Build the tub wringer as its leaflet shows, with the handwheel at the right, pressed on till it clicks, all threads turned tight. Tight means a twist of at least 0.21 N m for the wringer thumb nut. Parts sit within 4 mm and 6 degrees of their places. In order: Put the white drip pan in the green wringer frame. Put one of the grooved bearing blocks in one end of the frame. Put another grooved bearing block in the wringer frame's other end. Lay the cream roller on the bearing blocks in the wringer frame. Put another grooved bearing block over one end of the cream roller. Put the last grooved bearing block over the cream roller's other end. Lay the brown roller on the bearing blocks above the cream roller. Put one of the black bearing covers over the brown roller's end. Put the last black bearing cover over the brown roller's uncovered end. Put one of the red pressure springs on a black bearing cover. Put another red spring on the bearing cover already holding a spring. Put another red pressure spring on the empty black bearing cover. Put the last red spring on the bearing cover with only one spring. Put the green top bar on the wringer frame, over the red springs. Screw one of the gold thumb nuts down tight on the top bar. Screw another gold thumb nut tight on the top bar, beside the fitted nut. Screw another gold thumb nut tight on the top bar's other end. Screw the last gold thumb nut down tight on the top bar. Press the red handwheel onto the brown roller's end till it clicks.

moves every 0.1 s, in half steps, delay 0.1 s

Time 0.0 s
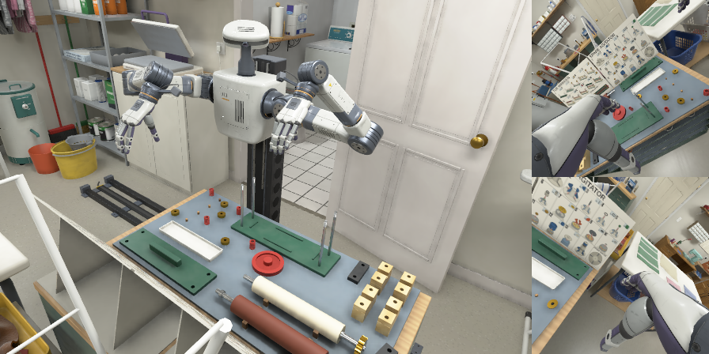C529 R406618506500600500441500419096t515488623i521606624m504606625r487607622l472604602e377594593 L519608497500600500559500581096t515512623i521394624m504394625r487393622l472396602e591616534

hold
R500498500 L500498500
R500492500e500492500 L500492500e500492500
R500482500e500482500 L500482500e500482500
R500472500e500472500 L500472500e500472500
R502464501e500464500 L500464500e500464500
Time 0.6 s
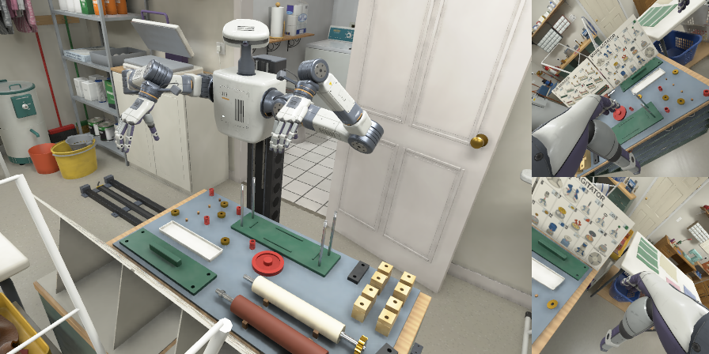C529 R406615506500600500441500419096t515488623i521606624m504606625r487607622l472604602e377590593 L519605497500600500559500581096t515512623i521394624m504394625r487393622l472396602e591613534

R502456501e500458500 L500456500e500456500
R500450500e500452500 L500448500e500448500
R500444500e503446499 L500442500e500442500
R500446500e502448501 L500446500e500446500
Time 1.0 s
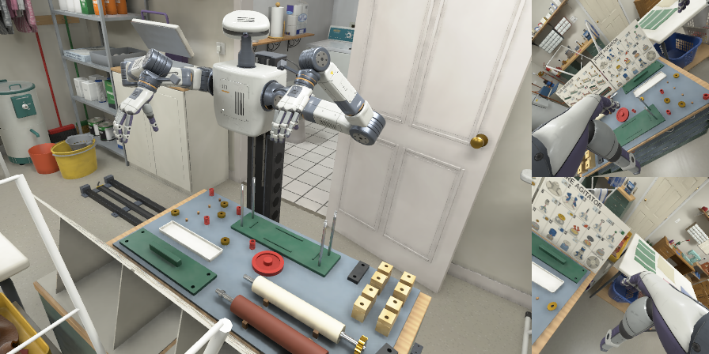C529 R406606506500600500441500419096t515488623i521606624m504606625r487607622l472604602e377581593 L520596497500600500559500581096t515512623i521394624m504394625r487393622l472396602e592602534

R500452500e500454500 L500454500e500454500
R498458499e500458500 L500460500e500460500
R498458499e500458500 L500460500e500458500
R500462500e500460500 L500462500e500460500
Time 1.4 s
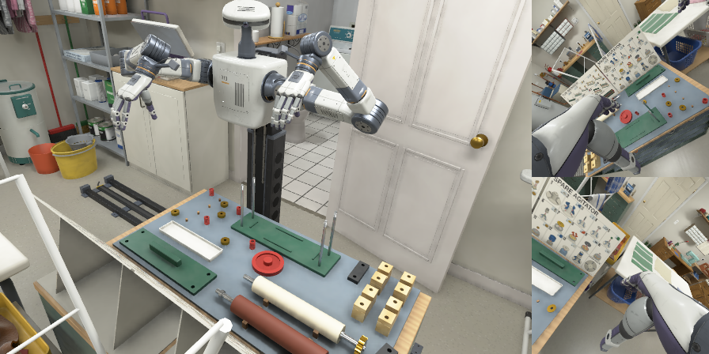C529 R406596506500600500441500419096t515488623i521606624m504606625r487607622l472604602e377572593 L519586497500600500559500581096t515512623i521394624m504394625r487393622l472396602e592593534

R500462500e500460500 L500460500e500460500
R500460500e500460500 L500458500e500460500
R500458500e500460500 L500460500e500460500
R500460500e500460500 L500460500e500460500
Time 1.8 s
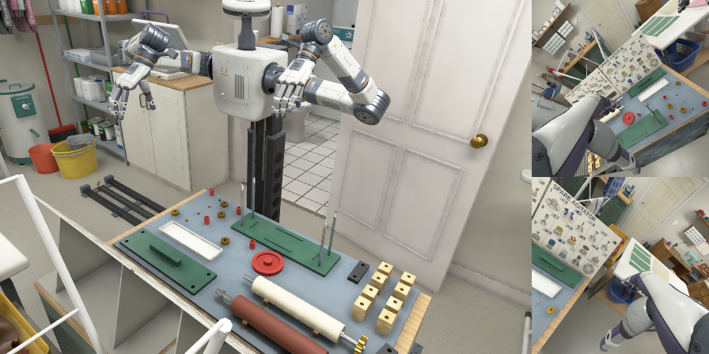C529 R406588506500600500441500419096t515488623i521606624m504606625r487607622l472604602e377564593 L519578497500600500559500581096t515512623i521394624m504394625r487393622l472396602e592585534

R500458500e500458500 L500458500e500458500
R500460500e500460500 L500458500e500460500
R500460500e500460500 L500462500e500462500
R500462500e500462500 L500462500e500462500
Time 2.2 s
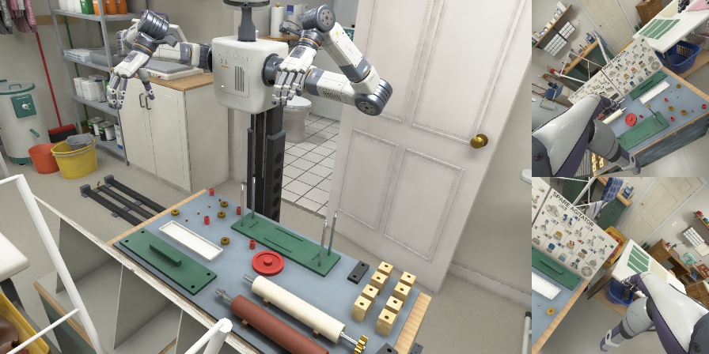C529 R406580506500600500441500419096t515488623i521606624m504606625r487607622l472604602e377556593 L519570497500600500559500581096t515512623i521394624m504394625r487393622l472396602e592577534

R500462500e500462500 L500462500e500462500
R500464500e500462500 L500464500e500464500
R500464500e500462500 L500464500e500464500
R500462500e500462500 L500462500e500462500
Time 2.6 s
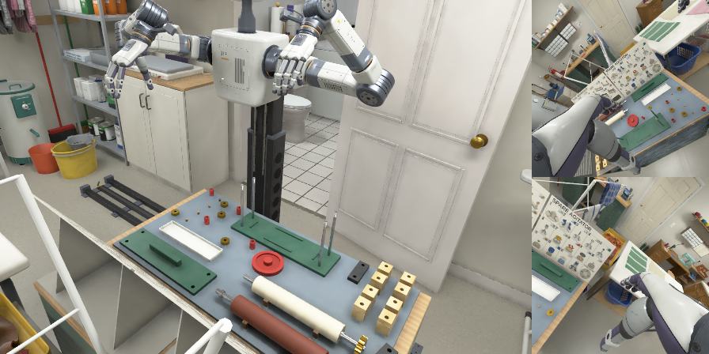C529 R407573506500600500441500419096t515488623i521606624m504606625r487607622l472604602e377548593 L519563497500600500559500581096t515512623i521394624m504394625r487393622l472396602e592570534

R500460500e500462500 L500460500e500460500
R500460500e500462500 L500462500e500462500
R500464500e500462500 L500464500e500464500
R500464500e500464500 L500464500e500464500
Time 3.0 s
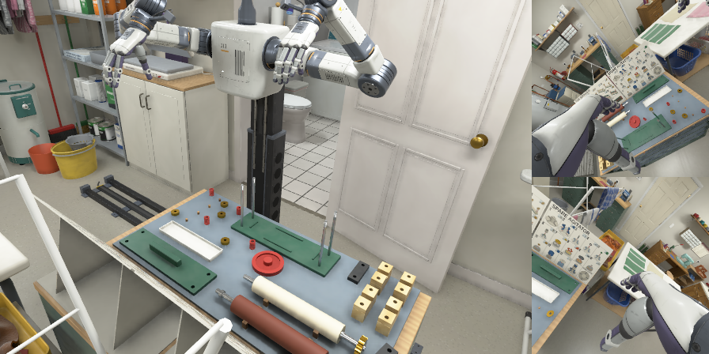C529 R406565506500600500441500419096t515488623i521606624m504606625r487607622l472604602e377541593 L520555497500600500559500581096t515512623i521394624m504394625r487393622l472396602e592562534

R500466500e498466499 L500466500e500466500
R500460500e500460500 L500460500e500460500
R500460500e500458500 L500460500e500460500
R500458500e500458500 L500458500e500458500
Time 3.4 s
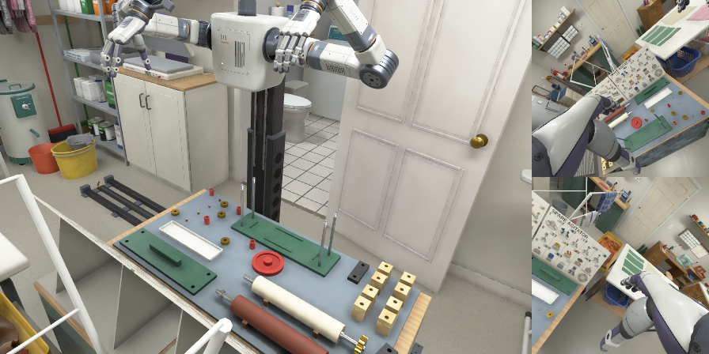C529 R407557506500600500441500419096t515488623i521606624m504606625r487607622l472604602e377533593 L519547497500600500559500581096t515512623i521394624m504394625r487393622l472396602e592554534

R500458500e500458500 L500458500e500458500
R500458500e500458500 L500458500e500458500
R500464500e498462499 L500464500e500464500
R500474500e497468501 L500474500e500474500
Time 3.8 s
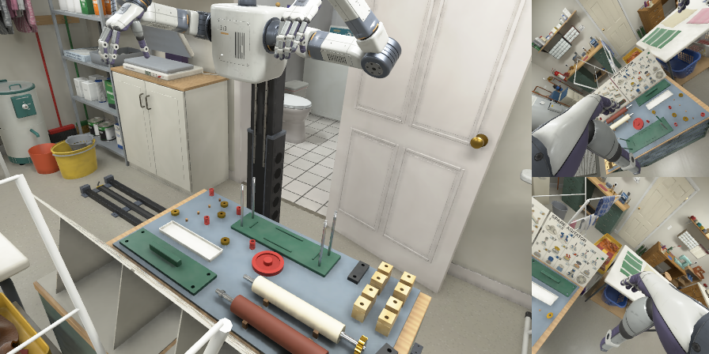C529 R406549506500600500441500419096t515488623i521606624m504606625r487607622l472604602e377525593 L519539497500600500559500581096t515512623i521394624m504394625r487393622l472396602e592546534

R500484500e497480501 L500484500e500484500
hold
hold
hold
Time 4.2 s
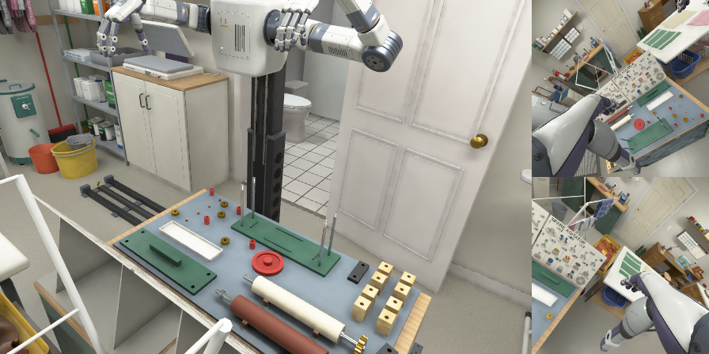C529 R406546506500600500441500419096t515488623i521606624m504606625r487607622l472604602e377522593 L520536497500600500559500581096t515512623i521394624m504394625r487393622l472396602e591545534

hold
hold
hold
B500504500
B500511500
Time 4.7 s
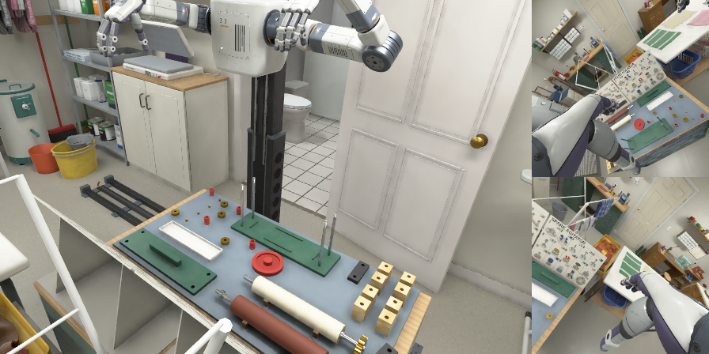C529 R407546506500600500441500419096t515488623i521606624m504606625r487607622l472604602e377522593 L520536497500600500559500581096t515512623i521394624m504394625r487393622l472396602e592544534

B500521500
B500530500
B500538500
B500545499
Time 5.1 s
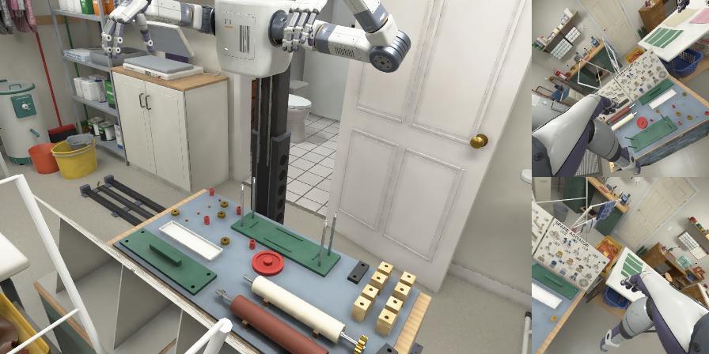C529 R415546500500600500441500419096t515488623i521606624m504606625r487607622l472604602e386522586 L528536491500600500559500581096t515512623i521394624m504394625r487393622l472396602e601544527

B500552499
B500559499
B500563500
B500567500
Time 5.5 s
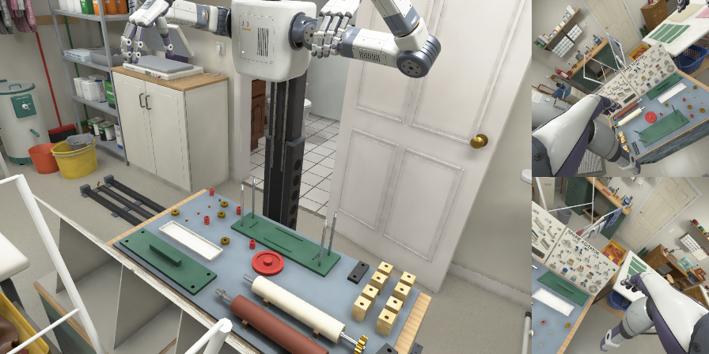C529 R433546486500600500441500419096t515488623i521606624m504606625r487607622l472604602e404522573 L546536477500600500559500580096t515512623i521394624m504394625r487393622l472396602e619544513

B500571500
B500574499
B500575499
B500576499
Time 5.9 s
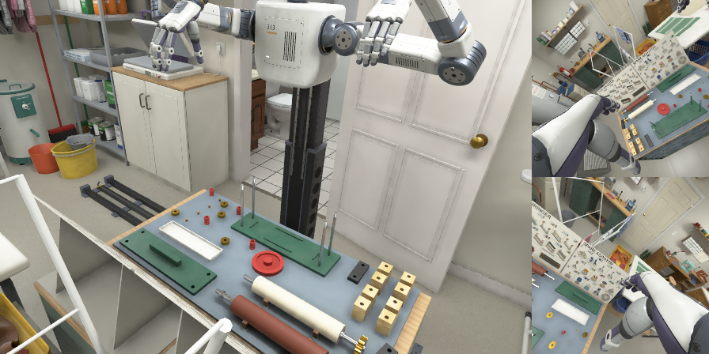C529 R458546468500600500441500420096t515488623i521606624m504606625r487607622l472604602e429522555 L571536459500600500559500580096t515512623i521394624m504394625r487393622l472396602e643544495

B500574500
B500573500
B500570500
B500566499
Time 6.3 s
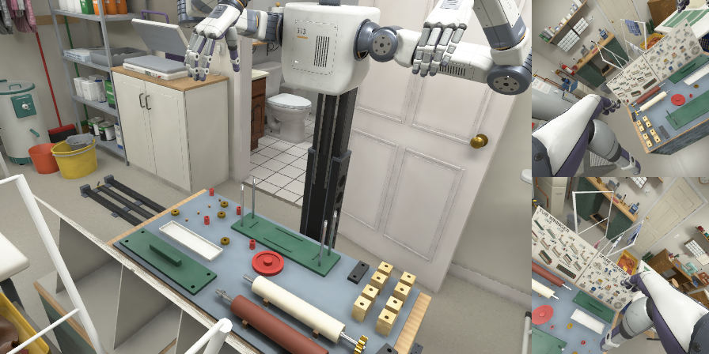C529 R482546450500600500441500420096t515488623i521606624m504606625r487607622l472604602e452522538 L595536441500600500560500580096t515512623i521394624m504394625r487393622l472396602e667544478

B500562499
B500556499
B499550500
B499543500
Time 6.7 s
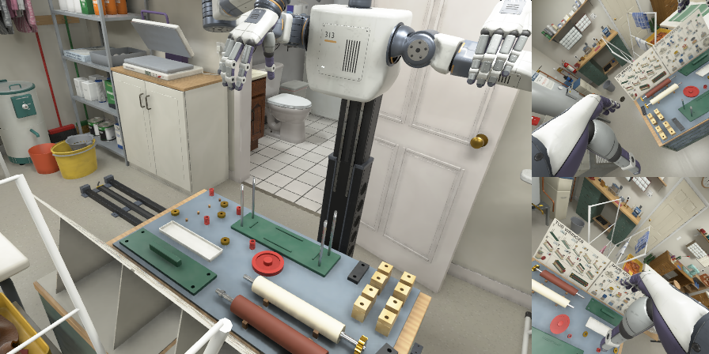C529 R501546436500600500440500420096t515488623i521606624m504606625r487607622l472604602e472522524 L614536427500600500560500580096t515512623i521394624m504394625r487393622l472396602e686544463

B500535500
B501526500
B500518500
B499510500
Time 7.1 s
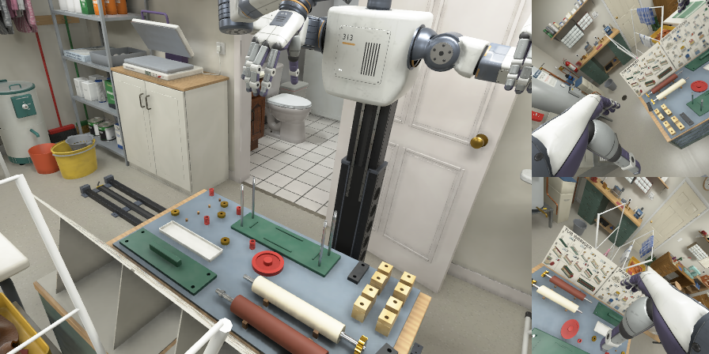C529 R511546429500600500440500420096t515488623i521606624m504606625r487607622l472604602e481522517 L624536419500600500560500580096t515512623i521394624m504394625r487393622l472396602e695544456

hold
hold
hold
hold
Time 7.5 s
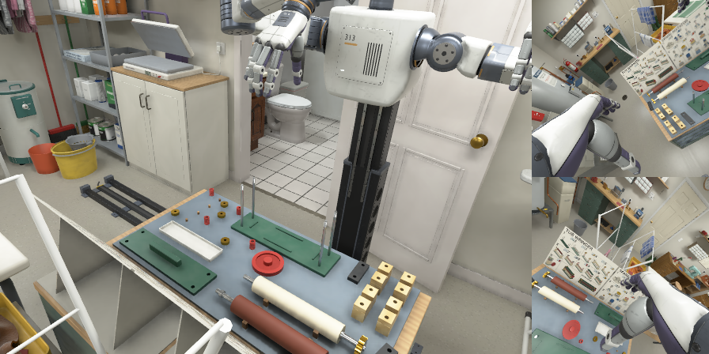C529 R511546430500600500440500420096t515488623i521606624m504606625r487607622l472604602e482522517 L624536420500600500560500580096t515512623i521394624m504394625r487393622l472396602e696544456

hold
hold
hold
hold
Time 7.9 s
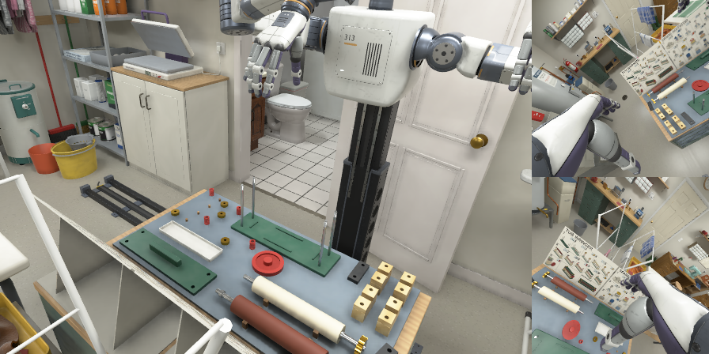C529 R511546429500600500440500420096t515488623i521606624m504606625r487607622l472604602e482522517 L624536419500600500560500580096t515512623i521394624m504394625r487393622l472396602e696544456

hold
hold
hold
L499502497
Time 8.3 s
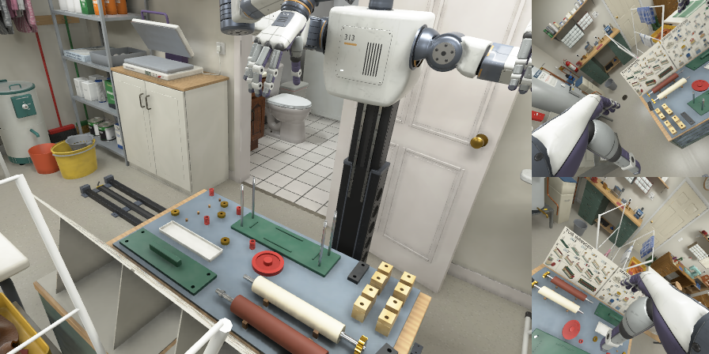C529 R511546429500600500440500420096t515488623i521606624m504606625r487607622l472604602e482522517 L624536420500600500560500580096t515512623i521394624m504394625r487393622l472396602e696544456

L497508492504502502500
L492516485504504504500
L485524477508506506500
L479532470509508509500e494520495
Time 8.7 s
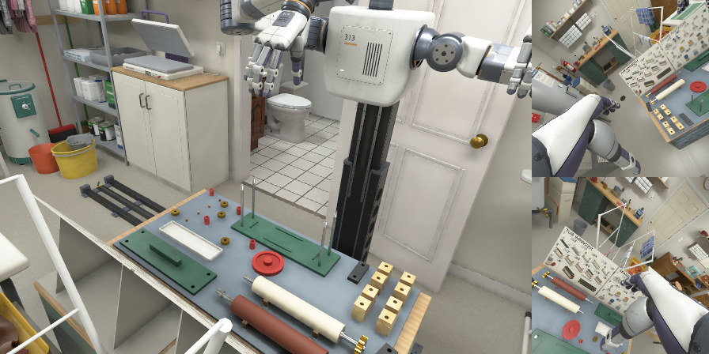C529 R511546429500600500440500420096t515488623i521606624m504606625r487607622l472604602e482522516 L622539417498600503562499579096t515512623i521394624m504394625r487393622l472396602e696545456

L477542462511510510500e492522494
L472552457512510513500e490530493
L469562451513510513500e488528492
L465570449513510515500e487532491
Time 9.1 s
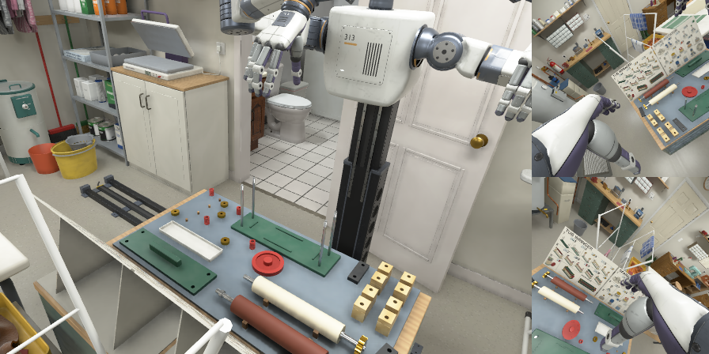C529 R511546429500600500440500420096t515488623i521606624m504606625r487607622l472604602e482522516 L617549409490599512567497574096t515512623i521394624m504394625r487393622l472396602e694550455

L460580446513510515500e485532490
L459590448511510514500e481534488
L456598449509508513500
L457604452509508513500e478536487
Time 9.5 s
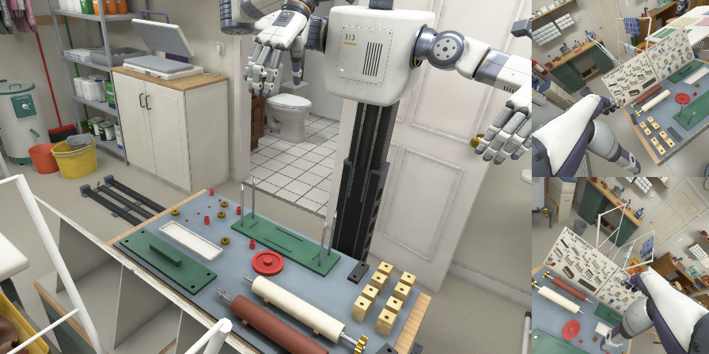C529 R511546429500600500440500420096t515488623i521606624m504606625r487607622l472604602e482522516 L608566399482596522572498569096t515512623i521394624m504394625r487393622l472396602e691556452

L457608456508506511500e478532487
L458612459504506509500e476528486
L461612467504504506500e477526488
L466606474e479524489
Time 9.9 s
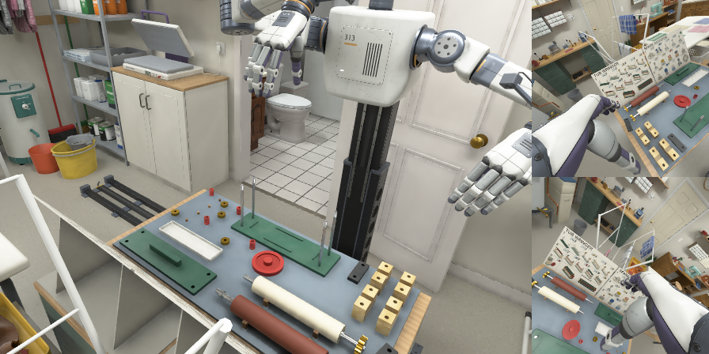C529 R511546429500600500440500420096t515488623i521606624m504606625r487607622l472604602e482522516 L600588391477594527575499566096t515512623i521394624m504394625r487393622l472396602e686562450

L471602479499502502500e480520490
L475592483497504501500e482516491
L479582487e482514491
L484568492498502499500e486512493
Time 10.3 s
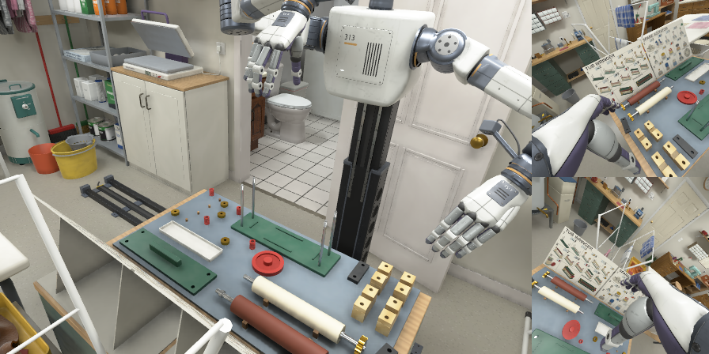C529 R511546429500600500440500420096t515488623i521606624m504606625r487607622l472604602e482522516 L594607388477593528577500564096t515512623i521394624m504394625r487393622l472396602e682566447

L487554494e489508495
L493538496498500499500e493506496
L496522498498500499500e496502498
L498510499e498500499
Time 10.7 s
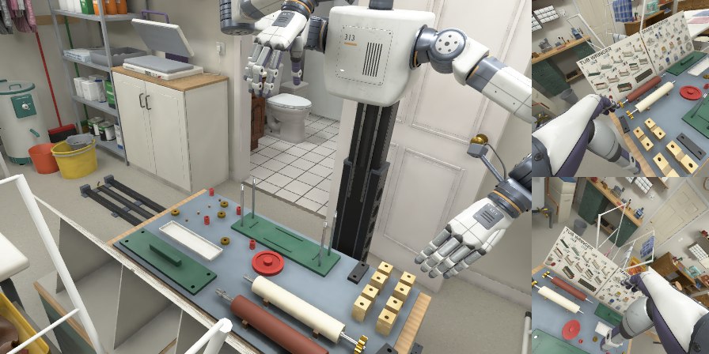C529 R511546429500600500440500420096t515488623i521606624m504606625r487607622l472604602e482522516 L593615387478594527577500564096t515512623i521394624m504394625r487393622l472396602e680567447

hold
hold
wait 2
R505502498500500496500
R513508496496500489500
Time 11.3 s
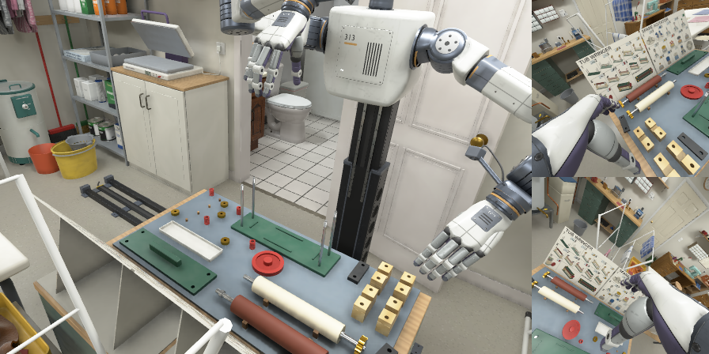C529 R511546429500600500440500420096t515488623i521606624m504606625r487607622l472604602e482522516 L592616387478594527577500564096t515512623i521394624m504394625r487393622l472396602e680567446

R521514493494500481500e495510502
R531518491492500471500e490514506
R542518488492502462500e490520506
R554520487491502451500e487528507
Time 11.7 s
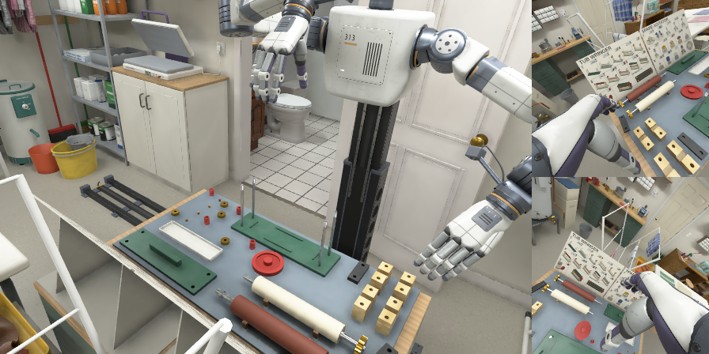C529 R517549428515599496441506420096t515488623i521606624m504606625r487607622l472604602e480525517 L593616387478594527577500564096t515512623i521394624m504394625r487393622l472396602e680567446

R563516487491504442500e488528505
R571510488492508431500e483534512
R576500491494512423500e482536513
R575488493497516413500e480540517
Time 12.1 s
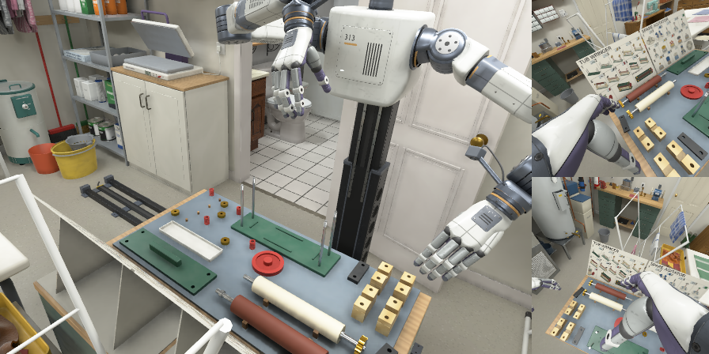C529 R531551425553584489444525421096t515488623i521606624m504606625r487607622l472604602e478531519 L593615387478594527577500564096t515512623i521394624m504394625r487393622l472396602e680567447

R572474494500520402500e482546518
R562458493504524394500e482550518
R547442492510526386500e484556519
R522428491518528379500e485558521
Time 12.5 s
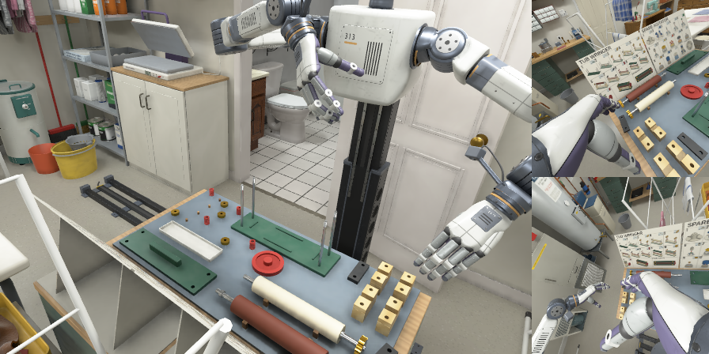C529 R547543423592532478462559429096t515488623i521606624m504606625r487607622l472604602e474541522 L592616387478594527577500564096t515512623i521394624m504394625r487393622l472396602e680568446

R496422489524530371500e481554529
R466424487531532368500e481554533
R433432482535532363500e487562531
R402446478539532359500e487560534
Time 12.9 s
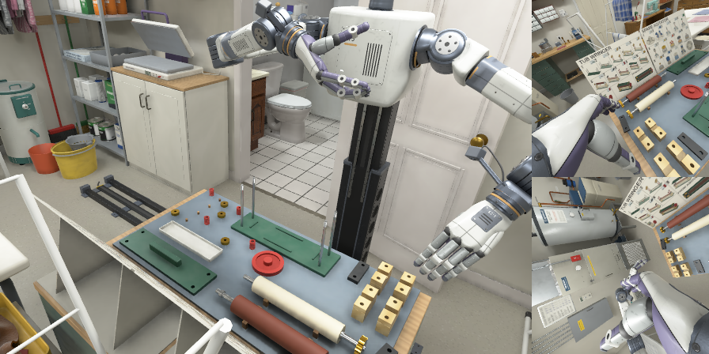C529 R544525420579457457515582445096t515488623i521606624m504606625r487607622l472604602e471552528 L593616387478594527577500564096t515512623i521394624m504394625r487393622l472396602e680567446

R376472476543532356500
R354502478545532352500
R340534485543532352500
R334568493542532353500
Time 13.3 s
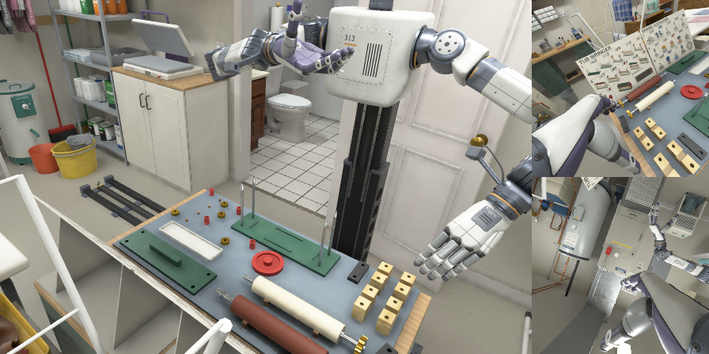C529 R516520414503430428574549455096t515488623i521606624m504606625r487607622l472604602e469563535 L593616387478594527577500564096t515512623i521394624m504394625r487393622l472396602e680568446

R340600503539532359500
R349626516538536362500e500552545
R365648528536540366500e500546545
R379662545534544369500e500540545
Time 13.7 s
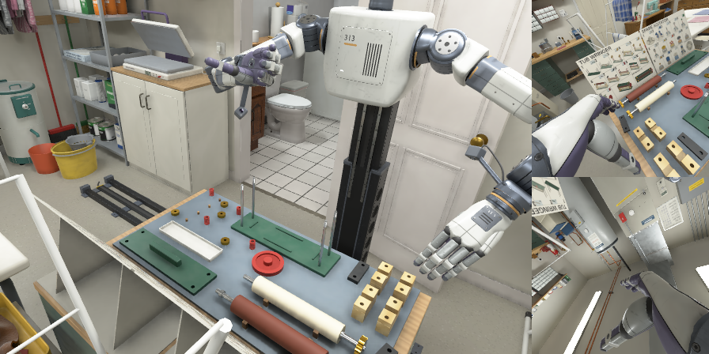C529 R482542415438483423578483440096t515488623i521606624m504606625r487607622l472604602e468572544 L592615387478594527577500564096t515512623i521394624m504394625r487393622l472396602e680567446

R399672559533548376500e500538545
R419668571531550386500e501532543
R437660580531552394500e500528540
R452648588531554403500e500524540
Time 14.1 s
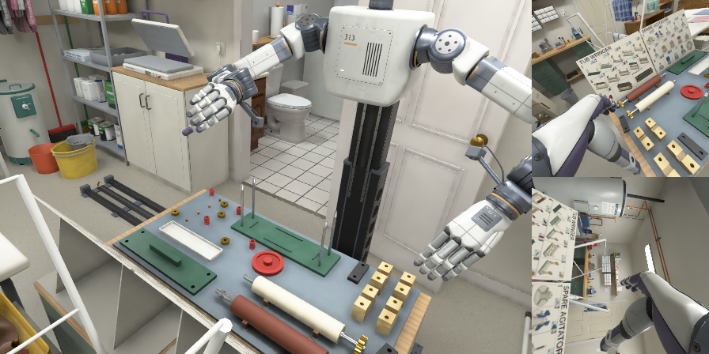C529 R462579429434556450524453415096t515488623i521606624m504606625r487607622l472604602e469579553 L592616387478594527577500564096t515512623i521394624m504394625r487393622l472396602e680567446

R465624588529550416500e499518533
R474602583525548428500e499512529
R478582576522544437500e498508526
R482560563520538447500e499504520
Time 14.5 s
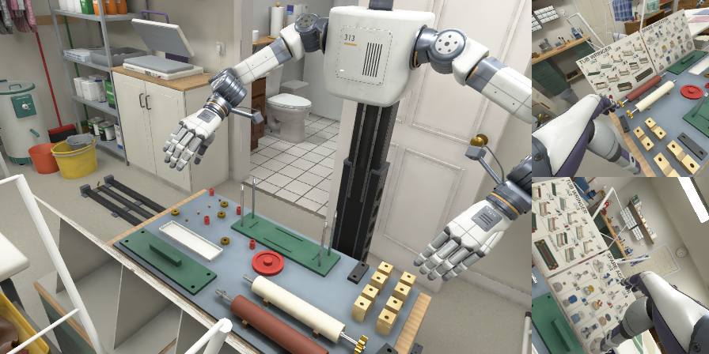C529 R457604447466592482469471409096t515488623i521606624m504606625r487607622l472604602e468582560 L593616387478594527577500564096t515512623i521394624m504394625r487393622l472396602e680567446

R487548554517530457500e499502515
R491534545513524464500
R493526537512520472500
R496516525508516479500
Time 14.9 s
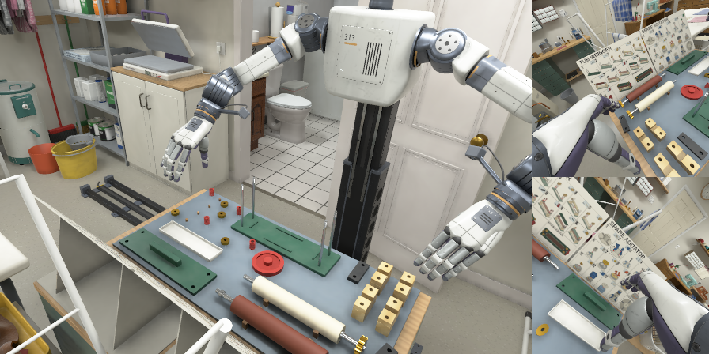C529 R456614458493600496446493416096t515488623i521606624m504606625r487607622l472604602e468583563 L593616387478594527577500564096t515512623i521394624m504394625r487393622l472396602e680567446

R497508514505510489500
R499504506503504495500
hold
hold
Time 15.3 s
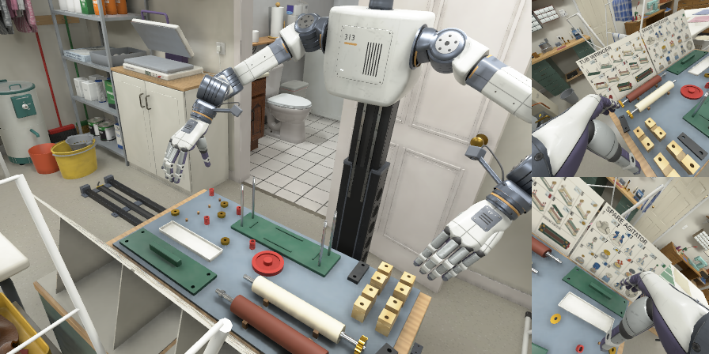C529 R455616461500600500441500420096t515488623i521606624m504606625r487607622l472604602e468583563 L593616387478594527577500564096t515512623i521394624m504394625r487393622l472396602e680567446

hold
hold
Li501500500r500511501l500502501
Li502500500m501500500r500542494l502524507
Li502500500m502500500r502563467l506554496
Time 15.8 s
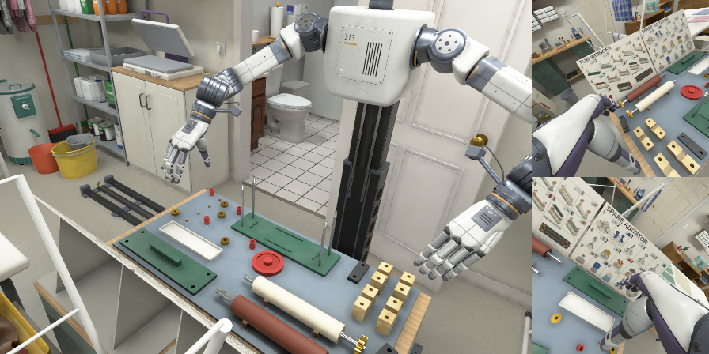C529 R455616461500600500441500419096t515488623i521606624m504606625r487607622l472604602e468583563 L593616387478594527577500564096t515512623i522395624m504394625r487411622l472403606e680567446

Lr503550448l507560468
Ll505537455
Ll501510466
Ll500500486
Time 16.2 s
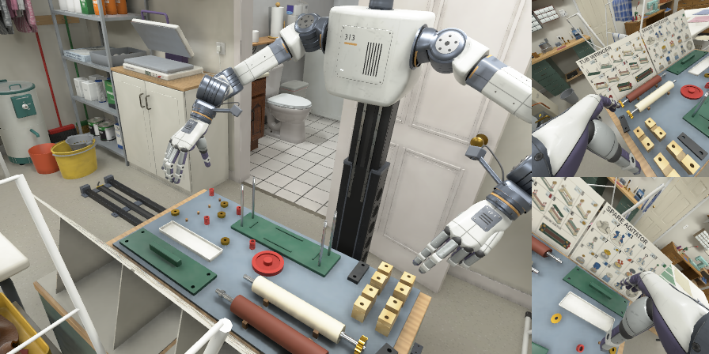C529 R455616461500600500441500419096t515488623i521606624m504606625r487607622l472604602e468583563 L593616387478594527577500564096t515512623i523394624m506394625r490461571l479462566e680567446

Lr500499495l500499494
hold
Ri501500500r500489501l500498501 Lr500500498
Ri502500500m501500500r500458494l502476507 Lr500500499
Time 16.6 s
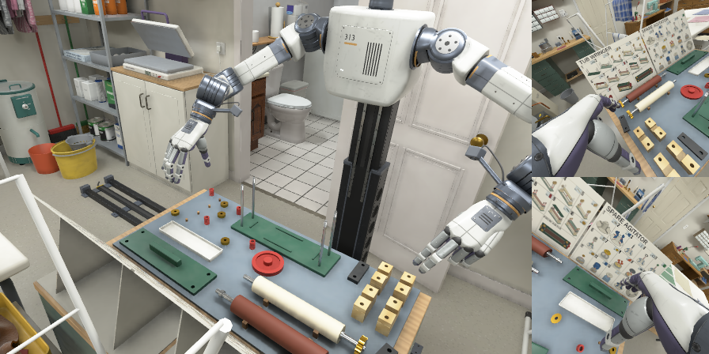C529 R455616461500600500441500419096t515488623i521606624m504606625r488604622l472604603e468583563 L593616387478594527577500564096t515512623i523394624m506394625r490460567l479461560e680567446

Ri502500500m502500500r502437467l506446496
Rm502500500r503451448l507440468
Rl505463455
Rl501490466
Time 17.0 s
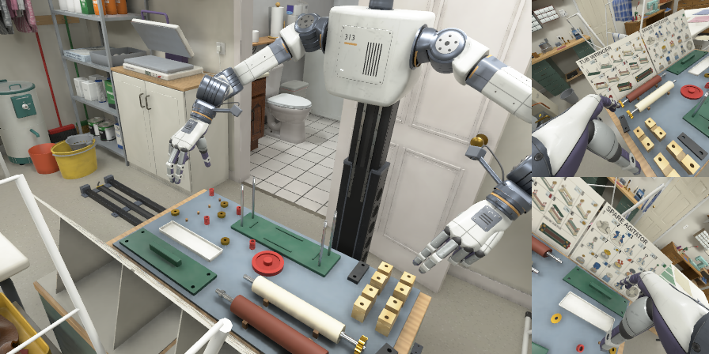C529 R455616461500600500441500419096t515488623i523606624m506606625r490540574l479538576e468583563 L593616387478594527577500564096t515512623i523394624m506394625r490460566l479461560e680567446

Rl500500486
Rt500501500i500499500m500499500r500500495l500501494
R498514499t500512501i500485501m500488500
R497538496
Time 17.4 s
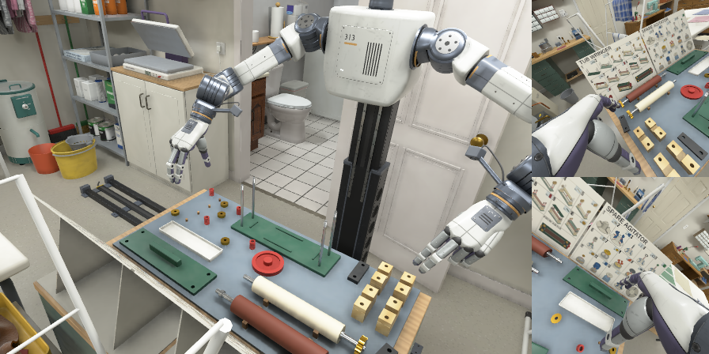C529 R455616461500600500441500419095t515491624i523600625m506603625r490540567l479539560e468583563 L593616387478594527577500564096t515512623i523394624m506394625r490460566l479461560e680567446

R495570493t500514501i501487500m500488500
R492594489t500510500i501496500m500490500
R488610487t500505500i500496500m500495500
R490616488t500503500m500496500
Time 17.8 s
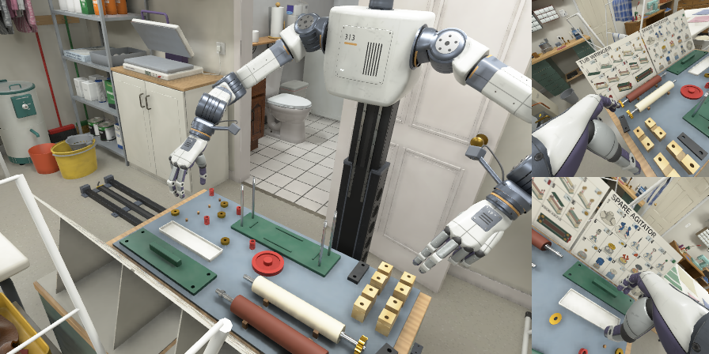C529 R454633459500600500441501419067t515506624i524588625m506589625r490540566l479539560e472589562 L593616387478594527577500564096t515512623i523394624m506394625r490460566l479461560e680567446

R490616488t500508500i500495500m500497500r500500499l500500499e525530486
R490610488t500502500i500499500m500499500r500501500e525526481
R492594489t500499500m500499500e524522479
R495570493
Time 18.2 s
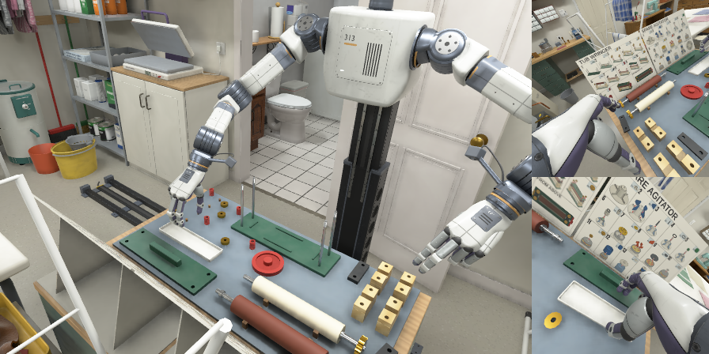C529 R452655457500600501441501419062t515509624i524585625m506587625r490541566l478539559e478594558 L592616387478594527577500564096t515512623i523394624m506394625r490460566l479461560e680567446

R498540495i500501500l500500501
R498518499r500499500
hold
hold
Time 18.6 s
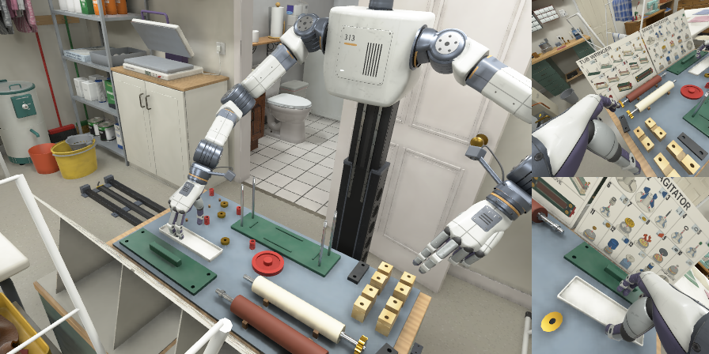C529 R451660456500600500441500419064t515507625i524586625m506586625r490540566l478539560e479596557 L593616387478594527577500564096t515512623i523394624m506394625r490460566l479461560e680567446

hold
R498514499
R497530501
R498542504498498499500
R498542504
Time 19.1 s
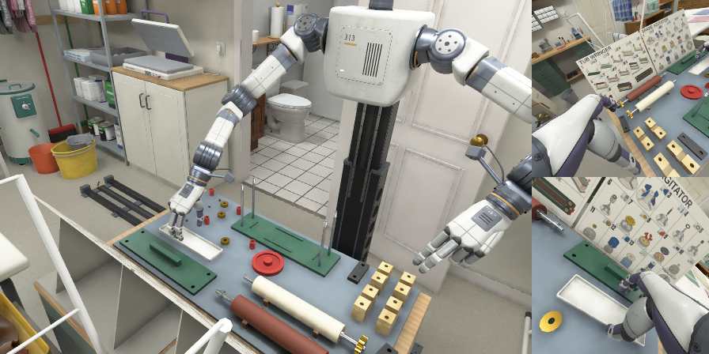C529 R451664457500600500441500419064t515507625i524586625m506586625r490540566l478539560e481597556 L593616387478594527577500564096t515512623i523394624m506394625r490460566l479461560e680567446

R499536502
R500526500
R500514500
hold
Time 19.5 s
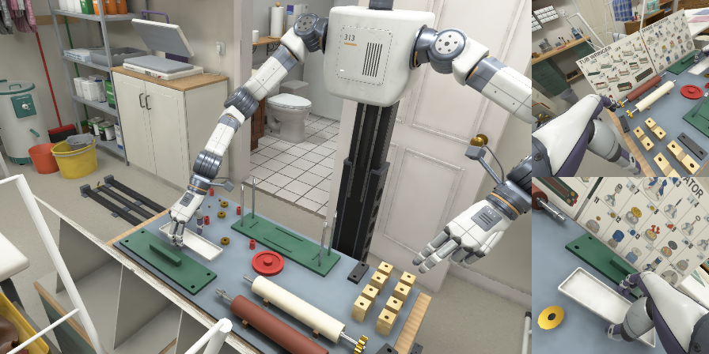C529 R451671457501600499442500419064t515507625i524586625m506586625r490540566l478539560e483598554 L592616387478594527577500564096t515512623i523394624m506394625r490460566l479461560e680567446

hold
hold
Rt500505500i500495500m500495500
hold
Ri500495500m500495500
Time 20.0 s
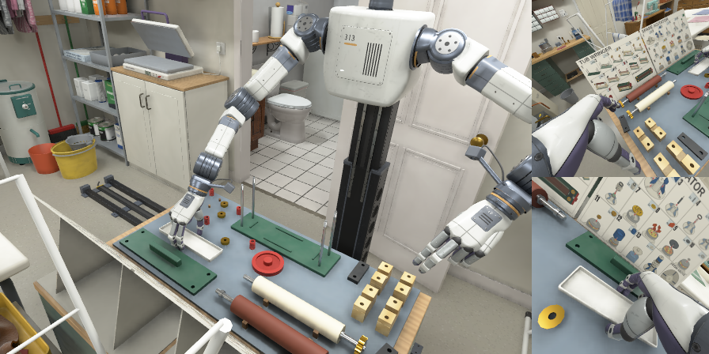C529 R451671457500600499442500419057t515511625i524582625m506583625r490540566l478539560e483598554 L592616387478594527577500564096t515512623i523394624m506394625r490460566l479461560e680567446

Rt500504500i500495500m500495500
Rt500504500i500495500m500495500
Rt500502500i500499500m500499500
Rt500509499i500497500m500497499r500501498l501500498
Rt501516498i499494499m500494498r500500497
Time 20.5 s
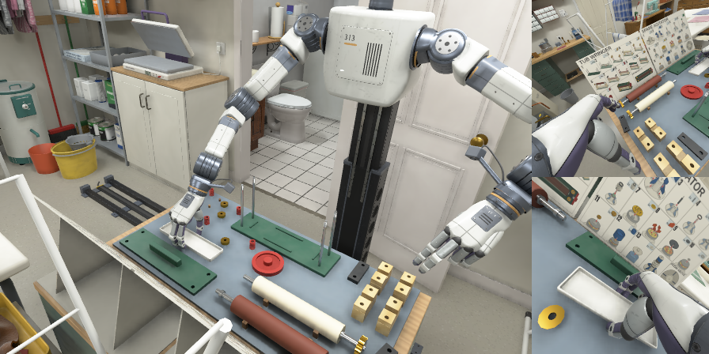C529 R451671457500600499442500419053t515512625i524580626m506580626r490540566l478539560e483598554 L593616387478594527577500564096t515512623i523394624m506394625r490460566l479461560e680567446

Rt501518498i499492499m500492498r500500497l501500497
Rt501518498i499490499m500490498r500500497
R500490500r500500497l501500497
R500472500r500500497
R504450500t501519497r500500497l500500498
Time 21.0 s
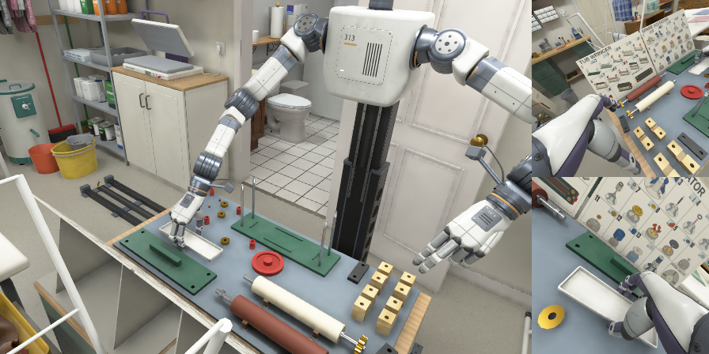C529 R451670457500600499442500419051t515513625i524579625m506579625r491540561l479539556e482598555 L592616387478594527577500564096t515512623i523394624m506394625r490460566l479461560e680567446

R515436501r500500497l500500498
R529422501
R539408502r499501498l500501498e478482522
R546398503e477480520
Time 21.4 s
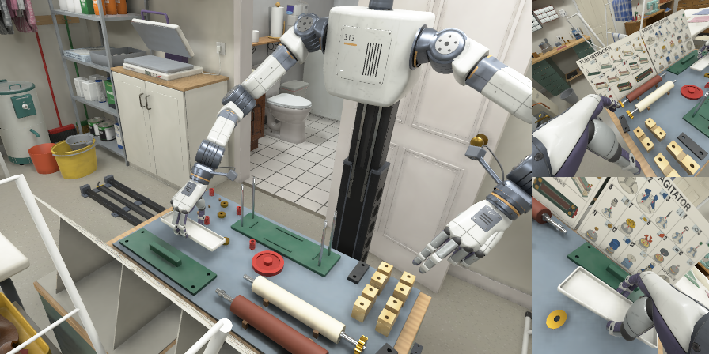C529 R455656457500600499441499419051t515513624i524579625m506579625r491540558l479539553e478596560 L592616387478594527577500564096t515512623i523394624m506394625r490460566l479461560e680567446

R550394503e479480512
R559400503t501518497r500501499l500501499e485484504
R568408503
R584426502
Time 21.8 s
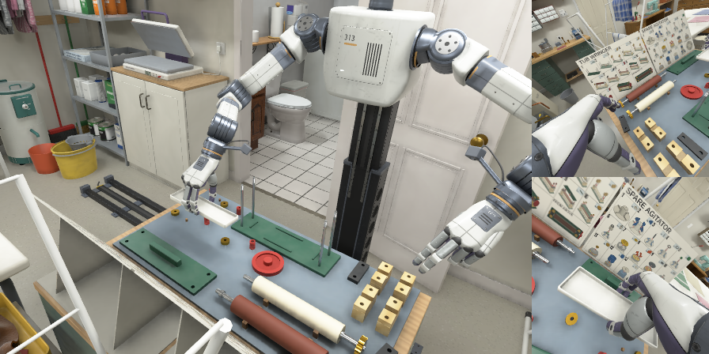C529 R465636458500600499441499419051t515513624i524579625m506579625r490541557l478541552e475592561 L592616387478594527577500564096t515512623i523394624m506394625r490460566l479461560e680567446

R599446503r500502499l500501499
R612468505
R615486506
R616496505
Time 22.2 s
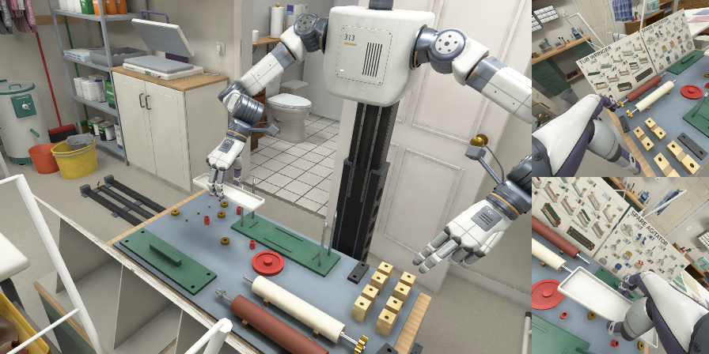C529 R485626458500600499441499419051t515513624i524579625m506579625r490543556l478542551e479595557 L593616387478594527577500564096t515512623i523394624m506394625r490460566l479461560e680567446

R614500504e537524467
R614500504e538522463
R609500505
R594500505
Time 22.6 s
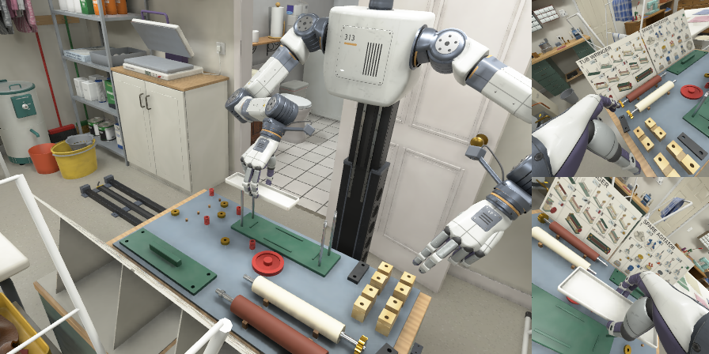C529 R508626459500600499441499419051t515513624i524579625m506579625r490543556l478542551e487600551 L592616387478594527577500564096t515512623i523394624m506394625r490460566l479461560e680567446

R570500504
R542500501
L500500500
R504500500
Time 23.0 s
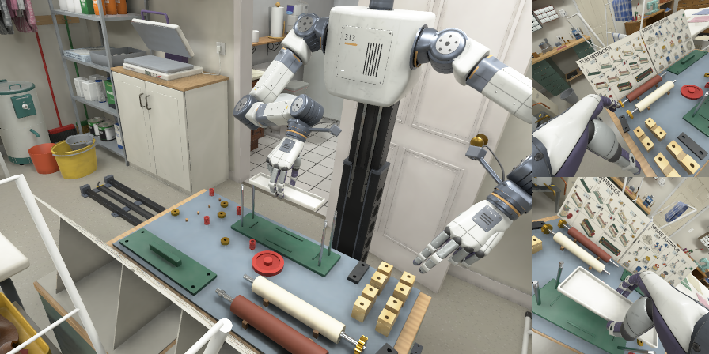C529 R521626460500600499441499419051t515513624i524579625m506579625r490543556l478542551e492603547 L593616387478594527577500564096t515512623i523394624m506394625r490460566l479461560e680567446

hold
hold
hold
R500518500
R499540497
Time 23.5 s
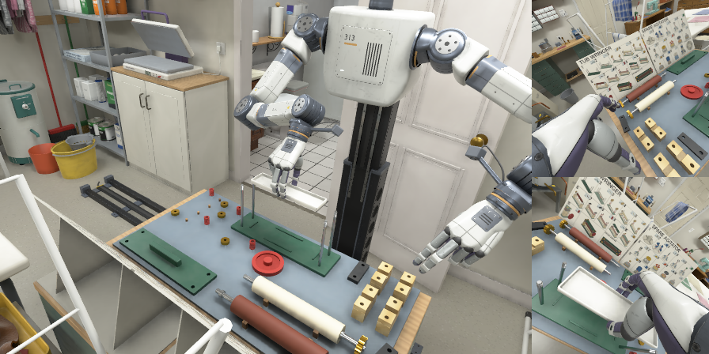C529 R521626460500600499441500419051t515513624i524579625m506579625r490543556l478542551e492603547 L593616387478594527577500564096t515512623i523394624m506394625r490460566l479461560e680567446

R499568497
R498582499e508516524
R499596502e512518526
R500598500497502501500e513518522
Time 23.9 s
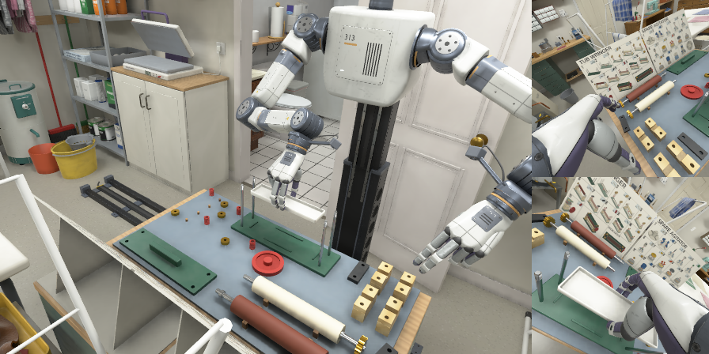C529 R521640459500600500442500419051t515513624i524579625m506579625r490543556l478542551e494606552 L593616387478594527577500564096t515512623i523394624m506394625r490460566l479461560e680567446

R502594501
R502584501
R500564500
R500544500
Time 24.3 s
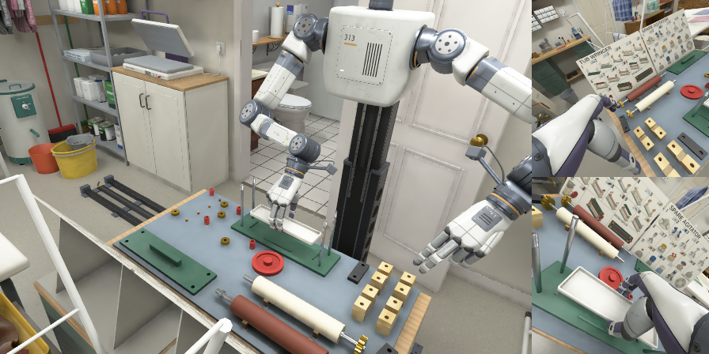C529 R521658459500600499441499419051t515513624i524579625m506579625r490543556l478542551e497610555 L593616387478594527577500564096t515512623i523394624m506394625r490460566l479461560e680567446

R500520500
R500508500
hold
hold
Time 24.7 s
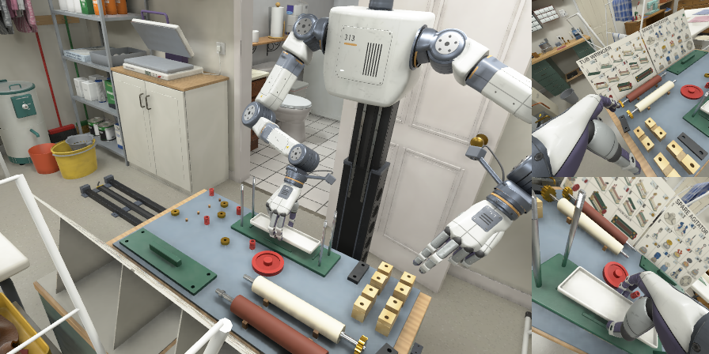C529 R521662459500600498441499419051t515513624i524579625m506579625r490543556l478542551e498610555 L593616387478594527577500564096t515512623i523394624m506394625r490460566l479461560e680567446

hold
R500508500500498500500
R500518500
R499522502
R500518500
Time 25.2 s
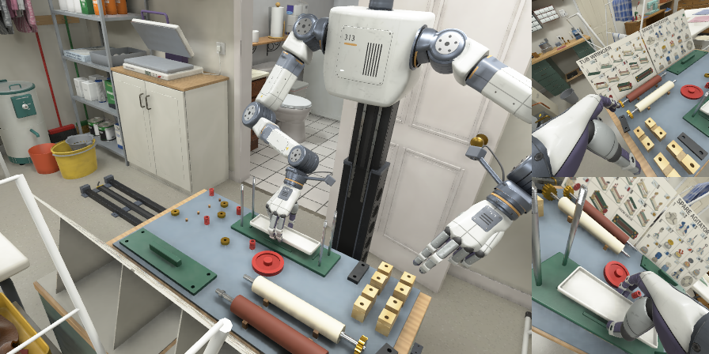C529 R521664459500600498442499419051t515513624i524579625m506579625r490543556l478542551e499611556 L593616387478594527577500564096t515512623i523394624m506394625r490460566l479461560e680567446

R500516500
R501512498
R500508500
hold
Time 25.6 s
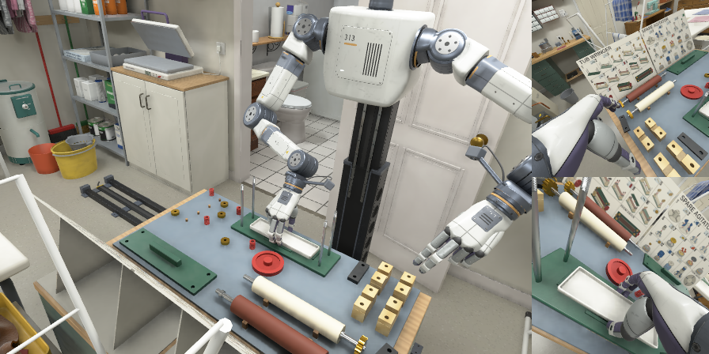C529 R521667459500600498442498419051t515513624i524579625m506579625r490543556l478542551e500611556 L593616387478594527577500564096t515512623i523394624m506394625r490460566l479461560e680567446

hold
hold
R498500499500500500500
hold
hold
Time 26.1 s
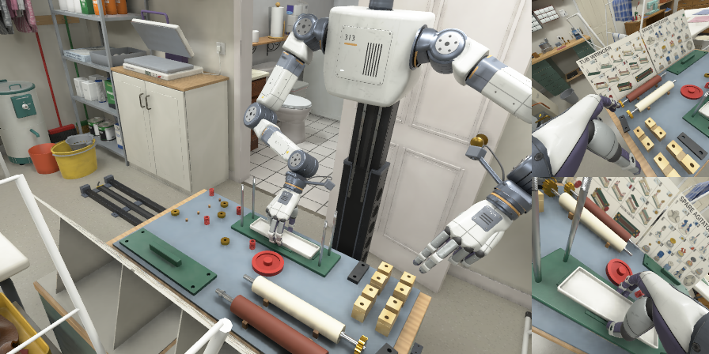C529 R521667459500600498442498419051t515513624i524579625m506579625r490543556l478542551e500611556 L593616387478594527577500564096t515512623i523394624m506394625r490460566l479461560e680567446

hold
R500502500t501517498i500492499m500493499 L495520502502498501500t500498501i500503501m500502500
R499504502t500508500i500496500m500497500 L489546504503492504500t500495501i500507501m500505500
Rt500499500i500501500m500501500 L481576506505488507500t500496501
R500500500t500498500i500503500m500503500 L477592506507484508500t500495501m500505500
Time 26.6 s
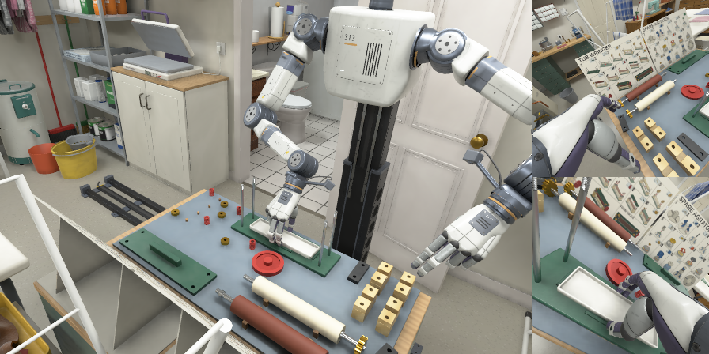C529 R521667459500600497442498419052t515512624i524579626m506579625r490543556l478542551e500611556 L591621387476593527575500566095t515509624i523400626m506397625r490460566l479461560e679571447

R500482500t500496500i500505500m500505500 L473604509509482509500t500494501i500501500m500502500
R497456501501500498500t500494500i500507500m500508500r500499502l500499501 L473608509509480509500t500484502i500506501m500506500r500499498l500500498
R485432508t500496500m500506500r500498506l501498505 L475602510508482511500t500495501i500503501m500503500r500500499l500500499
R470420516499498497500m500503500r500499505l500499504 L478594509507482508500t500504499i501499500m501500500r500500501
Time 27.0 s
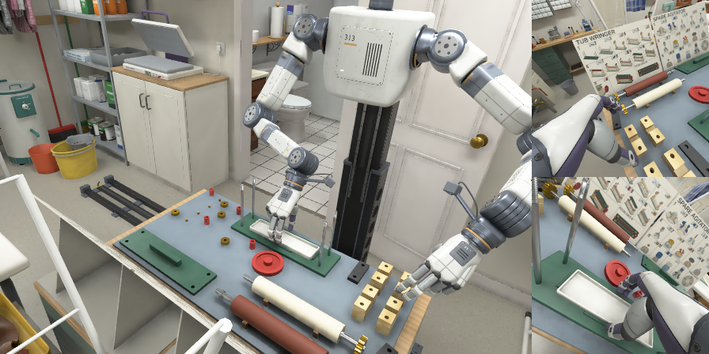C529 R521661459500600498442498419064t515507624i524586626m506586625r490542557l478541551e497610556 L586642389466589529566500575079t515498626i523405626m506403625r490460565l478461559e673583450

R453412523498496495500r500499503l501498504e443468525 L481576506505486507500r500500501l501500501
R441408529498494495500t500501500r500500502l501498503e435460532 L487552504503490504500m500499500
R433408531498494495500r500500502l501499503e433456536 L492528503
R432412533497494492500r500500502 L496510503500498500500
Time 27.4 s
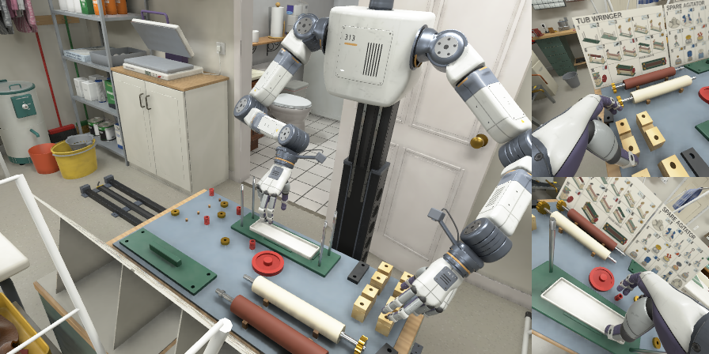C529 R511644464503600497444499417066t515506624i524587626m506587625r490541562l479539557e486603563 L582655390460587529559500580087t515504624i524402626m506402625r490460566l479461560e669589453

R424420536497494492500r500500502l500500502
R415430540497492492500r500500502
R406446545496492491500l500500501
R401462546496492491500r500499501
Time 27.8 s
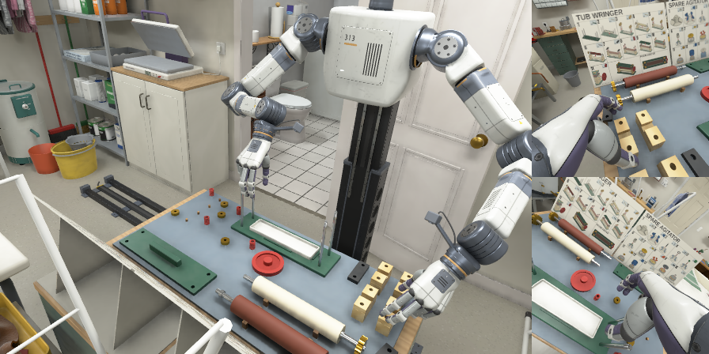C529 R496629472508600495448500415066t515507624i524587626m506587625r490541565l479539559e474593575 L582656390460587529559500581087t515504624i524402626m506402625r490460566l479461560e669589453

R394478550496492489500r500499501
R392490551496492489500e464434585
R391496553495492488500
R392498551494492490500
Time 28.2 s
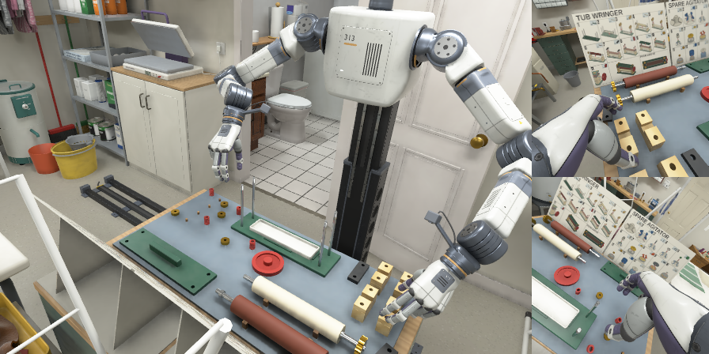C529 R475624482516598492453501412066t515507624i524587626m506587625r490540566l479539559e467581591 L582656390460587529559500581087t515505624i524402626m506402625r490460566l479461560e669589453

R394500550494492490500
R392502551496492491500
R392502551496490489500
R394502552496490489500
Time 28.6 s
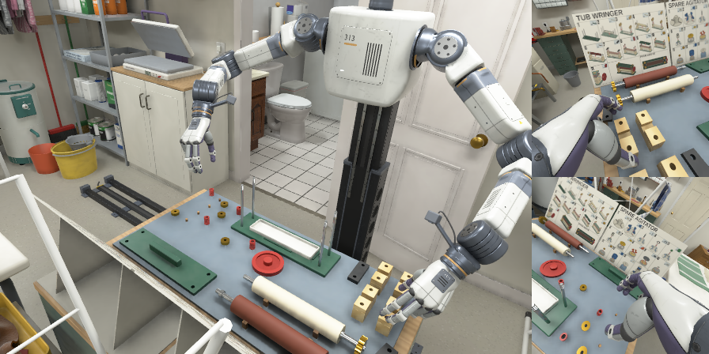C529 R454624492523597490458501409066t515507624i524587626m506587625r490540566l479539559e465571601 L582656390460587529559500581087t515505624i524402626m506402625r490460566l479461560e669589453

R400500548494492490500
R406500545496492491500
R427500535496494494500
R450500524498494495500
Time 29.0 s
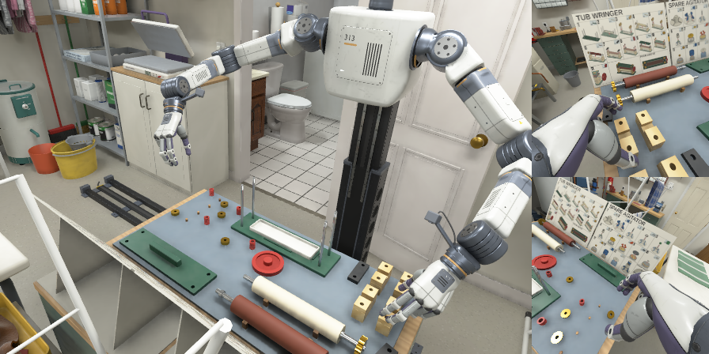C529 R434624501530595488464500407066t515507624i524587626m506587625r490540566l479539559e465570602 L582656390460587529559500581087t515505624i524402626m506402625r490460566l479461560e669589453

R476502512
hold
hold
hold
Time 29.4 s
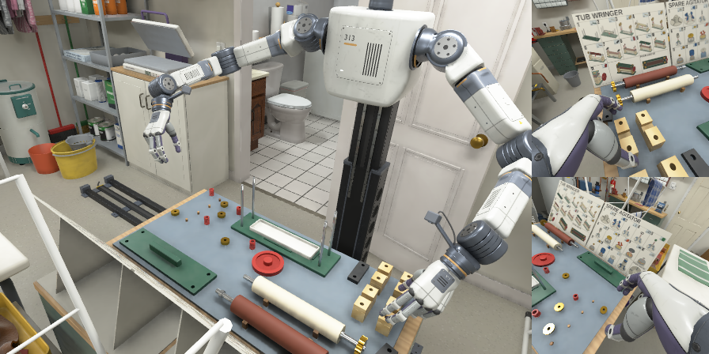C529 R429624504532594488465500406066t515507624i524587626m506587625r490540566l479539559e465571601 L582656390460587529559500581087t515505624i524402626m506402625r490460566l479461560e669589453

hold
L500514500
L500530500
L500542500502500501500
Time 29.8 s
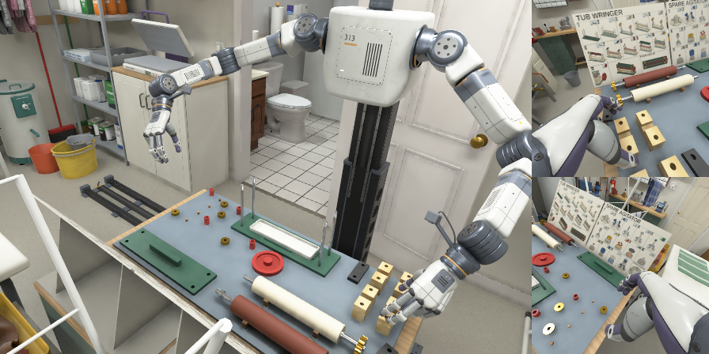C529 R430624504532594488465500406066t515507624i524587626m506587625r490540566l479539559e465571601 L582657390460587529559500581087t515505624i524402626m506402625r490460566l479461560e668591453

L498540499
L498534499
L498526499
L500514500
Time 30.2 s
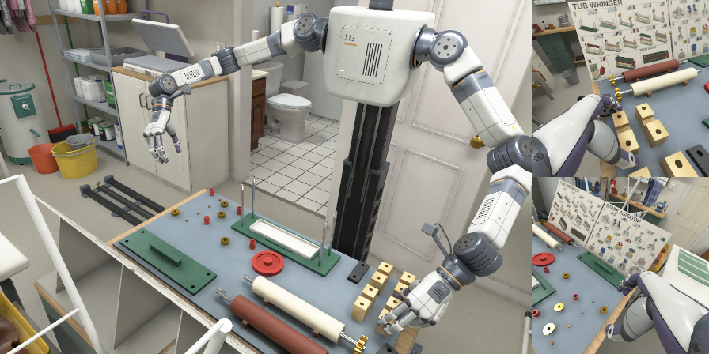C529 R430624504532594488465500406066t515507624i524587626m506587625r490540566l479539559e465571601 L582665390460586530559500581087t515505624i524402626m506402625r490460566l479461560e664595454

hold
hold
hold
Lt500495500i500504500m500505500
hold
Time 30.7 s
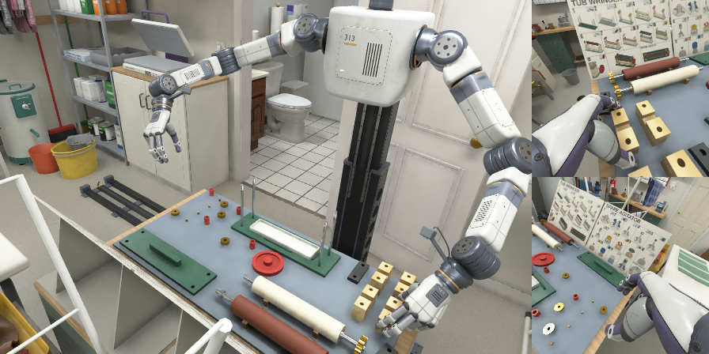C529 R430624504532594488465500406066t515507624i524587626m506587625r490540566l479539559e465571601 L582666390460586530559500581087t515504624i524403626m506402625r490460566l479461560e663595454

Lt500495500i500504500m500505500
Lt500495500i500504500m500505500
Lt499500500m500505500
Lt500492501i500502500m500503500
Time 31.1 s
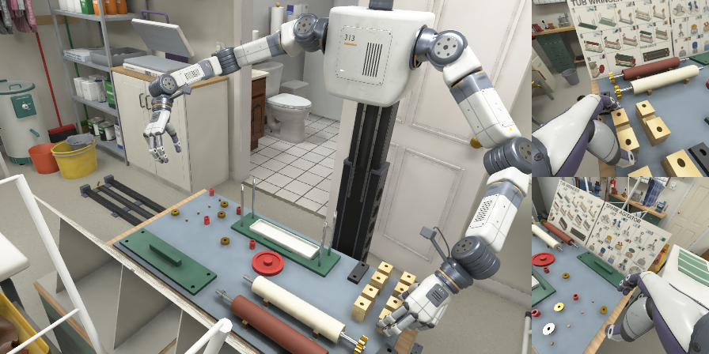C529 R430624504532594488465500406066t515507624i524587626m506587625r490540566l479539559e465571601 L582666390460586530559500581077t515500624i524408626m506408625r490460566l479461560e663595454

Lt501476500i499508501m500509500r500500497l500500498
Lt502462496i499515500m500515498
Lt502460495i499518500m500519497r500500497l500500497
Li499520500m500521497r500500497
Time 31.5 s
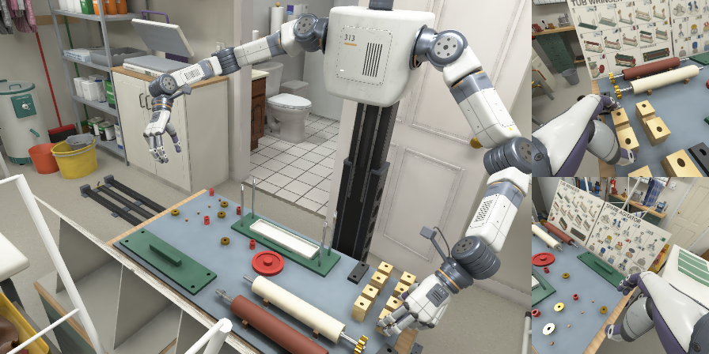C529 R430624504532594488465500406066t515507624i524587626m506587625r490540566l479539559e465571601 L582666390460586530559500581074t515496625i524408626m506407625r490460563l479461557e663595454

L500490500t502462494r500500497l501499498
L500472500r500500497l501499498
L497456505r500500497l500499498e528470489
L489444517
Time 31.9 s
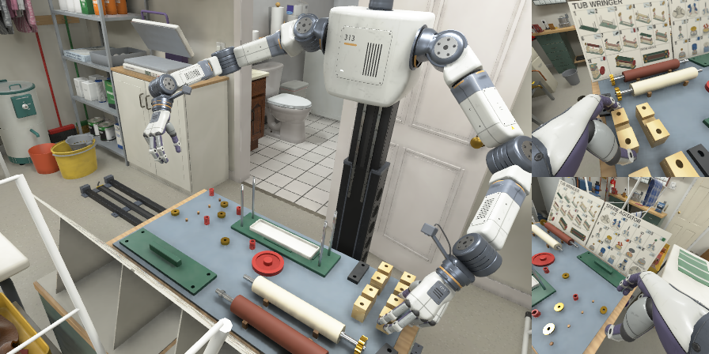C529 R430624504532594488465500406066t515507624i524587626m506587625r490540566l479539559e465571601 L582661391460586530559500581073t515496625i524408626m506408625r490460560l479460554e666592454

L480434530r500499497l500500498
L472422542
L467412548l500499498
L465408552
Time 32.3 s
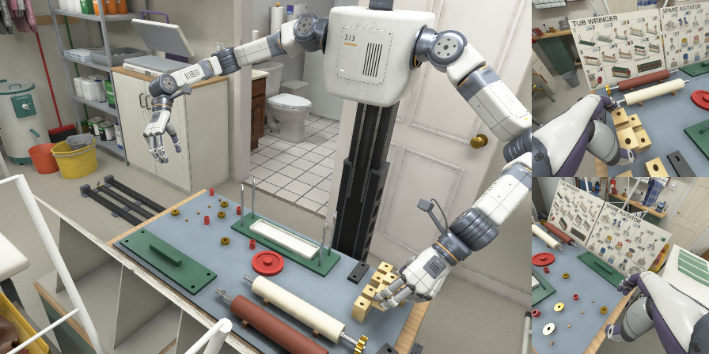C529 R430624504532594488465500406066t515507624i524587626m506587625r490540566l479539559e465571601 L577647398460587529559500581073t515496625i524408626m506408625r491459557l479459552e674584452

L463410555r499499499l500499499
L461414559
L456422565
L451434572
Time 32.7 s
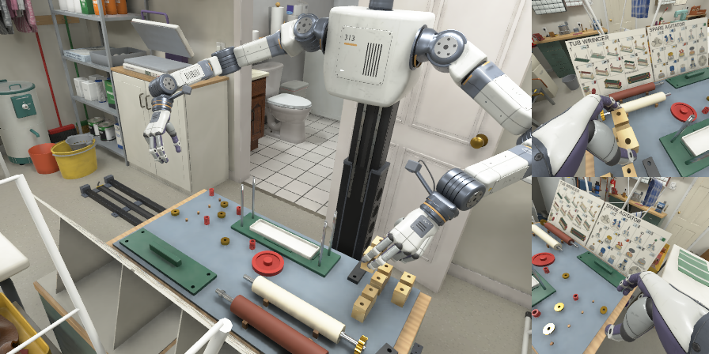C529 R430624504532594488465500406066t515507624i524587626m506587625r490540566l479539559e465571601 L569630410460587529559500581073t515496625i524408626m506408625r490458556l478458551e677579451

L444448580
L441464587
L443480588
L444494586
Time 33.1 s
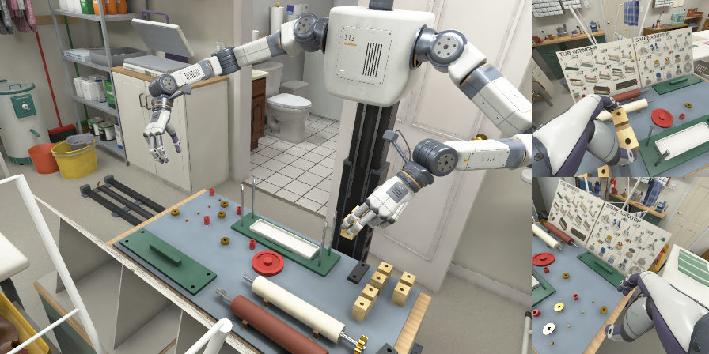C529 R430624504532594489465500406066t515507624i524587626m506587625r490540566l479539559e465571601 L558622426460587530559500581073t515496625i524408626m506408625r490458556l478458551e673584451

L453504572
L463508555
L478506531
Lt503462495i498520500r500499500
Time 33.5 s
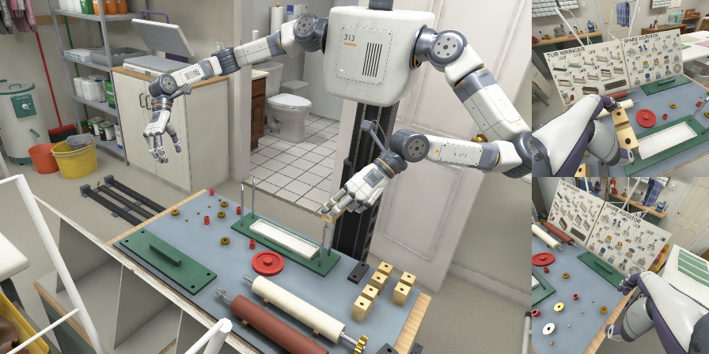C529 R430624504532594488465500406066t515507624i524587626m506587625r490540566l479539559e465571601 L550623438460587530559500581073t515496625i524408626m506408625r490458556l478458551e667592454

hold
hold
hold
hold
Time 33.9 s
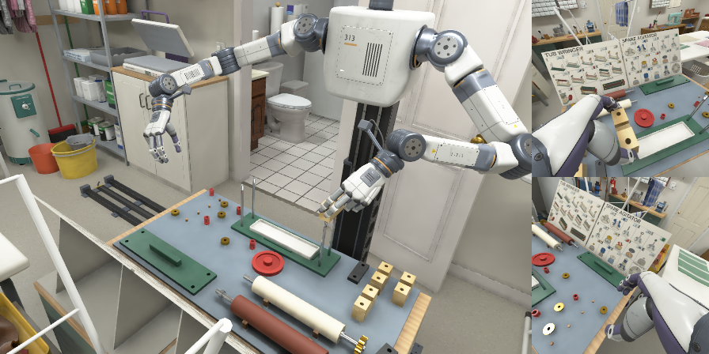C529 R430624504532594488465500406066t515507624i524587626m506587625r490540566l479539559e465571601 L550623438460586530559500581073t516496625i524408626m506408625r490457556l478458551e667592454

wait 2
L502502501
L502506501501500503500
L501510503
L502512501501500503500
L502512501
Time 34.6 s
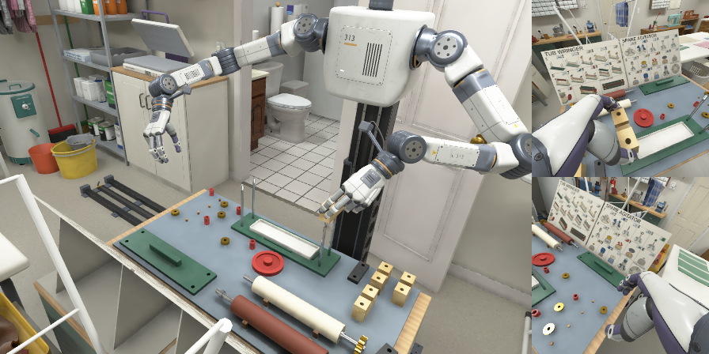C529 R430624504532594488465500406066t515507624i524587626m506587625r490540566l479539559e465571601 L550624438459586530559500581073t516496625i524408626m506408625r490457556l478458551e667592454

L500512500
L500512500
L500512500
L500512500
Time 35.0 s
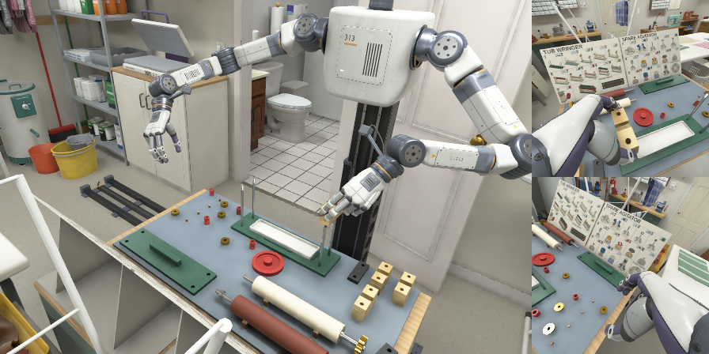C529 R430624504532594488465500406066t515507624i524587626m506587625r490540566l479539559e465571601 L550626438458586531559500581073t516496625i524408626m506408625r490457556l478458551e668593455

L500512500
L500512500
L500512500
L500512500
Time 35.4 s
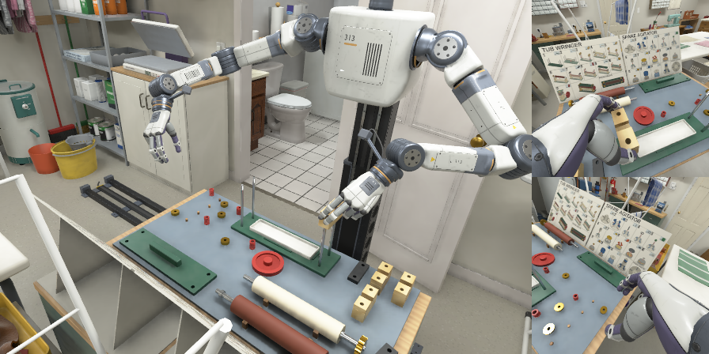C529 R430624504532594488465500406066t515507624i524587626m506587625r490540566l479539559e465571601 L550629438458586530559500580073t516496625i524408626m506408625r490457556l478458551e668594456

L500512500
L499508502
L499504502
hold
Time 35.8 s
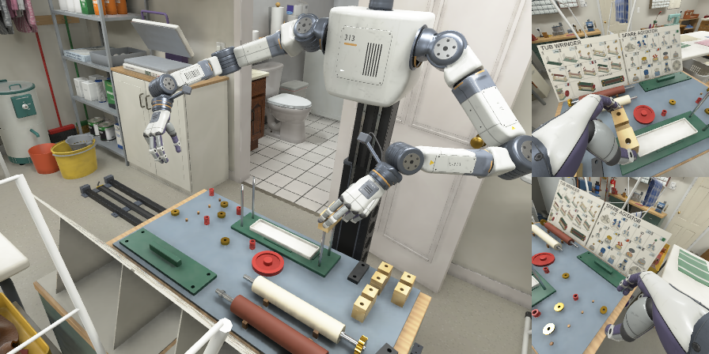C529 R430624504532594488465500406066t515507624i524587626m506587625r490540566l479539559e465571601 L550631438458586530559500581073t515496625i524408626m506408625r490457556l478458551e667595457

hold
L500524500
L500548500
L500572500
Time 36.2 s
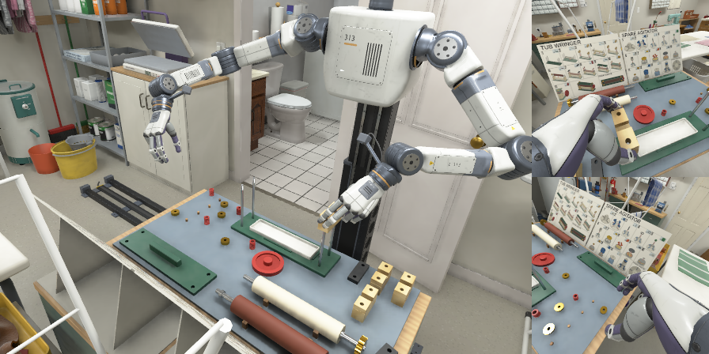C529 R430624504532594488465500406066t515507624i524587626m506587625r490540566l479539559e465571601 L550634439458586531559500580073t515496625i524408626m506408625r490457556l478458551e667596458

L500578500
L500584500
L500580500500500500500
L502578501
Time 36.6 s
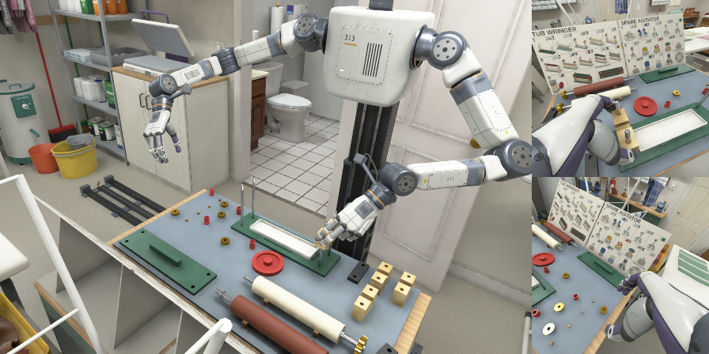C529 R430624504532594488465500406066t515507624i524587626m506587625r490540566l479539559e465571601 L550649438458586531559500580073t516496625i524408626m506408625r490457556l478458551e665601462

L503568499
L503552499
L503532499
L501516498
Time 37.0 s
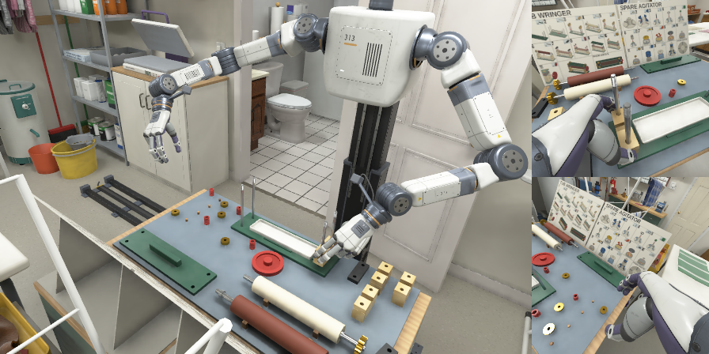C529 R430624504532594488465500406066t515507624i524587626m506587625r490540566l479539559e465571601 L551662438458586531560500580073t516496625i524408626m506408625r490457556l478458551e663603465

hold
L500500500
hold
hold
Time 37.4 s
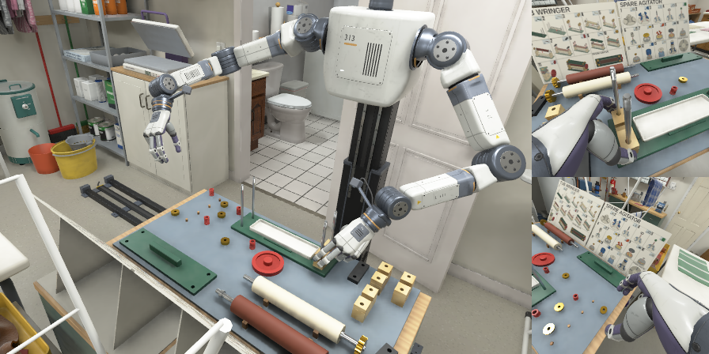C529 R430624504532594488465500406066t515507624i524587626m506587625r490540566l479539559e465571601 L551663438458586531559500580074t516497625i524408626m506408625r490457556l478458551e663604465

Lt500480499i500510500m500510499
Lt500499500i500500501m500501500
Lt500502500i500498500m500498500
Lt500504500i500496500m500496500
Lt500508500i500493500m500493500r500501502l500501501
Lr500501504l500502504
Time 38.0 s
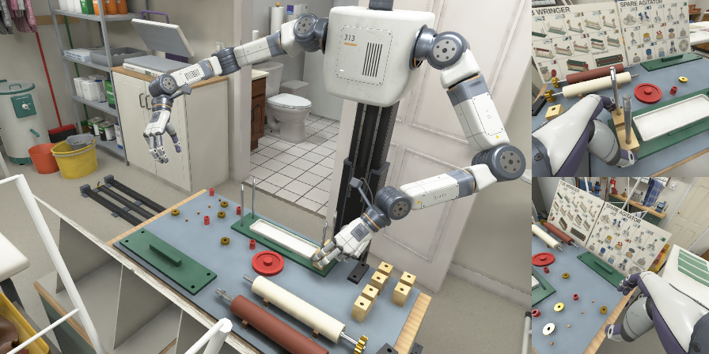C529 R430624504532594488465500406066t515507624i524587626m506587625r490540566l479539559e465571601 L551663438458586531559500580082t515501624i524404626m506404625r490457556l478458551e663604465

Lt500503500i499500500m500498500l500501503
Lr500501506l501501506
Li500501499r500501505l501501504
Lr500501505l501501504
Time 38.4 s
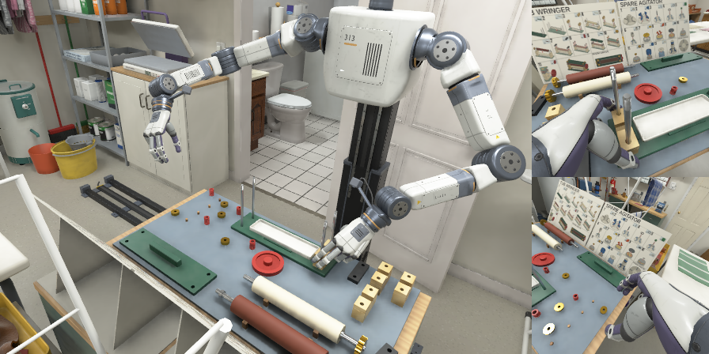C529 R430624504532594488465500406066t515507624i524587626m506587625r490540566l479539559e465571601 L551663438458586531559500580089t516506625i523402626m506400625r490459562l478461557e663604465

L500486500r500500502
L500466500r500500501
L500442500e513478482
L500430500
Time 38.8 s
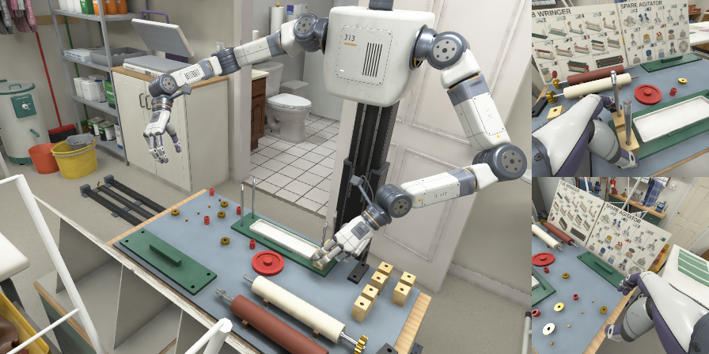C529 R430624504532594488465500406066t515507624i524587626m506587625r490540566l479539559e465571601 L551659438458586531559500581089t516505625i524401625m506401625r490460566l479461560e665602463

L501422498
L500422500
L500420500
L499422502
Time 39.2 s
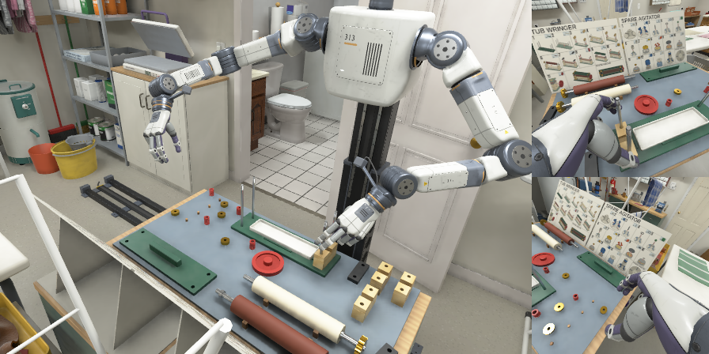C529 R430624504532594488465500406066t515507624i524587626m506587625r490540566l479539559e465571601 L551644438458586530559500581089t516505625i524401625m506401625r490460566l479461560e667597459

L503428495
L508440484
L519474462
L529518438
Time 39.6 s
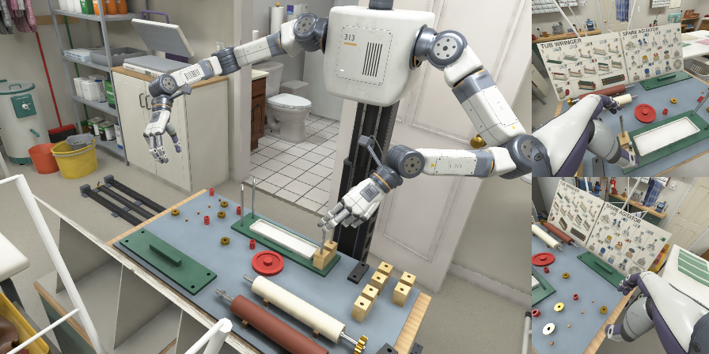C529 R430624504532594488465500406066t515507624i524587626m506587625r490540566l479539559e465570601 L552630436458586531559500580089t516505625i524401625m506401625r490460566l479461560e669592455

L539552421
L542562416499500497500
L544564412
L541562413
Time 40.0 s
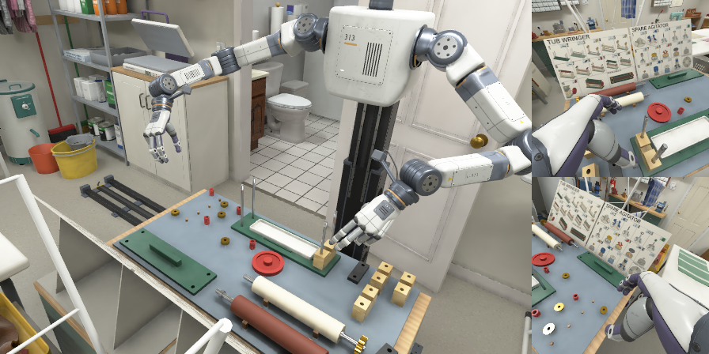C529 R430624504532594488465500406066t515507624i524587626m506587625r490540566l479539559e465570601 L559639421459586531560500580089t516505625i524401625m506401625r490460566l479461560e671588453

L542562416
L539558421498498499500
L533550434
L525538450
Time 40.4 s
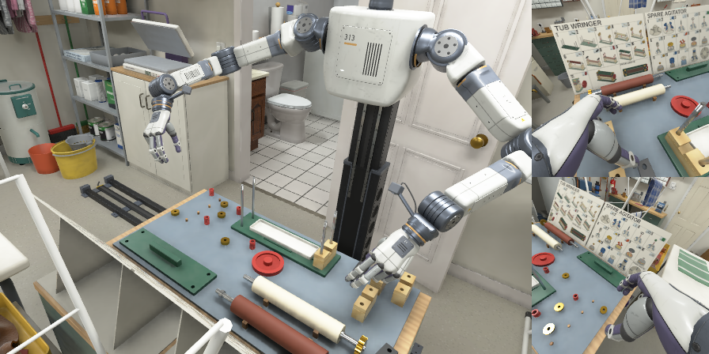C529 R430624504532594488465500406066t515507624i524587626m506587625r490540566l479539559e465570601 L567651405460586530559500581089t516505625i524401625m506401625r490460566l479461560e668587451

L515522470
L506510487
hold
hold
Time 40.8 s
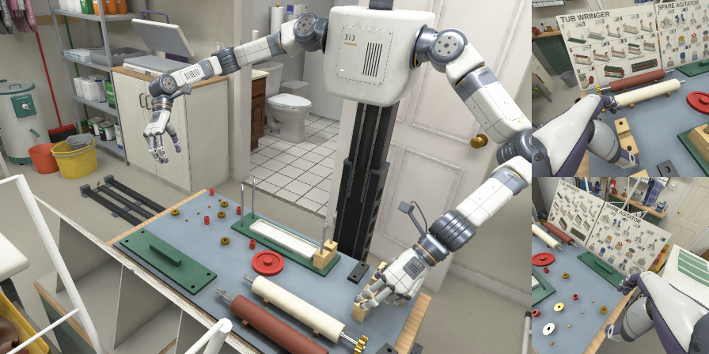C529 R430624504532594488465500406066t515507624i524587626m506587625r490540566l479539559e465570601 L570656399460586530559500581089t516505625i524401625m506401625r490460566l479461560e667588450

hold
hold
L500514500
L500530500
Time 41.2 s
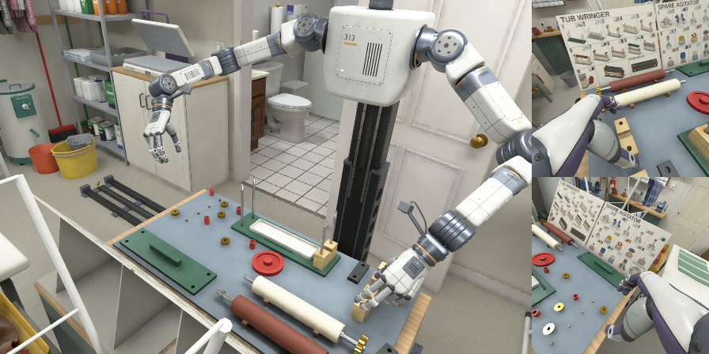C529 R430624504532594488465500406066t515507624i524587626m506587625r490540566l479539559e465570601 L570656399460587530559500581089t516505625i524401625m506401625r490460566l479461560e666588450

L499540502
L499540502
L499534502
L500528500
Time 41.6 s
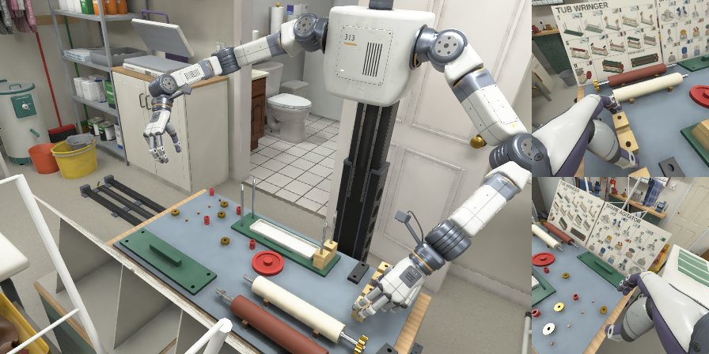C529 R430624504532594488465500406066t515507624i524587626m506587625r490540566l479539559e465570601 L570664399460587530559500581089t516505625i524401625m506401625r490460566l479461560e663592452

hold
hold
L500500500
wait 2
Lt499495500i500506500m500505500
hold
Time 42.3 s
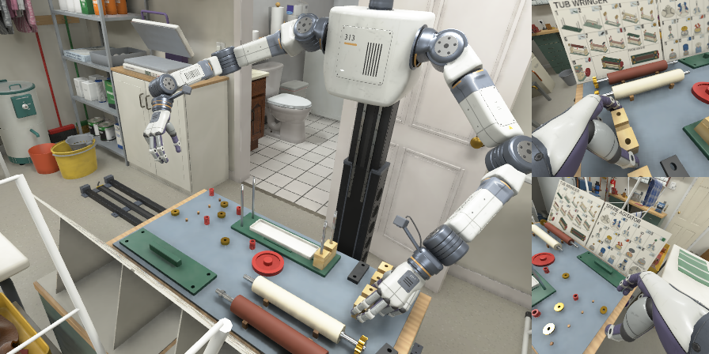C529 R430624504532594488465500406066t515507624i524587626m506587625r490540566l479539559e465570601 L570666399460587530559500581089t516505625i524401625m506401625r490460566l479461560e663593452

Li500506500m500505500
Lt500496500i500501500m500505500
Lt500496500m500505500
Lt500501500m500501500
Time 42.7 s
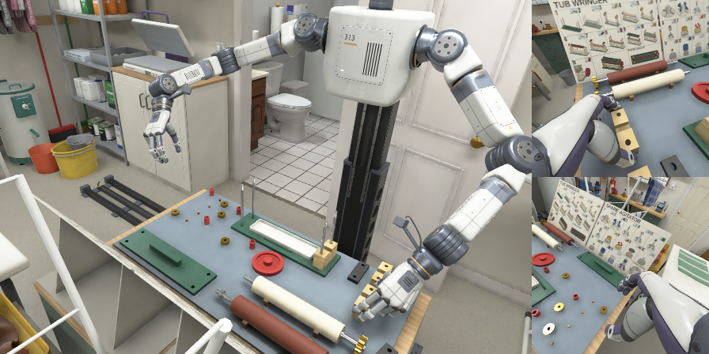C529 R430624504532594488465500406066t515507624i524587626m506587625r490540566l479539559e465570601 L570666399460587530559500581078t515500624i524407625m506407625r490460566l479461560e663593452

Lt501487501i499508501m500506500r500500499l500500499
Lt501472499i499516500m500513498r500500497l500500497
Lt502460495i499521499m500519497l501500497
Lr500500497
Lt502461495i499521499m499519497r500500497l501499497
hold
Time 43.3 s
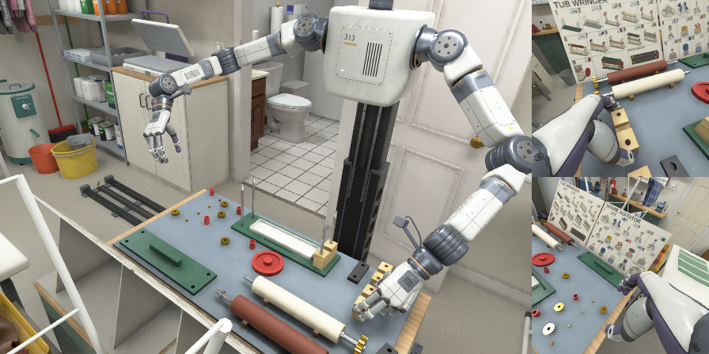C529 R430624504532594488465500406066t515507624i524587626m506587625r490540566l479539559e465570601 L570666399460587530559500581073t515498625i524409625m507409625r490460562l479461556e663593452

L500490500r500500497l500500498
L500472500t503461495r500499497l500500498e514480489
L493452505
L483436516
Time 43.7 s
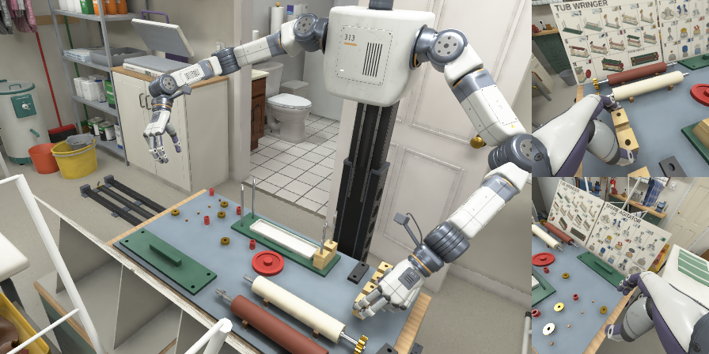C529 R430624504532594489465500406066t515507624i524587626m506587625r490540566l479539559e465571601 L569661400460587529559500581073t514498625i524409625m506409625r490459558l479460553e665590451

L471424530r499499498l500499499
L462410539
L457402546
L455400549r500499499l500499499
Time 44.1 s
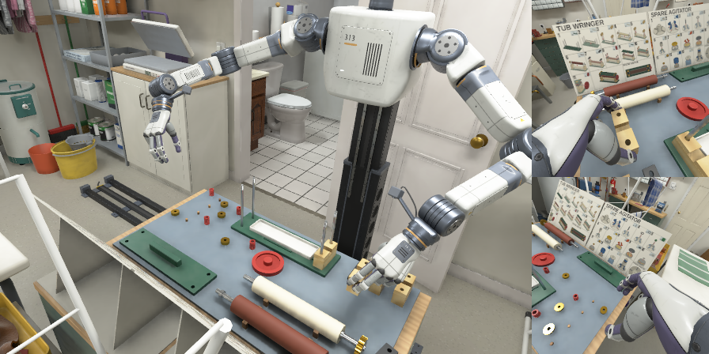C529 R430624504532594488465500406066t515507624i524587626m506587625r490540566l479539559e465571601 L563644407460587529559500581073t515498625i524409625m506409625r490458557l478459552e668585449

L450404551
L444412557
L439422563
L434434570
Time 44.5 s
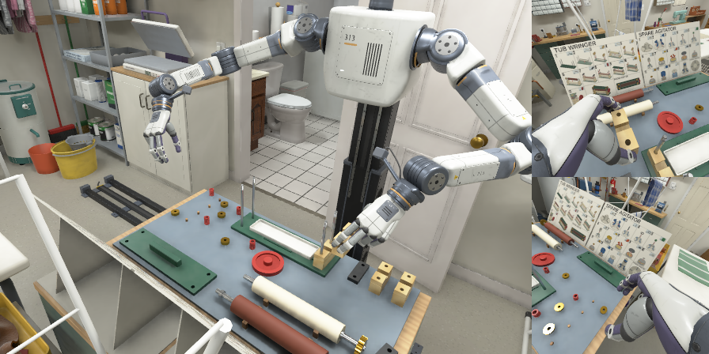C529 R430624504532594489465500406066t515507624i524587626m506587625r490540566l479539559e465571601 L552627418460587529559500581073t515498625i524409625m506409625r490458556l478459551e666585447

L427446575
L422462580
L419476585
L419488587
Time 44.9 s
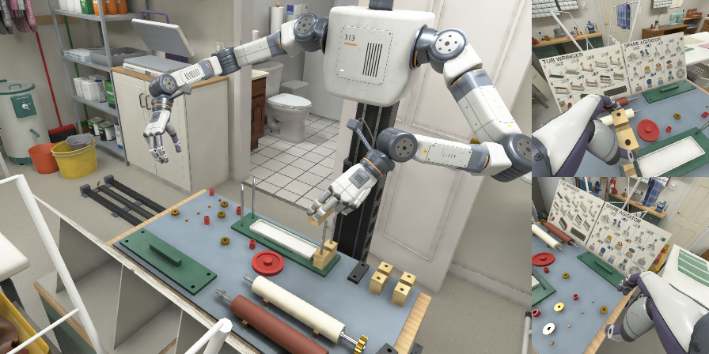C529 R430624504532594489465500406066t515507624i524587626m506587625r490540566l479539559e465571601 L537618434460587530559500581073t515498625i524409625m506409625r490458556l478459551e653593447

L419496587e413540512
L418502588e409538517
L418504584e408536523
L419508587e406534531
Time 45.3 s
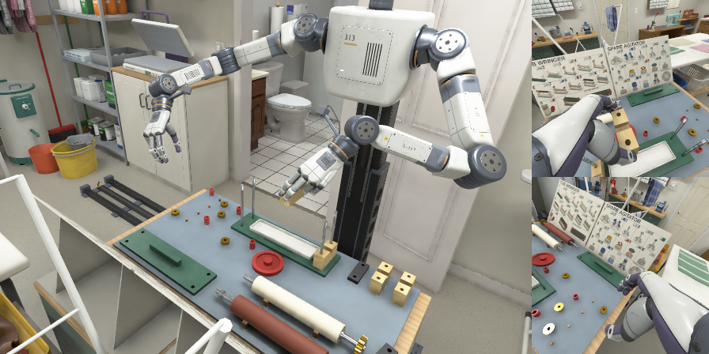C529 R430624504532594489465500406066t515507624i524587626m506587625r490540566l479539559e465571601 L521618451460587530559500581073t515498625i524409625m506409625r490458556l478459551e635601451

L419508585e406530536
L419510587e406526540
R500500500 L420512583e411522543
L423514582e417516546
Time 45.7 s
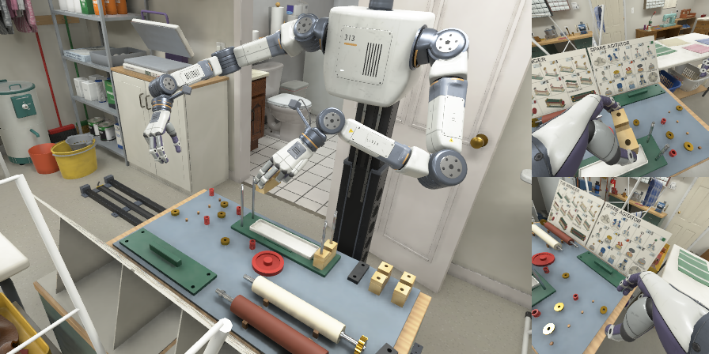C529 R430624504532594489465500406066t515507624i524587626m506587625r490540566l479539559e465571601 L504620468460587530559500581073t515498625i524409625m506409625r490458556l478459551e616606459

L435514568e430510541
L452512552
L471508530
L489504513
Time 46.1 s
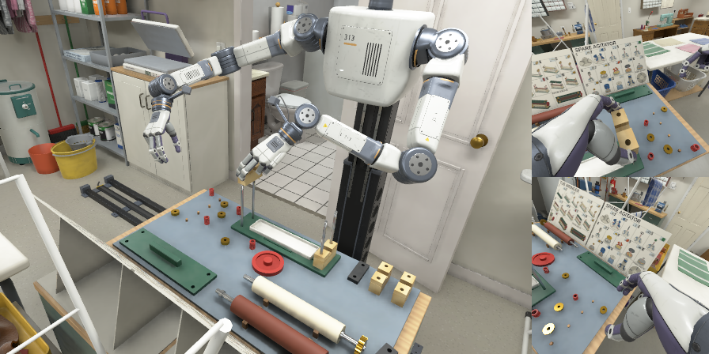C529 R429624504532594488465500406066t515507624i524587626m506587625r490540566l479539559e465571601 L494623479460587530559500581073t515498625i524409625m506409625r490458556l478459551e605608466

hold
hold
hold
hold
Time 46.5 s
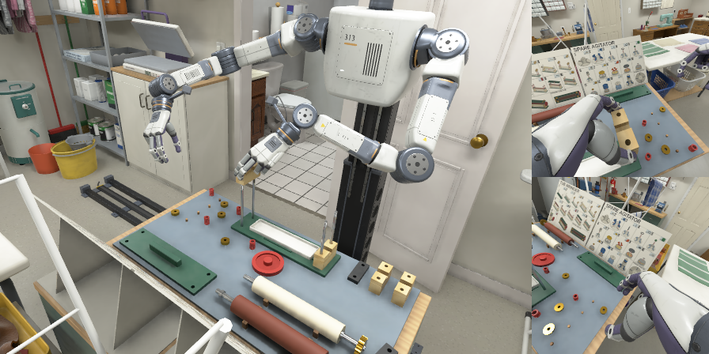C529 R430624504532594488465500406066t515507624i524587626m506587625r490540566l479539559e465571601 L494623480460587530559500581073t515498625i524409625m506409625r490458556l478459551e605608466

hold
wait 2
L500500500
L500504500501500503500
L498508499503500504500
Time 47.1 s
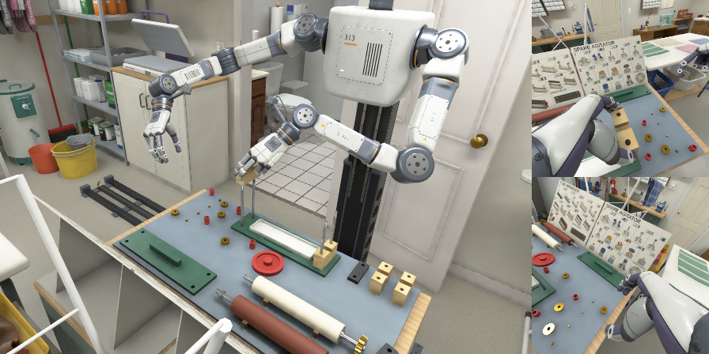C529 R430624504532594488465500406066t515507624i524587626m506587625r490540566l479539559e465571601 L494623480459586530559500581073t515498625i524409625m506409625r490458556l478459551e605608466

L501512498
L500510500
L500510500
L498510499
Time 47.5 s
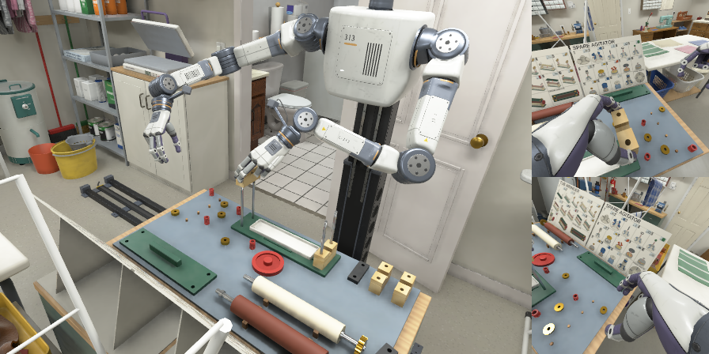C529 R430624504532594488465500406066t515507624i524587626m506587625r490540566l479539559e465571601 L494625480458586531559500581073t515498625i524409625m506409625r490458556l478459551e606609467

L500510500
L500510500
L500510500
L500512500
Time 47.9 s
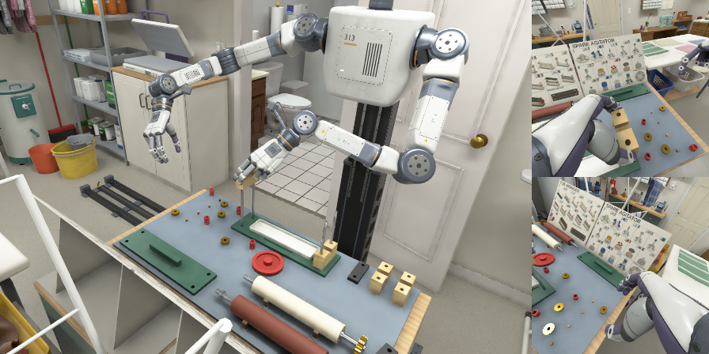C529 R430624504532594488465500406066t515507624i524587626m506587625r490540566l479539559e465571601 L493627479458586531559500581073t515498625i524409625m506409625r490458556l478459551e607609467

L502512501
L500512500
L500510500
L500510500
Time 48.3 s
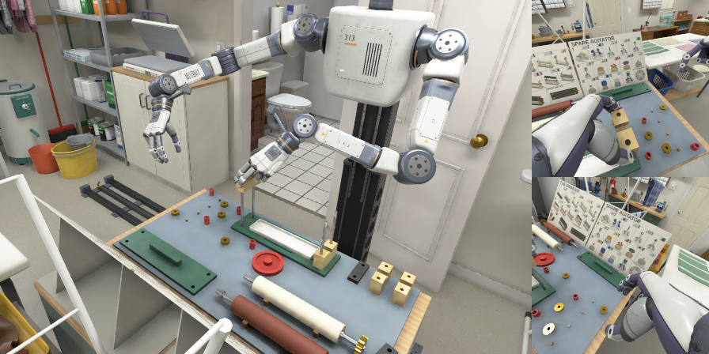C529 R430624504532594488465500406066t515507624i524587626m506587625r490540566l479539559e465571601 L493630480458586531559500581073t515498625i524409625m506409625r490458556l478459551e607610468

L500510500
L500508500
hold
hold
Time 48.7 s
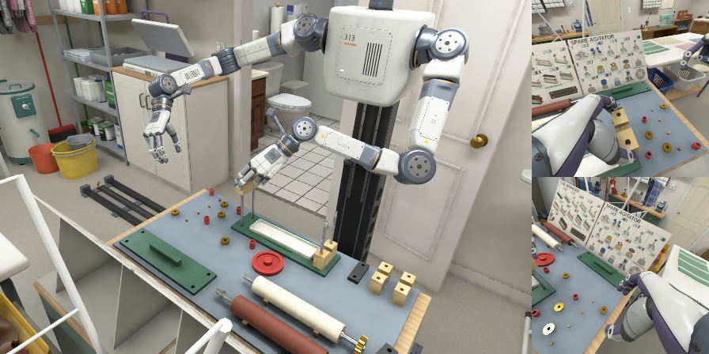C529 R430624504532594488465500406066t515507624i524587626m506587625r490540566l479539559e465571601 L493631480458586531559500581073t515498625i524409625m506409625r490458556l478459551e608610468

hold
L500524500
L500550500e512508508
L502574501e514512512
L500578500502498501500e513512515
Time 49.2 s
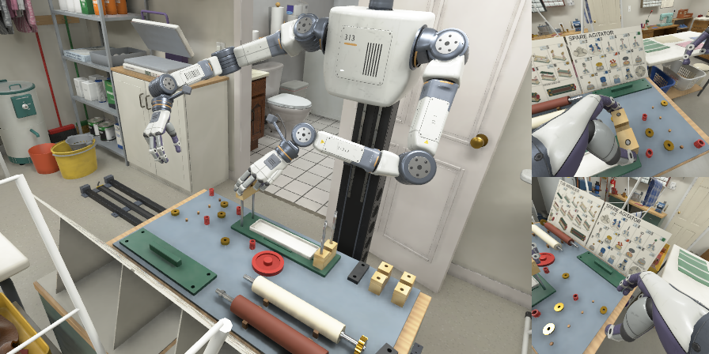C529 R430624504532594488465500406066t515507624i524587626m506587625r490540566l479539559e465571601 L493639480459586531559500581073t515498625i524409625m506409625r490458556l478459551e609611470

L500584500
L500582500
L499576502
L499568502
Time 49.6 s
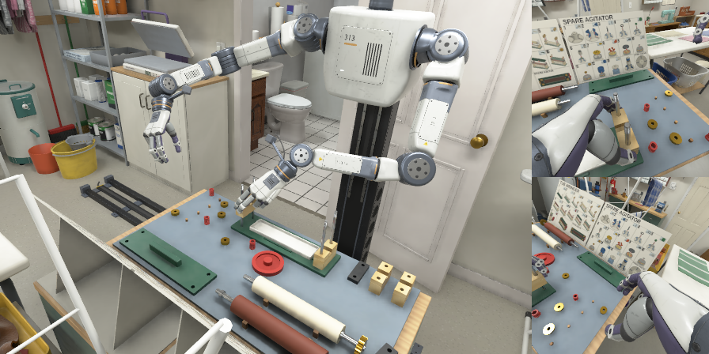C529 R430624504532594488465500406066t515507624i524587626m506587625r490540566l479539559e465571601 L493656480458585531558499581073t515498625i524409625m506409625r490458556l478459551e611614474

L497550501
L497534501
L497516501
hold
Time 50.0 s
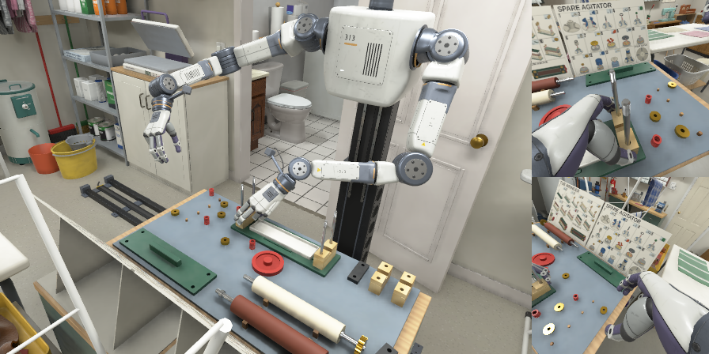C529 R430624504532594489465500406066t515507624i524587626m506587625r490540566l479539559e465571601 L493663480458585531558499581073t514498625i524409625m506409625r490458556l478459551e611615477

hold
L500500500
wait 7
Lt503472498i498515500m500513499
Lt501492500i499504500m500504500
Lt500501500i500499500m500499500
L499500502t500503500i501497500m500497500
Lt500504500i501493500m500494500
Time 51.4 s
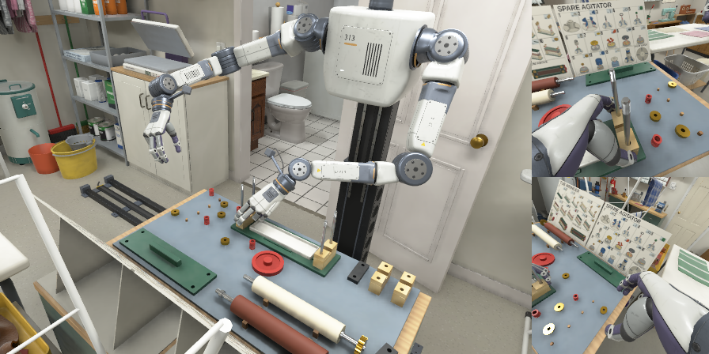C529 R430624504532594488465500406066t515507624i524587626m506587625r490540566l479539559e465571601 L493663480458585531558499581077t514500624i524408625m506408625r490458556l478459551e611615477

Lt501506500i500492500m500493500r500502503l501502503
Lt501503500i500496500m500495500r500502506l501502506
Lm500498500l500501504
Ll500500502
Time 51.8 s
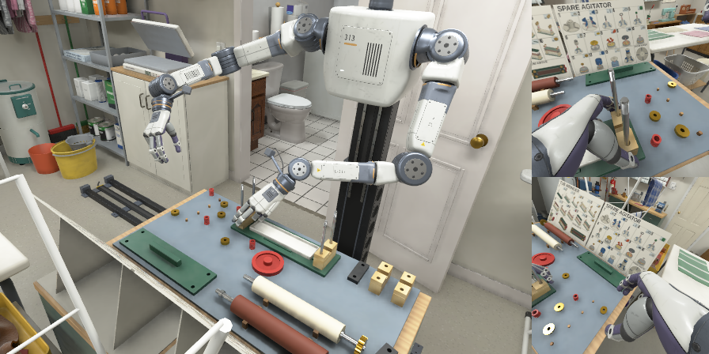C529 R430624504532594488465500406066t515507624i524587626m506587625r490540566l479539559e465571601 L493663480458585531558499581090t515506624i524401625m506401625r490460560l479461555e611615477

Lr500500502l500500502
L500494500r500500502
L500474500r500500502
L500450500r500500502l501500502
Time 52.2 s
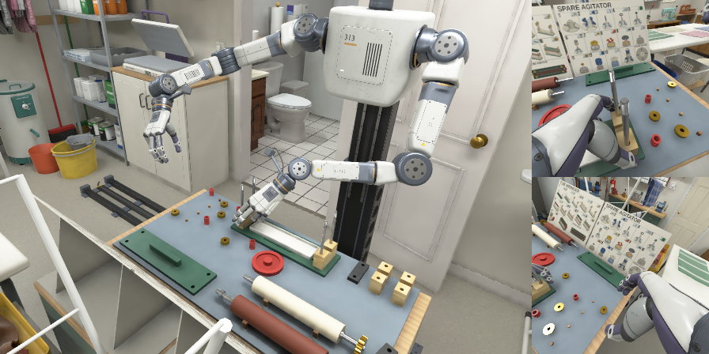C529 R430624504532594488465500406066t515507624i524587626m506587625r490540566l479539559e465571601 L493661480458585531558499581089t515505624i524401625m506401625r490460564l478461558e611615476

L500430500r500500502
L500422500r500500502e496488476
L500418500
L501420498
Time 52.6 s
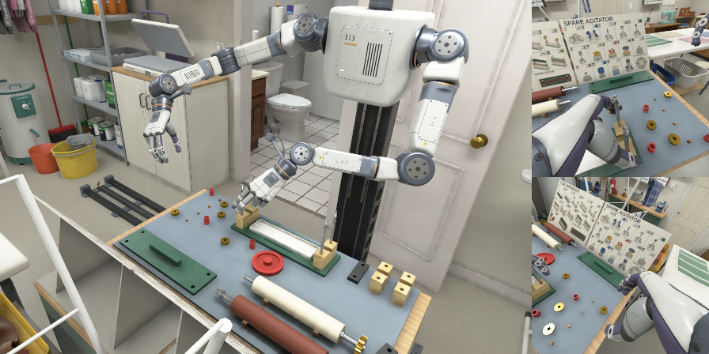C529 R430624504532594488465500406066t515507624i524587626m506587625r490540566l479539559e465571601 L493646480458585531558499581089t515505624i524401625m506401625r490460566l479461559e610613472

L500418500
L500422500
L499430502e483484480
L499450502
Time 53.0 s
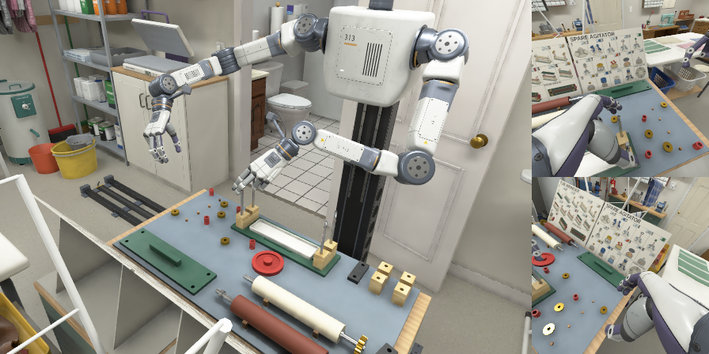C529 R430624504532594488465500406066t515507624i524587626m506587625r490540566l479539559e465571601 L493631480458585531558499581089t515505624i524401625m506401625r490460566l479461559e608611469

L498472499
hold
hold
hold
L508500479497500496500t500493500i500507500m500508500
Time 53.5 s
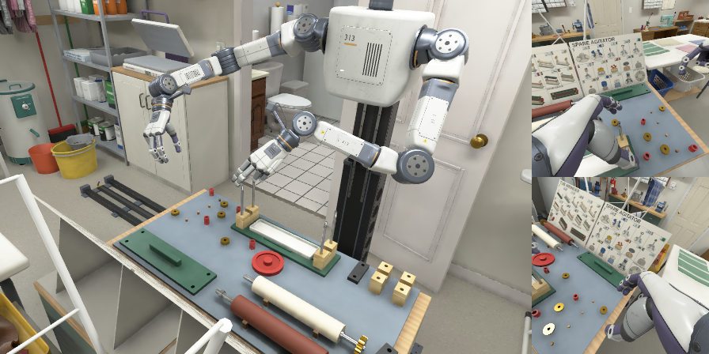C529 R430624504532594488465500406066t515507624i524587626m506587625r490540566l479539559e465571601 L493627480458585531558499581089t515505624i524401625m506401625r490460566l479461559e607610468

L518500455495500493500t500488500i500512500m500512500
L529500425492500489500t500489500i500511500m500512500
L537502409490502488500t500492500i499504500m500504500r500500499
L540504397489502486500t500497500i500503500m500503500r500501500
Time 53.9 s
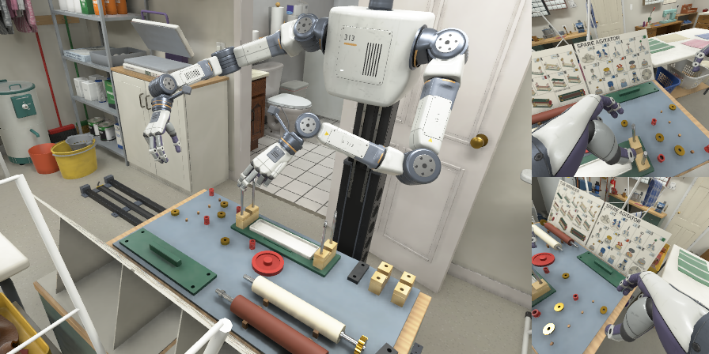C529 R430624504532594488465500406066t515507624i524587626m506587625r490540566l479539559e465571601 L498628467464589527559500581064t515493625i524413625m506413625r490460566l479461559e610607462

L540508397487500485500t500489500i499507500m500506500r500500499l500500499e530468448
L539514399488500483500t499500500i500501500m500501500r500500501l500500501
L539520399488500483500t500502500i500499500
L539526399489500486500m500498500l500500501
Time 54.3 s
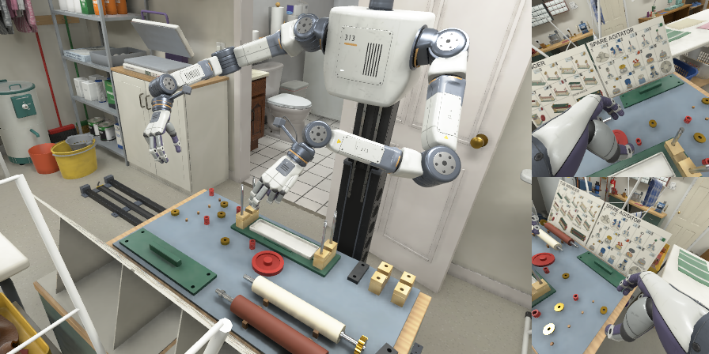C529 R430624504532594488465500406066t515507624i524587626m506587625r490540566l479539559e465571601 L507631446474595520559499581059t515489625i523416625m506415625r490460566l479461560e616601452

L539530399489500486500
L540538402489500486500
L539542405487500485500
L539548405487500485500e513480479
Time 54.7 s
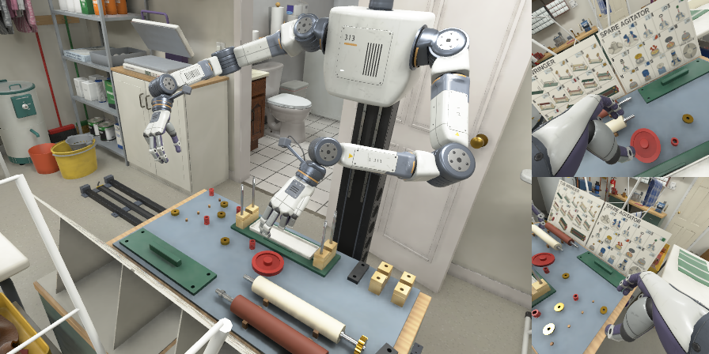C529 R430624504532594488465500406066t515507624i524587626m506587625r490540566l479539559e465571601 L515638426484598512559500581061t515491625i523415625m506415625r490460566l478461560e620597448

L536552406489500486500e509480482
L535556408491500487500
L535558412490500488500
L534560419488500487500
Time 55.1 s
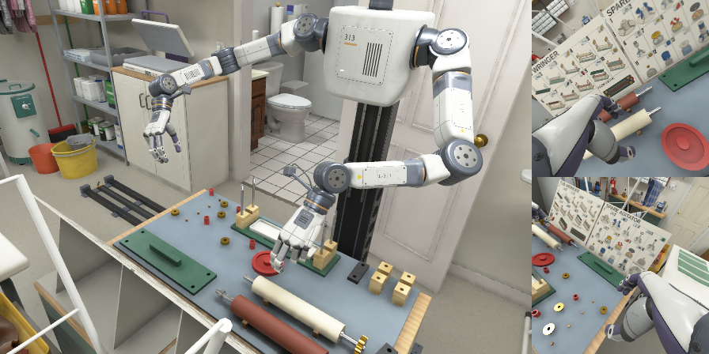C529 R430624504532594488465500406066t515507624i524587626m506587625r490540566l479539559e465571601 L522649408493600506559499581061t515491625i523415625m506415625r490460566l478461560e621594445

L530556426490500488500
L523544440491500491500
L515530456494500495500
L506516479
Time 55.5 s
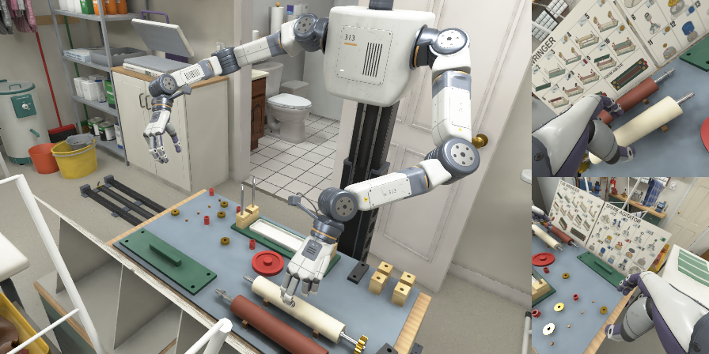C529 R430624504532594489465500406066t515507624i524587626m506587625r490540566l479539559e465571601 L527658395500600500559500580061t515491625i523415625m506415625r490460566l478461560e618593445

L504506493
hold
hold
hold
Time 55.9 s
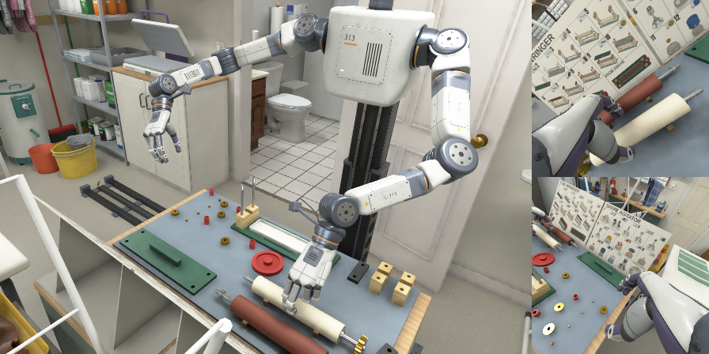C529 R430624504532594488465500406066t515507624i524587626m506587625r490540566l479539559e465571601 L528659394500600500559500580061t515491625i523415625m506415625r490460566l478461560e618593445

hold
L500514500501500498500
L500528500
L499540502
L499540502
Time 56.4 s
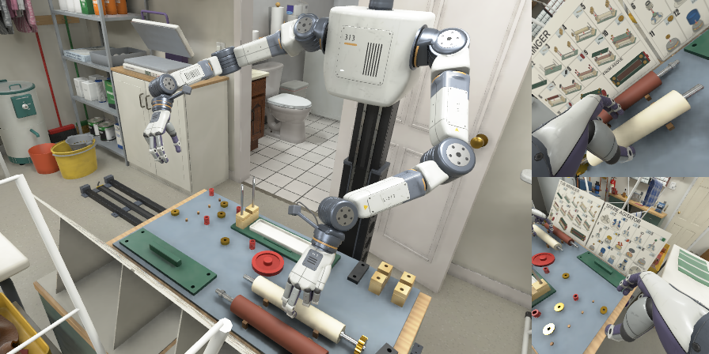C529 R430624504532594488465500406066t515507624i524587626m506587625r490540566l479539559e465571601 L528663394500600500559500581061t515491625i523415625m506415625r490460566l478461560e616594446

L499534502
L500524500
L500514500
hold
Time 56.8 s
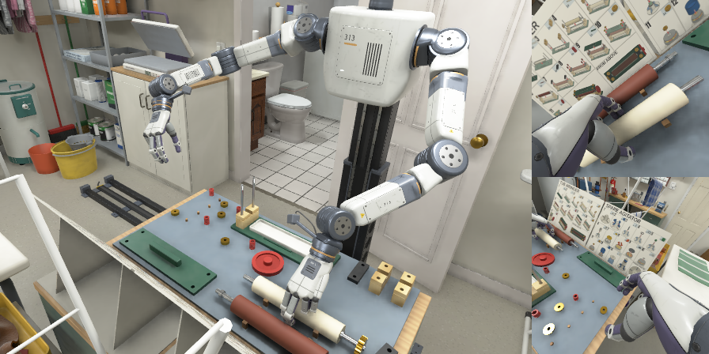C529 R430624504532594488465500406066t515507624i524587626m506587625r490540566l479539559e465571601 L528669394501600500559500580061t515491625i523415625m506415625r490460566l478461560e614595448

L500500500
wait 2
Lt500495500i500505500m500505500
hold
Li500505500m500505500
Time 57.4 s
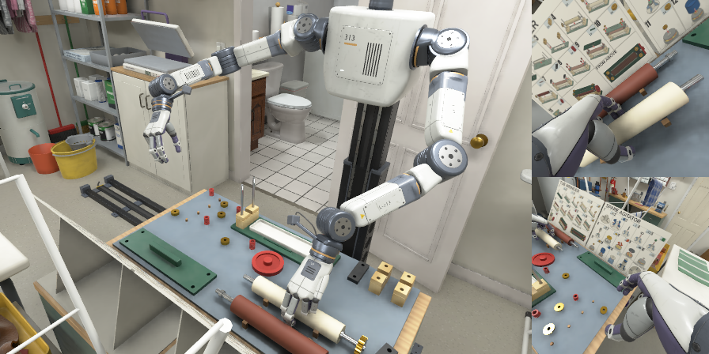C529 R430624504532594488465500406066t515507624i524587626m506587625r490540566l479539559e465571601 L528669394500600500559500580054t515488625i523419625m506418625r490460566l478461560e614596448

Lt500496500i500505500m500505500
Lt500496500i500505500m500505500
Lt500496500i500505500m500505500
Lt500496500i500505500m500505500
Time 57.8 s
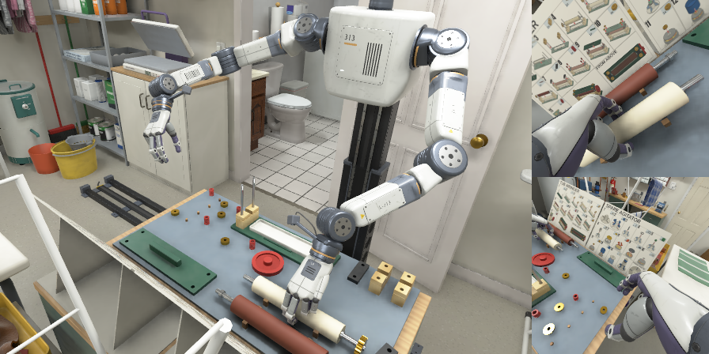C529 R430624504532594488465500406066t515507624i524587626m506587625r490540566l479539559e465571601 L528669394500600500559500580044t515484625i523424625m506424625r490460566l478461560e614595448

Lt500496500i500505500m500505500
Lt500496500i500505500m500505500
Lt500493499i500503499m500502499r500500499l500500499
Lt501480495i499508498m500508497r500500497l500500497
Lt502468490i498514496m500513495l501500497
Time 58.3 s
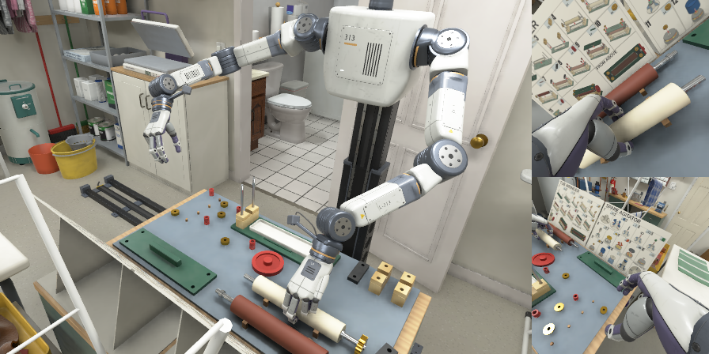C529 R430624504532594488465500406066t515507624i524587626m506587625r490540566l479539559e465571601 L528669394500600500559500581039t515482625i524428625m506427625r490460566l478461560e614596448

Lt503466489i498516496m499515495r500500497
Lt503466489i498519495m499517494r500500497l501499497
L500488500t503467489r500500497
L500470500r500500497l500500498
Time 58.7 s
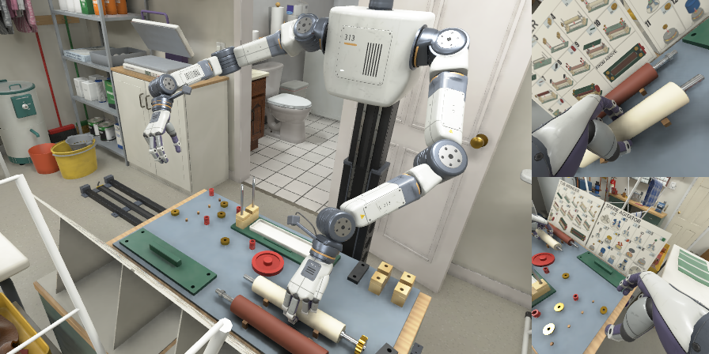C529 R430624504532594488465500406066t515507624i524587626m506587625r490540566l479539559e465571601 L528669394501600500559500580036t515479624i523428625m506428625r490460562l479460556e614596448

L497450510r500500497l500500498e521488484
L494432526e529486483
L494418548i499518495r500499497l500499498e534490486
L495408564e534494490
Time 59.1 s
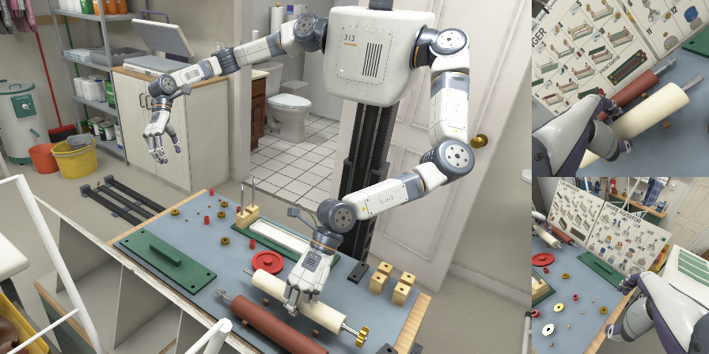C529 R429624503532594489465500406066t515507624i524587626m506587625r490540566l479539559e465570601 L528660397501600500559500581036t515479624i523428625m506428625r490460559l479460553e619594445

L495404572e528494489
L494404575r500499499l500499499e519492489
L493408577e509492491
L492412583e500492496
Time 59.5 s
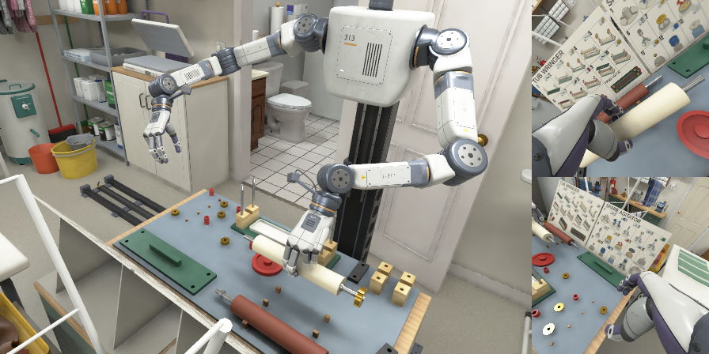C529 R430624504532594489465500406066t515507624i524587626m506587625r490540566l479539559e465571601 L526642411500600500559500581036t515480624i524428625m506428625r490459557l478459552e624593444

L493420590r499499499e492496498
L491430598e483502503
L489444606e476508508
L488456613e468512515
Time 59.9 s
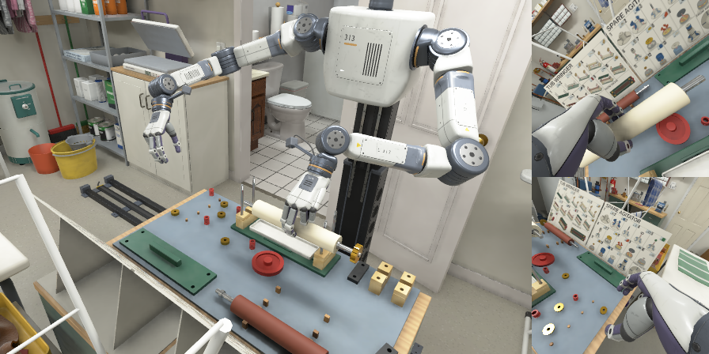C529 R430624504532594489465500406066t515507624i524587626m506587625r490540566l479539559e465571601 L525628429500600500559500581036t515480624i524428625m506428625r490458556l478458551e622593444

L489468615e462516521
L490480609e461520525
L491488594e465518525
L493494572e471514521
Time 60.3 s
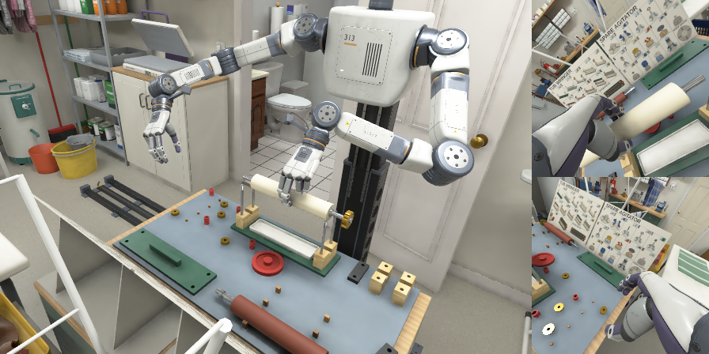C529 R429624504532594489465500406066t515507624i524587626m506587625r490540566l479539559e465571601 L523623451500600500559500581036t515480624i524428625m506428625r490458556l478458551e615597449

L495496545e482508513
Le491504504
hold
hold
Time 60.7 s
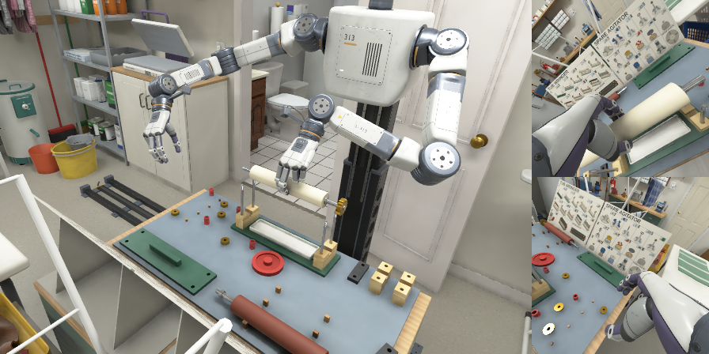C529 R429624504532594489465500406066t515507624i524587626m506587625r490540566l479539559e465571601 L522623459501600500559500580036t515480624i524428625m506428625r490458556l478458551e612598451

L502494501
hold
hold
hold
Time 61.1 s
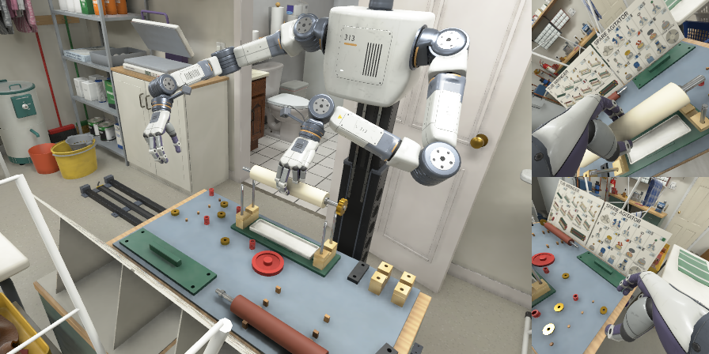C529 R430624504532594489465500406066t515507624i524587626m506587625r490540566l479539559e465571601 L522623459501600500559500580036t515480624i524428625m506428625r490458556l478458551e612598451

L500520500
L501548498502498501500
L503580499
L500596500e524524519
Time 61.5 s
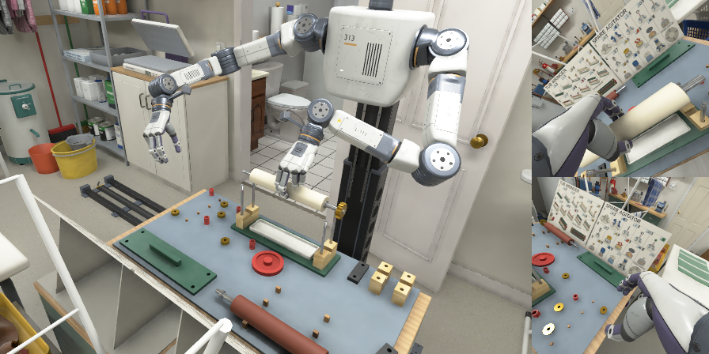C529 R429624504532594489465500406066t515507624i524587626m506587625r490540566l479539559e465571601 L522630458501600501559499581036t515480624i524428625m506428625r490458556l478458551e615601453

L501606503e521522520
L500600500e516520521
L501580503e511518519
L499554502e506512514
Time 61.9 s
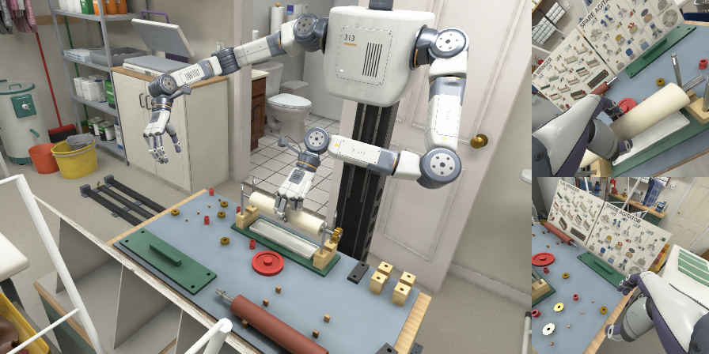C529 R429624504532594489465500406066t515507624i524587626m506587625r490540566l479539559e465571601 L522651458501600501559499581036t515479624i524428625m506428625r490458556l478458551e618605457

L499524502e503506508
Le501500503
hold
hold
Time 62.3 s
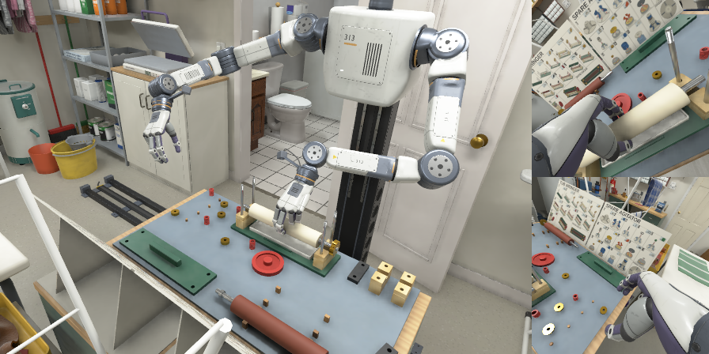C529 R429624504532594489465500406066t515507624i524587626m506587625r490540566l479539559e465570601 L522657458500600501559499581036t515480624i524428625m506428625r490458556l478458551e619606458

hold
hold
hold
L502492501t504466488r500499500
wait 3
L499496502
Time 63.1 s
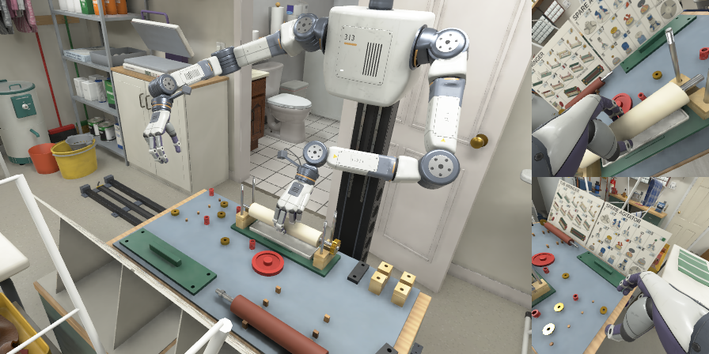C529 R430624504532594489465500406066t515507624i524587626m506587625r490540566l479539559e465571601 L523656458500600501559499581036t516479624i524428625m506428625r490457556l478458551e619606458

L499500502
L499504502499502502500
L500506500
L500506500
L500506500
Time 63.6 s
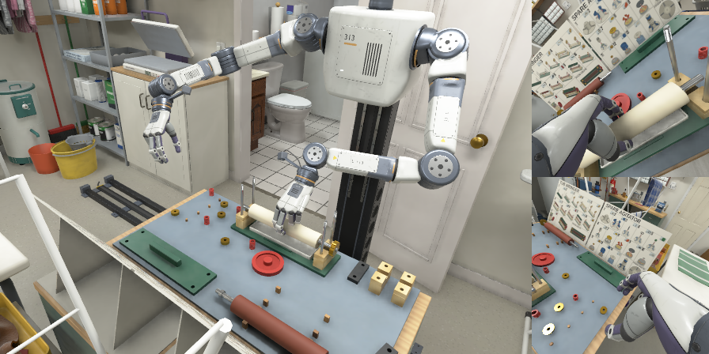C529 R429624504532594489465500406066t515507624i524587626m506587625r490540566l479539559e465570601 L522658458500600501559500581036t516479624i524428625m506428625r490457556l478458551e619606459

L501506503
L500506500
L500506500
L500506500
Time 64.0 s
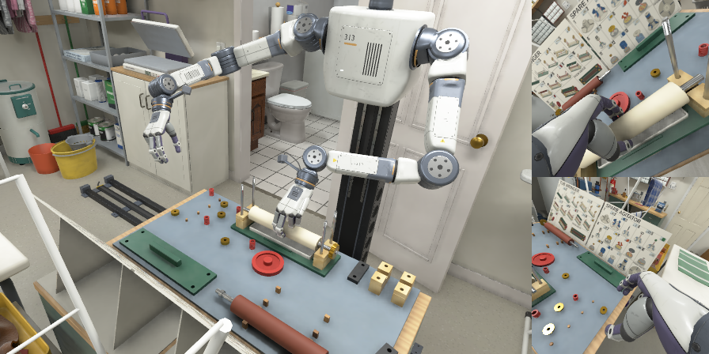C529 R429624504532594489465500406066t515507624i524587626m506587625r490540566l479539559e465570601 L522660458500600501559500580036t516479624i524428625m506428625r490457556l478458551e619607459

L502506501
hold
hold
hold
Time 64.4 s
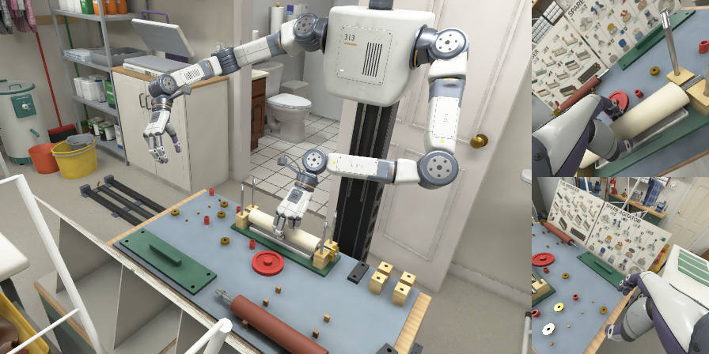C529 R429624504532594489465500406066t515507624i524587626m506587625r490540566l479539559e465570601 L522662458500600501559500580036t516479624i524428625m506428625r490457556l478458551e619607460

L499500502t501482496i499510498m500509497
Lt499500500i500501500m500501500
L502498501t500502500i500498500m500498500
Lt500503500i500496500m500496500
L502500501t500509500i500490500m500490500r500501502l500501501
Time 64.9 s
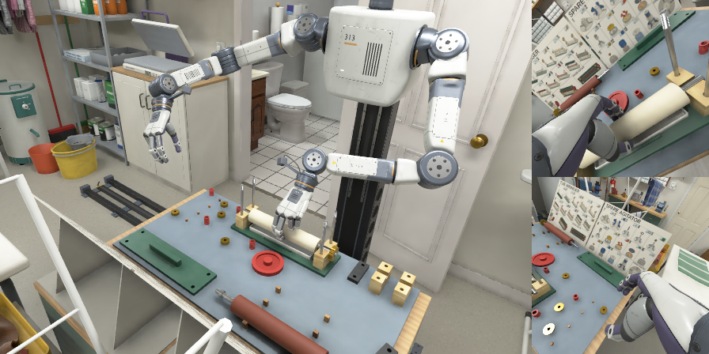C529 R430624504532594488465500406066t515507624i524587626m506587625r490540566l479539559e465570601 L522662458499600500559500580041t516482625i524426625m506426625r490457556l478458551e619607460

Lt500522499i500478500m500478500r500500504l500500503
Lt500526499i500474500m500473500r500501503l500501504
Lt500518499m500481500r500502506
Lr500502505l501503504
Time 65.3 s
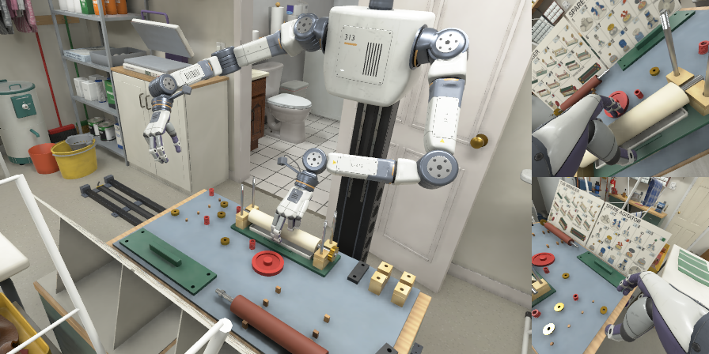C529 R430624504532594488465500406066t515507624i524587626m506587625r490540566l479539559e465571601 L522662459499600500559500580091t516507624i524399626m506401626r490458560l478459555e619607460

Lr500501505l501502503
Lr500500502l501501503
Lr500500502
L500488500
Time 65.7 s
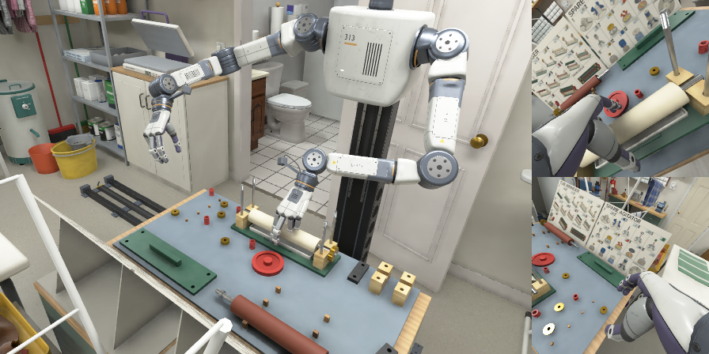C529 R430624504532594488465500406066t515507624i524587626m506587625r490540566l479539559e465571601 L522662459500600500559500580096t515510624i524398626m506396626r490460565l479461559e619607460

L500466500
L507442495e507484477
L521428486501500503500e521480468
L537418476504500506500e541476462
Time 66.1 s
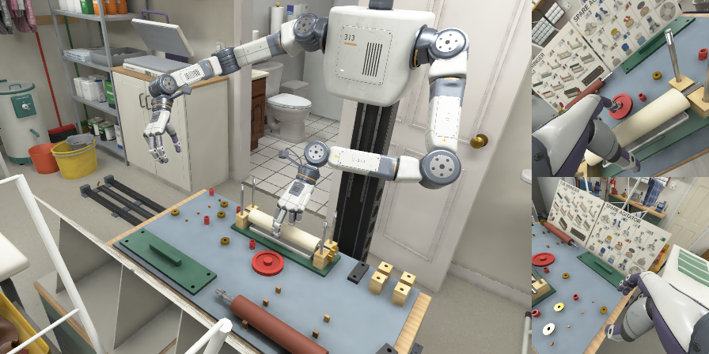C529 R429624504532594488465500406066t515507624i524587626m506587625r490540566l479539559e465571601 L524652458499600500559500580096t515510624i524398626m506396626r490460566l479461559e621605456

L552412468505500507500e559472462
L562412462507500508500e572466460
L568416458509500509500e580460462
R500500500 L572428455510500512500
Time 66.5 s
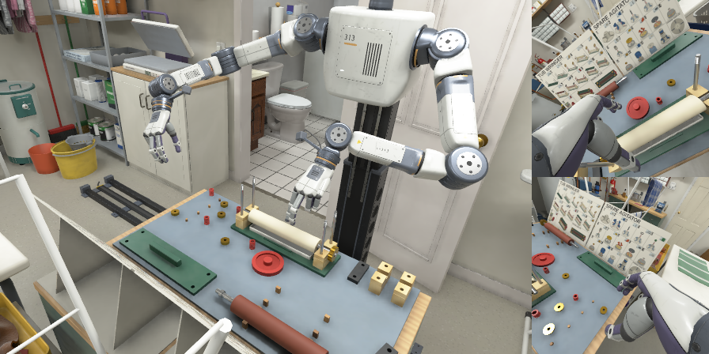C529 R430624504532594488465500406066t515507624i524587626m506587625r490540566l479539559e465571601 L535635451493600505559500581096t515510624i524398626m506396626r490460566l479461559e634599449

L579438450509500513500
L590456445511500514500
L597470441511500514500
L599488440513500515500e632424504
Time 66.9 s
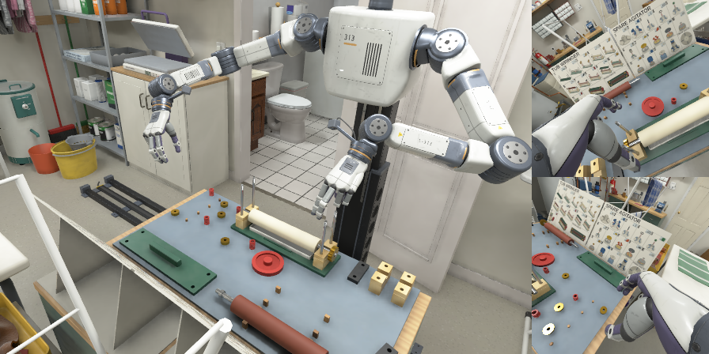C529 R429624504532594488465500406066t515507624i524587626m506587625r490540566l479539559e465571601 L552625440483598512559500581096t516510624i524398626m506396626r490460566l479461559e658588446

L598500437513500515500e627412510
L598512439513500515500
L595524440511500514500
L591538443511500514500
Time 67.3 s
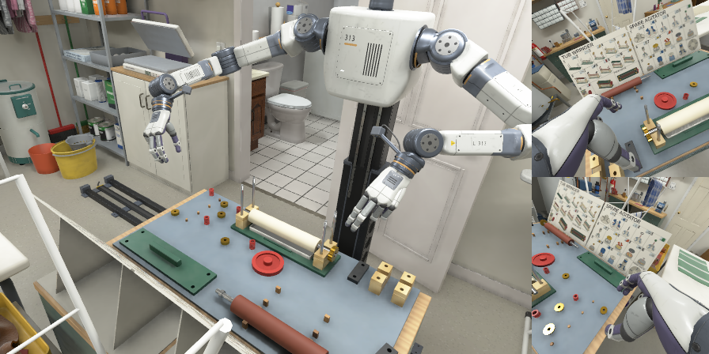C529 R430624504532594488465500406066t515507624i524587626m506587625r490540566l479539559e465571601 L571627428473594520559500580096t516510624i524398626m506396626r490460566l479461559e681571449

L586552445511500514500
L579566450509500513500
L572580455507500513500
L559580462506500510500
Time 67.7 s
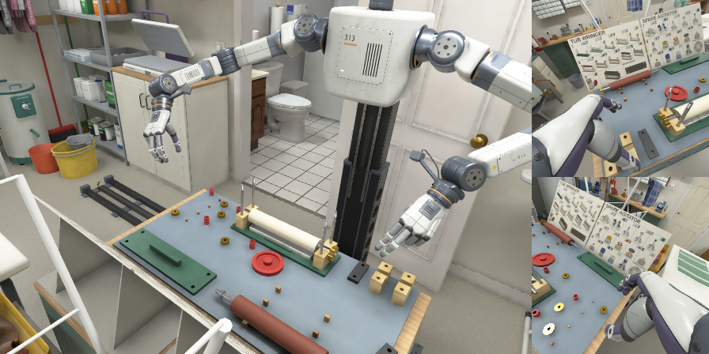C529 R430624504532594488465500406066t515507624i524587626m506587625r490540566l479539559e465571601 L587639418465590526560500580096t516510624i524398626m506396626r490460566l479461559e689562452

L542566474505500507500
L530552479504500504500
L529548483503500504500
L527542482503498504500
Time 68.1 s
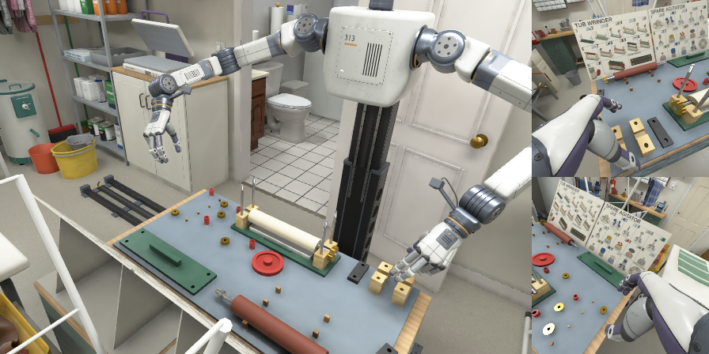C529 R430624504532594488465500406066t515507624i524587626m506587625r490540566l479539559e465571601 L594651414461588529559500580096t516510624i524398626m506396626r490460566l479461559e688563451

L522536487502498505500
L513522491501500503500
hold
hold
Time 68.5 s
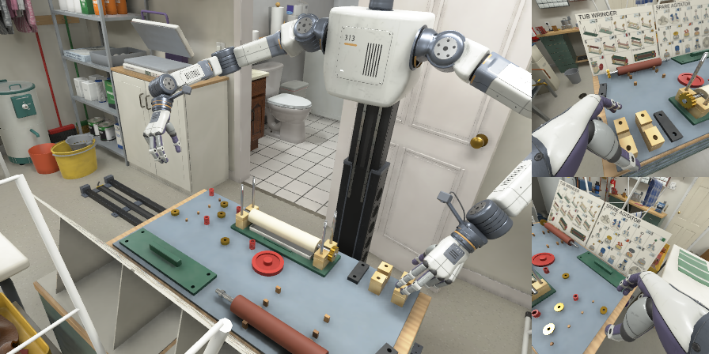C529 R430624504532594488465500406066t515507624i524587626m506587625r490540566l479539559e465571601 L598656411459587529559500581096t516510624i524398626m506396626r490460566l479461559e687567453

hold
hold
hold
hold
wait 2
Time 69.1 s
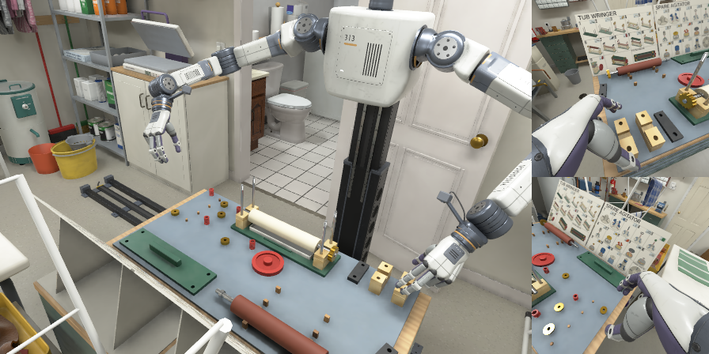C529 R430624504532594488465500406066t515507624i524587626m506587625r490540566l479539559e465571601 L597655412459587529559500581096t516510624i524398626m506396626r490460566l479461559e687567453

L500502500
hold
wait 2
L499516502
L497530501
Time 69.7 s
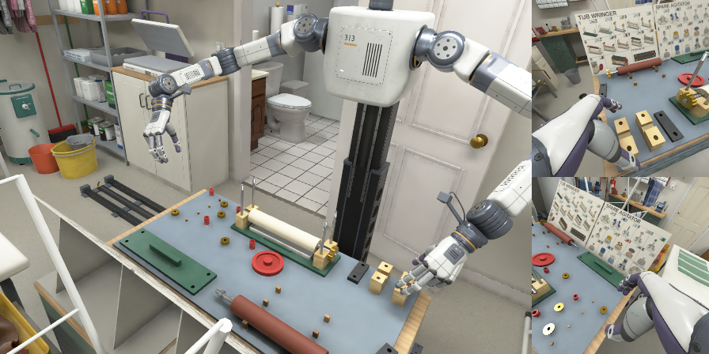C529 R430624504532594488465500406066t515507624i524587626m506587625r490540566l479539559e465571601 L597656411459587529559500581096t516510624i524398626m506396626r490460566l479461559e687568453

L499542502
L500540500
L500536500
L500526500
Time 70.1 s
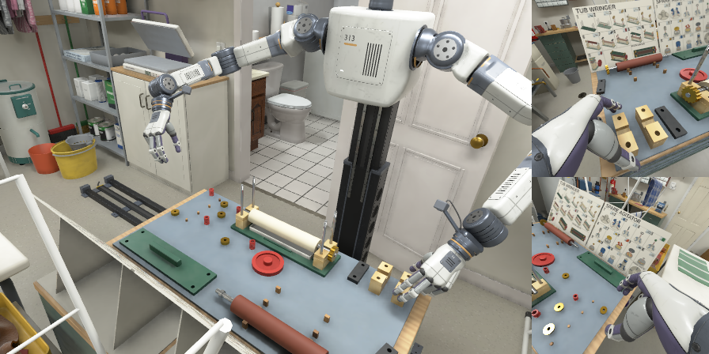C529 R430624504532594488465500406066t515507624i524587626m506587625r490540566l479539559e465571601 L597664412459587529559500581096t516510624i524398626m506396626r490460566l479461559e685575455

L500514500501500498500
hold
L501500498500500500500
hold
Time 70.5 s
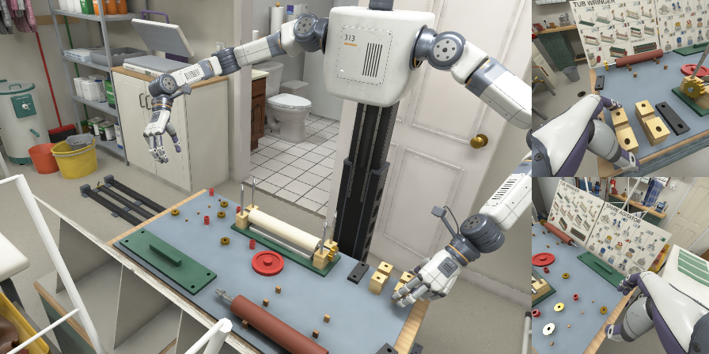C529 R430624504532594488465500406066t515507624i524587626m506587625r490540566l479539559e465571601 L597666412460587530559500581096t516510624i524398626m506396626r490460566l479461559e684576455

hold
hold
Lt499493501i500502500m500504500
hold
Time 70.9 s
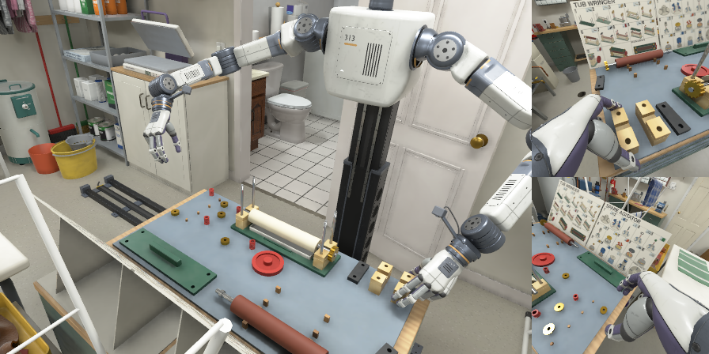C529 R430624504532594488465500406066t515507624i524587626m506587625r490540566l479539559e465571601 L597666412460587530559500581095t515508624i524399626m506397626r490460566l479461559e684577456

Lt500494500i500498499m500504499
Lt500498500i500494498m500504500
Lt500502500m500505500
Lm500505500
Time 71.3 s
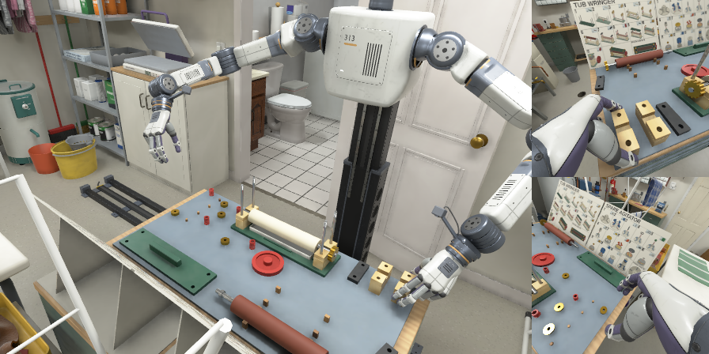C529 R430624504532594488465500406066t515507624i524587626m506587625r490540566l479539559e465571601 L597666412460587530559500581086t515504625i524401626m506403625r490460566l479461559e684577456

Lm500505500
Lm500505500
Lm500505500
Lm500505500
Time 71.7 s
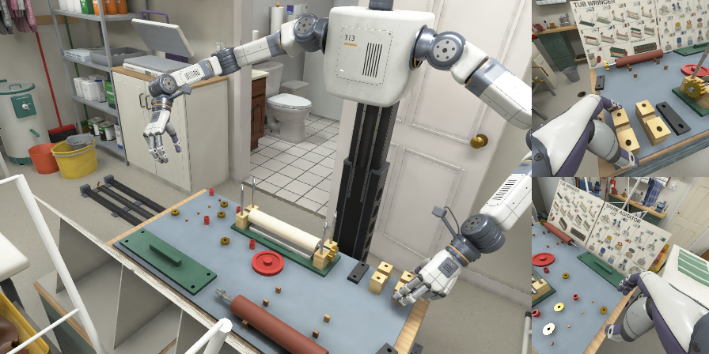C529 R429624504532594488465500406066t515507624i524587626m506587625r490540566l479539559e465571601 L597666412460587530559500581086t515506624i524400626m506409625r490460566l479461559e684577456

Lt500487502i500502501m500506500r500500499
Lt501471502i499510502m500512499r500500497l501499498
Lt502459499i499516503m500518497
Lt501464498i499514502m500521496r500500497l501500497
Lm500523496r500500497l500500498
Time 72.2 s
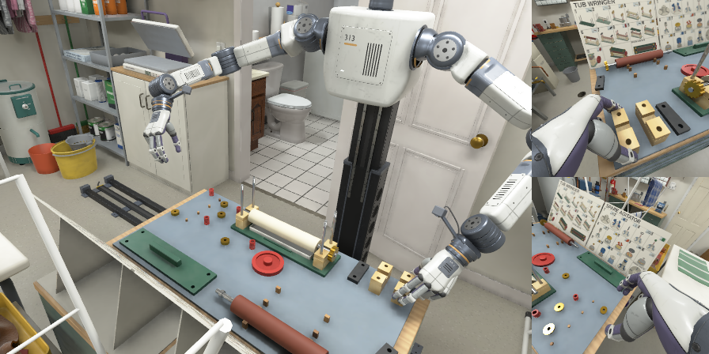C529 R430624504532594488465500406066t515507624i524587626m506587625r490540566l479539559e465571601 L597666412460587529559500581076t516498626i523404627m506409626r490460564l479460557e685577456

Li499514502r500500497l500500498
L498490499i499512501r500500497l500500498
L497472501t500466497r500500497l500499498
L489450504
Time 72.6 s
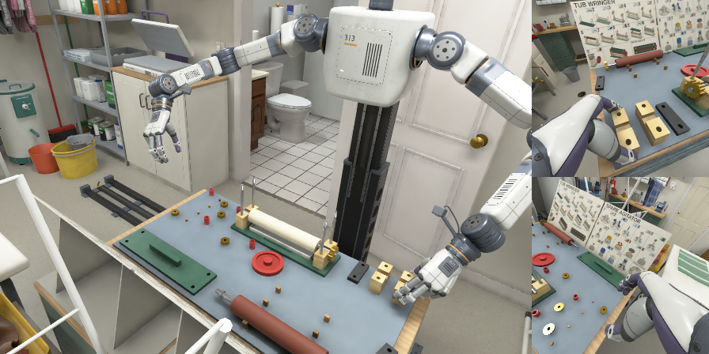C529 R430624504532594488465500406066t515507624i524587626m506587625r490540566l479539559e465571601 L597664412460587530559500581075t515498626i523407628m507409625r490460560l479460554e685574455

L479436512m499523496r500499497l500499498
L466426519
L461424525
L456422525502500501500r500499499l500499499
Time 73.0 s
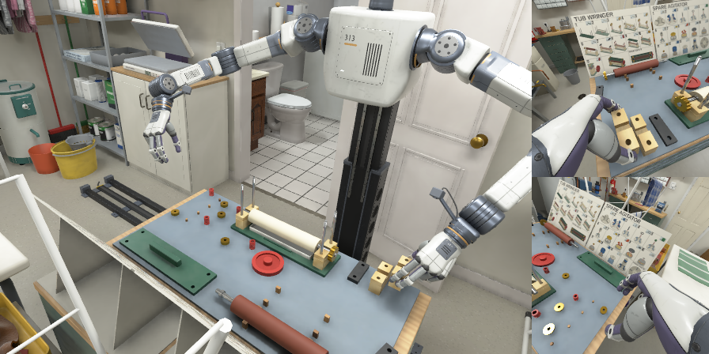C529 R429624504532594489465500406066t515507624i524587626m506587625r490540566l479539559e465571601 L591650415460587529559500581074t515498625i523408627m506409625r490459557l478459552e686563450

L453416528
L446408531
L435406537i500509502r499498499
L425414543
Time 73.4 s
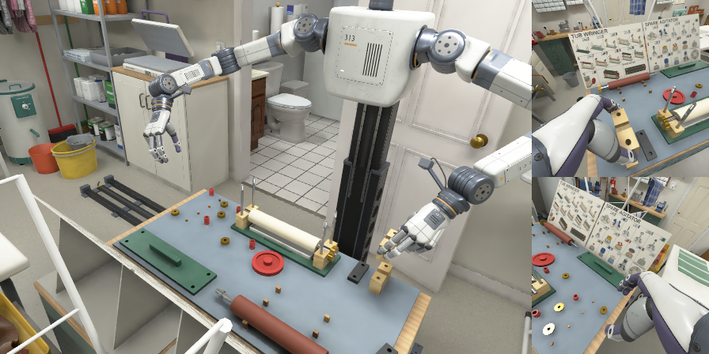C529 R430624504532594488465500406066t515507624i524587626m506587625r490540566l479539559e464571601 L581633421460587530559500581075t515498625i523407628m506409625r490458556l478458551e688560450

L411432547e470544489
L404450553t500466498i500513502m500522496
L403474554
L404488553
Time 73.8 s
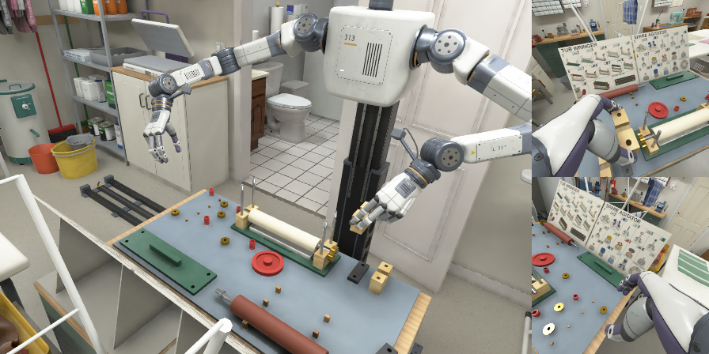C529 R430624504532594489465500406066t515507624i524587626m506587625r490540566l479539559e465571601 L563622431460587530559500581076t514499625i524406628m506410625r490457556l478458551e679571448

L419502545
L441506533
L469506518
hold
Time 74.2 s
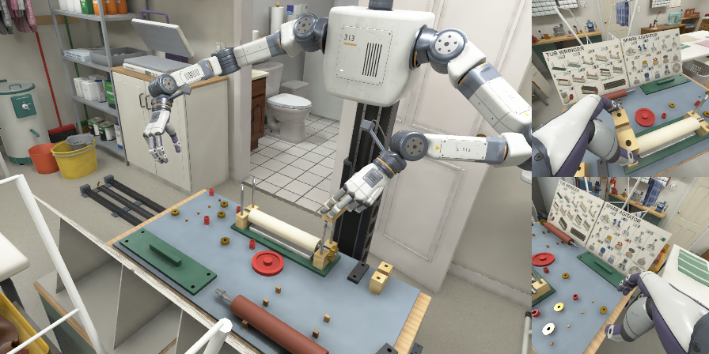C529 R429624504532594489465500406066t515507624i524587626m506587625r490540566l479539559e465571601 L550623438460586530559499581076t514499625i524406628m506410625r490457556l478458551e668582447

L499500502
Lt503465498
hold
hold
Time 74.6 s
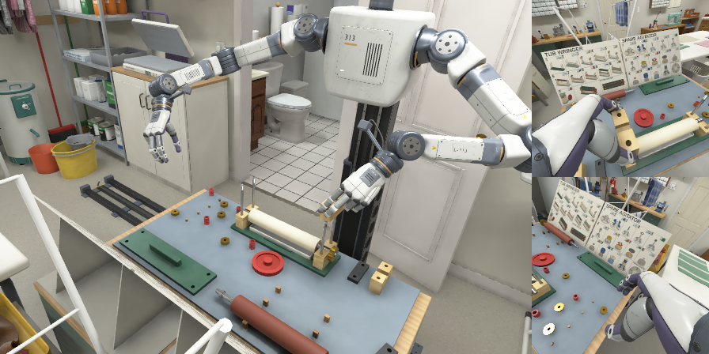C529 R430624504532594488465500406066t515507624i524587626m506587625r490540566l479539559e465571601 L550623438460586530559500581076t514499625i524406628m506410625r490457556l478458551e668583447

hold
hold
L503500499
hold
L502502496504500502500
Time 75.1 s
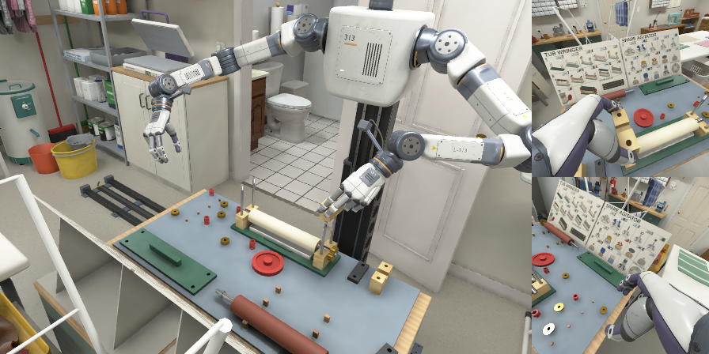C529 R430624504532594488465500406066t515507624i524587626m506587625r490540566l479539559e465571601 L550623438460586530559500581076t515499625i524406628m506410625r490457556l478458551e668583447

L499504497505498503500
L500504496505498503500
L501506498
L501510498
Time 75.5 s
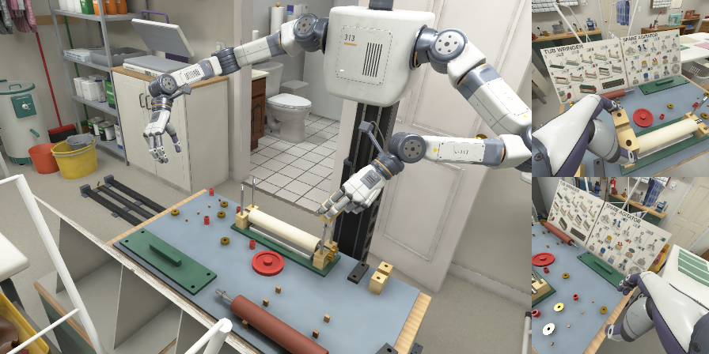C529 R429624504532594488465500406066t515507624i524587626m506587625r490540566l479539559e465571601 L550624438458585532559498581076t515499625i524406628m506410625r490457556l478458551e668583447

L500512500
L499512502i498511501
L500512500
L500512500
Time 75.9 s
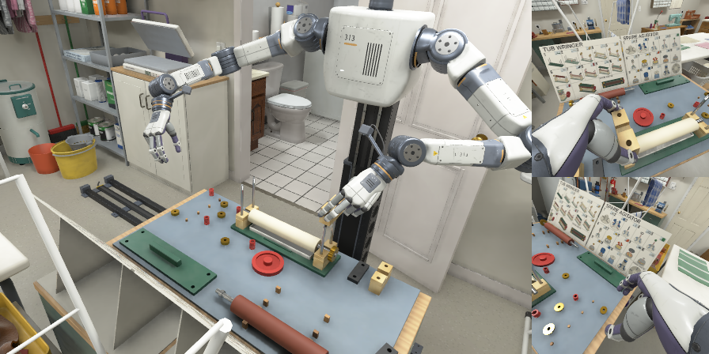C529 R430624504532594488465500406066t515507624i524587626m506587625r490540566l479539559e465571601 L550626438458585532559498581076t515499625i523405627m506410625r490457556l478458551e668584448

L500512500m500520497
L502512501
L502512501
L500512500
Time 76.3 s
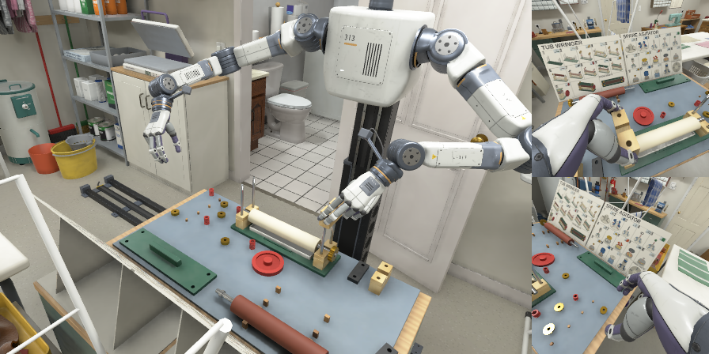C529 R429624504532594488465500406066t515507624i524587626m506587625r490540566l479539559e465571601 L550628438458585532559498581077t515500625i523405627m506411626r490457556l478458551e668584448

L499512502
L502512501
L499510502
hold
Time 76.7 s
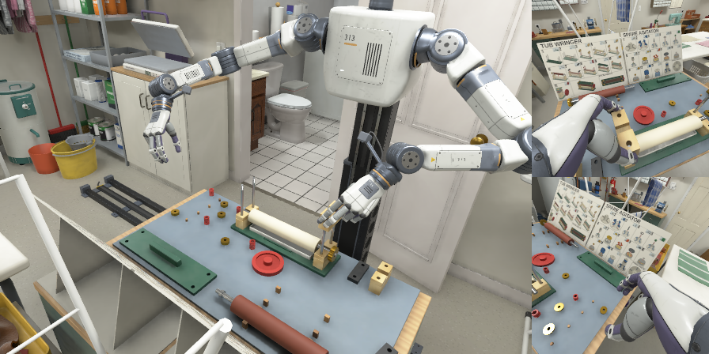C529 R429624504532594488465500406066t515507624i524587626m506587625r490540566l479539559e465571601 L550630438458585532559498581076t515500625i523406628m506411626r490457556l478458551e668585449

hold
L502498501
hold
L502506501
L502526501
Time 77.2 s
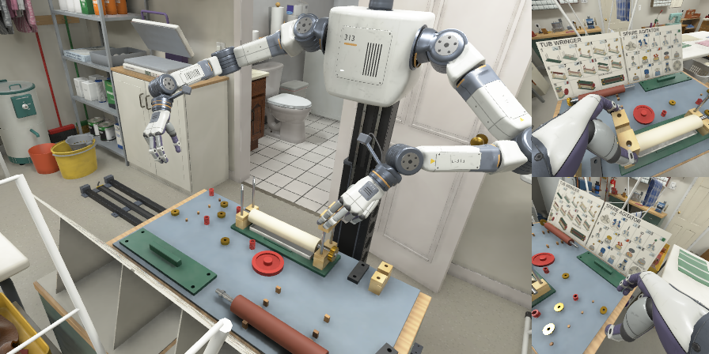C529 R429624504532594489465500406066t515507624i524587626m506587625r490540566l479539559e465571601 L550631438458585532559498581076t515500625i523406628m506411626r490457556l478458551e668586449

L502550501
L500566500
L500572500
L503568499
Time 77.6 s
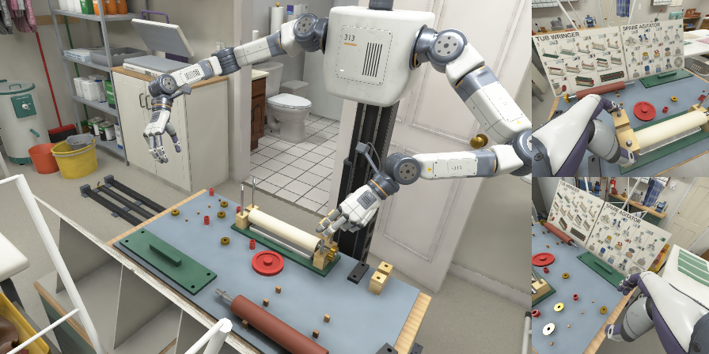C529 R429624504532594488465500406066t515507624i524587626m506587625r490540566l479539559e465571601 L550641438458585533559498581076t515500625i523406628m506411626r490457556l478458551e667590452

L504556497e492512507
L503540499e495506502
L503522499501500498500e497504501
L503510499
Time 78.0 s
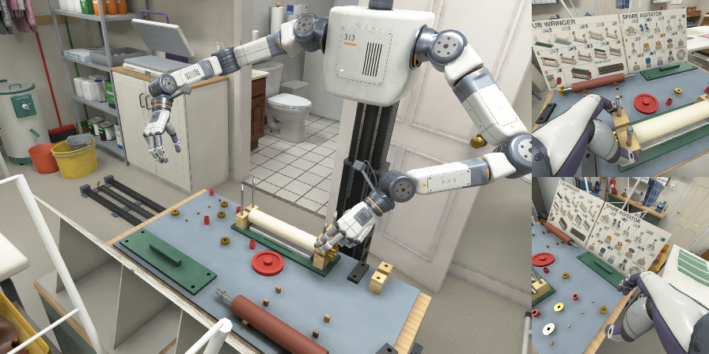C529 R429624504532594488465500406066t515507624i524587626m506587625r490540566l479539559e465571601 L550651438458585533559498581076t515500625i523406628m506411626r490457556l478458551e665592453

hold
Lt500464498m500519497
hold
Lt500469499i499510501m500516497
Lt500487501i500504501m500507500
Lt500501500i500499500m500499500
Lt500503500i500498499m500497500
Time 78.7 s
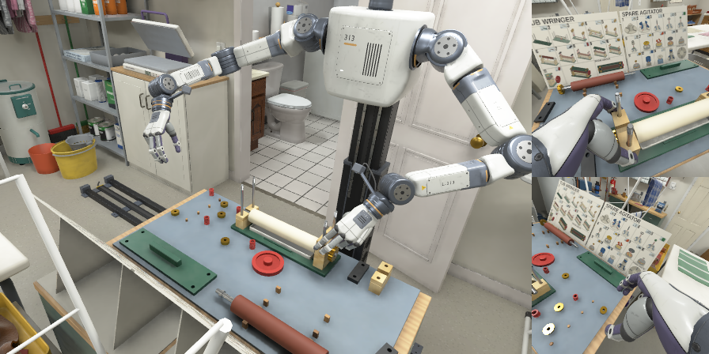C529 R429624504532594488465500406066t515507624i524587626m506587625r490540566l479539559e465571601 L550652438459585533559498581079t515501625i524405628m506410626r490457556l478458551e665593453

Lt500504500m500496500
Lt500505500i500495499m500487500r500502504l501502502
Lt500506499i500491498r500501503l500501502
Lt500505498i500488496m500493499r500502507l501502505
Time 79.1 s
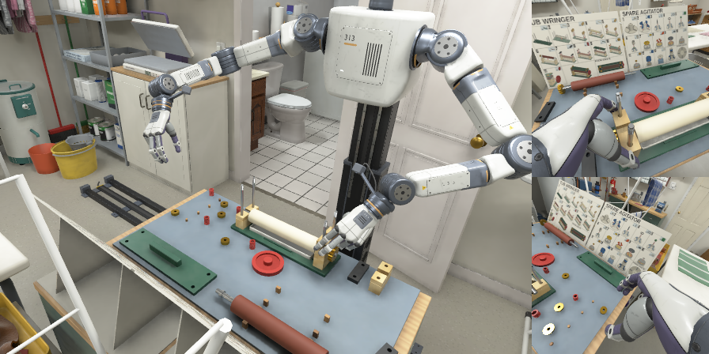C529 R429624504532594488465500406066t515507624i524587626m506587625r490540566l479539559e465571601 L551652438459585533559497581094t515508624i524401626m506398626r490458559l478460553e665592453

Lt500502499i500493497
Li500498500r500500504
L500498500t500499500i500503501r500500502l500500502
L500480500r500500502
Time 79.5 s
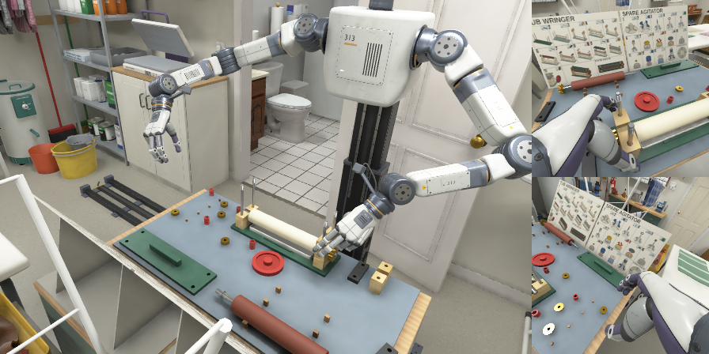C529 R430624504532594488465500406066t515507624i524587626m506587625r490540566l479539559e465571601 L551652438459585533559497581096t515510623i524395624m506397625r490459564l479461557e665592453

L500458500i500502501l500500502
L498436499r500500502
L500426500
L500418500l501500501
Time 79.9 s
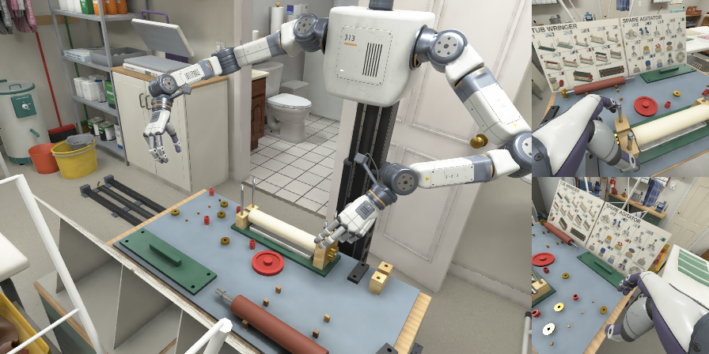C529 R430624504532594488465500406066t515507624i524587626m506587625r490540566l479539559e465571601 L550641438459585533559497581096t516509623i524397625m506397625r490459566l478461559e667589451

L503422499
L521456488
L548500475500500500500
L573540465498500499500
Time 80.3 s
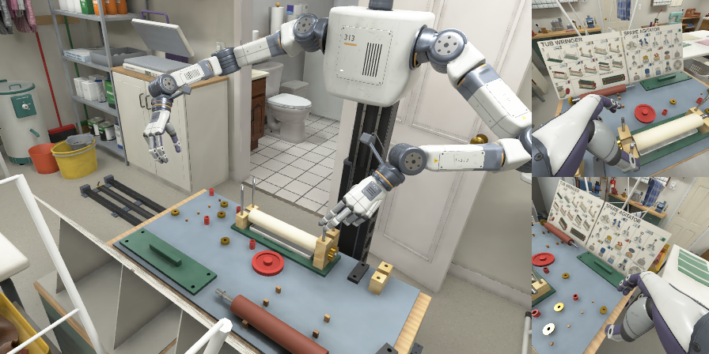C529 R429624504532594488465500406066t515507624i524587626m506587625r490540566l479539559e465571601 L555631436459585533559498581096t516509623i524397625m506397625r490459566l479461560e672582449

L582560461e553456511
L586568458497500501500
L587570456496500500500
L582570461
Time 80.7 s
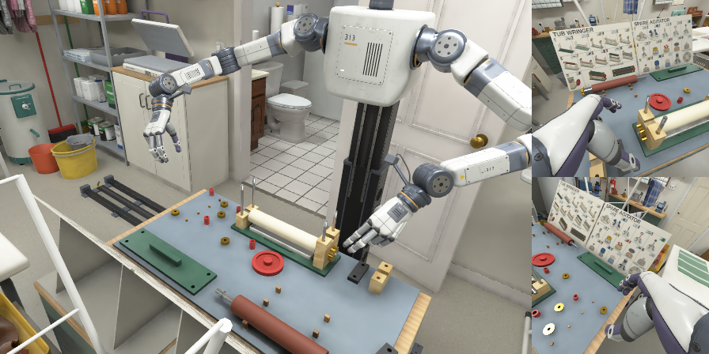C529 R430624504532594488465500406066t515507624i524587626m506587625r490540566l479539559e465570601 L571644427459586531559499581096t516509623i524397625m506397625r490459566l479461560e681574451

L577564463
L563552469498500499500
L548536475
L524520488
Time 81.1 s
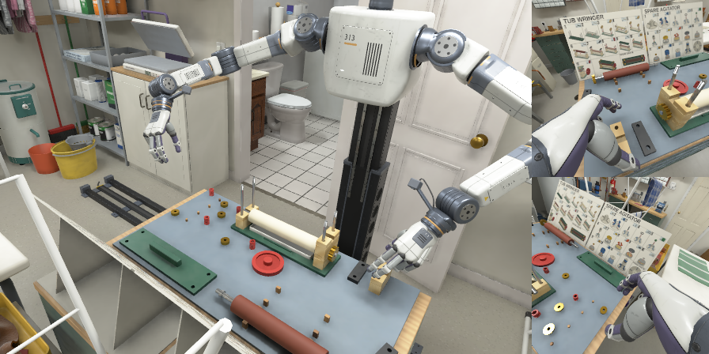C529 R430624504532594488465500406066t515507624i524587626m506587625r490540566l479539559e465571601 L584654421459586530559500581096t515509623i524397625m506397625r490459566l479461560e684570451

hold
hold
hold
hold
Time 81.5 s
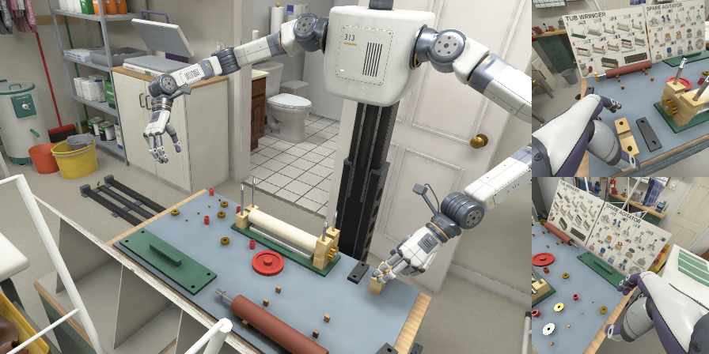C529 R429624504532594488465500406066t515507624i524587626m506587625r490540566l479539559e465571601 L585656420459586530559500581096t515509623i524397625m506397625r490459566l479461560e684569451

hold
L499514502
L499530502
L498540504499500497500
L497540501
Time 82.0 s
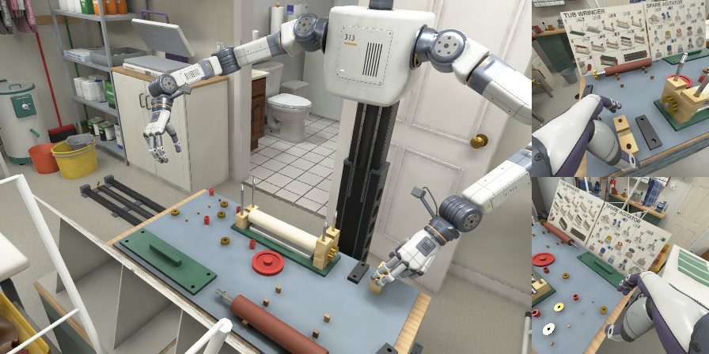C529 R430624504532594488465500406066t515507624i524587626m506587625r490540566l479539559e465571601 L585660421460587530559500581096t515509623i524397625m506397625r490459566l479461560e682572451

L497534501
L500526500
L501514498
L500506500
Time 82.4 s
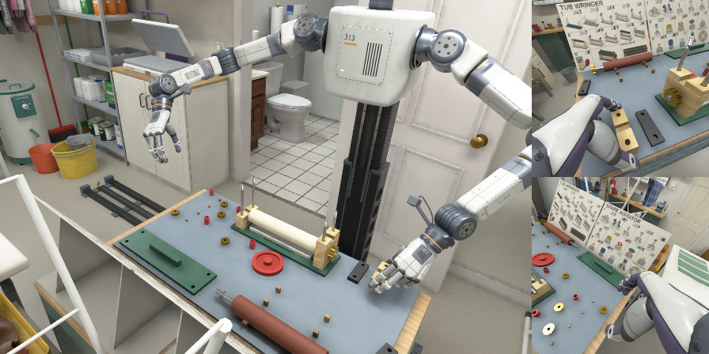C529 R430624504532594488465500406066t515507624i524587626m506587625r490540566l479539559e465570601 L585666421460587529559500581096t515509623i524397625m506397625r490459566l479461560e680576451

hold
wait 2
Lt500491501i500504500m500505500
hold
Li500504500m500505500
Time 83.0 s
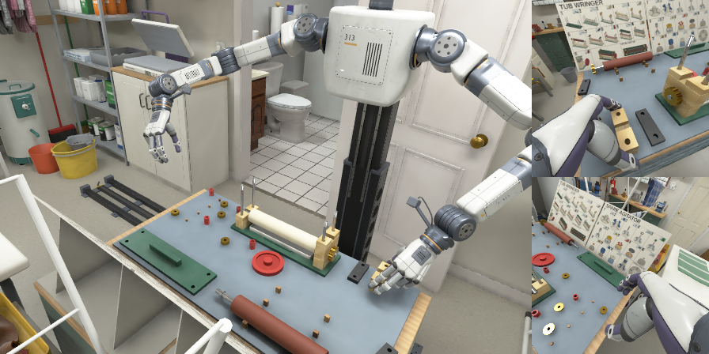C529 R430624504532594488465500406066t515507624i524587626m506587625r490540566l479539559e465571601 L585666421460587529559500581089t516504624i523400626m506399625r490459566l479461560e680576451

Lt499494500i500504500m500505500
Lt499495500i500505500m500505500
Lt500495500i500504500m500505500
Lt500501500i500501500m500501500
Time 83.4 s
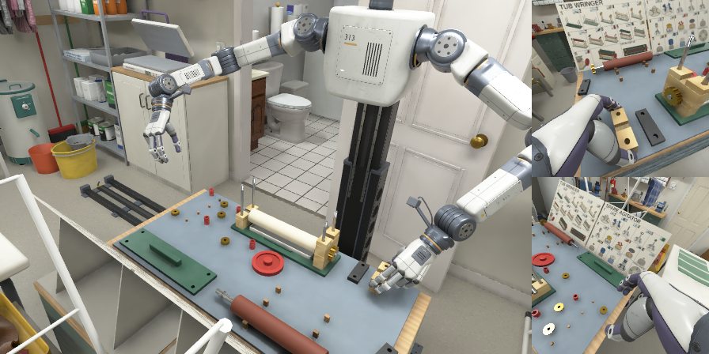C529 R430624504532594488465500406066t515507624i524587626m506587625r490540566l479539559e465571601 L585666421460587529559500581077t515498624i523405625m506405625r490459566l479461560e680576451

Lt501485500i500505501m500507500r500500498l500500499
Lt501470498i499513501m500513499r500500497l500500497
Lt502459494i499519501m500519498
Lt502461494m500520498r500500497l501499497
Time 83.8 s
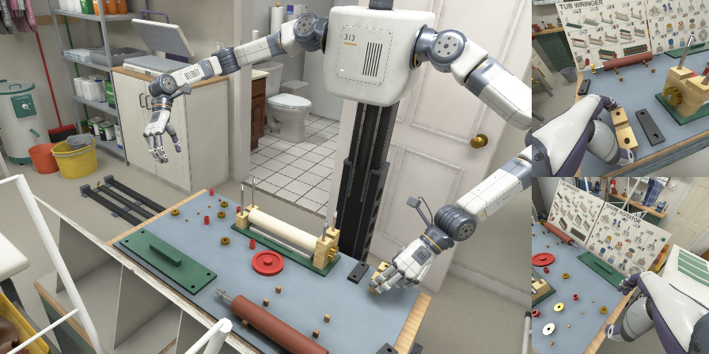C529 R430624504532594488465500406066t515507624i524587626m506587625r490540566l479539559e465571601 L585666421460587529559500581074t515495625i523406626m506406625r490459564l479461557e680576451

Li499521500m500521498r500500497
L500490500l501499498
L500472500t503461493r500500497l500500498
L493452505
L480438513i499520500r500499497l500500498
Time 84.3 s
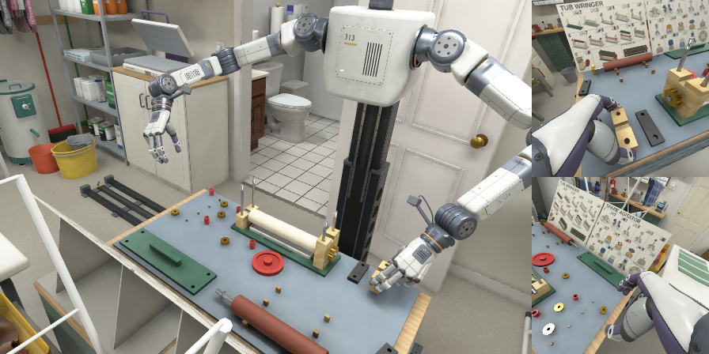C529 R429624504532594488465500406066t515507624i524587626m506587625r490540566l479539559e465571601 L585663421460587529559500581073t515495625i524407626m506406625r490459560l479460554e682574452

L467424521
L454412529
L447404534r500499498l500499498
L445402535e496488489
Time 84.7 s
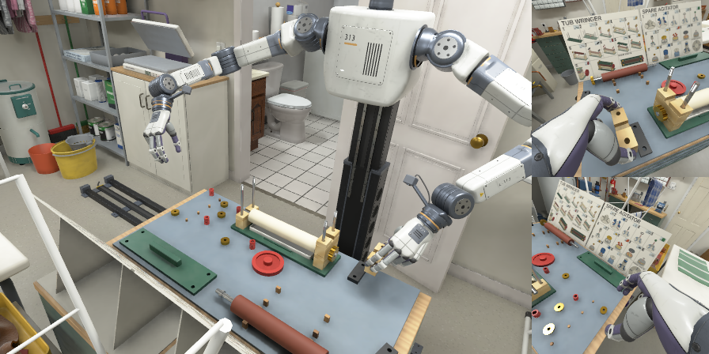C529 R430624504532594488465500406066t515507624i524587626m506587625r490540566l479539559e465571601 L578647425460587529559500581073t515495625i524407626m506406625r490459558l479460552e684572453

L441404538
L436410539
L428422546
L420432552
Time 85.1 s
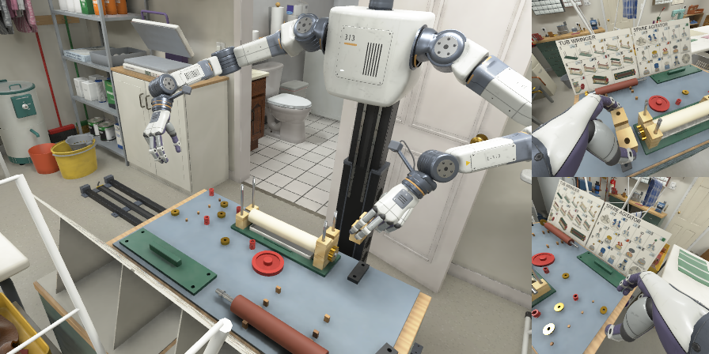C529 R430624504532594489465500406066t515507624i524587626m506587625r490540566l479539559e465571601 L566629433460587529559500581073t515495625i524407626m506406625r490458556l478459551e680574450

L411446556
L408462559
L403476563e399566487
L402488563
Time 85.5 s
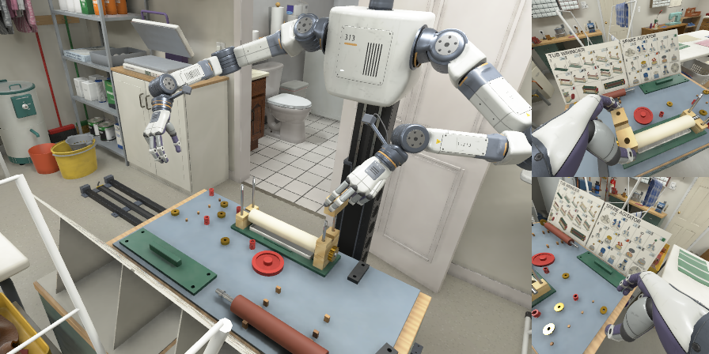C529 R430624504532594489465500406066t515507624i524587626m506587625r490540566l479539559e465571601 L549619444460587529559500581073t515495625i524407626m506406625r490458556l478459551e663587447

L399494563
L401500564
L401502564
L402506563e386538521
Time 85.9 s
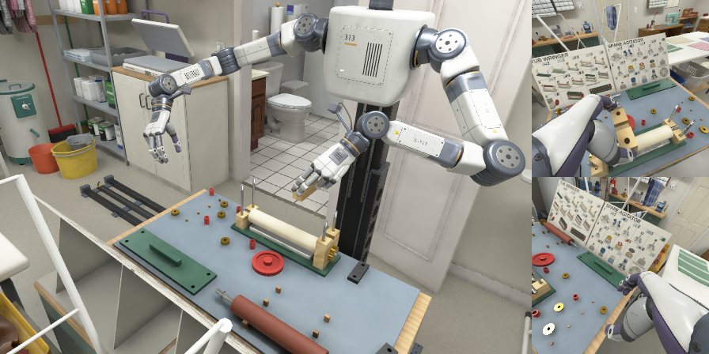C529 R430624504532594489465500406066t515507624i524587626m506587625r490540566l479539559e465571601 L529618457460587530559499581073t515495625i524407626m506406625r490458556l478459551e640598449

L402508563e389528525
L401512564e391524530
L404514562e399520537
L410514560e404514539
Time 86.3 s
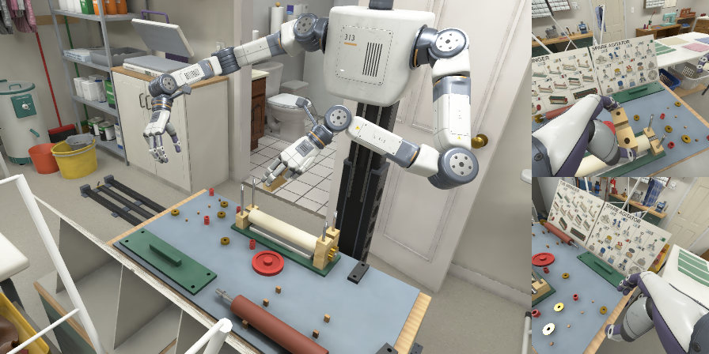C529 R430624504532594489465500406066t515507624i524587626m506587625r490540566l479539559e465571601 L509620470460587530559499581073t515495625i524407626m506406625r490458556l478459551e617604455

L423512551e421508537
L443510538e443504529
L464508522e467502517
hold
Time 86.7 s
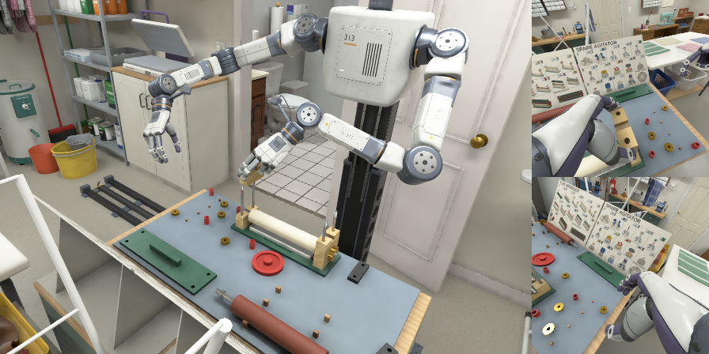C529 R429624504532594489465500406066t515507624i524587626m506587625r490540566l479539559e465571601 L495622479460587529559499581073t515495625i524407626m506406625r490458556l478459551e605604461

hold
hold
hold
hold
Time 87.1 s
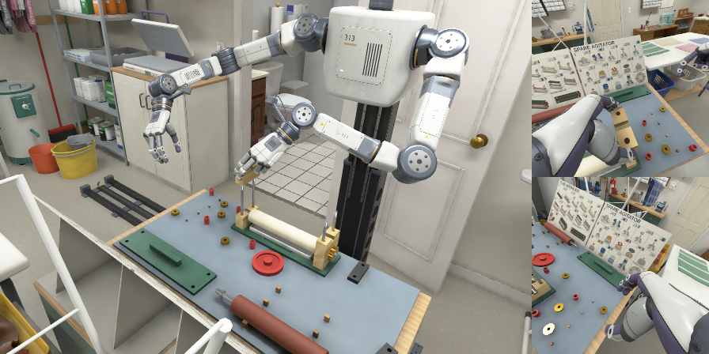C529 R430624504532594488465500406066t515507624i524587626m506587625r490540566l479539559e465571601 L494623480460587529559500581073t515495625i524407626m506406625r490458556l478459551e604605461

hold
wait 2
L502502501
L501506503502500501500
L501510503502498501500
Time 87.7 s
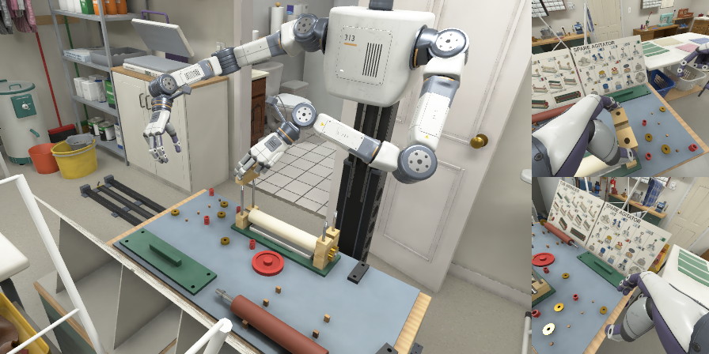C529 R430624504532594488465500406066t515507624i524587626m506587625r490540566l479539559e465571601 L494623480460587529559500581073t515495625i524407626m506406625r490458556l478459551e605605462

L502512501
L500512500
L500512500
L500510500
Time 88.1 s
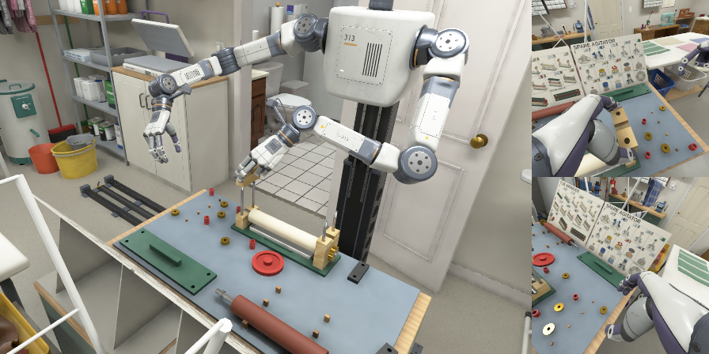C529 R430624504532594488465500406066t515507624i524587626m506587625r490540566l479539559e465571601 L494625480460587530558499581073t515495625i524407626m506406625r490458556l478459551e605606463

L500510500
L500512500
L500512500
L500512500
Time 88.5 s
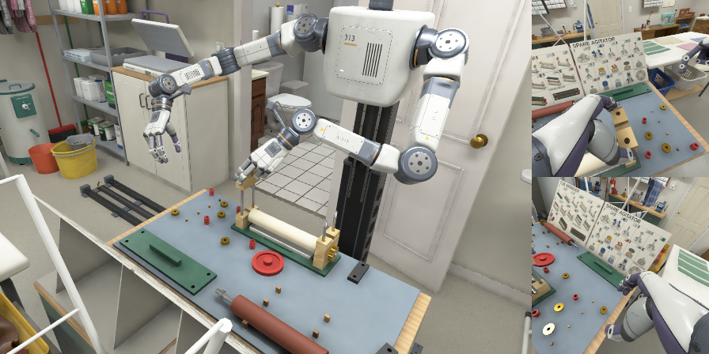C529 R430624504532594488465500406066t515507624i524587626m506587625r490540566l479539559e465571601 L494628480460587530558499581073t515495625i524407626m506406625r490458556l478459551e606606463

L500510500
L500512500
L500510500
L500510500
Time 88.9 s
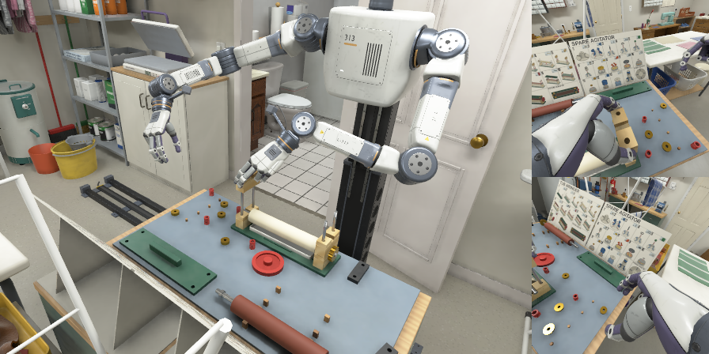C529 R430624504532594488465500406066t515507624i524587626m506587625r490540566l479539559e465571601 L494630480460586530558499581073t515495625i524407626m506406625r490458556l478459551e607607464

L500506500
hold
hold
hold
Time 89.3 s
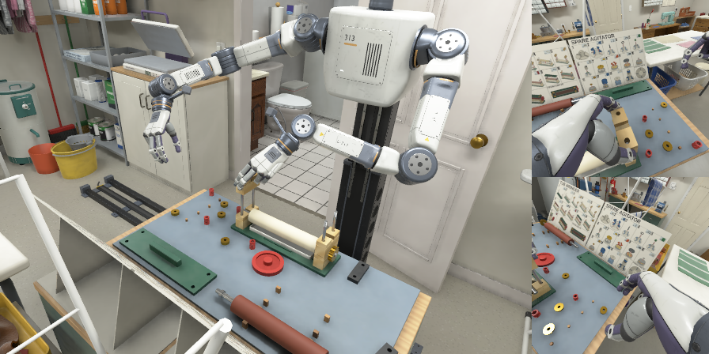C529 R430624504532594488465500406066t515507624i524587626m506587625r490540566l479539559e465571601 L494631480460587530558499581073t515495625i524407626m506406625r490458556l478459551e607607464

L500520500
L500544500
L502564501e514512512
L500570500e512510513
L500568500
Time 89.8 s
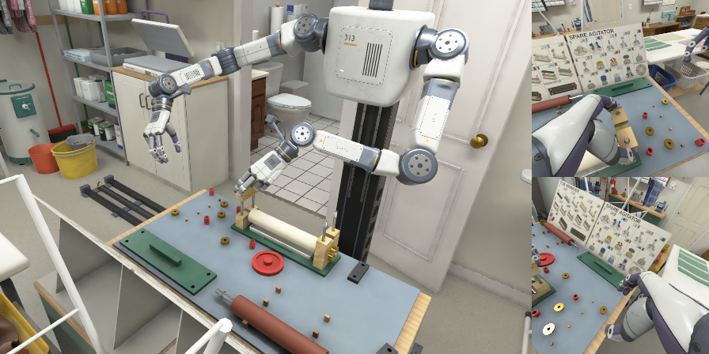C529 R430624504532594488465500406066t515507624i524587626m506587625r490540566l479539559e465571601 L494640480460586530558499581073t515495625i524407626m506406625r490458556l478459551e609609466

L499560502
L499542502
L499528502
L499512502
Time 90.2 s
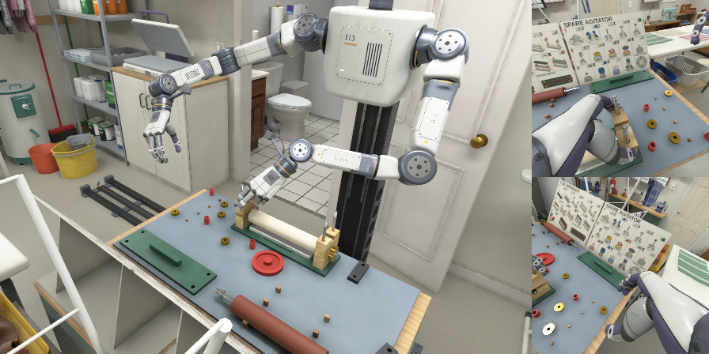C529 R430624504532594488465500406066t515507624i524587626m506587625r490540566l479539559e465571601 L494651480460586530558499581073t515495625i524407626m506406625r490458556l478459551e610611469

Lt504461493i498520500r500499499l500499500
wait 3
Lt503470497i499515501m499516499
Lt501490500i500505500m500505500
Lt500501500i500499500m500499500
Lt500503500i500497500m500497500
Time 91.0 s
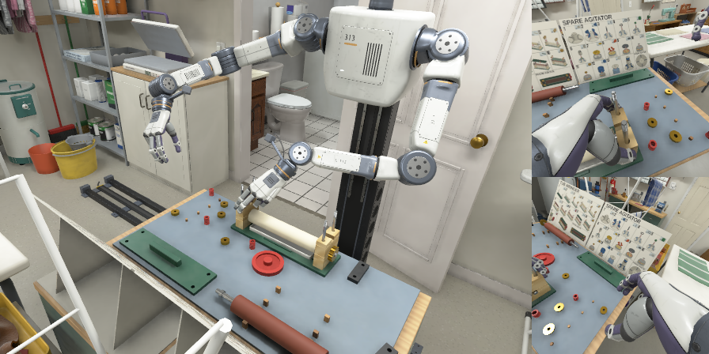C529 R430624504532594488465500406066t515507624i524587626m506587625r490540566l479539559e465571601 L494652481460587530558499581076t515497624i523406625m506405625r490457556l478458551e610611469

Lt500504500i500495500m500495500
Lt501511499i500492499m500492500r500502504l501502503
Lt500508500i500496500m500496500r500501504l500501503
Lt500504500i500502500m500501500r500502507l501502505
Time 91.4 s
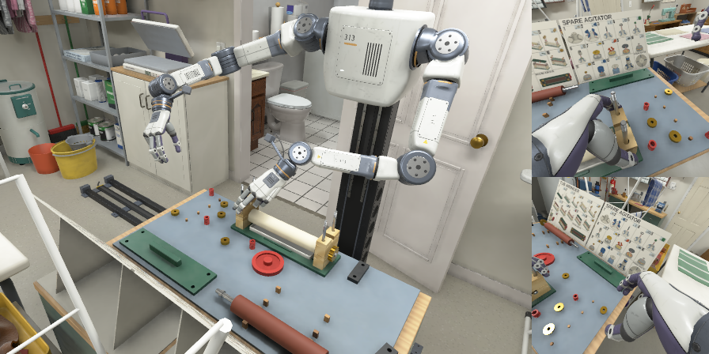C529 R430624504532594488465500406066t515507624i524587626m506587625r490540566l479539559e465571601 L494652481460586530558499581094t515507624i523398625m506398625r490459559l478459553e610611470

Lt500499500l500501503
Li500502500r500500503
L500496500t500499500r500500502l500500502
L500478500r500500502
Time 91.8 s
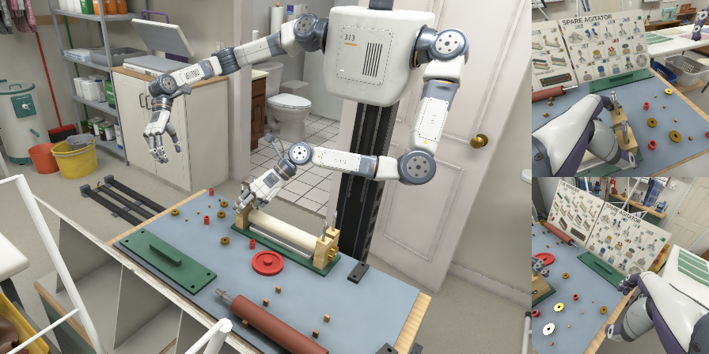C529 R430624504532594488465500406066t515507624i524587626m506587625r490540566l479539559e465571601 L494652481460586530558499581089t515505624i523401625m506401625r490459564l478460556e610611470

L500458500
L501440498r500500502l500500502e493486479
L501430498
L498426499
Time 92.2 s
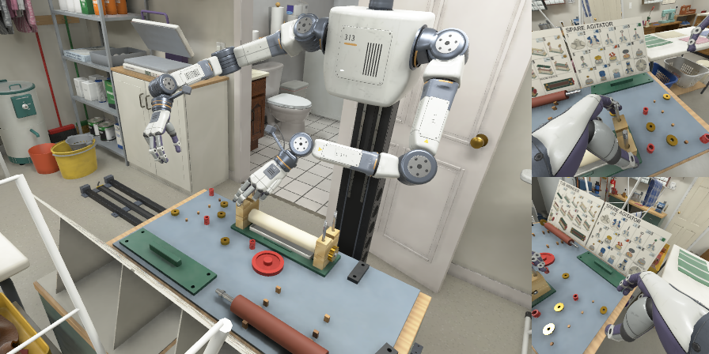C529 R430624504532594488465500406066t515507624i524587626m506587625r490540566l479539559e465571601 L494641480459586530558499581089t515505624i523401625m506401625r490460566l478460559e609609466

L497426501l501501501
L499438502
L500452500
L500474500
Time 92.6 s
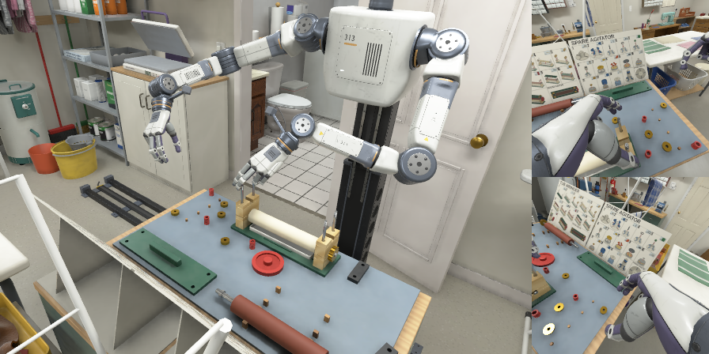C529 R430624504532594488465500406066t515507624i524587626m506587625r490540566l479539559e465571601 L493629481460586530558499581089t515505624i523401625m506401625r490460566l479461560e606607464

hold
L500500500
hold
hold
L505504476497500496500t500488500i500512500m500512500e506490483
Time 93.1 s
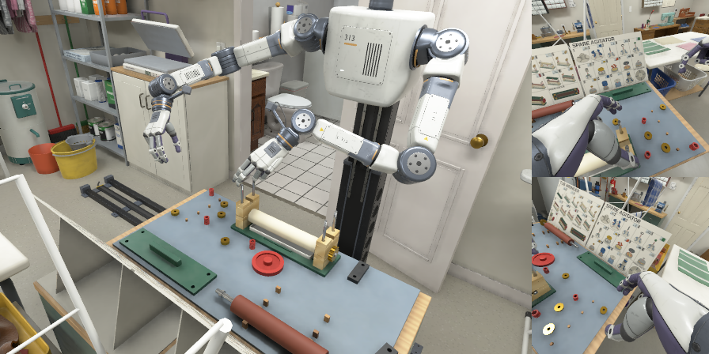C529 R430624504532594488465500406066t515507624i524587626m506587625r490540566l479539559e465571601 L493627481460586530558499581089t515505624i523401625m506401625r490460566l479461560e605607464

L512510450496500494500e513482470
L517514417494500490500t500489500i500510500m500511500
L521518401492502489500t500492500i500503500r500500499l500499499
L522518388490502488500t500498500i500502500
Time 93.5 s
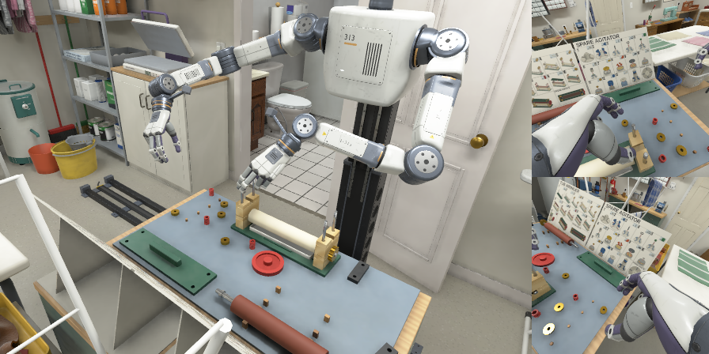C529 R430624504532594488465500406066t515507624i524587626m506587625r490540566l479539559e465570601 L496630467465590526559499581062t515492625i523414626m506414625r490460566l479461560e609603457

L523520382489500486500t500488499i500506500m500506499r500500498
L523520386489500486500t500502500i500501500m501500500r499500500l500500501
L522520384489500486500m500499500r500500501e513466462
L524520385489500486500t500506500e510464462
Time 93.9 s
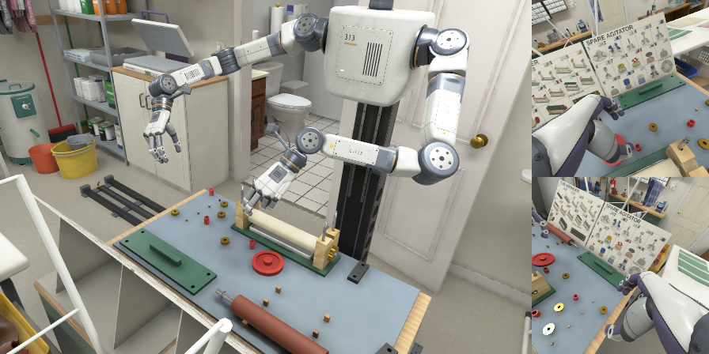C529 R430624504532594488465500406066t515507624i524587626m506587625r490540566l479539559e465571601 L501634443474594520559499581058t515489625i523416626m506416625r490460566l479461560e612597449

L524520385489500486500m500499500
L524520385489500486500
L522520384488500487500
L522520384488500487500
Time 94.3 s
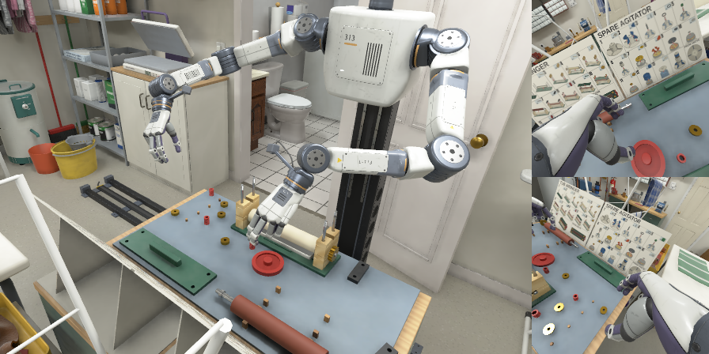C529 R430624504532594488465500406066t515507624i524587626m506587625r490540566l479539559e465571601 L506638420483598513559499581061t515491624i523415626m506415625r490460566l479461560e612590444

L523522386489500486500
L523520386489500486500
L522520388489500486500
L522520388488500487500
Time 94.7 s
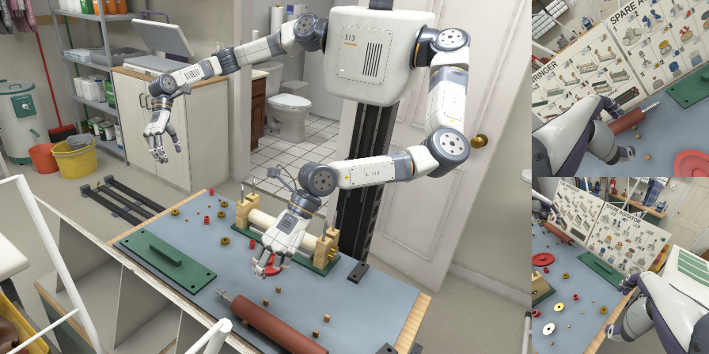C529 R430624504532594488465500406066t515507624i524587626m506587625r490540566l479539559e465571601 L512643396493600506559499581061t515491624i523415626m506415625r490460566l479461560e607585441

L520518398490500488500
L516514419491500491500
L513510444495500493500
L508506470
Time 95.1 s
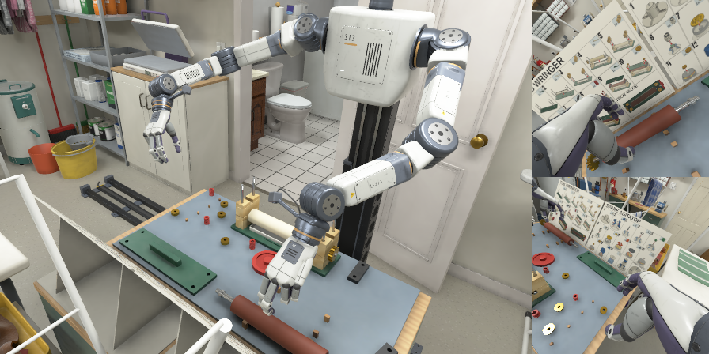C529 R429624504532594489465500406066t515507624i524587626m506587625r490540566l479539559e465571601 L515646379500600501559499580061t515491624i523415626m506415625r490460566l479461560e599580442

L504500488498500499500
hold
hold
L499502502
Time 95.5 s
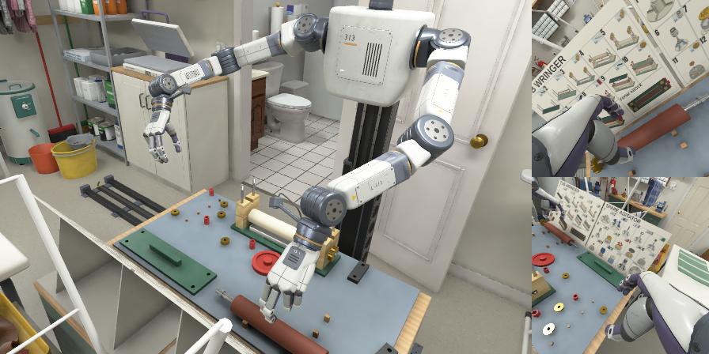C529 R430624504532594488465500406066t515507624i524587626m506587625r490540566l479539559e465571601 L516646378500600500559500580061t515491624i523415626m506415625r490460566l479461560e598579442

hold
hold
hold
hold
R500510500e500510500 L500510500e500506496
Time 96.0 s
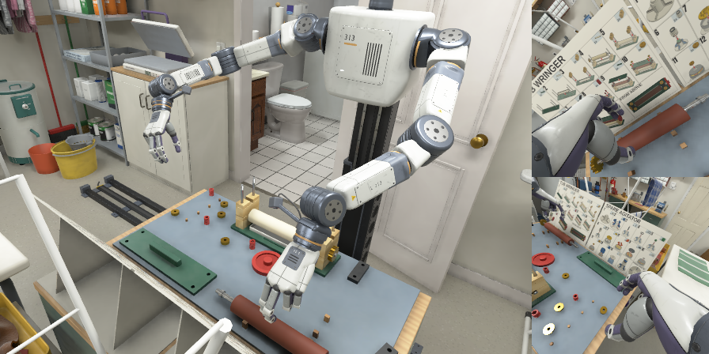C529 R430624504532594488465500406066t515507624i524587626m506587625r490540566l479539559e465571601 L516646378500600500559500580061t515491624i523415626m506415625r490460566l479461560e598579442

R500526500e500528500 L500526500e500522496
R500544500e502542501 L501544498e498538499
R498550499e502546501 L498550499e496544503
R498550499e500546500 L498548499e496544503
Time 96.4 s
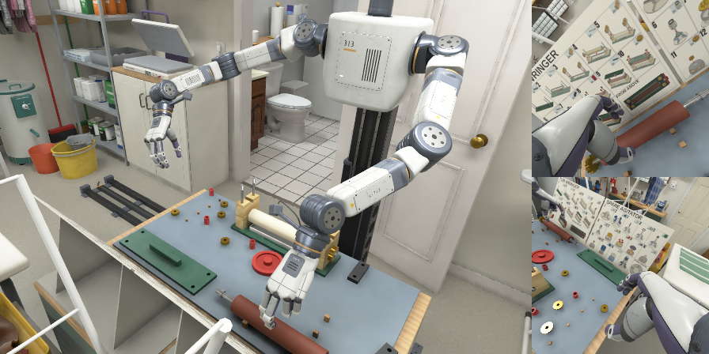C529 R429632504532594488465500406066t515507624i524587626m506587625r490540566l479539559e465578601 L516653378500600500559500580061t515491624i523415626m506415625r490460566l479461560e597585442

R500538500e499542502 L500538500e504542497
R502520501e498526504 L500520500e504528496
hold
R500498500
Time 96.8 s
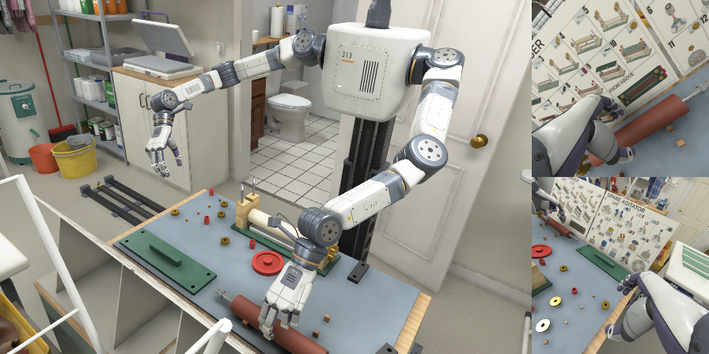C529 R430637504532594488465500406066t515507624i524587626m506587625r490540566l479539559e464583601 L515658378500600500559500580061t515491624i523415626m506415625r490460566l479461560e598591441

hold
hold
hold
L500516500
L502530501
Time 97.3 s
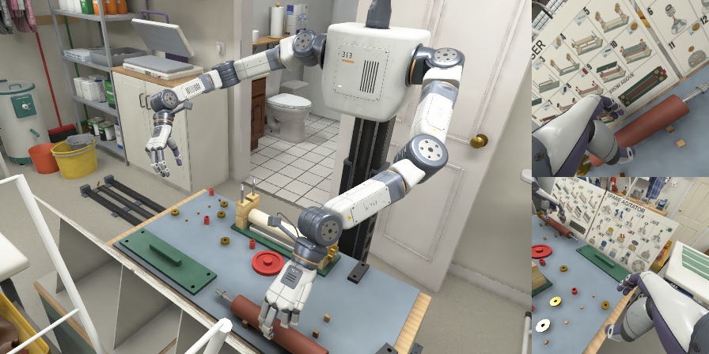C529 R429637504532594488465500406066t515507624i524587626m506587625r490540566l479539559e464583601 L515658378500600500559500580061t515491624i523415626m506415625r490460566l479461560e597591441

L503542504
L502542501498498499500
L502536501
L500528500
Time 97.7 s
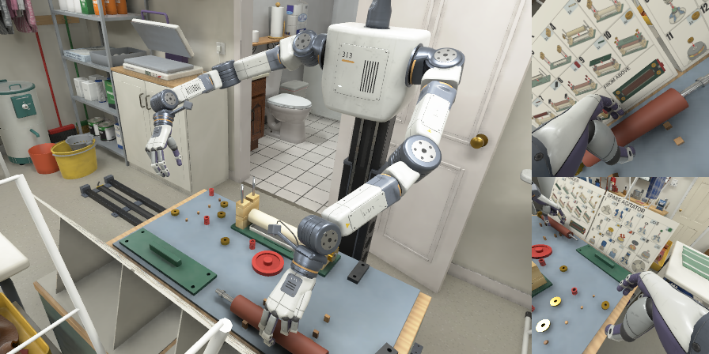C529 R430637504532594488465500406066t515507624i524587626m506587625r490540566l479539559e464583601 L516666378500600500559500581061t515491624i523415626m506415625r490460566l479461560e593593445

L500514500
hold
hold
hold
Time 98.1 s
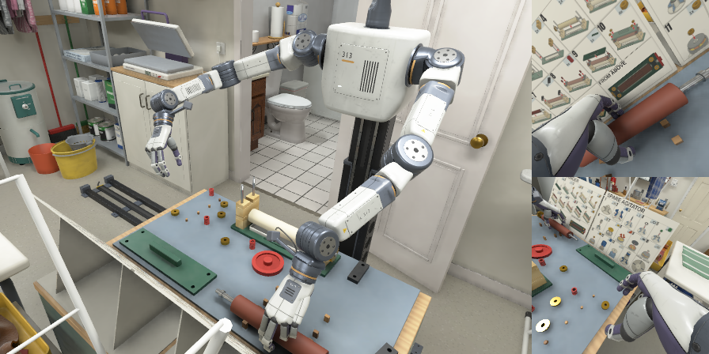C529 R430637504532594488465500406066t515507624i524587626m506587625r490540566l479539559e464583601 L516669378500600500559500581061t515491624i523415626m506415625r490460566l479461560e592593446

Lt500494500i500504500m500505500
hold
Li500504500m500505500
Lt500496500i500505500m500505500
Lt500496500i500505500m500505500
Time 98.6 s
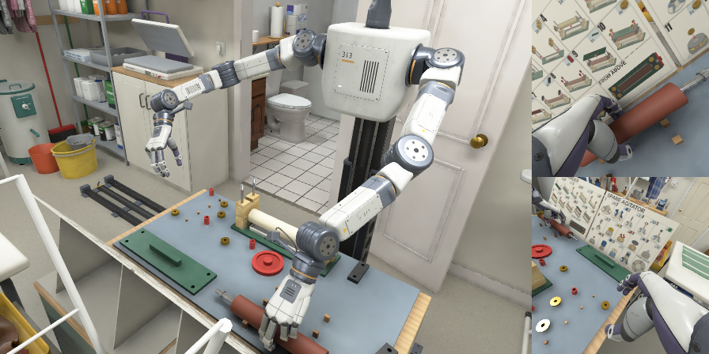C529 R429637504532594488465500406066t515507624i524587626m506587625r490540566l479539559e464583601 L516669378501600500559500581051t515486624i523420626m506420625r490460566l479461560e592593446

Lt500496500i500505500m500505500
Lt500496500i500505500m500505500
Lt500496500i500506500m500501500
Lt499500500i500506500m500499500
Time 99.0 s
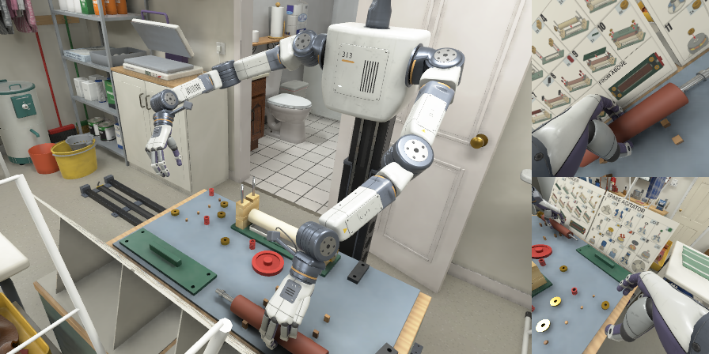C529 R429637504532594488465500406066t515507624i524587626m506587625r490540566l479539559e464583601 L516669378500600500559500581041t515482624i523426626m506426625r490460566l479461560e592593446

Lt500494499i500503499m500504499r500500499l500500499
Lt501480496i499509498m500510497r500500497l500500498
Lt503468491i499514496m499515495l501500497
Lt503466490i498516496m499515495r500500497
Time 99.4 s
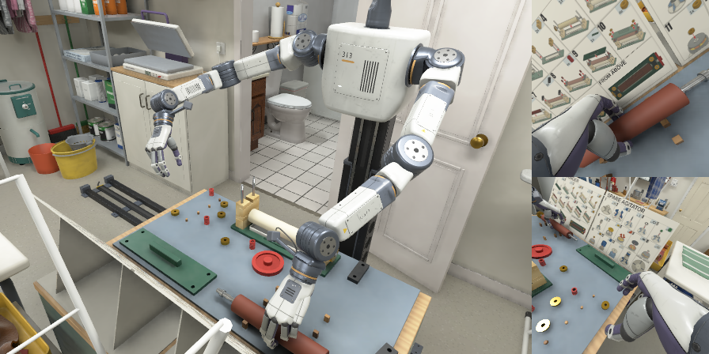C529 R429637504532594488465500406066t515507624i524587626m506587625r490540566l479539559e464583601 L516669378501600500559500581037t515480624i524428625m506427625r490460564l479461558e592593446

L500500500t503466489i498518495m499517494r500500497l501499497
L500496500
L500482500r500500497l500500498
L500462504r499500497l500500498
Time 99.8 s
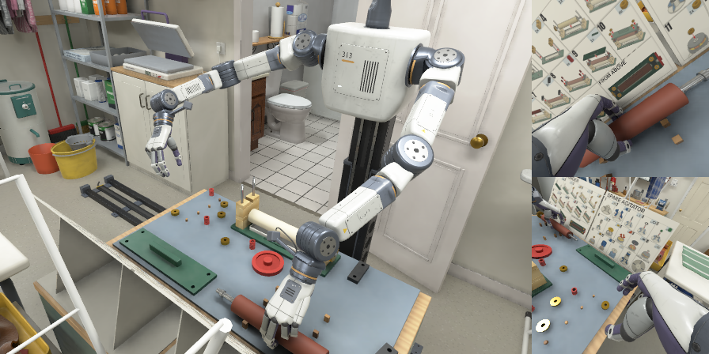C529 R429637504532594489465500406066t515507624i524587626m506587625r490540566l479539559e464583601 L516669378501600500559499581036t515479624i523428625m506428625r491460561l479460555e593593445

L499440520
L501430543r500499497l500499498
L504416567
L507408580e571496475
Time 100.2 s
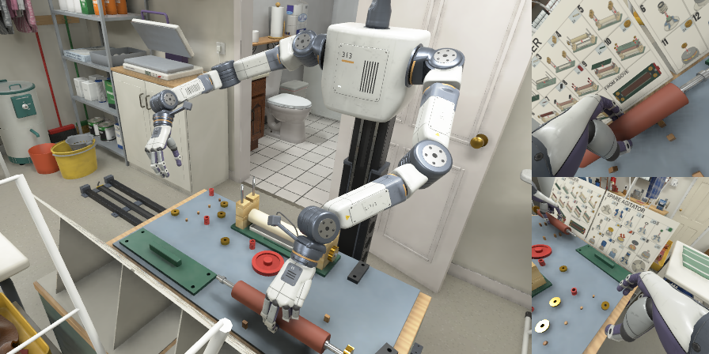C529 R429637503532594489465500406066t515507624i524587626m506587625r490540566l479539559e464583601 L516657385501600500559500581036t515479624i523428625m506428625r490459557l479459552e605594440

L505404588r499499499l500499498e558490478
L505410588e544490484
L506414590e530492488
L506418595r500499499e522490491
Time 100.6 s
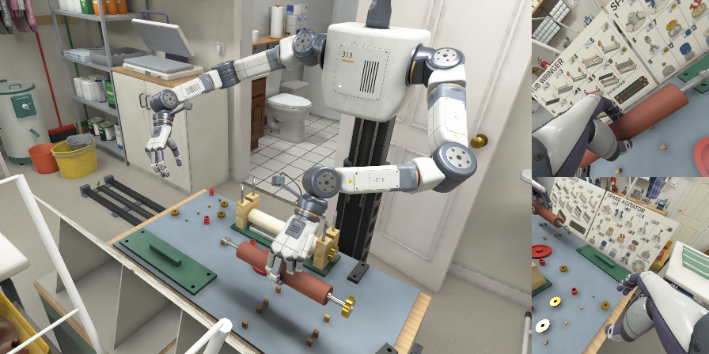C529 R429637503532594489465500406066t515507624i524587626m506587625r490540566l479539559e464583601 L518640402500600499559500581036t515479624i523428625m506428625r490458556l478458551e615593437

L505426601e514492494
L505434606e504496496
L505446610e497502501
L506454613e491506504
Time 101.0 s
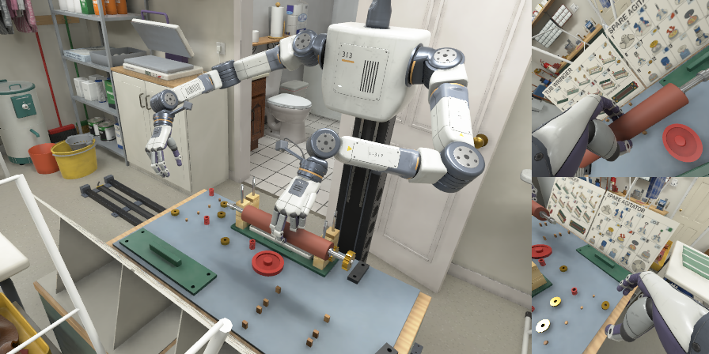C529 R429637504532594489465500406066t515507624i524587626m506587625r490540566l479539559e464583601 L520628423500600499559501581036t515479624i523428625m506428625r490457556l478458551e617593436

L506466617e484510510
L508476618e476514512
L508486618e471518517
L506492608e468520520
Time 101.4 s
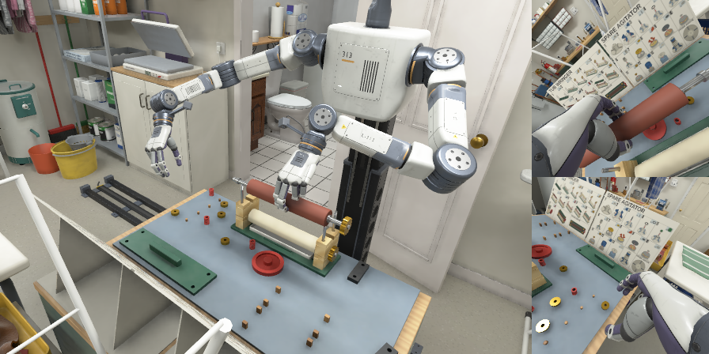C529 R429637504532594489465500406066t515507624i524587626m506587625r490540566l479539559e465583601 L522624445500600499559500581036t515479624i523428625m506428625r490457556l478458551e613595439

L504494589e470518519
L503494562e478512513
L503496530e487506507
Le496502503
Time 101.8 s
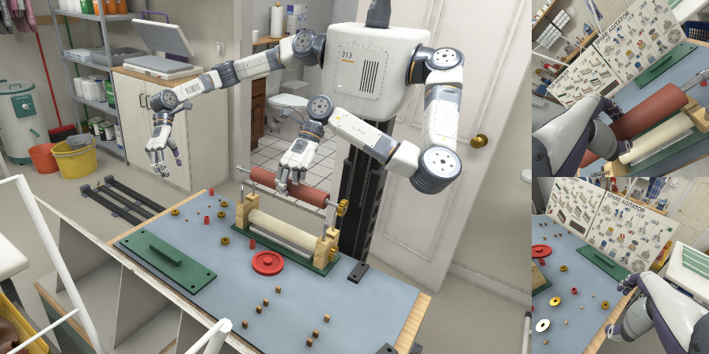C529 R429637504532594488465500406066t515507624i524587626m506587625r490540566l479539559e465583601 L522623459500600500559500581036t515479624i523428625m506428625r490457556l478458551e608598442

hold
hold
L499494502
hold
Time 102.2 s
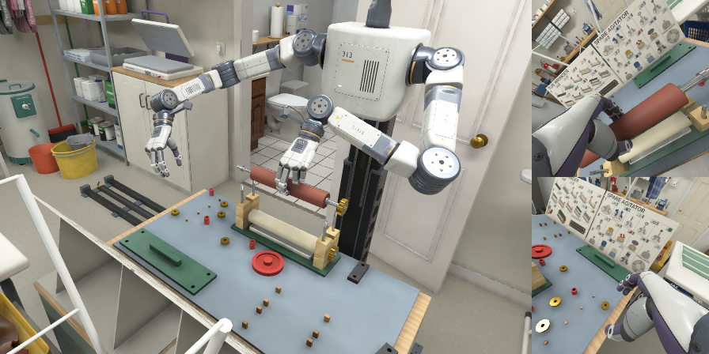C529 R429637504532594489465500406066t515507624i524587626m506587625r490540566l479539559e465583601 L522624459501600500559500581036t515479624i523428625m506428625r490457556l478458551e608598442

hold
hold
L500520500498502504500
L500546500497502505500
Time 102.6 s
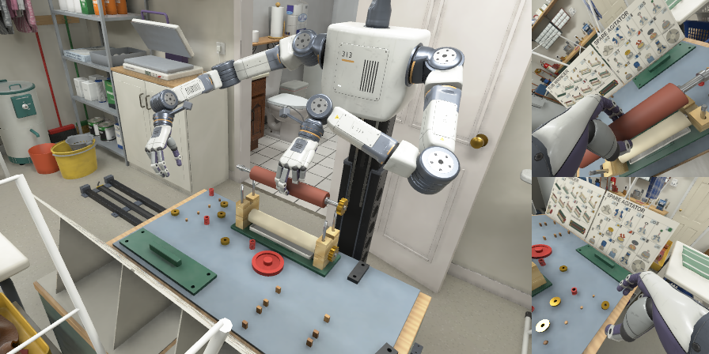C529 R429637504532594489465500406066t515507624i524587626m506587625r490540566l479539559e465583601 L522624459500600499559501581036t515479624i523428625m506428625r490457556l478458551e608599442

L502578501e528528512
L502586501e524528514
L502580501e520526514
L502554501e513518511
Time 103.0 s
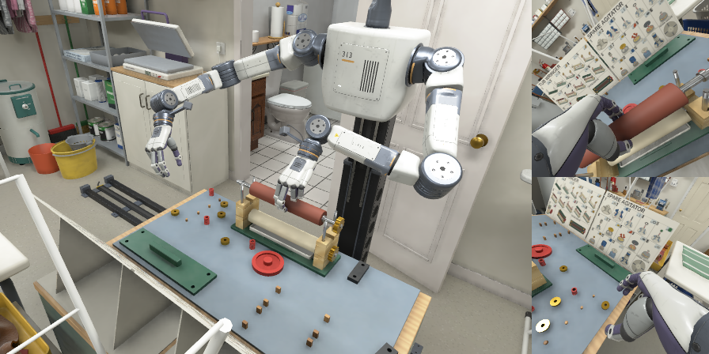C529 R429637504532594489465500406066t515507624i524587626m506587625r490540566l479539559e465583601 L522641459499600499560502580036t515479624i523428625m506428625r490457556l478458551e613605445

L500526500e506508505
Le502502501
hold
L501494503
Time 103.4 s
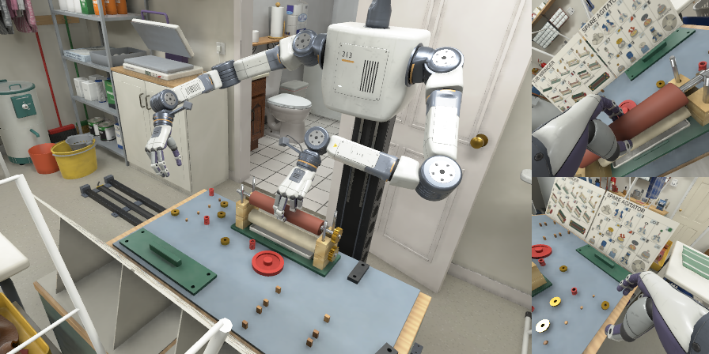C529 R429637504532594489465500406066t515507624i524587626m506587625r490540566l479539559e464583601 L522645459498600499560502580036t515479624i523428625m506428625r490457556l478458551e614606446

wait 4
L501492503
hold
hold
hold
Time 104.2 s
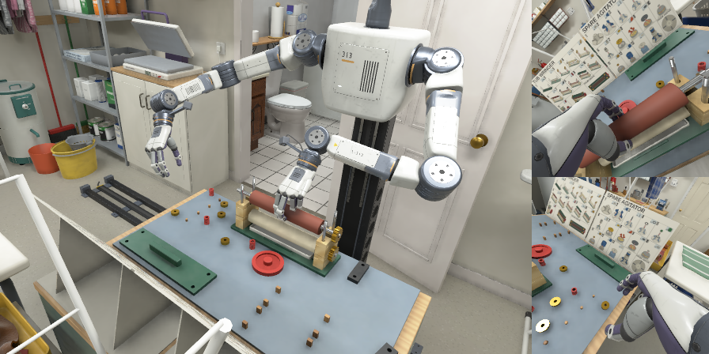C529 R429637504532594489465500406066t515507624i524587626m506587625r490540566l479539559e464583601 L522645459498600499560502580036t515479624i523428625m506428625r490457556l478458551e614606446

hold
L502498501497500501500
L502502501496500503500
L502506501496500503500
L502506501
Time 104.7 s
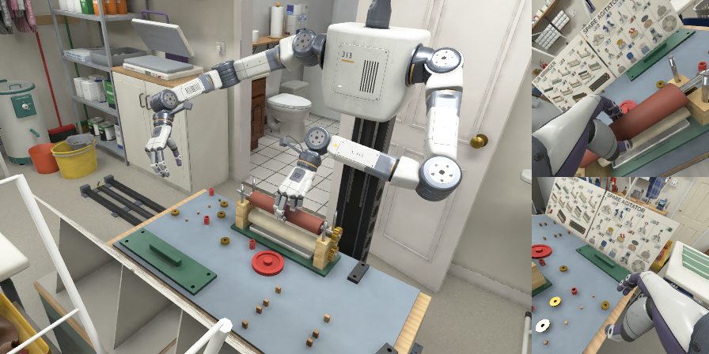C529 R429637504532594489465500406066t515507624i524587626m506587625r490540566l479539559e464583601 L522646459497600497559504580036t515479624i523428625m506428625r490457556l478458551e615607446

L500506500
L500506500
L500506500
L502506501
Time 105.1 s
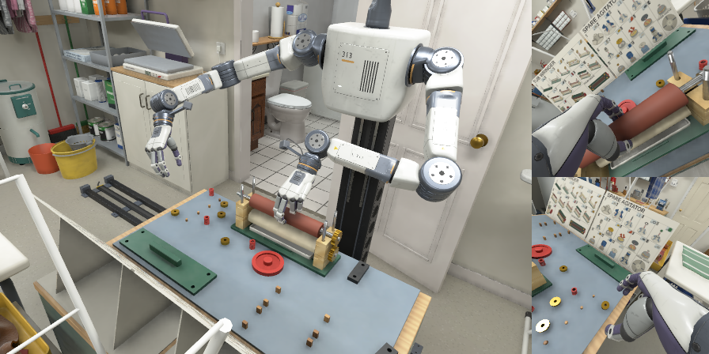C529 R429637504532594489465500406066t515507624i524587626m506587625r490540566l479539559e464583601 L522648459497600497559504580036t515479624i523428625m506428625r490457556l478458551e615607447

L502508501
L502508501t503466488m500516495r500499500
hold
hold
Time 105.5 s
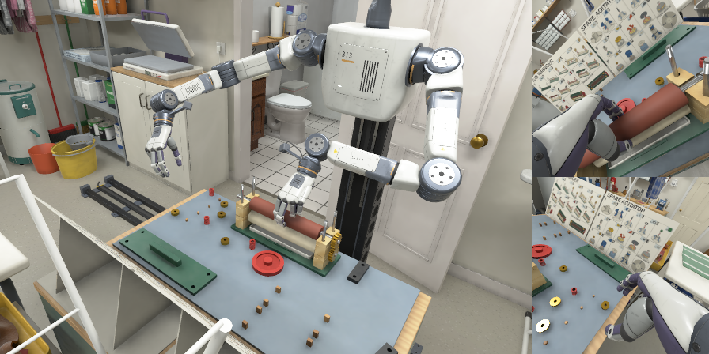C529 R429637504532594489465500406066t515507624i524587626m506587625r490540566l479539559e464583601 L522651459497600497559504580036t515479624i523428625m507428625r490457556l478458551e616608447

hold
L499498502t502474493i499514497m499512497
Lt500491498i500505499m500504499
Lt500501500i500499500m500499500
Lt500503500i500497500m500497500
Lt500504500i500495500m500495500
Lt500516499i500483499m500483499r500502503l500502504
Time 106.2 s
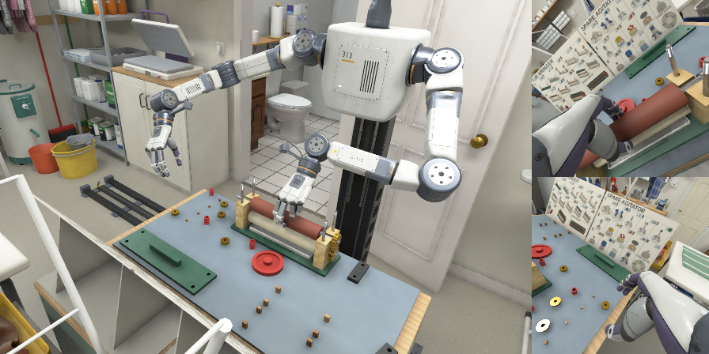C529 R429637504532594488465500406066t515507624i524587626m506587625r490540566l479539559e464583601 L522650459497600497559505580042t515482625i524425626m506425625r490457556l478458551e615608447

Lt500526500i500474500m500474500r500501503l500501503
Lt500524499i500480500m500477500r500502506l501502505
Lt500513499i500490500r500501504l501501503
Li500496499
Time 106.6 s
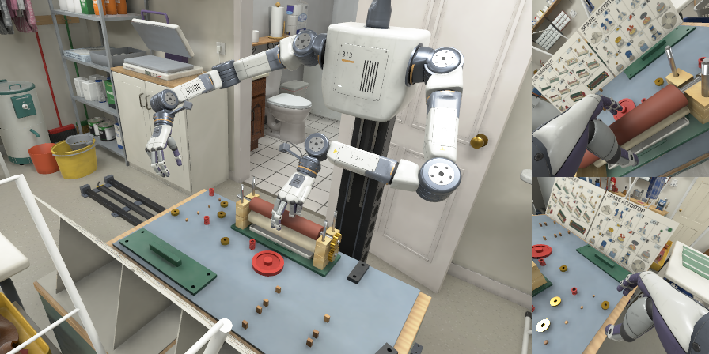C529 R429637504532594488465500406066t515507624i524587626m506587625r490540566l479539559e464583601 L522650459497600497559505580094t515509624i524400626m507398626r490459561l478460555e615608447

Lr500500502l500500502
Li500499500r500500502
R500500500 L501496498r500500502l500500502
L501478498r500500502l500500502
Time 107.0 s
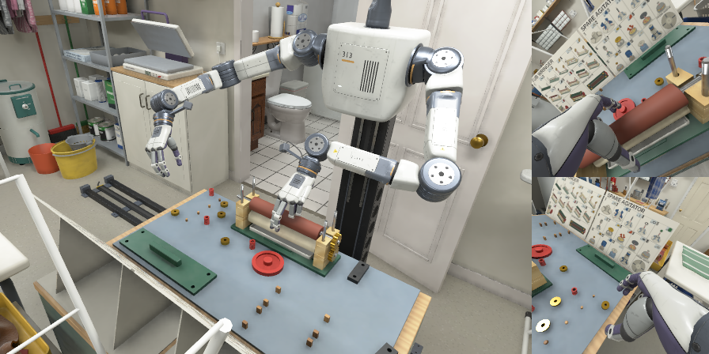C529 R429637504532594488465500406066t515507624i524587626m506587625r490540566l479539559e464583601 L522650459497600497559504580096t515510624i524396625m507396626r490459564l478461558e616608447

L503454499e494482486
L513434493498500499500e500474478
L526424484r500501501e512468472
L544420475e527466469
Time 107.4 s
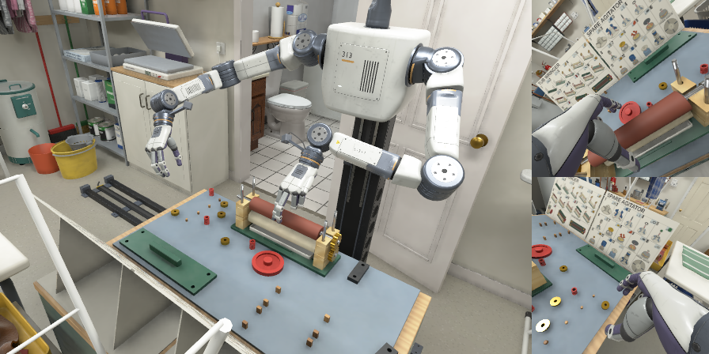C529 R429637504532594488465500406066t515507624i524587626m506587625r490540566l479539559e465583601 L525639457497600496559505580096t515510624i524397625m507396626r490459565l478461559e616604444

L556420468501500498500
L572430458502500496500l501500500
L582446452500500496500
L591468447500500496500
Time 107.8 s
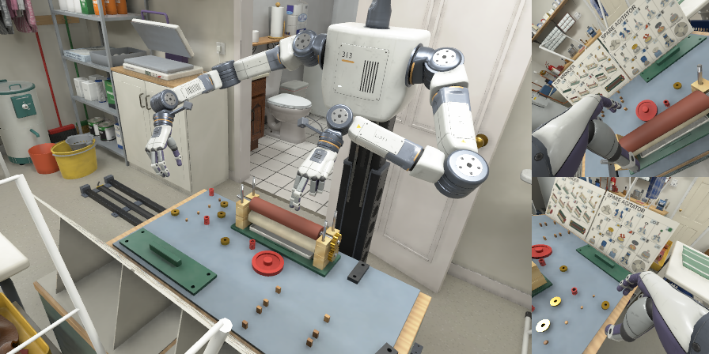C529 R429637504532594488465500406066t515507624i524587626m506587625r490540566l479539559e464583601 L538625450499600496560504580096t515510624i524397625m507396625r490460566l479461559e628597437

L594488446500500496500e607464487
L593514448500498496500e614466497
L588536450500498496500
L575564457502500496500
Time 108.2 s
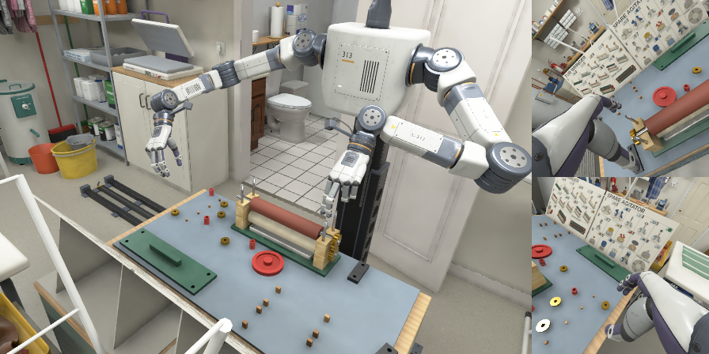C529 R430637504532594488465500406066t515507624i524587626m506587625r490540566l479539559e464583601 L557626439502600496559502581096t515510624i524397625m507396625r490460566l479461559e650590436

L561582463
L547598472501500498500
L538602477499500497500
L532602480
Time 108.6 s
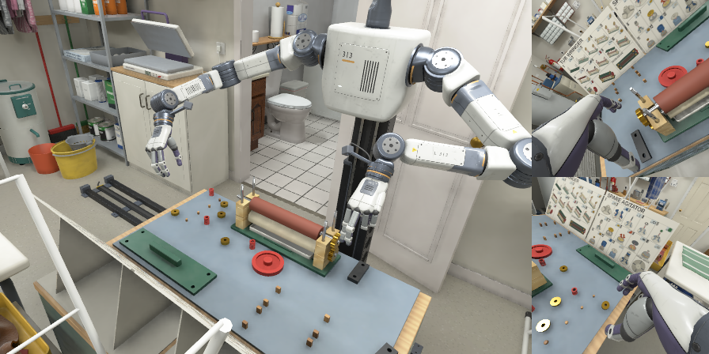C529 R430637504532594488465500406066t515507624i524587626m506587625r490540566l479539559e465583601 L567644433503600497559501580096t515510624i524397625m507396625r490460566l479461559e663591442

L530592481e522510518
L524574488e514506512
L518552491
L509526496
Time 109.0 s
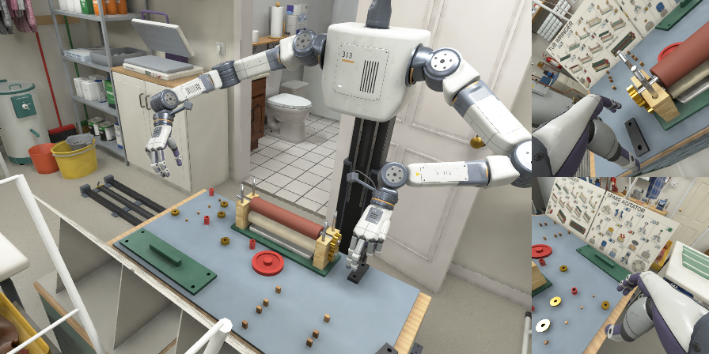C529 R430637504532594488465500406066t515507624i524587626m506587625r490540566l479539559e464583601 L572659430504600497559501580096t515510624i524397625m507396625r490460566l479461559e667593444

hold
hold
hold
L500500500
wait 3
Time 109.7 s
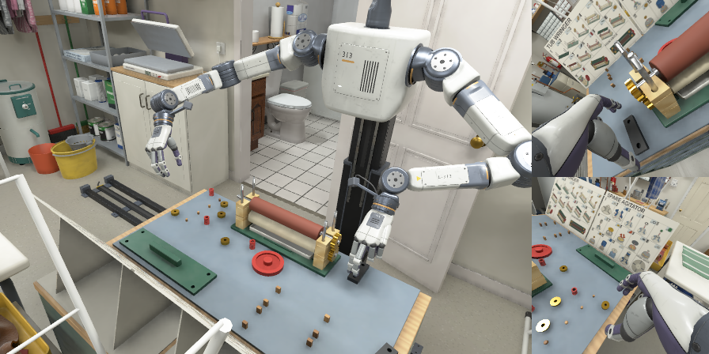C529 R429637504532594488465500406066t515507624i524587626m506587625r490540566l479539559e464583601 L573661430503600496559501580096t515510624i524397625m507396625r490460566l479461559e667593445

hold
L498500499
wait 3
L500516500501500498500
L500530500
L499540502
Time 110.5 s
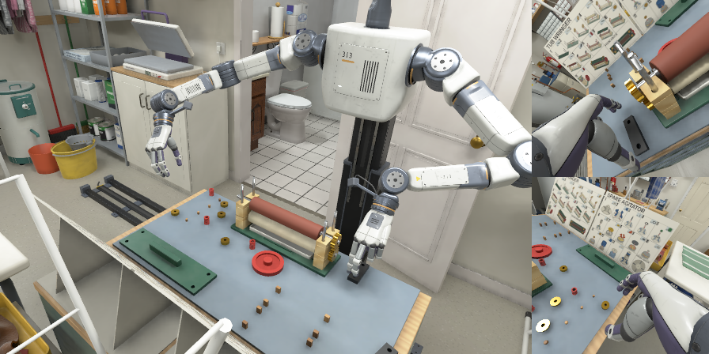C529 R430637504532594488465500406066t515507624i524587626m506587625r490540566l479539559e464583601 L572663430504600497559500580096t515510624i524397625m507396625r490460566l479461559e666594445

L499540502
L500536500
L500528500
L500514500
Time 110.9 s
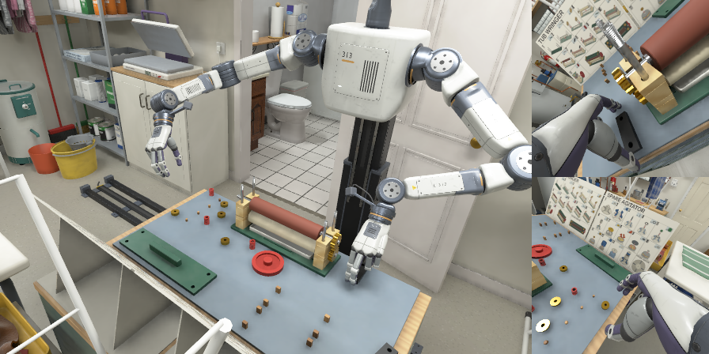C529 R429637504532594488465500406066t515507624i524587626m506587625r490540566l479539559e464583601 L572670430504600497559500580096t515510624i524397625m507396625r490460566l479461559e665597446

L500506500
hold
hold
L500500500501498498500
hold
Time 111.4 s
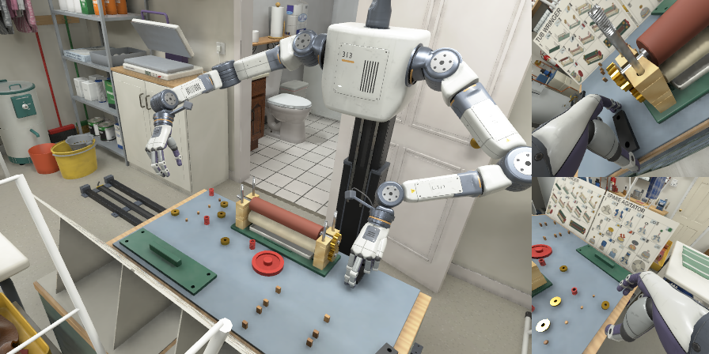C529 R429637504532594488465500406066t515507624i524587626m506587625r490540566l479539559e464583601 L572671430504600497559500581096t515510624i524397625m507396625r490460566l479461559e665598447

Lm499501500
hold
Lt500493501i500504500m500505500
Lm500505500
Li500504500m500505500
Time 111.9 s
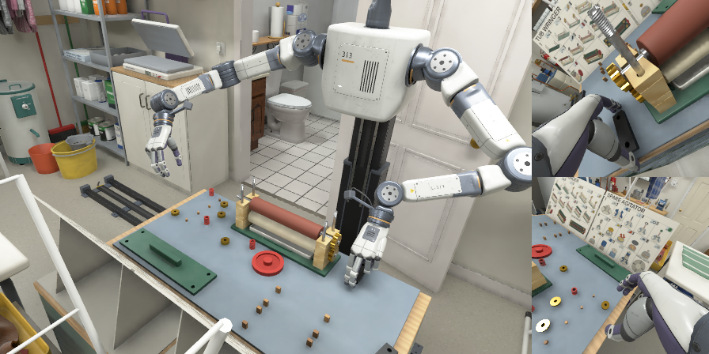C529 R429637504532594488465500406066t515507624i524587626m506587625r490540566l479539559e464583601 L572671430505600497559500581091t515506625i524400626m506399625r490460566l479461559e664598447

Lt500497500i500504500m500505500
Lt500497500i500505500m500505500
Lt500497500i500504500m500505500
Lt500497500i500504500m500505500
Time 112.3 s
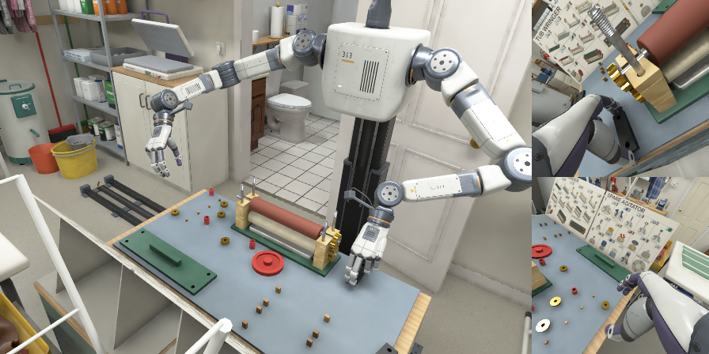C529 R429637504532594488465500406066t515507624i524587626m506587625r490540566l479539559e464583601 L572671430505600497559500581081t515501625i524405625m506404625r490460566l479461559e664598447

Lt500497500i500505500m500505500
Lt500502500i500505500m500501500
Lt500501500i500501500
Lt500488501i500504501m500505500r500500499l500500499
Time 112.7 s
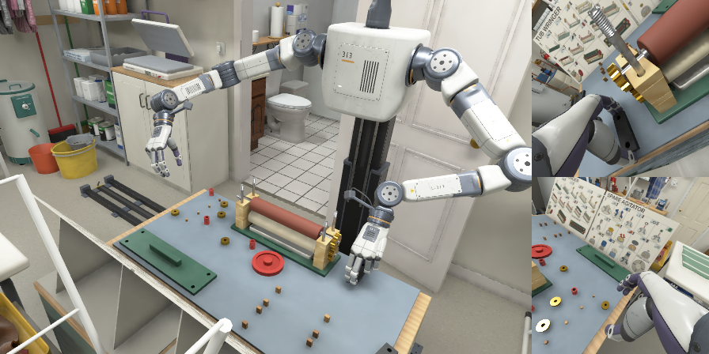C529 R429637504532594488465500406066t515507624i524587626m506587625r490540566l479539559e464583601 L572671430505600497559500581079t515501625i524408625m506407625r490460566l479461559e664598447

Lt501476500i499511501m500511499r500500497l500500497
Lt501469498i499516500m500515498
Lt501472498m500516498r500500497l501500497
Lt501472498i499517500r500500497
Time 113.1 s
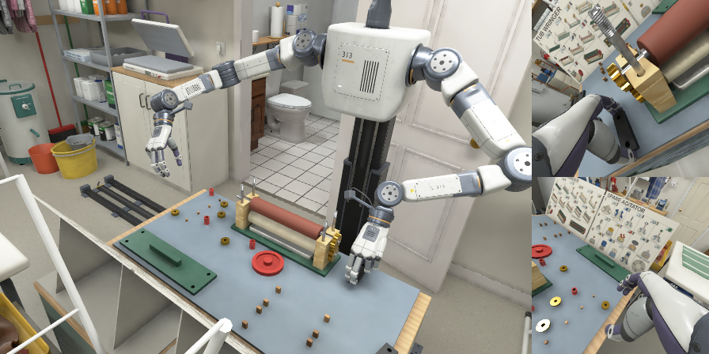C529 R429637504532594488465500406066t515507624i524587626m506587625r490540566l479539559e464583601 L572671430505600497559500581074t515497625i524408625m506408625r490460563l479461556e664598447

Lr500500497l501499498
L502492501r500500497l500500498
L502476501
L496454500i499516500r500499497l500500498
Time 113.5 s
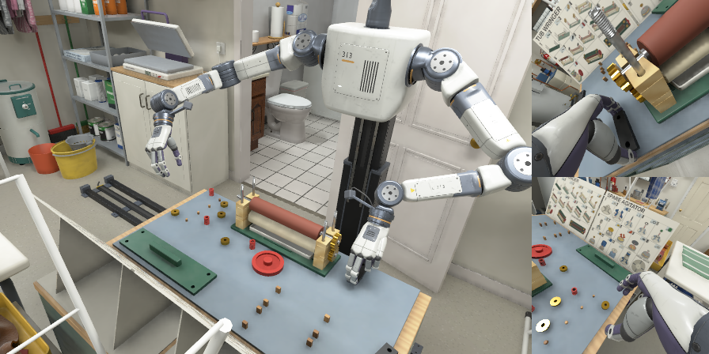C529 R429637504532594488465500406066t515507624i524587626m506587625r490540566l479539559e464583601 L573669430505600497559499581074t516498625i524409625m506409625r490460560l479460554e665597446

L490440502
L481424506e494476481
L478410509t500471498r499499499l500499499e487474478
L472398511e481476475
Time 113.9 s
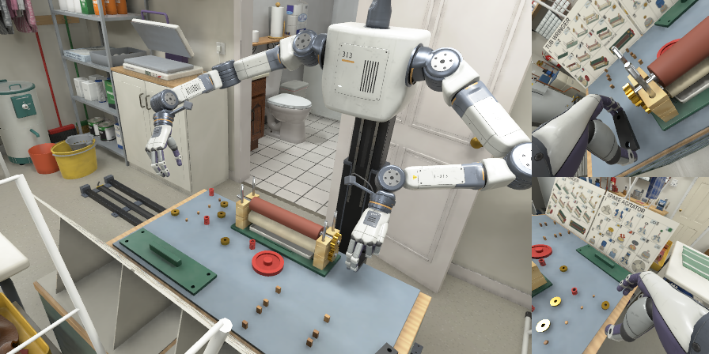C529 R429637504532594488465500406066t515507624i524587626m506587625r490540566l479539559e465583601 L569655431505600497559500581074t515498625i524409625m506409625r490459557l479460552e664593443

L472396511e476480477
L467394512r500499499l500499499e468482475
L466398514e460484473
L453414519e439494474
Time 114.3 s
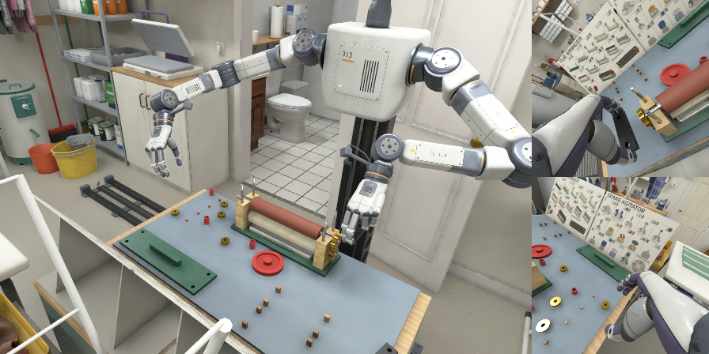C529 R430637504532594488465500406066t515507624i524587626m506587625r490540566l479539559e465583601 L563634433505600497559500581074t515498625i524409625m506408625r490458556l478458551e658589438

L436444524
L431476526
L442500522
L464508513
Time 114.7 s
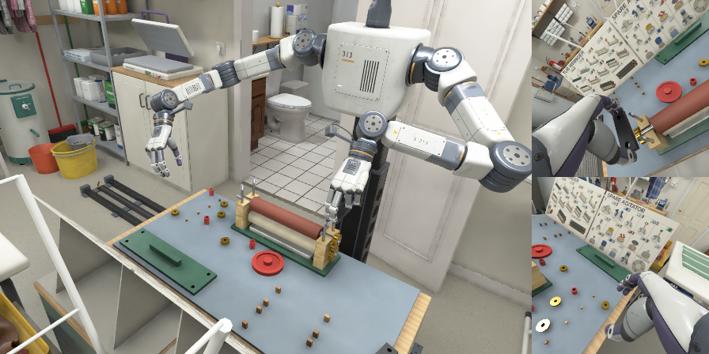C529 R429637504532594489465500406066t515507624i524587626m506587625r490540566l479539559e465583601 L551627438505600497559499581074t515498625i524409625m506408625r490458556l478458551e643592436

L486506506
hold
hold
Lt502471498r500499499
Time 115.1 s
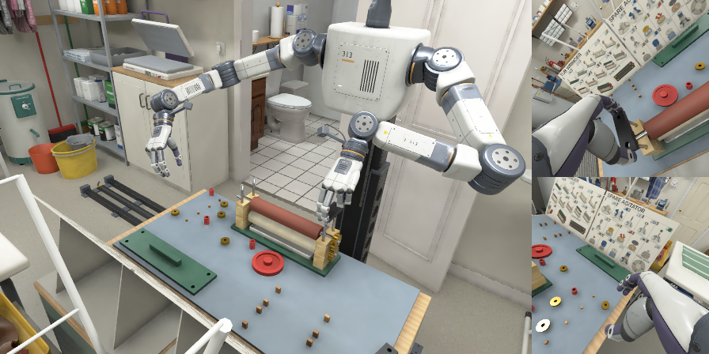C529 R430637504532594488465500406066t515507624i524587626m506587625r490540566l479539559e465583601 L550628439505600497559499581074t515498625i524409625m506408625r490458556l478458551e641593436

hold
hold
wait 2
L500502500
L499506497501500503500
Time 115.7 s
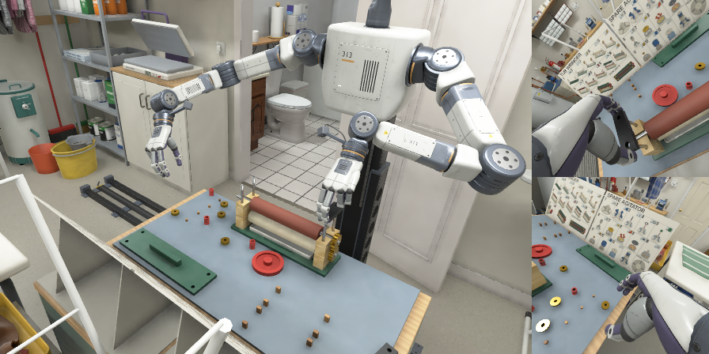C529 R430637504532594488465500406066t515507624i524587626m506587625r490540566l479539559e465583601 L549628439505600497559499581074t515498625i524409625m506409625r490457555l478458551e641593436

L498510499
L501512498
L500512500
L500512500
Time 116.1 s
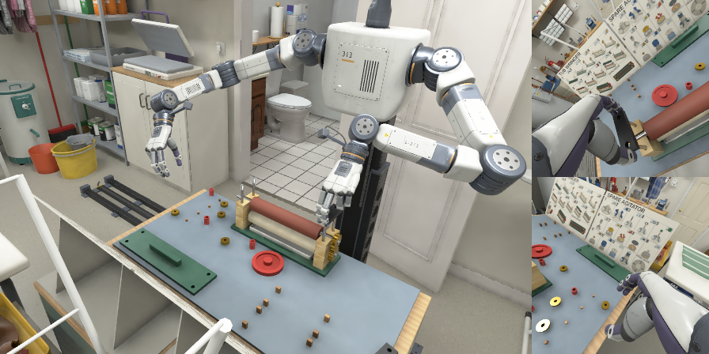C529 R429637504532594488465500406066t515507624i524587626m506587625r490540566l479539559e465583601 L549630439504600498559500581074t515498625i524409625m506409625r490457555l478458551e642594437

L499510502
L499510502
L500510500
L500512500
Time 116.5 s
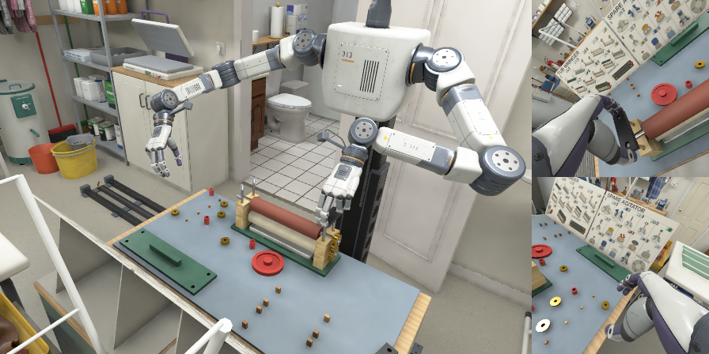C529 R429637504532594488465500406066t515507624i524587626m506587625r490540566l479539559e465583601 L549632439504600498559500581074t515498625i524409625m506409625r490457555l478458551e642595437

L500512500
L500512500
L500510500
L500510500
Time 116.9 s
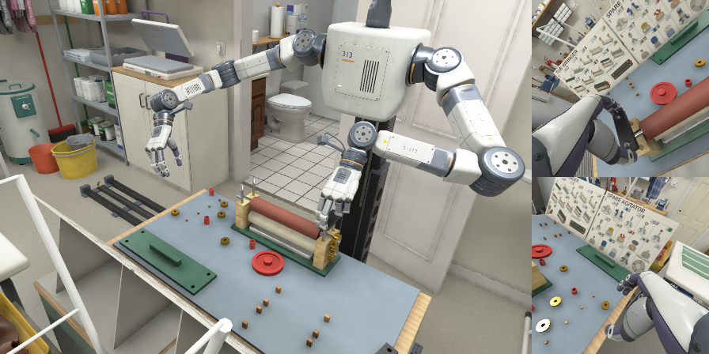C529 R430637504532594488465500406066t515507624i524587626m506587625r490540566l479539559e465583601 L549635439504600498559500581074t515498625i524409625m506409625r490457555l478458551e642596438

L500508500
L500506500
hold
hold
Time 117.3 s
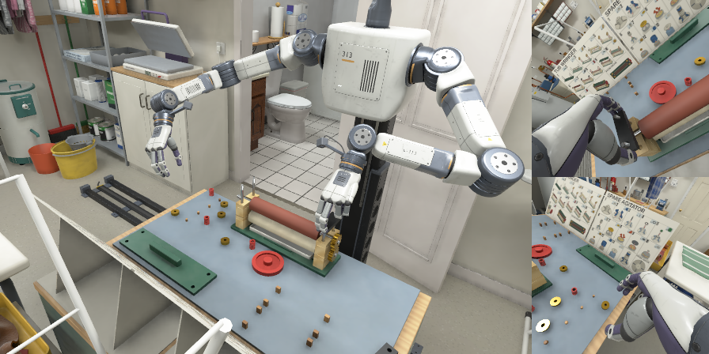C529 R429637504532594488465500406066t515507624i524587626m506587625r490540566l479539559e465583601 L549636439504600498559500581074t515498625i524409625m506409625r490457555l478458551e643596438

hold
L500516500
L500532500
L503542499e506508505
L503538499
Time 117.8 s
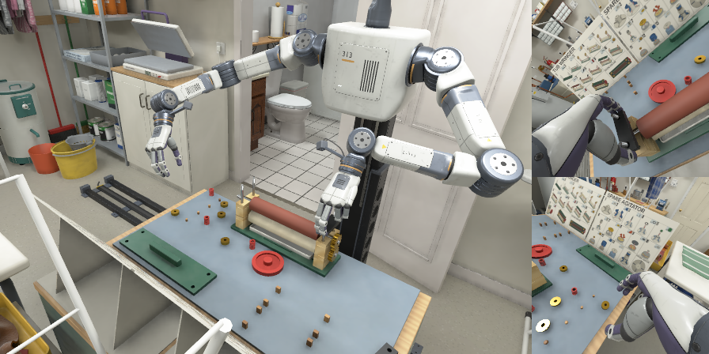C529 R429637504532594488465500406066t515507624i524587626m506587625r490540566l479539559e465583601 L549640439504600498559500581074t515498625i524409625m506409625r490457555l478458551e643598439

L504530497
L502520501
L500510500
hold
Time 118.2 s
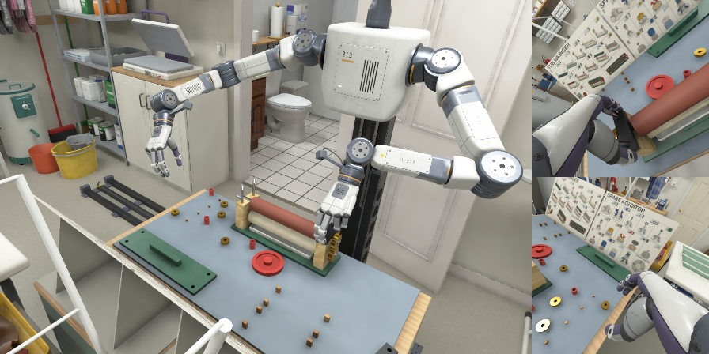C529 R429637504532594488465500406066t515507624i524587626m506587625r490540566l479539559e465583601 L550646439504600498559500581074t515498625i524409625m507409625r490457555l478458551e644599440

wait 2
Lt501485500i500508500m499508500
Lt499500500i500500501m500501500
Lt500502500i500498500m500498500
Lt500503500i500496500m500496500
Lt500509499i500489499m500488500r500501502l500501501
Lt500510499r500502506l501503503
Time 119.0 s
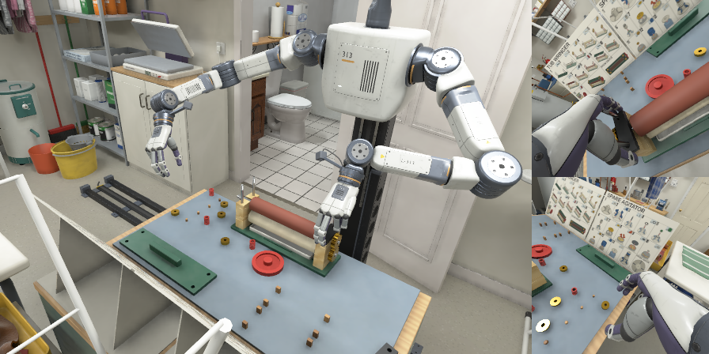C529 R430637504532594488465500406066t515507624i524587626m506587625r490540566l479539559e465583601 L550646439504600498559500581086t515504624i524402626m506403625r490458556l478458551e644599440

Lt500506500m500494500r500501504l501502505
Lt500501500r500501503
Lr500501505l500500502
L501500498l500500503
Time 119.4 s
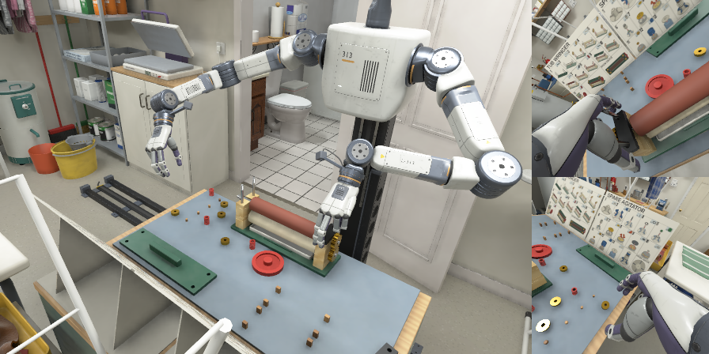C529 R430637504532594488465500406066t515507624i524587626m506587625r490540566l479539559e465583601 L550646439504600497559500581096t515510624i524396625m506397625r490460562l479461556e644599440

Lr500500504
hold
L498486499t500499500l500500502
L500464500
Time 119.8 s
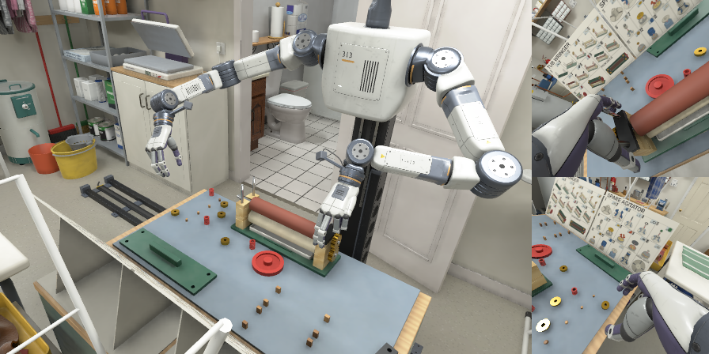C529 R430637504532594488465500406066t515507624i524587626m506587625r490540566l479539559e465583601 L550645439504600497559500581096t515510624i524396625m506397625r490460566l478461558e644598440

L500440500
L500426500
L503432486
L510458462500502500500e517466484
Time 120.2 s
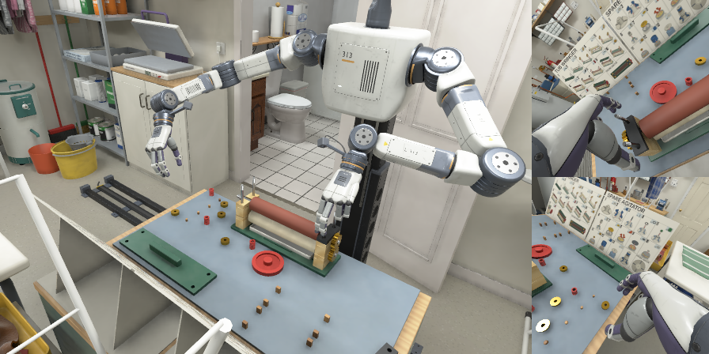C529 R429637504532594488465500406066t515507624i524587626m506587625r490540566l479539559e465583601 L550632438503600497559500581096t515509624i524396625m506397625r490460566l478461559e643595437

L520492434500506500500
L527524411500508500500
L531544399500510500500
L532550395500510500500
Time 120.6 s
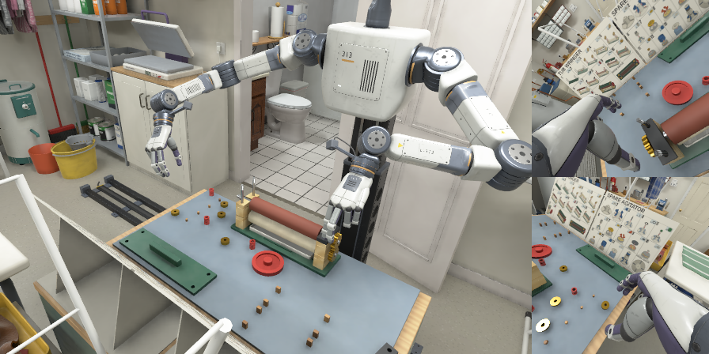C529 R430637504532594488465500406066t515507624i524587626m506587625r490540566l479539559e465583601 L554635422504600497563500578096t515509624i524396625m506397625r490460566l478461559e651589436

L531550393500510500500
L531548394500508500500
L531548394499508502500
L532548395499510502500
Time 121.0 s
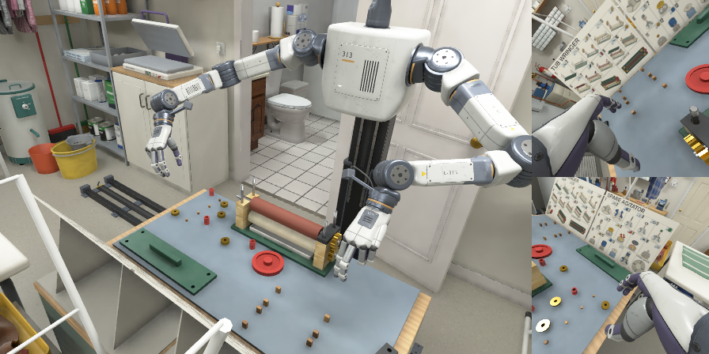C529 R429637504532594488465500406066t515507624i524587626m506587625r490540566l479539559e465583601 L560644401504600498568499574096t515509624i524396625m506397625r490460566l478461559e656587437

L533550394499510502500
L531548394498510499500e482494491
L529548398498508499500
L527546402498508499500
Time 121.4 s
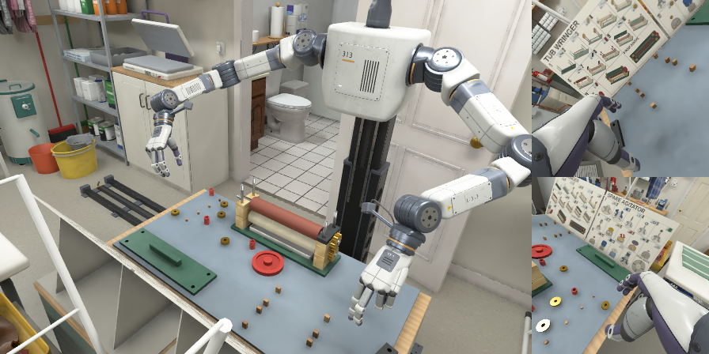C529 R430637504532594489465500406066t515507624i524587626m506587625r490540566l479539559e465583601 L567654380504600497572499569096t515509624i524396625m506397625r490460566l478461559e654586435

L524540416499508502500
L519530436499506502500
L513516462498504499500
L506508483498502499500
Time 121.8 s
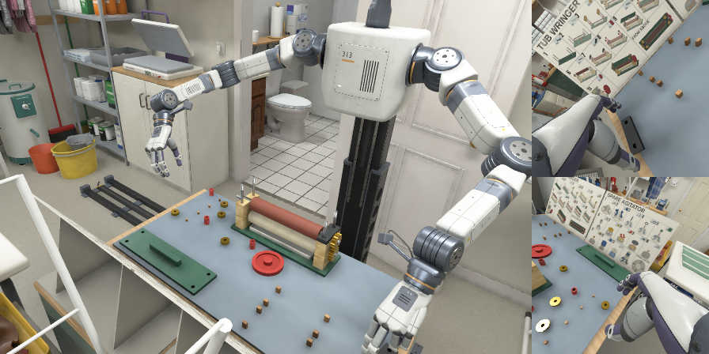C529 R429637504532594489465500406066t515507624i524587626m506587625r490540566l479539559e465583601 L570661366503600497575500566096t515509624i524396625m506397625r490460566l478461559e647588434

hold
L500500500
hold
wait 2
L499516502
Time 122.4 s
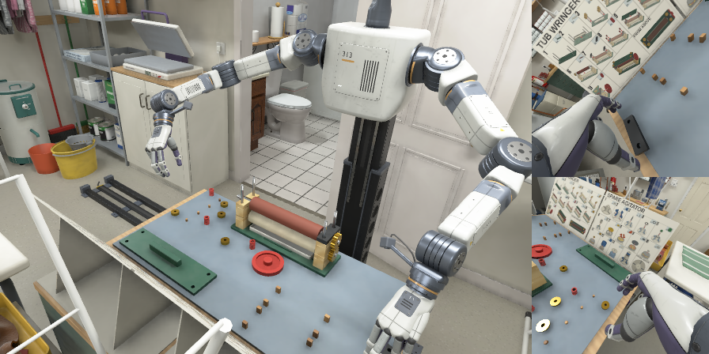C529 R429637504532594488465500406066t515507624i524587626m506587625r490540566l479539559e465583601 L571661366503600496576500566096t515509624i524396625m506397625r490460566l478461559e647588434

L499530502
L499542502
L500540500498500499500
L500536500
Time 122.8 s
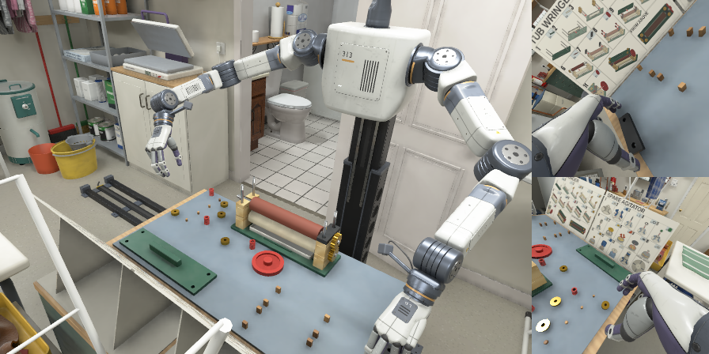C529 R429637504532594488465500406066t515507624i524587626m506587625r490540566l479539559e465583601 L570668366503600496575500566096t515509624i524396625m506397625r490460566l478461559e644591435

L500526500
L500514500
hold
hold
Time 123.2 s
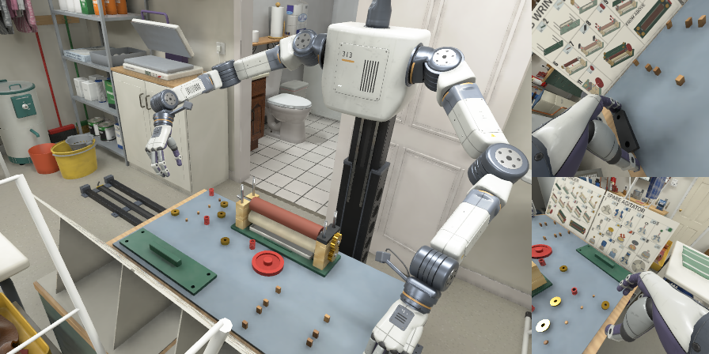C529 R429637504532594488465500406066t515507624i524587626m506587625r490540566l479539559e465583601 L570671366503600496576500565096t515509624i524396625m506397625r490460566l478461559e642593436

Lt500492501i500507501m500505500
hold
Lm500505500
Lt500496500i500504500m500505500
Lt500496500m500505501
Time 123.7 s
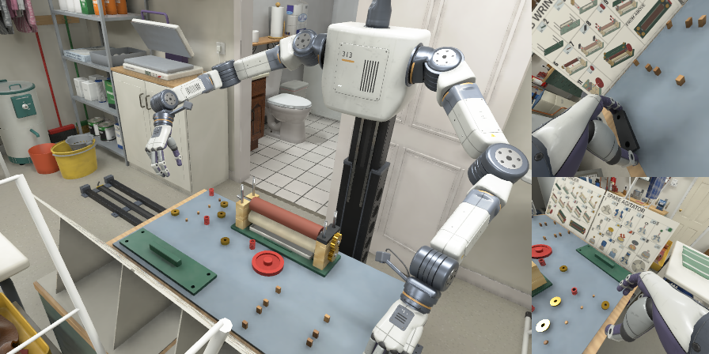C529 R429637504532594488465500406066t515507624i524587626m506587625r490540566l479539559e465583601 L570671366503600496576500566084t515501625i524403626m506401625r490460566l478461559e642593436

Lt500496500i500504500m500505501
Lt500496500i500504500m500505500
Lt500501500i500499500
Lm500504500
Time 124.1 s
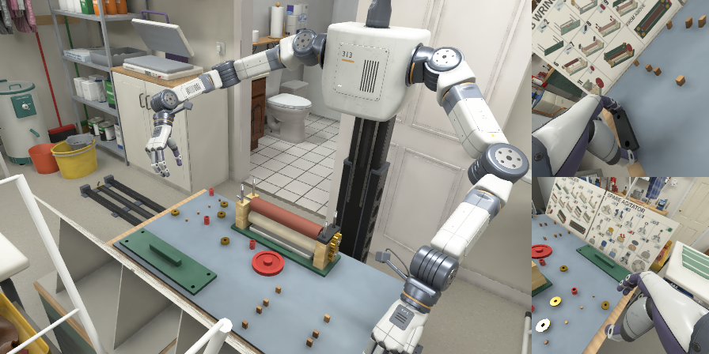C529 R429637504532594488465500406066t515507624i524587626m506587625r490540566l479539559e465583601 L570671366503600496576500566078t515499624i524406626m506406625r490460566l478461559e642592436

Lt500493500i500503500m500502500
Lt500480500i499509501m500507500r500500498l501500498
Lt501471499i499514501m500513499r500500497
Lt501470498i499516501m500516499l501499497
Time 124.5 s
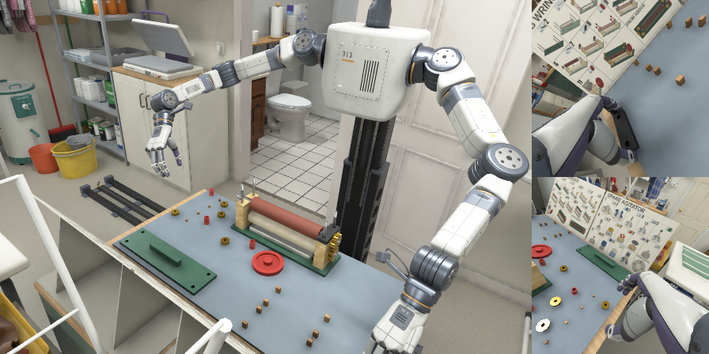C529 R429637504532594488465500406066t515507624i524587626m506587625r490540566l479539559e465583601 L570671366503600496576500566075t515497625i524406626m506406625r490460565l479461558e642592436

Li499517500m500517498r500500497
L500498500t501471497r500500497l500500498
L500482500i499516500r500500497l500500498
L498464504r500500497l500500498
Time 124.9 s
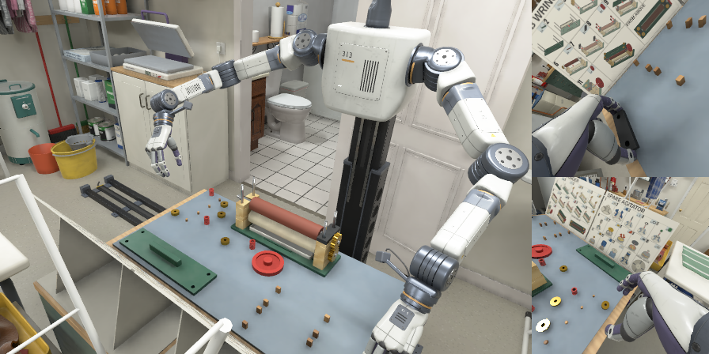C529 R429637504532594488465500406066t515507624i524587626m506587625r490540566l479539559e465583601 L571671366504600496576500566074t515497625i524408626m507407625r490460561l479460556e643592436

L487452518
L473452540500498500500t502470497r500499497l500499498
L458448562500496500500e522482496
L447442574502496501500e518482496
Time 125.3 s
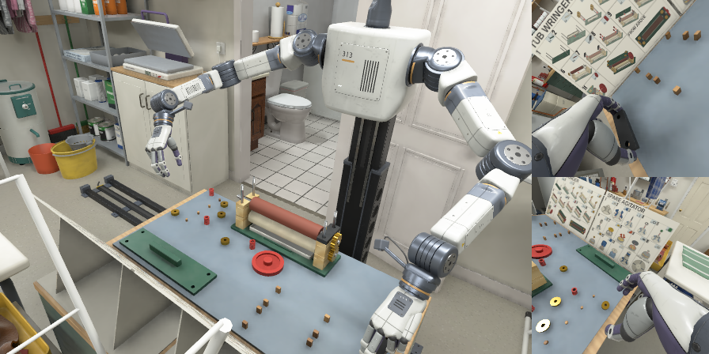C529 R430637504532594488465500406066t515507624i524587626m506587625r490540566l479539559e465583601 L567662371504600496575500566074t515497625i524408626m507408625r490459558l479459553e648589435

L445440578502496501500r499499499l500499498
L444438580500496500500
L446438580500496500500
L444438581500496500500r500498499
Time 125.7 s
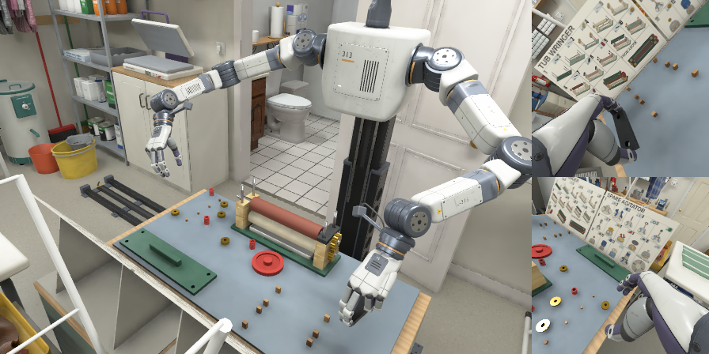C529 R429637504532594488465500406066t515507624i524587626m506587625r490540566l479539559e465583601 L556650387504600496573500568074t515497624i524408626m507408625r490458557l478458551e649587434

L444440581503494499500
L443444583
L442446585500496500500e460498491
L439450586500496500500
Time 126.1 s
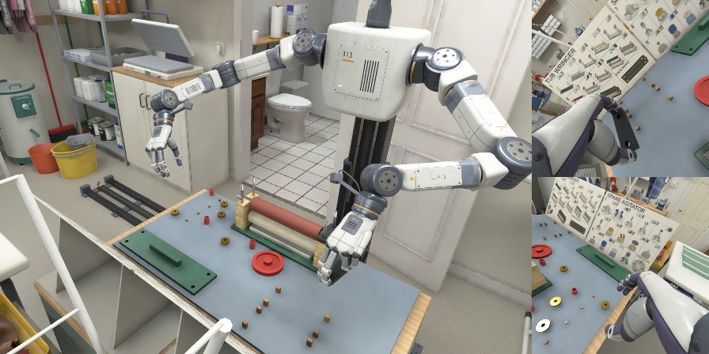C529 R429637504532594489465500406066t515507624i524587626m506587625r490540566l479539559e465583601 L545638403504600496571500571074t515497624i524408626m507408625r490457556l478458551e643588433

L438454588500494500500
L440462588
L438468592500496500500
L436474591501494498500e417508505
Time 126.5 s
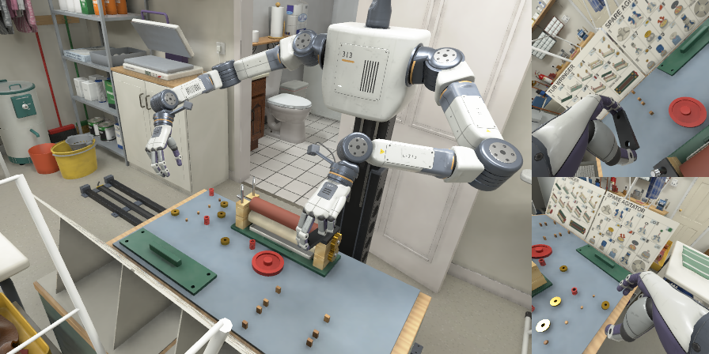C529 R429637504532594489465500406066t515507624i524587626m506587625r490540566l479539559e465583601 L533630421504600496568500573074t515497624i524408626m507408625r490457556l478458551e630589433

L436478593501494498500
L436482593500494500500
L437492594
L435496595502496501500
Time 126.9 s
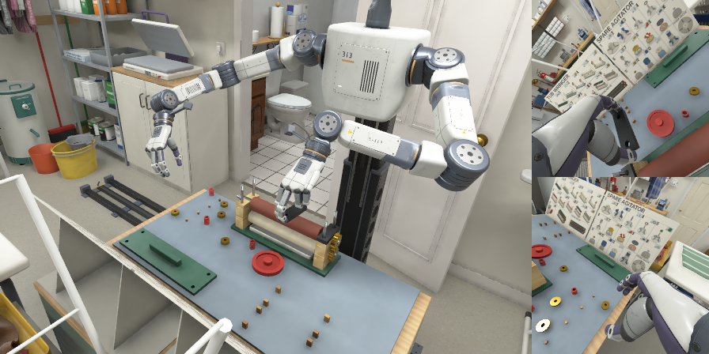C529 R429637504532594489465500406066t515507624i524587626m506587625r490540566l479539559e465583601 L521626439504600496565500576074t515497624i524408626m507408625r490457556l478458551e612592437

L436502593500494500500e408510537
L435504595500494500500e407506543
L435506595500494500500e408506550
L435506595e411508556
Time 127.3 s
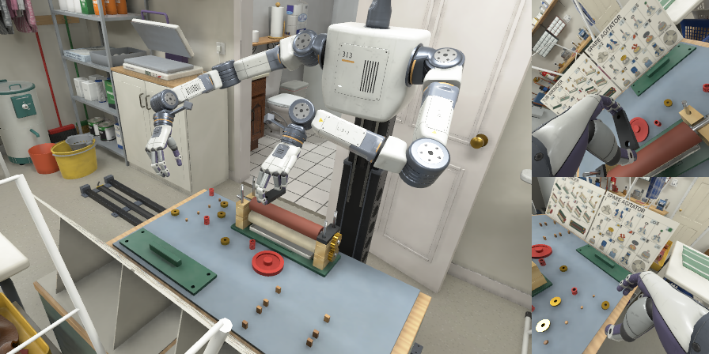C529 R429637504532594489465500406066t515507624i524587626m506587625r490540566l479539559e465583601 L508626458504600497562500578074t515497624i524408626m507408625r490457556l478458551e593594445

L438508592500496500500e419506560
L442506585500496500500e424490554
L455506567500496500500e439476537
L469502545e455468518
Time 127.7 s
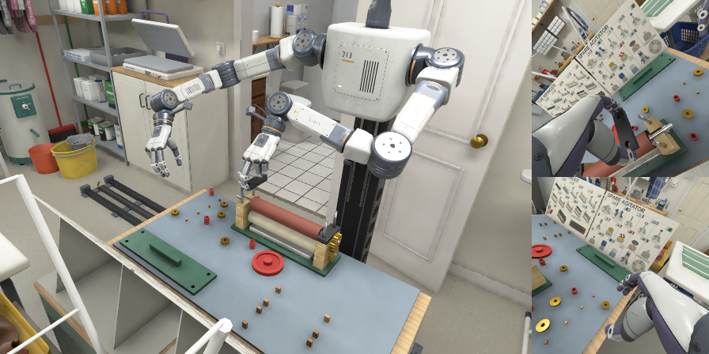C529 R429637504532594489465500406066t515507624i524587626m506587625r490540566l479539559e465583601 L496627476504600497560500580074t515497624i524408626m507408625r490457556l478458551e578592456

L487502522e477480506
Le492492503
hold
hold
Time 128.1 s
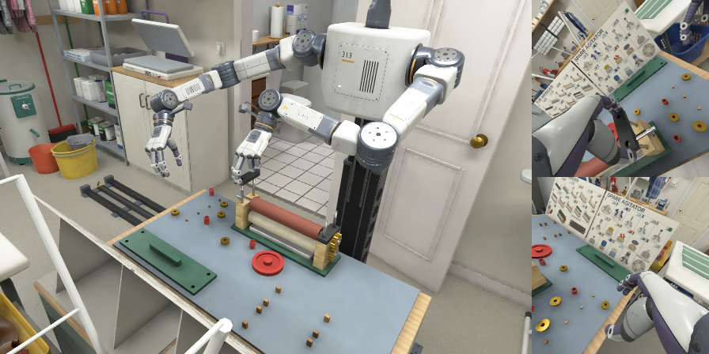C529 R429637504532594489465500406066t515507624i524587626m506587625r490540566l479539559e465583601 L493628480504600497559500580074t515497624i524408626m507408625r490457556l478458551e576590457

L500500500
L498500499500498500500
hold
L500500500
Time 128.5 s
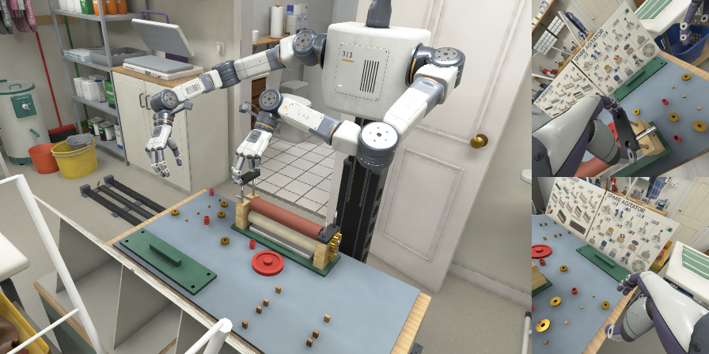C529 R429637504532594488465500406066t515507624i524587626m506587625r490540566l479539559e465583601 L493628480504600497559500581074t515497624i524408626m507408625r490457556l478458551e575590457

hold
hold
L502502501m499515499
L501506503e501494494
L502510501e500488491
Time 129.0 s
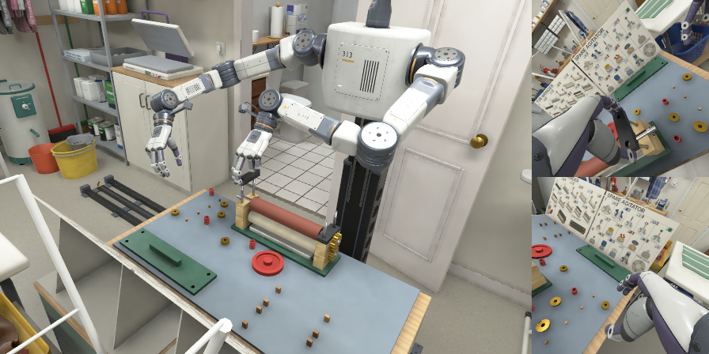C529 R430637504532594488465500406066t515507624i524587626m506587625r490540566l479539559e465583601 L493629480504600497559500581074t515497624i524408626m506407625r490457556l478458551e575590457

L500510500e500486491
L500512500e499488493
L500512500e499488493
L501510498e499488493
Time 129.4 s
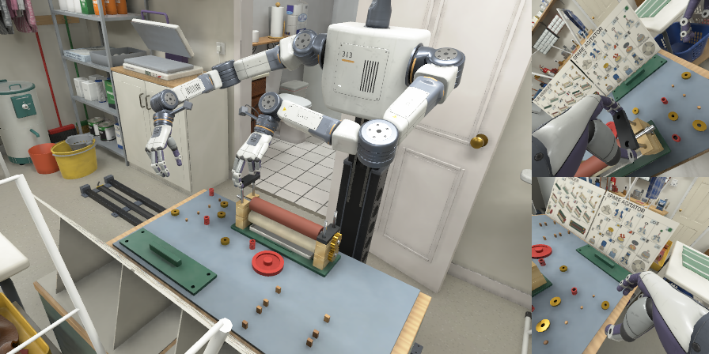C529 R430637504532594488465500406066t515507624i524587626m506587625r490540566l479539559e465583601 L493631480504600497559500581074t515497624i524408626m506407625r490457556l478458551e575587455

L500510500e499488493
L500512500e500492496
L500510500e501496498
L500510500e503500499
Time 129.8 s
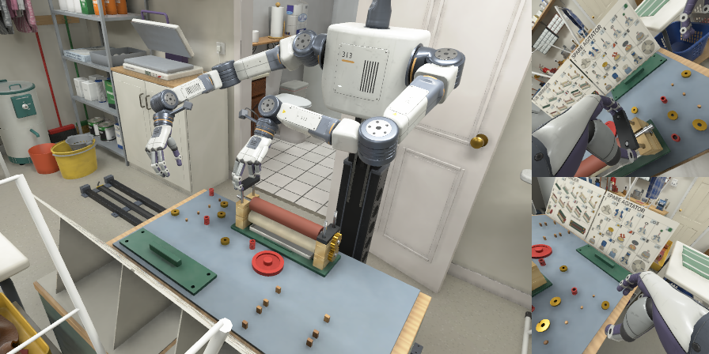C529 R429637504532594488465500406066t515507624i524587626m506587625r490540566l479539559e465583601 L493633480504600497559500581074t515497624i524408626m506407625r490457556l478458551e575585454

L500512500
L500512500
L500510500
L500508500
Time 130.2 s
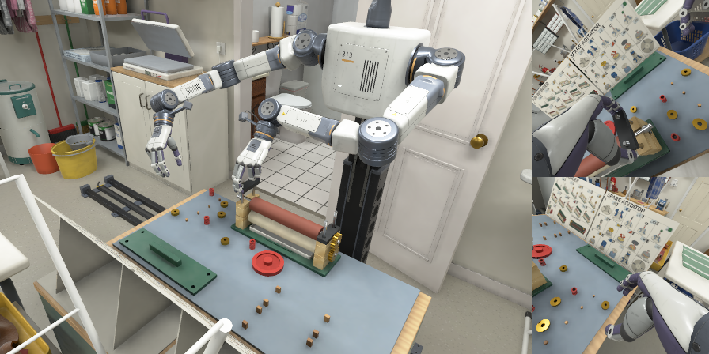C529 R429637504532594488465500406066t515507624i524587626m506587625r490540566l479539559e465583601 L493635480504600497559500581074t515497624i524408626m506407625r490457556l478458551e575586455

L500504500
hold
hold
L500516500
L500534500
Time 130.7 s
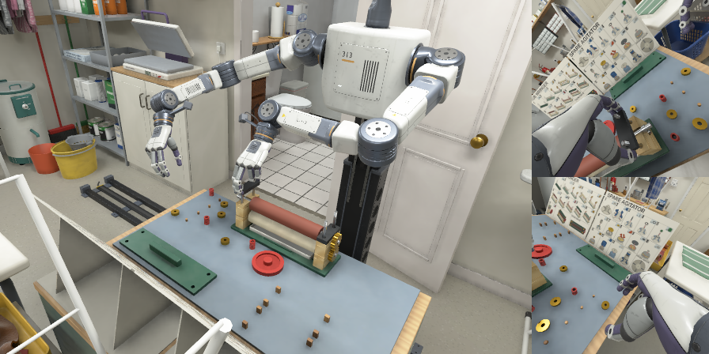C529 R429637504532594488465500406066t515507624i524587626m506587625r490540566l479539559e465583601 L493636480504600497559500581074t515497624i524408626m506407625r490457556l478458551e575587455

L499544502
L496538503
L499530502
L499520502
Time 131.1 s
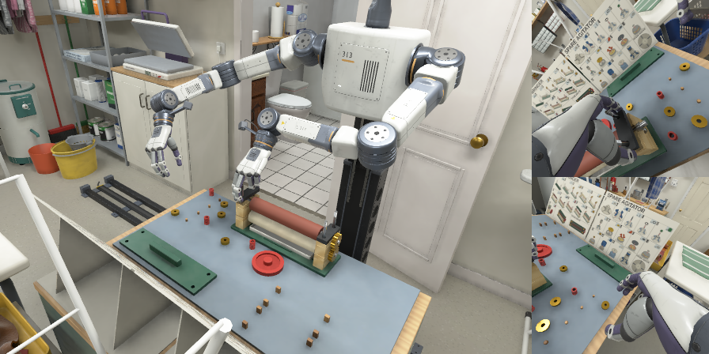C529 R429637504532594489465500406066t515507624i524587626m506587625r490540566l479539559e465583601 L493644480505600497559500581074t515497624i524408626m506407625r490457556l478458551e576591457

hold
hold
L499500502
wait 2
R517512488502504505500t500512500i500489500m500488500 Lt501485500i500507501m500508500
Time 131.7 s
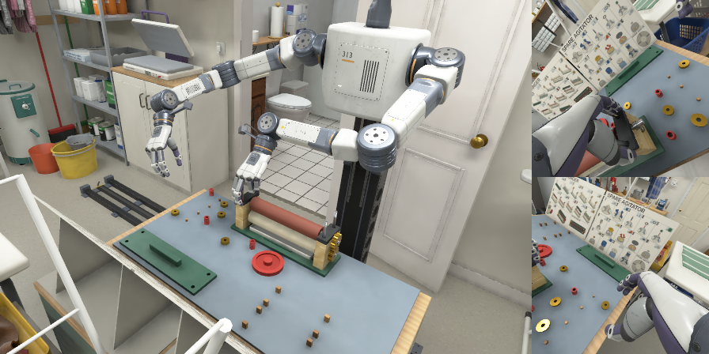C529 R430637504532594488465500406066t515507624i524587626m506587625r490540566l479539559e465583601 L493646481504600497559500581074t515497624i523408626m506407625r490457556l478458551e576591457

R536526473504510509500 Lt501500500i500501500m500501500
R559542458508514515500t500511500i500489500m500488500 Lt500502500i500498500m500498500
R573548447510518521500t500502500i500499500m500499500 L500496500t500504500i500496500m500496500
R585556437512520524500t501507499i499496499m500496499r500500498l500501499 L500476500t500508500i500493500m500493500r500501502l500501501
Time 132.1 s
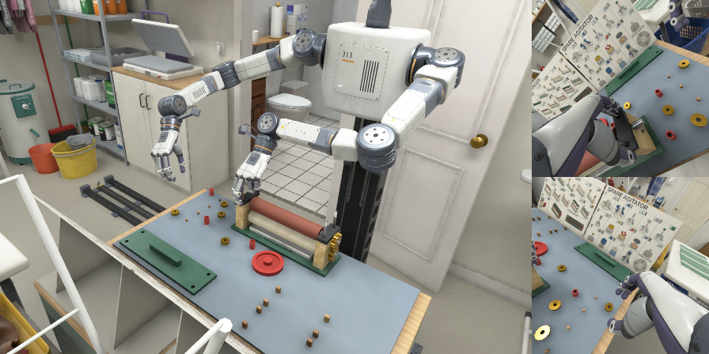C529 R437643498524597490459501409041t515519625i524575626m506574625r490540566l479539559e465585600 L493646481504600497559500581079t515499624i523406626m506406625r490457556l478458551e576591457

R586556436512520524500t500499500i500498500m500499500r499500500l500501500 L501454498t500506500i500495500r500504504l501503503e496476487
R581554437511520523500t500506499i500494499m500495499r500500499l500500499 L501434498i500499500m500498500r500501505l500501504e493466483
R573550443510520521500t500499500i500501500m500501500r500500501l500500501 L502426496502500501500r500501503l500501503e496464482
R556538454507516517500t500507499i500498500m500498500l501500500 L514432485502502501500t500499500r500499504l501500505
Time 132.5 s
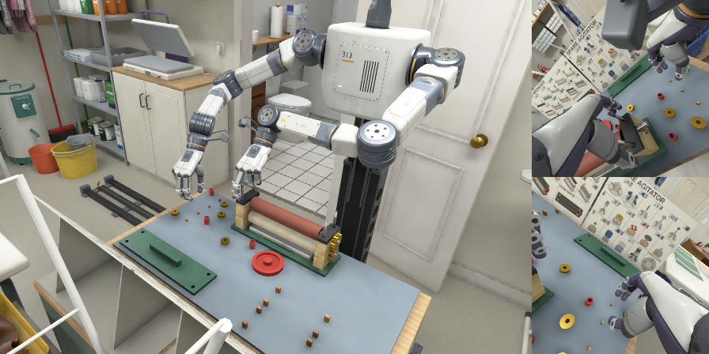C529 R453654486508600496447501415034t515522624i524571625m506572625r490540565l478539559e469597589 L493636481504600497559500581090t515506624i524401626m506400625r490459560l478460554e575586454

R540528469506512514500t500499501i500501501m500501501l501500501 L531446469504502502500m501501500
R521514484 L556470445504504504500r500499503l501500504
L575488430505506507500r500500502l500500502
L587498420505506507500e615500428
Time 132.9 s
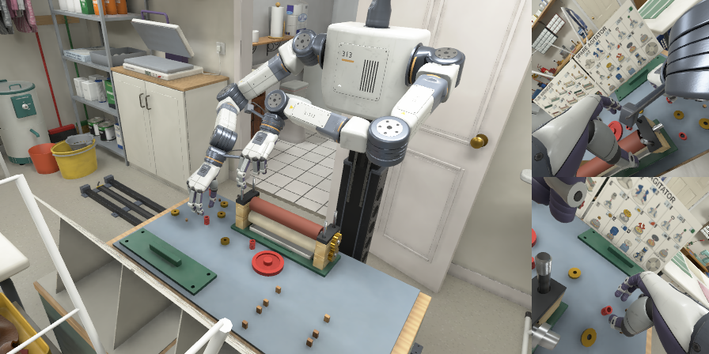C529 R460658480500600499441499419035t515522625i524573626m506572625r490540566l479539560e472603583 L500627473502600499560500580089t515505624i524401626m507401625r490458564l479461559e586584444

L588498419508506506500r500501501e623494434
L585498420508506506500e626492445
L585498420508506506500r500501501e630490455
L588498419506506505500e633488466
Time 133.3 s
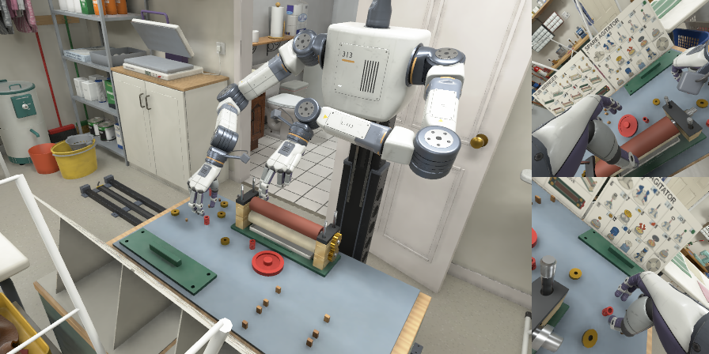C529 R460658480500600499441499419036t515522625i524573626m506572625r490540566l479539560e472603583 L517626457496600504564499577089t515505624i524401626m507401625r490459565l479461560e612583432

R500500500 L585498420505506507500e632482477
L585498420507506508500e634478487
L584498421507506508500e630474496
L585498420508506506500e625470505
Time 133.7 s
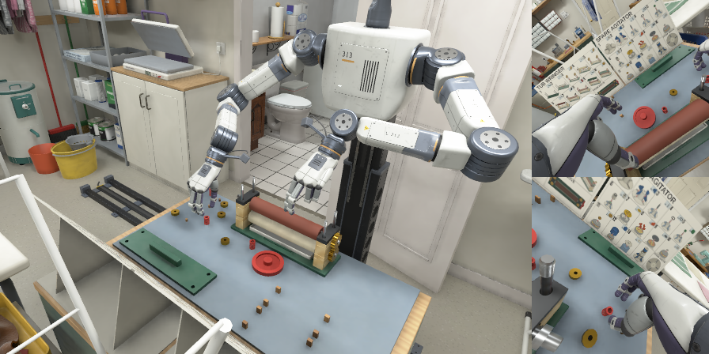C529 R460658480500600499441499419036t515522625i524573626m506572625r490540566l479539560e472603584 L534626441492599509567499574089t515505624i524401626m507401625r490460566l479461560e638579429

L585498420506506505500e619468513
L583498419506506505500e609466519
L585500420507506508500e604462525
L585498420507506508500
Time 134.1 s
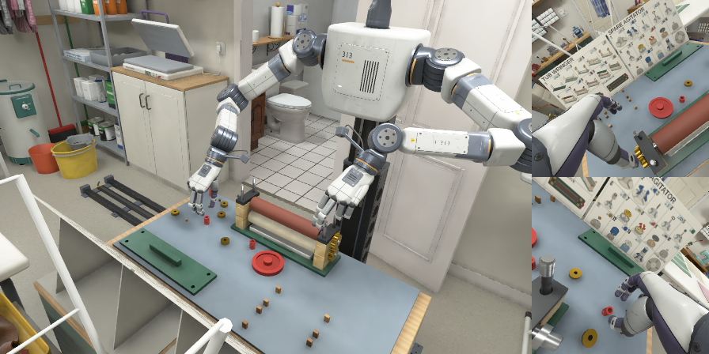C529 R460658480500600499441499419036t515522625i524573626m506572625r490540566l479539560e472603584 L551626425488598514571498571089t515505624i524401626m507401625r490460566l479461560e660572432

L586498418507506508500
L585498420507506508500
L585498420507506508500
L586498418506506505500
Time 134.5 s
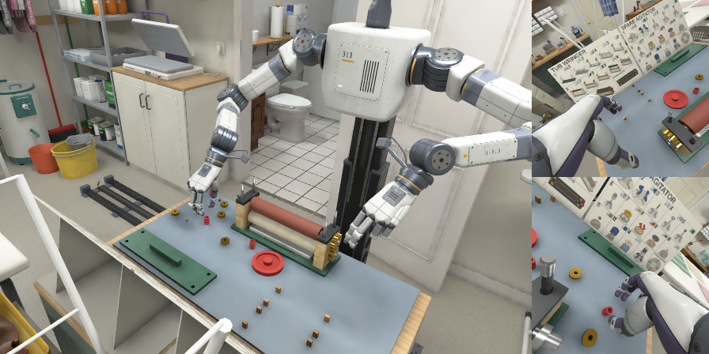C529 R460658480500600499441499419036t515522625i524573626m506572625r490540566l479539560e472603584 L568625409483597520574499568089t515505624i524401626m507401625r490460566l479461560e675565438

L585498420506506505500
L581500424506506505500
L575500430505506507500
L559500445504506506500
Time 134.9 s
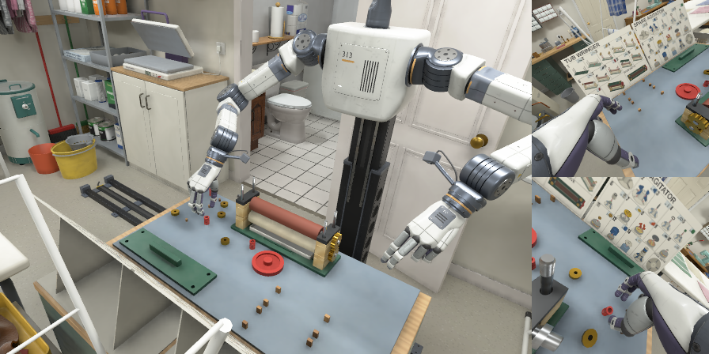C529 R460658480500600499441499419036t515522625i524573626m506572625r490540566l479539560e472603584 L585625394480595525576499565089t515505624i524401626m507401625r490460566l479461560e681563442

L542500461503504504500
L519498480
hold
L499500502
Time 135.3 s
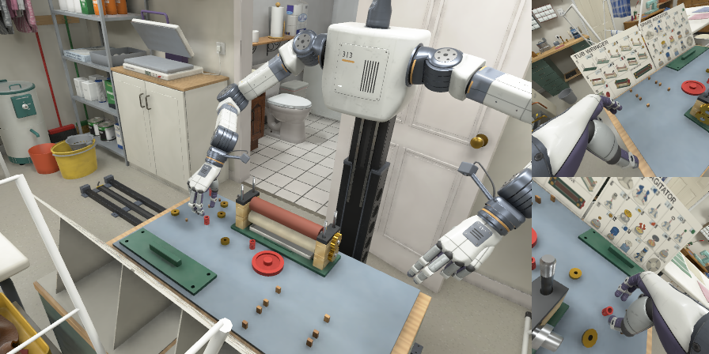C529 R460658480500600499441499419036t515522625i524573626m506572625r490540566l479539560e472603584 L592624387478594527578500563089t515505624i524401626m507401625r490460566l479461560e681564442

hold
hold
hold
R500516500
R499532502
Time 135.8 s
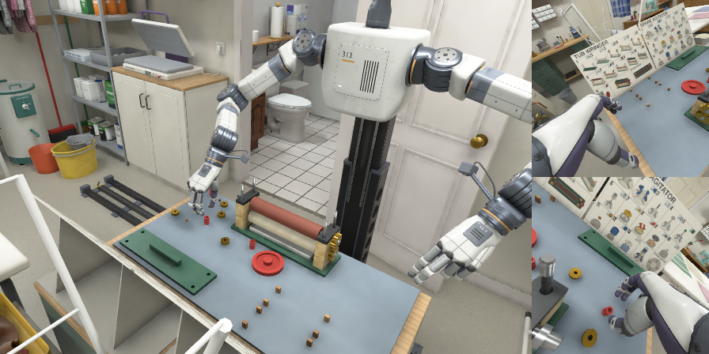C529 R460658480500600499441499419036t515522625i524573626m506572625r490540566l479539560e472603583 L592624387478594527578500563089t515505624i524401626m507401625r490460566l479461560e681564442

R499542502
R500540500
R500536500
R500528500
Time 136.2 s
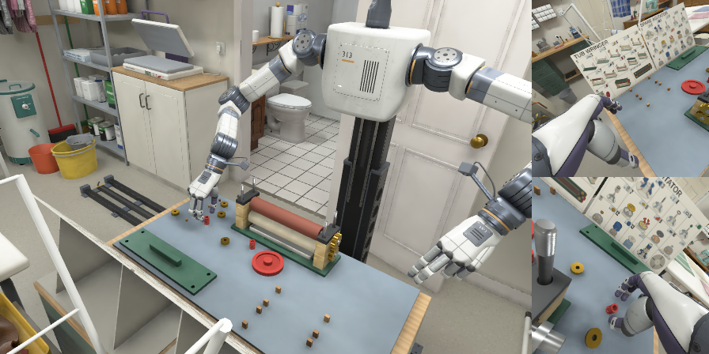C529 R460666480500600500441500419036t515522625i524573626m506572625r490540566l479539560e475606583 L592624387478594526578500563089t515505624i524401626m507401625r490460566l479461560e681564442

R499514502
hold
R500500500
hold
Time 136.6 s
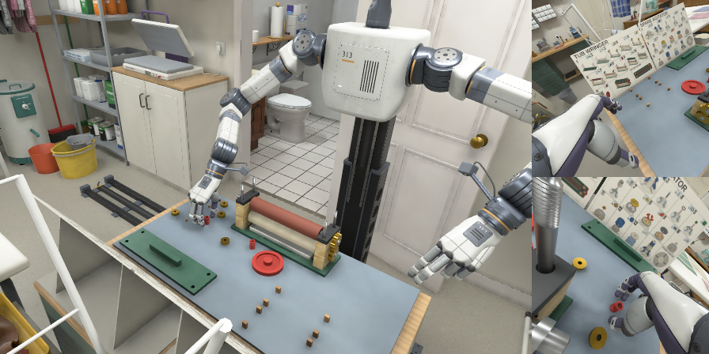C529 R460669480500600499441499419036t515522625i524573626m506572625r490540566l479539560e475606583 L592624387478594526578500563089t515505624i524401626m507401625r490460566l479461560e681564442

hold
Rt500507500i500493500m500495500
hold
Rt500507500i500493500m500495500
Rt500506500i500493500m500495500
Rt500505500i500493500m500495500
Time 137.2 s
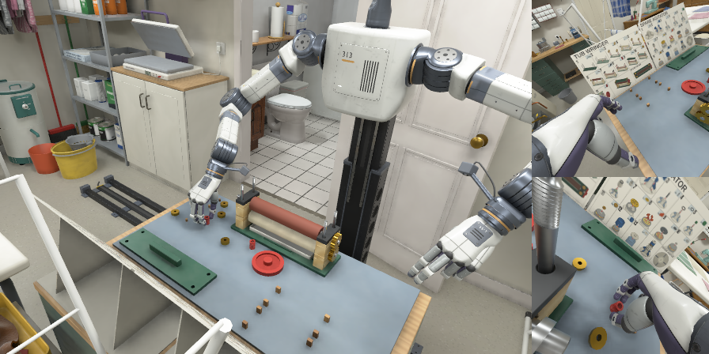C529 R460669480500600499441499419020t515530625i524564626m506566625r490540566l479539560e475607583 L592624387478594526578500563089t515505624i524401626m507401625r490460566l479461560e681564442

Rt500506500i500493500m500495500
Rt500506499i500493499m500495499
Rt500501499i500494499m500495500
Ri500498499m500495500
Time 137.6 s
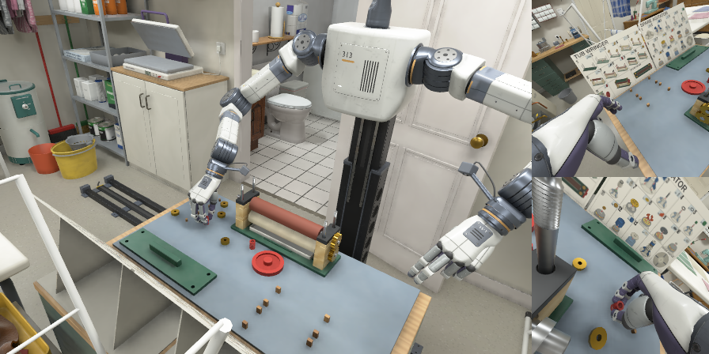C529 R460669480500600499441499419011t515533625i524557626m506560625r490540566l479539560e475607583 L592624387478594526578500563089t515505624i524401626m507401625r490460566l479461560e681564442

Rt501507498i499497499m500499499
Rt501512497i499496498m500500498r500500497l500500497
Rt501509498i499497499m500500499
Rr500500497
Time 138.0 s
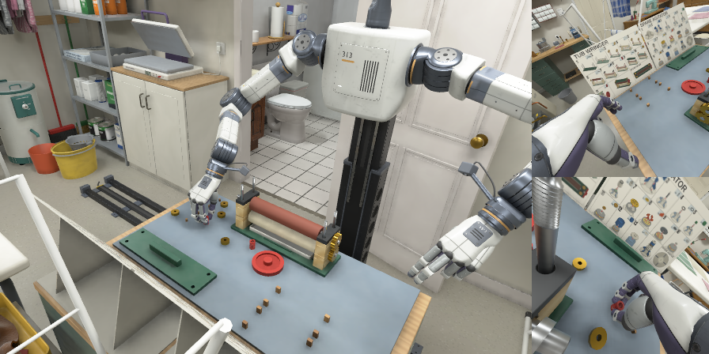C529 R460669480500600499441499419009t515535624i524557626m506561625r490540564l479539557e475607583 L592624387478594526578500563089t515505624i524401626m507401625r490460566l479461560e681564442

Rt501506499i499496499r500500497l500500498
R500494500m500497499r500501498l500501498
R500482500
R500472500
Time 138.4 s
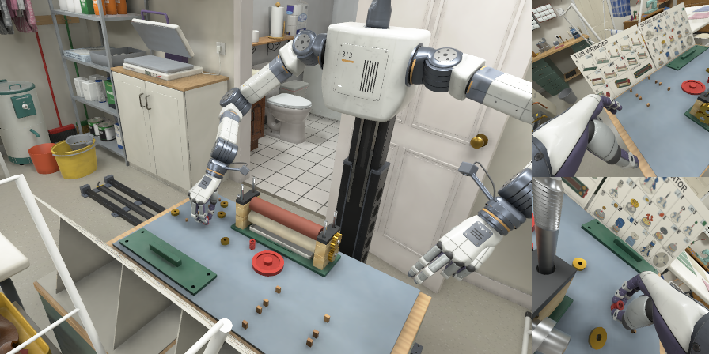C529 R460668480500600499441499419009t515535625i524557626m506561625r490541561l479540555e475606583 L592624387478594527578500563089t515505624i524401626m507401625r490460566l479461560e681564442

R502470501r500501499l500500499
R507462499501504498500
R515444496501508498500
R525420495500514500500
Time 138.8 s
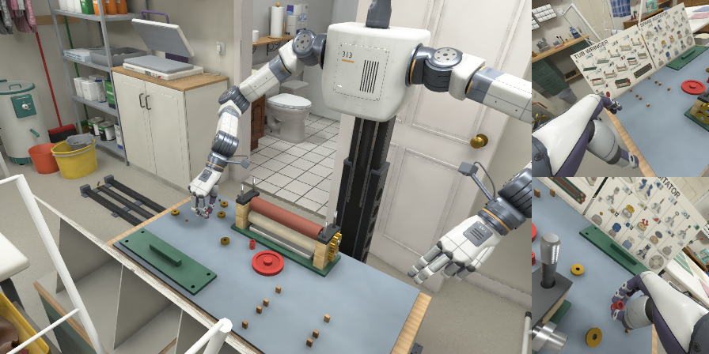C529 R461660480501600500439500421009t515535625i524557626m506561625r490541560l478540554e473604583 L592624387478594526578500563089t515505624i524401626m507401625r490460566l479461560e681564442

R533400492502516501500
R540390491502520501500t502507498i499495499e488486470
R543388490500522500500r499500499e488486458
R550396489500526500500t502508497i498494498m500497498r499501498l500501499
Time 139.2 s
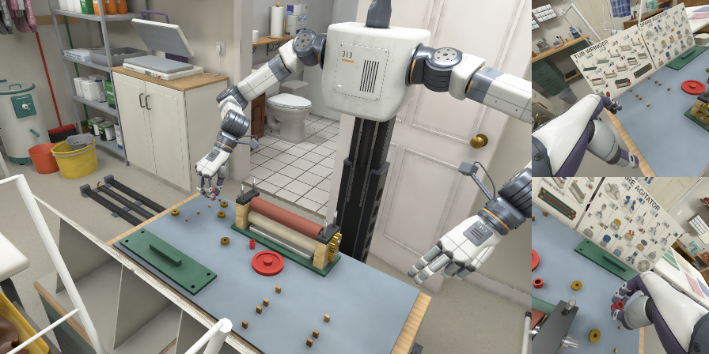C529 R469639479500600499429499430009t515535625i525557626m506561625r490541560l478540554e471602578 L592624387478594526578500563089t515505624i524401626m507401625r490460566l479461560e681564442

R562410488501532498500
R572434487501536498500l501501499
R574466486503538499500i499495498r500500499l501500499
R568490485503534499500
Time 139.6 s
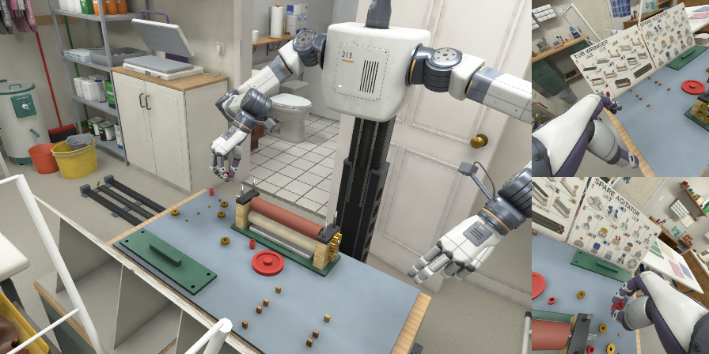C529 R482625476500600499414500448009t515535624i524557626m507560624r490542558l478541553e475605563 L592624387478594526578500563089t515505624i524401626m507401625r490460566l479461560e681564442

R551504488502524501500
R530508493500516500500
hold
hold
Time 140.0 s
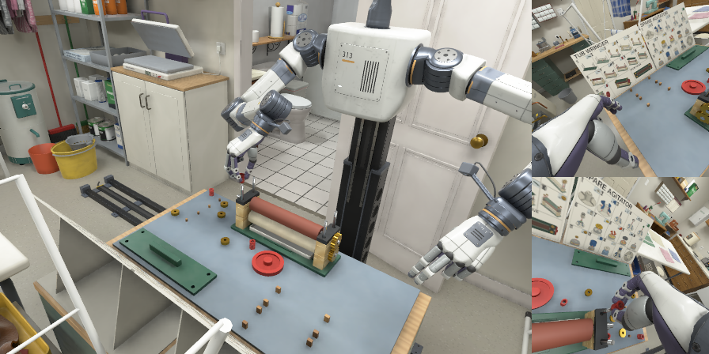C529 R489626475500600499408500460009t515535624i524557626m507560624r490542558l479541552e480608556 L592624387478594527578500563089t515505624i524401626m507401625r490460566l479461560e681564442

hold
hold
hold
hold
hold
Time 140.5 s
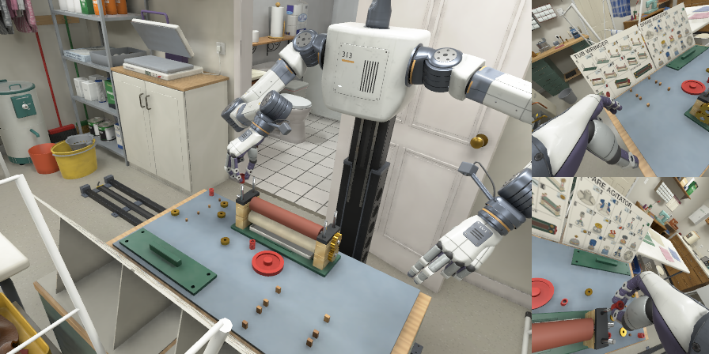C529 R489626475500600500409500460009t515535624i524557626m507560624r490542558l479541552e480608556 L592624387478594527578500563089t515505624i524401626m507401625r490460566l479461560e681564442

hold
hold
R502502501496500500500
R502502501493500501500
R502504501493500501500
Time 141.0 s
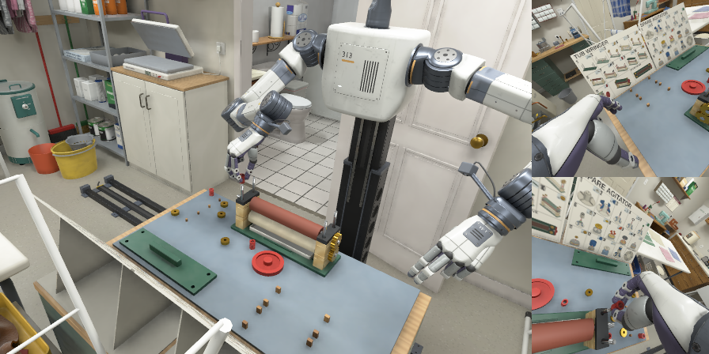C529 R489626475500600497409499460009t515535624i524557626m507560624r490542558l479541552e480609557 L592625387478594527578500563089t515505624i524401626m507401625r490460566l479461560e681564442

R502504501495500502500
R502504501496500500500
R503506499496498500500
R500508500
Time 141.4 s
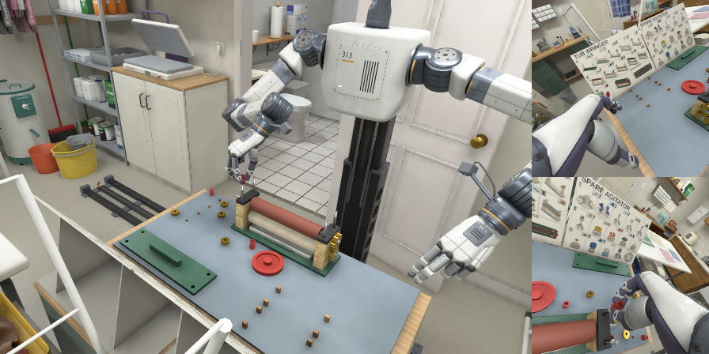C529 R489627475500600494409497459009t515535624i524557626m507560624r490542558l479541552e480609559 L592624387478594526578500563089t515505624i524401626m507401625r490460566l479461560e681564442

R500512500
R500510500
hold
R500502500
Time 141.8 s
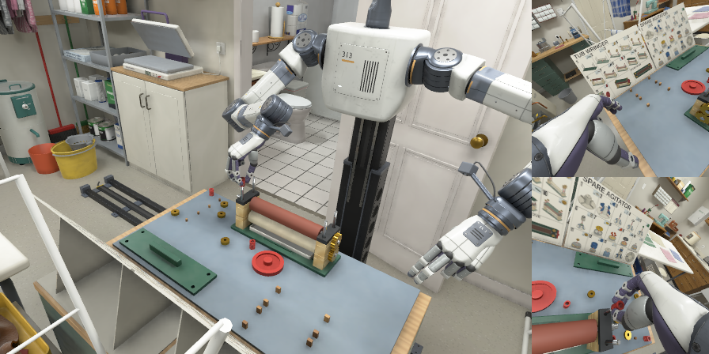C529 R489629475500600493409497459009t515535624i524557626m507560624r490542558l479541552e480610560 L592624387478594526578500563089t515505624i524401626m507401625r490460566l479461560e681564442

hold
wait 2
R500520500
R500540500e503506513
R502552501
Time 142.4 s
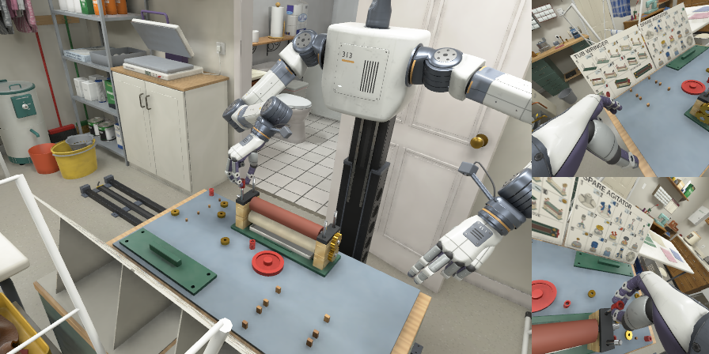C529 R489633474500600494409497459009t515535624i524557626m507560624r490542558l479541552e481611561 L592624387478594526578500563089t515505624i524401626m507401625r490460566l479461560e681564442

R500548500
R500540500
R500526500
hold
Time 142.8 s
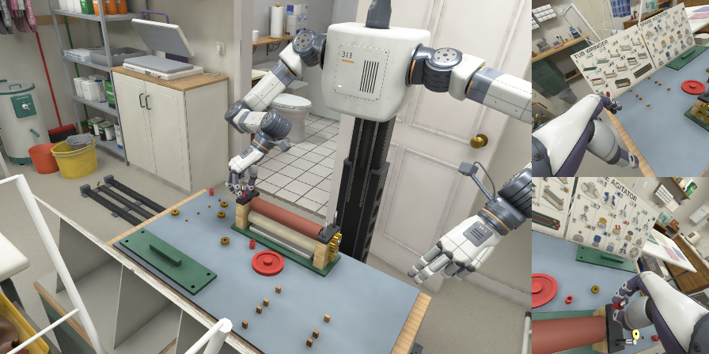C529 R489641474500600493409497459009t515535624i524557626m507560624r490542558l479541552e482613563 L592624387478594526578500563089t515505624i524401626m507401625r490460566l479461560e681564442

R500504500
hold
hold
hold
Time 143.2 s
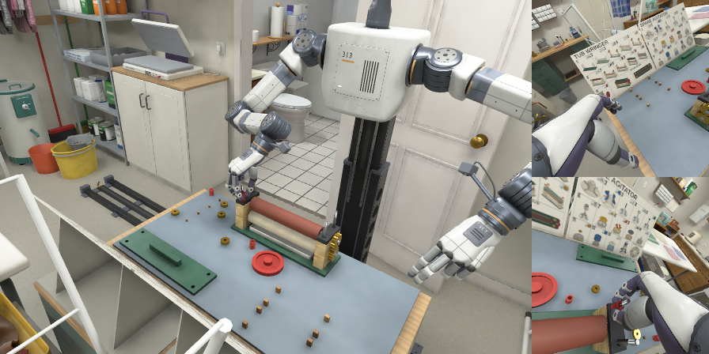C529 R489641474500600493409497459009t515535624i524557626m507560624r490542558l479541552e482613564 L592624387478594526578500563089t515505624i524401626m507401625r490460566l479461560e681564442

Rt501504499i499497499m500499500
Rt499500500i500499500m500499500
Rt500498500i500502500m500502500
Rt500496500i500504500m500504500
Rt501490500i501514499m500511500r500500502l500500502
Rt500488500i500515499m500513500r500500503l500500503
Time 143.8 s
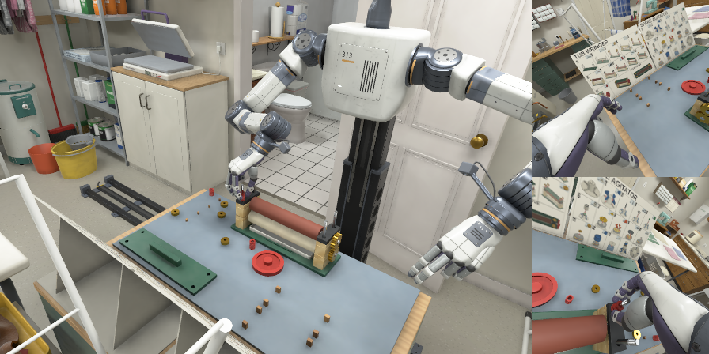C529 R489641474500600493409497459016t515531624i524560626m507564625r490542558l479541552e482613564 L592624387478594526578500563089t515505624i524401626m507401625r490460566l479461560e681564442

Rt500492500i499510500m500506501r500500504l500499503
Ri499503500r500500503l500500503
Rm500499500l500500502
Rr500500502l500500502
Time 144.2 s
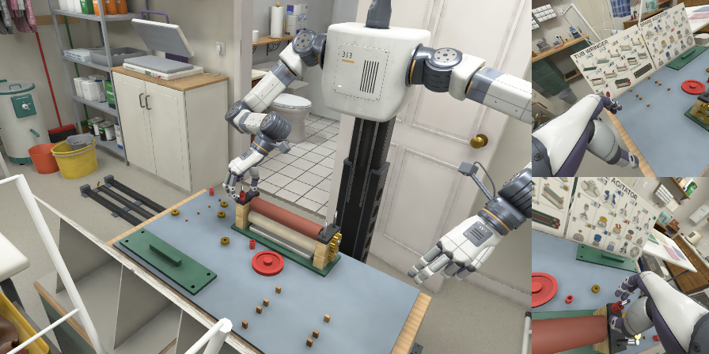C529 R489641474500600493409497459036t515521624i524572625m507572625r490542563l478541557e482613564 L592624387478594526578500563089t515505624i524401626m507401625r490460566l479461560e681564442

Rr500500502
R500498500
R500486500r500499501
R500464500r500499501l501499501
R500444500
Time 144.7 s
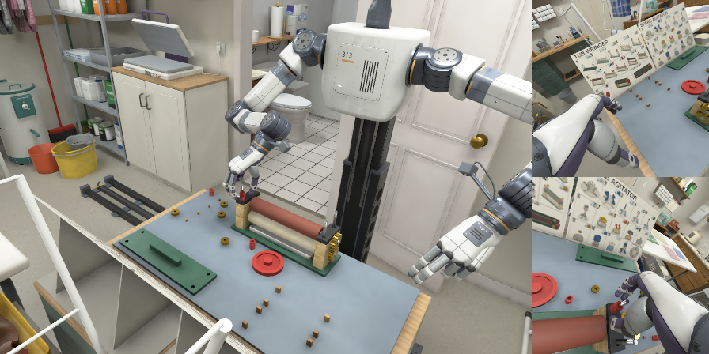C529 R489638475500600493409497459036t515521624i524572625m507572625r490541565l478540558e481612563 L592624387478594526578500563089t515505624i524401626m507401625r490460566l479461560e681564442

R499430502500502500500r500499501e486478475
R496438522503510499500l500500501
R487466556507522499500
R483504583509530500500e466472541
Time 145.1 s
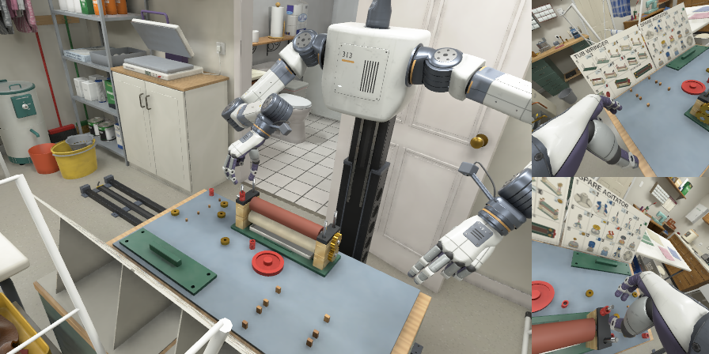C529 R488627479500600495406498465036t515521624i524572625m507572625r490540566l478539559e479609561 L592625387478594527578500563089t515505624i524401626m507401625r490460566l479461560e681564442

R480532593509532500500e442442554
R480558575507528499500e449448553
R487588545505518498500e486488542
R495608520e510518534
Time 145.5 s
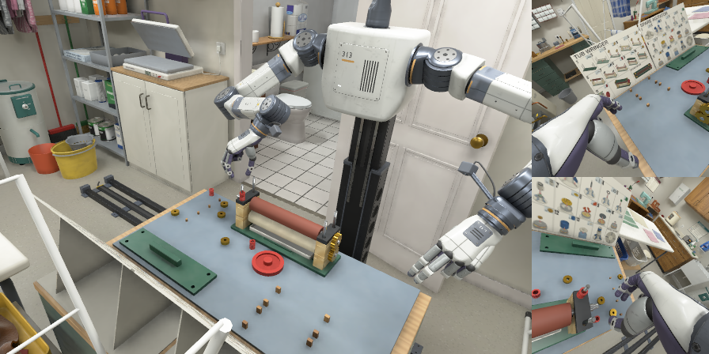C529 R485637494499600499401499483036t515521624i524572625m507572625r490540566l478540560e471602571 L592624387478594526578500563089t515505624i524401626m507401625r490460566l479461560e681564442

R500610509503502499500e519526525
R500594504500502500500e518524518
R500568504e514518512
R500544504e510512507
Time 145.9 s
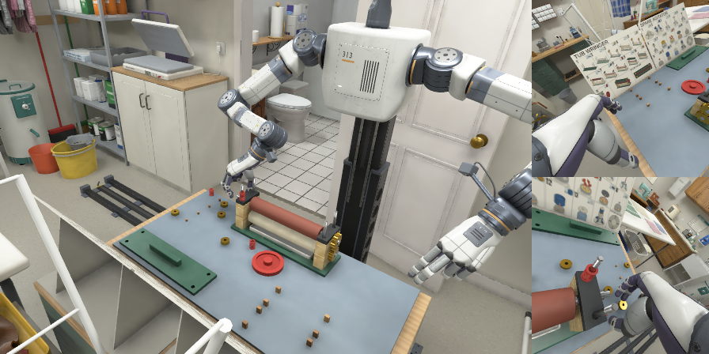C529 R485656495500600500401500485036t515521624i524572625m507572625r490540566l478540560e475607575 L592624387478594527578500563089t515505624i524401626m507401625r490460566l479461560e681564442

R499518502500500500500
hold
hold
R501500498
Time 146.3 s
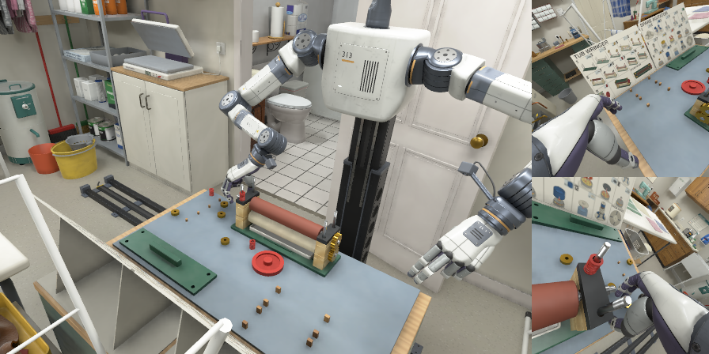C529 R485659496500600500401500485036t515521624i524572625m507572625r490540566l478540560e475607575 L592624387478594526578500563089t515505624i524401626m507401625r490460566l479461560e681564442

hold
R500500500
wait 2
R500500500500492500500
R500500500500484500500
R500500500500474500500
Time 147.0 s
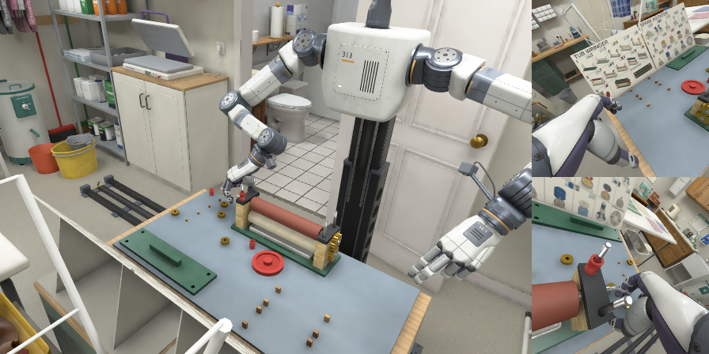C529 R485659495500600500402500481036t515521624i524572625m507572625r490540566l478540560e475606576 L592624387478594527578500563089t515505624i524401626m507401625r490460566l479461560e681564442

R500500500500468500500
R500500500500466500500
R500500500500466500500
R500500500500474500500
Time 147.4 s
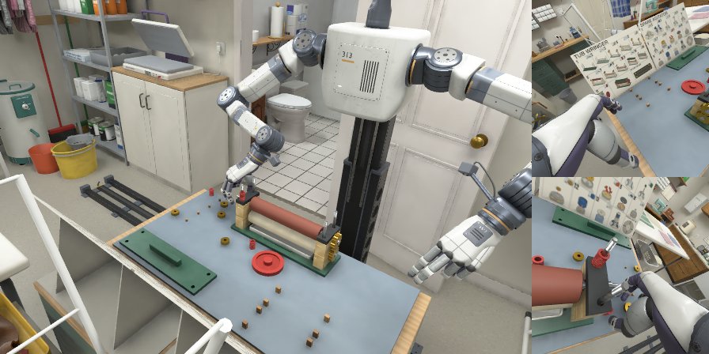C529 R485659495499600500408500461036t515521624i524572625m507572625r490540566l478540560e472603581 L592624387478594526578500563089t515505624i524401626m507401625r490460566l479461560e681564442

R502498501498482499500
hold
R500500500501496498500
hold
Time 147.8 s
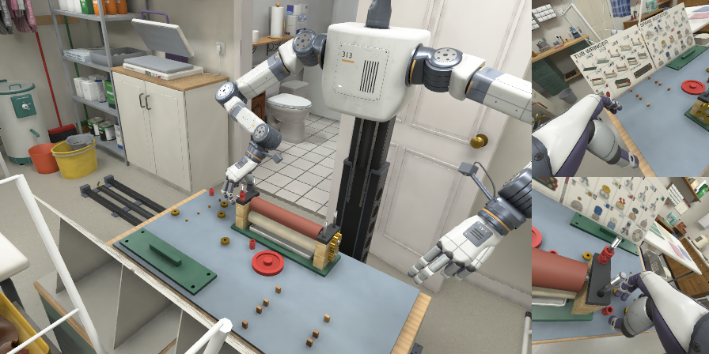C529 R485658496500600500413500451036t515521624i524572625m507572625r490540566l478540560e471601583 L592624387478594526578500563089t515505624i524401626m507401625r490460566l479461560e681564442

R498500499500500500500
hold
hold
R500516500
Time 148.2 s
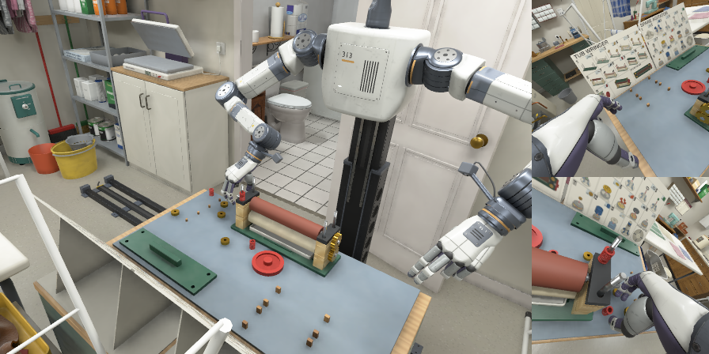C529 R485658495500600500413500451036t515521624i524572625m507572625r490540566l478540560e471601583 L592624387478594527578500563089t515505624i524401626m507401625r490460566l479461560e681564442

R500530500e503504499
R499542502
R498540499
R500536500
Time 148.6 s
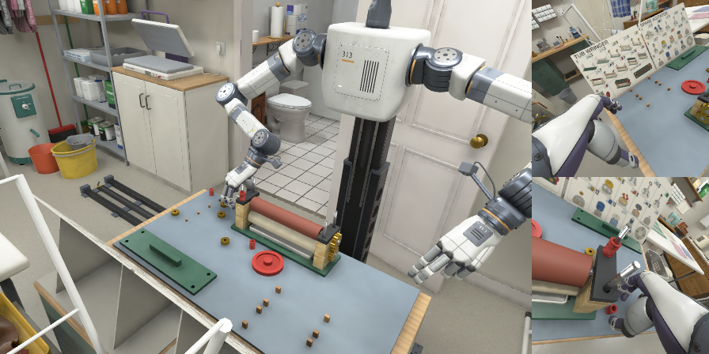C529 R485666496500600500413500451036t515521624i524572625m507572625r490540566l478540560e472603583 L592624387478594526578500563089t515505624i524401626m507401625r490460566l479461560e681564442

R500526500
R501514503
hold
R500500500
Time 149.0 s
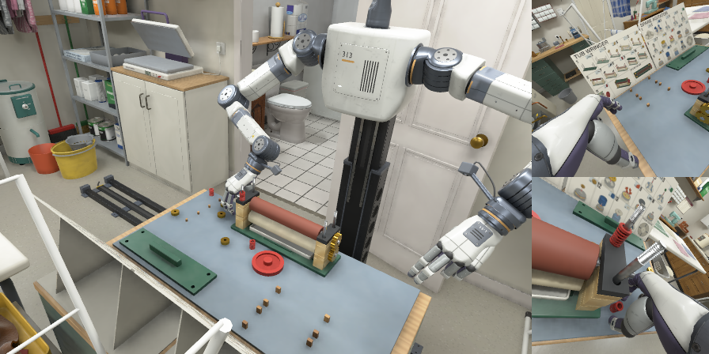C529 R485669496500600500413500451036t515521624i524572625m507572625r490540566l478540560e473604583 L592624387478594526578500563089t515505624i524401626m507401625r490460566l479461560e681564442

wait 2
Rt500505500i500495500m500496500
hold
Rt500505500i500495500m500496500
Rt500504500i500495500m500496500
Rt500504500i500495500m500496500
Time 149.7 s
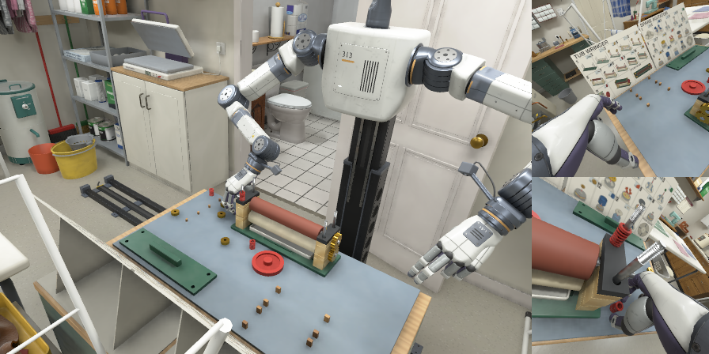C529 R485669496500600500413500451026t515527624i524567625m507568625r490540566l478540560e473604583 L592624387478594526578500563089t515505624i524401626m507401625r490460566l479461560e681564442

Rt500504500i500495500m500495500
Rt500504500i500495500m500495500
Rt500504500i500495500m500495500
Rt500504500i500495500m500495500
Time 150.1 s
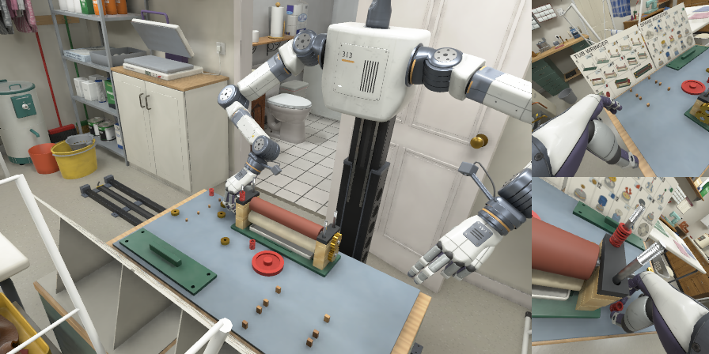C529 R485669496500600500413500451015t515531624i524561625m507562625r490540566l478540560e473604583 L592624387478594526578500563089t515505624i524401626m507401625r490460566l479461560e681564442

Rt499500500i500499500m500495500
Rm500498500
Rt501506498i499497499l501500499
Rt501508498i499496499m500500499r500500497l501500498
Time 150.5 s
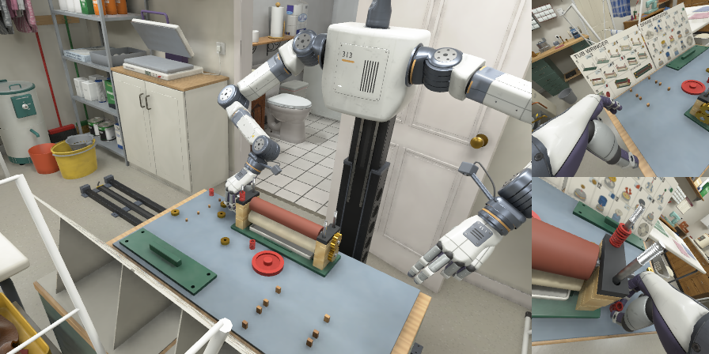C529 R485669496500600500413500451013t515531625i524559626m507558626r490540566l478540560e473604583 L592624387478594526578500563089t515505624i524401626m507401625r490460566l479461560e681564442

Rl501500497
Rt501505499m500499499r500500497
Rm499498499r500501498l500500498
R500494500t501506499r500501498l500501498
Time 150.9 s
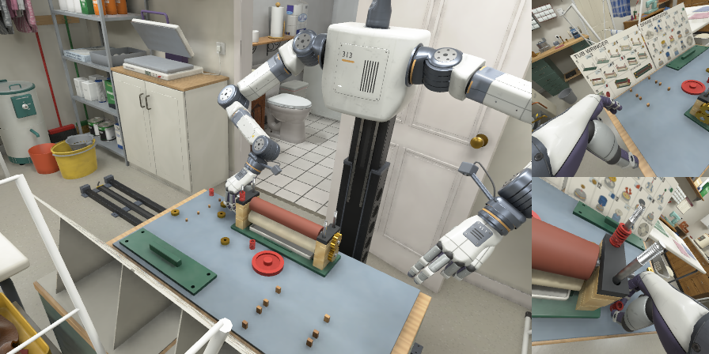C529 R485669496500600500413500451011t515533624i524559626m507559625r490540563l479540557e473604583 L592624387478594526578500563089t515505624i524401626m507401625r490460566l479461560e681564442

R500484500r500501498
R500476500r500501498l500500498
R500472500l500500499
R501464498
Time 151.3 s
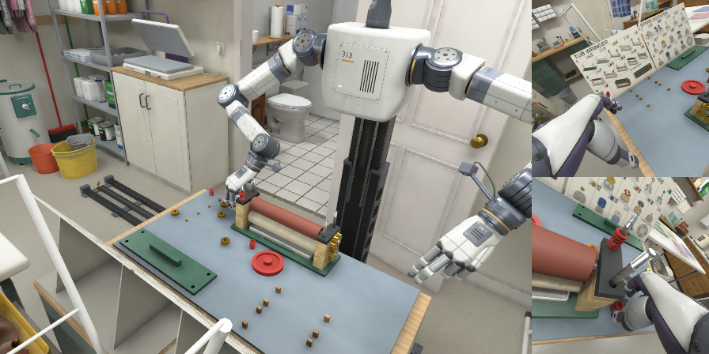C529 R485666496500600500413500451011t515533625i524559626m506559625r490541560l478540554e472603583 L592624387478594526578500563089t515505624i524401626m507401625r490460566l479461560e681564442

R502450496i499495498r500500499
R504430496l500500499e484478492
R507408495500502500500t500507498m500498499e480472486
R508392493e479470480
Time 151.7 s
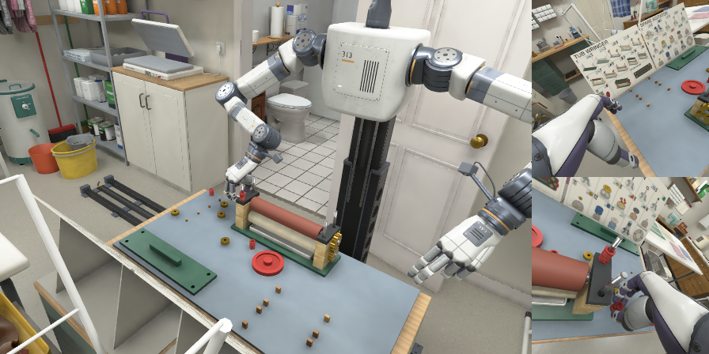C529 R485654495500600500413500451011t515533625i523558625m506559625r490541559l478540554e469599582 L592624387478594526578500563089t515505624i524401626m507401625r490460566l479461560e681563442

R508388493t501507498e481472475
R508388493500502500500t501508498m500497499r500501499l501501499e482474469
R510386494e484474461
R521408484500506500500e494486441
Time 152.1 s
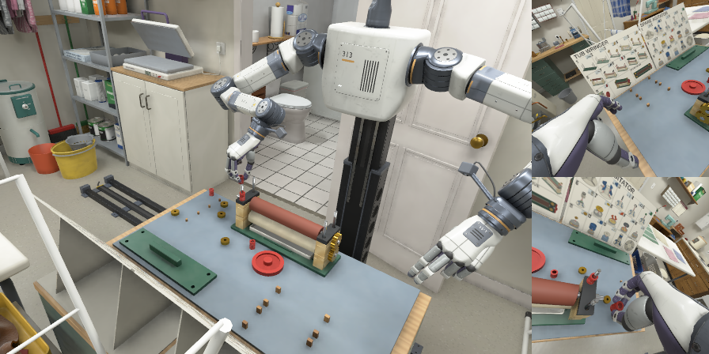C529 R487632494500600499412499452011t514533625i523558625m506559625r490542558l479541553e466593576 L592625387478594527578500563089t515505624i524401626m507401625r490460566l479461560e681564442

R544450466502510501500r500500499
R553492457503512499500
R545518464501510498500
R523524480500506500500
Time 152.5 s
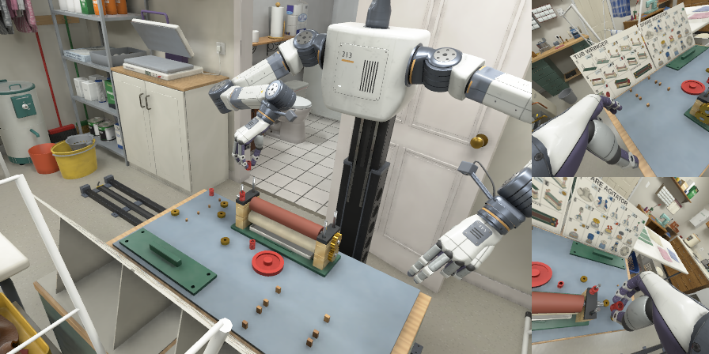C529 R495623488500600500409500458011t514533625i524558625m506559625r490542558l479541552e469597561 L592624387478594526578500563089t515505624i524401626m507401625r490460566l479461560e681564442

R510516494
hold
hold
hold
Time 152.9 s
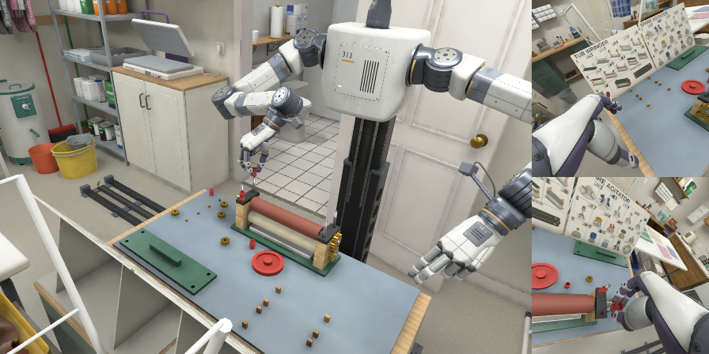C529 R497626486500600500409500459011t514533625i524558625m506559625r490542558l479541552e470598560 L592624387478594526578500563089t515505624i524401626m507401625r490460566l479461560e681564442

hold
hold
hold
hold
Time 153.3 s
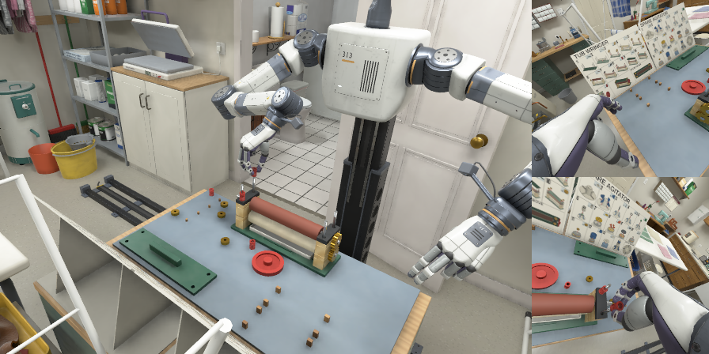C529 R497626486500600500409500459011t514533625i524558625m506559625r490542558l479541552e470598560 L592625387478594527578500563089t515505624i524401626m507401625r490460566l479461560e681564442

R500502500
R503504499
R504508497499500502500
R503508499
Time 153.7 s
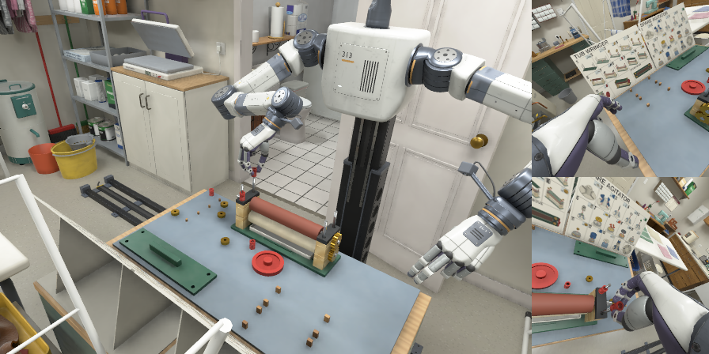C529 R497626486500600500409500459011t514533625i524558625m506559625r490542558l479541552e471599560 L592624387478594526578500563089t515505624i524401626m507401625r490460566l479461560e681564442

R500510500
R500508500
R500508500
hold
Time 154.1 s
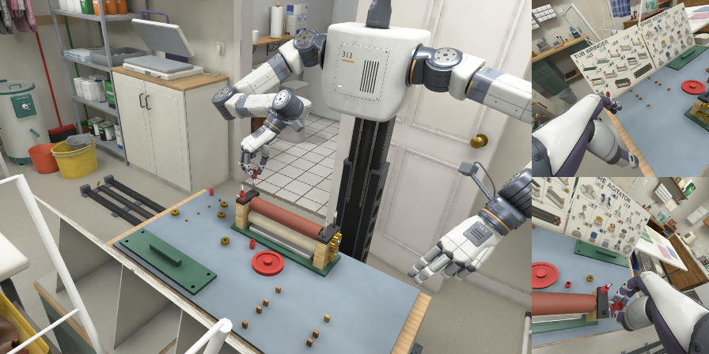C529 R497628486499600499409499459011t514533625i524558625m506559625r490542558l479541552e471599560 L592624387478594526578500563089t515505624i524401626m507401625r490460566l479461560e681564442

hold
hold
R500518500
R500538500
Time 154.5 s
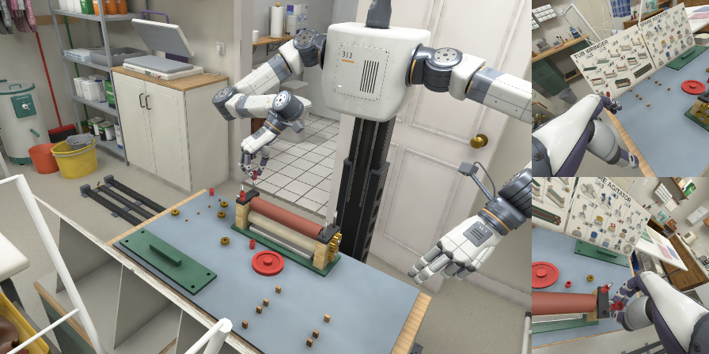C529 R497629486499600499409499459011t514533625i524558625m506559625r490542558l479541552e471600561 L592624387478594526578500563089t515505624i524401626m507401625r490460566l479461560e681564442

R500552500
R500550500
R500538500e503506508
R500526500
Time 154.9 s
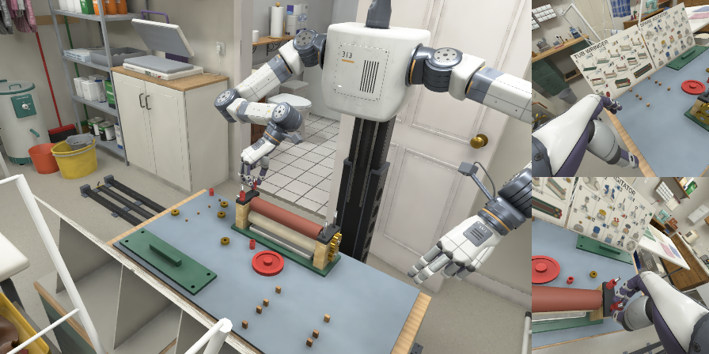C529 R497639486499600500409499459010t514533625i524558625m506559625r490542558l479541552e473602563 L592624387478594526578500563089t515505624i524401626m507401625r490460566l479461560e681564442

R500512500
hold
hold
hold
Rt501504499i500497499m500499500
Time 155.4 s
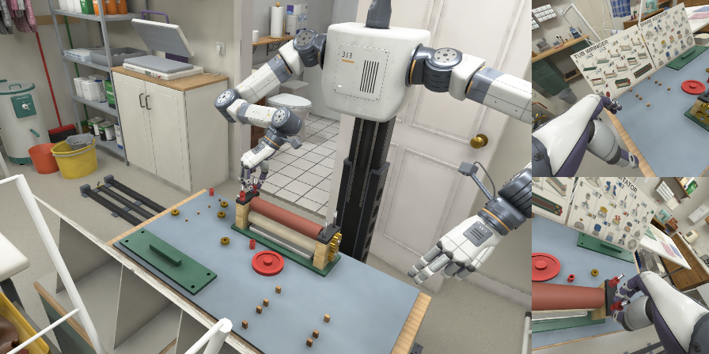C529 R497641486499600499409499459010t514533625i524558625m506559625r490542558l479541552e473602564 L592624387478594526578500563089t515505624i524401626m507401625r490460566l479461560e681564442

Rt500501500i500499500m500499500
Rt500498500i500502500m500502500
Rt500496500i500504500m500504500
Rt500491500i500510500m500510500r500500502l500499502
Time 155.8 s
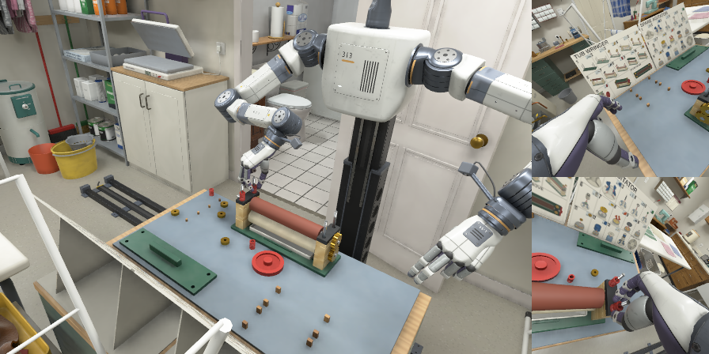C529 R497641486499600499409499459015t514531625i524561625m506561625r490542558l479541552e473602564 L592624387478594526578500563089t515505624i524401626m507401625r490460566l479461560e681564442

Rt501493500m500508500r500500503l500500503
Rr500499504l500499503
Ri500501500r500500504l500500503
Rr500500502
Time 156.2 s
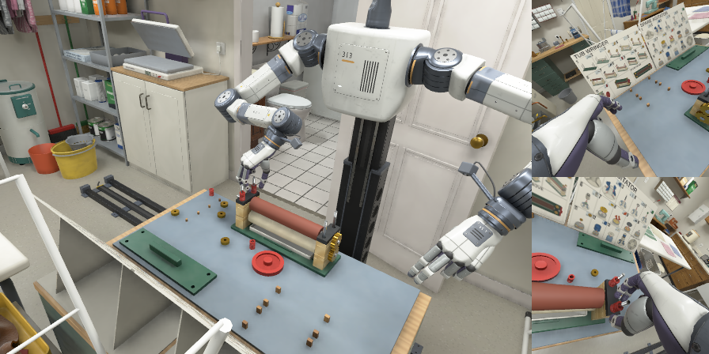C529 R497641486499600499409499459030t515524625i524569626m506569625r490541562l478540556e473602564 L592624387478594526578500563089t515505624i524401626m507401625r490460566l479461560e681564442

Rr500500502l500500502
Rt500501500r499500502
R500498500l500500501
R500486500r500499501l500499501
R500466500r500499501
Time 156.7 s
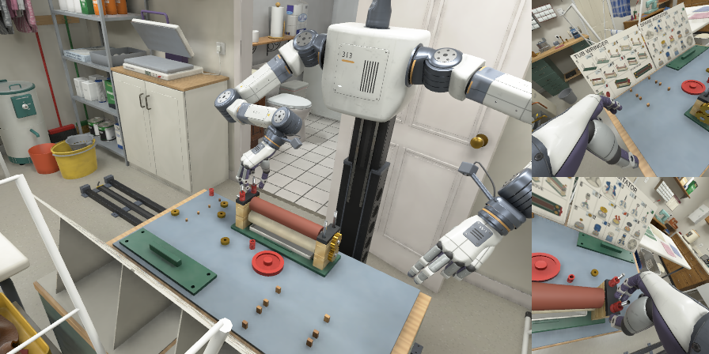C529 R497640486499600499409499459029t515525625i524569626m506569625r490541565l478540558e472602564 L592624387478594526578500563089t515505624i524401626m507401625r490460566l479461560e681564442

R499444497
R501430494500502500500r500499501l501500501
R501430471500506500500l501500501e491460442
R502440438501514498500e483426409
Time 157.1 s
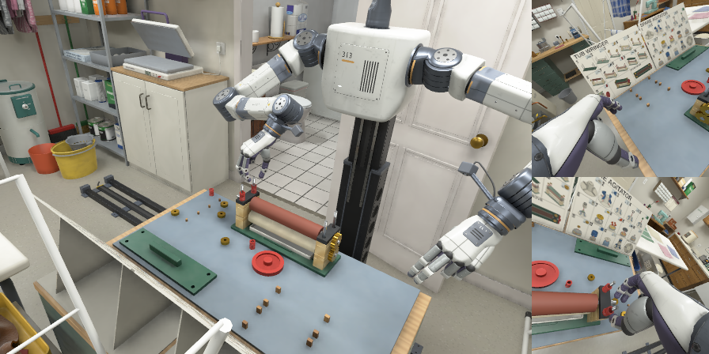C529 R498627484499600499408499461029t515525625i524569626m506569625r490540566l479539559e471598558 L592624387478594526578500563089t515505624i524401626m507401625r490460566l479461560e681564442

R501462409503522499500e495422390
R502486394503526499500e516438387
R505522400500522500500e527456406
R502560420498518499500e526476435
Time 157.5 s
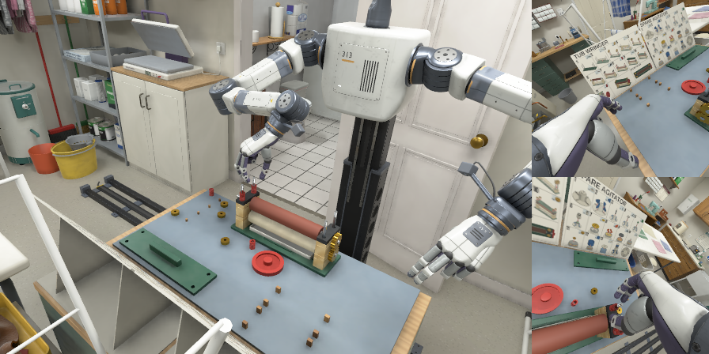C529 R498624465500600501403500476029t515525625i524569626m506569625r490540566l479539560e473585536 L592625387478594527578500563089t515505624i524401626m507401625r490460566l479461560e681564442

R499592448498512499500e530510463
R499608466500508500500e532536480 L499498502
R501610476500506500500e534546490
R502608479e536546491
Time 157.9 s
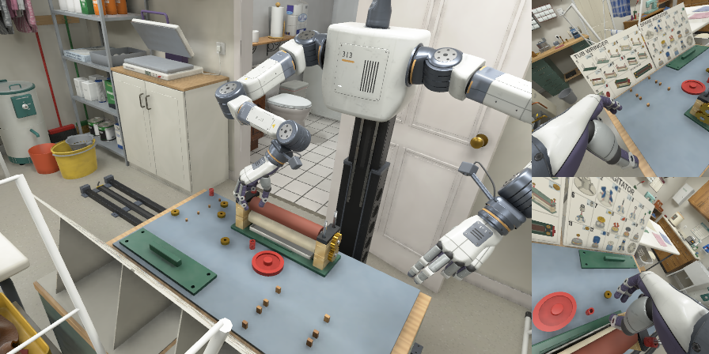C529 R498643456500600501402500483029t515525625i524569626m506569625r490540566l479539560e479589530 L592624387478594526578500563089t515505624i524401626m507401625r490460566l479461560e681564442

R501592480498504499500e530536493
R500570487
R500540491497502501500
R501520498
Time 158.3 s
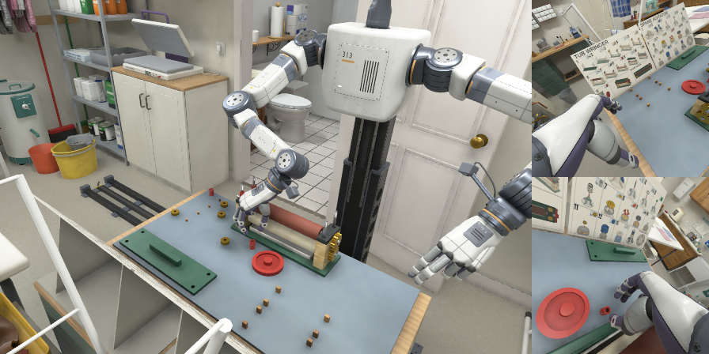C529 R498658453500600500401500485029t515525625i524569626m506569625r490540566l479539560e484595529 L592624387478594526578500563089t515505624i524401626m507401625r490460566l479461560e681564442

hold
hold
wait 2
R500514500
R499530502
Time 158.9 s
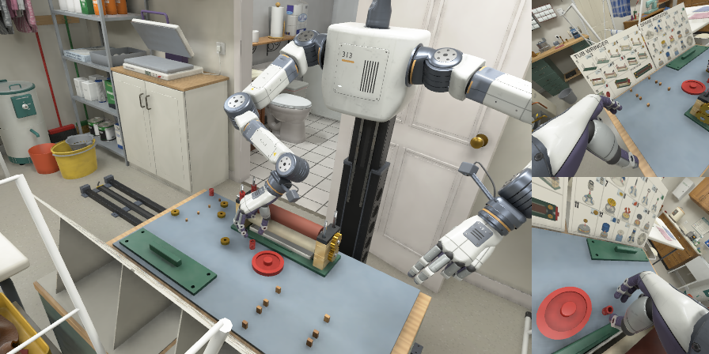C529 R498659453500600500401500485029t515525625i524569626m506569625r490540566l479539560e485596529 L592624387478594526578500563089t515505624i524401626m507401625r490460566l479461560e681564442

R499540502
R500540500
R500534500
R500528500
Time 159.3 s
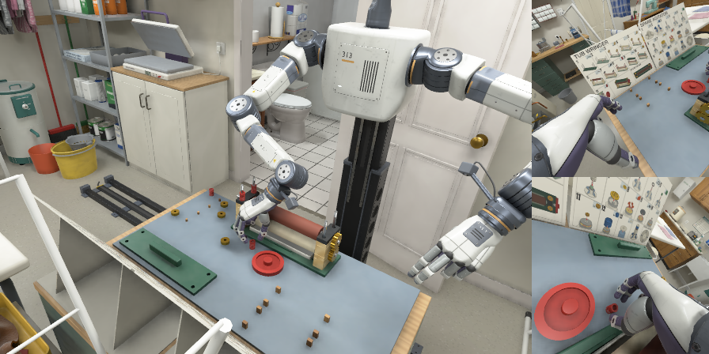C529 R498666453500600500401500485029t515525625i524569626m506569625r490540566l479539560e487599529 L592624387478594526578500563089t515505624i524401626m507401625r490460566l479461560e681564442

R500514500
hold
R500500500
hold
hold
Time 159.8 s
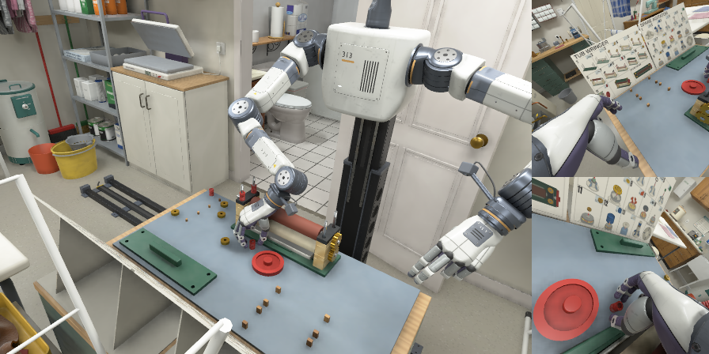C529 R498669453500600500401500485029t515525625i524569626m506569625r490540566l479539560e488600529 L592624387478594526578500563089t515505624i524401626m507401625r490460566l479461560e681564442

Rt500506500i500494500m500495500
hold
Rt500506500i500494500m500495500
Rt500505500i500494500m500495500
Rt500505500i500494500m501495500
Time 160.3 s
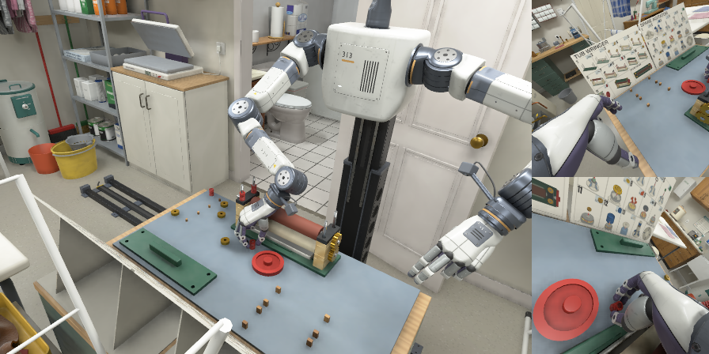C529 R498669453500600500401500485015t515532625i524561626m506563625r490540566l479539560e488600529 L592624387478594526578500563089t515505624i524401626m507401625r490460566l479461560e681564442

Rt500505500i500493500m501495500
Rt500500499i500499499m500495500
Rt501505498i499497499m500499499
Rt501511497i499496498m499498498r500500497l500500498
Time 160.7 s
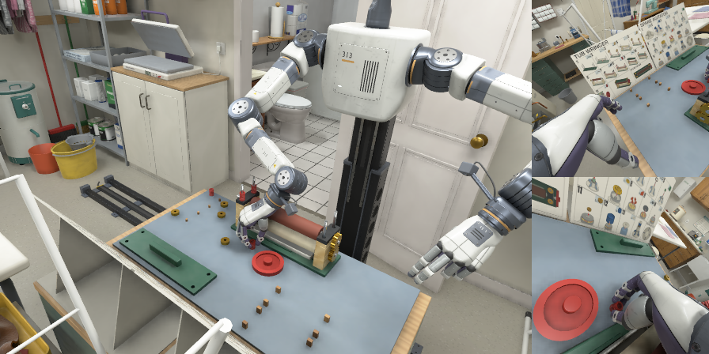C529 R498669453500600500401500485012t515532625i524558626m506559626r490540566l479539560e488600529 L592624387478594526578500563089t515505624i524401626m507401625r490460566l479461560e681564442

Rt501510498i499496499
Rt501508498r500500497l501500497
Rt502506498m500497499r500500497
R500494500i499495498r500500497l501500498
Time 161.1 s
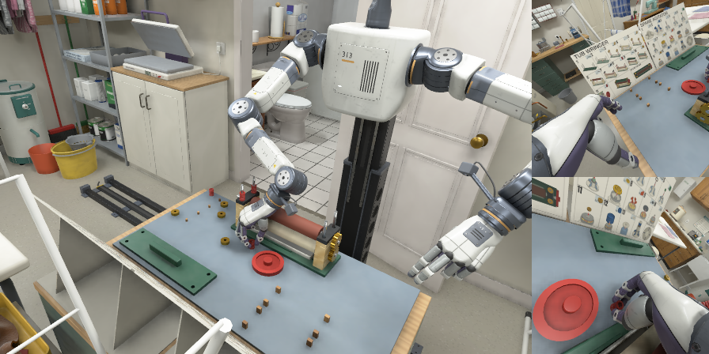C529 R498669453500600500401500485009t514535624i524559626m506560625r490540562l479539556e488600529 L592624387478594526578500563089t515505624i524401626m507401625r490460566l479461560e681564442

R500484500l500500498
R501472498r500501498l500500498e491484496
R503468499t502507498r500501498l500501498
R512462495502494501500
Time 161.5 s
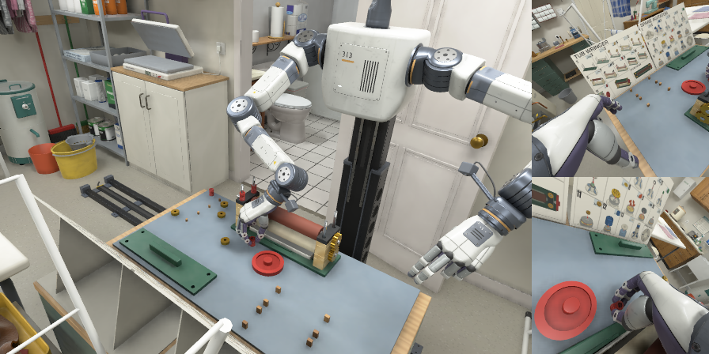C529 R498664453500600499401500485009t515534624i524558625m506559625r490540560l479540554e486597529 L592624387478594526578500563089t515505624i524401626m507401625r490460566l479461560e681563442

R530454488503486499500t502508498r500501498l500501499
R548434479501476498500
R564420474500470500500e497466474
R570410472500466500500e501460467
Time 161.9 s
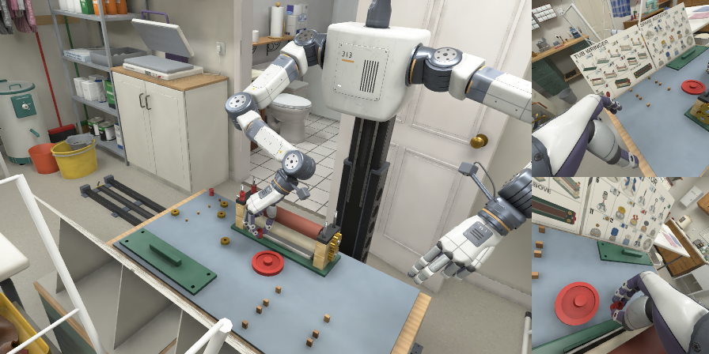C529 R506652449500600500404500471009t515535624i524558626m506559625r490541558l478541553e485593526 L592624387478594527578500563089t515505624i524401626m507401625r490460566l479461560e681564442

R575406471500464500500e505456462
R573408470500466500500e510458462
R573410470500464500500e515458461
R579420468500462500500e520460461
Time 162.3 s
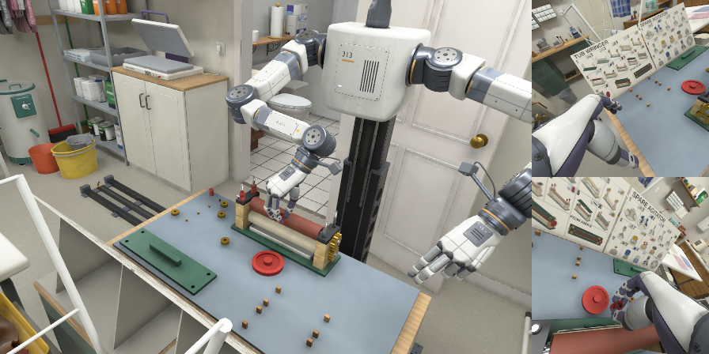C529 R521634443500600500414500449009t515535624i524558626m506559625r490541558l478541553e487585518 L592624387478594527578500563089t515505624i524401626m507401625r490460566l479461560e681564442

R583436468500460500500e527464460
R584458466500460500500
R580480466501462498500
R568498471501468498500
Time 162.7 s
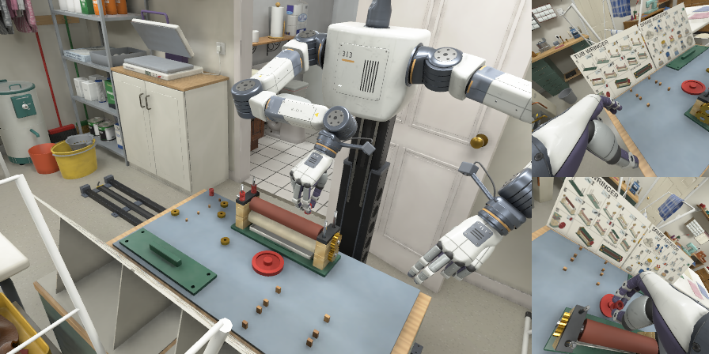C529 R538624437500600500431500427009t515535624i524558626m506559625r490541558l478541553e493579511 L592624387478594526578500563089t515505624i524401626m507401625r490460566l479461560e681563442

R554508478500474500500
R533510488500484500500
hold
R503502499
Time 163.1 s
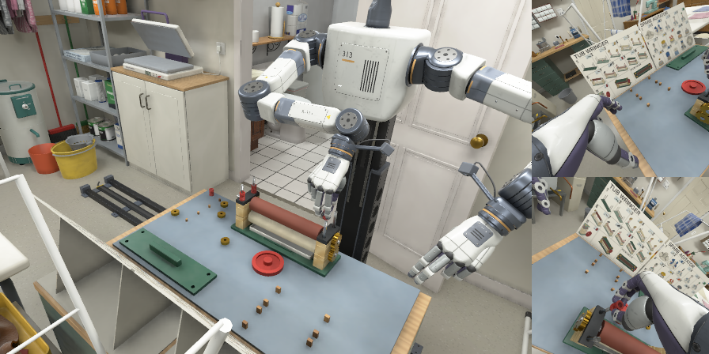C529 R546626433500600501441501419009t515535624i524558626m506559625r490541558l478541553e497579508 L592624387478594527578500563089t515505624i524401626m507401625r490460566l479461560e681563442

hold
hold
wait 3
R499500502497498501500
R499502502
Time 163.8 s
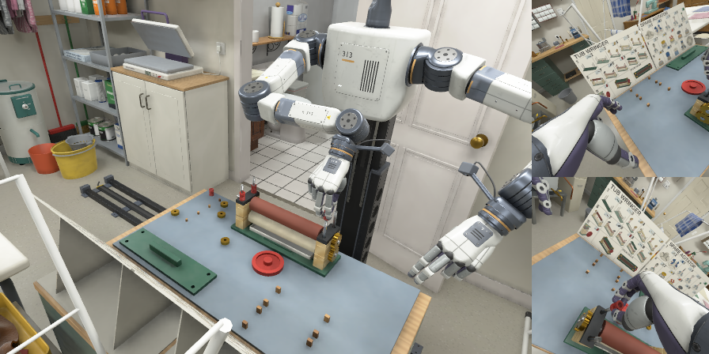C529 R545626433500600500441500419009t515535624i524558626m506559625r490541558l478541553e497580509 L592624387478594527578500563089t515505624i524401626m507401625r490460566l479461560e681563442

R501502503495500502500
R504502502494500504500
R504504502
R502508501497500501500
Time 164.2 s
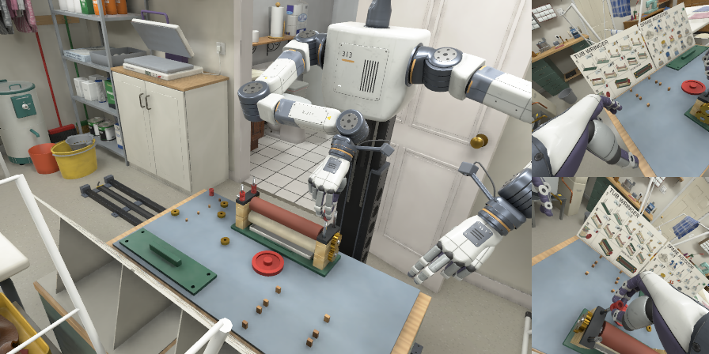C529 R546626434498600497441496419009t515535624i524558626m506559625r490541558l478541553e497580509 L592624387478594526578500563089t515505624i524401626m507401625r490460566l479461560e681563442

R500512500
R500512500e500502500
R498508499e498496499
R500504500
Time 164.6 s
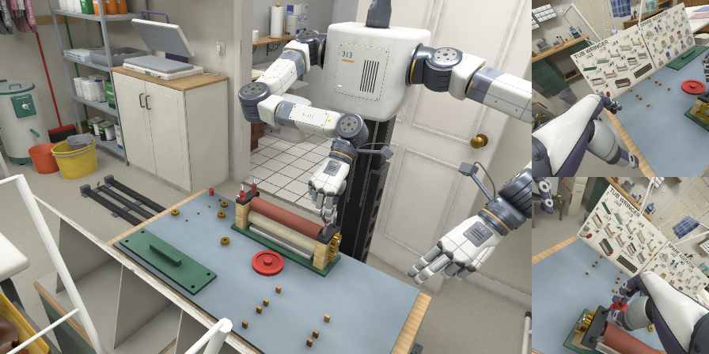C529 R546628434498600496441496419009t515535624i524558626m506559625r490541558l478541553e497581509 L592624387478594527578500563089t515505624i524401626m507401625r490460566l479461560e681564442

hold
hold
hold
R500520500
R500540500
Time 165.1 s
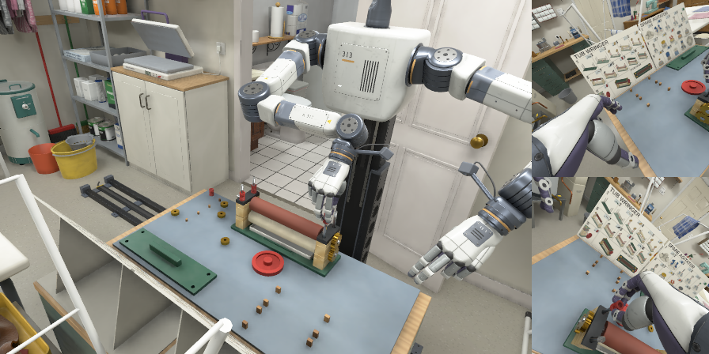C529 R546630434498600496441496419009t515535624i524558626m506559625r490541558l478541553e497581509 L592624387478594526578500563089t515505624i524401626m507401625r490460566l479461560e681564442

R500552500
R500548500
R500538500t503507498i498494498r500501499l500500499
R500526500
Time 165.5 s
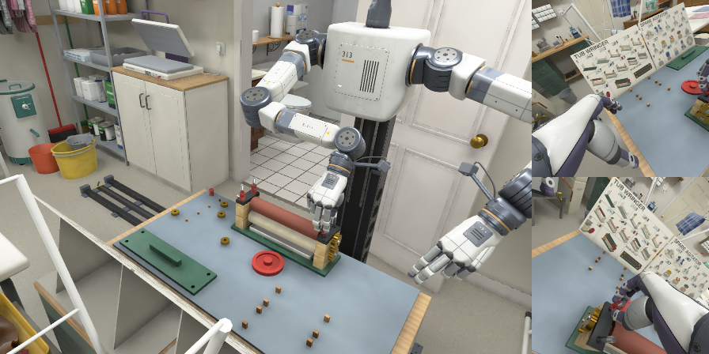C529 R546639434498600496441496419009t515535624i524558626m506559625r490541558l478541553e498586511 L592624387478594526578500563089t515505624i524401626m507401625r490460566l479461560e681564442

R500512500
hold
hold
Rt501505499i499496499
Rt500502500i500499500m500499500
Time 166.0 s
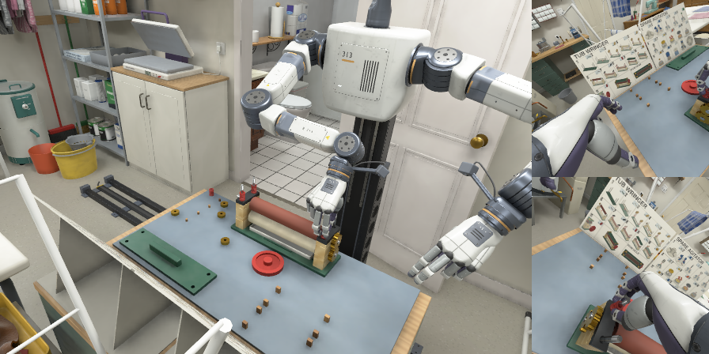C529 R546641434498600496441496419009t516535624i524558626m506559625r490542557l478541552e498587511 L592624387478594526578500563089t515505624i524401626m507401625r490460566l479461560e681564442

Rt500499500i500501500m500501500
Rt500497500i500503500m500503500
Rt500495500i500505500m500505500
Rt500488500i500514499m500513500r500499504l500499503
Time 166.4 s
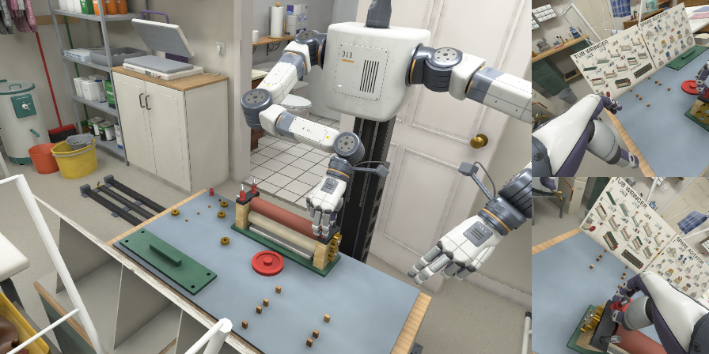C529 R546641434498600496441496419014t516532625i524561626m506561625r490542557l478541552e498587511 L592624387478594526578500563089t515505624i524401626m507401625r490460566l479461560e681564442

Ri500511500m500510500
hold
Rr500500502l501498503
Rr500500502
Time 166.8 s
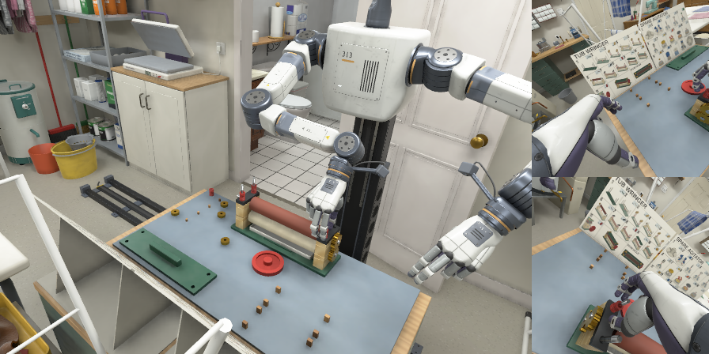C529 R546641434498600496441496419036t515521625i524572626m506572625r490541561l478540555e498587511 L592624387478594526578500563089t515505624i524401626m507401625r490460566l479461560e681564442

Rl501499503
Rr500500502
R500496500
R500476500r500500502l500501501e494484495
R500452500e491472491
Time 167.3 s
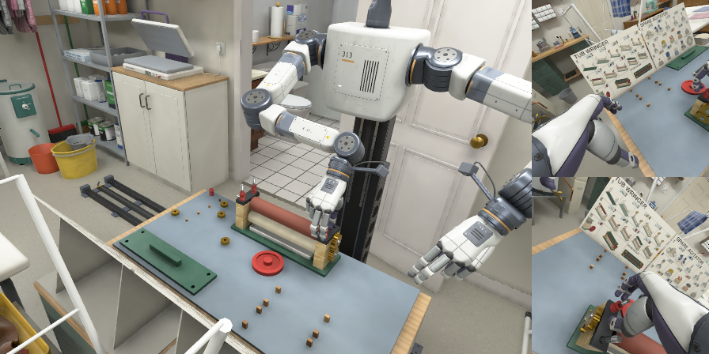C529 R546640434498600496441496419037t515521625i524573626m506572625r490541564l479538558e498586511 L592624387478594526578500563089t515505624i524401626m507401625r490460566l479461560e681564442

R496434504r500500502l500501501
R486434515r500499501
R460456540
R434480565e427490553
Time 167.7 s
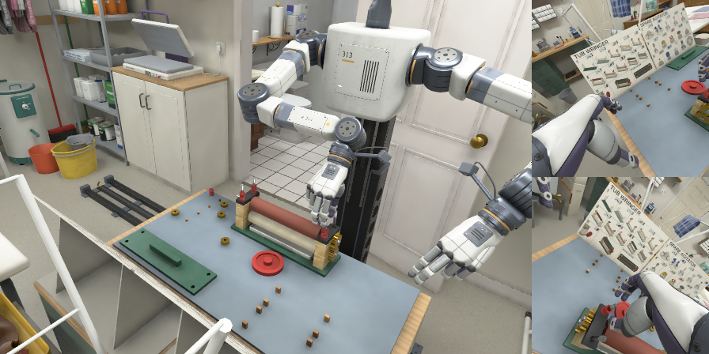C529 R544628436498600496441496419037t515521625i524573626m506572625r491540566l479539560e493581512 L592624387478594527578500563089t515505624i524401626m507401625r490460566l479461560e681564442

R417498581e414496573
R414500587e414494582
R417502586503500499500e420496588
R418500584e426492595
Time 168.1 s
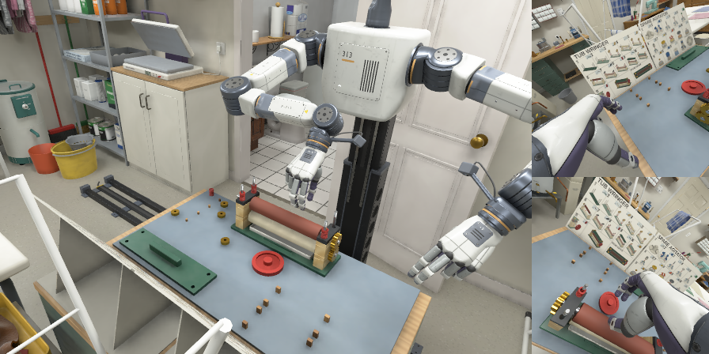C529 R528627452498600496441496419037t515521625i524573626m506572625r491540566l479539560e476580528 L592624387478594527578500563089t515505624i524401626m507401625r490460566l479461560e681564442

R419500582e432488600
R419500582e438484605
R416502583503500499500e446482612
R416500583e452478619
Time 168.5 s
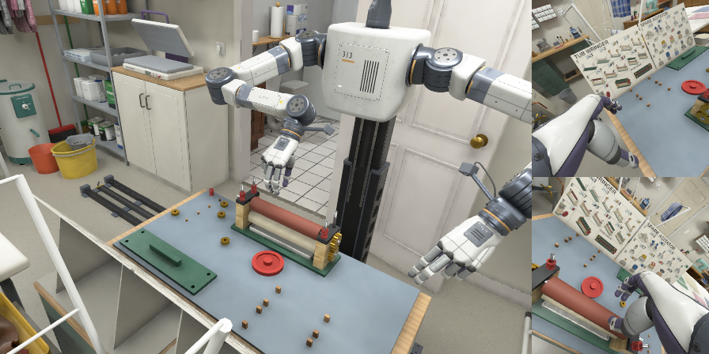C529 R512627468498600497441496419037t515521625i524573626m506572625r491540566l479539560e463577549 L592625387478594527578500563089t515505624i524401626m507401625r490460566l479461560e681564442

R416502583e461472623
R418506584
R416512583503500499500
R419520582
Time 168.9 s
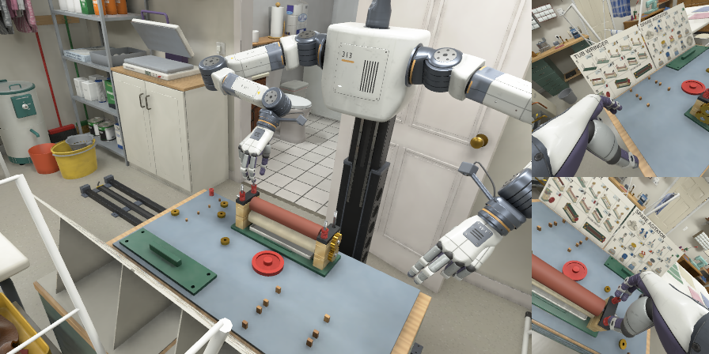C529 R495628485499600498441497419037t515521625i524573626m506572625r491540566l479539560e457572575 L592624387478594527577500563089t515505624i524401626m507401625r490460566l479461560e681564442

R419530580
R420540579
R426550577
R427556573
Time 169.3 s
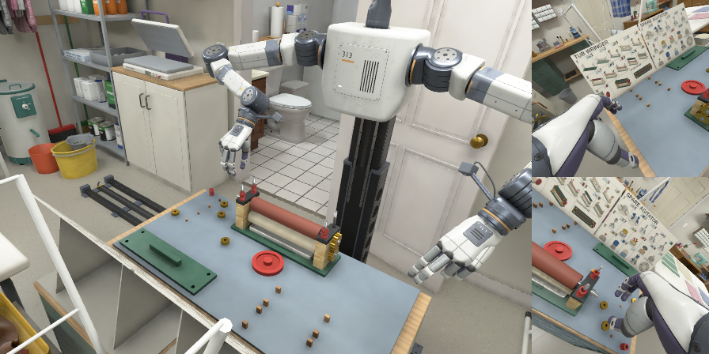C529 R479634501499600499441498419037t515521625i524573626m506572625r491540566l479539560e459567598 L592624387478594526578500563089t515505624i524401626m507401625r490460566l479461560e681564442

R432566569
R434572565501500498500
R439576559
R446572554
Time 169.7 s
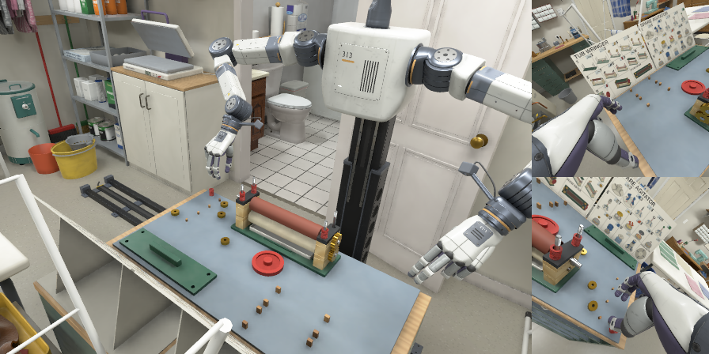C529 R466647515500600499441499419037t515521625i524573626m506572625r491540566l479539560e463565610 L592624387478594526577500563089t515505624i524401626m507401625r490460566l479461560e681564442

R459560542
R470542529502502501500e500494504
R486520515e499498497
R496506504
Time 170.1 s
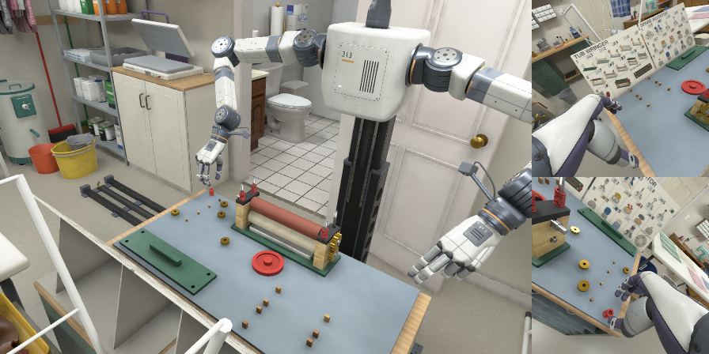C529 R458658523500600500441500419037t515521625i524573626m506572625r491540566l479539560e463564612 L592624387478594526578500563089t515505624i524401626m507401625r490460566l479461560e681564442

hold
hold
hold
R501516498
R500530500
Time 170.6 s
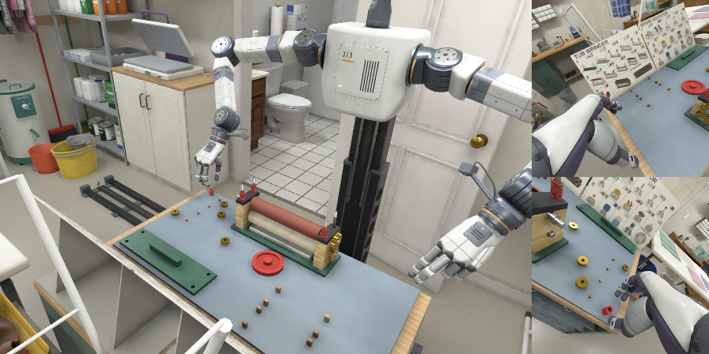C529 R458659523500600500441500419037t515521625i524573626m506572625r491540566l479539560e463565612 L592624387478594526578500563089t515505624i524401626m507401625r490460566l479461560e681564442

R500542500
R498540499
R500536500
R499526502
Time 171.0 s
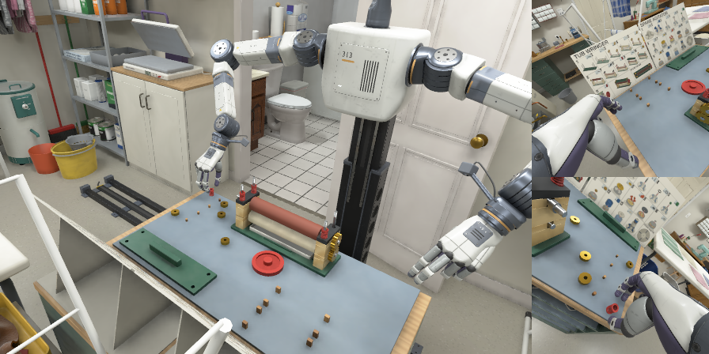C529 R458666523500600500441500419037t515521625i524573626m506572625r491540566l479539560e463569609 L592624387478594527578500563089t515505624i524401626m507401625r490460566l479461560e681564442

R502514501
R500506500
hold
hold
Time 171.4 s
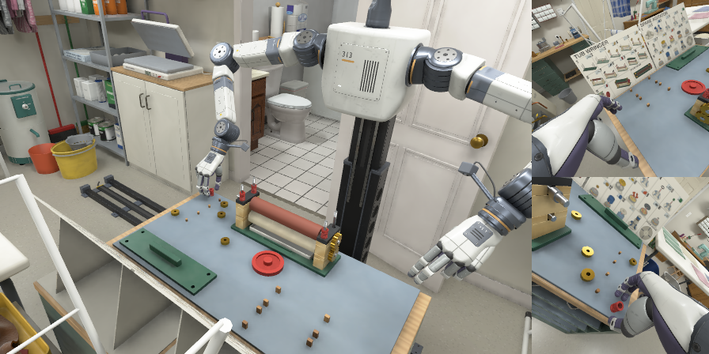C529 R458669523500600500441500419037t515521625i524573626m506572625r491540566l479539560e463570608 L592624387478594526578500563089t515505624i524401626m507401625r490460566l479461560e681564442

hold
Rt500506500i500493500m500495500
hold
Rt499506500i500493500m500495500
Rt499505500i500493500m500495500
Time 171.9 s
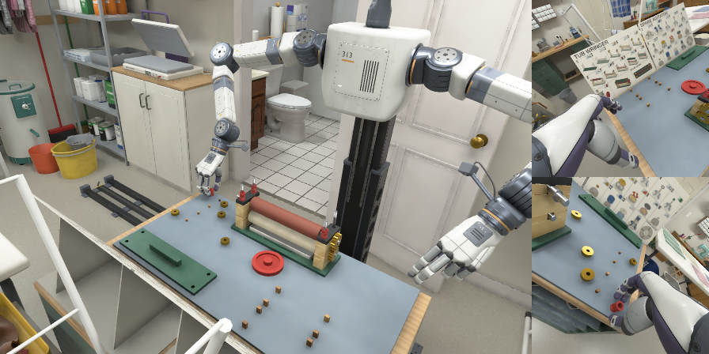C529 R458669523500600500441500419025t515526625i524566626m506567625r491540566l479539560e463570608 L592624387478594526578500563089t515505624i524401626m507401625r490460566l479461560e681564442

Rt500505500i500493500m500495500
Rt500505500i500493499m500495500
Rt500505500i500493499m500495500
Rt500505500i500494500m500495500
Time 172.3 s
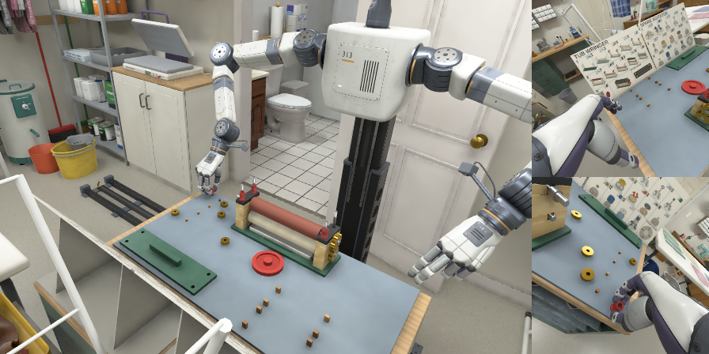C529 R458669523500600500441500419013t515532625i524558625m506561625r491540566l479539560e463570608 L592624387478594526578500563089t515505624i524401626m507401625r490460566l479461560e681564442

Rt500501500i499500500m500495500
Rm500495500
Rt501507498i499496499m500499499
R500500500t501509498i499494499r500500498l500500498
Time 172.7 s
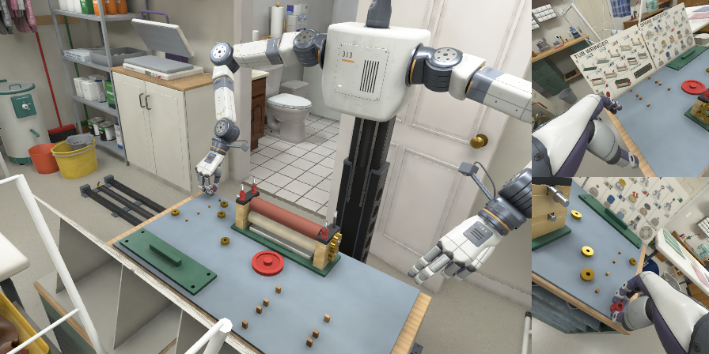C529 R458669523500600500441500419011t515532625i524557626m506558626r491540566l479539560e463570608 L592624387478594526578500563089t515505624i524401626m507401625r490460566l479461560e681564442

Rr500500497
Rm500498499l501500497
R500494500i499495498r500500497
R500484500l500500498
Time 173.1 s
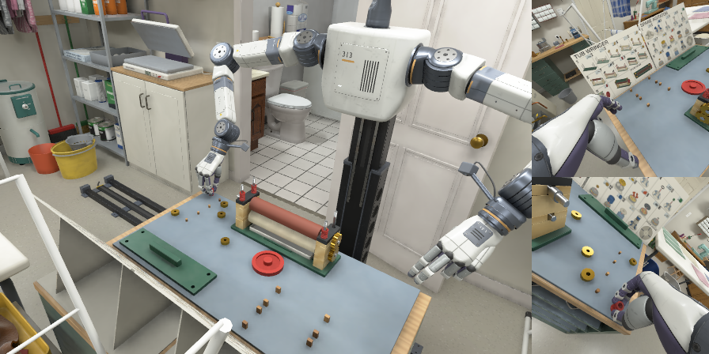C529 R458669523500600500441500419009t514533625i524556626m506559625r491540562l479539557e463570608 L592624387478594526578500563089t515505624i524401626m507401625r490460566l479461560e681564442

R500474500
R501470498500498500500r499501498l500501498
R509462491500496500500
R520452483500492500500
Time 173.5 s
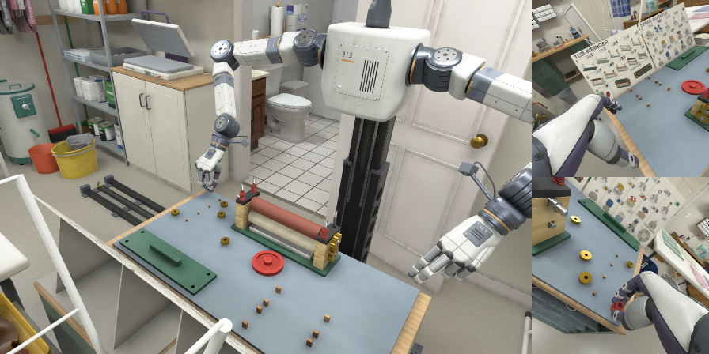C529 R458663523500600500442500419009t514533625i524556626m506559625r490541560l479540554e463567610 L592624387478594526578500563089t515505624i524401626m507401625r490460566l479461560e681564442

R534436472500486500500r500501499
R546420462500482500500m500497499l500500499
R554406455500480500500t501508498r500501499
R556404454501478498500
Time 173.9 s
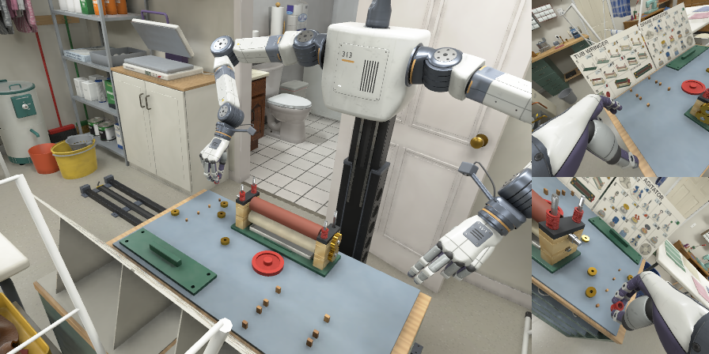C529 R466648516499600500451500413009t514533625i524556626m506559625r490542559l478540554e463563611 L592624387478594526578500563089t515505624i524401626m507401625r490460566l479461560e681564442

R559408454501476498500e489482481
R562414448500476500500e485486468
R569424443500474500500i499495498r500500499l500501499
R576434437501470498500
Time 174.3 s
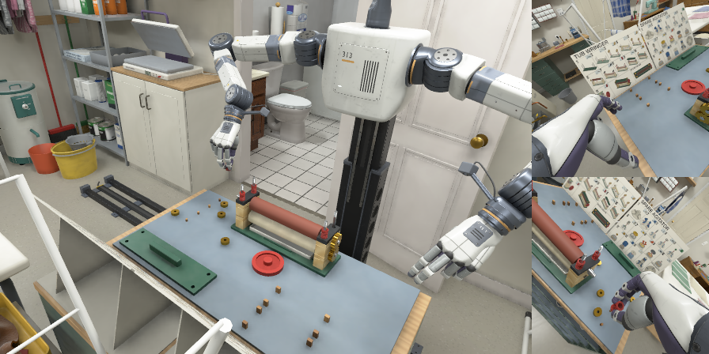C529 R479630506500600500466500406009t514533625i524556626m506559625r490542559l478541553e460561605 L592624387478594526578500563089t515505624i524401626m507401625r490460566l479461560e681563442

R580448435501468498500
R584458430498466499500
R589472426498466499500e482506397
R591486425500464500500
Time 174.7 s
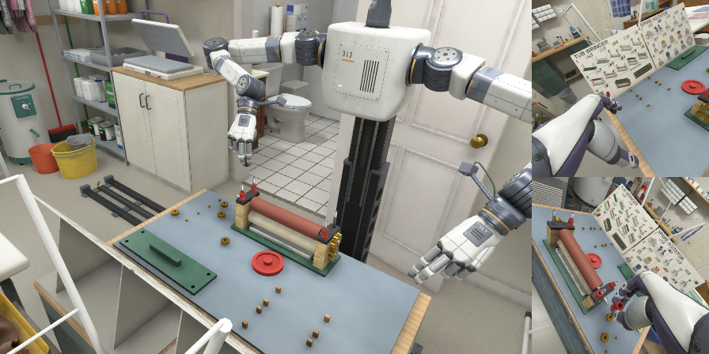C529 R496622492500600500489500401009t514533625i524556626m506559625r490542558l478541552e456563588 L592624387478594526578500563089t515505624i524401626m507401625r490460566l479461560e681564442

R591494425500464500500
R593498426500464500500
R594500424498464499500
R591502425498464499500e522510386
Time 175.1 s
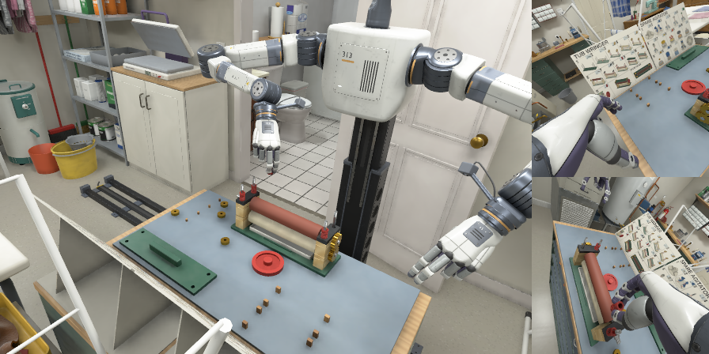C529 R514621477500600500514500401009t514533625i524556626m506559625r490542558l478541552e457566564 L592624387478594526578500563089t515505624i524401626m507401625r490460566l479461560e681564442

R590506427500466500500e527504388
R593506426500464500500e536504388
R593510426500464500500t502509497m500497498r500501499e543506392
R591510425498464499500e548504399
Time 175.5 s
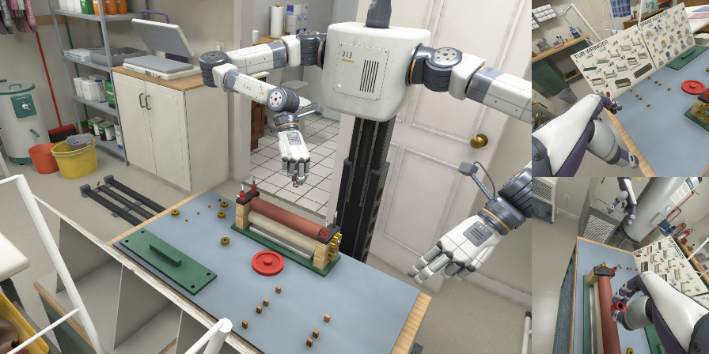C529 R533622462500600501538501408009t514534625i524556626m506559625r490542558l478541552e464566542 L592624387478594526578500563089t515505624i524401626m507401625r490460566l479461560e681564442

R588512428498466499500
R587514429498466499500
R574514441500472500500
R555510456500480500500
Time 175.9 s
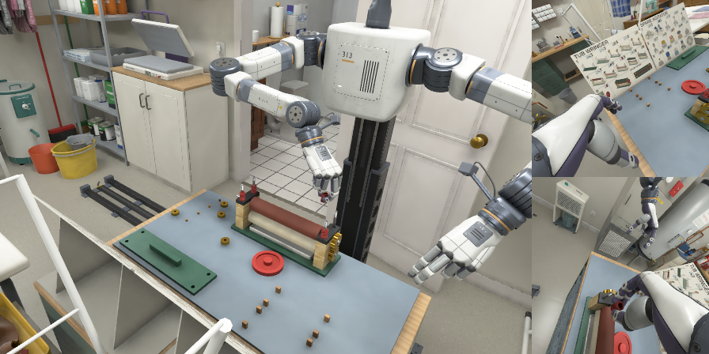C529 R549625448500600501558501419009t514534624i524556626m506559625r490543557l478541552e475568524 L592624387478594526578500563089t515505624i524401626m507401625r490460566l479461560e681564442

R533506474498488499500
R514502489498494499500
R501500498
hold
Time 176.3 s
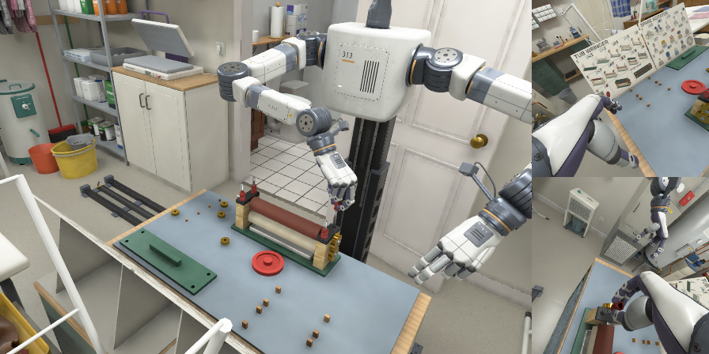C529 R554626445500600500563500422009t514534624i524556626m506559625r490543557l478541552e479569519 L592624387478594526578500563089t515505624i524401626m507401625r490460566l479461560e681564442

hold
hold
hold
hold
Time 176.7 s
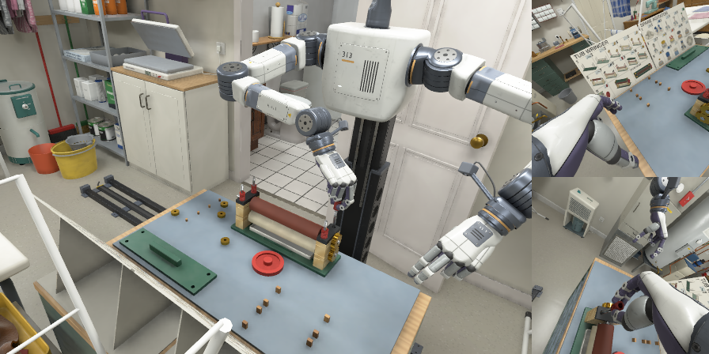C529 R554626444500600500563500422009t514534624i524556626m506559625r490543557l478541552e479569520 L592624387478594527578500563089t515505624i524401626m507401625r490460566l479461560e681564442

hold
R500500500501500498500
R500502500500500496500
R497504501501500494500
R497506501501500494500
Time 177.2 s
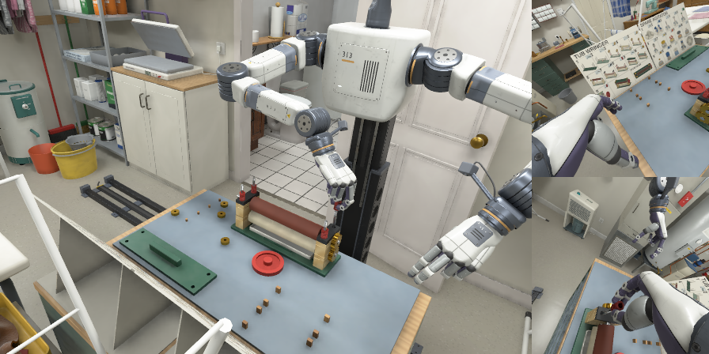C529 R554626445502600500563499422009t514534624i524556626m506559625r490543557l478541552e478570520 L592624387478594527578500563089t515505624i524401626m507401625r490460566l479461560e681564442

R499506502501500494500
R500508500
R500510500
R500512500
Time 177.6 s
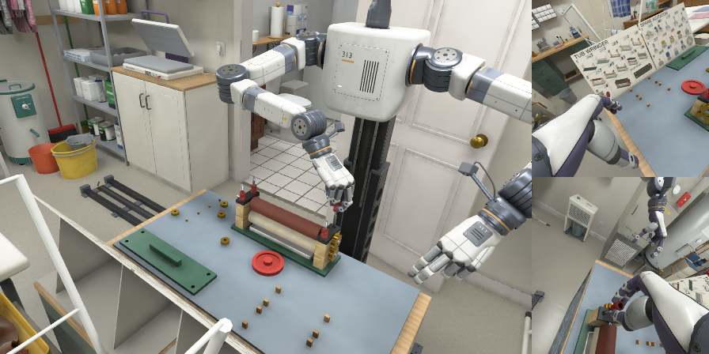C529 R553628445505600501563497422009t514534624i524556626m506559625r490543557l478541552e478571521 L592624387478594526578500563089t515505624i524401626m507401625r490460566l479461560e681564442

R502510501
Rt503508498
hold
hold
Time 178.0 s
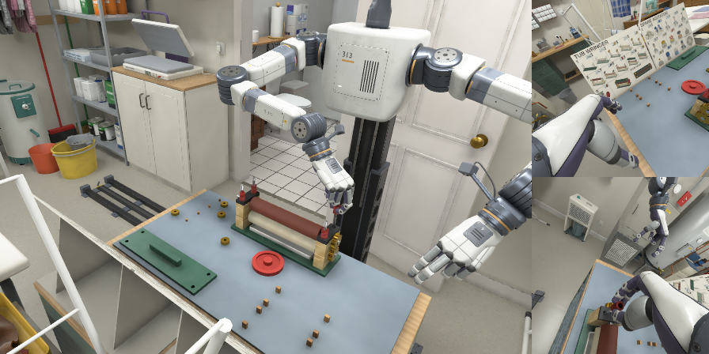C529 R554629445505600501563497422009t515534624i524556626m506559625r490543557l478541552e478572521 L592624387478594526578500563089t515505624i524401626m507401625r490460566l479461560e681564442

R500520500
R500540500e504514502
R500552500
R498548499
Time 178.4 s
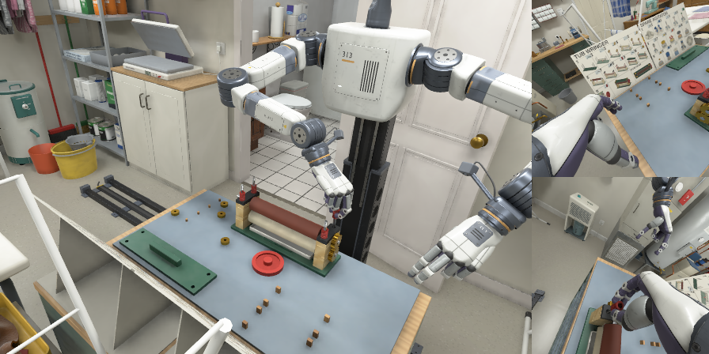C529 R554635445505600501563497422009t515534624i524556626m506559625r490543557l478541552e479574521 L592624387478594526578500563089t515505624i524401626m507401625r490460566l479461560e681564442

R500538500
R500526500
R500512500t501508498i499494498m500497499
hold
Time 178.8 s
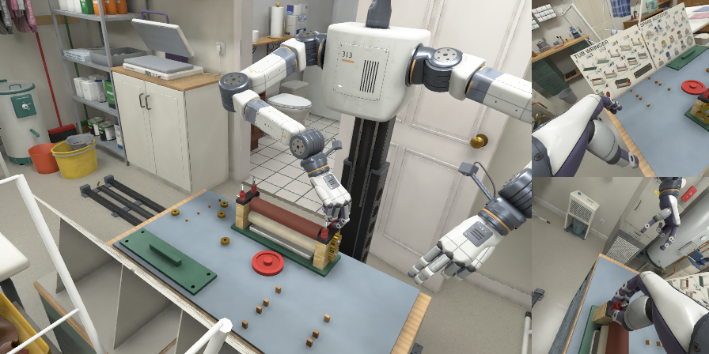C529 R554641445505600501563497422009t515534624i525556626m506559625r490543557l478541552e480578522 L592624387478594526578500563089t515505624i524401626m507401625r490460566l479461560e681564442

hold
Rt501506499i499496499m500498500
R500500500t500502500i499499500m500499500
Rt500499500i500501500m500501500
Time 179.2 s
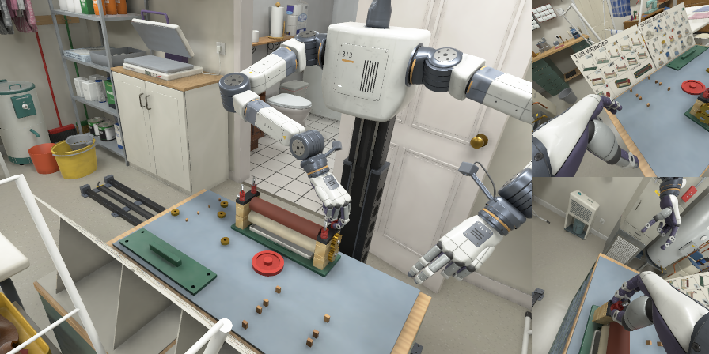C529 R554641445505600501563497422009t515533625i525557626m506559625r490543557l478541552e480578522 L592624387478594526578500563089t515505624i524401626m507401625r490460566l479461560e681564442

Rt500497500i500503500m500503500
Rt500495499i500505499m500505499
Rt501487500i500518499m500515500r500500503l500500502
Rt500490500i499515500m500511501r500500504l501497503
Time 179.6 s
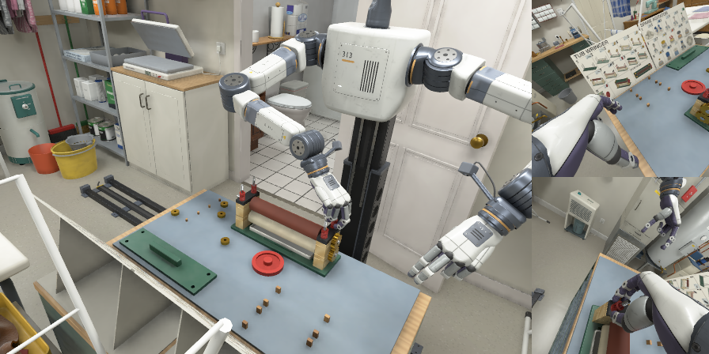C529 R554641445505600501563497422023t515527624i525564625m506566625r490543558l478541553e480578522 L592624387478594527578500563089t515505624i524401626m507401625r490460566l479461560e681564442

Ri499509500m500507501r500500504l501498504
Rm500501500r500498505
Rl500500502
Rr500498503l500500502
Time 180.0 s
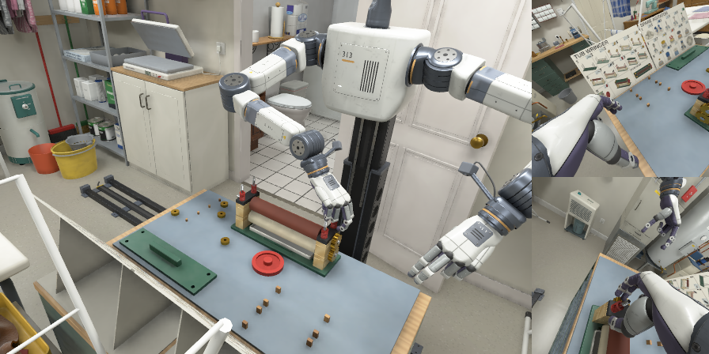C529 R554641445505600501563497422037t515521625i524573625m506573625r490541564l479539557e480578522 L592624387478594526578500563089t515505624i524401626m507401625r490460566l479461560e681564442

Rr500500502
R500494500l500500502
R500476500r500500501
R498452499
R494434499500502500500
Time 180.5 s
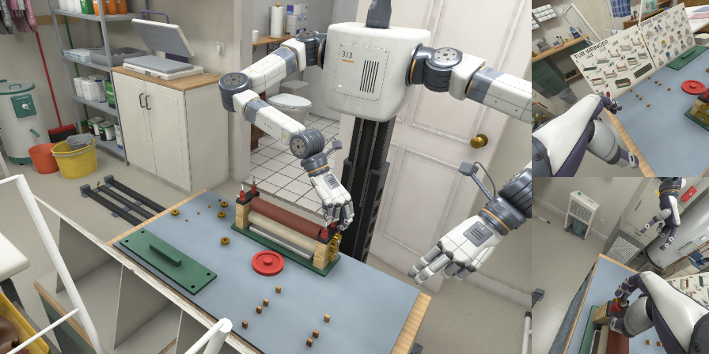C529 R554638445505600501563497422038t515520625i524573625m506573625r490540566l478539559e479576522 L592624387478594527578500563089t515505624i524401626m507401625r490460566l479461560e681564442

R482432500500506500500
R448454496500518500500e471468521
R411480494502528501500e463480538
R386496492502536501500e461488546
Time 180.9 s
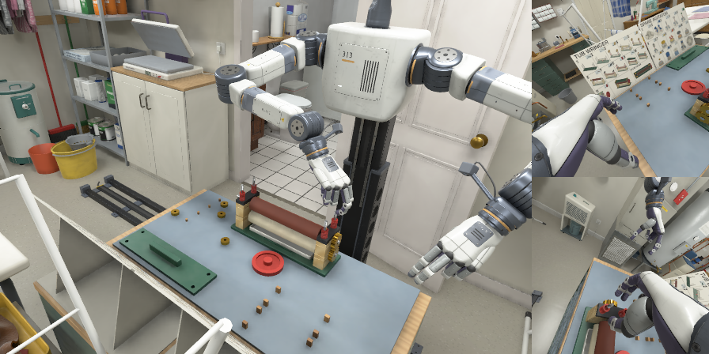C529 R547627444505600500556497417038t515520625i524573625m506573625r490540566l478539559e474570526 L592624387478594527578500563089t515505624i524401626m507401625r490460566l479461560e681564442

R381500492502538501500e461490552
R381502492499538502500
R384504491501538503500
R384508491501538503500
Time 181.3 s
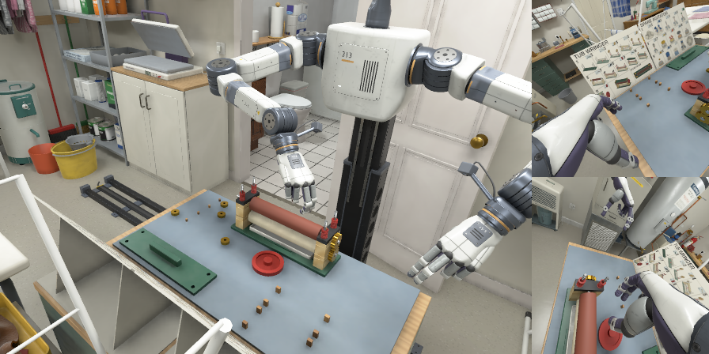C529 R523627443504600499533498406038t515520625i524573625m506573625r490540566l478539559e467569535 L592624387478594526578500563089t515505624i524401626m507401625r490460566l479461560e681564442

R384510491502538501500
R384518491502538501500
R386522492501538503500e489500521
R386530492501538503500
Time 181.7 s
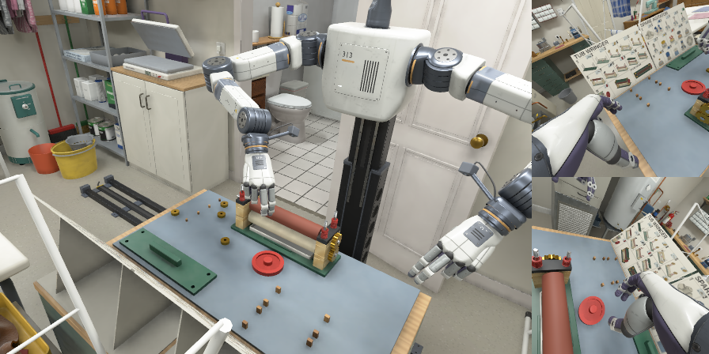C529 R500630441504600500507500400038t515520625i524573625m506573625r490540566l478539559e464569542 L592624387478594526577500563089t515505624i524401626m507401625r490460566l479461560e681564442

R388534491499536502500
R392542493499536502500
R394546492501534503500
R394552492501534503500
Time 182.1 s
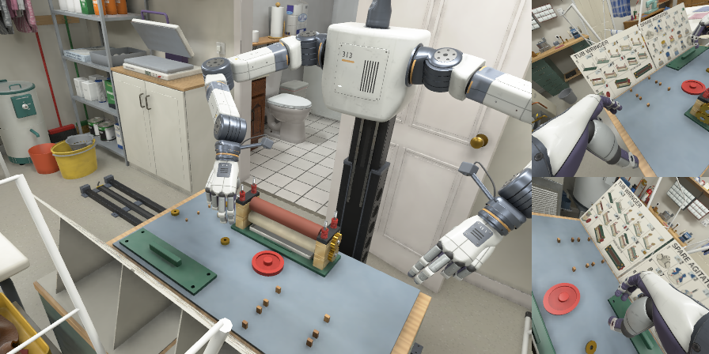C529 R478637440502600499482500402038t515520625i524573625m506573625r490540566l478539559e464572544 L592624387478594526578500563089t515505624i524401626m507401625r490460566l479461560e681564442

R397554491501534503500e513520488
R397556491501534503500e517520479
R397554491499534502500e521522472
R403554494499532502500e525524468
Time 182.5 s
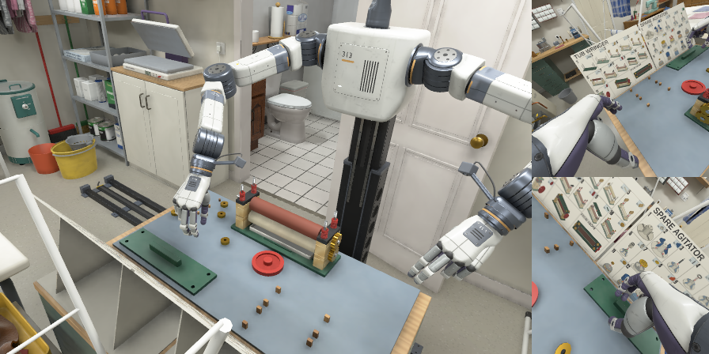C529 R457648438501600500460500408038t515520625i524573625m506573625r490540566l478539559e467577540 L592624387478594526577500563089t515505624i524401626m507401625r490460566l479461560e681564442

R407550494501530503500
R427540495501524503500
R449526495499518502500
R475512496
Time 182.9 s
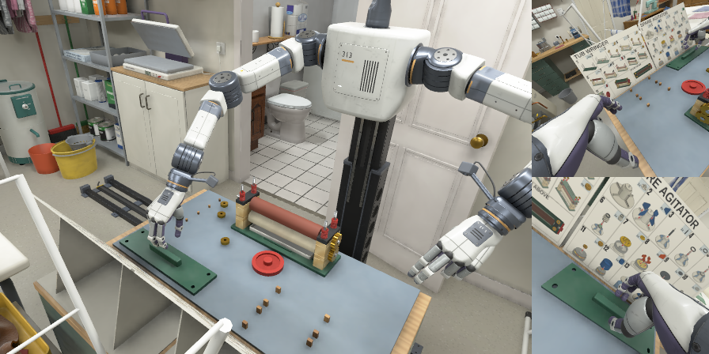C529 R440657437501600500443500418038t515520625i524573625m506573625r490540566l478539559e473581533 L592624387478594526578500563089t515505624i524401626m507401625r490460566l479461560e681564442

R491506500
hold
hold
R501500498
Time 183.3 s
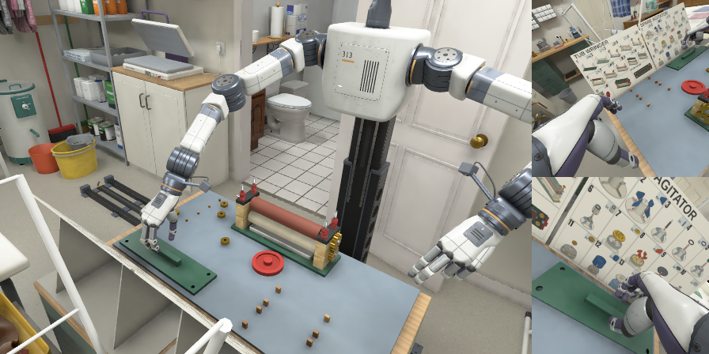C529 R438658437500600499441500419038t515520625i524573625m506573625r490540566l478539559e474581532 L592624387478594526578500563089t515505624i524401626m507401625r490460566l479461560e681564442

hold
hold
hold
R500514500
R500528500
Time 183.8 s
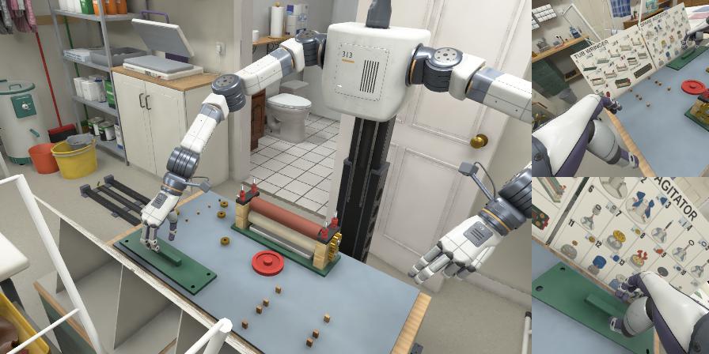C529 R438659437500600499441499419038t515520625i524573625m506573625r490540566l478539559e474582531 L592624387478594526578500563089t515505624i524401626m507401625r490460566l479461560e681564442

R500542500503500499500
R501540498
R503536499
R500526500
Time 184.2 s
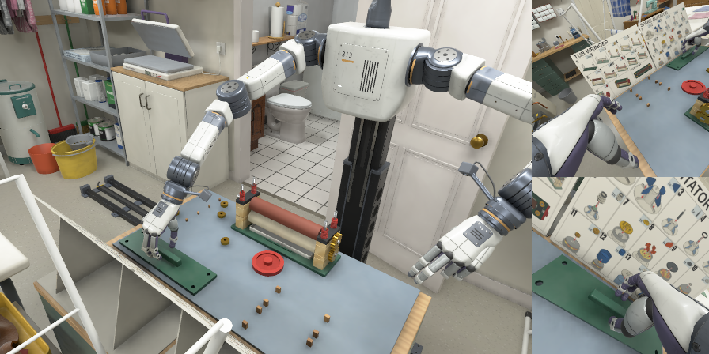C529 R438667437501600501441501419038t515520625i524573625m506573625r490540566l478539559e479586527 L592624387478594527578500563089t515505624i524401626m507401625r490460566l479461560e681564442

R497514501
R500506500
hold
hold
Rt500506500i500495500m500495500
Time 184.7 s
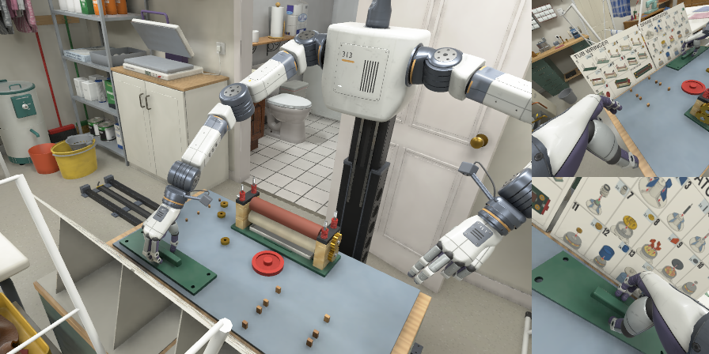C529 R438668437500600500441501419038t515520625i524573625m506573625r490540566l478539559e481587526 L592624387478594526578500563089t515505624i524401626m507401625r490460566l479461560e681564442

hold
Rt500506500i500495500m500495500
Rt500505500i500495500m500495500
Rt500505500i500495500m500495500
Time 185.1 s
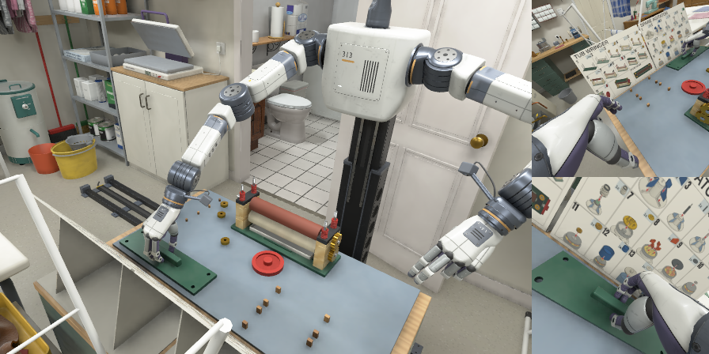C529 R438668437500600501441501419024t515528625i524567625m506566625r490540566l478539559e481587526 L592624387478594526578500563089t515505624i524401626m507401625r490460566l479461560e681564442

Rt500505500i500495500m500495500
Rt500505500i500495500m500495500
Rt500501500i500495500m500495500
Rm500499500
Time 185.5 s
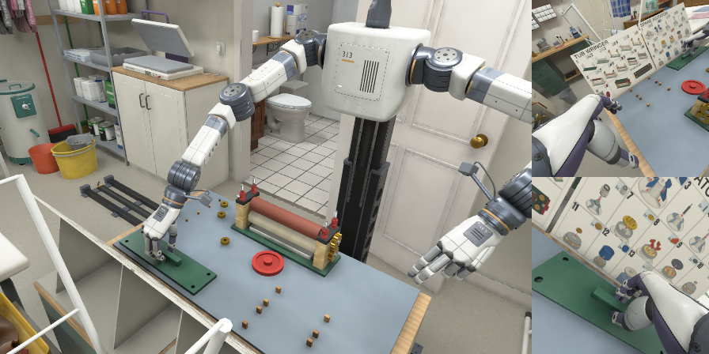C529 R438668437500600500441501419016t515531625i524561626m506561626r490540566l478539559e481587526 L592624387478594526578500563089t515505624i524401626m507401625r490460566l479461560e681564442

Rt501511496i499495498m500495497r500500499l501500499
Rt502522492i498491496m499491495r500500497l501500497
Rt503529488i498488495m499488494
Rt503527489r500500497l501500497
Rr500500497l501501498
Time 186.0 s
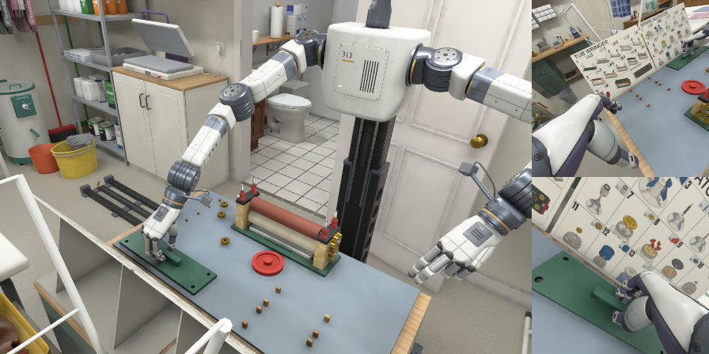C529 R438668437500600501441501419013t515533624i524560625m506560625r490540563l479539557e481587526 L592624387478594527578500563089t515505624i524401626m507401625r490460566l479461560e681564442

R500490500r500500497l501501498
R500472500r500500497l500500498
R509452500
R527434504r500500497l500500498
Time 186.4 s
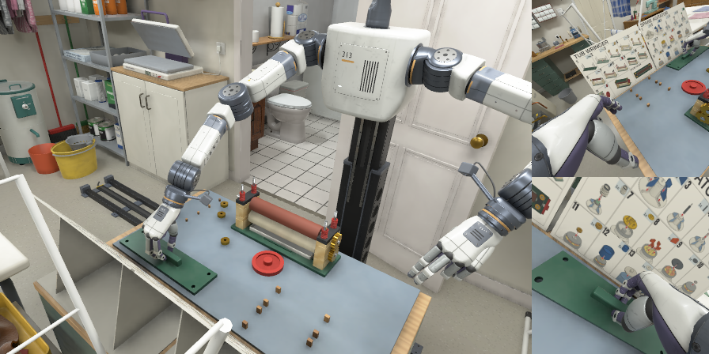C529 R438667437501600501441501419013t515533624i524561625m506561625r491540560l479540554e478585529 L591625386478594527578500563089t515505624i524401626m507401625r490460566l479461560e681564442

R549422513e444456553
R564412519e447452552
R575408520t503526490i497487495m500487494r499501499l500501499e455452545
R579410522e465458538
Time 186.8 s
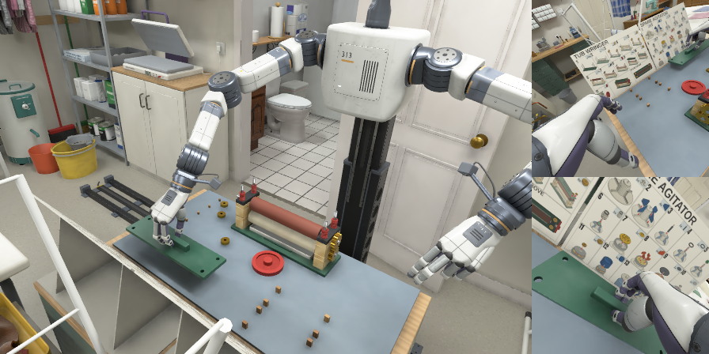C529 R448652440500600500441500419013t515533624i524561625m506561625r491540558l479540552e467577539 L592624387478594527578500563089t515505624i524401626m507401625r490460566l479461560e681564442

R579412522e472462533
R580412522r500501499l500501499e479464525
R585418522e485466513
R591422523e489470508
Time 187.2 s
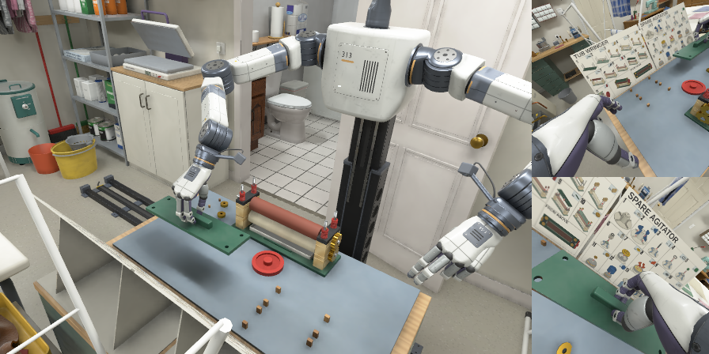C529 R463636444500600500441500419013t515533624i524561625m507561625r490541557l478541551e463570545 L592625387478594527578500563089t515505624i524401626m507401625r490460566l479461560e681564442

R595432525r500502499e494478504
R601442526e499480493
R606454526e504484484
R609464528e510494476
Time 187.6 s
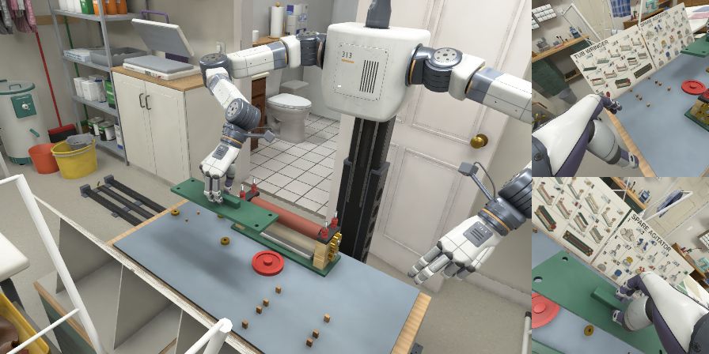C529 R482624449500600500441500419013t515533624i524561625m507561625r490543556l478542551e462566545 L592624387478594527578500563089t515505624i524401626m507401625r490460566l479461560e681564442

R611474529e512498472
R614486532e518504464
R610498531e523510458
R602502529e526512457
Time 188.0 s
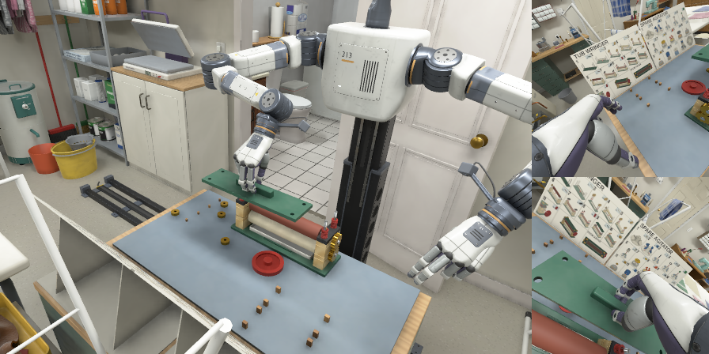C529 R504621455500600500441500419013t515533624i523561625m507561625r490543556l478542551e465567538 L592625387478594527578500563089t515505624i524401626m507401625r490460566l479461560e681564442

R589504524e527516460
R568502521e523512467
R541500512e515508479
R518496504e508500488
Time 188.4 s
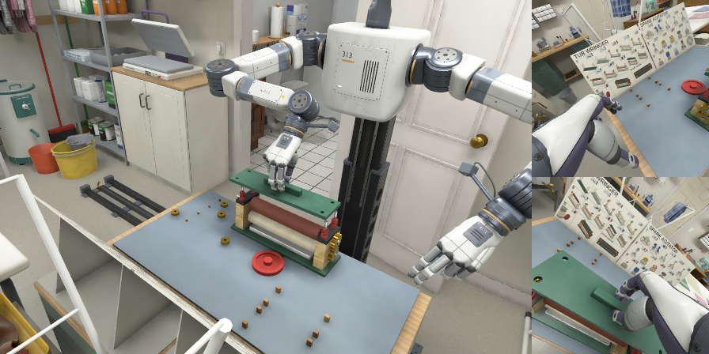C529 R520623459500600500441500419013t515533624i523561625m507561625r490543556l478542551e470570532 L592625387478594527578500563089t515505624i524401626m507401625r490460566l479461560e681564442

Re502498496
R499494502
hold
hold
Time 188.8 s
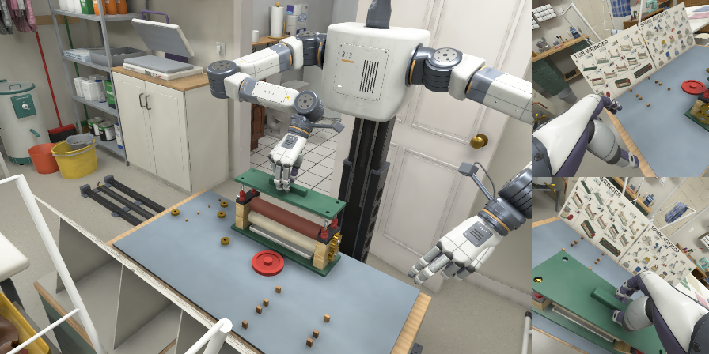C529 R521623459500600501441501419013t515533624i523561625m507561625r490543556l478542551e470570532 L592625387478594527578500563089t515505624i524401626m507401625r490460566l479461560e681564442

hold
hold
R502498501
R502502501499502502500
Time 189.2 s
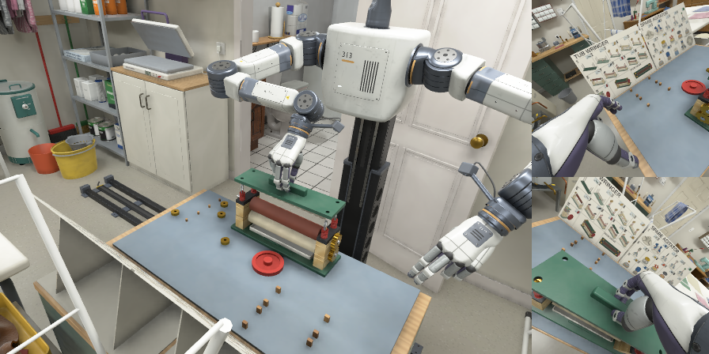C529 R521623459500600500441501419013t515533624i523561625m507561625r490543556l478542551e470570532 L592625387478594527578500563089t515505624i524401626m507401625r490460566l479461560e681564442

R502506501500502504500
R502506501
R504506500
R502508501
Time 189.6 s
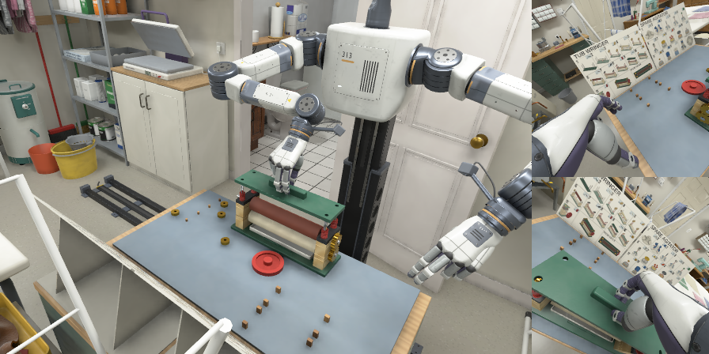C529 R521625459498600501440500420013t515533624i523561625m507561625r490543556l478542551e471572531 L592625387478594527578500563089t515505624i524401626m507401625r490460566l479461560e681564442

R502506501
R499506502
R500506500
R499506502
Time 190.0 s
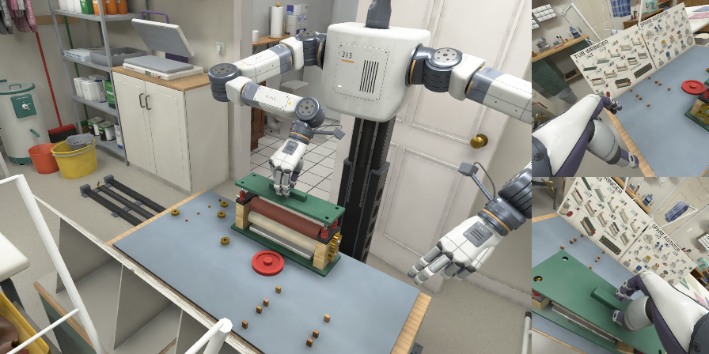C529 R521628459499600501441500420013t515533624i523561625m507561625r490543556l478542551e471573531 L592625387478594527578500563089t515505624i524401626m507401625r490460566l479461560e681564442

R502506501
R502504501
R502506501
R501504503
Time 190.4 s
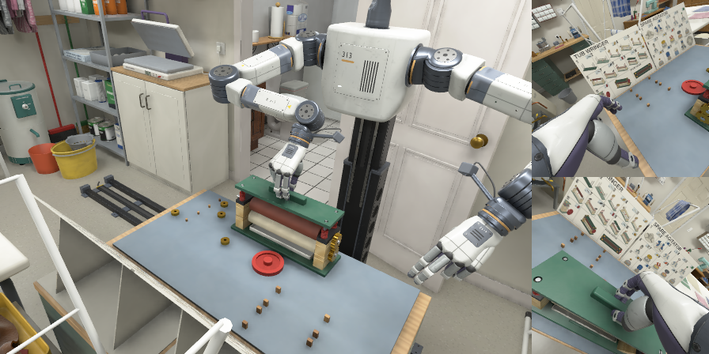C529 R521630459499600501441500420013t515533624i523561625m507561625r490543556l478542551e471574531 L592625387478594527578500563089t515505624i524401626m507401625r490460566l479461560e681564442

R501506503
R500506500
R500506500
R502504501i498488496m498486493e501498498
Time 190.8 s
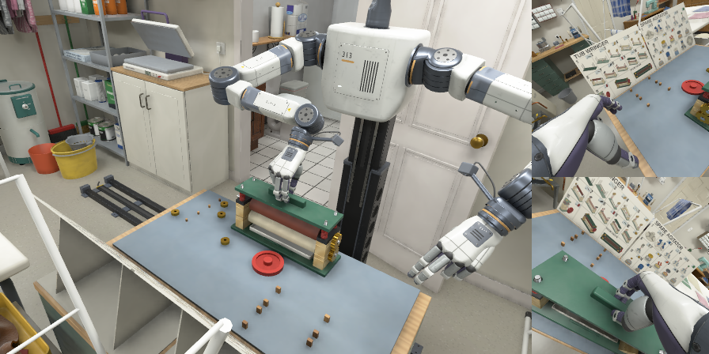C529 R521632459499600501441500420013t515533624i523561625m507561625r490543556l478542551e472576531 L592625387478594527578500563089t515505624i524401626m507401625r490460566l479461560e681564442

R502504501e501498498
R500502500e500500500
hold
hold
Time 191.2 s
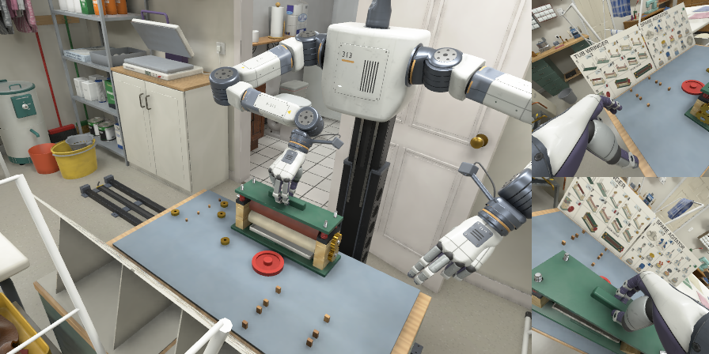C529 R521634459499600500441500420013t515533624i523561625m506561625r490543556l478542551e472576531 L592625387478594527578500563089t515505624i524401626m507401625r490460566l479461560e681564442

Rt503524491m500487494
R502500501t501512496i499494498m500494497
Rt500499500i500501500m499500500
Rt500498500i500503500m499502500
Rt500496500i500504500m500504500
Rt500495500i500505500m501506500r500498502l500499502
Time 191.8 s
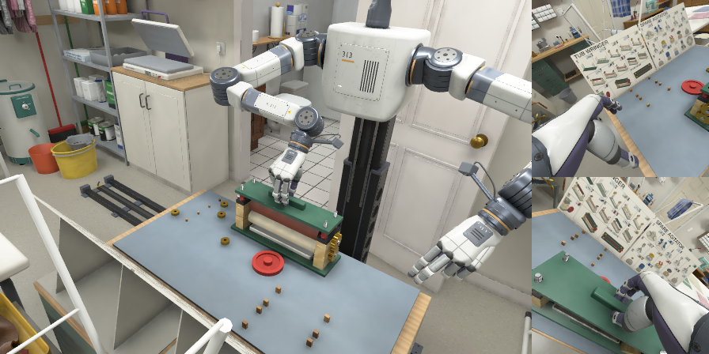C529 R522634459498600500441499420018t514530624i523564625m505563625r490543556l478542551e472576531 L592624387478594526578500563089t515505624i524401626m507401625r490460566l479461560e681564442

Ri500503500m501504500r500499504l500499503
Rr500497504l501498506
Rt501500500r500499506l500499504
R499500502r500500504
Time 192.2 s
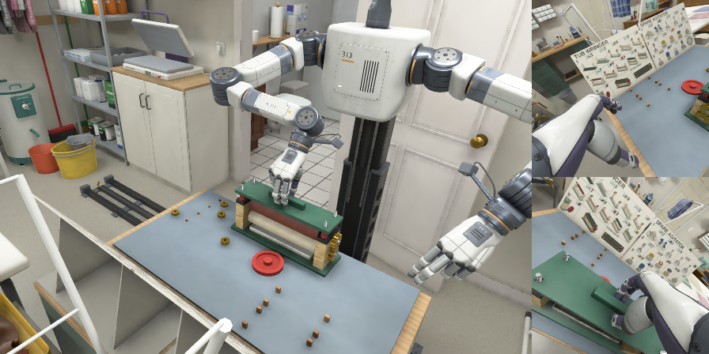C529 R521634459498600500441499420026t515526624i523567625m506567626r490540561l478539556e472576531 L592624387478594527578500563089t515505624i524401626m507401625r490460566l479461560e681564442

Rr500500504l500500502
R500490500
R500476500r500500502
R500468500l501500502
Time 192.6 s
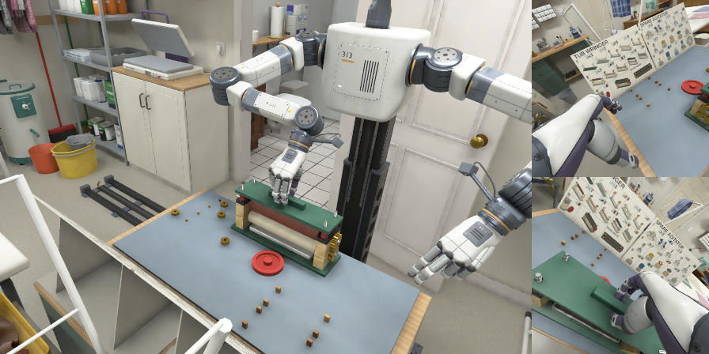C529 R521632459499600500440499420025t515527624i523567625m506567626r490540565l478539558e472575531 L592624387478594527578500563089t515505624i524401626m507401625r490460566l479461560e681564442

R500470500r500500501e496478496
R500478500
hold
hold
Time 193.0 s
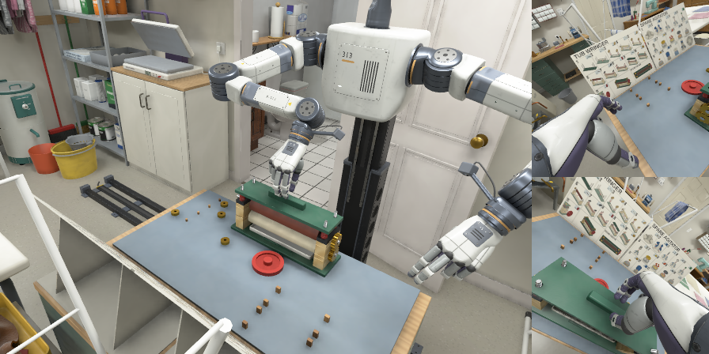C529 R521627459498600500441499420025t515527624i523567625m506567626r490540566l479539559e471572531 L592624387478594527578500563089t515505624i524401626m507401625r490460566l479461560e681564442

hold
Ri500501500
Rt500495501i500507502m500495497
Rt500483502i498520502m499483484
Rt500470501i496531500m499477467
Rt500468498i495530497m500483457
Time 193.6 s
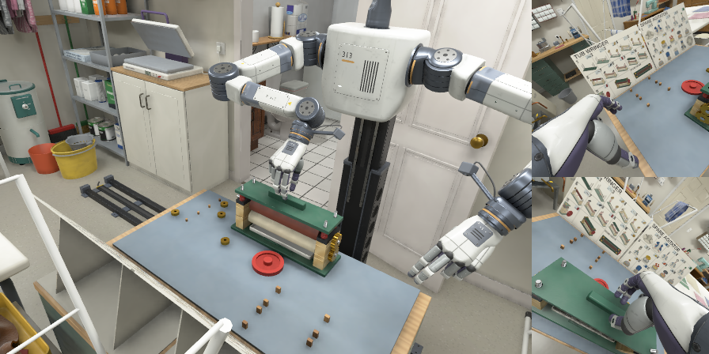C529 R521627459498600500441499420037t515516626i522581628m505554614r490540566l479539559e471572531 L592624387478594526578500563089t515505624i524401626m507401625r490460566l479461560e681564442

Rt500478496i494518496m501493471
Rm501500484
hold
Rm500501497
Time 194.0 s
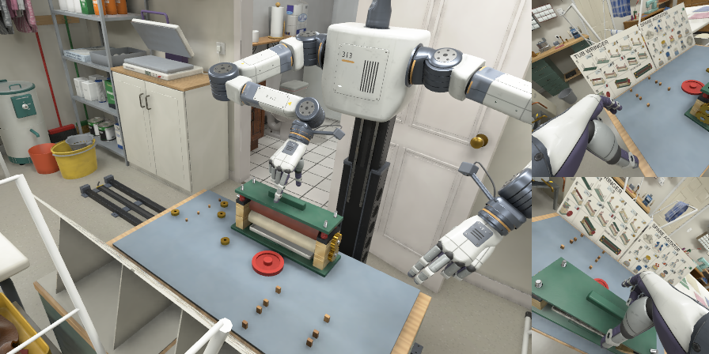C529 R521627459498600500441499420070t515489623i516605624m506543576r490540566l479539559e471572531 L592624387478594526578500563089t515505624i524401626m507401625r490460566l479461560e681564442

hold
hold
R480500513500494500500t500506501i499497501
R456500525500486500500t500517502i499489502
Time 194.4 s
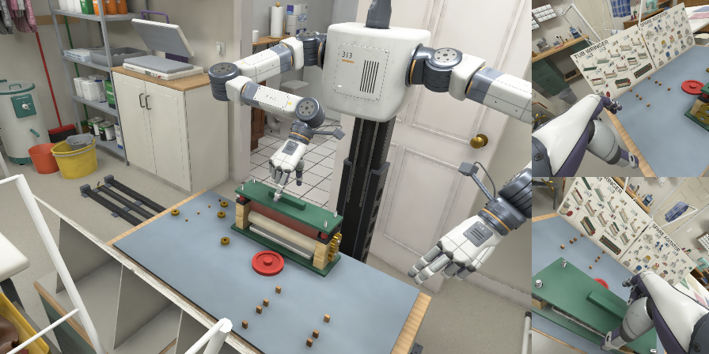C529 R521627460498600501442500419070t515490623i515605624m506544575r490540566l479539559e470572532 L592625387478594527578500563089t515505624i524401626m507401625r490460566l479461560e681564442

R428500542500480500500t500516501i500488501
R412500554498474499500t500513500i500488500e443474614
R401500560499472497500t500512500i500490500e445466631
R398500561501470498500t500508500i500488500
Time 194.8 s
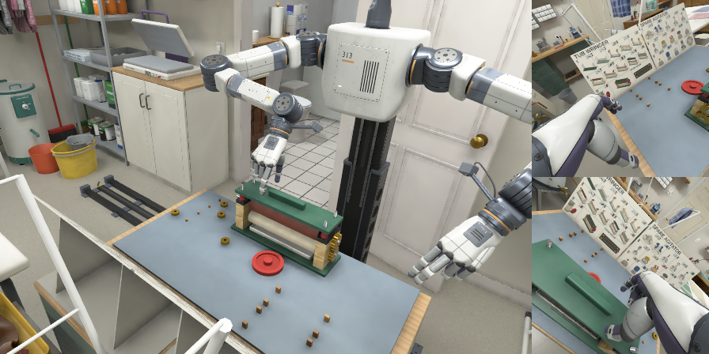C529 R504627470499600500456499410043t515509624i515589625m506544575r490540566l479539559e459567553 L592624387478594527578500563089t515505624i524401626m507401625r490460566l479461560e681564442

R399504559500470500500t500508500i500488500
R401514560500470500500t500507500i500496500m500500499
R407534556501472498500t500502500i500497500
R413556553501474498500t500505499i500492499r500500499e500490589
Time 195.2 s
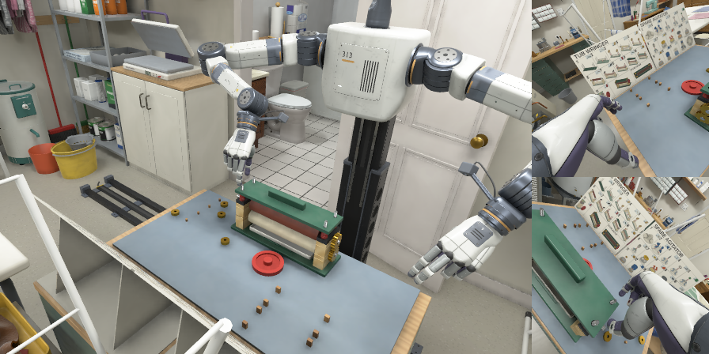C529 R485630482499600500475500403029t515517624i515579626m506544574r490540566l479539559e455563578 L592624387478594526577500563089t515505624i524401626m507401625r490460566l479461560e681564442

R429578543498478499500t501515497i502480496m500500497r500500497l500500497e504502554
R444594532498484499500t500499500i500501500m500500501r499500500l500499500
R463602520500488500500r500500501l500500501
R476600512m500500502r500500502
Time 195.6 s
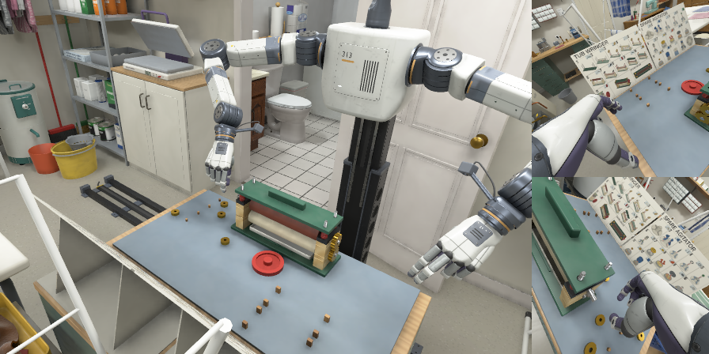C529 R473647489500600500487500401024t515520624i515574625m506543574r490540565l479539559e456565586 L592624387478594526578500563089t515505624i524401626m507401625r490460566l479461560e681564442

R487584507500496500500
R496558504
R497528501
hold
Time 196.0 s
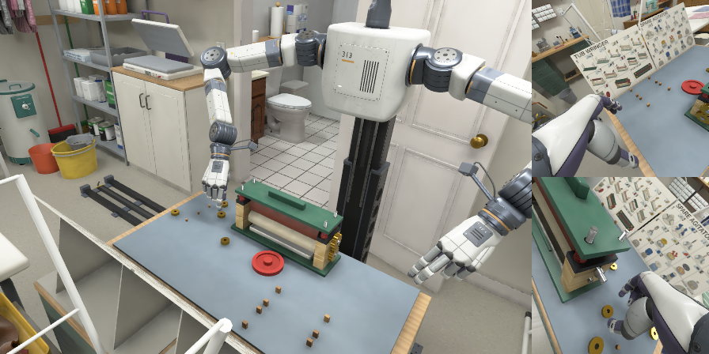C529 R471660490500600500489500401029t515517624i515577625m506544574r490540566l479539560e457571584 L592624387478594526578500563089t515505624i524401626m507401625r490460566l479461560e681564442

hold
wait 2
R499506502500492500500
R497514501500486500500
R497530501500486500500
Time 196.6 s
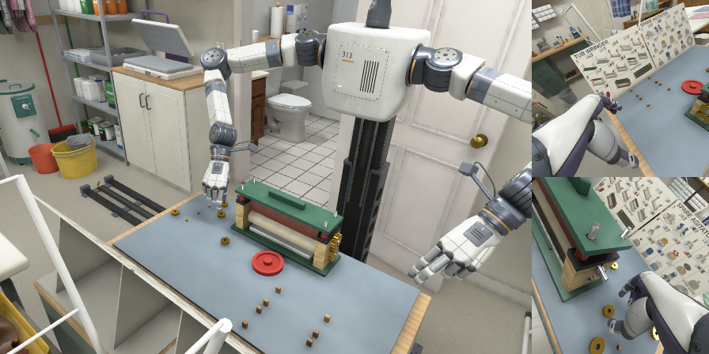C529 R471661490500600500492500400029t515517624i515577625m506544574r490540566l479539560e457571583 L592624387478594526578500563089t515505624i524401626m507401625r490460566l479461560e681564442

R498544499500490500500
R500548500
R500538500
R500520500
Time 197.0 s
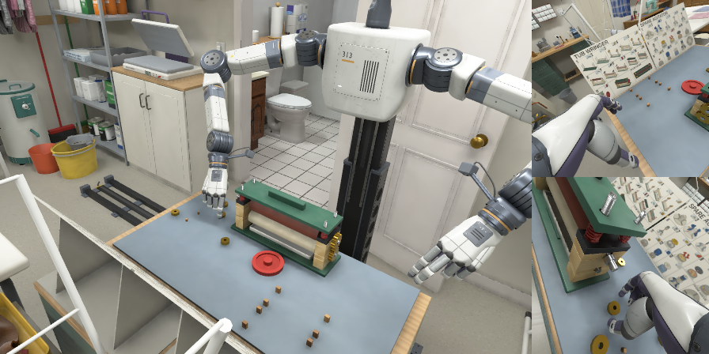C529 R471669490500600500498500400029t515517624i515577625m506544574r490540566l479539560e458574580 L592624387478594527578500563089t515505624i524401626m507401625r490460566l479461560e681564442

hold
R500500500
hold
hold
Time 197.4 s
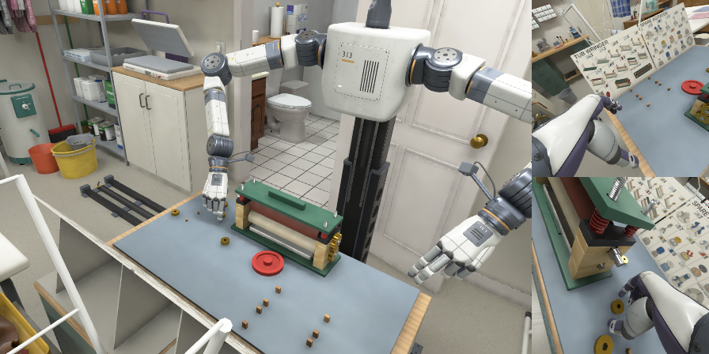C529 R471671490500600500498500400029t515517624i515577625m506544574r490540566l479539560e458575580 L592624387478594526578500563089t515505624i524401626m507401625r490460566l479461560e681564442

Rt500506500i500495500
hold
Rt500505500i500495500
Rt500504500i500495500
Rt500504500i500495500
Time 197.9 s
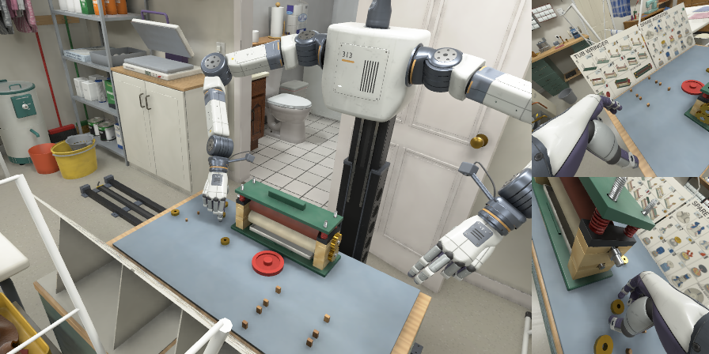C529 R471671490500600500498500400020t515523624i515572625m506543574r490540566l479539560e458575580 L592624387478594526578500563089t515505624i524401626m507401625r490460566l479461560e681564442

Ri500495500
Rt500504500i500495500
Rt500504500i500494500
Rt500504500i500494500
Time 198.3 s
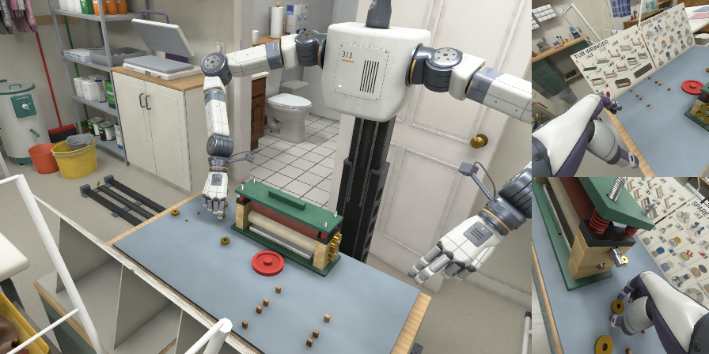C529 R471671490500600500498500400014t515527624i515568626m506543574r490540566l479539560e458575580 L592624387478594526578500563089t515505624i524401626m507401625r490460566l479461560e681564442

Rt500499500i500493500
Rt500503499i500494498m500500499r500500499
Rt500508498i501491497m500500497r500500497l500500497
Ri501494498l501500497
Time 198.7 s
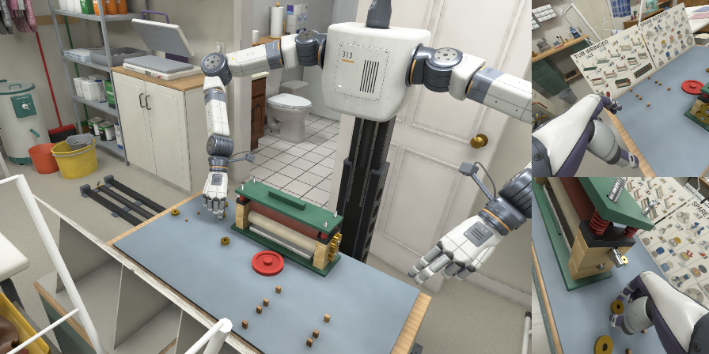C529 R471671490500600500497500400012t515527624i515565625m506544573r490540565l479539559e458575580 L592624387478594527578500563089t515505624i524401626m507401625r490460566l479461560e681564442

Rt501510498i501493498m500500497r500500497
R500494500m500500497r500500497l501500498
R500484500m500500497r500500497l500500498e496484500
R500474500t501508498m500500497r500500497l500500498
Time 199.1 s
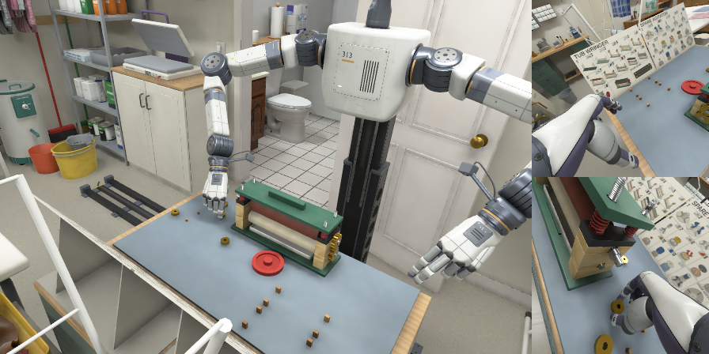C529 R471670490500600500498500400012t515528624i515565625m506544569r490540561l479539556e458574580 L592624387478594527578500563089t515505624i524401626m507401625r490460566l479461560e681564442

R501468498m500500497r500501497l500500498
R504460497500498500500
R505446494500496500500m500500497l500501498
R509424491500492500500
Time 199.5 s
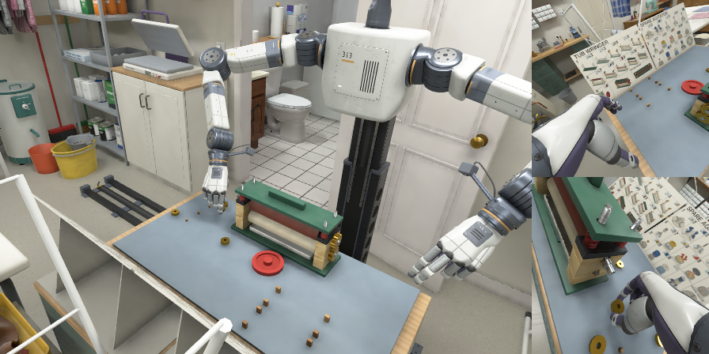C529 R471662489500600500499500400012t515528624i515565625m506544566r490541558l479540553e457569581 L592624387478594526578500563089t515505624i524401626m507401625r490460566l479461560e681564442

R514404489502490501500m500501498r499501499l500501499
R519390485500488500500
R525388481501484498500e495442502
R531396473501478498500e496446487
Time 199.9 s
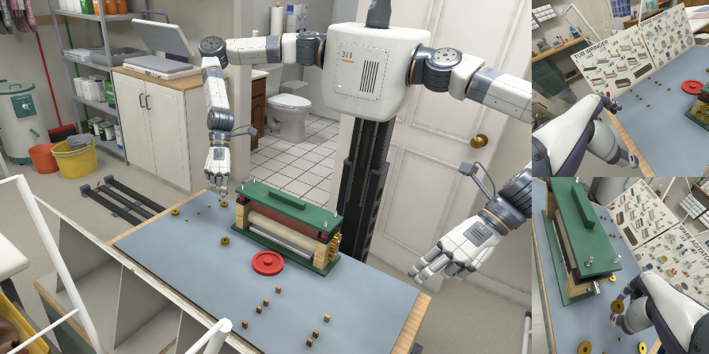C529 R475642487500600500507500400012t515528624i515565625m506545564r490542558l478541552e455558583 L592624387478594526578500563089t515505624i524401626m507401625r490460566l479461560e681564442

R544410462500468500500e496452469
R551440456500464500500
R553466453500462500500
R547488461503468499500
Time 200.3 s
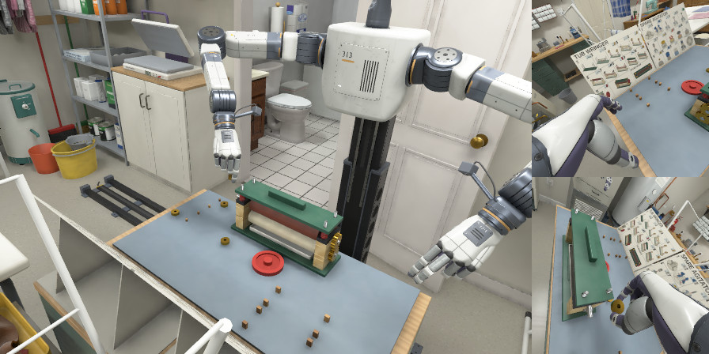C529 R484628479500600500529500404012t515528624i515565625m506545564r490542558l478541552e455551576 L592624387478594526578500563089t515505624i524401626m507401625r490460566l479461560e681564442

R535494471500476500500
R521498484500486500500
hold
hold
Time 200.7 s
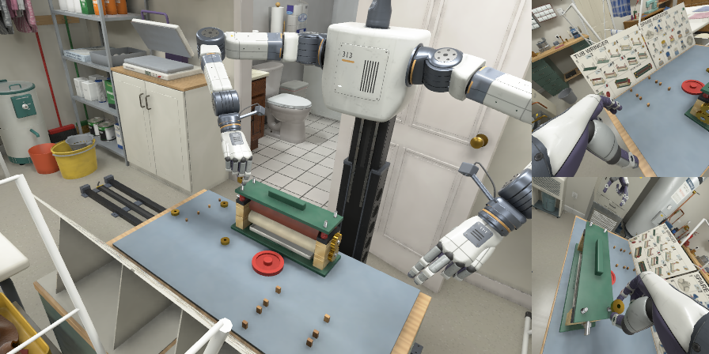C529 R489627475499600500541501409012t515528624i515565625m506545564r490542558l478541552e455552569 L592624387478594527578500563089t515505624i524401626m507401625r490460566l479461560e681564442

R500500500498500499500
hold
hold
hold
hold
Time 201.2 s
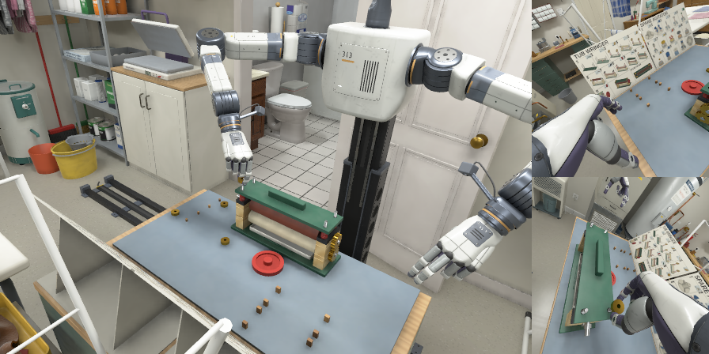C529 R489627474500600500541500409012t515528624i515565625m506545564r490542558l478541552e455552570 L592624387478594527578500563089t515505624i524401626m507401625r490460566l479461560e681564442

R500502500
R499508502502500501500
R499512502
R500512500
R500510500
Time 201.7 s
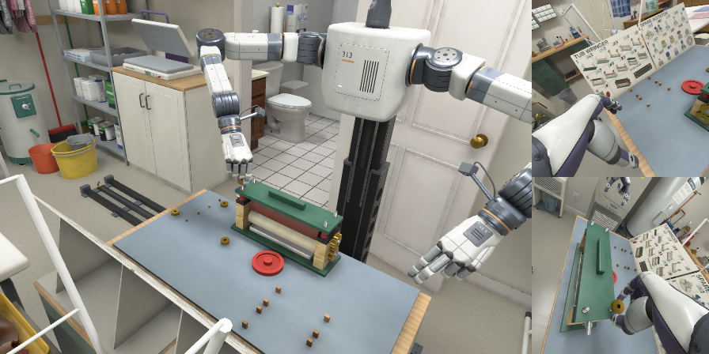C529 R489629475500600500541501409012t515528624i515565625m506545564r490542558l478541552e455553569 L592624387478594527578500563089t515505624i524401626m507401625r490460566l479461560e681564442

R500510500t502508498r500501500
R500512500
R500512500
R500512500
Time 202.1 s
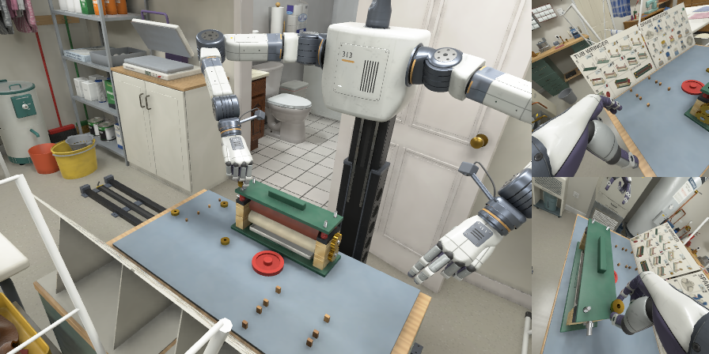C529 R489632475500600500541501409012t515528624i515565625m506545564r490542558l478541552e455554569 L592624387478594526578500563089t515505624i524401626m507401625r490460566l479461560e681564442

R500510500
R500510500
hold
hold
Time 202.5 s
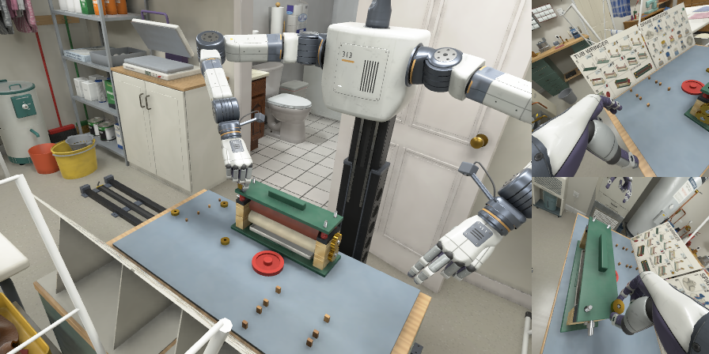C529 R489633475499600500541500409012t515528624i515565625m506545564r490542558l478541552e455554568 L592624387478594526578500563089t515505624i524401626m507401625r490460566l479461560e681564442

R500500500
hold
hold
hold
hold
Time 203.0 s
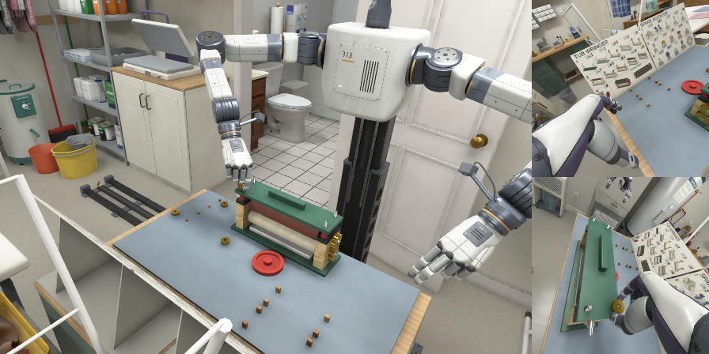C529 R489633475499600500541501409012t516528624i515565625m506545564r490542558l478541552e455554568 L592624387478594526578500563089t515505624i524401626m507401625r490460566l479461560e681564442

hold
R498500504t500504499i500496499
R495498506501500498500t500501500i500500501
R479496516501498498500t500498500i500502500
R462498523500494500500t500496500i500501499
R457500528500492500500
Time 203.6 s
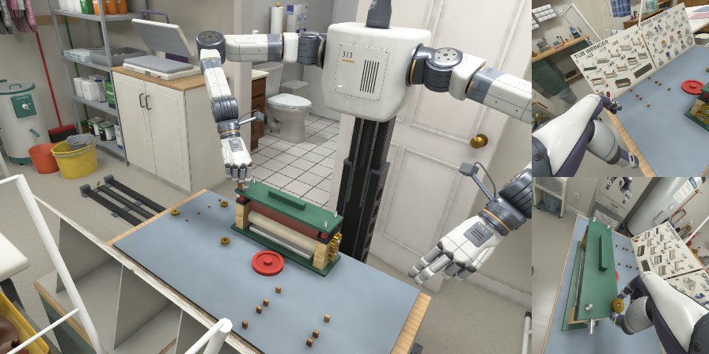C529 R487632476500600501542500409016t515528624i514573626m506545564r490542558l478541552e455555572 L592625387478594527577500563089t515505624i524401626m507401625r490460566l479461560e681564442

R468500529500492500500t500498500
R487500530500492500500i501491499
R506500528500490500500i502491499
R524500519500490500500
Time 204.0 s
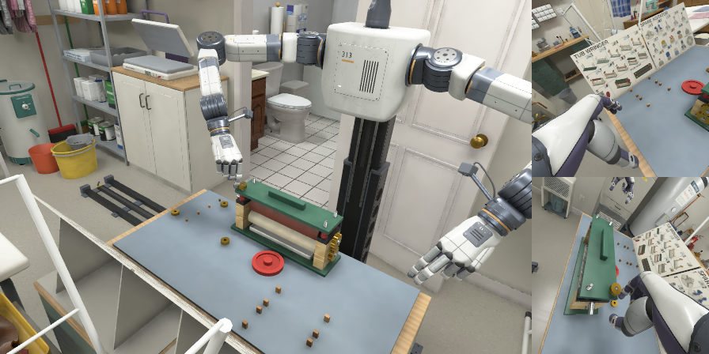C529 R481632481500600500546500411017t515525624i515569625m506545564r490542558l478541552e455556577 L591624387478594527578500563089t515505624i524401626m507401625r490460566l479461560e681564442

R534500508500490500500
R538502495500490500500
R536502487501492498500i499504501
R527502478501492498500i499507502e500494469
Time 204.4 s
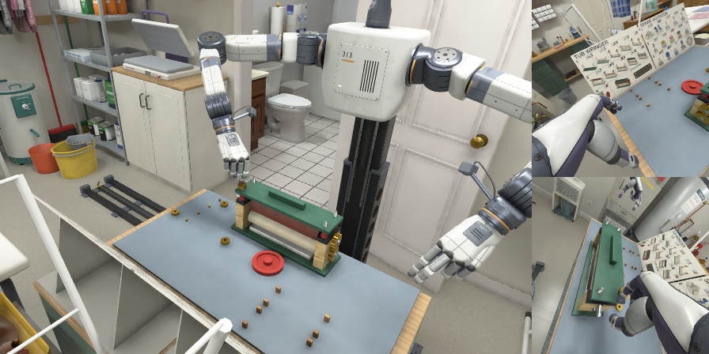C529 R487632483500600500552500415013t515525624i516561624m506545564r490542558l478541552e455556576 L592624387478594526578500563089t515505624i524401626m507401625r490460566l479461560e681564442

R514502471500492500500i499509502e501498467
R495500470499492502500i499509502
R478500473500492500500i498509501
R460500482500492500500
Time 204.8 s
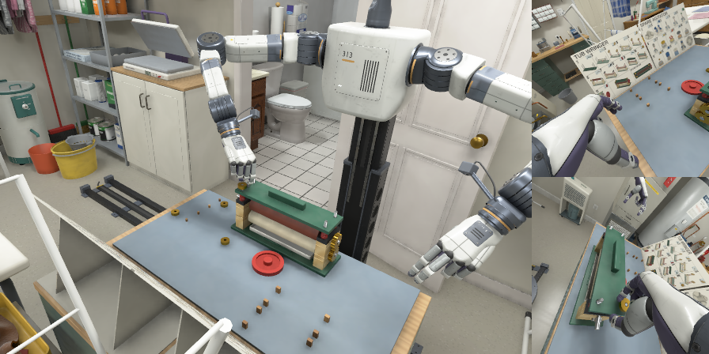C529 R490632478500600500557500418017t515525624i516569626m506545564r490542558l478541552e455557571 L592624387478594526578500563089t515505624i524401626m507401625r490460566l479461560e681564442

R453502492500492500500
R454502506499492502500i499496500
R462502517500492500500i500492499
R479502525500492500500i501489499
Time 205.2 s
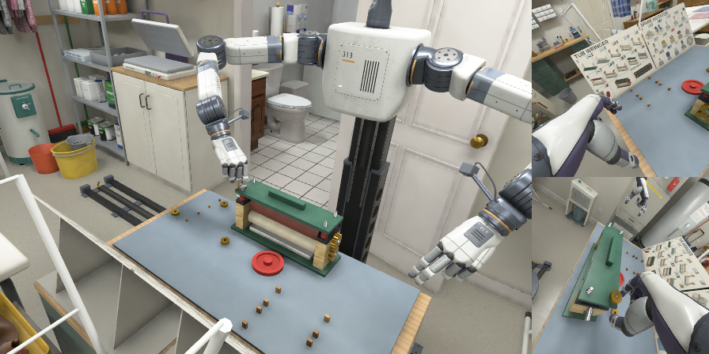C529 R482632477500600500562500421022t515525624i513579626m506545564r490542558l478541552e455559572 L592625387478594527578500563089t515505624i524401626m507401625r490460566l479461560e681564442

R497500528500492500500i502488499
R519500525502492501500i502489499
R533502519502490501500i501493499
R541502507500490500500e500494491
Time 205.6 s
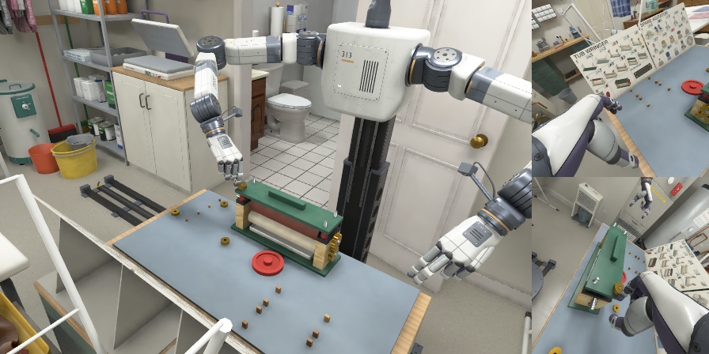C529 R482632482500600500566500425015t515525624i515564625m506545564r490542558l478541552e455559575 L591624387478594526578500563089t515505624i524401626m507401625r490460566l479461560e681564442

R540502496500490500500i500502500
R530500481500492500500i499505501
R517502475500492500500i499507501
R498502472500492500500i499509502
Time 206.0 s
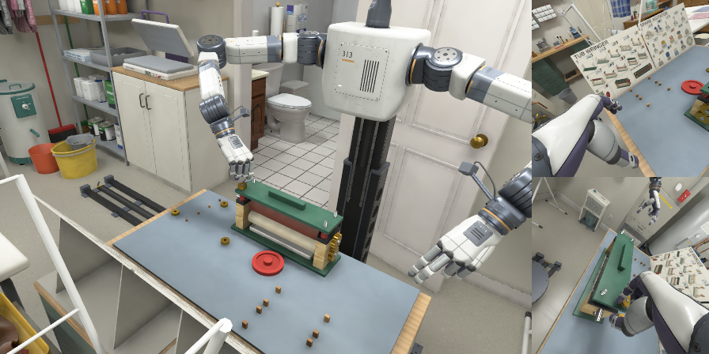C529 R489633481500600500570500429013t515525624i516561624m506545564r490542558l478541552e455558571 L592624387478594526578500563089t515505624i524401626m507401625r490460566l479461560e681563442

R480500472500492500500i499509502
R463500475500492500500i498508501
R452502480499492502500
R451504495500492500500i499497499
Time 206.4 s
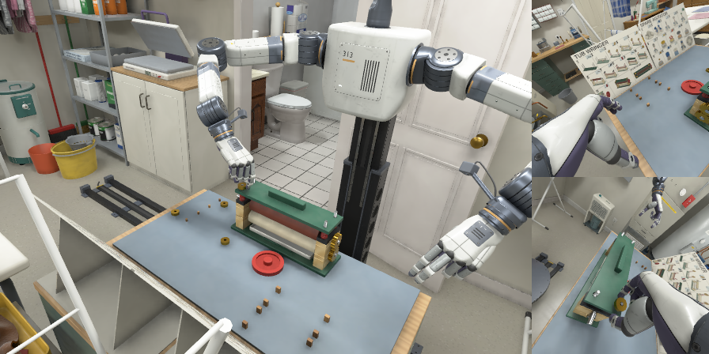C529 R486632476501600501575500434021t515525624i515577626m506545564r490542558l478541552e456560566 L592624387478594526577500563089t515505624i524401626m507401625r490460566l479461560e681563442

R458502508500494500500i500492499
R473500522500494500500i501490499
R493500528499492502500i501489499
R512500529500490500500i501491499
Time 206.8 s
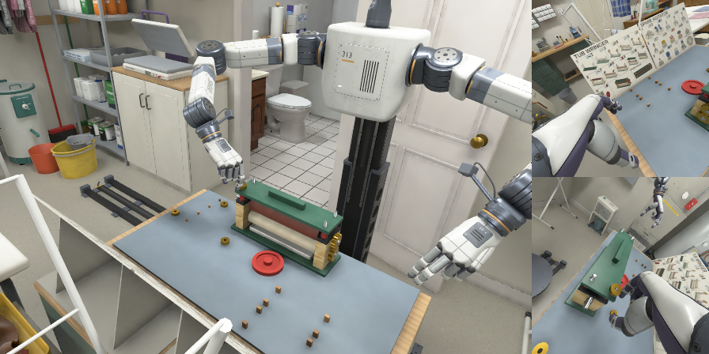C529 R479633478501600500578500437019t515525624i514572625m506545564r490542558l478541552e456561568 L592625387478594527578500563089t515505624i524401626m507401625r490460566l479461560e681563442

R529502523502490501500i501495499
R538502514502492501500i500499500e499492497
R540502505500492500500i500503501
R534502490500490500500i499506502
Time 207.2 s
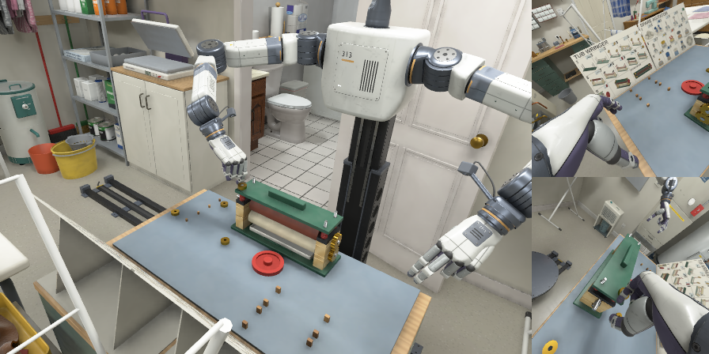C529 R484633482500600500581500442013t515525624i516560623m506545564r490542558l478541552e455560569 L592624387478594526578500563089t515505624i524401626m507401625r490460566l479461560e681564442

R521502479500490500500i499508502
R505502471500492500500i499509502
R489502468500492500500i499509502
R471500470500492500500i498508501
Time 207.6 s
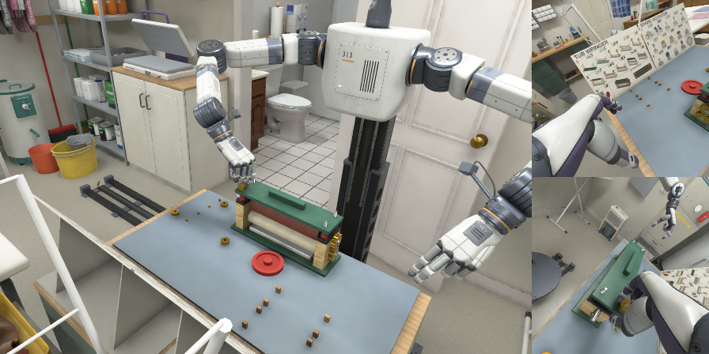C529 R489633479500600501585500447016t515525624i516567625m506545564r490542558l478541552e456561564 L592624387478594526578500563089t515505624i524401626m507401625r490460566l479461560e681564442

R457500474500492500500
R453502487500494500500i499497499
R457502501500494500500i500492499
R472500515500492500500i501490499
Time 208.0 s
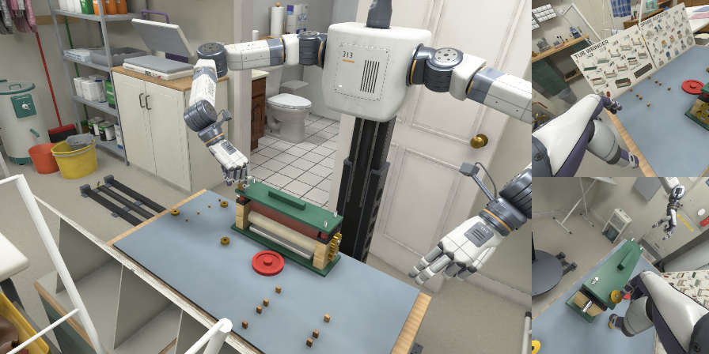C529 R482633474501600501588500452022t515525624i513578626m506545564r490542558l478541552e457563561 L592625386478594527577500563089t515505624i524401626m507401625r490460566l479461560e681564442

R487500525499492502500i501489499
R505500530500492500500i501490499
R522502531502490501500i501494499e496492516
R535502524502490501500e497490510
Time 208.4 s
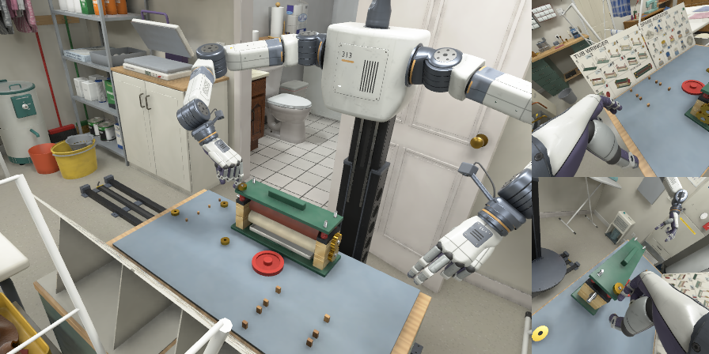C529 R480633478501600500590500457015t515525624i515564625m506545564r490542558l478541552e456563564 L592624387478594527578500563089t515505624i524401626m507401625r490460566l479461560e681564442

R538502513500490500500i500503500
R535502497500492500500i499506501
R528502485500492500500i499508502
R513502473i498510502
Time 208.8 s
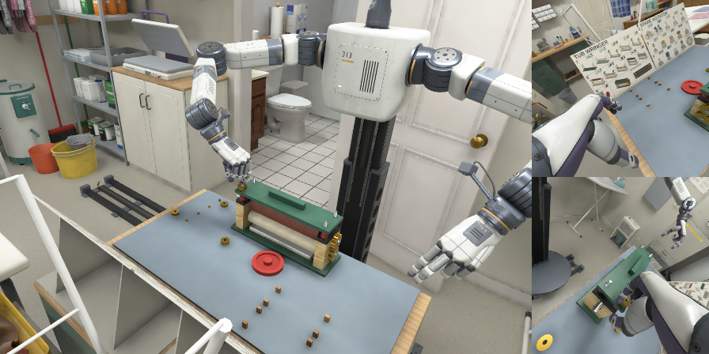C529 R487633480500600500593500462013t515525624i516561623m506545564r490542558l478541552e456562563 L592624387478594526578500563089t515505624i524401626m507401625r490460566l479461560e681564442

R503502468500498500500i498510502
R502502470i498508501
R506504479
Ri500499500m500500502r500499501l500500501
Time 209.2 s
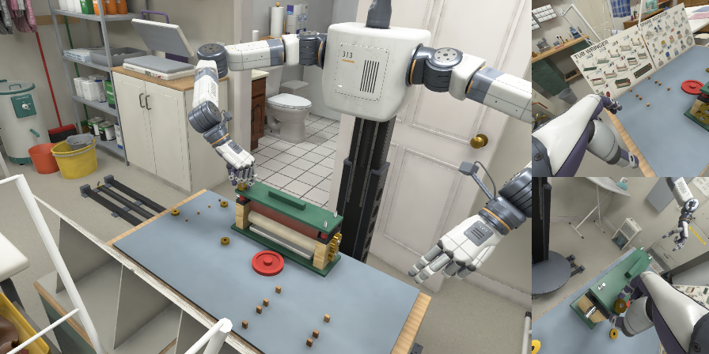C529 R488633475500600500593500464019t515525624i514572626m506545564r490542558l478541552e458563558 L592624387478594526577500563089t515505624i524401626m507401625r490460566l479461560e681564442

R503500499i501497500m500499505r500500502l500500503
Rm500499505r500500502
Rm500499505r500500502l500500503
Rm500500505r500500502
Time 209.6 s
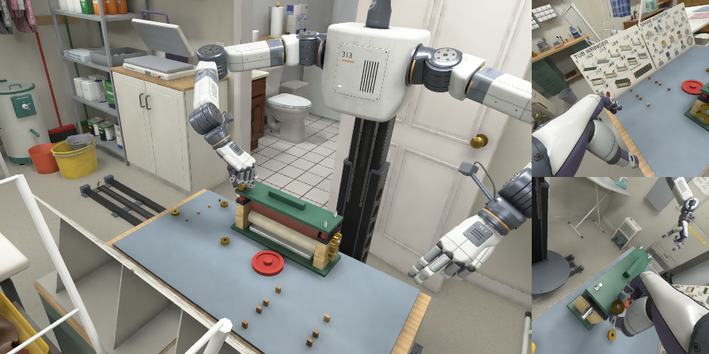C529 R489634475500600500593500464017t515525624i515570626m506544569r490542560l478541555e458563557 L592624387478594526578500563089t515505624i524401626m507401625r490460566l479461560e681564442

Rm500499503r500500502
R499500497m500500502r500500502l500500502
R485498490m500500502r500500502
R461496476r500500502
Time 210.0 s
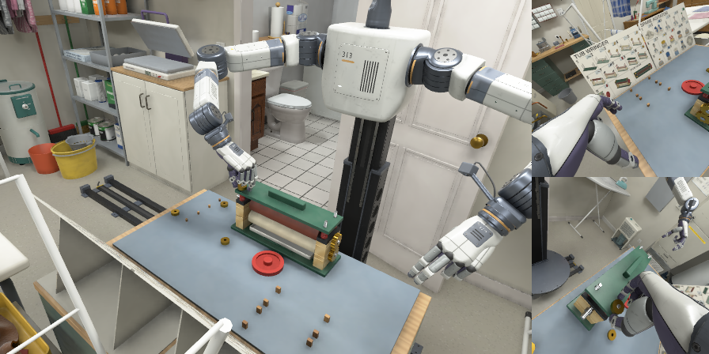C529 R489634474500600500593500464017t515525624i515570626m507543573r490542562l478541557e458563557 L592624387478594527578500563089t515505624i524401626m507401625r490460566l479461560e681564442

R448498478
R454500502r500499501l501499501e499496502
R471502521r500499501e495494515
R483500529
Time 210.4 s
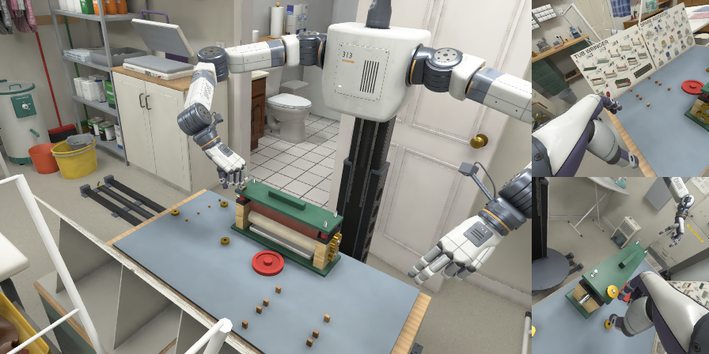C529 R480633472500600500593500464017t515525624i515570626m507543574r490541564l478540559e458563556 L592625386478594527578500563089t515505624i524401626m507401625r490460566l479461560e681563442

R500500531r500499501l501499501
R515500532
R530502529r500499501
R540502522
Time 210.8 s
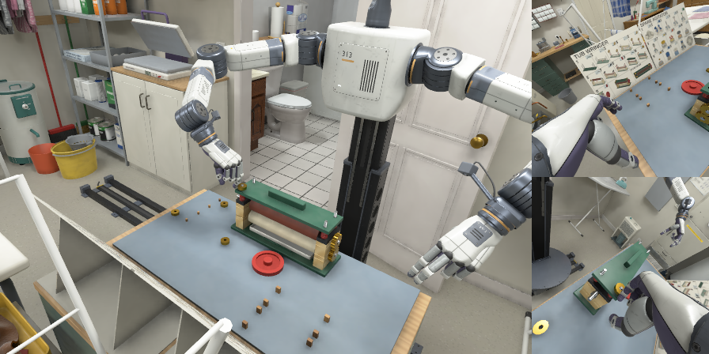C529 R480633478500600500593500463014t515525624i515564625m507543574r490540565l479539560e457563562 L592624387478594527578500563089t515505624i524401626m507401625r490460566l479461560e681563442

R542504510i500508501
R539504493i499511501
R527502478i499513502
R513500466i498512502
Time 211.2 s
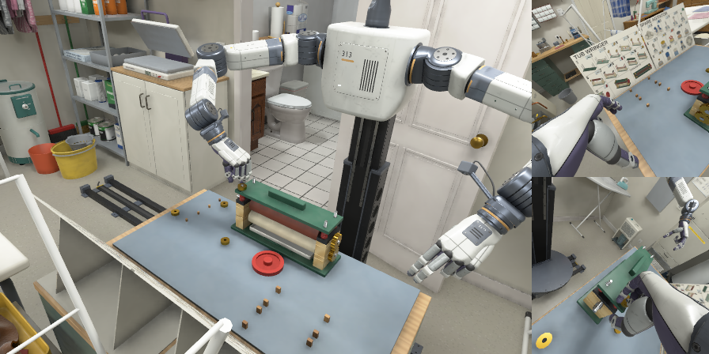C529 R486633480500600500593500464015t515525624i516566624m507543574r490540566l479539560e457563562 L592624387478594526578500563089t515505624i524401626m507401625r490460566l479461560e681563442

R505502467e505496471
R507504477
R510504489i500496499
R505502498500500500500i500495499
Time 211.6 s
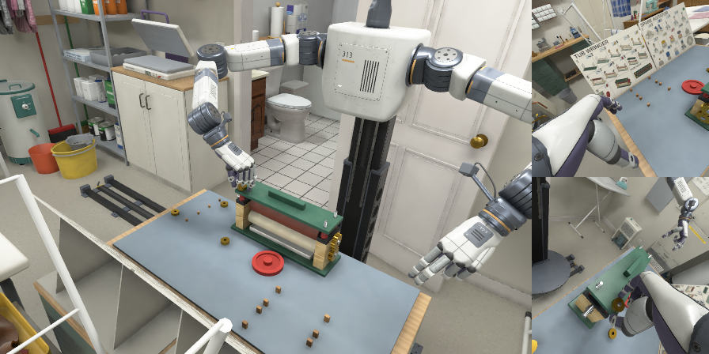C529 R488634474500600500593500464019t515525624i515575626m507543574r490540566l479539560e458563557 L592625387478594527578500563089t515505624i524401626m507401625r490460566l479461560e681564442

Ri500495499
R500500500i500496500
hold
hold
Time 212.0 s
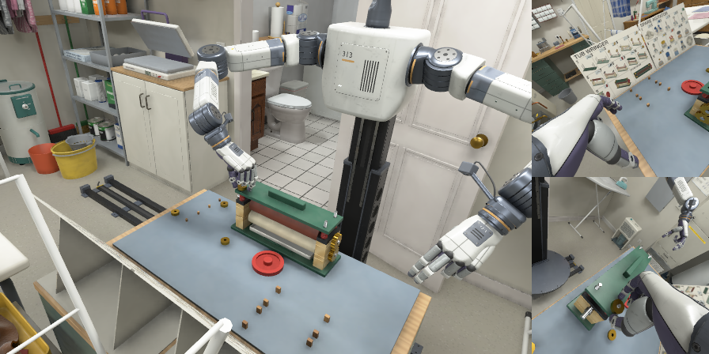C529 R489634474500600501593500464017t515525624i515569625m507543574r490540566l479539560e458563557 L592624387478594526578500563089t515505624i524401626m507401625r490460566l479461560e681563442

hold
R500500500500494500500
R500500500500486500500i500501500
R501500498500478500500
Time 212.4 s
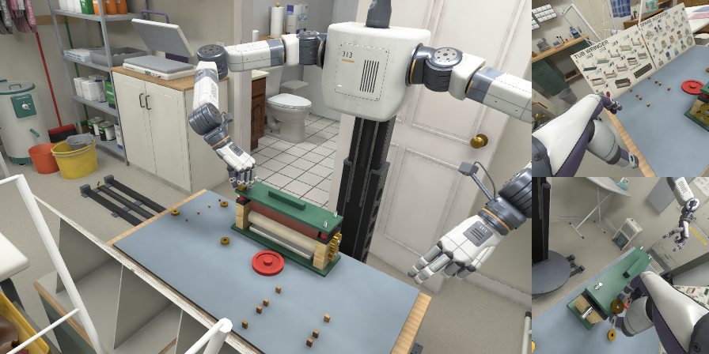C529 R489634474500600500595500468017t515525624i515569625m507543574r490540566l479539560e458563556 L592624387478594526578500563089t515505624i524401626m507401625r490460566l479461560e681563442

R501502498500476500500
R500502500500480500500
R500502500500484500500
hold
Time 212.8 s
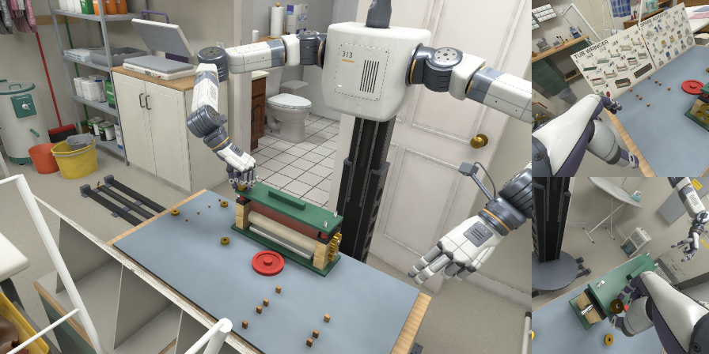C529 R489634474500600500598500482017t515525624i515570625m507543574r490540566l479539560e459564553 L592624387478594527578500563089t515505624i524401626m507401625r490460566l479461560e681563442

hold
hold
Rt500504500i500495500
hold
Rt500504500i500495500
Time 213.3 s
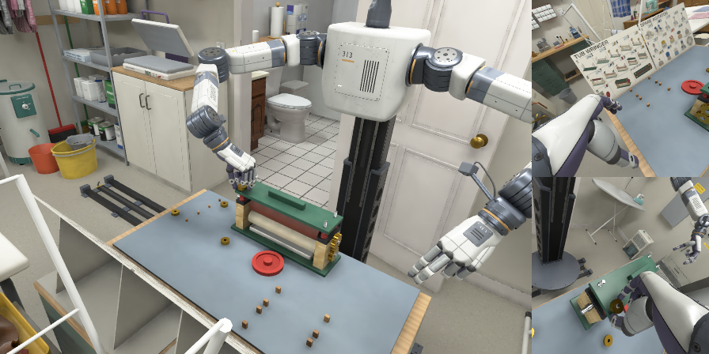C529 R489634474500600500599500483013t515527624i515567626m507543574r490540566l479539560e459564552 L592624387478594526578500563089t515505624i524401626m507401625r490460566l479461560e681563442

Rt500499500i501494500
hold
Rt500502499i500497499
Rt500507499i500494498m500500499r500500499l500500499
R497502501t500511498i501490497m500500497r500500497l500500497
Rl501500497
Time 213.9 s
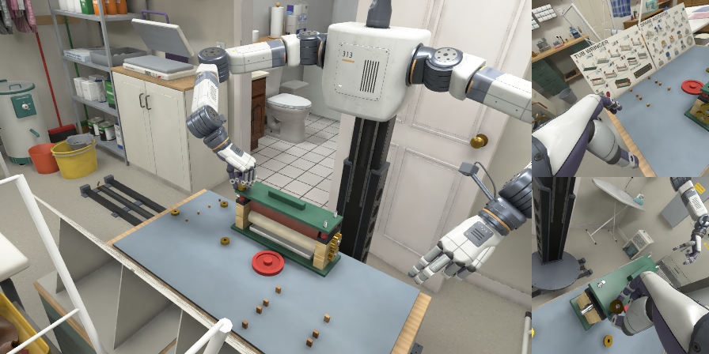C529 R489634474500600500599500483011t515527624i515564625m507543573r490540565l479539559e459564552 L592624387478594526578500563089t515505624i524401626m507401625r490460566l479461560e681564442

Rt501510498i502489497m500500497r500500497
Rm500500497r500500497l501501497
Rm500500497
Rm500500497r500500497l500500498
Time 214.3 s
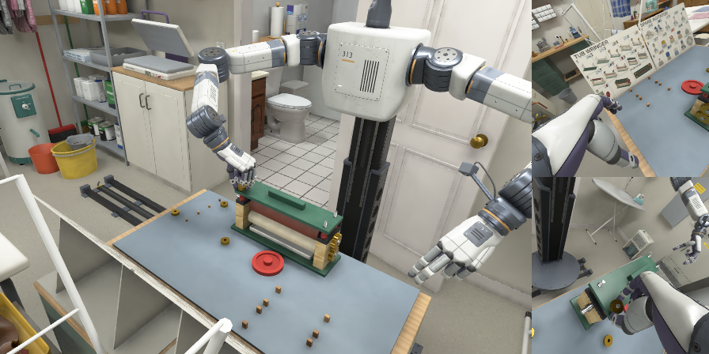C529 R489634474500600500599500483011t515528624i515564625m507543569r490540561l479540555e459564552 L592624387478594527578500563089t515505624i524401626m507401625r490460566l479461560e681564442

Ri501490497m500500497r500501497l500500498
hold
Rm500500497r500501498l500501498
hold
Rt501513497i502485496m500501498r500501499l500501499
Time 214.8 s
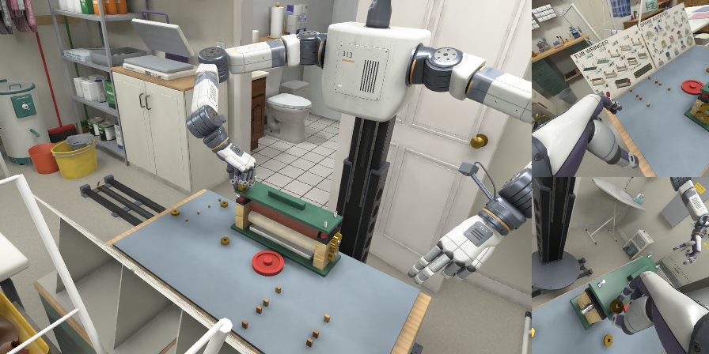C529 R489634474500600500599500483011t515528624i515564625m507543565r490541558l479540552e459564552 L592624387478594526578500563089t515505624i524401626m507401625r490460566l479461560e681563442

Rt502525491i504474490m500501500r499502500
R500502500500502500500t504536483i507463481l500501500
R500502500500518500500t505537483i508463481m500501499r500501499
R500502500500540500500i508463480l500501499e489490535
R499502502500566500500i507463481
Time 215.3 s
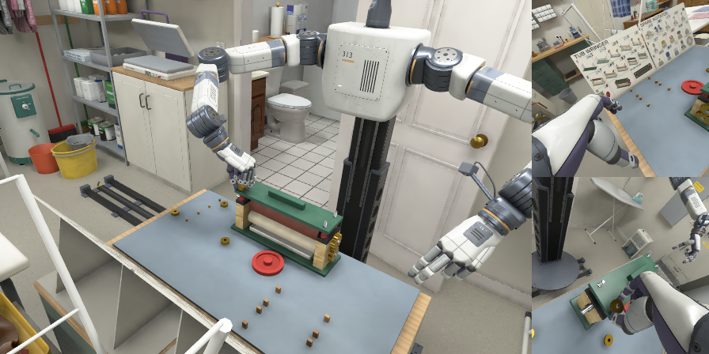C529 R489634474500600500597500476010t515529624i515563625m507545564r490543557l478541552e458564555 L592624387478594527578500563089t515505624i524401626m507401625r490460566l479461560e681563442

R499502502500584500500t505537483
R499502502500588500500e486472560
R499502502499584502500e489452539
R500502500499574502500
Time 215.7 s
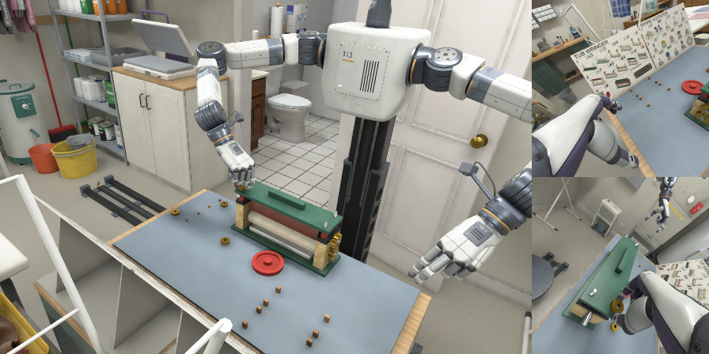C529 R489634474500600501570500428010t512530624i516563625m507545563r490543556l478542551e456558566 L592624387478594526578500563089t515505624i524401626m507401625r490460566l479461560e681564442

R500502500500562500500
R500502500500556500500
R500502500500552500500t510537482i506464481
R500502500500550500500
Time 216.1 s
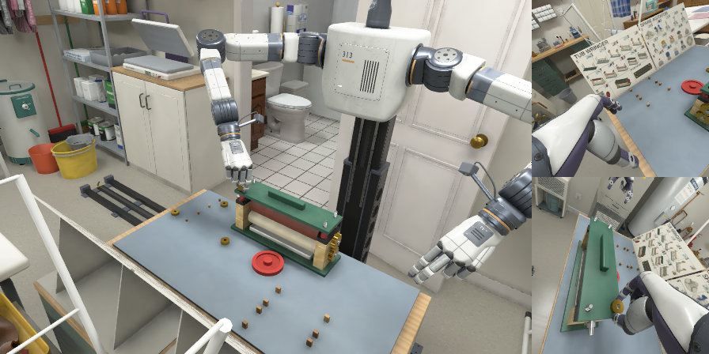C529 R489634474500600500534500406010t511530624i517563625m507545563r490543556l478542551e455552568 L592624387478594527578500563089t515505624i524401626m507401625r490460566l479461560e681564442

R500502500500552500500e499514506 Le500498500
R500502500500552500500
R500502500500552500500
R500502500500552500500
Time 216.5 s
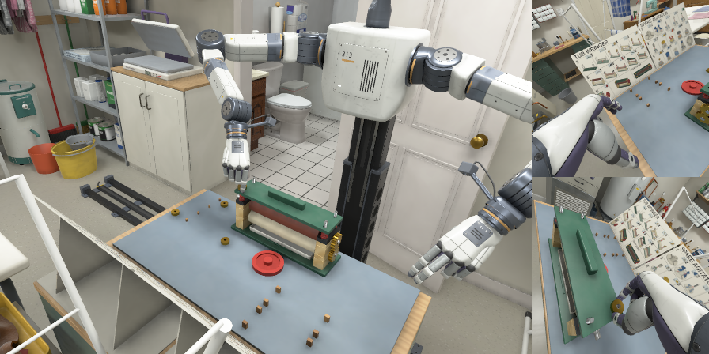C529 R489634475500600500500500400010t513529624i516563625m507545563r490543556l478542551e455556569 L592624387478594526578500563089t515505624i524401626m507401625r490460566l479461560e681563442

R500500500502552501500
R500500500502546501500t510537483i507464482
R501500498500538500500
R501500498500532500500e503508481
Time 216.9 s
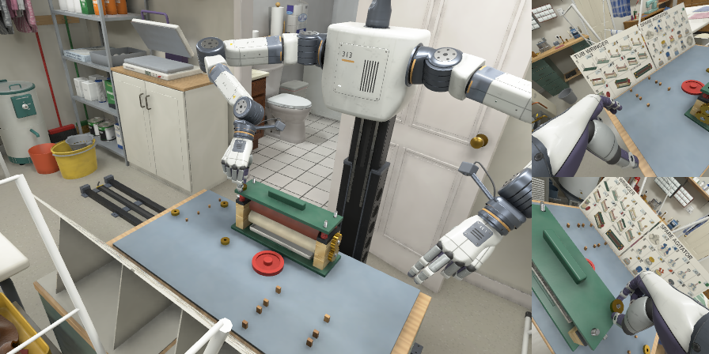C529 R489634475500600500468500405010t514529624i515563625m507545563r490543556l478542551e456561567 L592624387478594526578500563089t515505624i524401626m507401625r490460566l479461560e681563442

R501500498500528500500
R501500498502528501500
R503500499502528501500
R503502499500528500500
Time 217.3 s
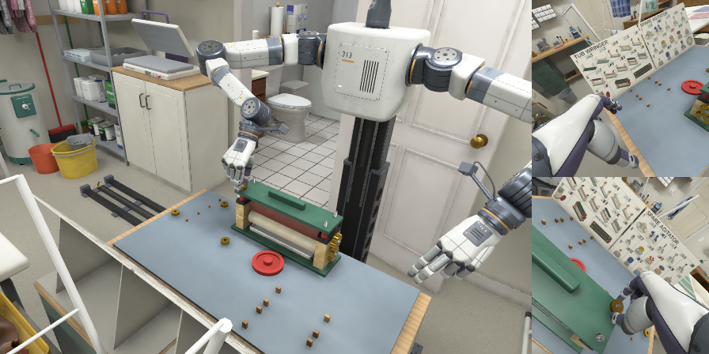C529 R488634475500600500450500414010t515529624i515563625m507545563r490543556l478542551e456562563 L592624387478594526578500563089t515505624i524401626m507401625r490460566l479461560e681563442

R501502498500528500500
R501500498501528498500
R501500498501528498500
R501502498502528501500e507506472
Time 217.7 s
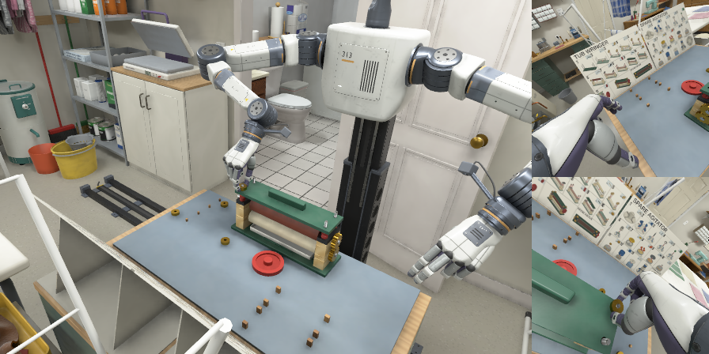C529 R489634475501600499434500425010t515529624i515563625m507545563r490543556l478542551e457565559 L592624387478594526578500563089t515505624i524401626m507401625r490460566l479461560e681563442

R501500498502528501500
R501500498502528501500
R501502498500528500500
R501500498500528500500
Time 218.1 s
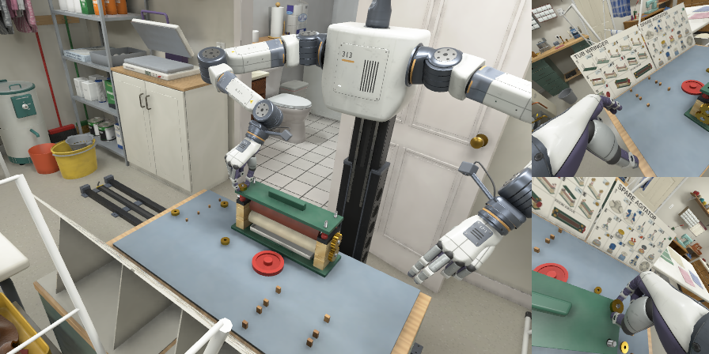C529 R489634475500600500421500438010t514529624i515563625m507545563r490543556l478542551e459566554 L592624387478594526578500563089t515505624i524401626m507401625r490460566l479461560e681563442

R501500498500530500500
R501502498503526499500e509504473
R501500498503524499500
R500500500500516500500
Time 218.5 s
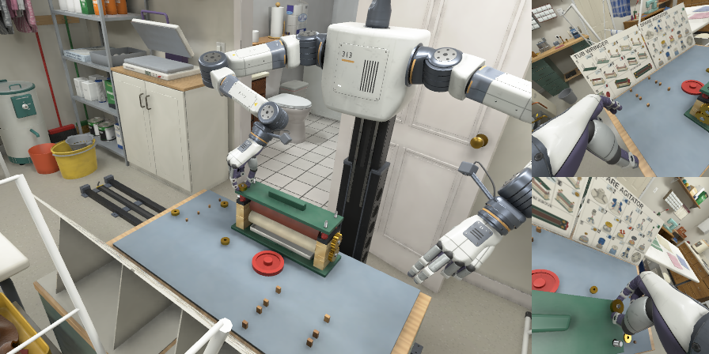C529 R489634475500600500412500453010t514529624i515563625m507545563r490543556l478542551e460567550 L592624387478594526578500563089t515505624i524401626m507401625r490460566l479461560e681564442

hold
hold
hold
R501500498502502501500
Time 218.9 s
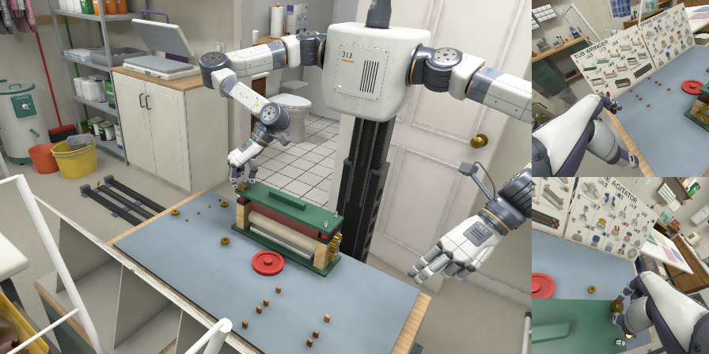C529 R489634475500600499409500458010t514529624i515563625m507545563r490543556l478542551e461568549 L592624387478594526578500563089t515505624i524401626m507401625r490460566l479461560e681564442

R501502498502510501500t510544476i510458475
R501502498500520500500t510546475i510457474
R500500500500526500500t510546474
R500500500500528500500t511546474i511456473
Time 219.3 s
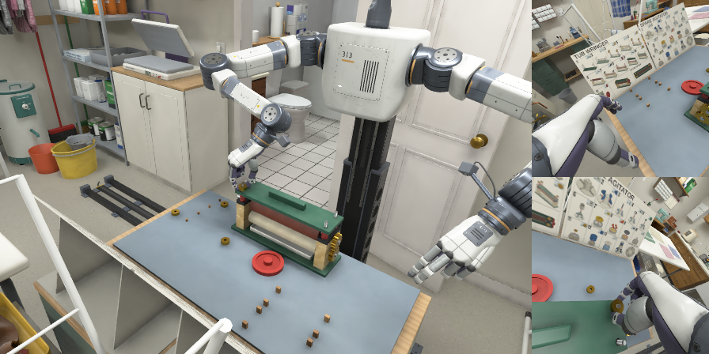C529 R489634475500600499406500466010t514530624i515564625m507545563r490543556l478542551e462569547 L592624387478594526578500563089t515505624i524401626m507401625r490460566l479461560e681564442

R498500499501528498500
R498500499501530498500e511506479
R498500499500530500500
R500500500500528500500
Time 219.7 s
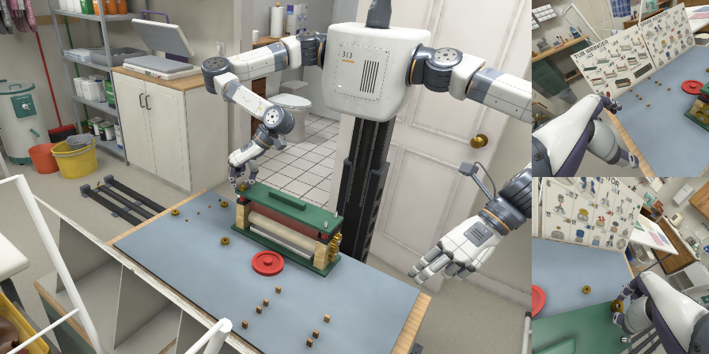C529 R489634475500600500401500485010t514530624i515564625m507545563r490543556l478542551e464571543 L592624387478594526578500563089t515505624i524401626m507401625r490460566l479461560e681563442

R500500500500528500500
R500500500500530500500e509494478
R500500500500530500500e510482471
R500500500500528500500e510478471
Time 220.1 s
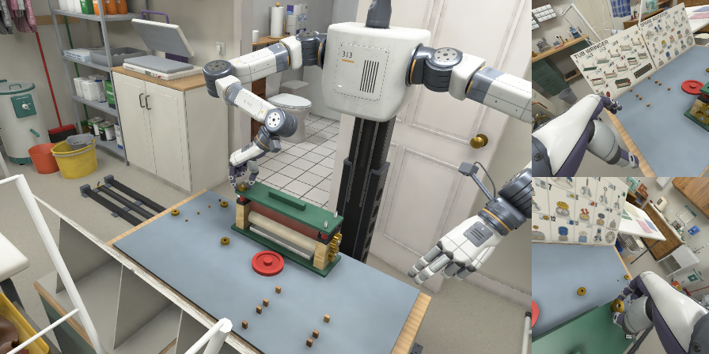C529 R489634475500600499400500504009t513530624i515564625m507545563r490543556l478542551e466570539 L592624387478594526578500563089t515505624i524401626m507401625r490460566l479461560e681563442

R500500500501528498500e509476473
R500500500501528498500e507476477
R500500500500522500500
R500500500502516501500t514545474i510457475e506494487
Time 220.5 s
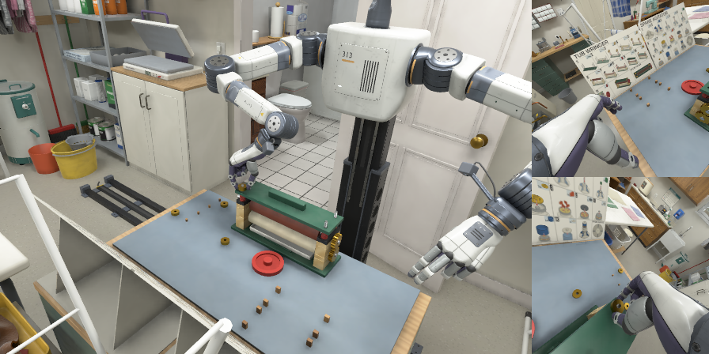C529 R489634474500600499402500522009t512530624i515564625m507545563r490543556l478542551e468567534 L592625387478594527578500563089t515505624i524401626m507401625r490460566l479461560e681564442

R499500502503512499500e504494491
R500500500501510498500t515545474i510456474e505490489
R500500500500510500500
R500500500500510500500e504492491
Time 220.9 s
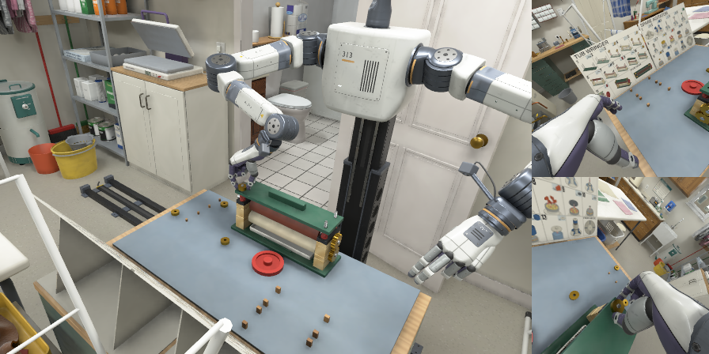C529 R489634475500600500404500529009t512531623i516564625m507545563r490543556l478542551e468565532 L592624387478594526578500563089t515505624i524401626m507401625r490460566l479461560e681563442

R500500500500510500500e501486494
R498500499498508499500e502484492
hold
hold
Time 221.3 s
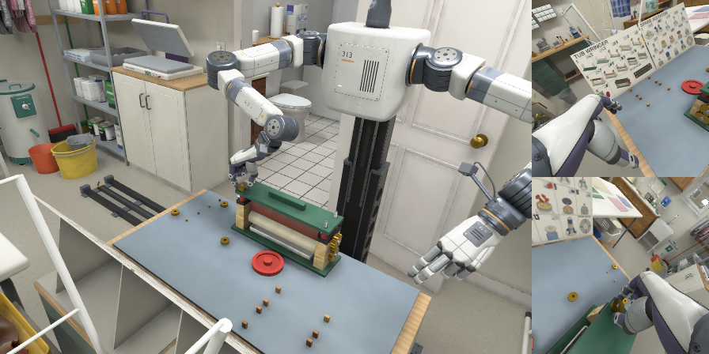C529 R489634475499600499406500534009t512531623i516564625m507545563r490543556l478542551e469563531 L592625387478594527578500563089t515505624i524401626m507401625r490460566l479461560e681564442

R500500500501502498500t516545474i510456474
hold
hold
Rt509525491i504475491
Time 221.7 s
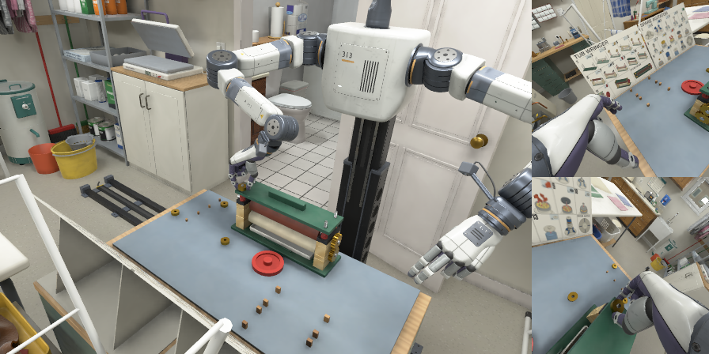C529 R489634475500600500406500534009t512530624i516564625m507545563r490543556l478542551e469563531 L592624387478594526578500563089t515505624i524401626m507401625r490460566l479461560e681564442

Rt499500500i500499500
Rt499498500i499502500
Rt499496500i498504500
Rt502489500i500510500m500499503r500499502l500499501
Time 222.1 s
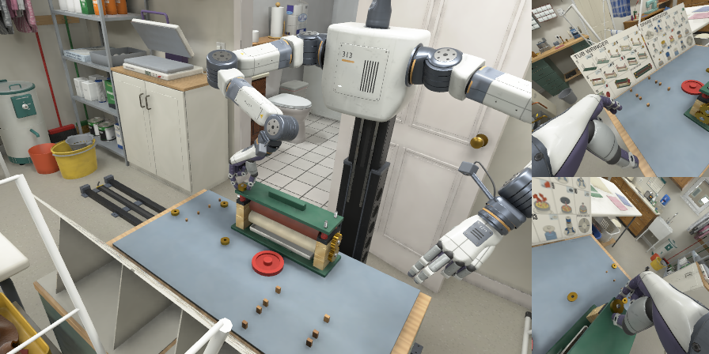C529 R489634475500600500406500534013t511528624i516566626m507545563r490543556l478542551e469563531 L592624387478594526578500563089t515505624i524401626m507401625r490460566l479461560e681564442

R500500500t504485500i500515499m500499507r500499504l500500503
Rt503490500i500508499m499498507l500499503
Rt501497500i499502500m499500506r500499506l501498506
Rt500501500m500500504
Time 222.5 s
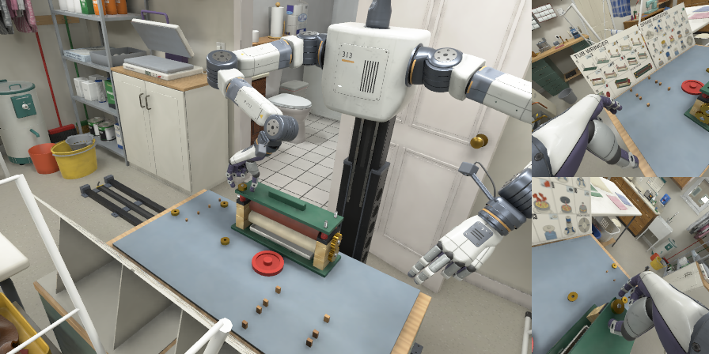C529 R489634475500600500406500534031t514515624i516579625m506543570r490541560l478541554e469563531 L592624387478594526578500563089t515505624i524401626m507401625r490460566l479461560e681564442

Rt501502500m500500503r500499505l500500503
Rm500500502r500500502l500500502
hold
Rr500500501l501499501
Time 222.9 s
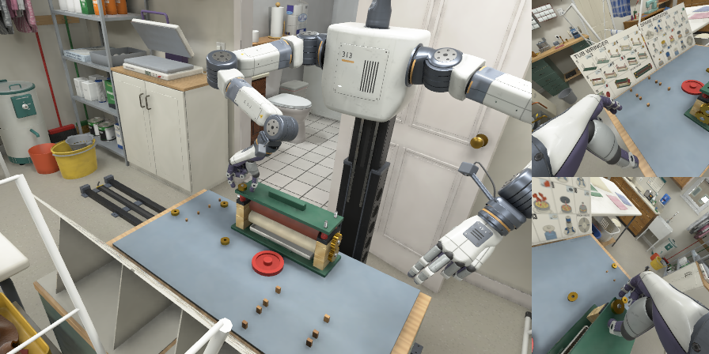C529 R489634475500600500406500535029t515517624i515577626m506543574r490541565l478539559e469563531 L592624387478594526578500563089t515505624i524401626m507401625r490460566l479461560e681564442

R500498500
R500496500500496500500
R500490500500488500500
R500484500500480500500
R500480500500476500500
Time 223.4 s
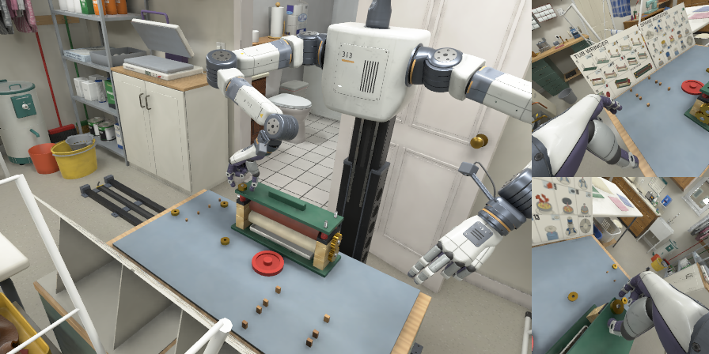C529 R489633474500600500404500530029t515517624i515577626m506543574r490540566l479539559e468561532 L592624387478594527578500563089t515505624i524401626m507401625r490460566l479461560e681564442

R499478502500474500500
R500478500500472500500
R496482509500472500500
R487486521500470500500e480476535
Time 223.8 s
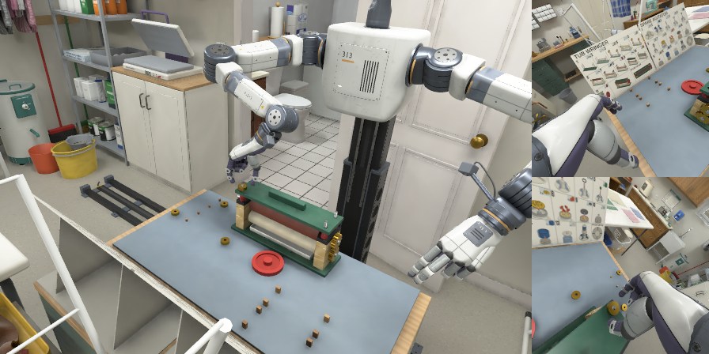C529 R489628475500600500401500512029t515517624i515577626m506543574r490540566l479539559e465558536 L592624387478594526578500563089t515505624i524401626m507401625r490460566l479461560e681564442

R473492545500468500500e469476563
R458502571500464500500e459480596
R453526586500464500500e459496614
R455554580500466500500e470510604
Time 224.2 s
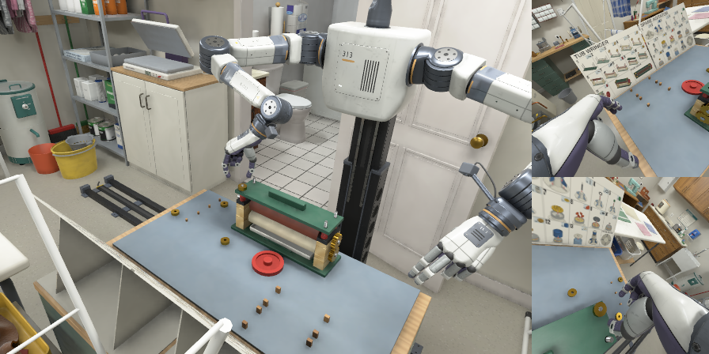C529 R483628485500600500401500489029t515517624i515577626m506543574r490540566l479539559e458554552 L592625387478594527578500563089t515505624i524401626m507401625r490460566l479461560e681563442

R461580568500472500500e481526587
R468596555500476500500e491536567
R472602546500480500500e495534551
R473600545500482500500
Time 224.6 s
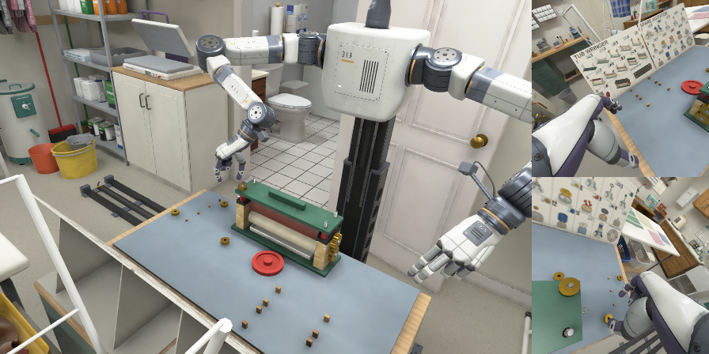C529 R476644498500600500405500470029t515517624i515577626m506543574r490540566l479539559e456560567 L592624387478594526577500563089t515505624i524401626m507401625r490460566l479461560e681563442

R478586540500484500500
R484562532500488500500
R491538518500492500500
R496516507
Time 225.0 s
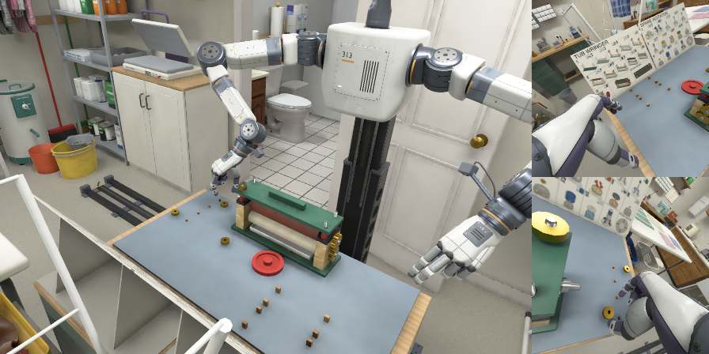C529 R472659505500600500408500460029t515517624i515577626m506543574r490540566l479539559e456565572 L592624387478594526578500563089t515505624i524401626m507401625r490460566l479461560e681564442

R500504500
hold
hold
hold
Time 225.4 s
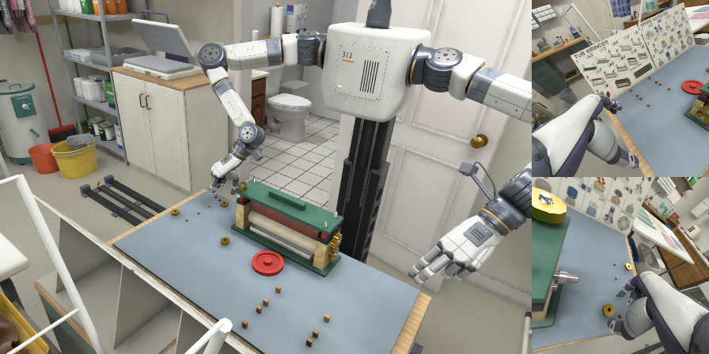C529 R472661505500600500409500460029t515517624i515577626m506543574r490540566l479539559e456565573 L592624387478594527578500563089t515505624i524401626m507401625r490460566l479461560e681564442

R498514499
R501528498497498501500
R501540498e506532501
R500540500e507532499
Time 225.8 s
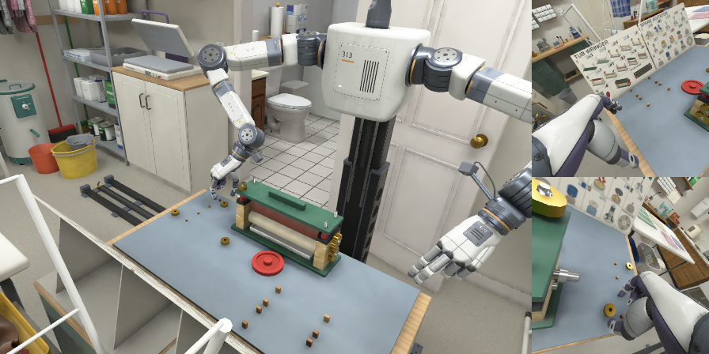C529 R471664505500600499409500459029t515517624i515577626m506543574r490540566l479539559e457569572 L592624387478594526578500563089t515505624i524401626m507401625r490460566l479461560e681563442

R499534502e505524498
R500526500
R500514500
hold
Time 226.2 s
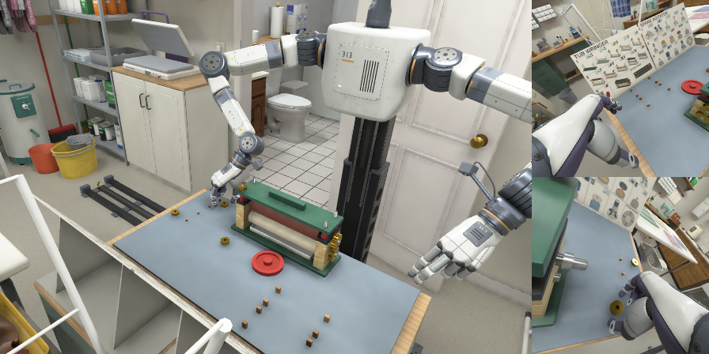C529 R471671505500600499409500459029t515517624i515577626m506543574r490540566l479539559e457573571 L592624387478594526578500563089t515505624i524401626m507401625r490460566l479461560e681563442

R500500500
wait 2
Rt500504501i500495500
hold
Rt500504500i500494500
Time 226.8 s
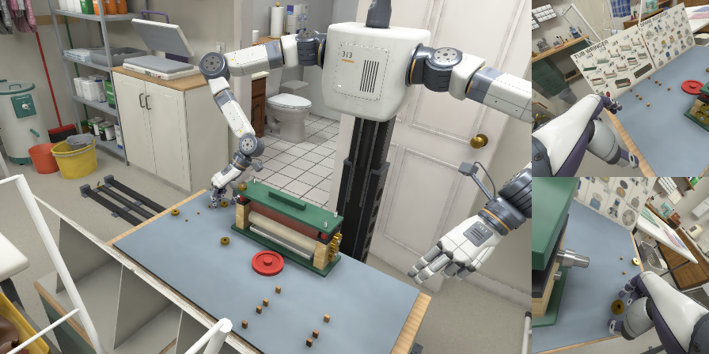C529 R471671505500600499409499459026t515518624i515575626m506543574r490540566l479539559e457573571 L592624387478594526578500563089t515505624i524401626m507401625r490460566l479461560e681563442

Rt500505500i500494500
Rt500505500i500494500
Rt500504500i500494500
Rt500505500i500494500
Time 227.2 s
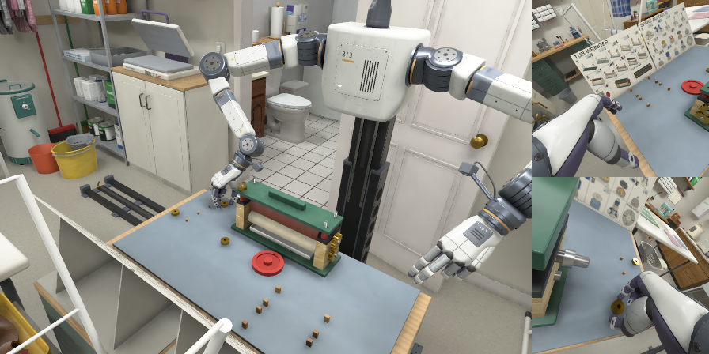C529 R471671505500600499409499459017t515524625i515568626m506543574r490540566l479539559e457573571 L592624387478594526578500563089t515505624i524401626m507401625r490460566l479461560e681563442

Rt499505500i500494500
Rt499500500
Rt500504499i501494498r500500499
Rt501508498i501491497m500500497r500500497l500500498
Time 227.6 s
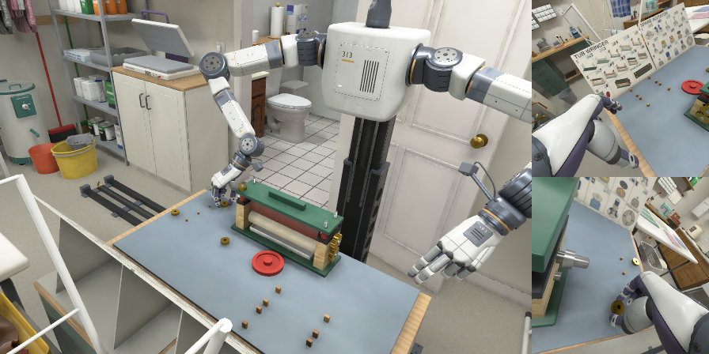C529 R471671505500600499409499459014t515525625i515564626m506543574r490540566l479539559e457573571 L592624387478594526578500563089t515505624i524401626m507401625r490460566l479461560e681563442

Rt501509498i501493498
Rt501510498i501492498m500500497r500500497l501500497
Rm500500497r500500497
R500494500m500500497l501501497
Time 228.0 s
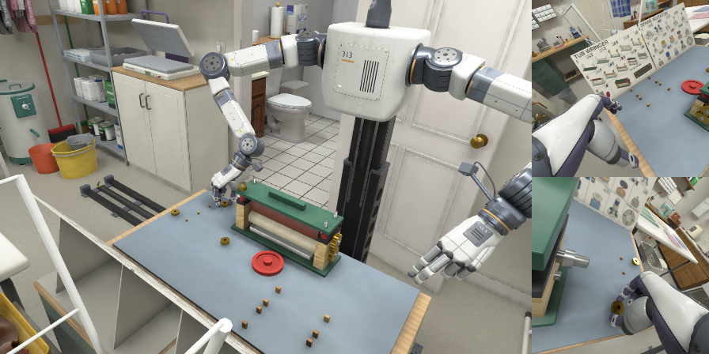C529 R471671505500600499409499459012t515526625i515564626m506544571r491540563l479539557e457573571 L592624387478594526578500563089t515505624i524401626m507401625r490460566l479461560e681563442

R500484500m500500497r500500497
R500474500
R501472498m500500497r499501498l500501498
R504466496500498500500
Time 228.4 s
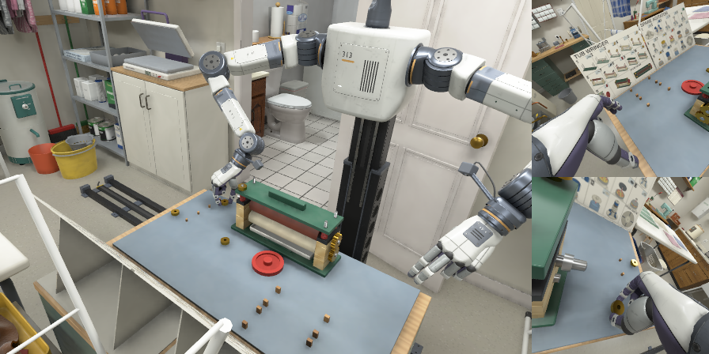C529 R471667505500600499409499459012t515526625i515564626m506544567r491540560l479540554e457571573 L592624387478594527578500563089t515505624i524401626m507401625r490460566l479461560e681563442

R512454490500496500500
R519436485500494500500m500501498r500501499l500501499e494468499
R529418479501492498500e494460495
R533404474500490500500e495458493
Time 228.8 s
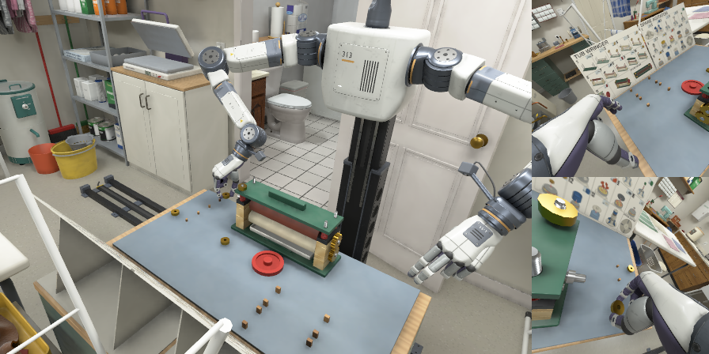C529 R474657503500600499410499456013t515526625i515564626m506545565r490541558l479541552e456565573 L592624387478594527578500563089t515505624i524401626m507401625r490460566l479461560e681563442

R536398473500490500500e496456491
R541400471500488500500e498458481
R550408462501486498500e501462467
R561426454503484499500e502468447
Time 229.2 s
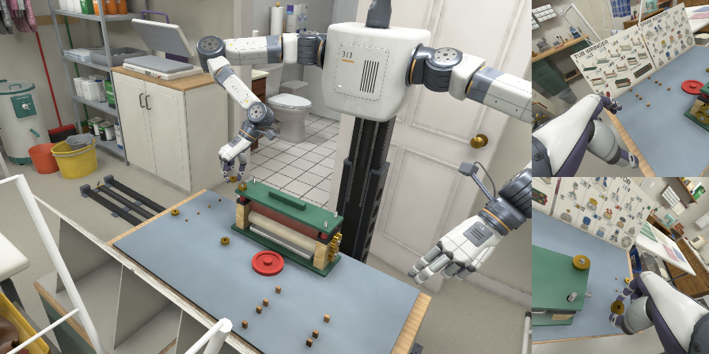C529 R482637497500600499414499449013t515526625i515564626m507545564r490542558l479542552e455557570 L592624387478594527578500563089t515505624i524401626m507401625r490460566l479461560e681563442

R569448447500482500500e509478428
R565472450500482500500
R552486459500486500500
R532498476500490500500
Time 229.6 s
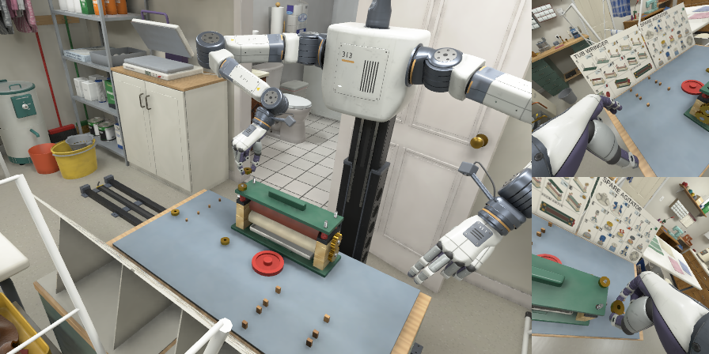C529 R495628488500600499420500440013t515526625i515564626m507545564r490542558l479542552e457554557 L592624387478594526578500563089t515505624i524401626m507401625r490460566l479461560e681563442

R513500491500496500500
hold
hold
hold
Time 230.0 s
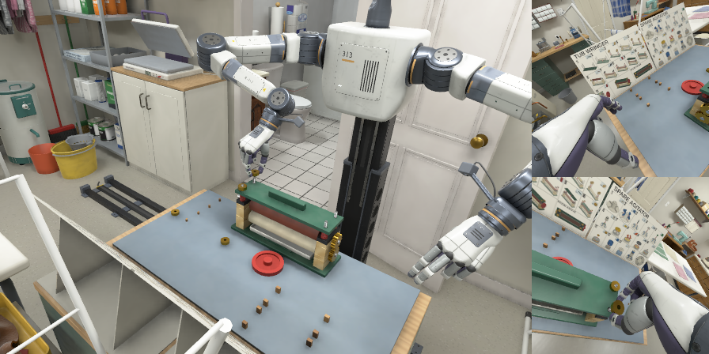C529 R497627486500600500422500437013t515526625i515564626m507545564r490542558l479542552e458554555 L592624387478594526578500563089t515505624i524401626m507401625r490460566l479461560e681563442

hold
hold
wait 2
R498504499
R497508496502500501500
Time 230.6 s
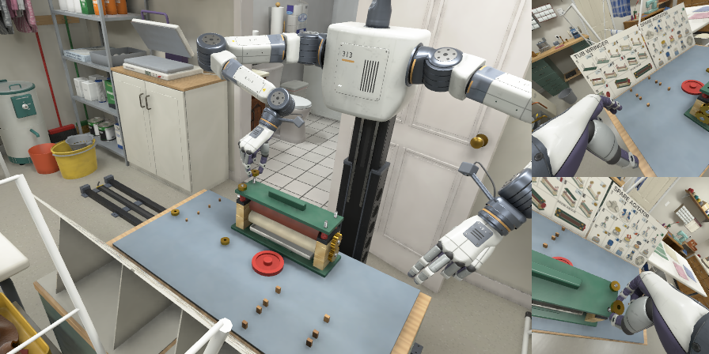C529 R497628486500600500422500437013t515526625i515564626m507545564r490542558l479542552e458554555 L592624387478594526578500563089t515505624i524401626m507401625r490460566l479461560e681563442

R497510496
R501510498
R500512500
R500512500
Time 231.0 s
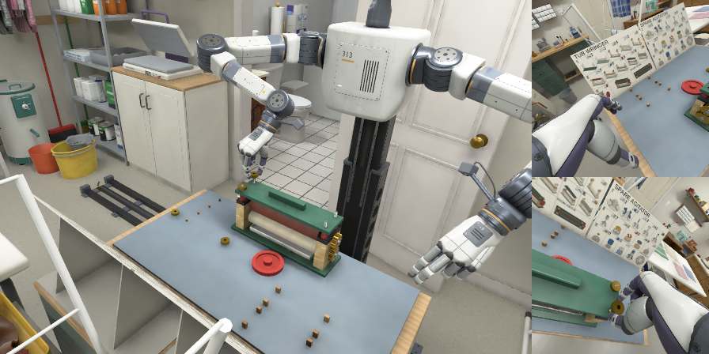C529 R497630485500600500422500437013t515526625i515564626m507545564r490542558l479542552e458556554 L592624387478594527578500563089t515505624i524401626m507401625r490460566l479461560e681563442

R500512500
R500510500
R500510500
R500510500
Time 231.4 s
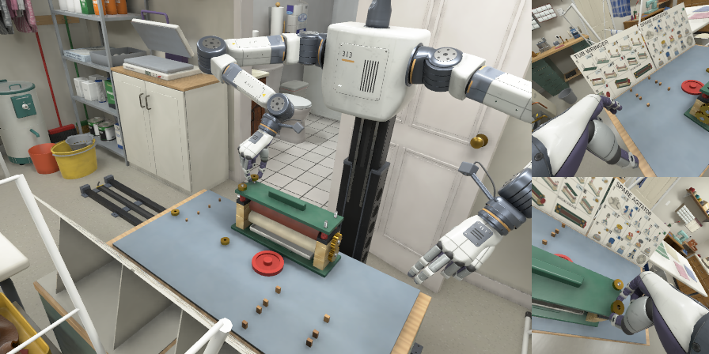C529 R497632485500600500422500437013t515526625i515564626m507545564r490542558l479542552e458557554 L592624387478594526578500563089t515505624i524401626m507401625r490460566l479461560e681563442

hold
hold
R500500500
hold
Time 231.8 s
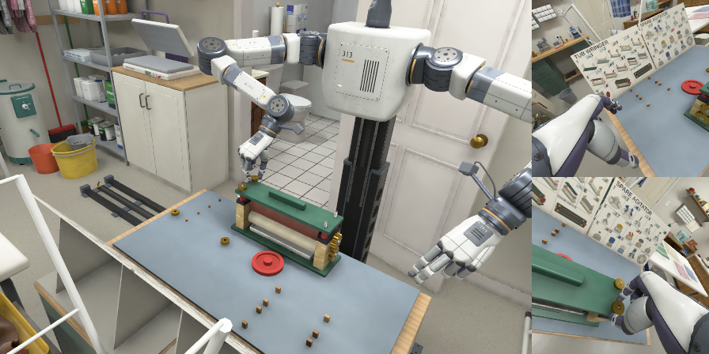C529 R497633485500600500422500437013t515526625i515563626m507545564r490542558l479542552e458557554 L592624387478594526578500563089t515505624i524401626m507401625r490460566l479461560e681563442

hold
hold
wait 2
R501500503t501506499i501495499
R504498509500498500500t500501500i500499500
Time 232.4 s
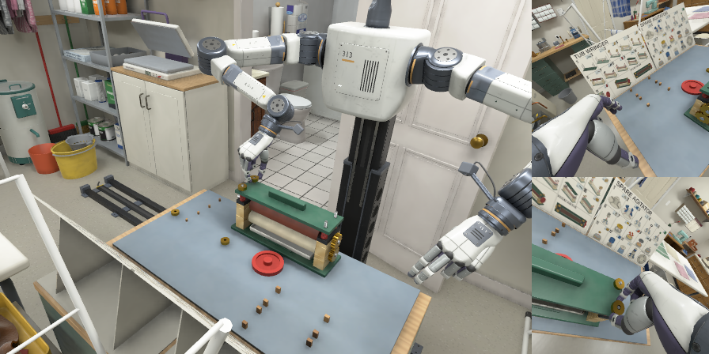C529 R497633485500600500422500437013t515527625i515564626m507545564r490542558l479542552e458557554 L592624387478594526578500563089t515505624i524401626m507401625r490460566l479461560e681563442

R508498529500492500500t500498500i500501500
R511498546500486500500t500495500i500502499
R515498550500484500500t500496500i500500499
R519500543501484498500
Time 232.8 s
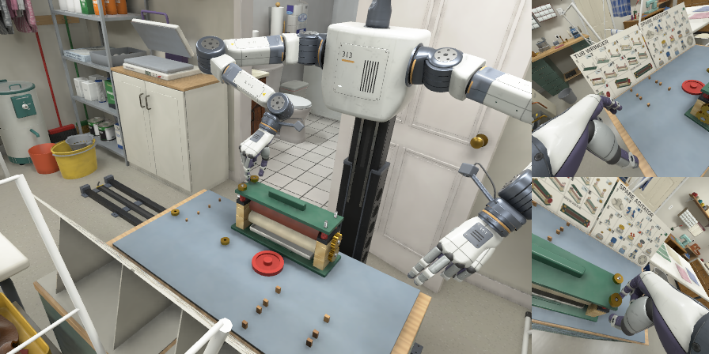C529 R498632492499600500427499432022t516523625i514575626m506545564r490542558l479542552e456557560 L592625387478594527578500563089t515505624i524401626m507401625r490460566l479461560e681563442

R524500523501482498500i501493499
R525500504500482500500i502493499
R521500484500482500500e503492486
R519502471500482500500i501499500
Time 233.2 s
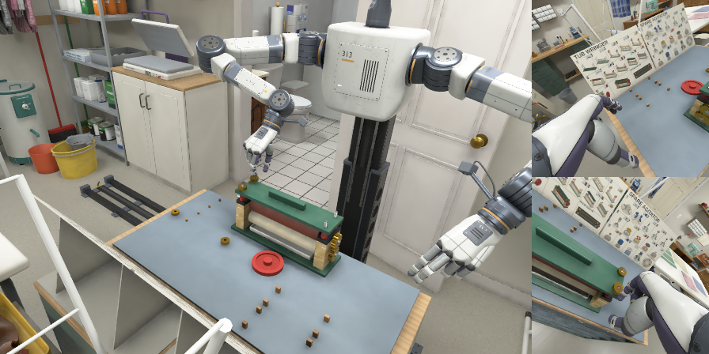C529 R503632494499600500435500424017t516523625i515565625m506545564r490542558l479542552e456557561 L592624387478594526578500563089t515505624i524401626m507401625r490460566l479461560e681563442

R510502462500482500500
R500502460500482500500i500506501
R488500467500484500500i499508502
R476500477498484499500i499509502
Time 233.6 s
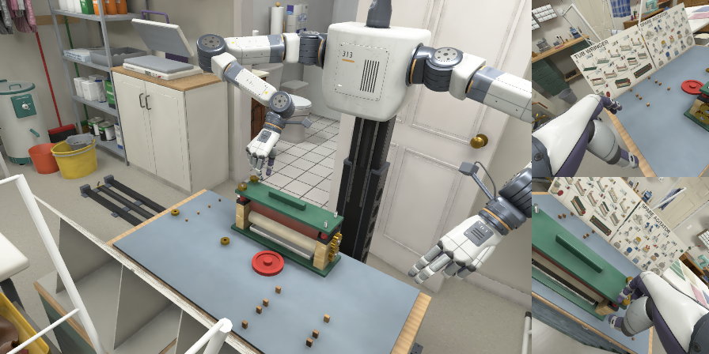C529 R504632488499600500445500417016t516523625i516564625m506545564r490542558l479542552e457556558 L592624387478594526577500563089t515505624i524401626m507401625r490460566l479461560e681563442

R469500495498484499500i498509501
R465500512500484500500
R466500528500484500500
R472502538500484500500e493486563
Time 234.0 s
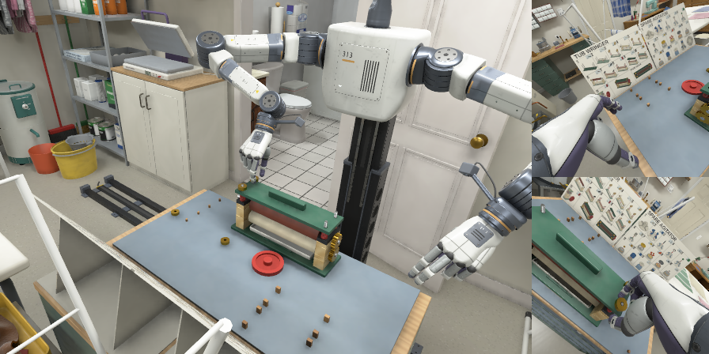C529 R498632488500600500455500411023t516523625i515576626m506545564r490542558l479542552e455554567 L592625387478594527577500563089t515505624i524401626m507401625r490460566l479461560e681563442

R484502541500484500500i499495500
R496500538500484500500i500491500
R511500528500482500500i501489499
R520500514501482498500i502489499
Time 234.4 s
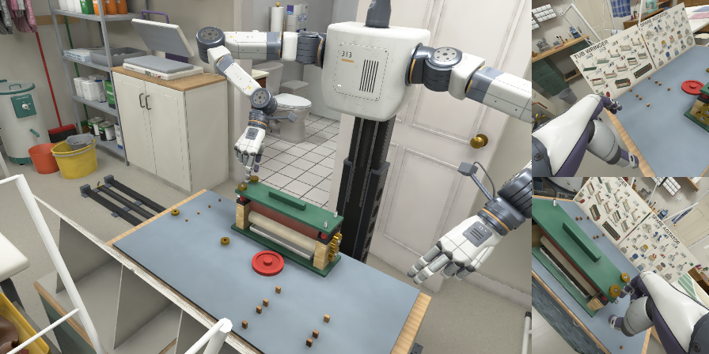C529 R496632495499600500465499406021t516523625i514573626m506545564r490542558l479542552e455552577 L591624387478594526578500563089t515505624i524401626m507401625r490460566l479461560e681563442

R529500496501482498500i501492499
R527500482500484500500
R524502470500482500500
R516502463500482500500i500503500
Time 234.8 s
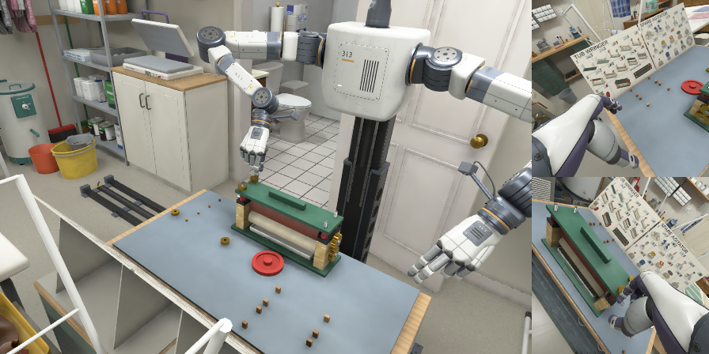C529 R501632493500600500476500403015t516523625i516561624m507545564r490542558l479542552e455552574 L592624387478594526578500563089t515505624i524401626m507401625r490460566l479461560e681563442

R502502465500482500500i500506501
R488500471500484500500i499509502
R472500484500484500500i499510502e499476506
R464500495500484500500i498510501e497476523
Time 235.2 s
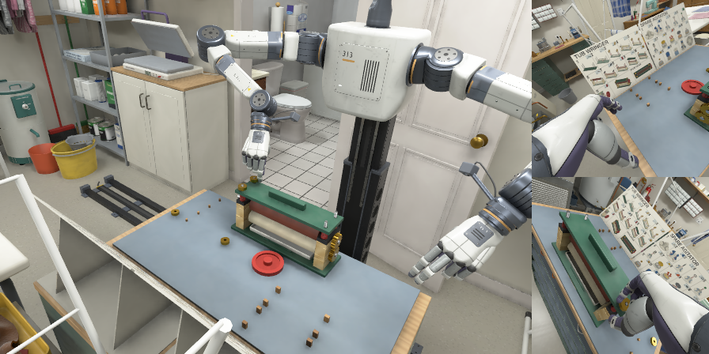C529 R501632488500600500488500401017t516523625i516565625m506545564r490542558l479542552e455550571 L592624387478594526577500563089t515505624i524401626m507401625r490460566l479461560e681563442

R456502512500484500500e500490540
R457502523500484500500i498501500e499506560
R466500532500484500500i499496500e502510559
R480500535500484500500i500492500e502508555
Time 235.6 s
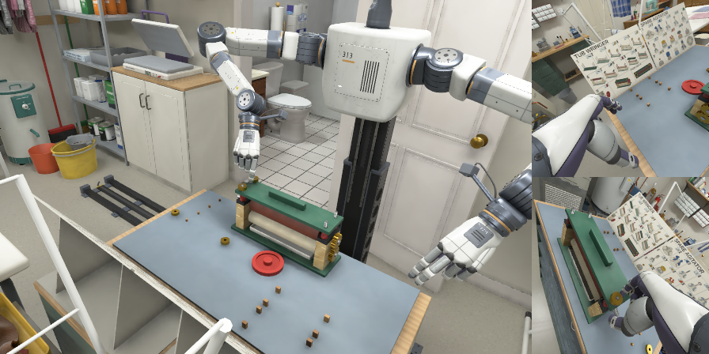C529 R494633491500600500500500400024t516523625i513578626m506545564r490542558l479542552e455549580 L592625387478594527578500563089t515505624i524401626m507401625r490460566l479461560e681564442

R498500530500484500500i501490499e503500535
R513500520500484500500i501491499e502500519
R526500506500484500500i501494499e501500498
R530502493500482500500e499498479
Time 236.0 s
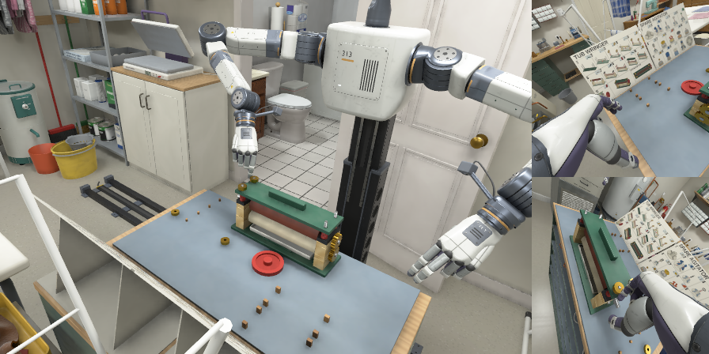C529 R495633496500600500511500401018t516523625i515566625m507545564r490542558l479542552e455549585 L592624387478594526578500563089t515505624i524401626m507401625r490460566l479461560e681563442

R532502480500482500500e496490462
R527500473500482500500i500504501e499488453
R515502470500482500500i499507501e499490457
R500502469500484500500i499509502e501492467
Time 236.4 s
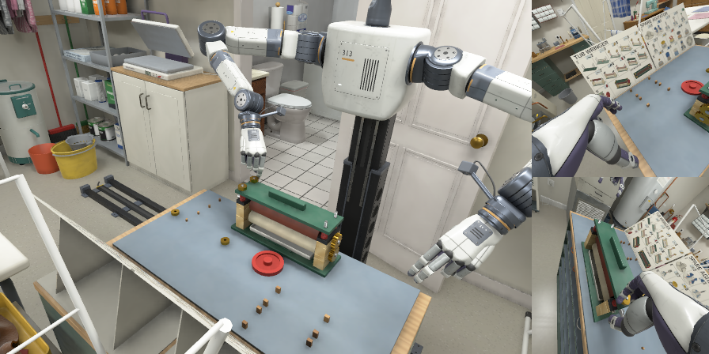C529 R500633492500600500523500403015t516523625i516561624m507545564r490542558l479542552e455548578 L592625387478594526578500563089t515505624i524401626m507401625r490460566l479461560e681563442

R482500473500484500500i499510502e501492480
R467502481500484500500i499509501e500500500
R454500493500484500500i498507501e500498513
R450502506500484500500e500502527
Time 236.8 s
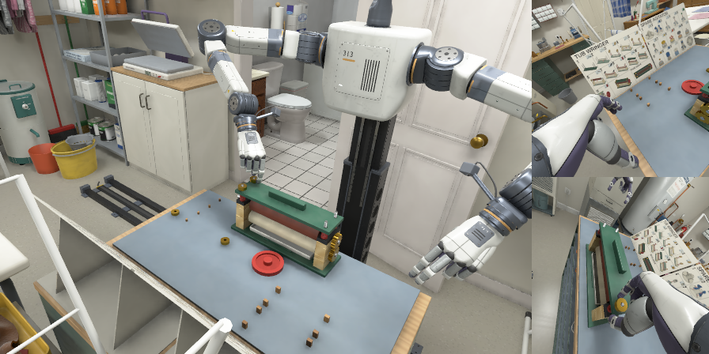C529 R496633488500600500534500406022t516523625i515576626m506545564r490542558l479542552e455547577 L592625387478594527577500563089t515505624i524401626m507401625r490460566l479461560e681563442

R456500516500484500500i499496500e501506530
R466500523500484500500i500492499e501508534
R487500525500484500500i501490499
R502500523500484500500i502489498
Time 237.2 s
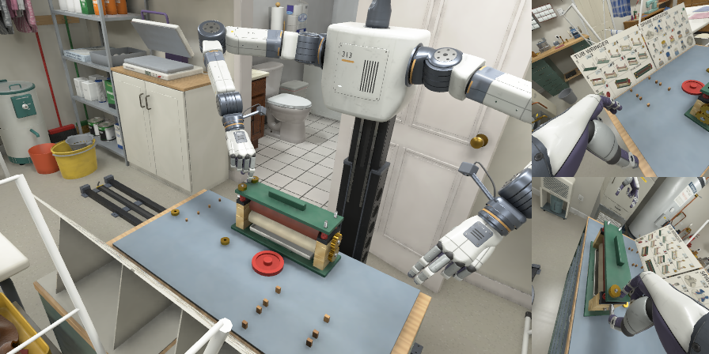C529 R490633492500600499544499410022t516523625i514574626m506545564r490542558l479542552e455548582 L592624387478594526578500563089t515505624i524401626m507401625r490460566l479461560e681563442

R520502519502482501500i501490498
R532502512502482501500i501494499
R538502499502482501500
R538502488500484500500i500502501
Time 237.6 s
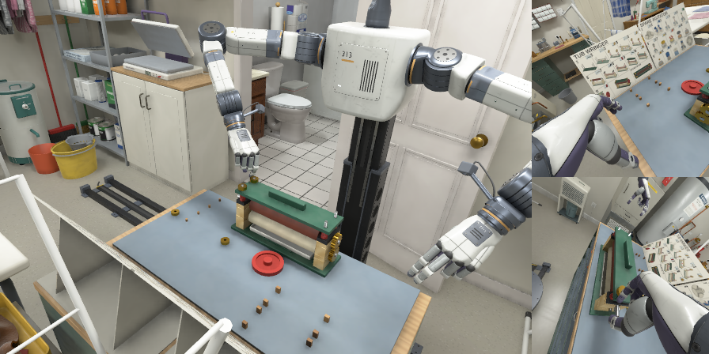C529 R494633494500600500555500416015t516523625i516561624m507545564r490542558l479542552e455549582 L592624387478594526578500563089t515505624i524401626m507401625r490460566l479461560e681563442

R527502478500484500500i499506502
R513500473500484500500i499508502
R496500469500488500500i499510502
R486500466i498510502
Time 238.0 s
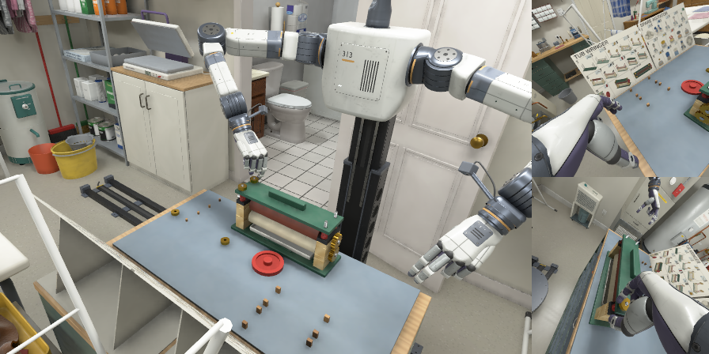C529 R498633490500600500563500422016t516523625i516564625m506545564r490542558l479542552e455550576 L592624387478594526578500563089t515505624i524401626m507401625r490460566l479461560e681563442

R486502470i498509501
R494504477i498503500e502492474
R501504489m500500502r500500501l500499501e501496485
Rt500501500i501498500m500499505r500499504l500498504e501494489
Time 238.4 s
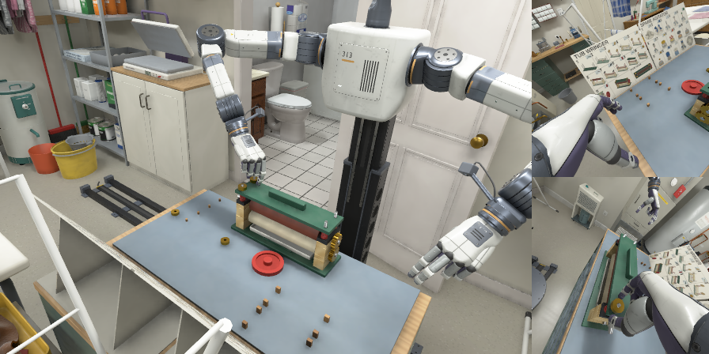C529 R497634485500600500563500423021t516523625i514573626m506545564r490542558l479541552e455549572 L592624387478594527578500563089t515505624i524401626m507401625r490460566l479461560e681563442

Ri501497500m500499507r500499504l500499503
Rm500498505r500500504l500500503
Rt499501500m500499504r500501503l500500503
Rm500500502r500500502l500500502
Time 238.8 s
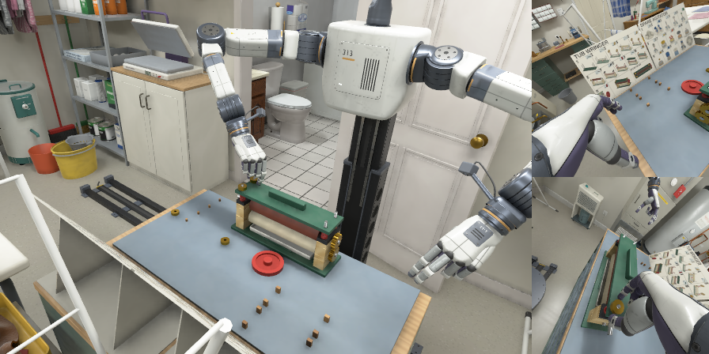C529 R497633486500600500563500422017t516524625i515570626m507543571r490541563l478540557e455549572 L592624387478594527578500563089t515505624i524401626m507401625r490460566l479461560e681563442

Rm500500502r500500502l500500502
Rm500501502
R500500500r500499501
Rr500499501l501499501
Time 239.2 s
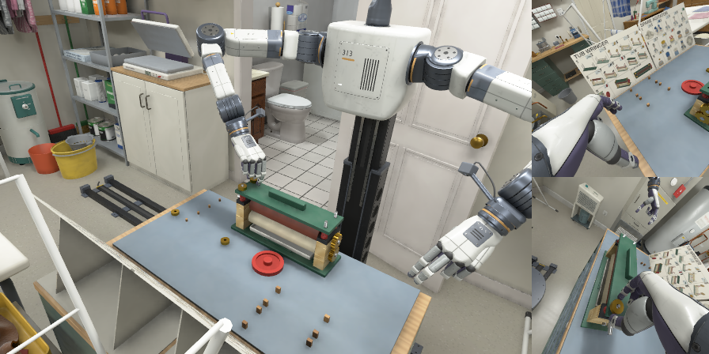C529 R497633486500600500563500422017t515524625i515570626m507543574r490541565l478540559e455549572 L592624387478594526578500563089t515505624i524401626m507401625r490460566l479461560e681563442

R498500499
hold
hold
R498500504
R495498506503500499500
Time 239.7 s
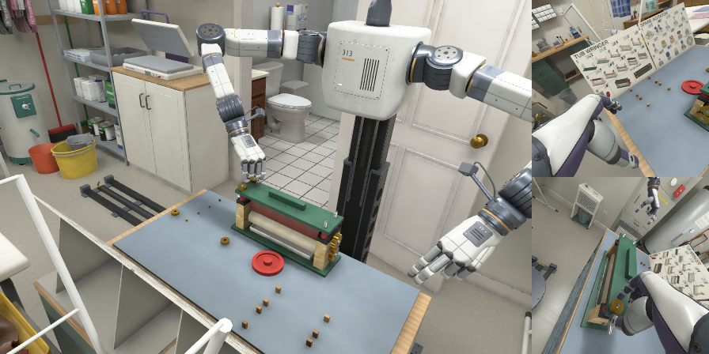C529 R497633485500600499563500422017t515524625i515570626m507544574r490540566l479539560e455549572 L592624387478594526578500563089t515505624i524401626m507401625r490460566l479461560e681563442

R476498508503494499500
R458498508502488501500
R453500512500484500500i500497499
R461500516500482500500
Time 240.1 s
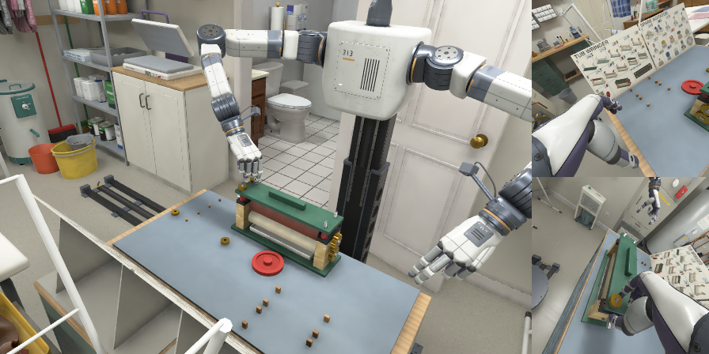C529 R492633487500600500567501426020t515524625i514575626m507544574r490540566l479539560e455551575 L592625387478594527577500563089t515505624i524401626m507401625r490460566l479461560e681563442

R478502522500482500500i501492499
R496500525500482500500i501493499
R513500522500484500500i500498500
R528500516500482500500
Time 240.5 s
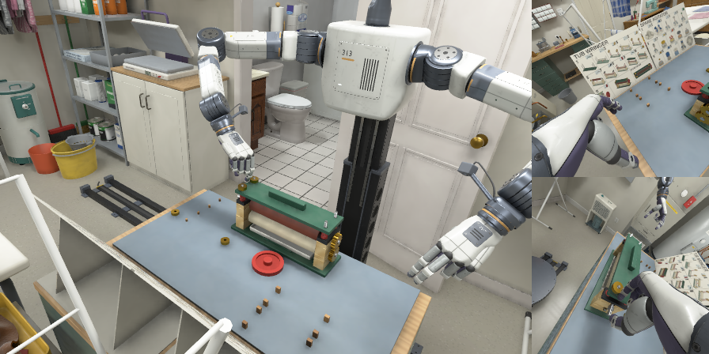C529 R488633491500600500575500434016t515524625i515567625m507544574r490540566l479539560e455553578 L592624387478594526578500563089t515505624i524401626m507401625r490460566l479461560e681563442

R535502506500482500500i500502500
R538502499502482501500i500505501e500496473
R534502490502482501500i499509502e500498469
R524502479500484500500i499511502e501500462
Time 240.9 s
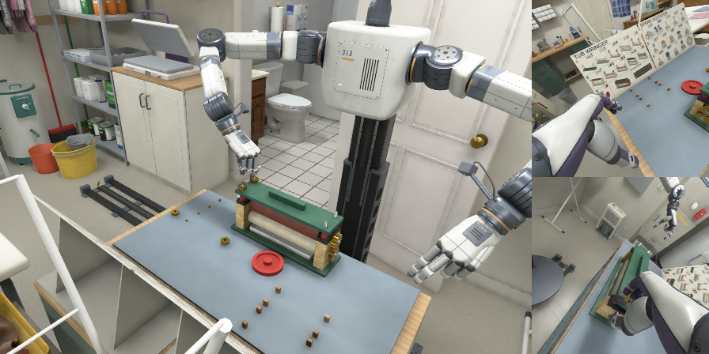C529 R494633493500600501583501444013t515525625i516562624m507544574r490540566l479539560e455553575 L592624387478594526578500563089t515505624i524401626m507401625r490460566l479461560e681563442

R510502467i499511502
R500500464500496500500i499509501
R497502470i498506500
R504504482
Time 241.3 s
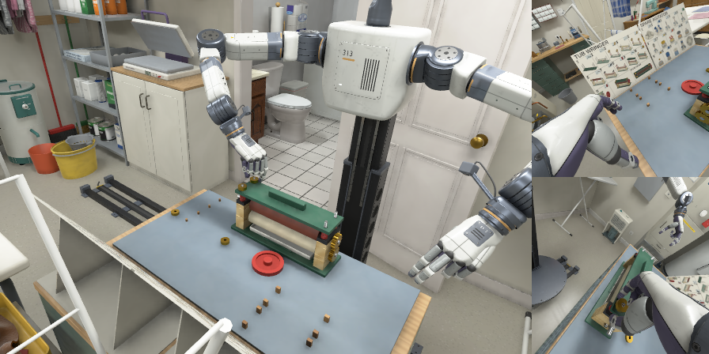C529 R496633487500600501586500449019t515525625i515574626m507544574r490540566l479539560e455554568 L592624387478594526577500563089t515505624i524401626m507401625r490460566l479461560e681563442

R505504494i500496500
Ri501495500
Ri501494500
hold
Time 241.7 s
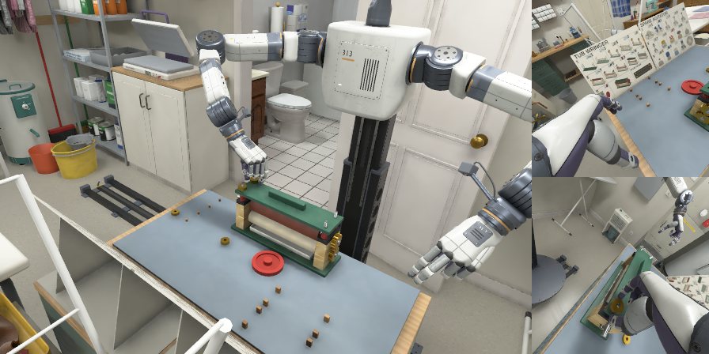C529 R497634486500600501586500449018t515524625i515571626m507544574r490540566l479539560e455554567 L592624387478594526578500563089t515505624i524401626m507401625r490460566l479461560e681563442

Ri500499500
hold
R500500500
hold
hold
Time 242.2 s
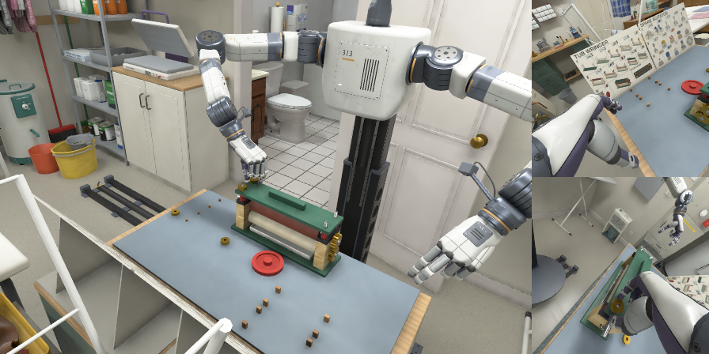C529 R497634486500600501586500449017t515524625i515569626m507544574r490540566l479539560e455554567 L592624387478594526578500563089t515505624i524401626m507401625r490460566l479461560e681563442

R503500499
hold
hold
hold
R500500500500494500500
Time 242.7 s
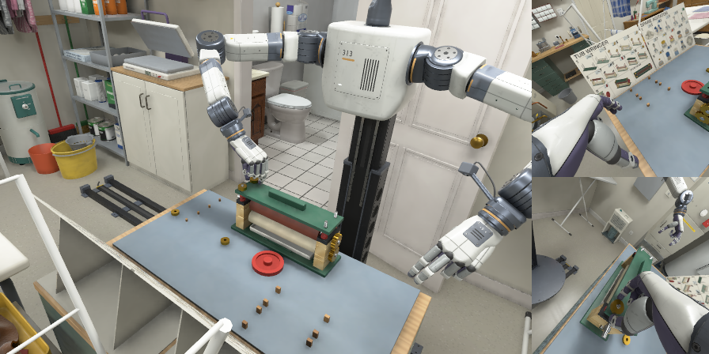C529 R497634486500600501586500449017t515524625i515569626m507544574r490540566l479539560e455554567 L592624387478594526578500563089t515505624i524401626m507401625r490460566l479461560e681563442

R500500500500486500500
R500500500500476500500
R500502500500472500500
R501502498500470500500
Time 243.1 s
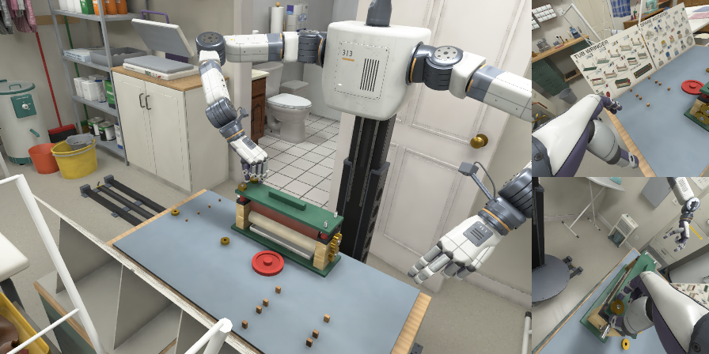C529 R497634486500600500592500461017t515524625i515569626m507544574r490540566l479539560e456555565 L592624387478594526578500563089t515505624i524401626m507401625r490460566l479461560e681563442

R501502498500470500500
R500502500500476500500
R499502502500482500500e503500486
Ri500500499
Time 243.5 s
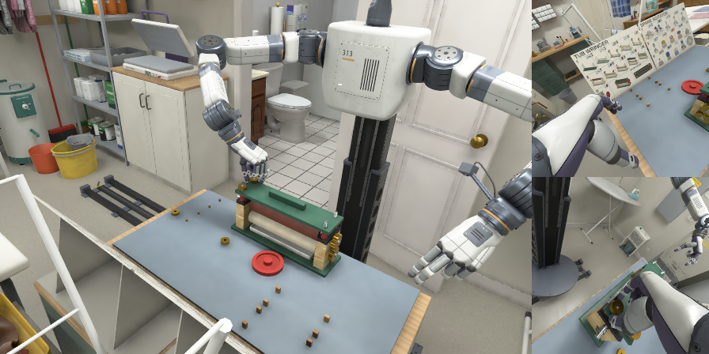C529 R497634486500600500597500477017t515524625i515569626m507544574r490540566l479539560e456557561 L592624387478594526578500563089t515505624i524401626m507401625r490460566l479461560e681563442

hold
R500500500
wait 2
Rt500506500i500497501
hold
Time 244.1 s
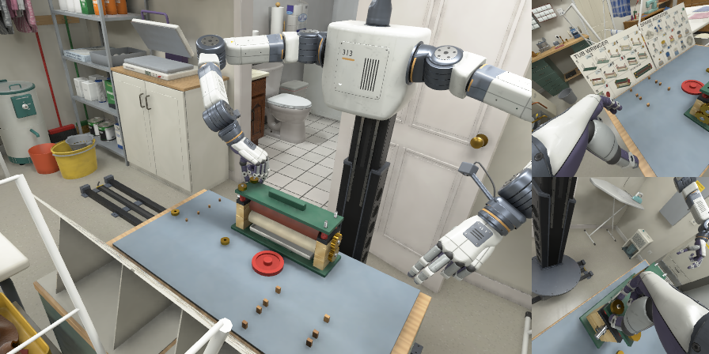C529 R497634486500600500598500479016t515525625i515569625m507544574r490540566l479539560e456556561 L592624387478594527578500563089t515505624i524401626m507401625r490460566l479461560e681562442

Rt500501500i500496500
Ri500493499
hold
Rt500507498i500496499
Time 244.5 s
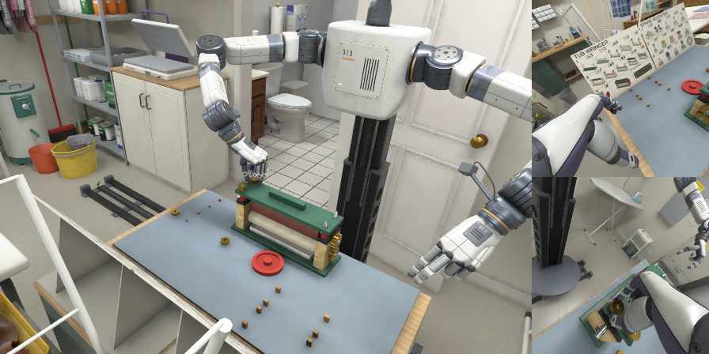C529 R498634486500600500598500479014t515525625i515565626m507544574r490540566l479539560e456556561 L592624387478594526578500563089t515505624i524401626m507401625r490460566l479461560e681562442

Rt501513497i501493498m500500497r500500498l500500498
Rt501515497i501491498r500500497
Rt500512498i501492498m500500497l501500497
Rt500507499i501495499m500500497r500500497
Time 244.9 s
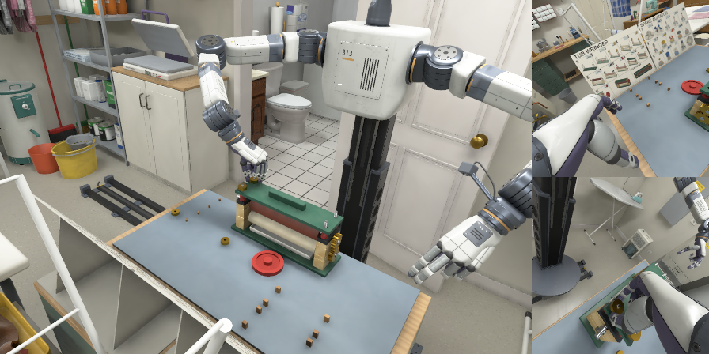C529 R497634486500600500598500479012t515528625i515565626m507544571r490540563l479539557e456556561 L592624387478594526578500563089t515505624i524401626m507401625r490460566l479461560e681562442

Rt500506499i501496499m500500497r500500497l500500498
Rm500500497l500501498
Rr500501498
Rl500501499
hold
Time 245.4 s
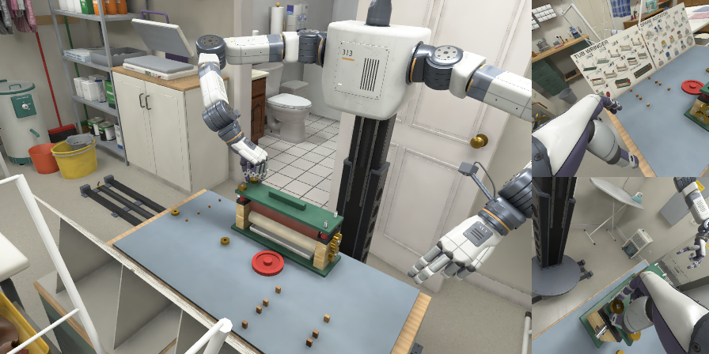C529 R497634486500600500598500479013t515527625i515565626m507544567r491541560l479540554e456556561 L592624387478594526578500563089t515505624i524401626m507401625r490460566l479461560e681562442

hold
Rt500511497i501491498r499501500
R500502500500502500500t501517495i502485495r499501499
R500502500500518500500t501520494i503482494m500501498r500501498l500501498
R500500500500540500500m500500497
R500500500500566500500t502522493i503481494m500500497r500501498l500501498e492482547
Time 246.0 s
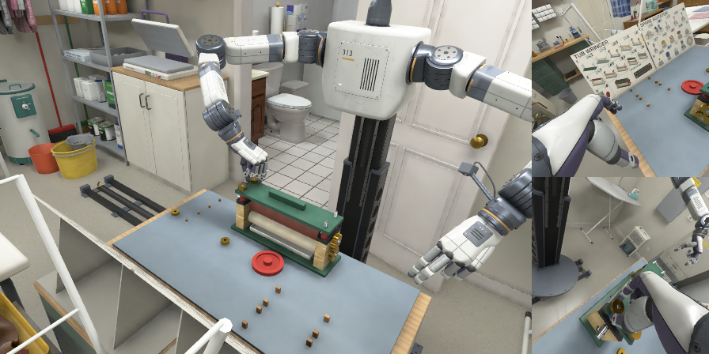C529 R497634486500600500594500467011t514528625i516564625m507544566r490542558l478541553e456556564 L592624387478594527578500563089t515505624i524401626m507401625r490460566l479461560e681562442

R500502500500582500500m500500498r500501498
R498502499500576500500t505521493m500501498l500500499e495458531 Le500502500
R498502499500564500500t506523492i503480492e499448511
R498502499500554500500t506526490i503476490
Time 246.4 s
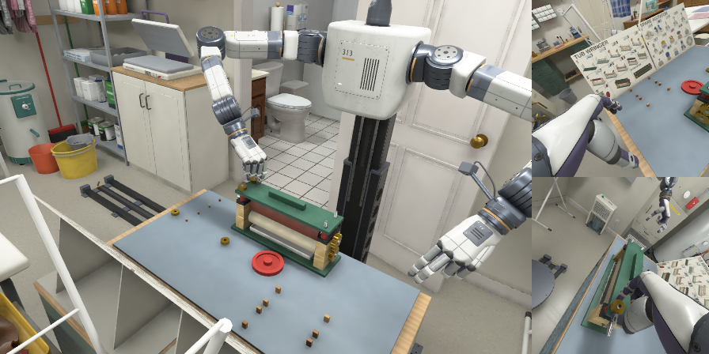C529 R497634486500600500567500425011t513529624i517564625m507545563r490543556l478542551e455549570 L592624387478594526578500563089t515505624i524401626m507401625r490460566l479461560e681563442

R498502499500550500500t506528489i503474489e505440485
R500500500500546500500i504475490
R499500502500544500500t507530488i505474489
R502500501500544500500t507531488i504472488
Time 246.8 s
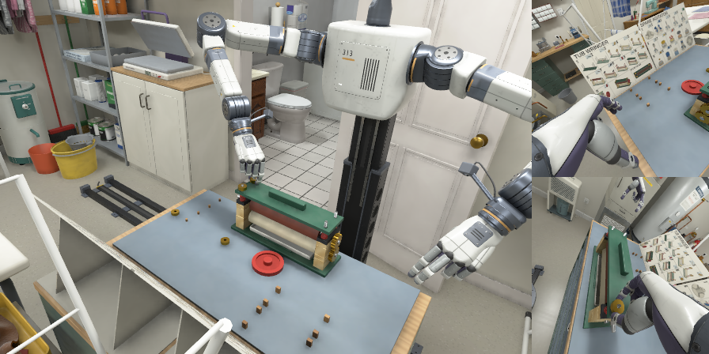C529 R497634486500600500540500408010t512529624i518564625m507545563r490543556l478542551e456541569 L592625387478594527578500563089t515505624i524401626m507401625r490460566l479461560e681563442

R502500501500544500500t508534485i503469485
R499502502502558501500t509538482i507466483
R499502502502576501500
R500500500500580500500e501556498
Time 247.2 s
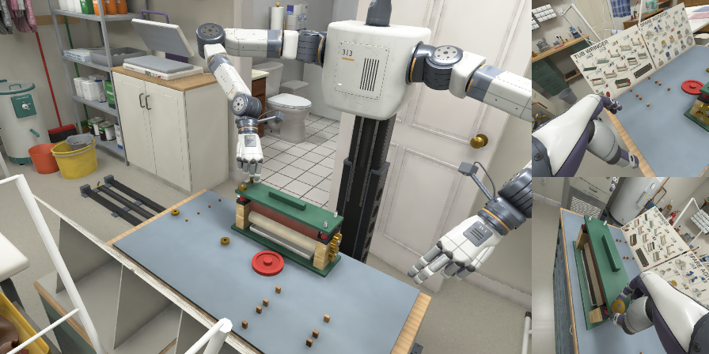C529 R497634486500600501502501400010t512530624i516564625m507545563r490543556l478542551e455553574 L592624387478594526578500563089t515505624i524401626m507401625r490460566l479461560e681563442

R498500499498568499500t510537483
R500500500500558500500
R500500500502552501500e505522464
R500500500502550501500
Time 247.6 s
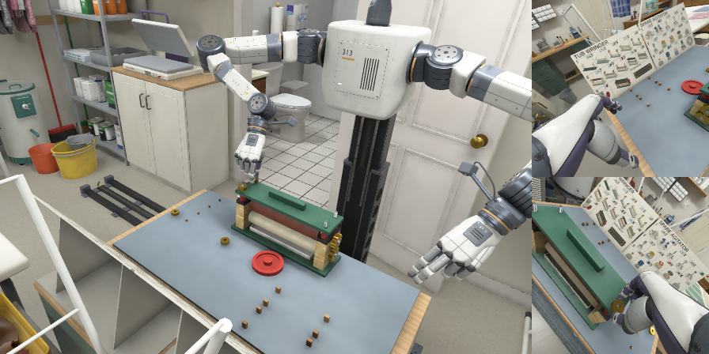C529 R497634486501600499461500408010t514530624i515564625m507545563r490543556l478542551e455559570 L592624387478594526578500563089t515505624i524401626m507401625r490460566l479461560e681562442

R502500501502552501500
R502500501502552501500
R502500501502552501500e513520448
R502500501502546501500
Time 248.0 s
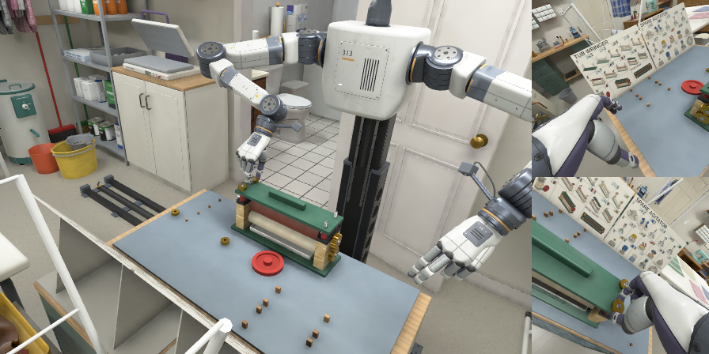C529 R497634486501600499432500427010t514530624i515564625m507545563r490543556l478542551e457563562 L592624387478594526578500563089t515505624i524401626m507401625r490460566l479461560e681563442

R502500501502538501500
R502500501502532501500
R502500501502528501500
R502500501500528500500
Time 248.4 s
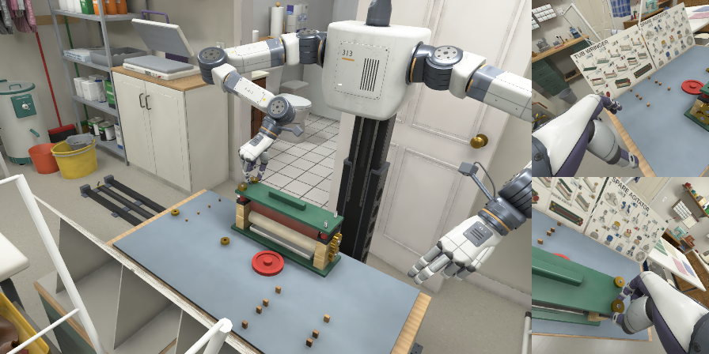C529 R497634486500600499417500445010t514530624i515564625m507545563r490543556l478542551e459567556 L592624387478594526578500563089t515505624i524401626m507401625r490460566l479461560e681563442

R502500501500528500500e509506473
R502500501503528499500
R502500501503528499500t509538482
R502500501502528501500
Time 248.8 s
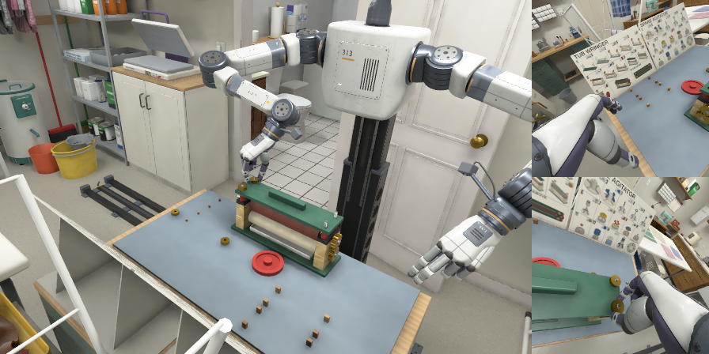C529 R497634486500600500408500462010t514530624i515564625m507545563r490543556l478542551e461568551 L592624387478594526578500563089t515505624i524401626m507401625r490460566l479461560e681563442

R502500501500528500500
R502500501500528500500
R502500501500528500500
R502500501502528501500e510502476
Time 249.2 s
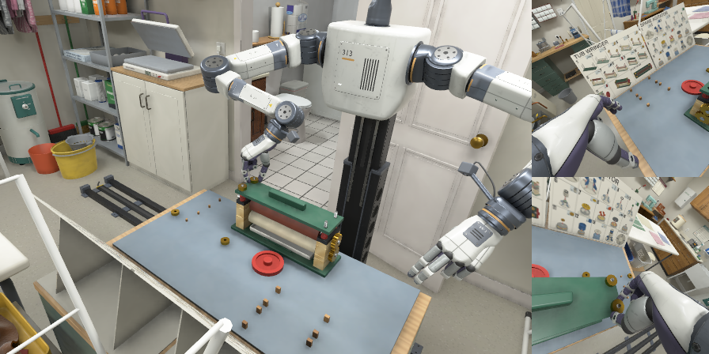C529 R497634486500600499402500480010t515530624i515564625m507545563r490543556l478542551e463571547 L592624387478594526578500563089t515505624i524401626m507401625r490460566l479461560e681563442

R502500501503528499500e508486470
R503500499501526498500e508480470
R502500501500526500500e507480472
R502500501500520500500
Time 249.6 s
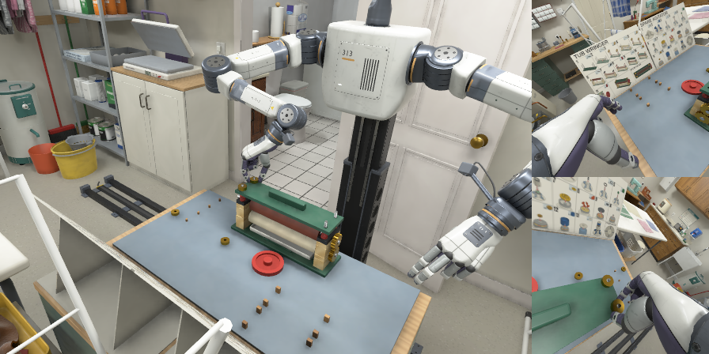C529 R497634486500600499400500498010t515530624i516564625m507545563r490543556l478542551e464568542 L592624387478594527578500563089t515505624i524401626m507401625r490460566l479461560e681563442

Re504490488
hold
hold
hold
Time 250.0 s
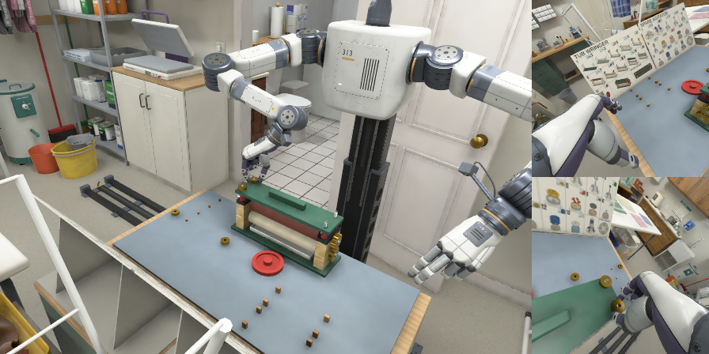C529 R497634486500600499400500503010t515530624i516564625m507545563r490543556l478542551e465567540 L592624387478594526578500563089t515505624i524401626m507401625r490460566l479461560e681562442

R503500499500510500500e504492488
R503500499500522500500e509488478
R503500499500528500500
R502500501500528500500e507488481
R502500501501528498500e509480478
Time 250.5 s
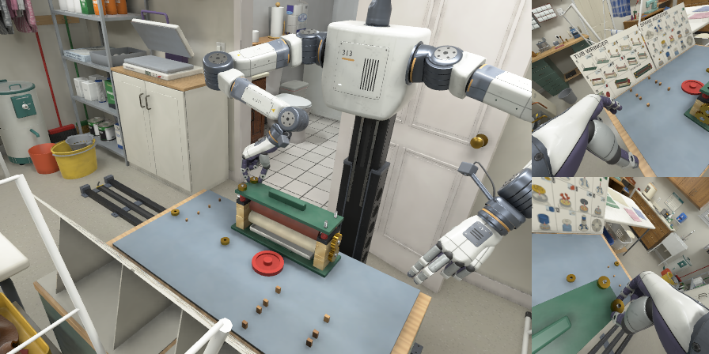C529 R497634486500600499401500516010t514530624i516564625m507545563r490543556l478542551e466565537 L592624387478594527578500563089t515505624i524401626m507401625r490460566l479461560e681563442

R502500501503528499500e511476474
R502500501502526501500e507482481
R502500501500520500500
R502500501500512500500e504494493
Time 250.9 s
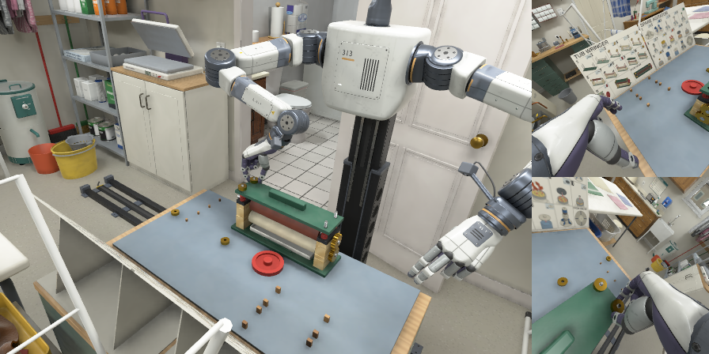C529 R497634486499600500406500534010t514530624i516564625m507545563r490543556l478542551e468561533 L592624387478594526578500563089t515505624i524401626m507401625r490460566l479461560e681563442

hold
hold
hold
Rt505520494i502481494
Rt500499500i500499500
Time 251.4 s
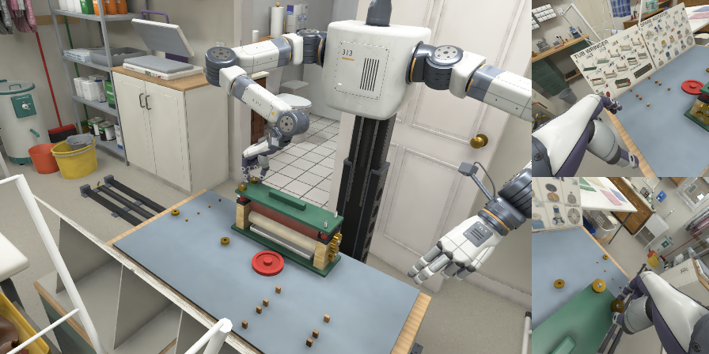C529 R497634486500600500407500537010t514530624i515564625m507545563r490543556l478542551e468561532 L592624387478594527578500563089t515505624i524401626m507401625r490460566l479461560e681562442

Rt500498500i500502500
Rt500496500i501504500
Rt501492500i501506500m500499503r500499502l500499501
Rt501492500i500507500m500499507r500499504l500499504
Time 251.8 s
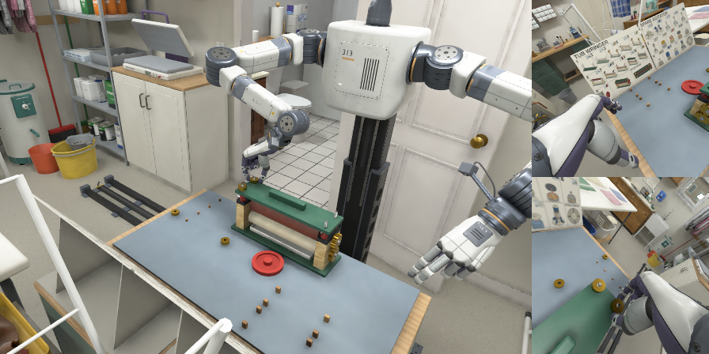C529 R498634486500600500407500537017t514525624i516569625m507545563r490542557l478541552e468561532 L592624387478594526578500563089t515505624i524401626m507401625r490460566l479461560e681562442

Rt501493500i499502500m500498507l500499503
Rt501496500m499499507r500499506l501499505
Rt501499500m499500505l501499504
Rr500499505l501499504
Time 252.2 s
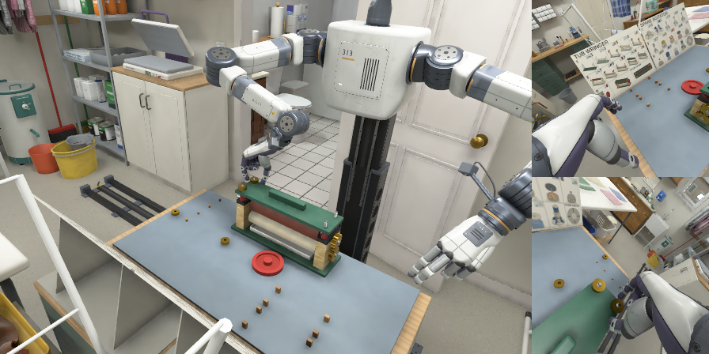C529 R498634486500600500407500537023t515519624i515572625m506543572r490541563l478540557e468561532 L592624387478594526578500563089t515505624i524401626m507401625r490460566l479461560e681562442

Rt501501500r500500502
Rt500502500
R498500499500496500500t500503500m500500501r500500501
R498500499500488500500
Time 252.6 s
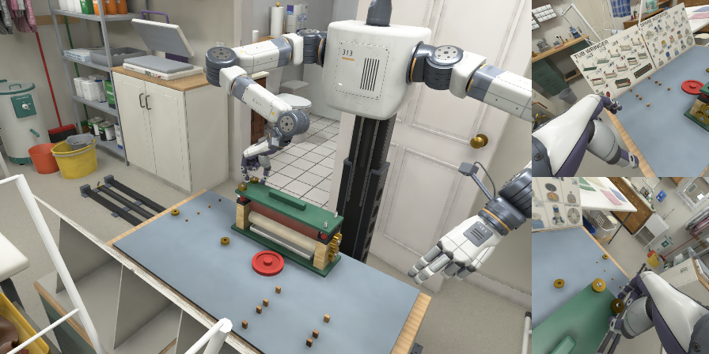C529 R498634486500600500407500536022t515521624i515572625m506543574r490541566l479539559e468561532 L592624387478594526578500563089t515505624i524401626m507401625r490460566l479461560e681562442

R500500500500478500500
R500500500500472500500
R500500500500468500500
R500500500500466500500
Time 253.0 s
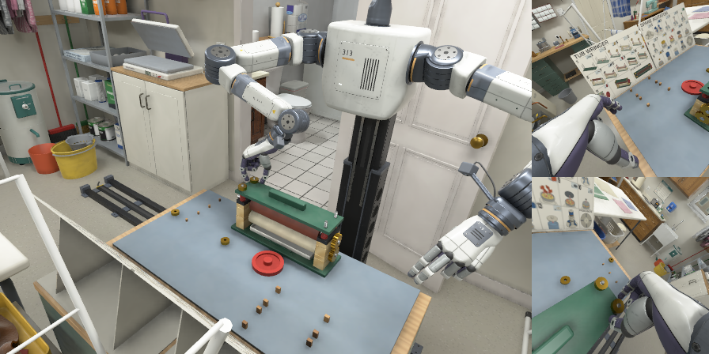C529 R497634486500600500402500519020t515522624i515572625m506543574r491540566l479539559e467559534 L592624387478594526578500563089t515505624i524401626m507401625r490460566l479461560e681562442

R499500502500466500500
R500500500500466500500e492482512
R500500500500466500500
R500500500500466500500
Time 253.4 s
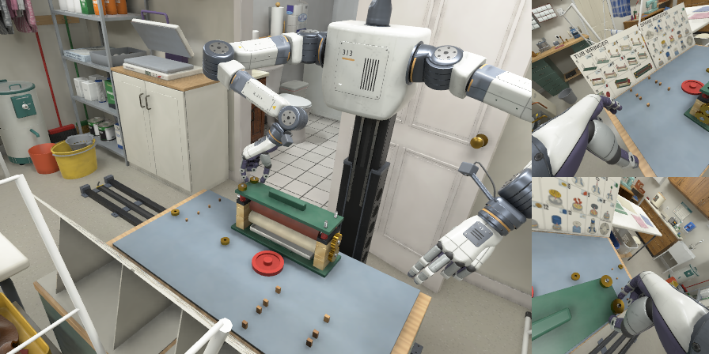C529 R497634486500600500400500495020t515522624i515572625m506543574r491540566l479539559e465556537 L592624387478594527578500563089t515505624i524401626m507401625r490460566l479461560e681563442

R499500502500466500500
R500500500500466500500
R500500500498466499500e490480520
R501500498498466499500
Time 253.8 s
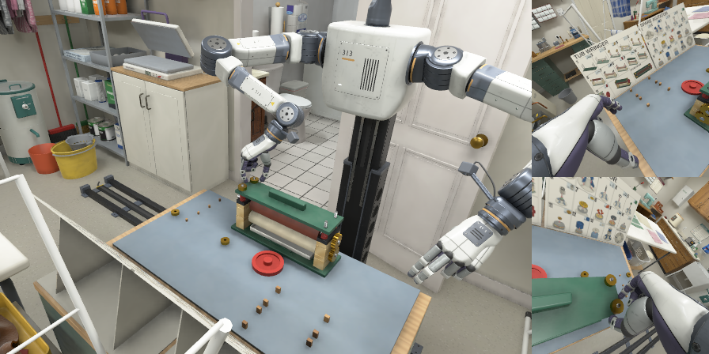C529 R497634486500600500404500472021t515522624i514573626m506543574r491540566l479539559e463553541 L592624387478594526578500563089t515505624i524401626m507401625r490460566l479461560e681563442

R502500496500466500500
R502500496500466500500i501496499
R503500495498470499500
R505498494498476499500i502494499
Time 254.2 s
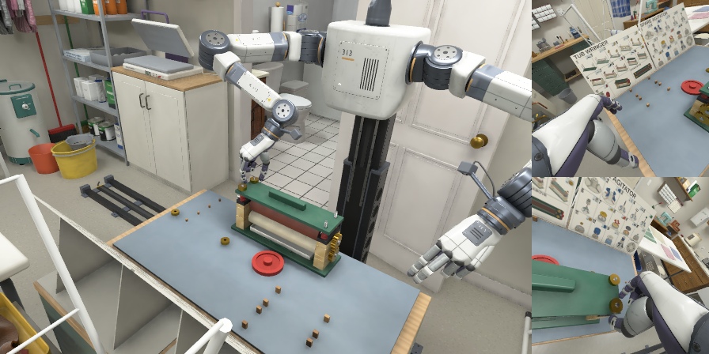C529 R496634487499600500412500452022t515522624i514574625m506543574r491540566l479539559e460551546 L591624387478594526578500563089t515505624i524401626m507401625r490460566l479461560e681563442

R506498492498484499500
R507498490498490499500i503493499
Ri503493499
Ri503492499
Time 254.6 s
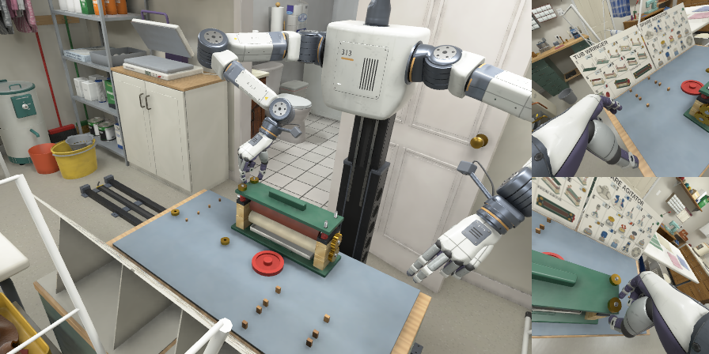C529 R496634487499600500415500447021t515522624i514574625m506543574r491540566l479539559e460550548 L591624387478594526578500563089t515505624i524401626m507401625r490460566l479461560e681563442

hold
Ri503491499
hold
Ri504491499
Ri504490499
R513498488499496497500
R513498487499490497500i504489499
R517496484499484497500
R518496482497482496500i504489499
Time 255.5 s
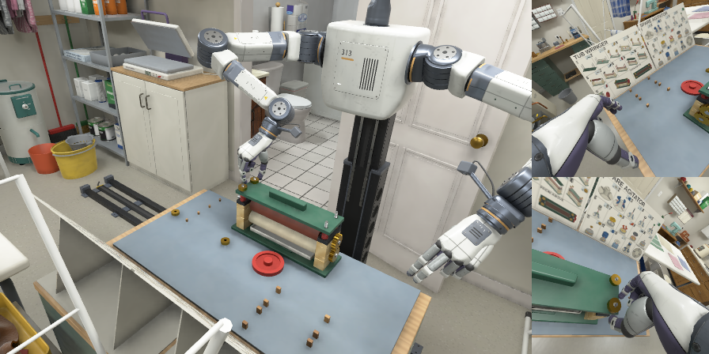C529 R496634487499600501417500444021t515522624i514573626m506543574r491540566l479539559e460550548 L591624387478594526578500563089t515505624i524401626m507401625r490460566l479461560e681563442

R521496481497482496500
R521496479497486496500i505488498
hold
hold
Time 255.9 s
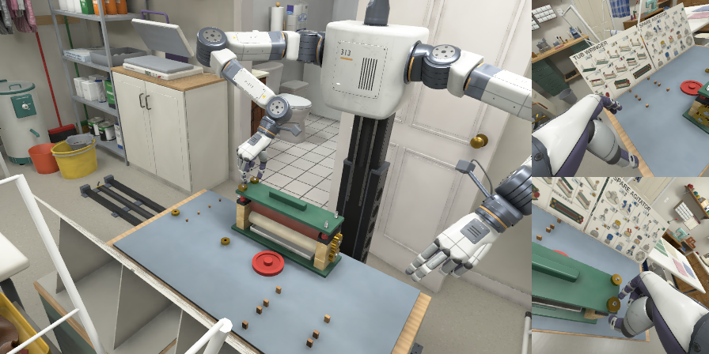C529 R496634487500600501421500439021t515522624i514573626m506543574r491540566l479539559e459549549 L591624388479594526578500563089t515505624i524401626m507401625r490460566l479461560e681563442

Rt499504500i503486498
Rt500504500i502490499
Ri502491499
Rt500503500i502490499
Rt500503500
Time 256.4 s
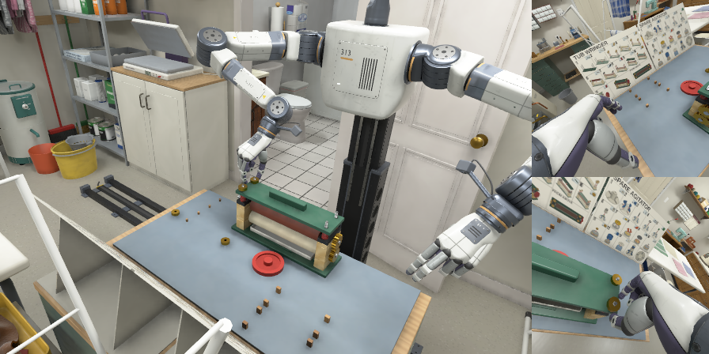C529 R496634487500600501420500439017t515526624i514574626m506543574r491540566l479539559e459549549 L591624388478594526578500563089t515505624i524401626m507401625r490460566l479461560e681563442

Rt500503500i502489499
Rt500503500i502488499
Rt500503500i502487499
Rt500503500i502486498
Rt500498500i502485498
Ri503484498
hold
Ri503483498
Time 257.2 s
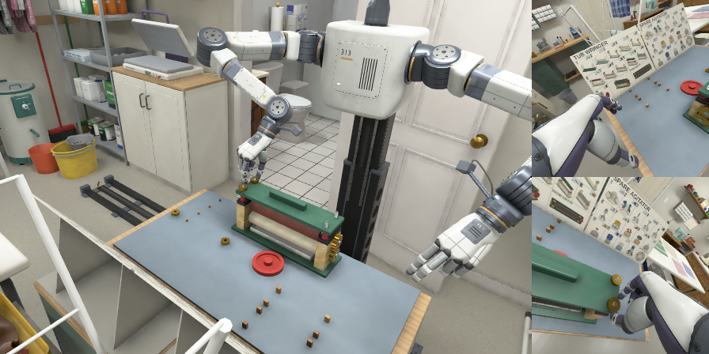C529 R496634487499600501420500439015t515528624i514572628m506543574r491540566l479539559e459549549 L591624388479594526578500563089t515505624i524401626m507401625r490460566l479461560e681563442

Ri503483498
Ri503482498
Ri503480497
Rt500502500i503482497
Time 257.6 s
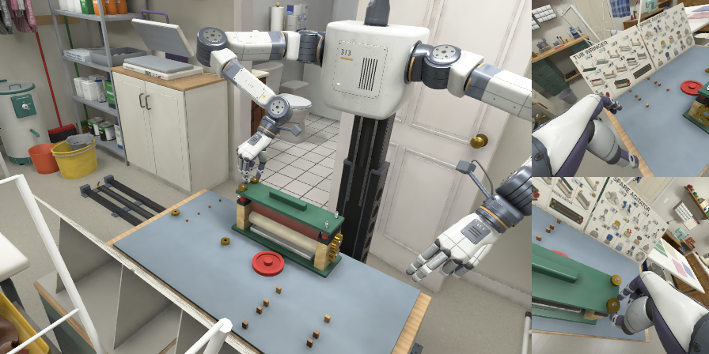C529 R496634487499600501420500439014t515527624i514570629m506543574r491540566l479539559e459549549 L591624388479594526578500563089t515505624i524401626m507401625r490460566l479461560e681563442

Rt501507499i504478495m500500498r500500498l500500499
Rt501511497i504474493m500500497r500500497l500500497
Rm500500497l501500497
Rt501510497i504474493m500500497r500500497l501501497
Rt501510498m500500497r499500497l501501498
Rm500500497l500500498
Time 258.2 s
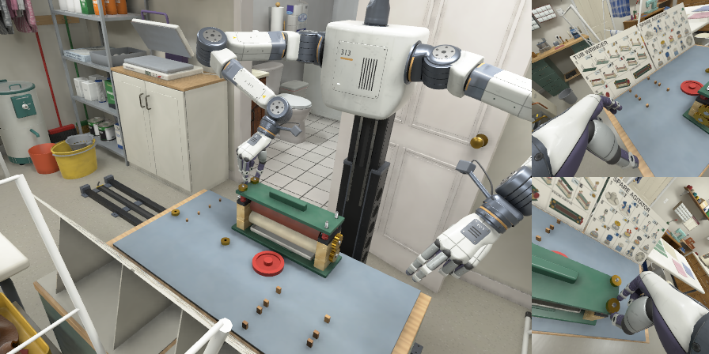C529 R496634487499600501421500439013t515529624i514569628m506544571r491540562l479540556e459549549 L591624388479594526578500563089t515505624i524401626m507401625r490460566l479461560e681563442

Rm500500497r500500497l500500498
Rm500500497l500500498
Rm500500497r500501497l500501498
Rm500500497l500501498
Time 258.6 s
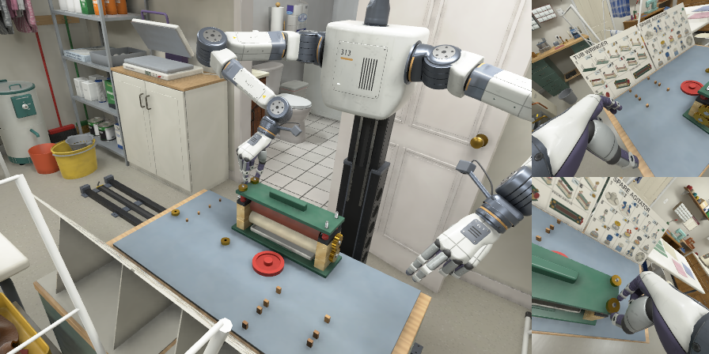C529 R496634487499600501421500439013t514529624i514569628m506544566r490541559l479540553e459549549 L591624388479594526578500563089t515505624i524401626m507401625r490460566l479461560e681563442

Rm500500497r500501498
Rr500501498l500501499
Rm500501498l500501499
Rr499501499
Rr499502499
hold
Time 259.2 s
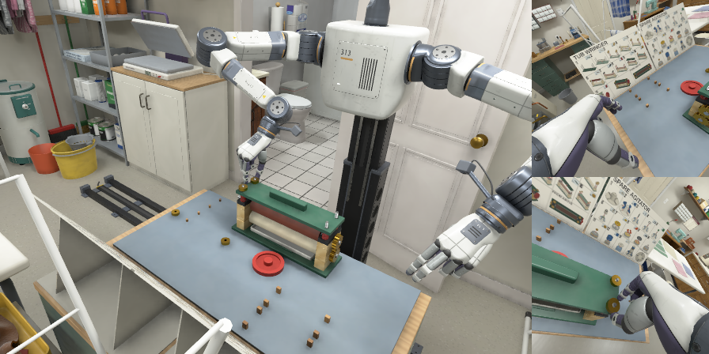C529 R496634487499600501421500439013t514529624i514569628m506545563r490543556l478542551e459549549 L591624388479594526578500563089t515505624i524401626m507401625r490460566l479461560e681563442

Rr500501500
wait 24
Rt502514496i505470491m500500501l500500501
Rt503525491i508459484m500500502r500499501l501499501
Rt505537483i511448474m500500501
Ri511447473
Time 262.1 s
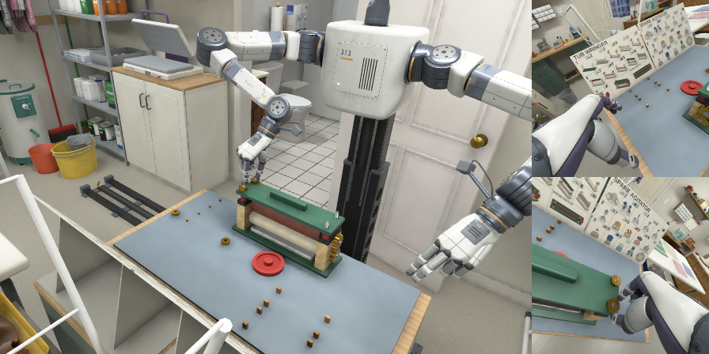C529 R496634487499600501421500439010t513531624i514567628m506545564r490543557l478541552e459549549 L591624388479594526578500563089t515505624i524401626m507401625r490460566l479461560e681563442

R525498481496504496500t507531485m500500499r500501499l500501500
R532496480498514495500t506513493i509458475l500501499e507504472
R532496480497522496500t505507497i508464482m500501497r500501498l500501498e510504467
R531496482497522496500t504500500i506471488r500501498l500501498
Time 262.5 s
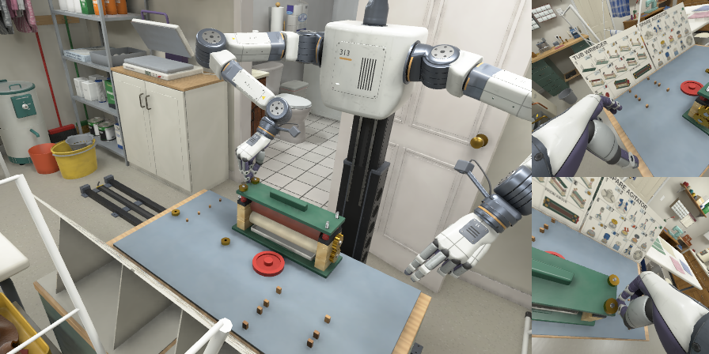C529 R495634487499600501416500446000t513552616i516558627m506545563r490543556l478542551e460550546 L591624388479594526578500563089t515505624i524401626m507401625r490460566l479461560e681562442

R529496483496522496500t503493503i504479493m500501497r500501498
R529496483496524496500t503485505i503488497m500501498r499501498l500501498
R529496483497524496500t505497501i505476491m500499501r499500500l500499501
R528496480497524496500t506510494i507461480m500498503r500499502l501499502
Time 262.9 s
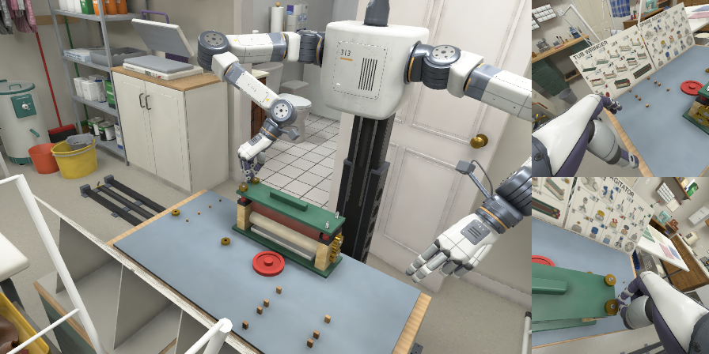C529 R495634487499600500407499463000t510549617i517558627m506547560r490544554l478543549e462552542 L591624388479594526578500563089t515505624i524401626m507401625r490460566l479461560e681563442

R526498484499524497500t509517491i510457475m500499503
R525498486497522496500i510457474e513508475
R524498488497514496500
Rt509513493i510457474
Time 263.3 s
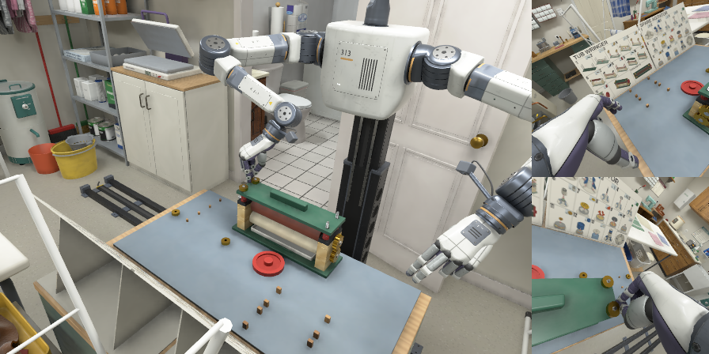C529 R496634486499600500402499479000t509553615i516556627m506545563r490543556l478542551e463554539 L591624387479594526578500563089t515505624i524401626m507401625r490460566l479461560e681563442

R526498488
hold
Ri509456474r500500499
R506498496500500500500
hold
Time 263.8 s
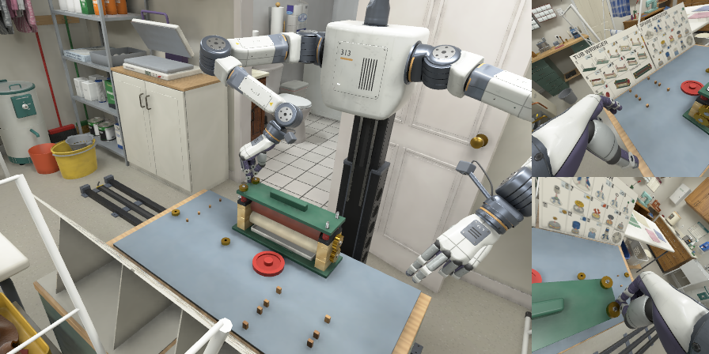C529 R496634486499600500402499480000t509554615i516556627m506545563r490543556l478542551e463554539 L591624387479594526578500563089t515505624i524401626m507401625r490460566l479461560e681563442

Rt509514493i509457474
hold
R503498499500500500500t510516492
hold
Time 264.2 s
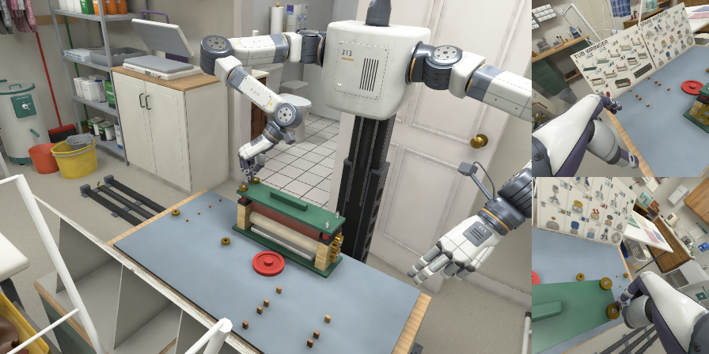C529 R495634486498600500402498481000t509553616i517550625m506545563r490543556l478542551e463554540 L591624387478594526577500563089t515505624i524401626m507401625r490460566l479461560e681563442

Rt510517492i508463475
R513496500t509517491i508467476
hold
Rt508512494i508472480r500500501
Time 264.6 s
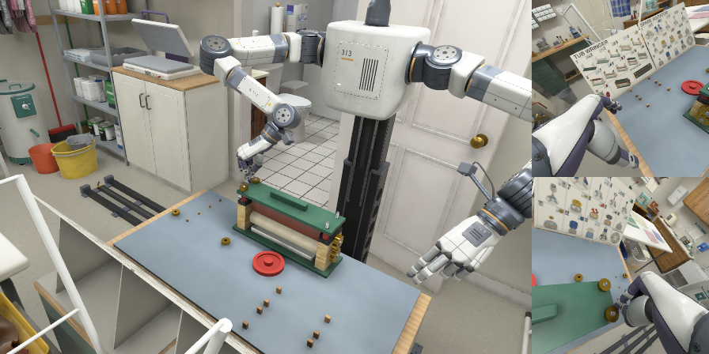C529 R493634486497600501402498481000t509554617i518545623m506546563r490543556l478542551e463554540 L591624387478594527578500563089t515505624i524401626m507401625r490460566l479461560e681563442

R513496500t506495503i503493494m500498503r500499504l500499501
Rt504474508i500520500m500498508r500498508l500499505
Rt503466509i499529502m500499509r500499506l501498505
Rt501468507i492530502m500500507r500499503l500499504
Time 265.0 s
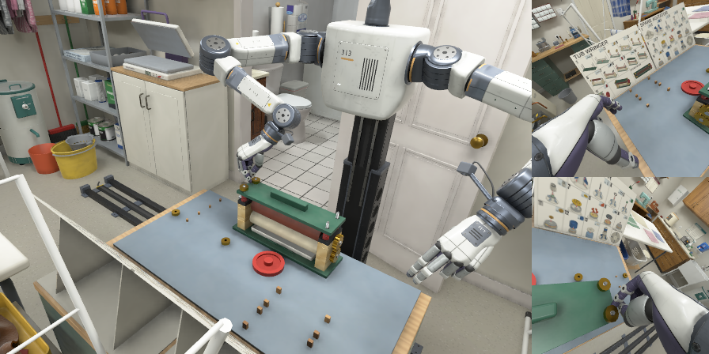C529 R494634486497600501402498481000t512548619i524554623m506543569r490541562l478541554e463554540 L591624387478594526578500563089t515505624i524401626m507401625r490460566l479461560e681562442

Rt504467506i496514501m500500504r500500502
Rt508469503i497502500r500500502l500500502
Rt511477500i498498500r500500502
Rt506493499i498498500l500500502
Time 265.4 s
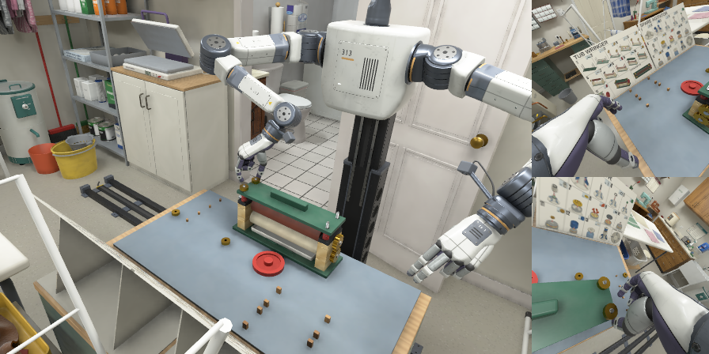C529 R495634486498600501402498480030t514514625i517574625m506543574r490541565l478540557e463554540 L592624387478594526577500563089t515505624i524401626m507401625r490460566l479461560e681563442

Rt499507500r500499501l500500501
Rt497511500
Rt498510500i499499501l501499501
hold
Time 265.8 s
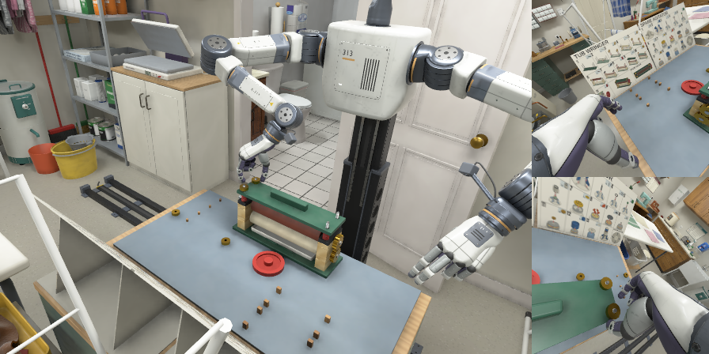C529 R495634486498600501402498481028t515516625i516573625m506543574r490540566l478540559e463554540 L592624387478594526578500563089t515505624i524401626m507401625r490460566l479461560e681563442

Rt500507499
Rt500507499
Rt500508500
Rt500508500
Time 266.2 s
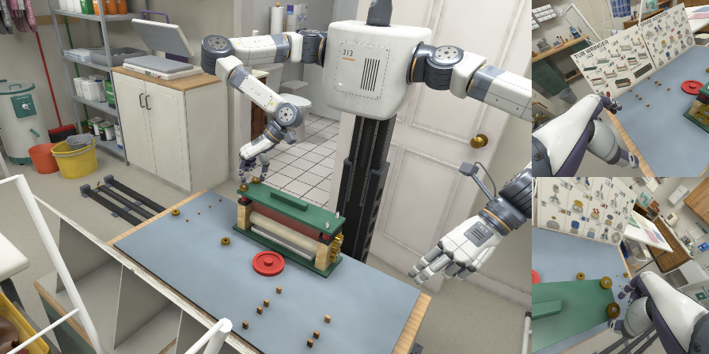C529 R496634486498600501402498481025t514518624i515572626m506543574r490540566l479539560e463554540 L592624387478594527578500563089t515505624i524401626m507401625r490460566l479461560e681563442

Rt501508499
R504494496498500499500t501509499
R516482490497498496500
R520474487498496495500t501508499
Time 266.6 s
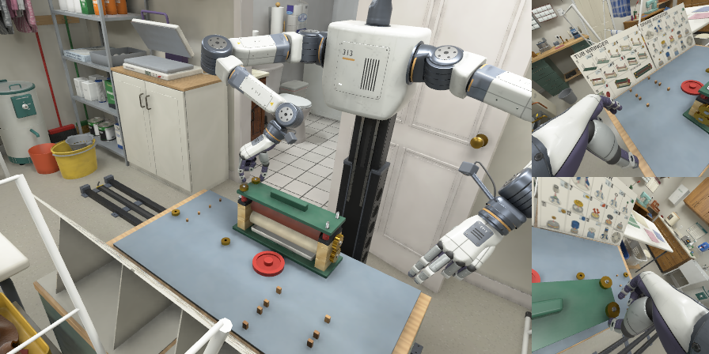C529 R496633486499600500402499481022t514521625i515572626m506543574r490540566l479539560e463554540 L592624387478594526578500563089t515505624i524401626m507401625r490460566l479461560e681563442

R513470491t502506499
R505478498t501499500
Rt500495501
hold
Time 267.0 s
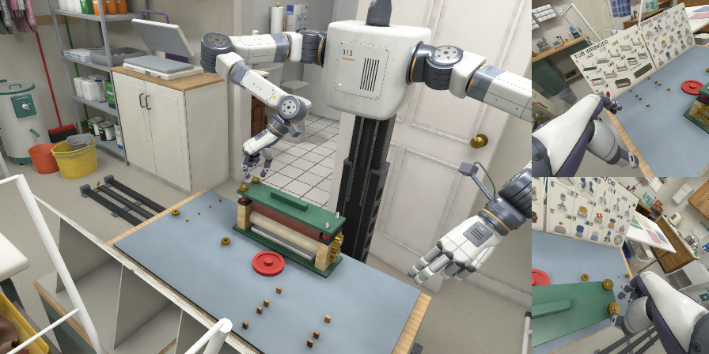C529 R499628485501600500402501479017t516526624i515572626m506543574r490540566l479539560e463552539 L592624387478594527578500563089t515505624i524401626m507401625r490460566l479461560e681563442

R500500500
Rt500498500
hold
hold
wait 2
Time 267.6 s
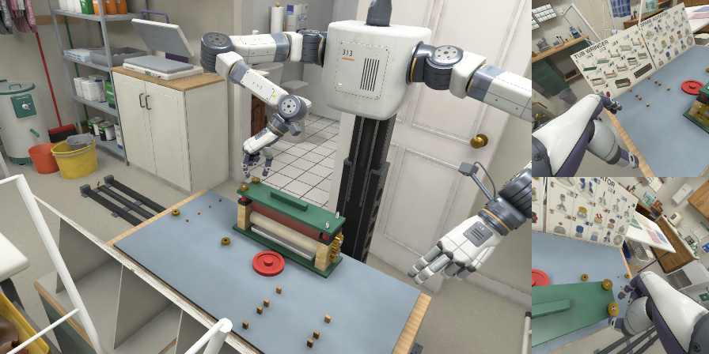C529 R499628485501600500402501479022t515521625i515572626m506543574r490540566l479539560e463552539 L592624387478594526578500563089t515505624i524401626m507401625r490460566l479461560e681563442

hold
R499512502
R499524502499498502500
R499530502
R499526502e503508495
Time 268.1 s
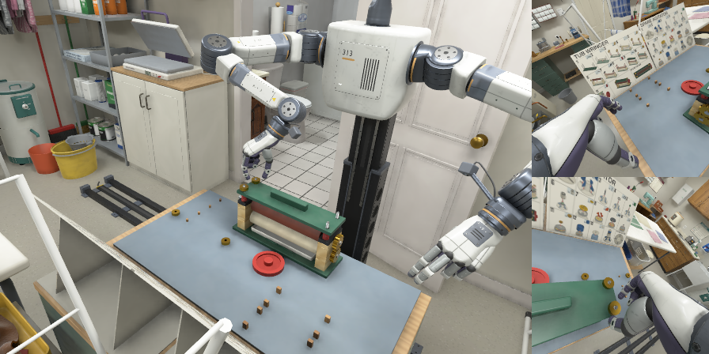C529 R499632485500600499402500478022t515521625i515572626m506543574r490540566l479539560e463554539 L592624387478594526578500563089t515505624i524401626m507401625r490460566l479461560e681563442

R500516500
hold
hold
hold
hold
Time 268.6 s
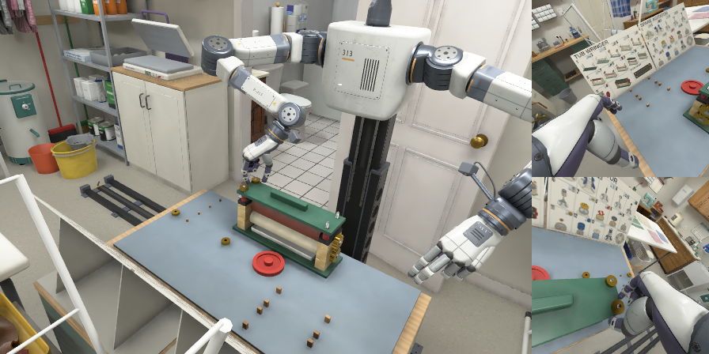C529 R499634485500600499402500478022t515521625i515572626m506543574r490540566l479539560e464554538 L592624387478594526578500563089t515505624i524401626m507401625r490460566l479461560e681563442

R499500502500494500500
R500500500500486500500
R500500500500478500500
R500500500500472500500
R499500502500470500500
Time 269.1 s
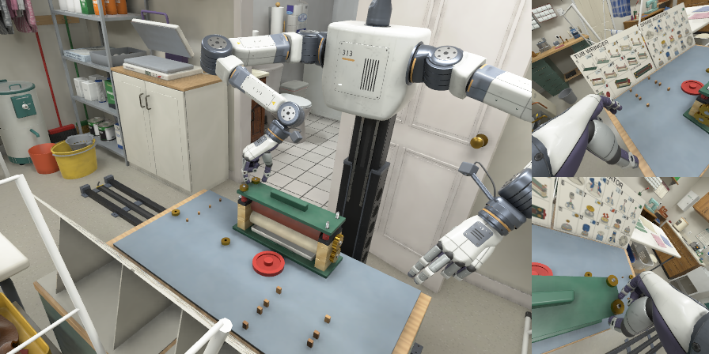C529 R499634485500600499405500468022t515521625i515572626m506543574r490540566l479539560e462553541 L592624387478594526578500563089t515505624i524401626m507401625r490460566l479461560e681563442

R500500500500468500500
R500500500500468500500
R500500500501468498500e491484522
R500500500501470498500
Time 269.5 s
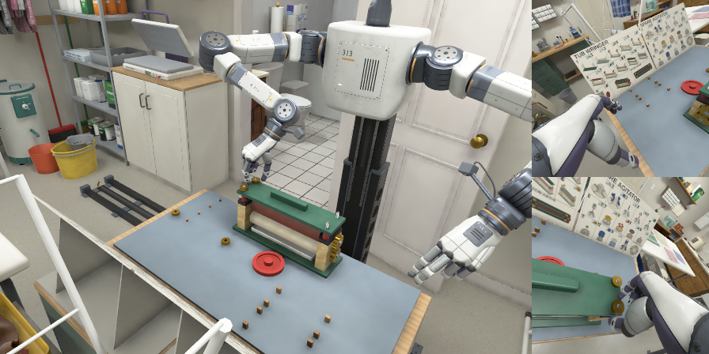C529 R499634485500600500414500448022t515521625i515572626m506543574r490540566l479539560e460551546 L592624387478594527578500563089t515505624i524401626m507401625r490460566l479461560e681563442

R500500500500470500500
R500502500500470500500
R500500500500468500500
R500500500500468500500e492484525
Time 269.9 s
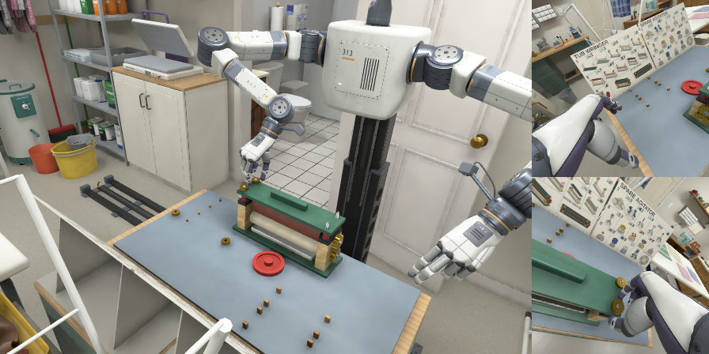C529 R499634485500600500427500431022t515521625i515572626m506543574r490540566l479539560e459549551 L592624387478594527578500563089t515505624i524401626m507401625r490460566l479461560e681562442

R500500500500470500500
R500500500500470500500
R500502500500470500500e489502535
R499500502500470500500e488510541
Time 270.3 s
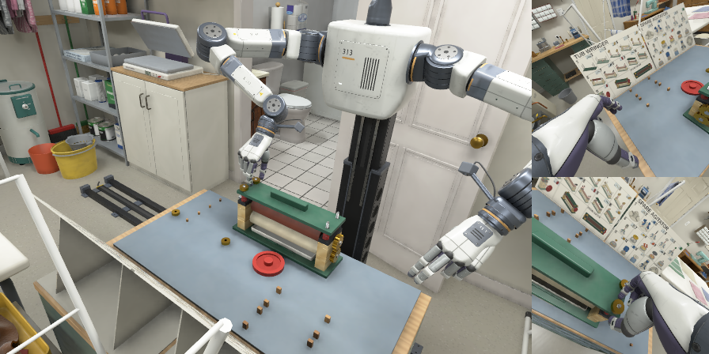C529 R499634485500600500444500417022t515521625i515572626m506543574r490540566l479539560e457547556 L592624387478594527578500563089t515505624i524401626m507401625r490460566l479461560e681562442

R499500502501472498500
R500500500499476497500
R500502500498482499500
hold
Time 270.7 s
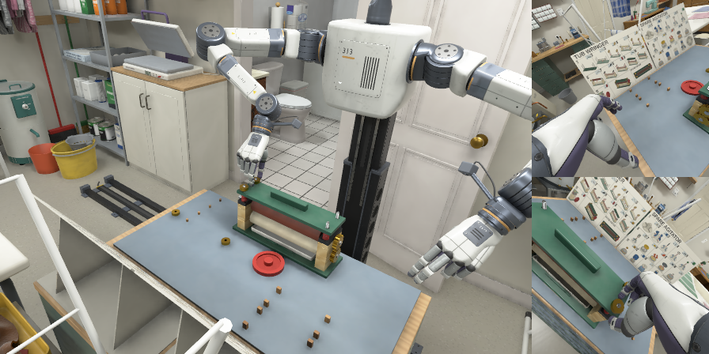C529 R499634485501600500460500408022t515521625i515572626m506543574r490540566l479539560e456547562 L592624387478594526578500563089t515505624i524401626m507401625r490460566l479461560e681562442

hold
hold
hold
Rt500506500i500494500
hold
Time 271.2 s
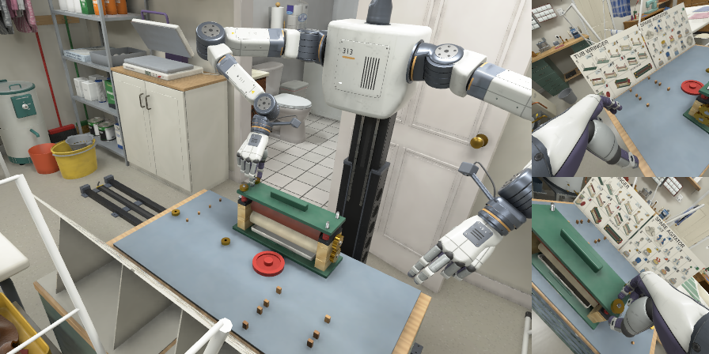C529 R499634485500600500462500408020t515522625i515571626m506543574r490540566l479539560e456547562 L592624387478594527578500563089t515505624i524401626m507401625r490460566l479461560e681562442

Rt500506500i500493500
Rt500506500i501493500
Rt500505500i500498500
R500502500t500503499i500495499
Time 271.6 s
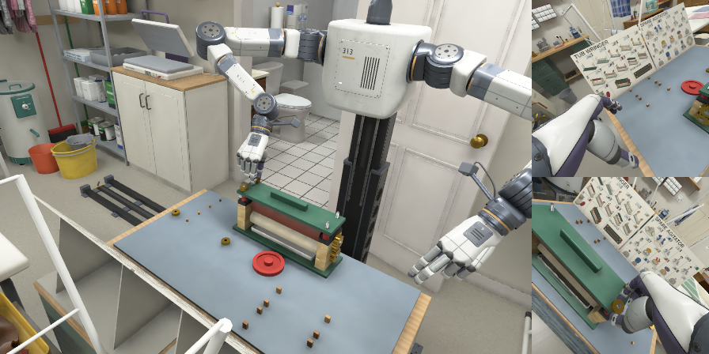C529 R499634485500600500462500408012t515528625i515567626m507543574r490540566l479539560e456547562 L592624387478594526578500563089t515505624i524401626m507401625r490460566l479461560e681562442

Rt500506498i501491498m500500498r500500499l500500499
Rt501510497i502487496m500500497r500500497l500500497
Rm500500497l501500497
Rt501512497i502487497m500500497r500500497
Ri502488497m500500497r500500497l501501497
Rt500511497m500500497r500500497
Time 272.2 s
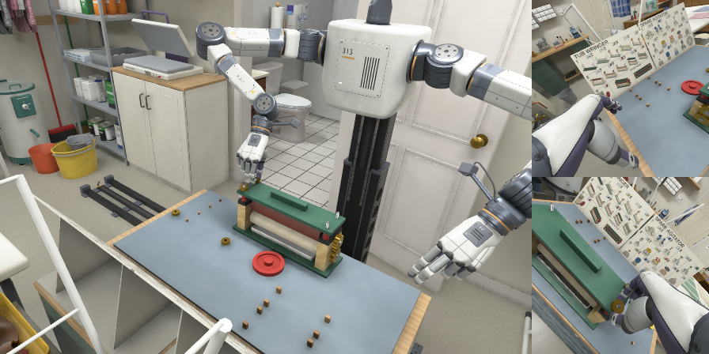C529 R498634485500600500462500408011t515528625i515565626m507544570r490540562l479539556e456547562 L592624387478594526578500563089t515505624i524401626m507401625r490460566l479461560e681562442

hold
Rm500500497r500500497l500500498
hold
Rm500500497r500501497l500500498
hold
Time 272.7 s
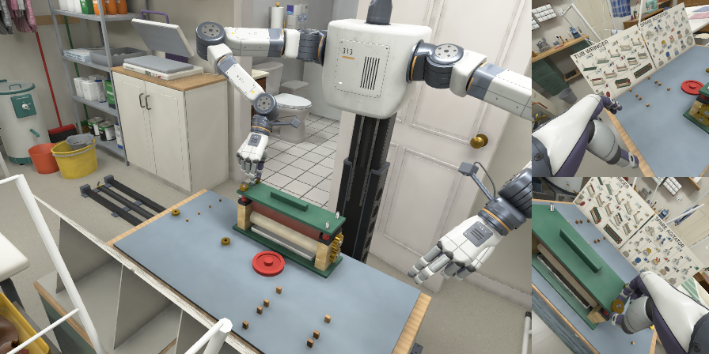C529 R498634485500600500462500408011t515528624i515565626m507544566r491540558l479540552e456547562 L592624387478594526578500563089t515505624i524401626m507401625r490460566l479461560e681562442

Rt500514496i502485496m500501498l500501499
Rt502526491i504474490m500501500r499502500l500501500
Rt504537483i507463482m500501500l500501500
Rt504539482i508462480m500500499r499502500l500501500
Ri508462480r500501499
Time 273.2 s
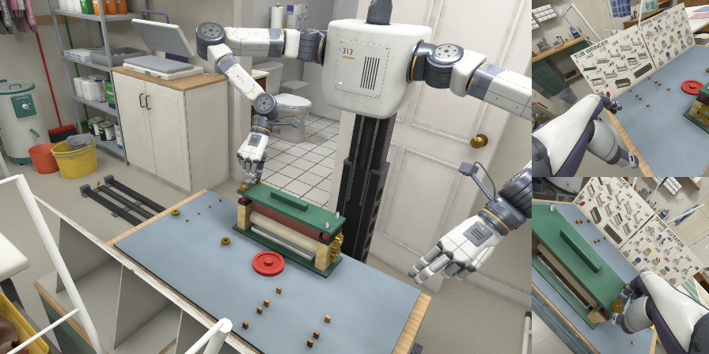C529 R499634485500600500462500408010t516530624i515564626m507545564r490542557l479541552e456547562 L592624387478594526578500563089t515505624i524401626m507401625r490460566l479461560e681562442

R500500500503508499500
R500500500503520499500l500500499
R500500500500526500500
R500500500500528500500
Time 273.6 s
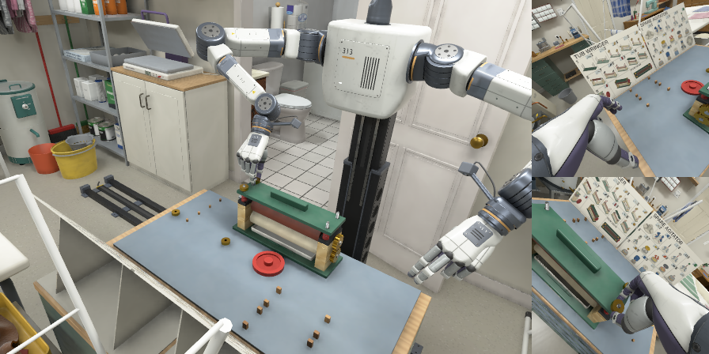C529 R499634485501600500454501411010t514530624i515564625m507544563r490543556l478542551e456549560 L592624387478594527578500563089t515505624i524401626m507401625r490460566l479461560e681562442

R499500502500528500500
R499502502502528501500
R499502502502528501500t509538482m500501499e507508472
R499500502502528501500
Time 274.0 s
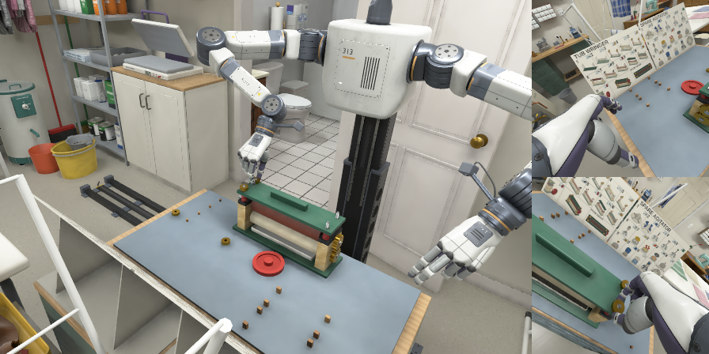C529 R499634485501600500438500421009t511530624i516564625m507544563r490543556l478541551e457551555 L592624387478594527578500563089t515505624i524401626m507401625r490460566l479461560e681562442

R498500504500528500500
R498500504500526500500
R498500504500516500500t511538482i507463481
hold
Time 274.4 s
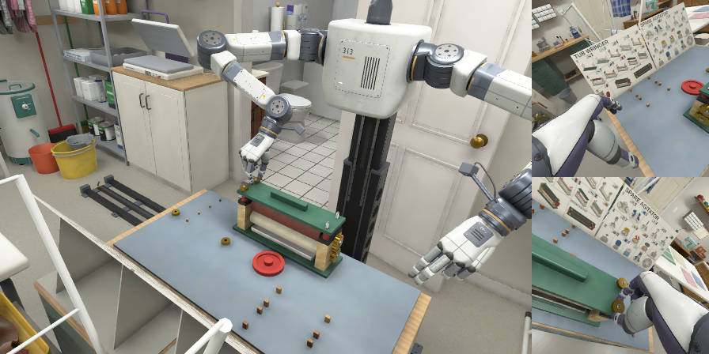C529 R499634485501600500425500434010t511530624i516564625m507545562r490543556l478541551e458553552 L592625387478594527578500563089t515505624i524401626m507401625r490460566l479461560e681562442

hold
R499500502500512500500e505498485
R499500502500522500500
R501500503502528501500
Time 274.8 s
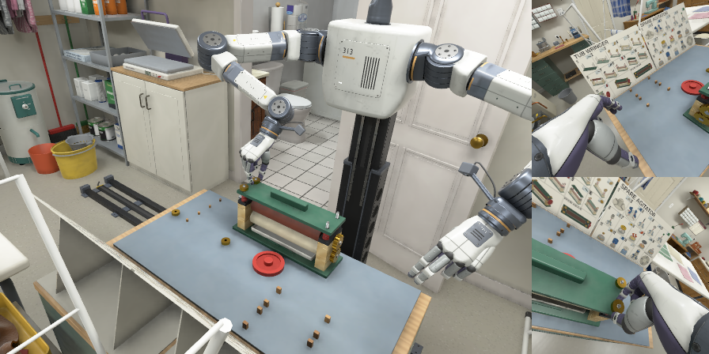C529 R499634485500600499421500438010t513530624i516564625m507545562r490543556l478541551e459553549 L592625387478594527578500563089t515505624i524401626m507401625r490460566l479461560e681562442

R501500503503528499500
R501500503501528498500t510538481
R501500503500526500500
R501500503500522500500
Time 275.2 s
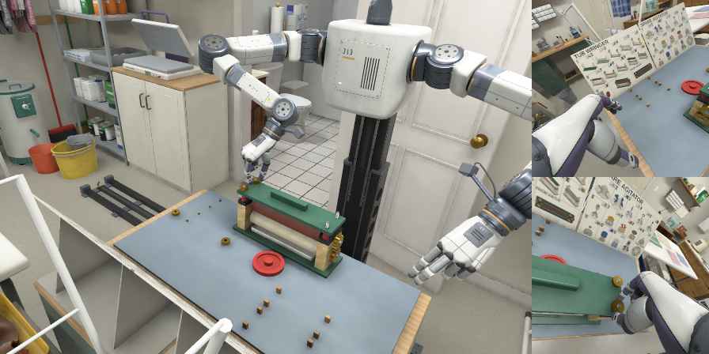C529 R499634485501600500411500454010t513530624i516564625m507545562r490543556l478541551e461556545 L592625387478594527578500563089t515505624i524401626m507401625r490460566l479461560e681562442

R501500503500516500500
hold
Rt511538481
hold
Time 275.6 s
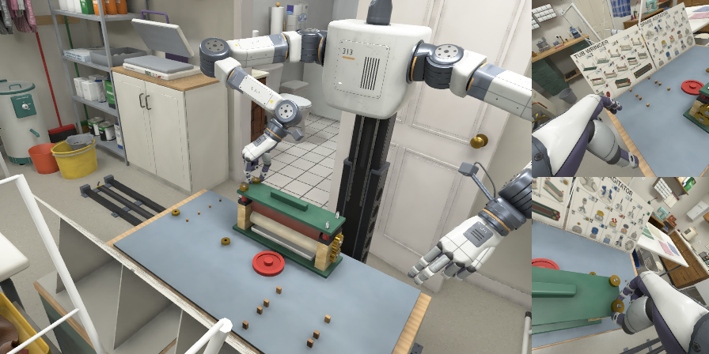C529 R499634485500600499407500462010t513530624i516564625m507545562r490543556l478541551e461557544 L592625387478594527578500563089t515505624i524401626m507401625r490460566l479461560e681562442

hold
R502500501501510498500
R502500501501522498500e509504482
R502500501500528500500
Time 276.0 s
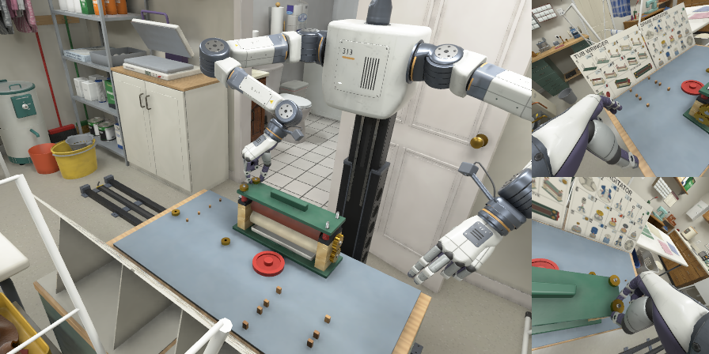C529 R499634485501600500406500466010t514530624i516564625m507545562r490543556l478541551e462557543 L592624387478594527578500563089t515505624i524401626m507401625r490460566l479461560e681562442

R502500501500528500500
R502500501500524500500
R502500501501518498500
hold
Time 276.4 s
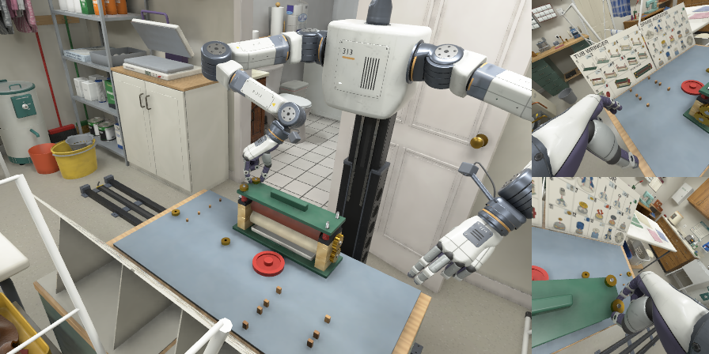C529 R499634485500600499402500483010t513530624i516564625m507545562r490543556l478541551e464559540 L592625387478594527578500563089t515505624i524401626m507401625r490460566l479461560e681562442

Rt512538481
hold
hold
R502500501500512500500
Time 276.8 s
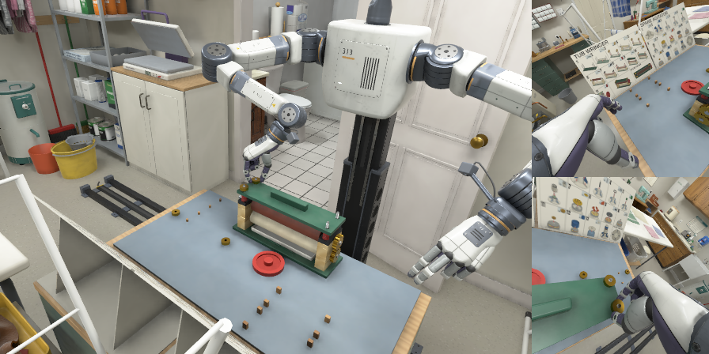C529 R499634485501600499401501485010t514530624i516564625m507545562r490543556l478541551e464559540 L592624387478594527578500563089t515505624i524401626m507401625r490460566l479461560e681562442

R502500501500520500500
R502500501500520500500
R502500501500514500500
hold
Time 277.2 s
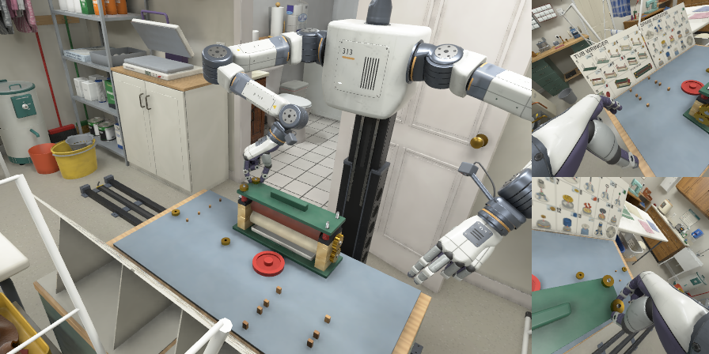C529 R499634485500600499400500495010t514530624i516564625m507545562r490543556l478541551e465561538 L592625387478594527578500563089t515505624i524401626m507401625r490460566l479461560e681562442

hold
R502500501501512498500
R502500501501520498500
R502500501500518500500e509502487
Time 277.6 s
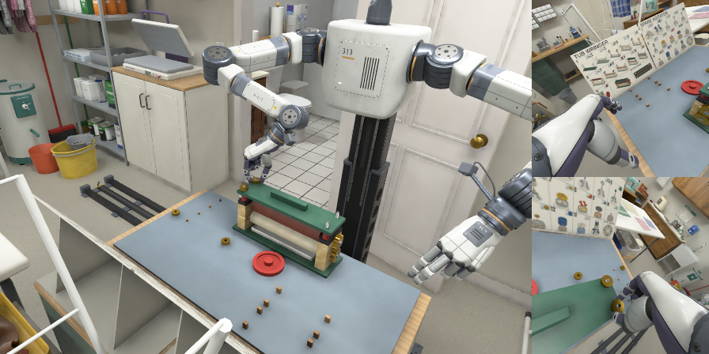C529 R499634485500600499400500501010t514530624i516564625m507545562r490543556l478541551e465562537 L592624387478594526578500563089t515505624i524401626m507401625r490460566l479461560e681562442

R502500501500512500500t512539481i507464482
hold
hold
hold
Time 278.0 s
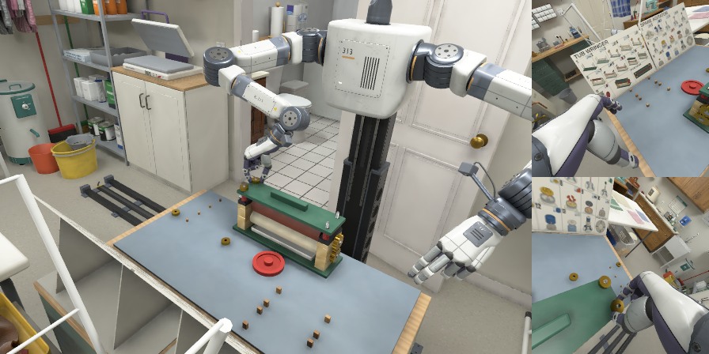C529 R499634485500600499400500508010t514530624i516564625m507545562r490543556l478541551e466562536 L592624387478594527578500563089t515505624i524401626m507401625r490460566l479461560e681562442

R502500501500512500500
R502500501500520500500
R502500501501518498500t513539481
hold
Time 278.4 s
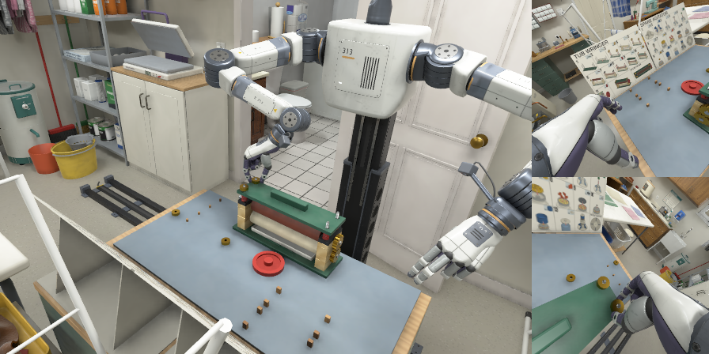C529 R499634485500600499401500517010t514530624i516564625m507545562r490543556l478541551e467563535 L592624387478594527578500563089t515505624i524401626m507401625r490460566l479461560e681562442

hold
R503500499500512500500
R503502499500520500500e506498487
R501500498500516500500
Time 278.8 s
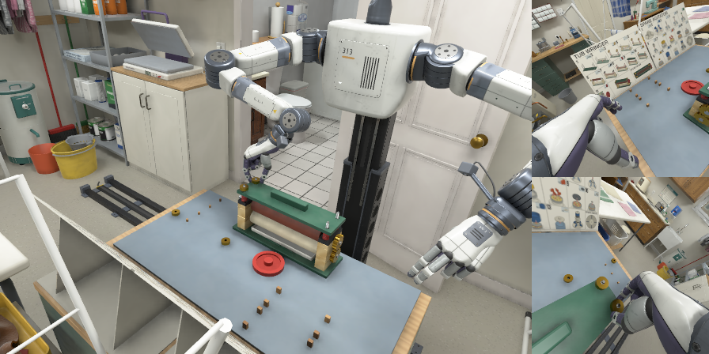C529 R499634486500600500403500523010t515530624i516564625m507545562r490543556l478541551e467563534 L592624387478594526578500563089t515505624i524401626m507401625r490460566l479461560e681562442

R501500498500508500500
hold
hold
Rt511530487i505472488
Rt504511497i501490497
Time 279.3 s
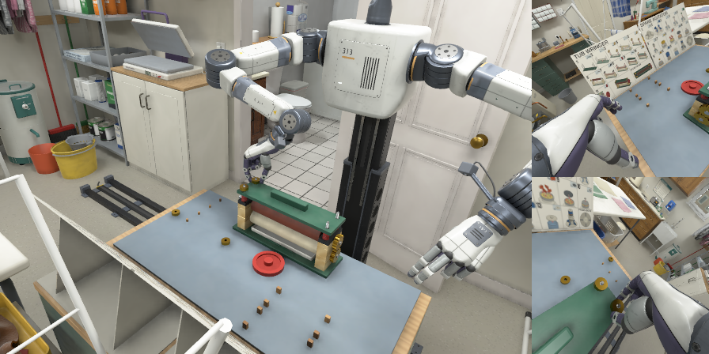C529 R499634485500600500403500526010t515530624i515564625m507545562r490543556l478541551e468563534 L592624387478594526578500563089t515505624i524401626m507401625r490460566l479461560e681562442

Rt500499500i500501500
Rt500497500i500503500
Rt501495500i501504500
Rt501489500i500509500m500499505r500499502l500499504
Rt500492500i500509500m500499506r500498506l500499503
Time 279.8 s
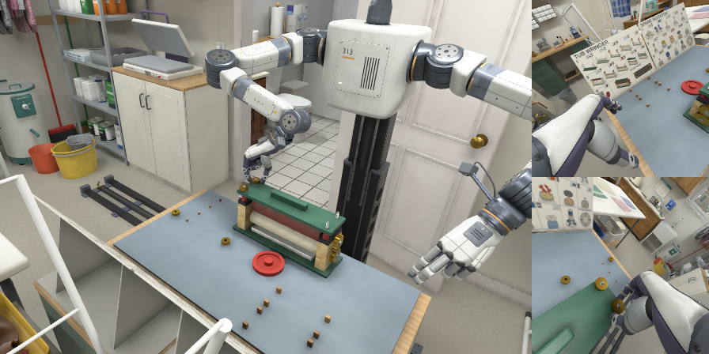C529 R499634485500600500404500527017t515525624i516569626m507545562r490543556l478541551e468563534 L592624387478594526578500563089t515505624i524401626m507401625r490460566l479461560e681562442

Rt500496500i499503500m499500506r500499505l501498506
Rm499500506l500500503
Rt500501500i500498500m500499505r500500502l500500503
Rm500500502r500500502l500500502
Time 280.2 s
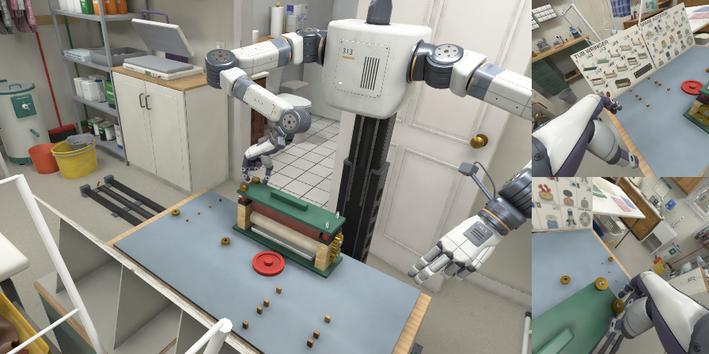C529 R499634485500600500404500527025t515519624i515574626m506544571r490541562l478540556e468563534 L592624387478594526578500563089t515505624i524401626m507401625r490460566l479461560e681562442

Rm500500502r500500502
R500498500m500500502r500500502l501500501
R500492500500492500500l501500501
R500486500500484500500
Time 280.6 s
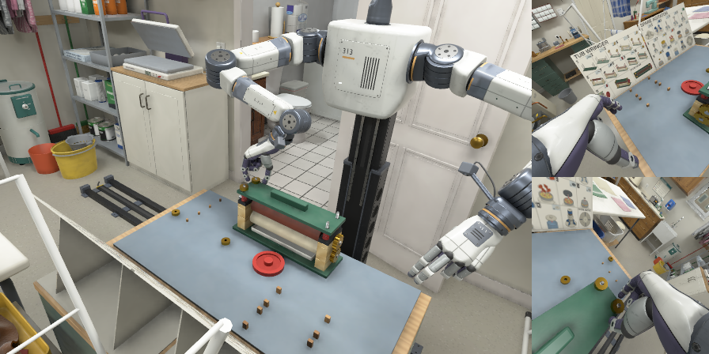C529 R499633485500600500403500525024t515520624i515574626m506544574r490541565l479540559e467563534 L592624387478594526578500563089t515505624i524401626m507401625r490460566l479461560e681562442

R499482502500478500500r500499501l500499501
R501480503500474500500
R500478500500472500500
R500480500500472500500e489470513
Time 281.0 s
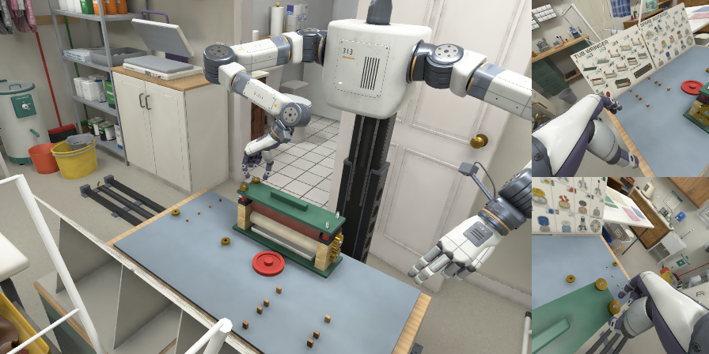C529 R499629485500600500400500508024t515520624i515574626m506544574r490540566l478539560e466559536 L592624387478594526578500563089t515505624i524401626m507401625r490460566l479461560e681562442

R498482499500472500500
R497484496500470500500
R495486493500466500500
R494488490500462500500
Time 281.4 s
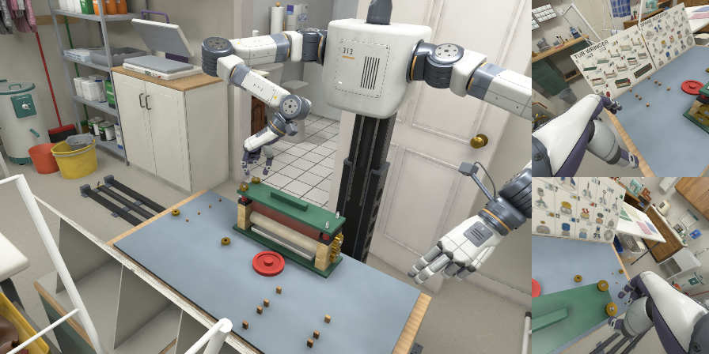C529 R498626485500600500401500487024t515520624i515574626m506544574r490540566l478539560e463554539 L592624387478594527578500563089t515505624i524401626m507401625r490460566l479461560e681562442

R492490489500460500500
R492492489500460500500
R492492489500460500500e485476530
R492492489500460500500e487474531
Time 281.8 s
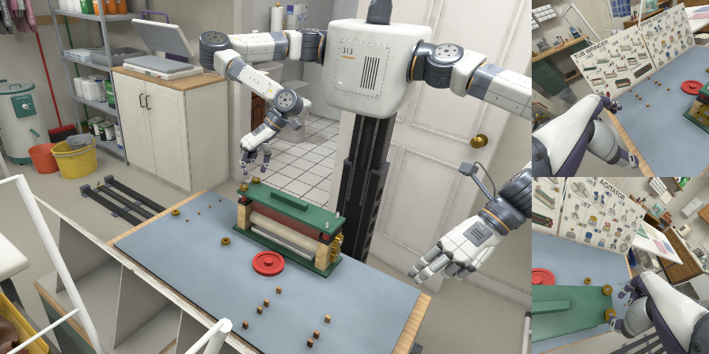C529 R497624483500600500408500460024t515520624i515574626m506544574r490540566l478539560e461550545 L592624387478594527578500563089t515505624i524401626m507401625r490460566l479461560e681562442

R492492489500460500500
R492494489498462499500
R492496489498462499500
R491500491500460500500
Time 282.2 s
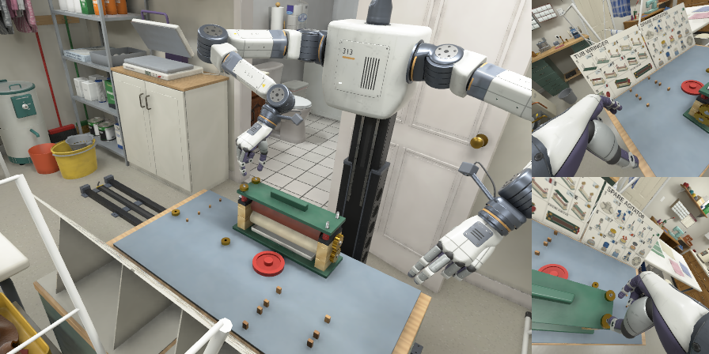C529 R495623480500600500422500437024t515520624i515574626m506544574r490540566l478539560e458547552 L592624387478594526578500563089t515505624i524401626m507401625r490460566l479461560e681562442

R491502491500460500500
R492504489500460500500e494492530
R492504489500462500500e493486528
R492506489500460500500
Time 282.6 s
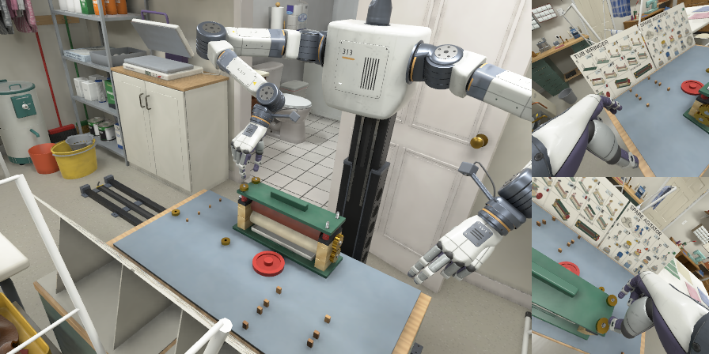C529 R494624478500600501443501418024t515520624i515574626m506544574r490540566l478539560e457545558 L592625387478594527578500563089t515505624i524401626m507401625r490460566l479461560e681562442

R492508489498460499500
R491516491498460499500
R492512489498462499500
R492512489500462500500
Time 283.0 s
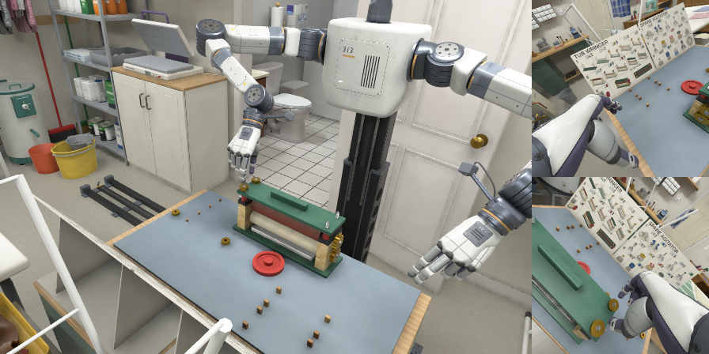C529 R492626476500600500467500406024t515520624i515574626m506544574r490540566l478539560e456544563 L592624387478594526578500563089t515505624i524401626m507401625r490460566l479461560e680561442

R494512490500462500500
R494510490500464500500
R493508492500472500500e503480495
R496508494500480500500e502486496
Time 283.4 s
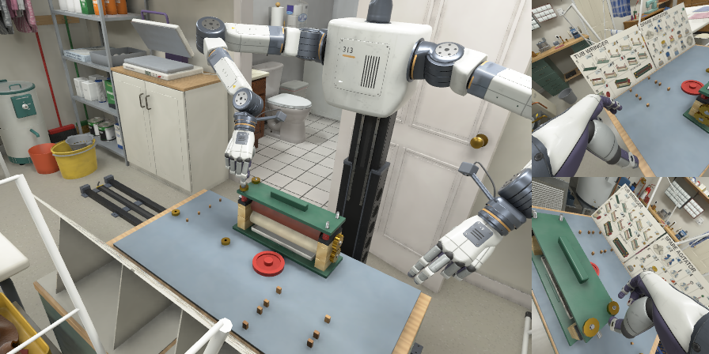C529 R491628474500600500491500400024t515520624i515574626m506544574r490540566l478539560e456542563 L592624387478594526578500563089t515505624i524401626m507401625r490460566l479461560e681561442

R499514497e501500494
R500524500500496500500
R500526500
R499528502
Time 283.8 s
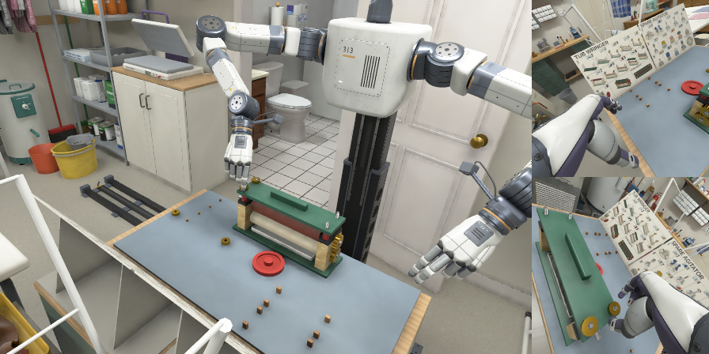C529 R490632474500600500496500400024t515520624i515574626m506544574r490540566l478539560e456544562 L592624387478594526578500563089t515505624i524401626m507401625r490460566l479461560e681561442

R500514500
hold
hold
R500500500
hold
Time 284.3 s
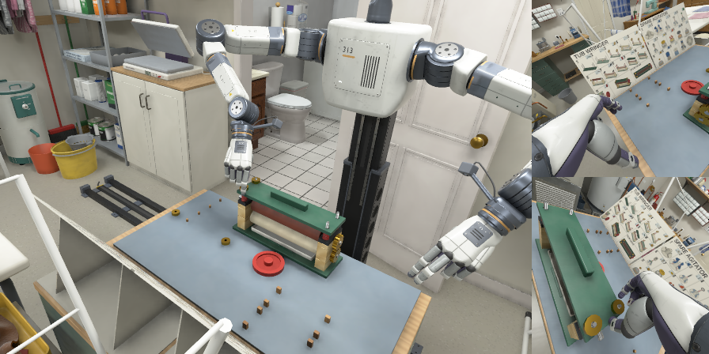C529 R490634474500600500495500400024t515520624i515574626m506544574r490540566l478539560e456545562 L592624387478594526578500563089t515505624i524401626m507401625r490460566l479461560e681561442

hold
R498500499500506500500t500505500i500494500
R498500499499510497500
R498500499i500494500
R497500501500504500500t500504500i500493500
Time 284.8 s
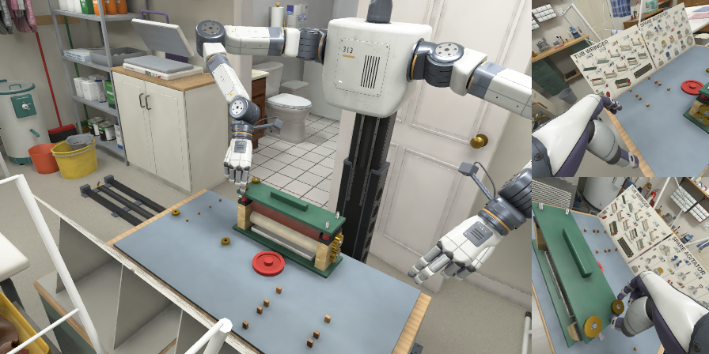C529 R490634474501600500491500400017t515524624i515568626m506544574r490540566l478539560e456546562 L592624387478594526578500563089t515505624i524401626m507401625r490460566l479461560e681561442

Rt500504500i500494500
Rt500504500i500493500
Rt500504500i500499499
Ri501493498
Rt501508498i502489497m500500497r500500498l501501498
R500502500t501509497i502487496r500500497
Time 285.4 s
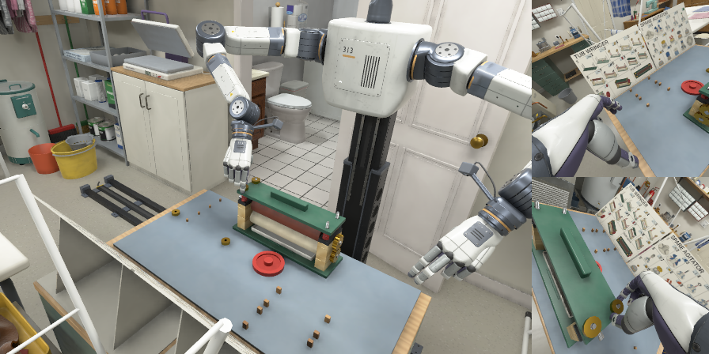C529 R490634474500600500490500400012t515528625i515565626m506544574r490540565l479539559e456546562 L592624387478594526578500563089t515505624i524401626m507401625r490460566l479461560e681561442

Rm500500497r500500497l501501497
Rt502518494i503479492m500500497r500500497
Rt504531488i506468486m500500497r500500497l500500498
Rt505537484i508463481m500500497r500500497l500500498
Rm500500497r500500497l500500498
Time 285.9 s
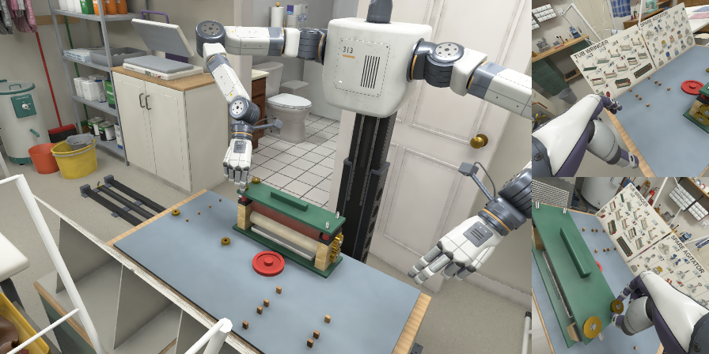C529 R490634474500600500490500400010t515528624i515563625m507544568r490540560l479540555e456546562 L592624387478594527578500563089t515505624i524401626m507401625r490460566l479461560e681561442

R502500501500506500500m500500497l500501498
R502500501500516500500m500500497r500501498l500501498
R502500501500524500500
R501500503500528500500t506536483m500501497r500501498l500501498
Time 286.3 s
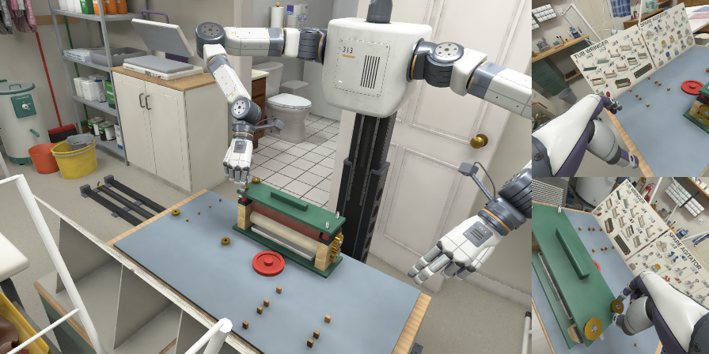C529 R490634474500600500482500402010t513529624i515563625m507544565r490541558l478541553e456548562 L592624387478594527578500563089t515505624i524401626m507401625r490460566l479461560e681561442

R499500502500528500500
R499500502500528500500e503506486
R499500502500528500500r499501499
R499500502500528500500
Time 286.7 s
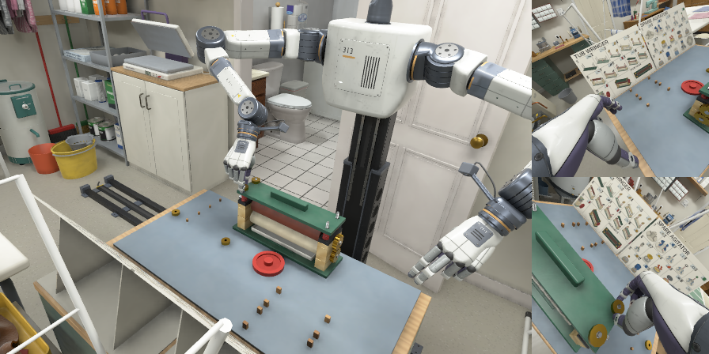C529 R490634474501600500464500407010t509529623i516563625m507545563r490542556l478542551e456550560 L592625387478594527577500563089t515505624i524401626m507401625r490460566l479461560e681562442

R499500502500524500500t512536484r499502499
R496500503500518500500
R496500503502514501500t515536484r500501500
R496500503502510501500
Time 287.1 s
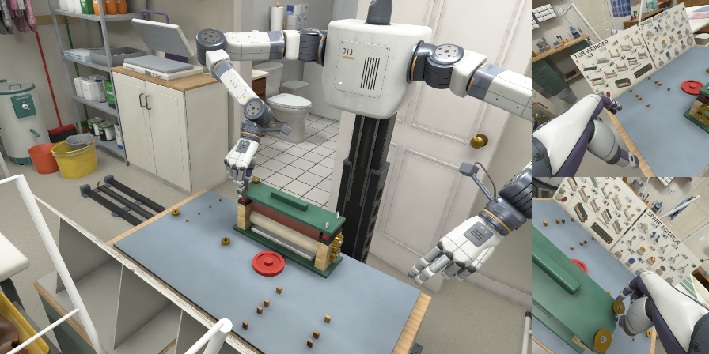C529 R490634474501600499452500412009t507530623i516563625m507545563r490543556l478542551e457552558 L592624387478594527577500563089t515505624i524401626m507401625r490460566l479461560e681562442

R498500504502510501500t517536484
R498500504500510500500
R498500504500508500500
Rt518537483
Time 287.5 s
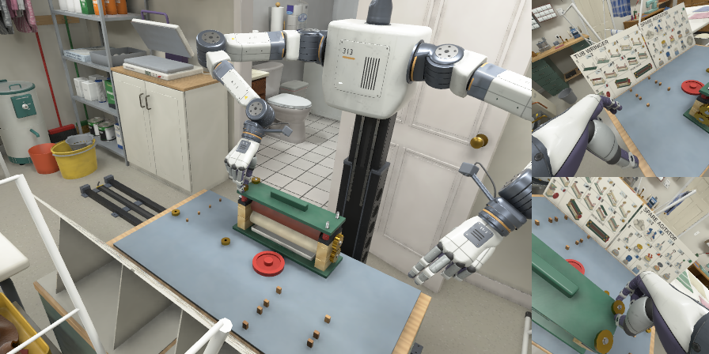C529 R490634474501600499448500415009t507530623i517562625m507545563r490543556l478542551e457553557 L592625387478594527578500563089t515505624i524401626m507401625r490460566l479461560e681562442

R498500504502504501500
Rt519537482
hold
R499500502500500500500t520537482
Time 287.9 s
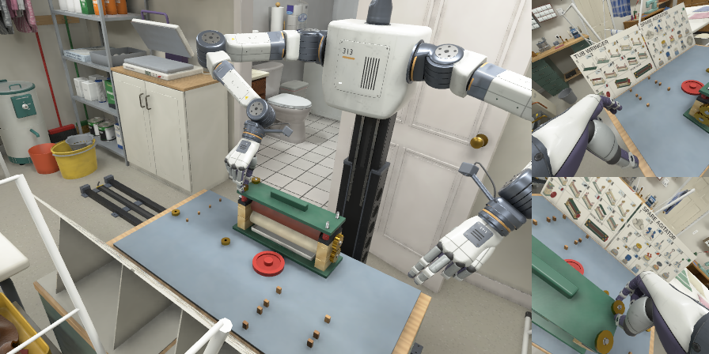C529 R490634474500600500447500415009t507530623i517562625m507545563r490543556l478542551e457553557 L592625387478594527578500563089t515505624i524401626m507401625r490460566l479461560e681562442

hold
Rt521537482
hold
Rt522538482i507465482
Rt515524492i503477491
Rt502504499i500496499
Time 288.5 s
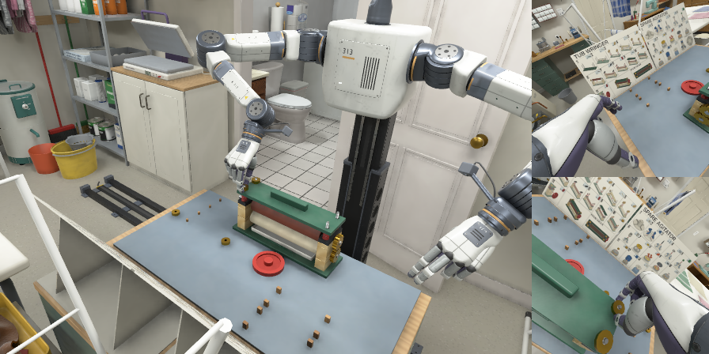C529 R490634474500600499448500415010t508529623i518563626m507545563r490543556l478542551e457553557 L592624387478594527578500563089t515505624i524401626m507401625r490460566l479461560e681562442

Rt500498500i500502500
Rt500496500i499503500
R500500500t502492500i499507500m500499502r500499501l500499501
Rt506486500i499514499m500499505r500500503l500500503
Rt507488501i499512499m500498507r500499504l501498505
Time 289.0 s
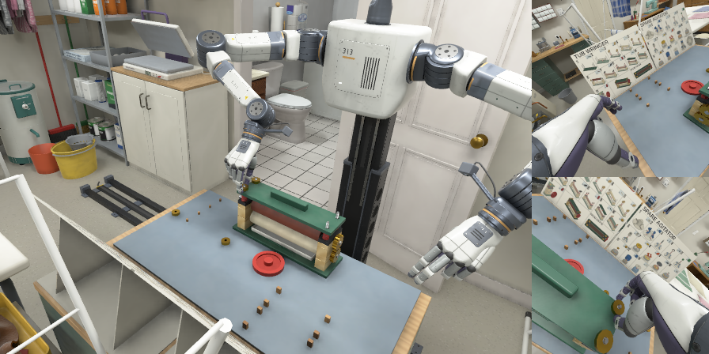C529 R490634474500600500447500415019t508523623i517569626m507544564r490543557l478541552e457553557 L592624387478594527578500563089t515505624i524401626m507401625r490460566l479461560e681562442

Rt505495501i499506500m500499507r500499503l500499503
Rt502501501i499500500m499500506r500497504l501498504
Rr500498504
Rr500498503l501499503
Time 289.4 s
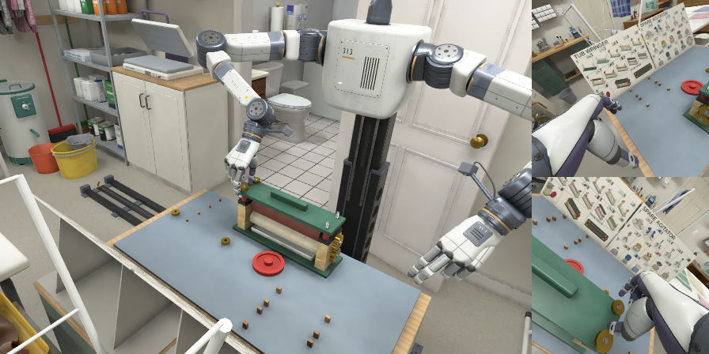C529 R490634474500600500447500415031t514515624i515578625m506543573r490540562l478539557e457553557 L592624387478594526578500563089t515505624i524401626m507401625r490460566l479461560e681562442

R500500500t501502500m500500501r500500502
Rr500500502
R500498500t501502500
R500490500
R500470500t501500500r500501501
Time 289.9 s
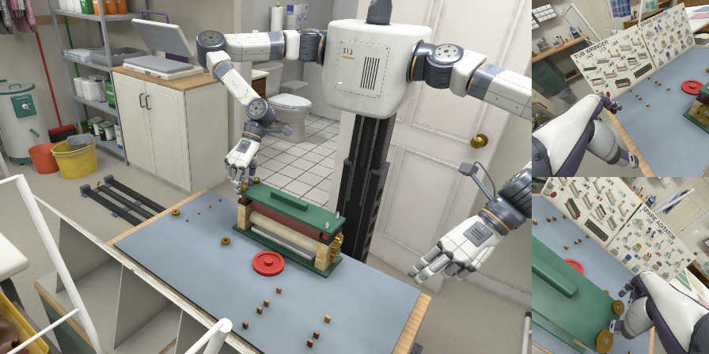C529 R490633474500600500447500415028t515517625i515577625m506543574r490540565l479539559e457552557 L592624387478594527578500563089t515505624i524401626m507401625r490460566l479461560e681562442

R499458497500494500500t500499500
R493464492500482500500
R489482486500470500500
R485494481500464500500e498480513 Le500500500
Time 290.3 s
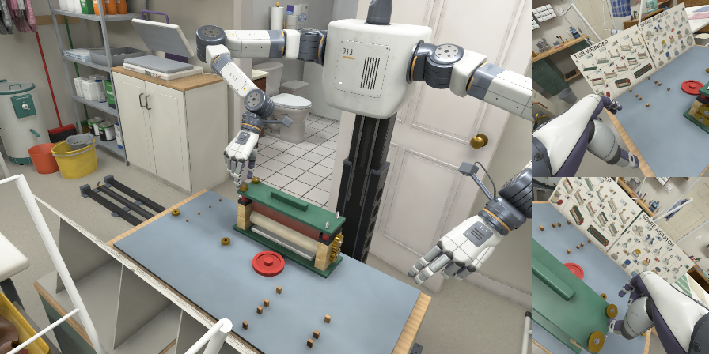C529 R489627472500600500457500410029t515517624i515577625m506543574r490540566l479539559e456548560 L592624387478594526578500563089t515505624i524401626m507401625r490460566l479461560e681562442

R486500479500462500500e499478506
R485500481500460500500
R487500482500460500500
R487500482500460500500
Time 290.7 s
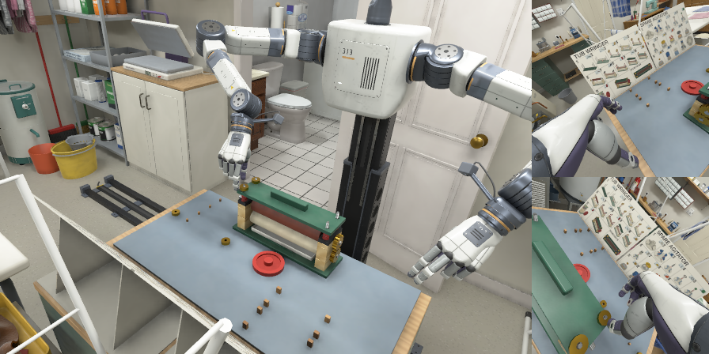C529 R487627469500600500482500402029t515517624i515577625m506543574r490540566l479539559e456544561 L592624387478594527578500563089t515505624i524401626m507401625r490460566l479461560e681562442

R486500479500460500500
R486502479500462500500e504482488
R484504479500462500500e503496490
R485514481500462500500e501520489
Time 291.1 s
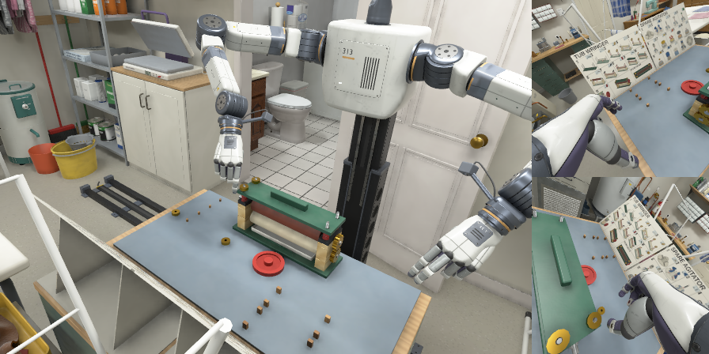C529 R484627465500600500509500400029t515517624i515577625m506543574r490540566l479539559e457541558 L592624387478594526578500563089t515505624i524401626m507401625r490460566l479461560e681562442

R486526479500460500500e501538485
R487542480498460499500
R487562482500458500500
R485580481499460502500
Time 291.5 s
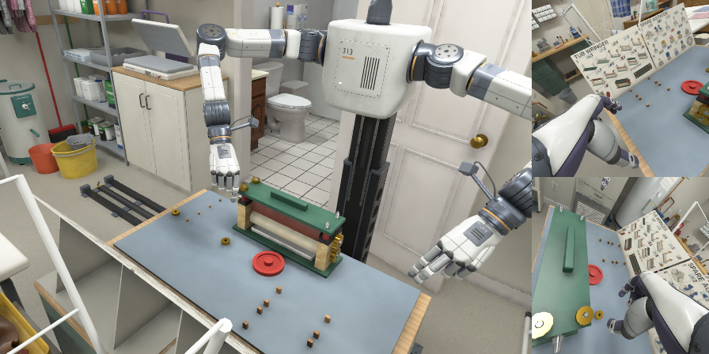C529 R481635461501600500536500407029t515517624i515577625m506543574r490540566l479539559e458552555 L592624387478594526578500563089t515505624i524401626m507401625r490460566l479461560e681562442

R487594482499462502500
R488602483499466502500
R491596487500470500500e531584464
R494574490498478499500e528562471
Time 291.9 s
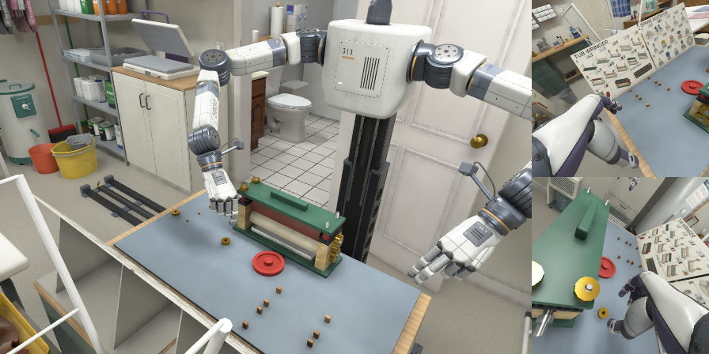C529 R478654457500600501557500418029t515517624i515577625m506543574r490540566l479539559e462570548 L592624387478594526578500563089t515505624i524401626m507401625r490460566l479461560e681562442

R496548494497486501500
R496522498
hold
R500500500
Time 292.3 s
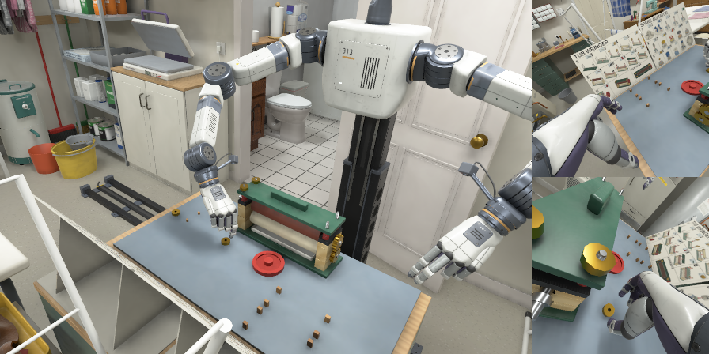C529 R478661456500600500562500421029t515517624i515577625m506543574r490540566l479539559e465576546 L592624387478594526578500563089t515505624i524401626m507401625r490460566l479461560e681562442

hold
hold
hold
R498514499502498501500
R498528499
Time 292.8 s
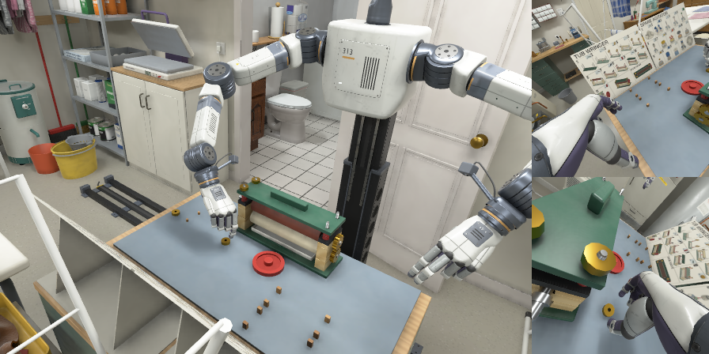C529 R478661456500600500562500421029t515517624i515577625m506543574r490540566l479539559e465576546 L592624387478594527578500563089t515505624i524401626m507401625r490460566l479461560e681562442

R501540498
R501540498500498500500
R501536498
R503528499
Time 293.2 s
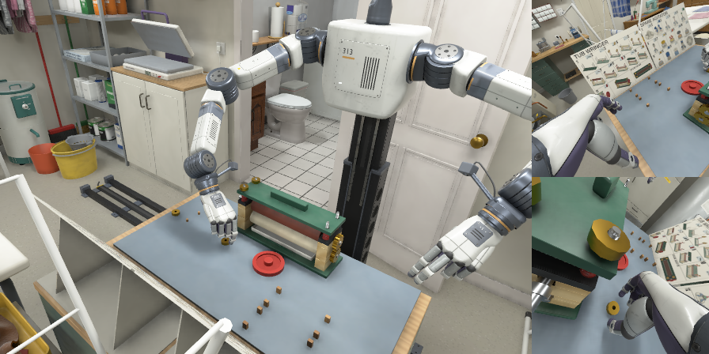C529 R478668456500600501563501422029t515517624i515577625m506543574r490540566l479539559e469582543 L592624387478594527578500563089t515505624i524401626m507401625r490460566l479461560e681562442

R500514500
hold
hold
hold
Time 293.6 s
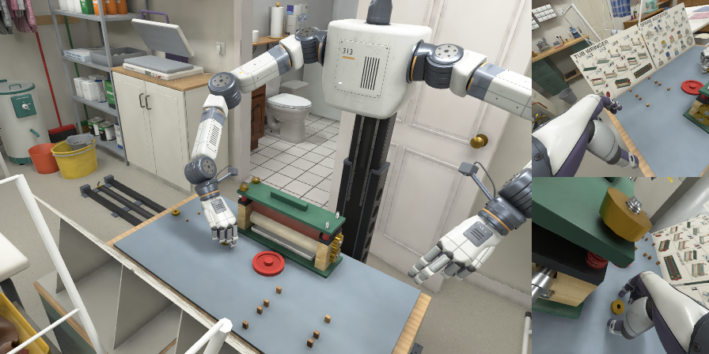C529 R478671456500600501563501422029t515517624i515577625m506543574r490540566l479539559e469583543 L592624387478594526578500563089t515505624i524401626m507401625r490460566l479461560e681562442

R500500500t500505500i500496500
hold
Rt500505500i500496500
Rt500504500i500496500
Rt500504500i500496500
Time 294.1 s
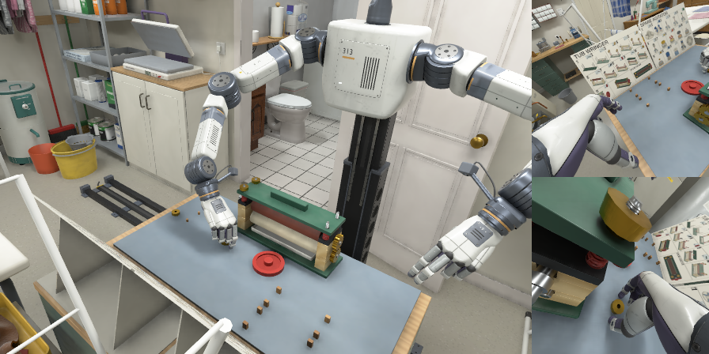C529 R478671456500600501563501422022t515522625i515573625m506543574r490540566l479539559e469583543 L592624387478594526578500563089t515505624i524401626m507401625r490460566l479461560e681562442

Rt500504500i500496500
Rt500505500i500496500
Rt500505500i500496500
Rt500505500i500496500
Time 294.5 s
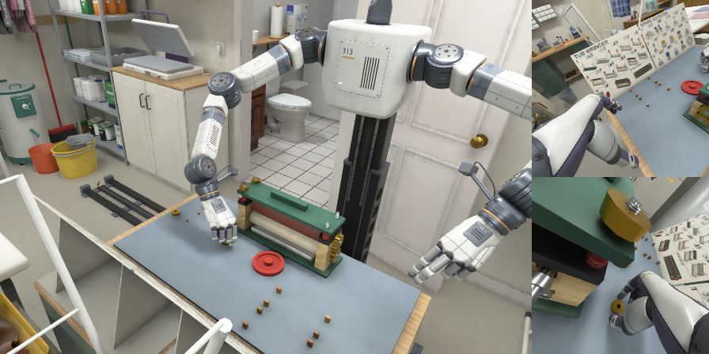C529 R478671456500600501563501422015t515527625i515569625m506543574r490540566l479539559e469583543 L592624387478594526578500563089t515505624i524401626m507401625r490460566l479461560e681562442

Rt500505500i500495500
Rt499500500i500495500
Rt500504499i500496499r500500499
Rt501508498i501493498m500500497r500500497l500501498
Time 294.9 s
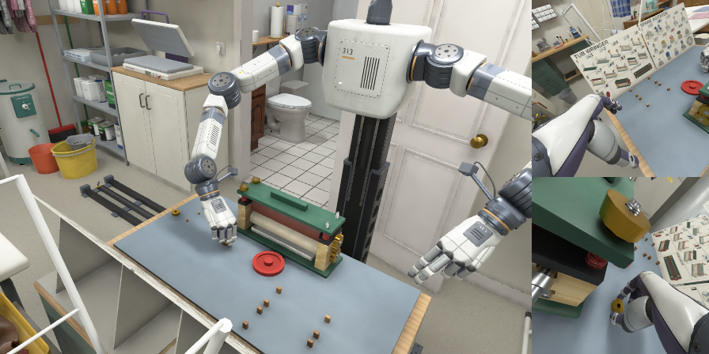C529 R478671456500600500563500422012t515528625i515567626m506543574r490540566l479539559e469583543 L592624387478594526578500563089t515505624i524401626m507401625r490460566l479461560e681562442

Rl501500497
Rt501509497i501492498m500500497r500500497l501500497
Rt500509498m500500497r500500497l501501498
R500500500m500500497r500500497l500500498
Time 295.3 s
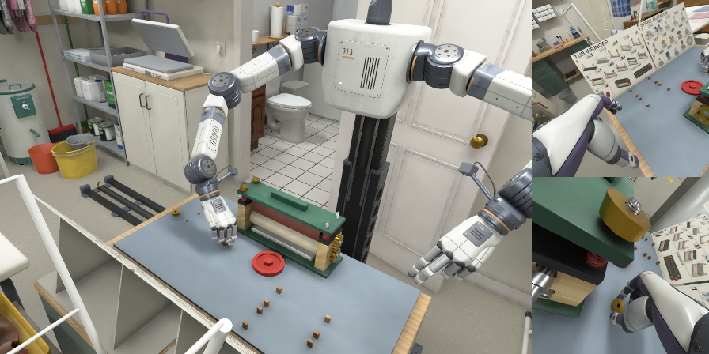C529 R478671456500600500563500422010t515530624i516566625m506543571r490540563l479539556e469583543 L592624387478594526578500563089t515505624i524401626m507401625r490460566l479461560e681562442

R500490500m500500497r500500497l500500498
R500478500
R501468498t501508498m500500497r500501498l500501498e487474503
R504464500e486474502
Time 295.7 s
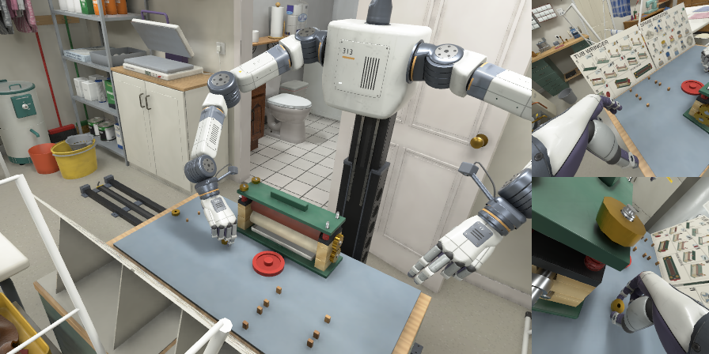C529 R478668456500600500563500422010t515530625i515566625m506544567r490540559l479539554e468581544 L592624387478594527578500563089t515505624i524401626m507401625r490460566l479461560e681562442

R517452497500498500500e483464503
R531438496501496498500m500501499r499501499l500501499e481456506
R545414491500496500500e479442501
R554400491500494500500e480434504
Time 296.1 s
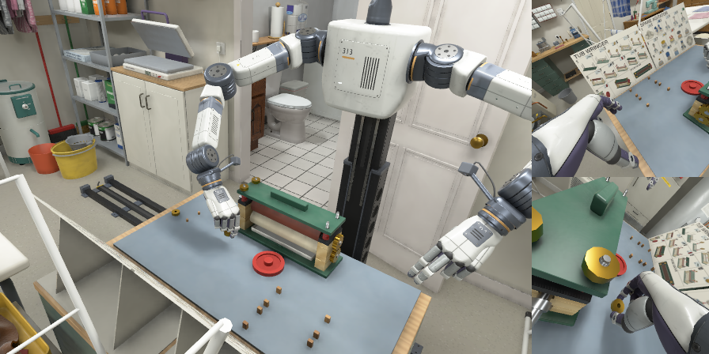C529 R482658455500600501564500423010t515530625i515566625m506544565r490541558l478541552e464572545 L592625387478594527578500563089t515505624i524401626m507401625r490460566l479461560e681562442

R561394490500494500500e485432499
R565398490501494498500e491434491
R575408488501494498500e498438481
R588418486500492500500
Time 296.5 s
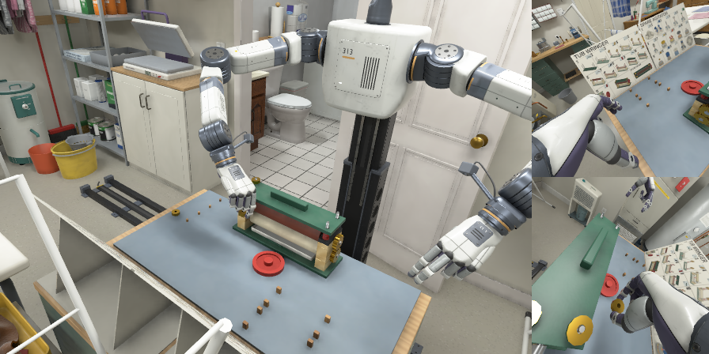C529 R494637453500600500567500426011t515530625i515566625m506544564r490542558l478541552e462558543 L592624387478594526578500563089t515505624i524401626m507401625r490460566l479461560e681562442

R602436484500490500500
R610454481500488500500
R617476480501488498500e532474440 Le500500500
R619492481501488498500
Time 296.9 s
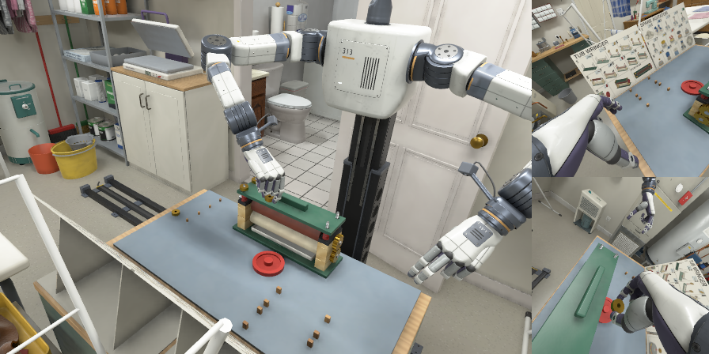C529 R514626450500600500572500431011t515530625i515566625m506544564r490542558l478541552e466551534 L592624387478594526578500563089t515505624i524401626m507401625r490460566l479461560e681562442

R621502482500488500500
R619508481500490500500
R617510480500490500500e556494429
R607512482500490500500e557494435
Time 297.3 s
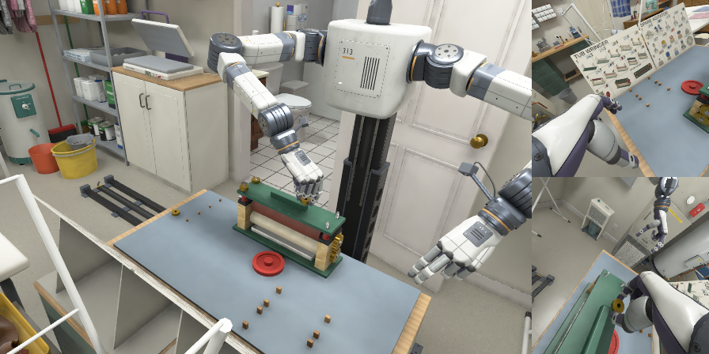C529 R538626446500600501577501436011t515530625i515566625m506544564r490542558l478541552e476550520 L592624387478594526578500563089t515505624i524401626m507401625r490460566l479461560e681562442

R588508486500492500500
R561504490500494500500
R531502496
hold
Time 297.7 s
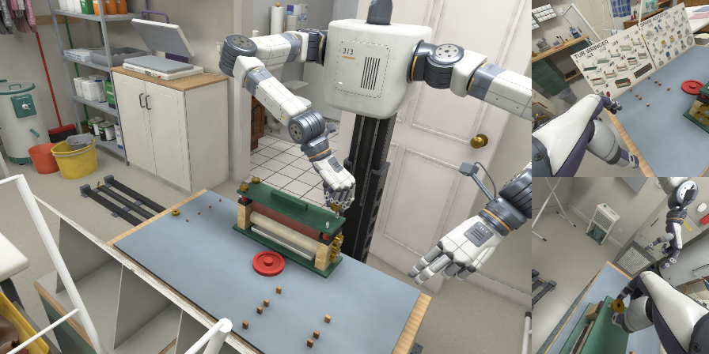C529 R555628443499600501580501441011t515530625i515566625m506544564r490542558l478541552e484550512 L592624387478594527578500563089t515505624i524401626m507401625r490460566l479461560e681562442

hold
hold
hold
hold
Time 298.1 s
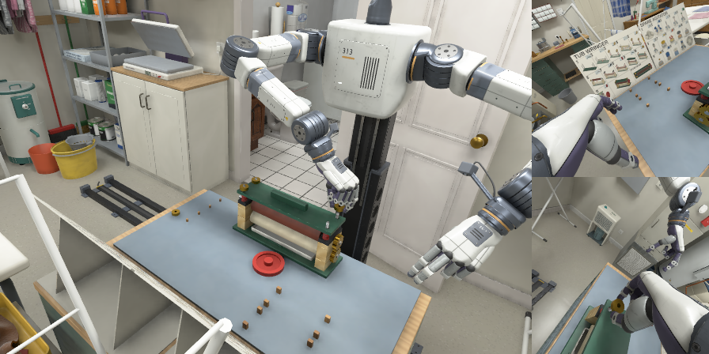C529 R555628444500600501580501441011t515530625i515566625m506544564r490542558l478541552e484550513 L592624387478594526578500563089t515505624i524401626m507401625r490460566l479461560e681562442

hold
hold
hold
R498504499498500499500
R498508499
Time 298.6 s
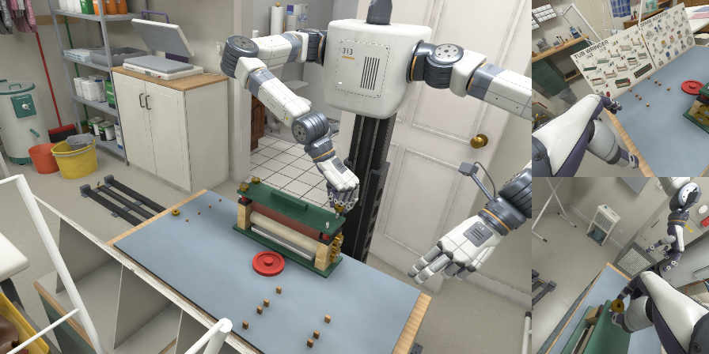C529 R555628443500600501580501441011t515530625i515566625m506544564r490542558l478541552e484550513 L592624387478594526578500563089t515505624i524401626m507401625r490460566l479461560e681562442

R498512499
R500512500
R500512500
R499512502499500502500t502508498r500501499
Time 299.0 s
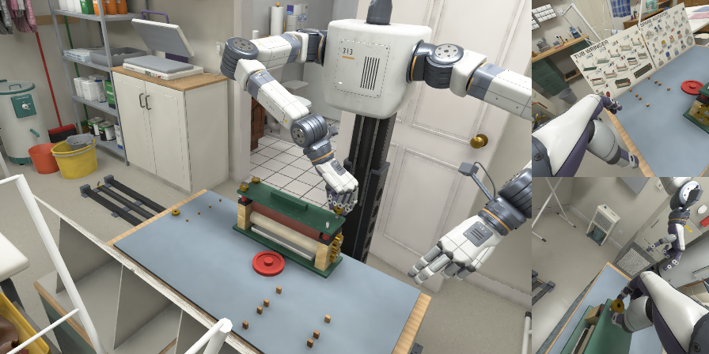C529 R554630443500600500580500441011t515530625i515566625m506544564r490542558l478541552e484551513 L592624387478594526578500563089t515505624i524401626m507401625r490460566l479461560e681562442

R500512500
R500510500
R500510500
R500510500
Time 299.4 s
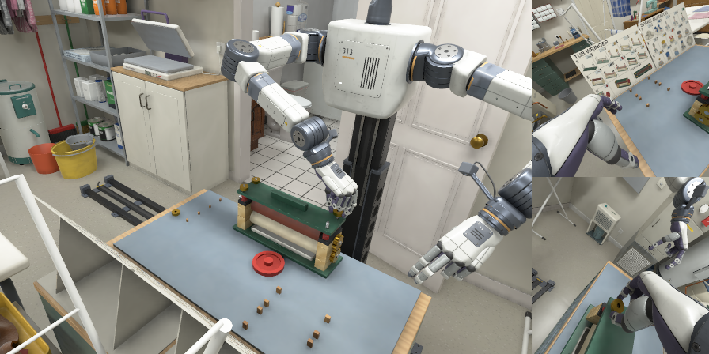C529 R554632443499600500580501441011t516530625i515566625m506544564r490543557l478541552e484552512 L592624387478594527578500563089t515505624i524401626m507401625r490460566l479461560e681562442

hold
R500504500
R500500500
hold
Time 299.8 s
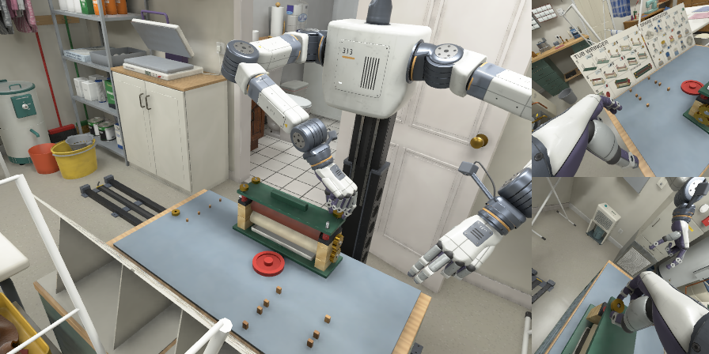C529 R554633443499600500580500441011t516530625i515566625m506544564r490543557l478541552e484553512 L592624387478594526578500563089t515505624i524401626m507401625r490460566l479461560e681562442

hold
hold
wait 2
R500500500501500498500t500504499i500496499
R495498502t500501500i500500501
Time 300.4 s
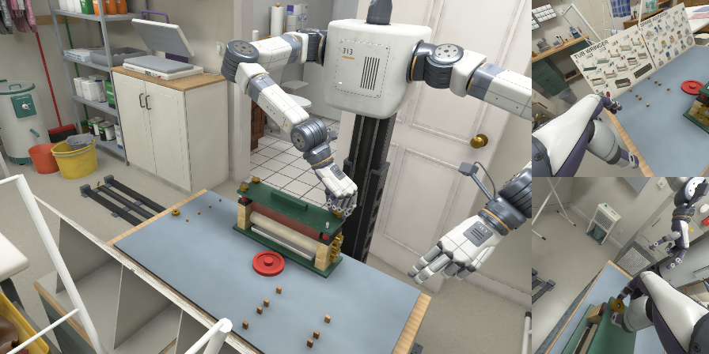C529 R554633443500600500580500441011t516529625i515566625m506544564r490543557l478541552e484553513 L592624387478594526578500563089t515505624i524401626m507401625r490460566l479461560e681562442

R477498502t500498500i500502500
R457498501500498500500t500496500i500503500
R451500504500498500500
R454500511500498500500
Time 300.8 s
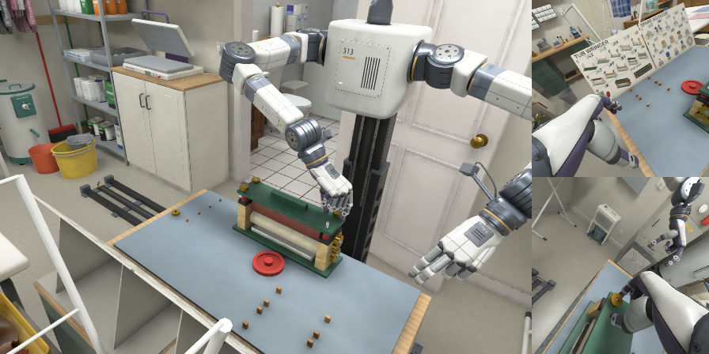C529 R549632443500600500581500441020t516526625i514577626m506544564r490543557l478541552e480555516 L592625387478594527577500563089t515505624i524401626m507401625r490460566l479461560e681562442

R472502520500496500500i501492499
R491502527i502491499
R514500530500496500500i502493499
R531500527i502497499e502482496
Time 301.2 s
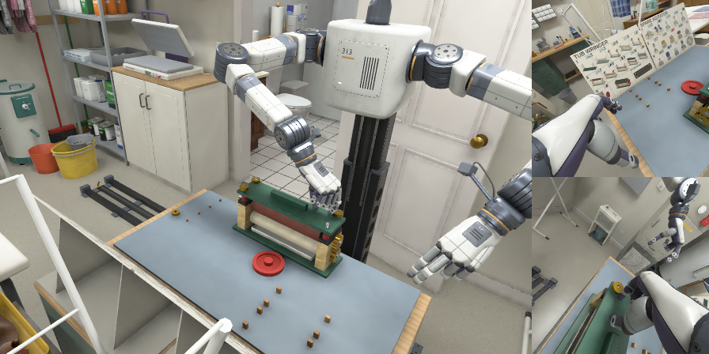C529 R545632447500600499582499442015t516525625i515567625m506544564r490543557l478541552e477555519 L591624387478594527578500563089t515505624i524401626m507401625r490460566l479461560e681562442

R542502519502496501500i501501500
R546502507502496501500
R538502492500496500500i500509502
R526502479500496500500i499511502
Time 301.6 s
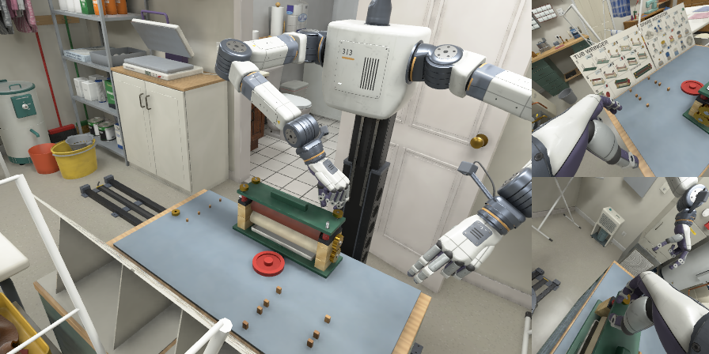C529 R553632450500600500583500444013t516525625i517563624m506544564r490543557l478541552e480553516 L592624387478594526578500563089t515505624i524401626m507401625r490460566l479461560e681562442

R505500471i499511502
R490500470500496500500i499509501
R471500472i499504500
R462502481500498500500
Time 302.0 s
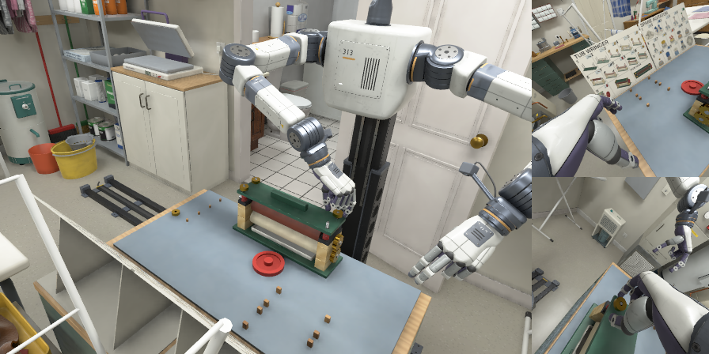C529 R552632444500600500585500447020t516525625i516577626m506544564r490543557l478541552e482556515 L592624387478594527577500563089t515505624i524401626m507401625r490460566l479461560e681562442

R461502494500498500500i499497500
R463502506i499493500e486504515
R477500520500496500500i500491499e482492518
R491500527i501489499e487494513
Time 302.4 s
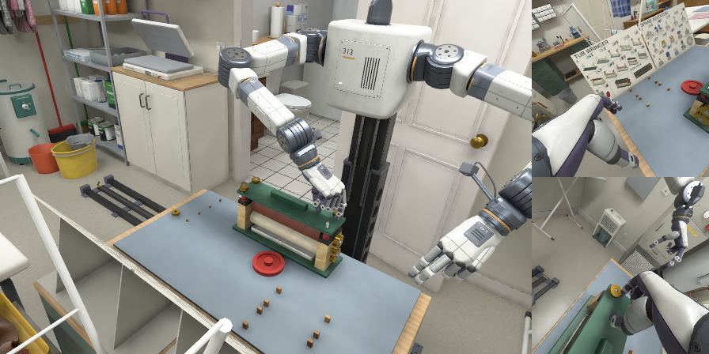C529 R545632444500600500585500447019t516525625i514575626m506544564r490543557l478541552e479557518 L592624387478594526578500563089t515505624i524401626m507401625r490460566l479461560e681561442

R512502530500496500500i502493499e493492505
R528502530i502495500e497490501
R542502523502496501500e511494487
R548502511i501504501e519498480
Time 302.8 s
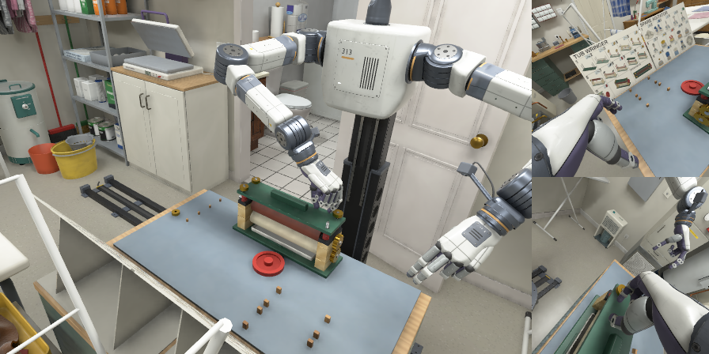C529 R548633449500600500586500449013t516525625i516562624m506544564r490543557l478541552e478556519 L591624387478594526578500563089t515505624i524401626m507401625r490460566l479461560e681562442

R541502494500496500500i500508502e522500478
R529504483500496500500i499511502
R507500472500496500500i499511502
R491500469i498509501
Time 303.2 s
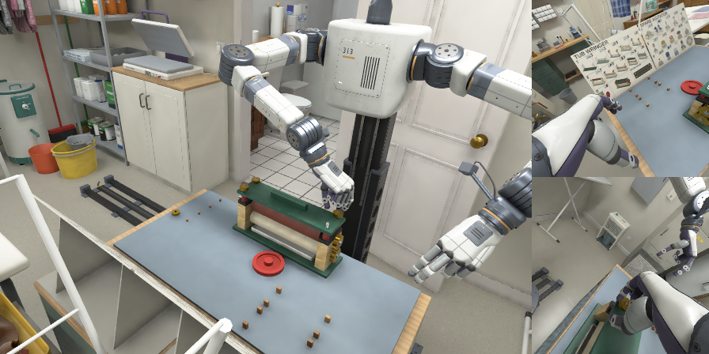C529 R554633447500600500587500452016t516525625i517569625m506544564r490543557l478541552e481557515 L592624387478594526577500563089t515505624i524401626m507401625r490460566l479461560e681562442

R475500470500498500500i498506501
R464500478500498500500i498501500
R459500488i499497499
R460502500500498500500i500494499
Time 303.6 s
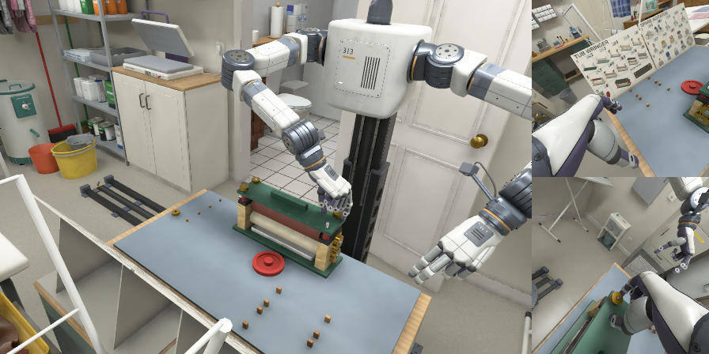C529 R548633443500600500588500453022t516525625i514580626m506544564r490543557l478541552e481560516 L592624387478594527578500563089t515505624i524401626m507401625r490460566l479461560e681562442

R472502515i501491499
R489500526500496500500i501490499
R509500531i502490499e489486508
R527500531500496500500i502493499
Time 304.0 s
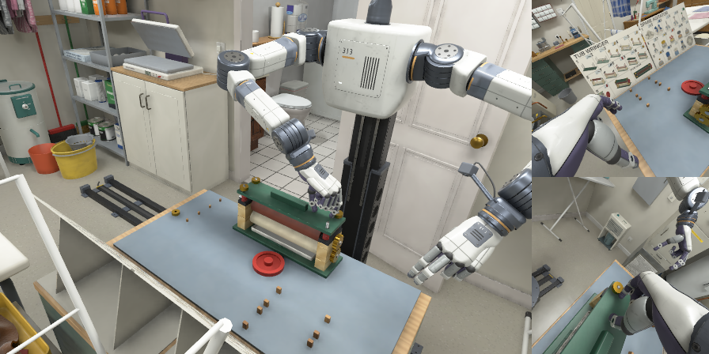C529 R545633446501600500589499454016t516525625i515568625m506544564r490543557l478541552e478560519 L591625387478594527578500563089t515505624i524401626m507401625r490460566l479461560e681562442

R539502524500496500500
R545502513500496500500i501503501
R541502498502496501500i500507502
R530502484502496501500i499510503
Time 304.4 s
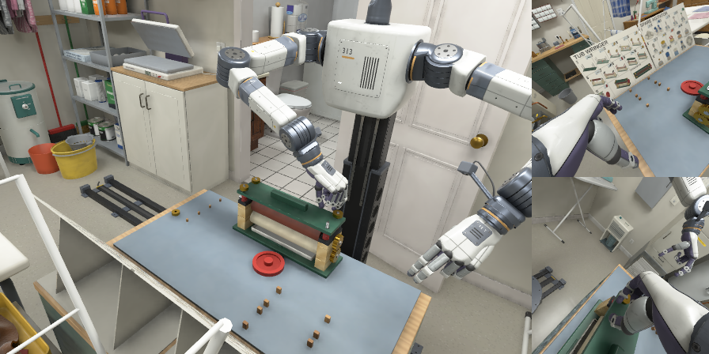C529 R552633449500600500590500456013t516525625i517561623m506544564r490543557l478541552e480558517 L592624387478594526578500563089t515505624i524401626m507401625r490460566l479461560e681562442

R512502472500496500500i499511503
R494502468i499510502
R476500468i498507501
R463500475500498500500i498502500
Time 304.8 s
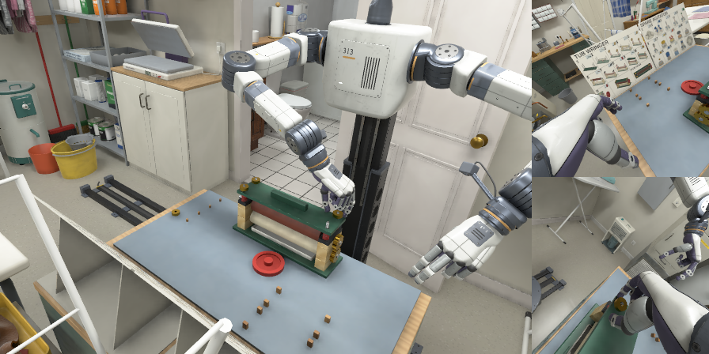C529 R552633444500600500591500458020t516525625i516576627m506544564r490543557l478541552e483561515 L592624387478594526577500563089t515505624i524401626m507401625r490460566l479461560e681562442

R460500487i499498499
R462500499500498500500i500494499e487500512
R473502513499498502500i501491499e484494514
R486500524499496502500i501489499e484492514
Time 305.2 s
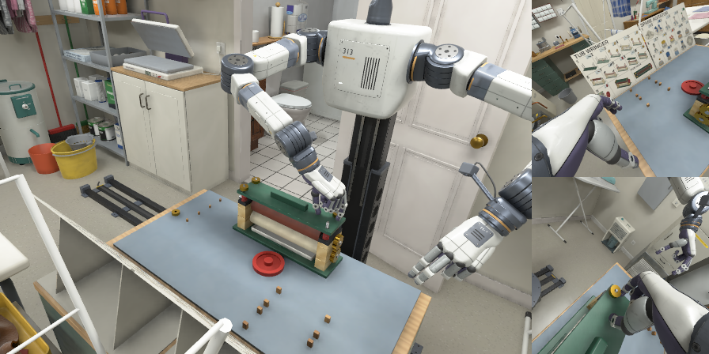C529 R545633443501600500591500459021t516525625i514578626m506544564r490543557l478541552e481562517 L592625387478594527578500563089t515505624i524401626m507401625r490460566l479461560e681562442

R506500532500496500500i502490498e488494510
R523500534i502492499
R538502528500496500500
R544502515i501503501
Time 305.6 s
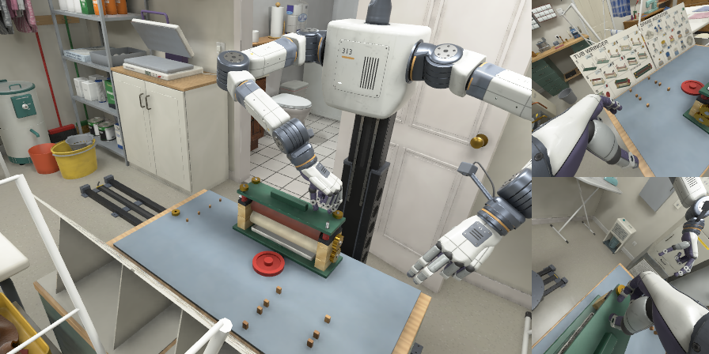C529 R547633448501600500592499461013t516525625i516562623m506544564r490543557l478541552e479560518 L591624387478594526578500563089t515505624i524401626m507401625r490460566l479461560e681562442

R542502501502496501500i500507501
R534502486502496501500i500509502
R518500473i499511502
R507502468i499510502
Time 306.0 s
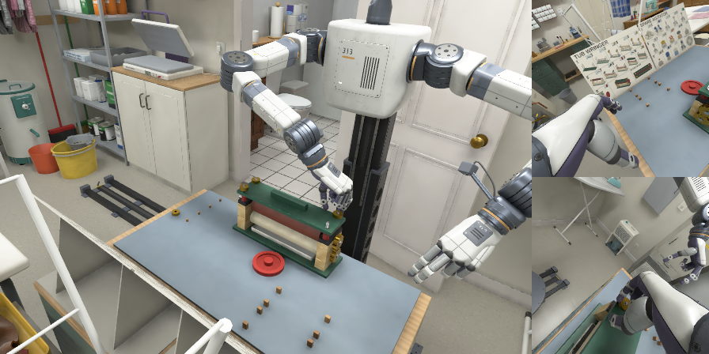C529 R554633447500600501593500463016t516525625i517568625m506544564r490543557l478541552e483561515 L592624387478594526578500563089t515505624i524401626m507401625r490460566l479461560e681562442

R503502472i498507501
R509504482
Rt500498500i499497500m500499503r500499502l500499502
R505500498t499499500i500495500m500500506r500498504l501498503
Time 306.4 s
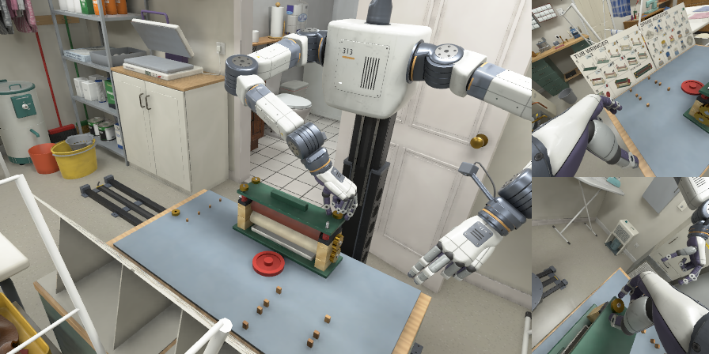C529 R555634443500600501593500463019t516525625i515574626m506544565r490542558l478541552e485562512 L592624387478594527578500563089t515505624i524401626m507401625r490460566l479461560e681562442

Rm500499507r501497504l501499505
Rm500500506r500499506
Rm500499503l500500503
Rm500500502
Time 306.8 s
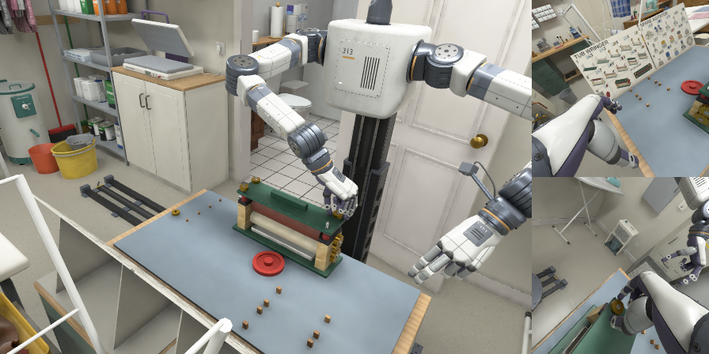C529 R555634443500600500593500463017t515524625i515570626m506543573r490540564l479540557e485562512 L592624387478594526578500563089t515505624i524401626m507401625r490460566l479461560e681562442

Rr500500502l500500502
R486498493498498499500
R460498478e496506504
R445498477500496500500e495510506
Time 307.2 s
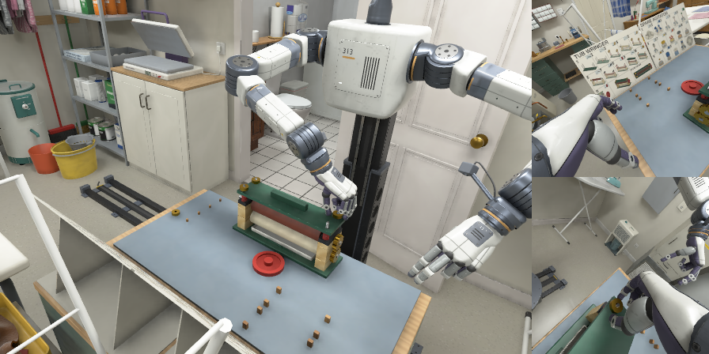C529 R552633441500600500593500464018t515524625i515571626m506543574r490540566l478540559e485563513 L592624387478594526578500563089t515505624i524401626m507401625r490460566l479461560e681562442

R447500494500496500500e487506512
R465500516500496500500e479502519
R485500530500496500500e476494521
R505500534500494500500
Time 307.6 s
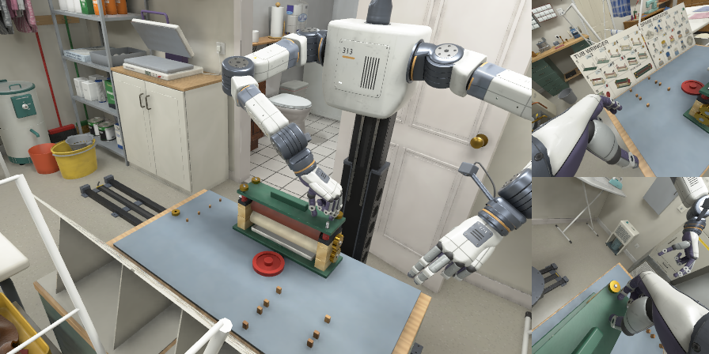C529 R544633443500600500594500467017t515524625i515570626m506543574r490540566l478540559e481564516 L592625387478594527578500563089t515505624i524401626m507401625r490460566l479461560e681562442

R518500531
R530502529503496499500i500501500
R539502524503494499500
R542502510500494500500i499508501
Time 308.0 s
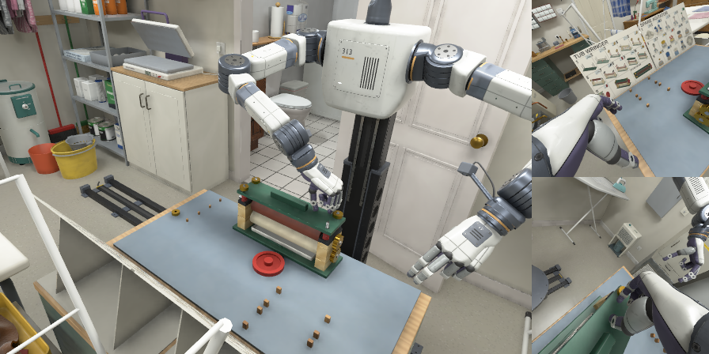C529 R548633448501600500595499469013t515524625i516562624m506543574r490540566l478540559e480563518 L591624387478594526578500563089t515505624i524401626m507401625r490460566l479461560e681562442

R540502496i499511502
R528502480500498500500i499512502
R514502467500498500500i498512502
R505502467
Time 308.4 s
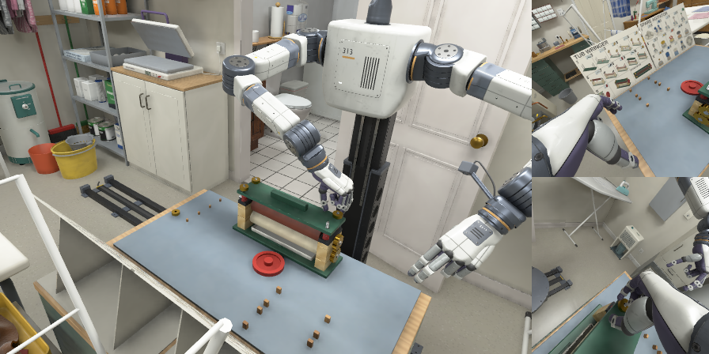C529 R553633446500600500596500472019t515525625i515573626m506543574r490540566l478540559e484564514 L592624387478594526577500563089t515505624i524401626m507401625r490460566l479461560e681562442

R508504479i499502500e516498486
R510504494i500496499
Ri501495499
hold
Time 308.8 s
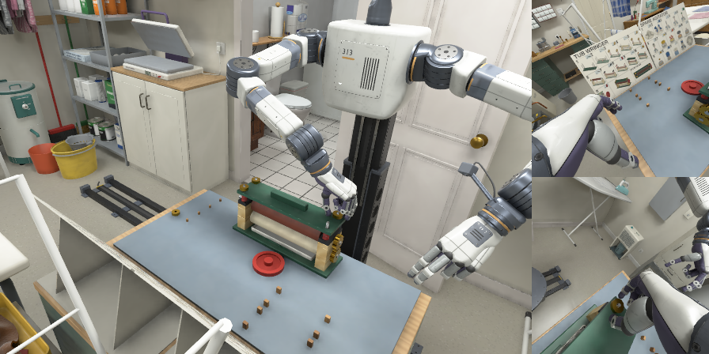C529 R555634443500600500596500472018t515524625i515572625m506543574r490540566l478540559e486564512 L592624387478594526578500563089t515505624i524401626m507401625r490460566l479461560e681562442

R501500498i500497500
hold
hold
hold
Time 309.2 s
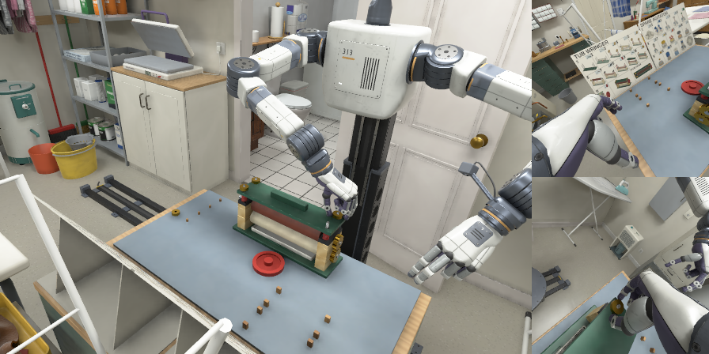C529 R555634443500600500596500472017t515524625i515569626m506543574r490540566l478540559e486564512 L592624387478594526578500563089t515505624i524401626m507401625r490460566l479461560e681562442

hold
hold
hold
R495500497
R472498484502500501500
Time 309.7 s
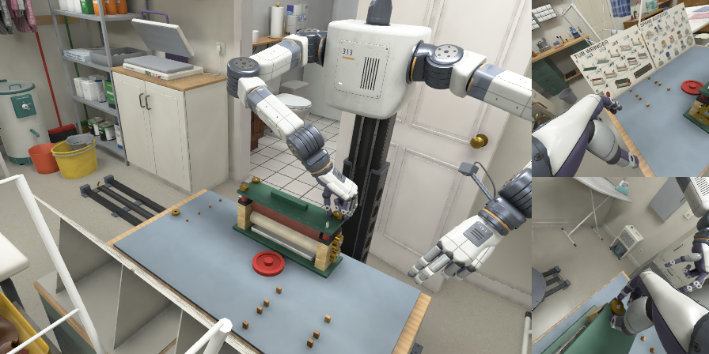C529 R555634443500600500596500472017t515524625i515569626m506543574r490540566l478540559e486564512 L592624387478594526578500563089t515505624i524401626m507401625r490460566l479461560e681562442

R452498471
R446498482
R453500504
R466500523
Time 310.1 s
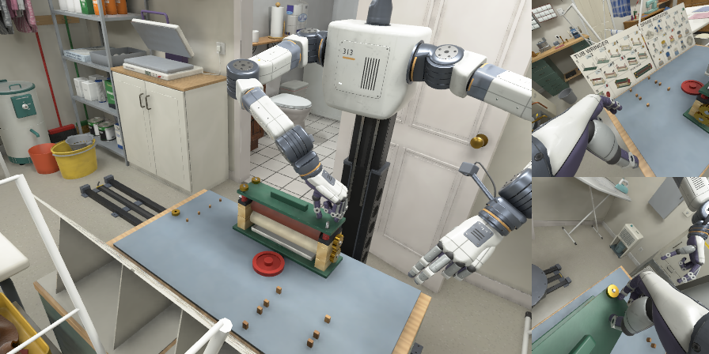C529 R545634440500600501596500472017t515524625i515569626m506543574r490540566l478540559e485565514 L592625387478594527578500563089t515505624i524401626m507401625r490460566l479461560e681562442

R482500531e472490524
R507500535
R529498532
R541500525
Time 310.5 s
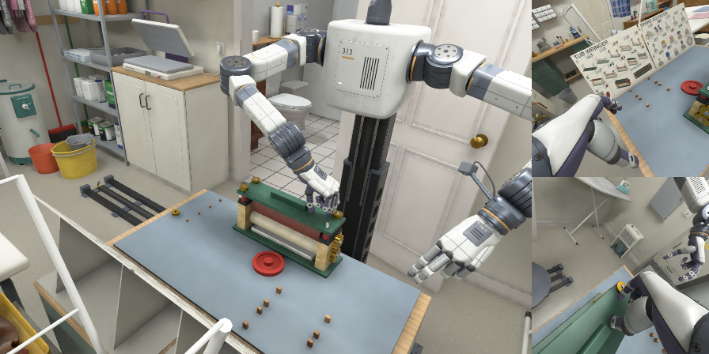C529 R545633447500600500596500471015t515524625i515565625m506543574r490540566l478540559e480564517 L592624387478594526578500563089t515505624i524401626m507401625r490460566l479461560e681562442

R543502517i500504501
R541502503i499508502
R534502490i499511502
R521502475i498513502
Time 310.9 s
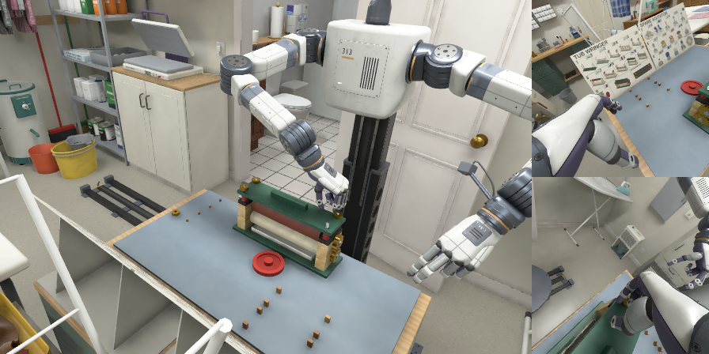C529 R552633449500600501596500472013t515524625i516562625m506543574r490540566l478540559e482563515 L592624387478594526578500563089t515505624i524401626m507401625r490460566l479461560e681562442

R511502465i498514502
R508502466i497515502e520498483
R510504467i497516501
R509506482i498504500
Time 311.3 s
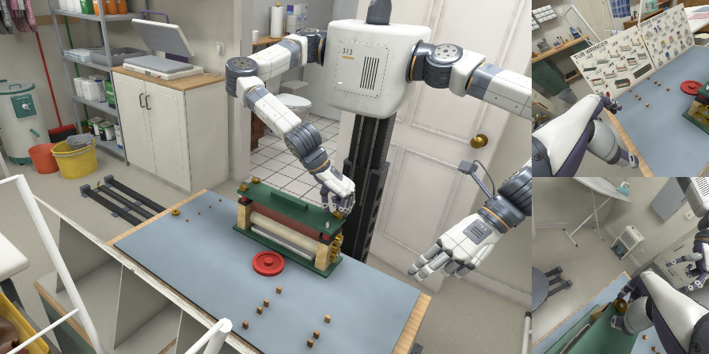C529 R554634444500600500596500472020t515525625i515576626m506543574r490540566l478540559e486564512 L592624387478594526577500563089t515505624i524401626m507401625r490460566l479461560e681562442

Ri500495500
Ri500493500
Ri501494499
hold
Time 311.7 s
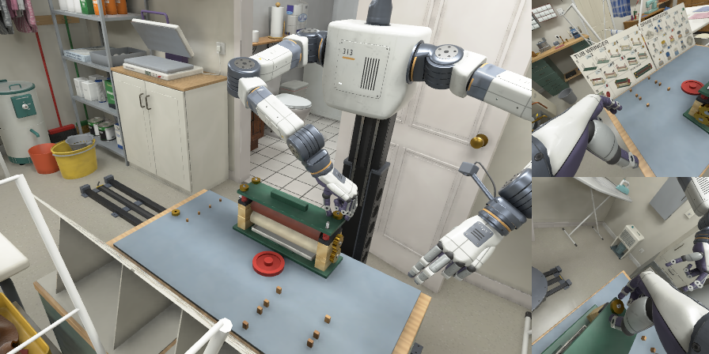C529 R555634444500600501596500472018t515524625i515571626m506543574r490540566l478540559e487564512 L592624387478594526578500563089t515505624i524401626m507401625r490460566l479461560e681562442

hold
Ri500499500
R500500500500498500500t500505500i500495500
R500502500498496499500
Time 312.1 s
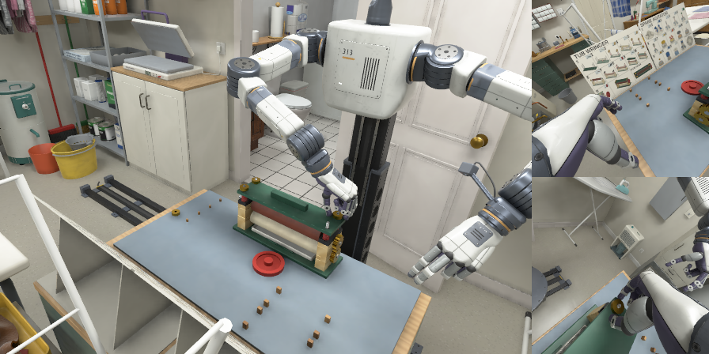C529 R555634443500600501596500472016t515525625i515569625m506543574r490540566l478540559e487564512 L592624387478594527578500563089t515505624i524401626m507401625r490460566l479461560e681562442

R500502500498496499500t500506500i500495500
Rt499502500i500498500
R499502497500498500500t500506498i501494498r500500499
Rt500509497i501490497m500500497r500500497l500500498
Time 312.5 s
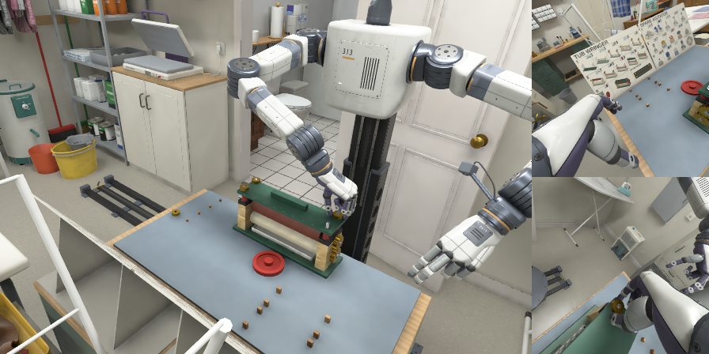C529 R555634443500600500597500474012t516528625i515567626m506543574r490540566l478540559e487564512 L592624387478594526578500563089t515505624i524401626m507401625r490460566l479461560e681562442

Rt500510497i501489497l501500497
Rm500500497r500500497
Rm500500497r500500497l501501498
Rm500500497r500500497l501500498
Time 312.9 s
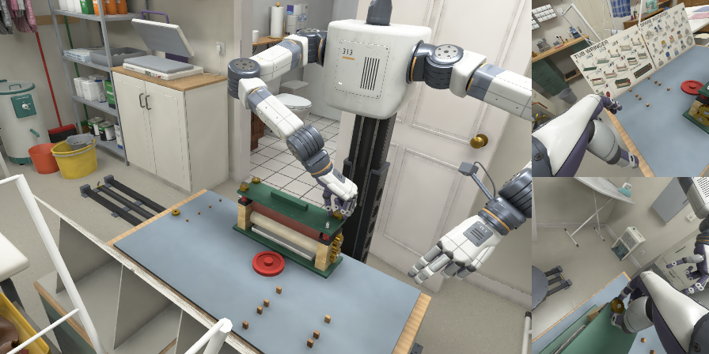C529 R555634443500600500597500474011t516529624i515566625m506543570r490540562l479540556e487564512 L592624387478594526578500563089t515505624i524401626m507401625r490460566l479461560e681562442

Rm500500497r500500497l500500498
Rt500513496i502487496m500500497r500500497l500500498
Rt501525491i504476491r500501498l500501498
R500502500500504500500t503537483i507464483m500501498
R500502500500520500500m500501498r500501499l500501498
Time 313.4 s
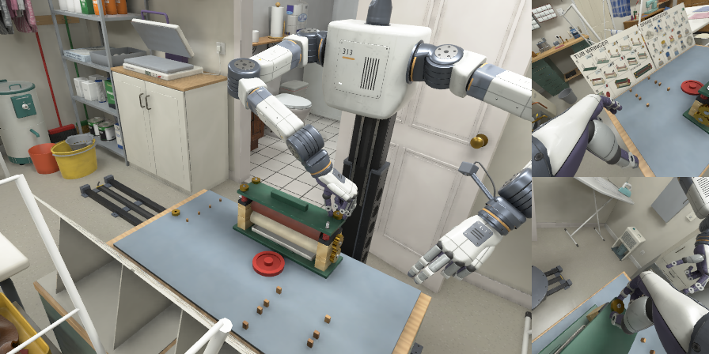C529 R555634443500600500597500474010t516530624i515565625m507543566r490540559l479541553e487564512 L592624387478594526578500563089t515505624i524401626m507401625r490460566l479461560e681562442

R500502500500536500500m500501498r500501498
R500502500500538500500i507465483m500501498
R498502499500534500500t505537483r499501499
R498502499500530500500e496466498
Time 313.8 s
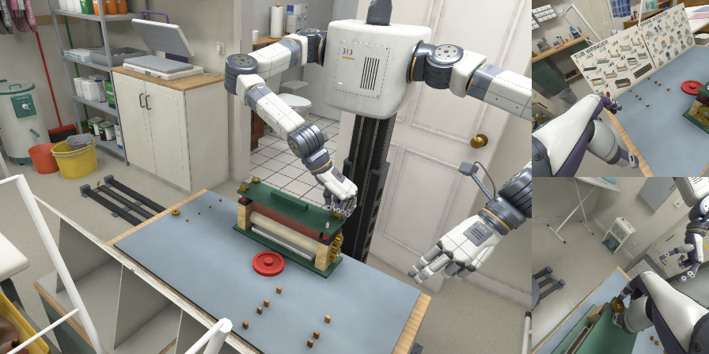C529 R555634443500600500589500454010t513530624i516564625m507545563r490541557l478541551e484560513 L592624387478594526578500563089t515505624i524401626m507401625r490460566l479461560e681562442

R497500496500528500500
R497502496500528500500t509537483r500502499
R497502496500528500500
R496502498500528500500t512537482
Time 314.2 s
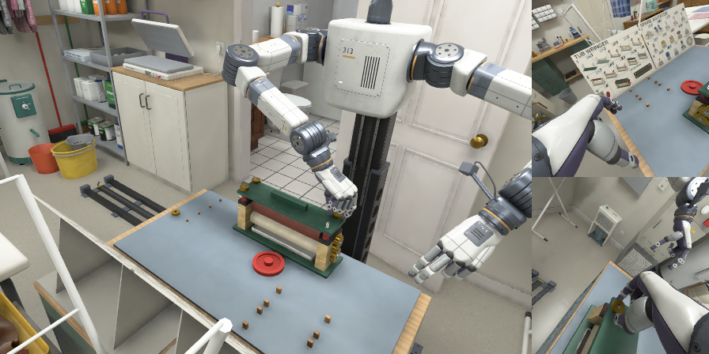C529 R555634444501600500578500438009t510530624i516564625m507545563r490543556l478541551e484553512 L592624387478594526578500563089t515505624i524401626m507401625r490460566l479461560e681561442

R496502498500528500500e500482500
R497500496499528502500e496504504
R496500498499530502500e491524509
R495502497500530500500t514537482
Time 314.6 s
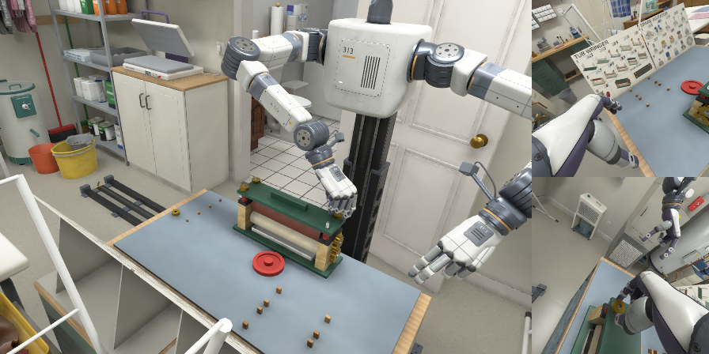C529 R555634443500600500566500425009t509530623i516563625m507545563r490543556l478541551e483552513 L592624387478594526578500563089t515505624i524401626m507401625r490460566l479461560e681561442

R495502497502530501500
R496502498502530501500
R496502498501528503500t515537482i506466483
R496502498500522500500
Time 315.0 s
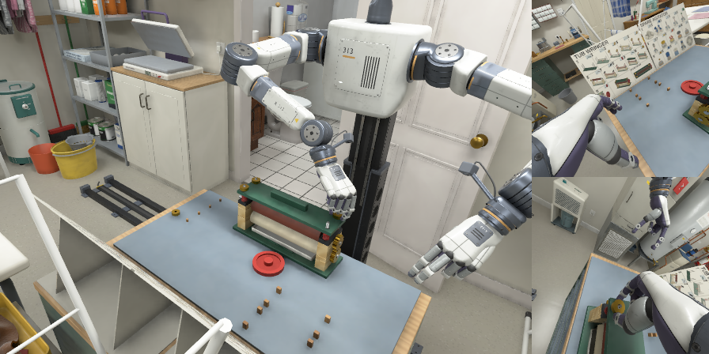C529 R555634443500600500550500413009t509531623i517563625m507545563r490543556l478541551e483556514 L592624387478594526578500563089t515505624i524401626m507401625r490460566l479461560e681561442

R496500498500516500500
R496500498500512500500
R498500499499510502500
R497500501500510500500t513537482i506467484
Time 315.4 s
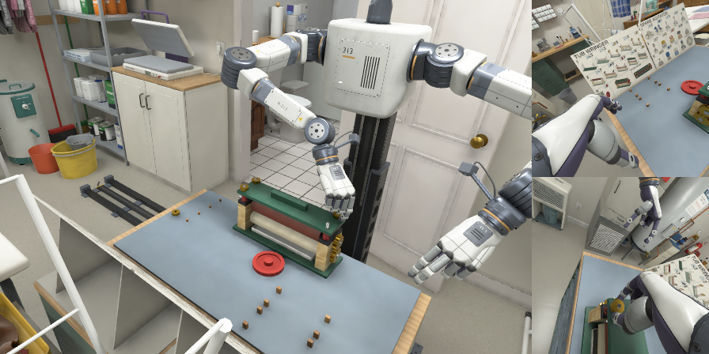C529 R555634443500600500541500409010t513530624i516564625m507545563r490543556l478541551e483558514 L592624387478594526578500563089t515505624i524401626m507401625r490460566l479461560e681561442

R499500502500510500500
R500502500500508500500
R500500500500508500500
hold
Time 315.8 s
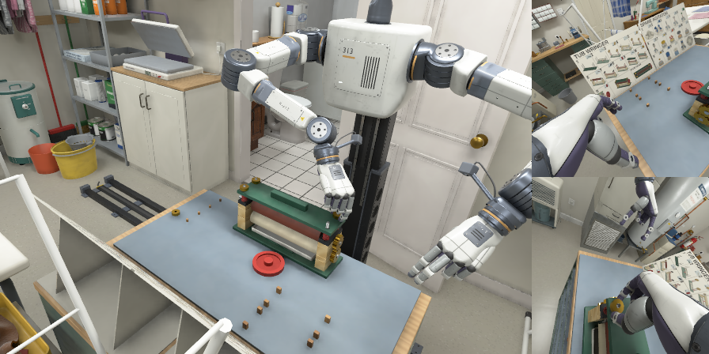C529 R554634443500600499536499407010t514530624i516564625m507545563r490543556l478541551e483559514 L592624387478594526578500563089t515505624i524401626m507401625r490460566l479461560e681561442

R500502500500506500500
R500500500500506500500e501498498
R502500501500506500500e502494496
Re501498498
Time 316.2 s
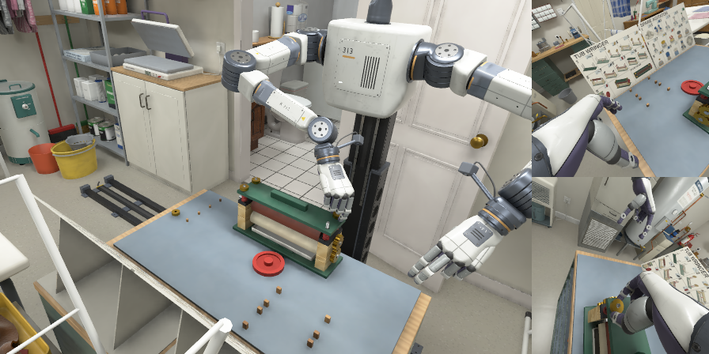C529 R554634443500600499532499405010t515530624i516564625m507545563r490543556l478541551e483559514 L592625387478594527578500563089t515505624i524401626m507401625r490460566l479461560e681562442

Rt512538481
hold
hold
hold
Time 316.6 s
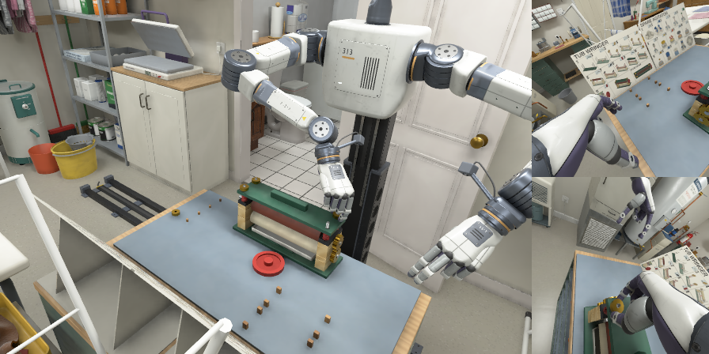C529 R554634443500600499532499405010t515530624i516564625m507545563r490543556l478541551e483559514 L592624387478594526578500563089t515505624i524401626m507401625r490460566l479461560e681562442

hold
R500502500502512501500t513544475i508461478
R500502500502522501500t513545474i508460477
R500500500500528500500t514546473i509459476
R500502500500528500500
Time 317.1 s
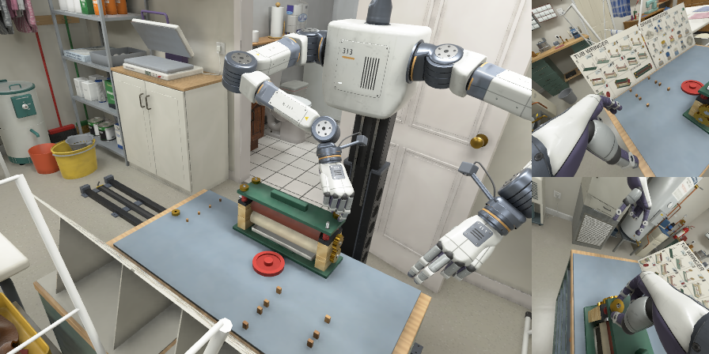C529 R554634443500600500521500402009t514530624i516564625m507545563r490543556l478541551e484561514 L592624387478594526578500563089t515505624i524401626m507401625r490460566l479461560e681562442

R500502500500528500500
R500500500500530500500
R500500500500530500500
R500502500500530500500e514506489
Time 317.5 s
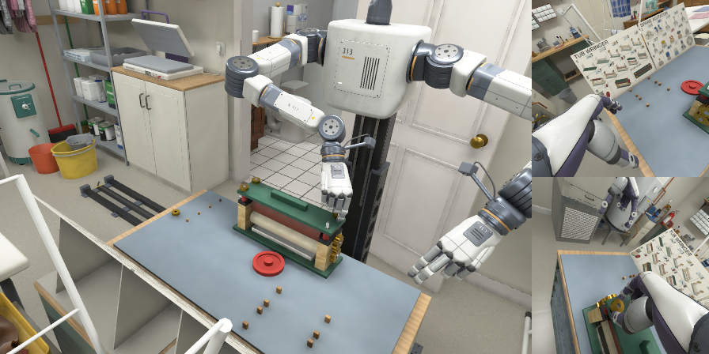C529 R554634443500600500503500400009t514531624i516564625m507545563r490543556l478541551e486564513 L592624387478594526578500563089t515505624i524401626m507401625r490460566l479461560e681562442

R500500500500524500500
R498500499502516501500
R498500499502512501500
R498500499500512500500
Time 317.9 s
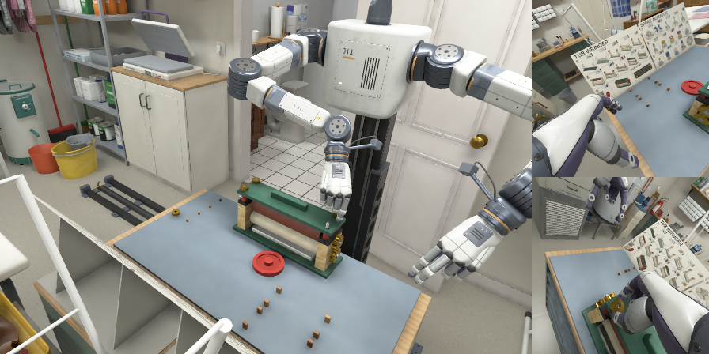C529 R555634443500600500492500400009t512531624i516564625m507545563r490543556l478541551e487564511 L592624387478594527578500563089t515505624i524401626m507401625r490460566l479461560e681562442

R498502499500512500500
R498502499500512500500t518546473i509459477
R498500499500512500500
R497500501500512500500
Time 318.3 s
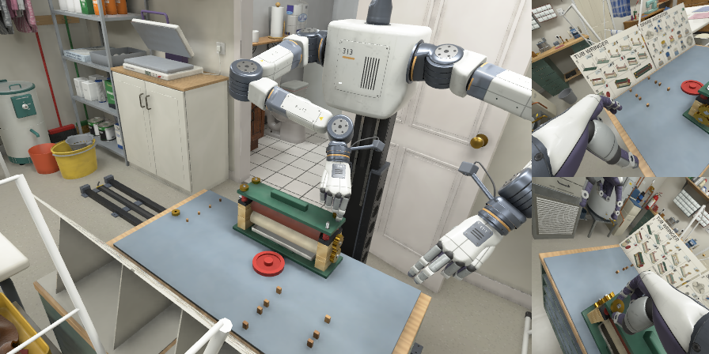C529 R555634443501600500485500401009t512531624i516564625m507545563r490543556l478541551e488566511 L592624387478594526578500563089t515505624i524401626m507401625r490460566l479461560e681562442

R498502499502512501500
R500502500502512501500
R500500500500512500500
R500502500500514500500
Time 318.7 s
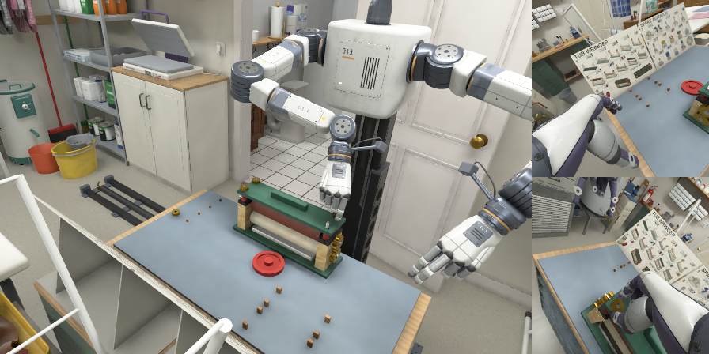C529 R554634443500600500479500402009t513531624i516564625m507545563r490543556l478541551e489566510 L592624387478594526578500563089t515505624i524401626m507401625r490460566l479461560e681562442

R500502500500520500500
R500500500500524500500
R500502500500520500500
R500502500502512501500
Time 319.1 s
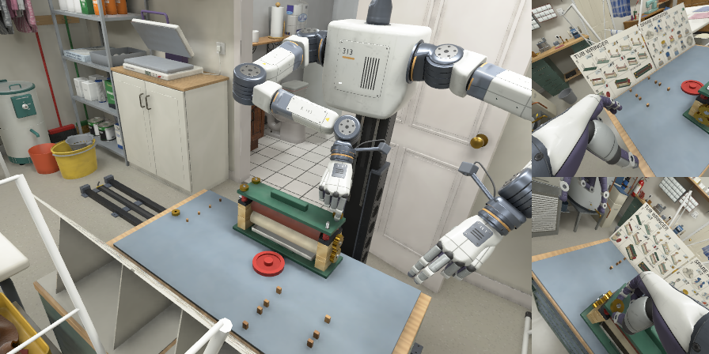C529 R555634443501600499468500405009t511531624i516564625m507545563r490543556l478541551e492568509 L592624387478594526578500563089t515505624i524401626m507401625r490460566l479461560e681562442

hold
R497502501500506500500
R497502501500506500500
hold
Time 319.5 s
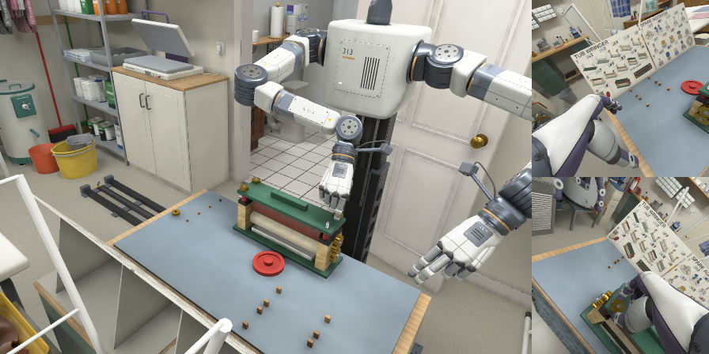C529 R555634443500600499466500406009t511531624i516564625m507545563r490543556l478541551e492568509 L592624387478594526578500563089t515505624i524401626m507401625r490460566l479461560e681562442

R500500500500498500500
hold
hold
hold
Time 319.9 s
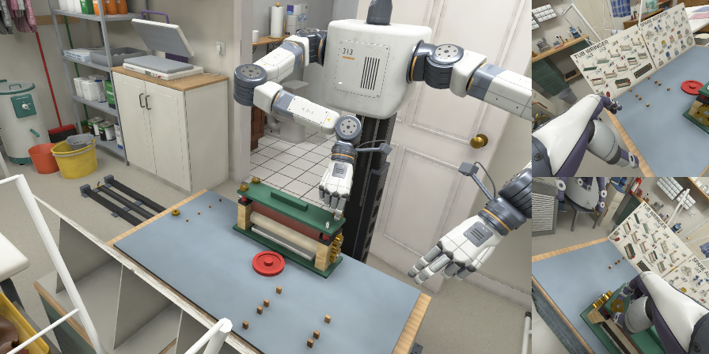C529 R555634443500600499468499405009t511531624i516564625m507545563r490543556l478541551e492568509 L592624387478594527578500563089t515505624i524401626m507401625r490460566l479461560e681562442

hold
R499500502502514501500
R499500502502524501500
R499500502502526501500
R498500504502522501500
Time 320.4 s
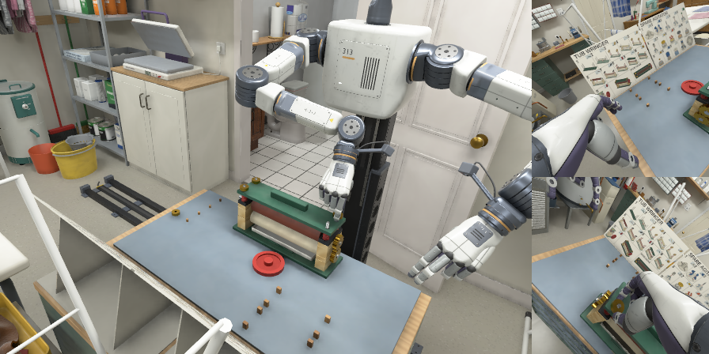C529 R555634443500600500459500409009t509531623i517564625m507545563r490543556l478541551e494569508 L592625387478594527578500563089t515505624i524401626m507401625r490460566l479461560e681562442

hold
hold
hold
Rt503540476i509461476
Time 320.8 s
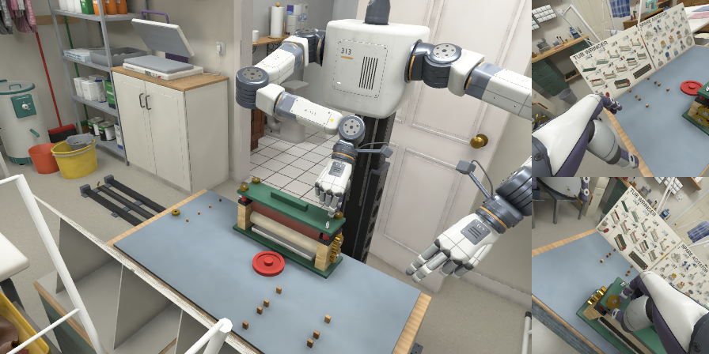C529 R551634446499600501453501412000t522538622i517554622m507545563r490543556l478541551e494570508 L590624388479594526578500563089t515505624i524401626m507401625r490460566l479461560e680562442

Ri507469479
R503502486501502503500t501536478i505477484 B500500500
hold
Rt502536478i506476483
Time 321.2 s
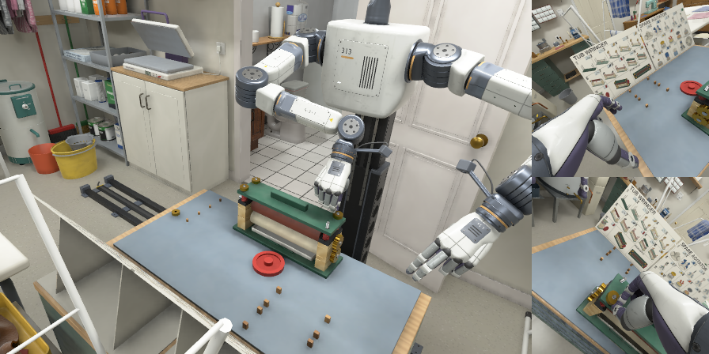C529 R552635447498600502452501412000t522542621i519544619m507545563r490543556l478541551e493570509 L591624388478594526578500563089t515505624i524401626m507401625r490460566l479461560e680562442

Rt500538477i506475482
Rt501538476i506475481
R511498479498498499500t498531482i504481487m500500501r500499501l500500501
R521496472496498498500t494507496i500503500m500501504r500500503l500500503
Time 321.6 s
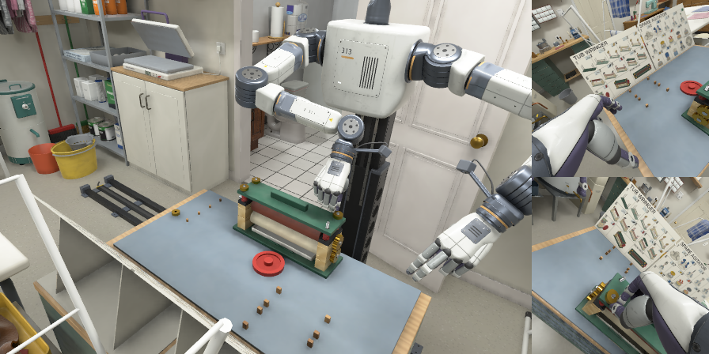C529 R551635448498600502453501412000t525542621i518543619m507545563r490543556l478541551e493570509 L591624388478594526578500563089t515505624i524401626m507401625r490460566l479461560e680562442

R524494470496498496500t491483502i496526506m500499509r500498508l501498507
Rt493477502i496533506m500498509r500499505
Rt494480502i495538507
R522500473498500499500t498489501i496541506m500500503r500500502l500500502
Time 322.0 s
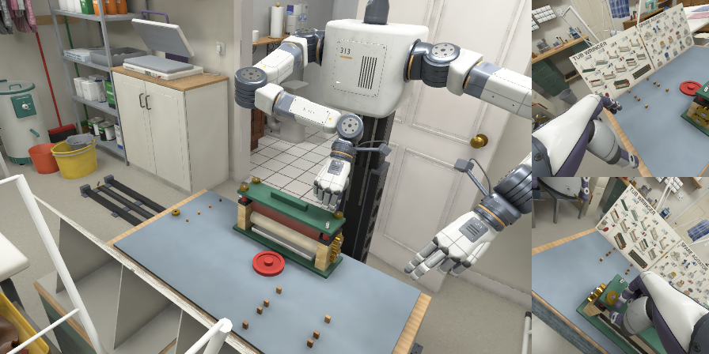C529 R552634448500600501453501412010t516522624i518550620m507543573r490541563l479539558e493570508 L590623389479594526578500563089t515505624i524401626m507401625r490460566l479461560e680562442

Rt499497500i496544505
Ri496547504r500500502
R515502465t500501500i497549502r500499501
Ri497549502r500499501
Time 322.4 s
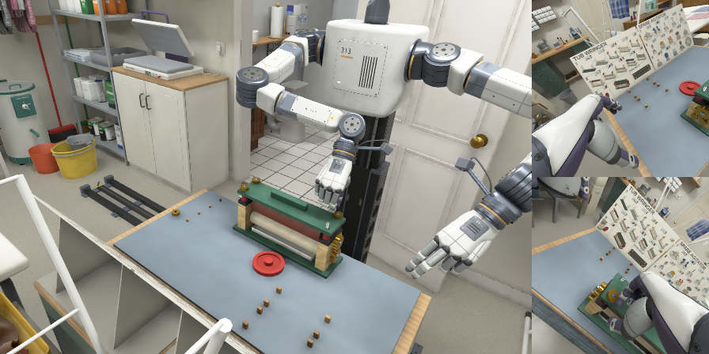C529 R553633448500600501452501412016t516519624i517555622m507544574r490541565l478540559e494570508 L591623389478594526578501563089t515505624i524401626m507401625r490460566l479461560e680562442

Ri498549501r500499501
Ri498549501
Ri499548500
Ri499548500
hold
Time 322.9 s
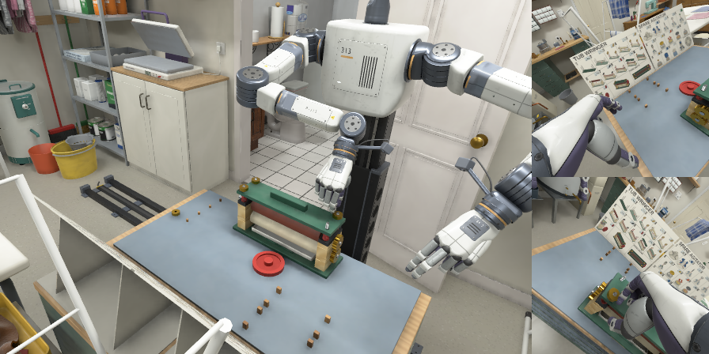C529 R553633449499600501451501413017t516519624i516559624m507544574r490540566l479540559e494570508 L591623389478594526578501563089t515505624i524401626m507401625r490460566l479461560e680562442

Rt499501500i500548499
Ri501546499
hold
Ri502546499
Ri502545499
hold
Ri503544499
hold
hold
Ri504544499
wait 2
Ri505544500
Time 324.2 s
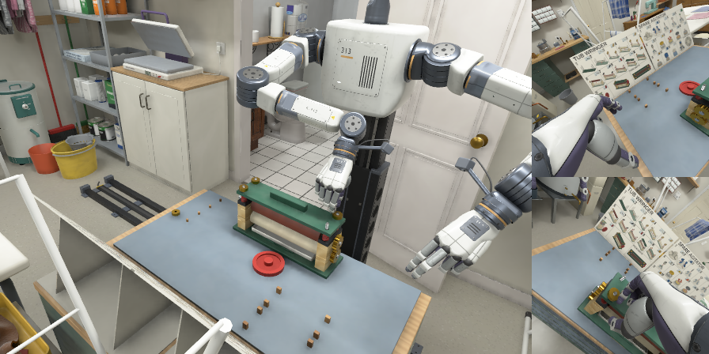C529 R553633448499600501451500413017t515520624i516560624m507544574r490540566l479540559e494570508 L591623389478594526578501563089t515505624i524401626m507401625r490460566l479461560e680562442

hold
Ri506543500
Ri506543500
hold
Ri507543500
Ri507543500
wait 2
Ri508543499
hold
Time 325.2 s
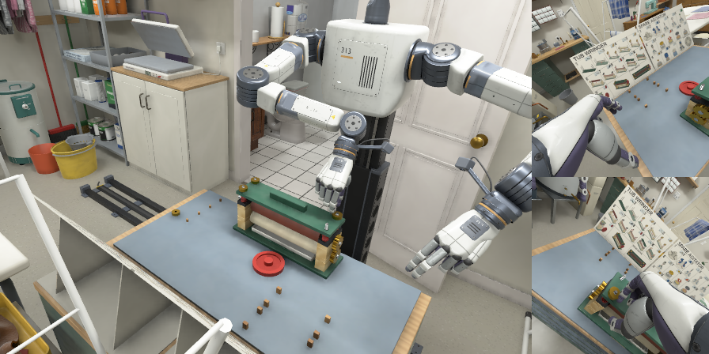C529 R553633448499600501451500413018t515520624i516563625m507544574r490540566l479540559e494570508 L591623389478594526578501563089t515505624i524401626m507401625r490460566l479461560e680562442

hold
Ri508542499
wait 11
Ri508541499
R512508463
hold
R511496465
R507480468
R505466469
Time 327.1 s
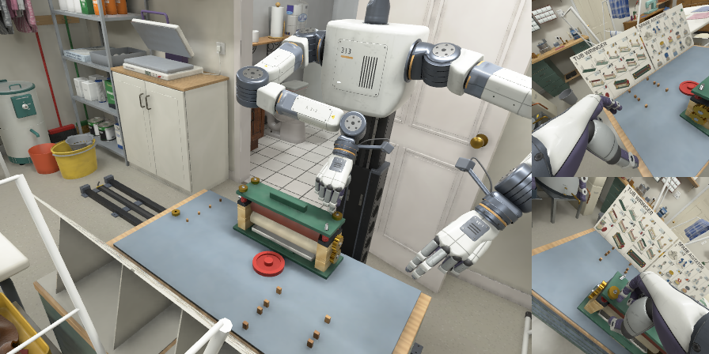C529 R552632448499600502451501413021t515520624i516568625m507544574r490540566l479540559e493570508 L591623389478594526578500563089t515505624i524401626m507401625r490460566l479461560e680562442

R504458473
R509462478i508529497e496472496
R512470481i507523497e497478496
Ri500501499
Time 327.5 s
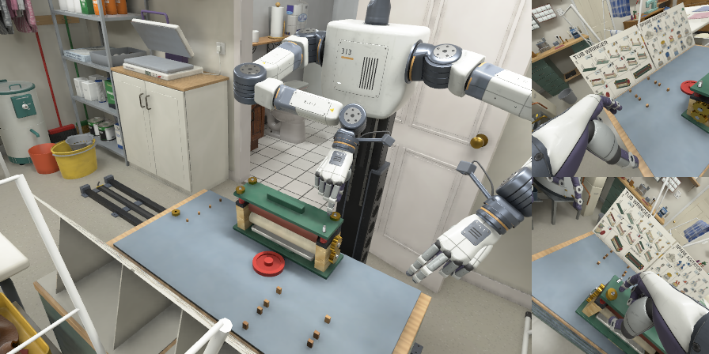C529 R553626445500600501452501412037t515520624i522600624m507544574r490540566l479540559e493565508 L592624387478594526578500563089t515505624i524401626m507401625r490460566l479461560e681562442

Ri494479502
R496502503i494476501
Ri496483500
hold
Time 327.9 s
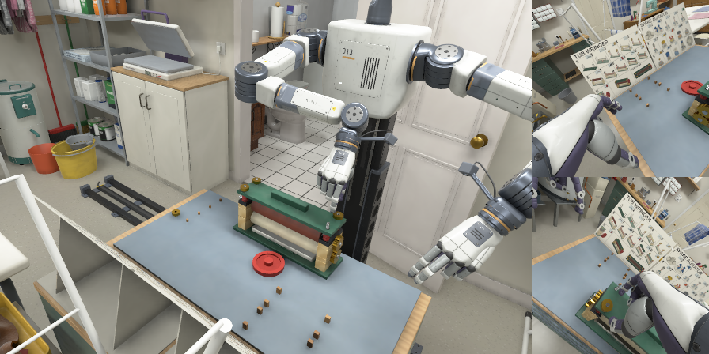C529 R553626445500600500453501412025t515520624i515576625m507544574r490540566l479540559e492566508 L591624387478594526578500563089t515505624i524401626m507401625r490460566l479461560e681562442

hold
Ri500499500
R497500501t500496500i500503500
R475500510
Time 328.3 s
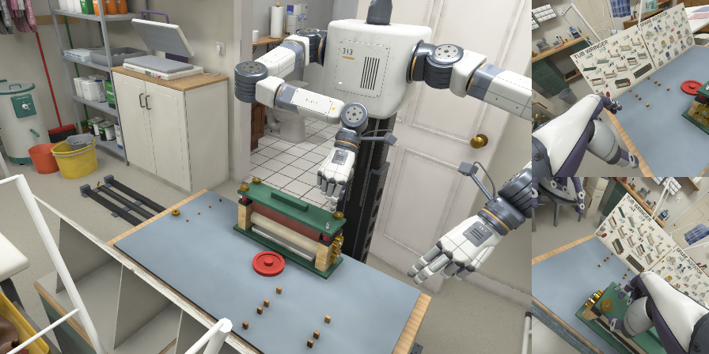C529 R553626445500600500453500412025t515520624i515574625m507544574r490540566l479540559e492566508 L592624387478594527578500563089t515505624i524401626m507401625r490460566l479461560e680562442

R448500519500502500500i500503500
R420500529
R402500536500504500500e426488563
R390500541e423482573
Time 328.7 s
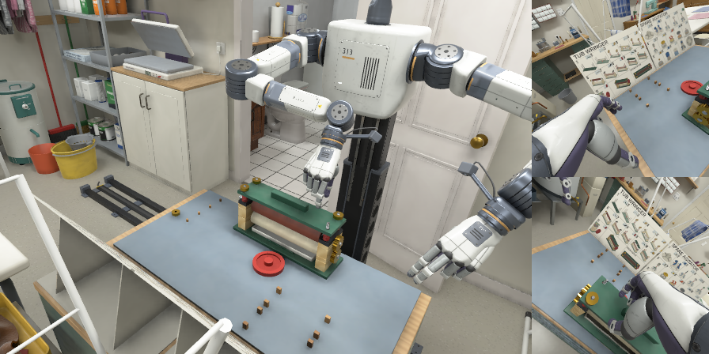C529 R539626450500600500452500412029t515517624i515577625m507544574r490540566l479540559e481565517 L591624387478594527578500563089t515505624i524401626m507401625r490460566l479461560e680562442

R390500541500504500500e427482580
R390500541500504500500e429484588
R390500541500504500500e436484591
R387500542500504500500e444484595
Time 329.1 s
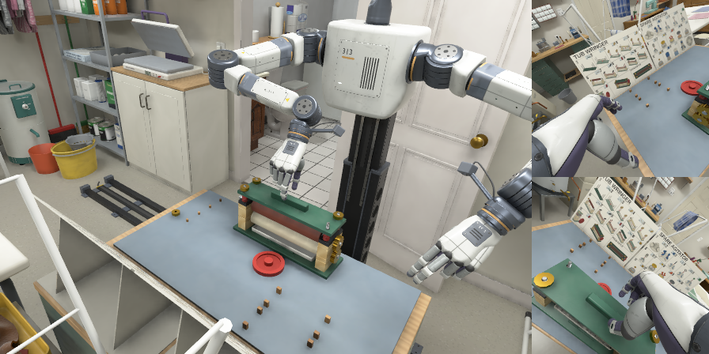C529 R517626458500600500449500414029t515517624i515577625m507544574r490540566l479540559e467561534 L591624387478594527578500563089t515505624i524401626m507401625r490460566l479461560e680562442

R390500541500504500500e452488595
R387500542e459484596
R390502541500504500500e468486591
R388504540e472484591
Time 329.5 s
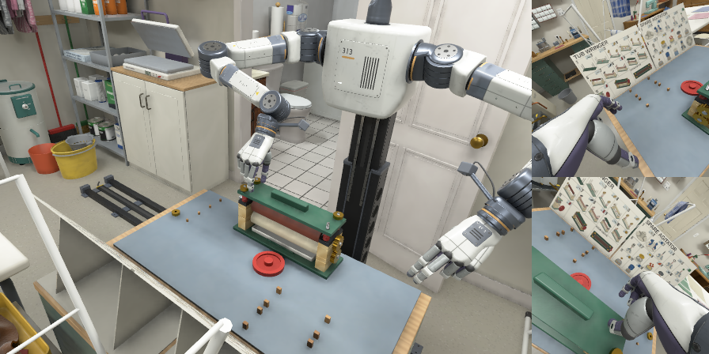C529 R494626467500600500447500415029t515517624i515577625m507544574r490540566l479540559e458558553 L591624387478594527578500563089t515505624i524401626m507401625r490460566l479461560e680562442

R390510541500504500500
R390518541500504500500
R393526540500504500500
R395538539500504500500e496502561
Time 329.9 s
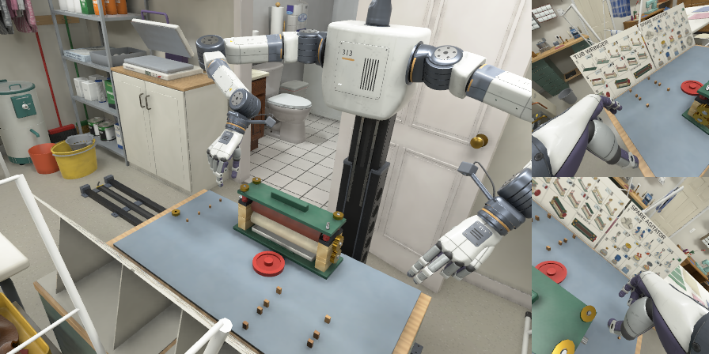C529 R473629475500600500445500416029t515517624i515577625m507544574r490540566l479540559e455557570 L591624387478594526578500563089t515505624i524401626m507401625r490460566l479461560e681562442

R399546537499504502500e499504551
R402556536499504502500e501508538
R406566536
R412572532500504500500
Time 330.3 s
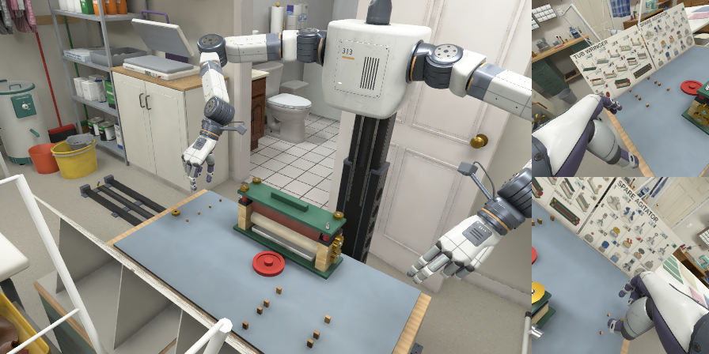C529 R453640482500600500443500418029t515517624i515577625m507544574r490540566l479540559e455559579 L591624387478594527578500563089t515505624i524401626m507401625r490460566l479461560e680562442

R419578531
R426580528
R434574525499502502500
R448560519
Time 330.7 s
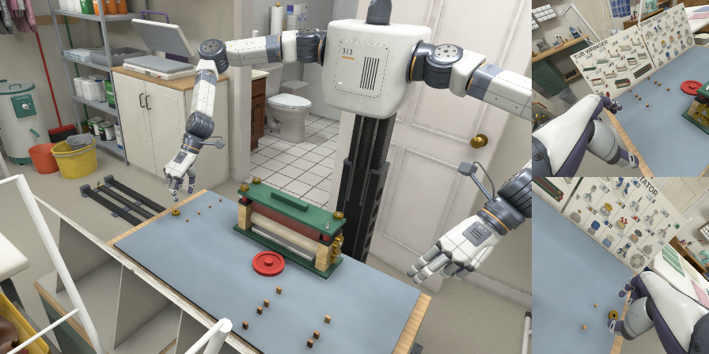C529 R438655488500600500442500419029t515517624i515577625m507544574r490540566l479540559e456564580 L591624387478594527578500563089t515505624i524401626m507401625r490460566l479461560e680562442

R465540512
R481520506500502500500
hold
hold
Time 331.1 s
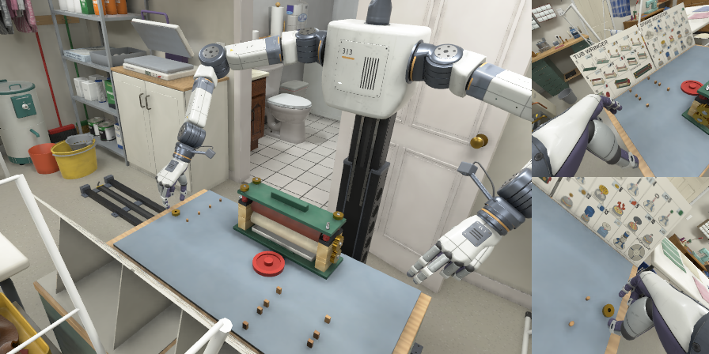C529 R433661490500600500441500419029t515517624i515577625m507544574r490540566l479540559e456567579 L591624387478594527578500563089t515505624i524401626m507401625r490460566l479461560e680562442

hold
hold
R500500500500498500500
R500504500500494500500
R498506499500488500500e498494490
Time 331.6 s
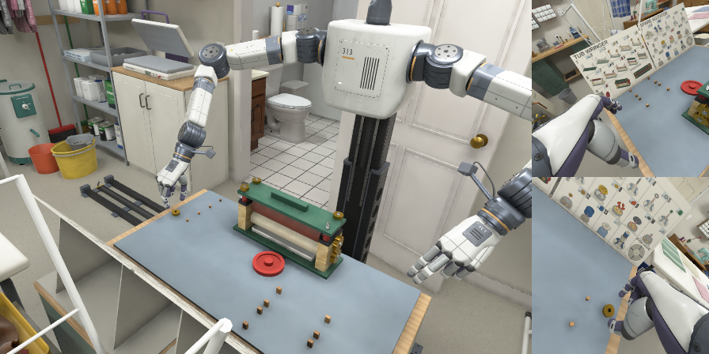C529 R433661490500600500442500419029t515517624i515577625m507544574r490540566l479540559e456567579 L591624387478594527578500563089t515505624i524401626m507401625r490460566l479461560e680562442

R498512499500484500500
R498516499500482500500
R499532502500486500500
R500542500
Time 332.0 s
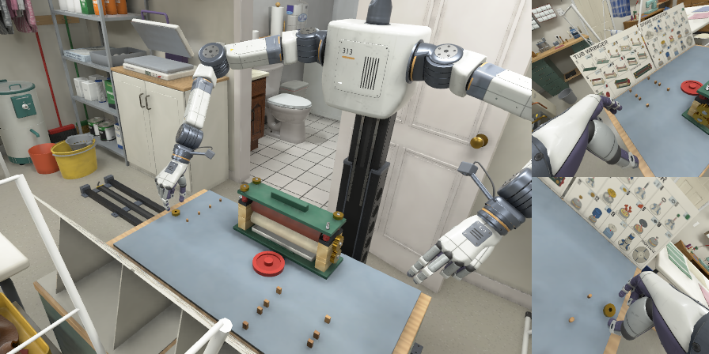C529 R433663490500600500451500413029t515517624i515577625m507544574r490540566l479540559e456566576 L591624387478594527578500563089t515505624i524401626m507401625r490460566l479461560e680562442

R501544503
R500532500
R500516500
hold
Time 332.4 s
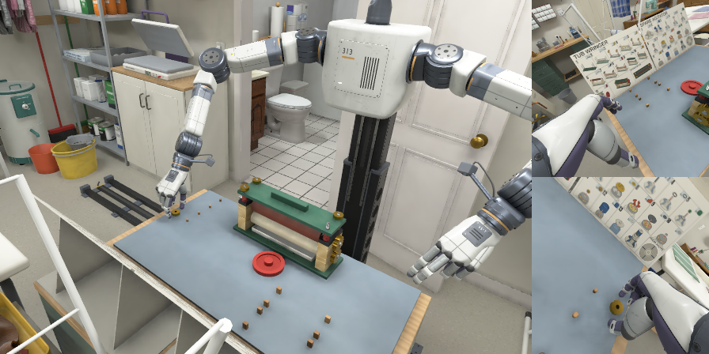C529 R433671490500600500452500412029t515517624i515577625m507544574r490540566l479540559e457570574 L591624387478594527578500563089t515505624i524401626m507401625r490460566l479461560e680562442

R502502501
hold
hold
Rt500506500i500495500
hold
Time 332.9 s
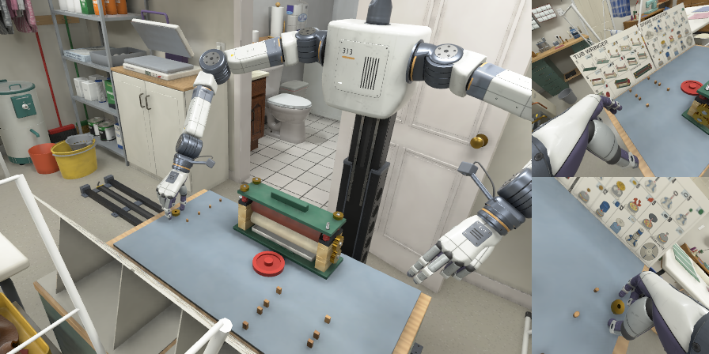C529 R433671490500600500452500412029t515517624i515577625m507544574r490540566l479540559e457571574 L591624387478594527578500563089t515505624i524401626m507401625r490460566l479461560e680562442

hold
Rt500504500i500494500
hold
Rt501503500i501494500
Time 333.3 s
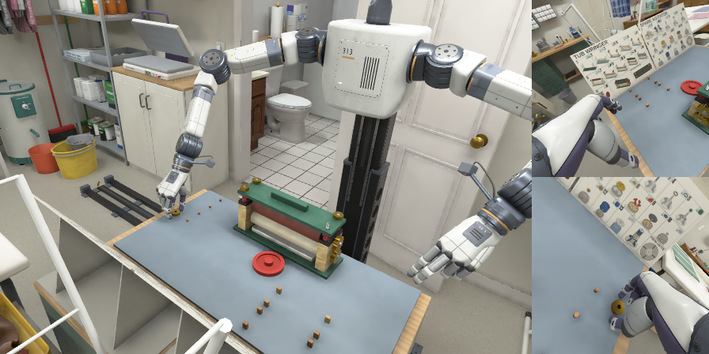C529 R433671490500600500452500412021t515523624i514574626m507544574r490540566l479540559e457571574 L592624387478594527578500563089t515505624i524401626m507401625r490460566l479461560e680562442

Rt500503500i501493500
Rt500503500i501493499
Rt500503500i500492499
Rt500504500i500493499
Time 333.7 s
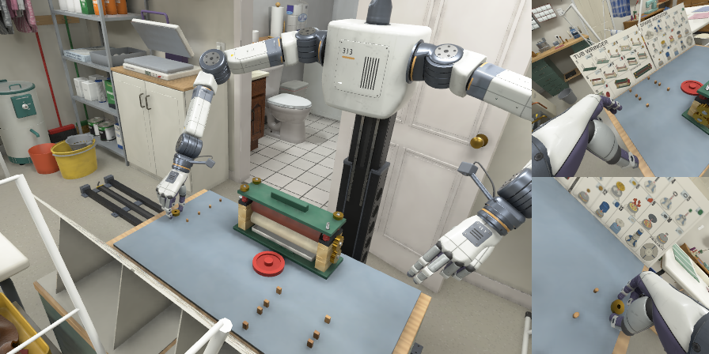C529 R433671490500600500452500412015t515526624i515569626m507544574r490540566l479540559e457571574 L592624387478594527578500563089t515505624i524401626m507401625r490460566l479461560e680562442

Rt500499500
Rt500501500i500498500
Rt500505499i501494499m500500498r500500499l500500499
Rt501508498i502493498m500500497r500500497l501500497
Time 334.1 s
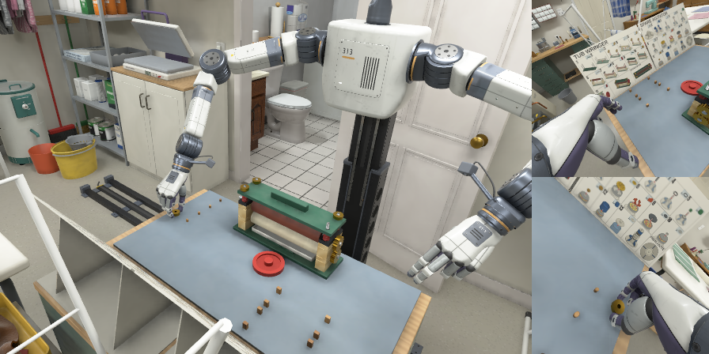C529 R433671490500600500452500412014t515527624i515567626m507544574r490540566l479540559e457571574 L592624387478594527578500563089t515505624i524401626m507401625r490460566l479461560e680562442

Rt501508498i502492498m500500497
R500502500i501492498m500500497r500500497
R500496500t500506499m500500497r500500497l500500498
R500486500m500500497l500500498
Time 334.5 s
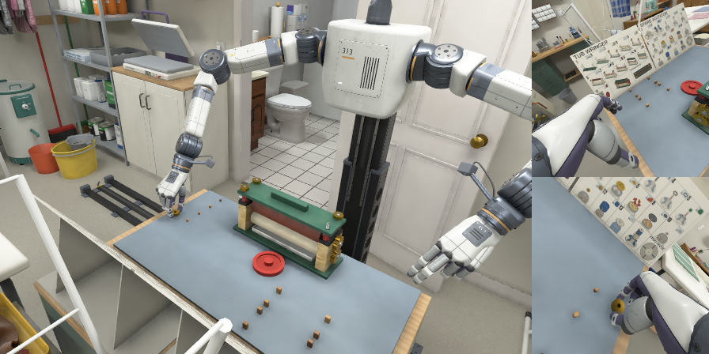C529 R433671490500600500452500412011t515529624i515567625m507544570r490540562l479540556e457571574 L591624387478594527578500563089t515505624i524401626m507401625r490460566l479461560e680562442

R501474498m500500497r500500497l500500498
R501468498500498500500m500500497l500501498
R512462495500496500500e493470505
R527452487500490500500m500500498r500501499l500501498
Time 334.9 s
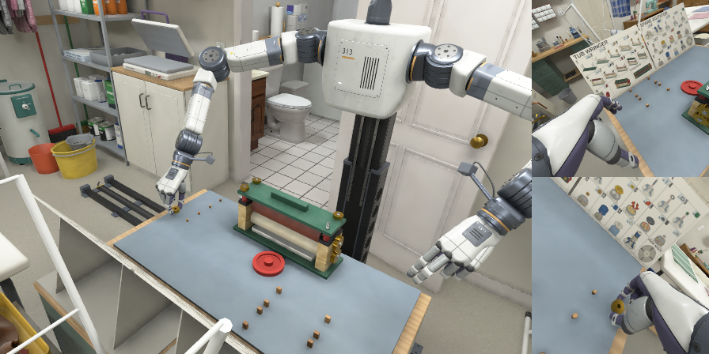C529 R433666490500600500452500412012t515528624i515566625m507544566r490540559l479540554e456567576 L591624387478594527578500563089t515505624i524401626m507401625r490460566l479461560e680562442

R544436475500484500500
R555424470500480500500
R566414466500476500500r499501499
R572412464500474500500
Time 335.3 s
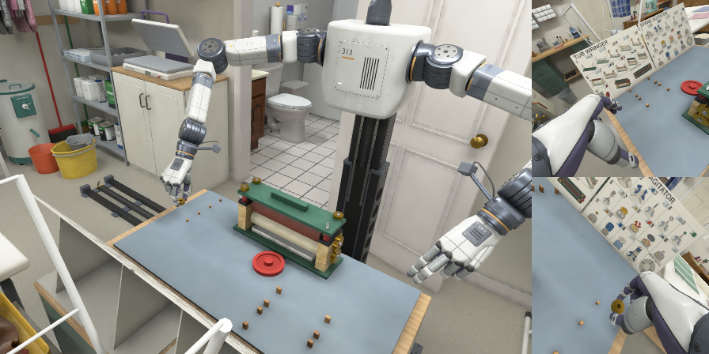C529 R442653485500600500462500407012t515528624i515566625m507544565r490541558l478541552e455559577 L591624387478594527578500563089t515505624i524401626m507401625r490460566l479461560e680562442

R575414462501474498500
R581420460501472498500e497452479
R587432456500468500500
R591444452500466500500
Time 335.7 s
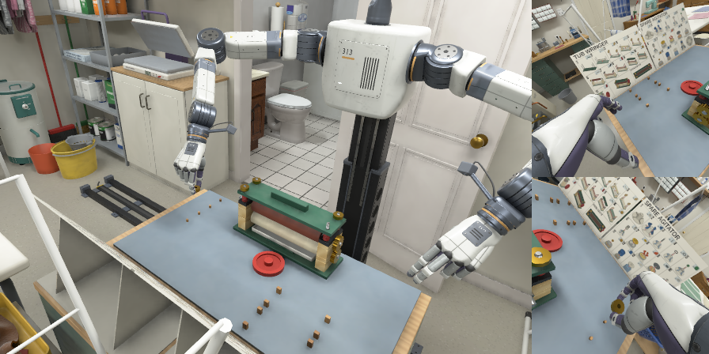C529 R457636478500600500481500402012t515528624i515566625m507544565r490541558l478541552e455550574 L591624387478594527578500563089t515505624i524401626m507401625r490460566l479461560e680562442

R597458450501466498500
R600468447501464498500
R606482446500462500500e510488431
R606492444500462500500e515490420
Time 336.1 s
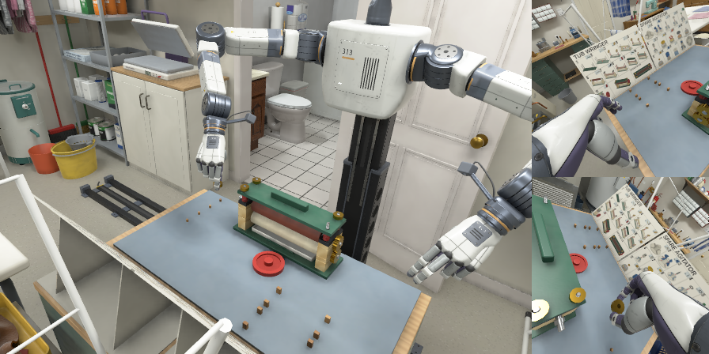C529 R477628468500600500505500400012t515528624i515566625m507544565r490541558l478541552e456547563 L591624387478594527578500563089t515505624i524401626m507401625r490460566l479461560e680562442

R607498446500462500500e520496416
R607500446500462500500e524502416 Le500500500
R606498446498462499500e529506416
R605502447500462500500e534510419 Le502506501
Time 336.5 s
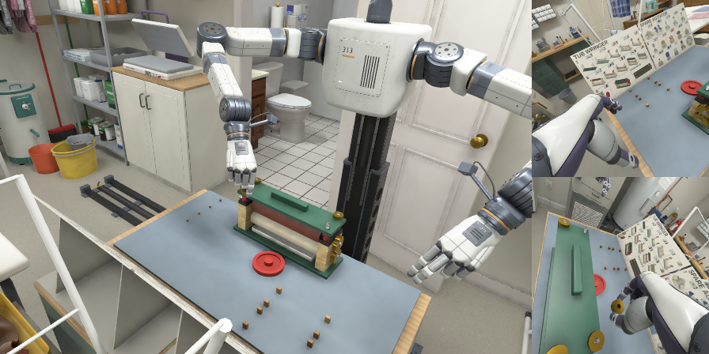C529 R498628456499600500531500405012t515528624i515566625m507544565r490541558l478541552e460547546 L591625387478594527578500563089t515505624i524401626m507401625r490460566l479461560e680561442

R606498446500462500500e539512417
R605502447500464500500e542522420
R604496445499462497500e547524423
R607500446499462497500
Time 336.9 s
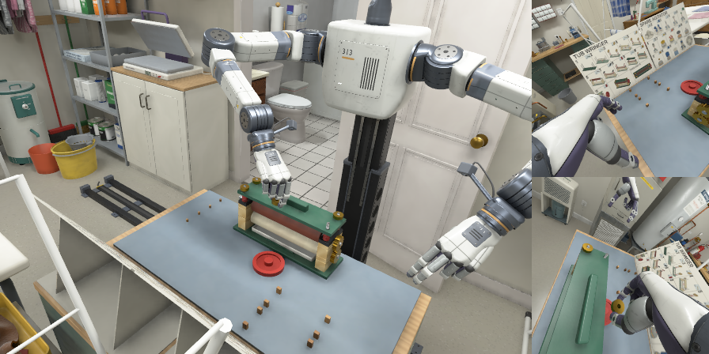C529 R519628445499600500555501416012t515528624i515566625m507544565r490541558l478541552e469550529 L591624387478594527578500563089t515505624i524401626m507401625r490460566l479461560e680562442

R605500447500462500500
R602500448500464500500
R587500456500470500500
R565500468498478499500e548520457
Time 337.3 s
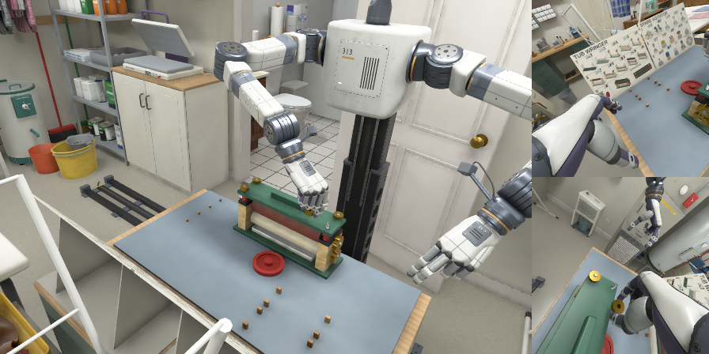C529 R539628435500600501574501433012t515528624i515566625m507544565r490541558l478541552e481558515 L591624387478594527578500563089t515505624i524401626m507401625r490460566l479461560e680562442

R538500481498486499500
R514500494
R503500499
hold
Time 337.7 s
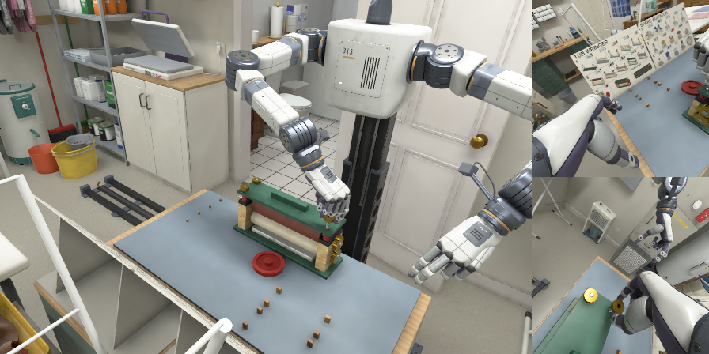C529 R547628432500600500580500440012t515528624i515566625m507544565r490541558l478541552e486559512 L592624387478594527578500563089t515505624i524401626m507401625r490460566l479461560e680562442

hold
hold
hold
hold
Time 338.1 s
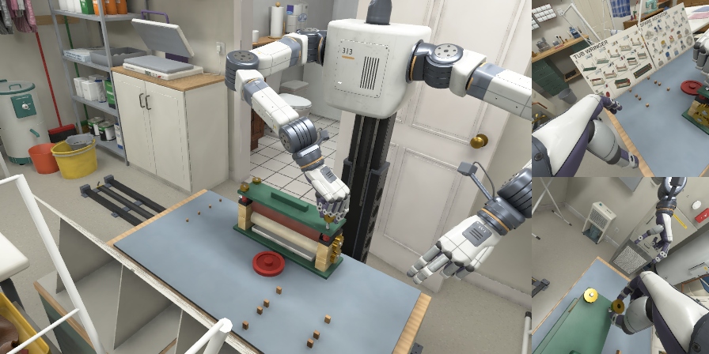C529 R547628431500600500580500439012t515528624i515566625m507544565r490541558l478541552e485559512 L591624387478594527578500563089t515505624i524401626m507401625r490460566l479461560e680562442

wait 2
R500500500499500502500
R500502500498498504500
R500502500498498504500
R499506502500500504500
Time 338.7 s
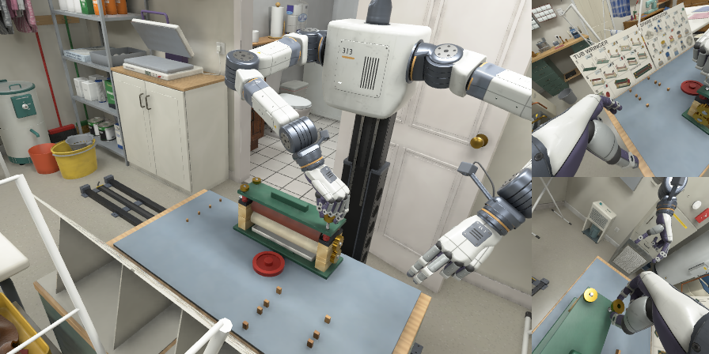C529 R546628431499600499580500440012t515528624i515566625m507544565r490541558l478541552e486558512 L591624387478594527578500563089t515505624i524401626m507401625r490460566l479461560e680562442

R499508502
R500510500499500502500
R500510500
R500510500
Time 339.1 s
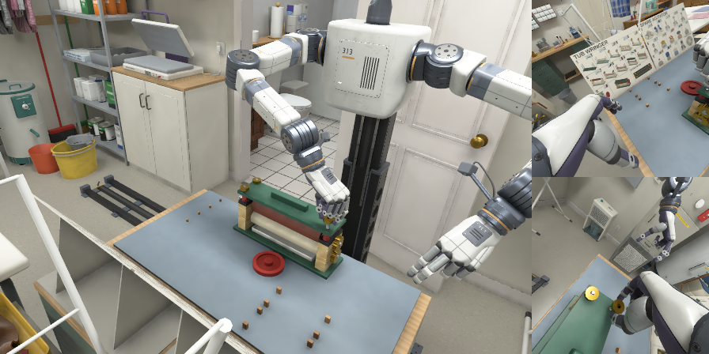C529 R546630431497600499580502440012t515528624i515566625m507544565r490541558l478541552e486559511 L591624387478594527578500563089t515505624i524401626m507401625r490460566l479461560e680562442

R500510500
R500510500
R500510500
R500512500
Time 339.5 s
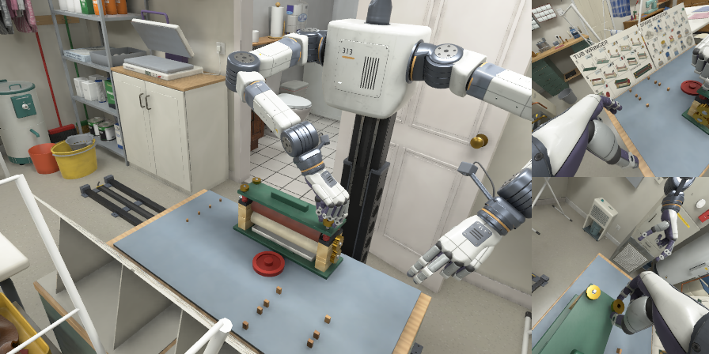C529 R546632432497600499580502440012t515528624i515566625m507544565r490541558l478541552e486560511 L591624387478594527578500563089t515505624i524401626m507401625r490460566l479461560e680562442

R500510500
R500506500
R500500500
hold
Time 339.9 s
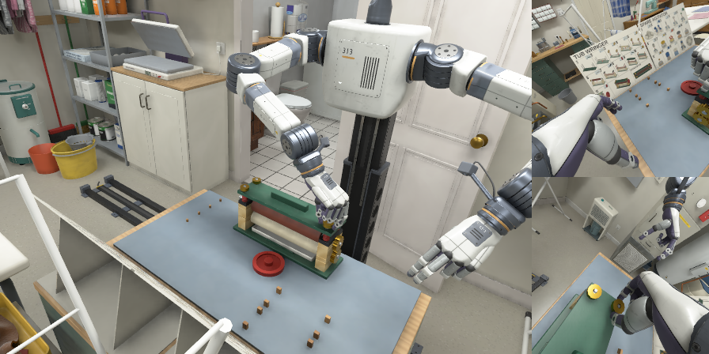C529 R546633432497600499580502440012t515528624i515566625m507544565r490541558l478541552e486561511 L592624387478594526578500563089t515505624i524401626m507401625r490460566l479461560e680562442

hold
hold
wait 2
R496500503502500496500t500505499i500495499r500501500
R491498504503500495500t500501500i500499500r500501500
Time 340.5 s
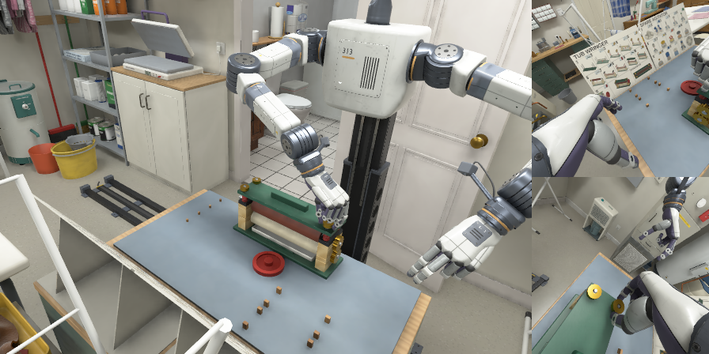C529 R546633432498600499580501440012t515528624i515566625m507544565r490542558l478541552e486561512 L592624387478594527578500563089t515505624i524401626m507401625r490460566l479461560e680562442

R472498502503498495500t500499500i500501500r500499500
R454498502t500496500i500502500r500499500
R448498505500496500500
R456500512i501494499
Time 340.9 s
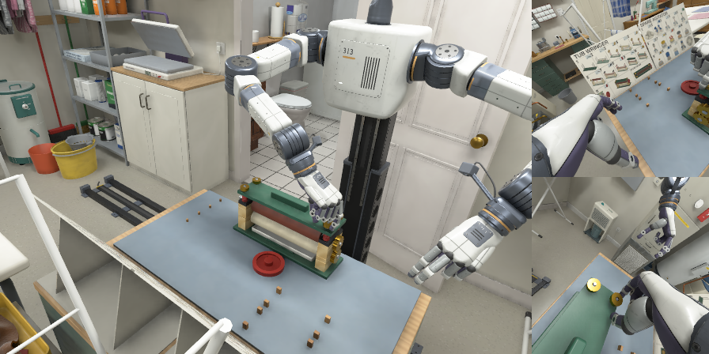C529 R540632432500600500581500441020t515526624i513578626m507544565r490541558l478541552e483563514 L592625387478594527578500563089t515505624i524401626m507401625r490460566l479461560e680562442

R474502521502496501500i502490499
R492500530502496501500i502490498
R513498531500494500500i502492499
R529500526
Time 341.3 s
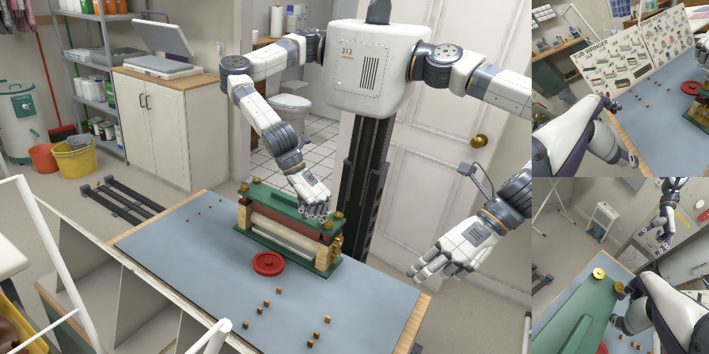C529 R537632436500600500582500443015t515525624i515566624m507544565r490541558l478541552e480563518 L591624387478594527578500563089t515505624i524401626m507401625r490460566l479461560e680562442

R539502515500496500500e507492490
R541502503502496501500i500503500e515490483
R534502490502496501500i499506501
R523500480500496500500i499507501
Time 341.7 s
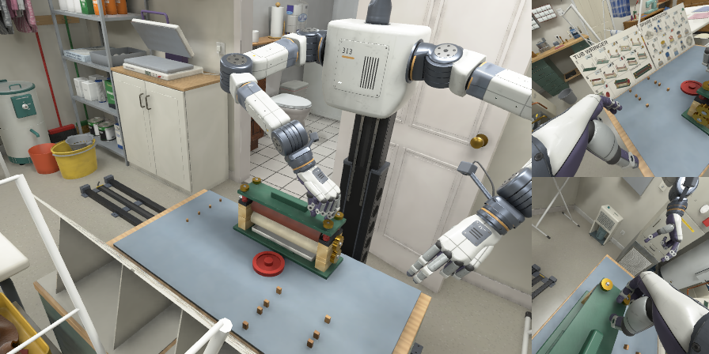C529 R545633438500600501584501445013t515525624i516562624m507544565r490541558l478541552e482562515 L591624387478594527578500563089t515505624i524401626m507401625r490460566l479461560e680562442

R504498473500496500500i499508502
R488500470500496500500i499508501
R471500470i499506501
R458502477497498501500
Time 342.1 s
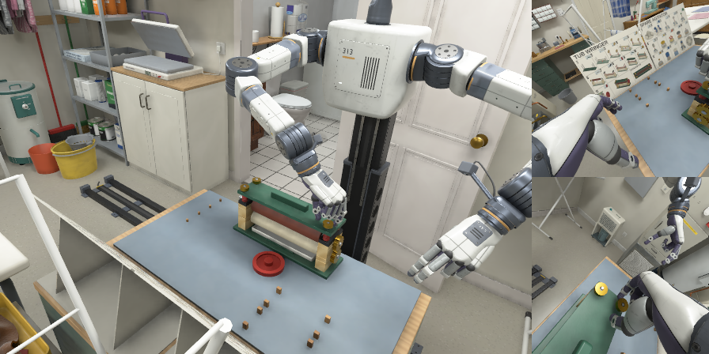C529 R544632433500600501585500448020t515525624i516575626m507544565r490541558l478541552e486565513 L592624387478594526578500563089t515505624i524401626m507401625r490460566l479461560e680562442

R454500488500496500500i499497500
R456502503500496500500i499492499
R469502518i500488499
R486502529499496502500i501487499e480494517
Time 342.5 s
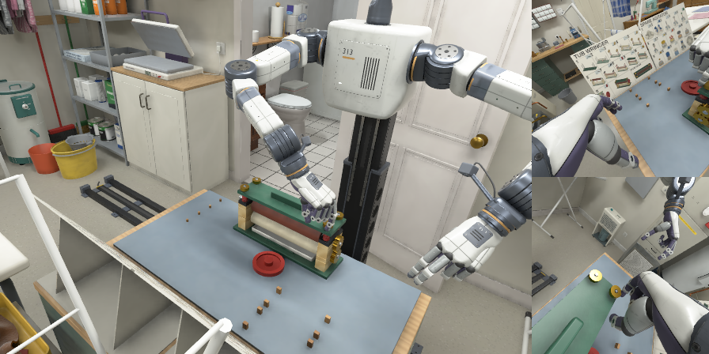C529 R537633432500600500586500449020t515525624i514576626m507544565r490541558l478541552e484566515 L591625387478594527578500563089t515505624i524401626m507401625r490460566l479461560e680562442

R509500531i502489498e486490511
R528500530500494500500i501494499e493492505
R537502521e499494497
R540502509502494501500i500502501e509494491
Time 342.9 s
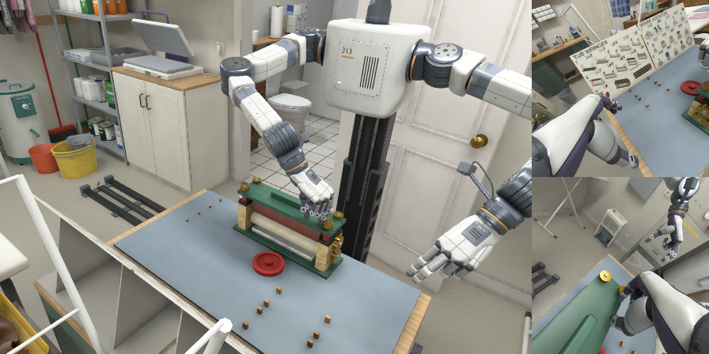C529 R540632438500600500588500452013t515525624i516562624m507544565r490541558l478541552e481564517 L591624387478594526578500563089t515505624i524401626m507401625r490460566l479461560e680561442

R534502495i500505501
R525498481500496500500i499507501
R507500472500496500500i499508501
R491500469i499506501
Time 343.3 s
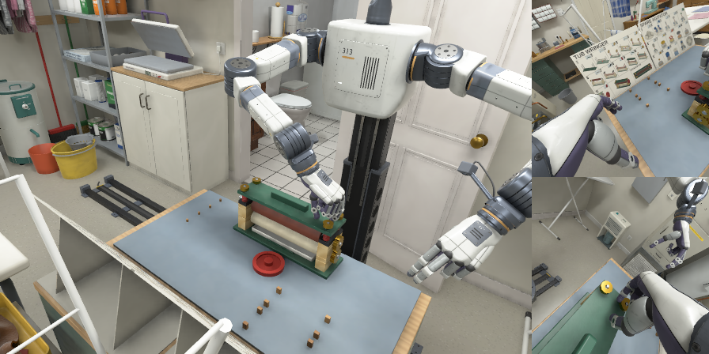C529 R546633436500600501589501455015t515525624i516566624m507544565r490541558l478541552e485565513 L592624387478594526578500563089t515505624i524401626m507401625r490460566l479461560e680562442

R473500469500498500500i498506501
R460502473500498500500
R454502486500496500500i499497500
R455502500i500492499
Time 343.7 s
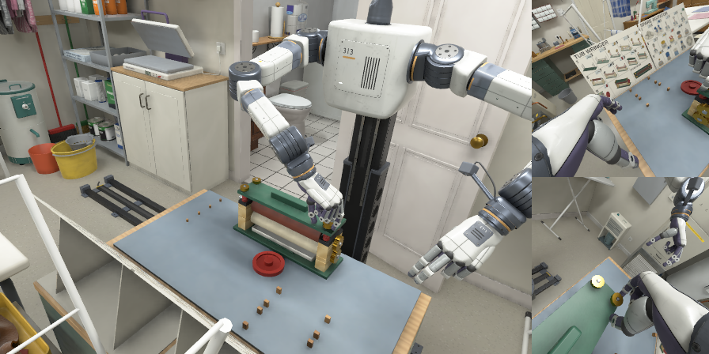C529 R541633431500600501590500457021t515525624i513578626m507544565r490541558l478541552e488567512 L592625387478594527578500563089t515505624i524401626m507401625r490460566l479461560e680562442

R468500515500496500500i501490499
R484500528i502489499
R505500534500496500500i502490499
R523502534500496500500e486492511
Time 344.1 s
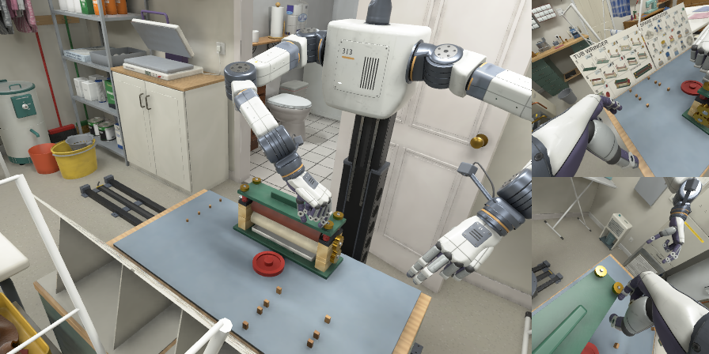C529 R537633434500600500591500458015t515525624i515566625m507544565r490541558l478541552e484567515 L591624387478594527578500563089t515505624i524401626m507401625r490460566l479461560e680562442

R535502524500494500500
R538502513i500502501
R537502498502496501500i500505501
R526502484500496500500i499506501
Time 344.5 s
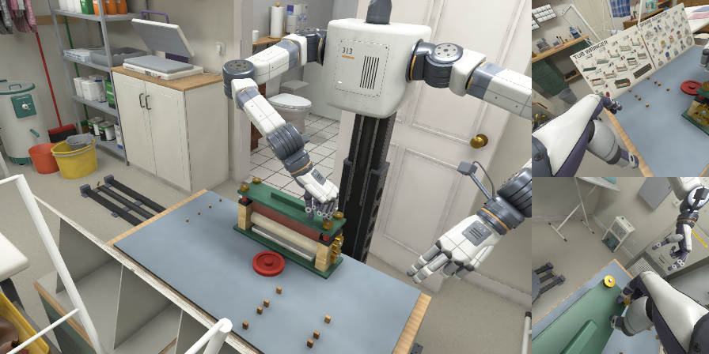C529 R543633438500600501592500461013t515525624i516562624m507544565r490541558l478541552e484566514 L591624387478594526578500563089t515505624i524401626m507401625r490460566l479461560e680561442

R511500474500496500500i499508501
R491500469500496500500i498508501
R474500467i498507501
R462502470499498502500i499502500
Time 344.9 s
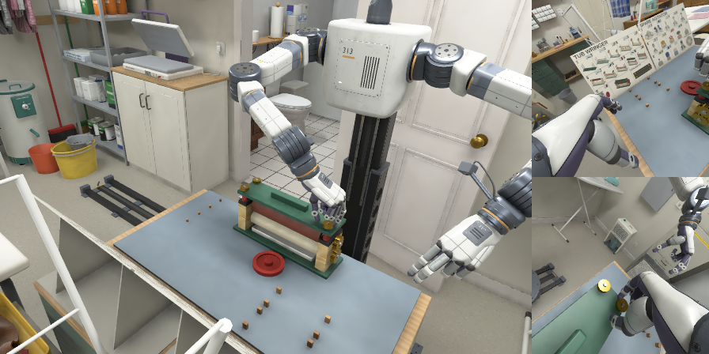C529 R544633433500600501593500464019t515525624i515575626m507544565r490541558l478541552e489568511 L592624387478594526578500563089t515505624i524401626m507401625r490460566l479461560e680561442

R455504482499498502500i499497500
R457502496500496500500i500492499
R467500512500496500500i501489499
R481500524500496500500i502488499e478490513
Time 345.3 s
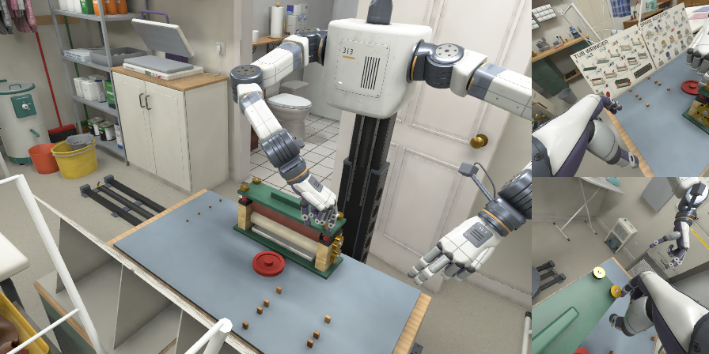C529 R537633430500600500594500466020t515525624i514576626m507544565r490541558l478541552e489569511 L591625387478594527578500563089t515505624i524401626m507401625r490460566l479461560e680561442

R501500534500496500500i502489499e477494515
R520502537500496500500i501494499e480494513
R532502530502496501500e492500507
R538502517502494501500i500502500e504500497
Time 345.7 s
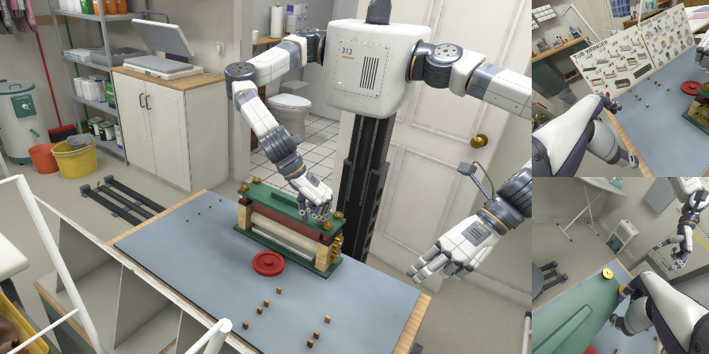C529 R539633437500600500595500468013t515525624i516561624m507544565r490541558l478541552e485567514 L591624387478594526578500563089t515505624i524401626m507401625r490460566l479461560e680562442

R536500500i500505501e514502489
R527502487500496500500i500507501e521502484
R514500476i499509502
R506502470i499509502
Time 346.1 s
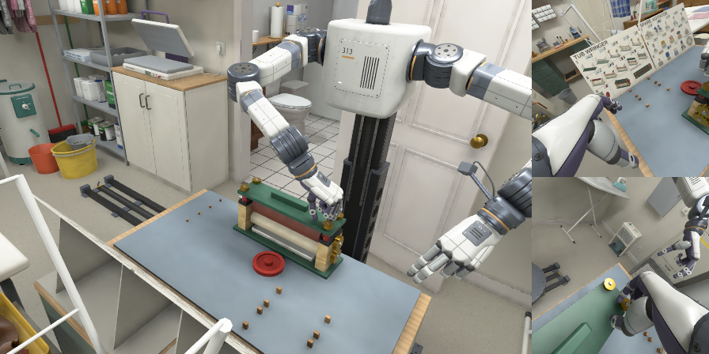C529 R545633436500600501596500471015t515525624i516565624m507544565r490541558l478541552e489568511 L591624387478594526578500563089t515505624i524401626m507401625r490460566l479461560e680561442

R505502471i498507501
R507504481
R506504492t500499500i499499500m500500501r500500501l500500501
Ri500498500m500499505r500499504l500499504
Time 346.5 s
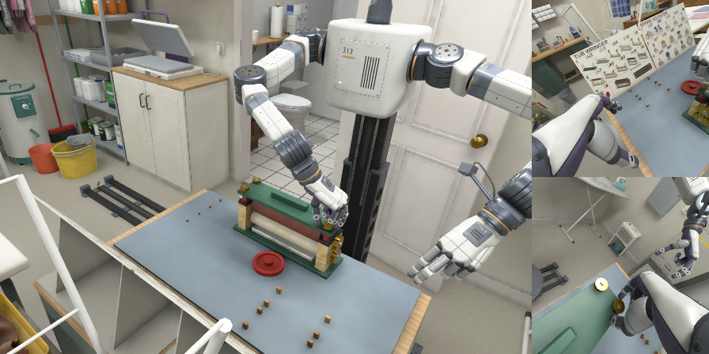C529 R546634431500600501596500471018t515525624i515572625m507544565r490541558l478541552e492569509 L591625387478594527578500563089t515505624i524401626m507401625r490460566l479461560e680561442

Ri500497500m499500506l500499503
Rm499500506r500498503
Rm500500505r500500502l500500502
R496500498m500500502r500500502
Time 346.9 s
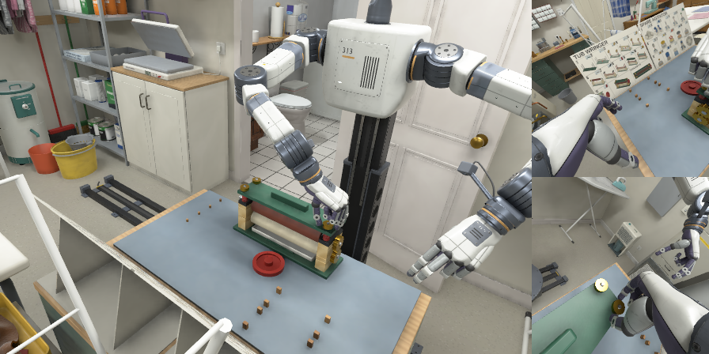C529 R547634432500600500596500471017t515524624i515570625m506543572r490539562l478540556e493569509 L591624387478594526578500563089t515505624i524401626m507401625r490460566l479461560e680561442

R494498499m500500502r500500502
R482496496r500500502l501500502
R465496489r500500502
R455498487
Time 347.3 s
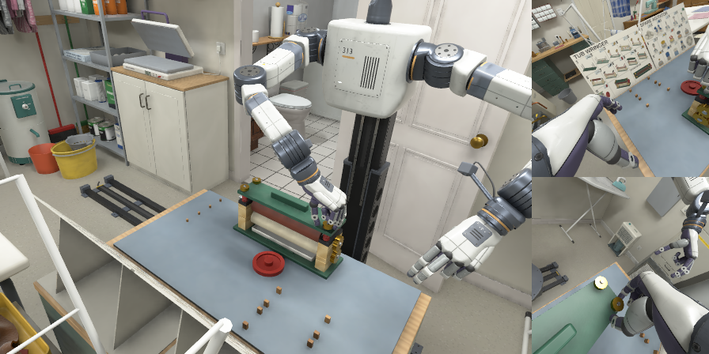C529 R544633431500600501596500471019t515524624i514574626m506543574r490540565l478540558e492569509 L592624387478594526578500563089t515505624i524401626m507401625r490460566l479461560e680561442

R453500492i501495499l500500501
R460502504i501491499r500501501l500499501
R472502520i502490499
R494502530i502492499e472494520
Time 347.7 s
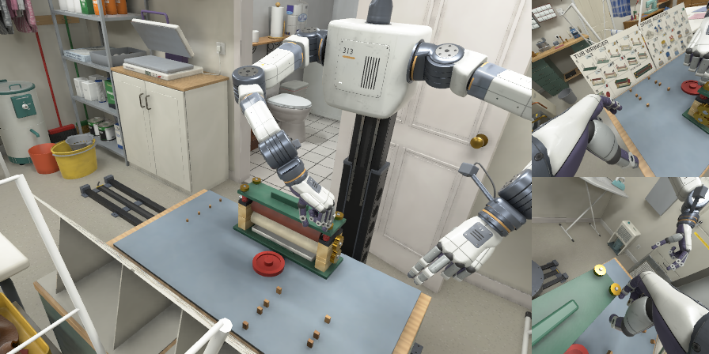C529 R536633431500600501596500471017t515524624i515569625m506543574r490540566l478539559e490569511 L591625387478594527578500563089t515505624i524401626m507401625r490460566l479461560e680561442

R512500535e473492518
R528500530i500501500e482494513
R537500521e493498505
R538502508i499506501e504498496
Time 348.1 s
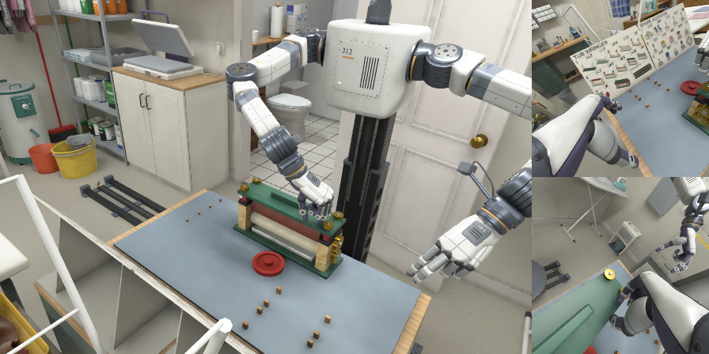C529 R540633436500600500596500471013t515524624i516562624m506543574r490540566l478539559e486568514 L591624387478594526578500563089t515505624i524401626m507401625r490460566l479461560e680562442

R534504495i499509502
R525502481i498510502
R513502469i498511502
R507502468498500499500i498509501
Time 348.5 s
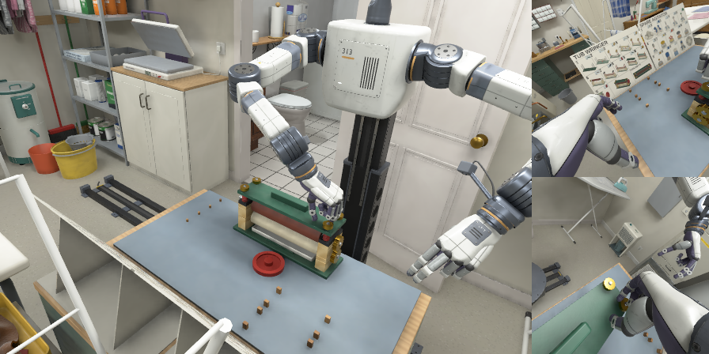C529 R545633435500600501596500471017t515524624i516570626m506543574r490540566l478539559e489568511 L592624387478594526578500563089t515505624i524401626m507401625r490460566l479461560e680562442

R506504474
R508504488i499499500
Ri500496499
hold
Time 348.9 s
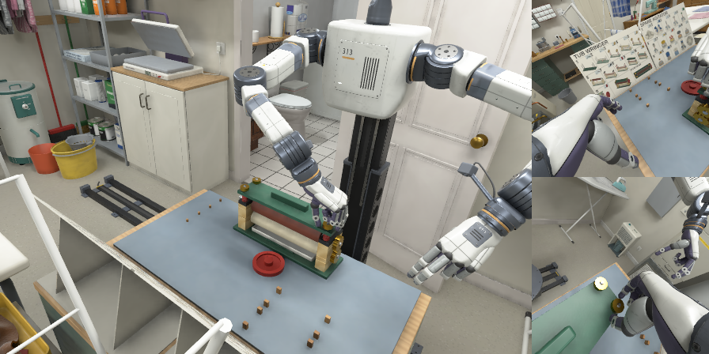C529 R546634431500600500596500471019t515524624i514573626m506543574r490540566l478539559e492569509 L591625387478594527578500563089t515505624i524401626m507401625r490460566l479461560e680562442

R502500501i501497499
Ri500498500
hold
hold
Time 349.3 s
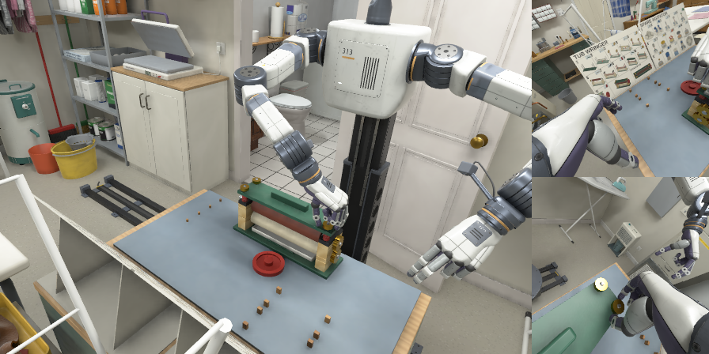C529 R546634431500600500596500471018t515524624i515570625m506543574r490540566l478539559e492569509 L591624387478594527578500563089t515505624i524401626m507401625r490460566l479461560e680562442

R500498500
R496496496
R476496481
R453498470
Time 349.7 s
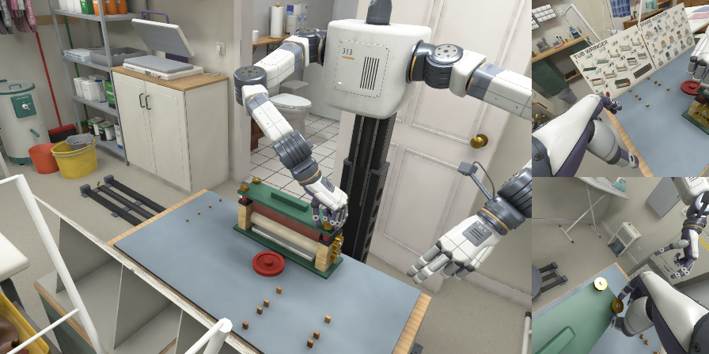C529 R545633430500600500596500471018t515524624i515570625m506543574r490540566l478539559e493569508 L591624387478594526578500563089t515505624i524401626m507401625r490460566l479461560e680562442

R445500481502500501500
R453500504e486496511
R468500524e468490520
R478500534
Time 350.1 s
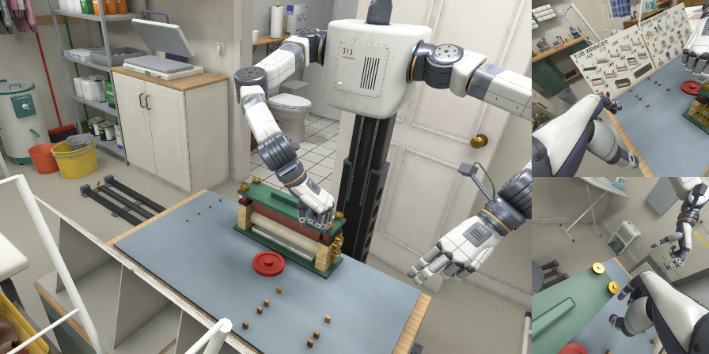C529 R535633429500600501596500471018t515524624i515570625m506543574r490540566l478539559e491569510 L591624387478594527578500563089t515505624i524401626m507401625r490460566l479461560e680562442

R498500544
R517500547
R537500530
R548500506
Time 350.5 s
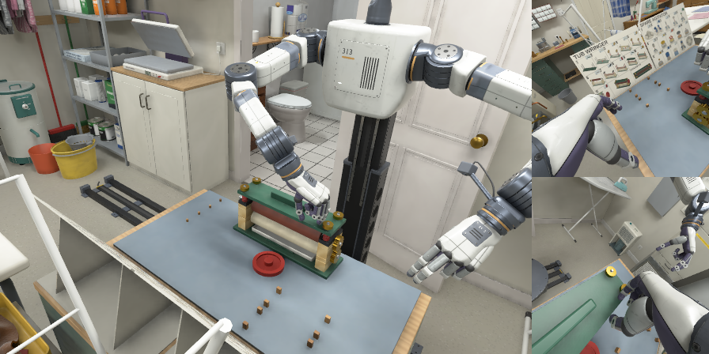C529 R538633437500600501596500471018t515524624i515570625m506543574r490540566l478539559e485568515 L591624387478594526578500563089t515505624i524401626m507401625r490460566l479461560e680562442

R547500490
R538500483
R521500472i499508501
R508502466i499508501
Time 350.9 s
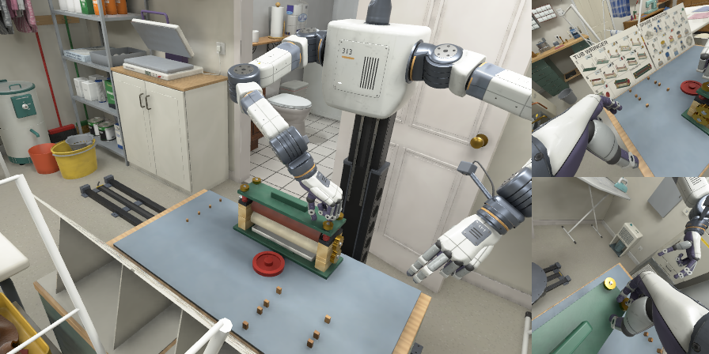C529 R545633435500600501596501472016t515524624i516566625m506543574r490540566l478539559e489569511 L592624387478594526578500563089t515505624i524401626m507401625r490460566l479461560e680562442

R505504469i498507501
R506504479
R506502492i499499500
Ri500497500
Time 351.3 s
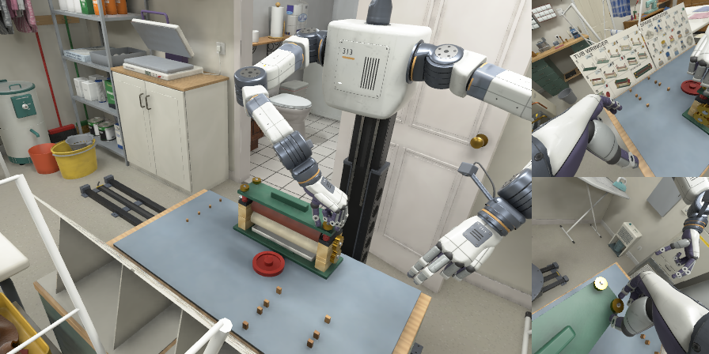C529 R546634431500600501596500471019t515524624i514573626m506543574r490540566l478539559e493569508 L591625387478594527578500563089t515505624i524401626m507401625r490460566l479461560e680562442

Ri501497500
hold
Ri500498500
hold
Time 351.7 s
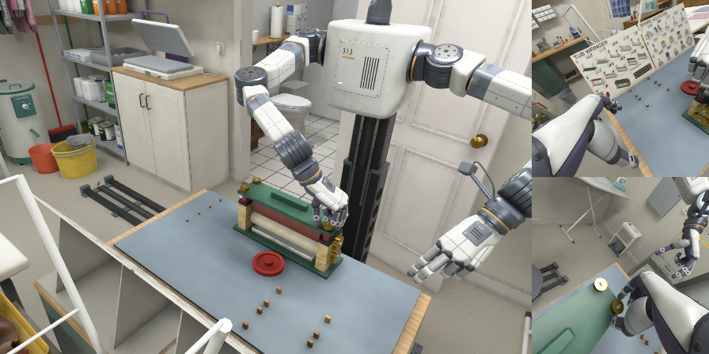C529 R546634431500600501596500471018t515524624i515570626m506543574r490540566l478539559e493569508 L591624387478594526578500563089t515505624i524401626m507401625r490460566l479461560e680562442

hold
R500502500498510499500t500504500i500494500e491492504
R499502502498518499500i500494500
Rt500504500i500493500
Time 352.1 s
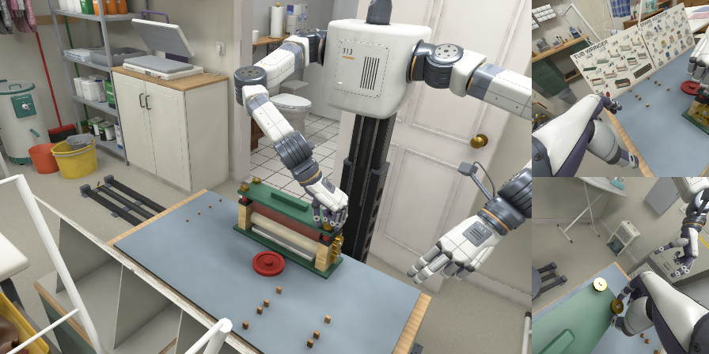C529 R546634431500600500594500466013t515527624i515566626m506543574r490540566l478539559e491568509 L592624387478594527578500563089t515505624i524401626m507401625r490460566l479461560e680561442

R500502500500506500500t500504500i500498499
Rt501502499i501494498r500500499
Rt501506498i502490497m500500498r500500497l501500498
Rt501509498i502487497m500500497
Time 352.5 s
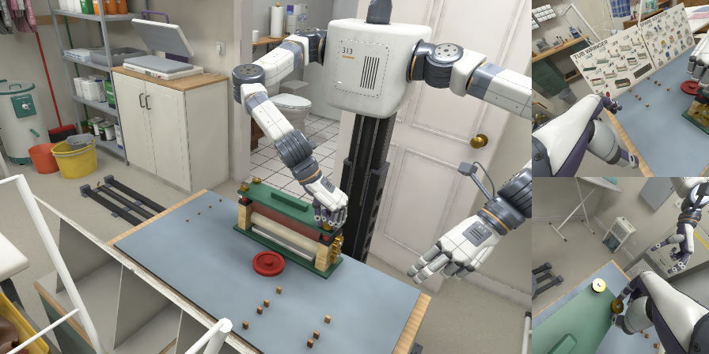C529 R546634431500600500593500463012t515527624i515565626m506543574r490540565l479539559e491568510 L592624387478594527578500563089t515505624i524401626m507401625r490460566l479461560e680561442

Rm500500497r500500497l501501497
Rm500500497r500500497
Rm500500497r500500497l501500498
Rm500500497r500500497l500500498
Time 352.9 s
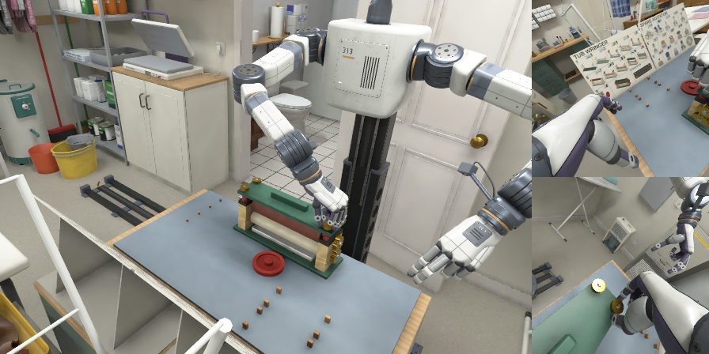C529 R546634431500600500593500463011t515528624i515565626m506544569r490540562l479540556e491568510 L592624387478594527578500563089t515505624i524401626m507401625r490460566l479461560e680561442

Rt502518494i504479493m500500497r500500497l500500498
Rt503531488i506468486m500500497l500501498
R499502502500510500500t504536483i507462480m500500497r500501498l500501498
R499502502500528500500t504537483i507460479m500500497r500501498l500501498
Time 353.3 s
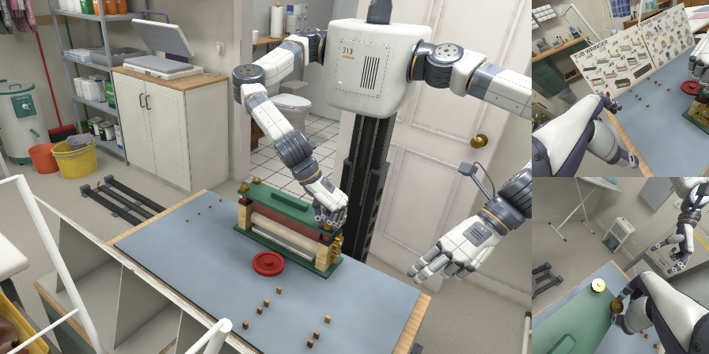C529 R546634431500600500592500461010t515529624i515564626m507544566r490541559l479541553e490568510 L592624387478594527578500563089t515505624i524401626m507401625r490460566l479461560e680561442

R497502501500544500500m500501498
R498500499500550500500m500501498r500501498l500501499
R498500499500550500500t508536484i507460479l500501499e484452501
R499500497502552501500
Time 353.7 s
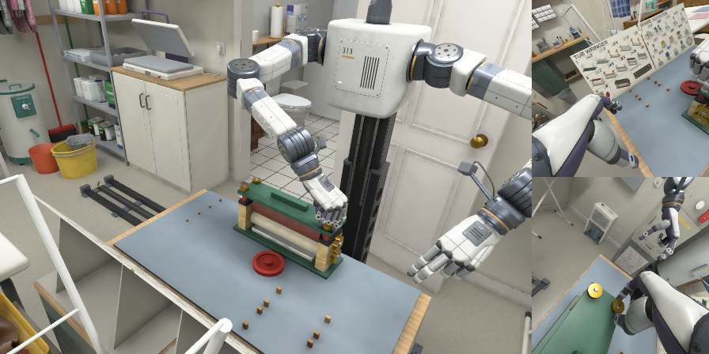C529 R546634431501600499576499434009t511530623i517564626m507545563r490542556l478542551e486562512 L591624387478594526578500563089t515505624i524401626m507401625r490460566l479461560e680561442

R498502499501548503500t511536483r499501499
R498502499501538503500
R498502499500532500500
R498502499500530500500
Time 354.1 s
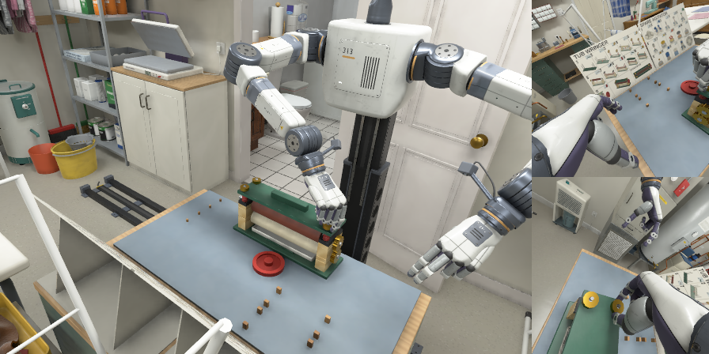C529 R546634431500600499555499416010t514529624i516563626m507545563r490542556l478542551e486553511 L592624387478594527578500563089t515505624i524401626m507401625r490460566l479461560e680561442

R500502500502528501500e508480493
R500502500502528501500
R502502501502528501500
R500502500502528501500i507462480r500501500
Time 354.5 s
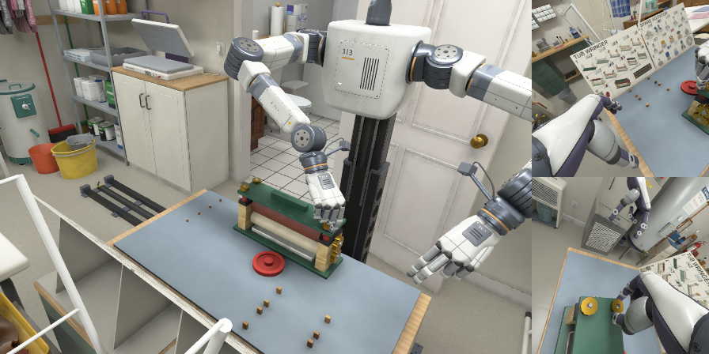C529 R546634431500600499538499407010t515529624i516563626m507545563r490542556l478542551e487551510 L592624387478594526578500563089t515505624i524401626m507401625r490460566l479461560e680562442

R500502500502528501500
R500502500500528500500
R502502501500530500500e507510495
R500502500502530501500
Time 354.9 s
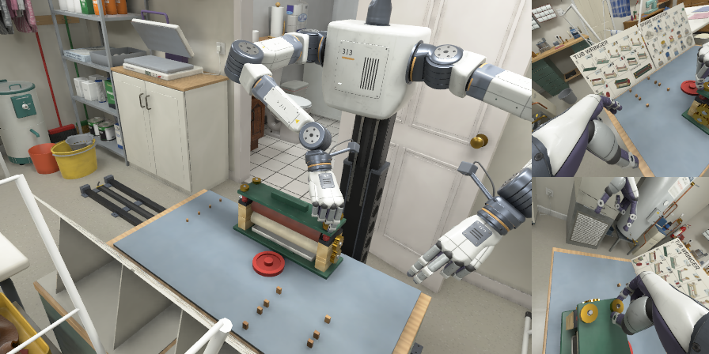C529 R546634431500600499519499402010t515529624i516563626m507545563r490543556l478542551e487553510 L591624387478594526578500563089t515505624i524401626m507401625r490460566l479461560e680562442

R502502501502528501500
R502502501502528501500
R500502500500526500500
R500502500500524500500
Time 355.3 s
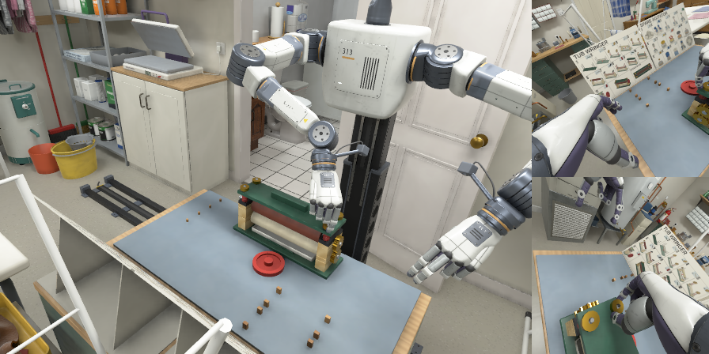C529 R546634431500600499500499400010t514529624i516563626m507545563r490543556l478542551e489555509 L591624387478594527578500563089t515505624i524401626m507401625r490460566l479461560e680562442

R500502500502518501500
hold
hold
hold
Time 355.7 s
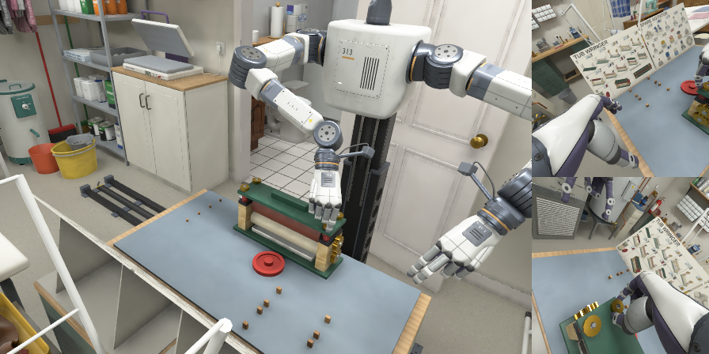C529 R546634431500600499492499400010t514529624i516563626m507545563r490543556l478542551e490556508 L591624387478594527578500563089t515505624i524401626m507401625r490460566l479461560e680562442

R500502500500510500500t509537483
R500502500500522500500e510502494
R502502501501528498500
R503502499503530499500
R503500499500528500500
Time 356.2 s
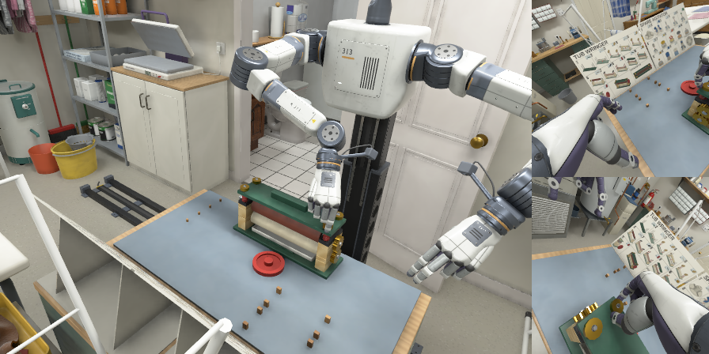C529 R546634431500600499479500402010t515529624i516563626m507545563r490543556l478542551e492557507 L591624387478594526578500563089t515505624i524401626m507401625r490460566l479461560e680562442

R503500499500528500500
R502500501500528500500e514518494
R502500501500530500500e516532495
R500502500500528500500e514542498
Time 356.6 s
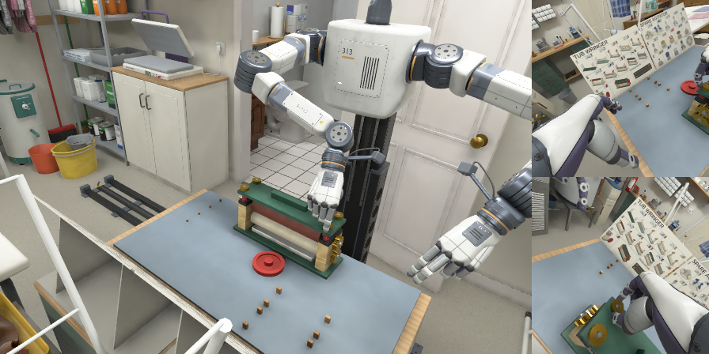C529 R546634431500600500461500408010t514530624i516563626m507545563r490543556l478542551e495560505 L591624387478594527578500563089t515505624i524401626m507401625r490460566l479461560e680561442

R500500500500528500500e516546499
R500500500502528501500e518546500
R500500500502528501500t512537482e523548498
R500500500500528500500e523544498
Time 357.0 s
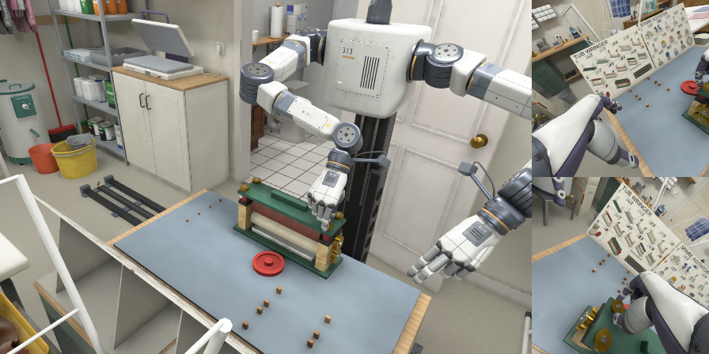C529 R546634431500600500444500417009t512530624i516563626m507545563r490543556l478542551e498570505 L591625387478594527578500563089t515505624i524401626m507401625r490460566l479461560e680562442

R500500500499528502500e525540499
R500500500499524502500
R500502500500518500500e518526500
hold
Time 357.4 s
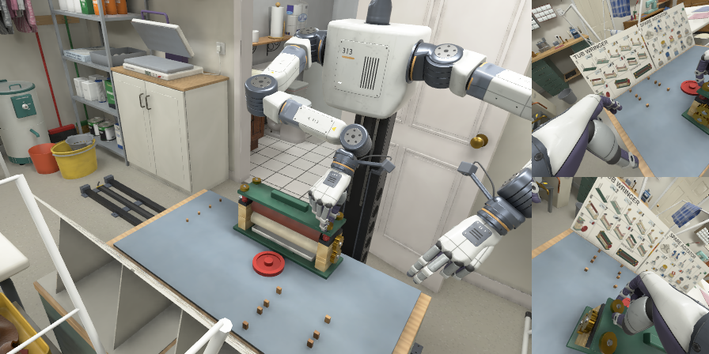C529 R546634431500600500431499428010t512530624i516563626m507545563r490543556l478542551e502576505 L591624387478594526578500563089t515505624i524401626m507401625r490460566l479461560e680562442

hold
Rt514537482i507463481
hold
hold
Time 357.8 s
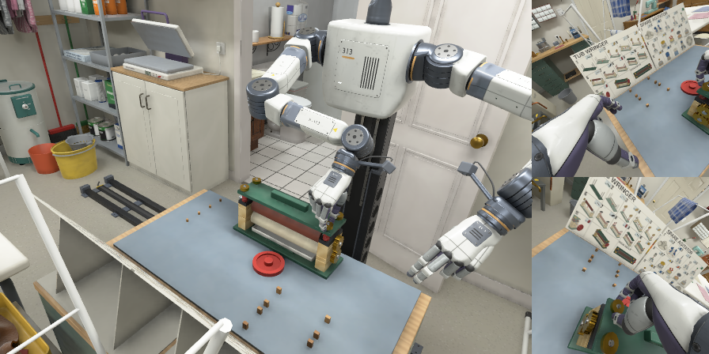C529 R546634431500600499430500429010t512530624i516563626m507545563r490543556l478542551e502577505 L591624387478594527578500563089t515505624i524401626m507401625r490460566l479461560e680562442

R500500500500512500500
R500500500500522500500
R500500500500528500500
R500500500502528501500
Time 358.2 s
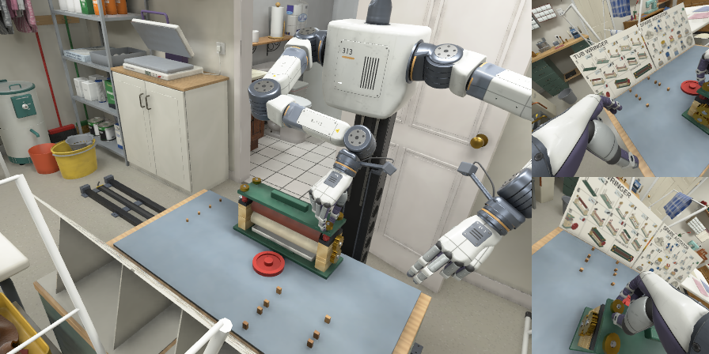C529 R546634431500600499422500437010t512529624i516563626m507545563r490543556l478542551e505578504 L591624387478594527578500563089t515505624i524401626m507401625r490460566l479461560e680562442

R500500500502522501500t516538481
R500500500500496500500
R499500502498488499500
hold
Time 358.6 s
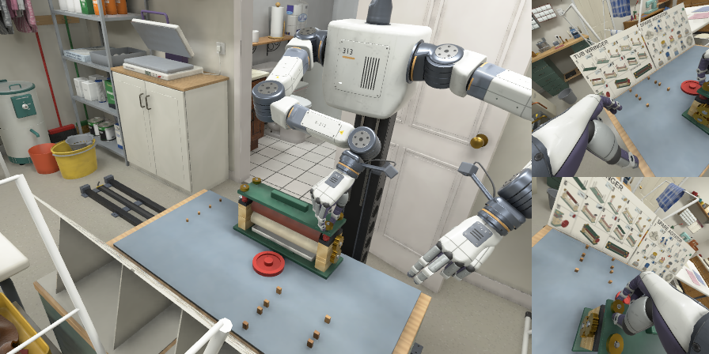C529 R546634431500600499421500438010t512529624i516563626m507545563r490543556l478542551e505578504 L591624387478594527578500563089t515505624i524401626m507401625r490460566l479461560e680562442

R500500500
hold
Rt511528489i504473489
Rt504508498i501492498
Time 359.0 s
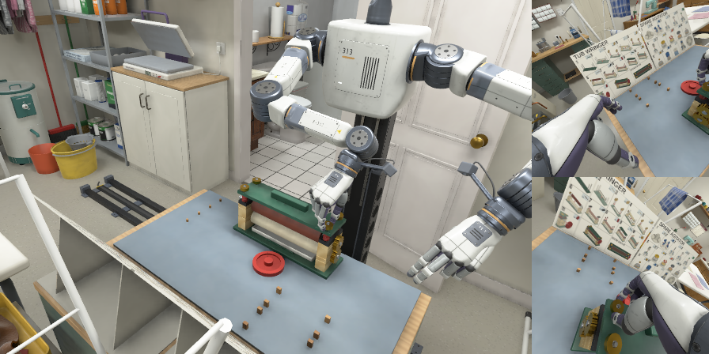C529 R546634431500600499421500438010t513529624i517563626m507545563r490543556l478542551e505578505 L592624387478594527578500563089t515505624i524401626m507401625r490460566l479461560e680562442

Rt500499500i499501500
Rt500497500i498503500
Rt500495500i498505500m500500501
Rt502491500i498510499m500499505r500500503l500500503
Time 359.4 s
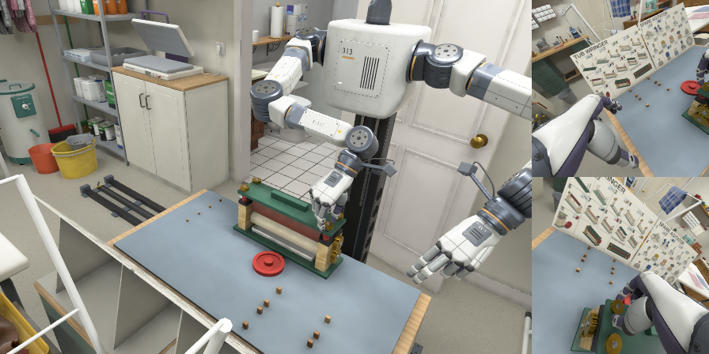C529 R546634431500600499421500439015t513526624i516567626m507545563r490543556l478542551e505578504 L591624387478594527578500563089t515505624i524401626m507401625r490460566l479461560e680562442

Rt503491500i499507499m500500506r500498506l501498505
Rt502496500m500500506r500499504l501497504
Rt501500500m500500506r500498505l501498504
Rt500502500m500499505r500499504l500500503
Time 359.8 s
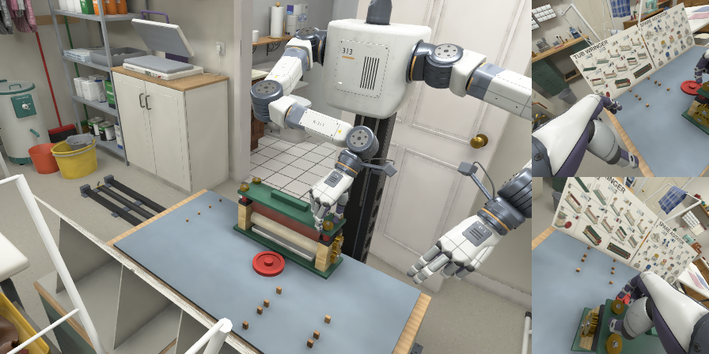C529 R546634431500600499421500439025t515519624i515574625m507544571r490541562l479539556e505578504 L591624387478594527578500563089t515505624i524401626m507401625r490460566l479461560e680562442

R500498500r500498503l500500503
Ri500499500r500500502
R500492500r500500502
R500474500
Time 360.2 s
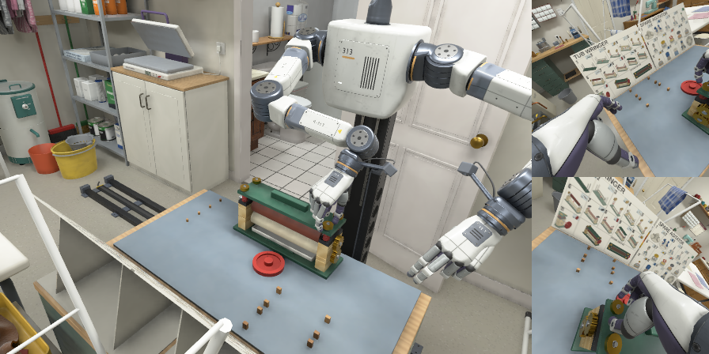C529 R546634431500600499421500439023t515520624i515573625m507543574r490540565l478539559e505578504 L591624387478594527578500563089t515505624i524401626m507401625r490460566l479461560e680562442

R500458500500496500500
R503464504500486500500
R504480506500474500500
R506492510500466500500e468484511
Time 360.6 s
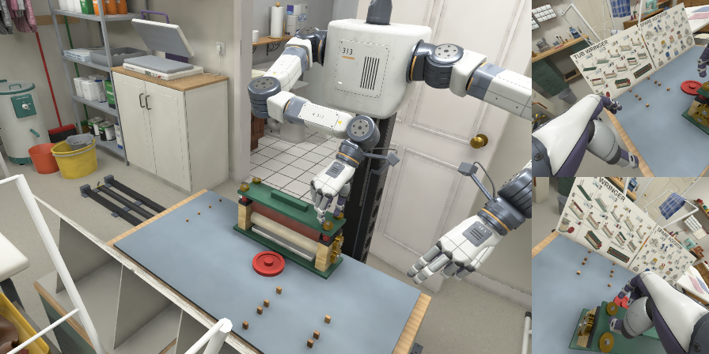C529 R547627432500600499427500432023t515520624i515573625m507543574r490540566l478539559e502575505 L592624387478594527578500563089t515505624i524401626m507401625r490460566l479461560e680562442

R506498510500462500500
R506500510500460500500
R507500508500460500500
R507500508500460500500
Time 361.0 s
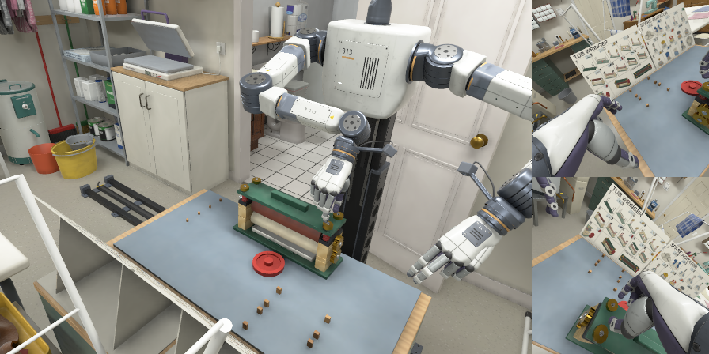C529 R548627434500600499447499415023t515520624i515573625m507543574r490540566l478539559e496573508 L591624387478594527578500563089t515505624i524401626m507401625r490460566l479461560e680562442

R506500510500462500500
R506500510500462500500
R509500509500460500500e474490516
R509502509500460500500e475486514
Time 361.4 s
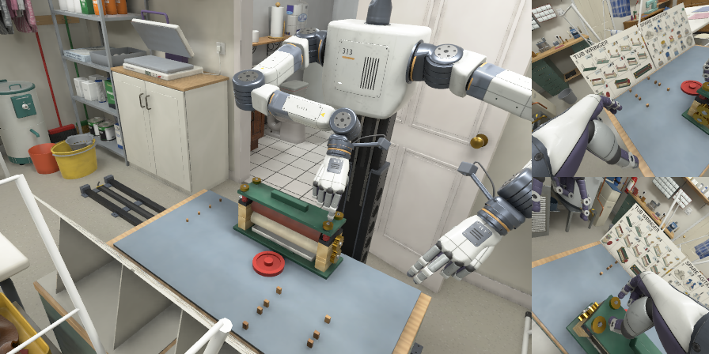C529 R549627436500600499472499404023t515520624i515573625m507543574r490540566l478539559e490572511 L591624387478594527578500563089t515505624i524401626m507401625r490460566l479461560e680562442

R507502508500460500500
R506502510500462500500
R506500510500462500500
R506502510500462500500
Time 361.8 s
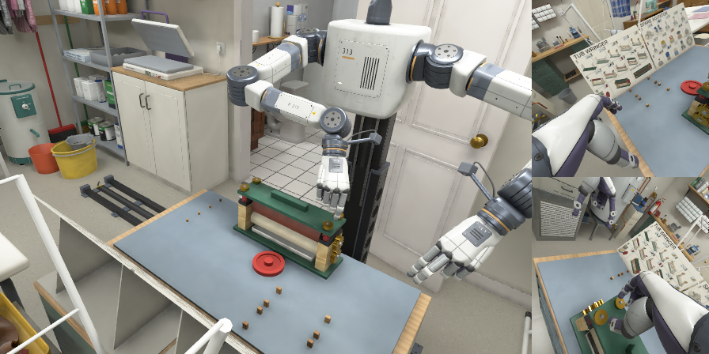C529 R551627437500600499499499400023t515520624i515573625m507543574r490540566l478539559e486570514 L591624387478594527578500563089t515505624i524401626m507401625r490460566l479461560e680562442

R507502508500460500500
R507502508501460498500
R507502508501462498500
R506502510500462500500e488482505
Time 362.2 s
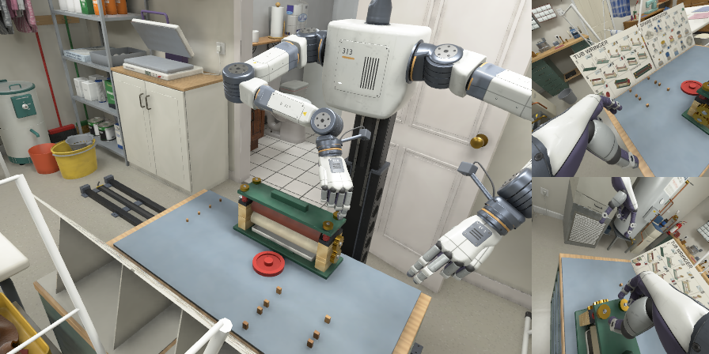C529 R552627439500600500526500403023t515520624i515573625m507543574r490540566l478539559e483568516 L591624387478594527578500563089t515505624i524401626m507401625r490460566l479461560e680562442

R506504510500462500500
R506504510502462501500
R507504508502462501500
R507502508500462500500
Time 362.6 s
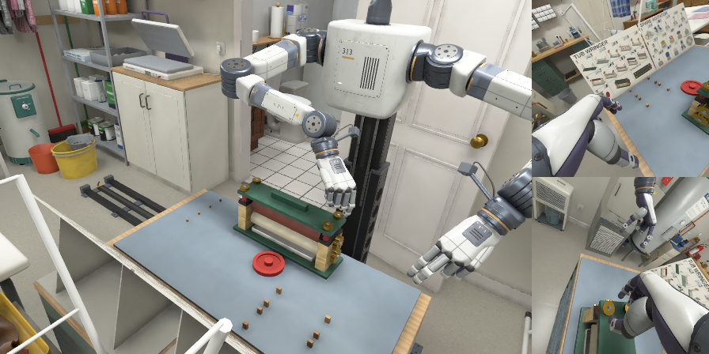C529 R554628441499600500550500414023t515520624i515573625m507543574r490540566l478539559e481565517 L591624387478594527578500563089t515505624i524401626m507401625r490460566l479461560e680562442

R507502508500466500500
R505502507500474500500
R504504504500482500500
R502514501500490500500
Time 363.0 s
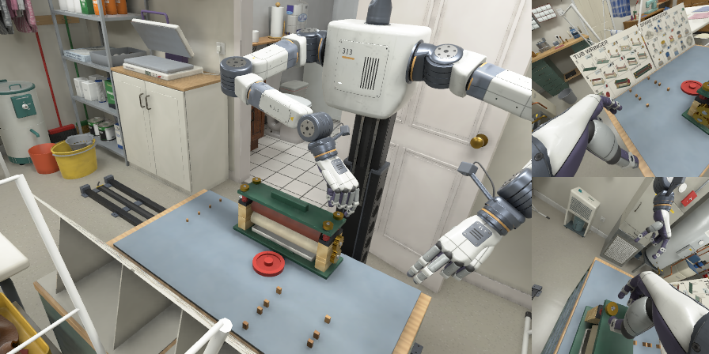C529 R555629442499600500566500425023t515520624i515573625m507543574r490540566l478539559e481565517 L591624387478594527578500563089t515505624i524401626m507401625r490460566l479461560e680562442

R500524500
R499528502e502508501
R499524502
R500514500
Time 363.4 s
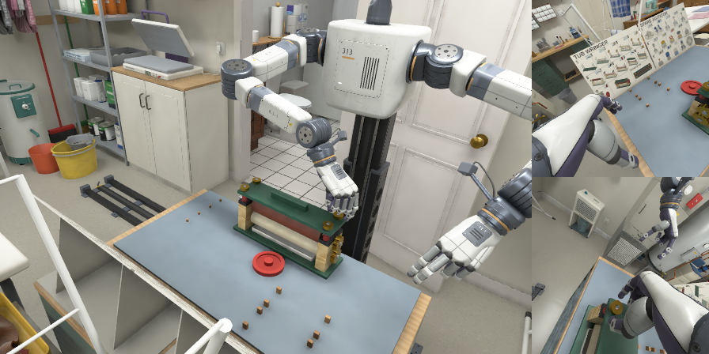C529 R555633443499600500567500426023t515520624i515573625m507543574r490540566l478539559e482566517 L591624387478594527578500563089t515505624i524401626m507401625r490460566l479461560e680562442

hold
hold
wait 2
R498500499501492498500t500504500i500496500
R496500498501486498500
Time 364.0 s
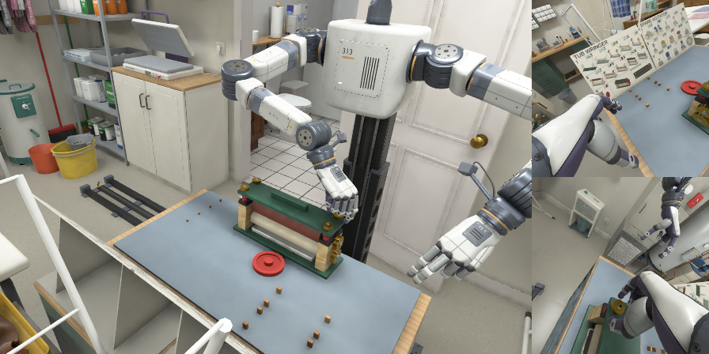C529 R555634443499600500567500426023t515520624i515573625m507543574r490540566l478539559e482567517 L591624387478594527578500563089t515505624i524401626m507401625r490460566l479461560e680562442

R497500496501488498500i500496500
Rt500503500i500496500
Rt500503500i500496500
Rt500503500i500496500
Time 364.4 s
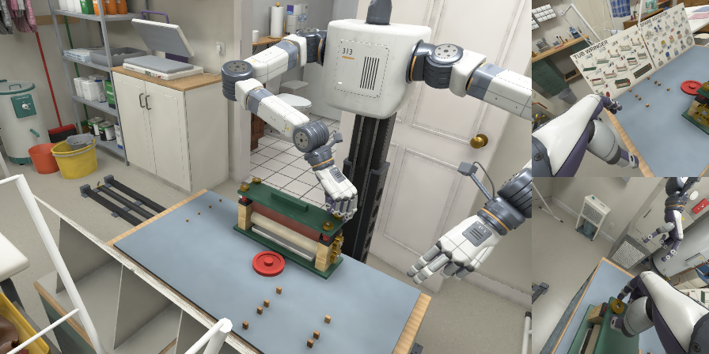C529 R555634442500600501572500431016t515524624i515568625m507543574r490540566l478539559e482567517 L591624387478594527578500563089t515505624i524401626m507401625r490460566l479461560e680562442

Rt500503500i500496500
Rt500503500i500501500
Rt500504500
Rt500502500i500496499
Rt500506498i500491498m500500498r500500498l501500499
R500500500t501515495i502482495m500500497r500500497l501500497
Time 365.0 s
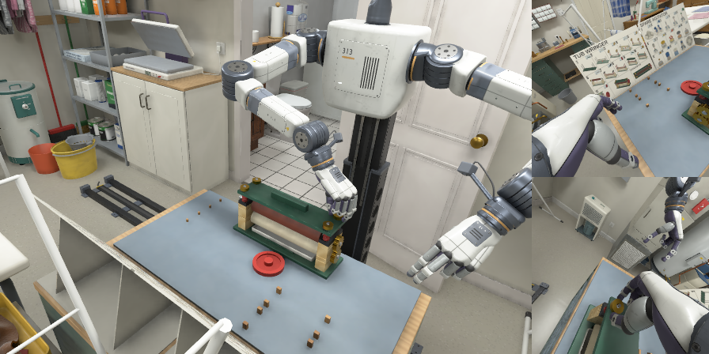C529 R555634442500600501572500431012t515528624i515566625m507543574r490540566l478539559e482567517 L591624387478594526578500563089t515505624i524401626m507401625r490460566l479461560e680562442

Rt503528490i505472489m500500497r500500497
Rt504536484i507465482m500500497r500500497l501500497
Rm500500497r500500497
R500500500500506500500t504536483i507464482m500500497r500500497l500500498
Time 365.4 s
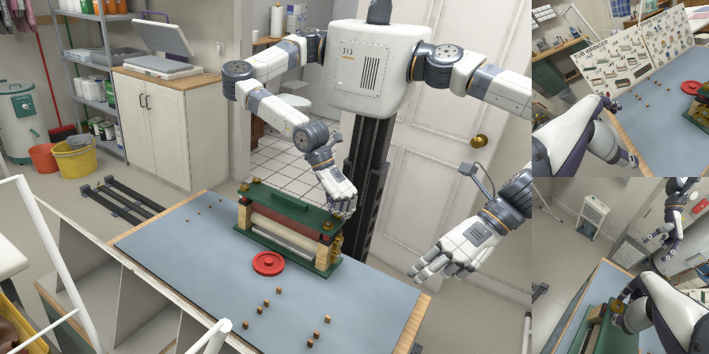C529 R555634442500600501572500431009t515529624i515563625m507543570r490540562l479539556e482567517 L591624387478594527578500563089t515505624i524401626m507401625r490460566l479461560e680562442

R500500500500516500500m500500497r500500497l500500498
R500500500500524500500m500500497l500501498
R500500500500528500500m500500497r500501497l500501498
R498500499500528500500
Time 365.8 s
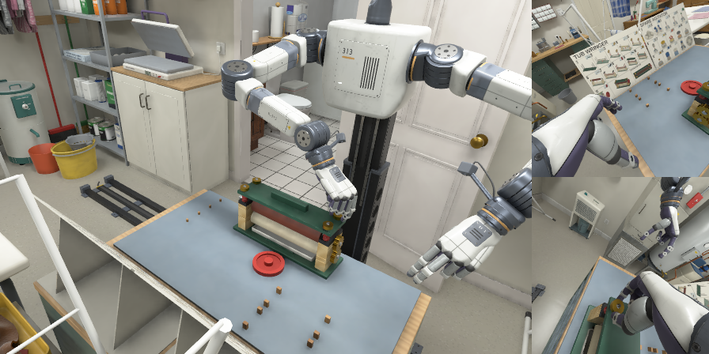C529 R555634442501600500564500423009t513530624i516564625m507543566r490540559l479540553e482567517 L591624387478594526578500563089t515505624i524401626m507401625r490460566l479461560e680562442

R498500499500528500500t508536484m500501498l500501499
R498500499500528500500
R498500499499528502500r500501499l500501499e503506499
R496500498499528502500t512536483m500501499
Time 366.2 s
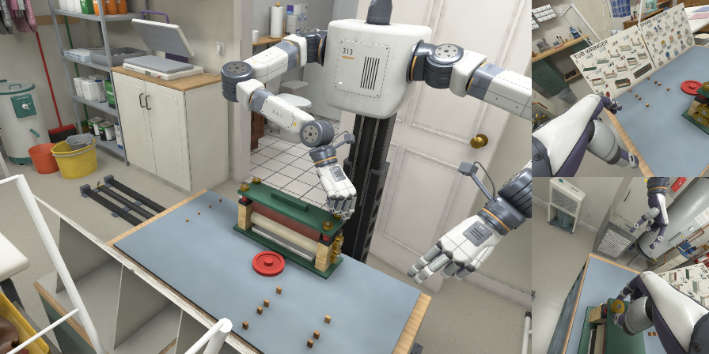C529 R555634442501600500548500412009t509530623i516563625m507544563r490541557l478541552e482569517 L592624387478594527578500563089t515505624i524401626m507401625r490460566l479461560e680562442

R496500498500528500500
R496500498500522500500i506465482r499501499
Rt516536483
hold
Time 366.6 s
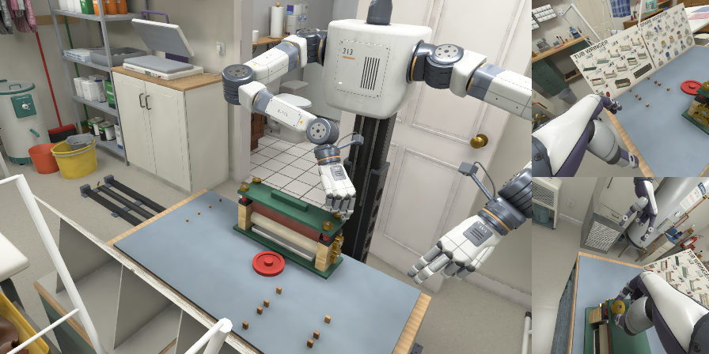C529 R555634442501600500534499406009t507530623i517562625m507545563r490542556l478542551e483571517 L592624387478594527578500563089t515505624i524401626m507401625r490460566l479461560e680562442

hold
R494500499502512501500t518537483r500501500
R496500500502520501500
R496500500
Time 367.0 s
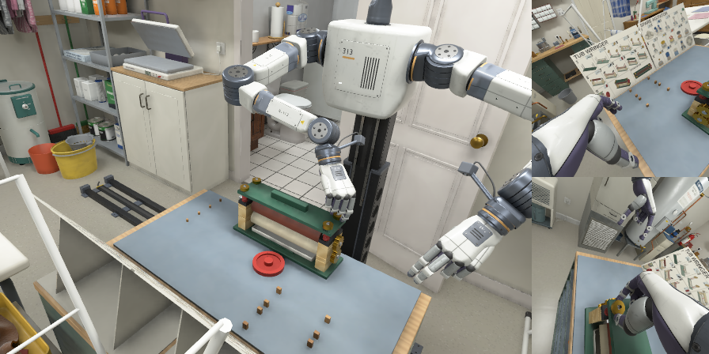C529 R555634442501600500530500404009t508530623i517563625m507545563r490543556l478542551e483572517 L592624387478594527578500563089t515505624i524401626m507401625r490460566l479461560e680562442

R496500500500508500500t519537483i506466483
hold
hold
Rt516529489i504474489
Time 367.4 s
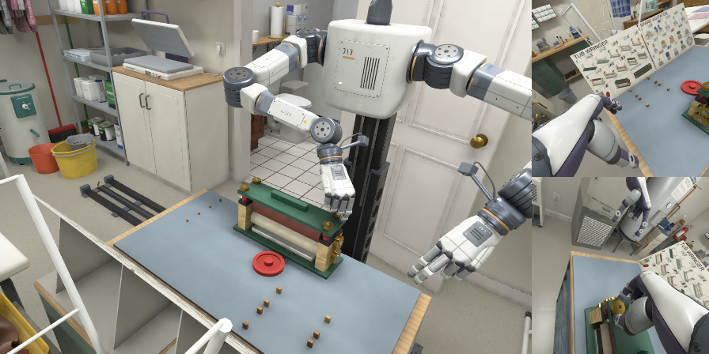C529 R555634442501600500525499403010t509529623i516563625m507545563r490543556l478542551e483572517 L592624387478594527578500563089t515505624i524401626m507401625r490460566l479461560e680562442

Rt504511497i501490497
Rt498499500i501501500
Rt498497500i501503500
Rt499496500i501504500
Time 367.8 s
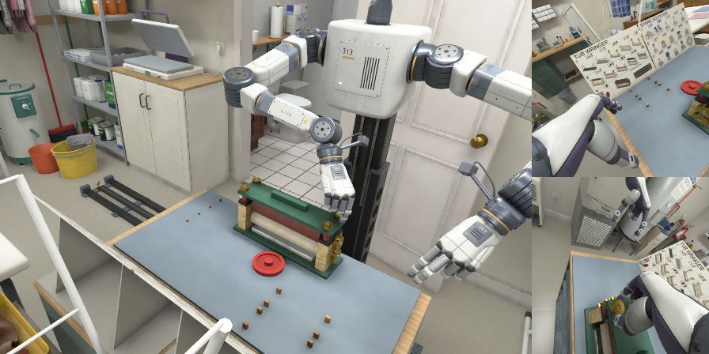C529 R555634442501600500525500403013t509527624i516565625m507545563r490543556l478542551e483572517 L592624387478594527578500563089t515505624i524401626m507401625r490460566l479461560e680562442

R497500501t503490500i500510500m500499505r500498503l500498504
Rt505493500i499511500m500498507r500497504l500499503
Rt505497500i499504500m499498507r500498506l501498505
Ri499499500m499500506l501500503
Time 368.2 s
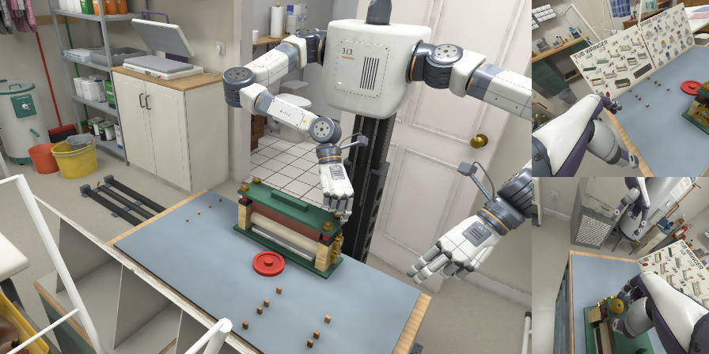C529 R554634442501600500524500403025t512519624i516576625m507543568r490540560l478540554e483572517 L591624387478594527578500563089t515505624i524401626m507401625r490460566l479461560e680562442

Rt502501501m500500505l500500503
Rr500500502l500500502
R500498500r500500502
R500496500r500500502l501500501
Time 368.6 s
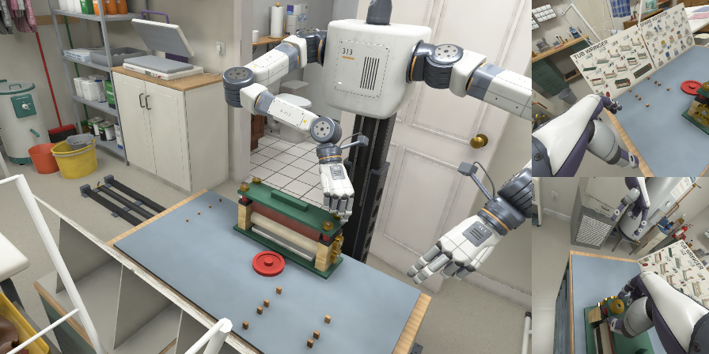C529 R555634442501600500524500403023t514520625i515573625m507543574r490540564l478540558e483572517 L591624387478594527578500563089t515505624i524401626m507401625r490460566l479461560e680562442

R500484500r500500502l501500501
R500472500
R500466500l500499501
R500470500e498476495
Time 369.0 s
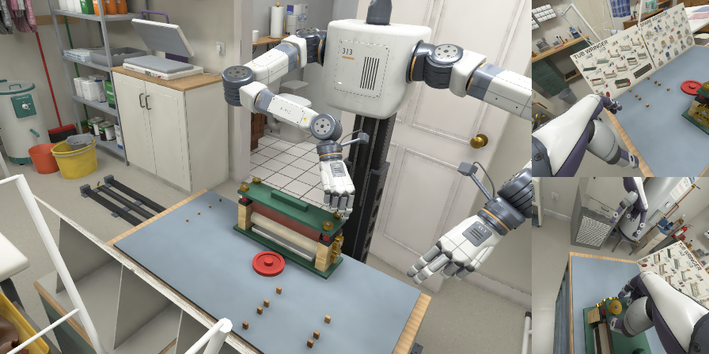C529 R555630442501600500524500403023t514520625i515573625m507543574r490540566l479539559e483570517 L591624387478594527578500563089t515505624i524401626m507401625r490460566l479461560e680562442

R500482500
hold
hold
hold
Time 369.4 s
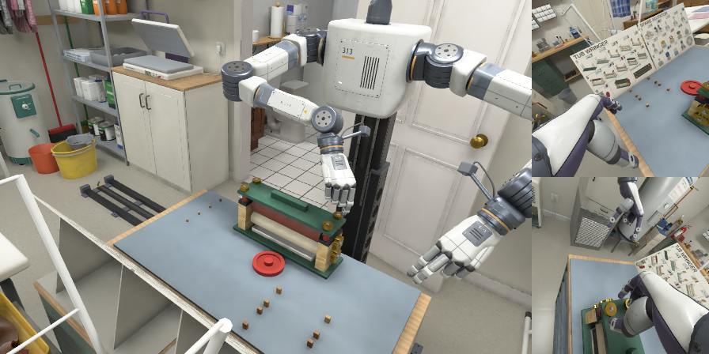C529 R555627442501600500524500403023t514520625i515573625m507543574r490540566l478539560e482568517 L591624387478594527578500563089t515505624i524401626m507401625r490460566l479461560e680562442

hold
Rt500496500i500505501m499500504
Rt500487501i502516502m498504522
Rt500476500i504524500m498527543
Rt501473498i507521499m500552544
Rt501480497i505515497m501556526
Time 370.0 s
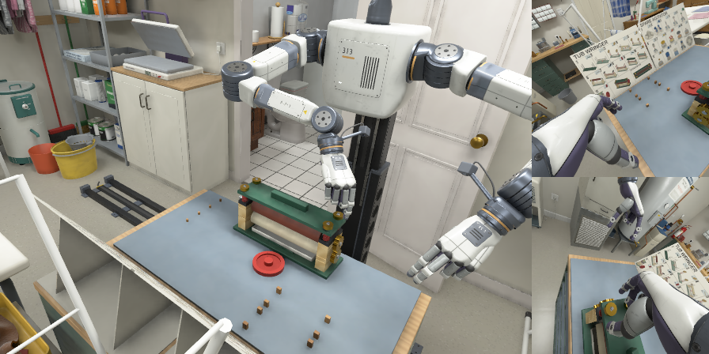C529 R555627442501600500524500403058t514502626i518594627m505557610r490540566l478539560e482568517 L591624387478594527578500563089t515505624i524401626m507401625r490460566l479461560e680562442

Ri504508498m501537507
Rm501516500
Rt500499500
hold
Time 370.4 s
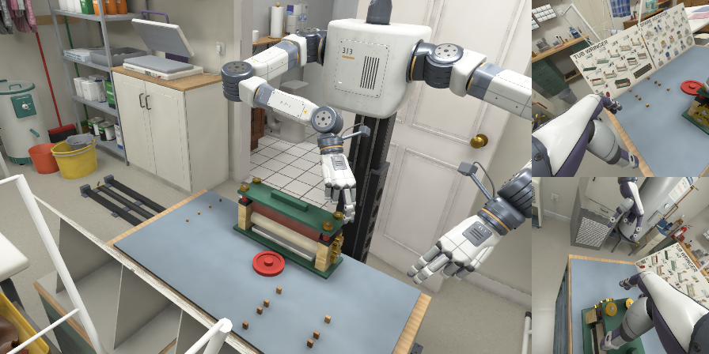C529 R555627442501600500524500403096t515488623i523603625m506605626r490540566l478539560e482568517 L591624387478594527578500563089t515505624i524401626m507401625r490460566l479461560e680562442

hold
R487494498500492500500t500501500 L497506505505496503500t500495500i500504500m500504500
R471488495500484500500 L492512512513494504500t500488500i500511500m500512500
R451482491502474501500 L487518521522490509500t500488500i500511500m500512500
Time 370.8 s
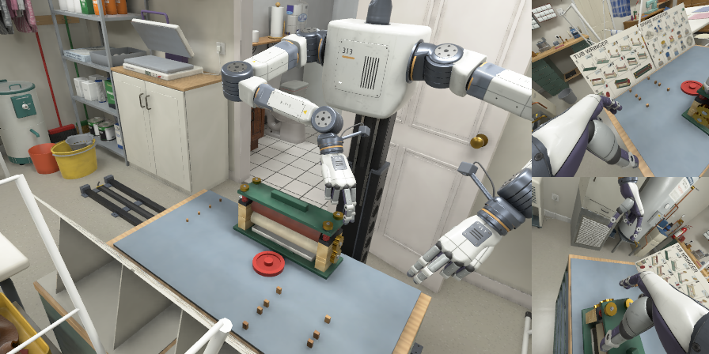C529 R553626442501600500528500404096t515488623i523603625m506606626r490540566l478539560e481566518 L591625388477593528577500564083t515502624i523404626m507404625r490460566l479461560e680562442

R438480489503466499500 L483522525528488512500t500489500i500510500m500512500
R430482487501462498500 L484526528531484513500t500489500i500510500m500512500
R430486487501462498500 L483528529534484513500t500489500i500511500m500512500
R430492487501460498500 L485528530534484513500t500490500i500511500m500512500
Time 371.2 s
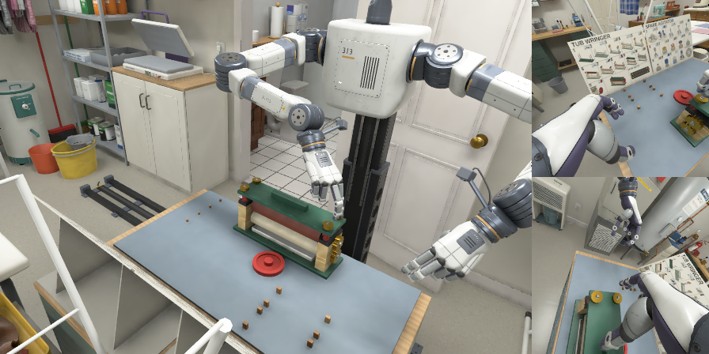C529 R541623440501600501549501413096t515488623i523603625m506606626r490540566l478539560e475561523 L588629393467584543571492570052t515487625i523419626m507420626r490460566l479461560e679565442

R432498488501460498500 L483528529532486512500t500491500i500512500m500513500
R429514489501460498500 L483528529531486513500t500491500i500513500m500513500
R432532488501460498500 L480530530533484514500t500490500i500507500m500506500
R434558489501462498500 L483530529533484514500t500491500i500507500m500504500
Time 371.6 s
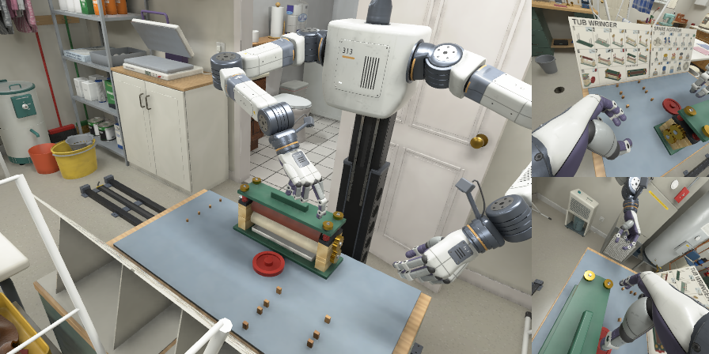C529 R527624438502600503570501429096t515488623i523603625m506606626r490540566l478539560e474566525 L584634400455569556565482574025t515475625i524434626m507436626r490460566l479461560e678569442

R440582490501466498500 L483530529534484513500t501494498i500506498m499505498r500500499
R451602491500472500500 L484530532532484512500t500497500i500503500m500502500r499500500
R462608492500478500500e543554477 L484528532531484513500r500500501
R470606494500480500500 L484528532533484514500r500500501
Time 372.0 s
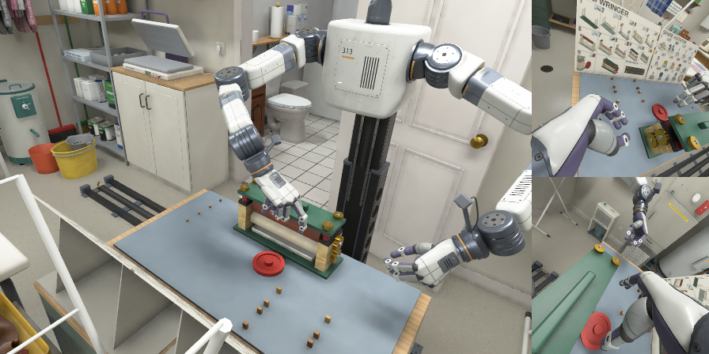C529 R516640436503600504584500445096t515488623i523603625m506606626r490540566l478539560e481578522 L580639406443551564558470576013t515468624i524439625m506440625r490460566l479461560e677574443

R471598495499482502500 L482530531533486514500m500499500
R477578497499486502500 L482530531532486512500e496544518
R483554498499492502500 L483530534532484512500e497550523
R490528497 L485530535534484513500e499552529
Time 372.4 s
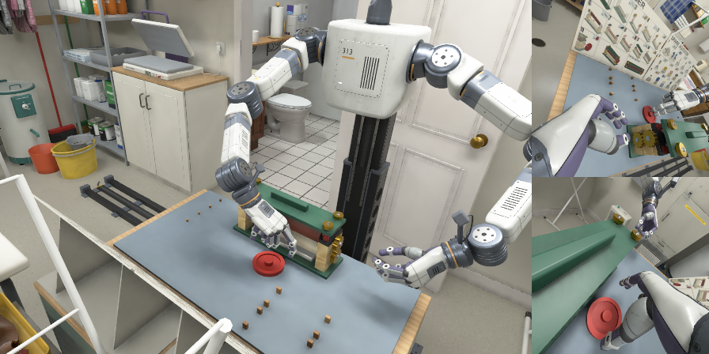C529 R511658435503600504589500455096t515488623i523603625m506606626r490540566l478539560e491585517 L576644413432530567554458573014t515468625i524439626m506439625r490460566l479461560e676583447

L483528534533484514500e496550527
L482526531530486513500e495550529
L482526531528486512500e495548531
L487520525522490509500e497540528
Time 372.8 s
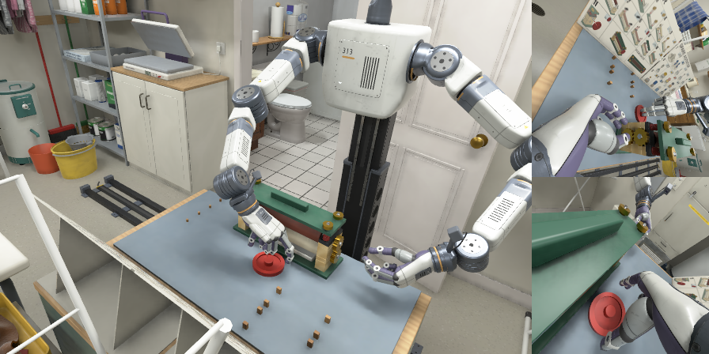C529 R510661435502600504590500456096t515488623i523604625m506606626r490540566l478539560e492585517 L572649419423509564550447568014t515468625i524439626m506439625r490460566l479461560e675593452

L491514518517492506500e496528521
hold
L498504504
hold
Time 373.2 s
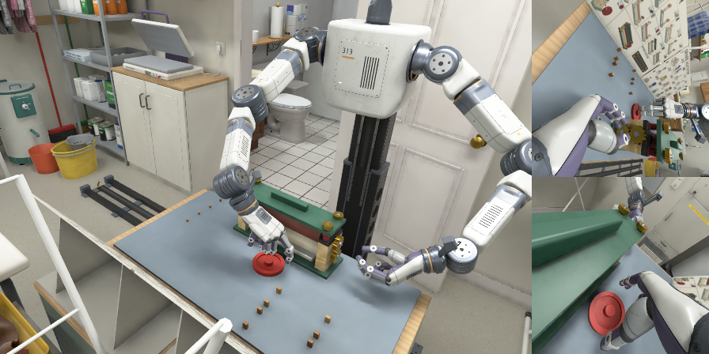C529 R510660435502600504590500455096t515488623i523604625m506606626r490540566l478539560e492585517 L571651422420500560549442565014t515468625i524439626m506439625r490460566l479461560e675596455

hold
hold
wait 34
R500516500503498499500
R498530499
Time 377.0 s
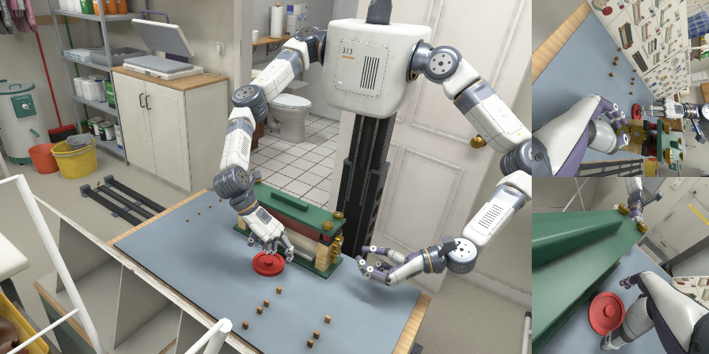C529 R510661435502600504590500456096t515488623i523604625m506606626r490540566l478539560e493586516 L571651422420500560549442565014t515468625i524439626m506439625r490460566l479461560e675596455

R500542500
R498540499
R500536500
R500526500
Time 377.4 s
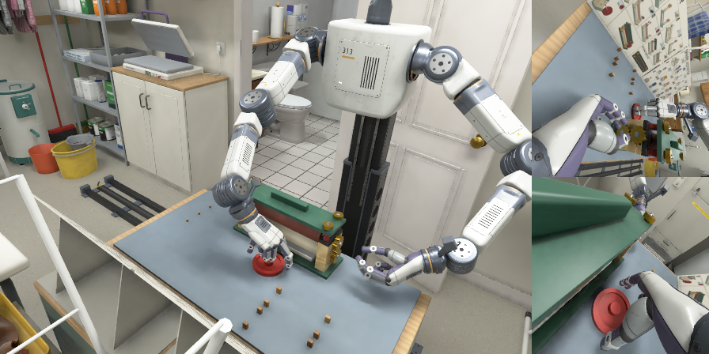C529 R510668435503600505590500456096t515488623i523604625m506606626r490540566l478539560e502588512 L571651422420500560549442565014t515468625i524439626m506439625r490460566l479461560e675596455

R500516500
hold
hold
hold
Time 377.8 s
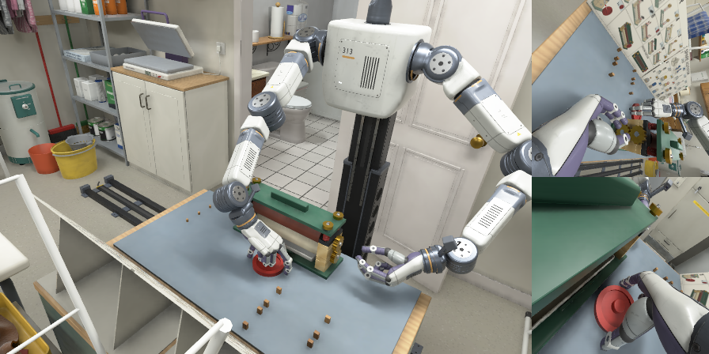C529 R510671435503600505590500456096t515488623i523604625m507606626r490540566l478539560e505588510 L571651422420500560549443565014t515468625i524439626m506439625r490460566l479461560e675596455

hold
Rm500500499
Rt500510502i500496501m500496500
Rm500495500
Rt500509501i500497500m500494500
Rt500502500i501503499m500494500
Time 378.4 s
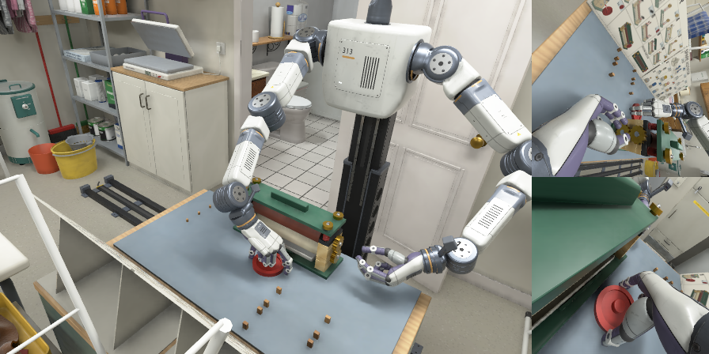C529 R510671435503600505590500456090t515496624i523598627m507604625r490540566l478539560e505588510 L571651422420500560549442565014t515468625i524439626m506439625r490460566l479461560e675596455

Rt500499500i501506498m500494500
Rm500493501
hold
Rm500494501
Rm500494500
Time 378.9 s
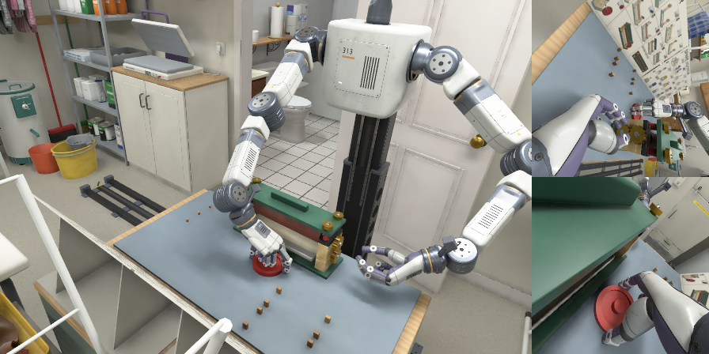C529 R510671435503600505590500456088t515495624i524599626m507597625r490540566l478539560e505588510 L571651422420500560549443565014t515468625i524439626m506439625r490460566l479461560e675596455

hold
Rm499495500
Rt500509502i500501500
Rt501527501i499492502m499487500r500500498l501501498
Rt502542498i499483503m499479499r500500497
R500502500t502544496i499481503m500475498r500500497l501501497
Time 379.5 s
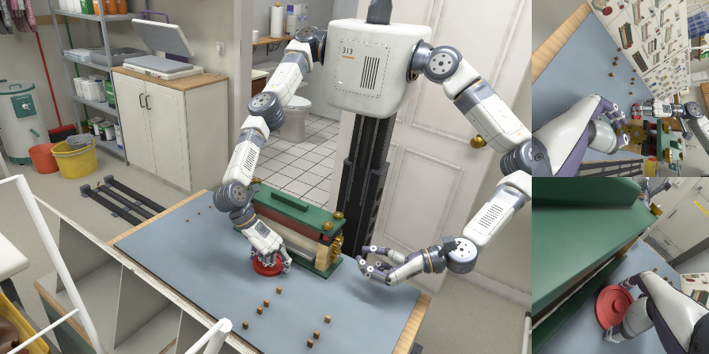C529 R510671435503600505590500456082t516501625i523598627m506598625r490540564l479539558e505588510 L571651422420500560549443565014t515468625i524439626m506439625r490460566l479461560e675596455

Rt501542495m500474497r500500497
R500500500r500500497l501500498
R500484500r500500497l500500498
R500462500r500500497l500500498
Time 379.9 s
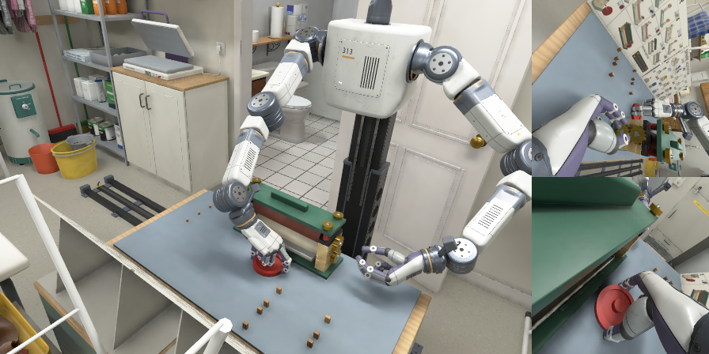C529 R510670435502600505590500456082t515500625i523597627m506597625r490540561l479540555e503589511 L571651422420500560549442565014t515468625i524439626m506439625r490460566l479461560e675596455

R496434503502504496500
R494416508503506495500r500501497l500501498e422468535
R490398511503508490500e423458537
R489386513504508488500e430454537
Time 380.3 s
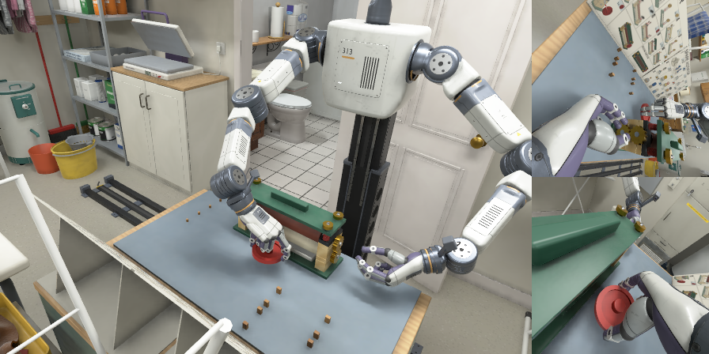C529 R509655436506600506588498453082t515500625i524597627m506596625r490541558l478541553e488583518 L570651422420500560549442565014t515468625i524439626m506439625r490460566l479461560e675596455

R486378515506512487500r500501499l500501498e436454538
R484380519507514486500e442454540
R479390528510518480500e447462543
R472406533511522474500r500501499e452474547
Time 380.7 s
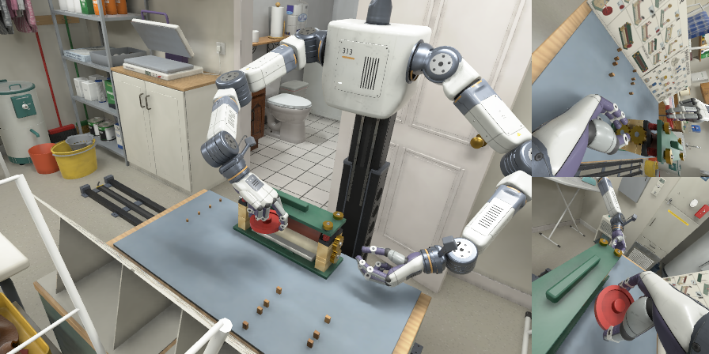C529 R506632440516598510583492445082t515500625i523597627m506596625r490542557l478542551e476574526 L571651422420500560549442565014t515468625i524439626m506439625r490460566l479461560e675596455

R468436538512526472500e459490551 L500500500
R467462539513526470500e466504555
R467486539513526470500e473514554
R469498540513526470500
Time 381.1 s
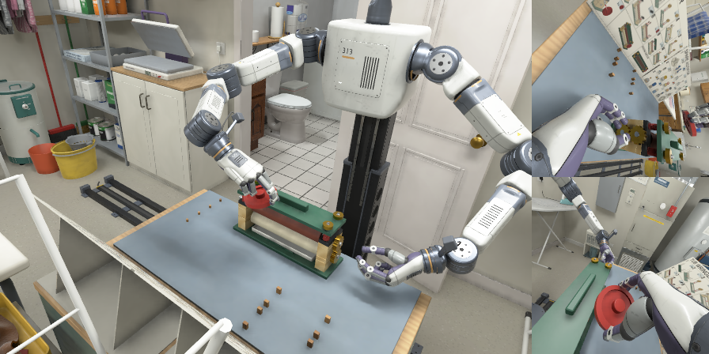C529 R501622448537592513569482430082t515500625i523597627m506596625r490542556l478542551e469574537 L571651422420500560549442565014t515468625i524439626m506439625r490460566l479461560e675597455

R467502539513528470500
R468502542513528470500
R468502542513526470500
R470504541512526472500
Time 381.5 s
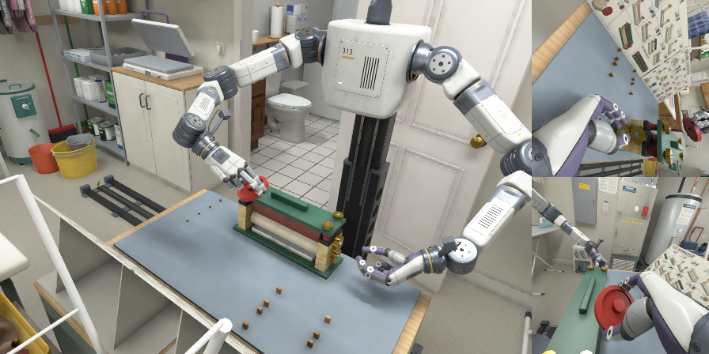C529 R495622456557581511550476417082t515500625i523597627m506596625r490542556l478542551e465579549 L571651422420500560549442565014t515468625i524439626m506439625r490460566l479461560e675596455

R468504542514528471500
R468502542514528471500
R468502542513526470500e490510560
R468504542512526472500e491508558
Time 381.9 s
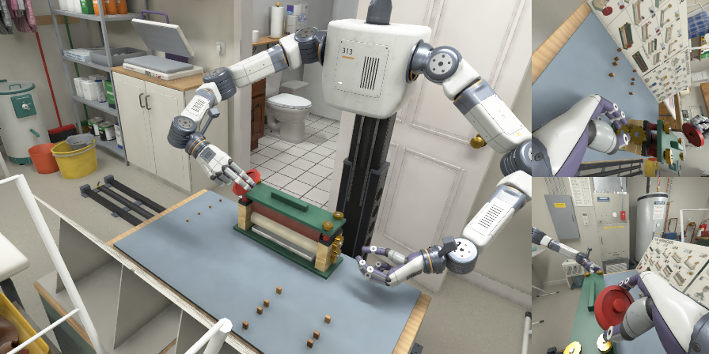C529 R489622464573568505529476407082t515500625i523597627m506596625r490542556l478542551e463582561 L571651422420500560549442565014t515468625i524439626m506439625r490460566l479461560e675596455

R470504543512526472500e496514561
R470502541513526470500e504524563
R471504544513526470500e511532564
R470506543513528470500e512530564
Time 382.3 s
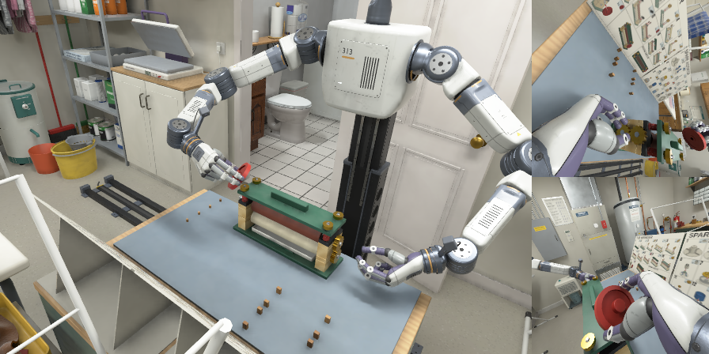C529 R484622473586552496506481402082t515500625i523597627m506596625r490542556l478542551e463586573 L571651422420500560549442565014t515468625i524439626m506439625r490460566l479461560e675596455

R471504544512526472500e513526563
R471504544512526472500e516526562
R471504544513526470500e520526564
R471504544513528470500e524526564
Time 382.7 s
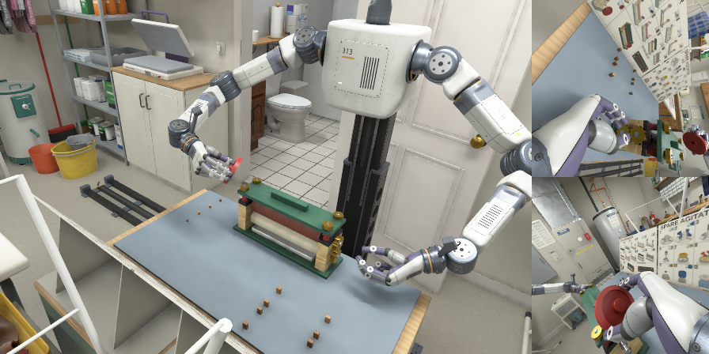C529 R478623481592535483485490402082t514500625i523597627m506596625r490542556l478542551e466592586 L571651422420500560549442565014t515468625i524439626m506439625r490460566l479461560e675597455

R471502544513528470500e527524563
R474504543512526472500e529522559
R474506543513526470500e529520557
R474510543513526470500t504543496m499476498r499501500e533522555
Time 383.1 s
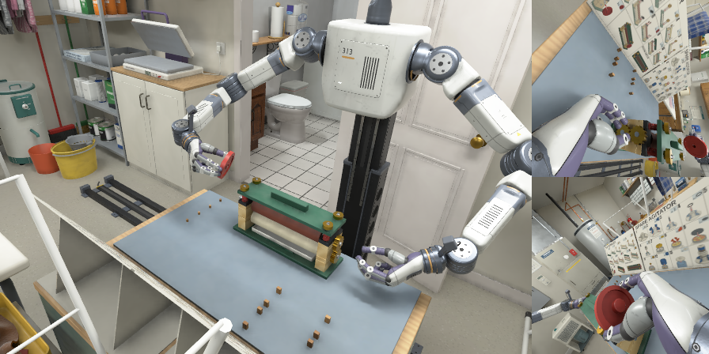C529 R473623489593519467466503406082t514500625i523597627m506596625r490542556l478542551e472596598 L571651422420500560549442565014t515468625i524439626m506439625r490460566l479461560e675596455

R473522545513526470500e538526550
R476536544512526472500e545532545
R476560544512526472500e555546534
R477580542512526472500e559550521
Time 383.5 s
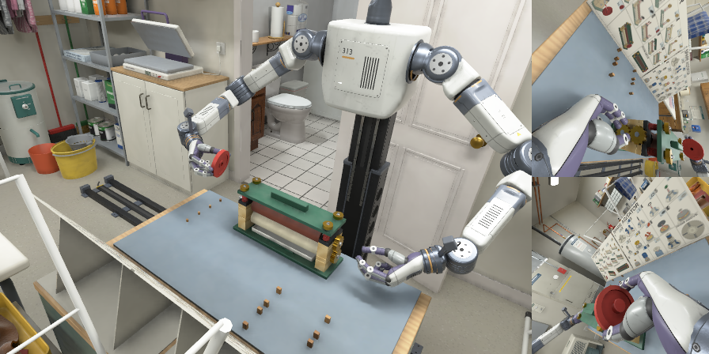C529 R467629497587504451452519415082t516500625i523597627m505596625r490543556l478542551e481602607 L571651422420500560549442565014t515468625i524439626m506439625r490460566l479461560e675596455

R478600538513524475500
R482600531511520479500
R487586522507514486500t501543495
R493560514503508490500
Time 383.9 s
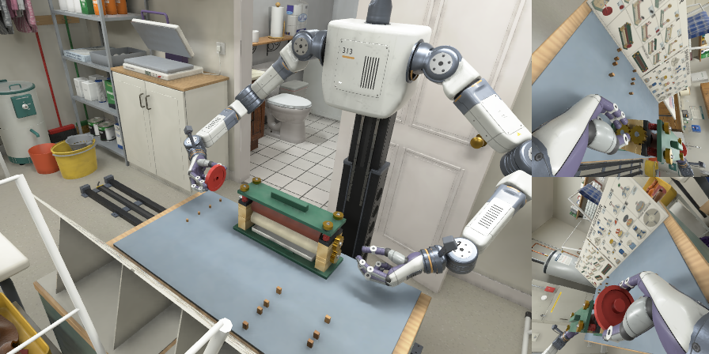C529 R463648503580495440444533424082t516500625i523597627m505596625r490543556l478542551e489610607 L571651422420500560549442565014t515468625i524439626m506439625r490460566l479461560e675596455

R497530505502504496500
hold
hold
hold
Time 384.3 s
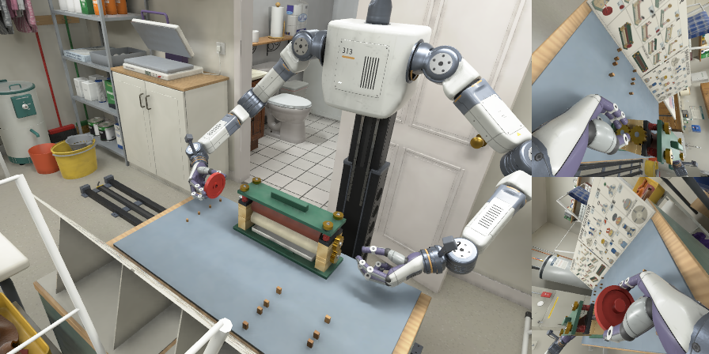C529 R463651504578495438443534425082t515500625i523597627m505596625r490543556l478542551e490612605 L571651422420500560549442565014t515468625i524439626m506439625r490460566l479461560e675596455

hold
R515500487 L483498512
R536498473498502499500 L469498522e494520513
R559498458 L460498531e491528518
R570498450497504496500 L462500530e491528518
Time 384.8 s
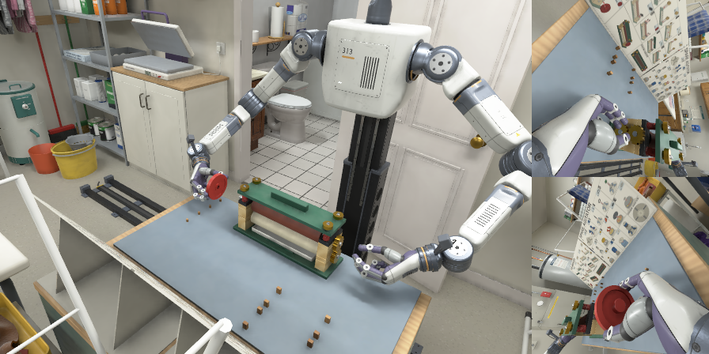C529 R467651501578494438443534425082t515500625i523597627m505596625r490543556l478542551e493614606 L566651425420500561549443565014t515468625i524439626m506438625r490460566l479461560e674599457

R570498450 L468498524
R559498458499504497500 L478500518
R541498467 L488500510
R531500478
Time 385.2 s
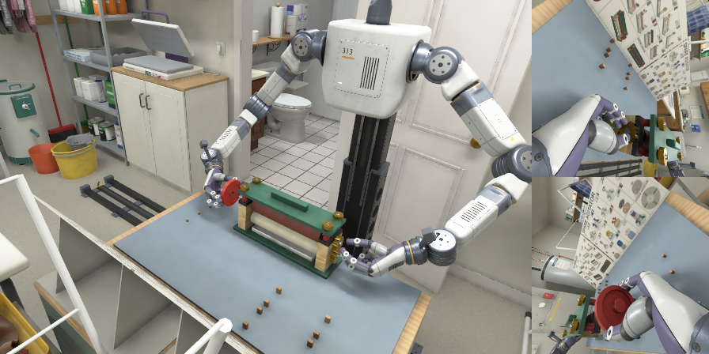C529 R480651491576492436442534426082t515500625i523597627m505596625r490543556l478542551e497617605 L561651429420500560549442565014t515468625i524439626m506438625r490460566l479461560e673602458

R517500488
R506500496
hold
hold
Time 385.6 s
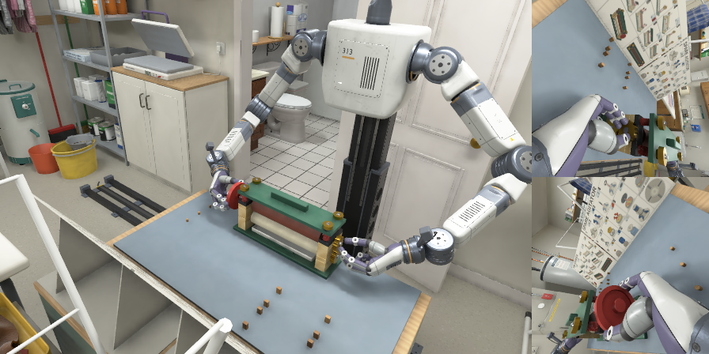C529 R483651489576492436442534426082t515500625i523597627m505596625r490543556l478542551e498618604 L561651430420500560549442565014t515468625i524439626m506438625r490460566l479461560e673602458

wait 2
R504498497
R507500495i499483502m501476498
R510500494
R510500494
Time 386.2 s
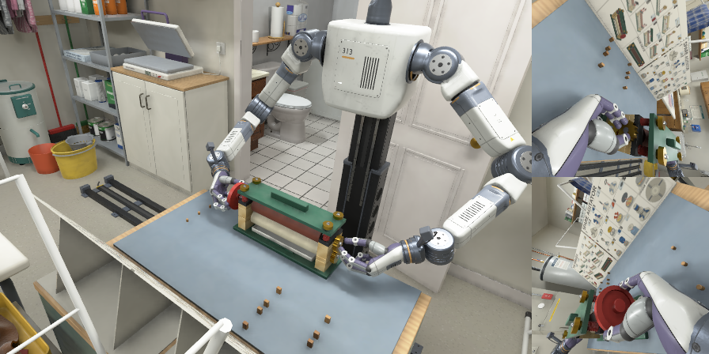C529 R484651488576492436442534426082t514499625i523596627m506596625r490543556l478542551e498618604 L561651430420500560549442565014t515468625i524439626m506438625r490460566l479461560e673602458

R510498494
R510498494
R508500493
R508500493
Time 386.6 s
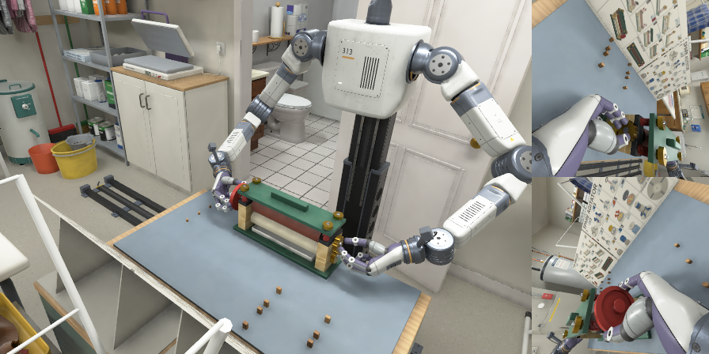C529 R485651487576492436442534426082t514499625i523596627m506595625r490543556l478542551e499619604 L561651430420500560549442565014t515468625i524439626m506438625r490460566l479461560e673602458

hold
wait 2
R502500501t504552492i498481502m500474496
R505500498t505558489i498477502m500470495 L497500501
R507500495t505559488i498476502 L494500504
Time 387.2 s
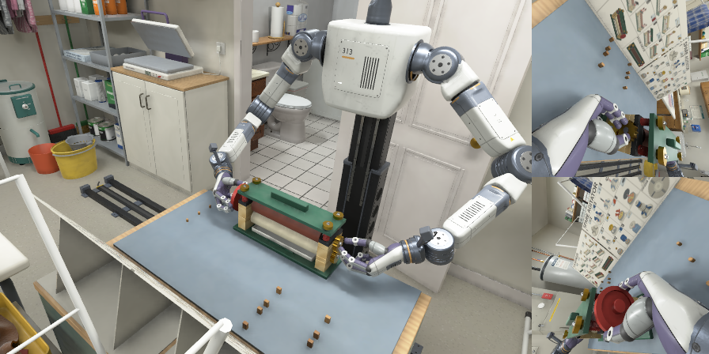C529 R486651486576492436442534426081t514499625i523596627m506595625r490543556l478542551e499619604 L561651430420500560549442565014t515468625i524439626m506438625r490460566l479461560e673602458

R511500492t505560488 L493500505
R512500490 L493500505501500503500
R516498490 L492500507
R518498487 L488500510i500500499
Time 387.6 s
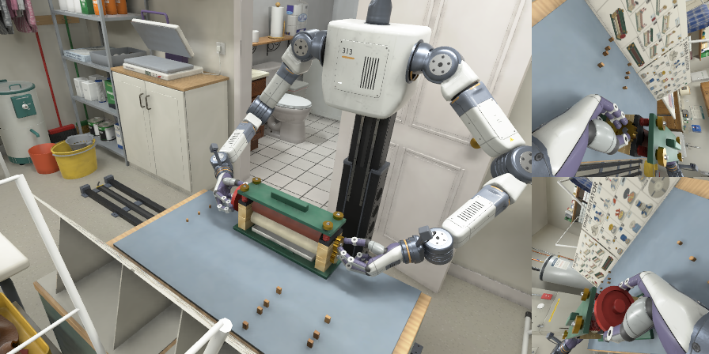C529 R487651486576492435441534427081t514499625i523595627m507595625r490543556l478542551e499619603 L560651430420500560549443565014t515468625i523439626m506438625r490460566l479461560e672603458

R521498486 L485498513
R524498483i499475502m499471495 L484500514
R528498480 L480500517t501500500
R530498479 L478500518
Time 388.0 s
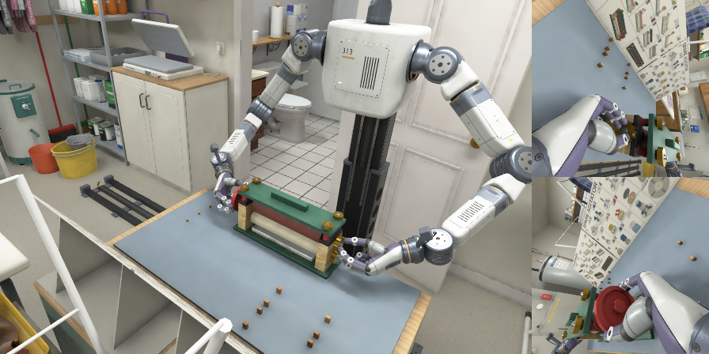C529 R487651485576493435441534427081t514499625i523595627m506595625r490543556l478542551e499619603 L560651430420499560550443565013t514467624i523439625m506439625r490460566l479461560e672603458

R530500479
hold
hold
hold
R527498482 L480500517t502507500i500494500m500494500
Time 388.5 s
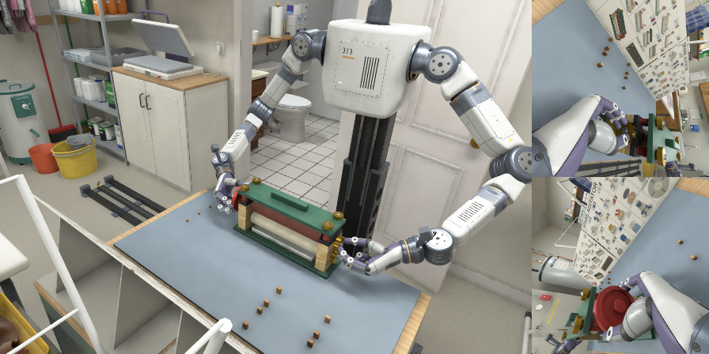C529 R487651485575493435440534427081t515498625i523595627m506594625r490543556l478542551e500620603 L560651430420499560550443565013t514467624i523439625m506439625r490460566l479461560e672603458

R523498485 L484500514t502508501i500493501m500493501
R521498486 L487502512t502509501i500493501m500492501
R519498489 L491500509t502509502i501492502
R515498492 L495500506t502509502m500494501
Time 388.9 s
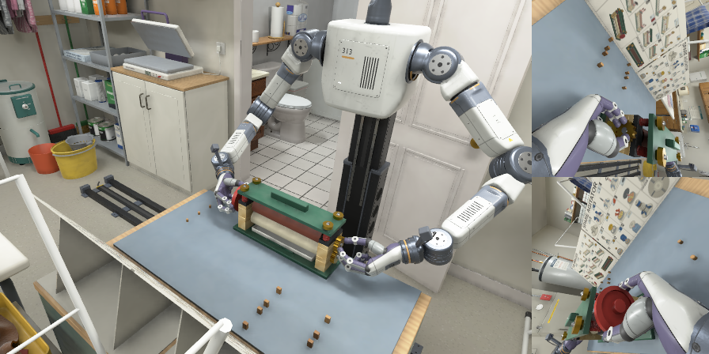C529 R487651485575492435441534427081t515499625i523595627m506594625r490543556l478542551e500620603 L560651430420499560550443565020t515471623i523436624m506434624r490460566l479461560e672603459

R513498493 L498500504i501493502
R509498496 L500500500t499499500i501492502m500496502
R506498496 L504500497t499496499
R503498499 L505500494i501494501m500500501
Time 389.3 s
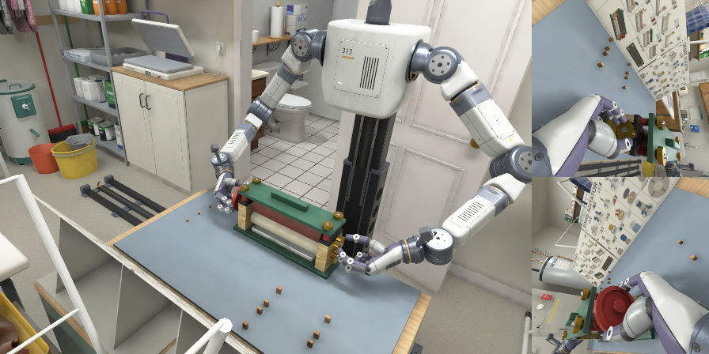C529 R487651485576492435441534427081t515499625i523595627m506595625r490543556l478542551e500620603 L560651430420499560550443565030t516475625i524429626m506430626r490460566l479461560e673603459

R502498501 L508500493i500502500
R498498504 L508500493i500505499m500503499
R496498504 L506500496m500503499
R492498507 L503500499
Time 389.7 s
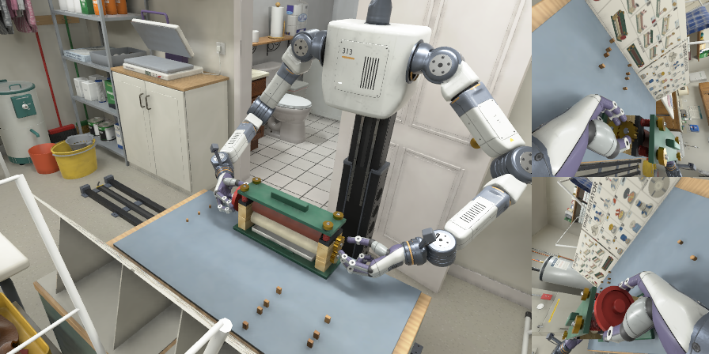C529 R487651486576492435441534427081t514499625i523595627m506595625r490543556l478542551e500619603 L562651428420499560550443565026t516473624i524433626m506432625r490460566l479461560e673602459

R489500508
R489500508 Lm500501500
R500500500500500500500
hold
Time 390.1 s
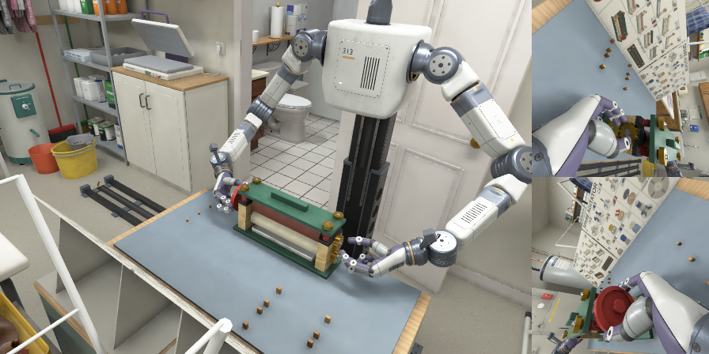C529 R486651486576492435441534427081t514499625i523595627m506595625r490543556l478542551e500619604 L562651428420499560550443565025t516473624i524433626m506433625r490460566l479461560e673602459

hold
hold
R499500502500498500500
hold
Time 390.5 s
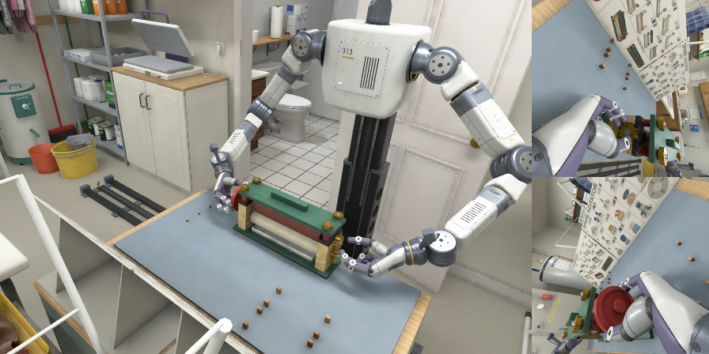C529 R486651486576492435441534427081t514499625i523595627m506595625r490543556l478542551e500619604 L562651429420499560550443565024t516473624i524433626m506434625r490460566l479461560e673602459

Rt504550494i499480502m500476497 Lt499506501i500495500m500494500
Rt501519501i500493502m500491500 Lt499508501i500493500m500492500
Rt500499500i500501500m500501500
Rt500497500i500502500m500503500 Lt500503500e499506506
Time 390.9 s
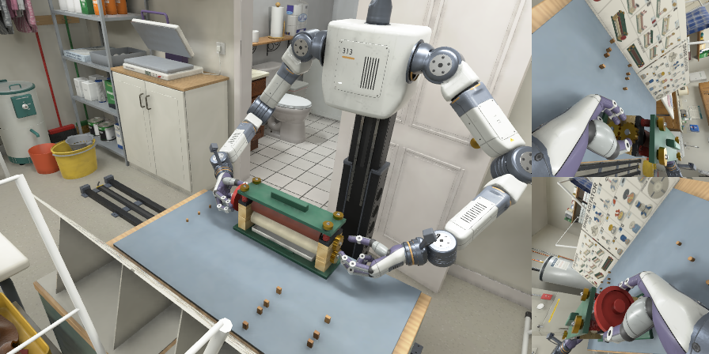C529 R486651486576492435441534427084t514497625i524596627m506596626r490543556l478542551e500619604 L562651428420499560550443565038t515480625i524427626m506427625r490460566l479461560e673602459

Rt500496500m500505500
Rt501493499i500505499m500511500r500500503l500499501 L502500501
Ri500508498m500508500r500500504l501498505
R500500500t501496499i500508498r501496505l500499504
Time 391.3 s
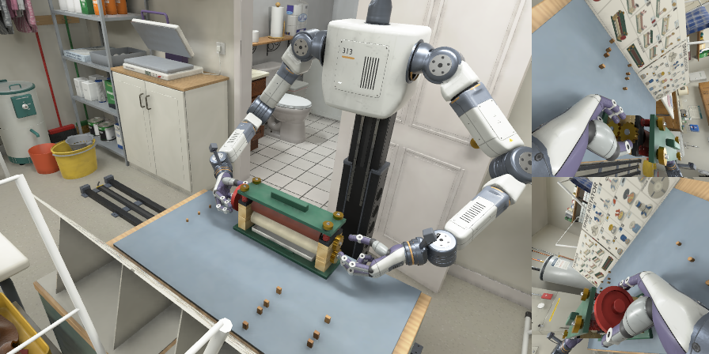C529 R486651486576492436441534426096t515490624i524601626m506606626r490543559l478540552e500619603 L562651429420499560550443565039t515480625i524426626m506426625r490460566l479461560e673603460

Rr500498505l500499503
Rt500499500r500500503l501498503
Rt500499500r500501503l501498503 L501500498
Rr500500502 L515500487
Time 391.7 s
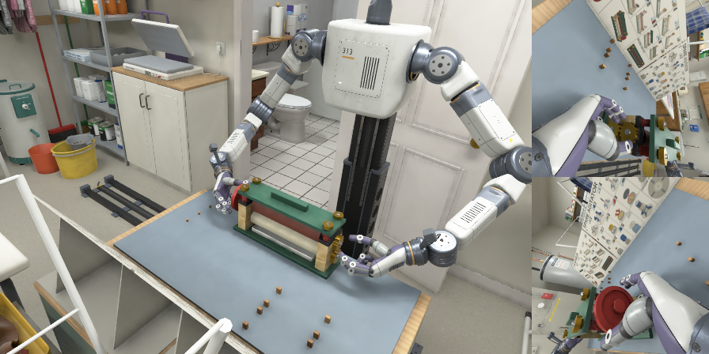C529 R486651486576492436441534426096t515488623i524606624m506606626r490541564l479538557e500619603 L562651428420499560550443565039t515480625i524426626m506426625r490460566l479461560e673603460

R497500501l500500502 L537498471
R486500511r500499501 L557482457
R471498521r500499501l500501501 L568464449e529476501
R457496532 L573446445e532472503
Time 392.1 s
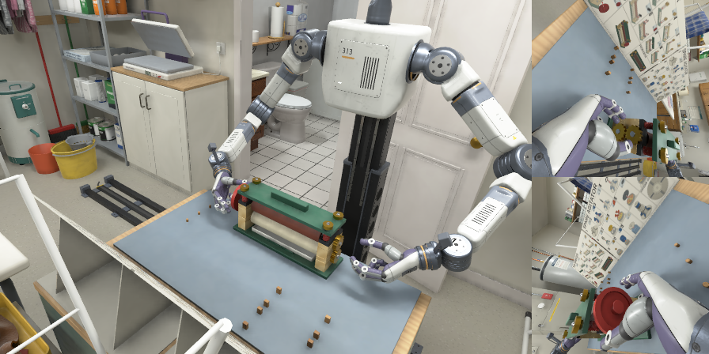C529 R483651488576492436441534427096t515488623i524606624m506606626r490540565l478538559e499619604 L572648421420499560550443565039t515480625i524426626m506426625r490460566l479461560e677600459

R449492539 L573444447
R442478545 L558452455
R442458545 L541466467
R444448541 L521482484
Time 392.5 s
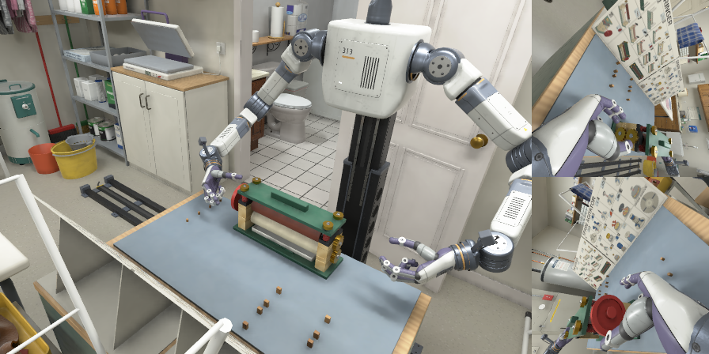C529 R472647497576492436441534427096t515488623i524606624m506606626r490540566l478539559e495614608 L584638412420499560550443565039t515480625i524426626m506426625r490460566l479461560e682594459

R447448538 L508492493
R460460531e476470521
R470470523
R486484511
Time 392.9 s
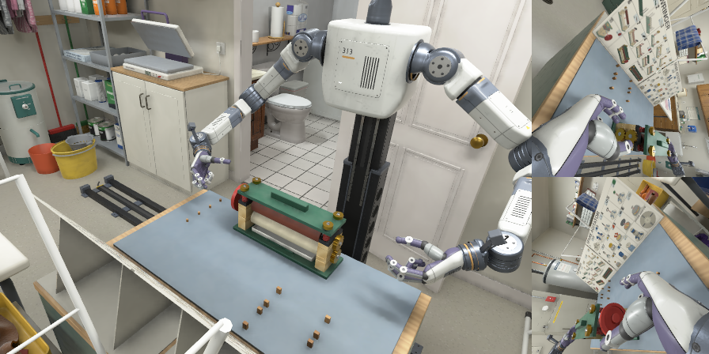C529 R464638503576492436441534427096t515488623i524606624m506606626r490540566l478539559e490608613 L585637411420499560550443565039t515480625i524426626m506426625r490460566l479461560e682593459

R494492504
hold
hold
hold
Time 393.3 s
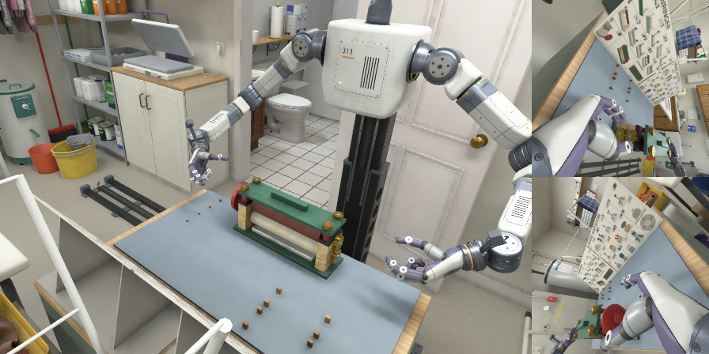C529 R463637504576492436442534426096t515488623i524606624m506606626r490540566l478539559e490608613 L585637411420499560550443565039t515480625i524426626m506426625r490460566l479461560e682593459

hold
hold
hold
hold
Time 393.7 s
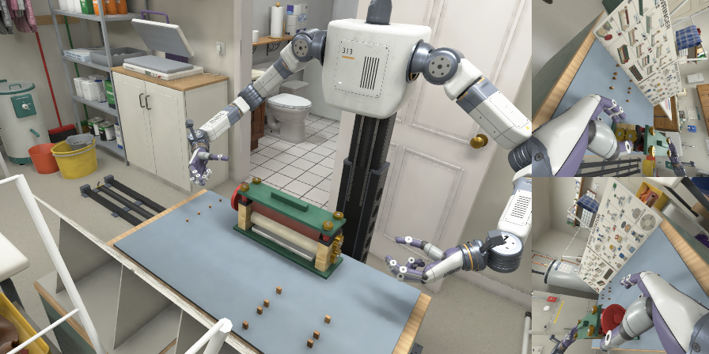C529 R463637504576492436442534426096t515488623i524606624m506606626r490540566l478539559e490608613 L585637411420499560550443565039t515480625i524426626m506426625r490460566l479461560e682593459

hold
hold
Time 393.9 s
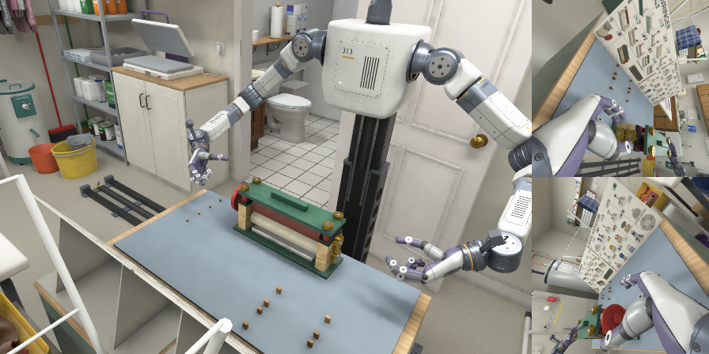C529 R463637504576492436441534426096t515488623i524606624m506606626r490540566l478539559e490608613 L585637411420499560550443565039t515480625i524426626m506426625r490460566l479461560e682593459

hold
hold
hold
hold
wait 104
done
